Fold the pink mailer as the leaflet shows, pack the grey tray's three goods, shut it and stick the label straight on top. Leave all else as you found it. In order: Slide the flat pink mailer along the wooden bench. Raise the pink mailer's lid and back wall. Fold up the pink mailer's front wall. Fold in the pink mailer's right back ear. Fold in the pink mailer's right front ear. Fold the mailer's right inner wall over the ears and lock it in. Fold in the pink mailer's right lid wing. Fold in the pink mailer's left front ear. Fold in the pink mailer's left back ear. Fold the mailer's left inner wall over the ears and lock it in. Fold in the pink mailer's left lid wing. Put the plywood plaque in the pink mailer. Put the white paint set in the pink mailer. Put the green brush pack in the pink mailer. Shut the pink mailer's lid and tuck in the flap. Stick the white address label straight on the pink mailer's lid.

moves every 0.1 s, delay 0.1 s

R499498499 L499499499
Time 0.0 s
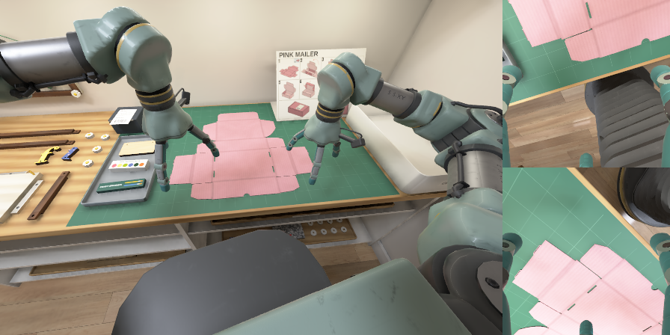C549 R547599345500600500405500468142t500418647i571541647m429541647e610558319 L459581325500600500595500532142t500582647i571459647m429459647e401524286 E482548

R499496499 L499497498
R499491499e499493501 L500491498e501494501
R500483498e499485501 L500483498e501485501
R500475498e499477501 L500474499e501477501
R500468498e498473501 L499469499e501472500
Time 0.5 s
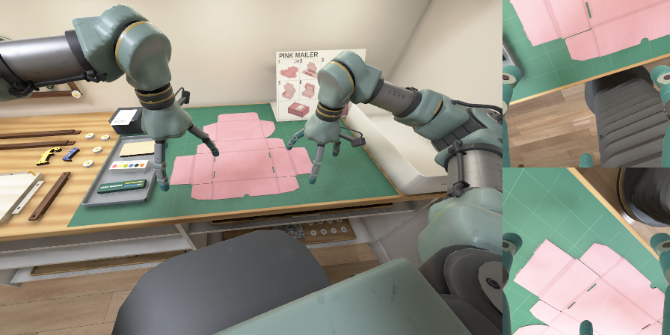C549 R547599344500600500405500468142t500418647i571541647m429541647e610557319 L459580325500600500595500532142t500582647i571459647m429459647e401524286 E482548

R499468499e498472502 L499469499e501472500
R499471499e498473502 L499471499e501474501
R499473499e498474501 L499473499e501475501
R500473499e499475501 L500473499e501475501
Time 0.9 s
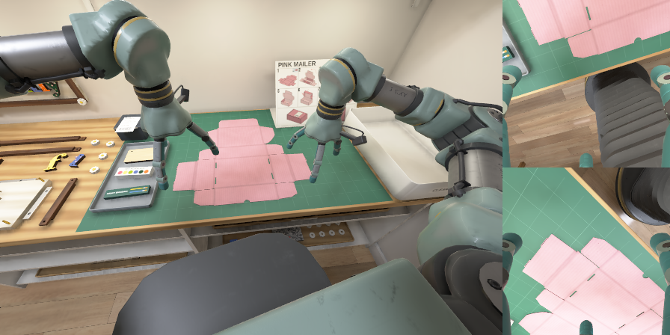C549 R547598345500600500405500468142t500418647i571541647m429541647e610557319 L459579325500600500595500532142t500582647i571459647m429459647e401523286 E482548

R500474499e499475501 L500474498e501476501
R500475498e499476501 L500475498e501477501
R499475498e498477501 L499476498e500478501
R499475498e498477501 L499476499e500477501
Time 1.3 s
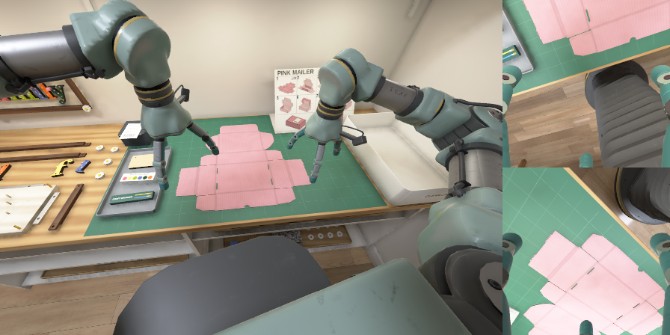C549 R547598345500600500405500468142t500418647i571541647m429541647e610557319 L459579325500600500595500532142t500582647i571459647m429459647e401523286 E482548

R499478499e499478501 L499479499e500479502
R499485499e499484501 L499485499e500486502
L499493498e500494502
hold
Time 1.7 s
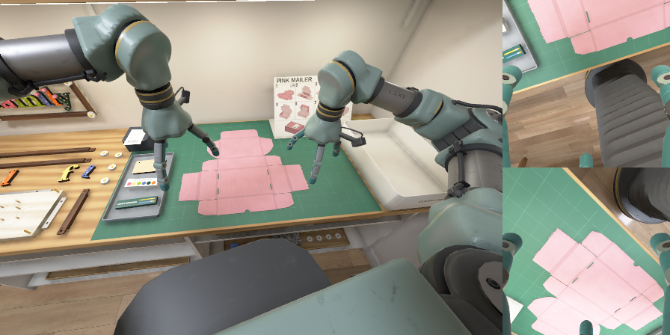C549 R547599345500600500405500468142t500418647i571541647m429541647e610557319 L459580325500600500595500532142t500582647i571459647m429459647e401524286 E482548

hold
hold
R500498498
L500498498
B500499495
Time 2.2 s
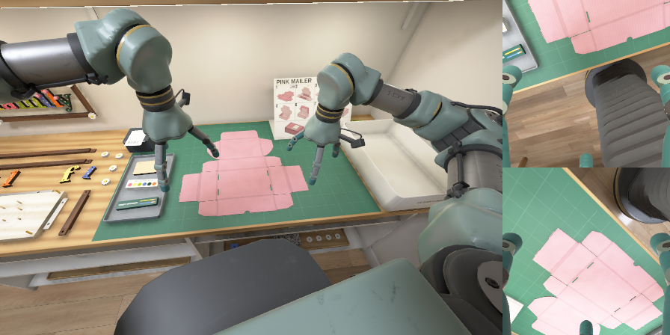C549 R547600344500600500405500468142t500418647i571541647m429541647e610558319 L459581325500600500595500532142t500582647i571459647m429459647e400524286 E482548

B500497481
B499493463
B499490448
B499489442
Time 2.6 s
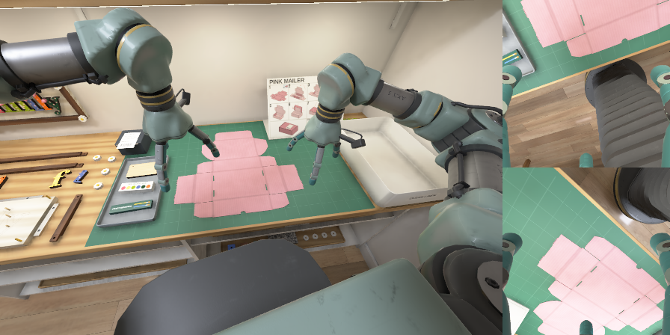C549 R548600344500600500405500468142t500418647i571541647m429541647e612558319 L459581325500600500595500532142t500582647i571459647m429459647e402524286 E482548

B499490446
B499492458
B500496477
hold
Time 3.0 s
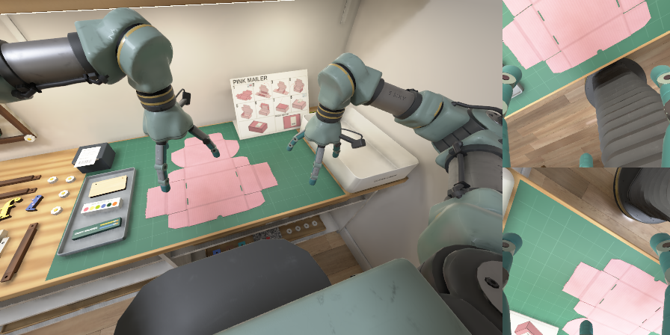C549 R547600344500600500405499468142t500418647i571541647m429541647e611558317 L459581325500600500595501532142t500582647i571459647m429459647e401524287 E482548

hold
R497498499
hold
hold
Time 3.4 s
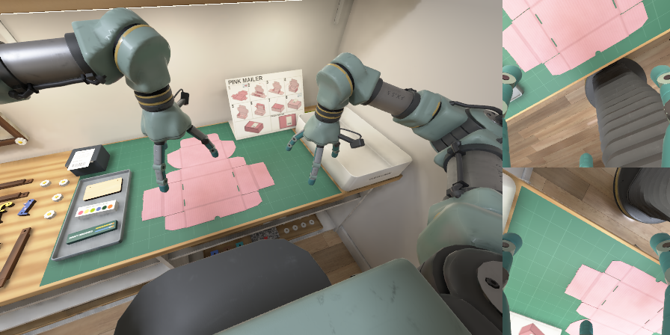C549 R547600344500600500405500468142t500418647i571541647m429541647e611558319 L459581325500600500595500532142t500582647i571459647m429459647e401524286 E482548

hold
hold
hold
hold
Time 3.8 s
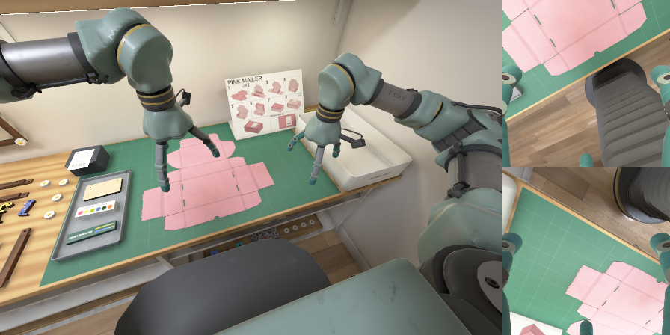C549 R547600344500600500405500468142t500418647i571541647m429541647e610558318 L459581325500600500595500532142t500582647i571459647m429459647e400524286 E482548

hold
hold
hold
E512501
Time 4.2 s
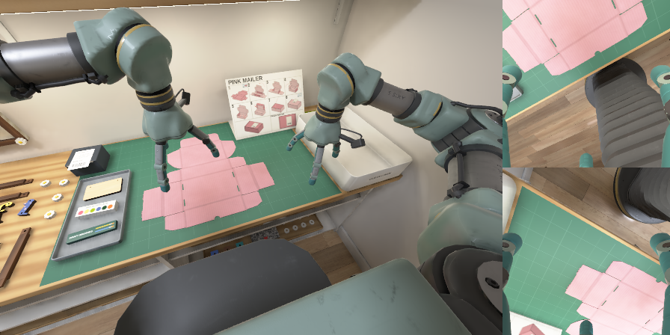C549 R547600344500600500405500468142t500418647i571541647m429541647e610558319 L459581325500600500595500532142t500582647i571459647m429459647e401524286 E482548

E535504
E560507
E571508
E559506
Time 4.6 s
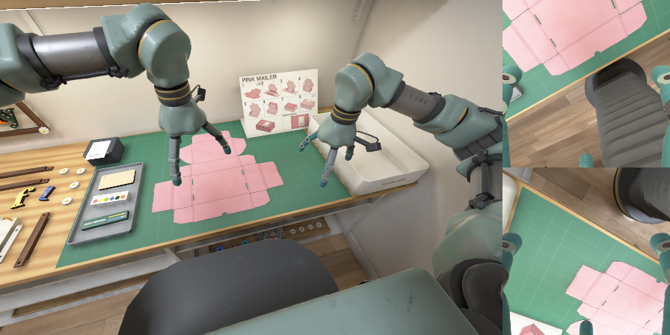C549 R559599339500600500402500478142t500418647i571541647m429541647e619557307 L469581329500600500598500522142t500582647i571459647m429459647e407524296 E488549

hold
hold
hold
hold
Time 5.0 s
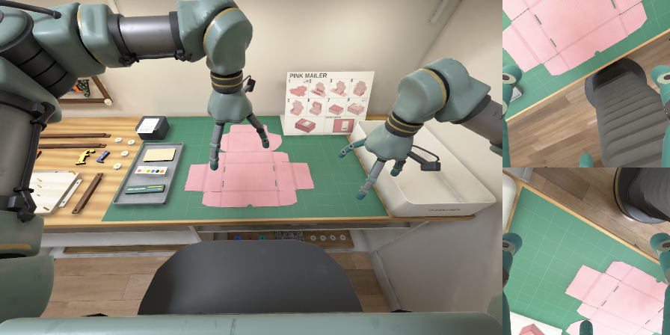C551 R580599326500600500400500498142t500418647i571541647m429541647e633557282 L490580334500600500600500502142t500582647i571459647m429459647e423523314 E500550

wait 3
Rt500508503i497498502m503498502
Rt500537510i482491507m517490507
Rt500568507i463482510m536479510
Rt500589489i452477507m546473507
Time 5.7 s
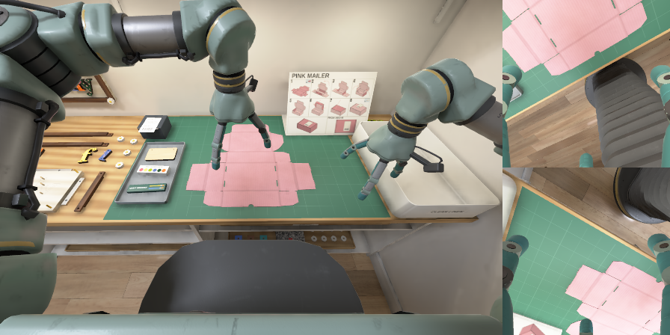C551 R581599325500600500400500499132t500431652i566538649m434538649e633557281 L491580334500600500600500501142t500582647i571459647m429459647e423523315 E500550

Rt500575476i457479501m541476502
Rt500543479i474487499m525485499
Ri493496499m508495499
Rt500505496i499499499m498501500
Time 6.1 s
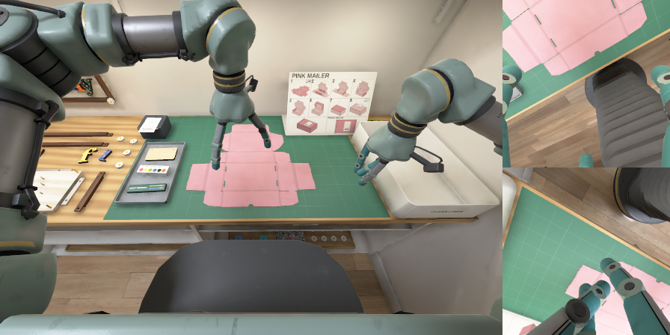C551 R581599325500600500400500499033t500521640i520516656m478513657e633557281 L491580334500600500600500501142t500582647i571459647m429459647e423523315 E500550

Rt500491506i496496492m505497492
Rt500480511i493493474m506497474
Rt500476511i501496459m504498458
Ri507501465m494504463
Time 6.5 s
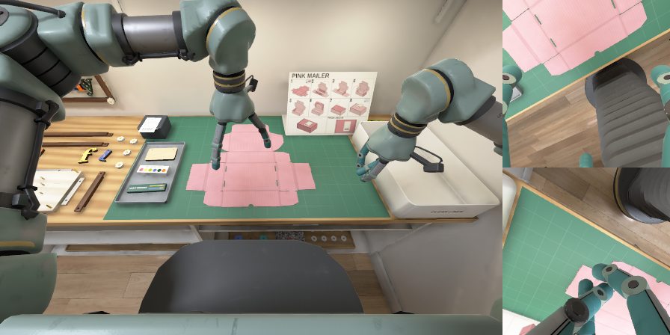C551 R581599325500600500400500499013t500520640i508508646m490505646e633557281 L491580334500600500600500501142t500582647i571459647m429459647e423523315 E500550

Rt500485507i504504476
Rt500491504i503503493m497504493
Rt500494502i502502497m498502497
Ri501501497
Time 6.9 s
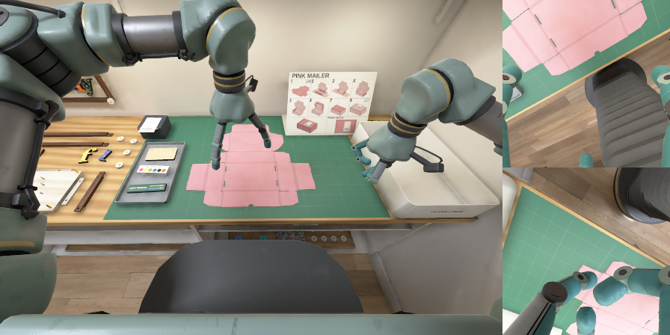C551 R581599325500600500400500499011t500505645i515508611m485509610e633557281 L491580334500600500600500501142t500582647i571459647m429459647e423523315 E500550

R497505511501501502500 L499505503500495500500
R494514529504502506500m500500499 L500515509500488500500
R491523545505504509500 L501525514500481500500
R490527553506505511500 L502529517500478500500
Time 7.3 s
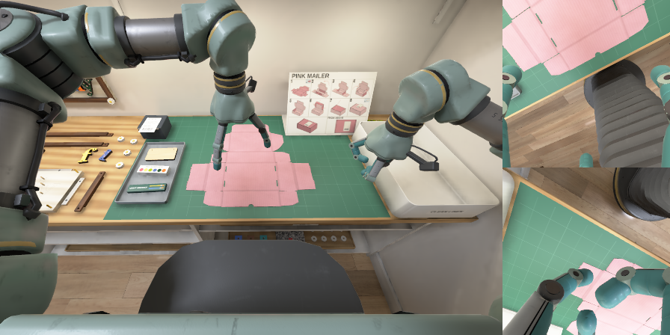C551 R580601330497600501400497500010t500500647i516509608m484510609e632559283 L491582336500600500600500507142t500582647i571459647m429459647e424525316 E500550

R489528554507505511500 L502529517500478500500
R489528554508504512500 L501528517501478500500
R489527553508504511500 L501527516501478500500
R490527553507505511500 L501528516501478500500
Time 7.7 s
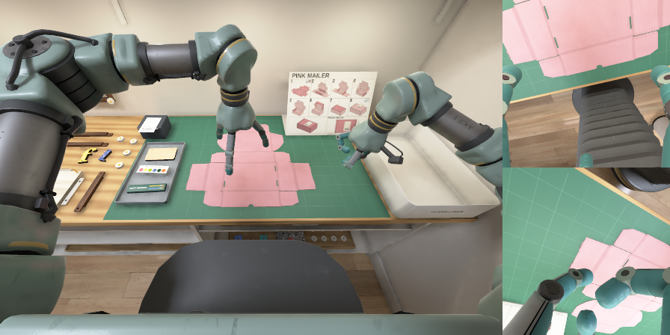C551 R576611348484598508402483505010t500500647i516509608m484510608e627568288 L492593341500600499594501533142t500582647i571459647m429459647e426533318 E500550

R490527554507505511500 L502528516500478499500
R489528554507505512500 L501529517500478500500
R489528554508505511500 L501528517500478500500
R489528554508505511500 L502528517501478500500
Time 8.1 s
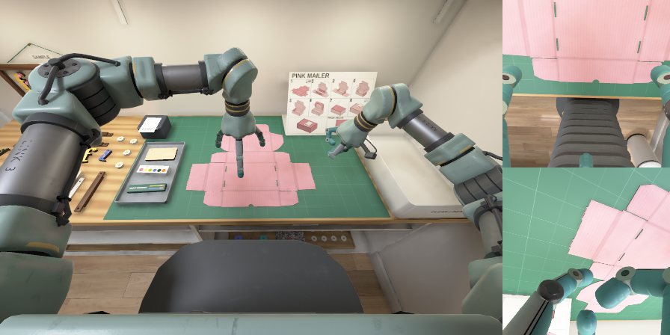C551 R573620366473595516405471508010t500500647i516509608m484510608e618577294 L493602347500600499584500554142t500582647i571459647m429459647e428541320 E500550

R490527554508505511500 L502528516501478500500
R489527554508504511500 L501528516501478500500
R491521542506504509500 L501528516501478500500
R494512524 L502528517501478500500
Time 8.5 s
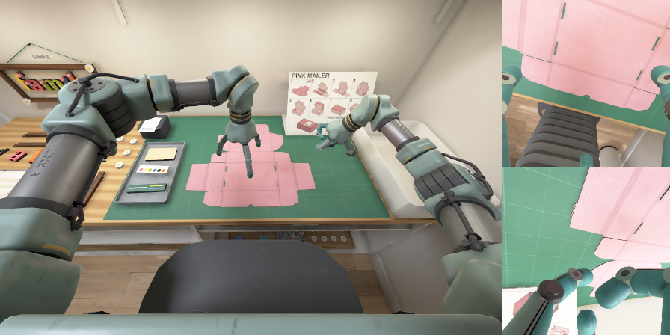C551 R568631388459587526411455511010t500500647i516509608m484510608e605583302 L494614354500600499564501577142t500582647i571459647m429459647e432549321 E500550

L502528516500478500500
L502528516500478500500
L502527516501478500500
L501528516501478500500
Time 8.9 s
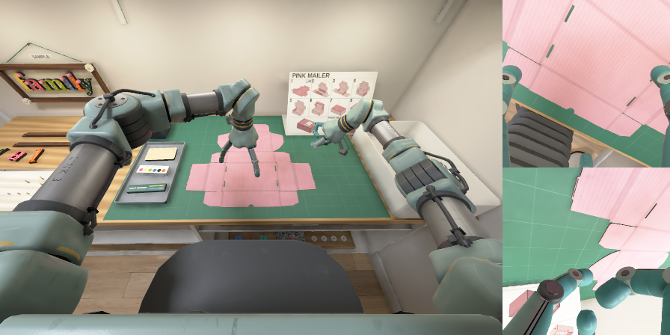C551 R567635394456585529414451511010t500500647i516509608m484510608e599584305 L495624360500600499540501591142t500582647i571459647m429459647e436556321 E500550

L501528516501478499500
L501528516501478499500
L502529514501480500500
L501531511500484500500
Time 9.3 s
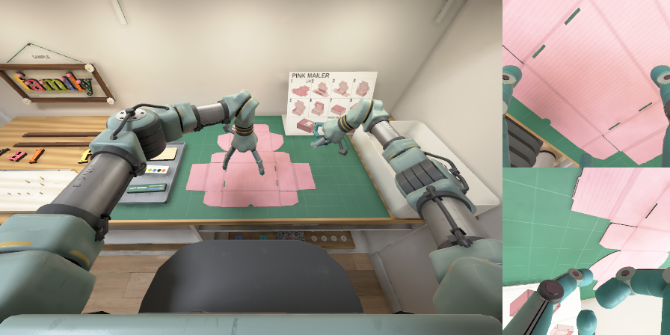C551 R567635394456585530413451511010t500500647i516509608m484510608e599584305 L495635367500600500514500599142t500582647i571459647m429459647e442564321 E500550

L501534507500490500500
L499536503
L499529500
L499517498
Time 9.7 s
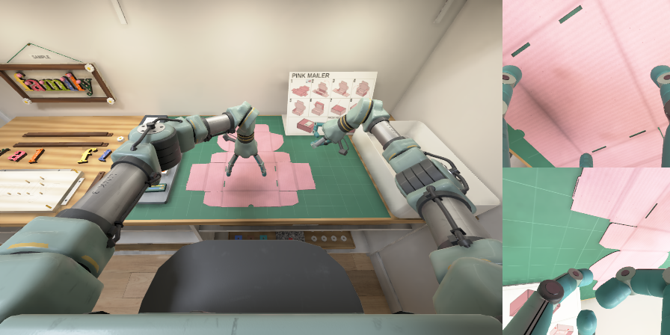C551 R567635394456585530413451511010t500500647i516509608m484510608e599584305 L496647370500600499499501600142t500582647i571459647m429459647e448572320 E500550

hold
L499499498
hold
hold
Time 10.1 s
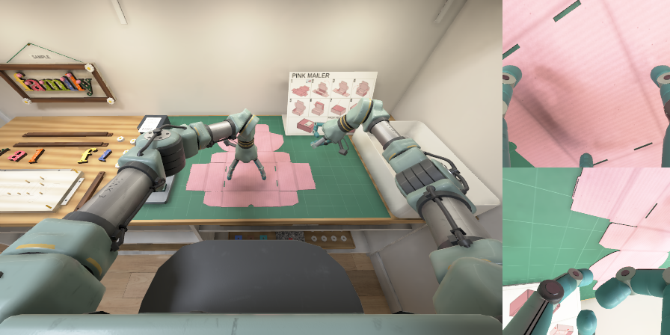C551 R567635394456585530413451511010t500500647i516509608m484510608e599584305 L496651370500600500499500600142t500582647i571459647m429459647e450575319 E500550

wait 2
R498496497 L498497497
hold
L498497497
R498498497
hold
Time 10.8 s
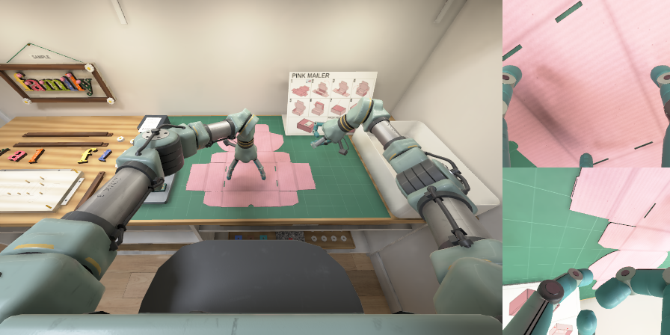C551 R567634394456585530413451511010t500500647i516509608m484510608e600584305 L496651370500600500499500600142t500582647i571459647m429459647e449575319 E500550

R499498498
hold
L498504498
L496511498
L496516497
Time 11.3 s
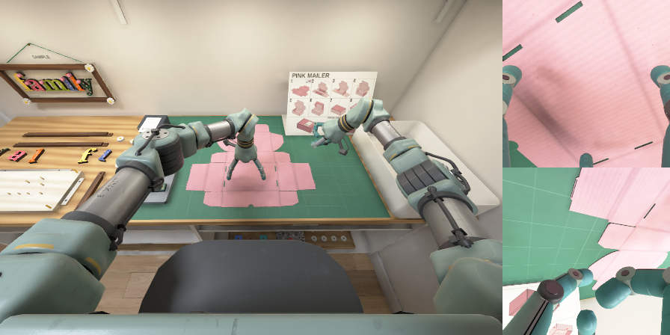C551 R567634393456585530413451511010t500500647i516509608m484510608e600584305 L495651370500600500499500600142t500582647i571459647m429459647e449575319 E500550

L497515498
L499513498
L499511498501499500500
L499507498
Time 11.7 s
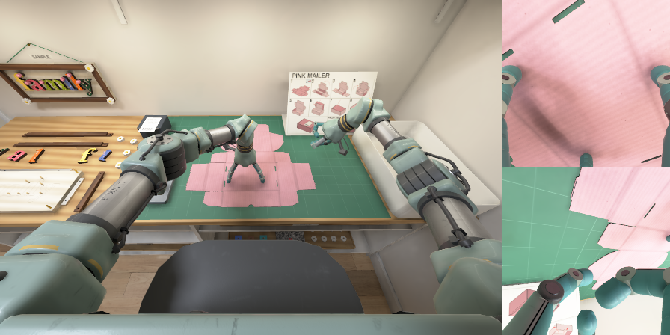C551 R567634393456585530413451511010t500500647i516509608m484510608e600584305 L495656370500600500499500600142t500582647i571459647m429459647e450578318 E500550

hold
hold
hold
Li498501501 B498500500
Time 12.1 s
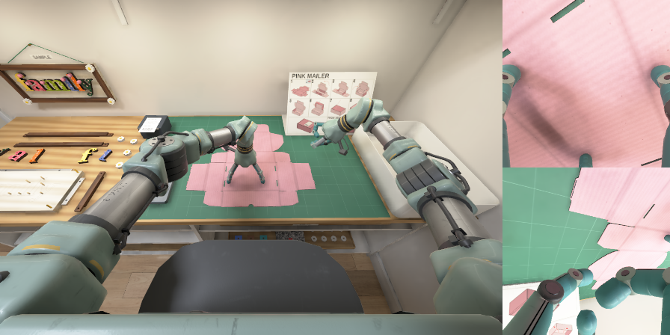C551 R567634394456585530413451511010t500500647i516509608m484510608e600584306 L495658371500600500498500600142t500582646i572459646m429458646e451579319 E500550

Lm500502500 B487500500
B472500500
Li497500501 B459500500
Lt500497501i496498501m502499501 B457500500
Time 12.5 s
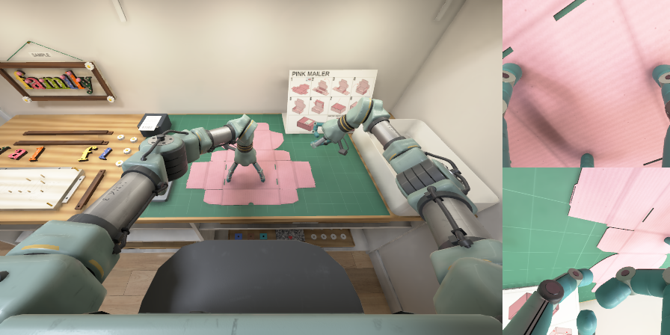C551 R567635392456585529413451512010t500500647i516509608m484510608e600584302 L495657370500600500498500600142t500584646i573461646m428461646e451578315 E500550

Lt500496502 B465500500
Lt500496502i496498501m503498502 B482500500
Lt500498501m503498501
Lt500500499
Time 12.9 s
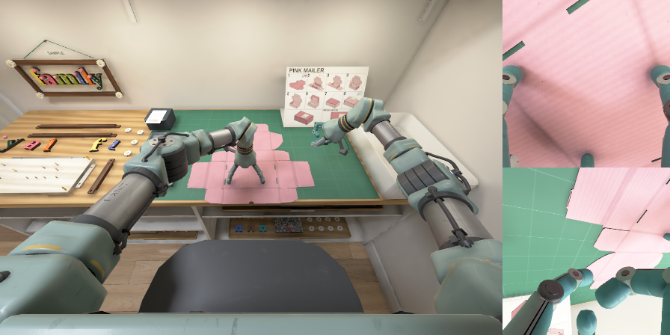C550 R567633395456584531413451511010t500500647i516509608m484510608e600585308 L495657372500600501498499600142t500582647i571460647m428460646e451580321 E500550

Lt500501499m503500501
Lm503503502
Lt500502500i497504502
Lm503504502
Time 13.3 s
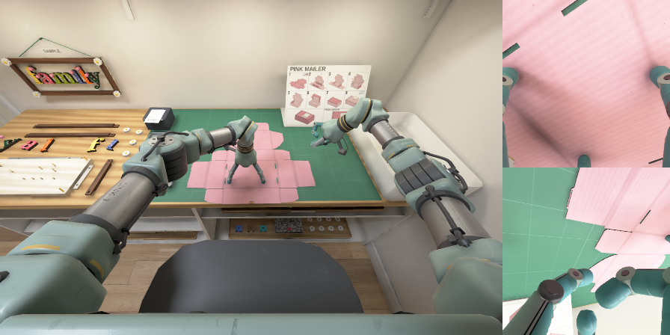C551 R567635394456585529413451511010t500500647i516509608m484510608e599584305 L495658370500600501498499600142t500581646i571456646m428456646e450579318 E500550

Li497503502m503504501
Li497503502
Lm504502501
Lt500499501
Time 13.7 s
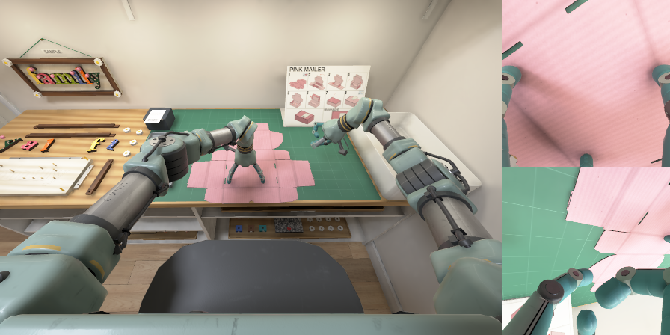C551 R567634394456585530413451511010t500500647i516509608m484510608e599584306 L495658371500600500498500600142t500584646i571458646m428459646e451579319 E500550

Lt500498501m504502502
L499499499500500500500
L499503499
L499507498t500498500
L499508489t500498500
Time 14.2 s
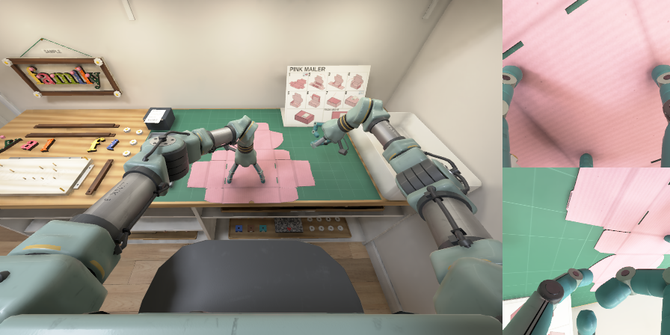C551 R567634394456585530413451511010t500500647i516509608m484510608e600584306 L495657371500600500498500600142t500583647i571459647m429459646e451579318 E500550

L498508478m504503502
L498508468t500497501m504503502
L498508464m504500502
L498508463m505499502
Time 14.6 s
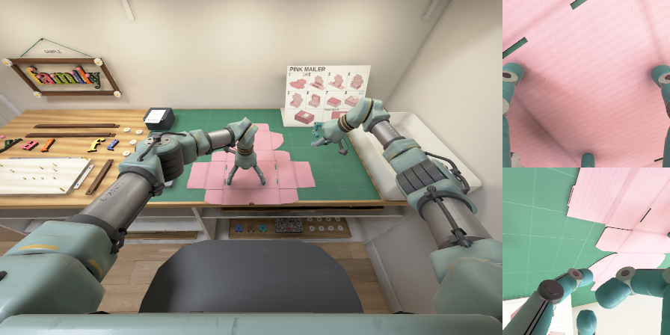C551 R567634394456585530413451511010t500500647i516509608m484510608e599584306 L495657366500600500498500600142t500582646i572462647m428462647e447579318 E500550

L498508463i495498501m505498502
L498508463i495497501m505497501
L498508463t500498501
L498508464i495497501m506497501
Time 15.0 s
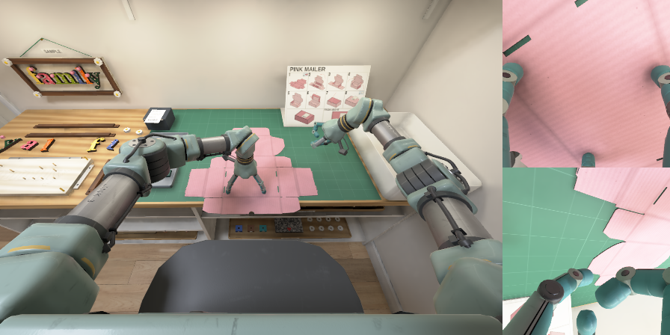C551 R567634394456585530413451511010t500500647i516509608m484510608e600584306 L495657357500600500498500600142t500582646i572462647m428462647e439580318 E500550

L498508464i494497501m506497501
L498508463i494496501m506496501
L498508464t500497502i494497502
L498508472
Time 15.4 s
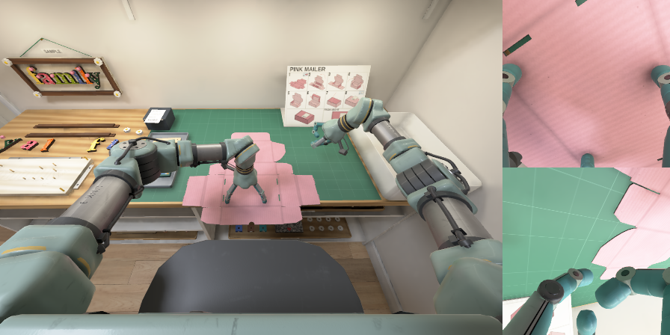C551 R567634394456585530413451511010t500500647i516509608m484510608e600584306 L496658345500600500498500600142t500582646i572460646m428460646e433581317 E500550

Li493497502
Lt500498501m506497502
L497508493
Lt500498500m507497502
R498499499 Li492497502
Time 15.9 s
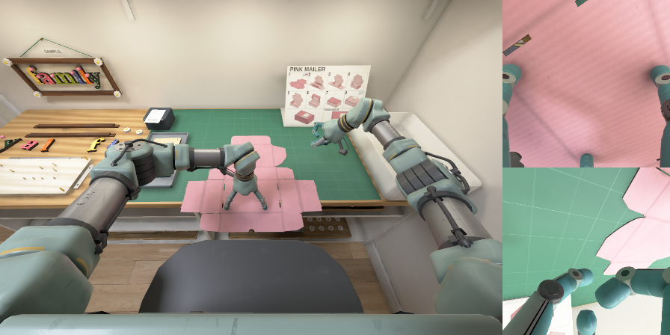C551 R567634394456585530413451511010t500500647i516509608m484510608e600584306 L496657340500600501498499600142t500582647i572460646m428460647e431581316 E500550

R491506507502502499500 L497508493503500500500i492496502m507496502
R483515516504505499500 L497508492507500500500
R476523523505506498500 L498507491511501500500
R475525525505507498500 L498507491513500500500m507497501
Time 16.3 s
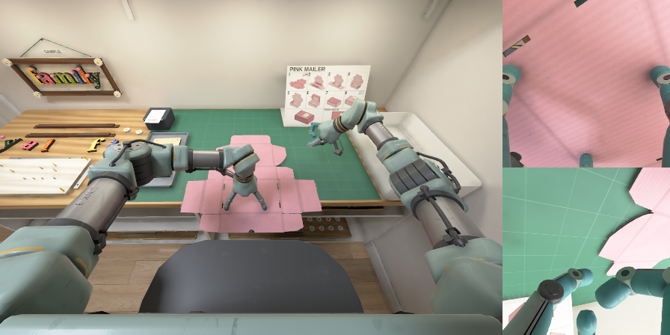C551 R563638398458584533414451513010t500500647i516509608m484510608e597585307 L496657339500600506498494600142t500582647i572459646m428459647e430581316 E500550

R474524524506507498500 L498508492514500500500i492497502
R474521522506507498500 L498508492513500500500m507497501
R474514515 L498508493510500500500i491497502
R475507507 Lt500499501
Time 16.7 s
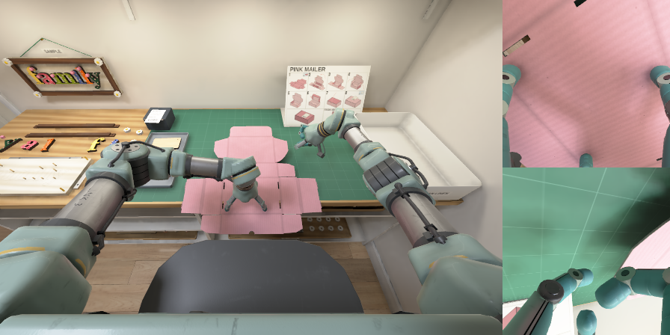C551 R555646407462583542414452516010t500500647i516509608m484510608e584588311 L496657339500598522499478598142t500582647i572459646m429458646e429581316 E500550

R474500502
R472499499
R471498499 Li490498502
R472498498 Lt500499500e501503499
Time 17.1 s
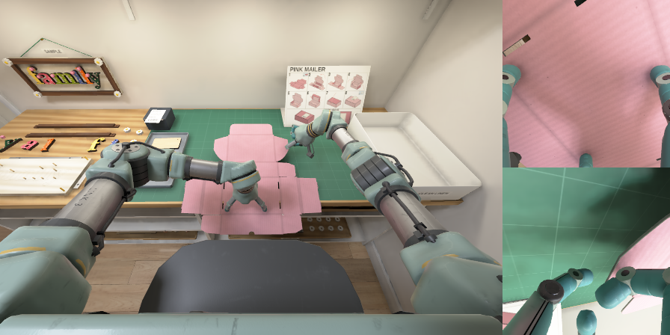C551 R547647408463582543414452517010t500500647i516509608m484510608e577589313 L496657339500597525499475597142t500582647i572459646m429458646e429582316 E500550

R480493495499499500500 L497509497497500500500
R489489492498498501500 L497509498494500500500m507498502e503499501
R497484491497497501500 L497510498491500501500i490498503
R499482492497496502500 L497510499490500500500i490498503
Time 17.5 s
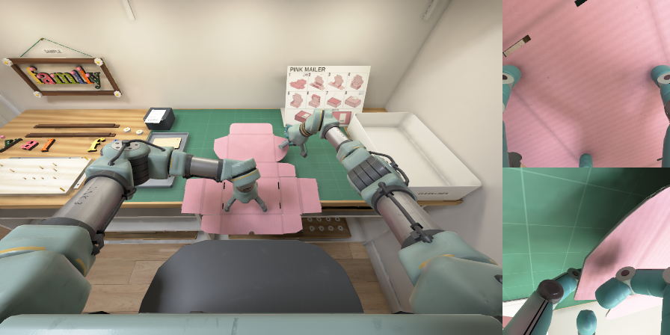C551 R540645407462583541414453516010t500499647i516509608m484510608e576590313 L496657339500598521499479598142t500582646i572458646m429458646e429580316 E500550

R499480492497495501500 L497510498489500500500m508499502
R499479491496495501500t500501499 L498511498488500500500i490499503
R499477489495494501500 L498511498488500500500
R500475486494493502500 L498512498489500500500t500498501
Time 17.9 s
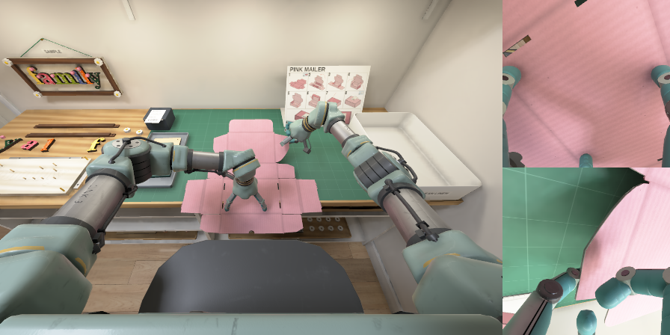C551 R539640404459584537413452514010t500499647i516509608m484510608e579587314 L496657339500599510499490599142t500582646i571458646m429458646e430579317 E500550

R501468479493490502500t500503499 Li490500503
R501461471491488502500
R500459463489486502500t500504498
R499461458488486502500 Lm508500503
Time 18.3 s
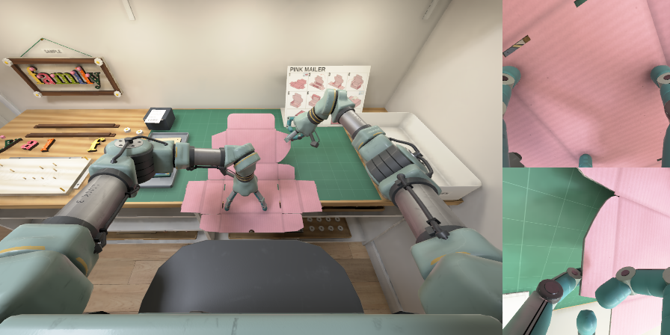C551 R540628396454586523413451507010t500499648i516509608m484510608e584582314 L496658340500600502499498600142t500582647i571458646m429458646e432579317 E500550

R499467452488486502500 Li490501504
R500472447489487501500t500504498 Lm508501503
R500479444492490501500
R500486447495495500500e530509481 Li490502503
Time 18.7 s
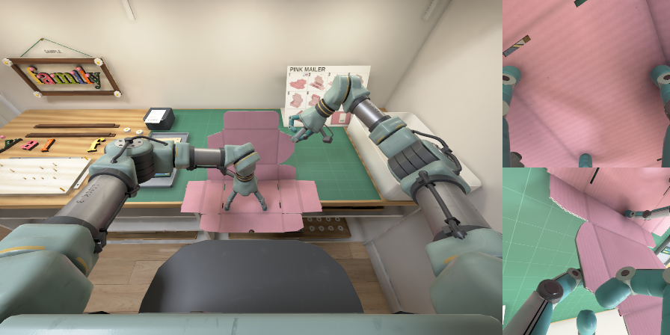C551 R540617379450587503413450500010t500500647i516509608m484510608e593576312 L496658340500600502499498600142t500582647i571458647m429458646e432579317 E500550

R499495478t500503498
R498503518499500500500
R498512549503504500500 Li490502503m508501502
R498521558507509499500t500501499 Lm508501502
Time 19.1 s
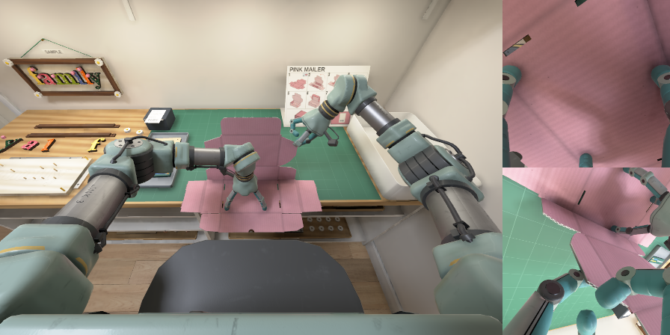C551 R540615372450587500413450499011t500502646i516509608m484510608e598577310 L496657340500600501499499600142t500583646i571458647m429458647e431579318 E500550

R499529555511514499500
R499534549513516498500t500499500 Lm508502503
R499535540513515498500t500499501 Lt500497501i490503503
R499533531511513498500t500499501
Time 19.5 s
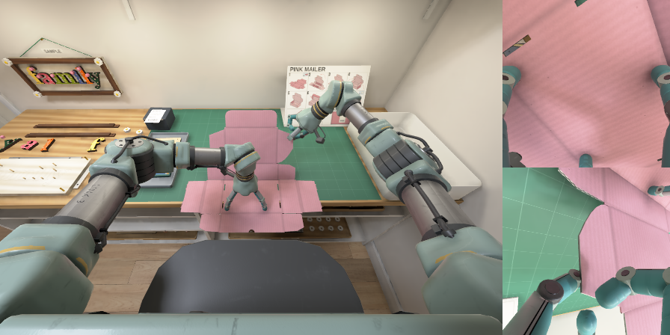C551 R539626393452586518413450506011t500502645i516509608m484510608e587578315 L496658339500600500499500600142t500582646i571458646m429458646e432579317 E500550

R499527522508510498500t500499501
R500521514506507498500 Li489503504
R500512508
R500505503502502499500 Lm508503503
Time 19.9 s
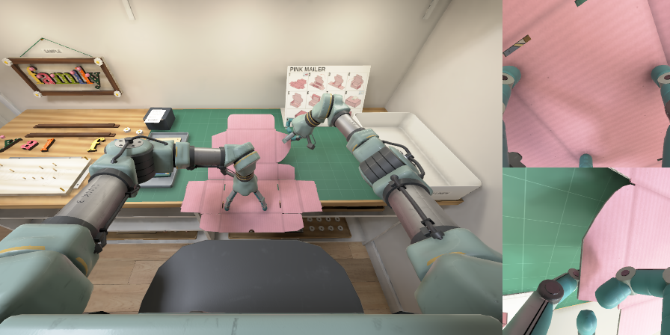C551 R539635402456585530414451511010t500501646i516509608m484510608e581583315 L496658339500600500499500600142t500582646i571458646m429458646e432579317 E500550

Li489504504
hold
Lm509503504
hold
Lt500496502
hold
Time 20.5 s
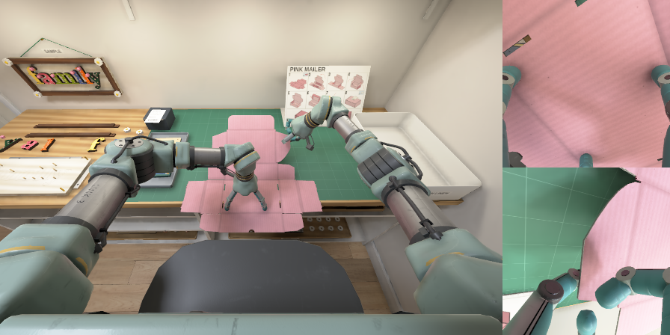C551 R539636402457584532413451512010t500500646i516509608m484510608e580584315 L496658339500600500499500600142t500583646i571458646m429459646e432579317 E500550

R500500499 Li489504505
hold
hold
Lt500496501i489504504
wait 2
L497499493t500491501i490505501m509505501
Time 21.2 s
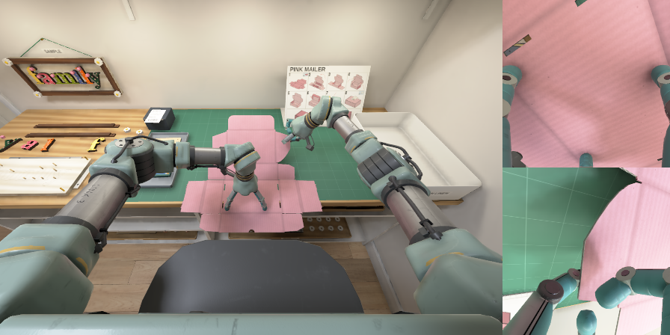C551 R539636402457584532413451512010t500500646i516509608m484510608e580584315 L496657339500600500499500600142t500583646i571459647m429459647e432579317 E500550

L495488491500499500500t500487501i489507500m511506500
L487479492500497500500t500487501
L478474496501494500500t500491499i492504499m508505499
L466480499501490500500t500495499i492505499m509505499
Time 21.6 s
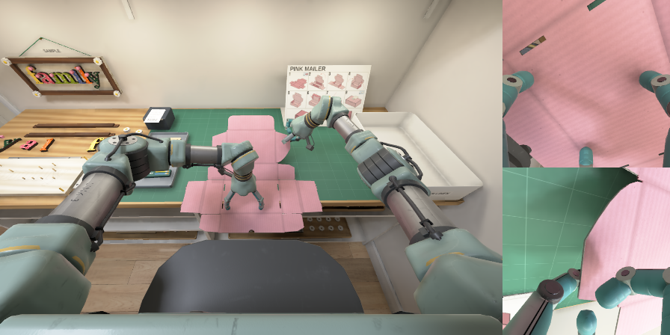C551 R539636402457585532413451512010t500500646i516509608m484510608e580584314 L493653337500600500497500600122t500569647i560466647m440465647e430577316 E500550

L458488502500488500500t500496499i491505499m509506499
L453495505500487500500t500494500i491506500m510506500
L452496506500487500500t500493500i490506500m511506500
Rt500499500 L453497506500487500500t500492500i489506500m510506500
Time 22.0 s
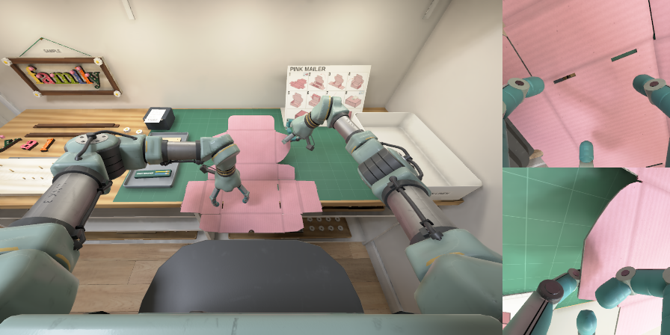C551 R540636402457585532413451512010t500500646i516509608m484510608e581584314 L479649338500600500483500599100t500562646i549472647m451472646e417574314 E500550

L453497505500486500500t500492500i496502500m505502500
L453497505500486500500t500492500i496502500m504502500
L453496505500486500500t500492500
Rt500501500 L453496505500487500500t500497500i491505499m509505499
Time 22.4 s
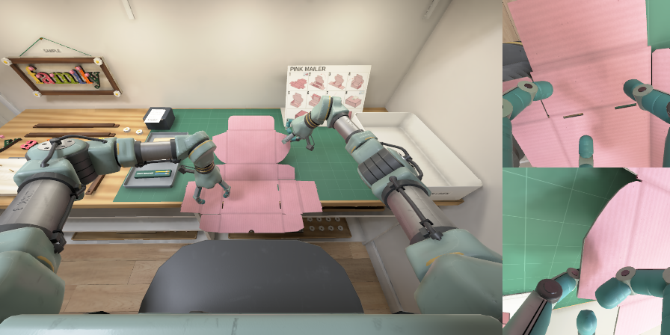C551 R539636402457585532413451512010t500499647i516509608m484510608e581584314 L465649340500600500468500595084t500553646i542476647m459476646e404573308 E500550

L454497505500487500500t500481497i473516492m527516492
L459501505500488500500t500495500i495503500m504503500
L466507504500490500500t500501501i509495502m490495502
L478514502500494500500
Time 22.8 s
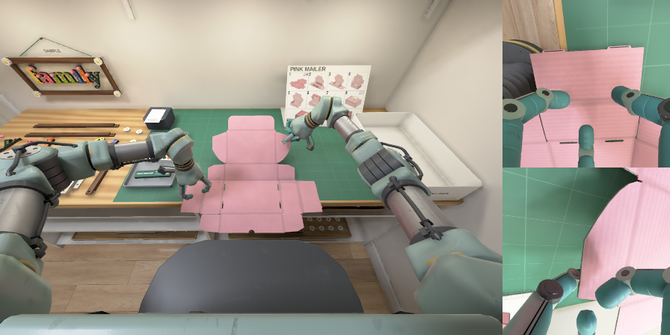C551 R540636402457585532413451512009t500500647i516509608m484510608e581584314 L447649342500600500452500588053t500541646i528484645m473484644e393571301 E500550

L490518500
L498518500m497498500
L501516499
L501513499
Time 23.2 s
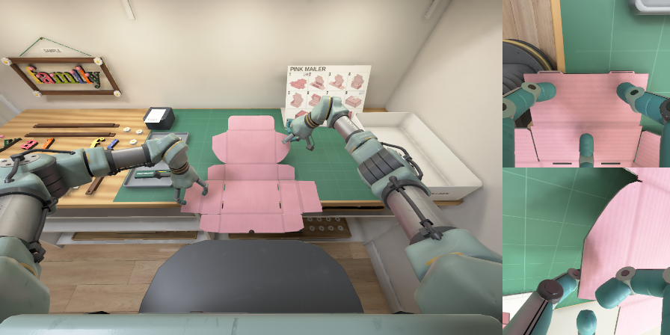C551 R540636402457585532413451512009t500500647i516509608m484510608e581584314 L443655343500600500449500586075t500545647i539477647m460477647e391574299 E500550

L500511499
L500510499
L500512498
Lt500501500
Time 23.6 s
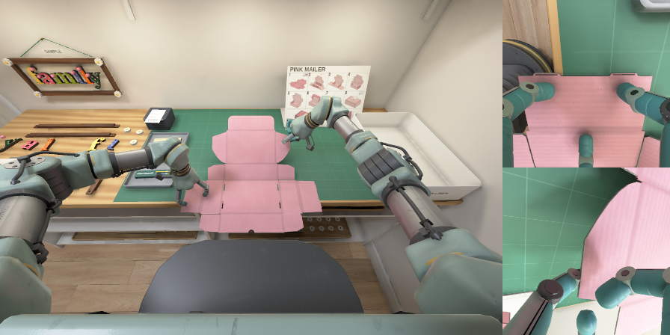C551 R539636402457584532413451512009t500500647i516509608m484510608e580584315 L443657344500600500449500586075t500545647i540477646m461477646e392576300 E500550

L500512498
Lt500501500
hold
L499512498m498501502
R499497498 Lt500501500
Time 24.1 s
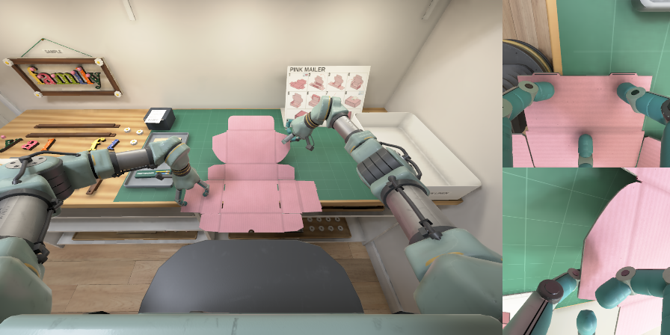C551 R539636403457584532413451512009t500500647i516509608m484510608e580584315 L443657344500600500449500586076t500546646i541477646m461476646e392576300 E500550

R496489491498497501500 Li498500502
R493479482495494501500 Lt500501500
R493468472492490502500 Lm497501502
R495463465490488502500
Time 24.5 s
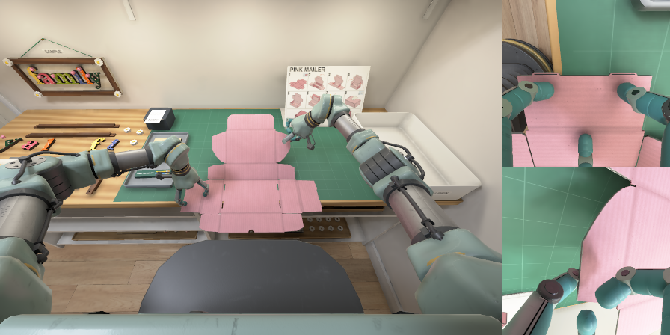C551 R538633400455585529414451511009t500500647i516509608m484510608e582583315 L443657344501600500449501586076t500546646i541477646m461476646e392576300 E500550

R498463457488486502500 Lt500502501
R499466452487485501500 Li497500502m496501502
R500471445489487501500
R500478440492490500500
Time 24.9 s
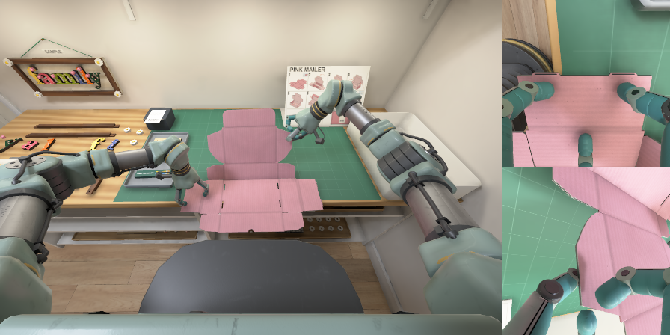C551 R537621386451586510413450503009t500500647i516509608m484510608e590578314 L443657344501600500449501586076t500546647i541477646m462477647e392576300 E500550

R500486436e538514474 Lm495502501
R499494434
R499503434 Li496500502
R498510435
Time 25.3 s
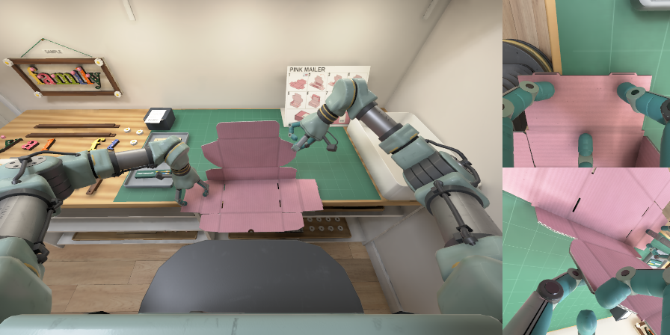C551 R538615364451587501413451499010t500500647i516509608m484510608e603581306 L443657344501600500449501586076t500546647i541477646m461477647e392576300 E500550

R498518439 Lm494502501
R498523445 Li496500502
R498528453
R498529460 Lm494501501
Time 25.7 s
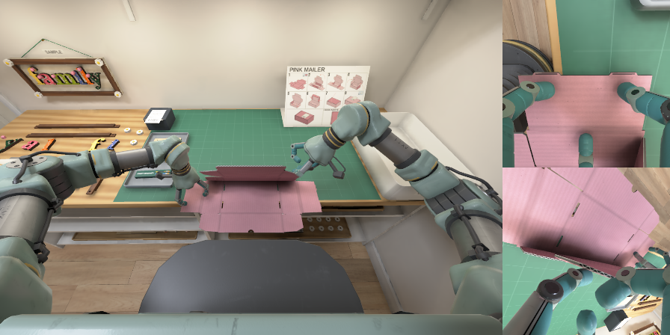C550 R538621342451587501413451499009t500500647i516509608m484510608e614589294 L443657344500600499450501586076t500546647i540477647m461477647e392576301 E500550

R499526469 Li496500501
R499518480 Lm493501501
R499500499
R498483518 Lt500502500
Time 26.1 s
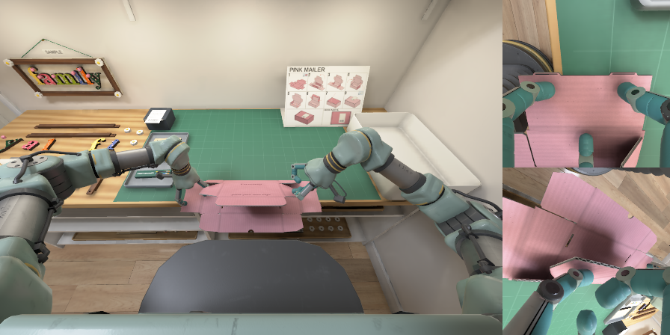C550 R538630330450587500413450499010t500501646i516509608m484510608e618595285 L443657344500600499450501586076t500546647i540477647m461477647e392576301 E500550

R498470537
R499466549 Lt500501500i496500501m493501501
R499468557
R499473560 Lt500501500
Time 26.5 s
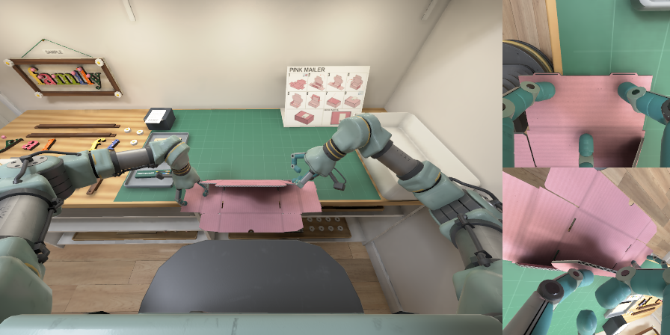C550 R538622340450587500413450499010t500501646i516509608m484510608e615590293 L443657344500600499450501586076t500546647i540477647m461477646e392576301 E500550

R499482560500500500500 Lm492501501
R499490559
R500498555t500499501
R500503551t500499500
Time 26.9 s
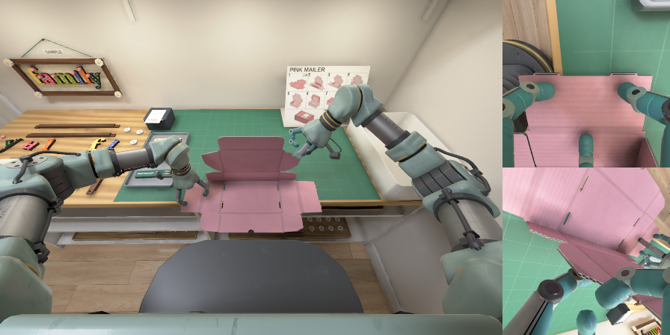C550 R538615358450587499413450499010t500501646i516509608m484510608e605581305 L443657344500600499450501586076t500546646i540477647m461477646e392576301 E500550

R500506544502502500500 Li496500501
R499509537503503500500
R499510529504504499500
R499509523504505499500
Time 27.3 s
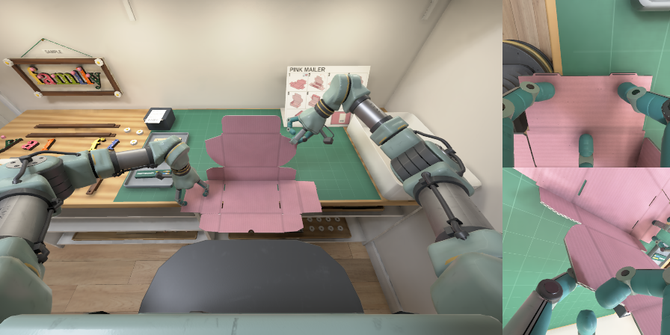C551 R538617377450586501414450500010t500500646i516509608m484510608e594576313 L443657344500600499450501586076t500546646i540477646m461477646e392576300 E500550

R500507517504505499500 Lm492501501
R501505511503504500500
R508503506
R516501502 Lt500500501m491501501
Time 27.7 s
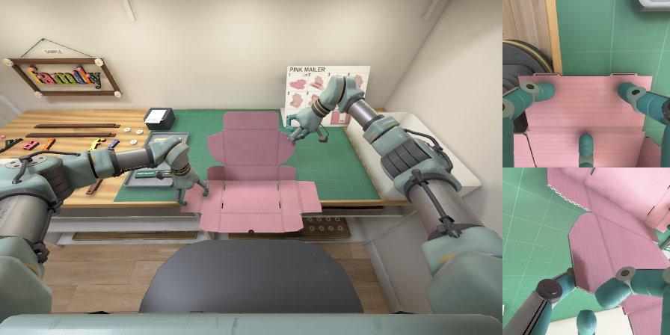C551 R538620384450587507413450502010t500500646i516509608m484510608e590576314 L443657344500600499450501586076t500546646i540477646m460477646e392576300 E500550

R525500500 Li496500501
R533499499
R543497495499499500500 Lt500501500
R548494491498497500500 Lm494501501
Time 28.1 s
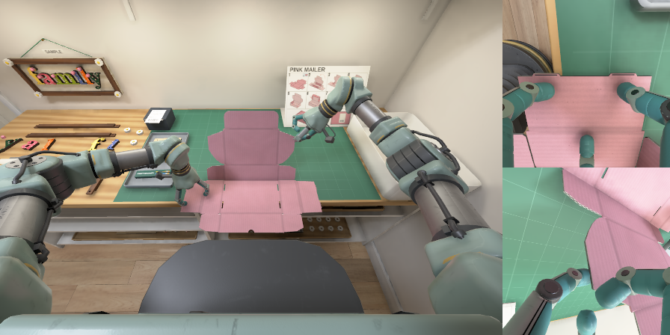C551 R545620385450586508413450502010t500500646i516509608m484510608e593576313 L443657344500600500449500586077t500546647i540476646m458477646e392576300 E500550

R536494490 Li496501501m496501502
R518496494 Lm497501502
Li495501501m499501501
Lm500501501
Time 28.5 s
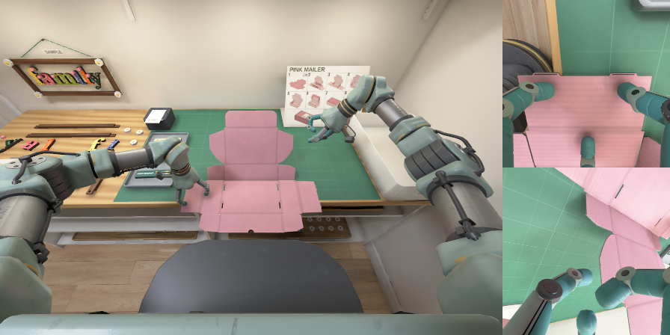C551 R558619382450586505414450501010t500500646i516509608m484510608e600573310 L443657344501600500449501586079t500546647i541477646m455477647e392576300 E500550

Lm501501501
Lm502501501
Lm503501501
R499500500 Lm504502501
R499500501 Lm505502501
Li494502501m506502501
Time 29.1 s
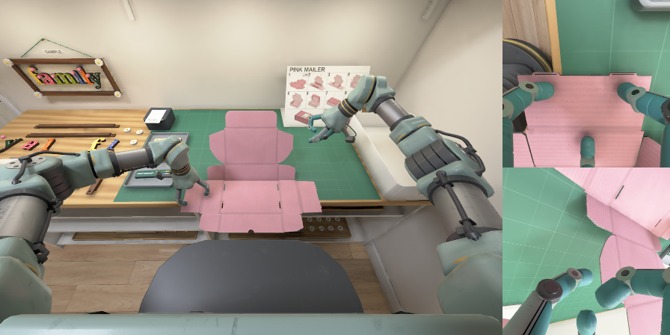C551 R558619382450586505413450501010t500500646i516509608m484510608e600573310 L443657344501600499449501586079t500546647i541477646m455477647e392576300 E500550

Lm507502501
Li493502501
Lm508502500
Lm509502500
R497501489499501501500 L499506497i492502501
R494504471499503502500 L499494497m510502500
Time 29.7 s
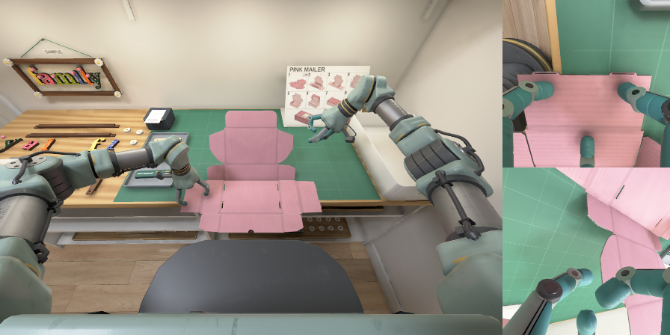C551 R558619383450586505413450501010t500500646i516509608m484510608e600573311 L443657344501600499449501586079t500546647i542477647m456477647e392576300 E500550

R492507453498504503500e534530466 L504484497501502501500m510502500
R492508444498505504500 L514475499502504500500i493501500
R493507441498505505500 L527475501501508500500t500499500i502499500m498500500
R492507441499505505500 L538484502501511500500i505499499m495499500
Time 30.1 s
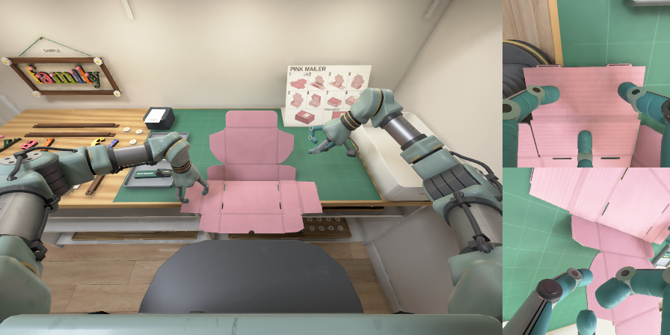C551 R557622367448585506415447507010t500500646i516509608m484510608e611581299 L446652343500600500451500587069t500547647i534478647m466478647e392574299 E500550

R491508442498505505500 L545492504500513500500i506499499
R491509443498505505500 L548496504500514500500m497499500
R489510445498505505500 L548497505500514500500m498499500
R486512446498504505500 L548497505500514500500
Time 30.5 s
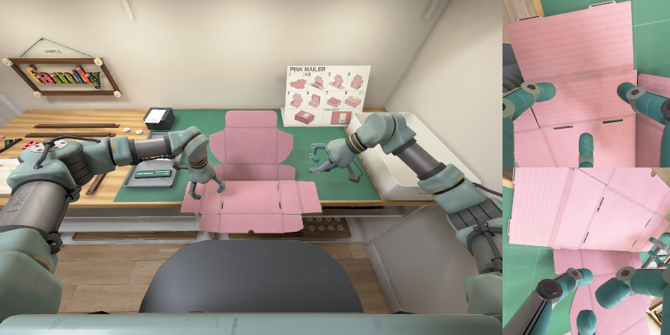C551 R553625347443582508419443513010t500500646i516509608m484510608e621590284 L461649345500600500466500594075t500546647i540477647m461477647e402573307 E500550

R481515448498503504500 L548496504500514500500
R477519452499501504500 L547496504500514500500
R472522457499499503500 L547496504501514500500
R470524461500498503500 L547497505501514500500
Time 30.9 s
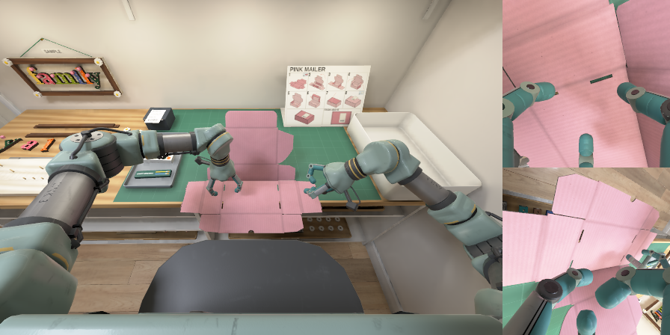C551 R547631329440579509423439517010t500500646i516509608m484510608e626596271 L478648347500600500482500598076t500546647i540477646m460477647e416572314 E500550

R468525463499498503500 L543500504501513500500
R468526463500499503500 L535506503500511499500
R467526464500499503500 L524512501500507499500
R466525463500499503500 L512518500
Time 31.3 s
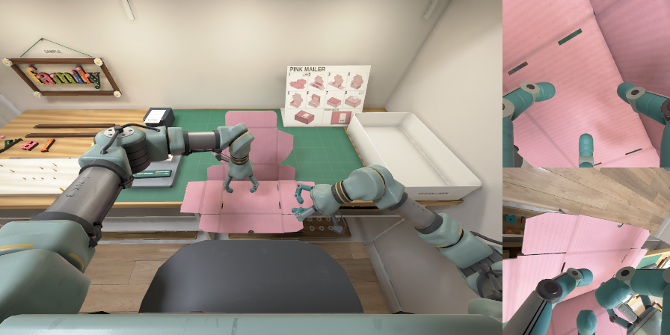C551 R536640316437577508425436516010t500500646i516509608m484510608e624603264 L493649349500600500498500600076t500546647i540477646m460477647e430572318 E500550

R468526465499498503500 L503519499
R471529468 L499518499
R478531476500499502500 L499514499
R486532485 L500511499
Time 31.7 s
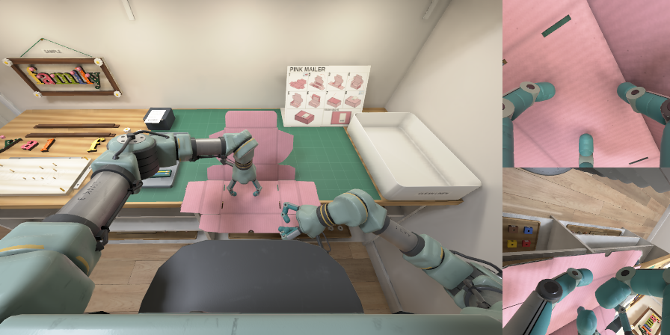C551 R526650304434575506426434515010t500500646i516509608m484510608e620612258 L495656349500600500499500600076t500546647i540477646m460477647e434577318 E500550

R494532494 L499509499
R498532499 L499510499
R499526501 L498511499i499500501
R499516501
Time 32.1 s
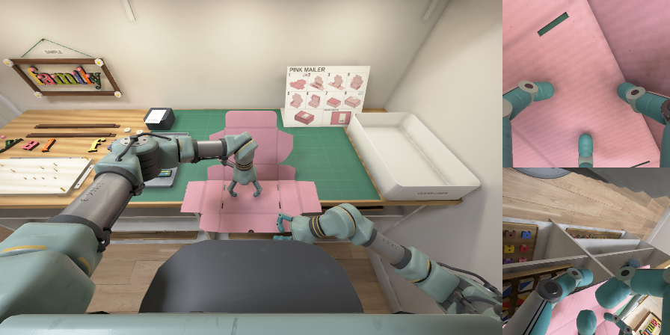C551 R523662303433574506427433515010t500500646i516509608m484510608e616618254 L495657350500600500499500600076t500546647i541477646m461477646e435578319 E500550

Li498501501m498501501
Lt500501500
Li498501502
Li497501502
Lm497501501
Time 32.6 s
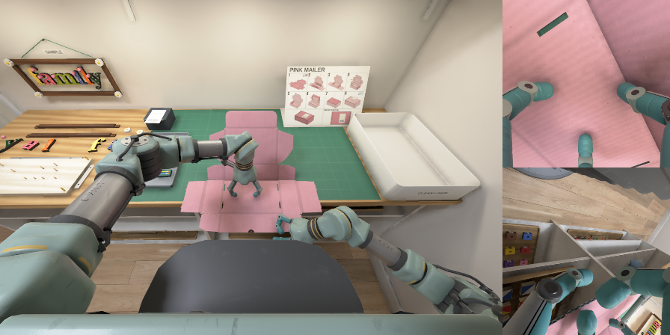C550 R523665303433574506427433515010t500500646i516509608m484510608e615619253 L495657351500600500499500600076t500546646i541476646m461476646e435578319 E500550

hold
R500498501
Li497501502
Lm497502502
Lt500502501i496501502m496502502
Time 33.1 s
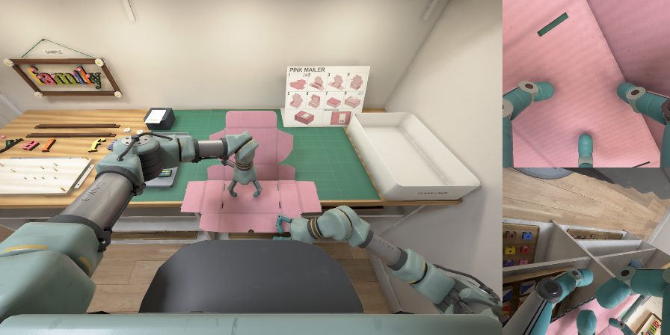C550 R523664303433574506427433515010t500500646i516509608m484510608e615619253 L495657351500600499499501600076t500546646i541476646m461477646e436578319 E500550

hold
hold
R499500503500505500500 L498511499501500500500i496501501
R499500507500510500500
R499500511500515500500 Lm495501501
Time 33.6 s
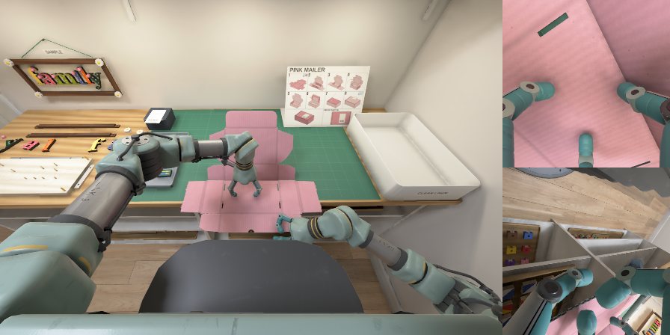C550 R523664304434574508427433517010t500500646i516509608m484510608e615619253 L495657351500600499500501600076t500546647i540477647m461477647e436578319 E500550

R499498513500517500500 Lt500502500i496502501
R499493512500513500500
R499487508
R500482508
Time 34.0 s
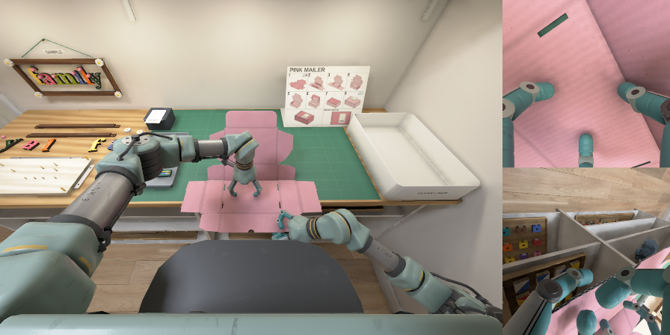C550 R523664308436574518431433529010t500500646i516509608m484510608e612622249 L495657351500600499500501600076t500546647i540476647m461477647e436578319 E500550

R500479508
R500476511t500501500 Lt500501499
R499474513501499499500 Li496502500m495501501
R499472516503496497500t500504499
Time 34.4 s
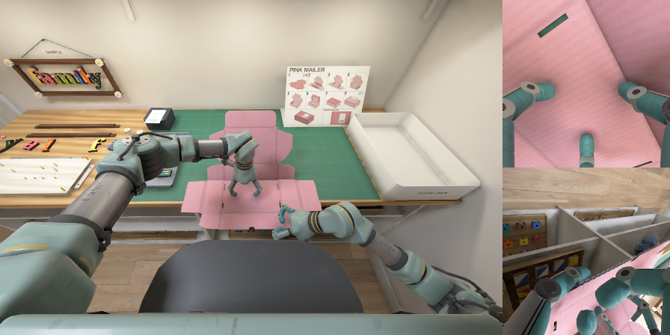C550 R523658311436574519432433530011t500497648i516509608m484510608e613621253 L495657351500600499500501600076t500547647i540477647m460478647e436578319 E500550

R498473518505492494500t500505498 Lt500499500
R498476522508488490500t500506497 Lm495499502
R497480526511485488500t500507497
R498485530512484486500t500508496 Lm496498502
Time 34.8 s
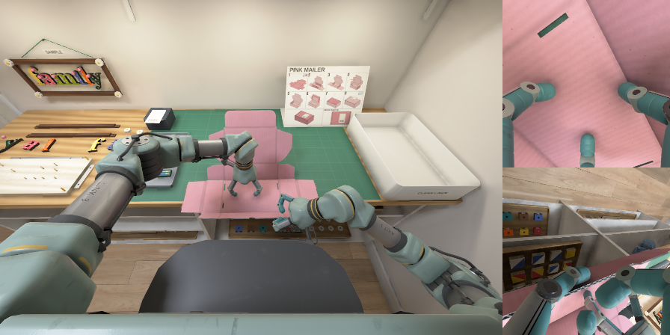C550 R523648317440578518424437519012t500497648i516509608m484510608e613617262 L495657351500600499500501600076t500547646i539477646m460479646e436578319 E500550

R498490532512484486500 Lt500499501i497502501
R498495532512484486500t500507496 Lm496497501
R497500531512484487500 Li497502501
R498504528511486488500 Li497502501
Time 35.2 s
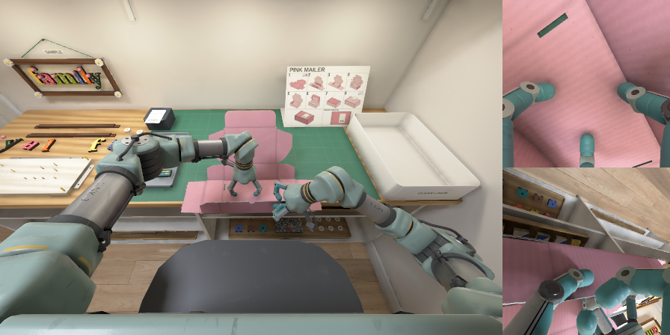C550 R523646327450584519414450496011t500502646i516509608m484510608e610611277 L495657351500600499499501600075t500546647i540477646m460478646e436578319 E500550

R499507523509488490500
R499507517507491493500t500499501 Lm496497502
hold
R499497496502498498500t500497502e503495503 Lt500501500
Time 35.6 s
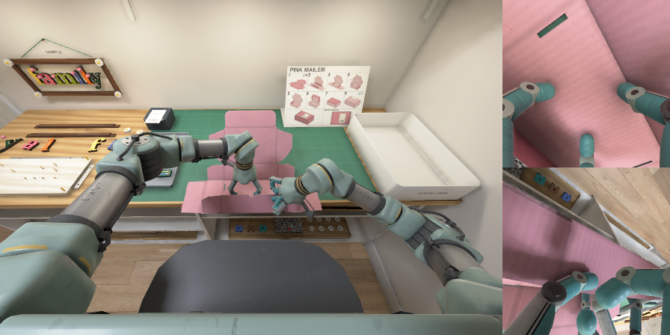C551 R523648334456587522411460479013t500506643i516509608m484510608e607608284 L495657351500600500499500600075t500546647i540476646m460478646e436578319 E500550

R500490483501499499500t500497502
R500488471t500496502 Lm496496501
R500489465500499499500t500495503
R502488470499494495500t500494503
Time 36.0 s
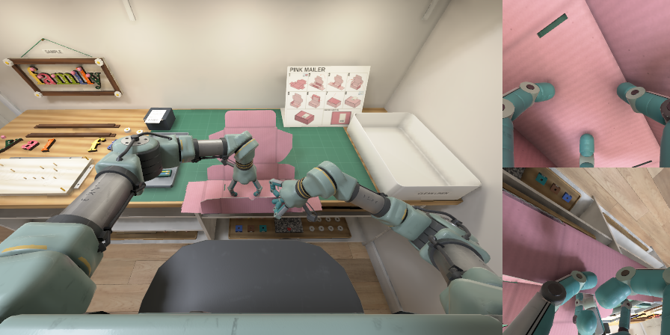C551 R523645328457587522410462477012t500504645i516509608m484510608e609606284 L495657351500600499499501600075t500546647i540476646m460478647e436578319 E500550

R505484479499489491500t500495503
R507480487499485487500t500496502
R507480489499483486500 Lm496495502
R509482491498483486500t500499500 Lt500501500
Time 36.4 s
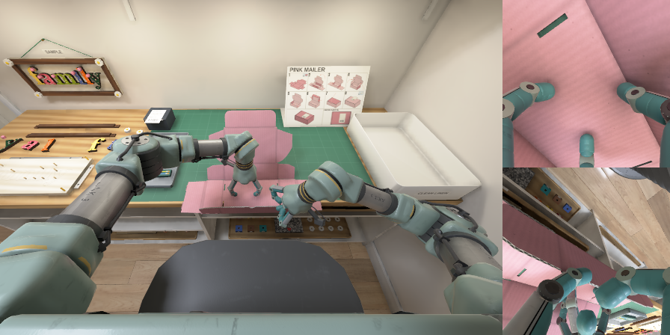C551 R525640320464592517410471466011t500498648i516509608m484510608e611602287 L495657351500600499499501600076t500546647i540476646m460478646e436578319 E500550

R512484492498483486500t500501499 Li498503502
R522486494498484486500t500502499
R532488496498484486500t500502499
R542492498497484486500 Li498504501
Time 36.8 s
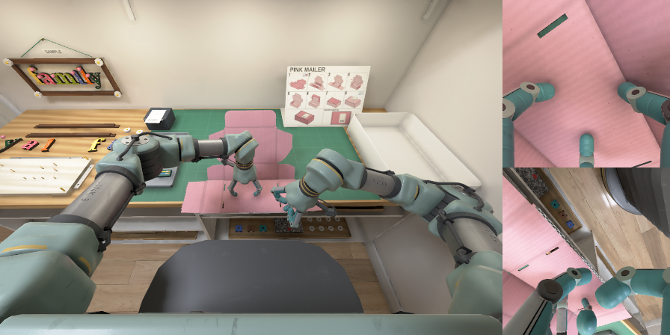C551 R530635318476597510415484450010t500499647i516509608m484510608e611591295 L495657351500600499499501600076t500546647i540476647m460478647e436578319 E500550

R546494500496483486500 Lm496495501
R548496502496483486500
R548496502497484487500
R548497502497484487500 Lm496494501
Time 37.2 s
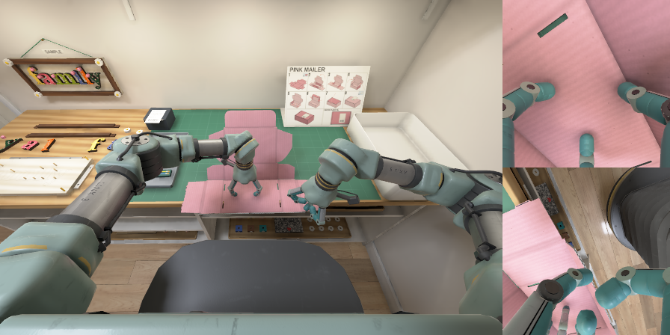C551 R548633317493600503426497432010t500500647i516509608m484510608e617580295 L495657351500600499499501600076t500546647i540477647m460478647e436578319 E500550

R545497501498485487500
R531497501498489490500
R515498501 Li498504500
hold
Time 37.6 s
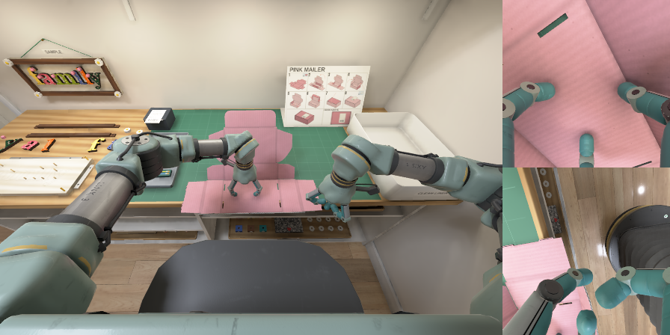C551 R563633318506600500438504421010t500500647i516509608m484510608e623572292 L495657351500600499499501600076t500546647i540477647m460478647e436578319 E500550

L498511497
Lm496493501
hold
Lt500499500i498504501m495493501
hold
R499500499
hold
Li498505501m495493502
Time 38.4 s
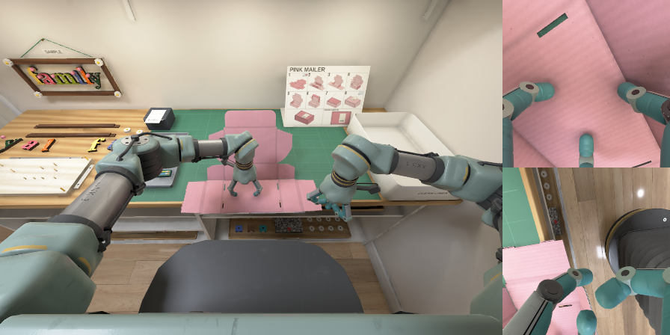C551 R563633318507600500439504421010t500500647i516509608m484510608e623571292 L495657351500600500499500600076t500546647i540476646m460477646e436578319 E500550

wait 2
Rt500496502i501501505m499500504
Rt500476507i509505521m492505521
Rt500454508i529517537m471517537
Rt500437501i543525532m457525532
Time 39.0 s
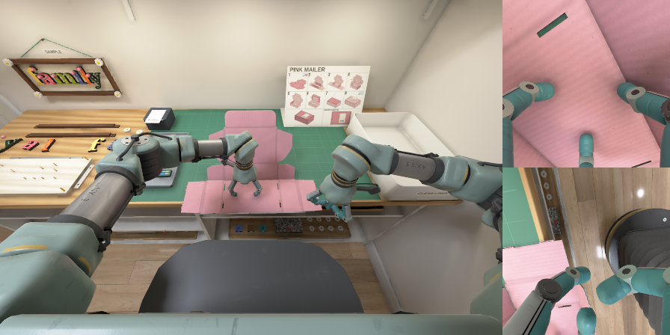C551 R563633318507600500439504421018t500492650i518511616m482511616e623572292 L495657351500600499499501600076t500546647i540476646m461477646e436578319 E500550

Rt500446494i544525515m456525515
Rt500465491
Ri513507498m487507498
Li497506501m494492501
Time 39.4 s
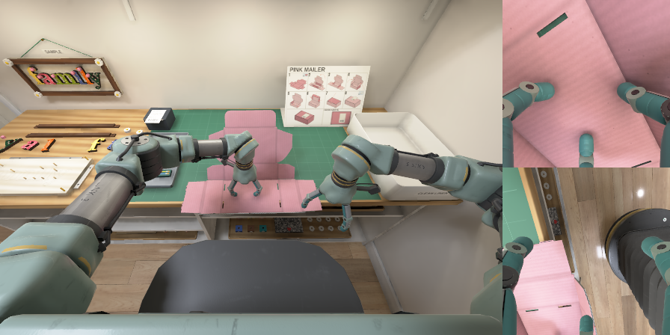C551 R563633318507600500439504421138t500424649i567538648m433539648e623572292 L495657351500600499499501600076t500546647i540476646m461477646e436578319 E500550

hold
R500499506500499500500 L498503495t500509500i505501502m486487501
R502498516500498499500 L498488491t500520500i515496502m476482499
R504497526 L498472488t500526499i526489500m466477495
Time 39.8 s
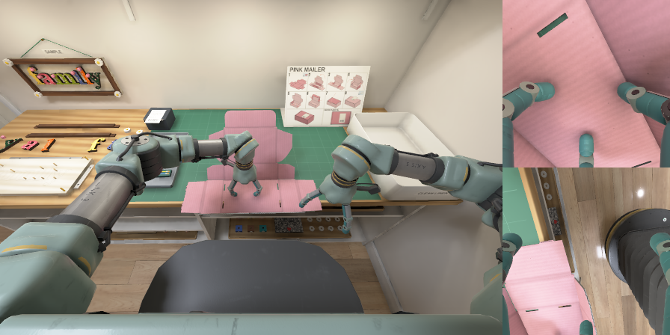C551 R563633318507600500439504421142t500418646i571541647m429541647e623571292 L495657351500600499499501600076t500546647i540477646m460477646e436578319 E500550

R505497529500498498500 L498458487t500531497i530482497m472485494
R506496530500497498500 L499455486501499500500t500518500i519486498m488496499
R506497529500497498500 L498460483500497500500t500506501i507492499m500503503
R506497531500497498500 L499470484500491500500t500501501
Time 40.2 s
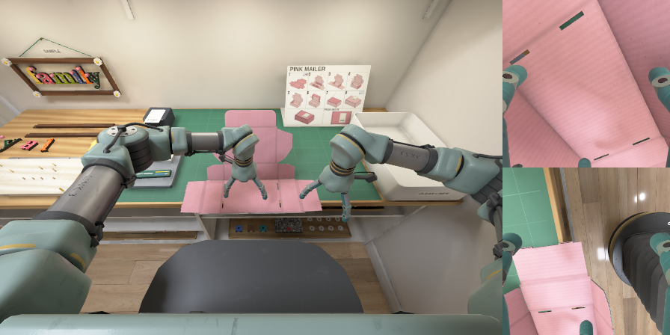C551 R565632327509600499441505419142t500418646i571541647m429541647e621569294 L495646345500600500499500600142t500582645i572461647m424454643e431571319 E500550

R506498531500497498500 L499481487500485500500t500499500m504503502
R506498531500497498500 L498489490501480501500
R506497531501497498500 L498493491501478501500
R506497530501498498500 L498494491501477501500t500501500
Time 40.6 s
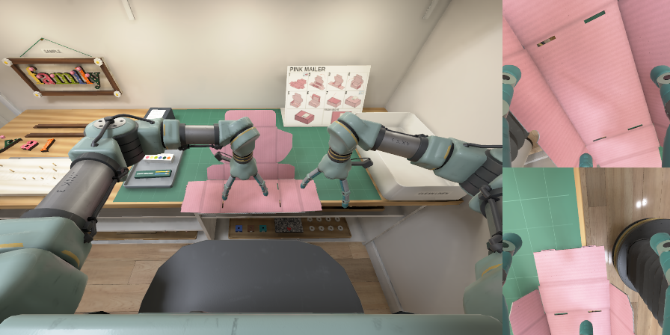C551 R567632339511599499444506417142t500418646i571541647m429541647e618567298 L495638341499600501484499599142t500581647i572459647m429459647e429567319 E500550

R506497530501498498500 L499495490500477501500t500501500
R506497530500497498500 L498495489500477501500
R506497531500497498500 L499495489500478501500
R506497531500497498500 L498496489501478501500
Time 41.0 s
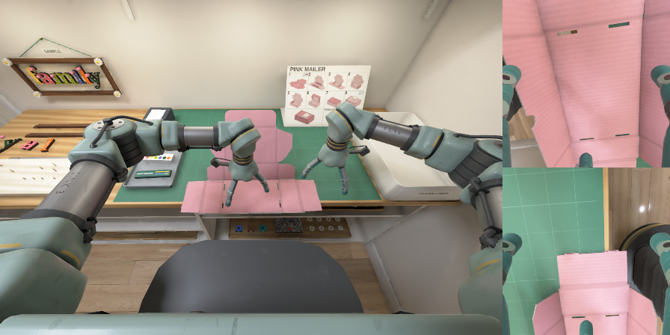C551 R570631350513599500447507415142t500418646i571541647m429541647e613566302 L494636338498600501457498590142t500582646i572459647m429459647e428568319 E500550

R506496531500497498500 L498496489501477501500
R506498530500497498500 L498496488501477501500
R505499530500497498500 L498495488501477501500
R503501529501498498500 L498496489501478501500
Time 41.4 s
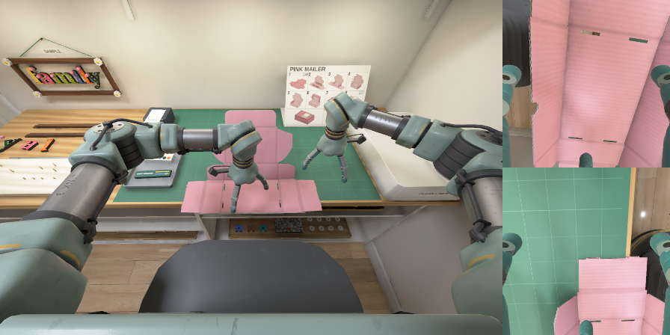C551 R572631361515599500450507413142t500418646i571541647m429541647e607564307 L494635334496600501434497575142t500582646i572459647m429459647e428569318 E500550

R501504528501498498500 L498497490500477501500
R499508525 L498498490500477501500
R497511523 L499499491501477501500
R496513521 L499503491501480501500
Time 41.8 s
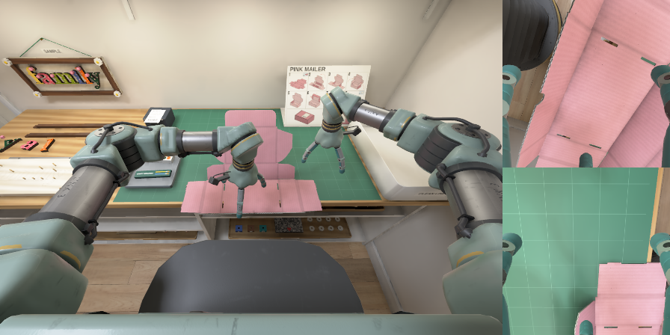C551 R573633372517599500453508412142t500418646i571541647m429541647e599564312 L494634331495600501416495553142t500582646i572459647m429459647e428571318 E500550

R495513520 L499509490501483501500
R494514518 L499519491500489501500
R493516516 L499529494
R491517511 L499536497500498500500
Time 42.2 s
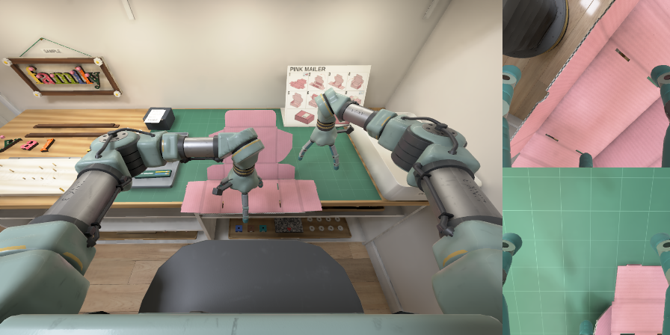C551 R572638380517598500453509412142t500418646i571541647m429541647e590567315 L493637328493600500406494534142t500582646i572459647m429459647e428575317 E500550

R490516506 L499540499
R488514501 L499536499
R488513496 L500528499
R488512494 L500520499e503507498
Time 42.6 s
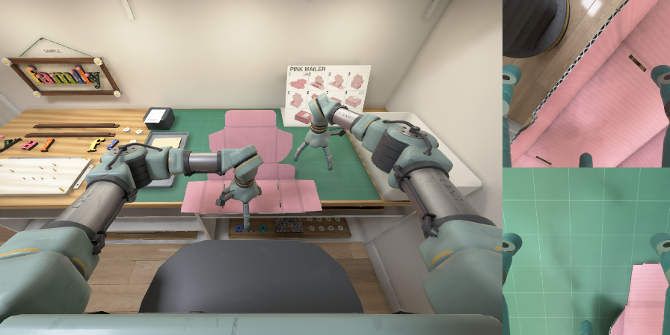C551 R569643383517598500453509412142t500418646i571541647m429541647e583571317 L493649327493600500405494532142t500582646i572459647m429459647e429584314 E500550

R488512493 L499514499e503502500
R488513493 L499511499e502501500
R488513493 L499508499e502503499
R490510494 L499508499
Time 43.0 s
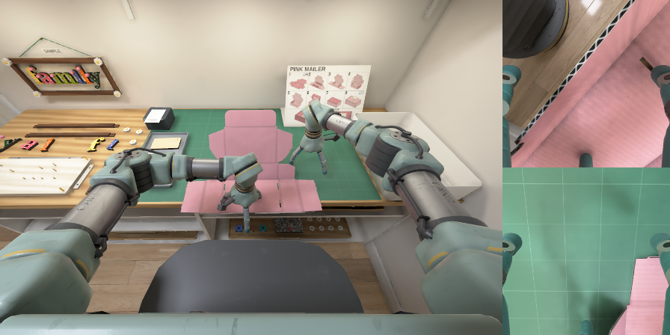C551 R565649381517598501453509412142t500418646i571541647m429541647e581574317 L494656328494600500405494532142t500582646i572459647m429459646e429586314 E500550

R494506497
Lm501501501
hold
hold
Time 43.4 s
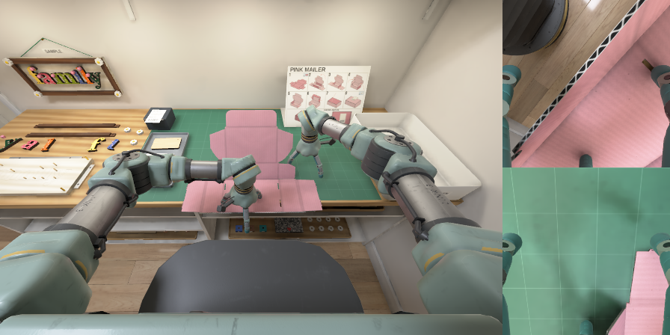C551 R562652381518598501453509412142t500418646i571541647m429541647e580576318 L494657328496600502405495532142t500582646i572459647m428458646e429587314 E500550

Lm502502502
Lm503503502
hold
R501498498
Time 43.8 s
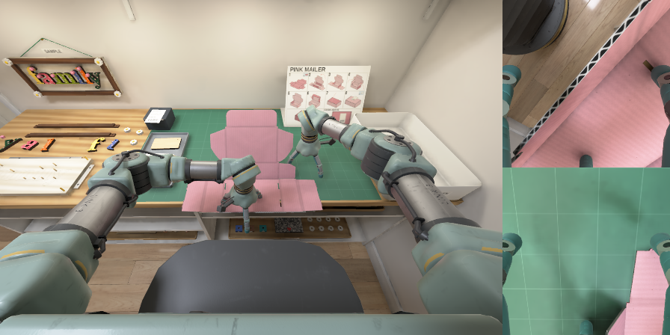C551 R562652381518598501453509412142t500418646i571541647m429541647e579576318 L494658328496600502405495532142t500582646i572459647m427458646e428587313 E500550

Lm504503502
R501498498
Lm505503502
Lm505504502
hold
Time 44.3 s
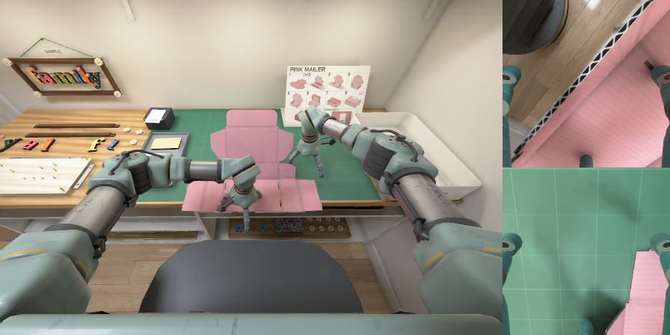C551 R562652380518598501453509412142t500418646i571541647m429541647e580576317 L494658328496600503405495532142t500582646i572459647m427458646e428587313 E500550

R501498497 Lm506504503
R504496486500501500500 L498506498
R506494473500502500500 L498507498
R507493463500503500500 Lm507504503
R504493460500503500500 L499507497
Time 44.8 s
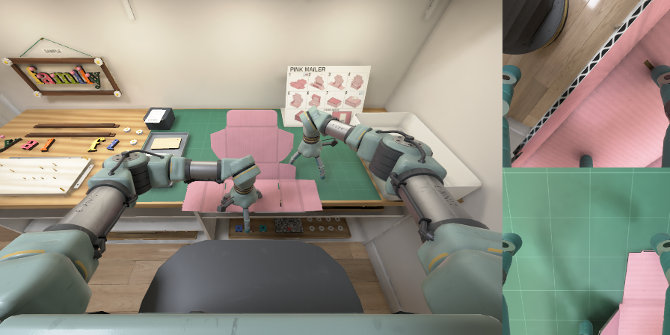C551 R564651377518598501452509413142t500418646i571541647m429540647e586576316 L494658328497600503405496532142t500582646i572459647m427458646e428587313 E500550

R499494458500503500500 Lm507505504
R494494456500504500500 Lm508505504
R485495457500506500500m500502500
R478495461501507500500
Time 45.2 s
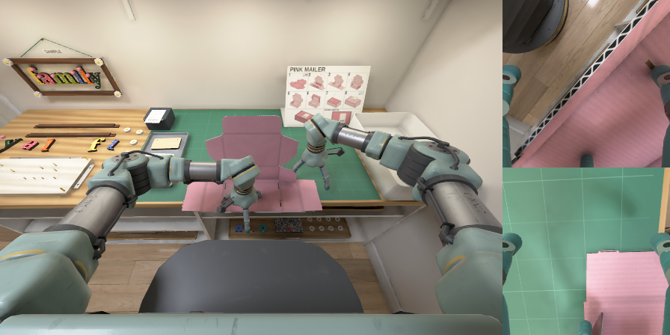C551 R564649365518598501449510415142t500418646i571541647m429540647e598575310 L494658328497600503405496532142t500582646i572459647m427459646e428587313 E500550

R470494470501507501500 Lm509504504
R466492480501506501500m501502500
R464491491500506500500 Lm510504504
R464492500500505500500
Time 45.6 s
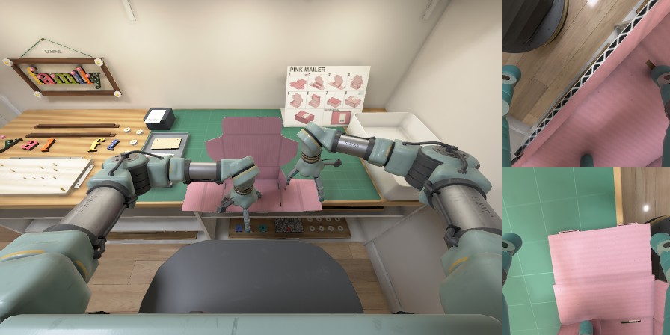C551 R555647351517599501441511420142t500418646i571541647m429541647e600576309 L494658329497600504405496532142t500582646i572459647m427459646e428587313 E500550

R469495506500505500500
R475498508m499501499 L498507498m510504504
Lm510505504
R499498501500499500500m498501499
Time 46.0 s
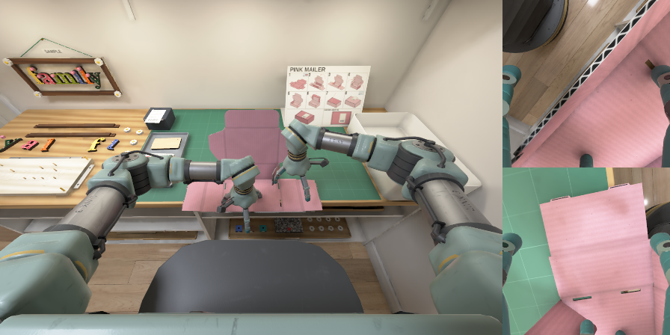C551 R544646352517598500437511424142t500418646i571541647m431541647e592576314 L494658329497600504405496532142t500582646i572459647m428459646e428587313 E500550

R517497497500497500500m497501499 Lm511505504
R532497497500495500500
R543499503499493500500
R545501508499492500500m498500499
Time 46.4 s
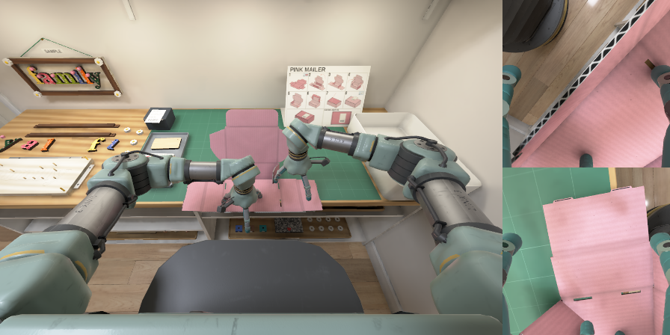C551 R548645352517598500439511422142t500418646i571541647m429542647e595575312 L494658329497600504405496532142t500582646i572459647m428458646e428587313 E500550

R543502496498492500500m500499500
R540502477498492500500
R540500459498493500500
R541499450499494500500
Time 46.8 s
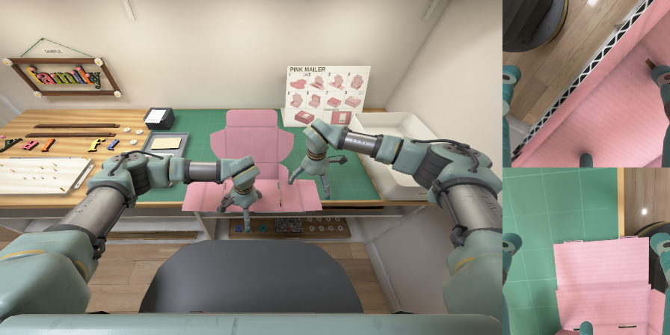C551 R563646351517599500446509416142t500418646i571541647m428541646e606573307 L494658329497600504405496532142t500582646i572459647m429459647e428587313 E500550

R534500444500496500500 Lm511506504
R524503440
R509506437
R496508439
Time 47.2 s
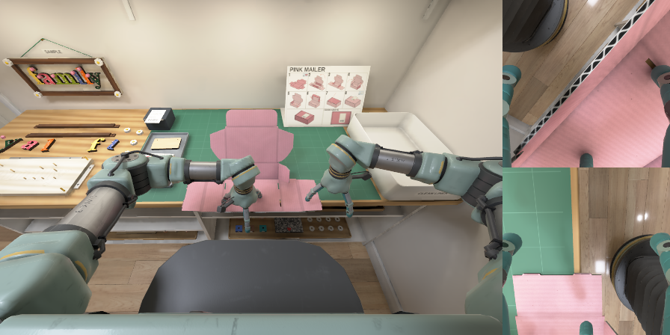C551 R575646332517599501452509413142t500418646i571541647m428541646e621572293 L494658329497600504405496532142t500582646i572459647m429459647e428587313 E500550

R476512452 Lm511505504
R463513470
R466509497
R479502519
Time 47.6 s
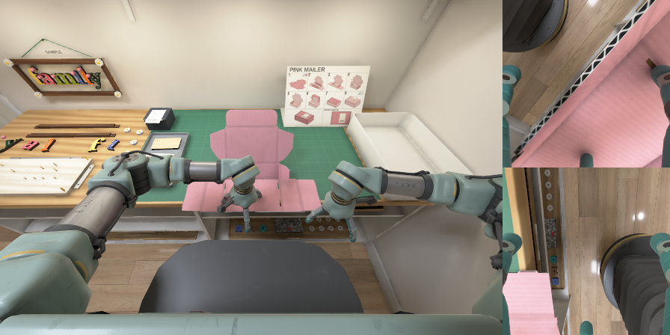C551 R570650315517599501452509413142t500418646i571541647m429541646e623576290 L494658329497600504405496532142t500582646i572459647m429459646e427588314 E500550

R493495533 Lm511505504
R498492535
R498492536 Lm511505504
R494493538500500500500
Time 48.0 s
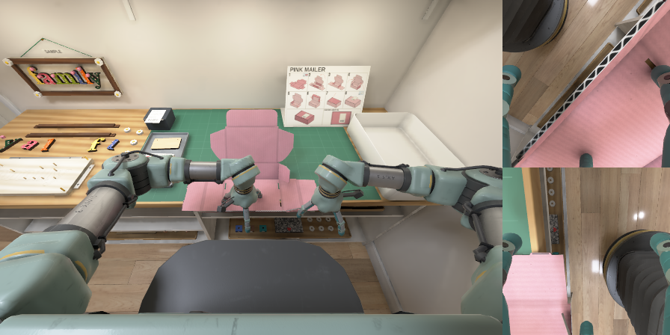C551 R565650323517598500452509413142t500418646i571541647m429542646e618577296 L494658329497600504405496532142t500582646i572459647m429459646e428587313 E500550

R486494538
R478494534
R470493525m500498500
R466492515
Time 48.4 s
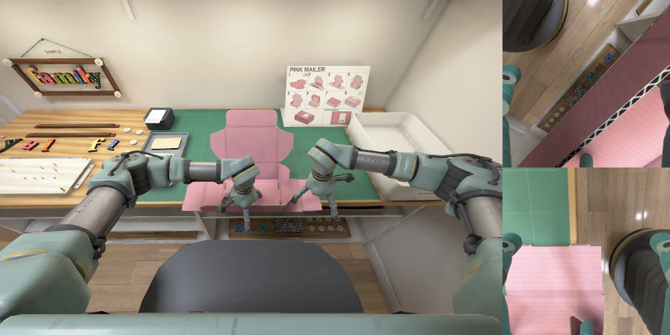C551 R561648336517598500452508413142t500418646i571541647m430542647e611576302 L494658329497600504405496532142t500582646i572459647m429459646e428587313 E500550

R465491504m499499500
R468493497
R472496492
R477498490m498501499
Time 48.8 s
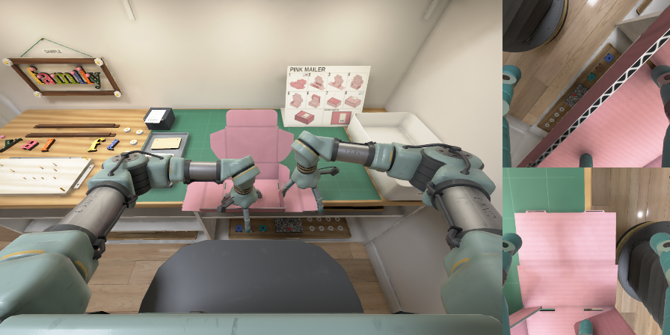C551 R551646339517598500452509413142t500418646i571541647m430540647e601576309 L494658329497600504405496532142t500582646i572459647m429459646e428587313 E500550

R485499492m497501499
Rm497502499
hold
Rm498502499 Lm512506505
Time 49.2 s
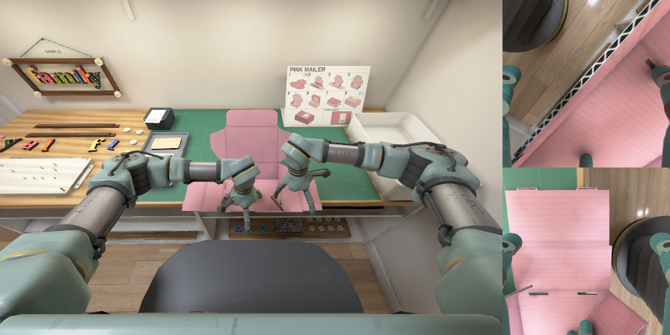C551 R543646336517598500452509413142t500418646i571541647m429540647e597576311 L494658329497600504405496532142t500582646i572459647m429459646e428587313 E500550

hold
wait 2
R500500500
R499500500m499502499
hold
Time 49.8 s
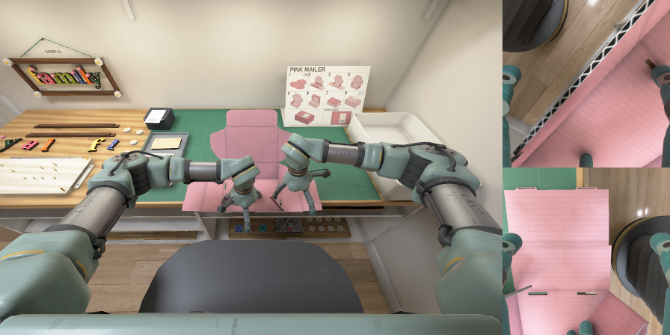C551 R543646336517598500452509413142t500418646i571541647m428541647e597576311 L494658329497600504405496532142t500582646i572459647m429459647e428587313 E500550

hold
hold
R515499503500501501500 Lm512506504
R531499505500502502500
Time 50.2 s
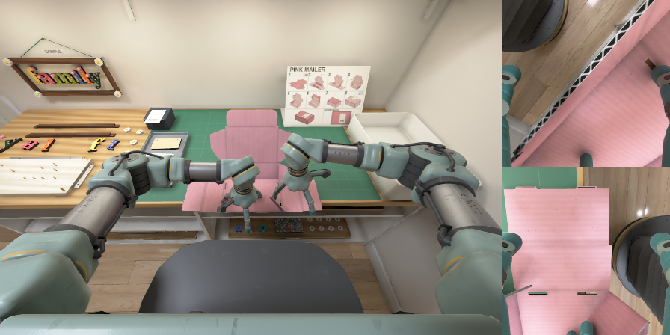C551 R543646337517598500452509413142t500418646i571541647m429541646e597577311 L494658329497600504405496532142t500582646i572459647m429459647e428587313 E500550

R545502498501505504500
R550505488501507507500m500500499
R555503480501510511500m501499500
R560499479501512513500
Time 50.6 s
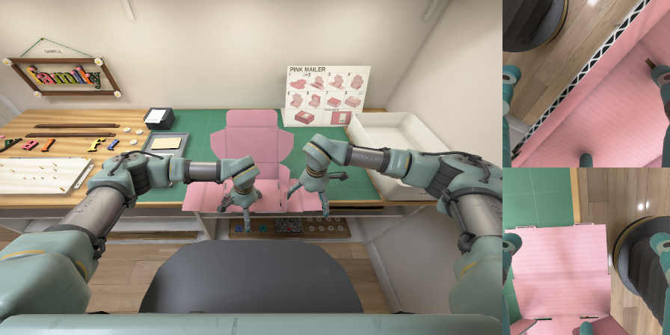C551 R558647335511599500446506416142t500418646i571541647m428542646e609577303 L494658329497600504405496532142t500582646i572459647m429459646e428587313 E500550

R561498482501514515500
R559500484500514515500
R555503478499515516500
R551505469498516516500
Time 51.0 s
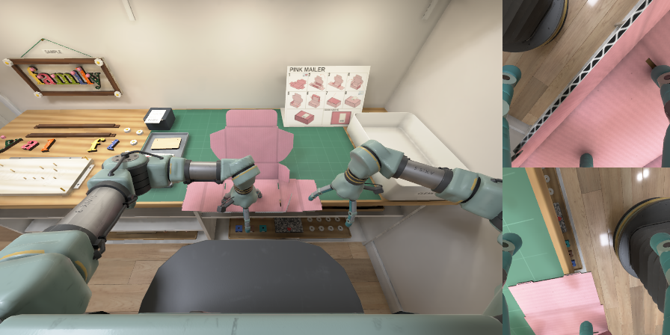C551 R576647330496600500434497425142t500418646i571541647m429541646e629576282 L494658329497600504405496532142t500582646i572459647m429459646e428587313 E500550

R542508465497518515500
R532512468497518513500
R519521476496518513500
R509530483495516514500
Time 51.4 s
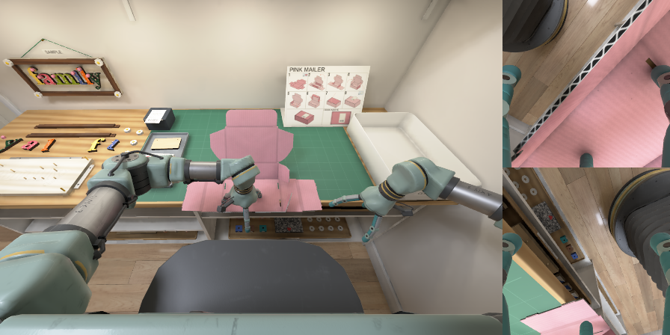C551 R592651318475597500421480442142t500418646i571541647m429541646e640573262 L494658329497600504405496532142t500582646i572459647m429459646e427588314 E500550

R502540492495512517500
R498545501497507519500 Lm512506505
R494546508499503520500
R490541511500501520500
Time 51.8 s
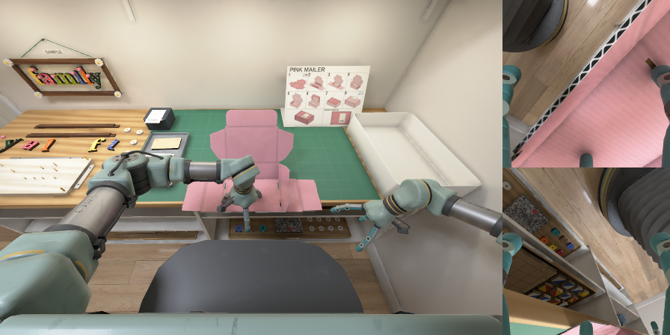C551 R593665316456590499420460455142t500418646i571541646m429541646e640577258 L494658329497600504405496532142t500582646i572459647m429459647e427588314 E500550

R484531513501500517500
R479521512501500514500t500502501i499500501m502499501
R474509509t500507502i491495503m510494503 Lm512505504
R473499506t500503500i497498500m504498500
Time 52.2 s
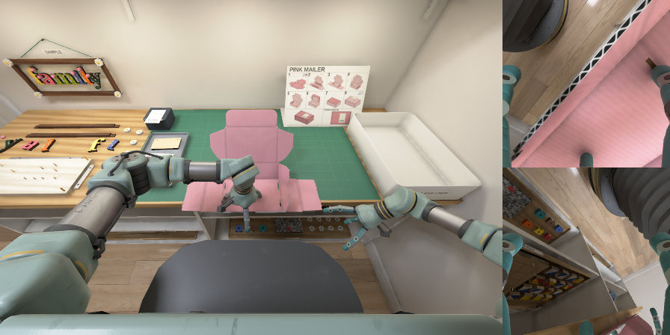C551 R587676320438579499430445455142t500419647i570541647m430540647e634590262 L494658329497600504405496532142t500582646i572459647m429459647e427587313 E500550

R478487504t500503499i498499499m502499499
R484478503500500500500t500504501i495497502m506497502
R488470503t500519503i476487504m524486504
R486466503t500524503i469482503m530483502
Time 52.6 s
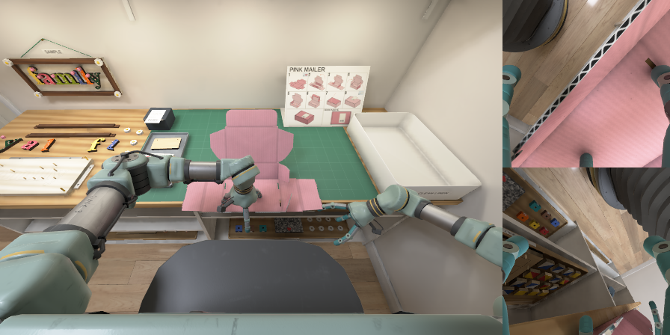C551 R580672322437578500430444455129t500426648i563536649m439534649e633590264 L494658329497600504405496532142t500582646i572459647m429459647e427587313 E500550

R482462503t500531500i461477496m539479495
R478460503t500529496i465480490m535482490
R476460502t500479496i527516496m467521495
R475462503501499499500m456526500
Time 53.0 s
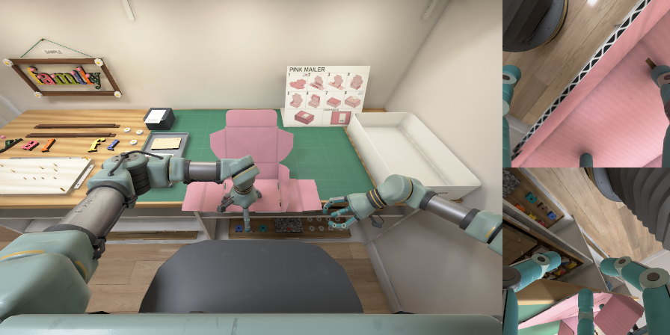C551 R574659323437578500431444455040t500462648i520512646m481511645e635585264 L494658329497600504405496532142t500582646i572459647m429459647e427587313 E500550

R479466509504494497500t500472498m463521499
R483471516509488494500m488507497
R485478524512483492500m498501499
R485484529513481491500
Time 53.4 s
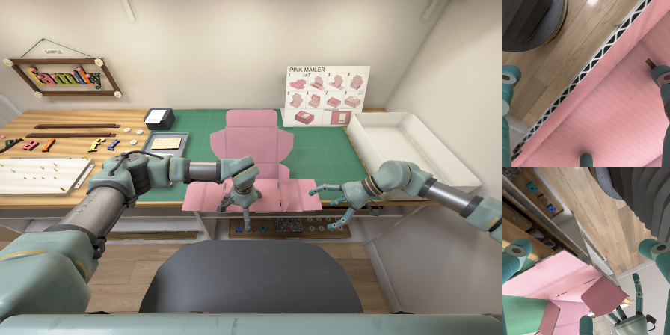C551 R567647327441581500432450446126t500429647i561535647m438536646e636581267 L494658329497600504405496532142t500582646i572459647m429459647e427588314 E500550

R485490532512481492500
R487494533512481493500
R488496533512481495500 Lm511505504
R489497533512481496500
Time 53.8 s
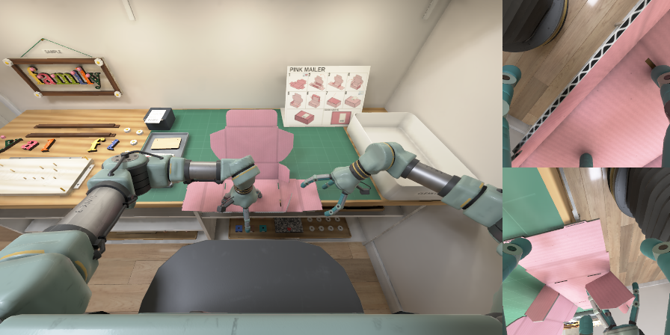C551 R563644338449586499444466425127t500428647i562536647m438536646e630581278 L494658329497600504405496532142t500582646i572459647m429459647e428587313 E500550

R489497533511480495500
R490497533511480494500 L497507498496501505500
R490497533511480495500 L495507503495508505500
R491498532511480496500 L492507509495515505500
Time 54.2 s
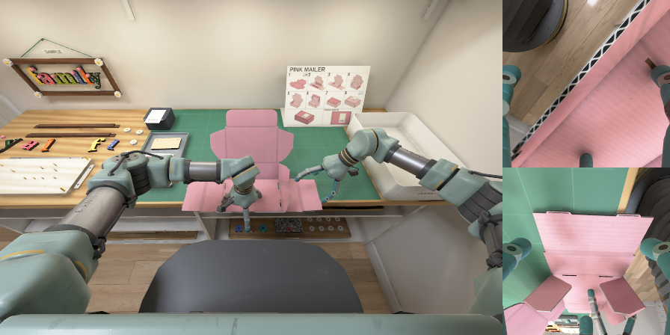C551 R559644350454589499463480409127t500428647i562536647m438536646e622581289 L494658329497600504405496532142t500582646i572459647m429459647e428587313 E500550

R491499531510480498500 L490507512495519504500m511505504
R490499529510480501500 L490508512495520504500
R489499528511480504500 L490509511496520503500i499501500m509505503
R489499526511481506500 L490510511496521502500
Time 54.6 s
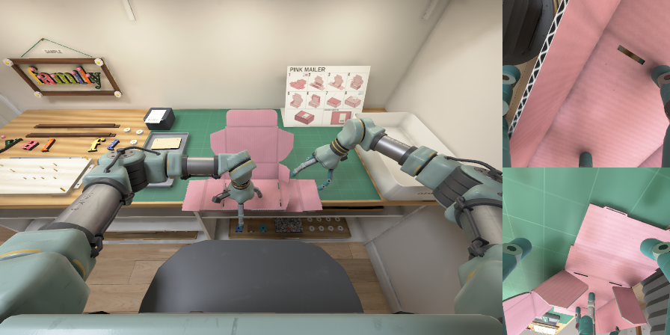C551 R556644361455589499486492401127t500428647i562536647m438536646e614580298 L492657334499600503415497552142t500582646i572458646m431459647e426585314 E500550

R487499524512481506500 L491511511496521501500m508505503
R487498521511482506500 L492511511497520501500
R490498515508487504500 L494511507498514501500m509504504
L495510503t500498501i500501500m509503504
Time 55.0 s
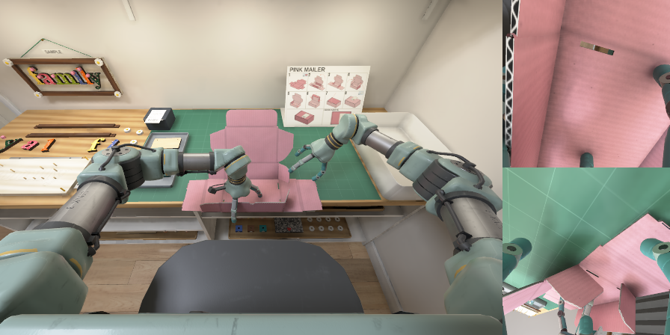C551 R552643369448585499510505401127t500428647i562536647m438536646e606581304 L490658338502600503429499571142t500584646i571458646m429460647e424583315 E500550

R497499502 Lt500497501
Li500502500
Lt500497502
R501500498500501499500 Lt500496502i500502501
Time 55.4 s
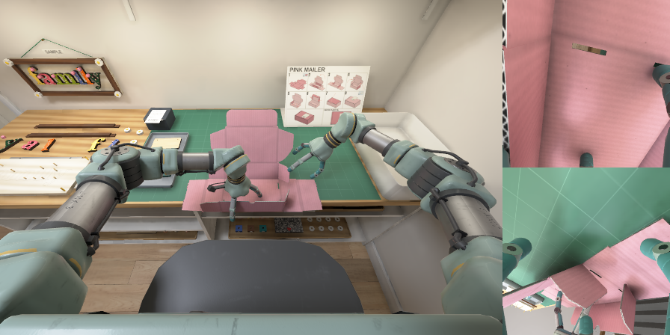C551 R551643371447585499513507401127t500428647i562536647m438536646e604581305 L490658339502600504431499572142t500584646i571459646m429459647e424583315 E500550

R507499490498505495500 Lm509503503
R513499481496510491500
R518498474494514487500 L497510499
R519498472493515486500 Lt500496502
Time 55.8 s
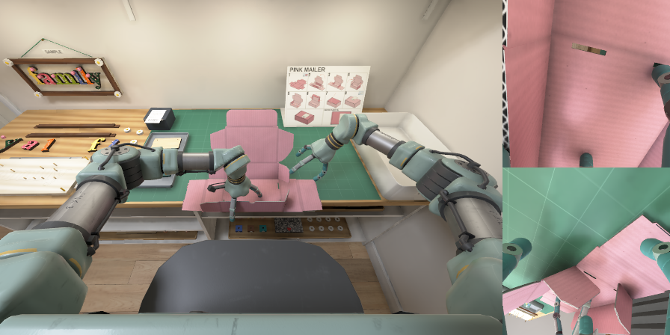C551 R554643367453588501506504400127t500428647i562536647m438536646e608580303 L490658339502600504431498572142t500583646i572459646m429459647e424583315 E500550

R517499472493515486500 Li498502501
R515502472493515486500 Lt500495502
R511505472494515485500
R508507472496515484500
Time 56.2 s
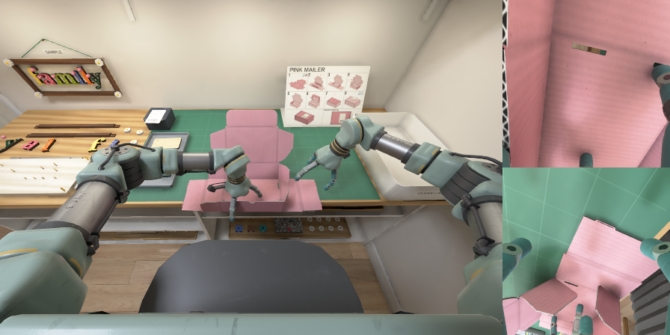C550 R560644358467594501489497401127t500428647i562536647m438536646e615576298 L490658339502600504431498572142t500583647i571459646m429459647e424583315 E500550

R505509472497515484500
R503510472497514484500 Lt500495501m508503503
R499511472497514484500
R494511472497515485500 Lt500494502
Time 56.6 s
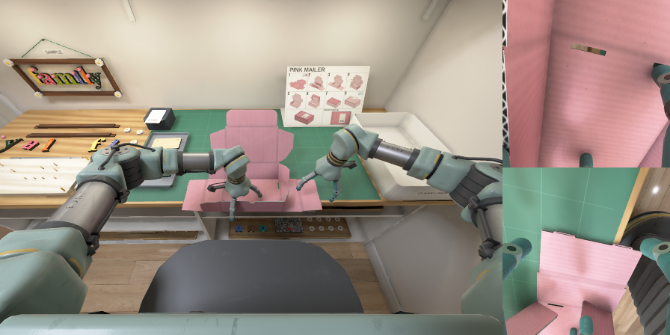C550 R564647347489599501469498405127t500428647i562536647m438536646e618575297 L490658339502600504431498572142t500583646i571459646m429459647e424583315 E500550

R487510473499515485500 Lt500494502
R483508477500514486500 Li498502501
R479505491500509490500
R476502506 L497510499496502502500
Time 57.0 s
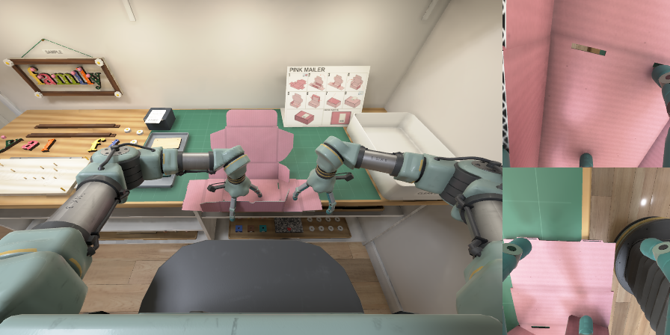C550 R560651338507600501453504412127t500428647i562536647m438536646e614576299 L490658339502600504431498572142t500583646i571459646m429459647e424583315 E500550

R472500515 Lt500493503
R468500513
R464499507
R462499501m492500499 Li500502502
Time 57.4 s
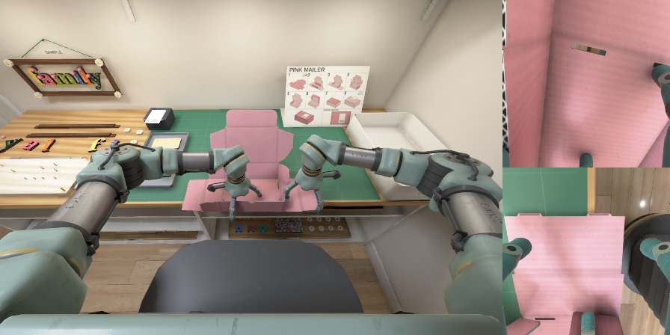C550 R551652341509600500451504413123t500428647i562536647m445535648e606578306 L489658339501600504431498572142t500583646i570459646m429459647e424583315 E500550

R464499493m491501498
R469499487m491503498
R475500483 Li496504502m508503502
R481499482m493506497 Lt500492503
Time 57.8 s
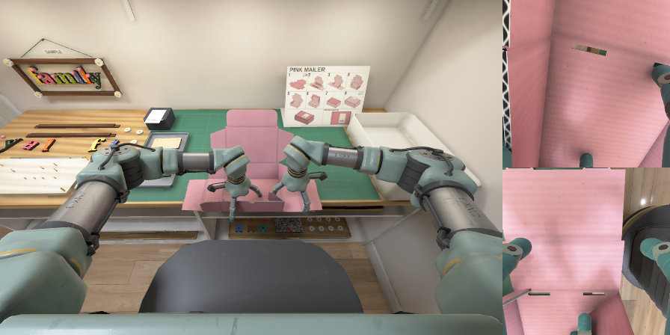C551 R541651340509600500451505413125t500428647i562536647m440532648e598579310 L490658339502600504431498572142t500583646i574458646m429459647e424582315 E500550

R487500485
R492499490 Li498502500
R496500495m500502499 Li499501500
Rm501501500 Li500500499m509505504
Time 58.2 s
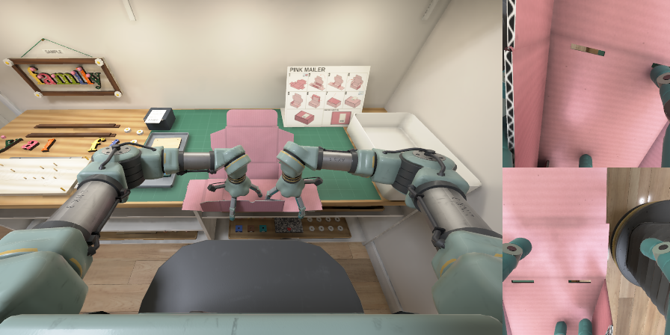C551 R536651334509600500451505413130t500428647i562536647m433537645e595580311 L490658339501600504431498572142t500582647i569461648m429458646e425582315 E500550

Rm502501501
Rm502500501 Li501499499
Rm503500501
R502499502m503499501 Lm509506504
R511499512m503499501 Li501499500
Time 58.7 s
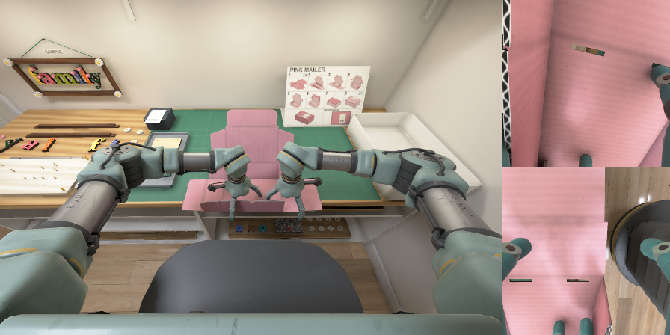C551 R535652334509600500451504413130t500428647i562536647m435537646e595581311 L490658339501600504431498572142t500582647i570460647m429458646e425582315 E500550

R523499522m503499501 Lm509506505
R535500523500501501500 Lt500494502i501500500
R543501515500502502500
R546502500501505504500m500499500 Lm509507504
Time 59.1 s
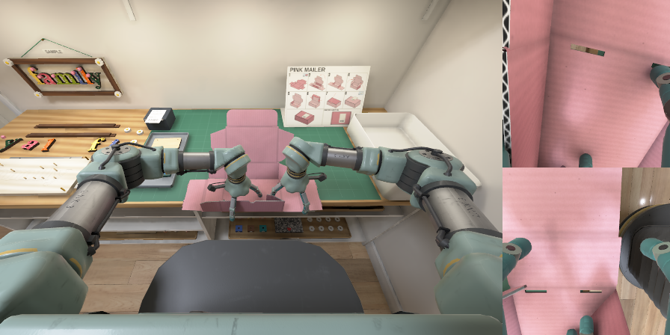C551 R540651338509600500451504413128t500428647i562536647m438536647e599579310 L490658339501600504431498572142t500582647i571458646m429458647e425582315 E500550

R546501488501507505500
R545495481501508505500
R545489480500508506500
R541486482500508507500 Li500501501
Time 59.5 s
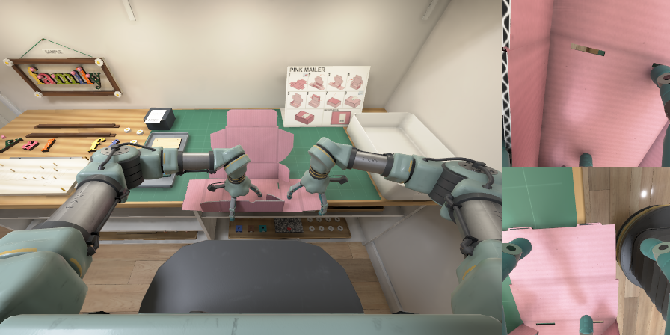C551 R558652338503600500445502417127t500428647i562536647m438536647e613579300 L489658339501600504431498572142t500582647i571459646m429459647e424582315 E500550

R537488485499509508500
R537493487499510509500 Li499501501m508507503
R540497487499511510500
R544501479498513512500
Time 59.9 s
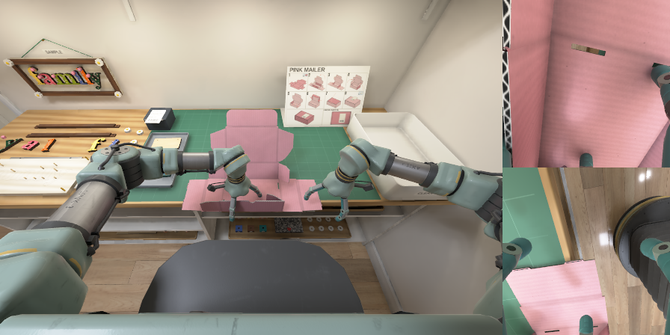C550 R572648332494600500436496423127t500428647i562536647m438535647e627576286 L489658339501600504431498573142t500582646i572458647m429459647e424582315 E500550

R544503471498515513500
R539506468497517513500 Li498502500
R531511471496518512500
R520519479495518512500 Lm509506503
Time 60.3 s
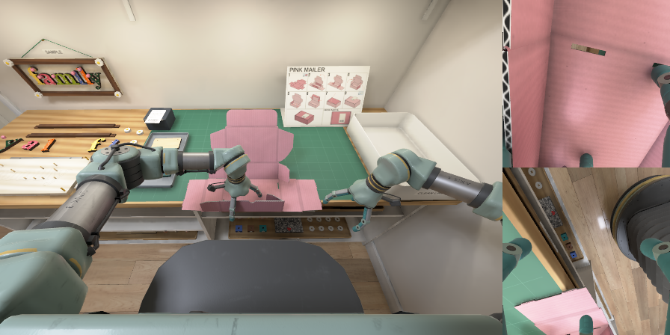C550 R587649323479598500425484436127t500428647i562536647m438535647e638573268 L489658339501600504431498573142t500582646i571459647m429459646e424582315 E500550

R510529485494516513500
R503539494495511517500 Lt500493503
R499545501497507520500 Lt500492503i500500501
R495546508499503521500 Lm509507504
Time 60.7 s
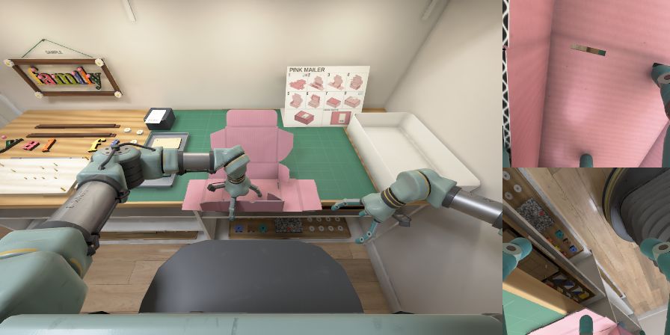C550 R592658317463593499418467453127t500428647i562536647m438535647e640574260 L489658340501600504431498573142t500582646i570460646m429459646e424582315 E500550

R490542511500501520500
R485533513501500517500 Li499500500
R480524512501500513500 Li499500500
R478514509500500508500 Lm510507504
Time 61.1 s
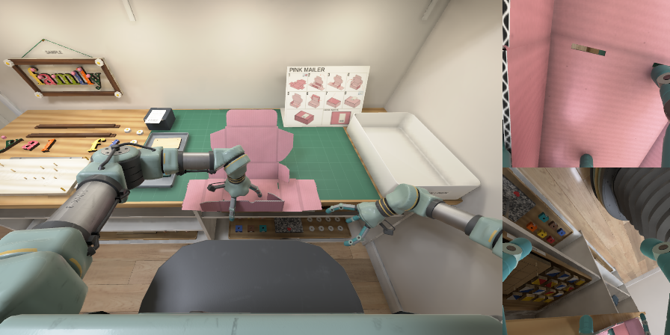C550 R588673321441581499428447455127t500428647i562536647m438535647e635587264 L489658339501600504431498573142t500582647i571459647m429459646e424582315 E500550

R478506505 Lm510507505
R481499503
R484494501
R489487501
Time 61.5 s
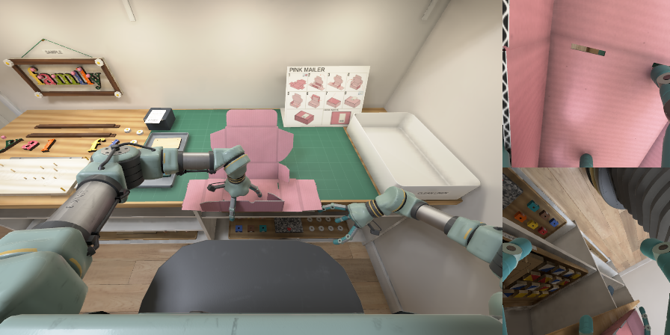C550 R582677323435576499432442455127t500428647i562536647m438535647e631592266 L489658339501600504431498573142t500582647i571459646m429459646e424582315 E500550

R493480501 Lt500493502
R494474501
R492470501 Li500501501
R488467501
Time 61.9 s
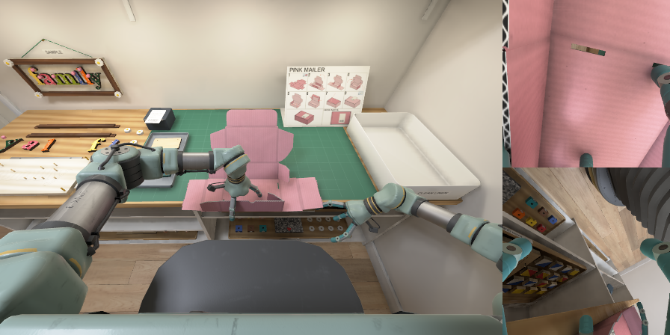C550 R578672323436577499432442455127t500428647i562536647m439535647e633590266 L489658340501600504431498573142t500582646i571459646m429459647e424582315 E500550

R485464502m499501499 Lm510507504
R480463502500500500500 Li499502501
R478462503501499499500m498502499 Lt500492503
R478463508504495496500 Li498502501
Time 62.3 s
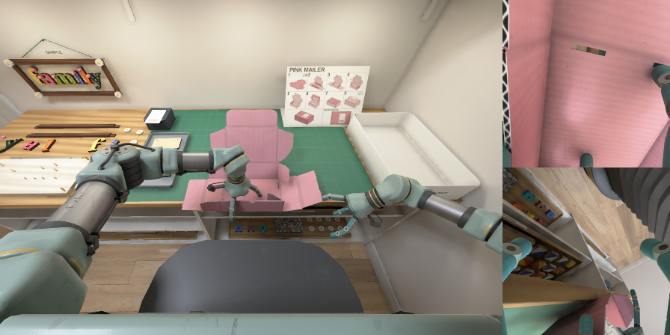C550 R573659324436577499432442455126t500428647i562536647m439535647e635584266 L489658340501600504431498573142t500583646i572458647m429459647e424583315 E500550

R482465512507491493500
R488476511507491494500
R494488506m498502500
hold
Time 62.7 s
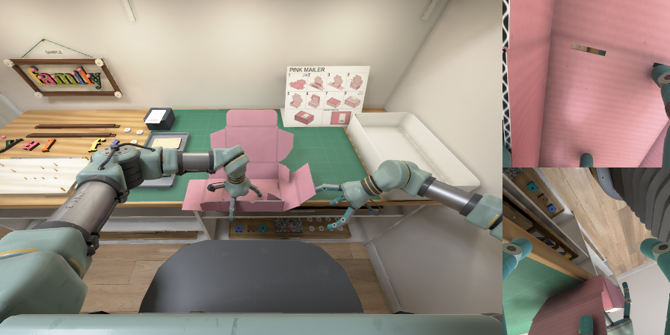C550 R567648327441581500432450446127t500428647i562536647m439535647e636580269 L489658339501600504431498573142t500583646i571459647m429459647e424583315 E500550

Lm511506504
Rm498501499
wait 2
R498499501 Lt500491503i498502500
R497499501
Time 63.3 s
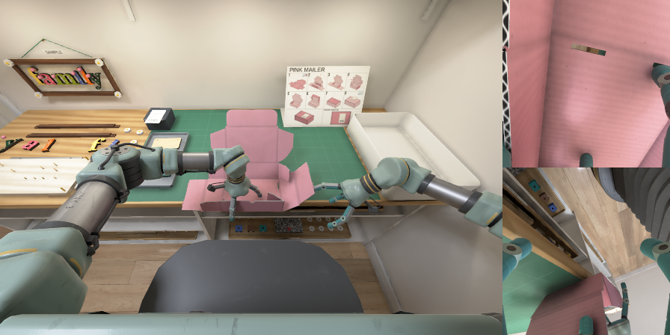C550 R567647327441581500433451445128t500428647i562536647m438536646e635580269 L489658339501600504431498572142t500583646i571459647m429459647e424583315 E500550

Rm499501500e499497504 Li499501500
hold
hold
hold
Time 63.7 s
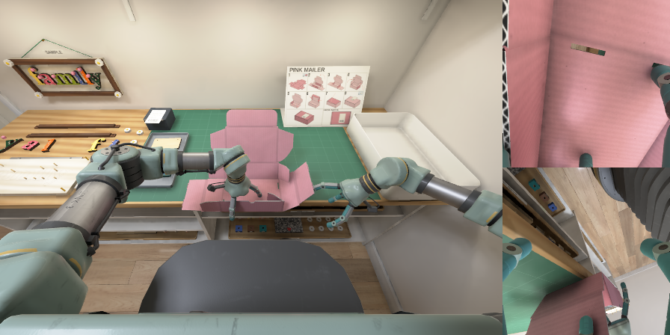C550 R566647328441581500433451445128t500428647i562536647m437536647e635579270 L489658340501600504431498572142t500582646i570460647m429459647e424583315 E500550

R494494512505493496500 L499509495496497502500
R489490524509486493500 L499509492496493503500i501500500
R485489534513480492500m499501499 L500508489496489504500t500492503
R486493534513480493500m499501499 L500507487496488505500i500499500m508508503
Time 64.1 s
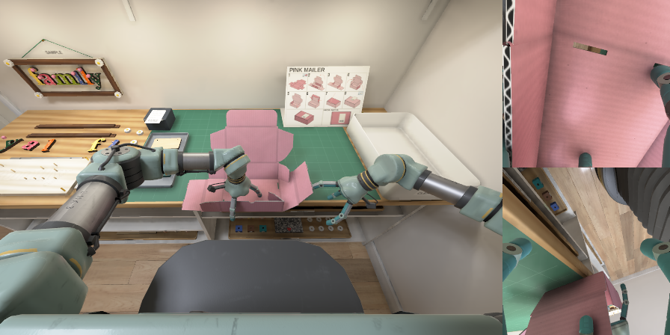C550 R565646331444583500435456438127t500428647i562536647m438536647e633579273 L490658339501600504429498570142t500582647i571460646m431458647e424583315 E500550

R488496533512480494500 L500507488496490506500t500493503
R489497533512481495500 L499508491496493506500m507509503
R489497533511480495500 L498508494m506509503
R490497533511480494500 Lt500496502
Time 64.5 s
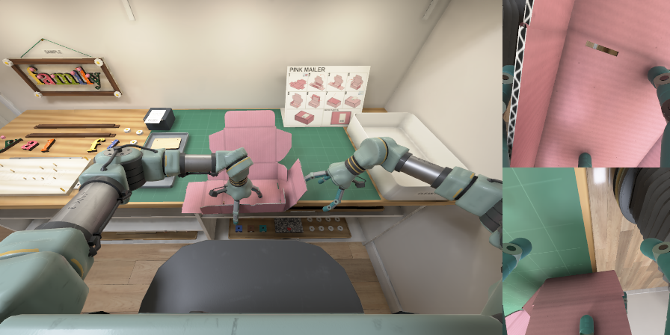C551 R561644342450587499451471418127t500428647i562536647m439536646e627579284 L491658336499600503422497562142t500579648i571459646m431458647e425583314 E500550

R490497533511480495500m497501500 Lt500497501i500500501
R491497532511481496500 Lt500498501m506509504
R490498531510481498500m497500500 Lt500498500i499500501
R490499529510480500500 Lt500499500
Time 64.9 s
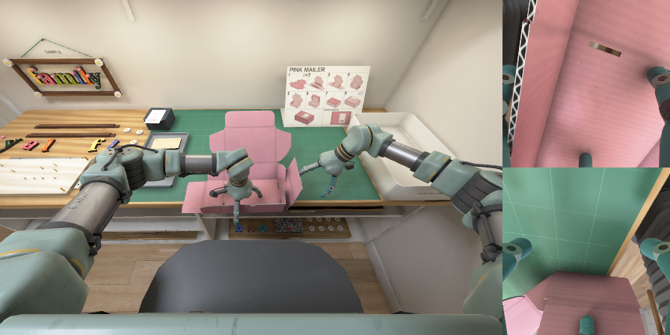C551 R558644354455589499471485405127t500428647i562536647m438537647e619578294 L491658336499600503421497562142t500579648i572458647m430459646e425583315 E500550

R489500528511480503500 Lt500500499m506508504
R488500526511480506500
R486499525511481507500 Lt500501500i499501500m506508503
R486498522511482506500m497499499
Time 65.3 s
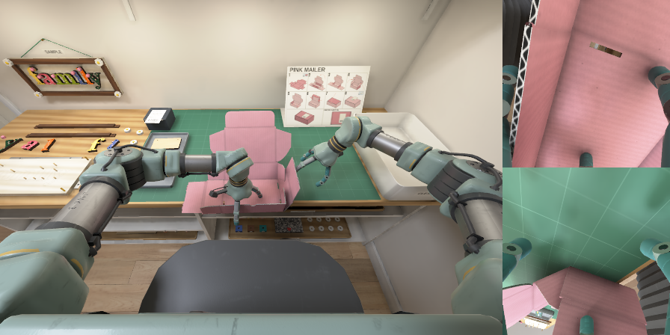C551 R554644364452588499496497400128t500428647i562536647m438537647e610578302 L491658336500600503421498562142t500580647i571458647m430459647e425584314 E500550

R489498515508488504500
Lm505507503
hold
Rm498498500 Lt500501499
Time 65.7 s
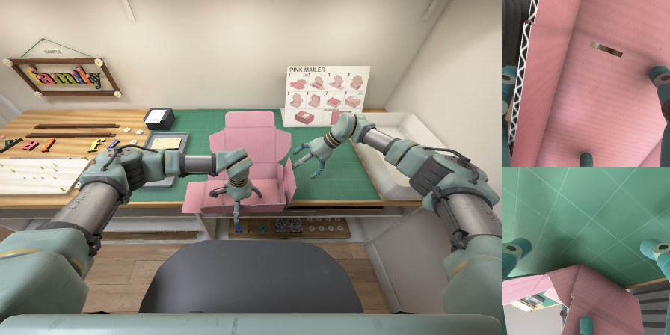C551 R551643370447585499513507401128t500428647i562536647m438537646e604579305 L491658336500600503421498562142t500581647i570459647m430460647e425584314 E500550

hold
R500499500500500500500 Lt500502499
hold
R498500502499498500500t500497500i503501500m496500500 L497508499497500504500
R495501506498494501500m496501500 L496509501497503504500
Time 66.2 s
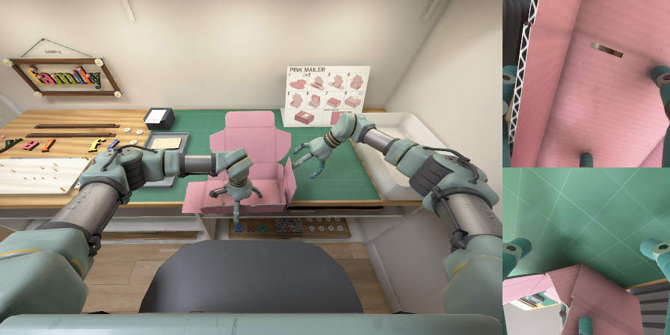C551 R551643370447585499513507401128t500428647i562536647m437536646e604579306 L491658336500600503421498562142t500582647i570459647m429459647e425584314 E500550

R491502510496491502500i502501500m496501499 L495510504497506503500i500500499m505506502
R489503512495489502500 L494510506498508502500
R488501509498488502500 L494511506498508501500t500499500
R488498504503487503500m498500500 L495510505498508502500i501500500
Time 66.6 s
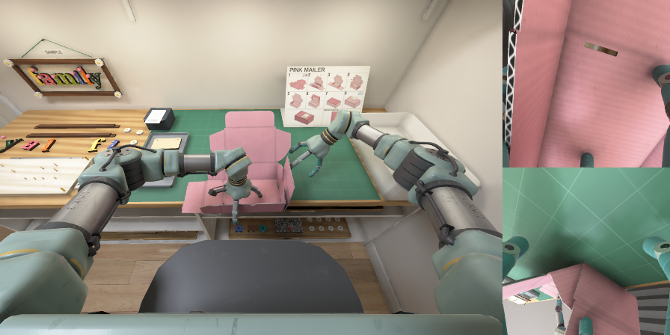C551 R549644373446584491522504402134t500425647i564537646m435537646e595579312 L490658337501600502425499566142t500584646i570459646m429460647e424584315 E500550

R488496498509488503500 L495510503497506502500m506505503
R489493492513490503500 Lt500497502
R492492486517493504500 Lt500496502i500501501m507504503
R493491481518495505500t500501500m499500500 Lt500496502
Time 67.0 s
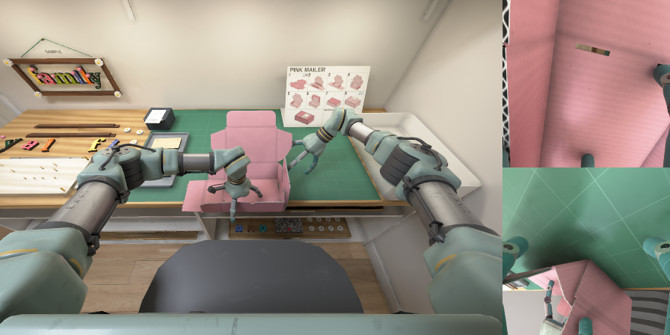C551 R545644374445582488535510407134t500425647i564537646m434537646e592578313 L490658338501600503429499571142t500584645i572458646m428461646e425583314 E500550

R494492475516497505500
R494493468511498503500 Lt500495502i499502501m508503503
R495495461506500501500m499501500
R495498457502501500500 Li499502501
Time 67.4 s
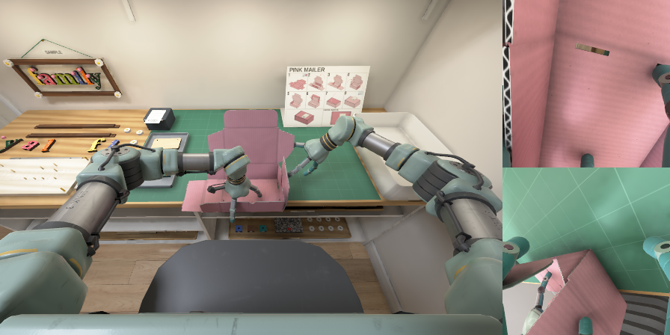C551 R543641366440580503538532413133t500426646i564537646m435537647e608581302 L489658338501600503429498571142t500583646i572459646m428460646e424583315 E500550

R495499463499504500500 Li499501501m508503504
R494499474497507500500m499500499 Lt500495502i499501501
R492498485497511499500 Lm509503504
R490499490498512499500m499500499
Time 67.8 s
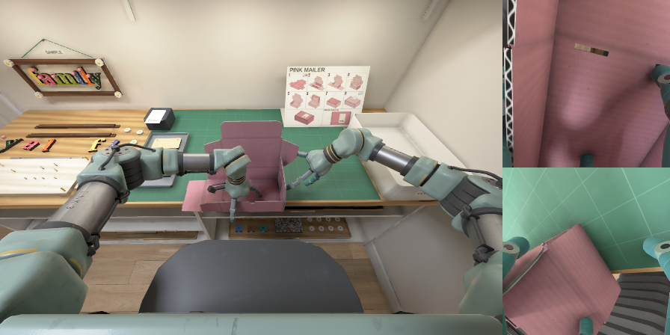C550 R542640354440580506535533412133t500426646i564537646m436537647e618582293 L489658339501600503429498571142t500583646i571459647m428459647e424583315 E500550

R489501491501513498500m496501499
R488503490504513498500 Lt500495502i498501500
R488505490506513497500m492501498
R489507491507512497500m491501498 Lm509503503
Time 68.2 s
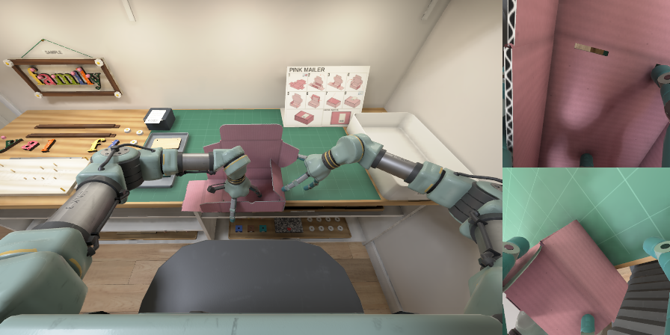C551 R540640350442580515521532408130t500426646i564537646m440537647e620583290 L489658339501600504429498570142t500583646i571459647m429459647e424583315 E500550

R491509494503512497500
R495512498495513497500m495501499 Lt500495502i500500499
R498513501488514497500t500500501 Li501499500
R500513503484515498500m500501501 Li501499500
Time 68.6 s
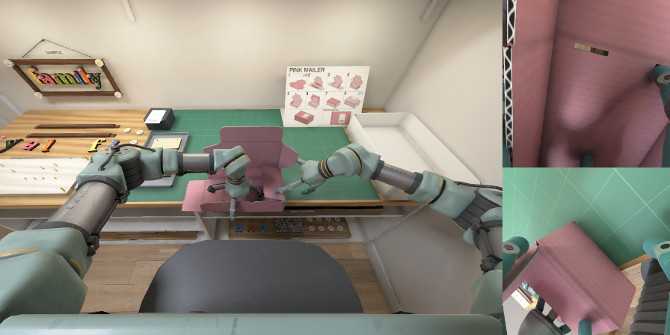C550 R538642349447581526508535407136t500425646i564537646m431537645e621586288 L489658339501600504429498570142t500582647i569460647m429459647e424583315 E500550

R501512502483515498500m503500502 Li501499500
R502511502483516498500t500501500m505498502 Lt500495502
R501509502483516497500t500503499i497499500m509496502 Lm510504503
R500508502483516497500 Li500501500
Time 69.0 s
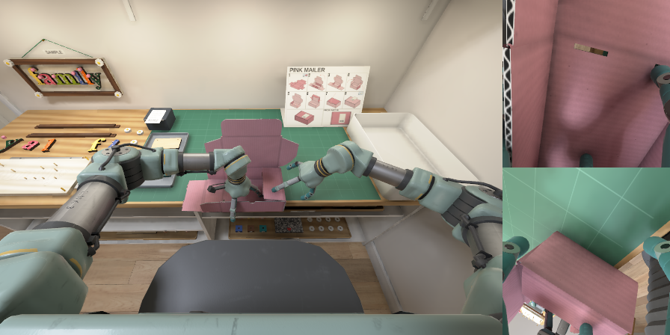C550 R538646348452586518492515402139t500426647i564537646m428542644e618587291 L489658339501600504429498570142t500582647i571458646m428459646e424583315 E500550

R499506501486513498500t500501500i499500500m507495503
R500504501491508498500t500508502i488492502m517489505
Rt500521503i471483502m533479506
R501502502t500532500i457475496m548470500
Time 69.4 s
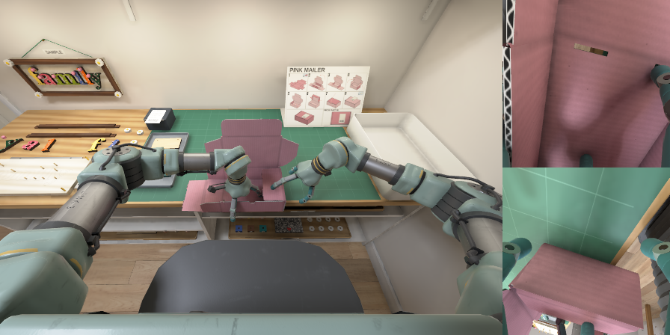C550 R538648348454589509477499403130t500430647i560535647m433541645e615587294 L490658339501600504429498570142t500582647i571459646m428459646e425583315 E500550

Rt500491498i512507498m500498500
Rm488506497
Rt500485498i521512498m492503496 Lm511505504
R500503501495505499500t500496498i509505497m494503497
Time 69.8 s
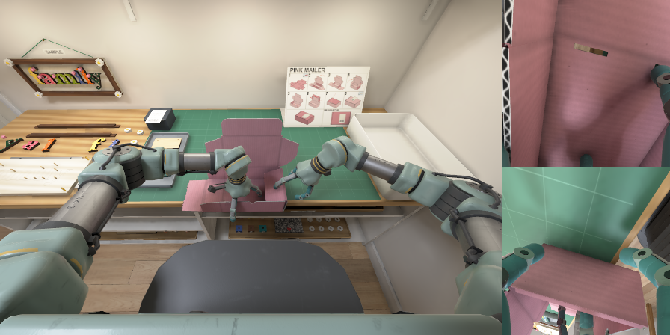C550 R539648348455589509476498403110t500435648i550529649m443533648e615587294 L490658339501600504429498570142t500582647i571459646m428459646e425583315 E500550

R498503500490510499500t500502499i501501499m498502499
R496503500485513498500t500501500m503499501 Li499501501m511505505
R496502500484514498500t500504500i497498500
R495501500488511496500t500509501i491495501m512492503
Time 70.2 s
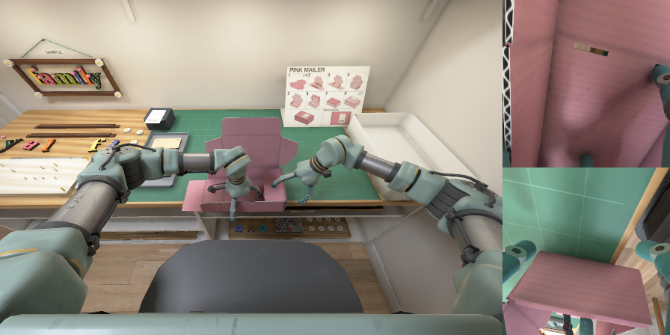C550 R538649348456590506469491405122t500433646i557533646m437536645e613587296 L490658339501600504429498570142t500582647i571459646m428459646e424583315 E500550

R495500501493507494500m511492503
R495500501498502493500
R496500501500501493500t500502500m507493501
R496501501501500494500i499499500m505494501 Lm512505504
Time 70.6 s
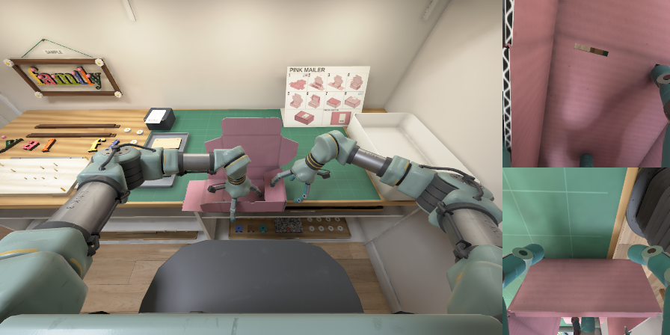C550 R537649348461592498458480412104t500442647i549529647m445534647e609586300 L490658339501600504429498570142t500582647i571459647m429459647e424583315 E500550

R495502501500500494500
R494503501500500494500 Lt500496502
R494504500500500494500
R495504500501500494500
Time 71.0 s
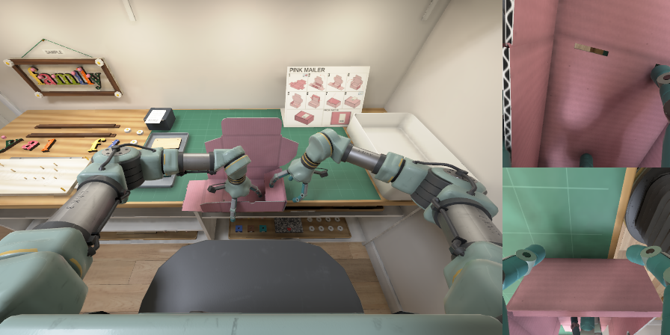C550 R535649348467594498457483411101t500443647i549528647m447532647e606585302 L490658339501600504429498570142t500582647i571459647m429459647e424583315 E500550

R495505500500500493500t500505500i495497500m507495500
R495506499500500493500m507495500
R495507500500500494500t500505500i495497500m507496500 Lt500496501
R497509500501500493500t500505499i496498499m507496500
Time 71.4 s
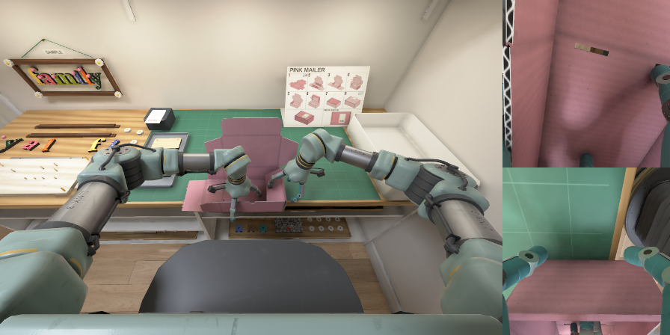C550 R534651348473596499455487412093t500446647i545526647m451529647e603584305 L490658339501600504429498570142t500582647i571459647m429459647e424583315 E500550

R498511500501500490500t500505499i496498499m507496500
R498509500500500490500t500506499i494497499m508495500
R498506499500500492500t500507500i494496500m509494500
R498502500t500507500i494496500m509494500
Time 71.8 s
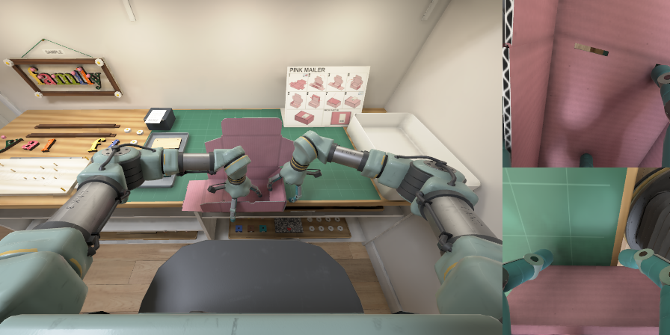C550 R533654348482598500454492412081t500453646i540523646m455526646e599584307 L490658339501600504429498570142t500582646i571459647m429459647e424583315 E500550

R498501499t500506499i494497499m509494499
R497501500500499499500i496498499
R497501500t500502500 Lm513505504
R495501500500499495500t500505500i496497499m508495499
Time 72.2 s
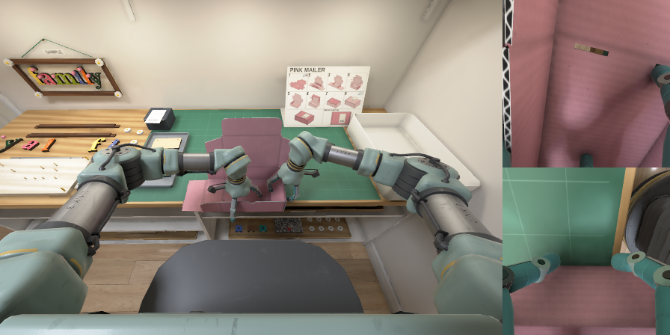C551 R532654348486599500454493412066t500460645i533519646m461522646e597584308 L490658339501600504429498570142t500582646i571459647m429459647e425583315 E500550

R493501499500500489500i496497500m508495500 Li498501501
R492502499500500486500t500505500i496498500m508496500
R494502500500500486500t500504500i496498500m507496500
R497502500501500490500t500504500i496498500m506497500
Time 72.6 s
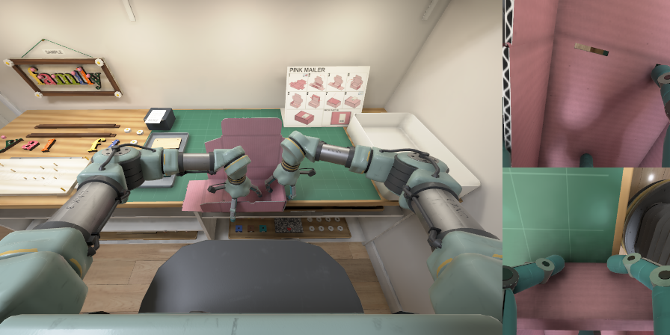C551 R530654347495600500454497411055t500465645i529517645m467519645e592582312 L490658339501600504429498570142t500583646i571459647m429459646e424583315 E500550

Rt500504500i496498500m506497500
Ri496498499 Li499501500
Lt500495502
Rm504497499
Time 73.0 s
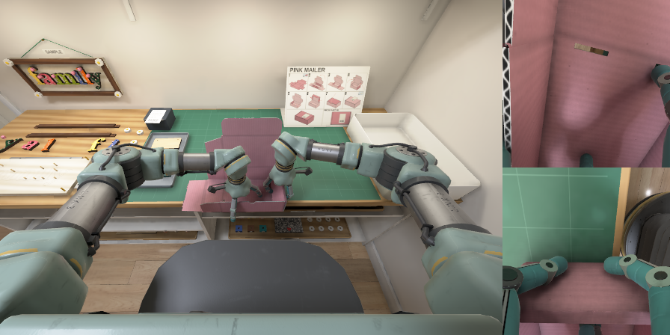C551 R530654348503600501453502412048t500469646i526515645m471518646e588580314 L490658339501600504429498570142t500583646i570459647m429459646e425583315 E500550

hold
R502500500499500499500 Lm513505505
R504500500499502498500
R504499500500502497500 Li501500500
R503498500500501496500i499500500 Lt500495502
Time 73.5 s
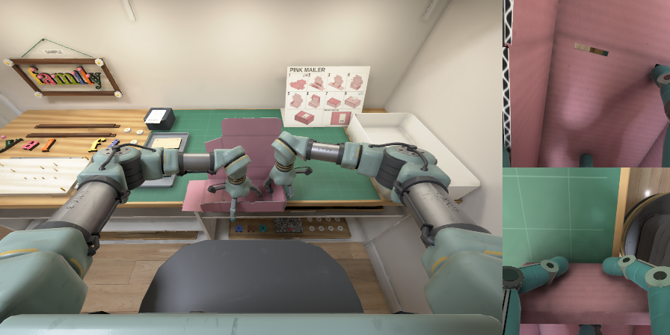C551 R530654348504600500453502412047t500470646i525514645m471518645e588580314 L490658339501600504429498570142t500582647i570459647m429459646e425583315 E500550

R502496500
R502495500
Rt500504500i497498500m508495499
Lt500495502i499501501
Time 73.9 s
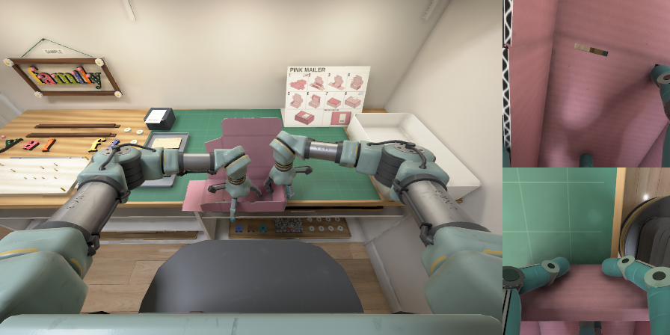C551 R531653347507600500452503412046t500471646i524514645m469518646e587579315 L490658339501600504429498570142t500582647i572459646m429459647e425583315 E500550

Rt500503499
R500499500t500503500i497498500m509494498 L500499500500500500500
Rt500502500m509494498 Lm513506504
Rt500502500
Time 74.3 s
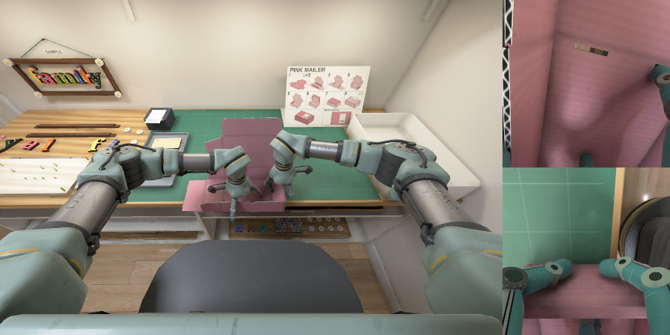C551 R531653347507600500452503412040t500475645i522512645m470517647e587579315 L490658339501600504429498570142t500581647i572459646m430459647e425583315 E500550

Rt500502499i497499499m509495497
Lt500498501m507504503
R501499498500500501500 L498502497m505503502
R502497498500500504500t500503499i497499499m509495497 L497506496496501502500t500499500
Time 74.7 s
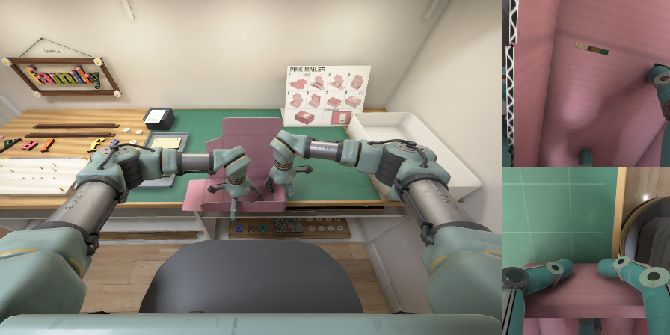C551 R531653347507600500452503412038t500475645i521511645m472516646e587578314 L490658338502600505429498570142t500580648i571459647m434461649e424582314 E500550

R503495497500500508500t500504499i495499498m510494497 L496511495494502503500m503503501
R504495497500500510500t500505499i494498498m511493497 L496511495t500499500m503502501
R504497498500500510500t500506498i493497498m512493496 Lt500499500m503501501
R502501500t500507498i493497498m513493496
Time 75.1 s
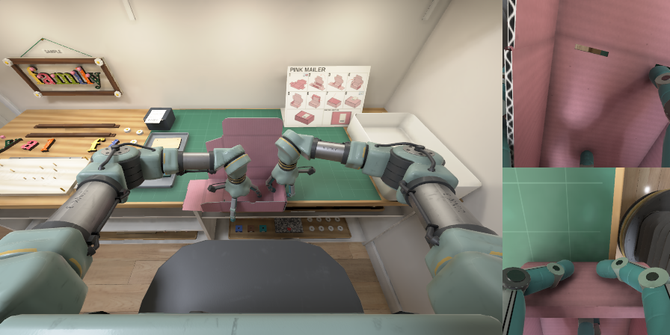C551 R531652346500600500452500412034t500477645i519510644m474514646e592580312 L490658338502600503430499572142t500581647i571459647m432462648e425582314 E500550

R500503500500500502500t500507498i493497497m515493495 L497511496m503499501
R499504500500500497500t500507498i492497497m516492494
R499505499500500493500i492497497m516492494 Lt500498501m503498501
R498506499500500491500t500506497m515492493 L497511496m502498501
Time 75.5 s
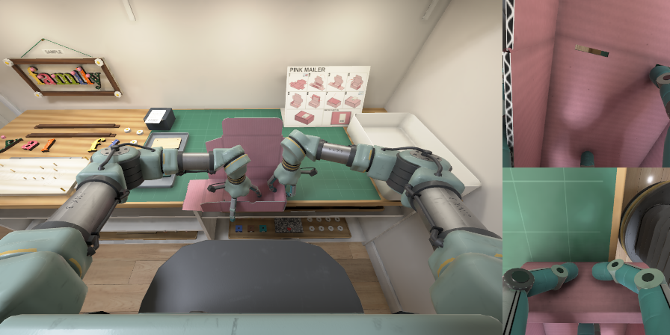C551 R531653347495600500452498412025t500482644i515507643m477513646e593581311 L490658339502600503430499572142t500581647i571459647m431462648e424583315 E500550

R498506499500500490500t500507497i492497496m516491493 Lt500497502m502497501
R498505499500500492500t500507497i491497496 Lm502497500
R499505499t500508497i490497495m516491493 Lm502496500
Rm516491493
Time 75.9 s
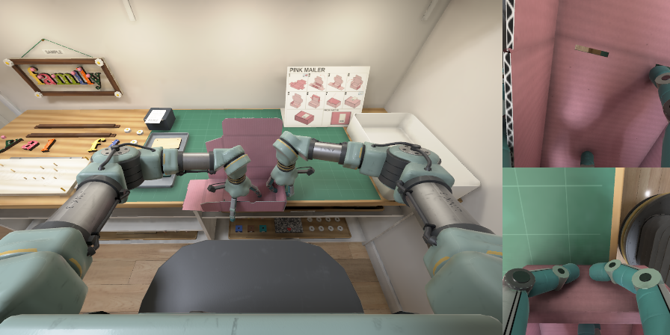C551 R531653347505600501451503413020t500483643i513505642m480511644e589579314 L490658339502600504430499572142t500581647i571459647m431462648e424583315 E500550

Rt500509496i489497494m517490492 Lm501496500
Lt500499500i500500499m501496499
R499504499499499500500t500510495i488496493m519489491 L497510496m501495499
R500504499499499503500 L498502497495501502500m500495499
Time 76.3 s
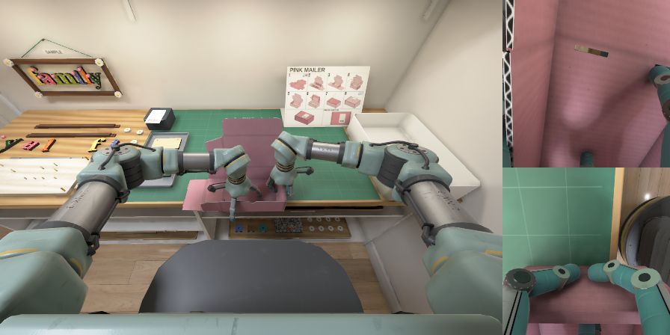C551 R531653347506600501451504413019t500484643i512504641m481512644e588579315 L490658339501600504430498572142t500581647i570459647m430461647e425583315 E500550

R500503499499499507500t500511495i486495493m520488490 L501493497495503502500
R501503498500500509500t500512495i486496493m521487489 L513491496496506502500t500499500
R501503497500500509500 L526491494498508501500
R500503497500499507500t500511494i487497492m522485487 L535494493499510500500t500502500i500500501m499502500
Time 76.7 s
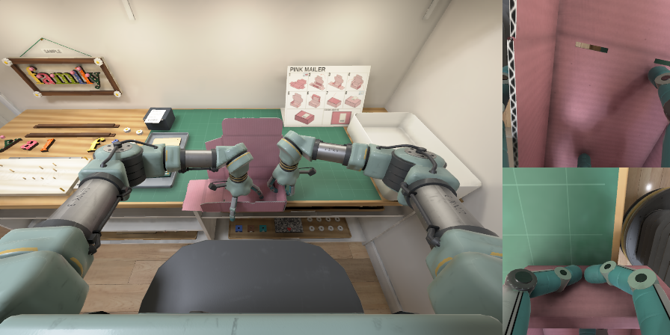C551 R532653347500600500451500413015t500486642i510501640m481513644e592580312 L491657338500600501433499574142t500580647i571459646m430456646e426581315 E500550

R500502497499499506500t500512494i486496492m524484486 L535497495499509500500m499503500
Rt500512493i486497491m525484484 L529500497t500502499
Rt500512493i486497491 L522502498
Rt500512493i486497491m526483483 L514502498
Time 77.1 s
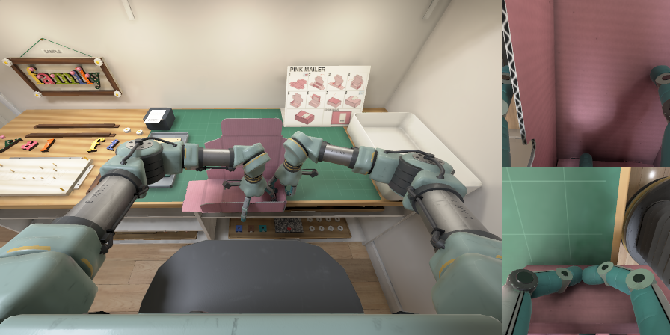C551 R531654346491600500452496413013t500488641i508499639m481513644e595582309 L503656336499600499441500581142t500582647i571459647m429459647e437580317 E500550

Rt500509495i489497494m521487488 L509502499
R498501498500499502500t500503498i496500498m506496497 L505503499
R497500498500499504500t500499500i501501500m498501500 Lm496498499
Rt500499500m497501500 Lm494497498
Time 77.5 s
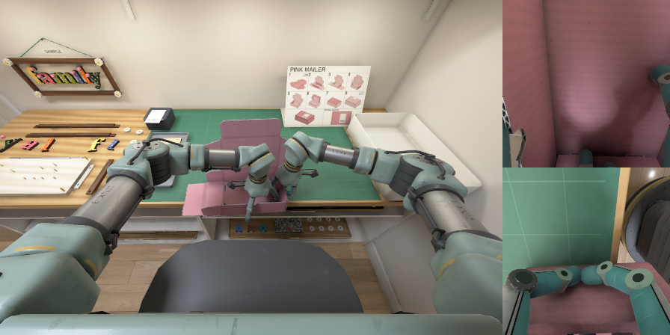C551 R532654346490600500452495413013t500487641i508498638m482513644e596583309 L507657336500600499441501581142t500582646i571459647m434462648e441581317 E500550

Lm492496497
L501500499m490495496
R497498499500500501500i500502501 Lm489494495
R497490498500500504500m501499500 Li500500499m488493494
R498479499500500507500m503498500 Lm487492494
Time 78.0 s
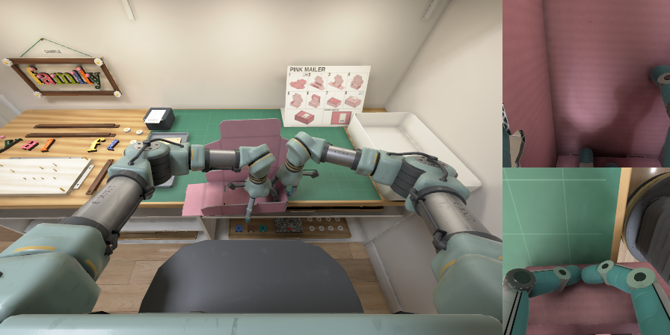C551 R532654346488599500452494412016t500486641i509499638m480513644e597583308 L507657336500600499441501581142t500582646i571459647m435463649e441582317 E500550

R498470502500499507500i500502500m504498500 Lm486492493
R497466505i499502500 Lm487491493
R496467504t500503498i498502499 Lm487490493
R495470502t500504498i497502499 Li500500501
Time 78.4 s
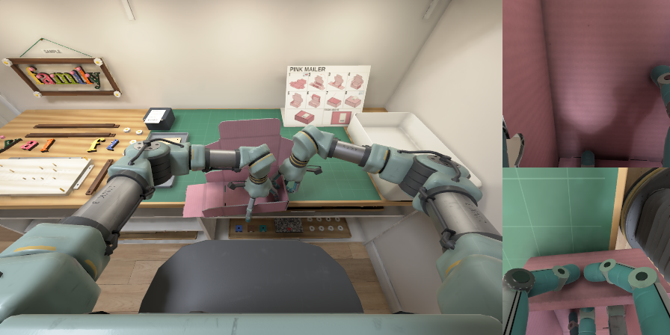C551 R532647347481598500452491413017t500484643i512500640m483512644e600580307 L507657336500600499440500580142t500582646i571459646m431463648e441581317 E500550

R493475500i496502498 Lt500500501m489489494
R490479499t500505498i495502498 Lm489489493
R488486498t500505498i494502498 Lm489489493
R486491499t500506497i499499500 L501501498500502500500i499502501m489488493
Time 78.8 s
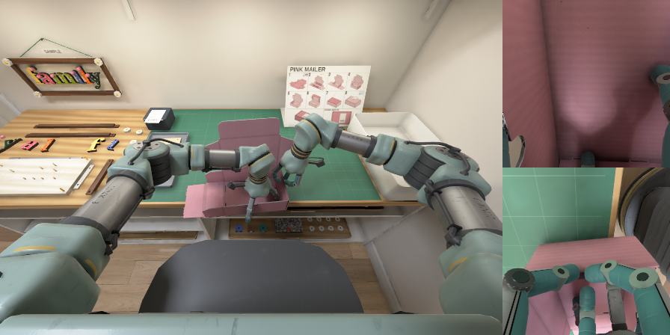C551 R531638348481598500452491413015t500483643i509502639m484511644e600576308 L506657336500600500440500580142t500582647i572458646m429462647e441581317 E500550

R491499499500500500500t500495503i508504505m497501502 Lm497496497
R494503499t500490504i511507506m496501502 Li500501500m507505504
R497507498t500490505i511508506m496501502 L499498500500501500500t500499500m510508506
R499509498t500493503i507506504 L499498501500503500500
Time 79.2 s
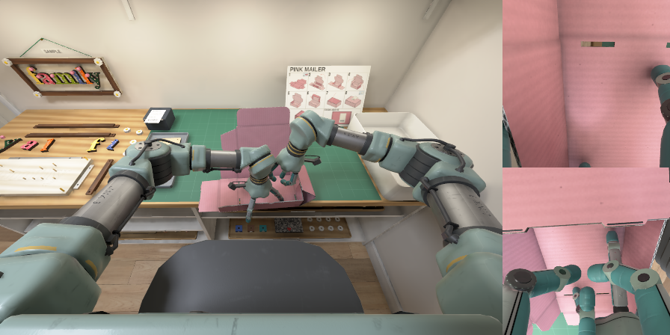C551 R528637348481598500453491412020t500483643i514505642m481512645e598575310 L507657336499600500441500581142t500583647i571459647m421452642e441582317 E500550

R500509499i504504503 L499499502500504500500
R500509499i502503501m499500500 L499499502500504500500i500499500
R499508499t500499500 Lm501501500
R499507499t500499500i501501500
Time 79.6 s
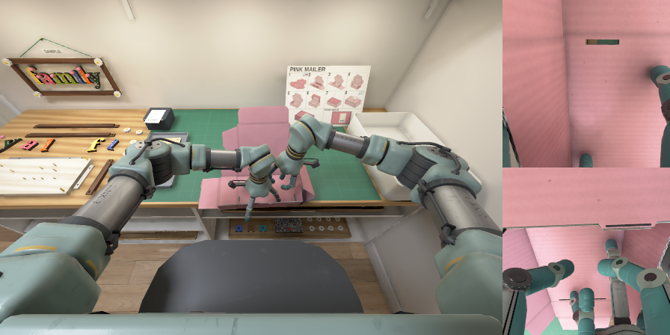C551 R528641348481598500453491412032t500476646i521511647m479512646e598577309 L507657337499600500445500583142t500582647i571459647m428458647e442581317 E500550

L499499500
hold
hold
Li499501500
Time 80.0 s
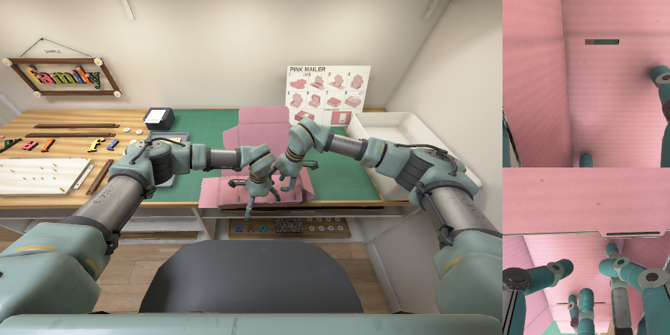C551 R527643348481598500453490412033t500475646i521512647m479512646e597579309 L507657337499600500445500584142t500582647i571458647m429459646e442581317 E500550

hold
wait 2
Li501500500
R500498498
hold
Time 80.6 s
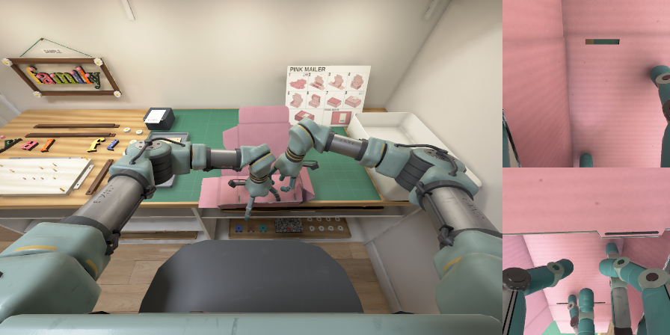C551 R527643348481598500453491412033t500475646i521512647m479512646e597579309 L507657337499600500445500584142t500582647i571459647m429459646e442581317 E500550

L500499499
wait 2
R499496499 L500499499
R499493499 L501499499i499500500
hold
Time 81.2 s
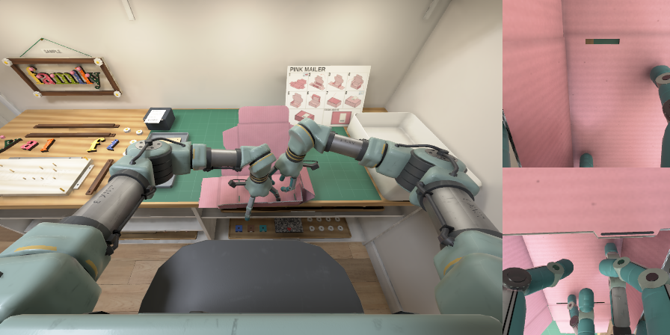C551 R528642347481598500453491412033t500475646i521512647m479512646e598579309 L507657337499600500445500584142t500582647i571459646m429459646e442581317 E500550

R499497498 L501499499
R499502498
R499505499
R499505499 L499499499
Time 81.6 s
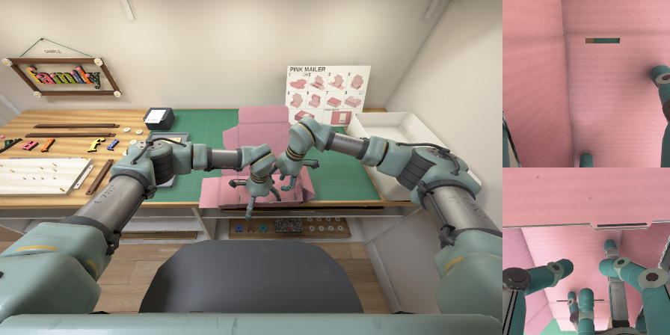C551 R528641347481598500453491412033t500475646i521512647m479512646e598578309 L508657337499600500445500584142t500582647i571459646m429459646e443581317 E500550

R498504499 L498499499
R499501499 L499499499t500500499
R501500499 L500499499i501500500
Rm499501501
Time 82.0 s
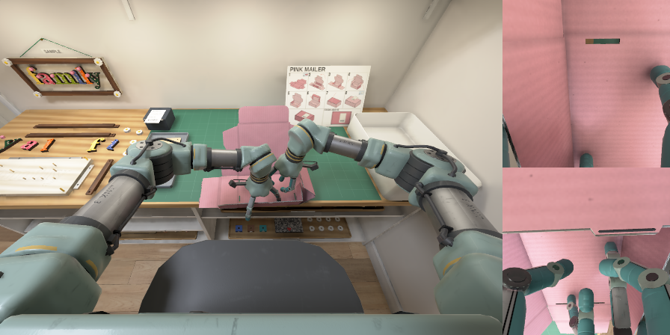C551 R527643347481598500453490412033t500475646i521512647m479512646e597579309 L507657337499600500445500584142t500582647i571459646m429459646e442581317 E500550

hold
Li500501501
Li499501501
Lt500500501
Lm501499501
R499495499t500494500i505503500m496502499
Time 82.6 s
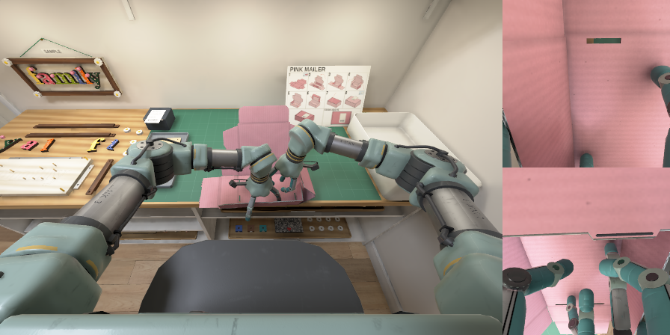C551 R528643347481598500453490412034t500475646i521512647m478513647e598579309 L508657337499600500445500584142t500582647i572459647m429459646e443581317 E500550

R499486499t500485500i513507500m488507499 Li499501500
R499475499t500479500i519511500m480511499 L499498499
R499469499t500475500i522513500m472516499 L500496498500501500500m501500500
R501468498t500475500i523514500m465521497 L500494498500500500500
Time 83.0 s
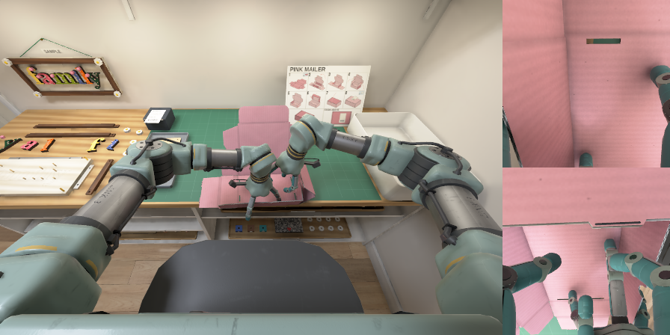C551 R528639347481598500453491412066t500457647i536521647m466518646e598577309 L507657337500600500445500584142t500582647i570460647m429458647e442581317 E500550

R505469498t500476500i522513500m460525494 L500493497500497502500i500499500
R512473498500499501500m466525491 L499494497500492503500
R521482499500498503500m475520490 L499495497499487504500m499500500
R528490501500498503500m489512493 L499496497499483504500
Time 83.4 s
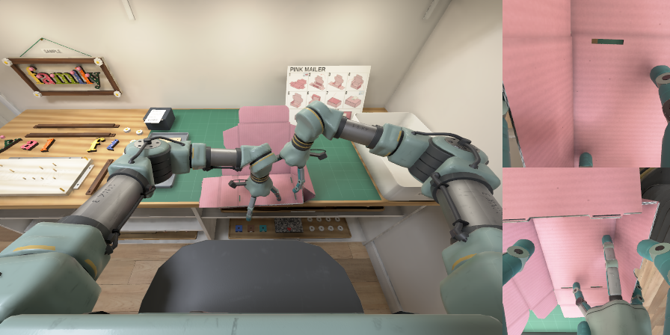C551 R531629347480598500453490412134t500430647i560535647m426542642e601571309 L508655336499600501441499581142t500582647i571459647m430459647e442580318 E500550

R533496502500498503500m510495505 L499496497499481504500
R533497502500499503500m518489508 L499496498500480504500
R533497501500499503500 L499497500501480503500
R533497502500499503500m509494504 L500498502501480503500
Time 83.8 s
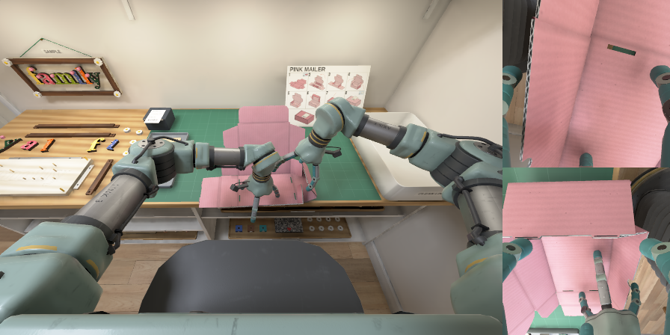C551 R542627349476597499455489411131t500429647i561535647m433540644e609569304 L507654336494600499424496565142t500582647i571459647m429459647e444580318 E500550

R533497502500498503500 L500499502501482502500
R533498502 L501501502501483501500
R532498501500498501500m501499500 L501504501501487500500
R532498502500498499500 L501506499501491499500
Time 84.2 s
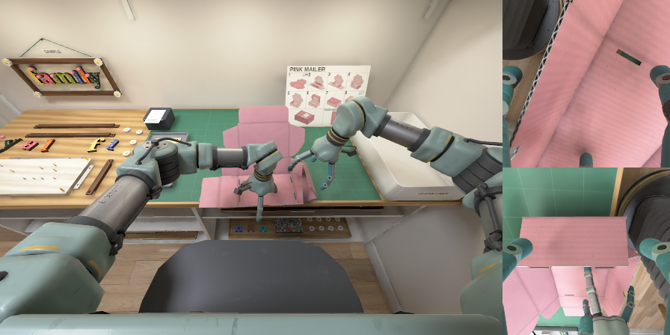C551 R554627350473596499457487411126t500429647i561535647m438536647e616569299 L507655337492600499412494546142t500582647i571459647m429459647e446581317 E500550

R532498502501497498500 L500508498
R532498503501497497500 L499508498
R532498503501497496500 L498509499
R531500504501497496500 L498510498m500501500
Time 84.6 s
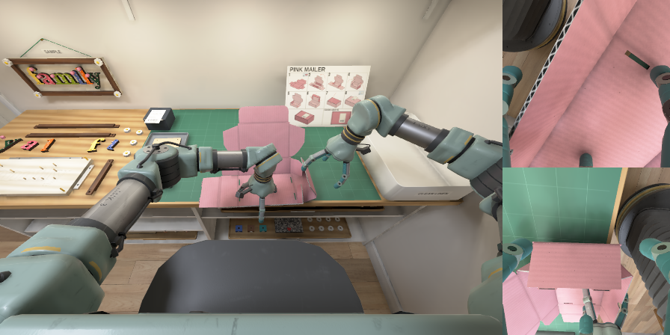C551 R564627351475597499460488409126t500429647i561535647m439535647e621567295 L508657337494600500409494541142t500582647i571459647m429458647e446584317 E500550

R530504506501496497500 L499509494499500502500m501501500
R528510508501495498500 L499508489
R524515511501493499500 L499507486
R521518512502492499500 L498506486497502503500m505500502
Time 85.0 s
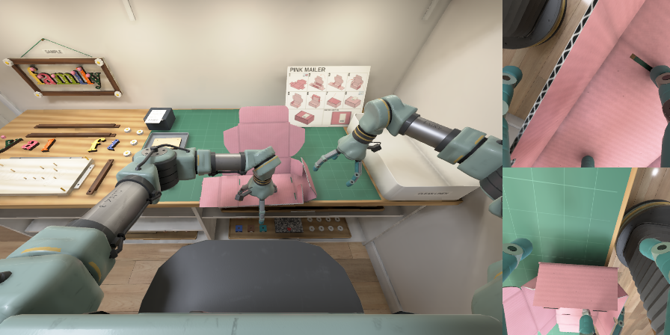C551 R577629354478598499464491407126t500429647i561535647m439535647e623565293 L508658336496600502409495540142t500582647i571459647m424460645e444585317 E500550

R516520512502492499500 L496506491497507503500m508500503
R513522511502492499500 L494505497496512502500m510501504
R508522511502491500500 L493505502496515502500m513502505
R505522511503491500500 L493506504496517501500m517499505
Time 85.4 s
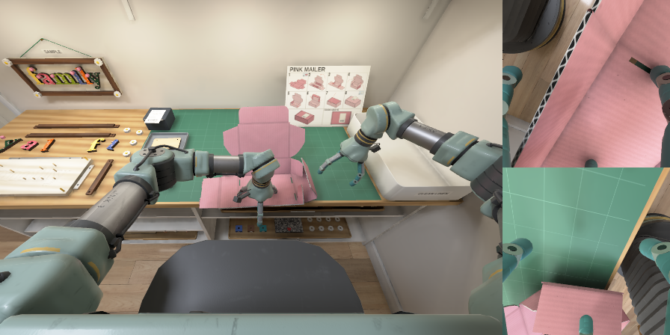C551 R582637358479598498474493404126t500429647i561535647m439535647e622568294 L507658335496600502412496546142t500582647i571459647m419461643e443585316 E500550

R501522511503490500500 L493506505497517500500m519498506
R499522510503490499500 L493507504497516499500m520497506
R497521510502490500500 L494508504498514499500i501500500m520498506
R496519509502491500500 L494509504498513499500t500499500i501501500m519500506
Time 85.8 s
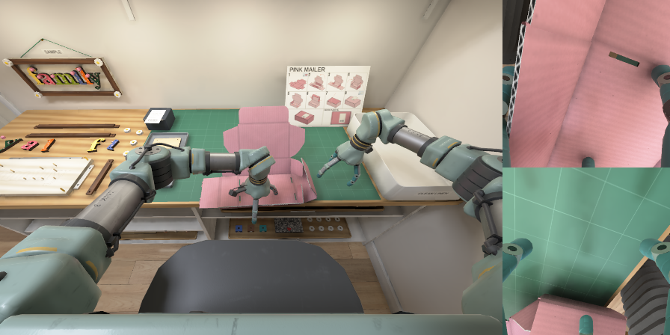C551 R583645363479598499486496401126t500429647i561535647m439535647e618571297 L506658338499600502420498561142t500583646i571458647m425459644e441584317 E500550

R497512506 L495509503m518501506
Lm518501505
Lt500497501m518501505
Lm518502505
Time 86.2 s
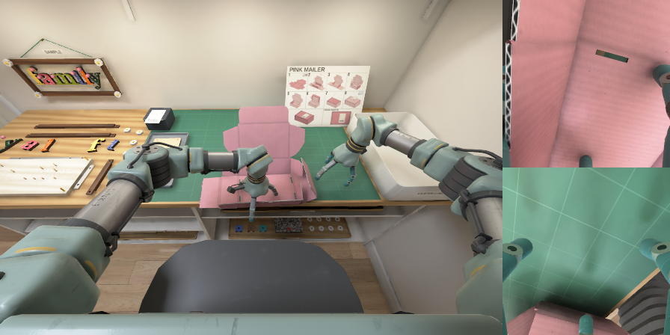C551 R583649365479598499492497400126t500429647i561535647m439535647e614574300 L505658339500600503425498566142t500584646i572458646m427457645e440584317 E500550

Lt500497501i499502500
R497499502502498499500 L497508497496503502500m518504505
R493498510506493498500 L497507496496502504500t500496502m518504506
R489498517511488498500 L498505496496502505500m518505506
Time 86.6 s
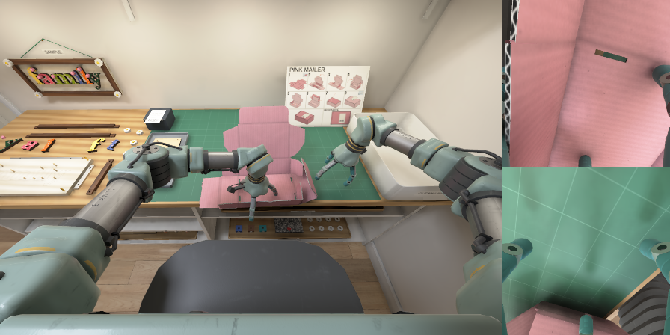C551 R583649365479598499493498400126t500429647i561535647m439535647e614574300 L505658339500600503425498566142t500583646i571459646m428457645e440584317 E500550

R486498522513485497500 L497505498497506506500
R485498523514484498500 L496506501497510506500t500497501m518506506
R483498522512483500500 L496506503497512505500m518507507
R481497522511482503500 L495507503496513504500i500500501
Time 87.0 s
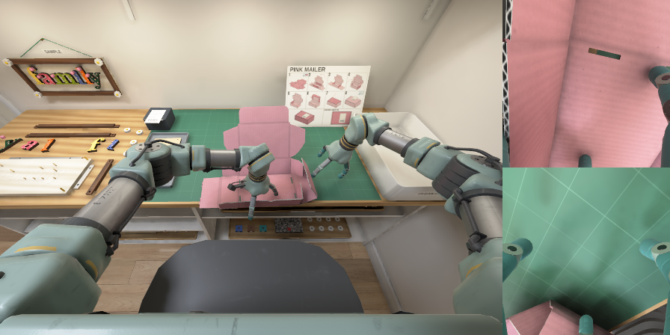C551 R578649373481598511512513402126t500429647i561535647m439535647e612575301 L505658340498600502428497570142t500580647i571460646m428457646e441582317 E500550

R479496521509482505500 L495508503497512504500t500502499m519507506
R478495519509481506500 L495508502497511504500
R479494515509482507500 L495509500498507503500t500503499i499500500
R481493510510482507500m499500500 L494510497498504502500
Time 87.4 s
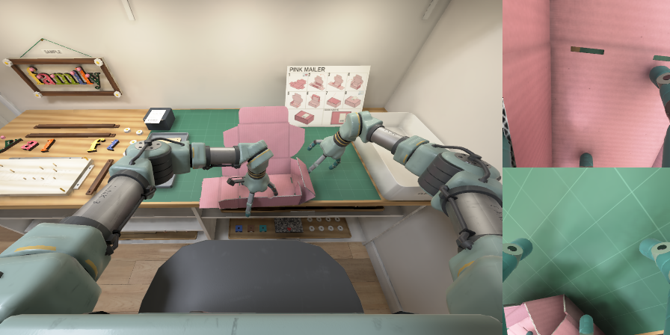C551 R570648381472595517532526409126t500429647i561535647m439536647e607576304 L505658342499600501437499578142t500581647i571459647m429459647e442581318 E500550

R483492506511484508500 Lt500501500
R483490501512485508500m498500500
R483491494512487508500
R483491486510490508500 Lm517504504
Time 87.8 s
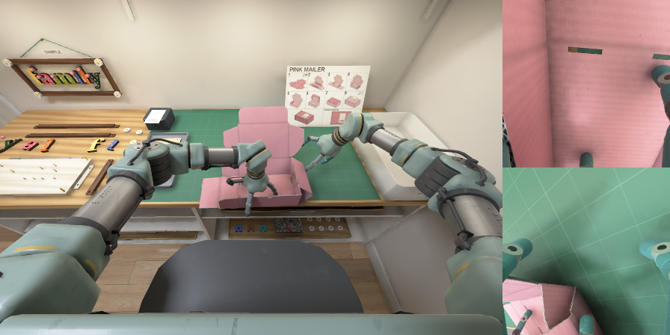C551 R564646383459589522546541421126t500429647i561535647m439536647e606579304 L505658343501600501438499578142t500583646i571459647m429460647e440582317 E500550

R484492478507494508500t500499500 Li500501500
R486493471504498506500 Lt500499500
R489496466501501505500
R491497464499502504500m497500499
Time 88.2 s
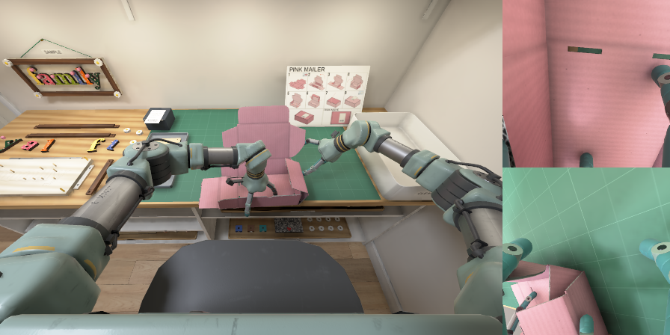C551 R560643376450583526547551428126t500429647i561535647m439536647e614582297 L505658343501600501438499578142t500583646i571459646m430460647e440582317 E500550

R493498464497503503500 Lt500499501i500501501
R494497466495503502500m496500499
R495495473490503502500
R495493481485504503500
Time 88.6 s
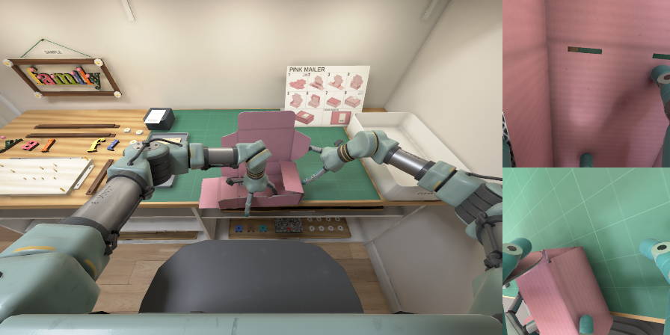C551 R558642364448581526542551425126t500428647i561535647m439536647e621582288 L505658343501600501438499578142t500583647i572459647m429460647e440582318 E500550

R494492488482505505500m496500499
R493492493482505506500 Lm516503505
R495494495484504507500
R495495496489504505500t500500499m500501500 Lt500499501
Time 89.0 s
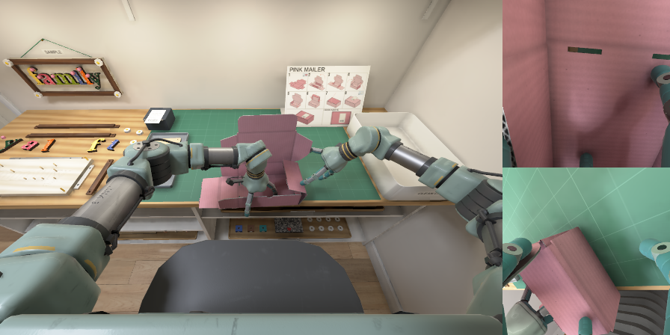C551 R557640360444582514536539415128t500428647i561535647m436536646e621581290 L505658343501600502438499578142t500582647i571459647m429459647e440582318 E500550

R494498494494507503500m501500500
R492500491499511500500m502500501 Lt500499500i499500500
R492502489503513498500
R491503489506513497500t500501501m502500501
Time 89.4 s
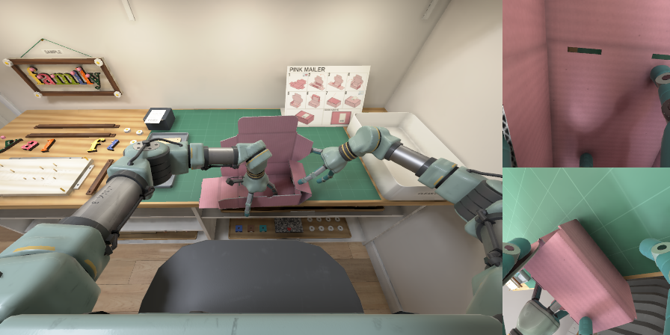C551 R555640358442580512525532408128t500428646i561535647m437536646e621581289 L505658343500600502438499578142t500582647i571459647m429459647e440582318 E500550

R492505491507512497500 Lt500499500
R493506493505511498500
R496509496497512498500
R497510499491512498500
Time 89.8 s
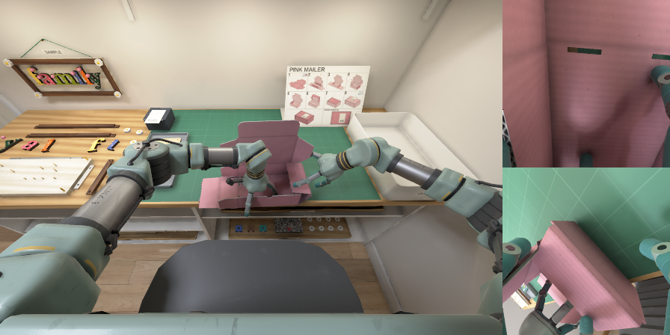C551 R554641355446580525513537408127t500428646i561535647m438536647e625583284 L505658343501600502438499578142t500582646i571459647m429459647e440582318 E500550

Rt500501501
R499503501496504499500
Lm515503505
Rt500501500m502499500 Li500501500
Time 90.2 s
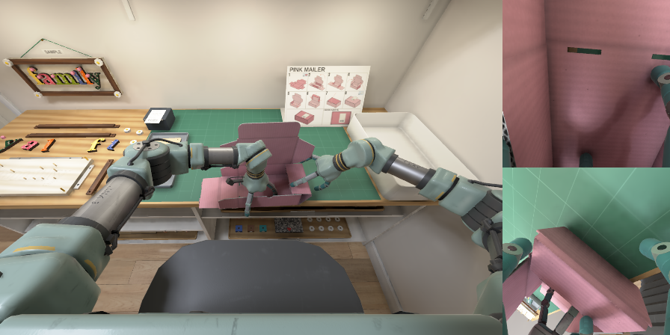C551 R553644355450583524503529404127t500428647i561535647m437536647e624583285 L505658343501600501438499578142t500582646i571459647m429459647e440582318 E500550

hold
Li500501499
Rt500499499
Lt500499501m515504504
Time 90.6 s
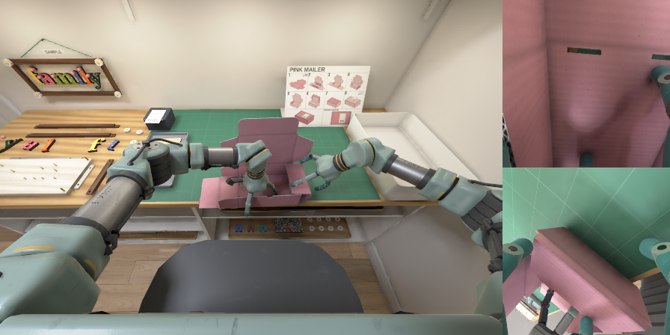C551 R553644355450583524503529404127t500429647i561535647m437536646e624583285 L505658343501600502438499578142t500582646i570460646m429459647e440582318 E500550

R499500500t500499500 Li501500500
Rm503499500
Li501500501
Lt500498501
Rm504499501
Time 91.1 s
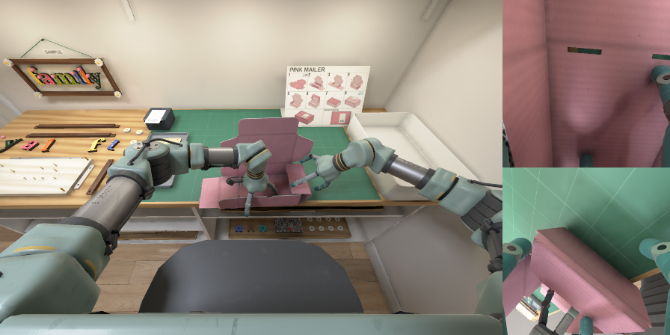C551 R553644355450583524503529404128t500428647i561535647m437536646e624583285 L505658343501600502438499578142t500582647i572459646m429459647e440582318 E500550

hold
R500500500499500499500
R500502500495504499500m504498502 Li498501500
R501505501489509499500 Li498501501m514503504
R501507501485513499500m505498502
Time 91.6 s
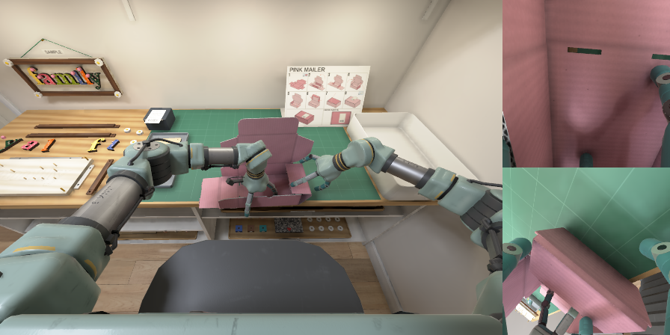C551 R553644355450583523503528404128t500428647i561535647m437536646e623583286 L505658343501600502438499578142t500582647i572459646m429459647e440582318 E500550

R500508500483515499500t500504500i498499500m506497502 Lt500499500
R499509498482515498500t500509501i492495501m510494502
R497508498482515498500
R496506499483515497500t500506501i493496501m512492502
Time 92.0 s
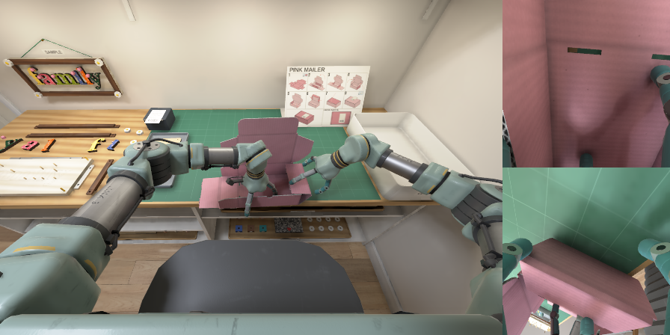C551 R554647355453587514487508401125t500431647i558534647m437538646e620583290 L505658343500600502438499578142t500582647i571459647m429459646e440582318 E500550

R496506499483516497500t500505501i494497501m513490503
R495506499483516497500t500505500i494496500m514488502
R495506500484515497500t500506500i493496500m514486502
R494505501489511494500t500507499i492495499m515483502
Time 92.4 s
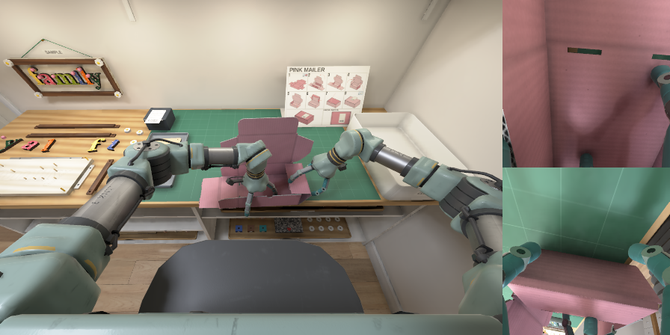C551 R554648354455589503470488405111t500439648i550529648m443542646e616583294 L505658343501600502438499578142t500582646i571459647m429459646e441582318 E500550

R495504501494507491500t500509500i491495499m516481502 Lt500498501i499500500
R495504502498504490500t500510499i490494498m517478501
R495505502500502490500t500511499i490494498m519476501
R495508501501502491500t500511499i489494498m520475500
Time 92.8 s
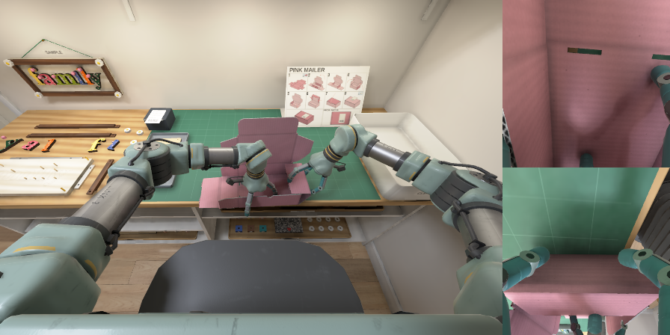C550 R552647354459591497461480410091t500449647i539523647m452541645e613582298 L505658343500600502438499579142t500582647i570459647m429459646e441582318 E500550

R495510501501502491500t500493500i509505500m499486502 Lm515503505
R496512501501502491500t500494500i510506501m503487503
R495513501500501490500t500496500i508505501m504484503 Lt500498500
R494513500500501489500i503501500m506480504
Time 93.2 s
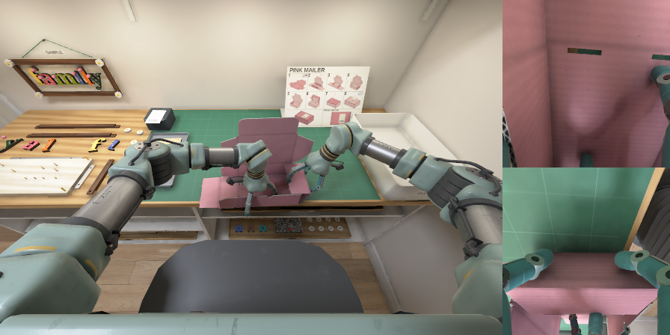C550 R551647355464593498460482410089t500450647i540523647m454541643e612581300 L505658344500600502438499579142t500582647i570459647m429459647e441582319 E500550

R493515500501501488500t500503500i498499500m501480504
R494517500501502489500t500503500i498499500m502483504 Li501500500
R494520500501502489500t500505500i496498500m504482504 Lm515502504
R495524499501502487500t500503500i496498500m501484504
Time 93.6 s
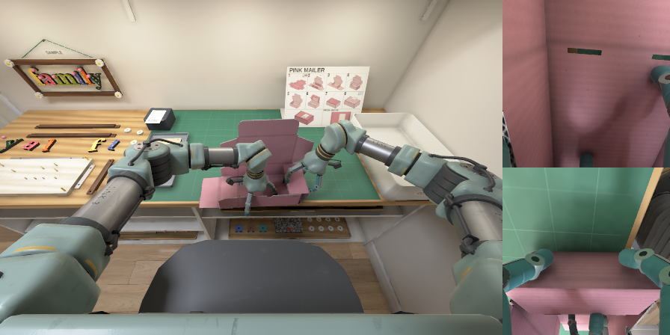C550 R549647355469595498459485410087t500453647i541524647m456541642e610580302 L505658344501600502438499579142t500582646i571459647m429459647e441582319 E500550

R496528499501501483500t500513498i484491497m513476503 Lt500498501
R497529498501501483500t500523494i471483490m526468499
R498529498500501484500t500534487i461477479m540459490 Li499501500
R498527497t500531487i464482479m543457488
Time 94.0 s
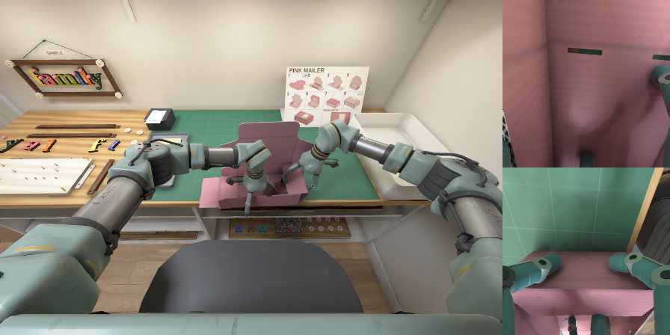C550 R548647356475597499458488410071t500463645i530515645m458542639e607579305 L505658344501600502438499579142t500582646i572458647m429459647e441582319 E500550

R497527496501501487500t500532486i467487481m545454487
R494527495502500482500t500530486i472492484m545453486
R490527495502499477500i473494485m545452486 Lt500498502
R489528495502498474500t500528486m545451486
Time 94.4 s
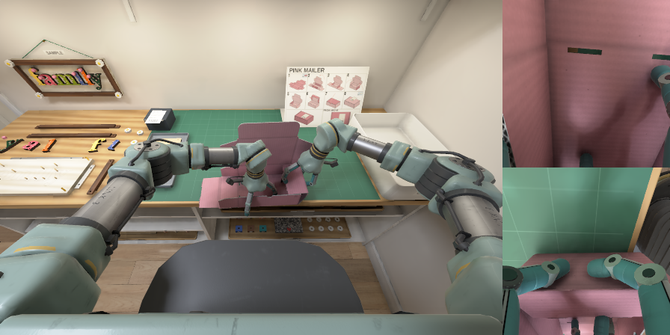C550 R547647356477597498456488411055t500472644i517500639m461545637e606579306 L505658344501600502438499578142t500582646i571459646m429459647e441582319 E500550

R489529495503497474500i473495484m544452488
R498500501500500500500m542453491 L499500501500500500500
Rt500530484i471497483m540454494
R502502502m540454491 L499501502t500498500m513501504
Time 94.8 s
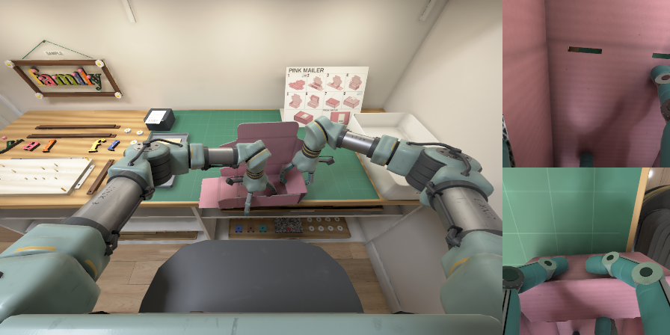C550 R546647356486599497453490412055t500470646i519497640m465543634e602577309 L504658344501600502437499578142t500582647i571459646m431460647e440582319 E500550

Rt500529485i473498484m546452479 Lm509502503
Lm506502502
R498504498503497493500t500522489i480495488m543462484 Lm505502502
R500501500503495498500t500508496i493500496m515488499 L498505498499501501500i499501501m504502501
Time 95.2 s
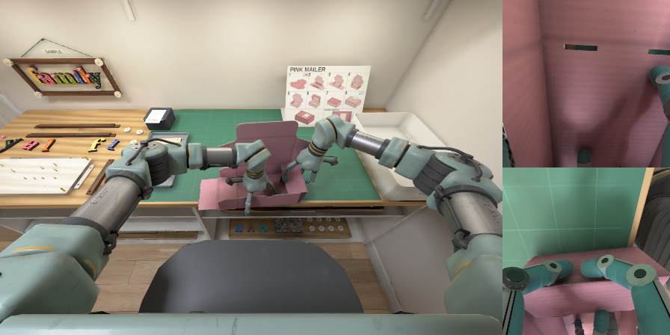C551 R547646355478597496452485413048t500475646i514495640m464543641e605577305 L505657343502600503437499578142t500581647i572459646m436459649e439582317 E500550

R503499501504493504500t500499499i501501500m499500500 L499508498500501500500t500500499m503501501
R503498501504492507500t500497499i503503500m499501500 Lm501501501
R501497500503493509500t500496500i504503500m499501500 L499508497t500501500m500501500
R499496500502495509500t500496500i504503500m500501500 Lt500500501m499501500
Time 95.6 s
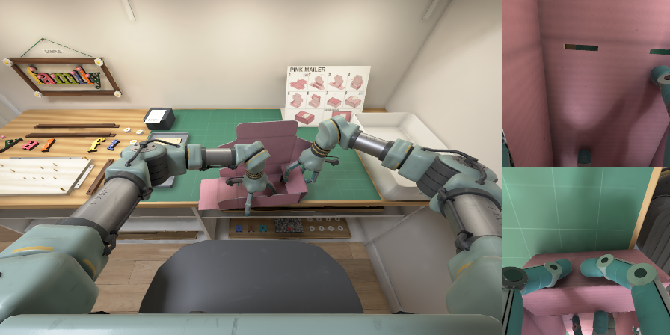C551 R548646356473596497457485411053t500473645i515495639m460544642e608578303 L505658343503600504437499578142t500582646i572459646m435460649e439582317 E500550

R499497500501496508500t500483500i519517505m491498502 L498507498t500499501m498500499
R499497500500498508500t500478500i521522507m486494504 Lt500498501i498501501m497499499
R499498500500499508500t500482500i518520505m486493504 Lm497499499
R499498499500500507500t500495501i510513502m488490503 Lm496499499
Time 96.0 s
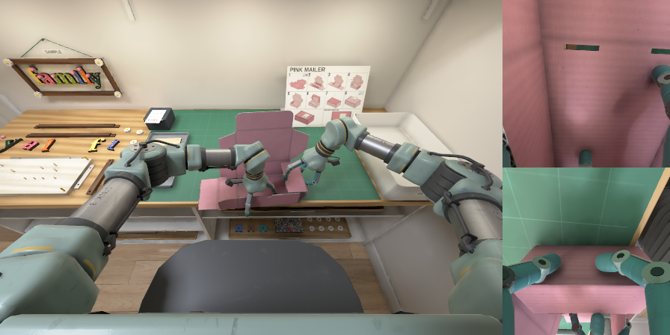C551 R547645356463593496464482409078t500456646i530509644m450543644e609580302 L505658343503600504437499578142t500583646i571459647m434460648e439582317 E500550

R499498499500500506500t500502501i499505501m501490502 Lt500498501m495499499
R498498499499499505500i499503501m509491501 Lt500497501m495499498
R498499499499500504500 Lm496499498
R497498499499500503500m509495499 Lm495499498
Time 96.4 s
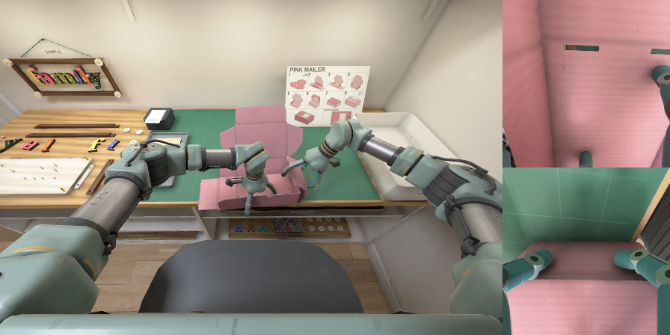C551 R547644356456590496465479409090t500451647i538520646m443532647e611582300 L505658343503600504438499578142t500583646i571459647m432460648e439582317 E500550

R498498499500500503500t500501500m509495500 Li500501500
R497498499t500509499i488495498m509495500 Lm496499499
Rt500522496i473486491m524487497 Lt500496502m497499499
R497498499t500530492i464481484m534481491
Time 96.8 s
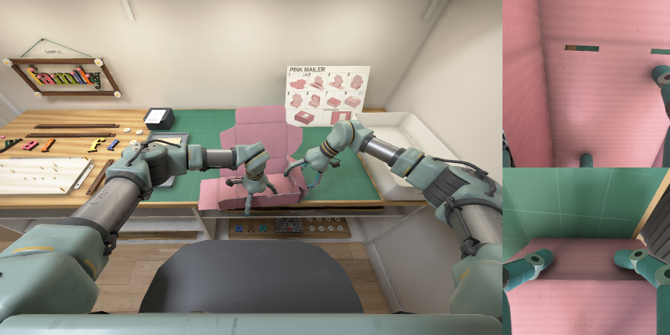C551 R547644356452588495467476409080t500452647i538520647m454526647e611582299 L505658343502600504438498578142t500583646i571459647m429459647e439582317 E500550

R496498499t500521495i474489491m524486496
Rt500514497i484497496m511493498 Li499500501
Rt500506500i494504501m501500502
Rt500502500i497506502m497502502
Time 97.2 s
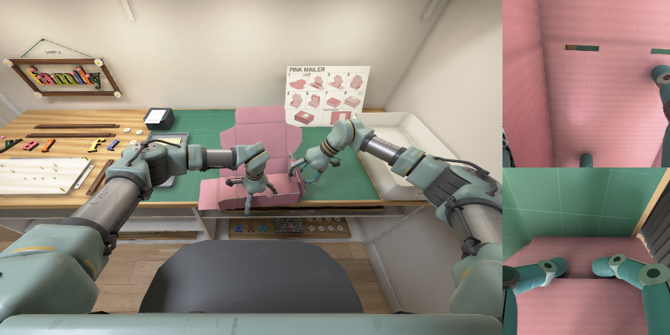C551 R546643356453588495466477409041t500469644i521504641m471517643e611582300 L505658343502600505438498578142t500583647i571459647m429459647e439582318 E500550

Rt500499500i500508502m496502502
Rt500498501i502508503m496502502 Lm498499499
Rt500497501i503509503m497501501
Rt500497501i502508502m498501501
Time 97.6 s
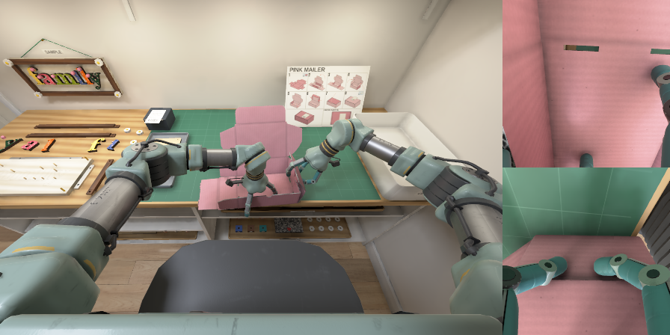C551 R546643356453588495467477409050t500468645i522507643m463522645e611582300 L505658343502600505438498578142t500583647i572459647m428459646e439582318 E500550

Ri501506502
Ri501505501 Lm499499499
Rt500497501m500500501 Li498501500
Ri500504501 L498504499498501498500
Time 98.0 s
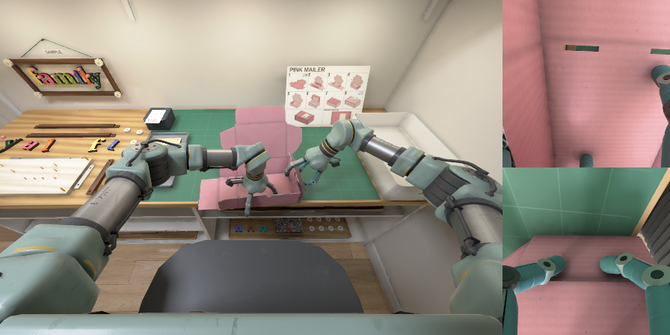C551 R546643356452588495467477409057t500466646i526511645m459524646e611582300 L505658343502600505438497578142t500582647i572459647m428459646e439582318 E500550

L496502498497503493500
Ri500504501m501499500 L495499497497504488500
L496498497497505483500m500500501
Rm501499500 L499498497498504480500m501501501
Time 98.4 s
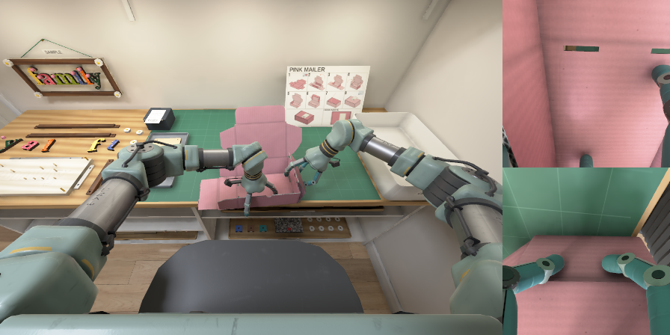C551 R546643356452588495467477409061t500464646i527512646m458525647e610582299 L504658343507600504439501579142t500583646i570459647m428458646e435583317 E500550

L503498497499503478500
L507499497500503477500t500494502i501500500
L510499497499503477500
Rt500498500 L510499496499503477500t500491503
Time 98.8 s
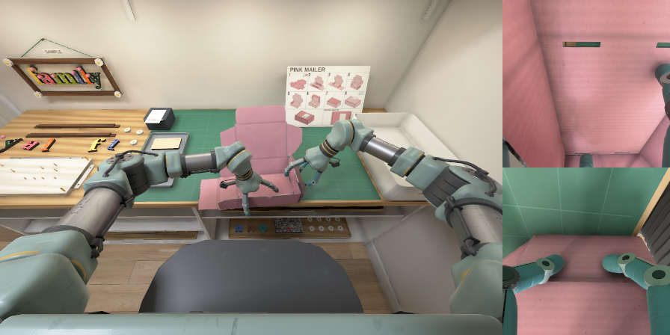C551 R546643356452588495467477409062t500464646i528513646m457525647e611582299 L506655343529596506442512581142t500586645i570459647m428459647e425589312 E500550

L510499497499502477500t500489504
L510500497499502477500
L510501497498502477500t500488505
R499498499t500497501i502504501m499500500 L509502497498502478500t500488505
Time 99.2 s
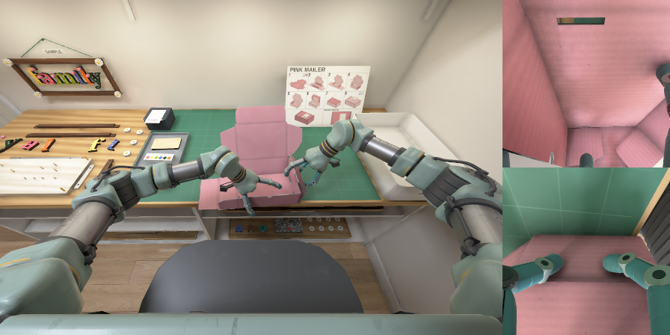C551 R546643356452588495467477409063t500463646i528513646m457525647e611582299 L510653343551586509448523582142t500586645i571459646m429459647e417596305 E500550

R500492499t500486502i513511502m493504501 L507503497498502480500t500488504
R501486499t500475501i527519501m485509500 L506505497497502484500
R502482500t500472499i529519499m483510499 Li500501501
R503481500t500476497i524515497m488507499
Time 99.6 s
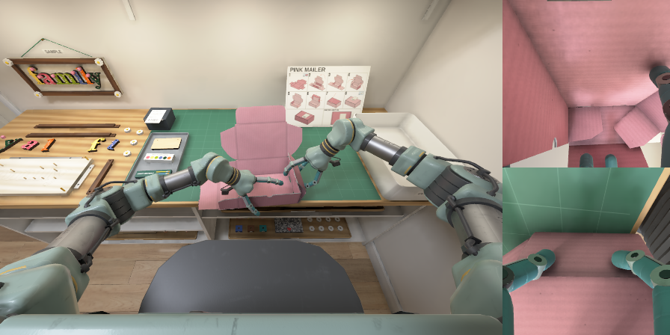C551 R546641356452588495467477409088t500449648i541522649m450529647e612581300 L512651343568573510454531583142t500580647i571458646m429459647e413603299 E500550

R503481501t500483497i511507498
R506482501500500499500t500489498i503502499 Lt500495502
R511483502500499498500t500497499
R519487502500499496500t500505501 Lt500496502i498503502
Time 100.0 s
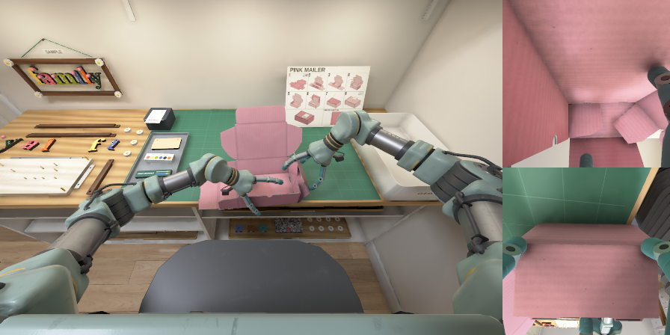C551 R547635356452588495467477409131t500422645i562536646m439535647e613578300 L513651343570571510455533583142t500579647i572457646m429459647e413604299 E500550

R527492504501498495500t500507502 Lt500497501
R533496505502498494500 L502508498i497504502
R535498506502497493500 Lt500498501i497504501
R536499507502498492500t500501500 Lt500498501
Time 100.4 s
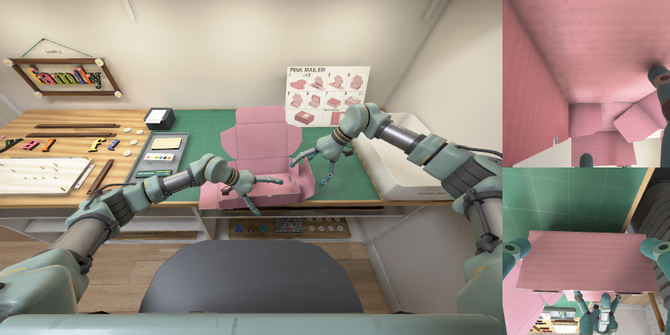C551 R556631358457590495467480408127t500428647i562536646m438535647e616573299 L513651343570571510455533583142t500580648i572458647m429459647e413604299 E500550

R535501507502497492500 L502508498
R534503508502497492500 Lt500499500
R532507510502495493500 Li500501500
R530510512503493493500 Lt500500499
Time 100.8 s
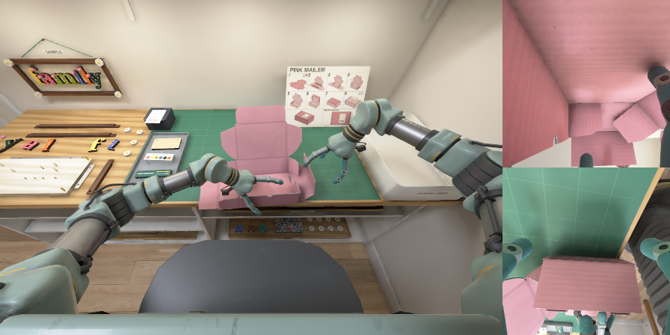C551 R569632360466594496469485406126t500429647i562536646m438535647e618570299 L513651343570571510455533583142t500580648i570460647m429459647e413604299 E500550

R527514514503492493500 Lt500501500
R522517515504491493500 Lt500501500
R517520516503490494500 Li501500500
R511523516503490494500
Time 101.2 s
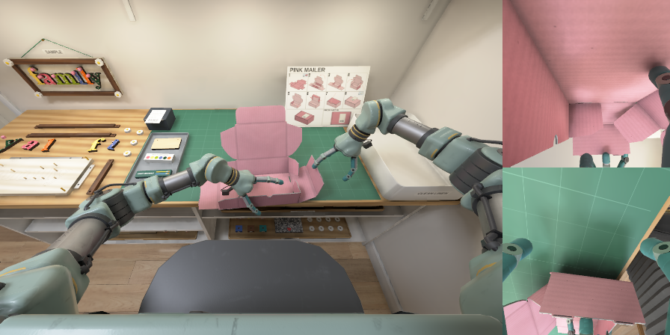C551 R579637365474597497476491403127t500429647i562536646m438536646e616569301 L513651343570571510455533583142t500580647i570460647m429459647e413604299 E500550

R505524515503489496500 Lt500502499
R500524513504489497500
R497524511503489497500
R496520509503490498500 Li499500500
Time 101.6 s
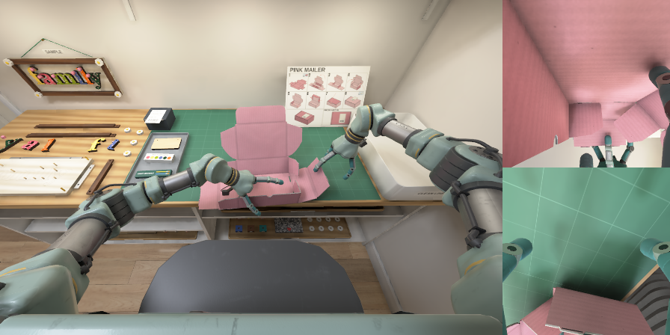C551 R582645371479598498489495401127t500429647i562536646m438536646e609572305 L513651343570571510455533583142t500581647i572459646m429459647e413604298 E500550

R497512506m501500500 Lt500501500
R499504503501498499500
hold
Lt500501500
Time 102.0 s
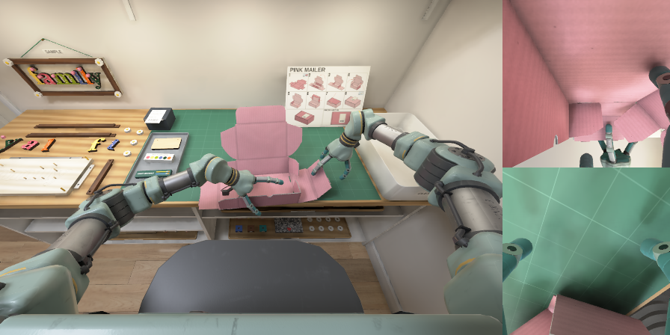C551 R581650373481598498498498400127t500429647i562536646m438536646e605575307 L513651343570571510455533583142t500581647i571459646m429459647e413604298 E500550

Rm501499501 Li500501501
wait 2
R501499499
hold
Li499501500
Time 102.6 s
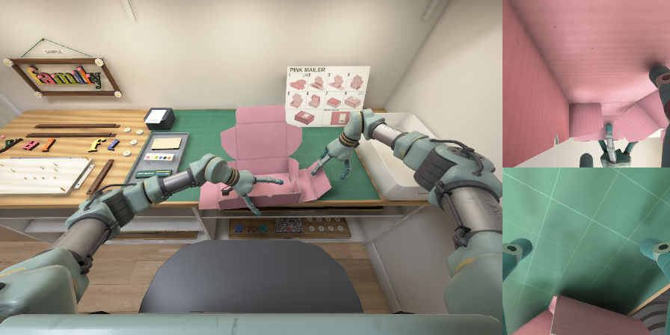C551 R581650373482598498497498400127t500429647i562536646m438536647e605574307 L513651343570571510455533583142t500581647i571459647m429459647e413604298 E500550

hold
Li499501500
hold
R500498500m502500500 Li500501500
R500490500
R500479500
R500470500 Li501500500
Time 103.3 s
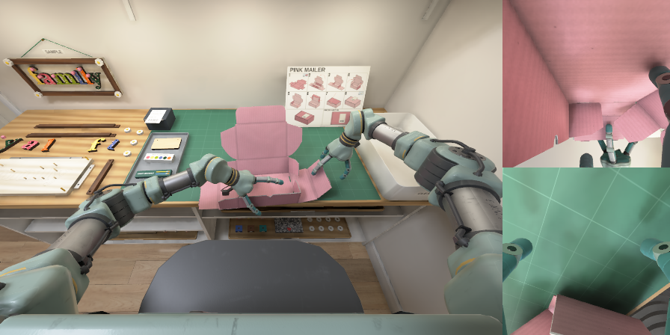C551 R581650373482598498497498400126t500429647i562536646m438535647e605574307 L513651343570571510455533583142t500581647i570459647m429459647e413604298 E500550

R501467499
R502468499m499500500
R502470499
R502479500
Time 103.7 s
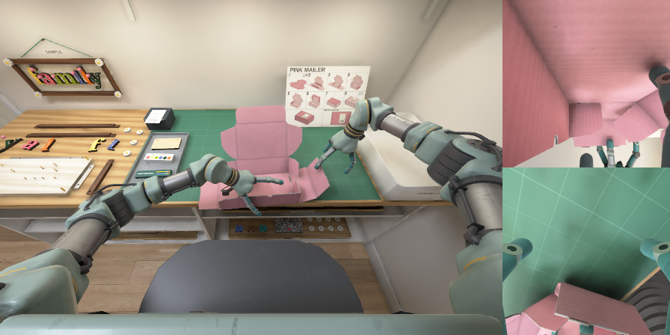C551 R581639373482598499497498400126t500429647i562536646m439536647e608568306 L513651343570571510455533583142t500581647i571459646m429459647e413604298 E500550

R501489500
hold
hold
Li499501501
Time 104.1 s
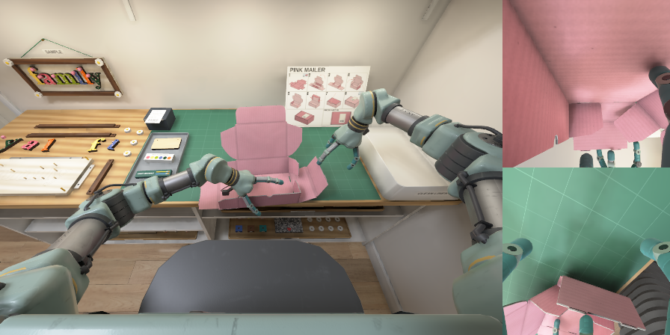C551 R582634373482598498497498400126t500429647i562536646m438536647e609565306 L513651343570571510455533583142t500581647i572459646m429459647e413604298 E500550

R500499499
R507498497500499501500 L499507497
R514497494500498502500 L496506496497502497500
R519504496500498503500 L493506496
R518513500500498503500 L490506496497502497500
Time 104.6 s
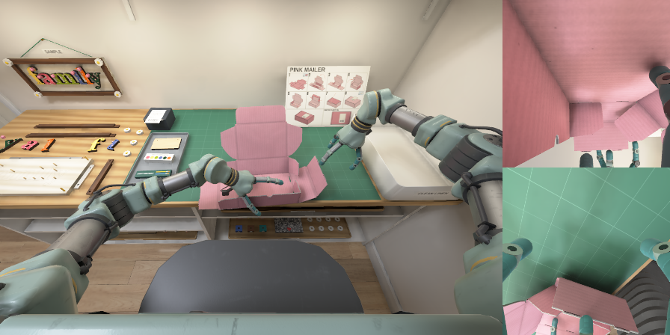C551 R585633372480598498499498400126t500429647i562536646m438536647e611565305 L512651342571570510456533583142t500581647i571459647m429459647e413604298 E500550

R511524504501497504500 L487506496i500502500
R501529507501495504500 L486506496
R491528507501494504500 L487506496496500498500
R484522506501494504500 L489506496
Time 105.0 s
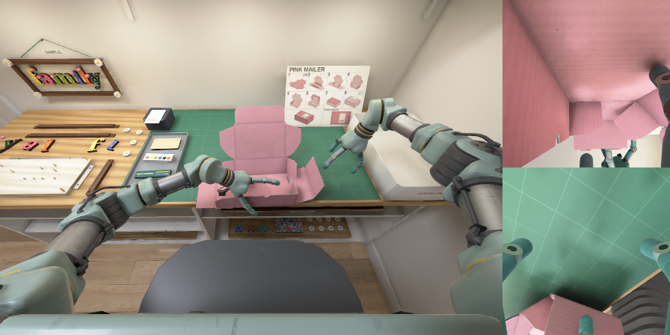C551 R588641373476597498502498400126t500429647i562536646m438536647e609569305 L509651342572569509458533584142t500581647i570460647m429459647e410604296 E500550

R478512506502495504500 Lt500502499i501500499
R475504506502495505500
R473498506501495506500 L497506497496500499500
R473494506501495507500
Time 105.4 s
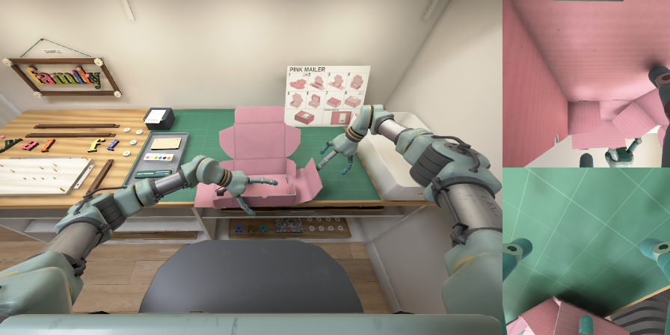C551 R582647376471596497509500400126t500429647i562536646m438536647e602573308 L508650342572568509458534584142t500580647i570460647m429459647e408604295 E500550

R474492506501495508500 Li501499500
R474492507502495509500 L497506497
R476493506502495509500
R476495505502495509500
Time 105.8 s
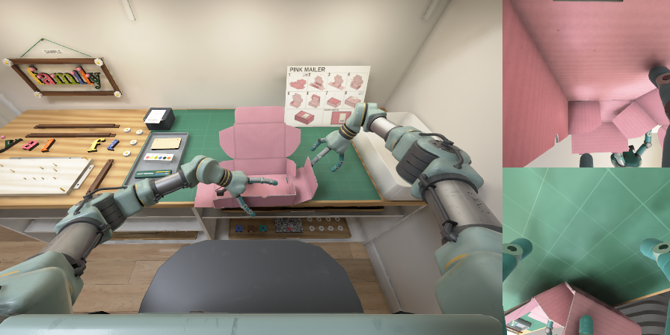C551 R572645379461592496516503401126t500429647i562536646m438536647e597574311 L508650342573568508458534584142t500580647i572459646m429459647e408604295 E500550

R478496505502495509500
R479496504502495509500 Lt500501500
R485497502501496507500 Li499501500
hold
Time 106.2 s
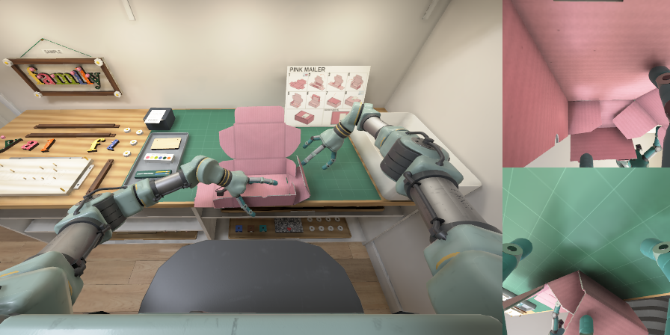C551 R565644381452588495521507403126t500429647i562536646m439536647e589575314 L508650342573568509459534584142t500580647i572459646m429459647e408604295 E500550

Rm499500500
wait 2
Li500500501
Lt500502499
R496498497501499500500 Li500500501
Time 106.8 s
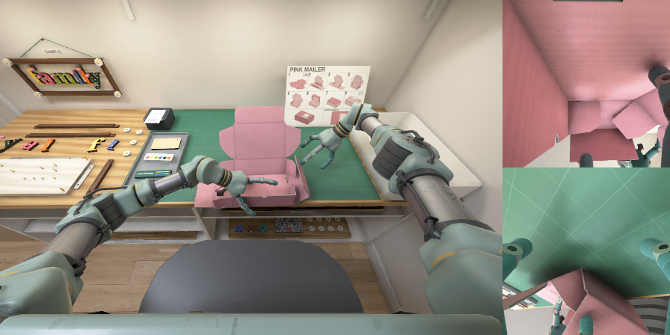C551 R563643381449586495523507403127t500429647i562536646m438536647e585575316 L508650342573568509458534584142t500580647i571459647m429459647e408604295 E500550

R490497495501495501500
R485497493504492502500 Li500501500
R481495493508491502500
R482495494513492501500
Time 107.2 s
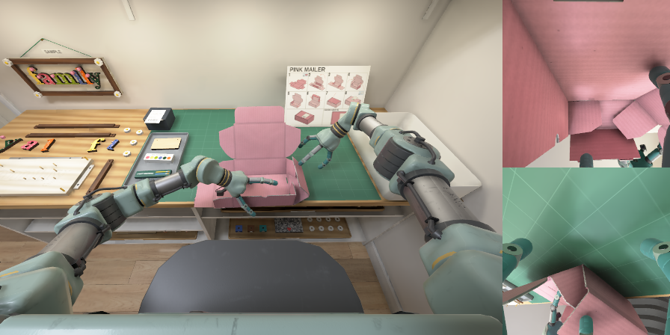C551 R560643380449586494529510405127t500429647i562536646m438536647e586575316 L508650342573568508459534585142t500580647i571459647m429459647e408604295 E500550

R483495495517493499500
R486497496516495498500 Lt500501500
R490498497511497498500m502501500
R495499497505495499500
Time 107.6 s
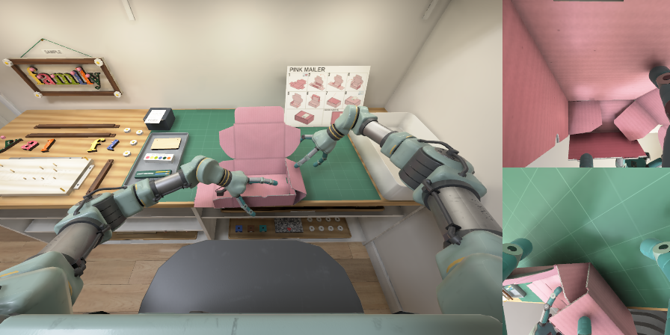C551 R555641379449586505536527411128t500429647i562536646m435534646e599577309 L508650342573568509459534585142t500581647i571459647m429459647e408604295 E500550

R499498497501488499500t500499500m504502500
R502496497501482499500m504503500 Li500500499
R503495497503478498500
R505496496506478498500 Li501500499
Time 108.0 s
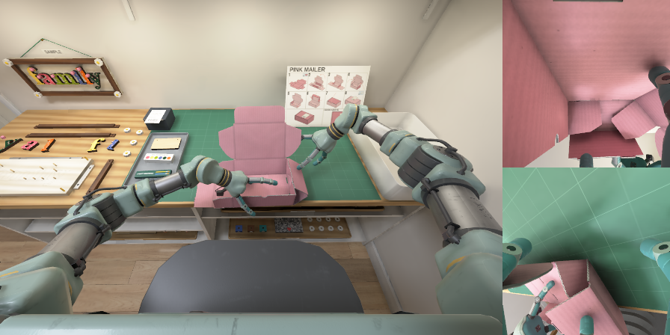C551 R556641378449586500549528417127t500428647i562536646m439537646e598576310 L508650342573568509458534584142t500580647i570459647m429459647e408604295 E500550

R504498496509479498500m499499500
R505501495512481498500 Li501500500
R504503496515482499500
R504506495517485501500m499500500
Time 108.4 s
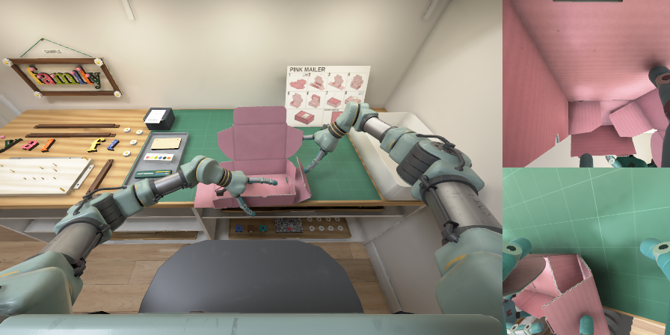C551 R558641377451587497567536435127t500428647i562536646m439536646e597575311 L508650342573568509458534584142t500580647i572459646m429459647e408604295 E500550

R503508494519488503500
R501509492518495504500
R498508489515503505500
R494505487509510505500 Li499500501
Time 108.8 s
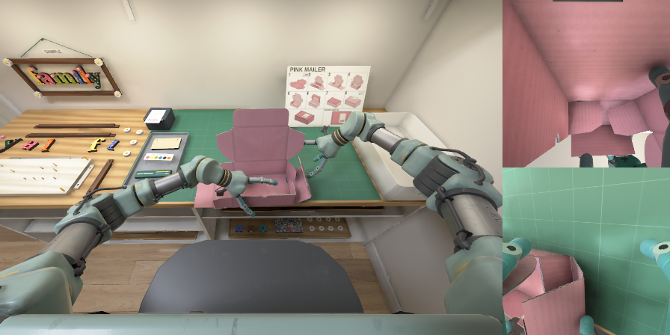C551 R559643376448585510573550454127t500428647i562536646m439537646e606579304 L507650342573568509458534584142t500581647i572459646m429459647e408604295 E500550

R490504485503514504500t500501500m498497501
R488501485499516503500m497497501
R487502486497517502500m496497501
R487502488498518502500m495496501 Lt500496501
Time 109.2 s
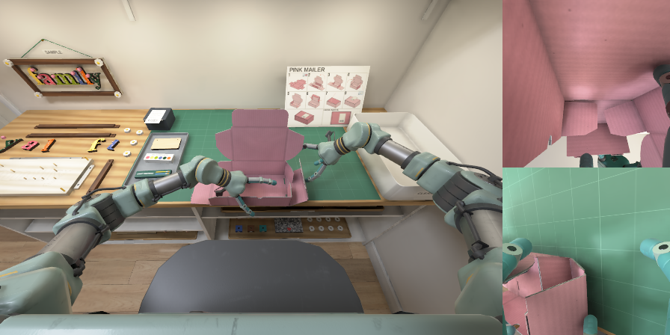C551 R558644372447582520564555446126t500429647i562536646m443540646e614582296 L507651342572569510457533584142t500584646i571459647m429459647e407604295 E500550

R487504489499518502500 Lt500496502
R487505490501517503500m493495501 Lt500495502
R486506492503517503500t500499500m493494500e505516485 Lt500494503
R487507494504514503500m492493500e503516487 Lt500492503i500501500
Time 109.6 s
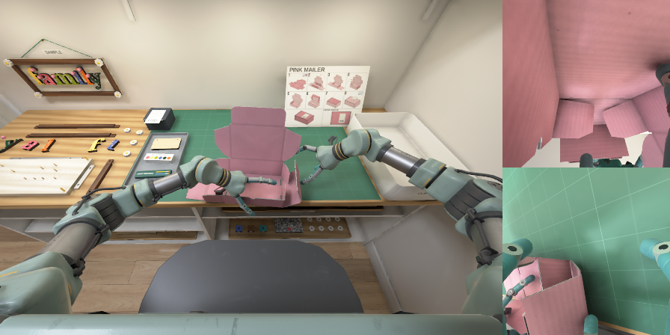C551 R556643369449581528551555434126t500429647i562536646m442541647e619583292 L506651343572569510457533584142t500586645i571459647m429459647e407604295 E500550

R489506497504510502500m492492500 Lt500491504
Rm492492500 Lt500490504
Rm492491500 Lt500490504
Rm492491500 Lt500490504
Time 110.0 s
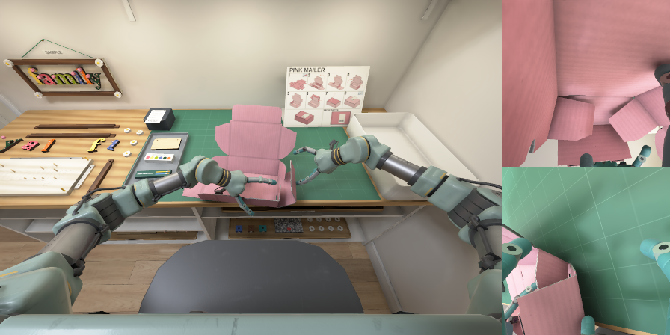C551 R554644367450579535545558432128t500428647i562536646m438537646e620586288 L506651343572569510457533584142t500585645i571460647m429459647e407604295 E500550

Lt500489504i500499500
hold
R494507500m498496501 Lt500489504
Rm500499501
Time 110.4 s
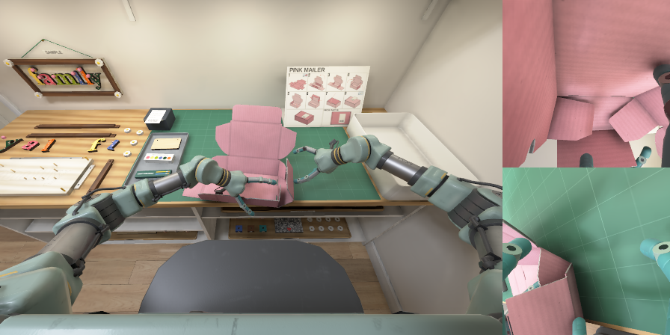C551 R554643368449579535544558431130t500428647i562536646m431528645e621586288 L506651343572569510457533584142t500584646i571459647m429459647e408604295 E500550

R495507500m503501502
Rm505505502 Li499501500
Rm507506502 Lt500490503
R498507500m508507502 L501504495
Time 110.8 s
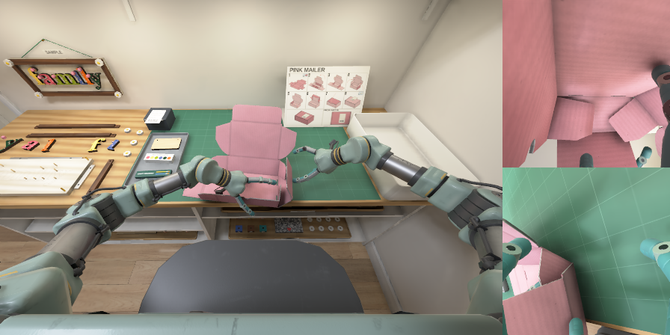C551 R554643367449578535543559431130t500428647i562536646m429526645e621586288 L507651343572569510457533584142t500583647i570459647m429459647e408604295 E500550

R503507500m508507502 L501502495
R507507499m508506502 L498498495495502502500
R510506499m506504502 L491494495494503508500i501500499
R510503499501503497500m506504502 L484492495494504515500t500496501
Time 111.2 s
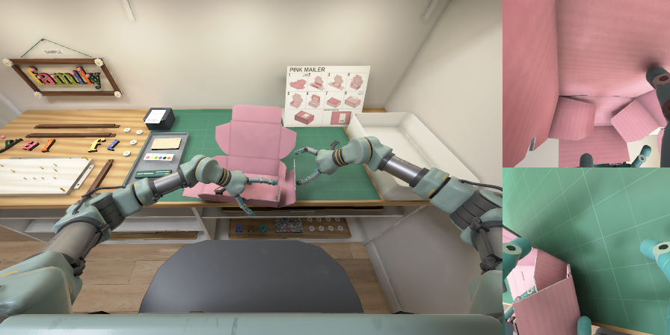C551 R556645367450579535543558431128t500428647i562536646m437535646e621586287 L506650342571570508457534584142t500576649i570459647m429459647e408604295 E500550

R511501499500504497500m503503500 L479492496495505519500t500502500
R509500498498506497500m499500499 L479495497496505521500t500507498i501500500
R507501498495509496500 L479498497496505521500t500507498i500500501
R505501499493512495500 L481500499496502520500
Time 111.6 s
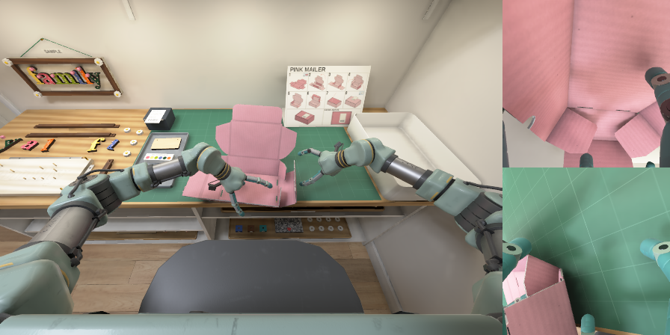C551 R560646366454581537542556428127t500428647i562536646m440537647e623586285 L499649340554584500455529584142t500579648i572459646m429459647e408594301 E500550

R503502500492513494500 L484501499497497519500t500502499
R502502500492513494500 L488502499498492518500
R501502499491513494500 L492502499499489517500
R501502499492513495500 L493502499499487517500
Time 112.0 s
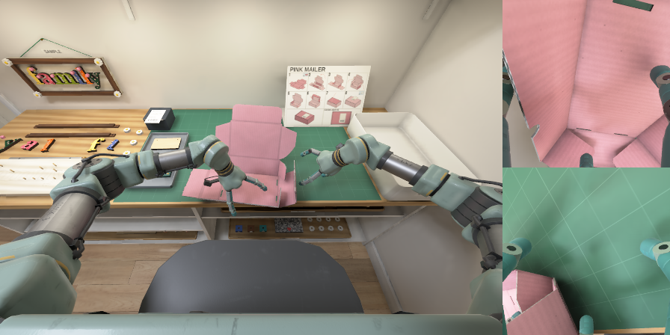C551 R561647366465587535533546418127t500428647i562536646m439536647e621584287 L493650340533594498445521581142t500582647i571459647m429459647e412586307 E500550

R502502499492513495500 L495502499500486516500
R503503499492513494500 L494503500500485516500
R502502500491513494500 L494504500500486516500
R502503499491513494500 L494504500500486517500
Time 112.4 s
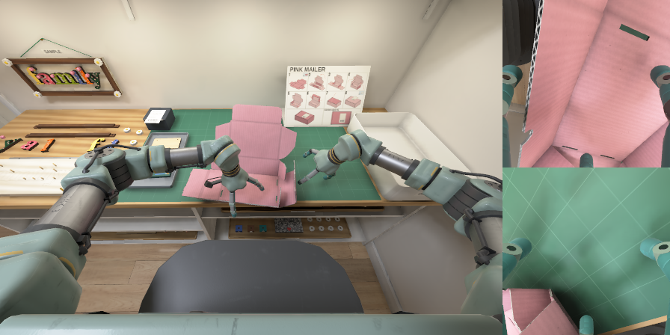C551 R563649366476592530522536409127t500428647i562536646m438536647e618583291 L491652340514599501429509570142t500582647i571459647m429459647e418582312 E500550

R502502500492513494500 L494504500500486517500
R501502499493510495500 L495505500500488514500
R501500500496506497500 L497508499
R499499499 L498511499500497503500
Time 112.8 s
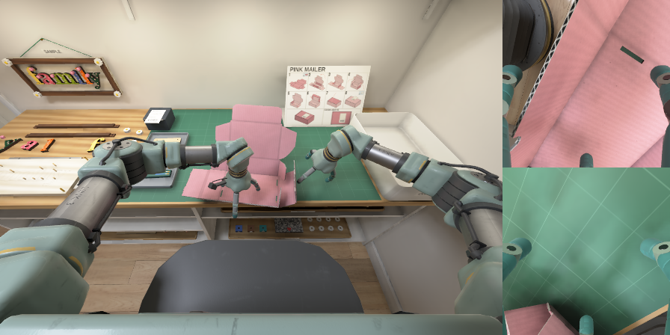C551 R564650366486596524510525404127t500428647i562536646m438536647e614582296 L489654340495600501418495557142t500582647i571459647m429459647e426579315 E500550

L499511498
L499510499
L499509499
L498511500499503501500
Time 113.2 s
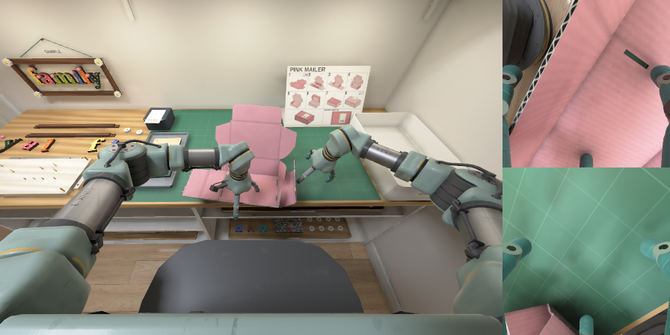C551 R564650366487596523509525404127t500428647i562536646m438536647e614582297 L489657341494600502417494556142t500582647i571459647m428459646e428581315 E500550

L497510503498508501500
L496509507497512502500m501501501
L496509509497515502500
L496509509497515501500m503500501
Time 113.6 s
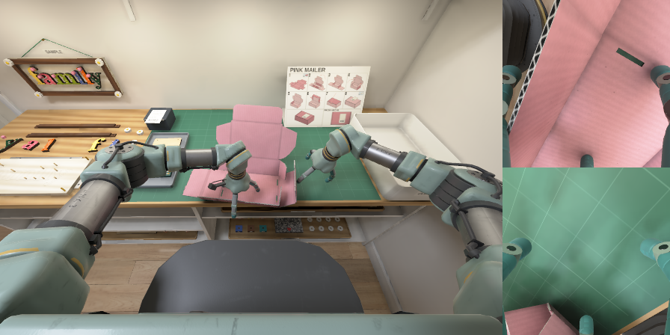C551 R564650367487596523509525404127t500428647i562536646m438536647e614582298 L488658343498600502423497564142t500582647i571459647m427459646e427582315 E500550

L496510508498515500500
L496510507498514500500m503500501
L497510506498513501500
L498510505497510501500m504500502
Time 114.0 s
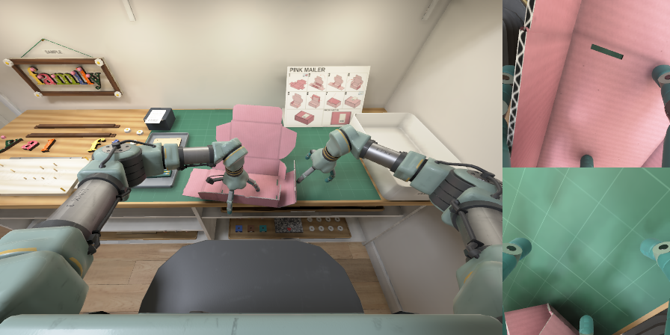C551 R564650367487596524509525404127t500428647i562536646m438536647e613582298 L487658346501600502434498575142t500583646i571459647m427459646e425581315 E500550

L499509503497507501500
Lt500497501m505501502
L499509499497503501500m505501502
Lm506502503
hold
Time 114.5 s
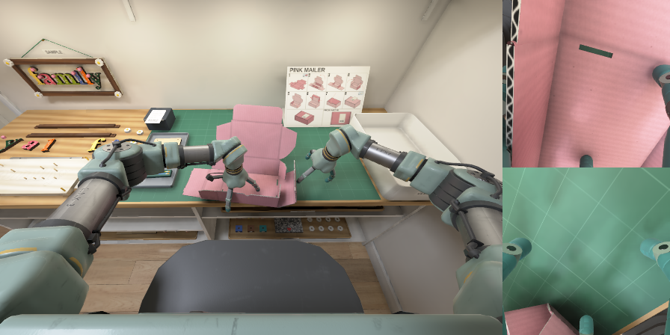C551 R564650367487596524509525404127t500428647i562536646m438536647e613582298 L487658348501600503438498579142t500584646i571459647m427458646e426581316 E500550

R498501502 Lt500496502i499501500m507502503
R495503508501500500500
R490504513502500501500 Lm507503503
R486503515502498502500
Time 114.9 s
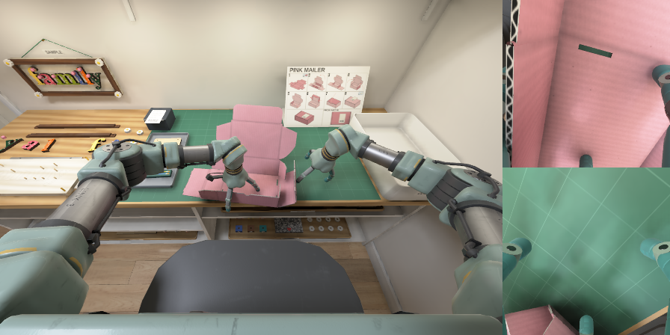C551 R563651369487596524509525404127t500428647i562536646m438536647e612582299 L487658348501600503438498579142t500583646i570459647m428458646e426581316 E500550

R484500513502496505500 Lt500495502m507503503
R482496511501493507500
R483493509501492509500m499500500 Li501501500m508504503
R484490508500491510500
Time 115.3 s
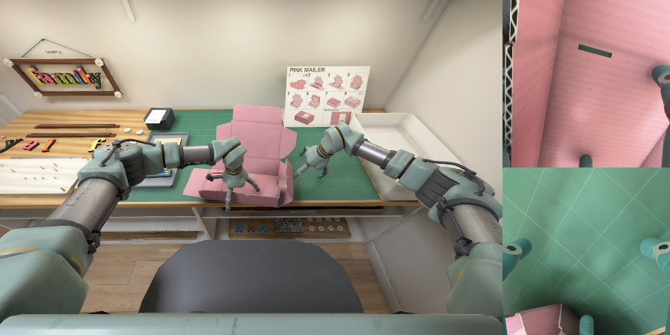C551 R557651373479595525513528405127t500428647i562536646m439536647e609584301 L487658348501600503438498579142t500583646i570459646m428458646e426581316 E500550

R485489507501490510500m499499500
R487489506503489508500 Lt500494502m508505503
R488490505505489507500 Lm509505503
R489491503507489505500
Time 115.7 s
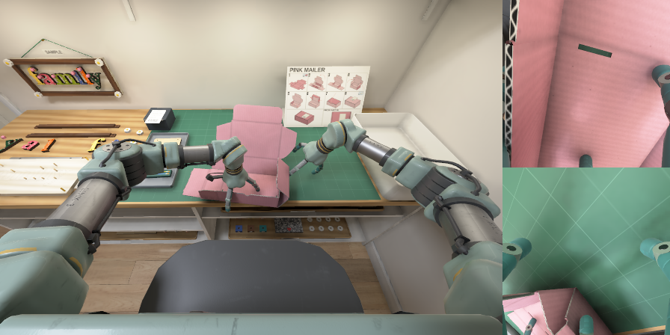C551 R552648375466591523522532408127t500428647i562536646m439536647e607584302 L487658348501600503438498579142t500583646i571459646m428458646e426581316 E500550

R490492499509490505500m498500500 Lm509506504
R489492494510490504500 Lt500493503i500500501
R489494488510492504500 Lm510506505
R489495484509495503500
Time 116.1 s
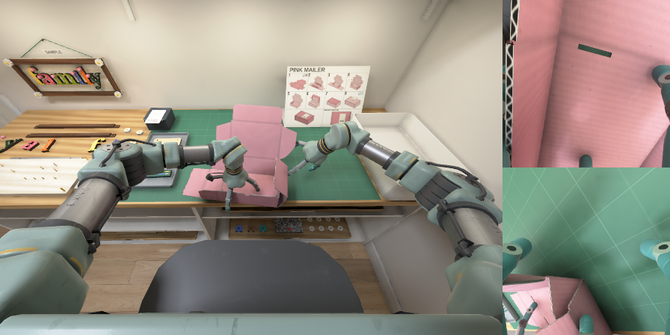C551 R548645375458586528531542415127t500428647i562536646m439536647e609586299 L487658348501600503438498579142t500583646i572459646m428458646e426581316 E500550

R489497480507497502500m497500499 Lm510507505
R490498478504499501500 Lt500493502i498500500
R490499477503500501500t500501500
R491500478501501500500m496500499 Lt500492502m510507504
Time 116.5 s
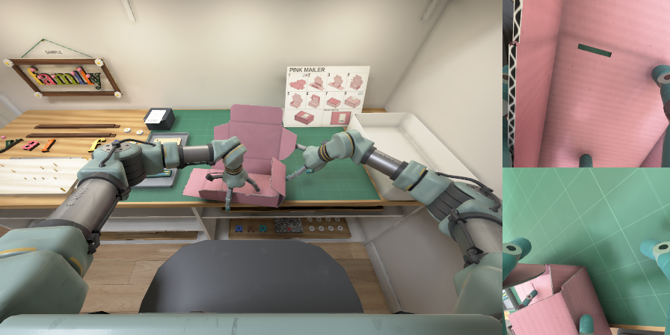C551 R546644369454582534532550420127t500428646i562536646m439536647e614588294 L486658348501600503438498579142t500583646i571459647m428458646e425581316 E500550

R491501477500502500500 Lt500492503
R491501477m496500499 Li500501500m511508504
R492501480499502499500
R494500488m496500499
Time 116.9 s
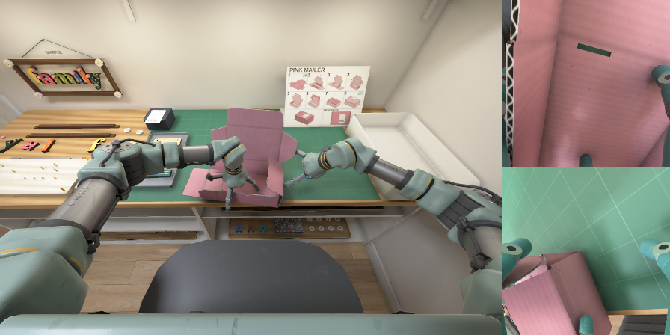C551 R544644361454582535530551420127t500428646i562536646m439536647e617589289 L487658348501600503439498579142t500583646i570459647m428458646e425581316 E500550

Li501500500
Lt500491503m511508505
hold
R498500499 Lm511509505
R497499498498500500500
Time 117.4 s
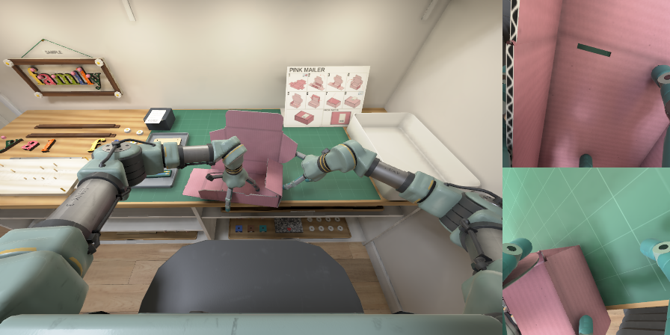C551 R543644359455582535529551419127t500429647i562536646m438535647e618590288 L487658348501600503439498579142t500583646i572459646m428458646e425581316 E500550

R496498494494501501500
R495496492491502503500m496501499 Li499501500m512509505
R494495490489504504500 Lt500491503
R493495490489505506500 Lm512510505
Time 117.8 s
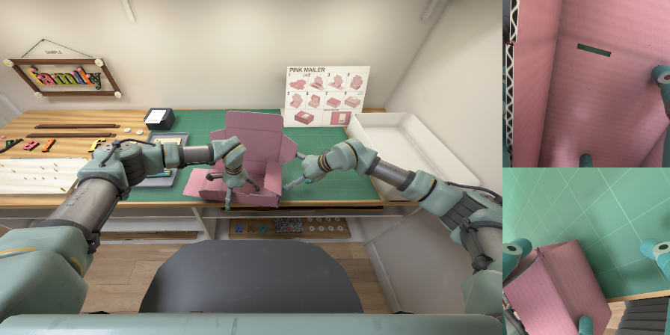C551 R543643357453583531527546415127t500429647i562536646m438536646e618589289 L487658348501600503439498579142t500583646i571459647m428458646e425581316 E500550

R492495489491507506500
R491497490494508506500
R490498490497510504500m493499499 Lt500490504
R489499491499510503500
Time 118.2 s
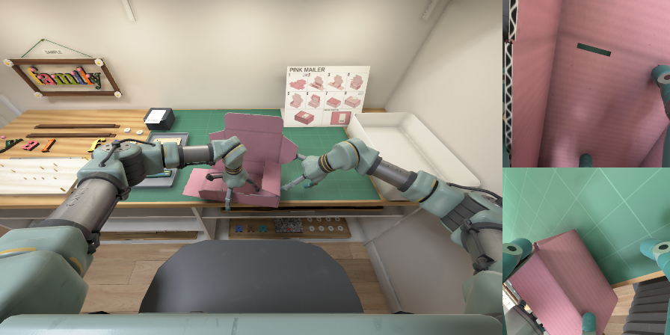C551 R541642354450582527517539410123t500429647i562536646m445537647e619590288 L487658348501600503439498579142t500582646i571459646m429458646e425581316 E500550

R488500492501511502500m487500497 Lm511511505
R488501495502509502500m484501497 Lt500490503i500500501
R490502497m481501497 Lm509510504
R492501499m478501496 Lt500490503
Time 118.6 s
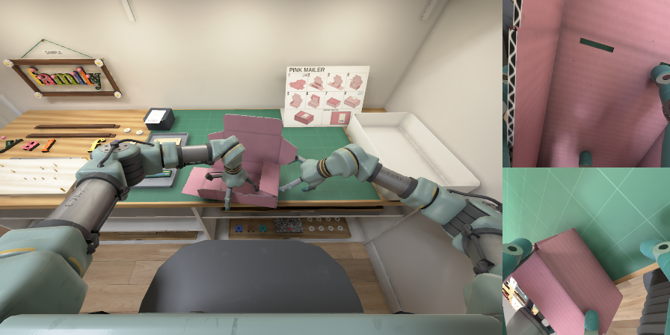C551 R539642352451581532507540409121t500429647i562536646m450538647e619592285 L486658349502600503440499580142t500582647i571459647m432460648e424581316 E500550

Rm476501496 Lm507509503
R492501500500502500500m474501495 Lm506508502
Rm472501495
Rm471501494 Lt500489503m504507502
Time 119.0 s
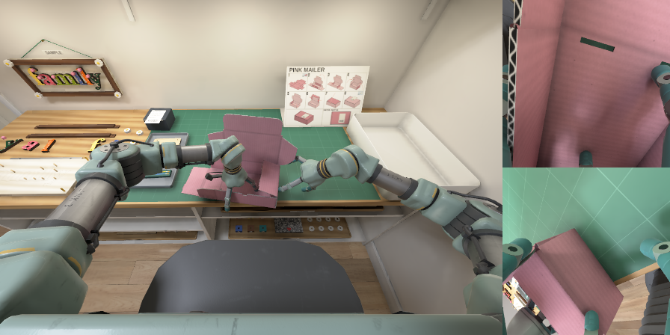C551 R539642352451581533506541409122t500429647i562536646m449538647e619592285 L486658348503600503440499580142t500583646i572459647m433460648e424581316 E500550

Rm470500493
R492500499t500500501m470500492 Lm502506502
R493500499500500500500m469500491 Lm501506502
R497500499501495500500m468500491 Li499500500m500505502
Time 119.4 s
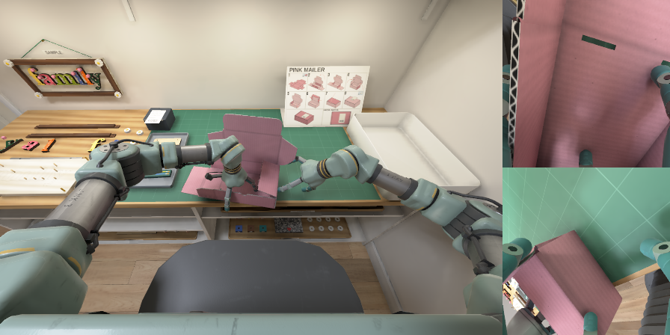C551 R539642352451581533506541409124t500428647i562536646m446538647e619592285 L486658349503600503440499580142t500582646i572459647m434461648e424581315 E500550

R501499499501490500500t500500499m467500490 Lm499505501
R502497499499491501500t500500499m468499489 Lm498505500
R500495499497494501500 Li499500500m497504500
R499496499495499500500m497500498 Lm497504500
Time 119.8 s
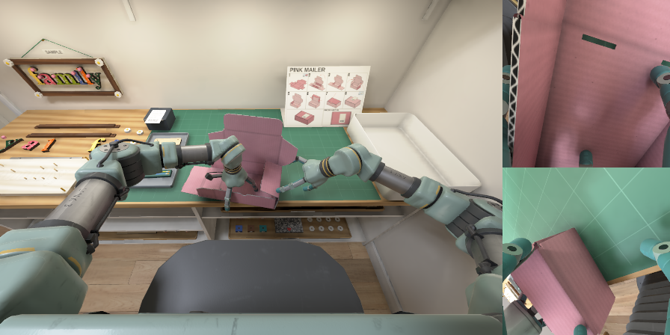C551 R541642351448581528516541410140t500428646i562536646m417535640e621591285 L486658348503600503440499580142t500581647i571459647m433461648e424581315 E500550

R498497499495503500500m506495503 Lm496504500
R496498498496506501500m512499506 Lt500491503m496503500
R495499498498507501500t500508502i490494502m522498509 Lm495503499
Rt500518502i477487502m534493509 Lm496502499
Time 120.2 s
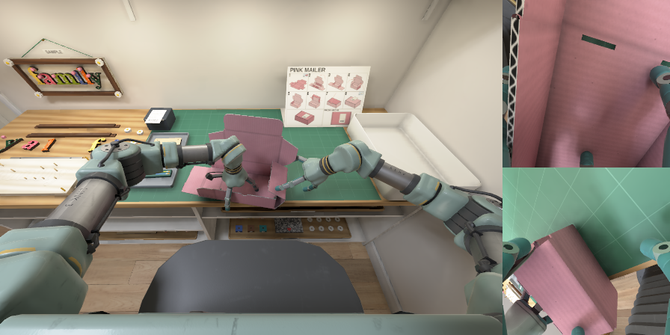C551 R540641351448582525512536408136t500428646i561535646m422534642e620590286 L487658348502600503441499580142t500581647i570459647m430461648e425581316 E500550

Rt500529501i464479499m545482506 Lt500492503
Rt500530499i466480495m542480500
R499500499t500512500i488493499m523488497 Lm498501500
Rt500492501i511506503m499501499
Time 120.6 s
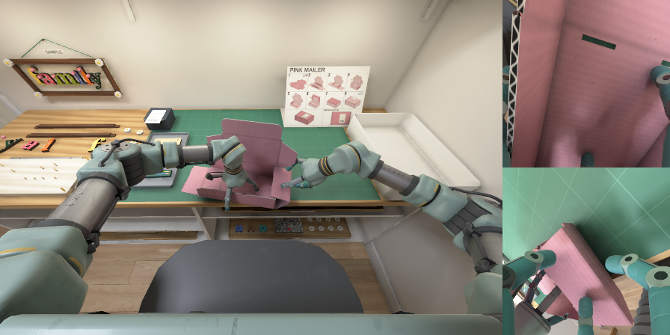C551 R539641350448581526509536407055t500458647i525514646m469518649e620591286 L486658348501600503440498580142t500581647i571459647m429461647e425580316 E500550

Rt500472500i533519502m472517499
R499499500t500487497i520512499m481512498 Lm498500499
Rt500486496i517510497m478513496 Lt500493503
Rt500483496i514508498m479513495 Li500500499m498499499
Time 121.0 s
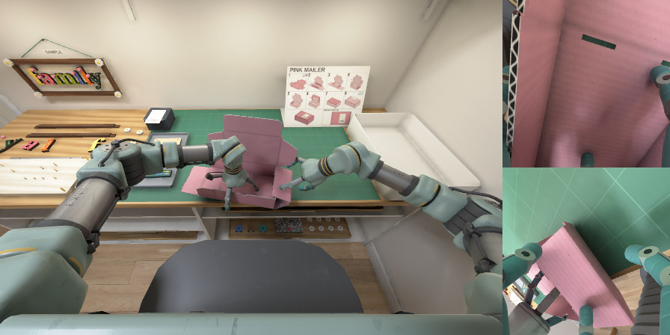C551 R539642350448582526509536407099t500440647i549528648m452528648e620591286 L486658348501600503440498580142t500581647i571459647m429461647e425580316 E500550

Rt500481497m479512496
Rt500486498m485509497 Lt500494502i501500500
hold
Rt500499500m498501500 Lm499499499
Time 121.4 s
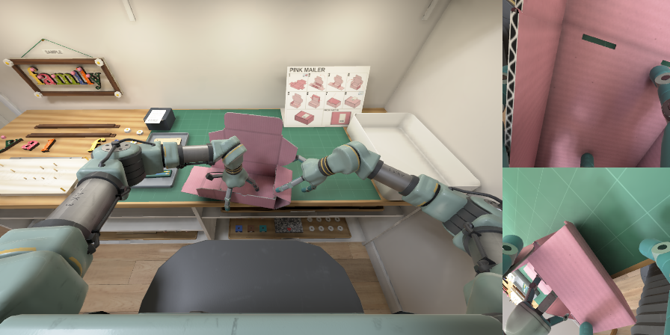C551 R539641350448581526509536407140t500420644i561535647m429541643e620591286 L487658348501600503440498580142t500581647i572459646m429460647e425580316 E500550

R500500500501500500500t500502501m502499501 Lt500495502m499498499
Rt500504501m505498502
R500500500498497504500t500505502m507497503 Li498500501
R501499500495494510500t500505502m508496503 Lt500495501
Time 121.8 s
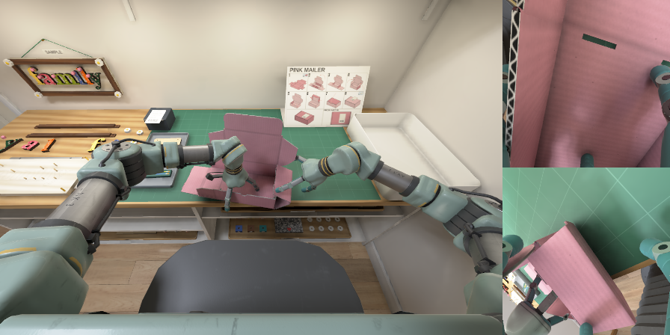C551 R539641350448581527509537407138t500421645i562535647m430541644e620591286 L487658348501600503440498580142t500582647i572459646m428460646e426580316 E500550

R501498501491493516500t500505502m508496502
R499496502488495518500t500505501m506496501 Lt500496501i498500501m500498500
R498494504489497516500t500505501m505497501 Lm500498500
R498495504491496513500m501499501 Li498501501
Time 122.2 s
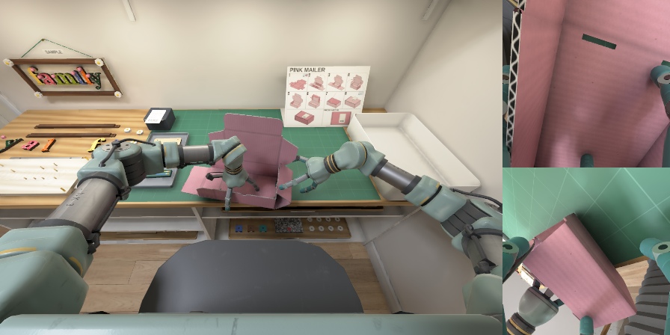C551 R539641351433572514510528404128t500427646i562535647m438536646e620592285 L486658348501600503440498580142t500582646i571459647m428460646e426581316 E500550

R499497504494495510500m499500500
R500498504496494508500t500502500 Lm500497501
R500499505498494507500
R501499505500494506500 Lt500496502m501497500
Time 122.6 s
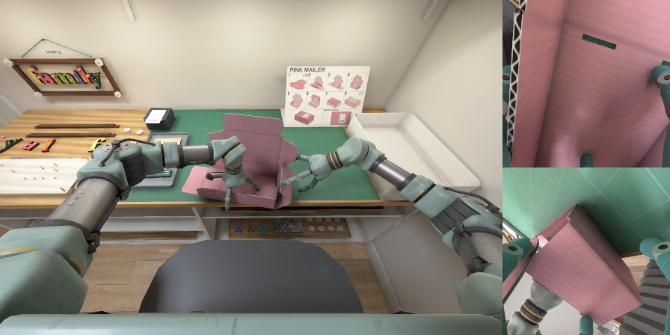C551 R539639352423564504513522403126t500430647i562535647m438536647e617594287 L486658348501600503440498580142t500582646i571459647m428459647e426581316 E500550

R501500505501494505500
R501500505502495504500
R500500505503496503500t500499500 Li499500500
R499500504503496502500
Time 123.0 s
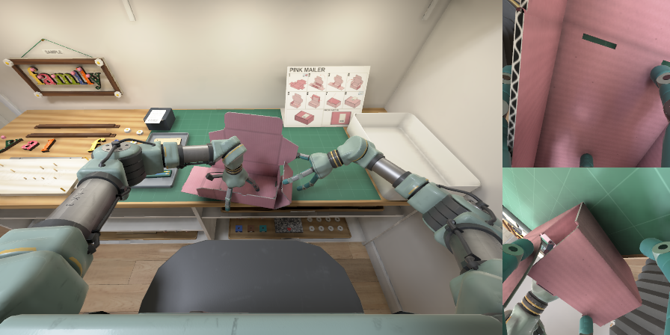C551 R539640354419559500518524404126t500430647i562535647m438536647e614595289 L487658348501600503440498580142t500582647i571459647m428459647e425581316 E500550

R499501504504496502500 Lm502498500
R499501504504496502500t500499500
R500501504505497501500
R499501504506497500500 Lt500497501m502498500
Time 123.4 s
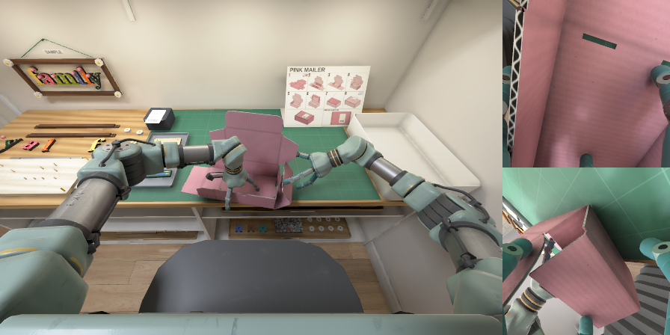C551 R539640355418557498522529407127t500429647i562535647m438536647e612595291 L487658348501600503440498580142t500582647i570459647m428459646e426581316 E500550

R499501505508497500500
R499501505510497499500
R499502504511498499500 Li500499500
R499502503513498498500m501500500 Lm503498501
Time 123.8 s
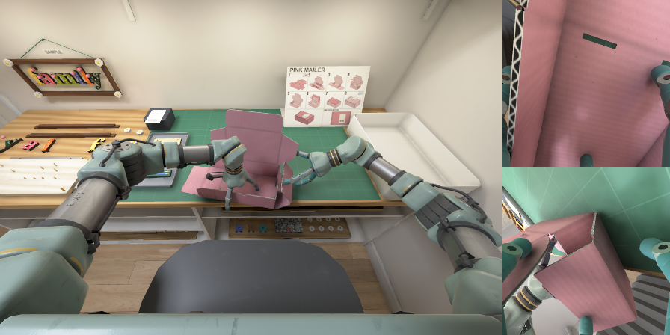C551 R539641357418557501525538411128t500428647i562535647m437536646e611596291 L487658348501600503439498580142t500582647i570459647m428459646e426581316 E500550

R499502502511499498500
R499501502
Li500501500
hold
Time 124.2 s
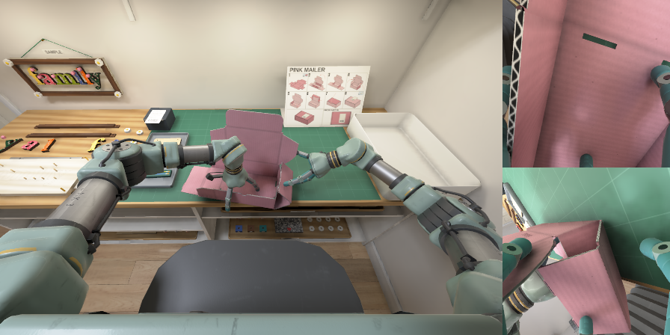C551 R539642358419558507527547416128t500428647i562535647m437536646e612597289 L487658348501600503439498580142t500582647i571458646m428459646e426581316 E500550

hold
Lm503499501
Rm502499501
hold
R498499499 Lm504499501
hold
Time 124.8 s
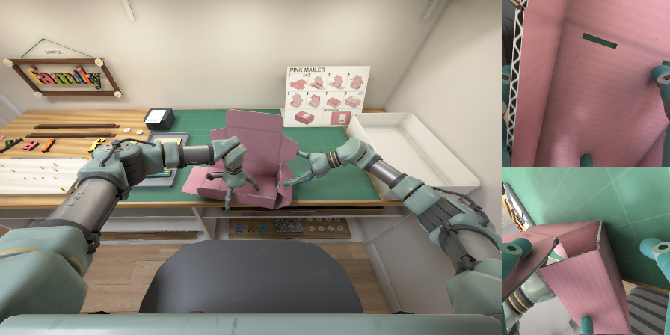C551 R539642358419558507527547416127t500428647i562535647m438536647e612597289 L487658348501600503439498580142t500582647i571459646m428459646e426581316 E500550

hold
hold
R502498496493497503500t500498500i502501500m499501500 Lm504499502
R504497492486494506500 Li499500501
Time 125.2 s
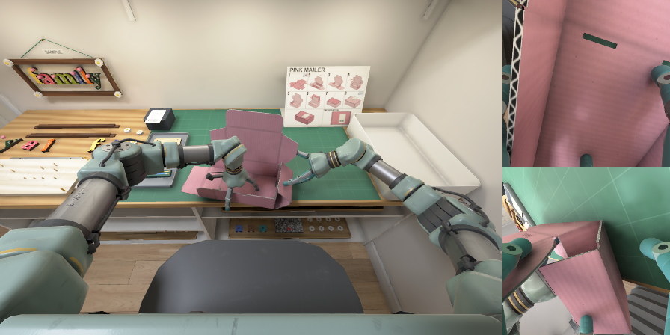C551 R539641358419558507526547416127t500428647i562535647m438536647e612597289 L487658348501600503439498579142t500582646i571459646m429459646e426581316 E500550

R506496491482491508500m498501500
R506496492482490508500
R507495493483490508500
R506495493484491507500t500502500 Lt500496502
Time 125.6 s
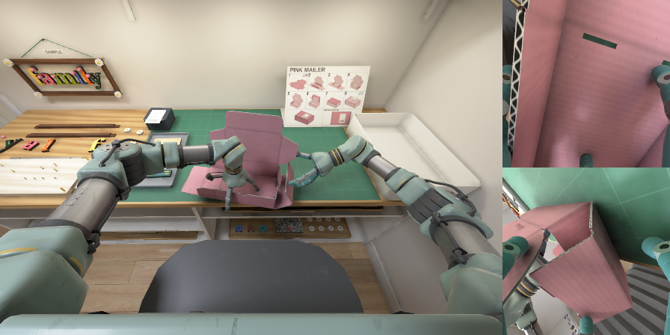C551 R541641355415551490531533411132t500425646i563536647m437537647e608595295 L487658348501600503439498580142t500582646i571459647m429459647e426581316 E500550

R506496492485492507500 Li499500500
R504497493487493506500
R502497495491495504500t500502501
Rt500503501 Lm505499501
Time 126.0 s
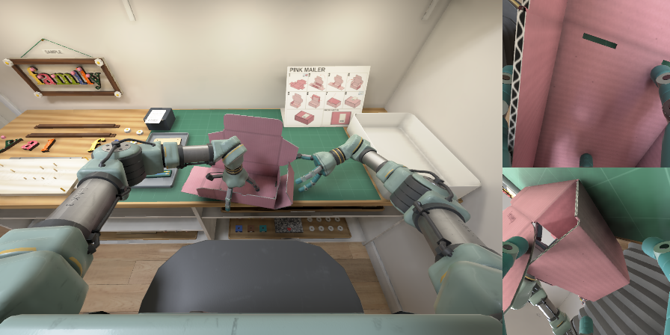C551 R543639352412539471538518409132t500425646i563536647m436537647e600593302 L487658348501600503439498579142t500582647i571459647m429459647e425581316 E500550

Rt500504501
Rt500505501
Lt500497501
Rt500503501i498499500m502499500
R499500499501499500500t500509502i491495502m508495502 Lm505500502
R498501501503499501500
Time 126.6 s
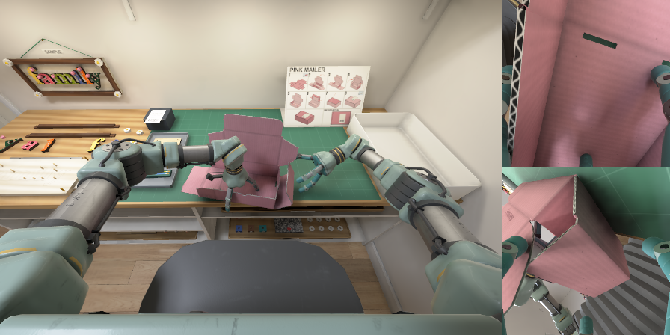C551 R543639352413537469539516409132t500424646i563536647m437537647e597592304 L487658348501600503439498579142t500582647i571459647m429459646e426581315 E500550

R498501502504499501500t500509502i493496501
R498501502504499501500t500508501m503498500
R498501501504498501500t500508501i497499500m503499500 Lt500497501
R498501502504498501500t500508501i497499500m503498500
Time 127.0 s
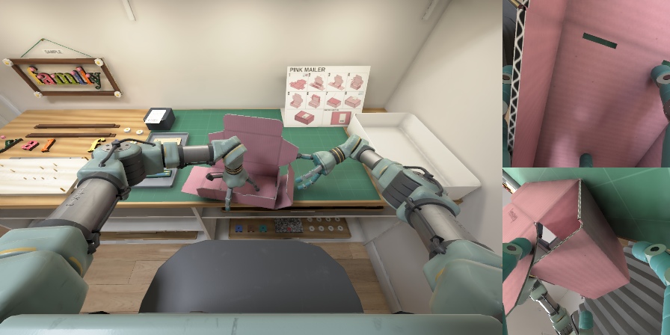C551 R543639353412537470539520410116t500429647i554531648m444532649e595592305 L487658348501600503439498579142t500582647i571459647m429459646e426581315 E500550

R498501502504498500500t500508501i497498500m503498500
R497501502504499500500t500508500i497498499m503498499
R497501501504499500500t500508500i497498499m504498499
R498501501504499501500t500508500i496498500m504498499 Lm505501502
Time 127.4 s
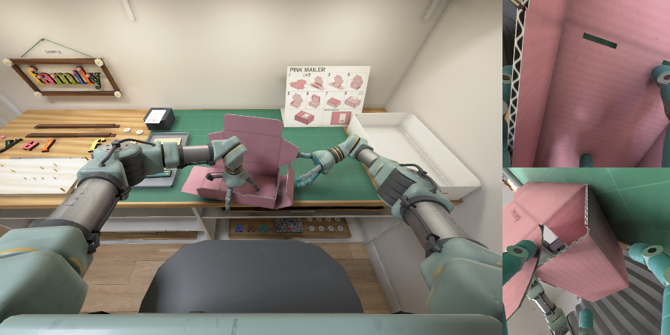C551 R543640354412537470541525412108t500434647i551529648m448530648e593591307 L487658348501600503439498579142t500582646i571459647m429459646e426581315 E500550

R498501501504499501500t500509500i496497500m504498499
R498501501504499501500t500510500i495497500m504497500
R498501502504499501500t500510500i495497499m505497499
R498500502504498501500t500510500i495497499m505497499
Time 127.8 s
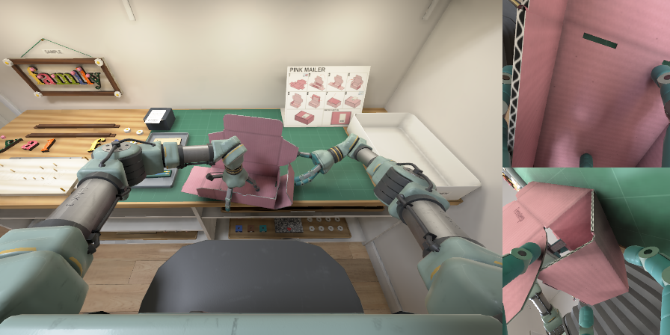C551 R543640356412537471541530414097t500439647i546526647m453527647e591591307 L487658348501600503439498579142t500582646i571459647m429459647e426581315 E500550

R498500501504498500500t500511500i495497499m505497499
R498500501505499500500t500511500i495497500m505497500
R498500500504499500500t500510500i495497500m505497500 Li500499500
R498500501504499501500
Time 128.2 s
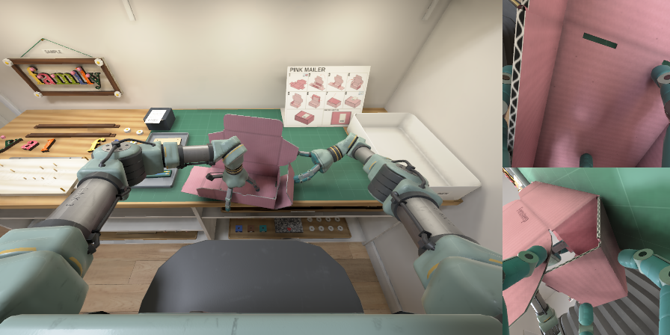C551 R542640357412537471542534416085t500445647i541523646m458524646e588591309 L487658348501600503439498579142t500583646i571459647m429459647e426581315 E500550

R498500501504499501500
R497500500504499501500t500505500i504502500m497502500
R498500499503499500500t500504500 Li500501500
Rt500504499 Li499501500
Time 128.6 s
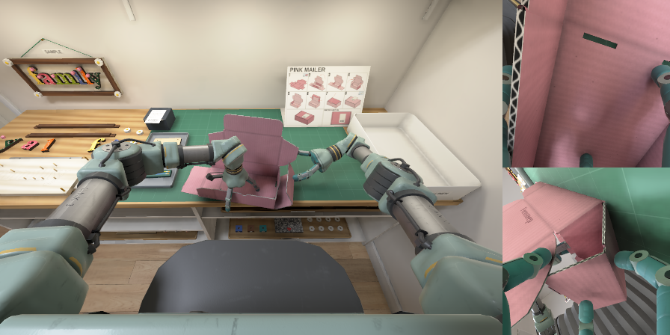C551 R542641359411537473542539418076t500450647i538522647m462522646e585590310 L487658348501600503439498580142t500583646i571458646m429459646e426581315 E500550

Rt500505499
hold
Rt500505500
R499499497 Lm506501502
R498501496500503499500
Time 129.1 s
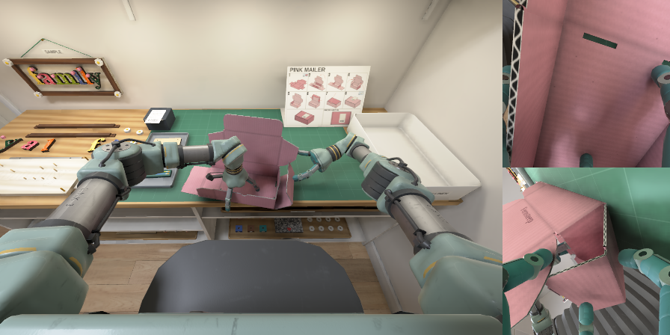C551 R542641359412538473542540419080t500451646i541523647m459524646e584590311 L487658348501600503439498580142t500583646i571459646m429459647e426581315 E500550

R496501495500507499500t500505500
R496500494501510499500t500505500 Lt500496502
R496498495501508499500
R497498496
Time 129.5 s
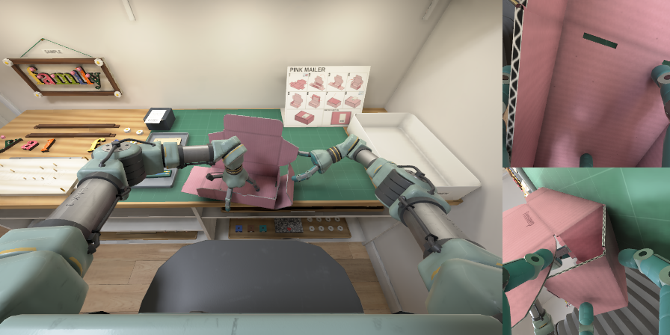C551 R541641358410539478537540416080t500451647i541523646m459524646e594593305 L487658348501600503439498579142t500583646i571459646m429459646e425581315 E500550

Rt500506500 Li500500501
hold
hold
hold
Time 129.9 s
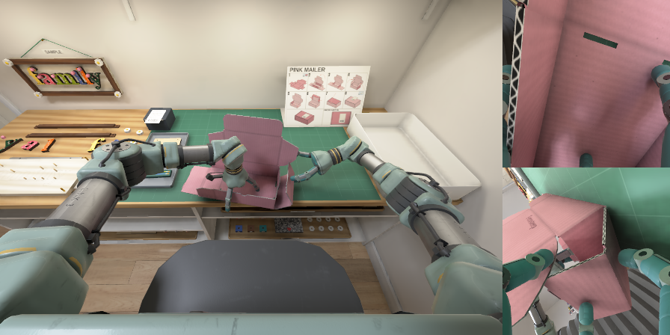C551 R541641358410539482534540415079t500452647i541523647m459524646e598595302 L487658348501600503439498579142t500583647i572458646m429459646e425581315 E500550

Rt500505499
R497500497500503500500
R494500495500509499500
R493500494500514498500
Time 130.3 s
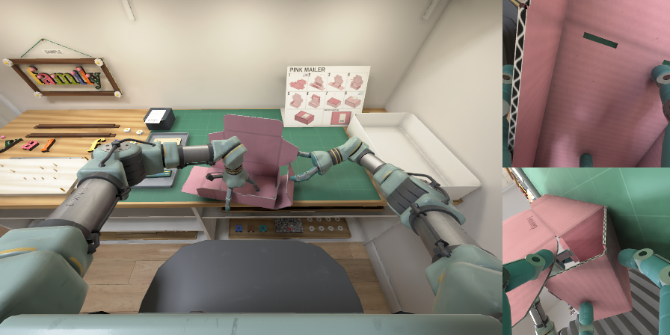C551 R541641358409539484532540414079t500453646i541523646m459524646e598595301 L487658348501600503439498580142t500583647i572459647m429459646e425581315 E500550

R492500493500517497500 Lt500496501i498501500
R491500494499518497500
R490501494499518497500
R489501495499519496500
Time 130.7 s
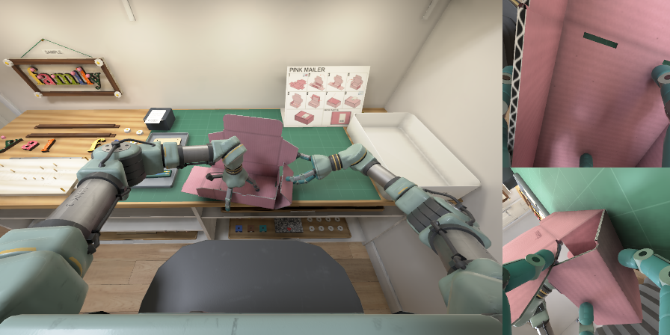C551 R538641357409542502516539409079t500453646i541523647m459524646e608599291 L487658348501600503439498580142t500583646i570460647m429459646e425581316 E500550

R489501496499519496500t500504500
R488501496498520496500t500503500
R489500497497520496500 Lt500495502
R489500497497520495500t500501500i501501500m499501500 Li501500500
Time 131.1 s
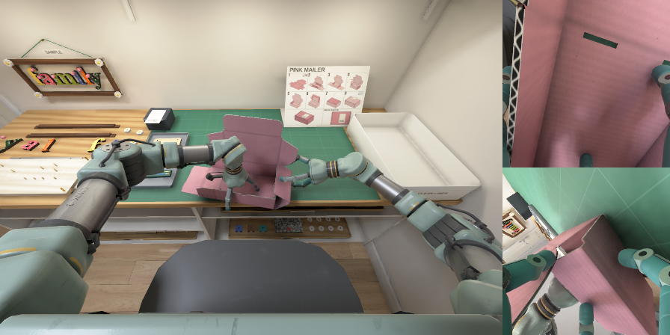C551 R535642357414547522496537407078t500454646i541523647m459524646e615602282 L487658348501600503439498580142t500583646i570460647m429459646e425581316 E500550

R489500498497520495500t500500501m498501501
R489500498496519495500t500499501i501501500
R489500499496519495500
R489499500495518494500t500499500i501501500
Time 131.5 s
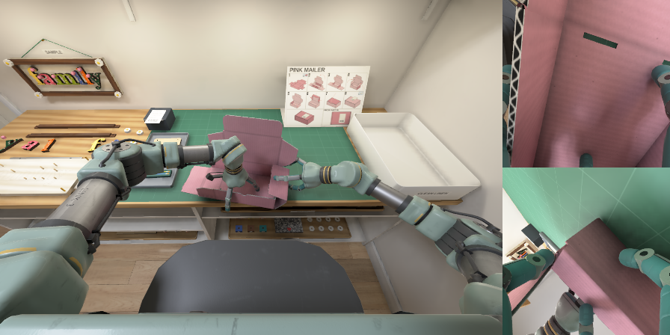C551 R532643357425553539476534409082t500452647i542524646m456525647e619601278 L487658348501600503439498580142t500583646i572459646m429459646e425581316 E500550

R490500501495518493500
R490500503495517492500t500499499i501501500m500500499
R491502504494517492500t500499499
R492501505494516492500i501501500m499501499 Li499500501m505501503
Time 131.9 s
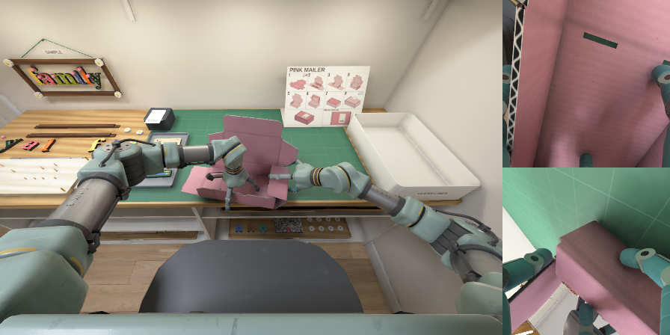C551 R530643357437561549462532413083t500451647i542525646m456525647e617602279 L487658348501600503439498580142t500583646i572459646m429459646e425581316 E500550

R494502504492515494500t500499500m499501500e483505515 Lt500494503
R495501503493512495500i501500500
hold
Ri499501500m501500500
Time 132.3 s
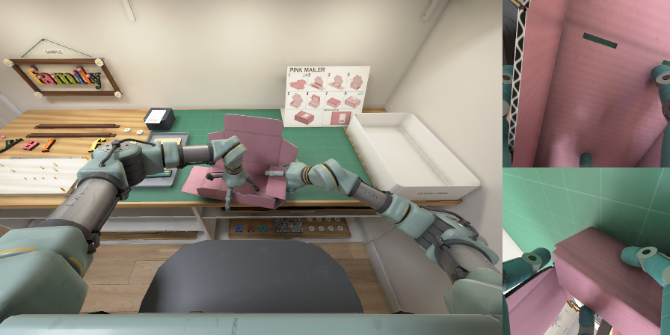C551 R528644359453570554449528419087t500449646i545524646m455526646e611605283 L487658349502600503439498580142t500582647i571459647m429459647e426581316 E500550

Li499501500m505501501
Lt500495501
Ri498502501m502499501 Li499500500
R501499500499496501500
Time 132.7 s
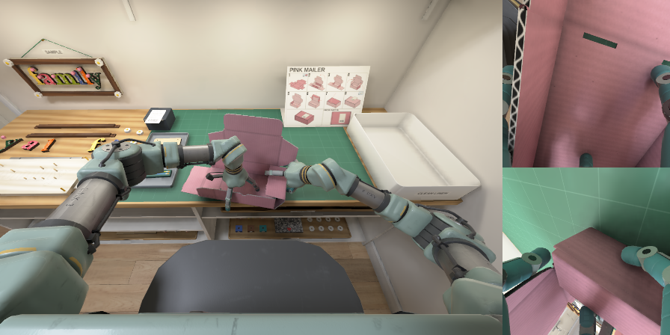C551 R528644359454570554448528419087t500449646i545524646m455527646e611605284 L487658349501600503439498580142t500582647i571459647m429459647e425581316 E500550

R504496498498488502500m502498500
R508493497497482504500t500501501i497502500 Lt500495502m505502502
R511491497497479504500i498501500
R512490498497479505500t500501500i499499500
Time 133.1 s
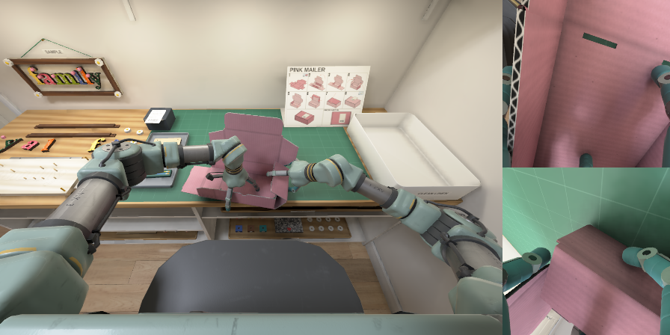C551 R530643358445570545459524412086t500449647i544527647m457525647e614601284 L487658348501600503439498580142t500582646i570459647m429459646e426581316 E500550

R513489498497478505500t500502500
R512489499497478505500
R512489499497478505500 Li501501500
R511490500496478505500i499499499
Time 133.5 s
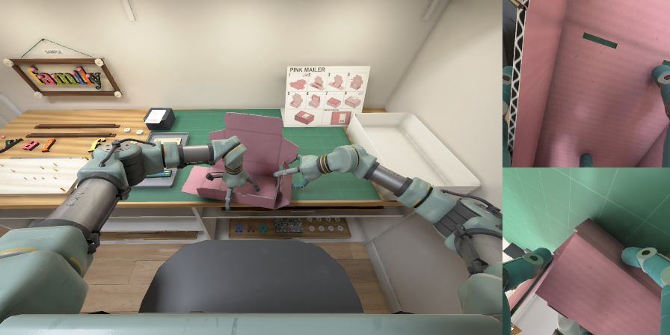C551 R534640357432568526482519403085t500450647i544526647m457525647e618594286 L487658348501600503439498580142t500583646i570459647m429459646e426581316 E500550

R510491500496478505500
R510491501497478505500
R510491501497478505500
R510491502497477505500
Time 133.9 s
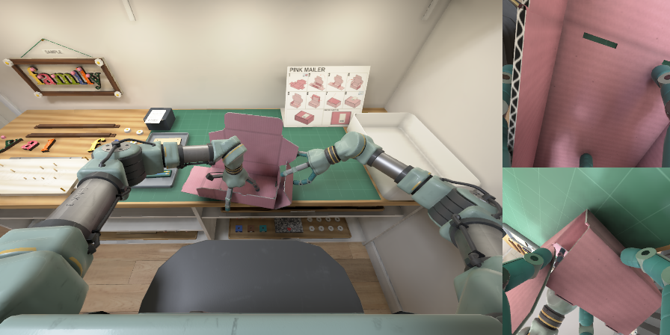C551 R538637356424564504507514401084t500450647i543525646m457525647e615591291 L487658348501600503439498580142t500583646i571459647m429459646e425581316 E500550

R510491503497477505500 Li499500499
R508493502498482504500t500499499i501501500m499501500 Lt500494503
R504495501499489503500 Li500499500
Lm505502502
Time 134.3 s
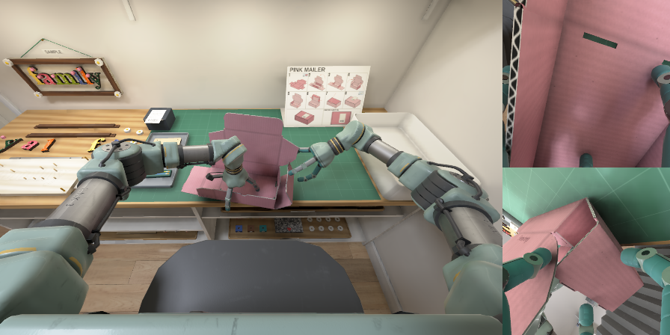C551 R541634357422559482530512405085t500449647i544525646m457525647e608586300 L487658348501600503439498580142t500583647i570460646m429459646e425581315 E500550

Lt500494502
hold
hold
R500502501507496500500t500501500 Lm506503502
R501505503513493501500 Li498501501
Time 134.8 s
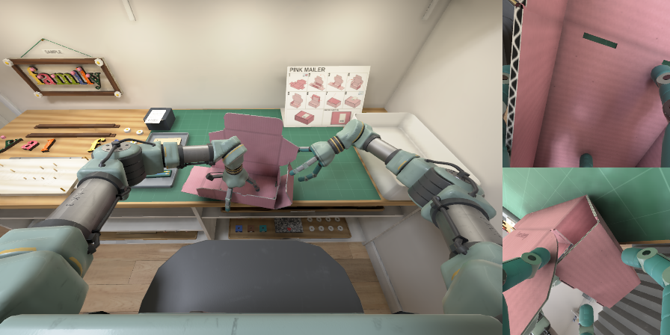C551 R542634357422559480533512406086t500448646i544525646m456526647e606586302 L487658348501600503439498580142t500582647i572458646m429459646e425581316 E500550

R501507504516491502500
R501507504514492503500 Lt500494502
R500508503510493505500 Lm506503503
R499508502506495508500t500501501
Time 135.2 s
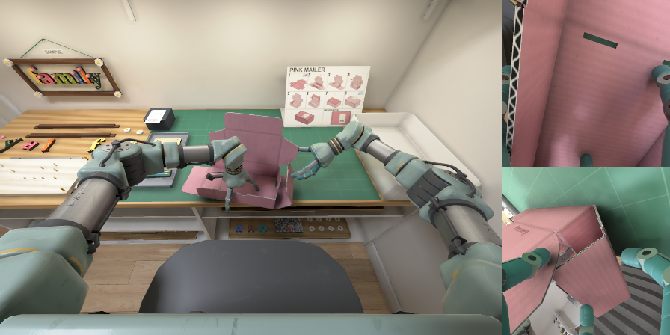C551 R542637359422560483541529414086t500449646i544525646m456526647e606586302 L487658348501600503440498580142t500583647i571459646m429459646e426581316 E500550

R498509500502496512500
R497509500499497514500 Li499501501
R495508498495499516500
R493506497493503516500t500502500
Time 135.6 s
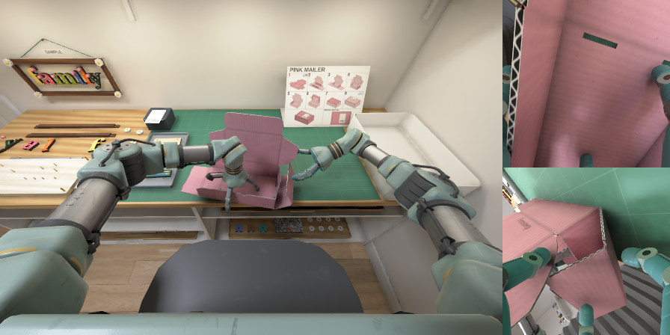C551 R542640359415548480540537416086t500449647i544525646m456526647e601590303 L487658348501600503440498580142t500583647i571459647m429459646e425581316 E500550

R493504496491507515500
R492502495490510512500 Li499501500m506503503
R491501494491513508500
R491499494492515504500t500501499
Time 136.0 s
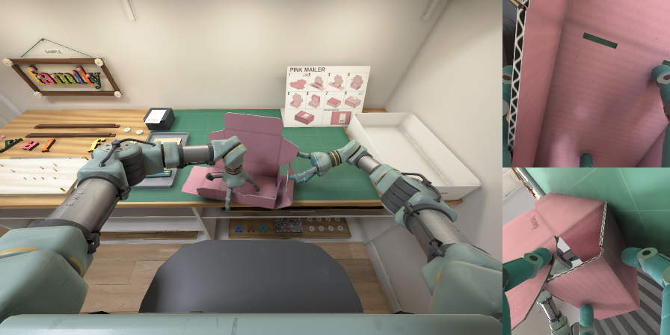C551 R539641358406531484526533410086t500450647i544525646m456526647e596595303 L487658348501600503440498580142t500583647i570459647m429459647e426580315 E500550

R491498494494517501500
R491497495495519500500
R491497496496520499500
R490496496496520499500 Li501500500
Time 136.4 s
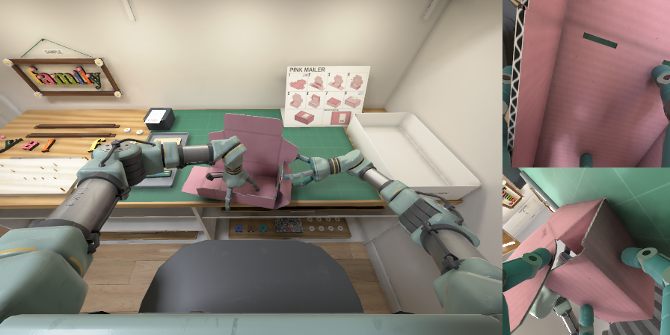C551 R536641357404528502506527404086t500449646i544525646m456526647e605602292 L487658348501600503440498580142t500583647i570460647m429459647e425581316 E500550

R490496497496519498500
R490496498496519497500
R490496499496520495500
R490497500496520493500t500501501
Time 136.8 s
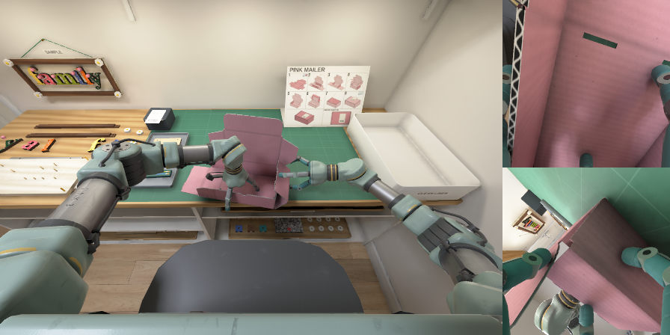C551 R534640357408532523484522404086t500450646i544525646m456526647e613605281 L487658348501600503440498580142t500583647i571459647m429459647e425581316 E500550

R490497500496520492500i499500501 Li499500500m506503503
R491497501496518492500
R492496501496516493500
R492497500497513494500e505485509
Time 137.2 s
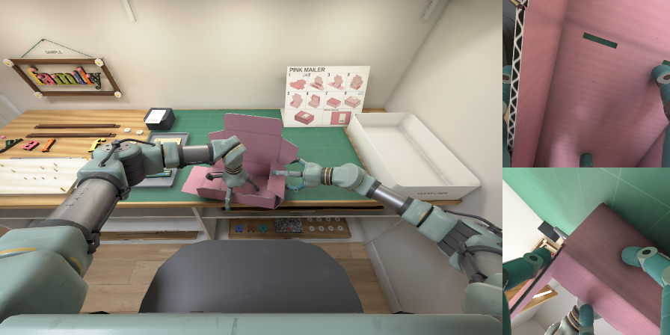C551 R531640357419542541464521409086t500450647i545525647m456526647e619601278 L487658349502600503440498580142t500583647i571459647m429459647e425581316 E500550

R491497500497512495500i498500500e499498504 Lm506503502
R491498500497511494500e492513499
R492498501496511494500i497501500e489518497
R496499502497508495500t500500499i496502500
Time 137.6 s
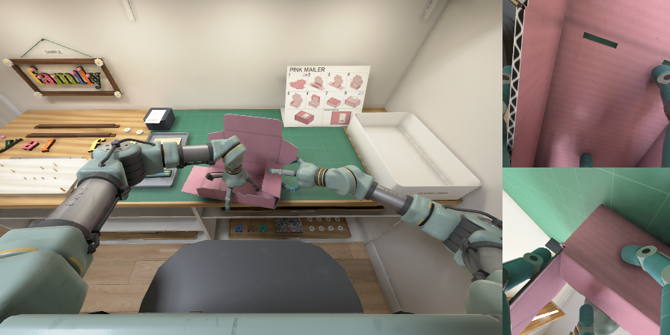C551 R529639357429549550453521414086t500450647i546524647m456526647e620597279 L487658348501600503439498580142t500583646i571459646m429459647e425581316 E500550

hold
Ri495502500
hold
hold
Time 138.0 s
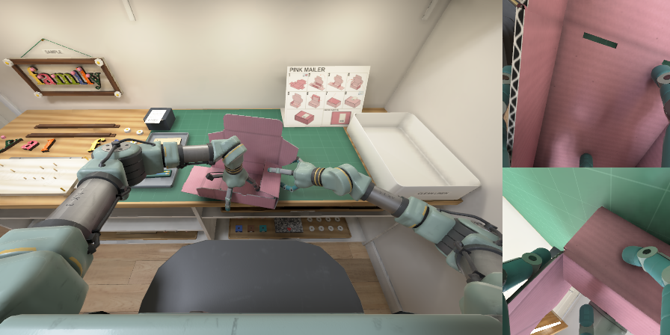C551 R529639358434553553450521416087t500449646i546525647m456526647e618601279 L487658348501600503439498580142t500583647i571459646m429459647e425581316 E500550

R496502501497504494500i495501499
R494504502495509488500i495501499
R493504504493511485500
R494505504492511486500t500501501i497501500 Li501500500
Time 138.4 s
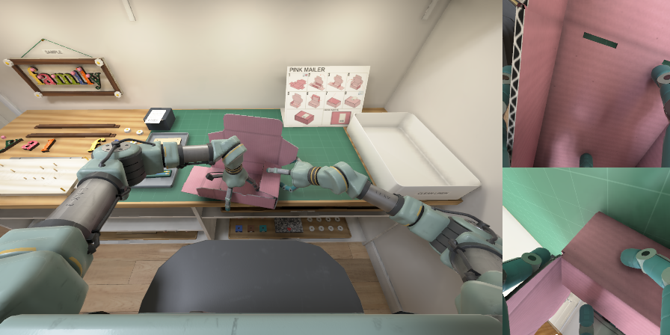C551 R528640358441560555447523418085t500449646i542525646m456526647e616602280 L487658348501600503439498580142t500583646i571459646m429459647e425581316 E500550

R495505504491509488500
R496505503490507490500i499501501
R496506503489505493500i500501501 Li499501501
R496506502488504495500t500502500i501501501m500499500
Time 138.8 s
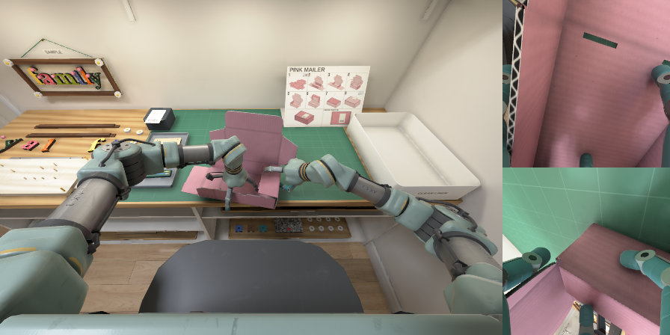C551 R528642360456573553442522422085t500449647i541526646m456526647e611602287 L487658349501600503439498580142t500583646i572459646m429459647e425581316 E500550

R497506502488503497500i501500500
R498505501488502498500i501500500
R498505500488502501500m501500500
R499504500488501503500
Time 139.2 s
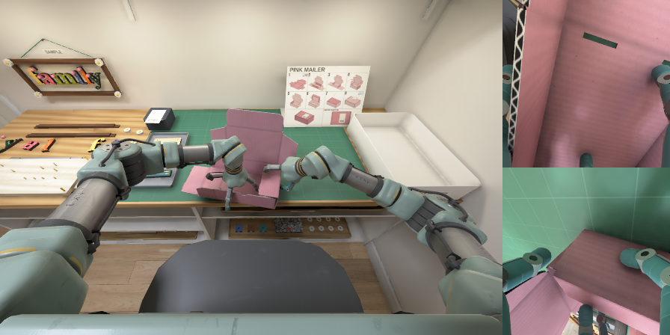C551 R527644360460581544439513422085t500450647i543525647m456525647e607599292 L487658348501600503440498580142t500583646i572459647m429459647e425581316 E500550

R500504498488502505500i501501500
R501504497488502507500t500499500 Li499500500
R502504495488503509500
R503504494489503510500m502500500
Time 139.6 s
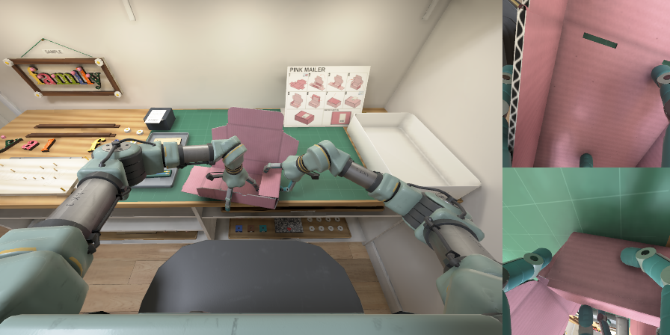C551 R527646359456583533437497422086t500450647i544525647m455525647e606599294 L487658348501600503440498580142t500583647i571459647m429459647e426581316 E500550

R502503495492502507500i500502500m503500500 Lm507503502
hold
R500500499m504500500
Rm505499500
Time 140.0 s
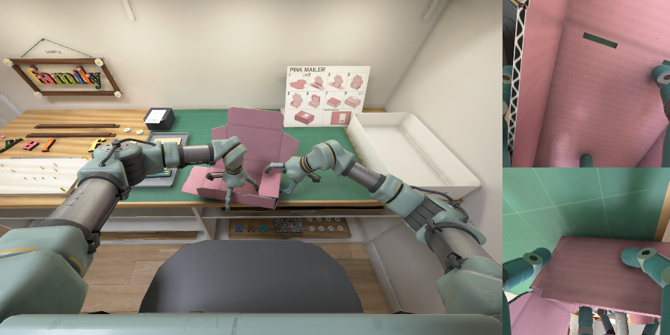C551 R528647358450582527436485424087t500449647i544525647m454526646e607600292 L487658348501600503440498580142t500583646i571459647m429459646e426581316 E500550

Lm507503503
hold
R500501499496500498500m506499500
R499503499492500496500m503500500
R499504499490499495500t500506499i492495499m509496499
R499506498491499496500 Lm507503504
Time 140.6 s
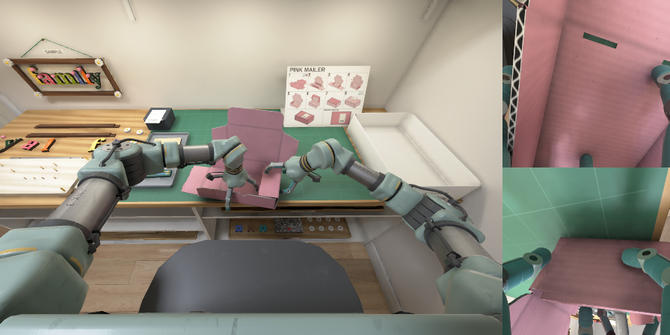C551 R528647358451584524436484425087t500449647i544526647m454526646e606599294 L487658348501600503440498580142t500583647i571459647m429459646e426580316 E500550

R500506498493499495500m510495500
R500508497494500495500t500502500m510496500 Li500501500
R500508497494500494500
R500510496493500493500
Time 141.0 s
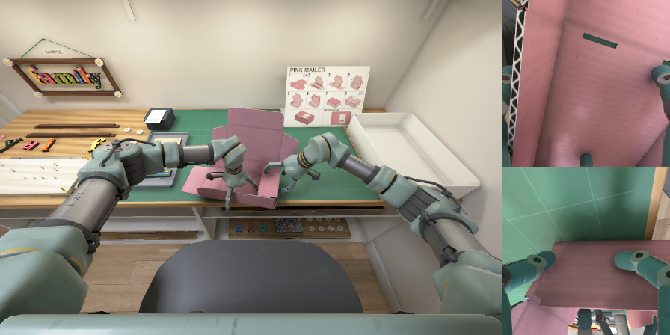C551 R528648357454587516436480426079t500455646i537521646m451526646e604596297 L487658349501600503440498580142t500582647i571459647m429459647e426581316 E500550

R500509496494501492500t500505500i496498500m515494500
R500506496495501491500
R500504496497501493500t500505500i495497500m513495500
Rt500504499i496497499m512496499 Lm507504502
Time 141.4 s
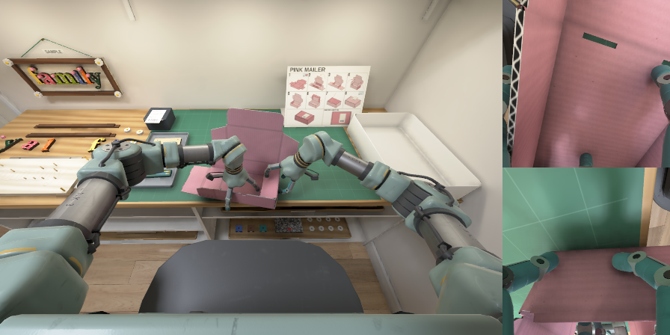C551 R528651356461592510433480428070t500459646i534520646m457522646e601595300 L487658348502600503440498580142t500582647i571459647m429459647e426580316 E500550

hold
Rt500498501i504502501m508499500 Li500499500
Rm509499500
R501502498500500498500t500499501i501501501m504502500
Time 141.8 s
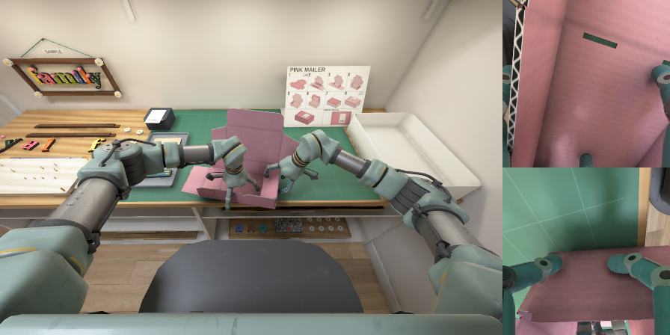C551 R528650356464593510433481429065t500462646i531518645m458521646e600594301 L487658348501600503440498580142t500583646i571459647m429459646e426581316 E500550

R501503498499500496500t500506499i491495499m510497499
R500505497498501492500i491495498m510497499 Li499501501
R500506497497501489500
R500507497496501487500
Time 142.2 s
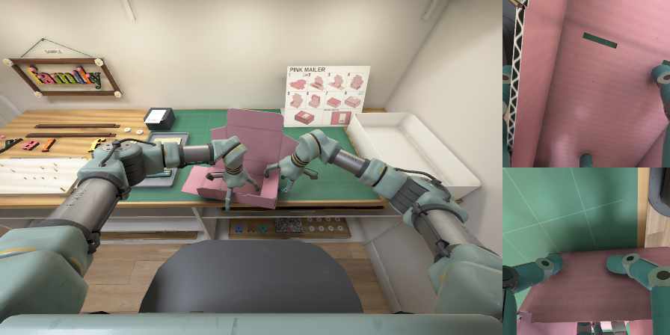C551 R528651356466593510432482429063t500464646i529517646m457522646e599593302 L487658348501600503440498580142t500583646i571458646m429459646e426581316 E500550

R500508497495502486500i499500500
R501510496495502486500
R501511495495502487500
R502512495495502489500
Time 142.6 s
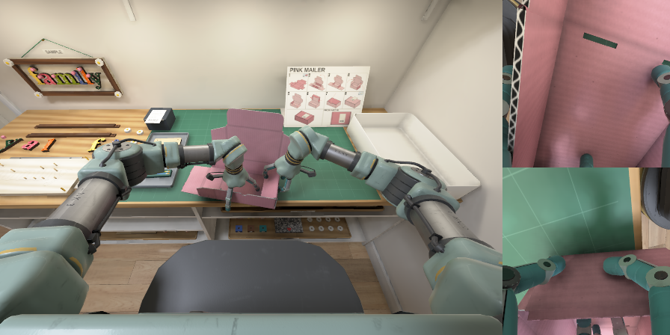C550 R528651356478597508429489430059t500466646i526514645m456522645e594590307 L487658349501600503440498580142t500583646i571459647m429459646e426581316 E500550

R503512495495502489500 Lm508503504
R503513495495502489500 Li500501500
R504513495496502490500
R505513494496503491500 Lm509503503
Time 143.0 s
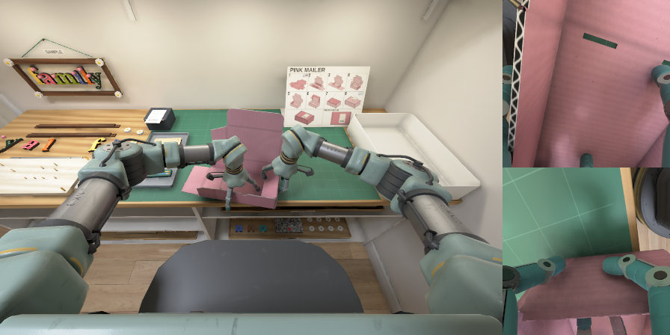C550 R528651355488599505427495432062t500466646i526514645m452524645e591587310 L487658349501600503440498580142t500583646i571459647m428459647e426581316 E500550

R506513494495503492500
R506513494495503492500
R505513495495502492500
hold
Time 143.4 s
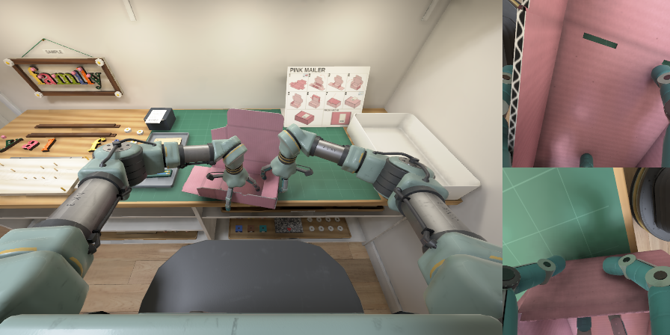C550 R528651355493600504425497434064t500466646i526514645m450526644e589586312 L487658349501600503440498580142t500583646i571459647m429459647e426581316 E500550

hold
Li500500499
hold
hold
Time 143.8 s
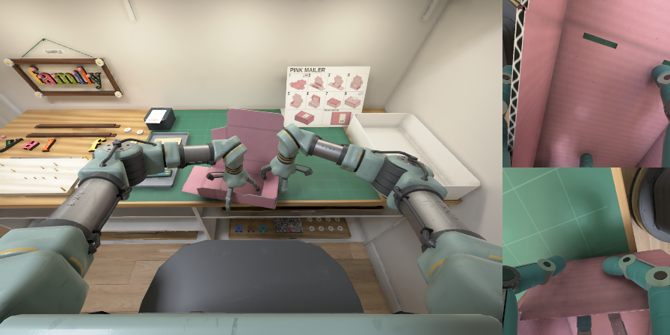C550 R528651355494600504424498435064t500466646i526514645m450526644e589586312 L487658349501600503440498580142t500583646i571460646m429459647e426581316 E500550

hold
Lm509503503
Li500500501
hold
Li499500501
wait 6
Lm510503503
Li498501501
Lm510503504
hold
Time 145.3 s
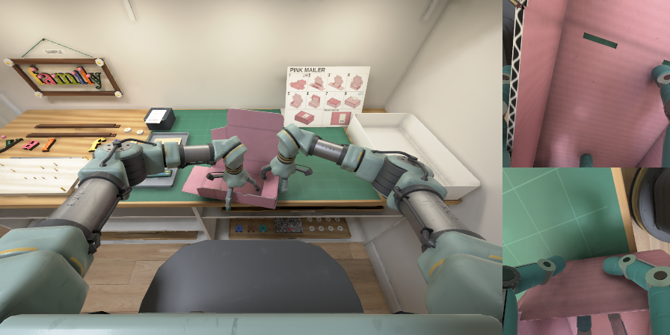C550 R528651355494600504424498435064t500466646i526514645m450526644e589586312 L487658349501600503440498580142t500583646i571459647m429459646e426581316 E500550

hold
hold
Li500501500
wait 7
Lm510503503
Li501500500
hold
hold
Li499500500
Lt500493502
hold
hold
hold
hold
Lt500493503
Li500500501m510504504
hold
hold
Lm511504504
hold
Li498501500
hold
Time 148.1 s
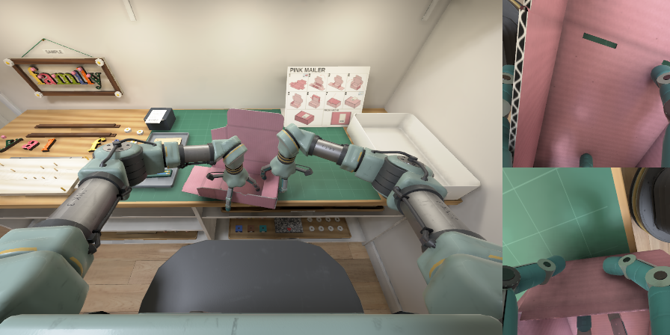C550 R528651355494600504424498435064t500466646i526514645m450526644e589586312 L487658349501600503440498580142t500582647i570459647m429459646e426581316 E500550

hold
hold
hold
Li501500500
Lt500494502
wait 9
Li499501500
hold
Lm511505504
hold
hold
hold
hold
hold
Li501500500
hold
Li500499500
hold
hold
R506512495497500497500
R506510495498498500500t500498500i503502500m516494501 Li500501501
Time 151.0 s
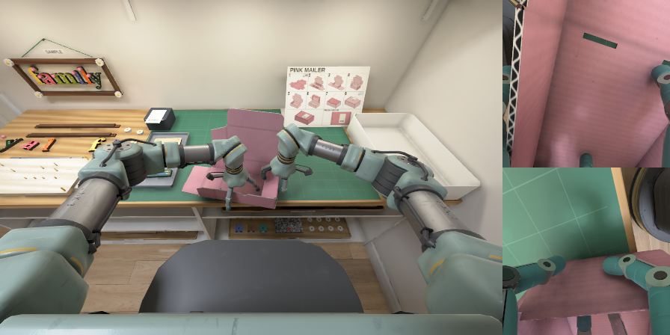C550 R528651355494600504424498435064t500466646i526514645m450526644e589586312 L487658349501600503440498580142t500583646i571458646m429459647e426581316 E500550

R507508495498497502500t500492501i509506501m513496502
R506505496499496503500t500488501i514508502m511498502
R505503496499496503500t500490501i512507502 Li499501501
R504500496500495504500t500494500i507504500m515496501
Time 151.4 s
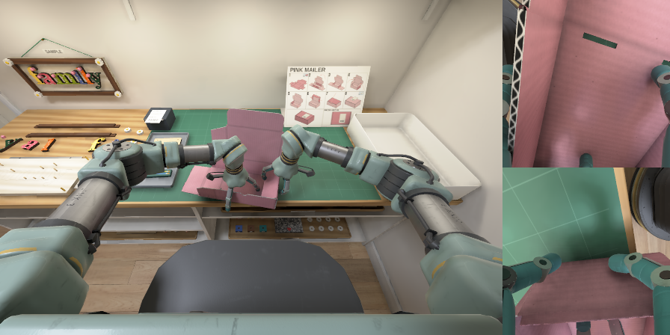C551 R529651354488599504427494432077t500459646i534519646m447526645e592587310 L487658348501600503440498580142t500582646i572459647m429459647e426580316 E500550

R503498496500495505500i503502500m518495501
R503497497501495506500m520495501 Li498501500
R503496498502496506500m521495500 Lt500493503
R503496498502496506500m520495499
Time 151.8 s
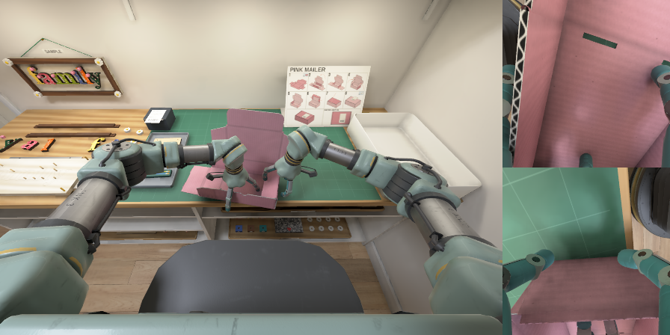C551 R529650353481598504431490428084t500453647i541523647m451526647e595588307 L487658348501600503439498580142t500582646i571459647m429459647e426580316 E500550

R503496498502495507500m519494499
R504496499502495507500m517494498
R503495499502495507500 Lm511506505
R503495499502496507500 Lt500494502
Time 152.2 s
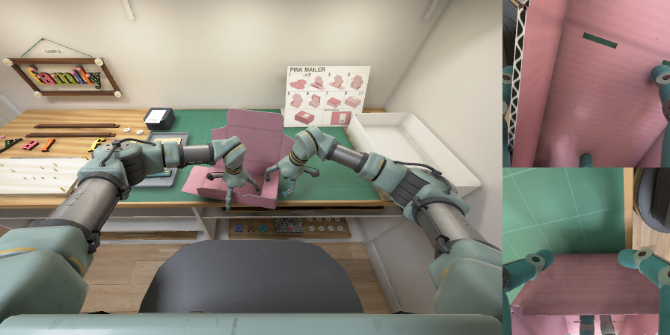C551 R529649353473596505436486425078t500453646i541523647m460525647e599590304 L487658348501600503439498580142t500582647i570460647m429459647e426580316 E500550

Rm510495498 Li501500500
R502498500m507496498 Lm510506504
Rm505496499 Li501499500
Rm504497499 Lt500494502
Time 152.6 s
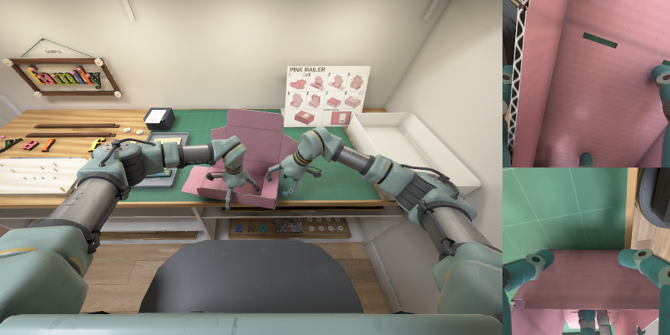C551 R529647352466594506439483422075t500453646i541523647m465523646e602591302 L487658348502600503439498580142t500582647i571459647m429459647e426580316 E500550

Rm502497499
R502499500t500503500i498499500m503496500 Lm510506503
R506496499500500501500t500505500i494497499m506494499 Lt500494502i499501500
R510491498t500506500i492496499m507493499
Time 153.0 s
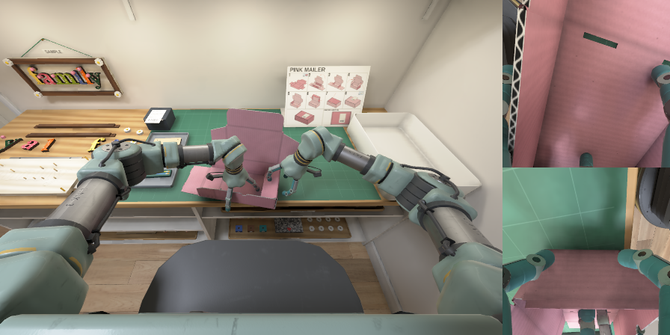C551 R530647352466594506440483422073t500454646i540523647m465522646e602590302 L487658348502600503440498580142t500583646i572458646m429459647e426581316 E500550

R513488498500500503500t500506499i492496499m509493498 Li499501500
R513486498501500503500t500505499i494496499m510493498
R512488498501500504500t500505499i495497499m511494498
R511490498501500504500t500504499i496497499m511494498 Lm510505504
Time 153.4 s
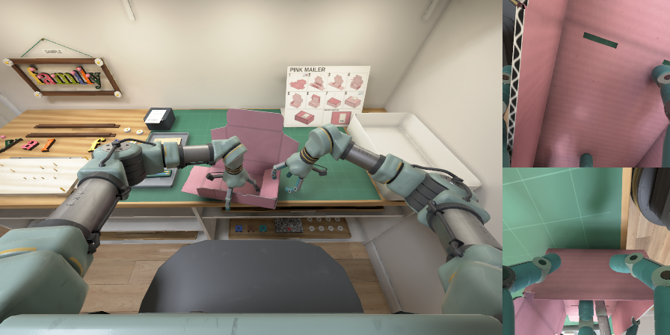C551 R533643352463593506440482422059t500461646i531518645m467519646e606589300 L487658348501600503440498580142t500583646i571459646m429459646e426581316 E500550

R509494498500500504500t500503500
R508498499500500503500t500498502i504502502m497502501
R504501499m492505502
R501503500t500498501m490506502
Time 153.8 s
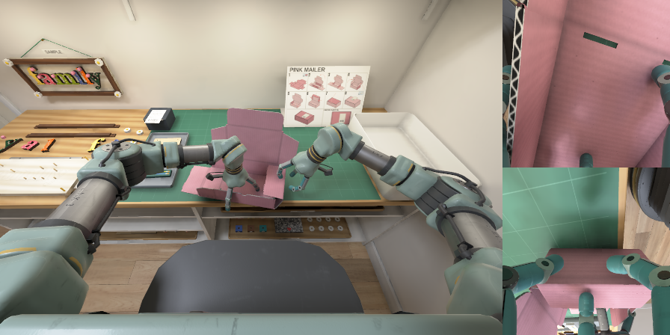C551 R536641352459591507441479422054t500463646i531517646m472516646e609589298 L487658348502600503439498580142t500583646i571459646m429459647e425581316 E500550

R497505500i501501500m493504501
R495507500
R494509500
R494509500
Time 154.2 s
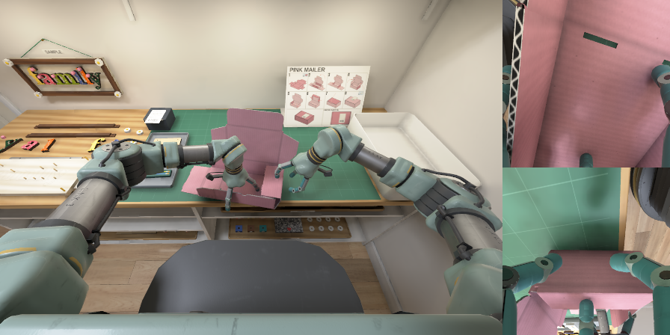C551 R536643352458591507441479422064t500462647i533519647m462522647e609589297 L487658348502600503439498580142t500583646i571459646m429459647e426581316 E500550

R496508500m504498500 Lt500493503
R497506500500500499500m507496500 Li500500501
Rm509494500
Rm511493500
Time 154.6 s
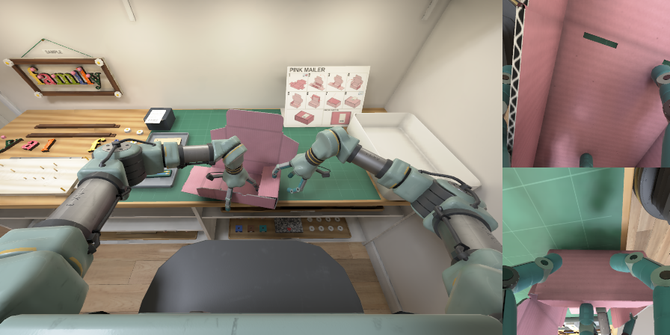C551 R535644352458590507442479422067t500462647i533519647m458524647e608591297 L487658349501600503439498580142t500583647i571459646m429459647e426581316 E500550

Rm513492499 Li499500500
R500505499499500499500m514491499
R497506499500500504500m515491499 Li499500500
R494507500501500509500m515490498 Lt500494502
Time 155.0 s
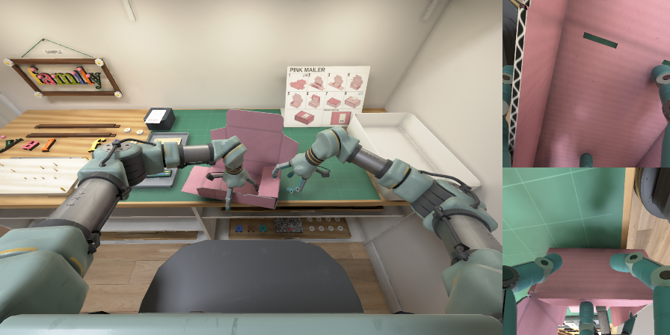C550 R534644352456590507442478421065t500462647i533519647m461523647e608591297 L487658349501600503440498580142t500583647i571459647m429459647e426581316 E500550

R493508500502500513500m515490498
R493507500502500514500m514491498
R495505500502500513500
R497503500502500511500m511493498
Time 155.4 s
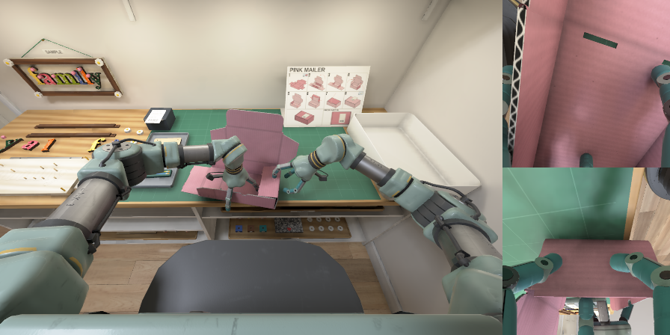C551 R532644353442581509447471421059t500462647i533519647m468518647e610596293 L487658349501600503440498580142t500583647i571459647m429459647e426581316 E500550

R499502500501500508500m509495498
R499501500501500506500m507496498 Lm509505504
Rm505497499
Rm503499499
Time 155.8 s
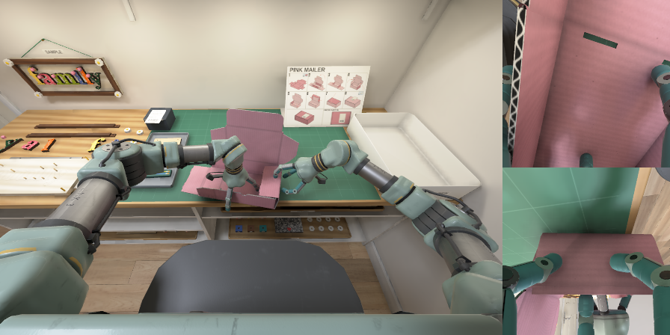C551 R531644353433574511450466420055t500462647i533519647m473515645e611599289 L487658349501600503440498580142t500583647i571459647m429459647e426581316 E500550

Rm501500500 L498510496
Rm499500500 Lt500494502
Rm498501501 Lm509505503
R500500499500500500500t500501500m500500501 Li500501500
R500501499500500501500t500506498i494496498m505497499
R501502499500500502500t500507498i492495498m507496498
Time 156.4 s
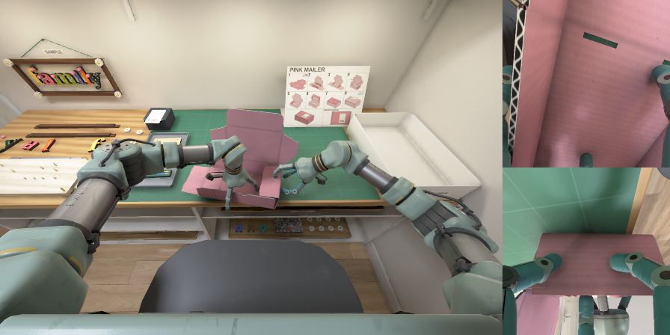C551 R531644353433573511450466420056t500462647i533519647m472516646e611600289 L487658348502600503440498580142t500583646i571459647m429459647e425581316 E500550

R502502499500500504500t500506499
R504503499501500506500m506497499
R504502499501500506500t500501500
R504501499501500506500
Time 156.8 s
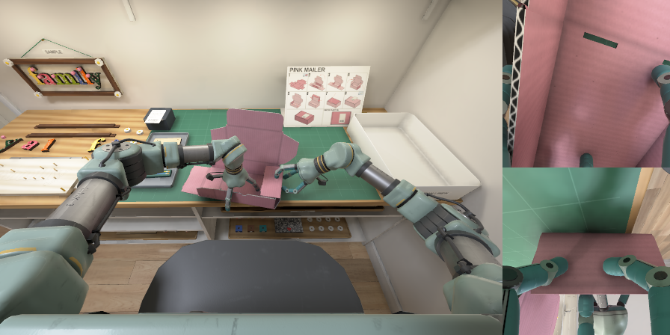C551 R532644352429570511452464420044t500470645i525514645m474515645e611601287 L487658348502600503440498580142t500583646i571459647m429459646e426581316 E500550

hold
Li499500500m509504504
hold
Lt500493502
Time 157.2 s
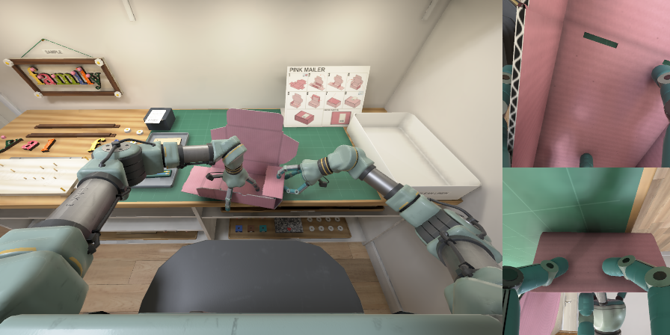C551 R533644352425566512454462420042t500470645i525514645m475514645e612602285 L487658348502600503440498580142t500583646i571459647m429459647e425581316 E500550

Li500499500
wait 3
Lt500493503i500501500
Lm509504503
Rt500498502i503502502m496502502
R498499500500500501500t500498501m496503502
R497497500500500500500t500496501i505503502m492505502
R495496501500500496500
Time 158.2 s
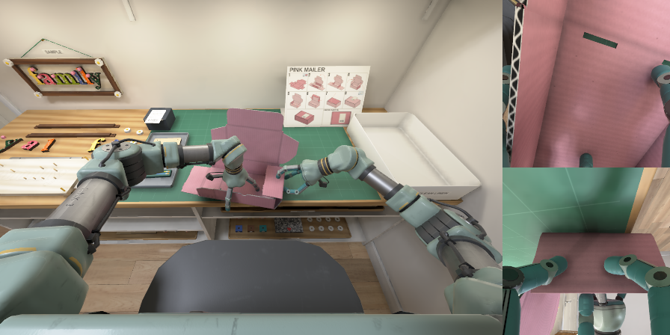C551 R533644352425565512454462420048t500468647i527516646m472516647e612603285 L487658348502600503439498580142t500583646i571459646m429459647e425581316 E500550

R494497501499500490500t500495500i505503500m492504500 Li500501501
R494499501498500487500m494503500
R494500501497500485500 Lm508505503
R494503501497500483500
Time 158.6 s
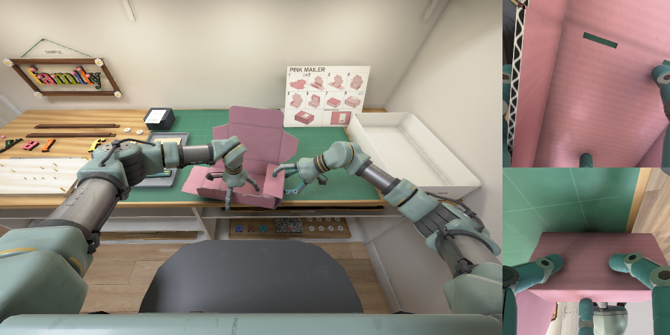C551 R531644352433573511450466420062t500463647i532519647m464521647e611600288 L487658348502600503439498580142t500583646i572459647m429459647e425581316 E500550

R495504500497500481500m501500500
R496507500497500480500m503498499 Li499500500
R498508500497500481500m507496499 Li498500500
Rm510494499
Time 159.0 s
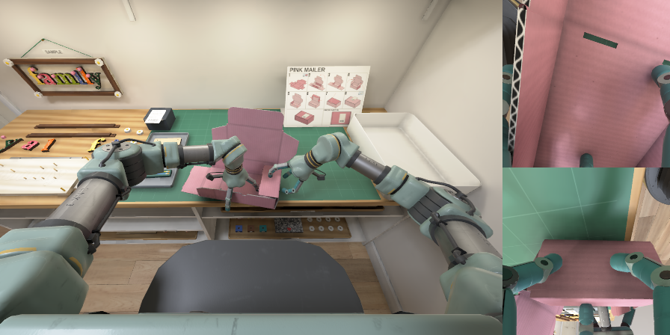C551 R530645353450586509444475421068t500462647i533519647m457525647e608595295 L487658348501600503440498580142t500583646i571459647m429459646e426581316 E500550

R500505499498501493500m513493499
Rm515491499
Rm518489498 Lm509504504
Rm519488498 Li501500500
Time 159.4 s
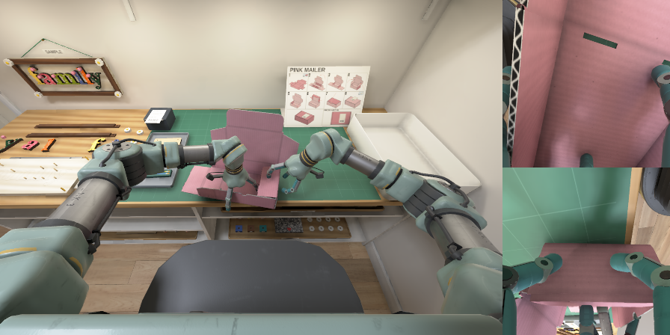C551 R530646353456589508442478422068t500462647i533519647m457525647e606592299 L487658349501600503440498580142t500583647i570459647m429459646e426581316 E500550

R501504499499501500500t500501500i498499500m506496500
R500502499497505504500t500506499i492495498m508495499
R499499500496509509500
R499496500495511512500m507495499
R499495500496510511500
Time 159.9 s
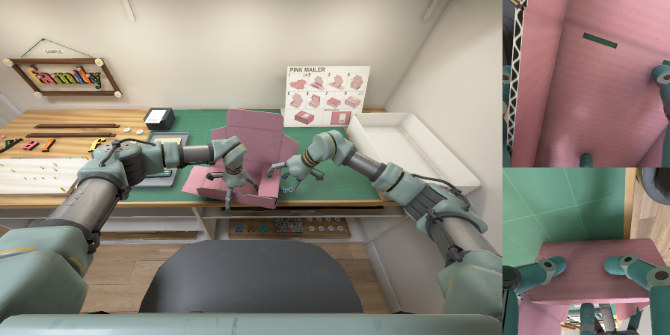C551 R529645353450586508439472426056t500467646i526515645m461524646e606594297 L487658348502600503440498580142t500583647i571459646m429459647e426581316 E500550

R499494499497507508500i499500500 Lm509504503
R498493498498504504500t500505499i494499499m505496499
R498493497498502499500
R497493497499501495500m504498500
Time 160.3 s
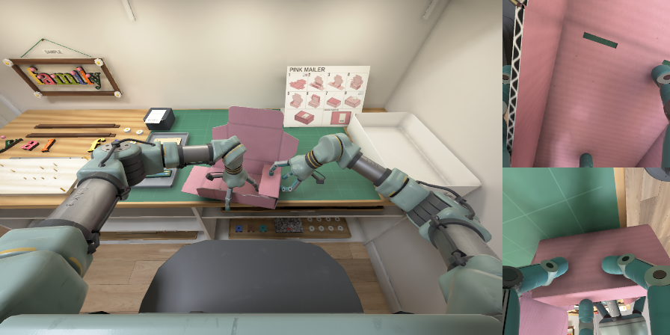C551 R529643352443582509436463432049t500471645i526512645m465520646e608597293 L487658348501600503439498580142t500583647i571459646m429459647e425581316 E500550

R497493498499500493500t500501500
R497494497499500493500t500503500i495500500m503498500
R498496498499500495500t500504500i495499500m504498500 Li499501501
Rt500505499i493499499m506497499
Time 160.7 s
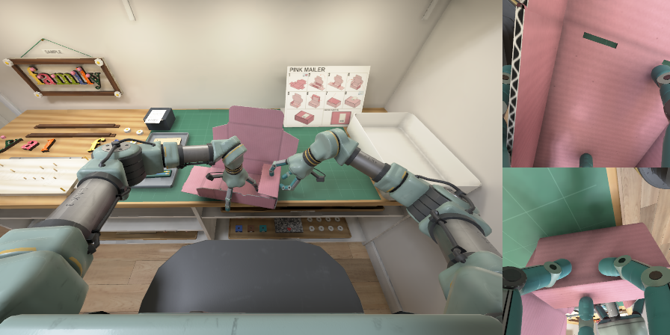C551 R529641351450586509433468433042t500474645i522510645m468518646e607594296 L487658348501600503439498580142t500583647i571459646m429459646e425581316 E500550

Rt500505499i492498498m507496499
Rt500506499i491497497m508495498
Rt500506499i490497497m509495498
Rt500506499i490497497m510495497 Li499500500
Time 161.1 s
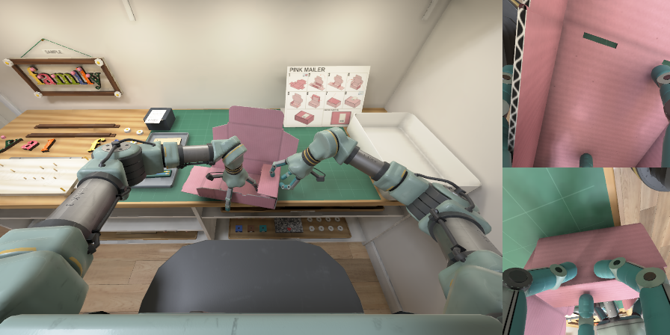C551 R529641351451587508433468433030t500481644i517507644m473516645e607593297 L487658348501600503440498580142t500583647i571459647m429459646e425581316 E500550

Rt500505499i490497497m510494497
Rt500504499i491498497m511494497
Rt500504498i492498496m511493496
R500501500t500489504i510510505m502498503
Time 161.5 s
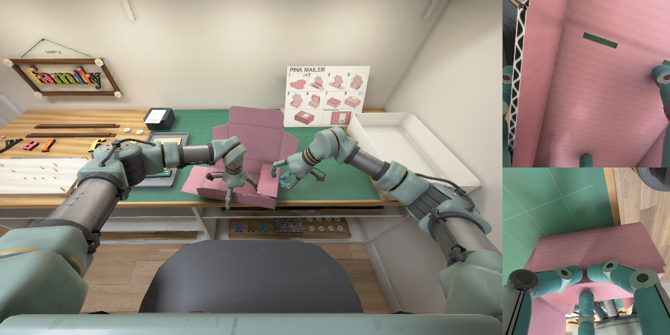C551 R529641351450586508433468433018t500487642i511503642m478513644e607593297 L487658348501600503440498580142t500583647i570459647m429459646e426581316 E500550

R500501500500499500500t500485505i516514506m499500504
R500499500501495504500i518515506m497500504
R499497501503489508500i510507502m496501503 Lm509504504
R500497501504484511500t500496500i503501500m494502502
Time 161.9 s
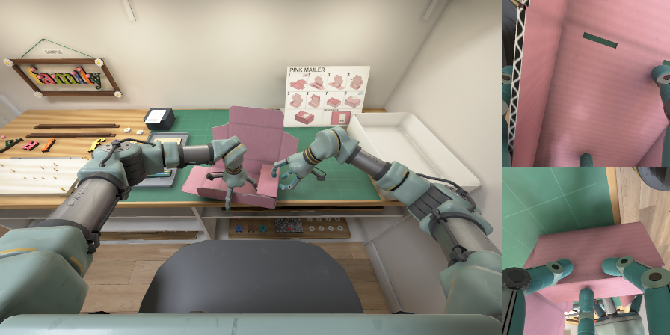C551 R529640351449586508435468432036t500475647i524515647m479513647e607593296 L487658349501600503440498580142t500583647i570459647m429459646e426581316 E500550

R500497502505481512500i499498499m495502501
R502499502506481512500t500495500i500500499m494503500
R503501503507480512500t500497500i499500500m499502499 Li501500500
R505503503507480511500t500493500i503502500m497503498
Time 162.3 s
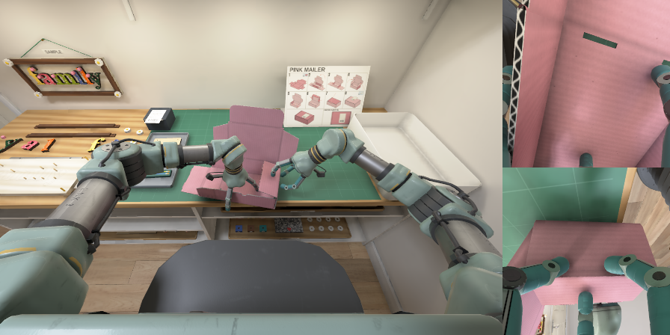C551 R529640352435576499458464417047t500469647i527516647m472515648e608594295 L487658348502600503440498580142t500582647i570459647m429459647e425581316 E500550

R506504503507480511500t500495500i502501500m499501499
R507506504508480510500t500491500i505503500m496503499 Lm508505503
R508508504508480510500i503502500m497501500 Li499500500
R508510504509480509500t500491500i505503500m495503500
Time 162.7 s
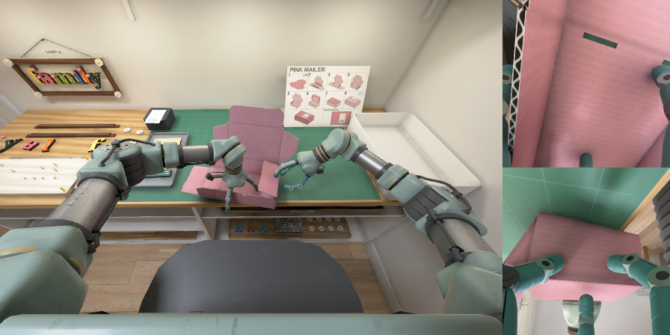C551 R531641353427568489484468407056t500463646i531518647m470518647e606595296 L487658348502600503440498580142t500583647i572459646m429459647e425581316 E500550

R508512505510480508500t500493500
R508514505512480505500t500491500i505503500m495503500
R507517506513481502500t500492500m496502500
R505514506514485500500t500491500i505503500m495503500 Li499501500
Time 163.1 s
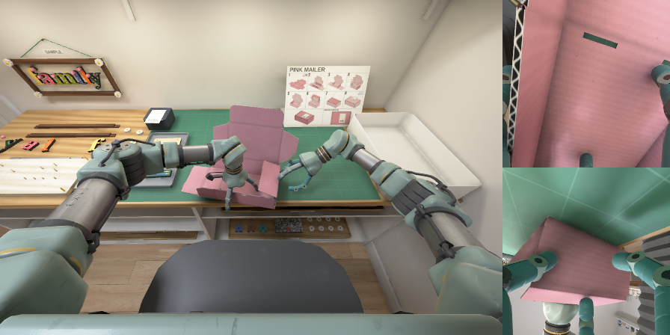C551 R534645354425563480507477403067t500456646i535520647m465520647e601594300 L487658348502600503440498580142t500583647i571459646m429459647e425581316 E500550

R503510506513489497500t500492500i504502500m496503500
R502505506513493496500t500491500i504502499m500503499 Lm508504503
R501502507512496494500i503502500m504503500
R501500508512499495500t500499501i502501500m507502500 Li501500500
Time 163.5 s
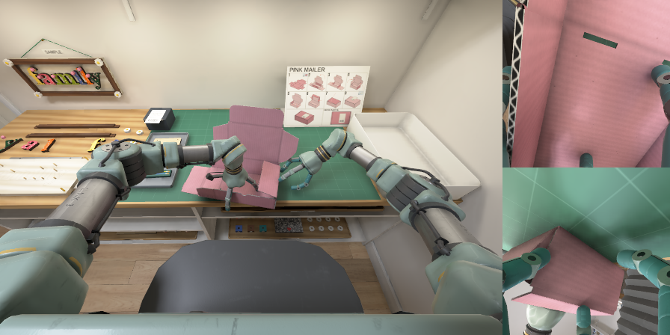C551 R536648357428567480522494403086t500447646i540523647m452524646e598593303 L487658348502600503440498580142t500583647i570459646m429459647e425581316 E500550

R501499509513501495500t500503501i497498500m508501501
R502499509514502496500t500519498i478487494m526488496
R502499510514503497500t500532493i463479485m543476488 Li500500501
R502499511515504498500t500498500i507504501m507495500
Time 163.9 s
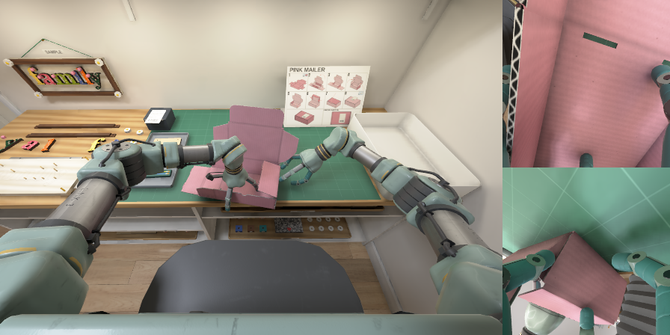C551 R537647360431572490522508403064t500460645i528516644m460524646e601593301 L487658349501600503440498580142t500583647i572459646m429459647e425581316 E500550

R501496511515504499500m487506503
R502494511516504500500m475513505 Li498501501
R501493510517503501500t500492501m482509502
R501493510517503502500t500495501m486506501
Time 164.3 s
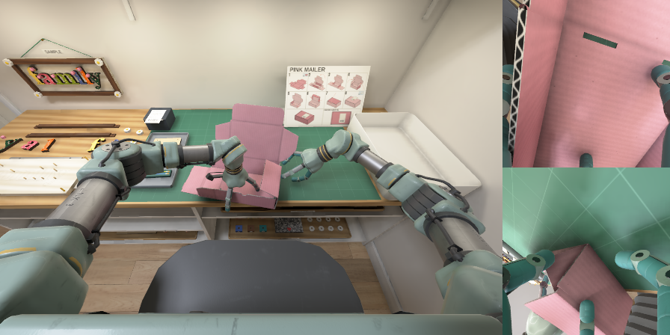C551 R538647365432573507517525405077t500453646i539523647m461524646e605595297 L487658348501600503440498580142t500583647i572459647m429459647e425580315 E500550

R501493510517503502500m490503500
R501494511517503503500m493500500
R501494512517503503500m495497500
R500496509512502502500t500501499m497495500
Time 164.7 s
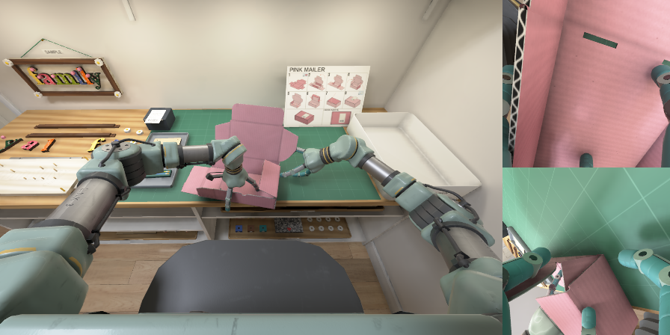C551 R539645369430567523514545412088t500449647i541524647m453531647e609598292 L487658348501600503440498580142t500583647i571459647m429459647e425581316 E500550

R499497505507502501500t500503499m500493500 Li499500500
R498498502m501491500
Rm502491500
Rm502491500
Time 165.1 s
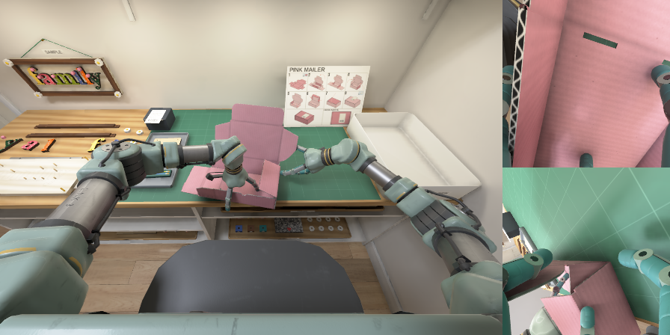C551 R540644371429564530512553416084t500451646i541524647m454528647e610600289 L487658348501600503440498580142t500583647i571459647m429459647e425581316 E500550

R498499500m501492500
R497499495500500499500m500494500 Li500500499
R496499488501499499500t500501501m500495500
R495498483501499498500
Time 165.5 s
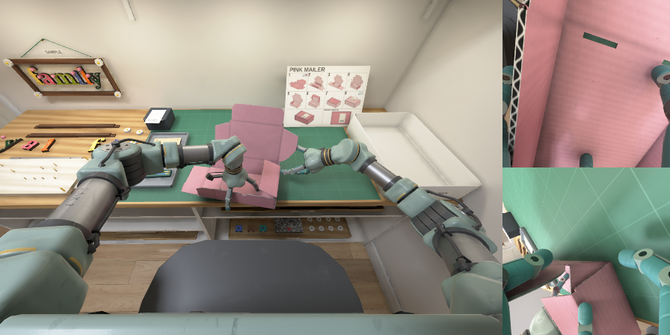C551 R539644370429564530512553416079t500452646i541524647m459522646e610600289 L487658348501600503440498580142t500583647i570459647m429459647e425581316 E500550

R494499479501499498500m498499500
R494498480502499498500
R494499480502498498500m497502501
R494499481m497503501 Li500500501
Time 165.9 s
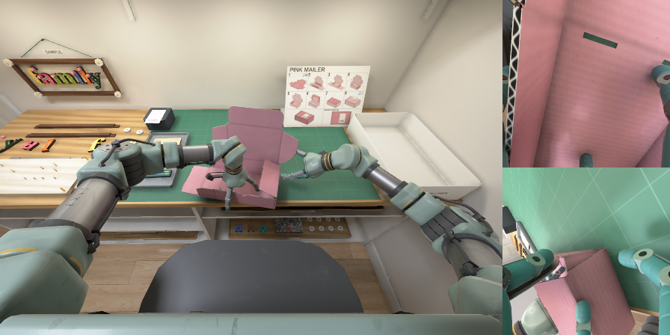C551 R538643364430565531514554417078t500452647i541524647m460519646e614600285 L487658348501600503440498580142t500583647i571459646m429459647e425581316 E500550

R495499483501498499500m496504501
R496499485501499499500t500500499m496504500
R496499488501499499500m496504500 Lt500494502i499501501
R497499492t500501499
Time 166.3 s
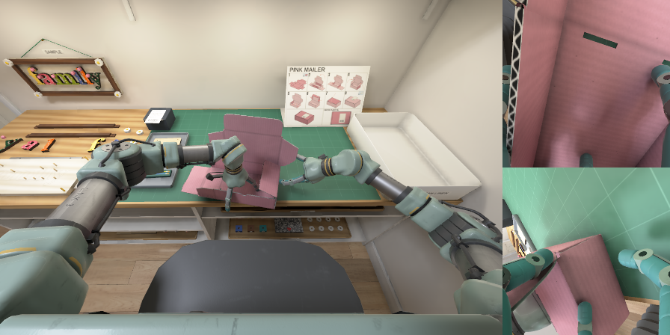C551 R537643358430565531516556419080t500452647i541524647m458523647e616600282 L487658348501600503440498580142t500583647i571459646m429459647e425581316 E500550

Rm498502500
Rm500501500
Rt500504500m501500500
Rm502500500
Rt500505500m502499500 Lt500493502
R497497498497499500500 Lm507504503
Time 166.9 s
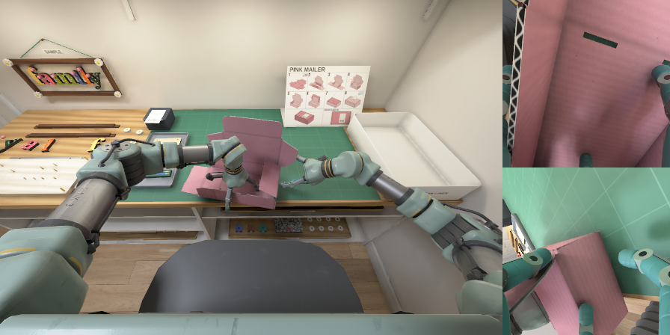C551 R537643356431565531516556419082t500450647i541524647m457525647e617600280 L487658348502600503440498580142t500583646i571459647m429459647e425581315 E500550

R497496497493500500500t500505500
R496495497490503500500t500505500 Li499501500
R495494496489506500500t500505500 Lm507505503
R493494496490509499500t500505499 Lt500493503
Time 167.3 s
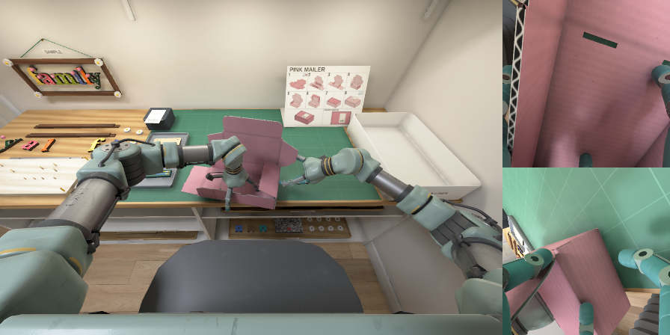C551 R537642356431567527514549414080t500451647i541524647m459524647e617599282 L487658348502600503440498580142t500583646i571459647m429459647e425581315 E500550

R492495496492511498500t500506499
R492497496495513497500m498500500 Lm506505503
R491498497498514496500m496499500
R491500497502514495500m494499501
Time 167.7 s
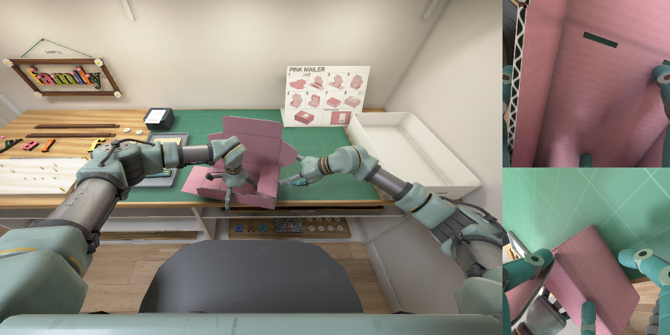C551 R535641355437572530503540409078t500451647i541524647m463525646e617598283 L486658348502600503440498580142t500583646i571460647m430459647e425581316 E500550

R491502498505514493500 Li500499500
R491504498507513492500m491498502
R491506500509512491500m490498503
R491508501510510492500m488498504 Lt500492503
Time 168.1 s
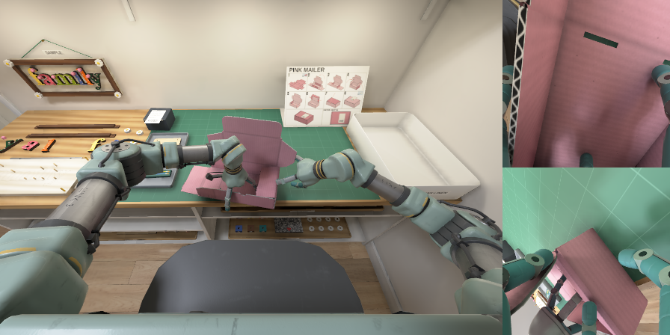C550 R534640355447574542492545411077t500452646i541524647m464525644e616599283 L486658349502600503440499580142t500583646i571459646m429460647e425581316 E500550

R491511502510508492500t500505500m487499504 Lm506504503
R492511504508506494500m486499505
Rm490502502 Lm506503503
R497503499m497500501
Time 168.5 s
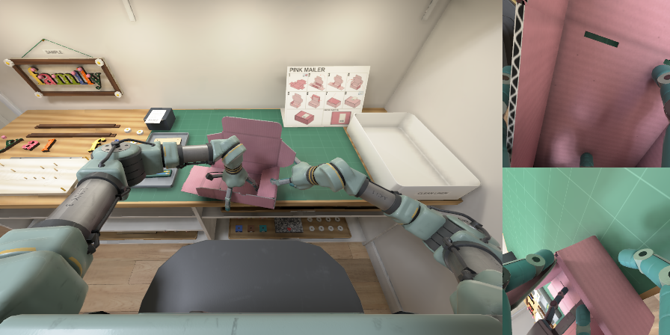C550 R533642356455573552489554416082t500453646i541524647m453522648e614603282 L486658349502600503440499580142t500583646i571459646m429460647e425581316 E500550

Rm503501500
Rt500503500m508501499 Li501501500
Rm507499498 Lm506503502
R498501499t500502500m508500498
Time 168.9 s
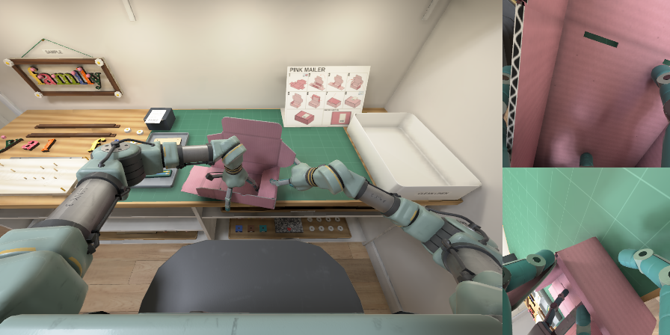C551 R533643355457572555488555418082t500453647i541524647m453523648e614604281 L487658348502600503440498580142t500583647i571459646m429459647e425581316 E500550

Rm507501499 Lm505503502
Rm507502499
Rm507502499 Li499501501
Rt500502500m507501499
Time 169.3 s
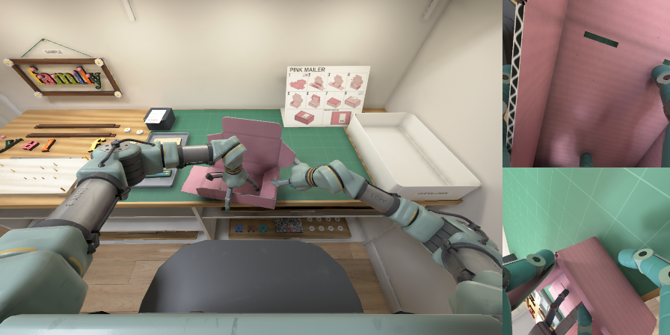C551 R533643355457572555487555418080t500453647i541524647m456523646e614604281 L487658348502600503440498580142t500583647i572459646m429459647e425581316 E500550

Rt500501500m507501500
Rm507501500
Rm508501500
hold
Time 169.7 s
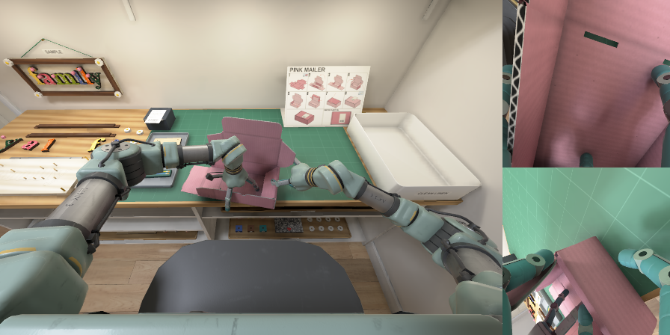C551 R533643355457572555487555418080t500453647i541524647m457524646e614604281 L487658348502600503440498580142t500583647i571459647m429459647e425581316 E500550

hold
hold
Rt500501499 Li499500500
Lm505502502
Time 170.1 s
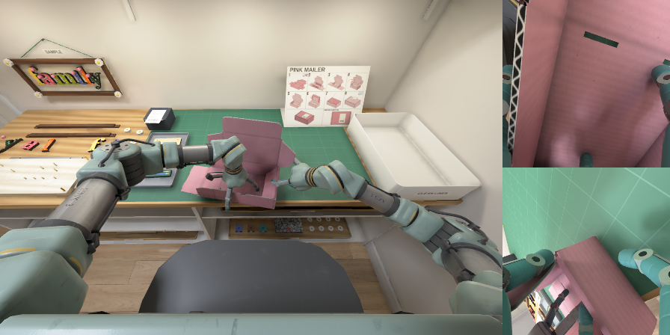C551 R533643355457572555487555418080t500453647i541524647m458524647e614604281 L487658348502600503440498580142t500583647i571459647m429459647e425581316 E500550

R500504500497501498500t500501500m507502499
R500507501494504498500
R500510500489508498500m507502499
R499512498485511497500
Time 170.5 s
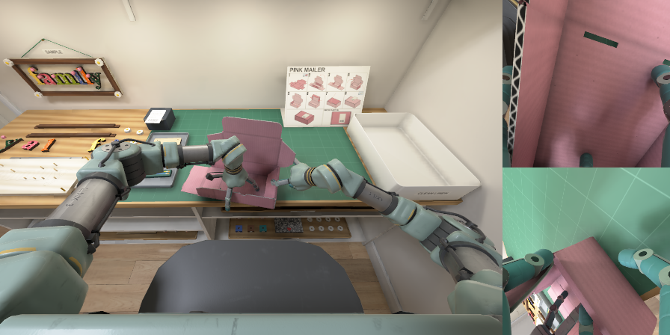C551 R533644355459574553485552416080t500452646i541524647m459524646e613604282 L487658349502600503440498580142t500583647i571459647m429459647e425581316 E500550

R499513497482513497500
R498512496481515497500m506502500 Lt500493502
R498510495480515498500
R497509495480515498500t500502500i498499500m504500501
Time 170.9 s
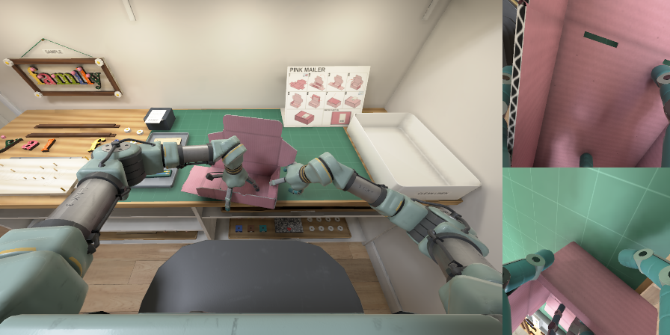C551 R533648354468585542472534410078t500453646i541524647m460525646e609604287 L487658349502600503440498580142t500583646i571459647m429459647e426581316 E500550

R496509495480515498500t500507500i492495499m508494500e482491522 Li500501500
R494508495481515498500t500515497i481489495m518487496e484485525 Lm504502502
R494506495481515498500t500522494i472484490m528482490e483484525
R494506495481515498500t500499501i502501502m498500501
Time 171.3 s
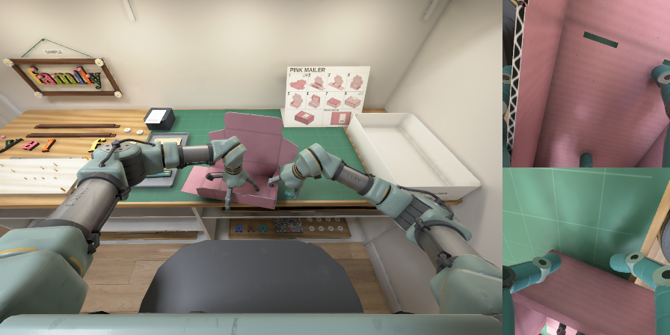C551 R531652351476594525456513411053t500465645i528516644m470518645e603601294 L487658348502600503440498580142t500582646i571459647m429459647e426581316 E500550

R494506496481515498500i511507504m492504503 Lt500493503
R494506497481515498500t500490503i514508505m489506504
R494504497486511499500m495504501
R496501499492506500500 Lm504502501
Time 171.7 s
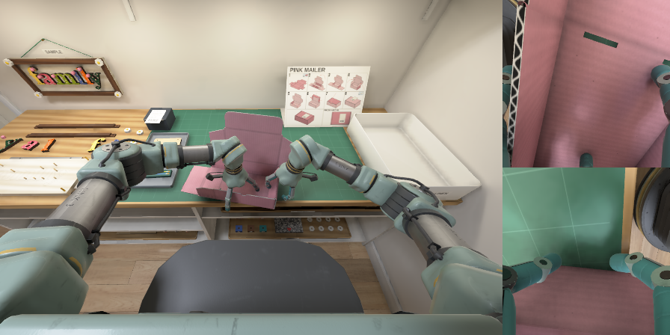C551 R529654350481598509442496419062t500461647i532519646m465520647e596598301 L487658348502600503440498580142t500582647i571459647m429459647e426581316 E500550

Li501500500
Rm501500500
Rm502499500
Rt500501500i498499500m499500500
R497499500500500498500t500505499i493496498m507496498
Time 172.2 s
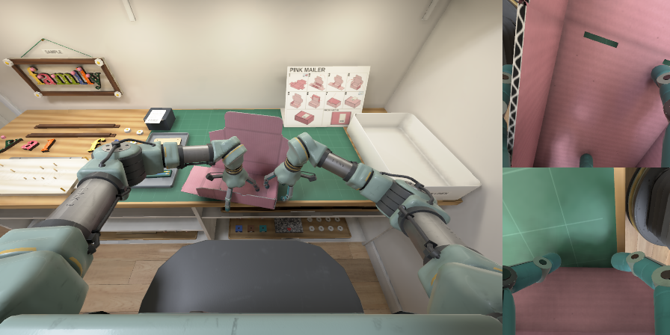C551 R528654349481598503438491422066t500461646i534520647m462522647e594598302 L487658348501600503440498580142t500583647i572459646m429459646e426581316 E500550

R495499500499500495500t500517495i479488492m522487493e490492511 Li499500500m505502502
R492499501498500490500t500524492i470483486m533481487e483484519 Li499500501
R492500501498500486500t500528487i467481479m538478479e478477524 Li499500501m505502503
R493500501498500485500t500518491i479488486m526485484e475477523
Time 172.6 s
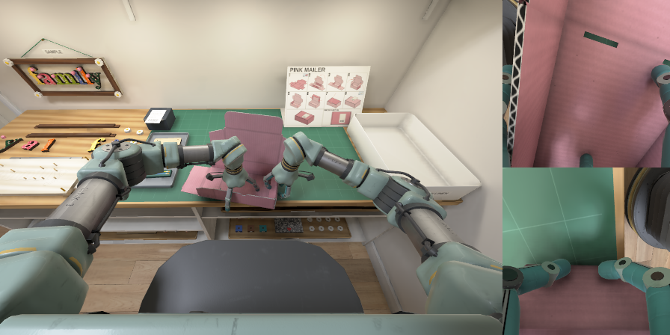C551 R527654349486599502437493422028t500477642i515509640m478512642e591596305 L487658348501600503440498580142t500583647i572459646m429459646e426580316 E500550

R494499502498500487500t500519492i477490486m525486483e475479520 Lt500493502i498501501
R494498502498500491500i480494490m523487485e480483515
R496498501499499494500i480494489e486487511
Rt500517490i480494487m523486483 Li498501500
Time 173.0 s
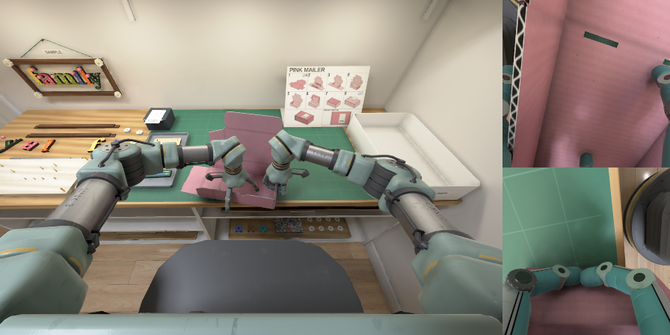C551 R527655350503600499436501423006t500488640i506498636m489507639e583588312 L486658348502600503439498580142t500583646i571459647m429459647e425581316 E500550

R498500500i480494485m523486482
Li499501500
Lm504501502
Li501500500
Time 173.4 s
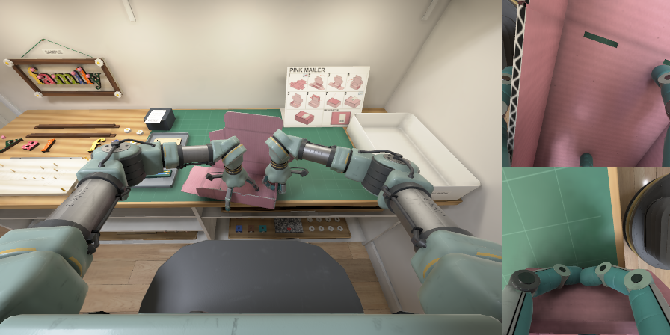C551 R527655350506600499436503423005t500488641i506498637m489507640e583586313 L487658348502600503440498580142t500583646i570459647m429459647e425581316 E500550

hold
Lt500493503
Lm504501501
R498500500500499502500 L500504498496504502500i500501500
R499500499501499505500 L500495501496509502500
R500500499501499508500 L507491499497513502500
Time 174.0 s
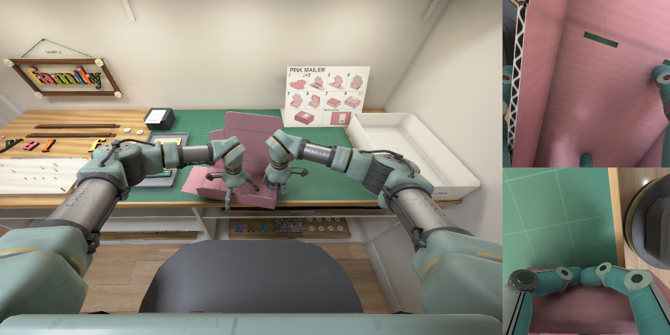C551 R527655350505600499436503423005t500489641i506498637m489508640e583587313 L487658348501600503440498580142t500582647i571459647m429459647e425581316 E500550

R500500499501499509500 L517491495498514501500
R501500498501499508500 L525494489499513501500t500499500m499500500
R501500497501499507500 L529497488499511500500t500504498m497499499
R501500497501499505500t500521487i476491482m528482478 L526500489499509499500t500506498
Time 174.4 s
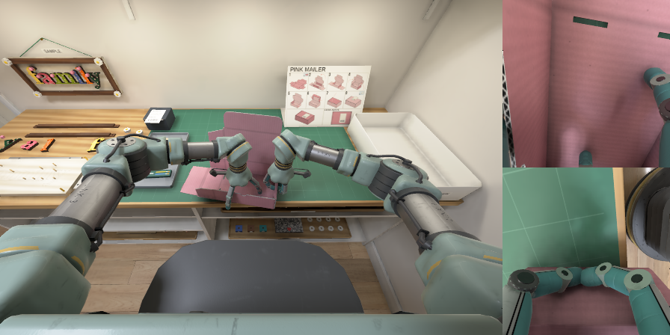C551 R527655349496600501437498423005t500489641i506498637m489508641e588588310 L491656346500600501453499588141t500576649i571460647m432460648e430578316 E500550

R500500498 L521502492499505498500i500499500
Rt500522487i475491482m528482477 L514504494499502497500
Rt500522486i475491481m529482475 L510505497499501495500
Ri475491480 L505506498499500493500
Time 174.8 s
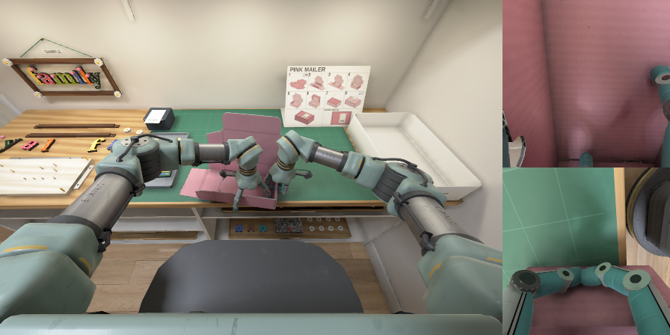C551 R527654349492600501437496422004t500490642i506498638m489508642e589590309 L499657344502600499460501592142t500582647i571459646m430459647e436579317 E500550

Rt500522485 L503507499499500493500
L502508499499500494500
Li498501501
Lt500496501
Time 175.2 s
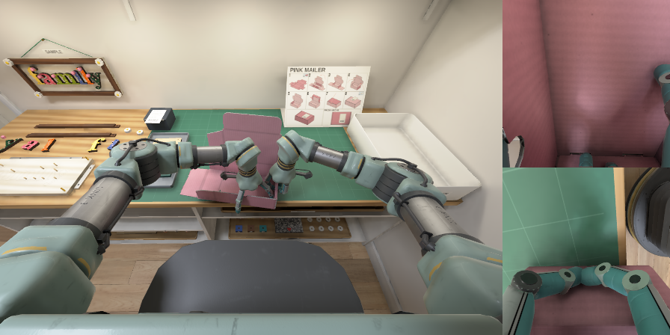C551 R527654350492600502437497422004t500490642i506498639m489508642e590590309 L501658344508600500459503591142t500585646i572458646m430459647e434581317 E500550

Lt500495501i498501501
Lt500494502
Lt500493502
L501506500497501498500t500493503i498502502
Rt500520487i477491482m527483478 L502506500496499498500t500492503
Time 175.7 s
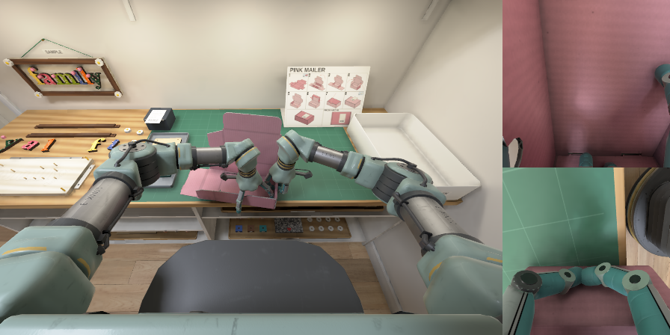C551 R527654350492600502437497422004t500490642i506498639m489508642e589590309 L501658344509600502458502591142t500585645i572458646m430459647e434582317 E500550

R499501498500500502500t500510495i489496493m513491492 L503506500496498498500t500491504
R498500498500500504500t500499500i500500501m500500501 L503506501496497498500
R498500498500500504500t500498500i501501500m499501500 L503506500t500490504i497503501m498500499
R498501499t500498500i502501500m498501500 Lt500490504
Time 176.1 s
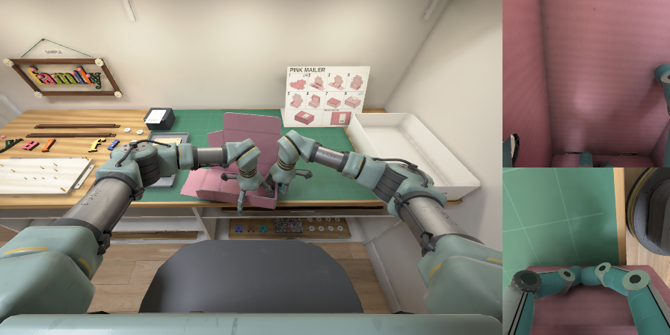C551 R527654350491600502437496423006t500489643i506498639m488509643e590590309 L502658345508600502455502589142t500585645i571459647m431460648e434582317 E500550

Rt500498500i503502500m498502499 Lt500490504m496499498
R498500500t500498500m498502500 Lm495498498
R499492499501499503500t500498500i503502501 Lt500489504i501500500m494498498
R499482499501499507500t500498500m501499500 Li501499499
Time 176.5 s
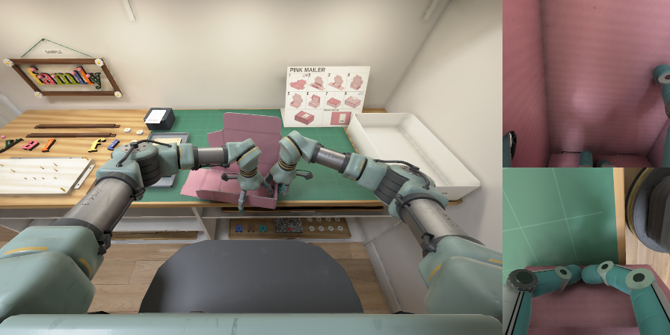C551 R527654350489599502437494423011t500486643i508499639m486510643e591591308 L502658345508600503453501588142t500584646i569461648m432460648e434582317 E500550

R500472502502500508500i501502500 Li501499499m493497497
R501468505501500505500 Lt500489504i501499499
R500469506t500501499i499500500 Lt500488504i502500500m493497497
R499472504 Li502500500
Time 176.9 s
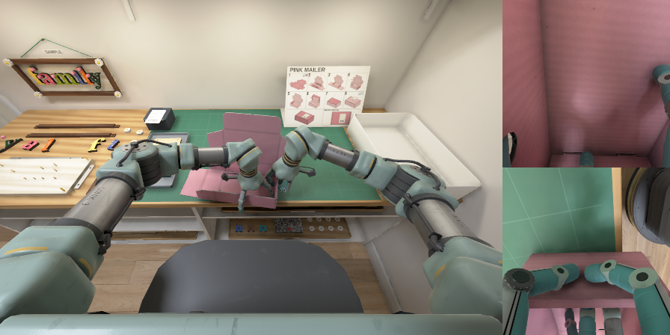C551 R527647350482598503438491422014t500483643i511501640m486510643e594589307 L502658345508600503453501588142t500584646i570459647m431460648e434582317 E500550

R497476502t500502499
R495480501i499500499 Lm493496497
R492486501t500501500i501502500m499500500 Lt500487504i500501500m493496496
R491493501t500495503i506506504m496502502 Lm493495496
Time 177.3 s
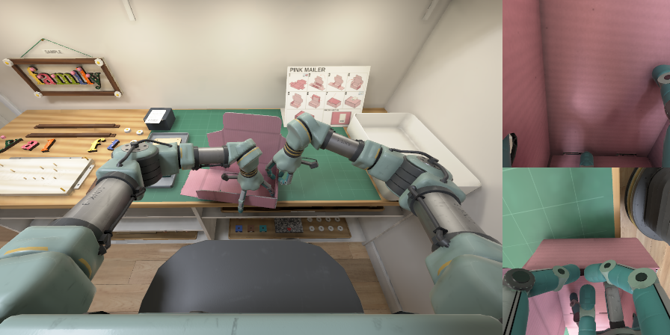C551 R526639351482598503438491422013t500484642i511501640m486510643e595583309 L502658345508600503454501589142t500583646i571459647m430460648e435582317 E500550

R492499501t500493504i509509506m494502503
R495503500t500493503i508508505m494502503 Lt500487504m492495496
R498506500i506506503 Lt500487504
R499509499t500497501
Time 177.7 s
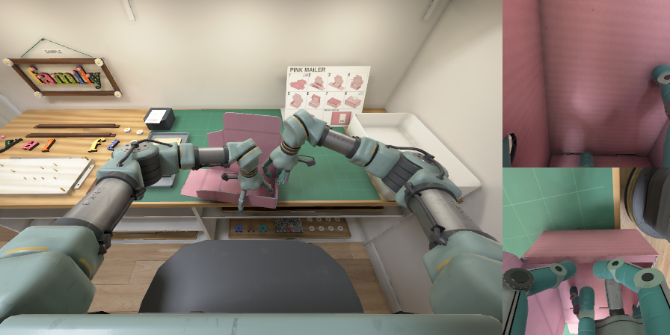C551 R523637352482598503438491422027t500478646i518509645m481511646e593583311 L502658345508600504454500589142t500583646i571459647m430460647e435582317 E500550

R500510499i502502501
R500513499i502502501m499501500 Lt500486504m492495495
R500515499t500497501
R500517499t500496501i503502502 Lm491494495
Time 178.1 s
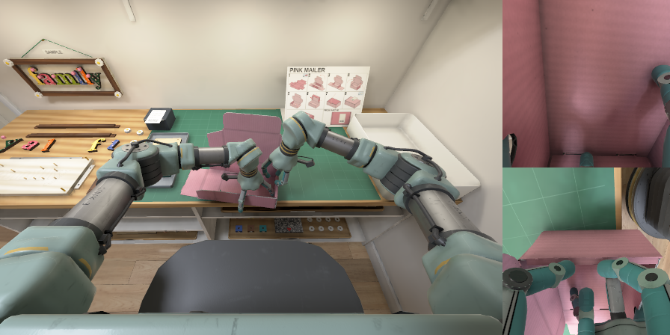C551 R523638352482598504438492422030t500478646i520511645m479512646e592584311 L502658346508600504454500589142t500583646i571459647m430460647e435582317 E500550

R500517498t500495502
Ri505502503
Rt500501501i498498501m506496498
Rt500507498i490494497m513492494 Lm491493495
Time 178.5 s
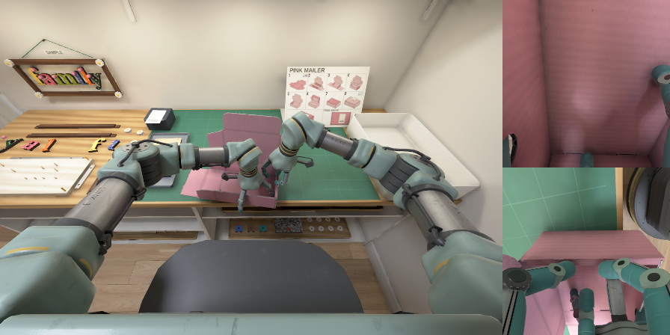C550 R523639353482598504438492422031t500478645i520512644m479513646e592584312 L502658346508600503454500589142t500583646i571459647m430460647e435582318 E500550

Rt500512495i484490493m519489490
Rt500509497i488492495m511493494
R497510494t500491505i510505505m488507506 L497502497495500499500t500486504
R497504494498498501500t500485508 L492498499495498501500i500502499
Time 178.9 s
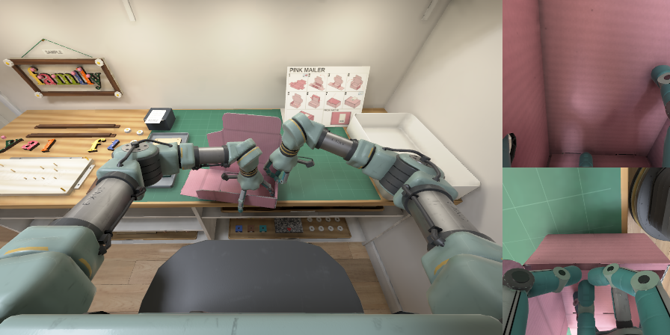C551 R524640354483598505438493422003t500487640i508505639m494503639e592584311 L502658346507600504453500588142t500582646i571459647m430459647e435582317 E500550

R497500495t500483509i514508507m487508506 L486496500495497502500m490494494
R498501497t500483508i513507506 L487497500496497501500m491495495
Rt500483507i513506505 Lt500495502i501501500m496498498
Rt500484506i512505504 Lt500501500i501500500m505504503
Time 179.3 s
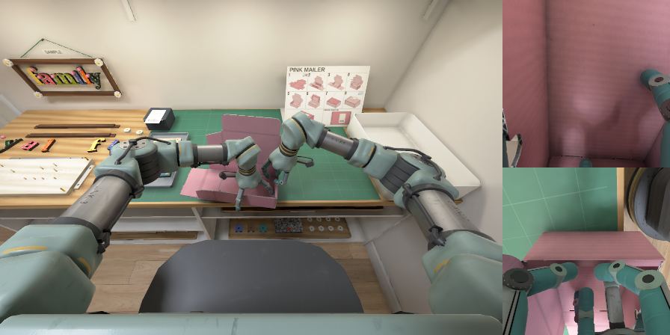C551 R523639352482598504439492421026t500480645i516511645m479512647e592583311 L499657346504600502451500587142t500571650i571460646m422454642e434580317 E500550

Rt500485505i511503503 Lt500503500i500499501m508505505
R500499500500500500500t500485504i511503503 L500499500500500500500t500505499
Rt500486503i510501502 Lt500506498m504502502
Lt500507498
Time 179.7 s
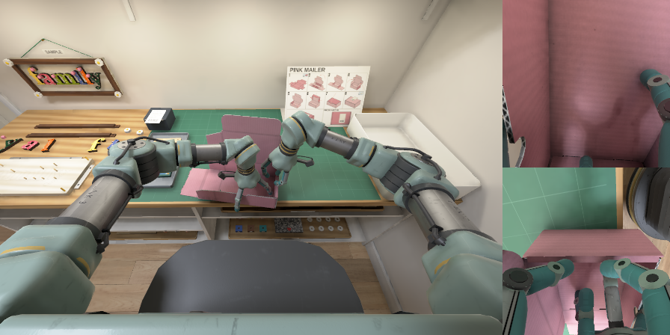C551 R523638352482598504439492421035t500474647i521514647m479512647e592583311 L498657346505600501451501587142t500573650i572459646m427458646e434580317 E500550

Rt500494501 Lt500506498i499500500m501501500
Rt500497501i506499501
R502501498t500495500i508501500m496502500 L498499499t500502499
R503494497499500500500t500488498i515506499m489507500 L484499501499496501500
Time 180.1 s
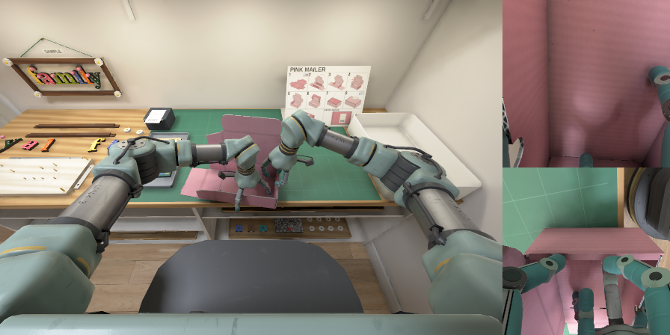C551 R523637352482598504439492421043t500466649i526514648m479512647e592583311 L499656345504600501451501587142t500580648i571459646m429459647e434580317 E500550

R506485496498499500500t500478497i522512498m482510500 L468498503498491503500
R515479495499498500500t500480497i523515497m478513500 L460497503498489503500
R527481494499497500500t500490499i510509499 L464498502499490503500
R539488492500496500500t500498500i501503500 L477502500
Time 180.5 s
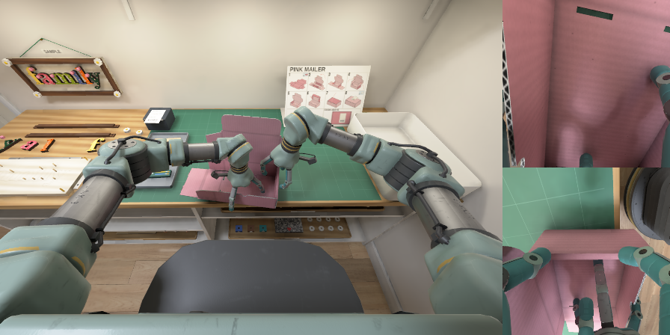C551 R525634351482598502440491421085t500446647i547524646m462522647e594580310 L490656346502600500444501583142t500582647i571459646m429459646e428579316 E500550

R547494492500495500500t500502500 L489507500
R551498492500494500500 L498509499
R552499492500495500500t500501500 L500509499
R551499492500495499500
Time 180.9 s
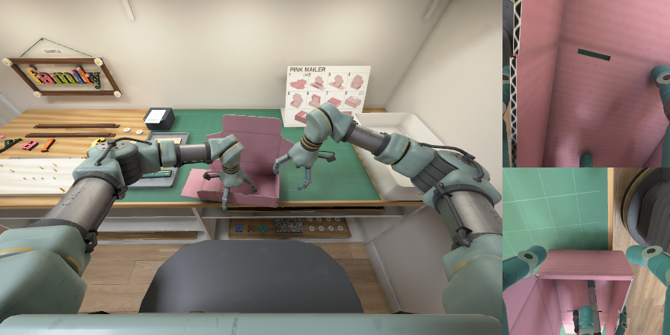C551 R540631349482598502444491418094t500445646i548528646m453527647e606577305 L484658347501600500440500580142t500582647i571459646m429459646e424580315 E500550

R549499493500495499500 L499506498499500500500
R546499501499495499500 L500506495499498501500
R542499511499495499500 L502506490498496501500
R529497525 L504505485498495501500
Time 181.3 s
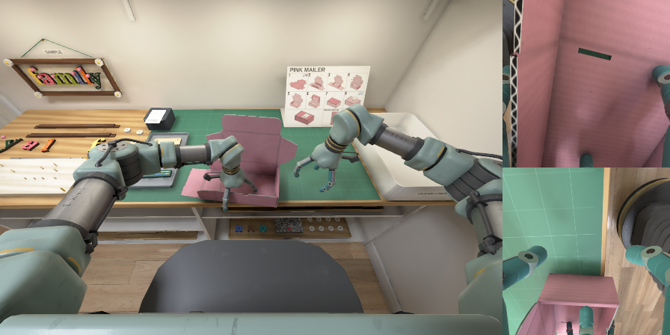C551 R558631347482598500449491414094t500445646i548527646m453527647e617574297 L484658347501600502439499579142t500583646i571459646m429459646e424580315 E500550

R515496536 L505505482498495501500t500497501
R503495543 L506505481498495501500m500498501
R498496545 L505505481498495501500t500495502m501497501
R490497539501500501500 L505505481497494501500m502497501
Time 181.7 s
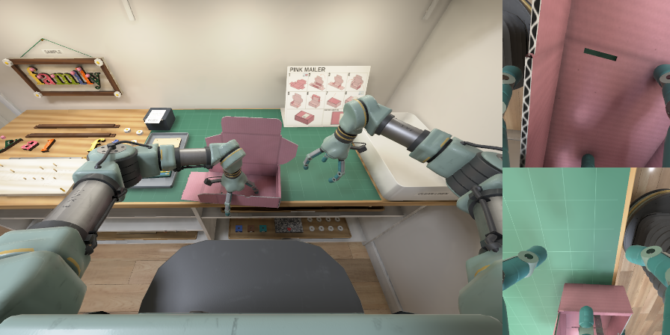C551 R565631356483598499452491413094t500445646i548527646m453527647e614571300 L486658343501600502435499576142t500585646i571459646m427461646e423581314 E500550

R480499529501500503500 L505505481497494501500t500495502m503497501
R471500516501500505500 L505505480497494501500t500494502m504496501
R468501506501500505500 L505505480497495501500
R475501500501500504500 L503505484m505496500
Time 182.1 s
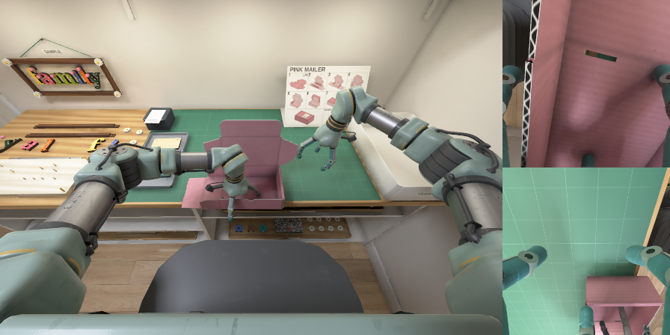C551 R560630370480598499452489413094t500445646i548527646m453527647e605571307 L488658338501600502429499570142t500584646i571459646m426461647e423583313 E500550

L502505489497498501500t500494502
R496499498500500501500 Lm506496500
R499498499 L500505495
Lt500494502m505497501
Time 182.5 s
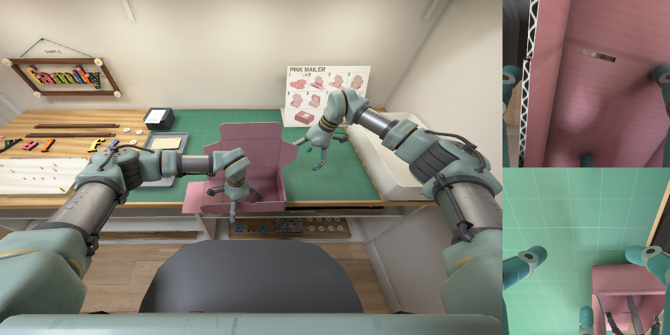C551 R554631370476597500453488413094t500445646i548527646m453527647e602572309 L489658335500600502426499568142t500583646i571459646m428459646e424583313 E500550

R499498499 Lt500493503m506497502
R500499494500499500500 L499506495
R501499489500497500500 L499508495m506498502
R501499481 L499509495497501500500
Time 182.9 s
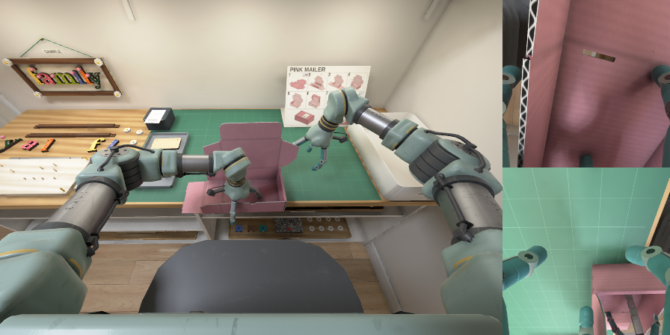C551 R553631370476597499453488413094t500445646i548527646m453527647e602572308 L489658335500600502426499567142t500583646i571459646m428458646e424583313 E500550

R498499475
R493499471501503500500 Lt500493503
R488499469501507500500 Lm506499502
R482499470502511500500
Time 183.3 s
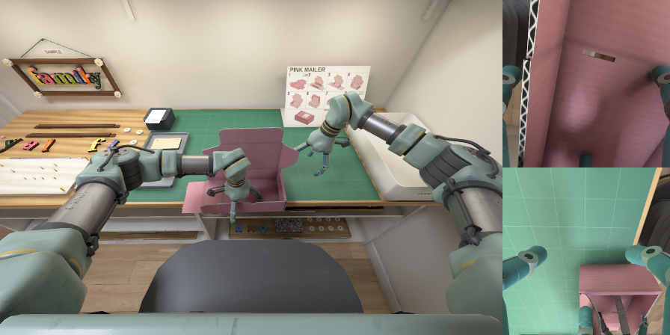C551 R553631363476597499454488412094t500445646i548527646m453526647e608573305 L489658336500600503426498567142t500583646i571459646m428458646e423583314 E500550

R477499471502515501500m498503499 Lm507499502
R471499476503517502500m497505499
R469500480503518502500m496506499 Lt500492502m506500502
R467500487503517502500m495507499
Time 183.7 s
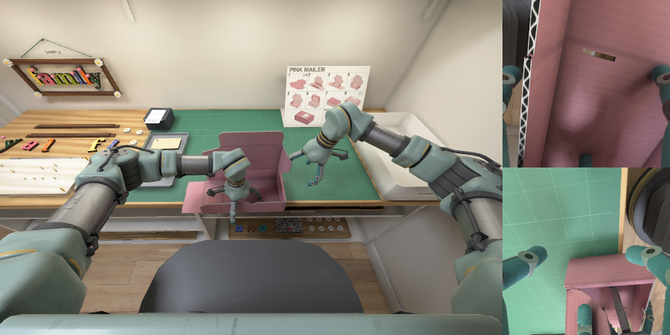C551 R547631353476597506440490421092t500445646i548527646m455524647e611578301 L489658336501600503426498567142t500583647i571459646m429458646e423583314 E500550

R468500492502516502500m496507500e484518505
R469500499502516503500m496506500e481517507 Lm506501502
R472501504502515503500
R477501508502511502500
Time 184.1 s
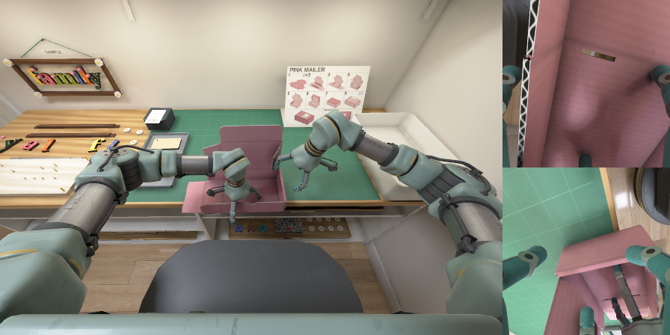C551 R536631350475596514425490434095t500445646i548527646m453529647e608583301 L489658336501600503426498568142t500583646i571459646m429458646e423584314 E500550

R482500512502507501500 Lt500491503m506502503
R487500518m497501500
R490499524m497500500
R493499526m497499500
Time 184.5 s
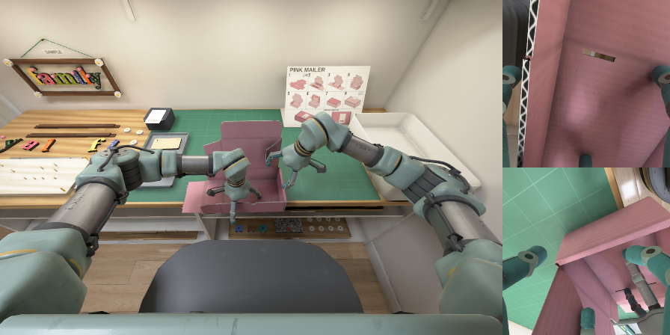C551 R530632353475595519419490443096t500445646i548527646m452530647e602586304 L489658336501600503426498568142t500583646i571459646m429458646e423584314 E500550

R496499525 Lm506503502
R498499516m498498500
R500499504m497497500
R506499482 Lt500491504m507503503
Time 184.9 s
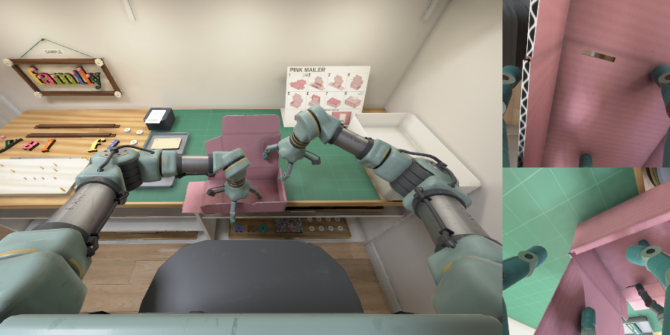C551 R528632362475595519419490442095t500445646i548527646m454531646e597585308 L489658336501600503427498568142t500583646i571459646m428458646e423584314 E500550

R513500462500500499500
R522499460499495498500m496496500 Lt500490504m507504503
R527498472497488498500
R532497490497482497500
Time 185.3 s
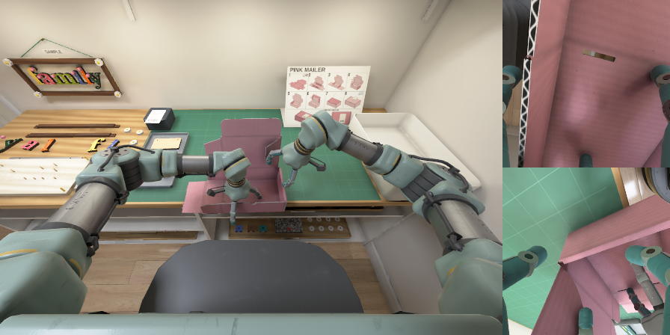C551 R531632353475595519420491441096t500445646i548527646m450527647e604585303 L489658336500600503427498568142t500583647i571459646m428458646e424583314 E500550

R534497501496480497500 Lt500490503
R534497510496479497500m501500500 Lm508504503
R534497515496480498500m502501500
R543495510497481497500
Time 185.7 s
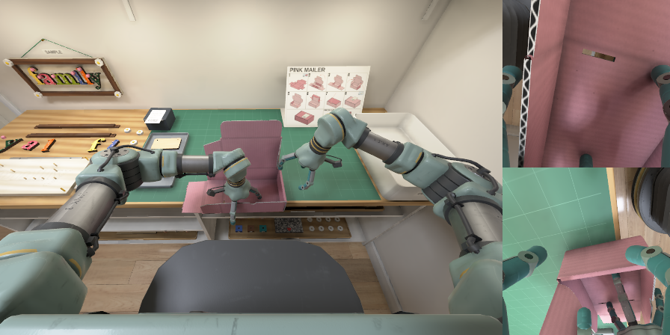C551 R543631351476597509435490425096t500445646i548527646m450526647e611580301 L489658336501600503427498568142t500583647i571459646m428458646e423583314 E500550

R551493501498484495500m502501500
R542493495499489496500 Lt500489503
R523496496 Lm508505504
R506498498499498499500
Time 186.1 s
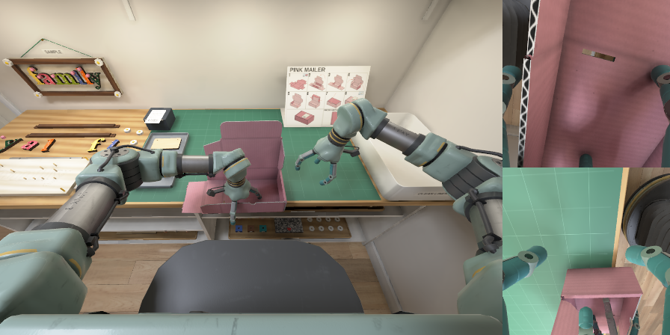C551 R559629353479598501450490414095t500445646i548527646m452527646e616573298 L489658336501600503426498568142t500583646i571459646m429458646e423583314 E500550

hold
hold
R492498490499507497500t500503500i496498500m503498500 L499497495
R487497481499515494500t500511500i489494500m510494500 L499484494m508505503
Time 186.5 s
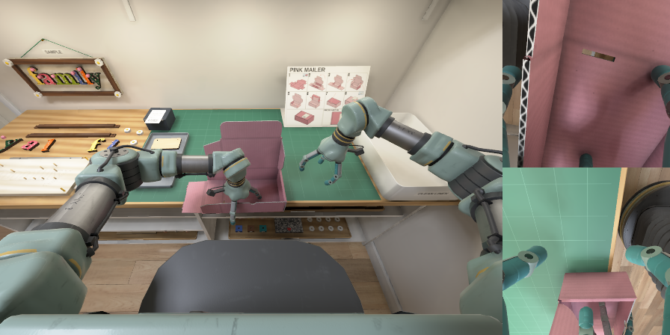C551 R561629353479598500452490413095t500445646i548527646m452527646e617573298 L489658336501600503427498568142t500582646i571459646m429458647e423583314 E500550

R482495473498520491500t500511500i489494500m511494500 L499473494m508505503
R481494471498522491500t500511500i491495500m510495500 L500464496t500499501m503501501
R480494471497521491500t500509499i488493498m511494498 L499462497t500507498m495497498
R480495473497521491500t500502500i498499500m502499500 L499462497t500509497m494496497
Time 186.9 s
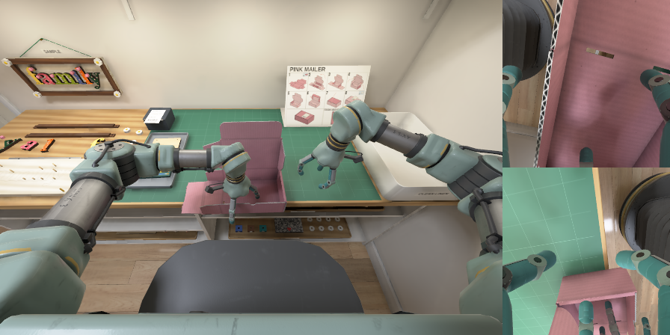C551 R556628345488599502435493425071t500457647i537521646m462522647e616572298 L489651334500600500427500568136t500573649i571459646m436463649e422579314 E500550

R477496477497520492500t500509499i489494498m511494498 L496464497m495497498
R472498480498518493500t500499500i503502501m498501501 L491467495500501501500
R464500485499511495500i503502501 L480474492500503502500
R457502489t500496501 L469482488499505503500
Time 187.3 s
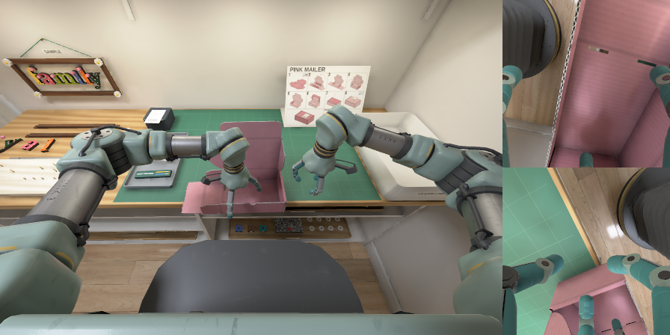C551 R549627337498600500418499443053t500464646i529517645m471517646e611573302 L488639333500600500427500568142t500581647i571459646m430459647e420571316 E500550

R451503494500501499500 L461489485499506504500
R449505496 L458494484499507505500
R449505498 L458496485499507505500
R450506500 L458496485499507505500
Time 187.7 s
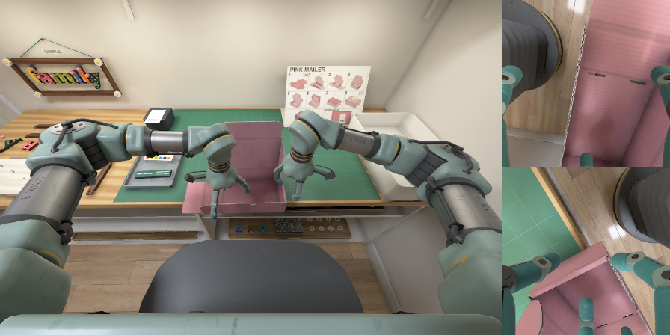C551 R533629334501600500415501447064t500460647i534520647m466520647e598575310 L476634328496600500432497573142t500582646i571459646m429459647e411565313 E500550

R454508508e457503517 L459496484499507505500
R460512518e459502514 L459496484499507505500
R472519528e466504510 L459496484499507505500
R483526531 L459497485499506504500
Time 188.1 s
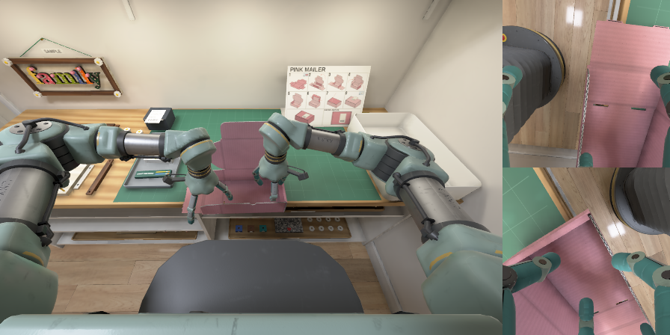C551 R517632336501600500415501447064t500460647i534520647m466520647e583577316 L462633323490599499439494579142t500582646i571459646m429459647e400561308 E500550

R493535523 L460500485499507505500
R498539512 L463505485499507505500
R500542503e494521493 L472513488
R501542499e495519493 L482521492
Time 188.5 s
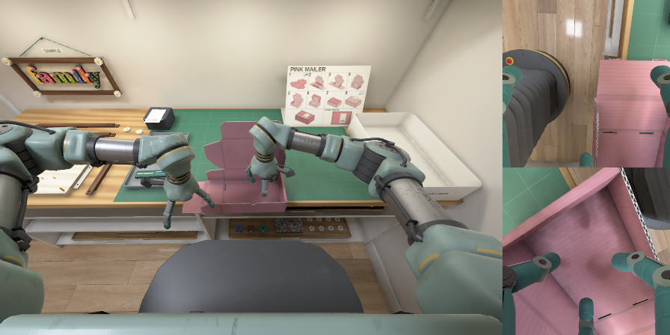C551 R512643345501600499415501447064t500460647i534520647m466520647e576582316 L447633318484599499446492584142t500582646i571459646m429459647e391558301 E500550

R501534499 L491527496
R501525499 L496530497
R501516499 L498530498
R501511499 L498529497
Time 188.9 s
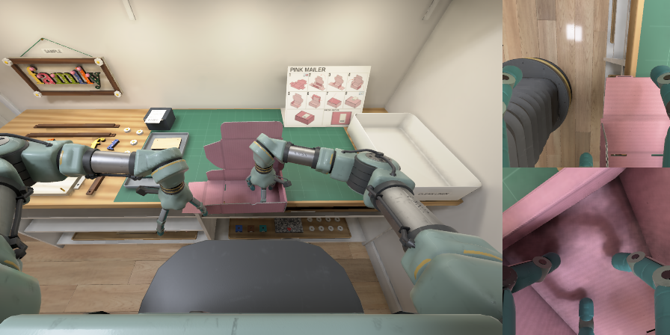C551 R512655345501600500415501447064t500460647i534520647m466520647e574588314 L442641316483599499447492585142t500582646i571459646m429459647e388563298 E500550

R501511498 L499519498
R502513498 L500509499
hold
R502513498499500500500m498501501 L501500501
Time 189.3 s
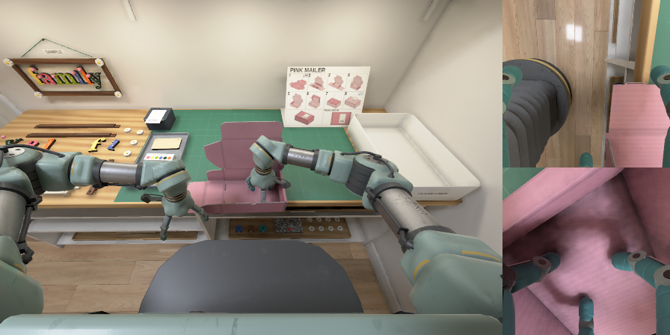C551 R512657346500600500415500447064t500460647i535519646m466519646e574589315 L441650316483599499447492585142t500582646i571459646m429459647e388568299 E500550

hold
Ri499501502m498501502
hold
Rm497501502
Ri499502502
R502513498 L501499501
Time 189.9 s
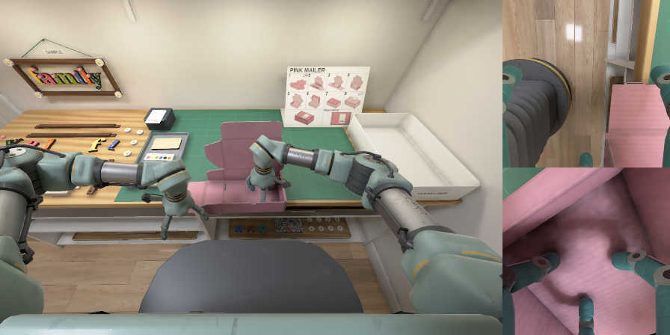C550 R512657347500600500415500447064t500460646i535519646m467519646e574589315 L441650317483599499447492585142t500582646i571459646m429459647e388568299 E500550

Ri499502502m496502502 L502499501
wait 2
Ri499503502
Rm495502502
hold
Rm495502503 L499499507
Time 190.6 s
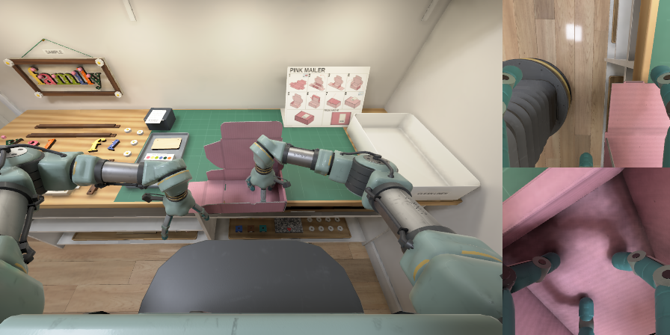C550 R512657347500600500415500447063t500460646i535519646m466519646e574589315 L442650317483599499447492585142t500582646i571459646m429459647e388569299 E500550

L496498519
Rm494503503 L497498531
Rt500501500i499503502 L500498537
L508498538
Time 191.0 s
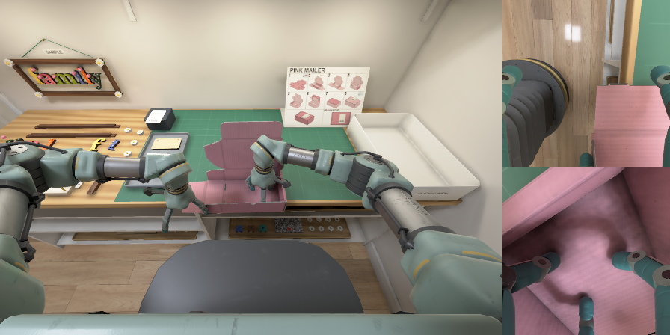C550 R512657347499600500415499447063t500460647i535519646m467519647e574589315 L441650324483599499447492585142t500582646i571459646m430459647e389568300 E500550

Ri498504502m493503502 L516498537
L524497532m499501499
Rm492503502 L532498525m498501499
L537498515m497501499
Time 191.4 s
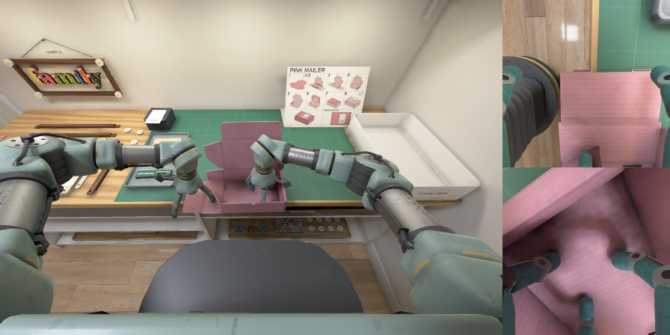C550 R512657347499600499415499447063t500460647i535520647m467519647e574589315 L446649336483599499448492585142t500582646i571459646m431459647e396568306 E500550

Rm492504502 L539499506
L537500497m497500499
Rm491504502 L534500489
L528500484
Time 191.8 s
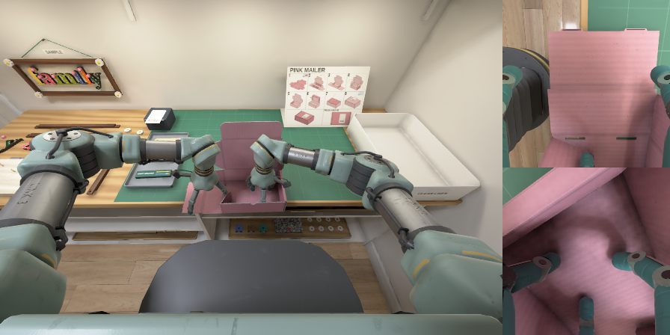C551 R511657347499600499415499447063t500460646i535520647m467520647e574589315 L459649338483598499447492585142t500582646i571459646m429460647e407569312 E500550

Rt500500501 L522500481
Rm490504502 L515500483m499498499e509500504
L509500486
L498499499
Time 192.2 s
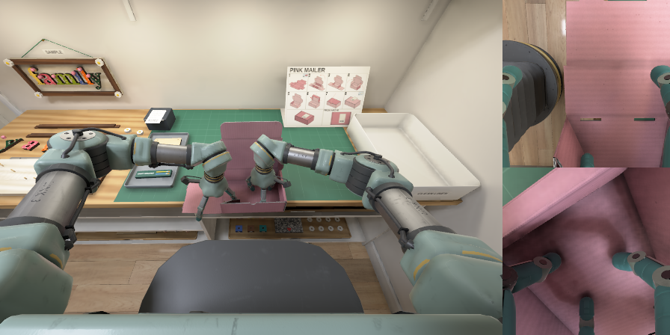C551 R512657347499600500416499446063t500461647i535520647m467520647e574589315 L466650332483599499447491585142t500582646i571459646m428460646e412570314 E500550

L484499516
Rt500499500m489504501 L469498526m500498500
L457499523
L447499518m501500500
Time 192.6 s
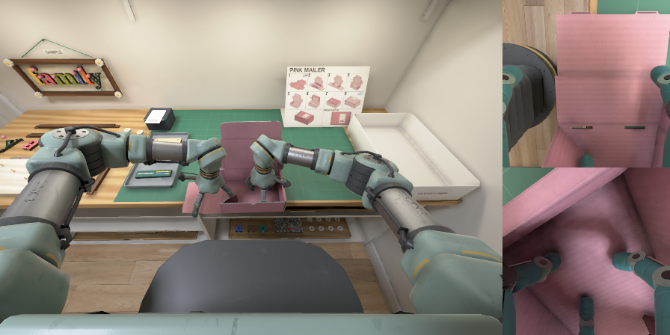C551 R511657347500600499416499446064t500461647i535520647m466520646e573589315 L460649337483599499447492585142t500582646i571459646m428458646e410569313 E500550

L440499520
Rm491503502 L439498527m501501500
Rt500499500i498504501 L442498534
Rm494502502 L452498542
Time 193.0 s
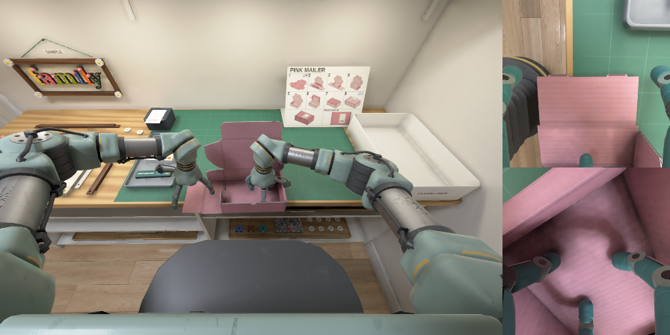C550 R512657347500600499416499446066t500460647i535520647m463521646e574589315 L440649344483599499447492585142t500582646i571459646m429459646e398566307 E500550

L466498550
Rm496501502 L484499554
Rt500504499i493498499m505498500 L504501554
Rt500511497i486493496m515492497 L521503542
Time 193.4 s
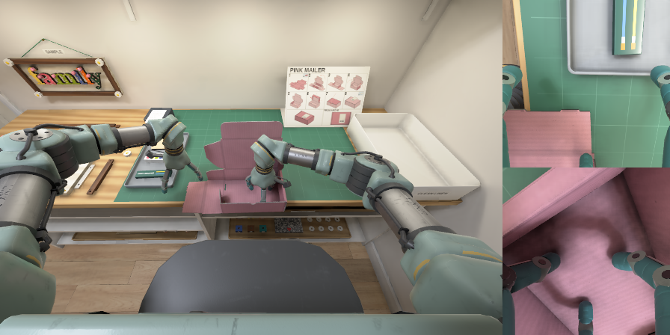C550 R512657347499600500415499447068t500460646i535520646m460522647e574589315 L429649362483599499447492585142t500582646i571459646m429459646e399565308 E500550

Rt500517496i478488493m523487494 L534503524
Rt500516496i479488493m524486493 L532501500
Rt500506500i494497499m515491498 L520499477501499500500
Rt500498502i506504503m500500502 L507497462502496500500
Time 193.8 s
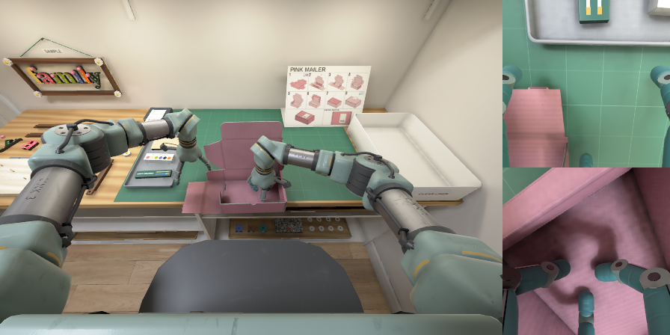C551 R512658347500600502415501447028t500474642i515508640m481511641e574589314 L438650368483599499448492585142t500582646i571459646m429459646e412567313 E500550

Rt500484506i520512507m483510506 L504497455502492500500
Rt500482506i519511505m482511505 L510497456502489500500
Rt500481505i519511505m481512505 L520499457502486500500m500499501
Rt500482503i517511503m483511503 L529499462502485500500
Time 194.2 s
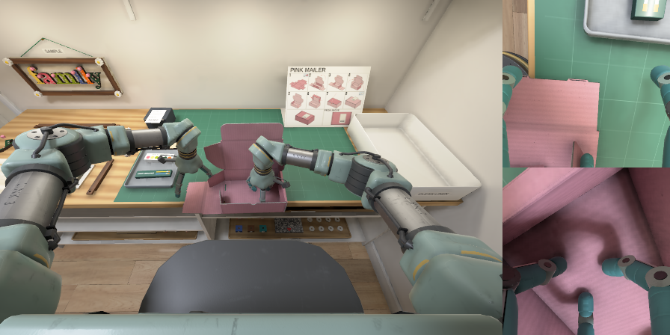C551 R511658347501600502416501446047t500467645i526515644m473515644e574589315 L442649354483599500439490579142t500582646i571459646m429460646e404566310 E500550

Rt500483503i516510503m485510503 L537499468502484500500
Rt500485502i515509503m486509502 L541499477502484500500m501499500
Rt500486502i514508503m487508502 L542500486502485500500
Rt500487502i513507503 L540500496502486500500m500497499
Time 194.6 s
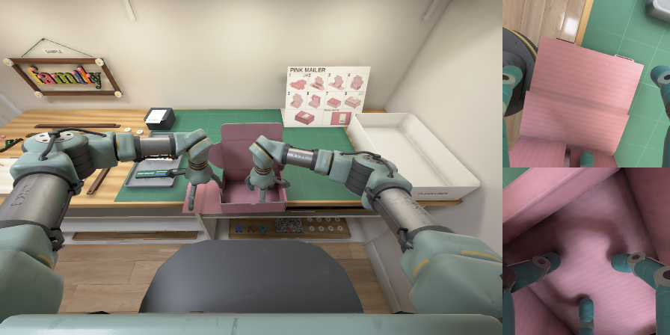C551 R511657347500600501415501447065t500459646i534520645m465521646e574589315 L454649344483599500425487565142t500582646i571459646m430460648e405569311 E500550

L537500504502488500500
Rm492504502 L531500511502489500500
Rt500492501m495503502 L524501515501492500500m498498498
L517500515501495500500m497499498
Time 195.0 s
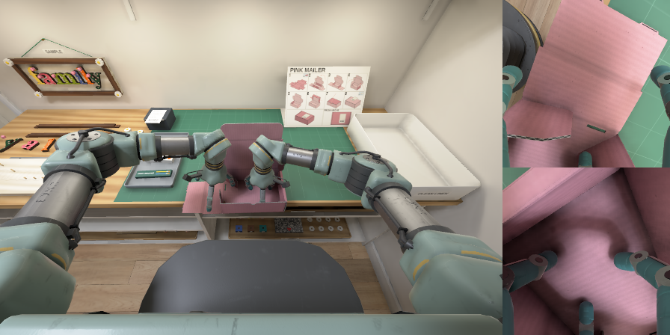C551 R511657347500600500415500447072t500456647i536522646m460523646e573589315 L466650345483599499416486553142t500582646i571459646m431459647e415572315 E500550

Rt500495501i509504502m497502502 L510500512
Rm498501502 L505499507m496499499
Rt500497501i507502503m499500502 L502499504
Rm500500502
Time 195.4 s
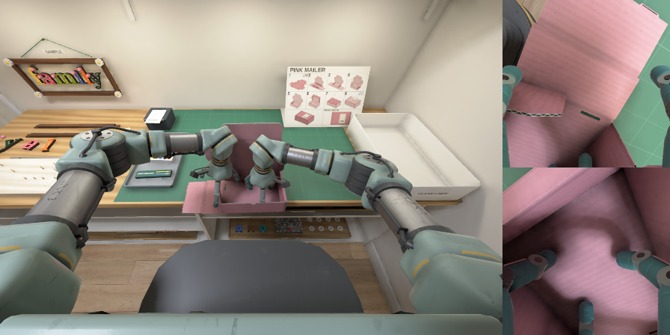C551 R511657347499600500415500447074t500455647i538523647m460523647e573589315 L469650349483599499415486550142t500582646i571459646m430458646e420572316 E500550

Rt500499500i504501502m501499501 Lm498501500
Ri502500502m502499501
Rt500501500i501499501m503498500
Rt500502500i500498501m504498500 Lm499501500
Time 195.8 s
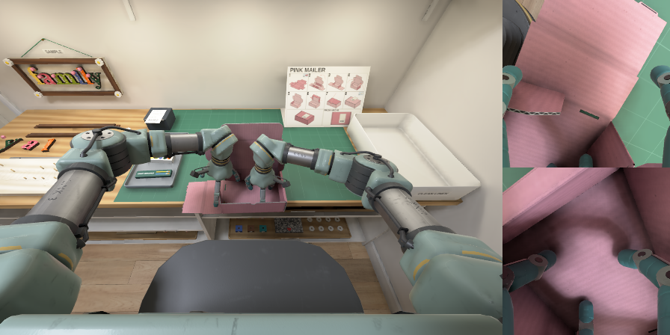C551 R511657347499600499415499447076t500455647i540524648m461523648e574589315 L469650349483599499415486550142t500582646i571459646m428458646e421572317 E500550

Rt500503500i498497501m505497500 L499499499m500501500
Ri497497501m506497500 L491499491499503500500
Rt500504500i496496501m507496500 L479498482498508500500m500501500
Rt500505500i495495501m508496500 L464498481498512500500m500501500
Rt500506499i494494500m509495499 L453498486498515500500m500501500
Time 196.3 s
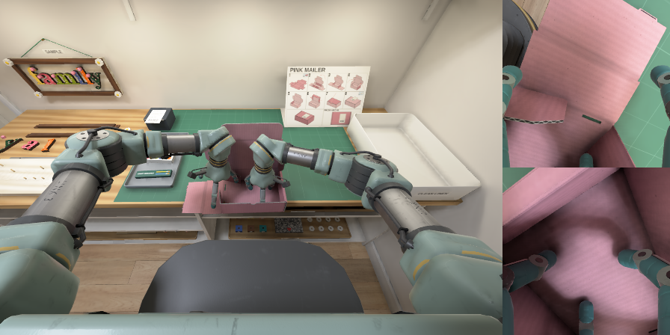C551 R511657347499600500415499447076t500456647i540524647m461523647e573589315 L466650347483599499417486554142t500582646i571459646m428459647e417572315 E500550

Rt500507499i493494500m510494499 L444499490498516497500
Ri492493500m511494499 L438499489497515493500
Rt500505500i491493500 L438497479498509489500m500499500
Rt500505500i490492500m508496499 L442494467499503487500
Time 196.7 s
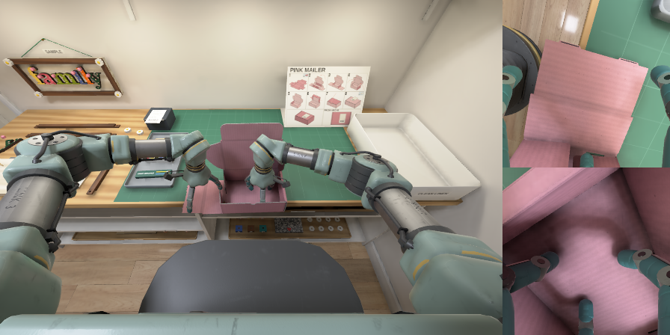C551 R511657347499600499415499447070t500459647i540523647m464520647e573589315 L448649342486599500428490568142t500582646i571459646m428460647e399569307 E500550

Rt500506500i489492500m507497499 L447494461500499486500
Ri488491499 L451495463501497485500m501500500
Ri487490499m502499500 L452499464500493484500
Ri487489499m499500500 L452503462499488483500
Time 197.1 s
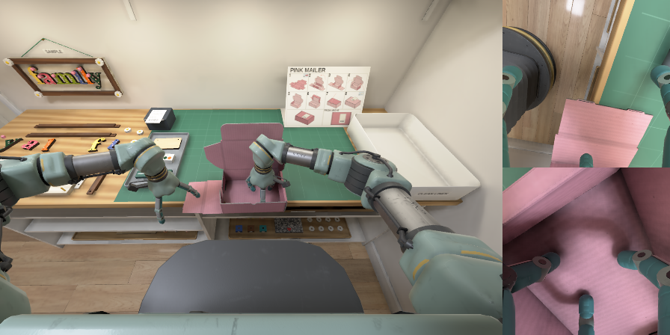C551 R511657347500600499415500447064t500460647i539524647m471517646e573588315 L429648330503600500428502570142t500582646i571459646m429459647e377568286 E500550

Rt500505499i486489499m498501500 L458507463498484484500
Ri487489499m497502501 L467511467497482486500
Ri489490499m496502501 L480519475496482487500
Rm496502502 L489528482495483487500
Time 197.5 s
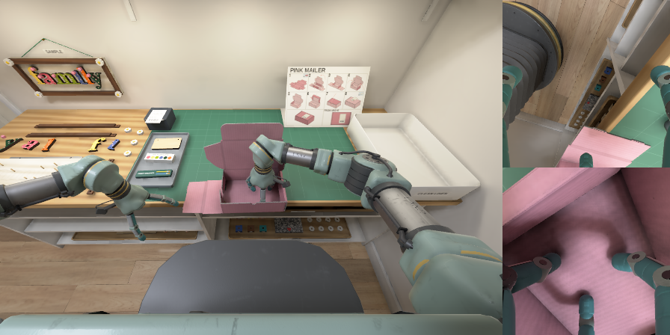C550 R512657347501600499415500447058t500461646i533519646m471517645e574589316 L415650317523597501420518557142t500582646i571459646m429459647e364566264 E500550

Rt500503500i494494500m494503502 L497538491495487484500
Ri497496500 L501546499497492481500
Rt500502500i499498501m492503502 L505548507499496479500e511529511
Rt500501501i501500502 L509545512501499480500
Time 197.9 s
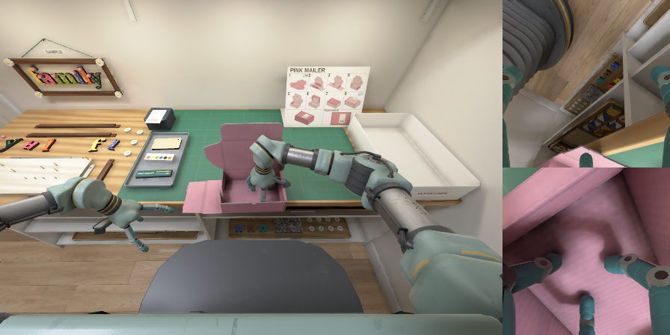C550 R512658347500600500415500447053t500462646i527514645m471518645e574589316 L412662313541591501417537541142t500582646i571459646m429459647e363571259 E500550

Ri503501502m490503503 L514536513501499483500
Rt500500501i504502502m489504503 L519527512501500486500
Ri506504502m488504503 L522516510501500490500
Rt500499501i507505502 L523508507500500494500t500497500i498501500m502501500
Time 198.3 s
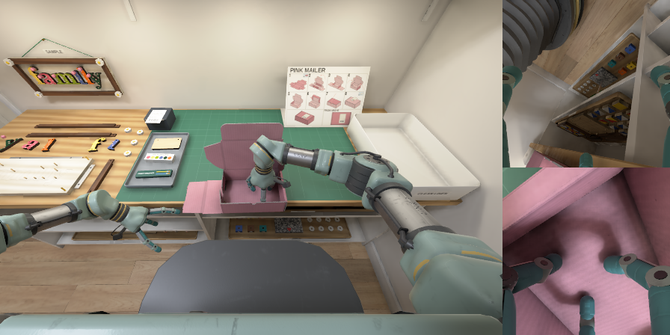C550 R512657347500600501415501447054t500462646i527514645m470519646e574589315 L417676317560580502426554541142t500582646i571459646m429459647e369583264 E500550

Ri509506503m488503503 L521500504500500497500t500494502i492504503m507504503
Rt500498501i510507503m488503503 L518494503t500498500i498501500m501501500
Rt500497501i512508503 L514486503t500496501i495503502m505503502
Ri513509502m489502502 L511478503t500484503i480512504m520512504
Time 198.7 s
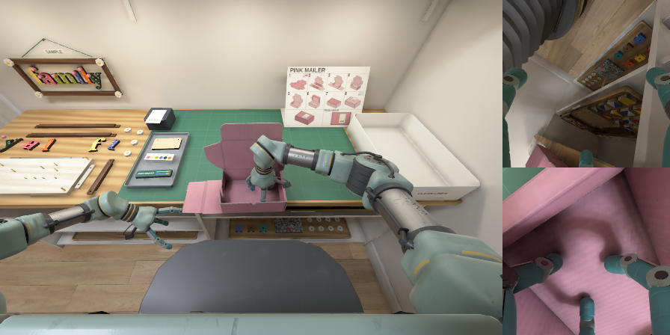C550 R512657347500600501415500447056t500463646i528515646m467520646e574589315 L424678319565576502430558541138t500578647i566462648m433461648e371587266 E500550

Rt500496501i513509502m489502502 L510470504t500497500i498501499m501501499
Ri513509502 L511466503t500501498i503498497m497498497
Rt500496501i512509502m492501502 L516462504t500504497i506497496m494496496
L519459504t500499499i500500498
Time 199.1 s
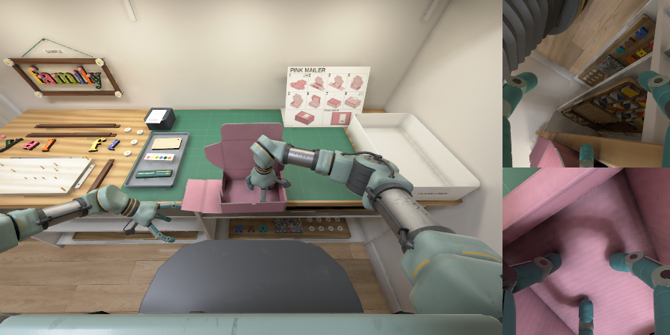C550 R512657347499600501415500447064t500461647i533518646m462521647e574589315 L428669320564577503430558541124t500572648i560465648m440466649e369582266 E500550

Rm495500502 L524458505t500496500i497502500m501500499
Rm497500501 L526459506t500492501i494504501m505503501
Ri506505502m499499501 L527462510503504501500t500481501i479512502m520511502
Rt500497500m500499501 L526466515508510502500t500473500i468518499m531518499
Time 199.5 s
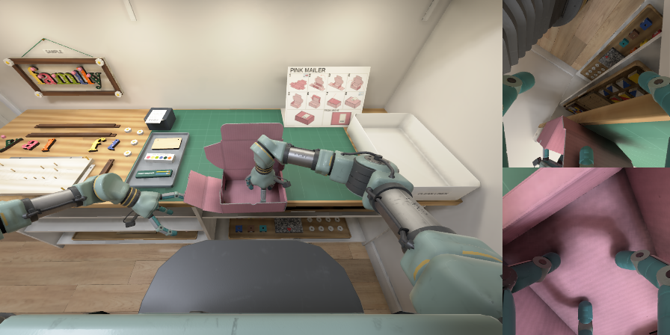C550 R512657347499600501415499447071t500460647i538522646m460522647e574589315 L435655322564577503429558541119t500568647i558466647m441467648e367576266 E500550

Ri504504502m501499501 L527474521511514502500t500471497i465520494m535519494
Ri503504502m502498501 L529481526512515501500t500508499i510494499m490493498
Ri502504503m503498502 L530489529512515500500i522487500m475484499
Ri502503503m504498502 L530494531513515499500t500507500i514492501m478487500
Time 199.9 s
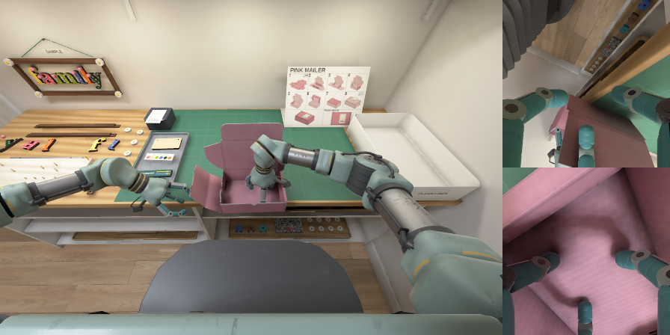C551 R511657347499600500415499447071t500459646i538522646m460521647e574589315 L444645328563578502435551556057t500542647i529483646m471483646e370574273 E500550

Ri501503503m505498501 L529498529513516499500t500503500i507496499m483490497
Rt500500501i500503502m506498500 L528499526513515499500t500499499i500500499m494497498
Rt500502500m507498500 L526500523513515500500m501501500
Ri499503502m508497500 L523501519512513500500t500499500m505504501
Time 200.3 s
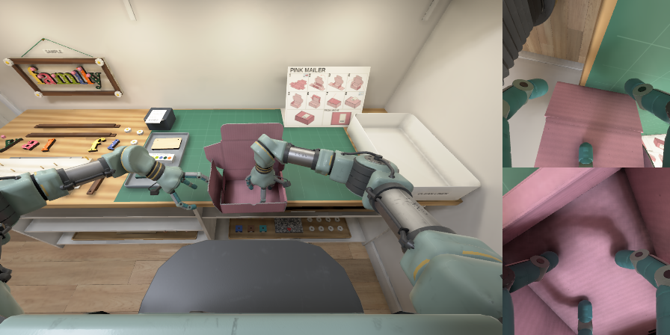C551 R511657347498600499415498447072t500458647i538521647m460521648e574589315 L454644339564576502448542575098t500555647i547473647m447469646e377577283 E500550

Rt500502500i498502502m509497500 L516501513508509501500m505504501
Rt500502500m510497500 L509501507m503503500
Ri496502501m511496499 L503500502501501501500m502502500
Ri496501501
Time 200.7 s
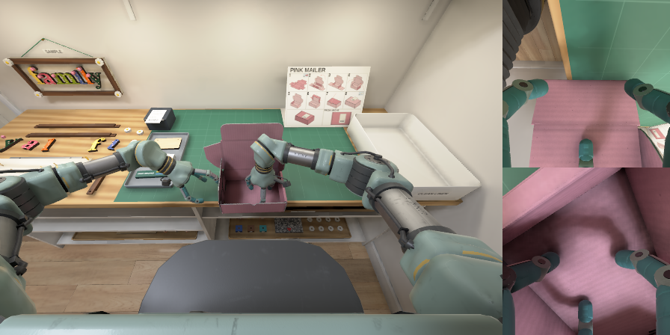C551 R511657347499600499415498447070t500459647i538521647m461521647e574589315 L459644344565576502458533585092t500554647i546473646m453473646e382579288 E500550

Ri495501501m508497499
Ri495500501 L501499500500500500500
Ri495500501m503500500
Rt500501500i495500501m501501500 Lm499499501
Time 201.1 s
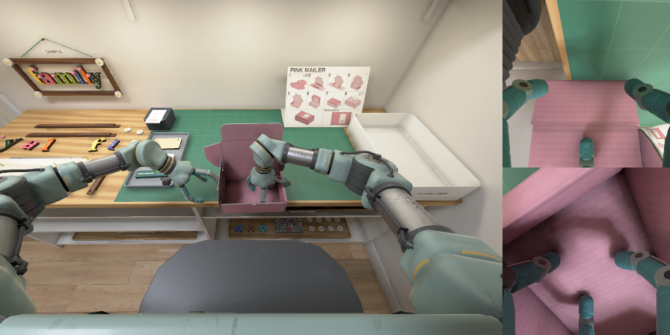C551 R512657347500600499416499447063t500460647i537522647m469518646e574589315 L460644344564577502458532585091t500554647i546473646m454474646e382579289 E500550

Ri494499501m500501500 L502499500t500498500i498501501m501500501
Rm499502501 L507495500t500495500i493504500m507504500
Rt500501500m498502501 L513491500t500485498i480512497m520512496
Ri494498501m498503501 L518490500500500501500t500474495i468519491m532518490
Ri493498501m497503501 L520494500500500502500t500498500i501499501m497498501
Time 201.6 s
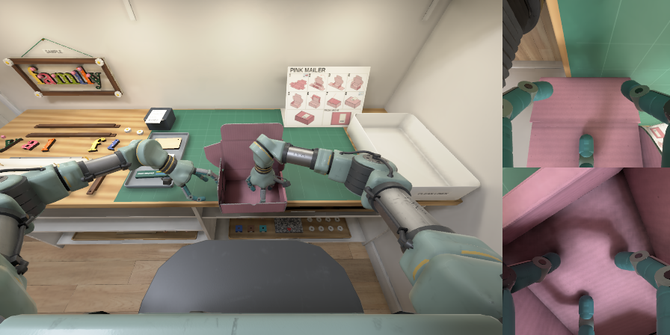C551 R512657347500600499415500447063t500460646i537522647m470518646e573588315 L461643344565576502458533585073t500547647i538478646m463479646e383578289 E500550

Rm496504501 L519499500500500503500i512493503m484491504e511496513
Ri493497501 L517503500500500505500t500504502i510494503m484490505
Rm495504502 L517504501500500506500t500501501i505498501m484490503
Ri493497501m494505502 L517506500500500508500t500498500i499501500m487493503
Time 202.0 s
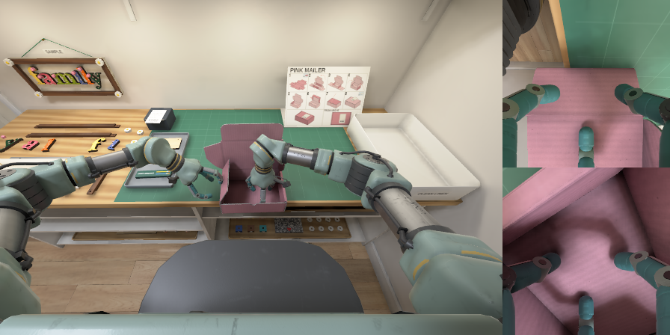C551 R512658347500600499415500447063t500460646i536522647m469518646e574589315 L467642345562578503457531585061t500543646i536479646m473484644e385577293 E500550

Ri492497501 L516507499499501510500t500499500m488494503
Rm494506502 L513508499499501511500t500497500i498501500m495498502
Rm494505502 L510507500499500515500t500494499i492504498m508505499
Rt500501501i493496500m495505502 L508507500499500518500t500483495i479512493m524514493
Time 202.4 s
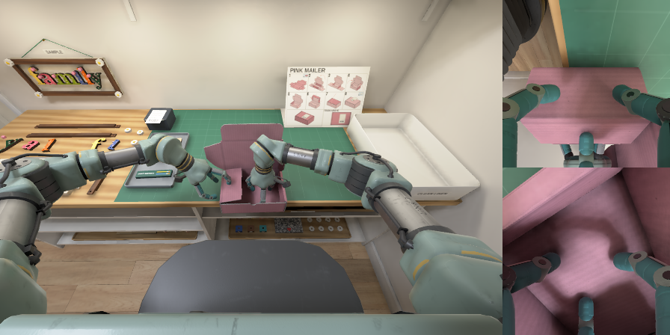C550 R512658347500600499415499447064t500460646i535521647m466519646e573589315 L471644345554584502455527585066t500540647i535480647m463479647e390575298 E500550

L508507500500500519500t500479494i474515490m530517489
L508510500500500518500t500490497i487508496m518510494
Ri492495500 L507514501500500516500t500510504i510491505m494496503
L506517501499500513500t500513506i514487507m490494505
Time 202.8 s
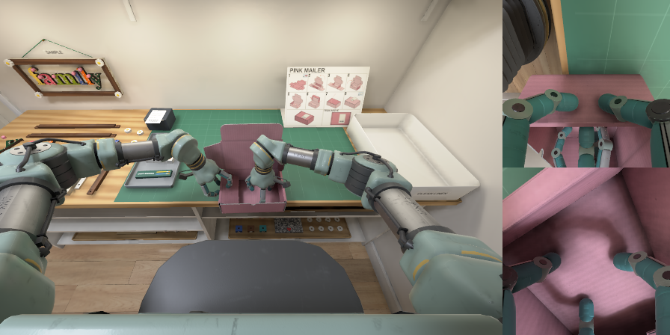C550 R511657347500600499415499447065t500461647i535521647m465520646e573589315 L473646345538593501451519585030t500523642i519492641m478487643e397571306 E500550

L504519500499500512500t500512505i514487506m490494505
Ri492495500 L502518500499500513500t500502502i502496502
Rm498502502 L501513499499500515500t500493500i495503500m501500500
L500509500499500518500t500491499i493505499m503502499
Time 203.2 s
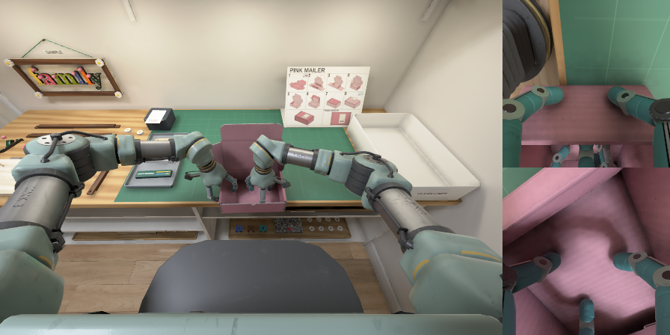C550 R511657347500600500415499447066t500460647i535521647m464522647e573589315 L474652345523597501448511585057t500536648i531481648m468482648e405570311 E500550

L501505500500500517500t500491499i493505499
Rt500500499i492494499m499501501 L503503500500500515500t500492499i494504499m502501499
L503501500500500510500t500493499i494504499
Lt500493499i495503500
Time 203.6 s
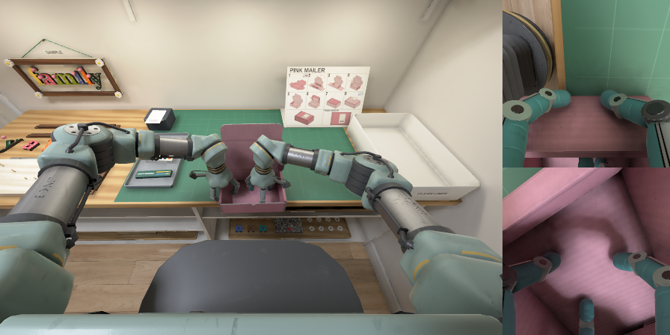C550 R511657347499600500415499447066t500460647i535521647m464521647e573589315 L474655345501600500447501585043t500526647i523486647m469482647e416567316 E500550

Rt500501500 Lt500492499i499500500
Rm500501502 Lm500501500
Ri492495500 Lt500492499
Lt500491498m500501500
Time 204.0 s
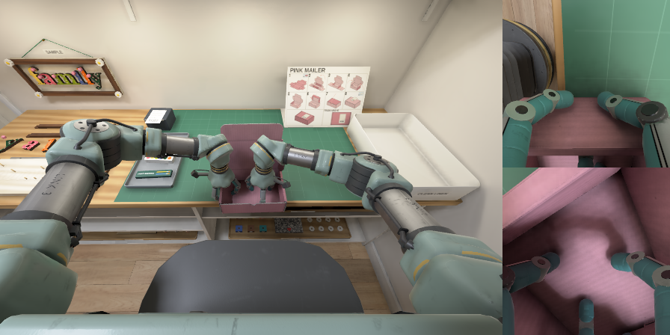C551 R511658347499600500415499447064t500460646i533518646m464521646e574589315 L474655345496600500447498585039t500523648i522488647m469482646e419566317 E500550

Rt500501501 L501500499t500491498
Ri498499501 L500499499499500501500t500490498m500501500
Ri498500501m500500502 L500498499499500502500t500490498m500501500
Ri499500501 L501497499500500503500t500490498m500501500
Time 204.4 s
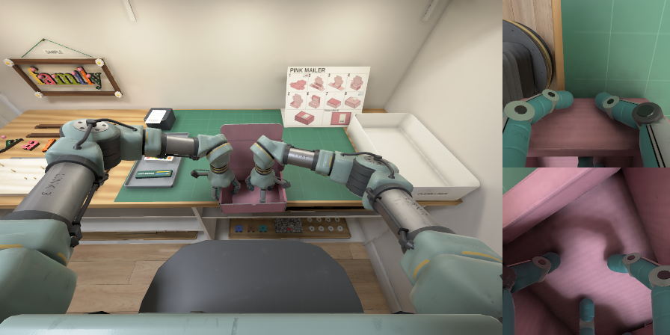C551 R511658347499600500415499447061t500460646i530517646m465521647e574589315 L473655345496600500447498584038t500519649i522487647m468481647e419566317 E500550

Ri500501501 L501496499t500490498m500501500
Ri501501501m500499501 L502495499t500490498
Ri502502501m500498501 L502494499t500489498m500501500
Ri502502501 L502494499499501498500t500490495i494504497m506504498
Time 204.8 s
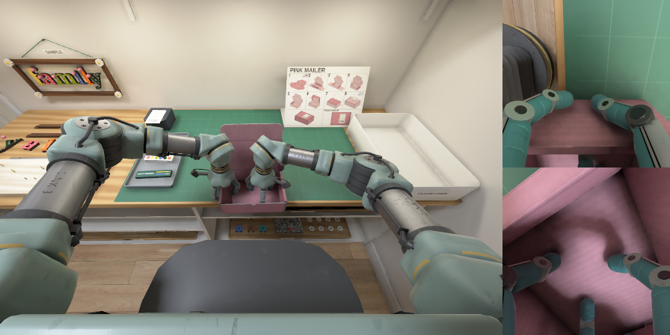C551 R511657347499600501415500447061t500461647i531517646m465522647e574589315 L473654345493600500446496584037t500514649i522487647m466480647e420565318 E500550

Ri503502501 L502495499499501495500t500489494i491505497m509506498
Ri503503501m499497501 L502495499500500493500t500489494i492505497m510506498
Ri504503501 L502496499500500490500
Rt500499501i504504502 L502496499500500489500
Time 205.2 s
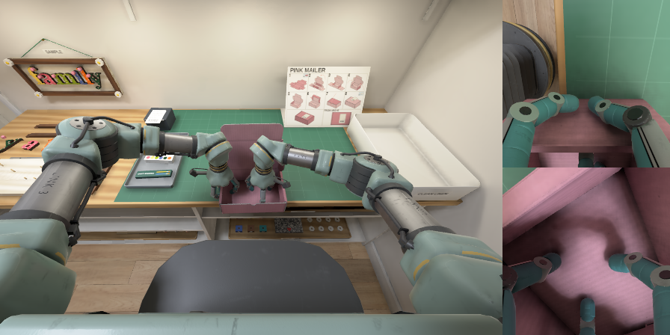C551 R511658347499600501415500447061t500461647i532518646m466522646e574589315 L472653345496600500446498584026t500511648i514492644m469482646e417565317 E500550

Ri505504502m498496501 L503498499t500490495i498501499m507504498
Ri505505502 L503500499501501496500t500491496i498501499
Ri506505502 L505502499500501501500t500496499i499500500m502501500
Rt500498500i507506502m498495501 L505503499500501505500t500501500i501499500m499499500
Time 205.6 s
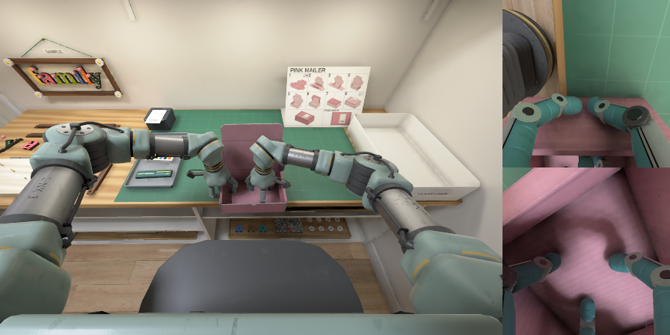C551 R512658347500600501415500447061t500461647i532518646m466522646e574589315 L473653345505600500446503584022t500510648i512493643m471483646e413567314 E500550

L506504499499501508500t500502500i502499500m498499500
Ri508507503m498495502 L505505499500501510500i502499501
hold
Ri509508503m498495502 L504503500500500504500
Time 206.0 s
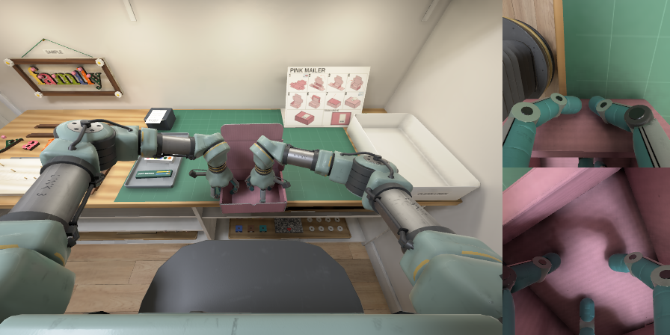C551 R511658347499600501415500447061t500460646i532517646m466521646e574589315 L473654345497600500446498584027t500512648i513493643m468481646e418566317 E500550

Ri510509503 L503502500
Lt500498500
Rt500499501i511510503m497494501
Rm496494501 Lt500496498i502498502m500500501
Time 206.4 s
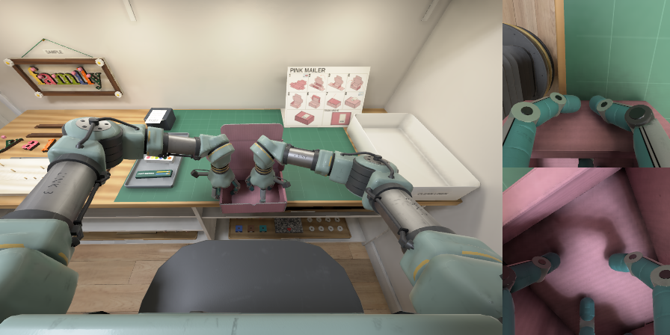C551 R511658347499600501416499446062t500460646i532517646m466521647e574589315 L473655345493600500446496584028t500513648i514492644m468481646e420566318 E500550

Ri512511503 Lt500497498i500499502m499500500
L502501500500501498500i499500502
Ri510510502 Li497502501
Rm498498501 Li496502500
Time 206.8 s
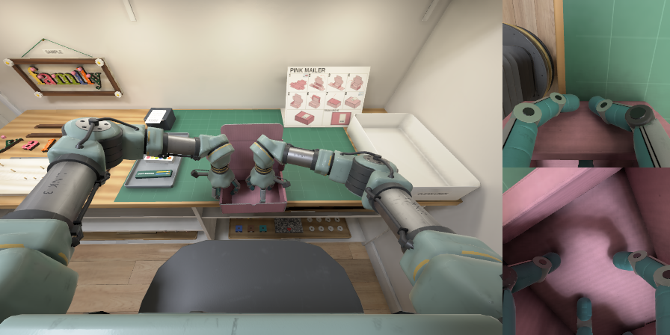C551 R511657347499600500416499446065t500460647i537521647m464517647e574589315 L473655345494600500446497584029t500512647i515492647m467480646e420566318 E500550

Ri507508502 L503500499i495503500m499500500
Ri504506502m499500501 L503499499
Ri502505502 L503498500t500498499i495503499
Ri500503502m499501501 L503497500499500501500i494503499
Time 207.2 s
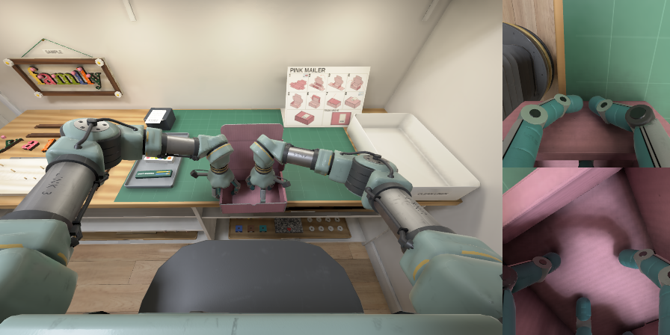C551 R511657347499600499416499446069t500460647i541525647m464517647e574589315 L473655345494600500446497584028t500512647i512494647m465480646e419566317 E500550

Rt500498500i498501501m499502501 L503496500t500498499i494503499
Ri497500501 L503495500i493503499
Ri495499501m500503501 L503494500500501499500t500494497i492503496m505503499
Ri494498501m500504501 L503493500501501498500t500481489i477511483m524513492
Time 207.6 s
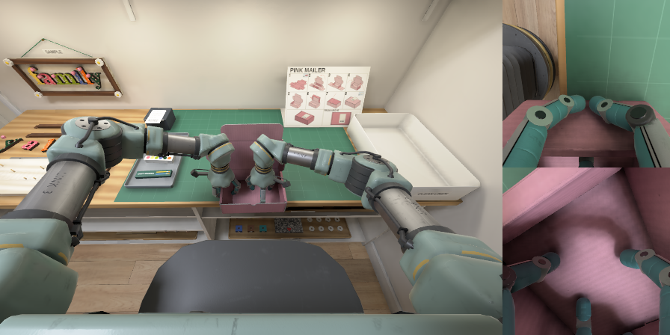C551 R511657347499600499415499447070t500460646i542525647m464517646e573589315 L473654344493600499446497584027t500513647i510496648m464480646e420565318 E500550

Ri493497501 Lt500470480i465518467m538522481
Ri491496501m501505501 Lt500472480i467517468m535520481
Ri490495501 Lt500472481i467517469
Ri488494501m501506502 Lt500472480i466518467m530517482
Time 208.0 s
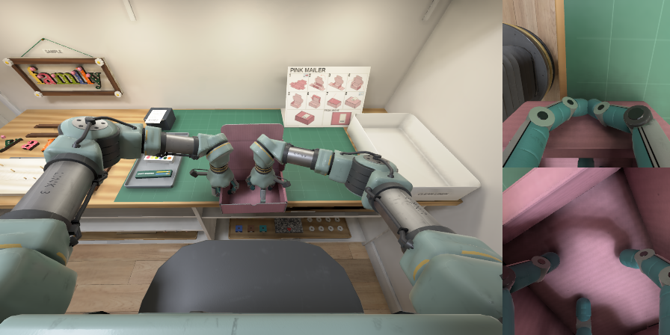C551 R512657346499600499415499447070t500459646i542525647m464517646e574589315 L472654344494600500446497584009t500507645i505499645m478487643e419565317 E500550

Ri487494501m501507502 Lt500471480i465519466
Rt500500501i486493500 L505495500500500498500t500471479i464521464m521512486
Ri485492499m502508501 L505495500500500496500t500470478i464521462m521513485
Ri484491499m502507501 L504495500500500493500t500469477i463522461m523514484
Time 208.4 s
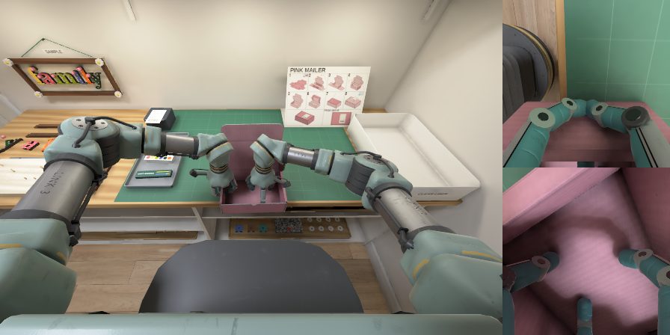C551 R511657346499600499415499447070t500459647i541524648m464519647e574589315 L472654344494600500446497584002t500506645i504497646m486491641e419565317 E500550

Rt500501500i483491498 L504495500500501490500i462522460m523514483
Ri482490498 L504495500500501488500t500468476
Ri485492498 L504496500m524514482
Rt500502500m501503501 L505498500500500496500i461523459
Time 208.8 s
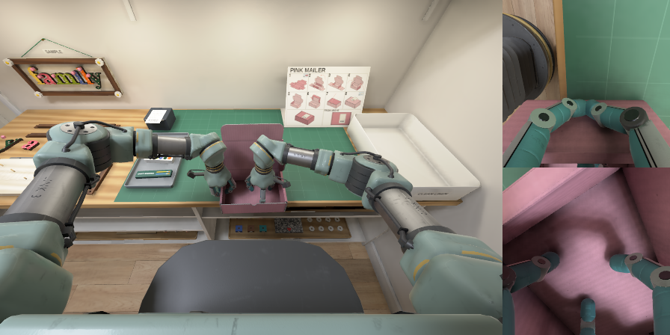C551 R512657347500600500415500447062t500459647i529518646m466523646e574589315 L472654345503600500446502584002t500505646i504497646m485491642e414567315 E500550

Ri495497499m501502501 L506499500500500501500m525515481
Ri500499500m500501502 L507501500500500504500
Ri503501501m500500502 L507502500500501506500t500467475i461523458
Rt500501501i505502501m500499502 L507502500500501507500
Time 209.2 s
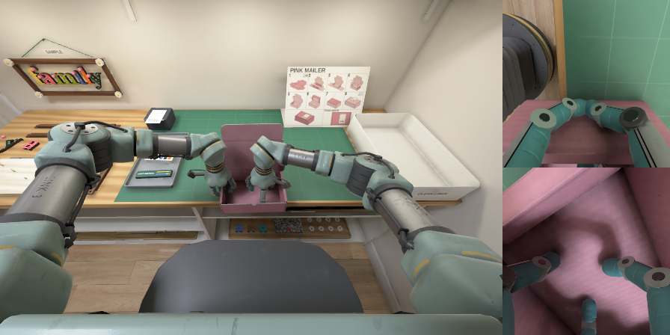C551 R512658347500600502415501447057t500460646i524515645m466524646e574589315 L472654345501600500446501584002t500505646i504497647m486491642e414567316 E500550

Ri507503501 L506503499500501505500
Ri509504502m499498502 Li460524458
Ri510505502m499497502
Ri510505502 Li460524457
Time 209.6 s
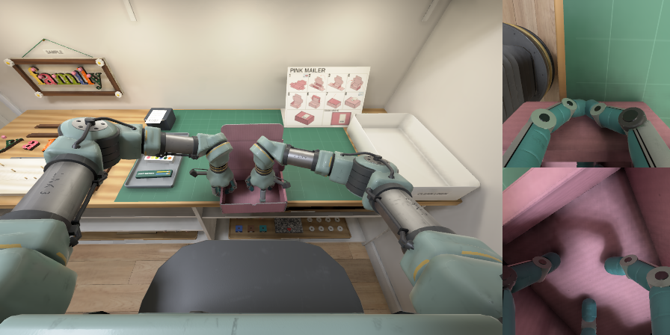C550 R512658347500600502415501447059t500460647i527516645m467523646e574589315 L472654345494600500446497584002t500505646i504497647m486491641e419566318 E500550

Ri511506502m499496502
Ri511506502m498496502 Lt500468475i461523458m523515482
Ri511506502m498495502 Lt500472481i466521468m518511488
Ri510506502 L504504499t500476485i469518474m513509492
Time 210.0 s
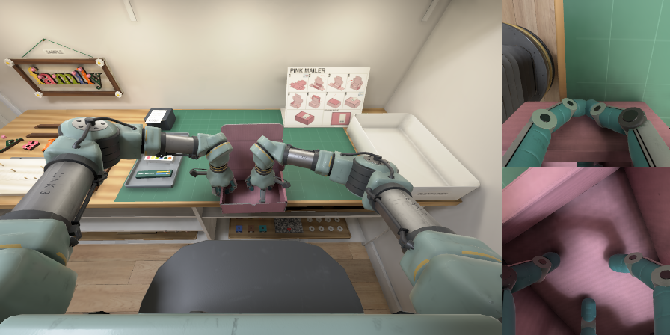C550 R511658347499600502415500447062t500460647i532518646m467523647e574589315 L472654345494600500446497584002t500505646i504497647m486491641e419566318 E500550

Rt500502500i510506502m497494502 L504505499500500500500t500479487i472517478m510507494
L504506499500500501500t500480488i474515481m508505496
Rm497494501 L504508499t500481489i476515482m506505497
L504509499t500482490i477514483m505504497
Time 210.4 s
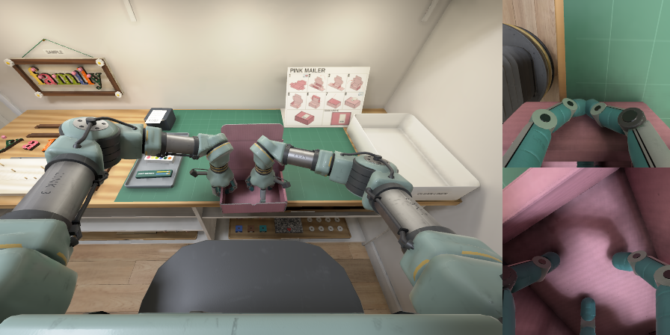C550 R511658347499600501415500447065t500459647i535520646m467522647e574589315 L472654345493600500446496584003t500505647i505497648m485490642e419566318 E500550

Ri507505502m496493501 L504509499i477514484m505504498
L504508499t500483491i478513485m504503499
Rm496493501
Rt500503500i505504503m496493501 L504506499m504503499
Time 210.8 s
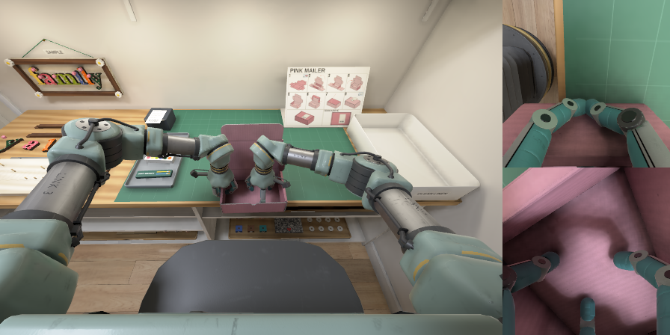C550 R511658347499600501416500446066t500459647i537521646m466522647e574589315 L472655345493600500446496584003t500505647i505497648m485490642e420566318 E500550

Rt500504499
Rm496493500 Li478513485
Ri503503502
Rt500499500i502503502m498497501 Lt500486493i481512488m503503499
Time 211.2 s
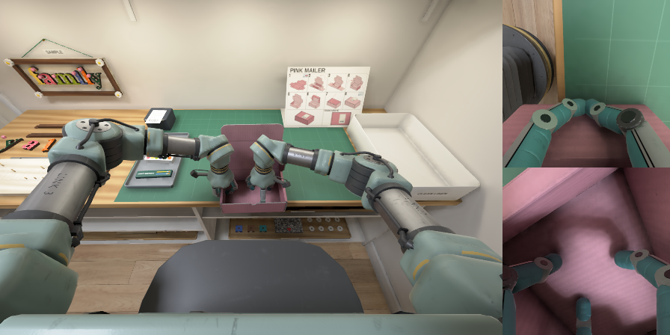C550 R511658347499600499416499446065t500462646i538521647m463516646e574589315 L472655345493600500446496584003t500505647i505496648m485490642e420566318 E500550

Ri501503502 L505504499499501497500t500494497i492505495m502501499
Rt500498501 L506503499499501494500t500501500i501500500m499500500
Rt500498501i500502502 L506500499500500492500t500502499i501499499m499499500
Rt500497501i499502502m499500501 L504497499500500491500t500502499i502498499m497498500
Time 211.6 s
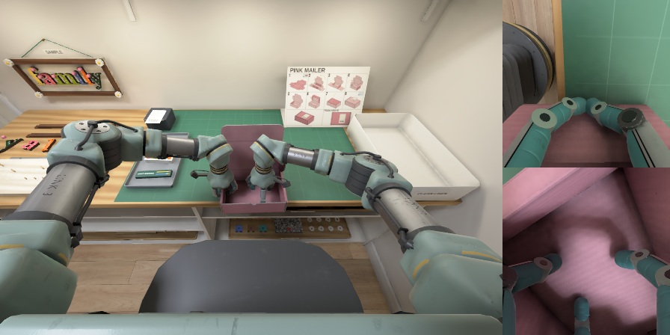C551 R511657347499600499415499447065t500462646i538521647m463514646e574589315 L473656345496600500446498584006t500507648i507497649m484490642e419567317 E500550

Ri498502502m499501502 L503494500501500489500t500503499i502497499m496498500
L502492501501501487500t500514499i513490499m488493503e477503490
Rt500497501i497502502m499503502 L502483501501501486500t500520498i517488498m485492504e474498489
Rt500496500i496502501m499503501 L501474500500501487500t500518497i516489497e475492490
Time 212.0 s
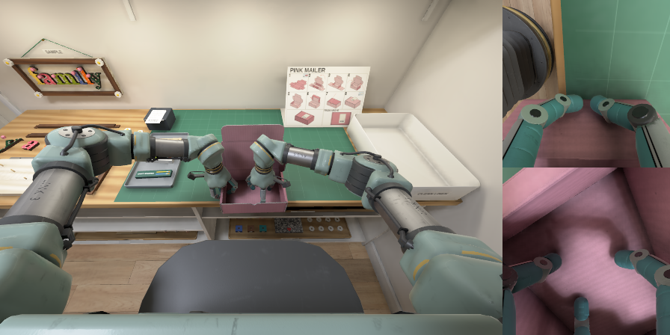C551 R511657347499600499415499447065t500461646i538521647m463514646e574589315 L473654345509600501447504584026t500518647i515492647m476485644e412569314 E500550

Rm499504501 L500464502500500490500t500507499i508495499m495498502
Ri495501501m500504501 L500461505t500498501i500500501m500501501
Rt500497501m500505501 L504464505i497503501m503502500
Ri494500501 L507472503t500497501i496503501m505503500
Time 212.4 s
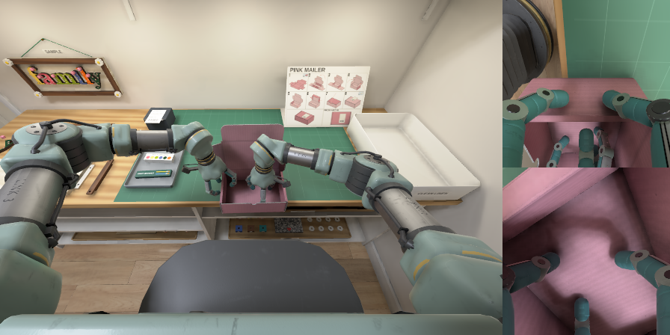C551 R511657347499600499415499447067t500460646i538521647m463515646e574589315 L473644346519598501448509585047t500529646i525485646m468482646e405564311 E500550

Rm501506501 L510484501t500498500m506503500
Rt500498501i493499501m501507502 L509494501m506503500
L506504500m506503500
Ri492499501m502508502 L503509500
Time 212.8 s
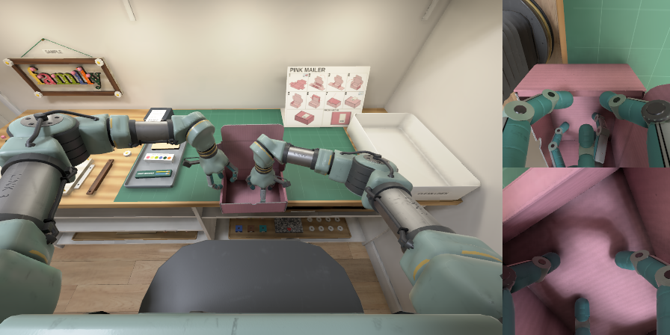C551 R511657347499600499415499447067t500460646i538522647m463515646e573589315 L476637346519598501448510585037t500525647i522488647m474485646e406560313 E500550

Ri492498501m502508502 L501512500
Ri491498501m502509502 L500511500
Ri490497500m503510501 L500513500
Rm503510501 Lt500504501i504499501m497499501
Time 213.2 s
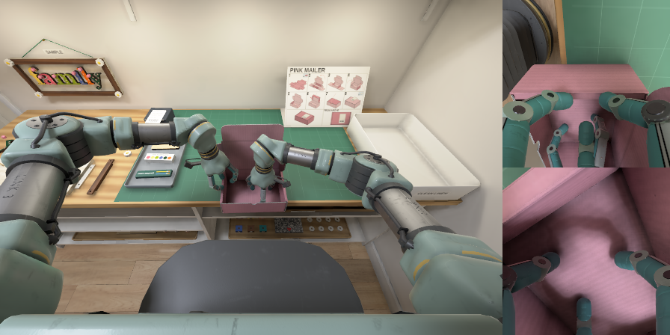C550 R511657347499600499415499447067t500459647i537521647m464518647e574589316 L477638347519598501448509585033t500524646i521487646m478487646e407561313 E500550

L500505499t500515501i513494501m490494500
Ri490497500m503507501 L500494499t500527501i523489501m483490500
L498483500t500540500i535482500m479488500
Rt500499500i489497499 L494475500t500533498i533482498m483490500
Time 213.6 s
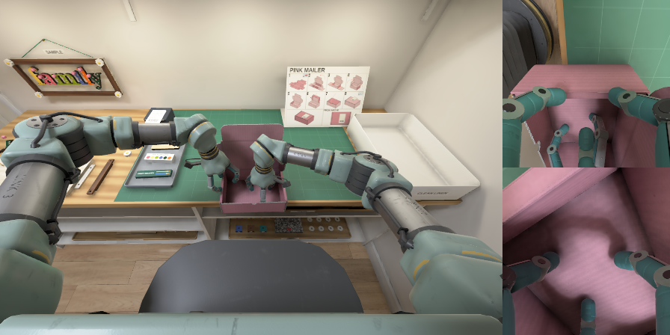C550 R511657347499600499415499447068t500459647i537521647m466524647e573589315 L476638347519598501448509585065t500543647i535480646m466480647e407561313 E500550

Rm502503500 L478477498500500500500t500509499i511494499
Rt500500501 L459486497t500496501i497501501
Rt500500501i492497500 L445495497t500492502i492504502
Ri495498500m500498501 L440498497500500501500t500495501
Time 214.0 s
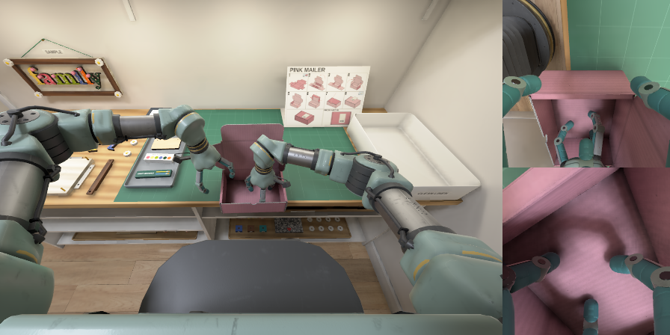C551 R511657347499600500415500447063t500460647i530519646m467526646e573589315 L467631346519598501448509585099t500559646i552471646m453473647e400556310 E500550

Ri497498500m500497501 L440499497i497501500
Rm501499501 L441499498
Rt500501500i498500501m501498502 L450499511499500501500
Ri499500501m500497502 L461498527
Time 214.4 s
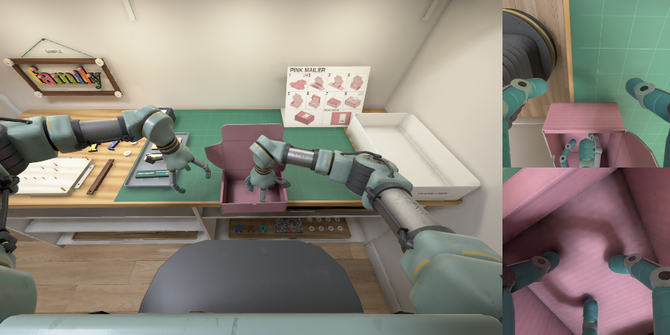C550 R511657347500600501415500447063t500459647i530518646m467525646e574589315 L446631345518598501448509585094t500556647i548472647m453473647e387555300 E500550

Ri500500501 L478497543
Rt500502500i501501502m500496502 L490497551e526496522
Ri502502502m499496502 L504497550500500500500e534498527
Rt500503500m499495502 L514498545501500498500
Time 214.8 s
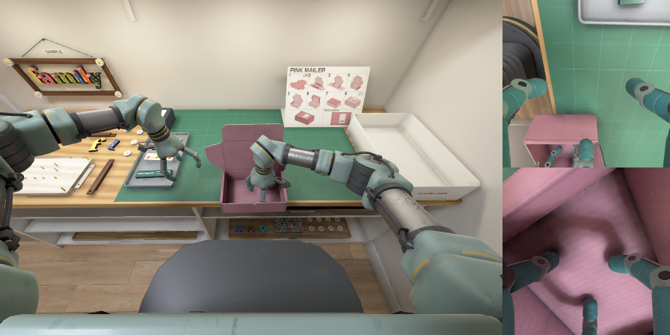C550 R511657347499600501415500447063t500458647i531518646m468525646e574589315 L438630357518598500448510585094t500556647i548472647m453473647e389554301 E500550

Ri503502501 L526500530501500496500
Ri504503501m498494501 L534501515501500495500
Rt500503500 L529501504501500496500
Rt500503500i505503502m497493501
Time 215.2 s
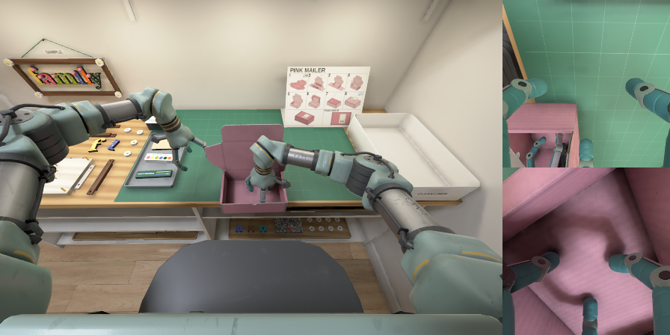C551 R511658347499600501415500447062t500459647i531518646m468525646e574589315 L446631369523597500448512585094t500556647i548472647m453473647e399556309 E500550

Ri506504502
Rm496492501
Rt500504500i507505502m496491501 L501500500
Ri508505502
Ri509505502m495490501
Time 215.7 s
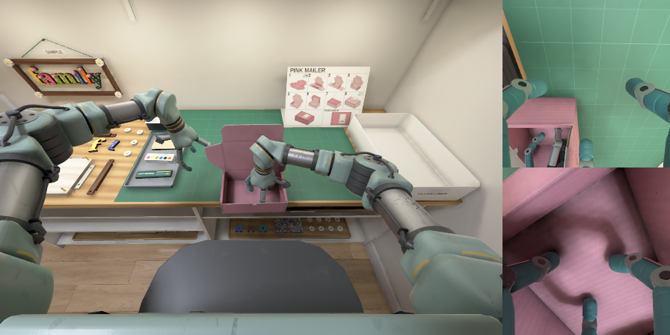C551 R511658347499600501415500447062t500459647i531518646m467523646e574589315 L449631369524597501448512585094t500556647i548472647m453473647e400557310 E500550

hold
Ri510505502m496492501 L502500500
Ri510505503
Ri511505503
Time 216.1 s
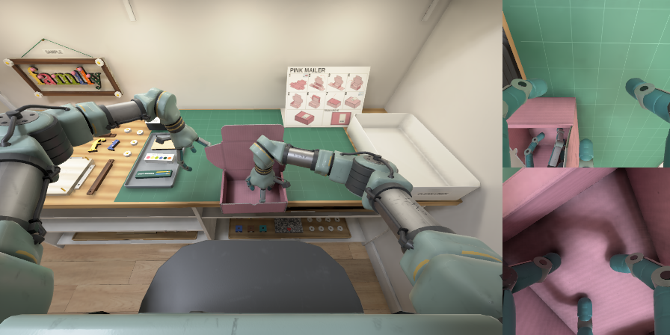C551 R511658347499600501415500447061t500461647i532519646m465518646e574589315 L449631369524597501448512585094t500556647i548472647m453473647e400557309 E500550

Rm498497501
Ri511506502m498497501
Rt500501500i512506502m498498501
Rm498499501 L501499495
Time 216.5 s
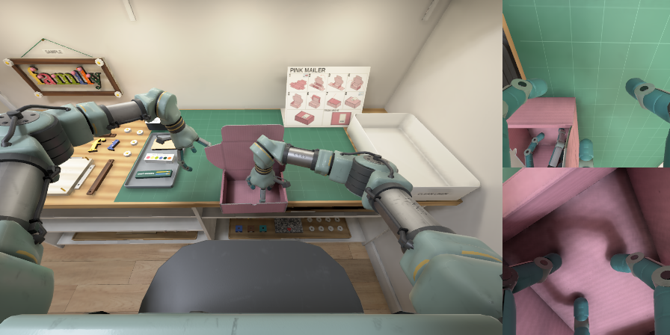C551 R511658347499600500415500447062t500462647i533519646m463514646e574589315 L449631369524597501448512585094t500556647i548472647m453473647e401557309 E500550

Rt500499500m499501502 L501499486
Rt500499500i512506503m499502502 L502499477
Ri513506503m500503502 L504499472
Rm500504502 L507499470500499499500
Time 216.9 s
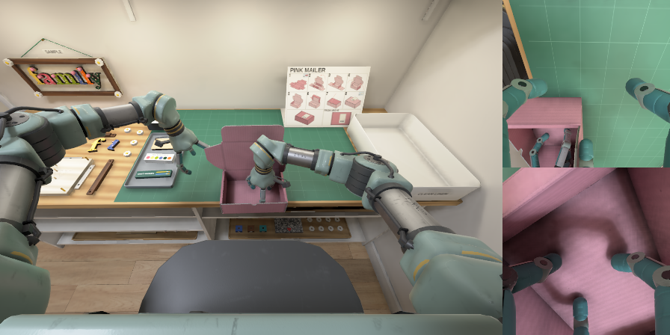C551 R511658347499600501415499447062t500462646i533519646m463513646e574589314 L449631364524597501448512585094t500556647i548472647m453473647e398557307 E500550

Rt500498501i513506503m500506502 L512499470500496499500
Rm500507502 L517499469501492499500
Ri513507503m500508502 L523499470502487500500m499496500
Rm500508502 L528499473502484499500m498494500
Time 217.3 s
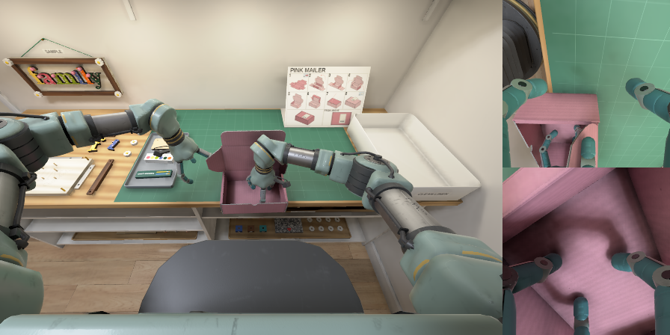C551 R512658347499600500415499447062t500462646i534520646m464514646e574589314 L453631354524597504443511581092t500556647i548472647m454477647e392556303 E500550

Rt500497500m500509501 L532499479503483499500m497493499
Rt500496500m500510501 L534499485503483498500
Ri513506502m500510501 L534500491503483498500m496493499
Rm501511501 L532501497503483498500m495493499
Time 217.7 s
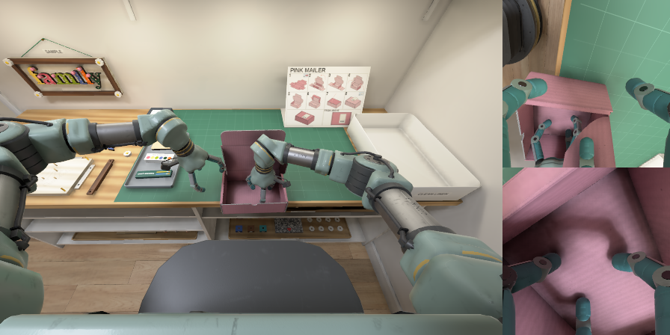C551 R512658347499600500415499447063t500460646i534520646m464517646e574589315 L463631347524596512427510568092t500556647i548472647m455474647e392558303 E500550

Rt500497501i514506503m501511502 L529501502502484498500
L526501506502486498500
Rm501508501 L521500510502491498500m496498500
Rm501506501 L515500514501495499500m497500500
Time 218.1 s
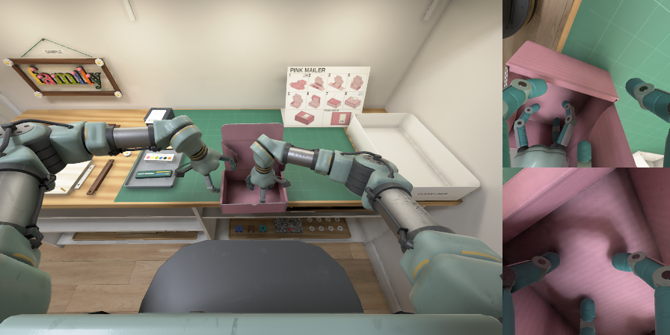C551 R511657347499600500415499447066t500459647i534520647m465523647e574589315 L473632348524595519416510553095t500556647i548472647m452469646e397561306 E500550

L511500519
Rt500499500i514506502m501503500 L507499521500499500500m498501500
Rm501502501 L505499522m498502501
L503499517m498502501
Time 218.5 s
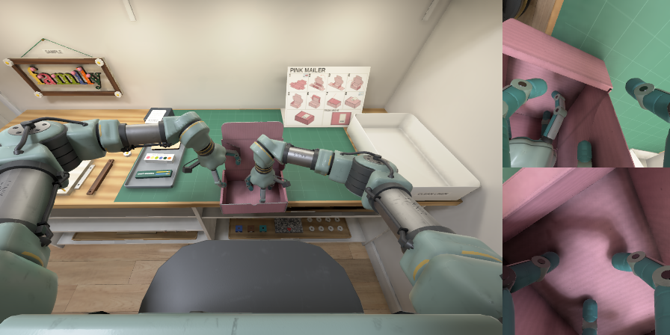C551 R511657347499600500415499447067t500459647i534520646m466526647e574589315 L476632355524595521414511551095t500555647i548472647m452469646e401562309 E500550

Lm498502501
Ri515506502m501500501 L499500496m496502500e499497500
Rt500501501m501499501 L494500477m495502500
Rm501498501 L487500465499502501500m495502500
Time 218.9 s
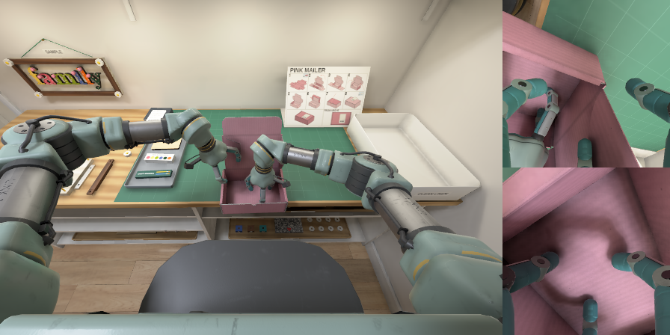C551 R511657347499600500415499447067t500459647i534520646m466526647e574589315 L476632357524595521415510551094t500555647i548472647m453471647e403562310 E500550

Rt500501500i515507502 L479498468498509502500m497503500
Rt500501500m501497501 L472497481497515503500m499502500
Rm501496501 L467497494497519503500
Rt500502500i511505503m501495501 L466498503496520503500m501500500
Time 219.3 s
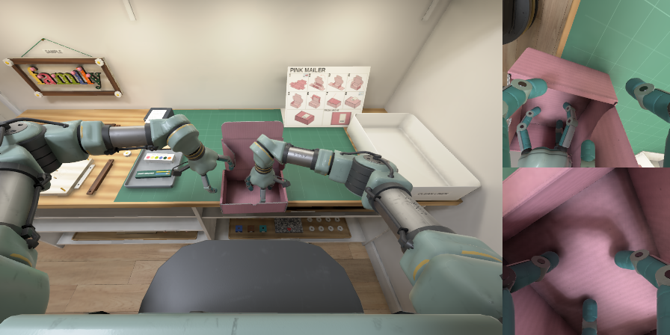C551 R511657347499600500415499447069t500458647i538521646m466525647e574589315 L469631347524596516421510560095t500555647i548472647m450474647e395560306 E500550

Rt500503500i509505503 L466498511496520502500
Ri508504502m501494500 L463497512496520503500m502499500
Rt500503499i507504502m501493500 L453494504497518504500m502499500
Ri505504502m501492500 L452493495498515504500
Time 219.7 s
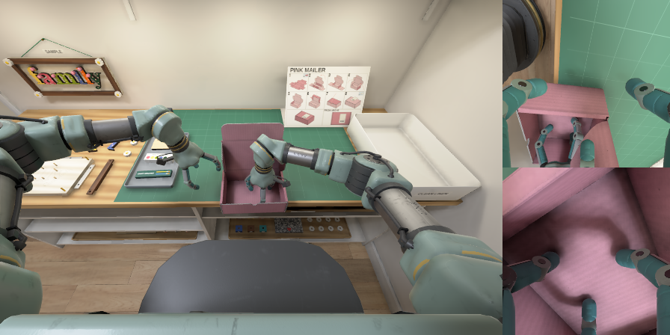C551 R511657347499600500416499447070t500459647i540521647m466524647e574589315 L455631350524597506437511577095t500555647i548472647m451473647e391557302 E500550

Ri504503502m501492500 L466494493499509503500
Ri503503502m501493500
Ri502503502
Ri501503502
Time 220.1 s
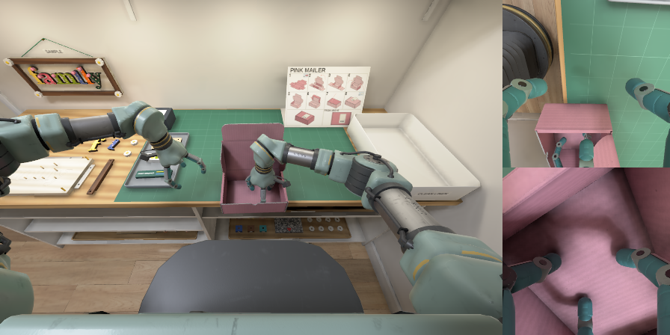C551 R511657347499600499416498446066t500461646i540521647m465518646e574589315 L444629348522598502445510583095t500555647i548472647m452472647e385554298 E500550

Ri499502502
Rt500499501i498501502m500499501
Ri497501502m500500501
Ri496500502m500501501
Rt500498501i495500502m500502501
Ri494499502m500503501
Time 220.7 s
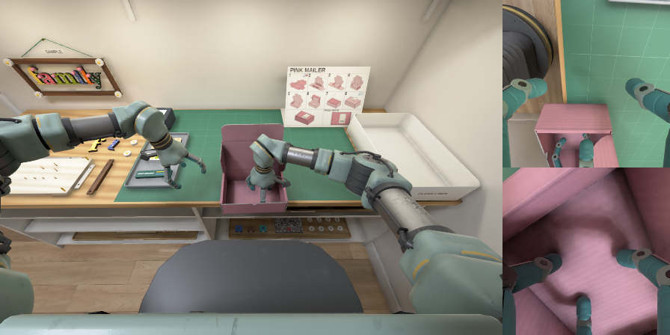C551 R511657347500600498415499447065t500462646i539522647m466517646e573589315 L444629348521598502445510583095t500555647i548472647m452472647e385554298 E500550

Rt500497501i493499501m500503501
Ri493499501m500503501
Rt500497501i492498501m499503501
Rm499504501
Ri492497500
Rt500497500i492497500
R503509498503500500500t500494500i495498500m496506501 L498500501500501501500t500508500i507496500m493496500
R504498499506500500500m496507501 L491501503500502501500t500515500i513492500m487492500
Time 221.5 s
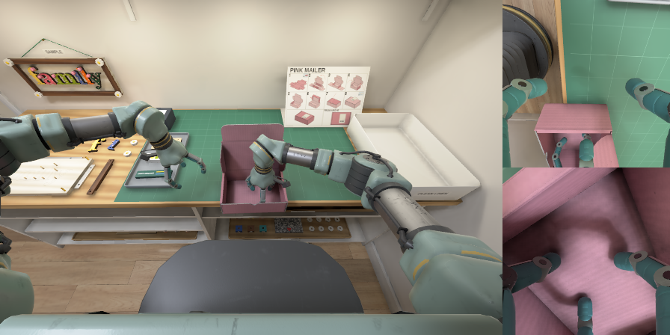C551 R511657347500600499415499447064t500460646i536521647m466518646e573589315 L444629348521598502445510583095t500556647i548472647m452472647e385554298 E500550

R501489503509500500500t500494501m495508502e507490503 L485502505500503502500i512493500
R495483509513500500500t500499500m496505501e502482507 L482502505500503502500
R487481515515499500500t500502500i501499501m500499500e494478510 L481502503500503502500
R482485518516500500500i504501500m501497499e488482509 L481501503501503502500
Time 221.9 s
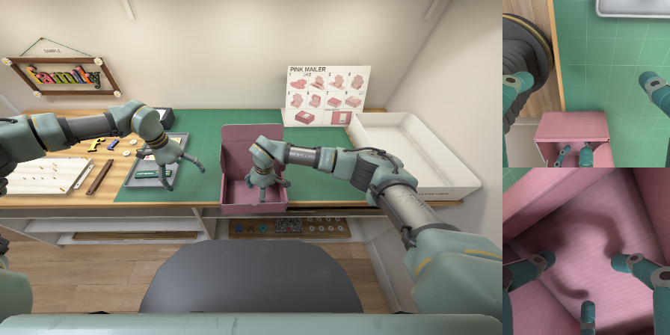C551 R511654348500600510415505447070t500455647i532520647m461525648e575586314 L439630349519598501448509585124t500570647i560465647m439465647e384554296 E500550

R481491522515500500500t500502500m502497499e482485509 L481502503501503502500
R486495528513500500500i503501499e483489507 L482502504500503503500
R494497534510500500500m501499500e485493505 L482502504500503503500
R499498536509501501500m500499500e487493504 L482502505500503503500
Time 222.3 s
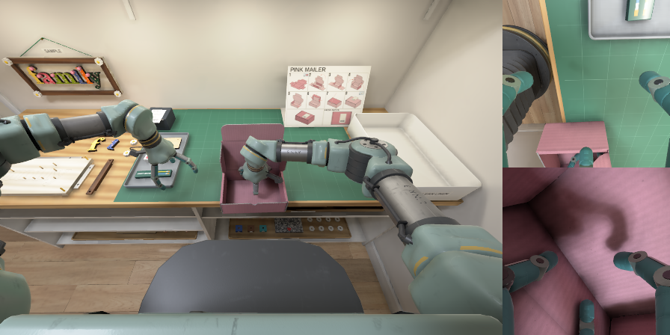C551 R505651357500596527415514448069t500457647i536521647m463522647e571580318 L432631351517599501451507587124t500570647i561465647m439465647e383553295 E500550

R501498536508501501500e487493504 L482502504500504502500
R500497536508501501500 L482502504500504502500
R500497536507500500500 L482503503500503502500
R501498536507501500500 L481502504501503502500
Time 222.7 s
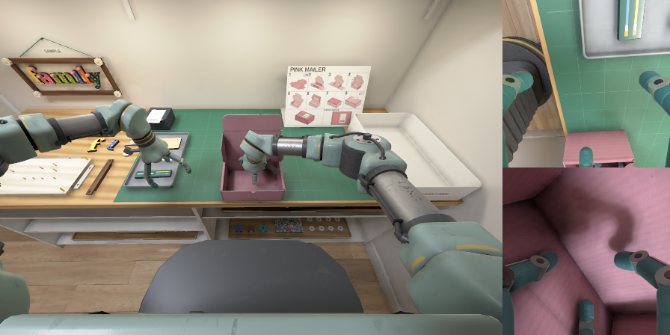C551 R504651371499593536415518451069t500457647i537521647m463521647e566577319 L425633353514599500455506589124t500570647i561465647m439465647e382553294 E500550

R501498536508501500500 L482502505501503503500
R501498536508501500500 L482502505501503503500
R501498536508500500500e479502500 L482502504500503503500
R501498536508500500500e476498501 L482502504500504502500
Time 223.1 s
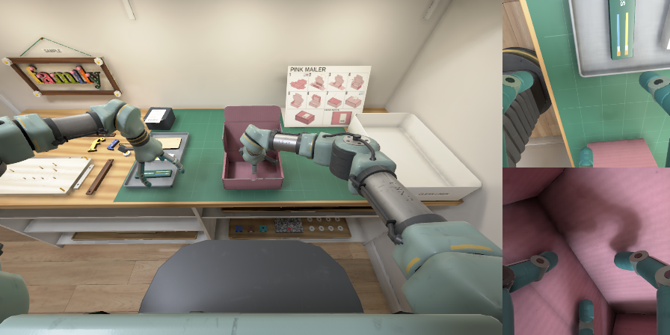C551 R504650384500590544414522453069t500457647i537521647m463521647e561578319 L418634355511599501458504591124t500570647i561465647m439465647e382553294 E500550

R501494522 L482502504500504502500
R502488494501501501500 L482502504500504502500
R504480468495500501500 L482501504500503503500
R507474455492499500500 L482501504500503503500
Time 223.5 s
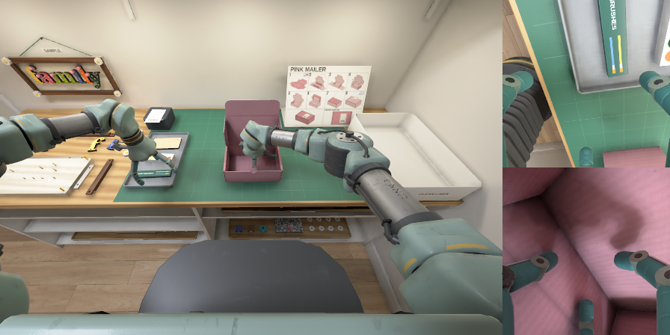C551 R504648389500588548414524455069t500457647i537521647m463521647e557576320 L412635356509600500462504593124t500570647i561465647m439465647e382553293 E500550

R509467455489496498500 L483501504501503503500
R510458462487491496500 L482502504501503502500
R516453469485487495500 L481503504501503502500
R526454476485484495500 L481502504500503502500
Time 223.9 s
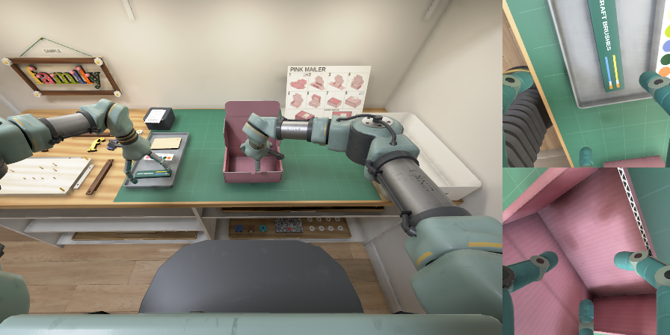C551 R507637375500593536418520447069t500457647i537521647m463521647e567567322 L404636358506600500466502594124t500570647i561465647m439465647e382554294 E500550

R539461481487483495500 L481502504500503502500
R552470486489483496500 L482501504500504503500
R560478489492483496500 L482501504
R564482491492483496500 L483501504501504503500
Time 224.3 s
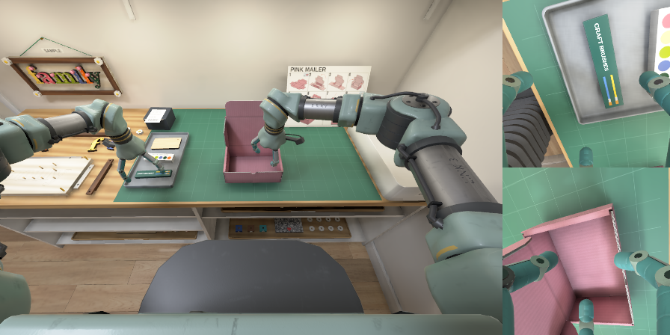C551 R521624369500598522432516429069t500457647i537521646m463521647e579554321 L398638360504600499470502595124t500570647i561465647m439465647e383555294 E500550

R562483490493482497500t500503500i497498500m503498500 L482502504501503502500
R558483488493481497500t500508498i491494498m510494498 L481502504501504502500
R551484485494480497500t500501500i499499500m501500500 L484501503500503502500
R543485484495479497500m498501500 L491500502
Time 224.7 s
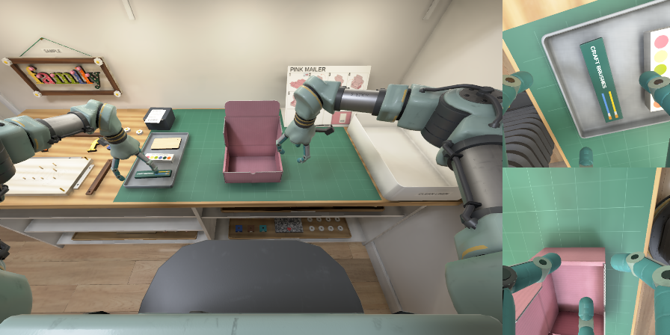C551 R542618365499599514450512414058t500462646i532518646m469518646e595548315 L390639362501600500474500596124t500570647i561465647m439465647e383556295 E500550

R536486482496479498500 L497499500
R532487481496478498500
R531487480496478499500i501501500
R530487479496478498500
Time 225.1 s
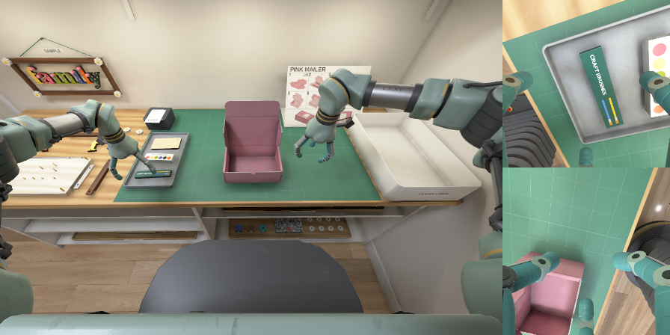C551 R555614359499600509474508404065t500459647i535520646m465520646e606543308 L389639362500600500475501597124t500570647i561465647m439465647e384556296 E500550

R530487479496478499500
R530487479496478498500
R531487479496477499500
R530487479496477498500
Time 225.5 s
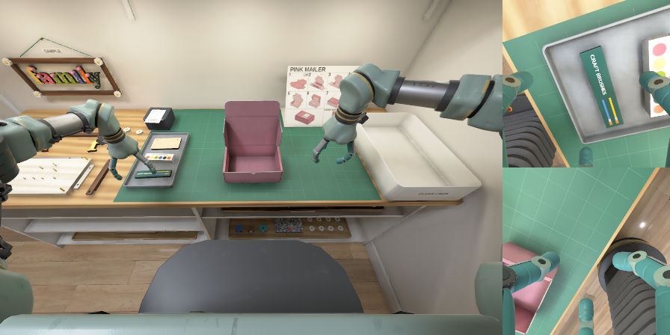C551 R565610352499600504501504400066t500459647i535520646m465520646e615539302 L389639362500600500475500597124t500570647i561465647m439465647e384556296 E500550

R525488482496481499500
R515492489498488499500
hold
hold
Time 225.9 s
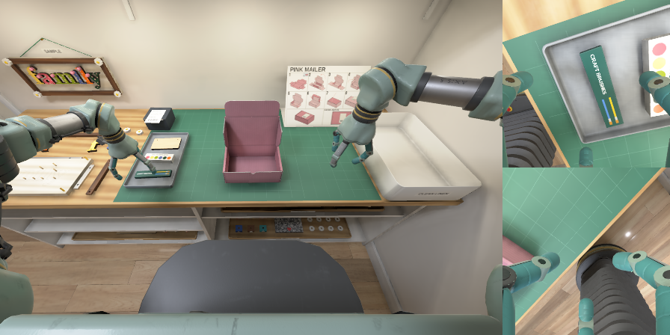C551 R573606347500600500522500402066t500459647i535520646m465520646e620536296 L388639363500600500475500597124t500570647i561465647m439465647e384556296 E500550

hold
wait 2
R501499498
L500497497
R501498498
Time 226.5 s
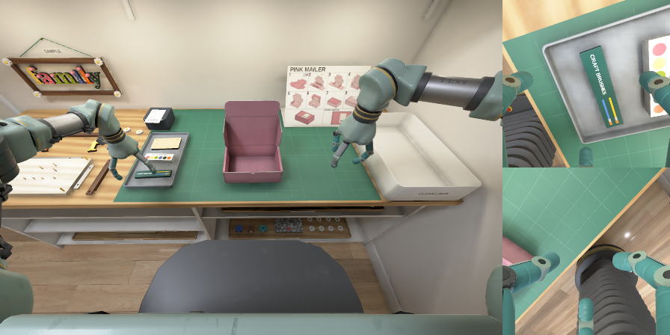C551 R573606347500600500522500403066t500459647i535520646m465520646e620536296 L389639362500600500475500597124t500570647i561465647m439465647e384556296 E500550

R501498498
hold
hold
hold
B501501499
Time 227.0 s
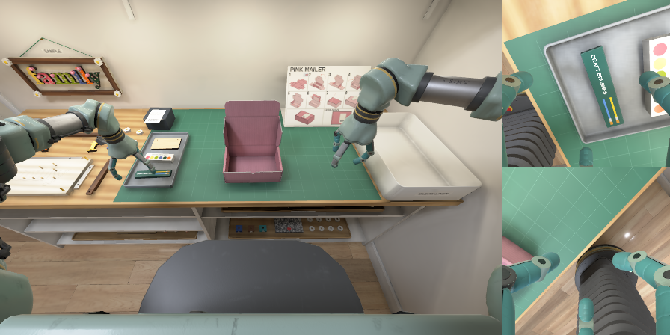C551 R573606347500600500522500403066t500459647i535520646m465520646e621536295 L388639362500600500475500597124t500570647i561465647m439465647e383556295 E500550

B508508492
B518518481
B530528469
L496504503 B538536461
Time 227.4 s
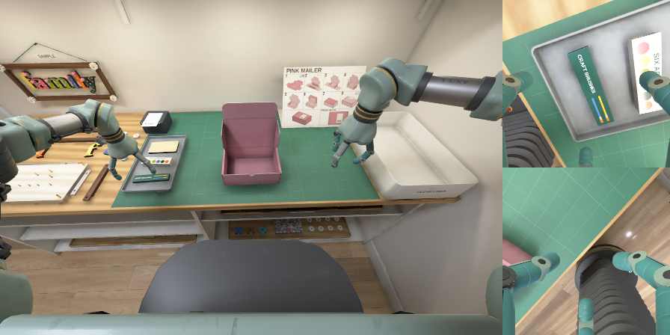C550 R573606348500600501522501403066t500459647i535520646m465520646e619536298 L388638363500600500475500597124t500570647i561465647m439465647e382556295 E500550

B543541456
B543541456
B539536460
B531529467
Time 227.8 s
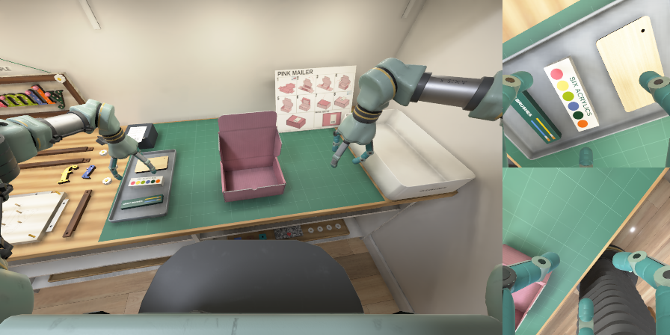C551 R574606347501600500522499403066t500459647i535520646m465520646e623536295 L389640362501600499475501597124t500570647i561465647m439465647e386556291 E500550

B521520478
B509509490
hold
hold
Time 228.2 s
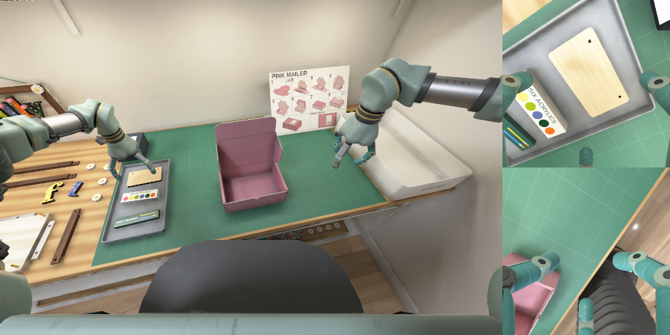C551 R574606346500600500522500403066t500459647i535520646m465520646e623536293 L389639361500600499475501597124t500570647i561465647m439465647e384555293 E500550

hold
hold
hold
hold
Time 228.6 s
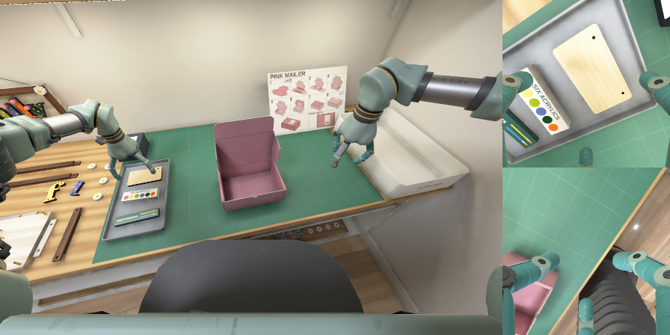C551 R573606347500600500522500403066t500459647i535520646m465520646e620536296 L388638362500600500475500597124t500570647i561465647m439465647e383556296 E500550

hold
hold
hold
hold
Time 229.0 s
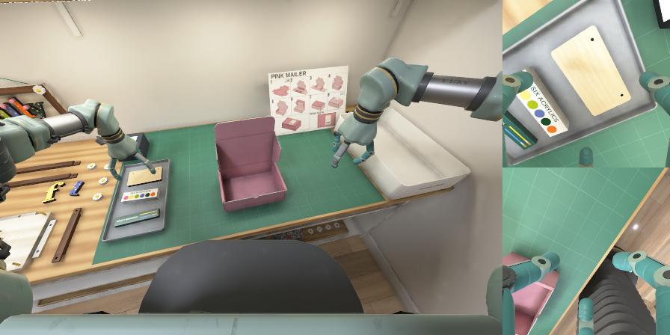C551 R573606347500600500522500403066t500459647i535520646m465520646e621536295 L388639362500600500475500597124t500570647i561465647m439465647e383556295 E500550

hold
L499512499
L499524498
L498534498
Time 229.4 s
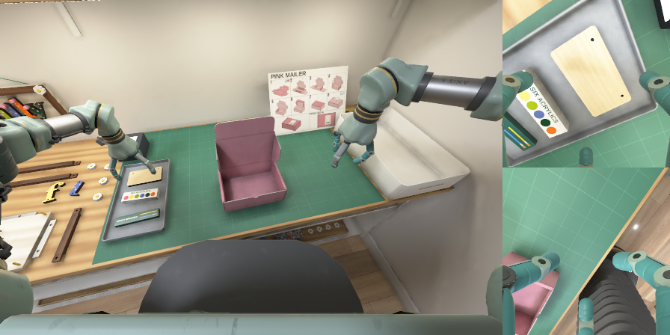C551 R573606347500600500522500403066t500459647i535520646m465520646e621536295 L388641362500600500475501597124t500570647i561465647m439465647e383556295 E500550

L498534498
L498528498
L500520498
L500514499
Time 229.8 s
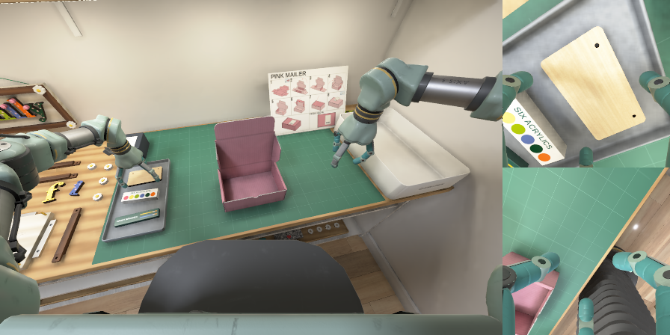C551 R573606347500600500522500403066t500459647i535520646m465520646e621536295 L387653362500600499475501597124t500570647i561465647m439465647e386564297 E500550

L500512499
hold
L501503498
hold
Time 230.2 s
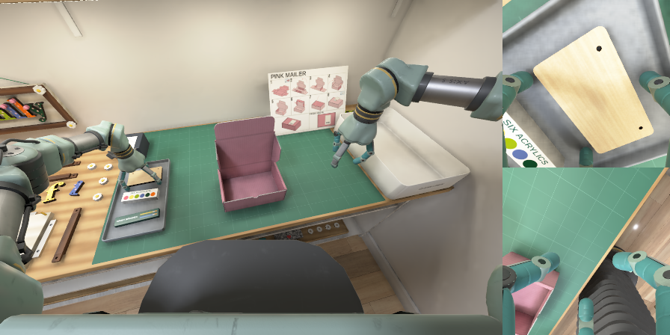C551 R573606347500600500522500403066t500459647i535520646m465520646e621536295 L387657362500600499475501597125t500570647i561465647m439465647e388567298 E500550

Lt500494500i497502500m503502500
L501499499t500493500i496503500
Lt500495500i496503500m503502500
L500499500i495503500m504502500
Li495503500m504502500
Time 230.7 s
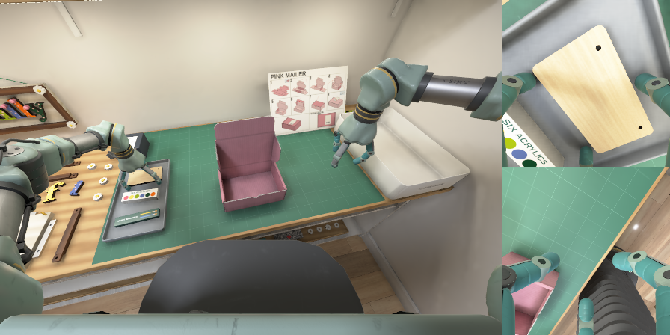C551 R573606347500600500522500403066t500459647i535520646m465520646e621536296 L387657362500600500475500597117t500565647i558467646m441466647e388567298 E500550

Lt500499500i495503500m504502500
Lt500498500i495503500m504503500
Lt500497500i495503500m504503500
Lt500497500i494503500m504503500
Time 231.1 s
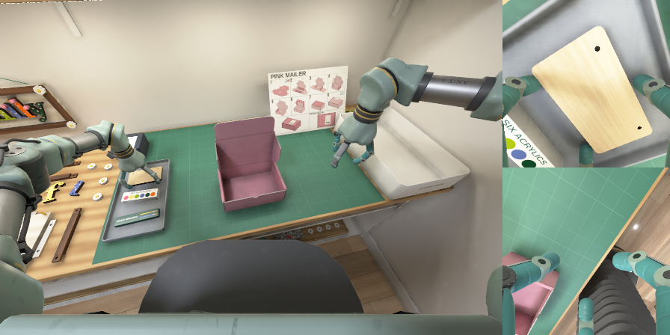C551 R573606347500600500522500403066t500459647i535520646m465520646e621536296 L387657362500600500475501597109t500563647i553470646m445468646e388568298 E500550

Lt500497500i494503500m505503500
Lt500497500i495503500m505503500
Lt500501500i499501501m505503500
Lm505503500
Lm505503500
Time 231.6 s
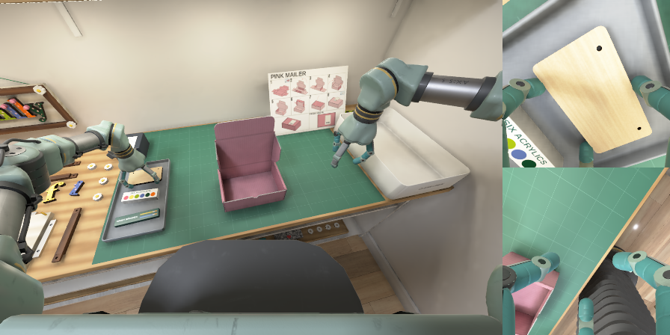C551 R573606347500600500522500403066t500459647i535520646m465520646e621536296 L387657362500600499475501597101t500561646i549472646m449471646e388568298 E500550

Lm505503500
Lm501501500
Lt500492500i494504500m505503500
Lt500487500i488507499m510506500
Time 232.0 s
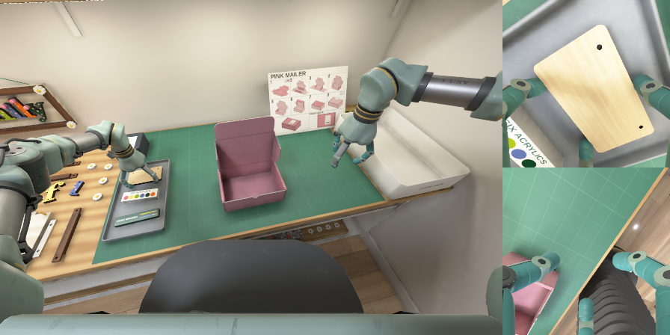C551 R573606347500600500522500403066t500459647i535520646m465520646e621536296 L387657362500600499475501597099t500563647i549472647m454473646e388568298 E500550

Lt500484500i483510499m515509499
Li487510499m514510499
Lt500483499i490511499m512512498
L500500499i492511499m507511499
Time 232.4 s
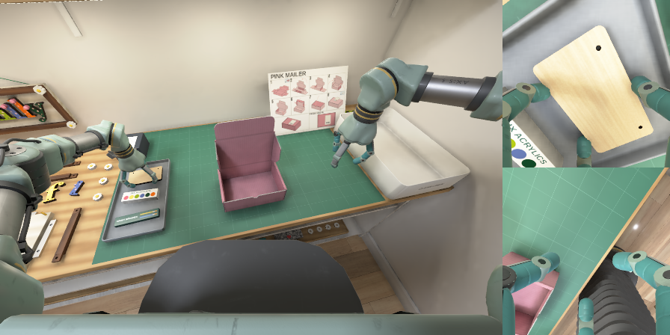C551 R573606347500600500522500403066t500459647i535520646m465520646e621536296 L387657362500600499475501597088t500560647i541473646m461474646e388568298 E500550

L500500500
Lt500484500i493512499m506512499
hold
hold
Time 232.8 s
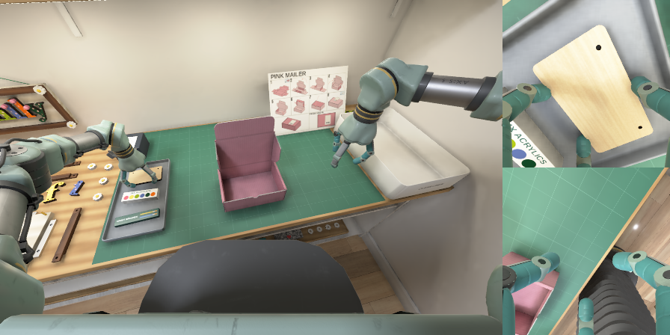C551 R573606347500600500522500403066t500459647i535520646m465520646e621536296 L387657363500600499475501597087t500560646i540473646m461474646e388568299 E500550

L500486499i494513499m505513499
L501472498
L506460495
L514460489i496512499m504513499
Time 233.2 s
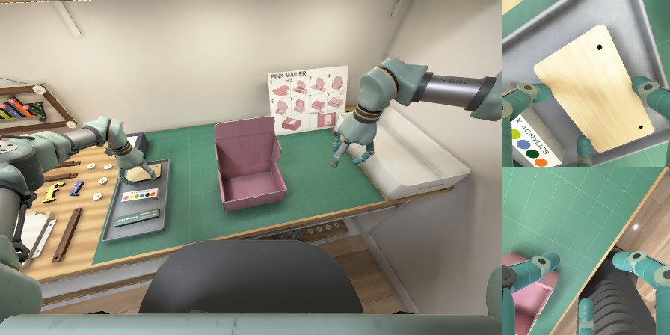C551 R573606347500600500522500403066t500459647i535520646m465520646e621536295 L387652362500600500475501597087t500561646i540474646m461475646e387565297 E500550

L529468479
L541478471
L551486465
L553489463500501500500i497513499m503513499
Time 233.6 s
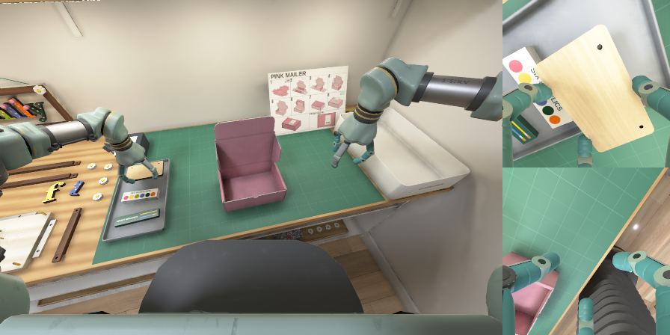C551 R573606347500600500522500403066t500459647i535520646m465520646e621536295 L398642356500600500475500597088t500561646i540474646m460475647e381557293 E500550

L554489463
L554489463
L554490463
L554490463
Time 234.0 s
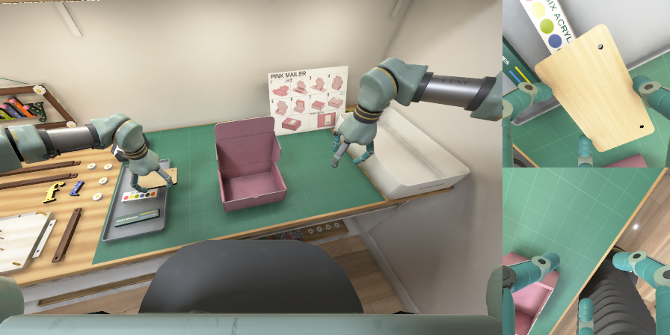C551 R573606347500600500522500403066t500459647i535520646m465520646e621536296 L417638343500600500475500597088t500562646i541475646m460476647e378553290 E500550

L553490463e510495512
L553489464500501500500
L554490466
L557491470
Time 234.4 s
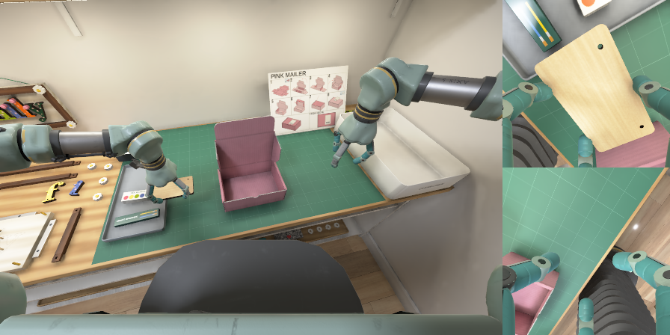C551 R573606347500600500522500403066t500459647i535520646m465520646e621536296 L436635331499600501476499597088t500562646i541475646m460476647e380552292 E500550

L560493477
L562494486
L563496496
L563497505
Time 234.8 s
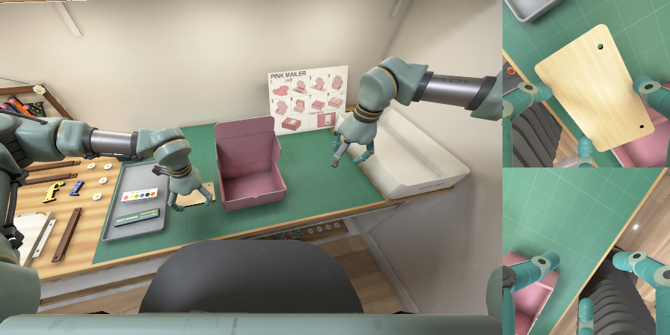C551 R573606347500600500522500403066t500459647i535520646m465520646e621536296 L454633324499600501476499597088t500562646i541475646m460476647e391552303 E500550

L563499510
L563499512
L563499513500501499500
L562499513
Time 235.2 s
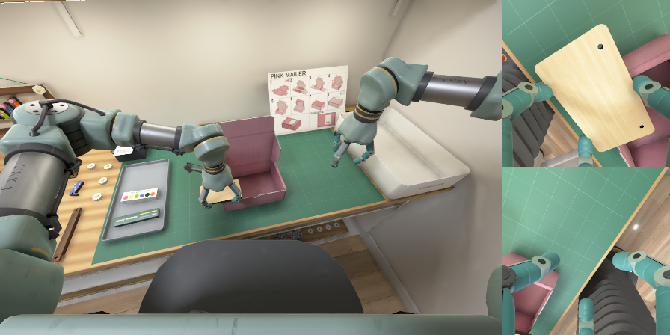C551 R573606347500600500522500403066t500459647i535520646m465520646e620536295 L479633328499600500476500597088t500562646i541475646m460476647e410555314 E500550

L561500515
L556500519
L541501529
L522503537
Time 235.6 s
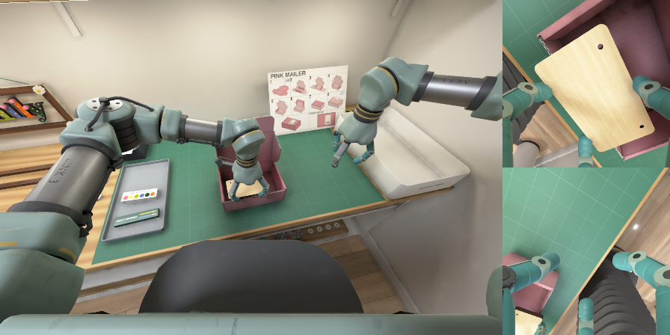C551 R573606347500600500522500403066t500459647i535520646m465520646e620536295 L500633334500600500477500597088t500562646i541475646m460476647e431557321 E500550

L506512537
L499520530
L497529517
L498533507
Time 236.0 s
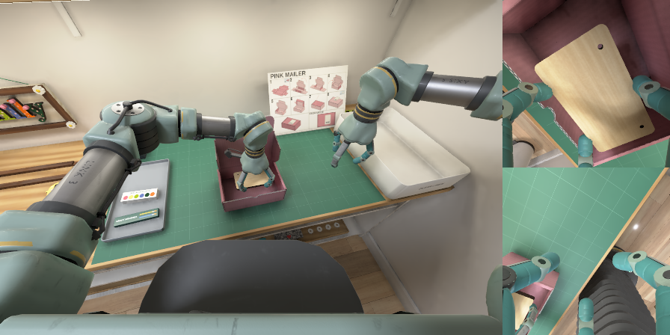C551 R573606347500600500522500403066t500459647i535520646m465520646e620536295 L503638346500600499477501597088t500562646i541475646m460476647e440559322 E500550

L499535501
L499535499
L499528499
L499521498
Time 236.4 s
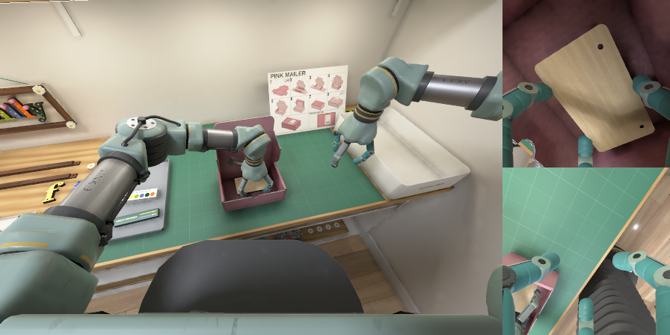C551 R573606347500600500522500403066t500459647i535520646m465520646e620536295 L503651348500600500477500597088t500562646i541475646m460476647e442568321 E500550

L499513499
L499509498
L499504499
hold
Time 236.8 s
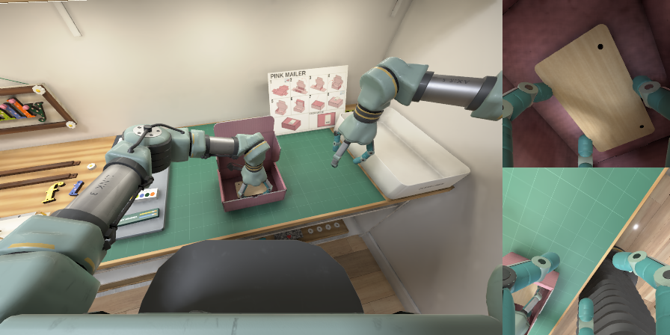C551 R573606347500600500522500403066t500459647i535520646m465520646e620536295 L503656348500600500477500597088t500562646i541475646m460476647e443572320 E500550

hold
L499499499
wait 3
L498499499
L498500500
hold
L498500499
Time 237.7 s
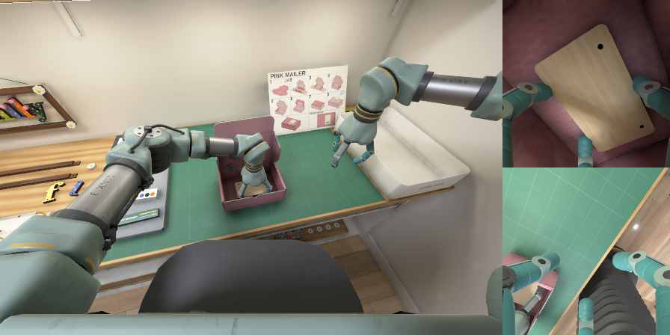C551 R573606347500600500522500403066t500459647i535520646m465520646e620536295 L503657348500600500477500597088t500562646i540475646m460476647e443573320 E500550

L498500499
hold
hold
L499499499
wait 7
Lt500486500i498509499m503509499
L499500499t500495501i499503500m501503500
L498501499t500501500i501500500m499500500
Lt500502500i502499500m498499500
Lt500502500i504498500m496498500
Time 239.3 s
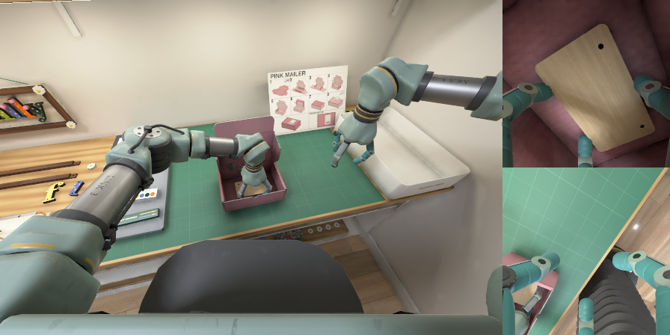C551 R573606347500600500522500403066t500459647i535520646m465520646e620536295 L503657348500600500477500597089t500564646i540475646m460475647e443573320 E500550

Lt500503500i505498500m495498500
Lt500509500i518491500m482491500
Lt500510500i524489499m475487499
Lt500504500i524489498m475487498
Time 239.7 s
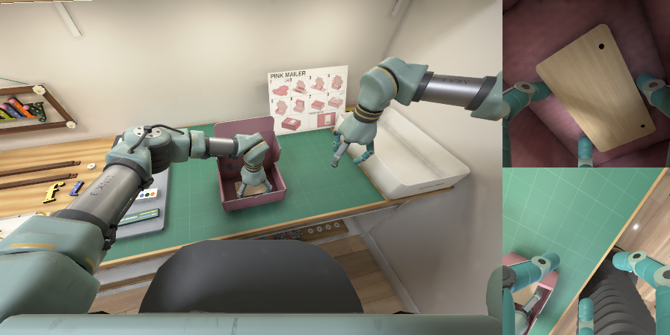C551 R573606347500600500522500403066t500459647i535520646m465520646e620536296 L503657348500600500477500597100t500569646i545472647m455473647e443573320 E500550

Lt500497500m483491496
Lt500495500i499500500m494497498
Lt500495500i494503501m505503501
Li493503501m509505502
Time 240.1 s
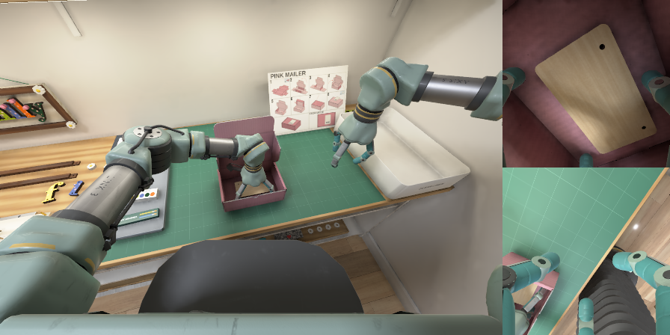C551 R573606347500600500522500403066t500459647i535520646m465520646e620536295 L503657348500600500477500597136t500572646i567462645m431460644e443573320 E500550

Lt500495501i494504502m508505503
L499498499t500484502i479512503m521512504
L499498499t500473501i464521500m536520501
L499496499t500471498i460523496m540523497
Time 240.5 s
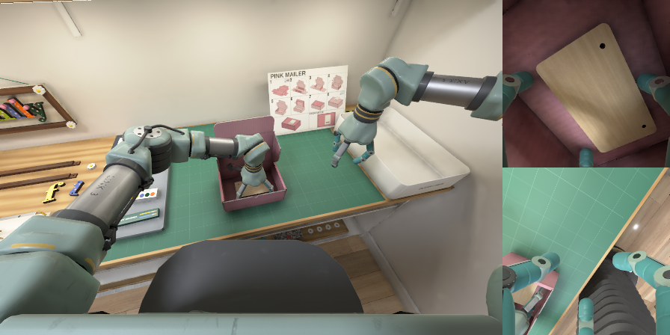C551 R573606347500600500522500403066t500459647i535520646m465520646e620536296 L503657348500600500477500597117t500564647i558467647m441466647e443573320 E500550

L498484499t500513499i514493498m489495498
L498468499t500514498i527489497m476491497
L499454500t500514497i532487495m470488495
L500451497t500504499i512496497m489495497
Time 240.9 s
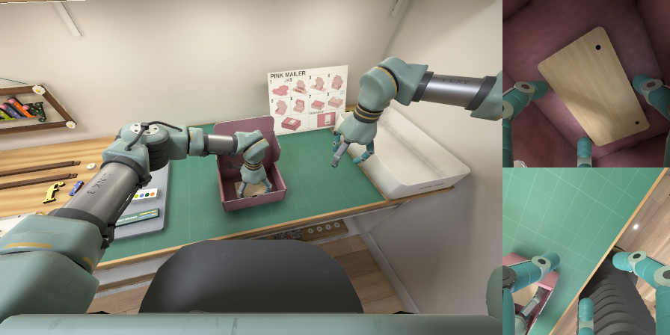C551 R573606347500600500522500403066t500459647i535520646m465520646e620536295 L503652348500600500477500597110t500567647i552468648m448468649e442570320 E500550

L500453490t500498500i500502500m500500499
L500458480i495503502m504503501
L496468467i496502501m503502501
L490479459
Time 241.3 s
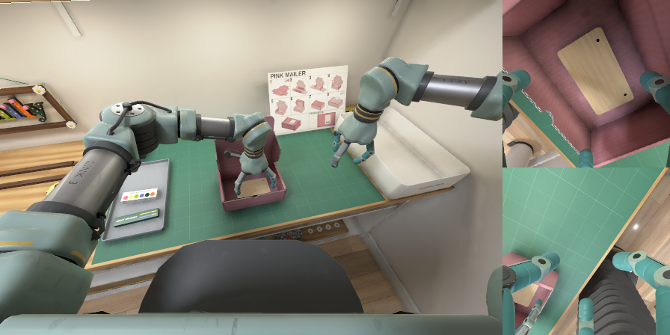C551 R573606347500600500522500403066t500459647i535520646m465520646e620536295 L503636345500600500477500597126t500570646i562464646m438464646e439559322 E500550

L472489461
L455494470
L442497479
L438498483
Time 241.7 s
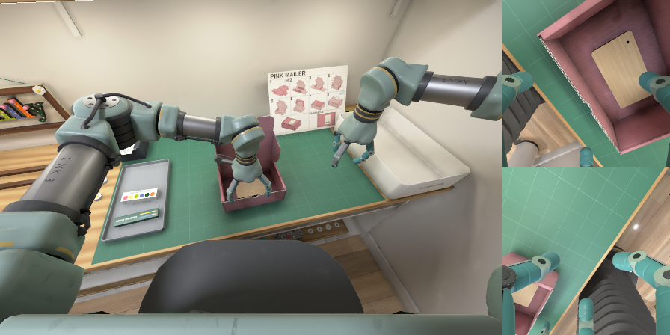C551 R573606347500600500522500403066t500459647i535520646m465520646e620536295 L495631333500600501477499597123t500570646i560465646m440465646e428555320 E500550

L438498484
L438498485
L438498485
L438499487t500497500i496503500m504502500
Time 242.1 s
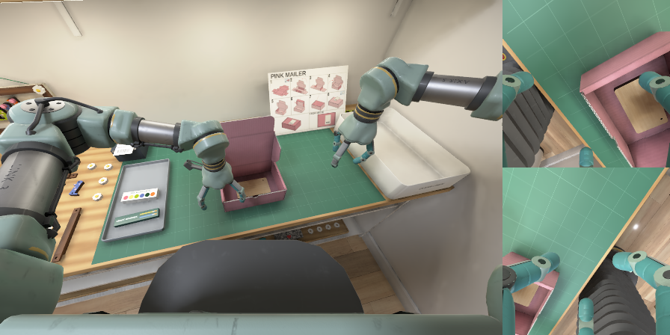C551 R573606347500600500522500403066t500459647i535520646m465520646e620536295 L474630327500600500477500597123t500570646i560465646m440465646e407553313 E500550

L438500495t500489500i489506500m511506500
L438503505t500489500i489506500m511506500
L438504513500501501500t500492500i489506500m511506500
L438504515t500495500i489506500m511506500
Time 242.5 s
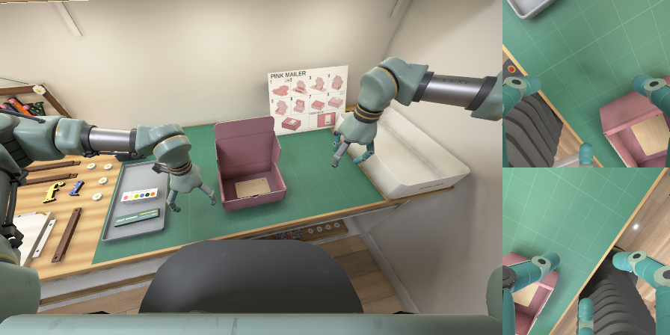C551 R573606347500600500522500403066t500459647i535520646m465520646e621536296 L452631325500600500477500597103t500560646i551470646m448470646e389552301 E500550

L438504515500502500500t500496500i495503500m505503500
L438504515t500494500i495503500m505503500e474497472
L438504515500502500500t500492500m503502500
L438504515t500499500i495503500m505503500
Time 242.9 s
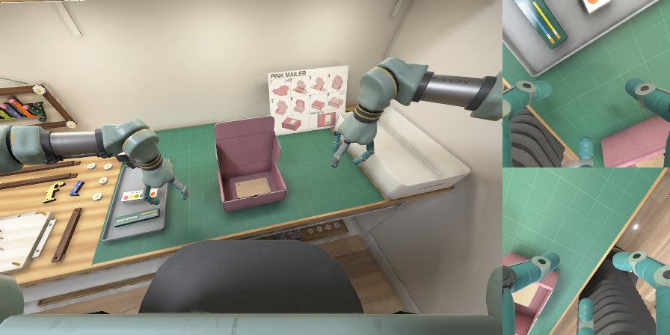C551 R573606347500600500522500403066t500459647i535520646m465520646e621536296 L431633330501600500479500598086t500554646i543475646m457475646e377552289 E500550

L438504515t500487499i479512496m521512496
L438504516500501501500t500497500i497502500m503502500
L438504516t500498501i505497501m495497501
L442503514501502500500t500502501
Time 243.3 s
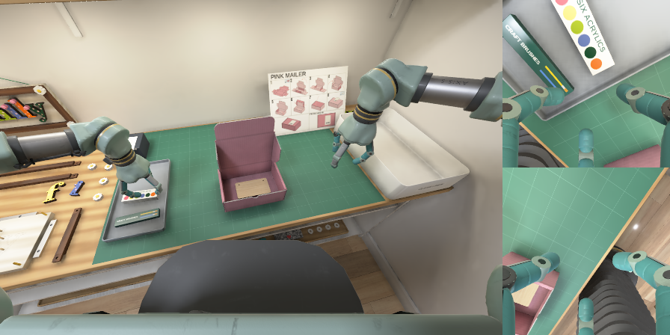C551 R573607347500600500522500403066t500459647i535520646m465520646e621536296 L411635335501600500480500598061t500545646i531482645m469482645e371552281 E500550

L460502509t500501500
L480500504
L496499500500500501500
L501498499
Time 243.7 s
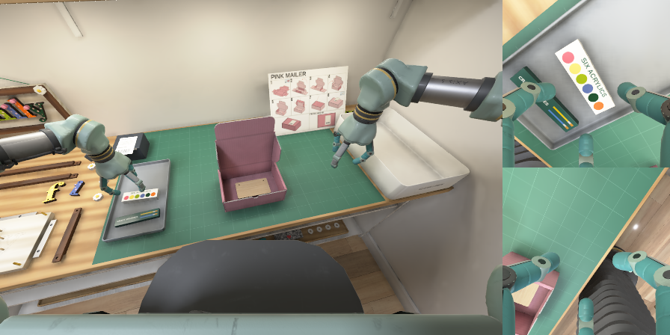C551 R573606347500600500522500403066t500459647i535520646m465520646e621536296 L393636340501600500482500598076t500546647i539477647m460477647e369553277 E500550

hold
L502500499
L500511498
L499524496
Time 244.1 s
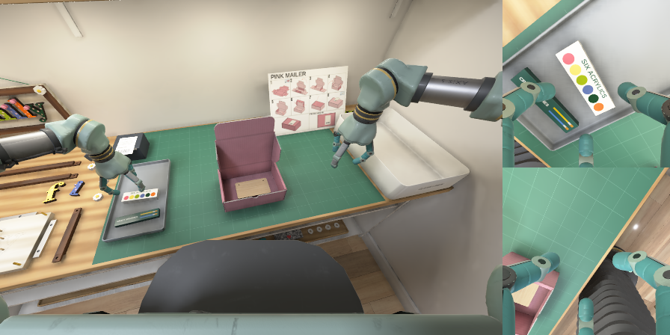C551 R573607347500600500522500403066t500459647i535520646m465520646e621536296 L392636340500600500482500598076t500547646i540477647m460477647e369552277 E500550

L498533495
L499534495
L500528496
L500521497
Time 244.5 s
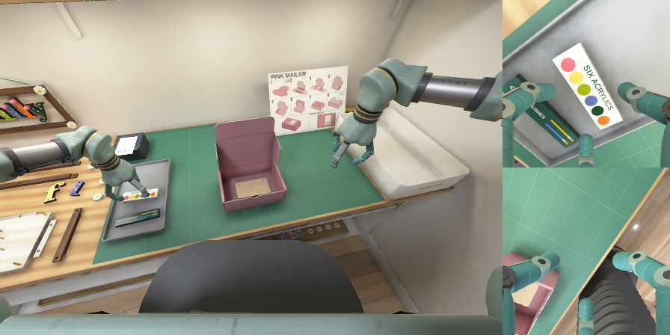C551 R573606347500600500522500403066t500459647i535520646m465520646e621536296 L392645339500600500482500598076t500547646i540477647m460477647e370557278 E500550

L500515498
L501512498
L501512498
L501511499e505505507
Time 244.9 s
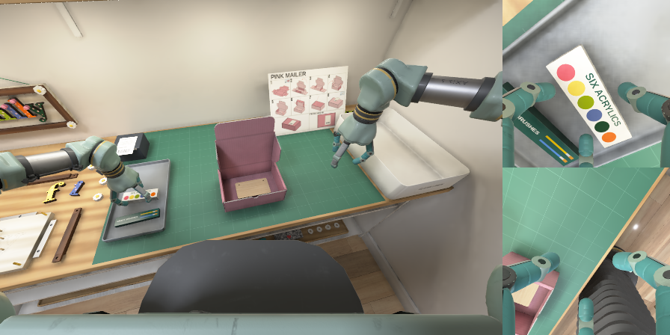C551 R573607347500600500522500403066t500459647i535520646m465520646e621536296 L392654338500600500482500598076t500547646i540477647m460477647e371561279 E500550

L500508499e504502506
L500503499
hold
Lt500496500i497503500m504503500
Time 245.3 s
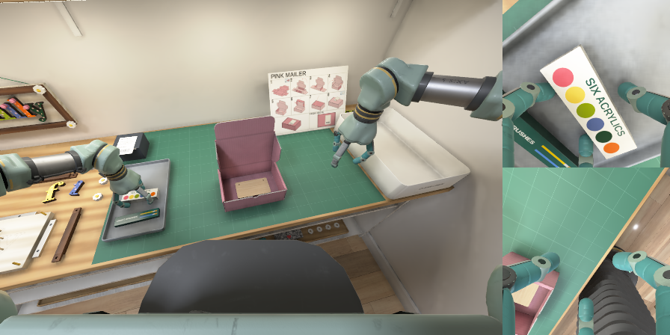C551 R573606347500600500522500403066t500459647i535520646m465520646e621536296 L392656338500600500482500598076t500547646i539477647m460476647e372561280 E500550

L500499500t500495500i496503500
Lt500495500i496503500m504503500
Lt500495500i496502500m504503500
Lt500495500i496502500m504503500
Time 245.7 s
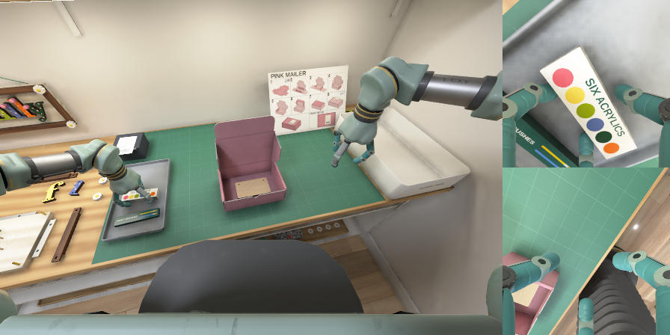C551 R573606347500600500522500403066t500459647i535520646m465520646e621536296 L392656338500600500482500598069t500542647i537479647m463479647e372561281 E500550

Lt500495500i495503500m505503500
Lt500495500i495503500m505502500
Lt500495500i495503500m505502500
Lt500499500i495503500m505503500
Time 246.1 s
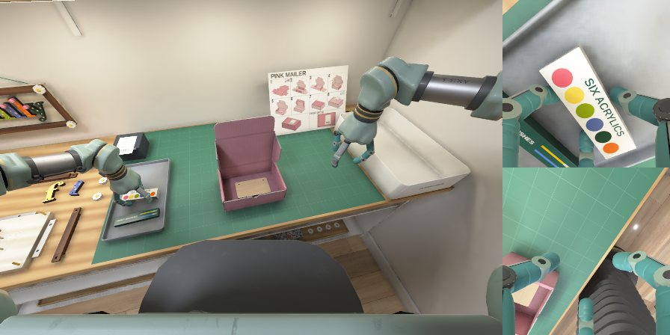C551 R573606347500600500522500403066t500459647i535520646m465520646e621536296 L392656338500600500482500598058t500536647i532482647m467481647e372561281 E500550

Lt500501500i500500499
Lm505503500
Li501500500m505503500
Lm505503500
Lm505504500
Lm501502499
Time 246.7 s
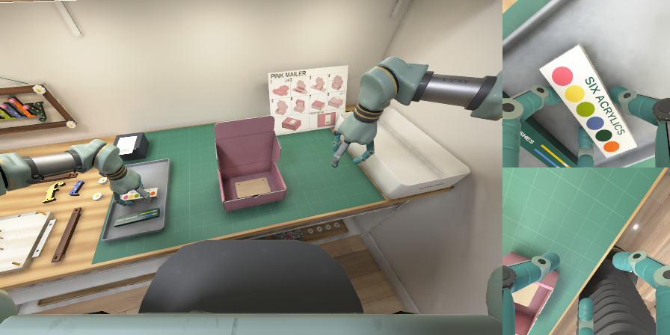C551 R573606347500600500522500403066t500459647i535520646m465520646e621536296 L392656338500600500482500598054t500537647i531482647m473483647e372561281 E500550

Lt500494498i494503498m506504497
Lt500489497i489506496m511507495
Lt500487496i486508495m514509494
Lt500488497i491507497
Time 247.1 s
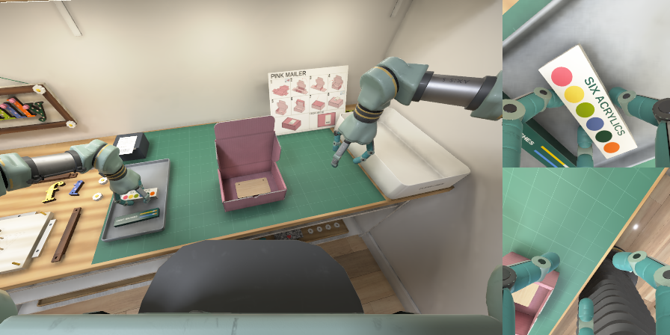C551 R573606347500600500522500403066t500459647i535520646m465520646e621536296 L392656338500600500482500598046t500535646i526484645m477484645e372561281 E500550

Lt500487496m509510496
L501498500t500487497i497506499m507510497
Lt500488497m506511497
L500498501
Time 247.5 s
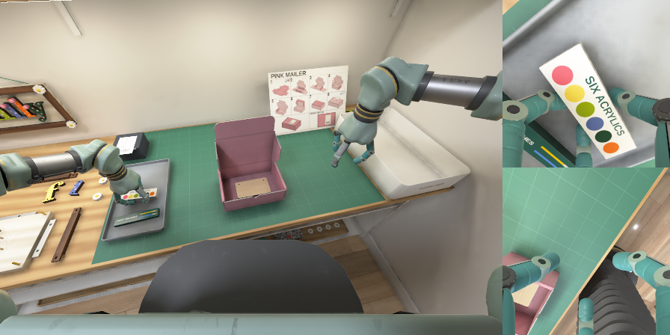C551 R573606347500600500522500403066t500459647i535520646m465520646e621536296 L392656338500600500482500598043t500535646i523485645m479484645e372561281 E500550

Li497507499m506512497
hold
hold
Li498507498m505512496
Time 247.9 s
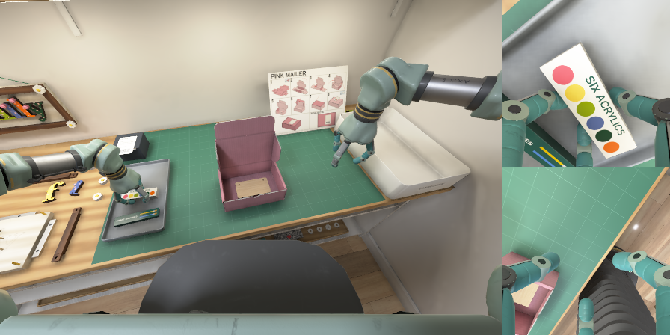C551 R573606347500600500522500403066t500459647i535520646m465520646e621536296 L392656339500600500482500598043t500536646i523485645m479485646e372561281 E500550

hold
hold
Li499507498m504512496
L502498499
hold
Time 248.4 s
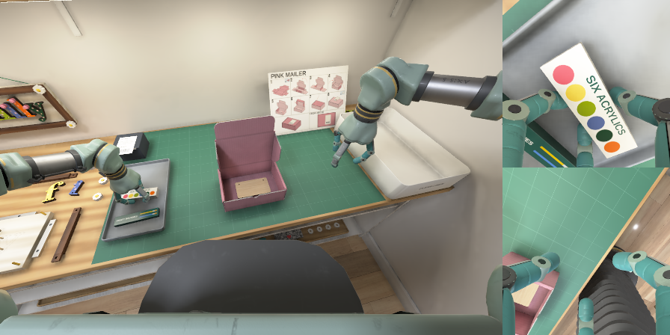C551 R573606347500600500522500403066t500459647i535520646m465520646e621536296 L392656339500600500482500598043t500536647i523486645m479486646e372561281 E500550

hold
Li500507499m503512497
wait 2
L501484498
L502470498
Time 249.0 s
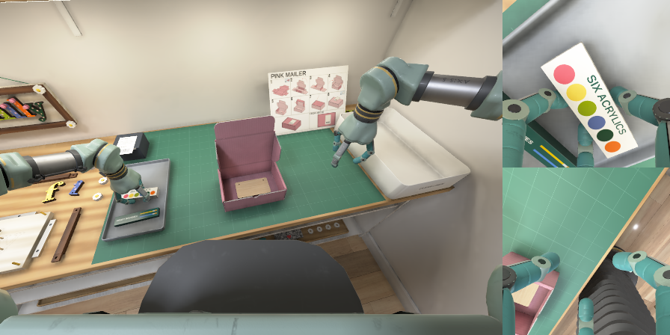C551 R573606347500600500522500403066t500459647i535520646m465520646e621536296 L392656339500600500482500598043t500537647i524487645m479486646e372561281 E500550

L509459496
L518459493
L536467488
L550477484500499500500
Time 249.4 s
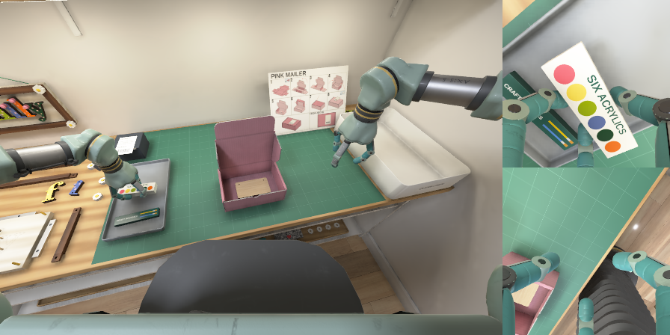C551 R573606347500600500522500403066t500459647i535520646m465520646e621536295 L394647338500600500482500598043t500537647i524487645m479487646e370556278 E500550

L560484481500498500500
L563487479
L564487479500498500500
L564487479e519495527
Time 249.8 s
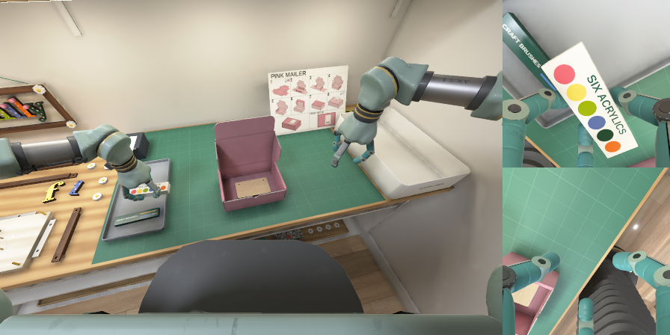C551 R573606347500600500522500403066t500459647i535520646m465520646e621536296 L411639333500600500480499598043t500537647i524487645m479487646e372553281 E500550

L563487479500498500500t500486496i501507499m503511497
L563487480
L564489484499498499500
L565491489
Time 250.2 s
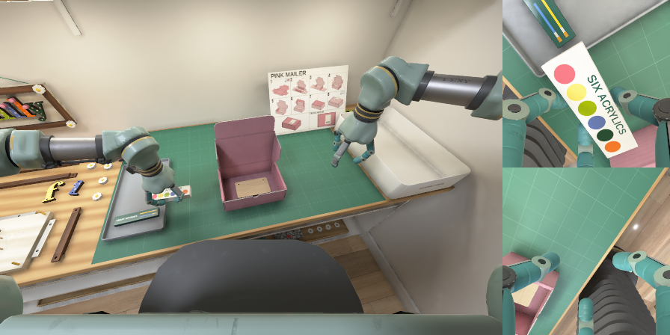C551 R573606347500600500522500403066t500459647i535520646m465520646e621536296 L436634326499600501478499598043t500537647i524487645m479487646e379552291 E500550

L566493496
L566495502500500500500
L566497508
L565499511
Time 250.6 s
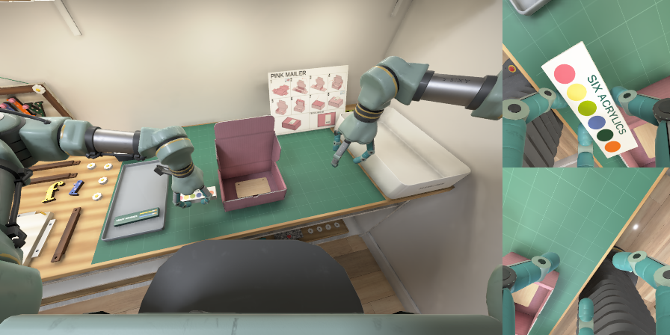C551 R573606347500600500522500403066t500459647i535520646m465520646e620536296 L459632324500600500477500597043t500537647i524487645m479487646e394553305 E500550

L565499512
L565498513
L564499513
L562499515
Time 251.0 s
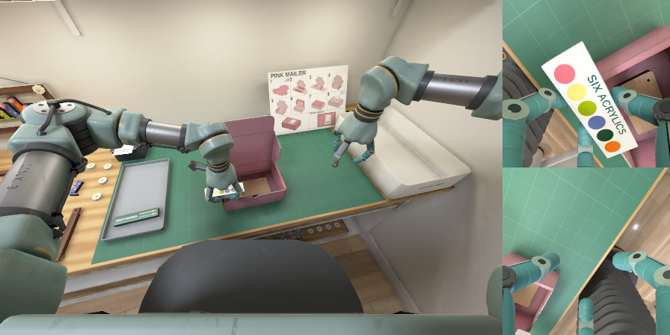C551 R573606347500600500522500403066t500459647i535520646m465520646e620535295 L479632328499600500477500597043t500537647i524487645m479487646e415555316 E500550

L552500523
L539501533
L520505540
L506510541
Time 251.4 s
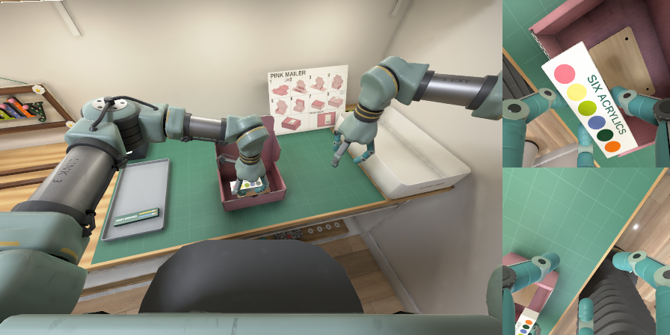C551 R573606347500600500522500403066t500459647i535520646m465520646e620535295 L501632337499600499477500597043t500537647i524487645m479487646e435557321 E500550

L498520531
L496529518
L498535506
L499535501
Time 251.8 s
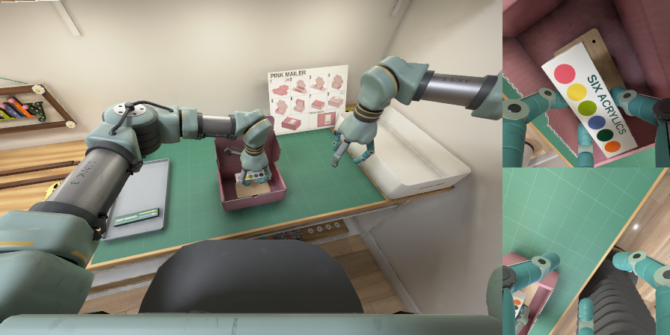C551 R573606347500600500522500403066t500459647i535520646m465520646e620535295 L503639348500600499477501597043t500537647i524487645m479487646e441561321 E500550

L499529499
L499522498
L499515499
L499510499
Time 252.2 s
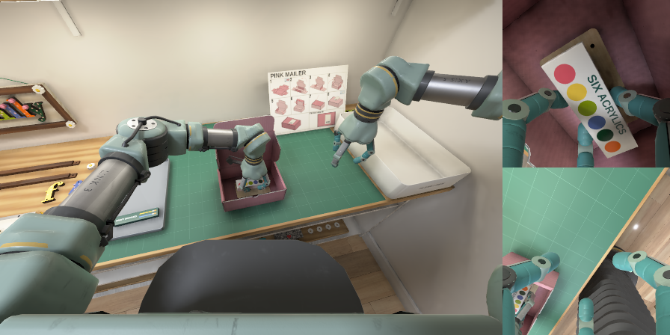C551 R573606347500600500522500403066t500459647i535520646m465520646e620535295 L503649349500600499477500597043t500537647i524487645m479487646e442569321 E500550

L499505499
hold
hold
hold
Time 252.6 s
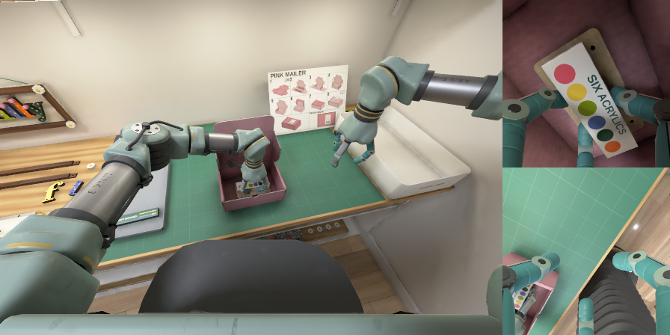C551 R573606347500600500522500403066t500459647i535520646m465520646e620535295 L503653349500600500477500597043t500537647i524487645m479487646e443571320 E500550

hold
hold
L498498499
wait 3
Lt500489497i500504500m504506498
L499499499t500496499i500502500m501503499
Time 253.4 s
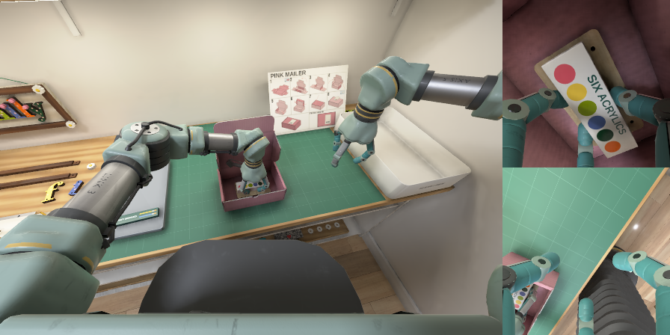C551 R573606347500600500522500403066t500459647i535520646m465520646e620535295 L503653349500600500477500597043t500537647i524487645m479487646e443571320 E500550

Lt500501500i501500500m499500500
Lt500502500i502499500m497500500
L499499498t500503500i503498500m496499500
Lt500503500i504498500m496498500
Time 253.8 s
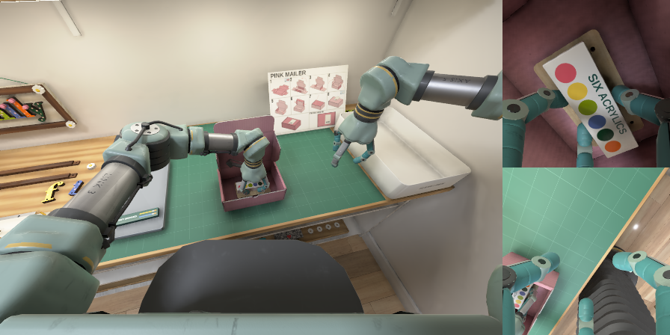C551 R573606347500600500522500403066t500459647i535520646m465520646e620535295 L503653349500600500477500597048t500540647i525486645m477485646e442571320 E500550

Lt500510500i512493501m485492501
Lt500507500i512493501m486493501
Lt500502500
Lt500498500m495498500
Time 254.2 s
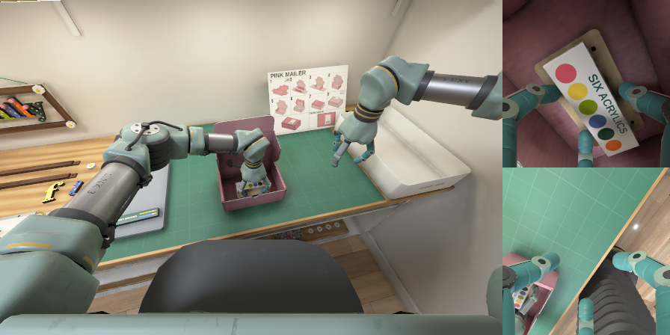C551 R573606347500600500522500403066t500459647i535520646m465520646e620535295 L503653349500600500477500597071t500548647i536479646m464479647e442571320 E500550

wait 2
L499498499
L499497499
L499494499
L499481499
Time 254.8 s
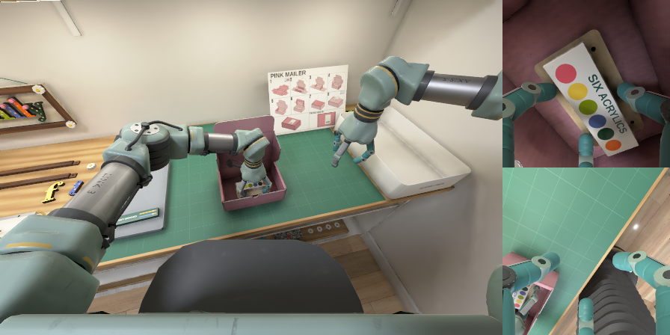C551 R573606347500600500522500403066t500459647i535520646m465520646e620535295 L503653349500600500477500597074t500546647i539478646m461477647e442571320 E500550

L499466499
L499455498
L499453496
L500458485
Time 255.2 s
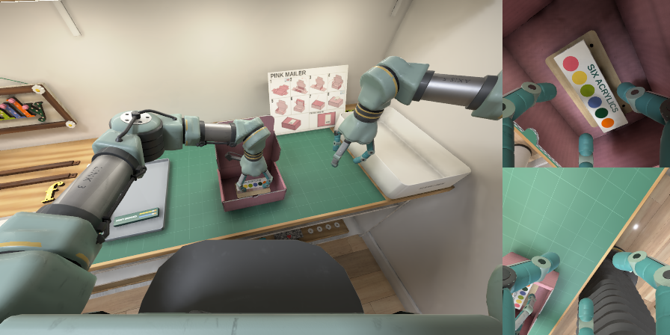C551 R573606347500600500522500403066t500459647i535520646m465520646e620535295 L503642349500600500477500597074t500546647i539478646m461477647e441565321 E500550

L501464473
L496475460
L488483456
L470491462
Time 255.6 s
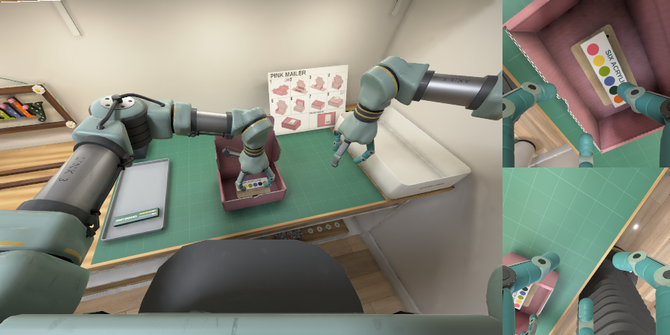C551 R573606347500600500522500403066t500459647i535520646m465520646e620535295 L502631340500600500477500597074t500546647i539478646m461477647e437556322 E500550

L454495472
L442498480
L439498484
L439498485e446493480
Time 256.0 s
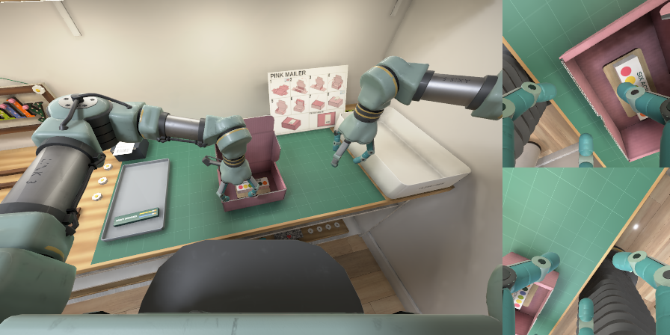C551 R573606347500600500522500403066t500459647i535520646m465520646e620535295 L487629330500600500477500597074t500546647i539478646m461477647e422554319 E500550

L440498485
L440498485
L439500485t500496499i498501500m502501500
L440502488t500491498i490506498m510506498
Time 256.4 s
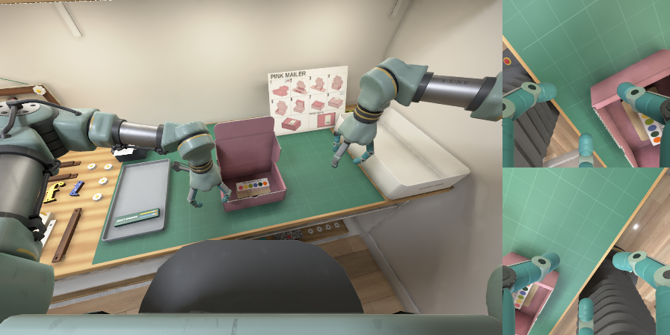C551 R573606347500600500522500403066t500459647i535520646m465520646e620536295 L466630325500600500477500597074t500546647i539478646m461477647e402553310 E500550

L441504491500499500500t500497500i498501500m502501500
L442506494i501499501
L443506494
L443507494500499501500t500501500
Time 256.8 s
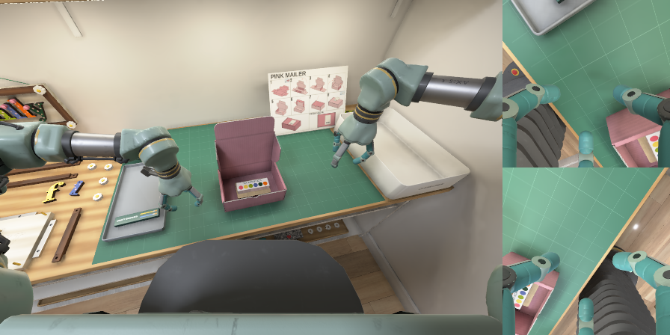C551 R573606347500600500522500403066t500459647i535520646m465520646e621536296 L445631322500600500476500597066t500541647i536480646m465479646e385552297 E500550

L443507494
L443507494e470499461
L443506494500499500500e474498462
L443506494
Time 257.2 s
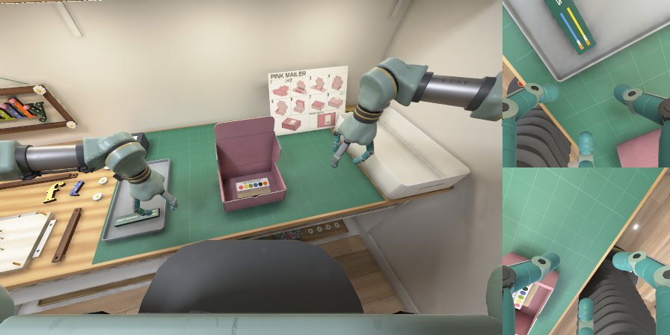C551 R573606347500600500522500403066t500459647i535520646m465520646e621536296 L425634320500600500475500597068t500542646i536479647m464479647e372552282 E500550

L443506494500499500500
L444507493500499500500
L447507494
L463504495
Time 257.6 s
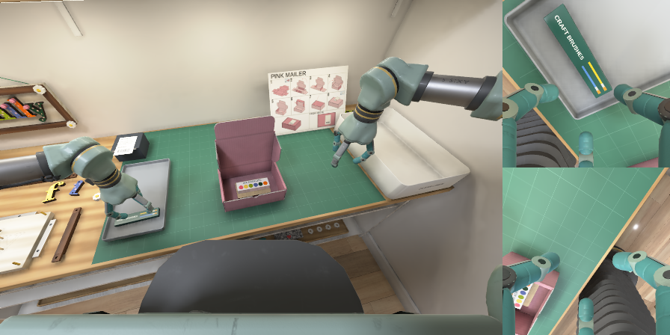C551 R573606347500600500522500403066t500459647i535520646m465520646e621536296 L405637318501600500474500597068t500542646i536479647m464479647e364552268 E500550

L482501497500499501500
hold
hold
hold
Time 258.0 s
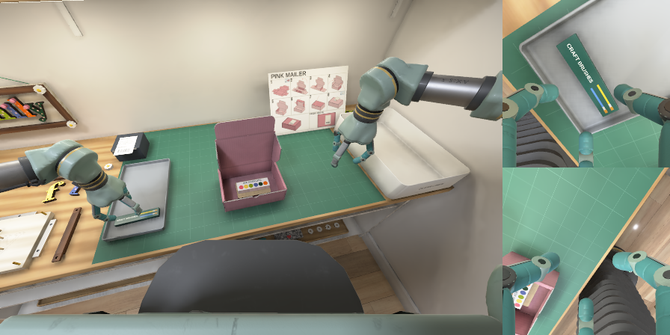C551 R573606347500600500522500403066t500459647i535520646m465520646e621536296 L398638317500600500473500596068t500542646i536479647m464479647e362553262 E500550

hold
hold
L501499499
L502499499
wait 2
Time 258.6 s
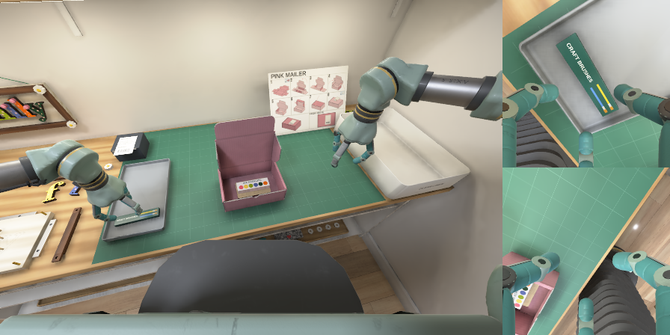C551 R573606347500600500522500403066t500459647i535520646m465520646e621536296 L398638317500600500473500596068t500542646i536479647m464479647e362553262 E500550

hold
L499512499
L499526499
L498536499
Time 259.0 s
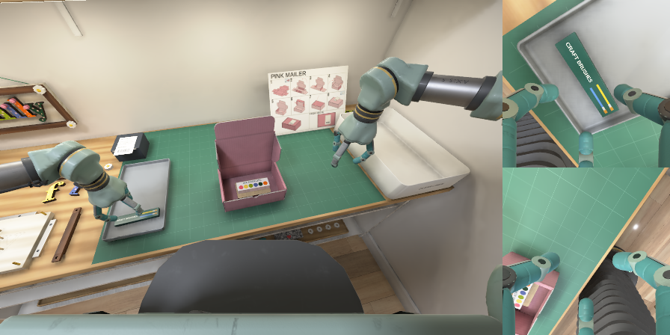C551 R573606347500600500522500403066t500459647i535520646m465520646e621536296 L399638317500600500473500596068t500542646i536479647m464479647e362553262 E500550

L498536500
L498529499
L500521499501499500500
L500515499e504505508
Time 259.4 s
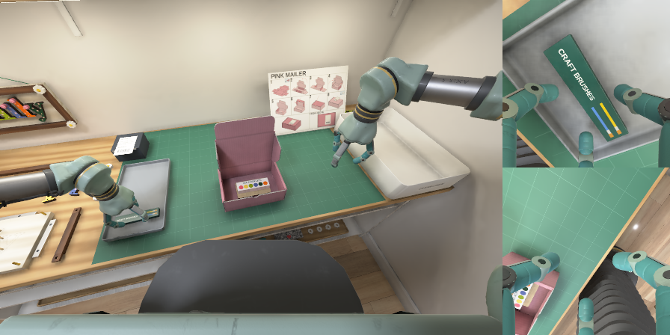C551 R573606347500600500522500403066t500459647i535520646m465520646e621536296 L398652317500600500473500596068t500542646i536479647m464479647e364558266 E500550

L501512499e504504508
L500508499500500500500e503503506
Le503502506
L500500499
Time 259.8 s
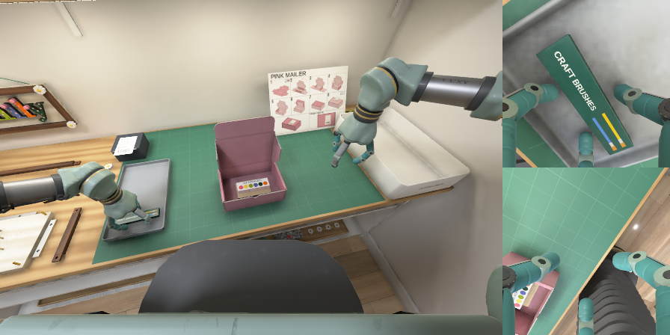C551 R573606347500600500522500403066t500459647i535520646m465520646e621536296 L398657317500600500472500596068t500542646i536479647m464479646e364560267 E500550

Lt500496500i496502500m503502500
L500500499t500495500i496503500m504503500
Lt500495500
L500500500t500495500i496503500m504503500
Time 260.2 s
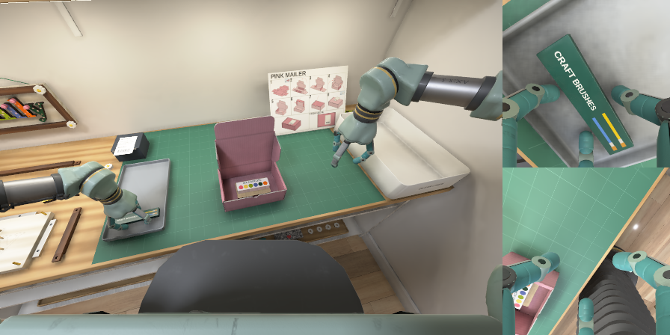C551 R573606347500600500522500403066t500459647i535520646m465520646e621536296 L398656317500600500473500596063t500538647i535480647m466480646e365559268 E500550

Lt500495500i496502500m504502500
Lt500495500i496502500m504502500
Lt500495500i496502500m504502500
Lt500495500i496503500m504503500
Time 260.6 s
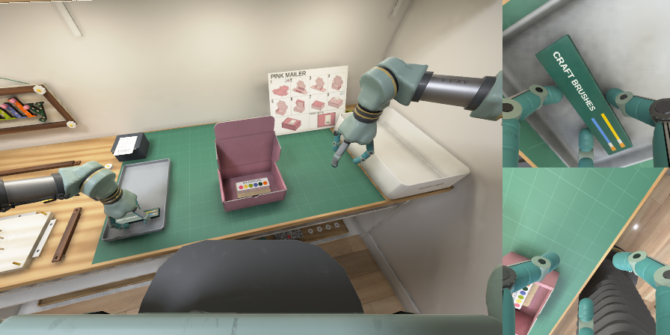C551 R573606347500600500522500403066t500459647i535520646m465520646e620536296 L398656317500600500473500596054t500532647i532481647m469482646e365559268 E500550

Lt500495500i496503500m504503500
Lt500501500i496503500m499500500
Lt500501500i496503500m499500500
Li495503500
hold
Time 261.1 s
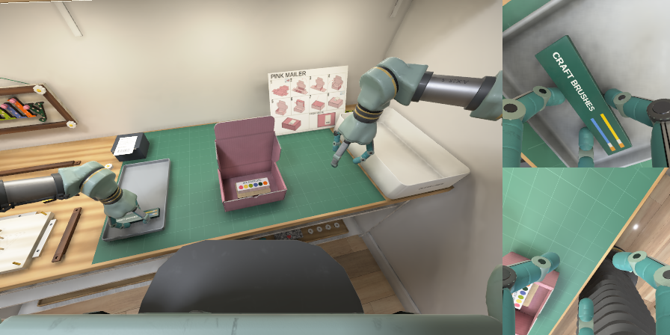C551 R573606347500600500522500403066t500459647i535520646m465520646e621536296 L398656317500600500473500596050t500531647i529483647m470483646e365559268 E500550

Lt500495499i496503499m505503499
Lt500491497i492505497m510506497
Lt500487496i487508495m514509495
Lt500488496i489508495m510508496
Lt500487496i493509496
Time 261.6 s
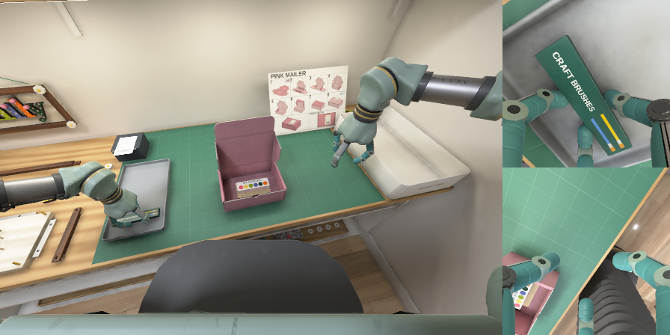C551 R573606347500600500522500403066t500459647i535520646m465520646e621536296 L398657317500600500473500596041t500530646i523484645m477484645e365559268 E500550

L500500499i498509498m502507499
Li494507498m506507498
hold
L500500499
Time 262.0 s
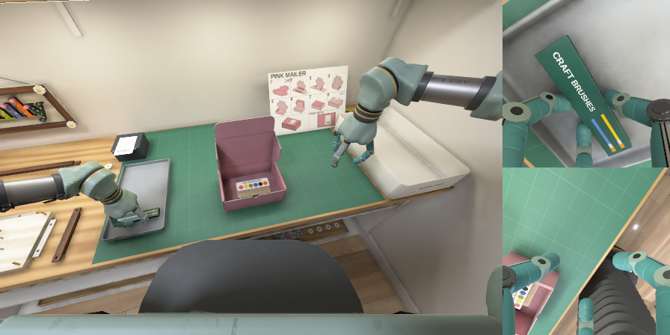C551 R573606347500600500522500403066t500459647i535520646m465520646e621536296 L398657318500600501473499596036t500529646i519485644m480485644e365559268 E500550

hold
Lt500488496i497508497m503507497
hold
hold
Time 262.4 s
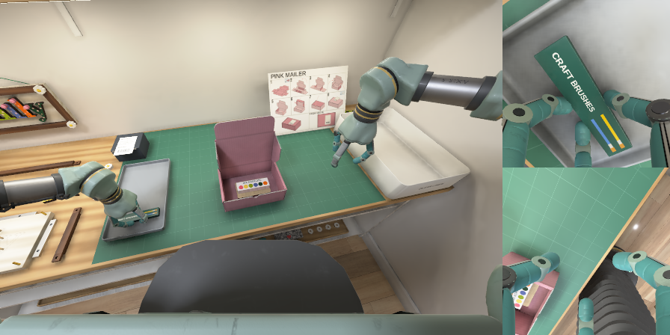C551 R573606347500600500522500403066t500459647i535520646m465520646e621536296 L398657318500600501473499596034t500529646i516485644m482485644e365559268 E500550

L500486499i498509498m502508498
L501472499
L507460500
L517459500
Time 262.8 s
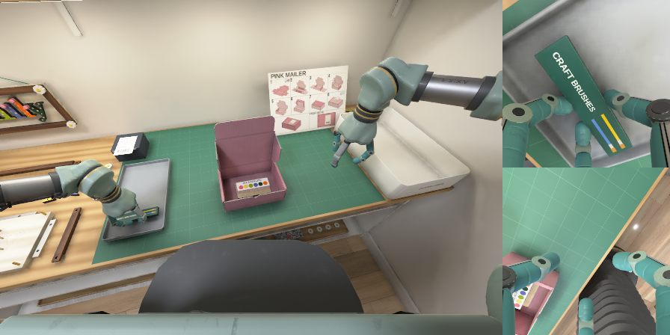C551 R573606347500600500522500403066t500459647i535520646m465520646e621536296 L398653318500600500473500596034t500530646i517485644m482485643e364558267 E500550

L535467501500501500500
L550476503
L561483504500502500500
L564485504i498510498m501508499e526496546
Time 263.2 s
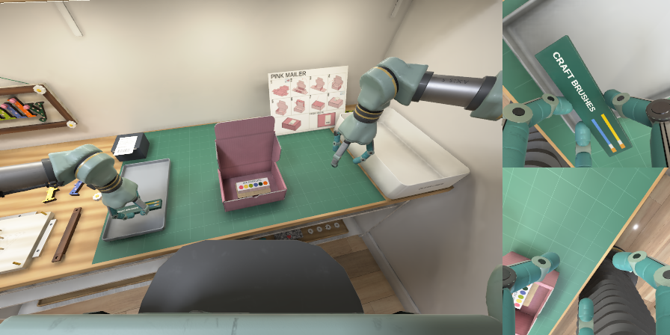C551 R573606347500600500522500403066t500459647i535520646m465520646e621536296 L405642318500600501473499596034t500530647i517485644m482485643e365554269 E500550

L565485504500502500500
L564486503i497507498m503506498
L564487504500502500500
L564488504
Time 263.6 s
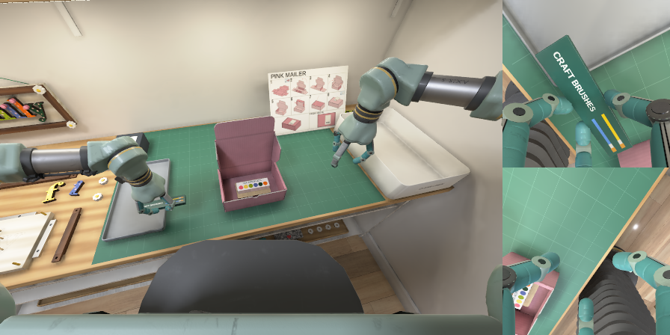C551 R573606347500600500522500403066t500459647i535520646m465520646e621536296 L427637320500600500475500597034t500530647i517486644m482486644e374553285 E500550

L565489507
L565492508e549500544
L564495510
L564497511
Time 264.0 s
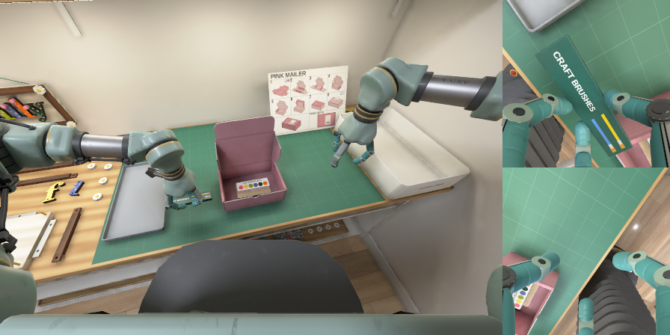C551 R573606347500600500522500403066t500459647i535520646m465520646e620536296 L453633323499600500476500597034t500530647i517485644m483485643e389553301 E500550

L563498512
L563499513500501499500
L563499513
L563499513
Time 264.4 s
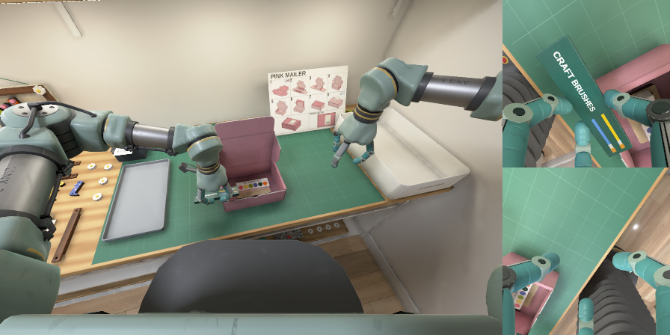C551 R573606347500600500522500403066t500459647i535520646m465520646e620536295 L475633328499600500477500597034t500530647i517485644m483485643e409555314 E500550

L562499515
L558500519
L542501528
L524503536
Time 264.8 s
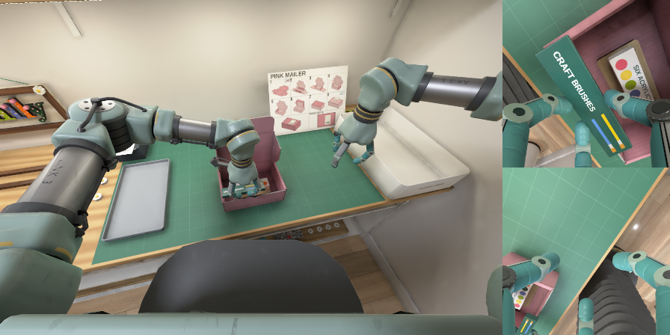C551 R573606347500600500522500403066t500459647i535520646m465520646e620536295 L497633334500600500477500597034t500530647i517485644m483485643e430557321 E500550

L507508540
L499515537
L497525524
L498530512
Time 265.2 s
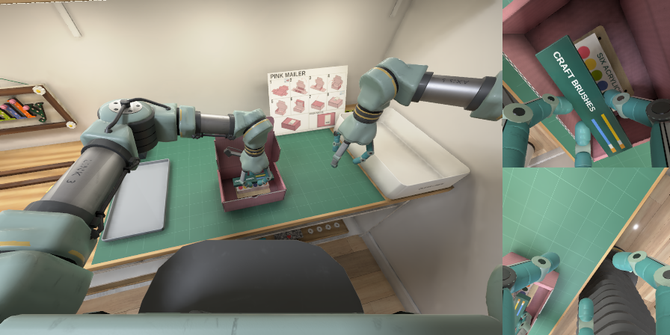C551 R573606347500600500522500403066t500459647i535520646m465520646e620536295 L503636347500600499477501597034t500530647i517485644m483485643e440559322 E500550

L499528502
L499521500
L499514499
L499509499
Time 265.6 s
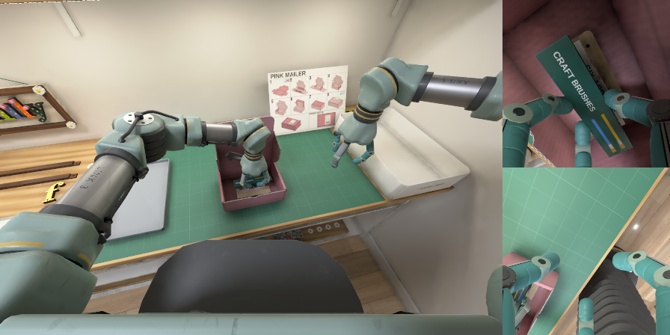C551 R573606347500600500522500403066t500459647i535520646m465520646e620536295 L503646350500600500477500597034t500530647i517485644m483485643e442566321 E500550

L499505498
hold
hold
hold
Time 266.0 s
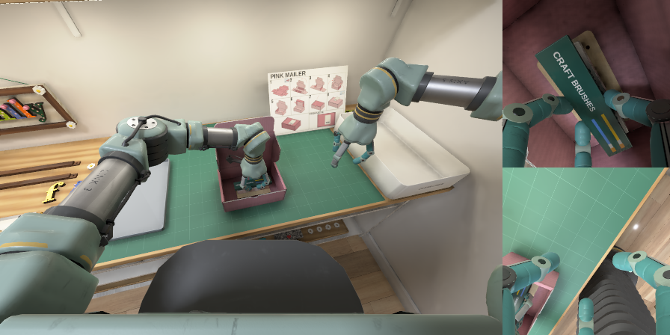C551 R573606347500600500522500403066t500459647i535520646m465520646e620536295 L503649350500600500477500597034t500530647i517485644m483485643e442568321 E500550

hold
hold
L497499499
hold
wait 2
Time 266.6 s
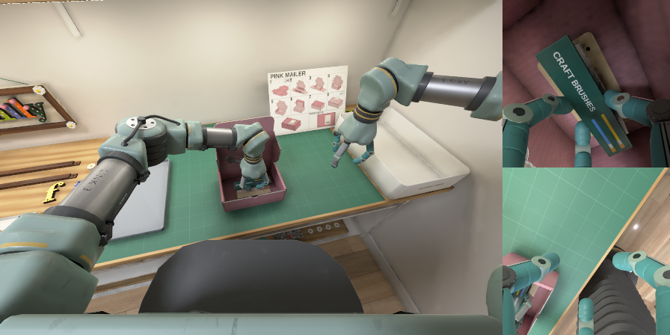C551 R573606347500600500522500403066t500459647i535520646m465520646e620536295 L502649350500600500477500597034t500530647i517485644m483485643e442568321 E500550

Lt500490497i497505498m502505499
Lt500497499i499502499m501502499
Lt500501500i501500500m499500500
Lt500502500i502499500m498499500
L499500499t500503500i503499500m497499500
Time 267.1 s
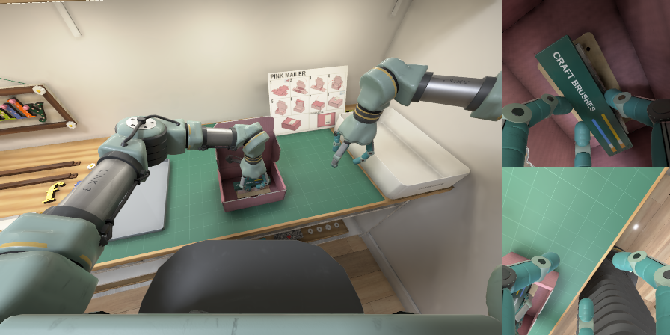C551 R573606347500600500522500403066t500459647i535520646m465520646e620536295 L502649350500600500477500597036t500532647i517484644m482484644e442568321 E500550

Lt500504500i504498500m496498500
Lt500510500i514495502m487495502
Lt500507499i514496502m487496502
Lt500504500i512497502m489497502
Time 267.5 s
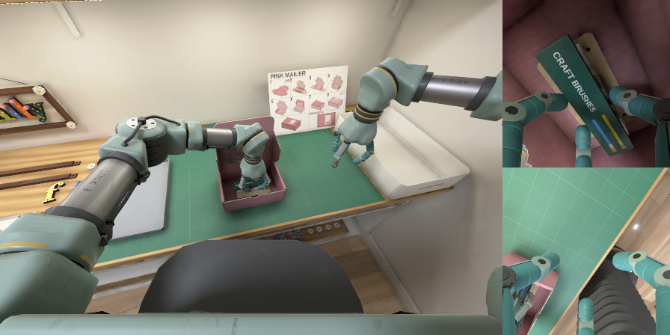C551 R573606347500600500522500403066t500459647i535520646m465520646e620536295 L502649350500600500477500597053t500539647i526481645m474481645e442568321 E500550

Lm494499501
Li504500501m496500501
L499498499
L499497499i501500500
hold
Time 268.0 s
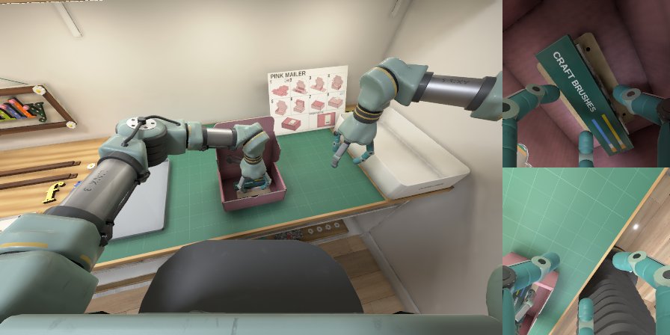C551 R573606347500600500522500403066t500459647i535520646m465520646e620536295 L502649350500600500477500597065t500541647i535480647m465480647e442568321 E500550

L499494498
L499481498
L499465497
L500456490
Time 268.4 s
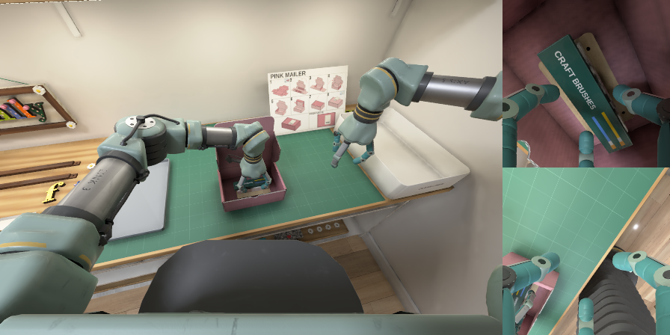C551 R573606347500600500522500403066t500459647i535520646m465520646e620536295 L502648350500600500477500597066t500541647i535480647m465480647e441567321 E500550

L500457480
L499468465
L494479456
L476489457
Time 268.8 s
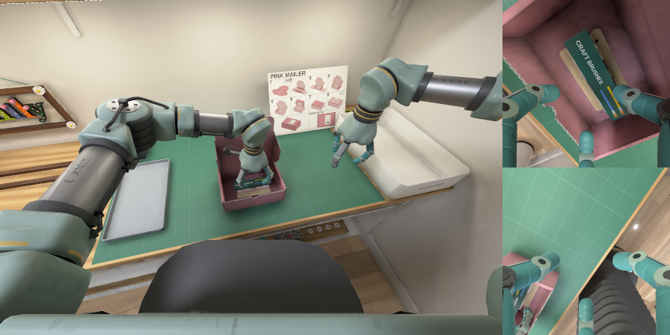C551 R573606347500600500522500403066t500459647i535520646m465520646e620536295 L503633344500600500477500597066t500541647i535480647m465480647e438557322 E500550

L458493466
L442497476
L437498481
L436499484
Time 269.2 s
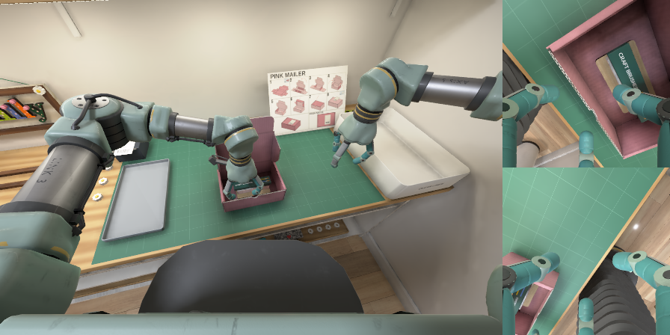C551 R573606347500600500522500403066t500459647i535520646m465520646e620536296 L491630332500600501477499597066t500541647i535480647m465480647e423555319 E500550

L436498485
L436498485
L438495484
L445483483
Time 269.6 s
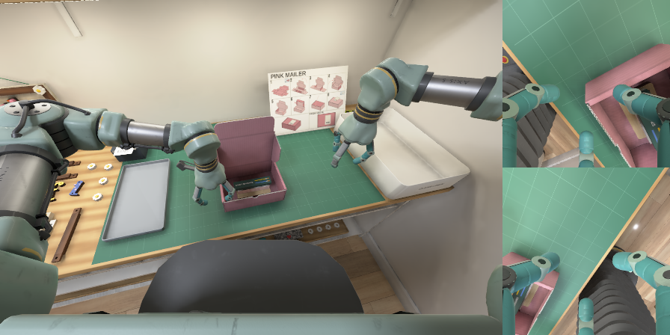C551 R573606347500600500522500403066t500459647i535520646m465520646e620536295 L469630326500600500477500597066t500541647i535480647m465480647e402553310 E500550

L453469481e458474468
L459458480e462470467
L461454479
L462454478
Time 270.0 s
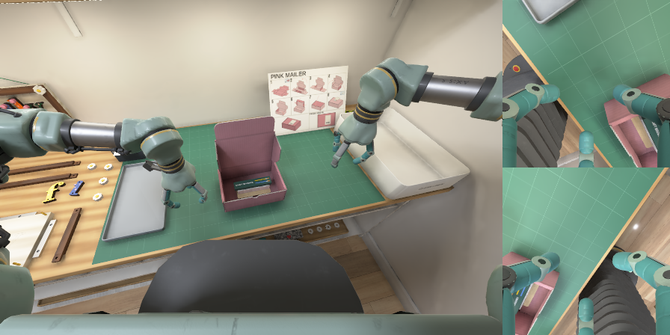C551 R573606347500600500522500403066t500459647i535520646m465520646e621536295 L451622320501600501477500597066t500541647i535480647m465480647e386546298 E500550

L464456480
L475469486
hold
L497496497
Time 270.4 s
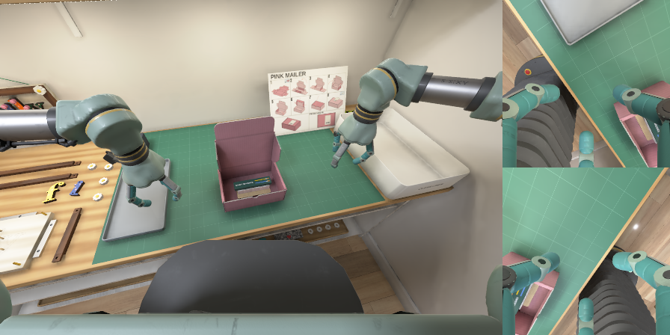C551 R573606347500600500522500403066t500459647i535520646m465520646e621536296 L439607314501600501477499597066t500541647i535480647m465480647e375539285 E500550

hold
hold
hold
hold
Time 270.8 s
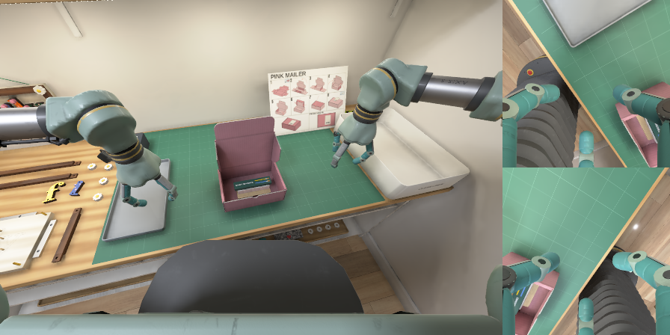C551 R573607347500600500522500403066t500459647i535520646m465520646e620536296 L438606313500600500477500597066t500541647i535480647m465480647e374538284 E500550

hold
L501499499
hold
hold
hold
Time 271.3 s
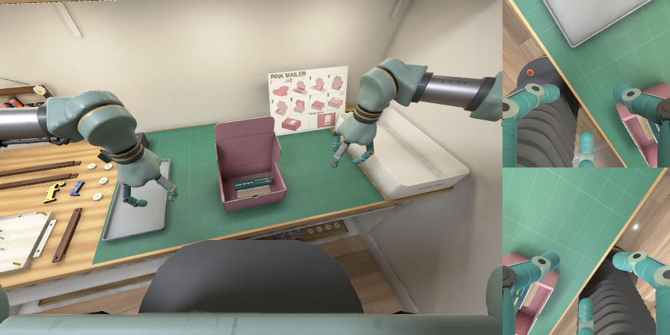C551 R573606347500600500522500403066t500459647i535520646m465520646e621536296 L438606313500600500477500597066t500541647i535480647m465480647e375538284 E500550

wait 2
L501500499500500499500
L504502498500502498500
L508504498499504496500
L512506497499507494500
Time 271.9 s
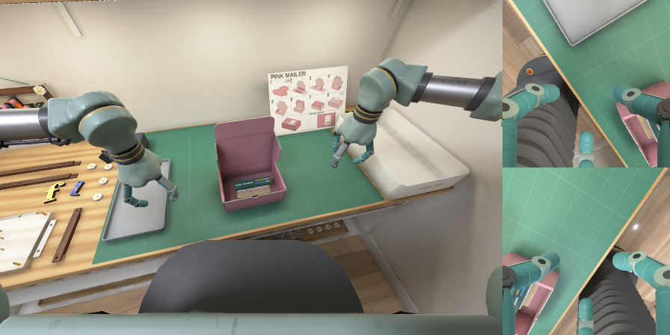C551 R573606347500600500522500403066t500459647i535520646m465520646e621536296 L439607313502600500478500598066t500541647i535480647m465480647e375539284 E500550

L516508496499509491500
L520509495500510489500
L523510494500511487500
L526511493500513485500
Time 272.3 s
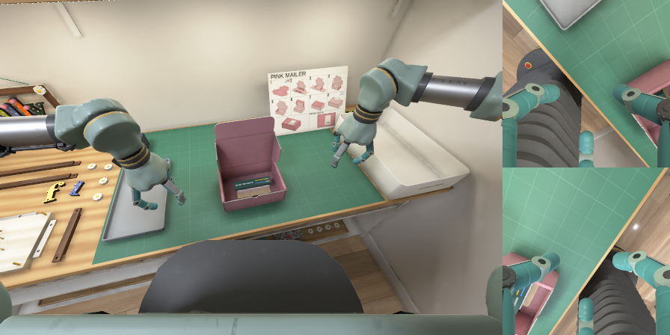C551 R573606347500600500522500403066t500459647i535520646m465520646e620536296 L444610312510599498487503599066t500541647i535480647m465480647e374542284 E500550

L530511492500514482500
L533510492501514480500e498518499
L536508491502514478500
L537506491504513476500
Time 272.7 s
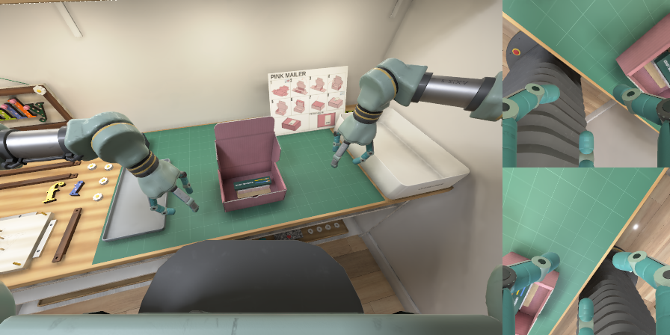C551 R573607347500600500522500403066t500459647i535520646m465520646e621536296 L457614310532594495507503600066t500541647i535480647m465480647e374549284 E500550

L538504490505512474500
L538501492506511472500
L538497493508509471500
L537493496510506471500
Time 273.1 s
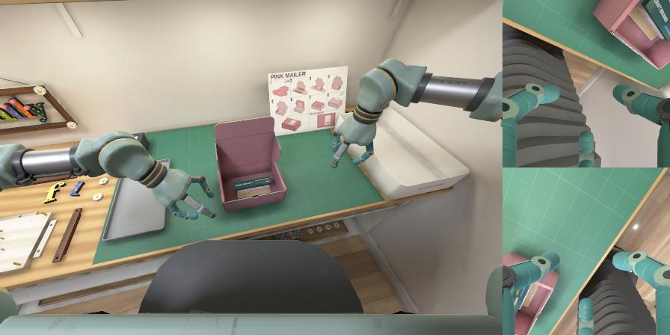C551 R573607347500600500522500403066t500459647i535520646m465520646e621536296 L469616307556583494520494598066t500541647i535480647m465480647e373557282 E500550

L534489499512503470500
L530487503513500470500
L524485507514496471500
L518484511516492473500
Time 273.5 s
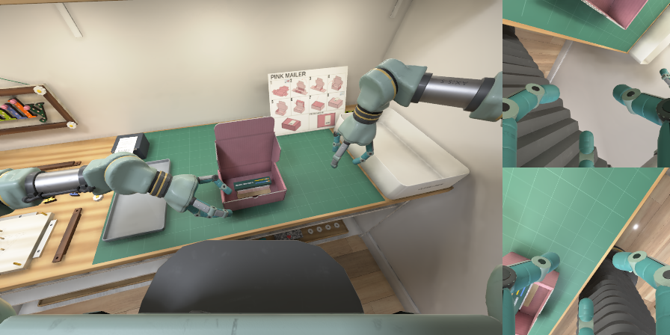C551 R573607347500600500522500403066t500459647i535520646m465520646e621536296 L483612308584555501518471594066t500541647i535480647m465480647e371567278 E500550

L511483515517489475500e496526482
L503484518518485477500e496525480
L495486522518481480500e496524478
L487489525518478483500e496523476
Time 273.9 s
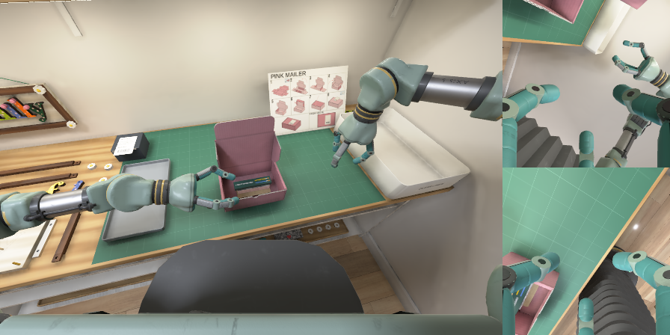C551 R573606347500600500522500403066t500459647i535520646m465520646e621536296 L487606313594529518498452588066t500541647i535480647m465480647e370576272 E500550

L479492526518475487500e497521476
L471498526517472491500e497520475
L464503525516470496500e497518475
L458507523514469500500e497516475
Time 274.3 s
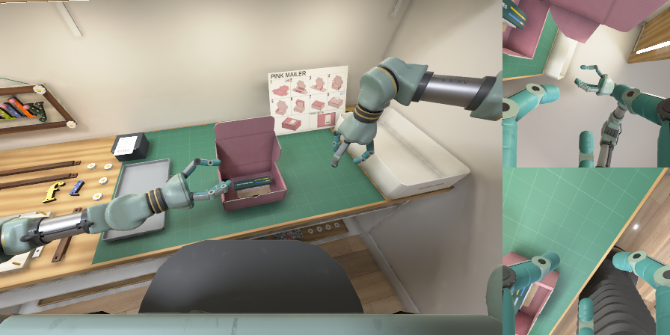C551 R573606347500600500522500403066t500459647i535520646m465520646e621536296 L479603324585505553462436567066t500541647i535480647m465480647e368583263 E500550

L452511519513469504500e497513475
L447514515511468507500e497511474
L445517510509468510500e497509475
L444519505507469513500e498507477
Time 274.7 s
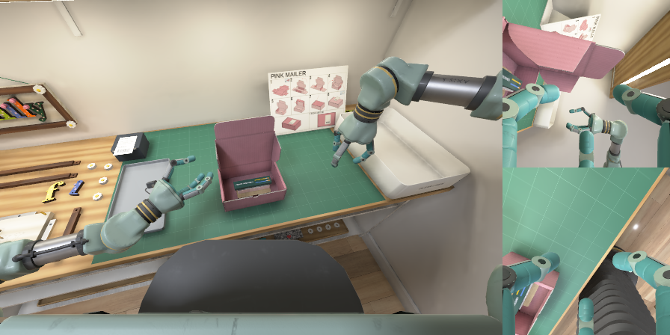C551 R573606347500600500522500403066t500459647i535520646m465520646e621536296 L461607332559498580446426539066t500541647i535480647m465480647e367587253 E500550

L444520500506471516500e498506478
L444520495504473518500e498504479
L446519491502474519500e497503480
L449517488501476519500e498502482
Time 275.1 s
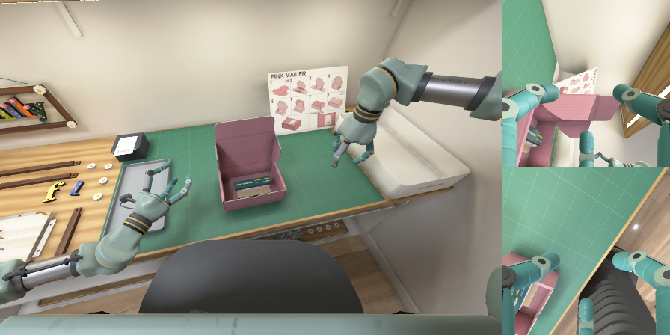C551 R573606347500600500522500403066t500459647i535520646m465520646e621536296 L440614333529501596452414515066t500541647i535480647m465480647e366589245 E500550

L452515485500478519500e499502484
L456513484499480519500e499501485
L460512483498482519500e499501486
L465509483497484518500e499500488
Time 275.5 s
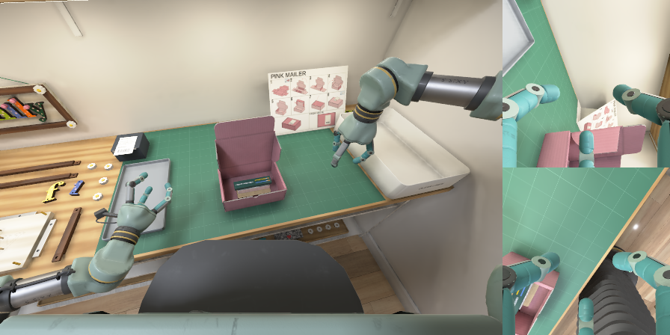C551 R573606347500600500522500403066t500459647i535520646m465520646e621536296 L422620328502506600471404506066t500541647i535480647m465480647e365589239 E500550

L469508483497486516500e498500489
L474506484497489514500e499500491
L478505486497491512500
L483503488498493510500
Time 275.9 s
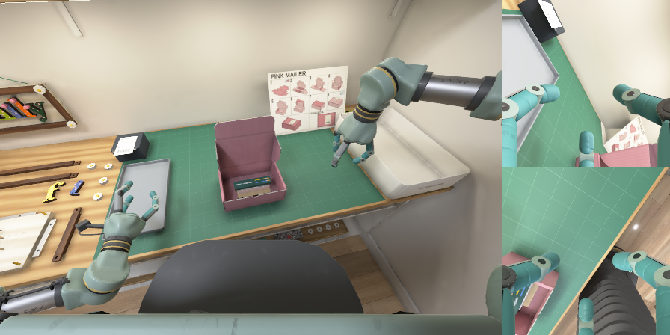C551 R573606348500600500522500403066t500459647i535520646m465520646e620536296 L411623322485508598489401507066t500541647i535480647m464480647e364588234 E500550

L487502491498494507500
L492500494499496505500
L496500496
hold
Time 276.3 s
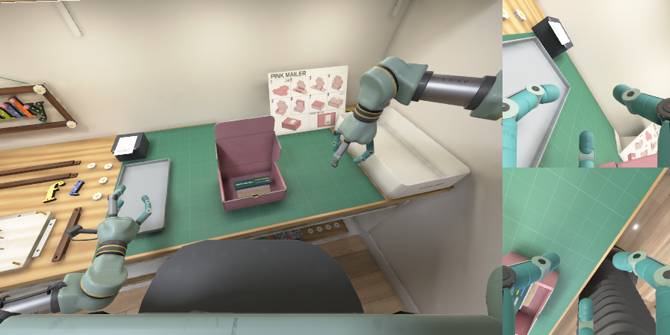C551 R573606348500600500522500403066t500459647i535520646m465520646e620536296 L406624319478509597497400509066t500541647i535480647m464480647e364588233 E500550

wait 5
L501498500
hold
hold
hold
R491491514505500501500 L521500505t500504500i504498500m497498500
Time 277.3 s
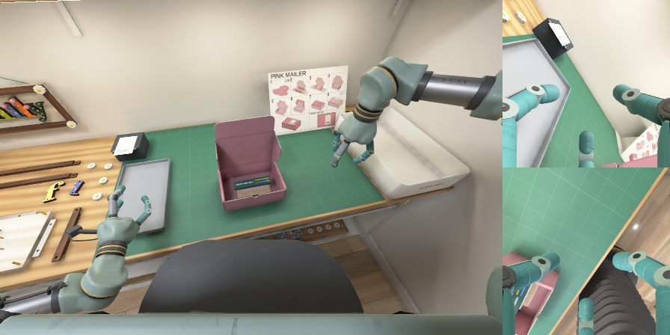C551 R573606348500600500522500403066t500459647i535520646m465520646e620536296 L406624319477509597498400509066t500541647i535480647m464480647e364588232 E500550

R481484528510500502500 L542501511499500500500t500512500i511494500m489493500
R472479540514500503500 L559502517t500520500i517490500m483490500
R471478543514500503500 L562502518t500524500i521488500m478487500
R471478543514499504500 L563502518499500500500t500521500i521488500m479488500
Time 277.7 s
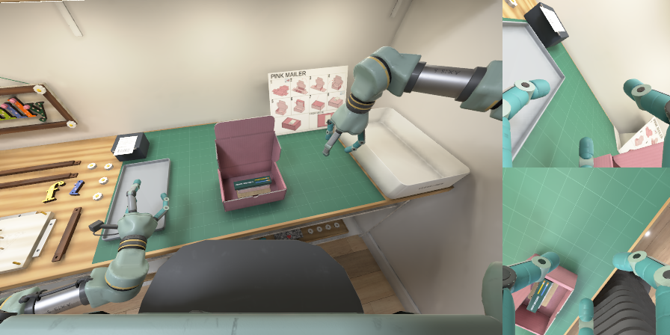C551 R567601358498599511522511403066t500459647i535520646m465520646e617535299 L420625324477510597498400509097t500557647i548472647m452472647e371600235 E500550

R472477543515499504500 L563501517t500515499m486492499e553553527
R472478541515500504500 L562501517t500508499e555546529
R472478542515500503500 L562501517499501500500e557540530
R471478542515500503500 L562502517t500501500e560536528
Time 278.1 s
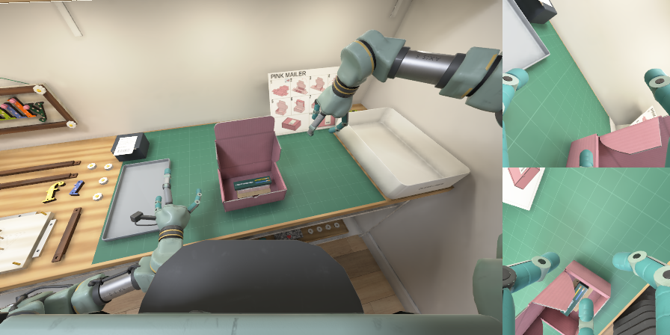C551 R556594373493596528522529407066t500459647i535520646m465520646e610534305 L442626330477510597498401510135t500576647i566462647m435462647e389620244 E500550

R470478541515500503500 L562501517e561530528
R466480537514500503500 L561500517t500499500e562525527
R461483530513500503500 L561499517e562519526
R454489518510500502500 L561499516e563515525
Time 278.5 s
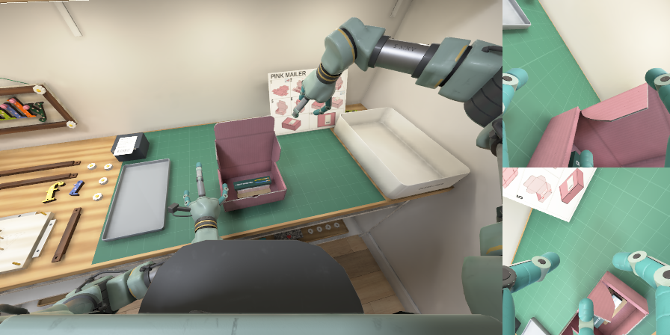C551 R546587387490590542521543412066t500459647i535520646m465520646e601533310 L461627336477511597498401511136t500576647i566462647m434462646e410632253 E500550

R449493507 L562498516e563510524
R446497498503500501500 L562498516e561504526
R446498495502500501500 L560497517e558498527
R446500493 L553497523e551492530
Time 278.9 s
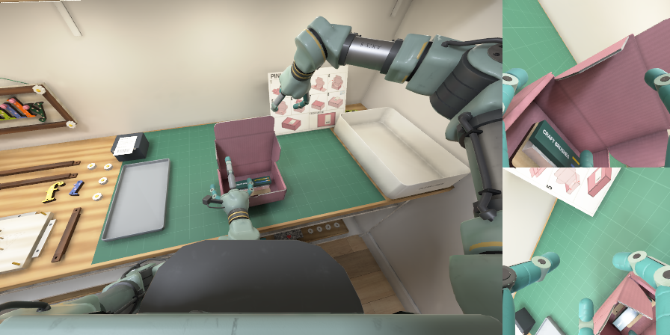C551 R527584391488586550520551416066t500459647i535520646m465520646e589533316 L486627343477511597498401511136t500576647i566462647m434462646e433637262 E500550

R446500492502500500500 L543497531499500499500e541488532
R446501492 L523498540e525486531
R446500492502499500500 L505498544
R446500492502499500500 L494499539
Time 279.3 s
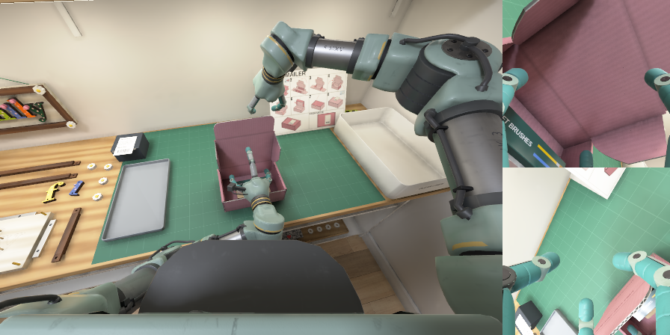C551 R508585389488585552519553417066t500459647i535520646m465520646e575532320 L499627355476512596497401512136t500576647i566462647m434462646e448633272 E500550

R449500491502500501500 L492499529500501500500
R466499483 L495499516
R487499476
R503498471
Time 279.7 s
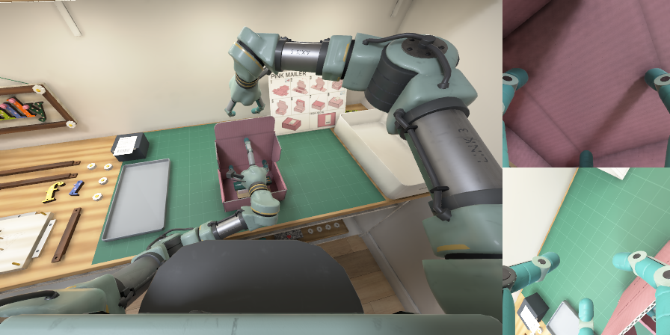C551 R493586385487584553519554418066t500459647i535520646m465520646e563532321 L498627365477512597497401512136t500576647i566462647m434462646e448630279 E500550

R508499471
R507501476 L501499499
R505504480 L500500500
R503507483
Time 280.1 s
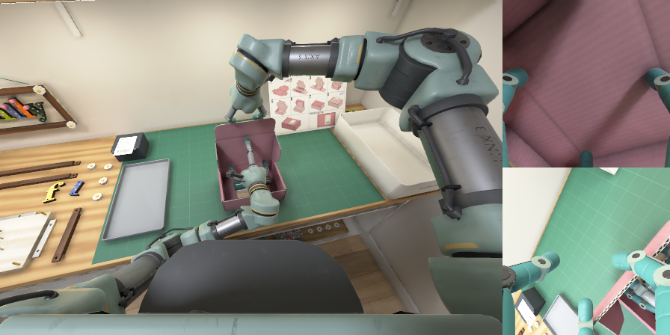C551 R494585376487583554519555419065t500459647i535519646m465519646e567530321 L497627365477512597498401512136t500576646i566462647m434462646e447629279 E500550

R503509483 L499501501
R503513484i500504501m500503501
R503516484499500499500m499504501 L499501501
R503517486494500498500i500505501m499505501 L499501501t500499501
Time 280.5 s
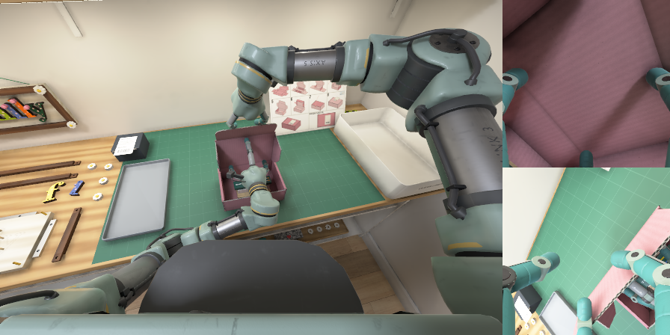C551 R496588371487584553519555419065t500459647i536518647m465518646e570530321 L497627365477511597498401511137t500577646i566462647m434462646e447630280 E500550

R503515486489500497500i500505500
R503513487484500496500m500504500 L499501500t500497501
R502512487481500496500m500504500 L498501500
R502512488480500496500 L498502500
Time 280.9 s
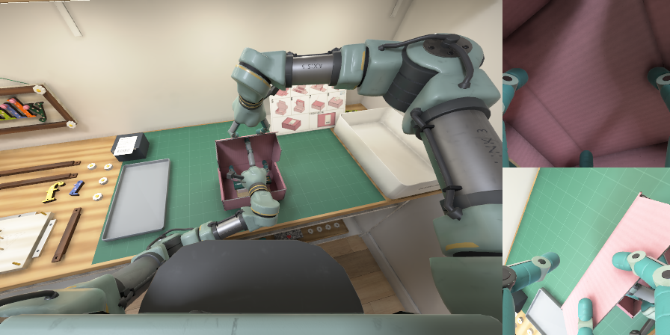C551 R497593367490590542521543412065t500459647i535519647m464519647e570532321 L498628365477511597498401510138t500579646i566462647m434462646e447630279 E500550

R501515489480500496500m500505500 L498502501t500495501
R501517491481499495500i501506500m500506500 L498503502t500494502
R500517493482499496500 Lt500493502
R500512495487500497500m499506500
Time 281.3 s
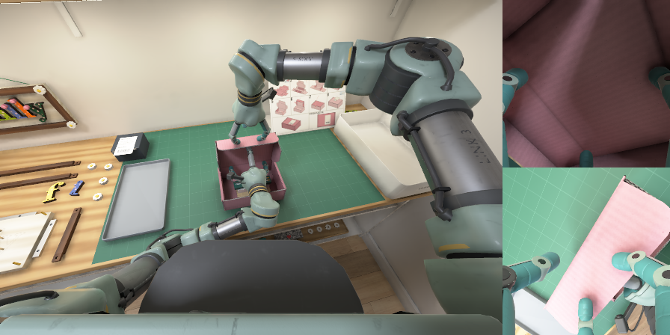C551 R498598363495598520523521405065t500459647i535520646m465520646e565533322 L497628365477510597498401510138t500579646i566462647m434462646e447630279 E500550

Lt500493502
hold
R500501498i501502501m498502501
Ri501501501
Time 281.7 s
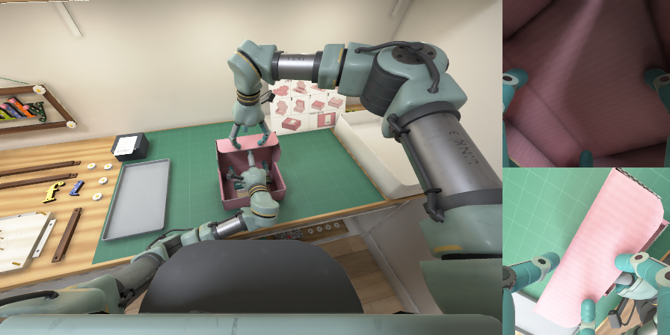C551 R498600362497599512523512403067t500459647i535523646m465523646e562535322 L497629365477511597498401511135t500575647i566462647m434462646e447630279 E500550

Rt500497500i504502501m495503501 L500500497t500495500i497502499m504502500
R500502502498500500500i505502501 L502497482t500489499i490505499m511506500
R500503504497501500500i505501500m495502500 L504494464498501499500i490506499m511506500
R500503503497501499500i504500500m496500500 L503492450t500493500i490506500m510506500
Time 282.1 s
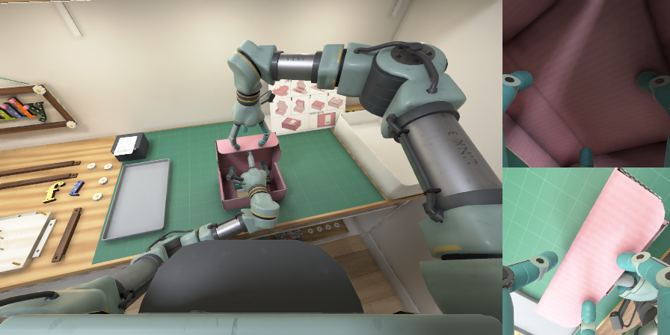C551 R498601362497599511523511403073t500457647i537525647m462525647e561535322 L498629362477512597498401512118t500566647i559466646m441466647e447630278 E500550

R500502501i503498500m498498500 L496492447498502499500t500496500i495503500m505503500
Ri503498500 L481494455497503500500t500496500i495503500m505503500
Ri502498500m499497500 L465497465496505500500t500494500i496502500m504502500e455505480
R499503501499500500500i501499500m500497500 L453499474495506499500t500502500i494503500m505503500
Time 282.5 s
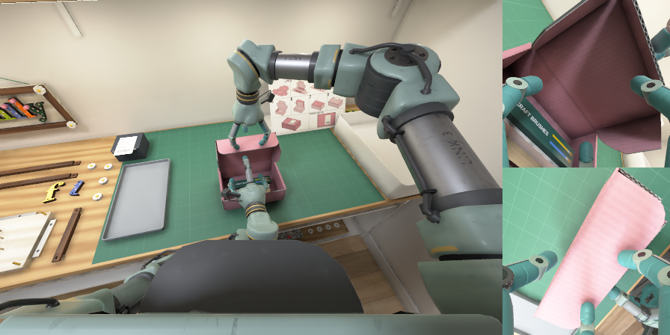C551 R498601363498600508522509403076t500456647i540523647m460525647e559535323 L495626345481515597497401515102t500560647i551471646m449471646e444636267 E500550

R499506502497500500500t500501500i498499500m502497500 L448500477495507499500t500496501i487508500m513508500
R499509502495500499500t500505499i495497499m505496499 L448500479495507499500t500497500i499500500m500501500
R499509502495500499500t500510498i487493498m511493498 L450501480495507499500t500492500i495503500m505503500
R499509502495500499500t500515497i481489496m518490496 L457502484493509499500t500499499i506497500m494496500
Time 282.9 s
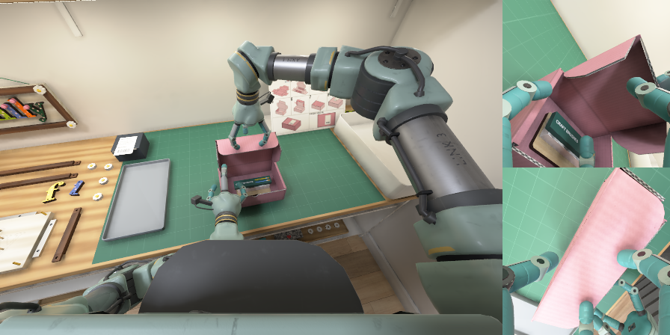C551 R498603363499600504522504403070t500460646i539522646m462522646e558536323 L478627337489522597498402521089t500556647i544474646m456475647e423635260 E500550

R500508502t500513497i482490496m517490496 L465503489491511500500m496497500
R501508500t500494502i504502502m496502502 L472504494489514500500
R501508498i510505504 L476505496489514500500t500501500
R503509494501500500500t500490502i513507504m487506504 L484508497492510500500
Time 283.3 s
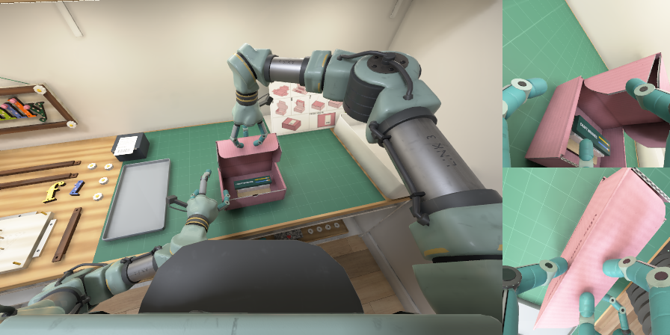C551 R498605364500600501522501402048t500465646i526516644m474516644e555538323 L466629333503532595501405532095t500555646i548473646m452472647e401626257 E500550

R504510488503500501500t500498500i511505502m490504502 L493510498
R506510483505500501500m493503502 L500511498
R506511479506500502500i501500500m494502502 L502510498
R506513477507500501500i498498500m497500501 L501507498
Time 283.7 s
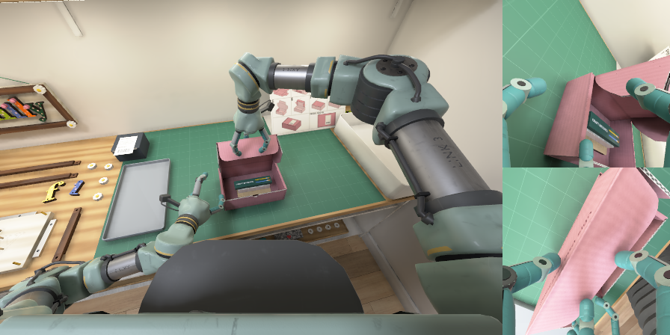C551 R499608360499600504522504402068t500460647i538522647m463522647e560539323 L463633332509537592503407537095t500556646i549472646m452472647e392619256 E500550

R506517475508500501500t500499500 L500504499
R505520474510500502500i498499499m499499500 L500503500
R506523474510500502500t500499500 Lm499496500
R506525476511500503500m500499499
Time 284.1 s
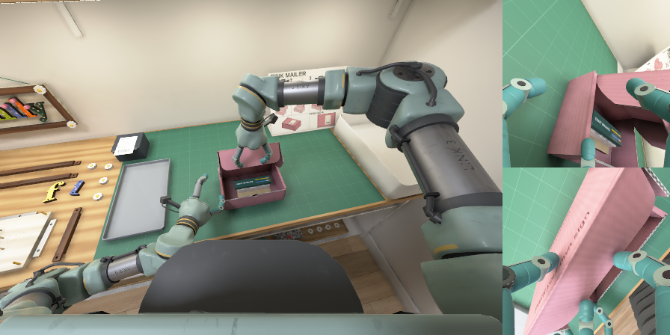C551 R501614352497599515521515403069t500459647i536520647m462522648e568542323 L463634332510537592503407537094t500556646i549472646m453475647e391619255 E500550

R505525478511500502500 Lm497495500
R505524481511500502500m500498499 Lm497494500
R504522484509500502500t500501500i501500500m501498500 Lm497493500
R503516490506499502500t500505499i495496499m505496499 Lm496493500
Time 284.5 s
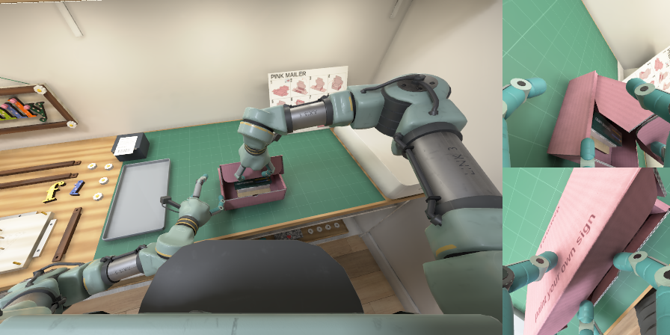C551 R502621346495596526521527406070t500457647i535521646m462522647e573546323 L463634332510537592503407537094t500556646i549472646m453475646e391619255 E500550

Rt500512498i487492497m514492497 Lm496492500
Rt500518496i480487494m521487494
Rt500513497i486490496m514491496 Lm496492500
Rt500510498i494494499m505495499 Lm495491500
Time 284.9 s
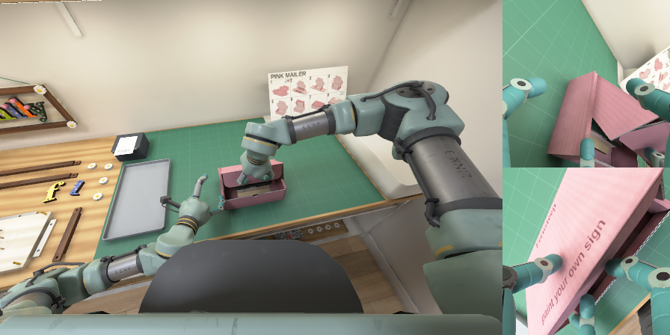C551 R503625344493595531521532408045t500464646i523515643m476516644e574549322 L463634332510537592502407537094t500556646i549472646m453474647e391619255 E500550

Rt500505500i503499502m496500502
Lm495490499
Rt500503500i505500502m495501502
Rm496501501 Lm495490499
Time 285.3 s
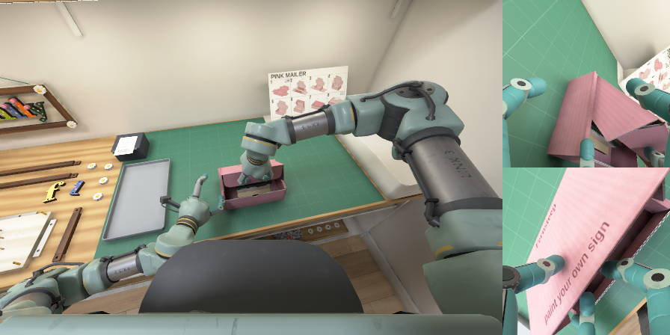C551 R503625344493595531521532408045t500465646i522515644m475516645e574549323 L463634332510537592502407537094t500556646i549472646m452474647e391619255 E500550

Rt500502500i504500501m496501501
Ri504500501m496501501 Lm494490499
Rt500501500i505500501 Lm494489499
Rm497500501
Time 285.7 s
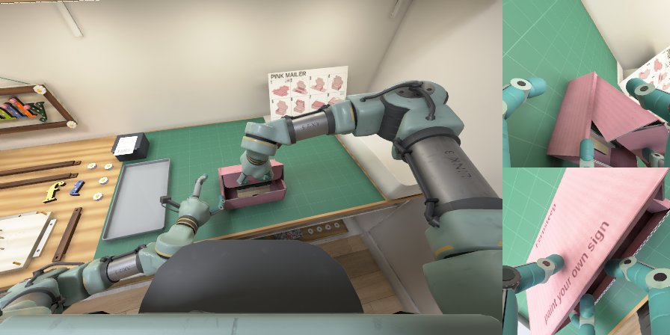C551 R503625344493595531521532408051t500464647i525517646m472518646e574549323 L463634333510537592502407537095t500556646i549472646m452473646e391619255 E500550

hold
Ri503499500m498500500
R501502499501500500500t500501500m498500500 Lm494489499
R501507496503500501500 Lm494488499
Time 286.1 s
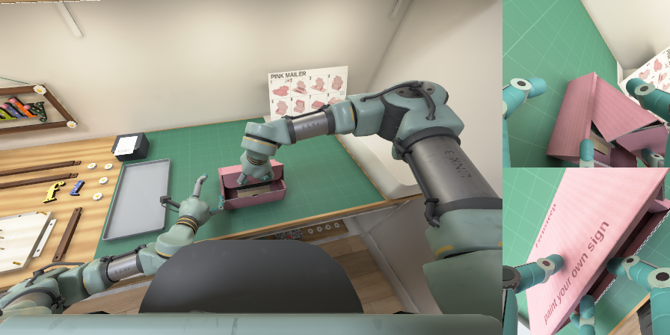C551 R503625344493595531521532408054t500464647i527519646m470519646e574549323 L463634333510537592502407537095t500556646i549472646m452473646e391619255 E500550

R502513493506500501500t500500499
R502517491507500502500t500498500i504500501m497500500
R502519491507500502500t500495500i507501501m495501500
R502519493506500501500t500495500i508502500m494502500 Lm493488499
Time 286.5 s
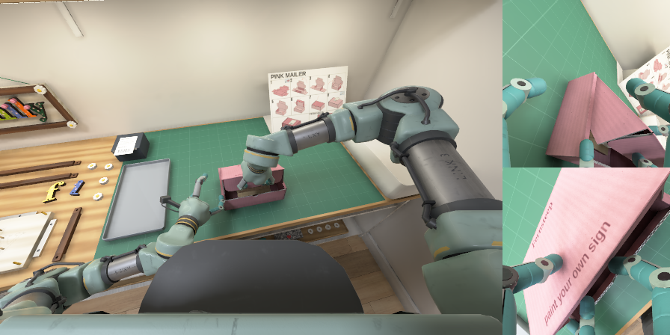C551 R503629342492592537520538410058t500462646i529520646m468520646e574552323 L463634333509537593502407537095t500556646i549472646m452473646e391619256 E500550

R502516495503500501500t500497500i506501500m496500500
R502513496498500500500i504500500
R502510494494500499500t500493500i509502500m492502500
R503508490490500498500t500490500i512503500m489503500 Lm493487499
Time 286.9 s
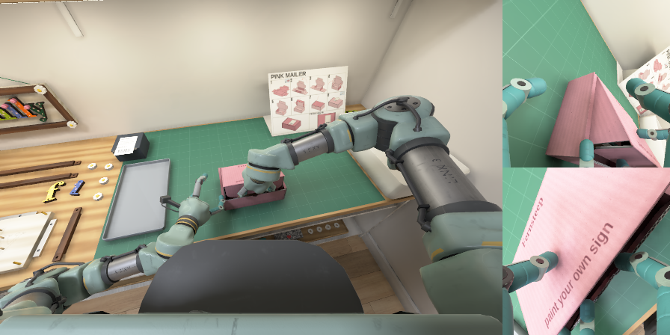C551 R504634340491592539520540411070t500457646i536523646m464523646e575556323 L463634333509537593502407537095t500556646i549472646m452473647e391619256 E500550

R504508485487500497500t500491500
R504508485486500497500t500487500i512505500m488505500
R504510486486500497500t500490500i505504500m495503500 L499498498
R502511491489500498500i501502500m499502500 L492487497e492492504
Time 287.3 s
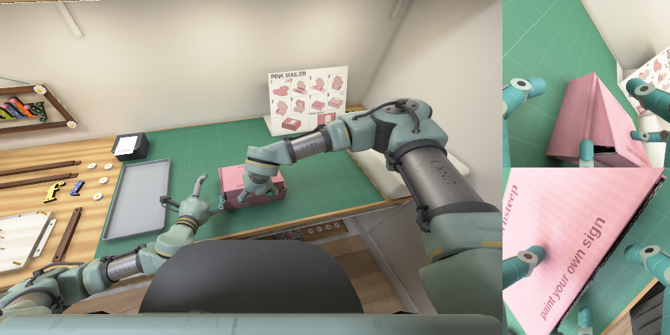C551 R505637335494596526521527406099t500442646i550527647m451527647e575557322 L463634333510537592502407537096t500556646i549472646m451472647e391619255 E500550

R502512494492500498500e496506500 L483478497500499501500t500494500i494503500m504499500e483484504
R501512496t500501500i498500500e496506500 L473473500t500488500i489506500m508506500e475476502
R501510496t500502501 L463477506501497501500t500489500i489506500m508510500e469469498
R501508497t500503501 L453487513501496501500t500489500i489506500m508508500
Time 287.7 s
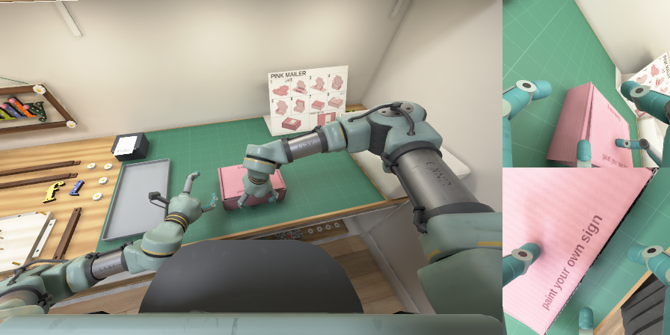C551 R505641333496598518522518404101t500438646i549528647m451528647e573559322 L456627332508537592502407537083t500547646i541476646m454471647e386614256 E500550

R501498498499500500500t500505501 L446496518501495500500t500489500i490506500m510507500
R501479498498500500500t500506500 L442501521500495500500t500489500i490506500m510506500
R503461501497501500500t500509500i494496500m506497500 L441502522500495500500t500495500i496502500m510506500
R507454507496504500500t500512500i490494500m510494500 L441502522501494501500t500495500i496502500m510506500
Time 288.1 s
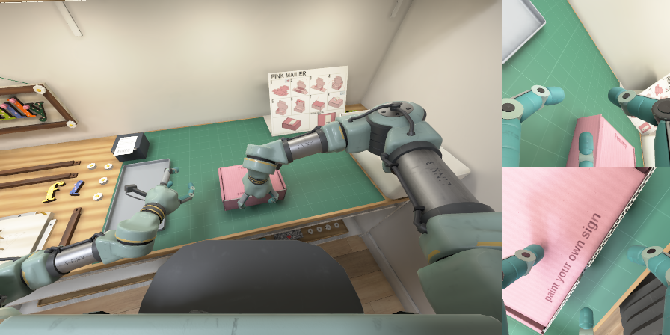C551 R505639332496599516522517404097t500443647i548528647m451528647e573559322 L437626339503537593500407537057t500534647i530483646m465479647e374600252 E500550

R513459515496508500500t500510500i490494500m510494500 L441502522501494501500t500497499i496502499m503502499
R522472525495513500500t500507500i490494500m510494500 L442503522501494500500t500499500i499501500m501501500
R528482533495516500500t500509500i490494500m510494500 L442502522501495500500t500498499i498501499m503502499
R531488536495518501500t500511500i490494500m510494500 L442502522501495500500t500492498i491505497m512507497
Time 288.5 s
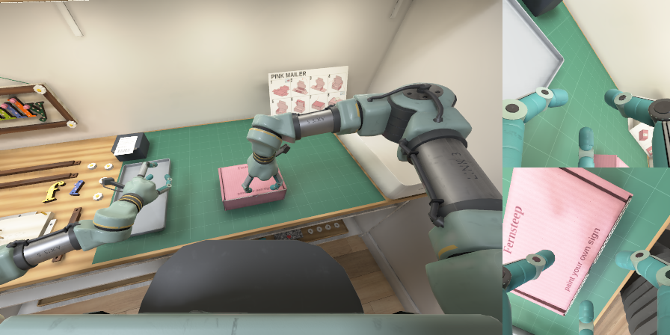C551 R510626339498599511511512401071t500454647i536521647m463521647e578550322 L415628347497536593498407536048t500531646i527485646m470483646e366588249 E500550

R531489537495519501500t500512500i490494500m511494500 L441502522501494501500t500499500i499500500m503502500
R531489537495519500500t500512500i491495500m509495500 L441503522500494501500t500496500i494503499m505503499
R531489537495519500500t500505500i495498500m505497500 L441502522500494501500t500503502i504498502m497498502
R531489537496519500500t500506500i496498500m503498500 L442502522501494500500
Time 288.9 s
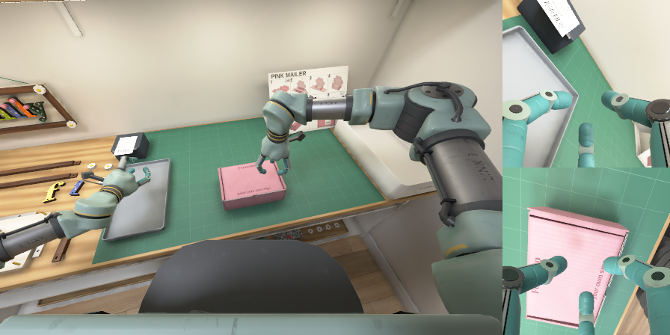C551 R519623350499600506491506401046t500468647i526515647m474515647e583548320 L396629354491535593496406535038t500527646i523487645m477486645e363581246 E500550

R528490532497517501500t500504499i496498499m504498499 L442502522501494500500
R518493520498511500500t500502500i499499500m501499500 L442503521501494500500
Rt500501500 L449501518
R502499500 L468500511500497500500
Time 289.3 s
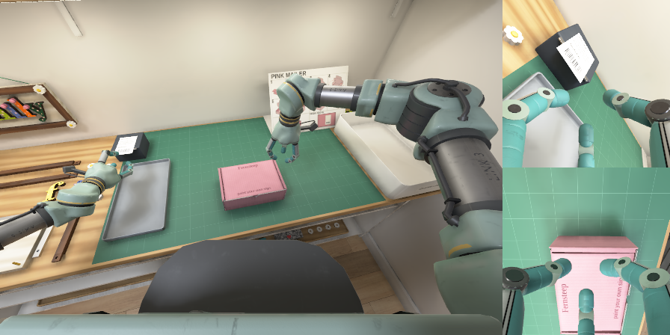C551 R529620362500600501471501404036t500473646i522513646m478513646e585547319 L373630363484534593494406534043t500529647i526485646m475485647e363579247 E500550

hold
hold
hold
hold
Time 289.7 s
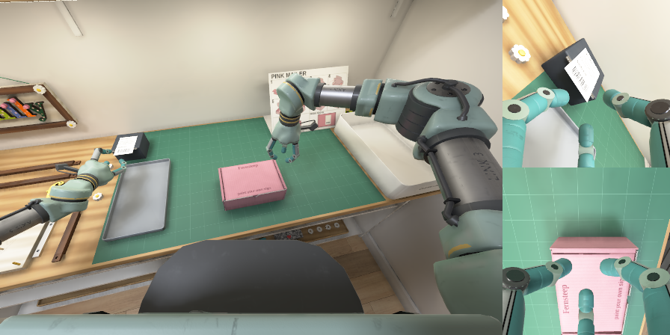C551 R529620362500600501471501404036t500474647i522513647m478513647e585547319 L367631365482534592493406534043t500529647i526485647m475485647e363579248 E500550

hold
L499507507
L497516514
L496523521
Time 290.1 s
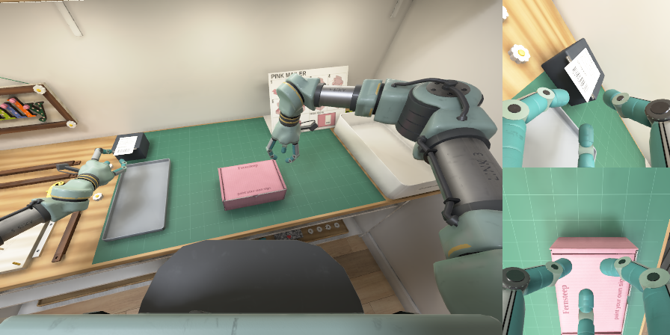C551 R529620362500600501471501404036t500474647i522513647m478513647e585547320 L366632366482534592493406534043t500529647i526485647m475485647e363580249 E500550

L495524522
L495522522
L496519521
L497513518
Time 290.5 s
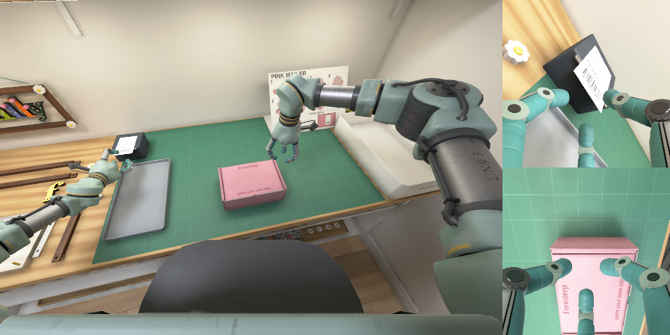C551 R529620362500600501471501404036t500474647i522513647m478513647e585547319 L364641374482534592493406534043t500529647i526485647m475485647e369589255 E500550

L498506515
L498502513
L498500513
L498500513
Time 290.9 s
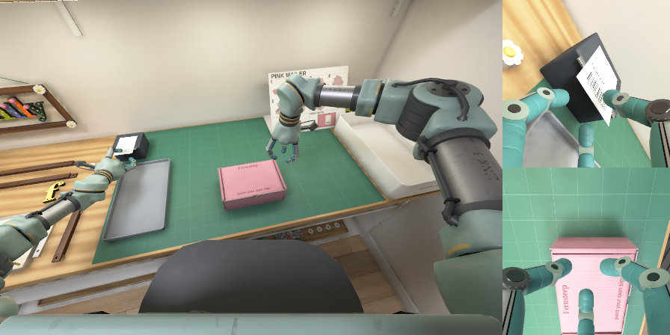C551 R529620362500600501471501404036t500474647i522513647m478513647e585547319 L363644380482534592493406534043t500529647i526485647m475485647e373593261 E500550

L498499513
L499499508
hold
L501498499
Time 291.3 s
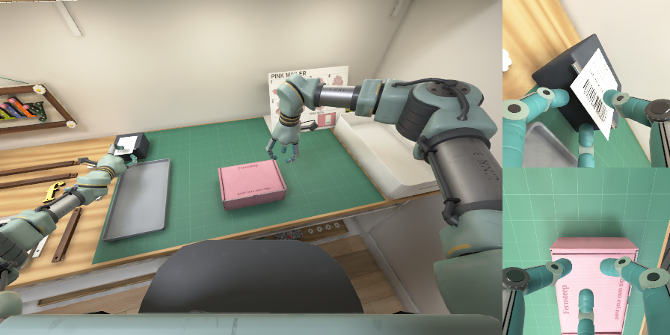C551 R529620362500600501471501404036t500474647i522513647m478513647e585547319 L362644384482534592493406534043t500529647i526485647m475485647e375595265 E500550

Lt500495500i497502500m504503500
Lt500494500i496502500m505503500
L501498499t500494500i496502500m505503500
Lt500494500i496502500m505503500
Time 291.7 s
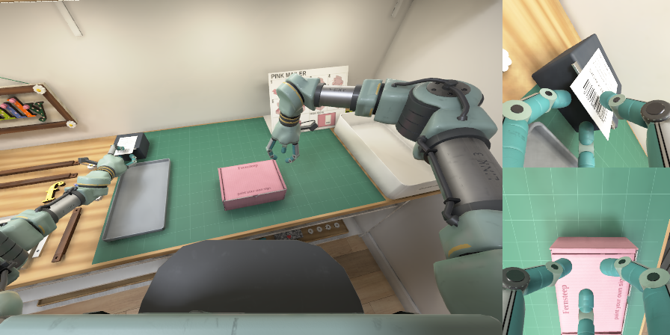C551 R529620362500600501471501404036t500474647i522513647m478513647e585547319 L362644384482534592493406534035t500524647i523487647m478487647e375595265 E500550

Lt500494500i496502500m505503500
Lt500494500i496503500m505503500
Lt500494500i496503500m505503500
Lt500500499i496503500m505503499
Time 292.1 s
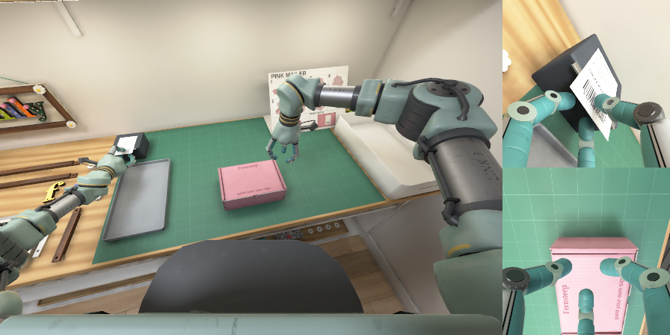C551 R529620362500600501471501404036t500474647i522513647m478513647e585547319 L362644384482534592493406534023t500518647i519489647m484491647e375595265 E500550

Li496502500m505503500
Lt500500499i495502500m505503500
Li495502500m505503500
Li495503500m505503500
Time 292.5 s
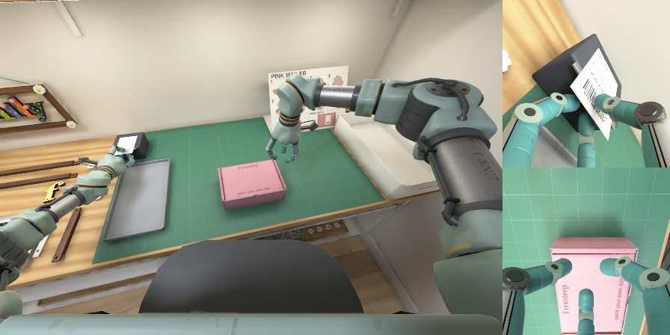C551 R529620362500600501471501404036t500474647i522513647m478513647e585547319 L362644384482534592493406534015t500519647i514492647m489494647e376595265 E500550

Li495503500m505503500
Li495503500m505503500
Li495503500
Li495503499
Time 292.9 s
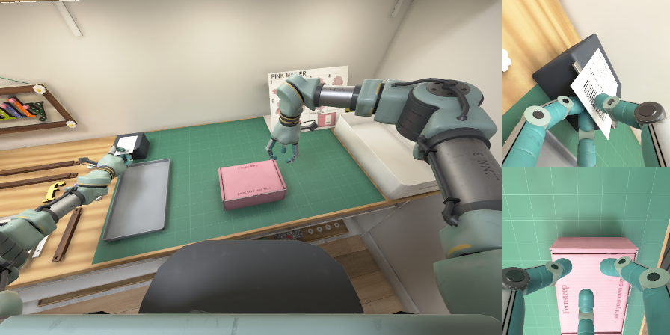C551 R529620362500600501471501404036t500474647i522513647m478513647e585547319 L362644384482534592493406534007t500519647i509495647m494497648e375595265 E500550

Lt500496498i496502497m505502497
Lt500492497i491505494m510505493
Lt500488494i486507490m516508489
Lt500487494i484508489m517508488
hold
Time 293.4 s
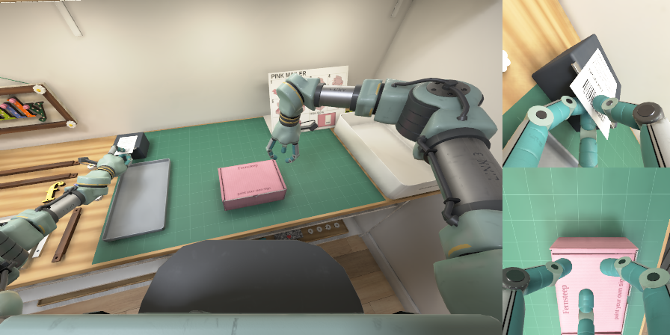C551 R529620362500600501471501404036t500474647i522513647m478513647e584547319 L362644385482534592493406533002t500516646i507499646m496501646e375595265 E500550

hold
hold
hold
L501492495
L502485493
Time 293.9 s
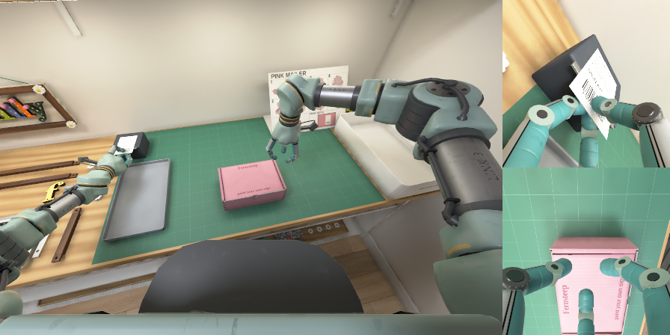C551 R529620362500600501471501404036t500474647i522513647m478513647e584547319 L362644385482534592493406533001t500515645i507500645m496502645e376595265 E500550

L502479492
L503476490
L502473489
L504471486
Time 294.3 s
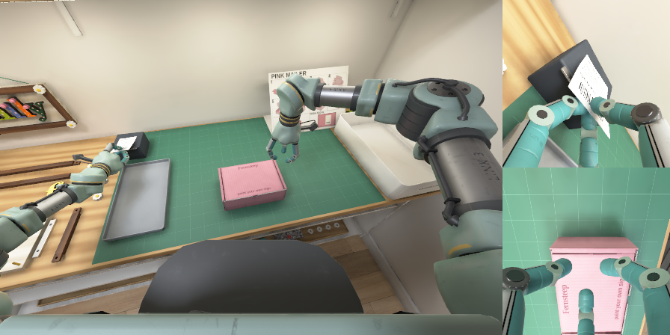C551 R529620362500600501471501404036t500474647i522513647m478513647e585547319 L363638382482534592493406534000t500513645i507500645m496502645e372589263 E500550

L506467478
L512465470
L525468467
L540475470
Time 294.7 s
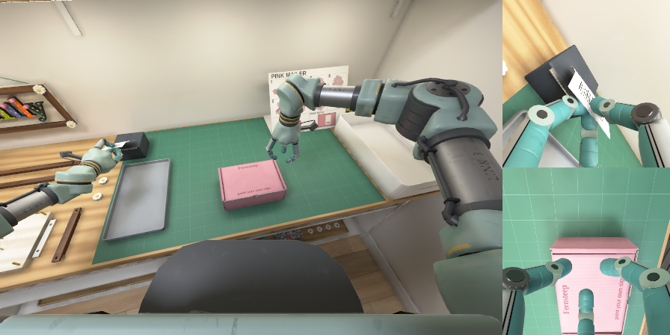C551 R529620362500600501471501404036t500474647i522513647m478513647e585547319 L365627374482534592493406534000t500513645i507500645m496502645e366580257 E500550

L553485478
L560492485
L563497488
L564498489
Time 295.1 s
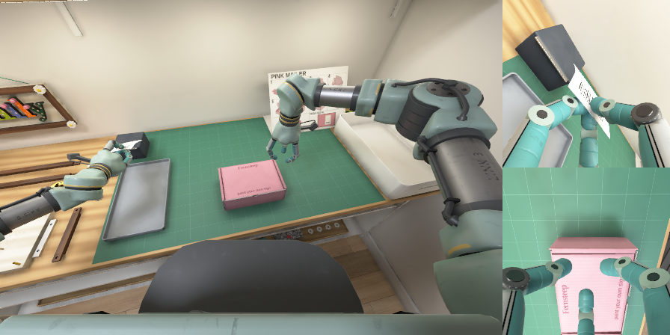C551 R529620362500600501471501404036t500474647i522513647m478513647e585547320 L383622368482534592493406534000t500513645i507500645m496502645e363577254 E500550

L563497488
L563497488501499500500
L564497488e523531525
L564497489
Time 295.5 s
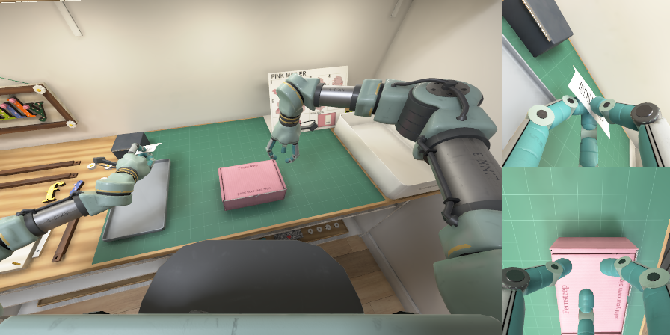C551 R529620362500600501471501404036t500474647i522513647m478513647e584547319 L405622364482534592493406533000t500513645i507500645m496502645e368585258 E500550

L564497489500500501500
L563497489
L563498488
L563497489
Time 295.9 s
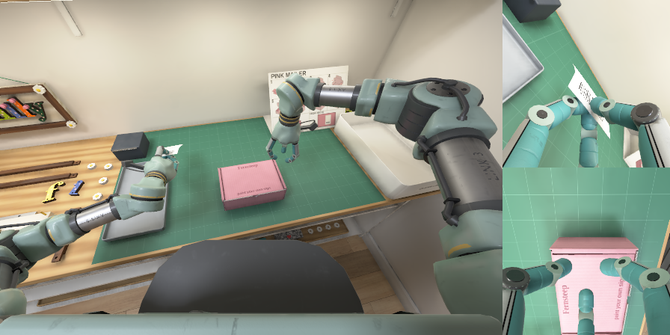C551 R529620362500600501471501404036t500474647i522513647m478513647e584547319 L428621360481534592493406533000t500513645i507500645m496502645e378597267 E500550

L564497488500499500500
L564497488
L564498488
L563498489
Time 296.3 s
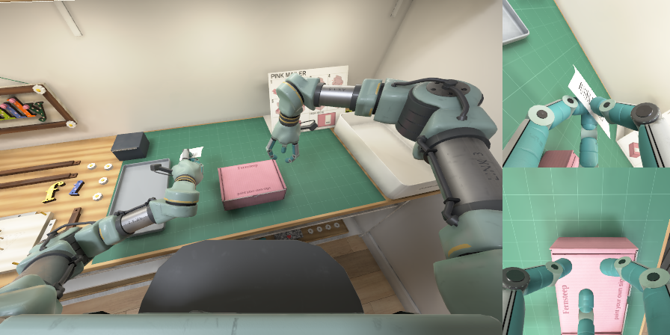C551 R529620362500600501471501404036t500474647i522513647m478513647e584547319 L450621357481534592493406534000t500513645i507500645m496502645e395612275 E500550

L563498489
L563498488e565523511
L563497488e565518509
L563497488e565514507
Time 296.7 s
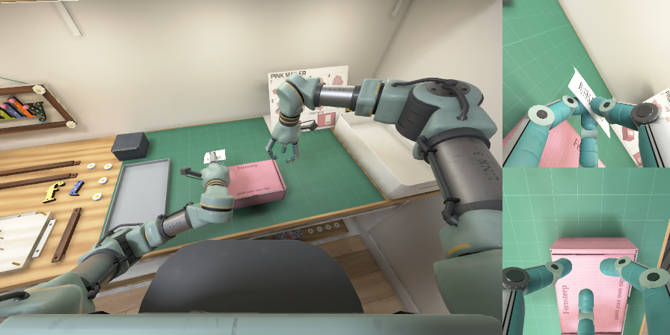C551 R529620362500600501471501404036t500474647i522513647m478513647e584547319 L472621353480534592493406534000t500513645i507500645m496502645e418623279 E500550

L562498488501499500500e565511504
L562498488
L560500488
L554504488
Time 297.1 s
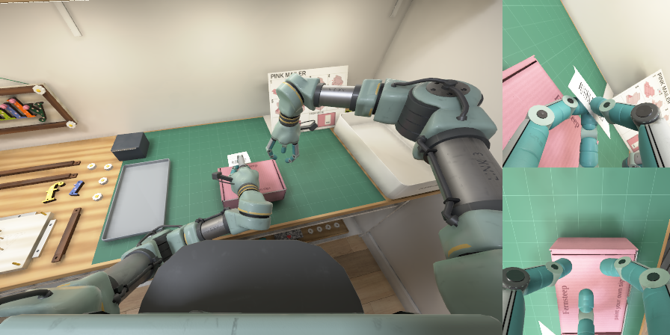C551 R529620362500600501471501404036t500474647i522513647m478513647e584547319 L491620350479534592493406533000t500513645i507500645m496502645e441628281 E500550

L537512489
L518517491
L505514494
L500507497
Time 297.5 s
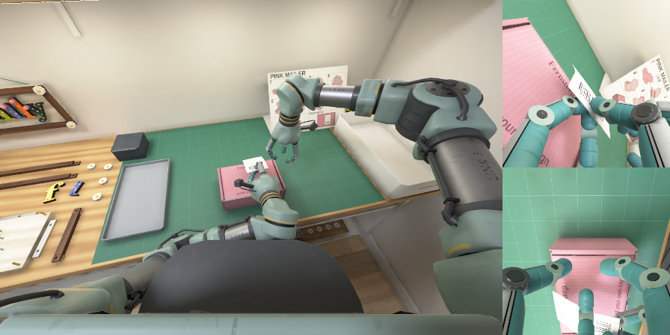C551 R529620362500600501471501404036t500474647i522513647m478513647e583547319 L506625347479533592493406533000t500513645i507500645m496502645e454629279 E500550

L499501498
hold
hold
hold
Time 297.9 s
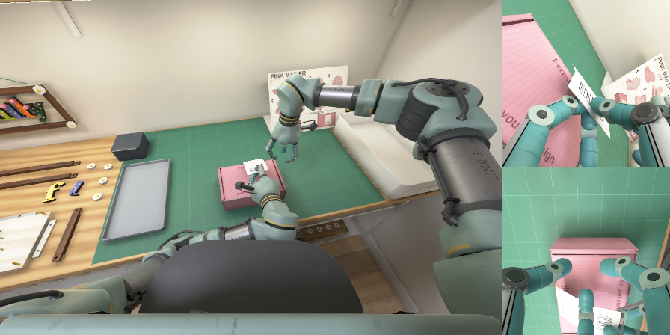C551 R529620362500600501471501404036t500474647i522513647m478513647e584547319 L507626346479534592493406533000t500513645i507500645m496502645e454630278 E500550

hold
L498499499
hold
L498499499
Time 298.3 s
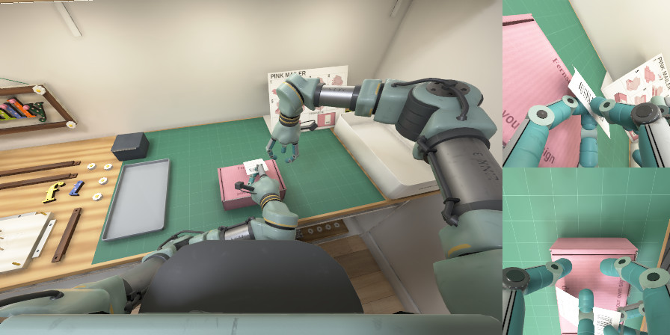C551 R529620362500600501471501404036t500474647i522513647m478513647e584547319 L507626346479534592493406533000t500513645i507500645m496502645e454630278 E500550

hold
hold
R486501498 L499508496499500504500
R473504497 L500517493498501507500
R461507496 L500520492497501506500
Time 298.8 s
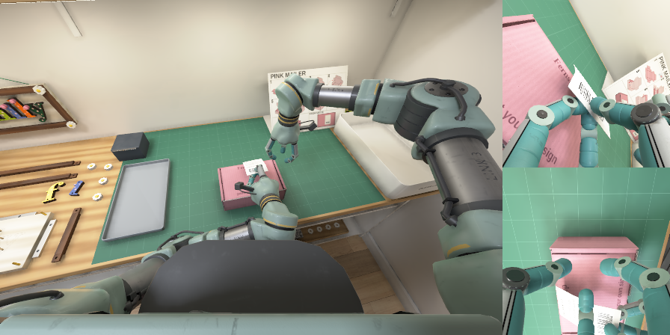C551 R526621362500600501471501404036t500474647i522513647m478513647e583547320 L506628346479534592495406533000t500513645i507500645m496502645e454630278 E500550

R460508496 L499516494497500503500
R462509496 L500511495495500500500
R466511496 L501510495494499499500
R472514496 L501509495492500498500
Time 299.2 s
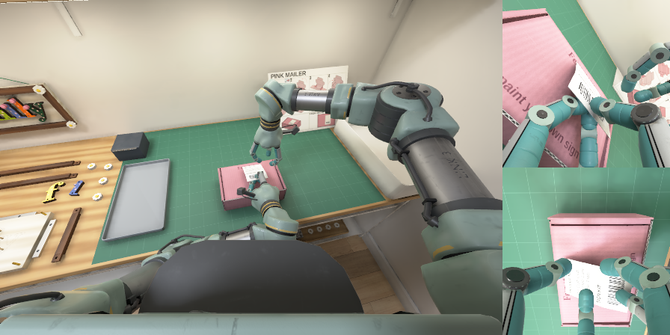C551 R513624361500600501471501404036t500474647i522513647m478513647e573550322 L507634344478537590499407538000t500513645i507500645m496502645e454631276 E500550

R478515496 L501509494492499498500e504501498
R483517495 L500506496492500498500e503499501
R486517495 L501504497492499498500e503498503
R490512496 L500502498
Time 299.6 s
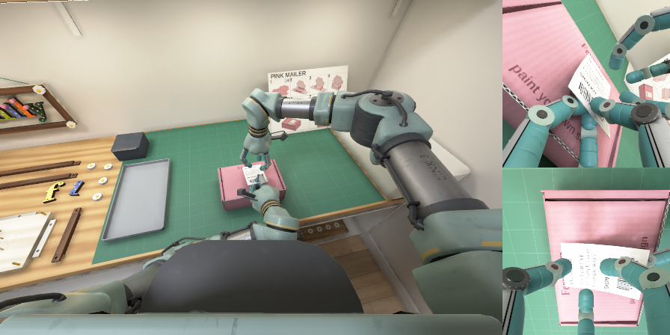C551 R506630360500600501471501404036t500474647i522513647m478513647e565554323 L507637342478546586496412547000t500513645i507500645m496502645e455632274 E500550

hold
hold
hold
hold
hold
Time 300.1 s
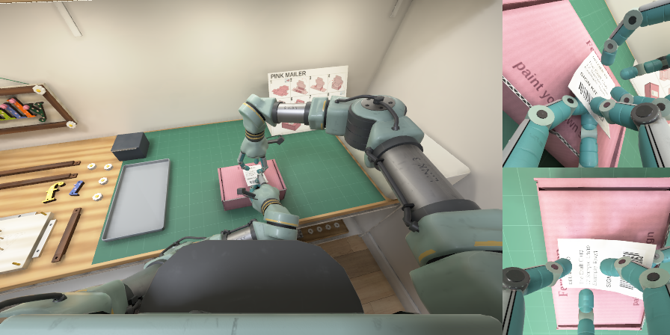C551 R504633359500600501471501404036t500474647i522513647m478513647e562557323 L507638342478550584495413550000t500513645i507500645m496502645e456632274 E500550

R499498499
hold
hold
R499507499
R498515499
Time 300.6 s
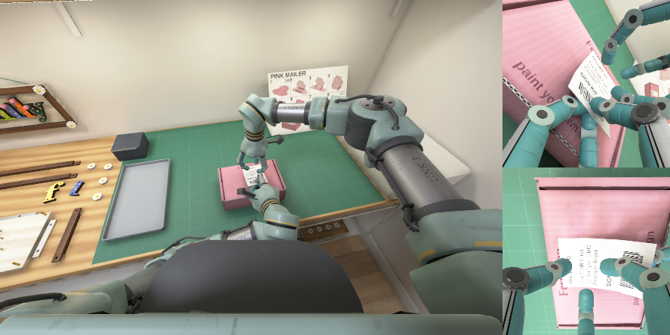C551 R504632359500600501471501404036t500474647i522513647m478513647e562557323 L507638342478550584495413550000t500513645i507500645m496502645e456632274 E500550

R498519498
R499515499
R500511499
R500509499
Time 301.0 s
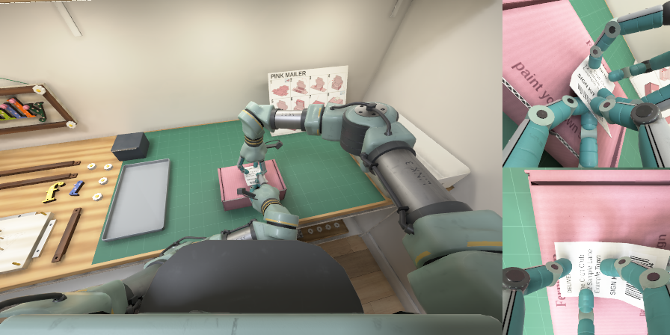C551 R503638359500600501471501404036t500474647i522513646m478513647e561560323 L507638342478550584495413550000t500513645i507500645m496501645e456632274 E500550

R500508498
R500508498
R500509498i503501502
Lm517507489
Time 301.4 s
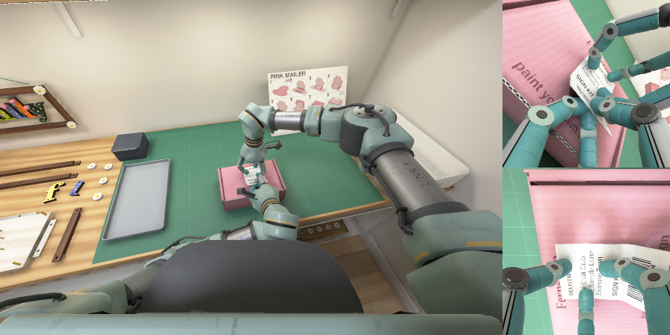C551 R503639360500600501470501404035t500474646i521513645m478513646e561561324 L507639342478550584495414550000t500513645i506500645m496501646e456632275 E500550

hold
Ri504501503
hold
L499499500500500500500
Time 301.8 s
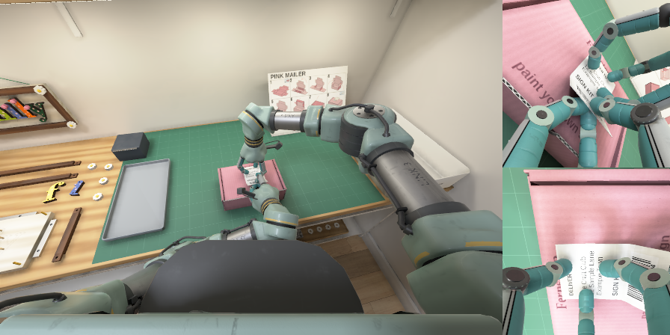C551 R503639360500600501470501404035t500474646i521513645m478513646e561561324 L507639342478550584495414550000t500513645i506499645m496500646e456632275 E500550

Rt500500501i505501504
hold
Rm499500501
R500509498i506502503 L499499500500500500500
Ri507502503
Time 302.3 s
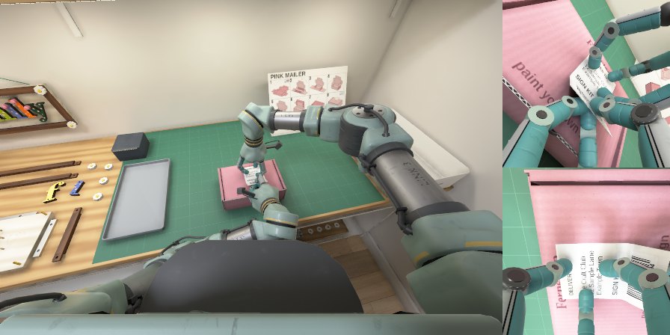C551 R503639360500600501470501404035t500474647i521513646m478513647e560561324 L507639343478550584495414550000t500513645i506499645m496500646e456632276 E500550

hold
Lm516507489
Ri508502503 Li487506491m515507490
Rm499500500 Lt500496498i495503496m506503495
Lt500501500i502500500m497500500
Ri509502503 Lt500502500i504499500m496499500
Rm499500500 L500499499t500502500i504499500m495499501
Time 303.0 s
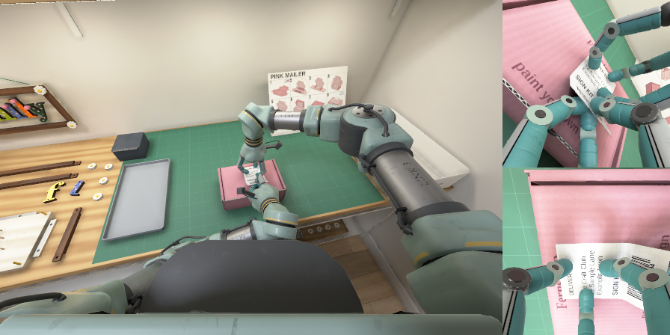C551 R503639360500600501470501405035t500475647i521513646m478513647e560561324 L507639343478550584495414550001t500514645i508499645m495500645e456632276 E500550

Rt500499500
Ri509502503 Lt500499500i501500500m498500500e497495509
Lt500497500i499500500e495492514
L501498500t500495500i499501500
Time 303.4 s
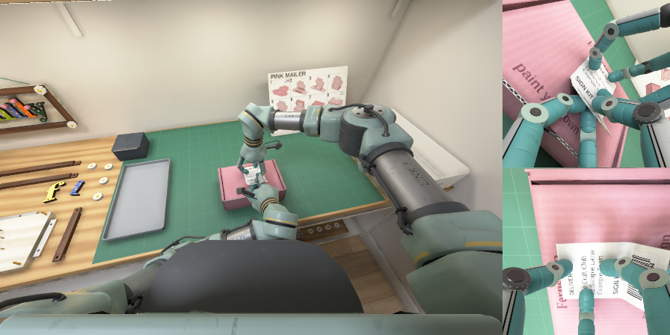C551 R503639360500600502470502405035t500475646i522513646m478513646e561561324 L507639343478550584495414550006t500515645i511497645m493499646e456631276 E500550

Ri509502504 L501496499i498501500m499501501
Rt500498501i510502504 Lm500501501
Rm498501501 L501496499t500497499i498502500
L501496496i497502499m500502500
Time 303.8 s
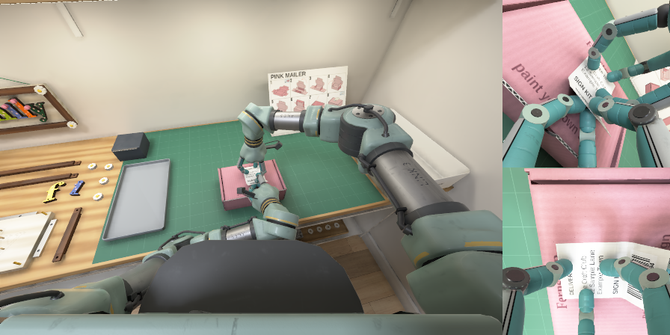C551 R503639360500600501470501405035t500474646i522513646m478513646e560561324 L507638343478550584495414550004t500512646i510497646m493498646e455630279 E500550

Rm498501501 L502494492t500496498m501503500
Ri510503503 L503491487i497503498m501503499
L505487482t500495498i495505498m504505498e508503493
Ri510503503 L495484481501502500500t500504499i506500499m496500497e496504495
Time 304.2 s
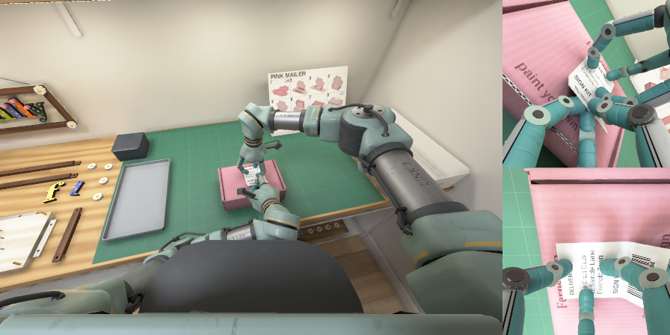C551 R503639360500600501470501405035t500475646i522513647m478513646e560561323 L507637341478550584495414551003t500511645i508496646m492496649e456631277 E500550

Rt500497502i508501503 L478482483502504498500t500517500i517493499m483492496e474503498
R501503499t500500501i501497501m501499500 L462482488503506497500t500527502i529487498m474486494
R501494499t500506498i490491497m509494497 L453482490503506496500t500524502i525485500m477487492
R502486494t500511495i482487493m516491493 L451483492503507497500i514490501m488491491
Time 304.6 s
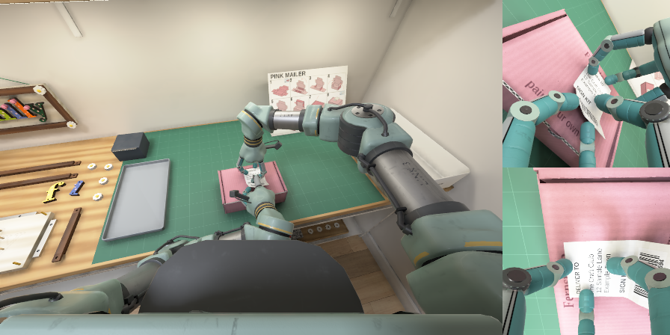C551 R503639359501600500470500405040t500475647i527518647m477513647e560561324 L501633336482549585495413549041t500526645i522490645m468484649e449632276 E500550

R504480486t500498500i497497500m498501501 L450485494502507497500t500504500i503497501m493495495
R505482478i504502502 L449487500503505498500t500509500i506495501m490493498
R506491474i507504503 L447490508504502499500t500516501i513492501m484490500
R505502478 L444493518506499500500t500523500i519488500m478486499e432468509
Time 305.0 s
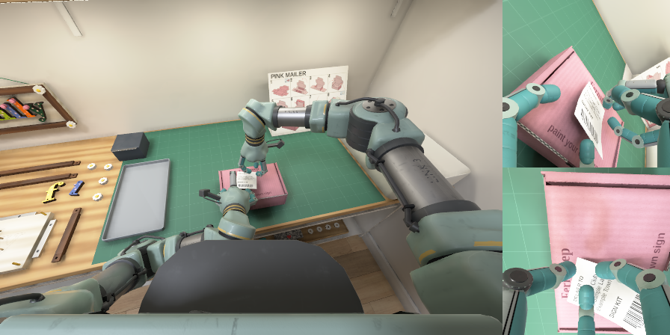C551 R504634355500600501471501404028t500477646i519511646m482511646e565557323 L485627334491547588496412547072t500541646i536480646m456476641e428629275 E500550

R503511485m498501500 L443496526507496500500t500525500i522487500m473484498e435463510
R502515492 L443499529507495501500t500527499i523487499m475485497
R501515496 L443499531507495501500t500520499i517490499m477486495
R501512498 L443499530507495501500m487492497
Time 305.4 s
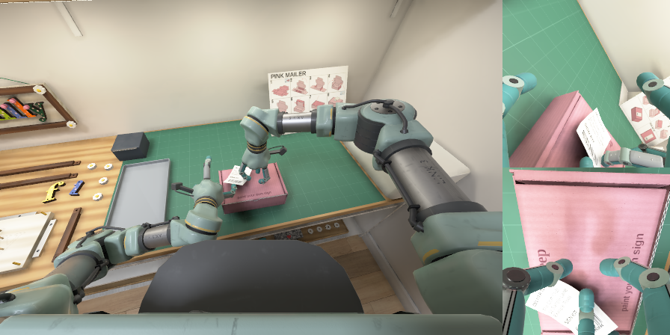C551 R505636350500600501471501404035t500474646i522513646m478513647e568559323 L465626342488540591495408540137t500573647i562464647m425457640e405618277 E500550

R500510499 L443498530507495501500t500503500m498499501
R500507499 L443498530507495501500t500499500m506503505
L443499531507495502500m509505507
Rt500499501 L455499525506497501500m510506507e476474496
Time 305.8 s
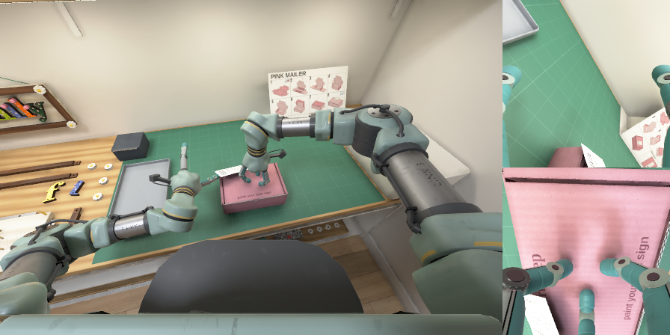C551 R505639350500600502470502404035t500475646i522513646m478513646e568561323 L444625353482532593494405532142t500583646i571459646m415450639e389605276 E500550

L475500515503498501500m510506506
Rt500498501m499499501 Lm509506505
R501507498m498499501 L500499500m507504503
Lm505503501
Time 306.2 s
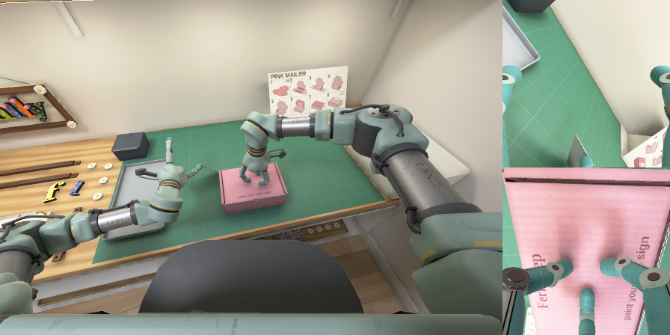C551 R505639350500600502470502405035t500475646i522513646m478514646e568561323 L432625360479527594494404527142t500582646i571459646m426457646e383599274 E500550

Ri501501501 L501498499
Rt500497502
Rm498499502 Lm500500499
Lm499500499
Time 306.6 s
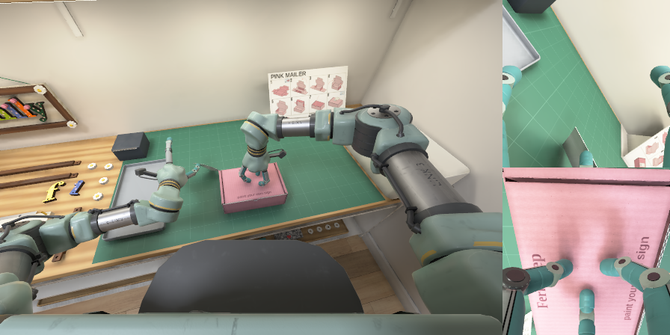C551 R505639350500600502470502405035t500475646i522513646m478513646e568561323 L432625360479527594494404527142t500582646i571459646m432461648e382599274 E500550

Rm497498502 L501498500m498499499
L501496500
L501492500
Rt500497501m496499501 L501487500m498499500
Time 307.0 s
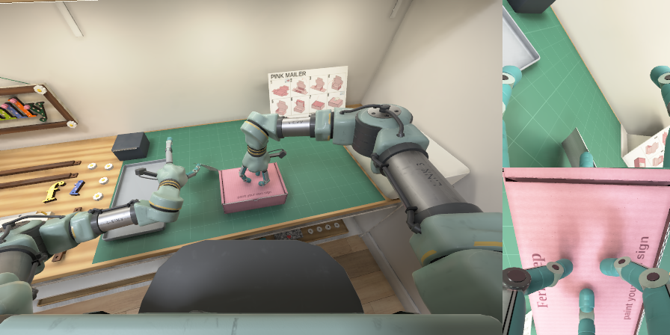C551 R505639350500600502470502405035t500475647i522513647m479513647e568561323 L432625360479527594494404527142t500582646i571459646m430460647e382599275 E500550

L501481500t500497501i497502501m502501501
Rt500496501 L501475501t500493502i491505503m509505503
R501507500t500496502 L500471501t500489503i487508504m514508504
R500507504 L500469501t500488503i485509504m515509504
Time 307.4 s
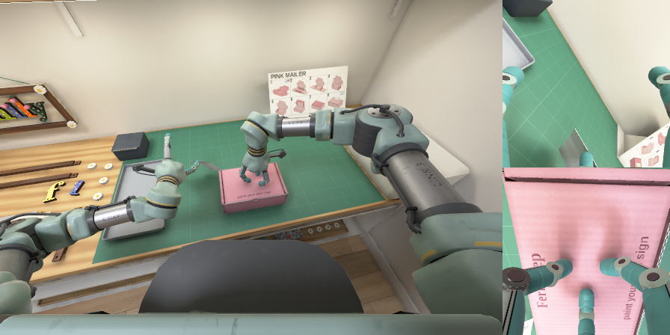C551 R505639350500600502470502404035t500474646i522513647m478513646e568561323 L433619360479528594494404527140t500578647i568461647m432461648e382597275 E500550

R499507508m495499502 L502470500t500494501i492504502m507504501
R498507513 L504471498t500494500i492504501m508504500
R497507516 L508476497t500499499i498501499m502501499
R498508517t500494502 L514484494500501500500t500494499i494504499m506503499
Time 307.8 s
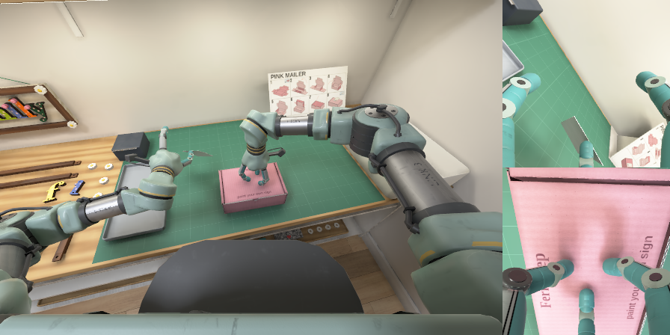C550 R505639352500600501470501404036t500476646i524515647m478513646e566561324 L433610360479528594494404527114t500568650i555468651m445469651e381594278 E500550

R498504514t500493502i499498500 L519492491t500496499i497502498m503502498
R500496509i499497500 L521497489499501500500t500491499i492505498m508505498
R507485507t500492502i498497499m494499501 L522500488i495503498m504503498e516513508
R518471507500502500500m495499501 L522501487t500505498i509495497m489494497
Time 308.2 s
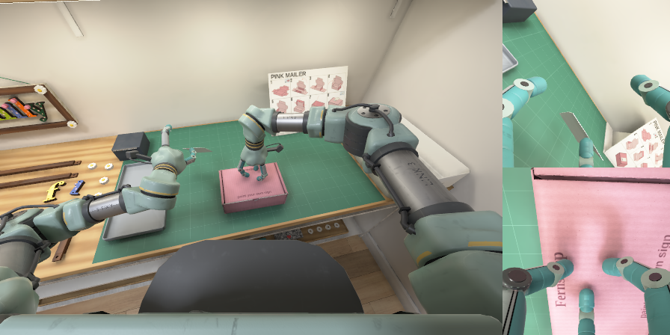C551 R504639357500600501471501404037t500474647i524514647m478513647e563561324 L438605357480528594494404527097t500560648i548472649m453473649e385596280 E500550

R530461508t500501500i499500500m501501500 L522500486t500505498i509495498m488493497
R539459509500503500500t500504499m504501499 L522500485500501500500t500504499i507496499m489493497
R536467507t500504499 L519499487m494496498
R523480505500502500500t500503499 L512499492
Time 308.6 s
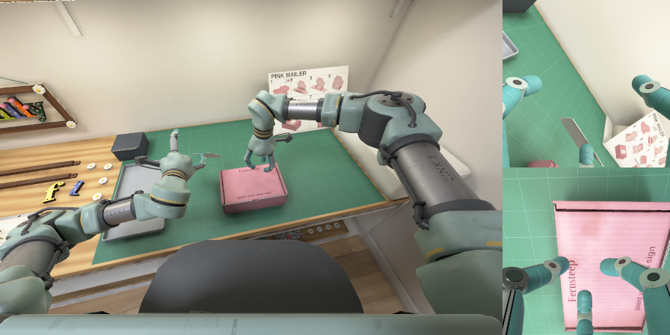C551 R512628359500600501469501405039t500471648i522513647m475513648e571553322 L446606352480529594494404528110t500562646i553469647m444468646e391602281 E500550

Lm499500500
Lm501501501
R500499499500500500500 Lm502501501
L500499499m503502501
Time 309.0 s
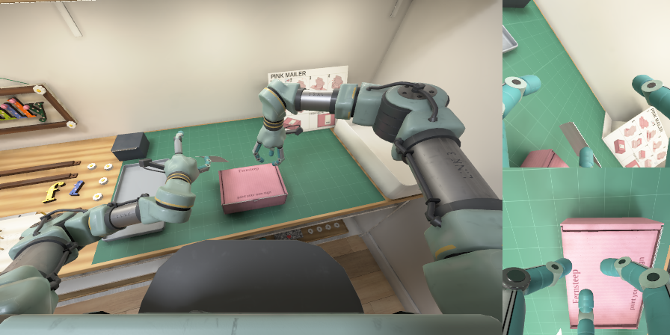C551 R517623361500600501467501406037t500474647i522513647m477513647e575550322 L448606351481529594494404528112t500563647i554469647m441466645e393604281 E500550

Lm503502501
Lm503502501
R502499499 L503499499m503501501
hold
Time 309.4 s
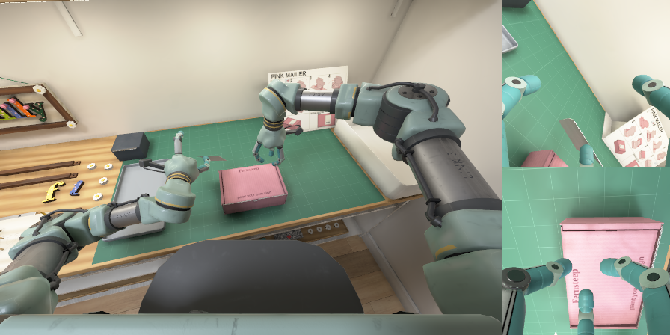C551 R517623361500600501467501406036t500474647i522513647m477513647e575550322 L448606351481529594494404528110t500563647i554469647m445468646e393604281 E500550

Lm502501500
hold
R501499498
hold
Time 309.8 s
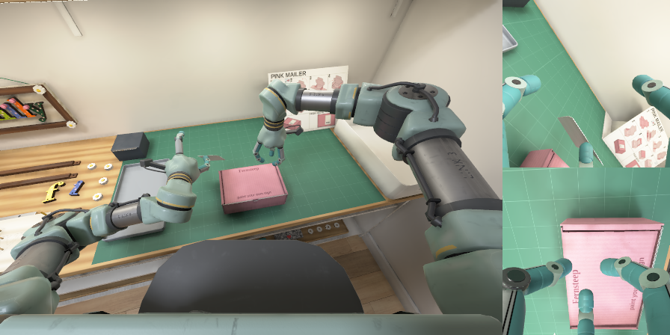C551 R518623361500600501467501406036t500474647i522513647m477513647e575550322 L449606351481529594494404528108t500563647i554469647m447469647e394605281 E500550

Lm499500500
L501498498t500497500i498501500m501501500
R511497497 L508499495i496502500m504502500
R524494496 L516500490t500493500i491505500m509505500
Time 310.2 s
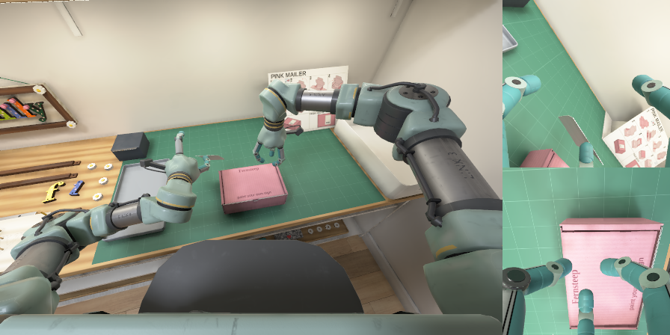C551 R518623361500600501467501406036t500474647i522513647m477513647e575550322 L449606351481529594494404528107t500562647i553469647m447470647e394605281 E500550

R536492494 L523501487499500500500t500489500i487508500m514508500
R540491493 L526501485t500489500i488507500m513507500
R540491493 L526501485t500490500i489506499m511507499
R538491494 L526501485t500506500i503498500m495498500
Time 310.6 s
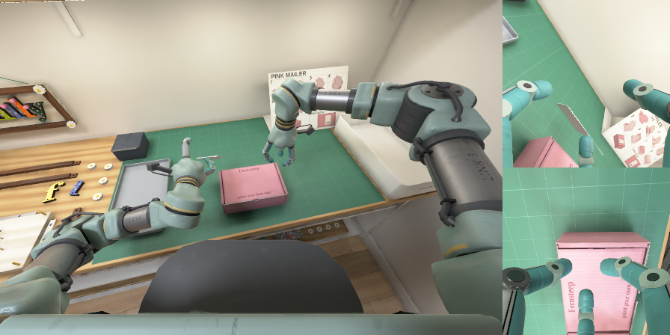C551 R528622360500600501467501406036t500474647i522513647m477513647e585548319 L455607347481530594494404529080t500551647i541476647m460477647e401611282 E500550

R528494495 L525501486500501499500t500501500i504498500m495497500
L525502487t500499500i504498500m494496500
L525502488499501500500t500496500m497498500
L526502490499500500500i498501500m501500500e531513503
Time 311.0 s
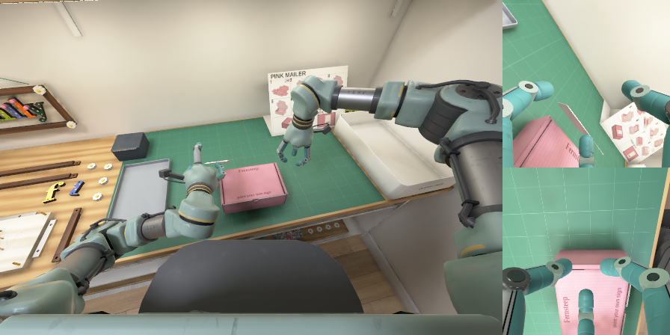C551 R538620358500600501467501406036t500474647i522513647m477513647e593547316 L464608343482530594494405529081t500550647i542476647m458476647e411618282 E500550

L527502493t500498500i497502500m503502500
L528502495t500494499i492504499m508505499
L528503497499500500500t500490499i488507498m513508498
L528503498t500489499i487507498m513508498
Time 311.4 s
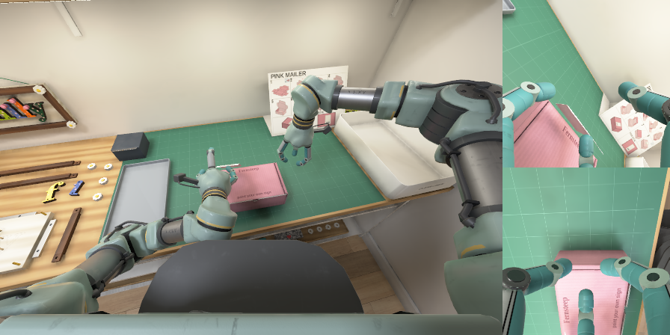C551 R538620358500600501467501406036t500474647i522513647m477513647e593546316 L473609340482531593494405530074t500546646i538478646m461477646e423623282 E500550

L527503499t500489499i488507498m512507498
L527502500t500490498i491506498m510505498
L527502501t500502501i506497502m495497502
L527502502499500500500t500502502i506497503m493496504
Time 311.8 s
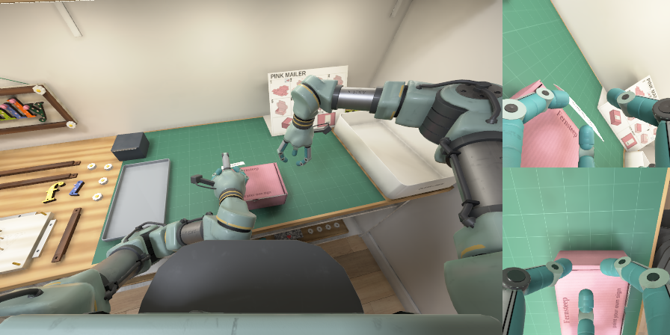C551 R538620358500600501467501406036t500474647i522513647m477513647e593546316 L483611340482532593494405531042t500532645i524486644m476486644e433626283 E500550

L527503501m492495503
L527503501t500499500i499500500m499500501
L527503501t500498499i496502499m504503499
L527502501499501499500t500494498i492504498m510506497
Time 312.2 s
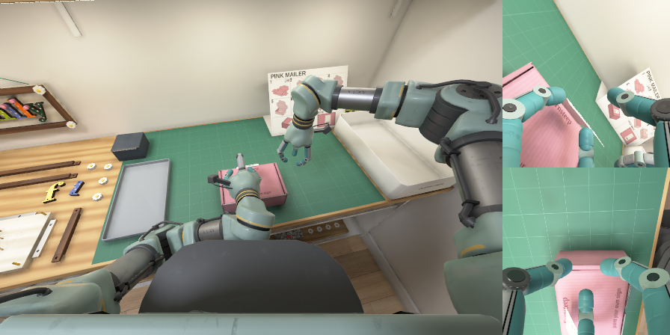C551 R538620358500600501467501406036t500474647i522513647m477513647e593546316 L492612341481533593494405532054t500534647i530483647m469482647e443626284 E500550

L527502501t500491497i489507496m514508495
L526503501t500490498i488507496m513508495e522494506
L519502500t500492499i490506497m510506497e516495506
L510501500t500494499i493504498m507504498e508496505
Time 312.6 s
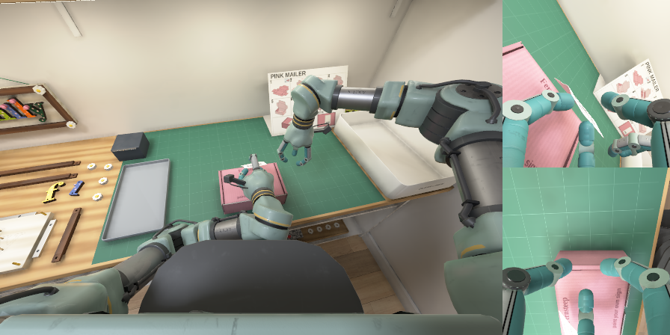C551 R538620358500600501467501406036t500474647i522513647m477513647e593546316 L502613342482534592494406533032t500527644i520488644m480489644e451626285 E500550

L502499499t500506503i510494504m489493505e502498503
Lt500508503m485491506e500498502
Li510494504m484490505
Lm490494503
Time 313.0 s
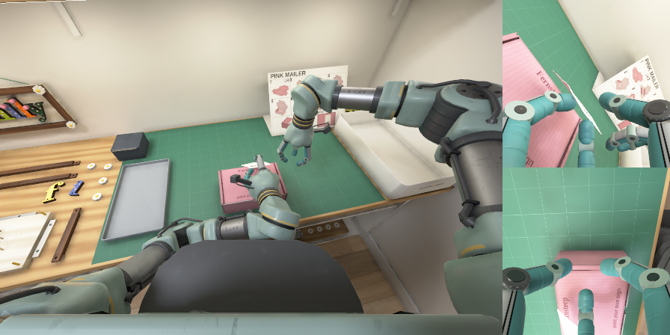C551 R538620358500600501467501406036t500474647i522513647m477513647e593546316 L506614342482534592494406533035t500526646i521488645m478487646e454625286 E500550

hold
L498499499m498499500
R498498499 L497499500m501501499
Lm502502499
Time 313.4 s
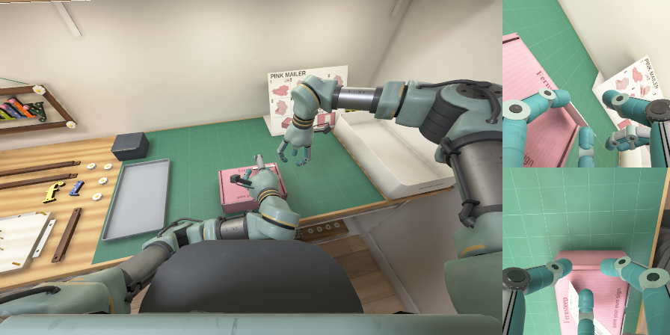C551 R538620358500600501467501406036t500474647i522513647m477513647e593546316 L505614342482534592494406533046t500529646i525486647m468482649e453625285 E500550

Lm503502499
L498499499m504502499
Lm504502499
Lm504502499
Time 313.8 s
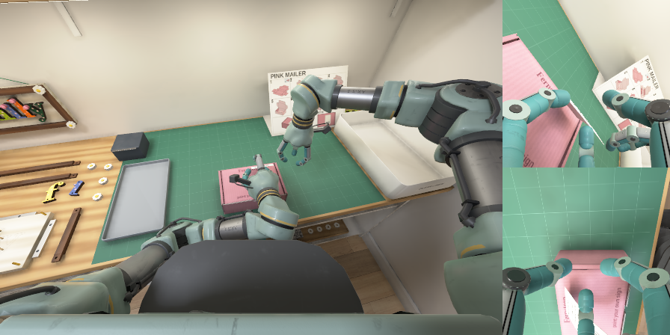C551 R538619358500600501467501406036t500474647i522513647m477513647e593546316 L505614343482534592494406533044t500529646i525486647m471484647e453625286 E500550

hold
Lm502501500
Lm502501500
hold
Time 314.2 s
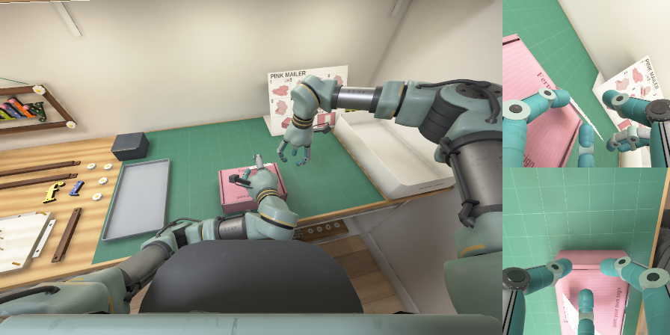C551 R538619358500600501467501406036t500474647i522513647m477513647e593546316 L505614343482534593494406533041t500529646i525486647m475486646e453625286 E500550

hold
hold
hold
L494502502496501501500m499499500
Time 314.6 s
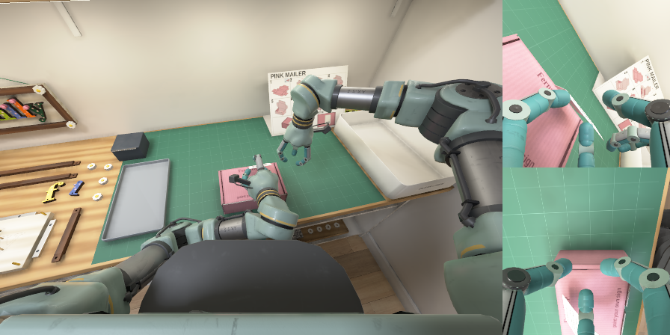C551 R538619358500600501467501406036t500474647i522513647m477513647e593546316 L505614343482534592494406533040t500529646i525486647m476486646e453625286 E500550

L489505504492501502500
L489508504492501502500
R496499499 L494509501
R484500497500499500500 L499510494
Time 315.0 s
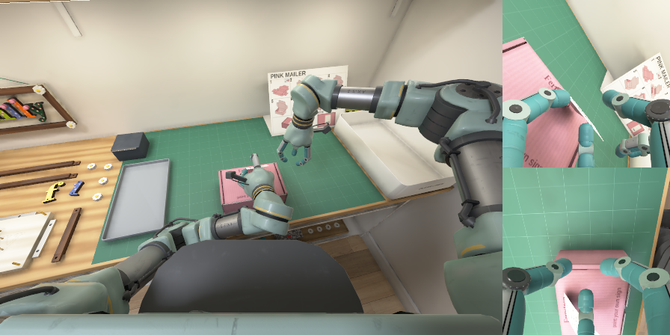C551 R538619358500600501467501406036t500474647i522513647m477513647e593546316 L502616344483540590496408540041t500529646i525486647m475486647e451625285 E500550

R470501495 L502512488m499500500
R460502494 L502513484
R457503494 L501514485
R458505494 L501515487
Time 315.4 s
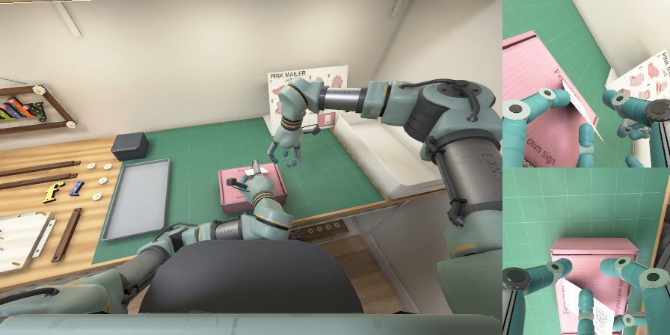C551 R528620357500600501468501405036t500474647i522513647m477513647e587547318 L503621340483541590496409541041t500529646i525486647m475485647e450627283 E500550

R461507493 L501517489
R467509493 L501516491
R473511493 L501516492
R477513494 L501514494
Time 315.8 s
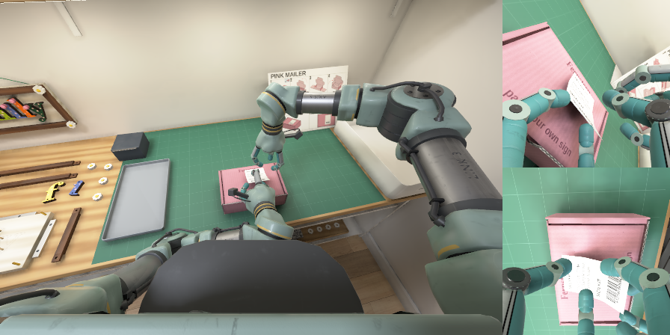C551 R515623355500600501468501405036t500474647i522513647m477513647e577549321 L504627337483540590496409540041t500529646i525486647m475485647e450629280 E500550

R479515493 L501513495e494498502
R479515493 L500510497m501500500e495497504
R481514494 L500507498e495497504
R486509495 L499504499e497499502
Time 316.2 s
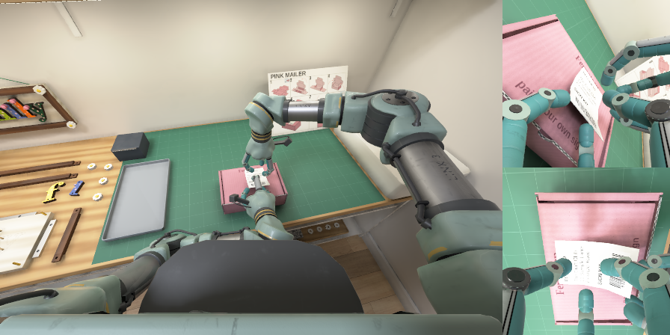C551 R507629353500600501468501405036t500474647i522513647m477513647e570553323 L504632336483540590496409540041t500529646i525486647m475485647e448629279 E500550

hold
R498500498
hold
hold
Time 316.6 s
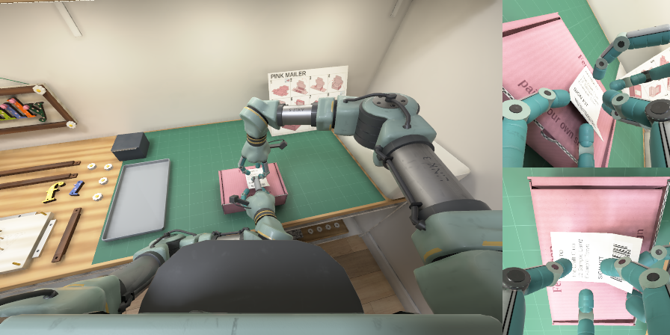C551 R505631352500600501468501405036t500474647i522513647m477513647e567555323 L504633336483541590496409540041t500529646i525486647m475485647e447629279 E500550

R500506498
R500514497 Lm501501500
R501519497
R500517498
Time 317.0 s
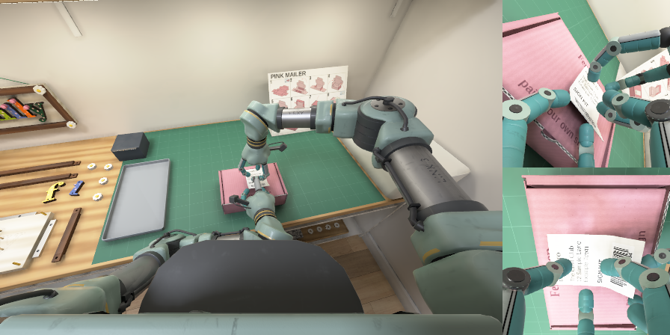C551 R505634352500600501468501405036t500474647i522513647m477513647e567557323 L504633336483541590496409541041t500529646i525486647m475486647e447629279 E500550

R500514499
R499512499
R500510499
R500510499
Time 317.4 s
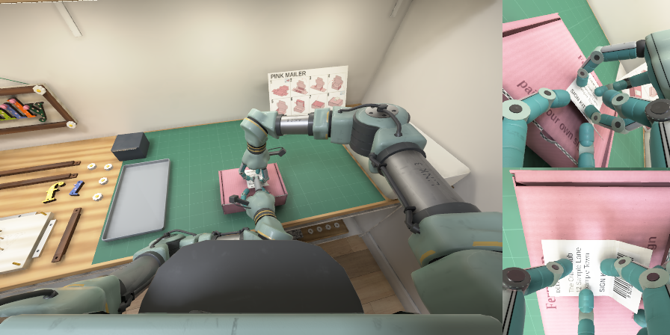C551 R505639352500600501468501405036t500475646i522513647m478513647e566561323 L504633336483541590496409540041t500529646i525486647m475486647e447629279 E500550

R500511498
R500512499 Lm500499500
hold
Rt500499501
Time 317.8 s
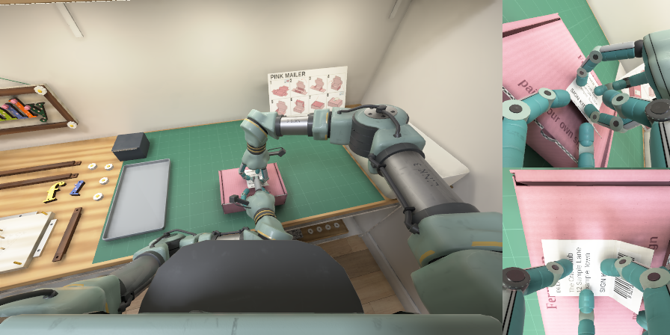C550 R505639353499600502468502405036t500475646i522513646m478513646e566561324 L504633336483540590496409540041t500529646i525486647m476486647e447629280 E500550

R500512498t500498501i500499500
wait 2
Ri500499501 L500500498
Rt500498502 L500500496
Rt500497502 L501501494
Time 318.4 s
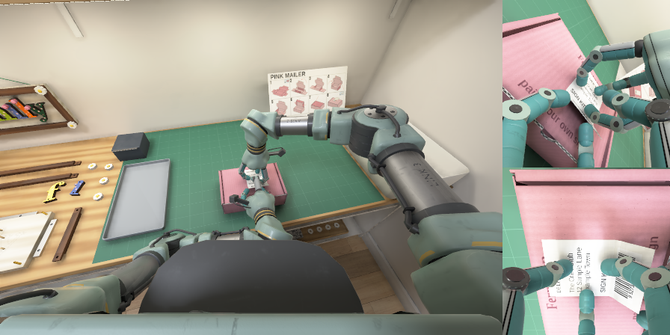C550 R505639353499600502468502405036t500475646i523513646m478514646e566561324 L504633336483540590496409540041t500529646i525486647m476485647e447629281 E500550

L501501494
Rt500497502m499498502 L501502493
L501501493
hold
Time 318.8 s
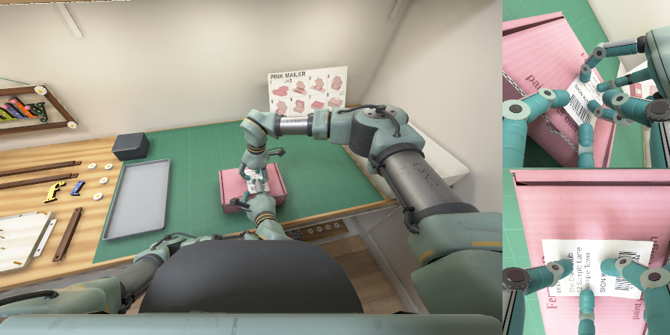C550 R505639353500600502467502405036t500475646i523513646m478514646e566561324 L504633334483540590496409540041t500529646i525486647m476485647e448630279 E500550

Rt500496502 L500500498
Rm498499501
Ri499499501
Rm497499501
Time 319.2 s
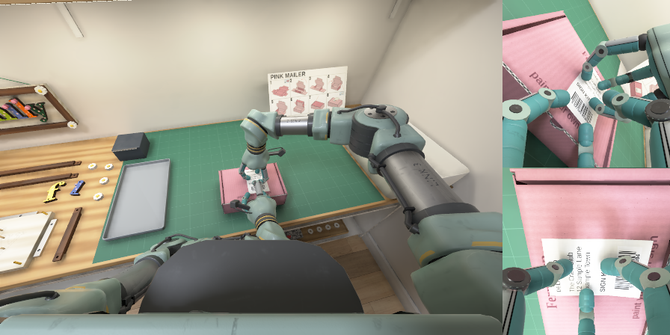C550 R505639353499600502468502405035t500475646i523513647m478513647e566561324 L504634333483540590496409540041t500529646i525486647m476485647e448631278 E500550

hold
hold
Rt500496502 L500500501
hold
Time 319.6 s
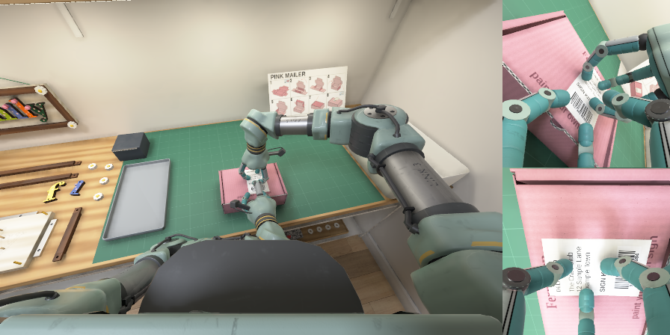C550 R505639353500600502468502405035t500475646i523513647m478513646e566561324 L504634333483540590496409540041t500529646i525486647m476485647e448631278 E500550

hold
Rt500495502m496499501 L500499501
hold
Ri499500500
hold
L494498500499501500500t500505500i505497500m495498500
Rm496500502 L484494500497503499500
L475491500496505498500t500504500
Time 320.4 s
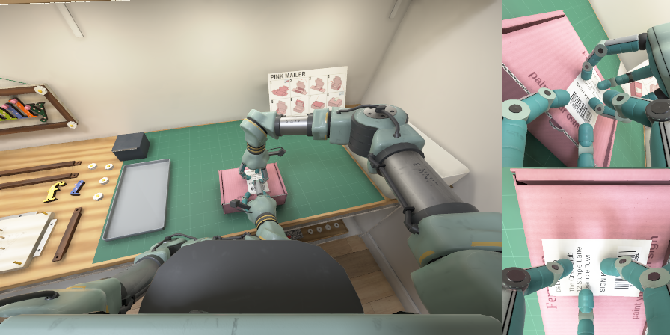C550 R505639353500600502468502405036t500475646i523513647m478512646e566561324 L504634333483541590496409541043t500530647i526485647m475485647e448631278 E500550

Ri498499501 L470489500495505497500
Rt500494503 L468489500495505497500t500507500i505497500m494497500
Rm497501502 L466489500496505497500i505497500
R501507499i498500500 L463489501497506498500
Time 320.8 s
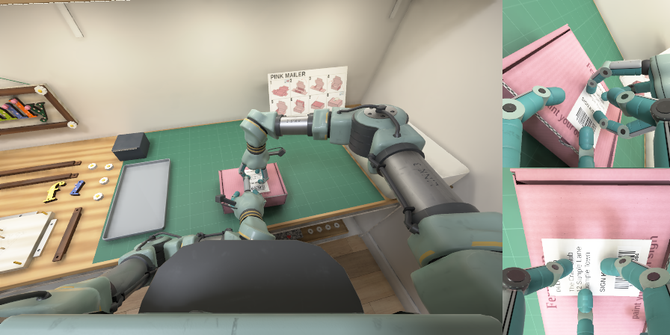C550 R505639353500600502468502405036t500475646i523513647m477512647e566561324 L495631333489546588496411546054t500535647i531482647m470483647e437630279 E500550

R501497498m497502501 L459489501497506499500e446481507
R501489496 L455490506499505500500t500507500i507496500m494496500e442475508
R502483492t500494502i500500499 L452492511502501500500t500515500i513492500m487492500e440469507
R503483486t500500499i501500500m501500500 L450494517505498501500t500522500i519489500m481488500e441466504
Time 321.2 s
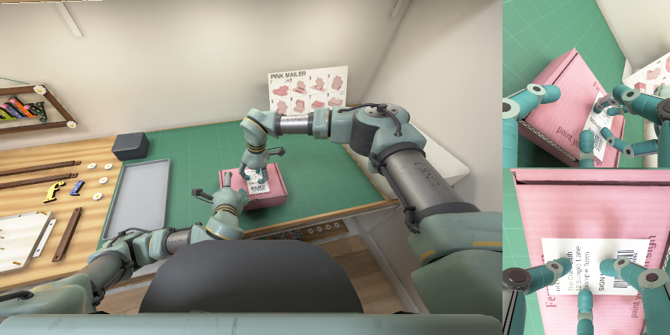C551 R505638352500600501468501405039t500471649i521513647m475513648e567560323 L482627333497549587498413549066t500542647i536479647m464480647e419624279 E500550

R504489480t500504498m502500499 L449495521507496501500t500525500i522487500m478487500
R504500480m503500499 L448497526508495501500t500526499i523487499m477487499
R503508486t500503499m502500499 L448499529509494501500t500519500i518490499m482490499
R502513492 L448499530509494501500t500509500
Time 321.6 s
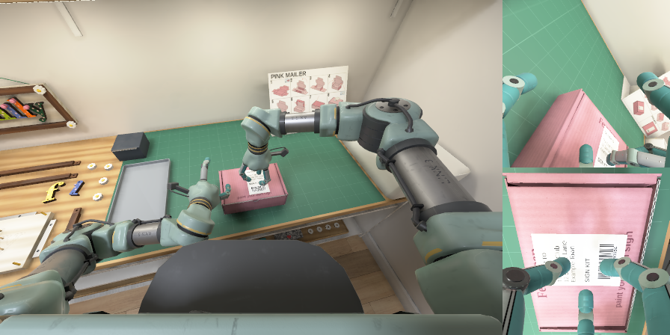C551 R506634347500600501468501405037t500473647i522513647m477513647e570558323 L464626340493543590497410543126t500572647i561465647m439465648e399612279 E500550

R501514496 L448500529508494501500t500503500
R501513498 L448498529508494501500
R501510499 L449499528508494501500e474473493
R501509498 L459498523507495501500e481479496
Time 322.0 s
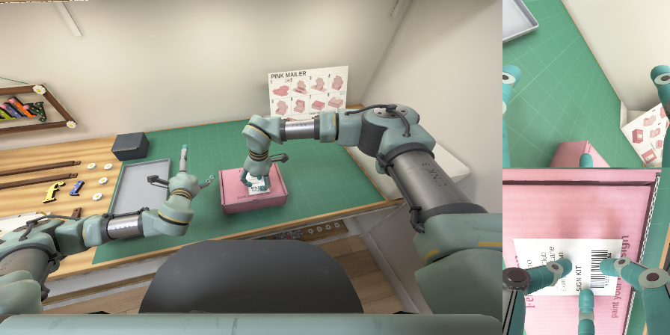C551 R507639345500600501468501405036t500474647i522513647m477513646e571561322 L445626351486533593495406533142t500582647i571459646m429459647e386601276 E500550

R501510498 L475499514t500499500
hold
hold
hold
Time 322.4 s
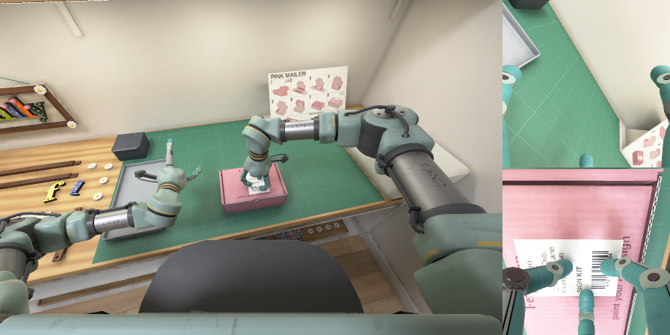C551 R507639346500600502468502405036t500475646i522513646m478513646e571561323 L433625358482527594494404527142t500582647i571459646m429459647e381596275 E500550

Rt500499501i501499500
Rm500499501
L502499499
Rt500498501 L503499499
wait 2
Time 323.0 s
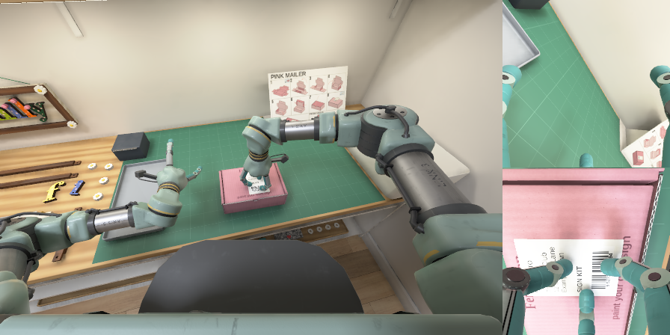C551 R506639346500600502468502405036t500475646i523513646m478513646e571561323 L434625357482527594495404527142t500582647i571459646m429459647e381596275 E500550

hold
R501498498t500498502
R501485498t500492502i505501501m494502502
R502467498t500482501i512507500m485507501
R506452499500499500500t500477499i518511500m481511500
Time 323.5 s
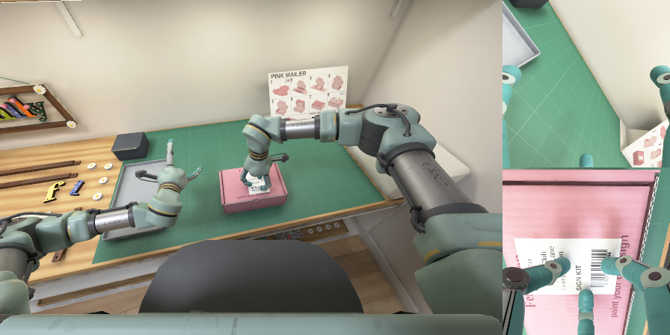C551 R507637345500600501468501405043t500469648i525514647m475514648e571560322 L434626357482528594494404527142t500582647i571459646m429459647e381596275 E500550

R522452496500496500500t500477499i521513500m479513499
R539460494500491500500t500478499i523514500m478513499
R555471493499488500500t500477500i523514500m477514499
R562478493499486500500t500474499i523514499m477514499
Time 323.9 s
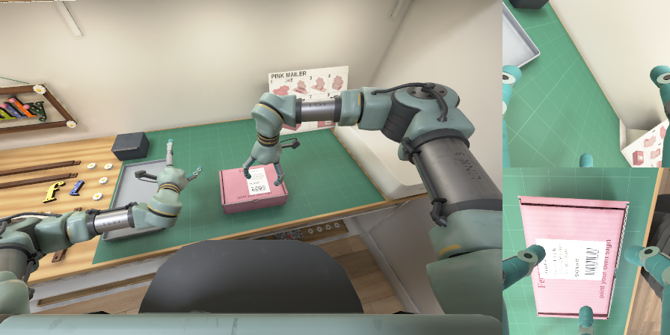C551 R515622344500600501474501403103t500439647i551529647m449529647e579549321 L434625357482528594494404527142t500582647i571459646m429459647e382596275 E500550

R565482493499486500500t500484500i516509499
R565482492500486500500t500492499
R565482492500486499500t500498500m498501500
R565482492500485499500
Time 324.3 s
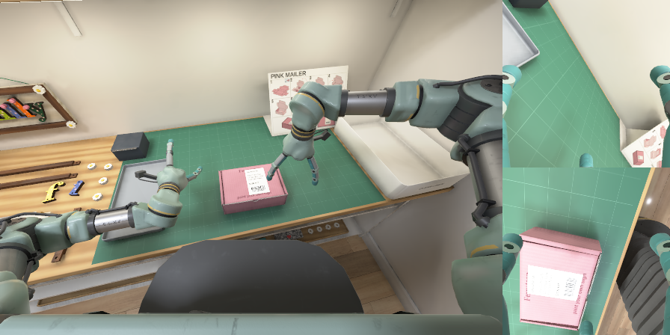C551 R537615342499600501491501400142t500419647i571541646m429541646e598543313 L434625357482528594495404527142t500582647i571459646m429459647e381596274 E500550

R565483492499485499500
R565483493499485500500
R564483492499486500500
R561483493500487500500
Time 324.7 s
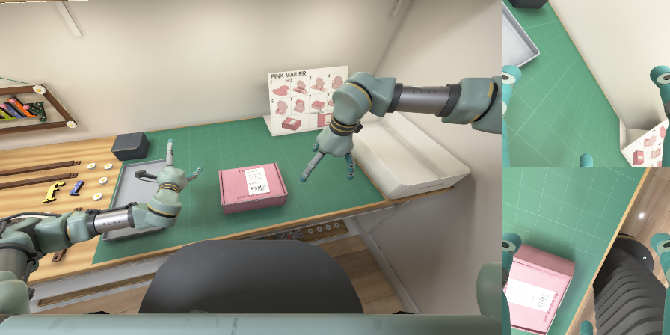C551 R560609340500600500509500400142t500418647i571541646m429541647e615538301 L434625357482528594495404527142t500582647i571459646m429459647e381596275 E500550

R542488494500491499500
R521493497500495499500
hold
hold
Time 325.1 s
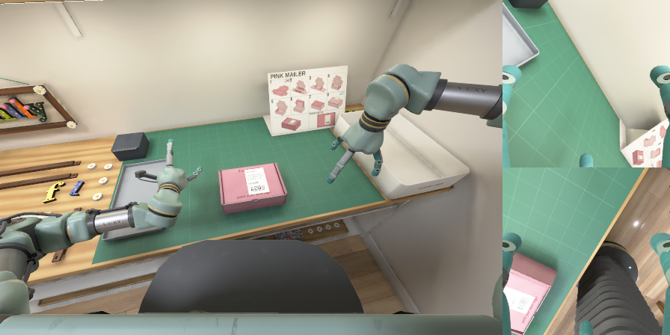C551 R574606339500600500520500402142t500418647i571541646m429541647e625536291 L434625357482528594495404527142t500582647i571459646m429459647e381596275 E500550

hold
hold
hold
hold
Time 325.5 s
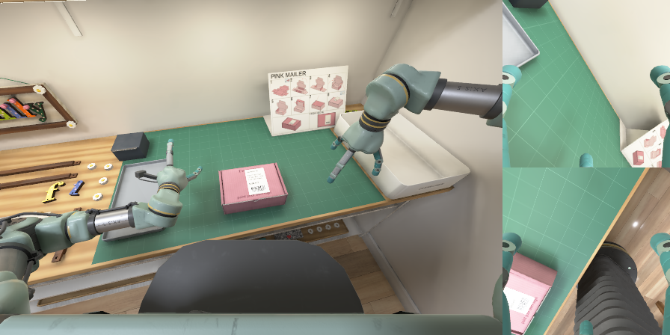C551 R574606339500600500520500402142t500418647i571541646m429541647e625536291 L434625357482528594495404527142t500582647i571459646m429459647e381596275 E500550

hold
hold
hold
hold
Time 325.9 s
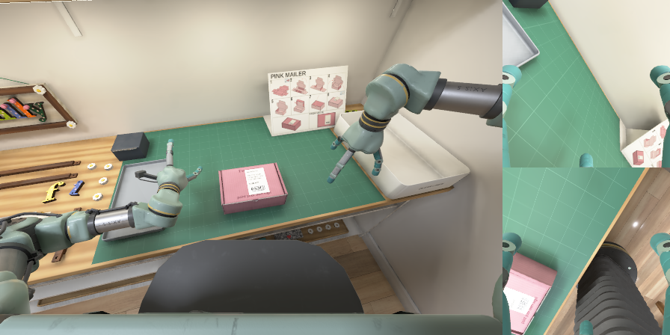C551 R574606339500600500520500402142t500418647i571541646m429541647e625536291 L434625357482528594495404527142t500582647i571459646m429459647e381596275 E500550

hold
hold
hold
hold
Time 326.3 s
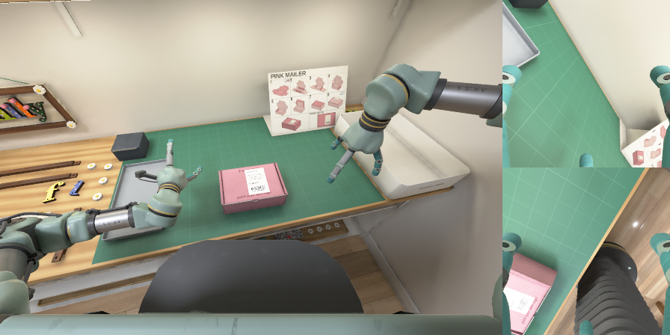C551 R574606339500600500520500402142t500418647i571541646m429541647e625536291 L434625357482528594495404527142t500582647i571459646m429459647e381596275 E500550

done
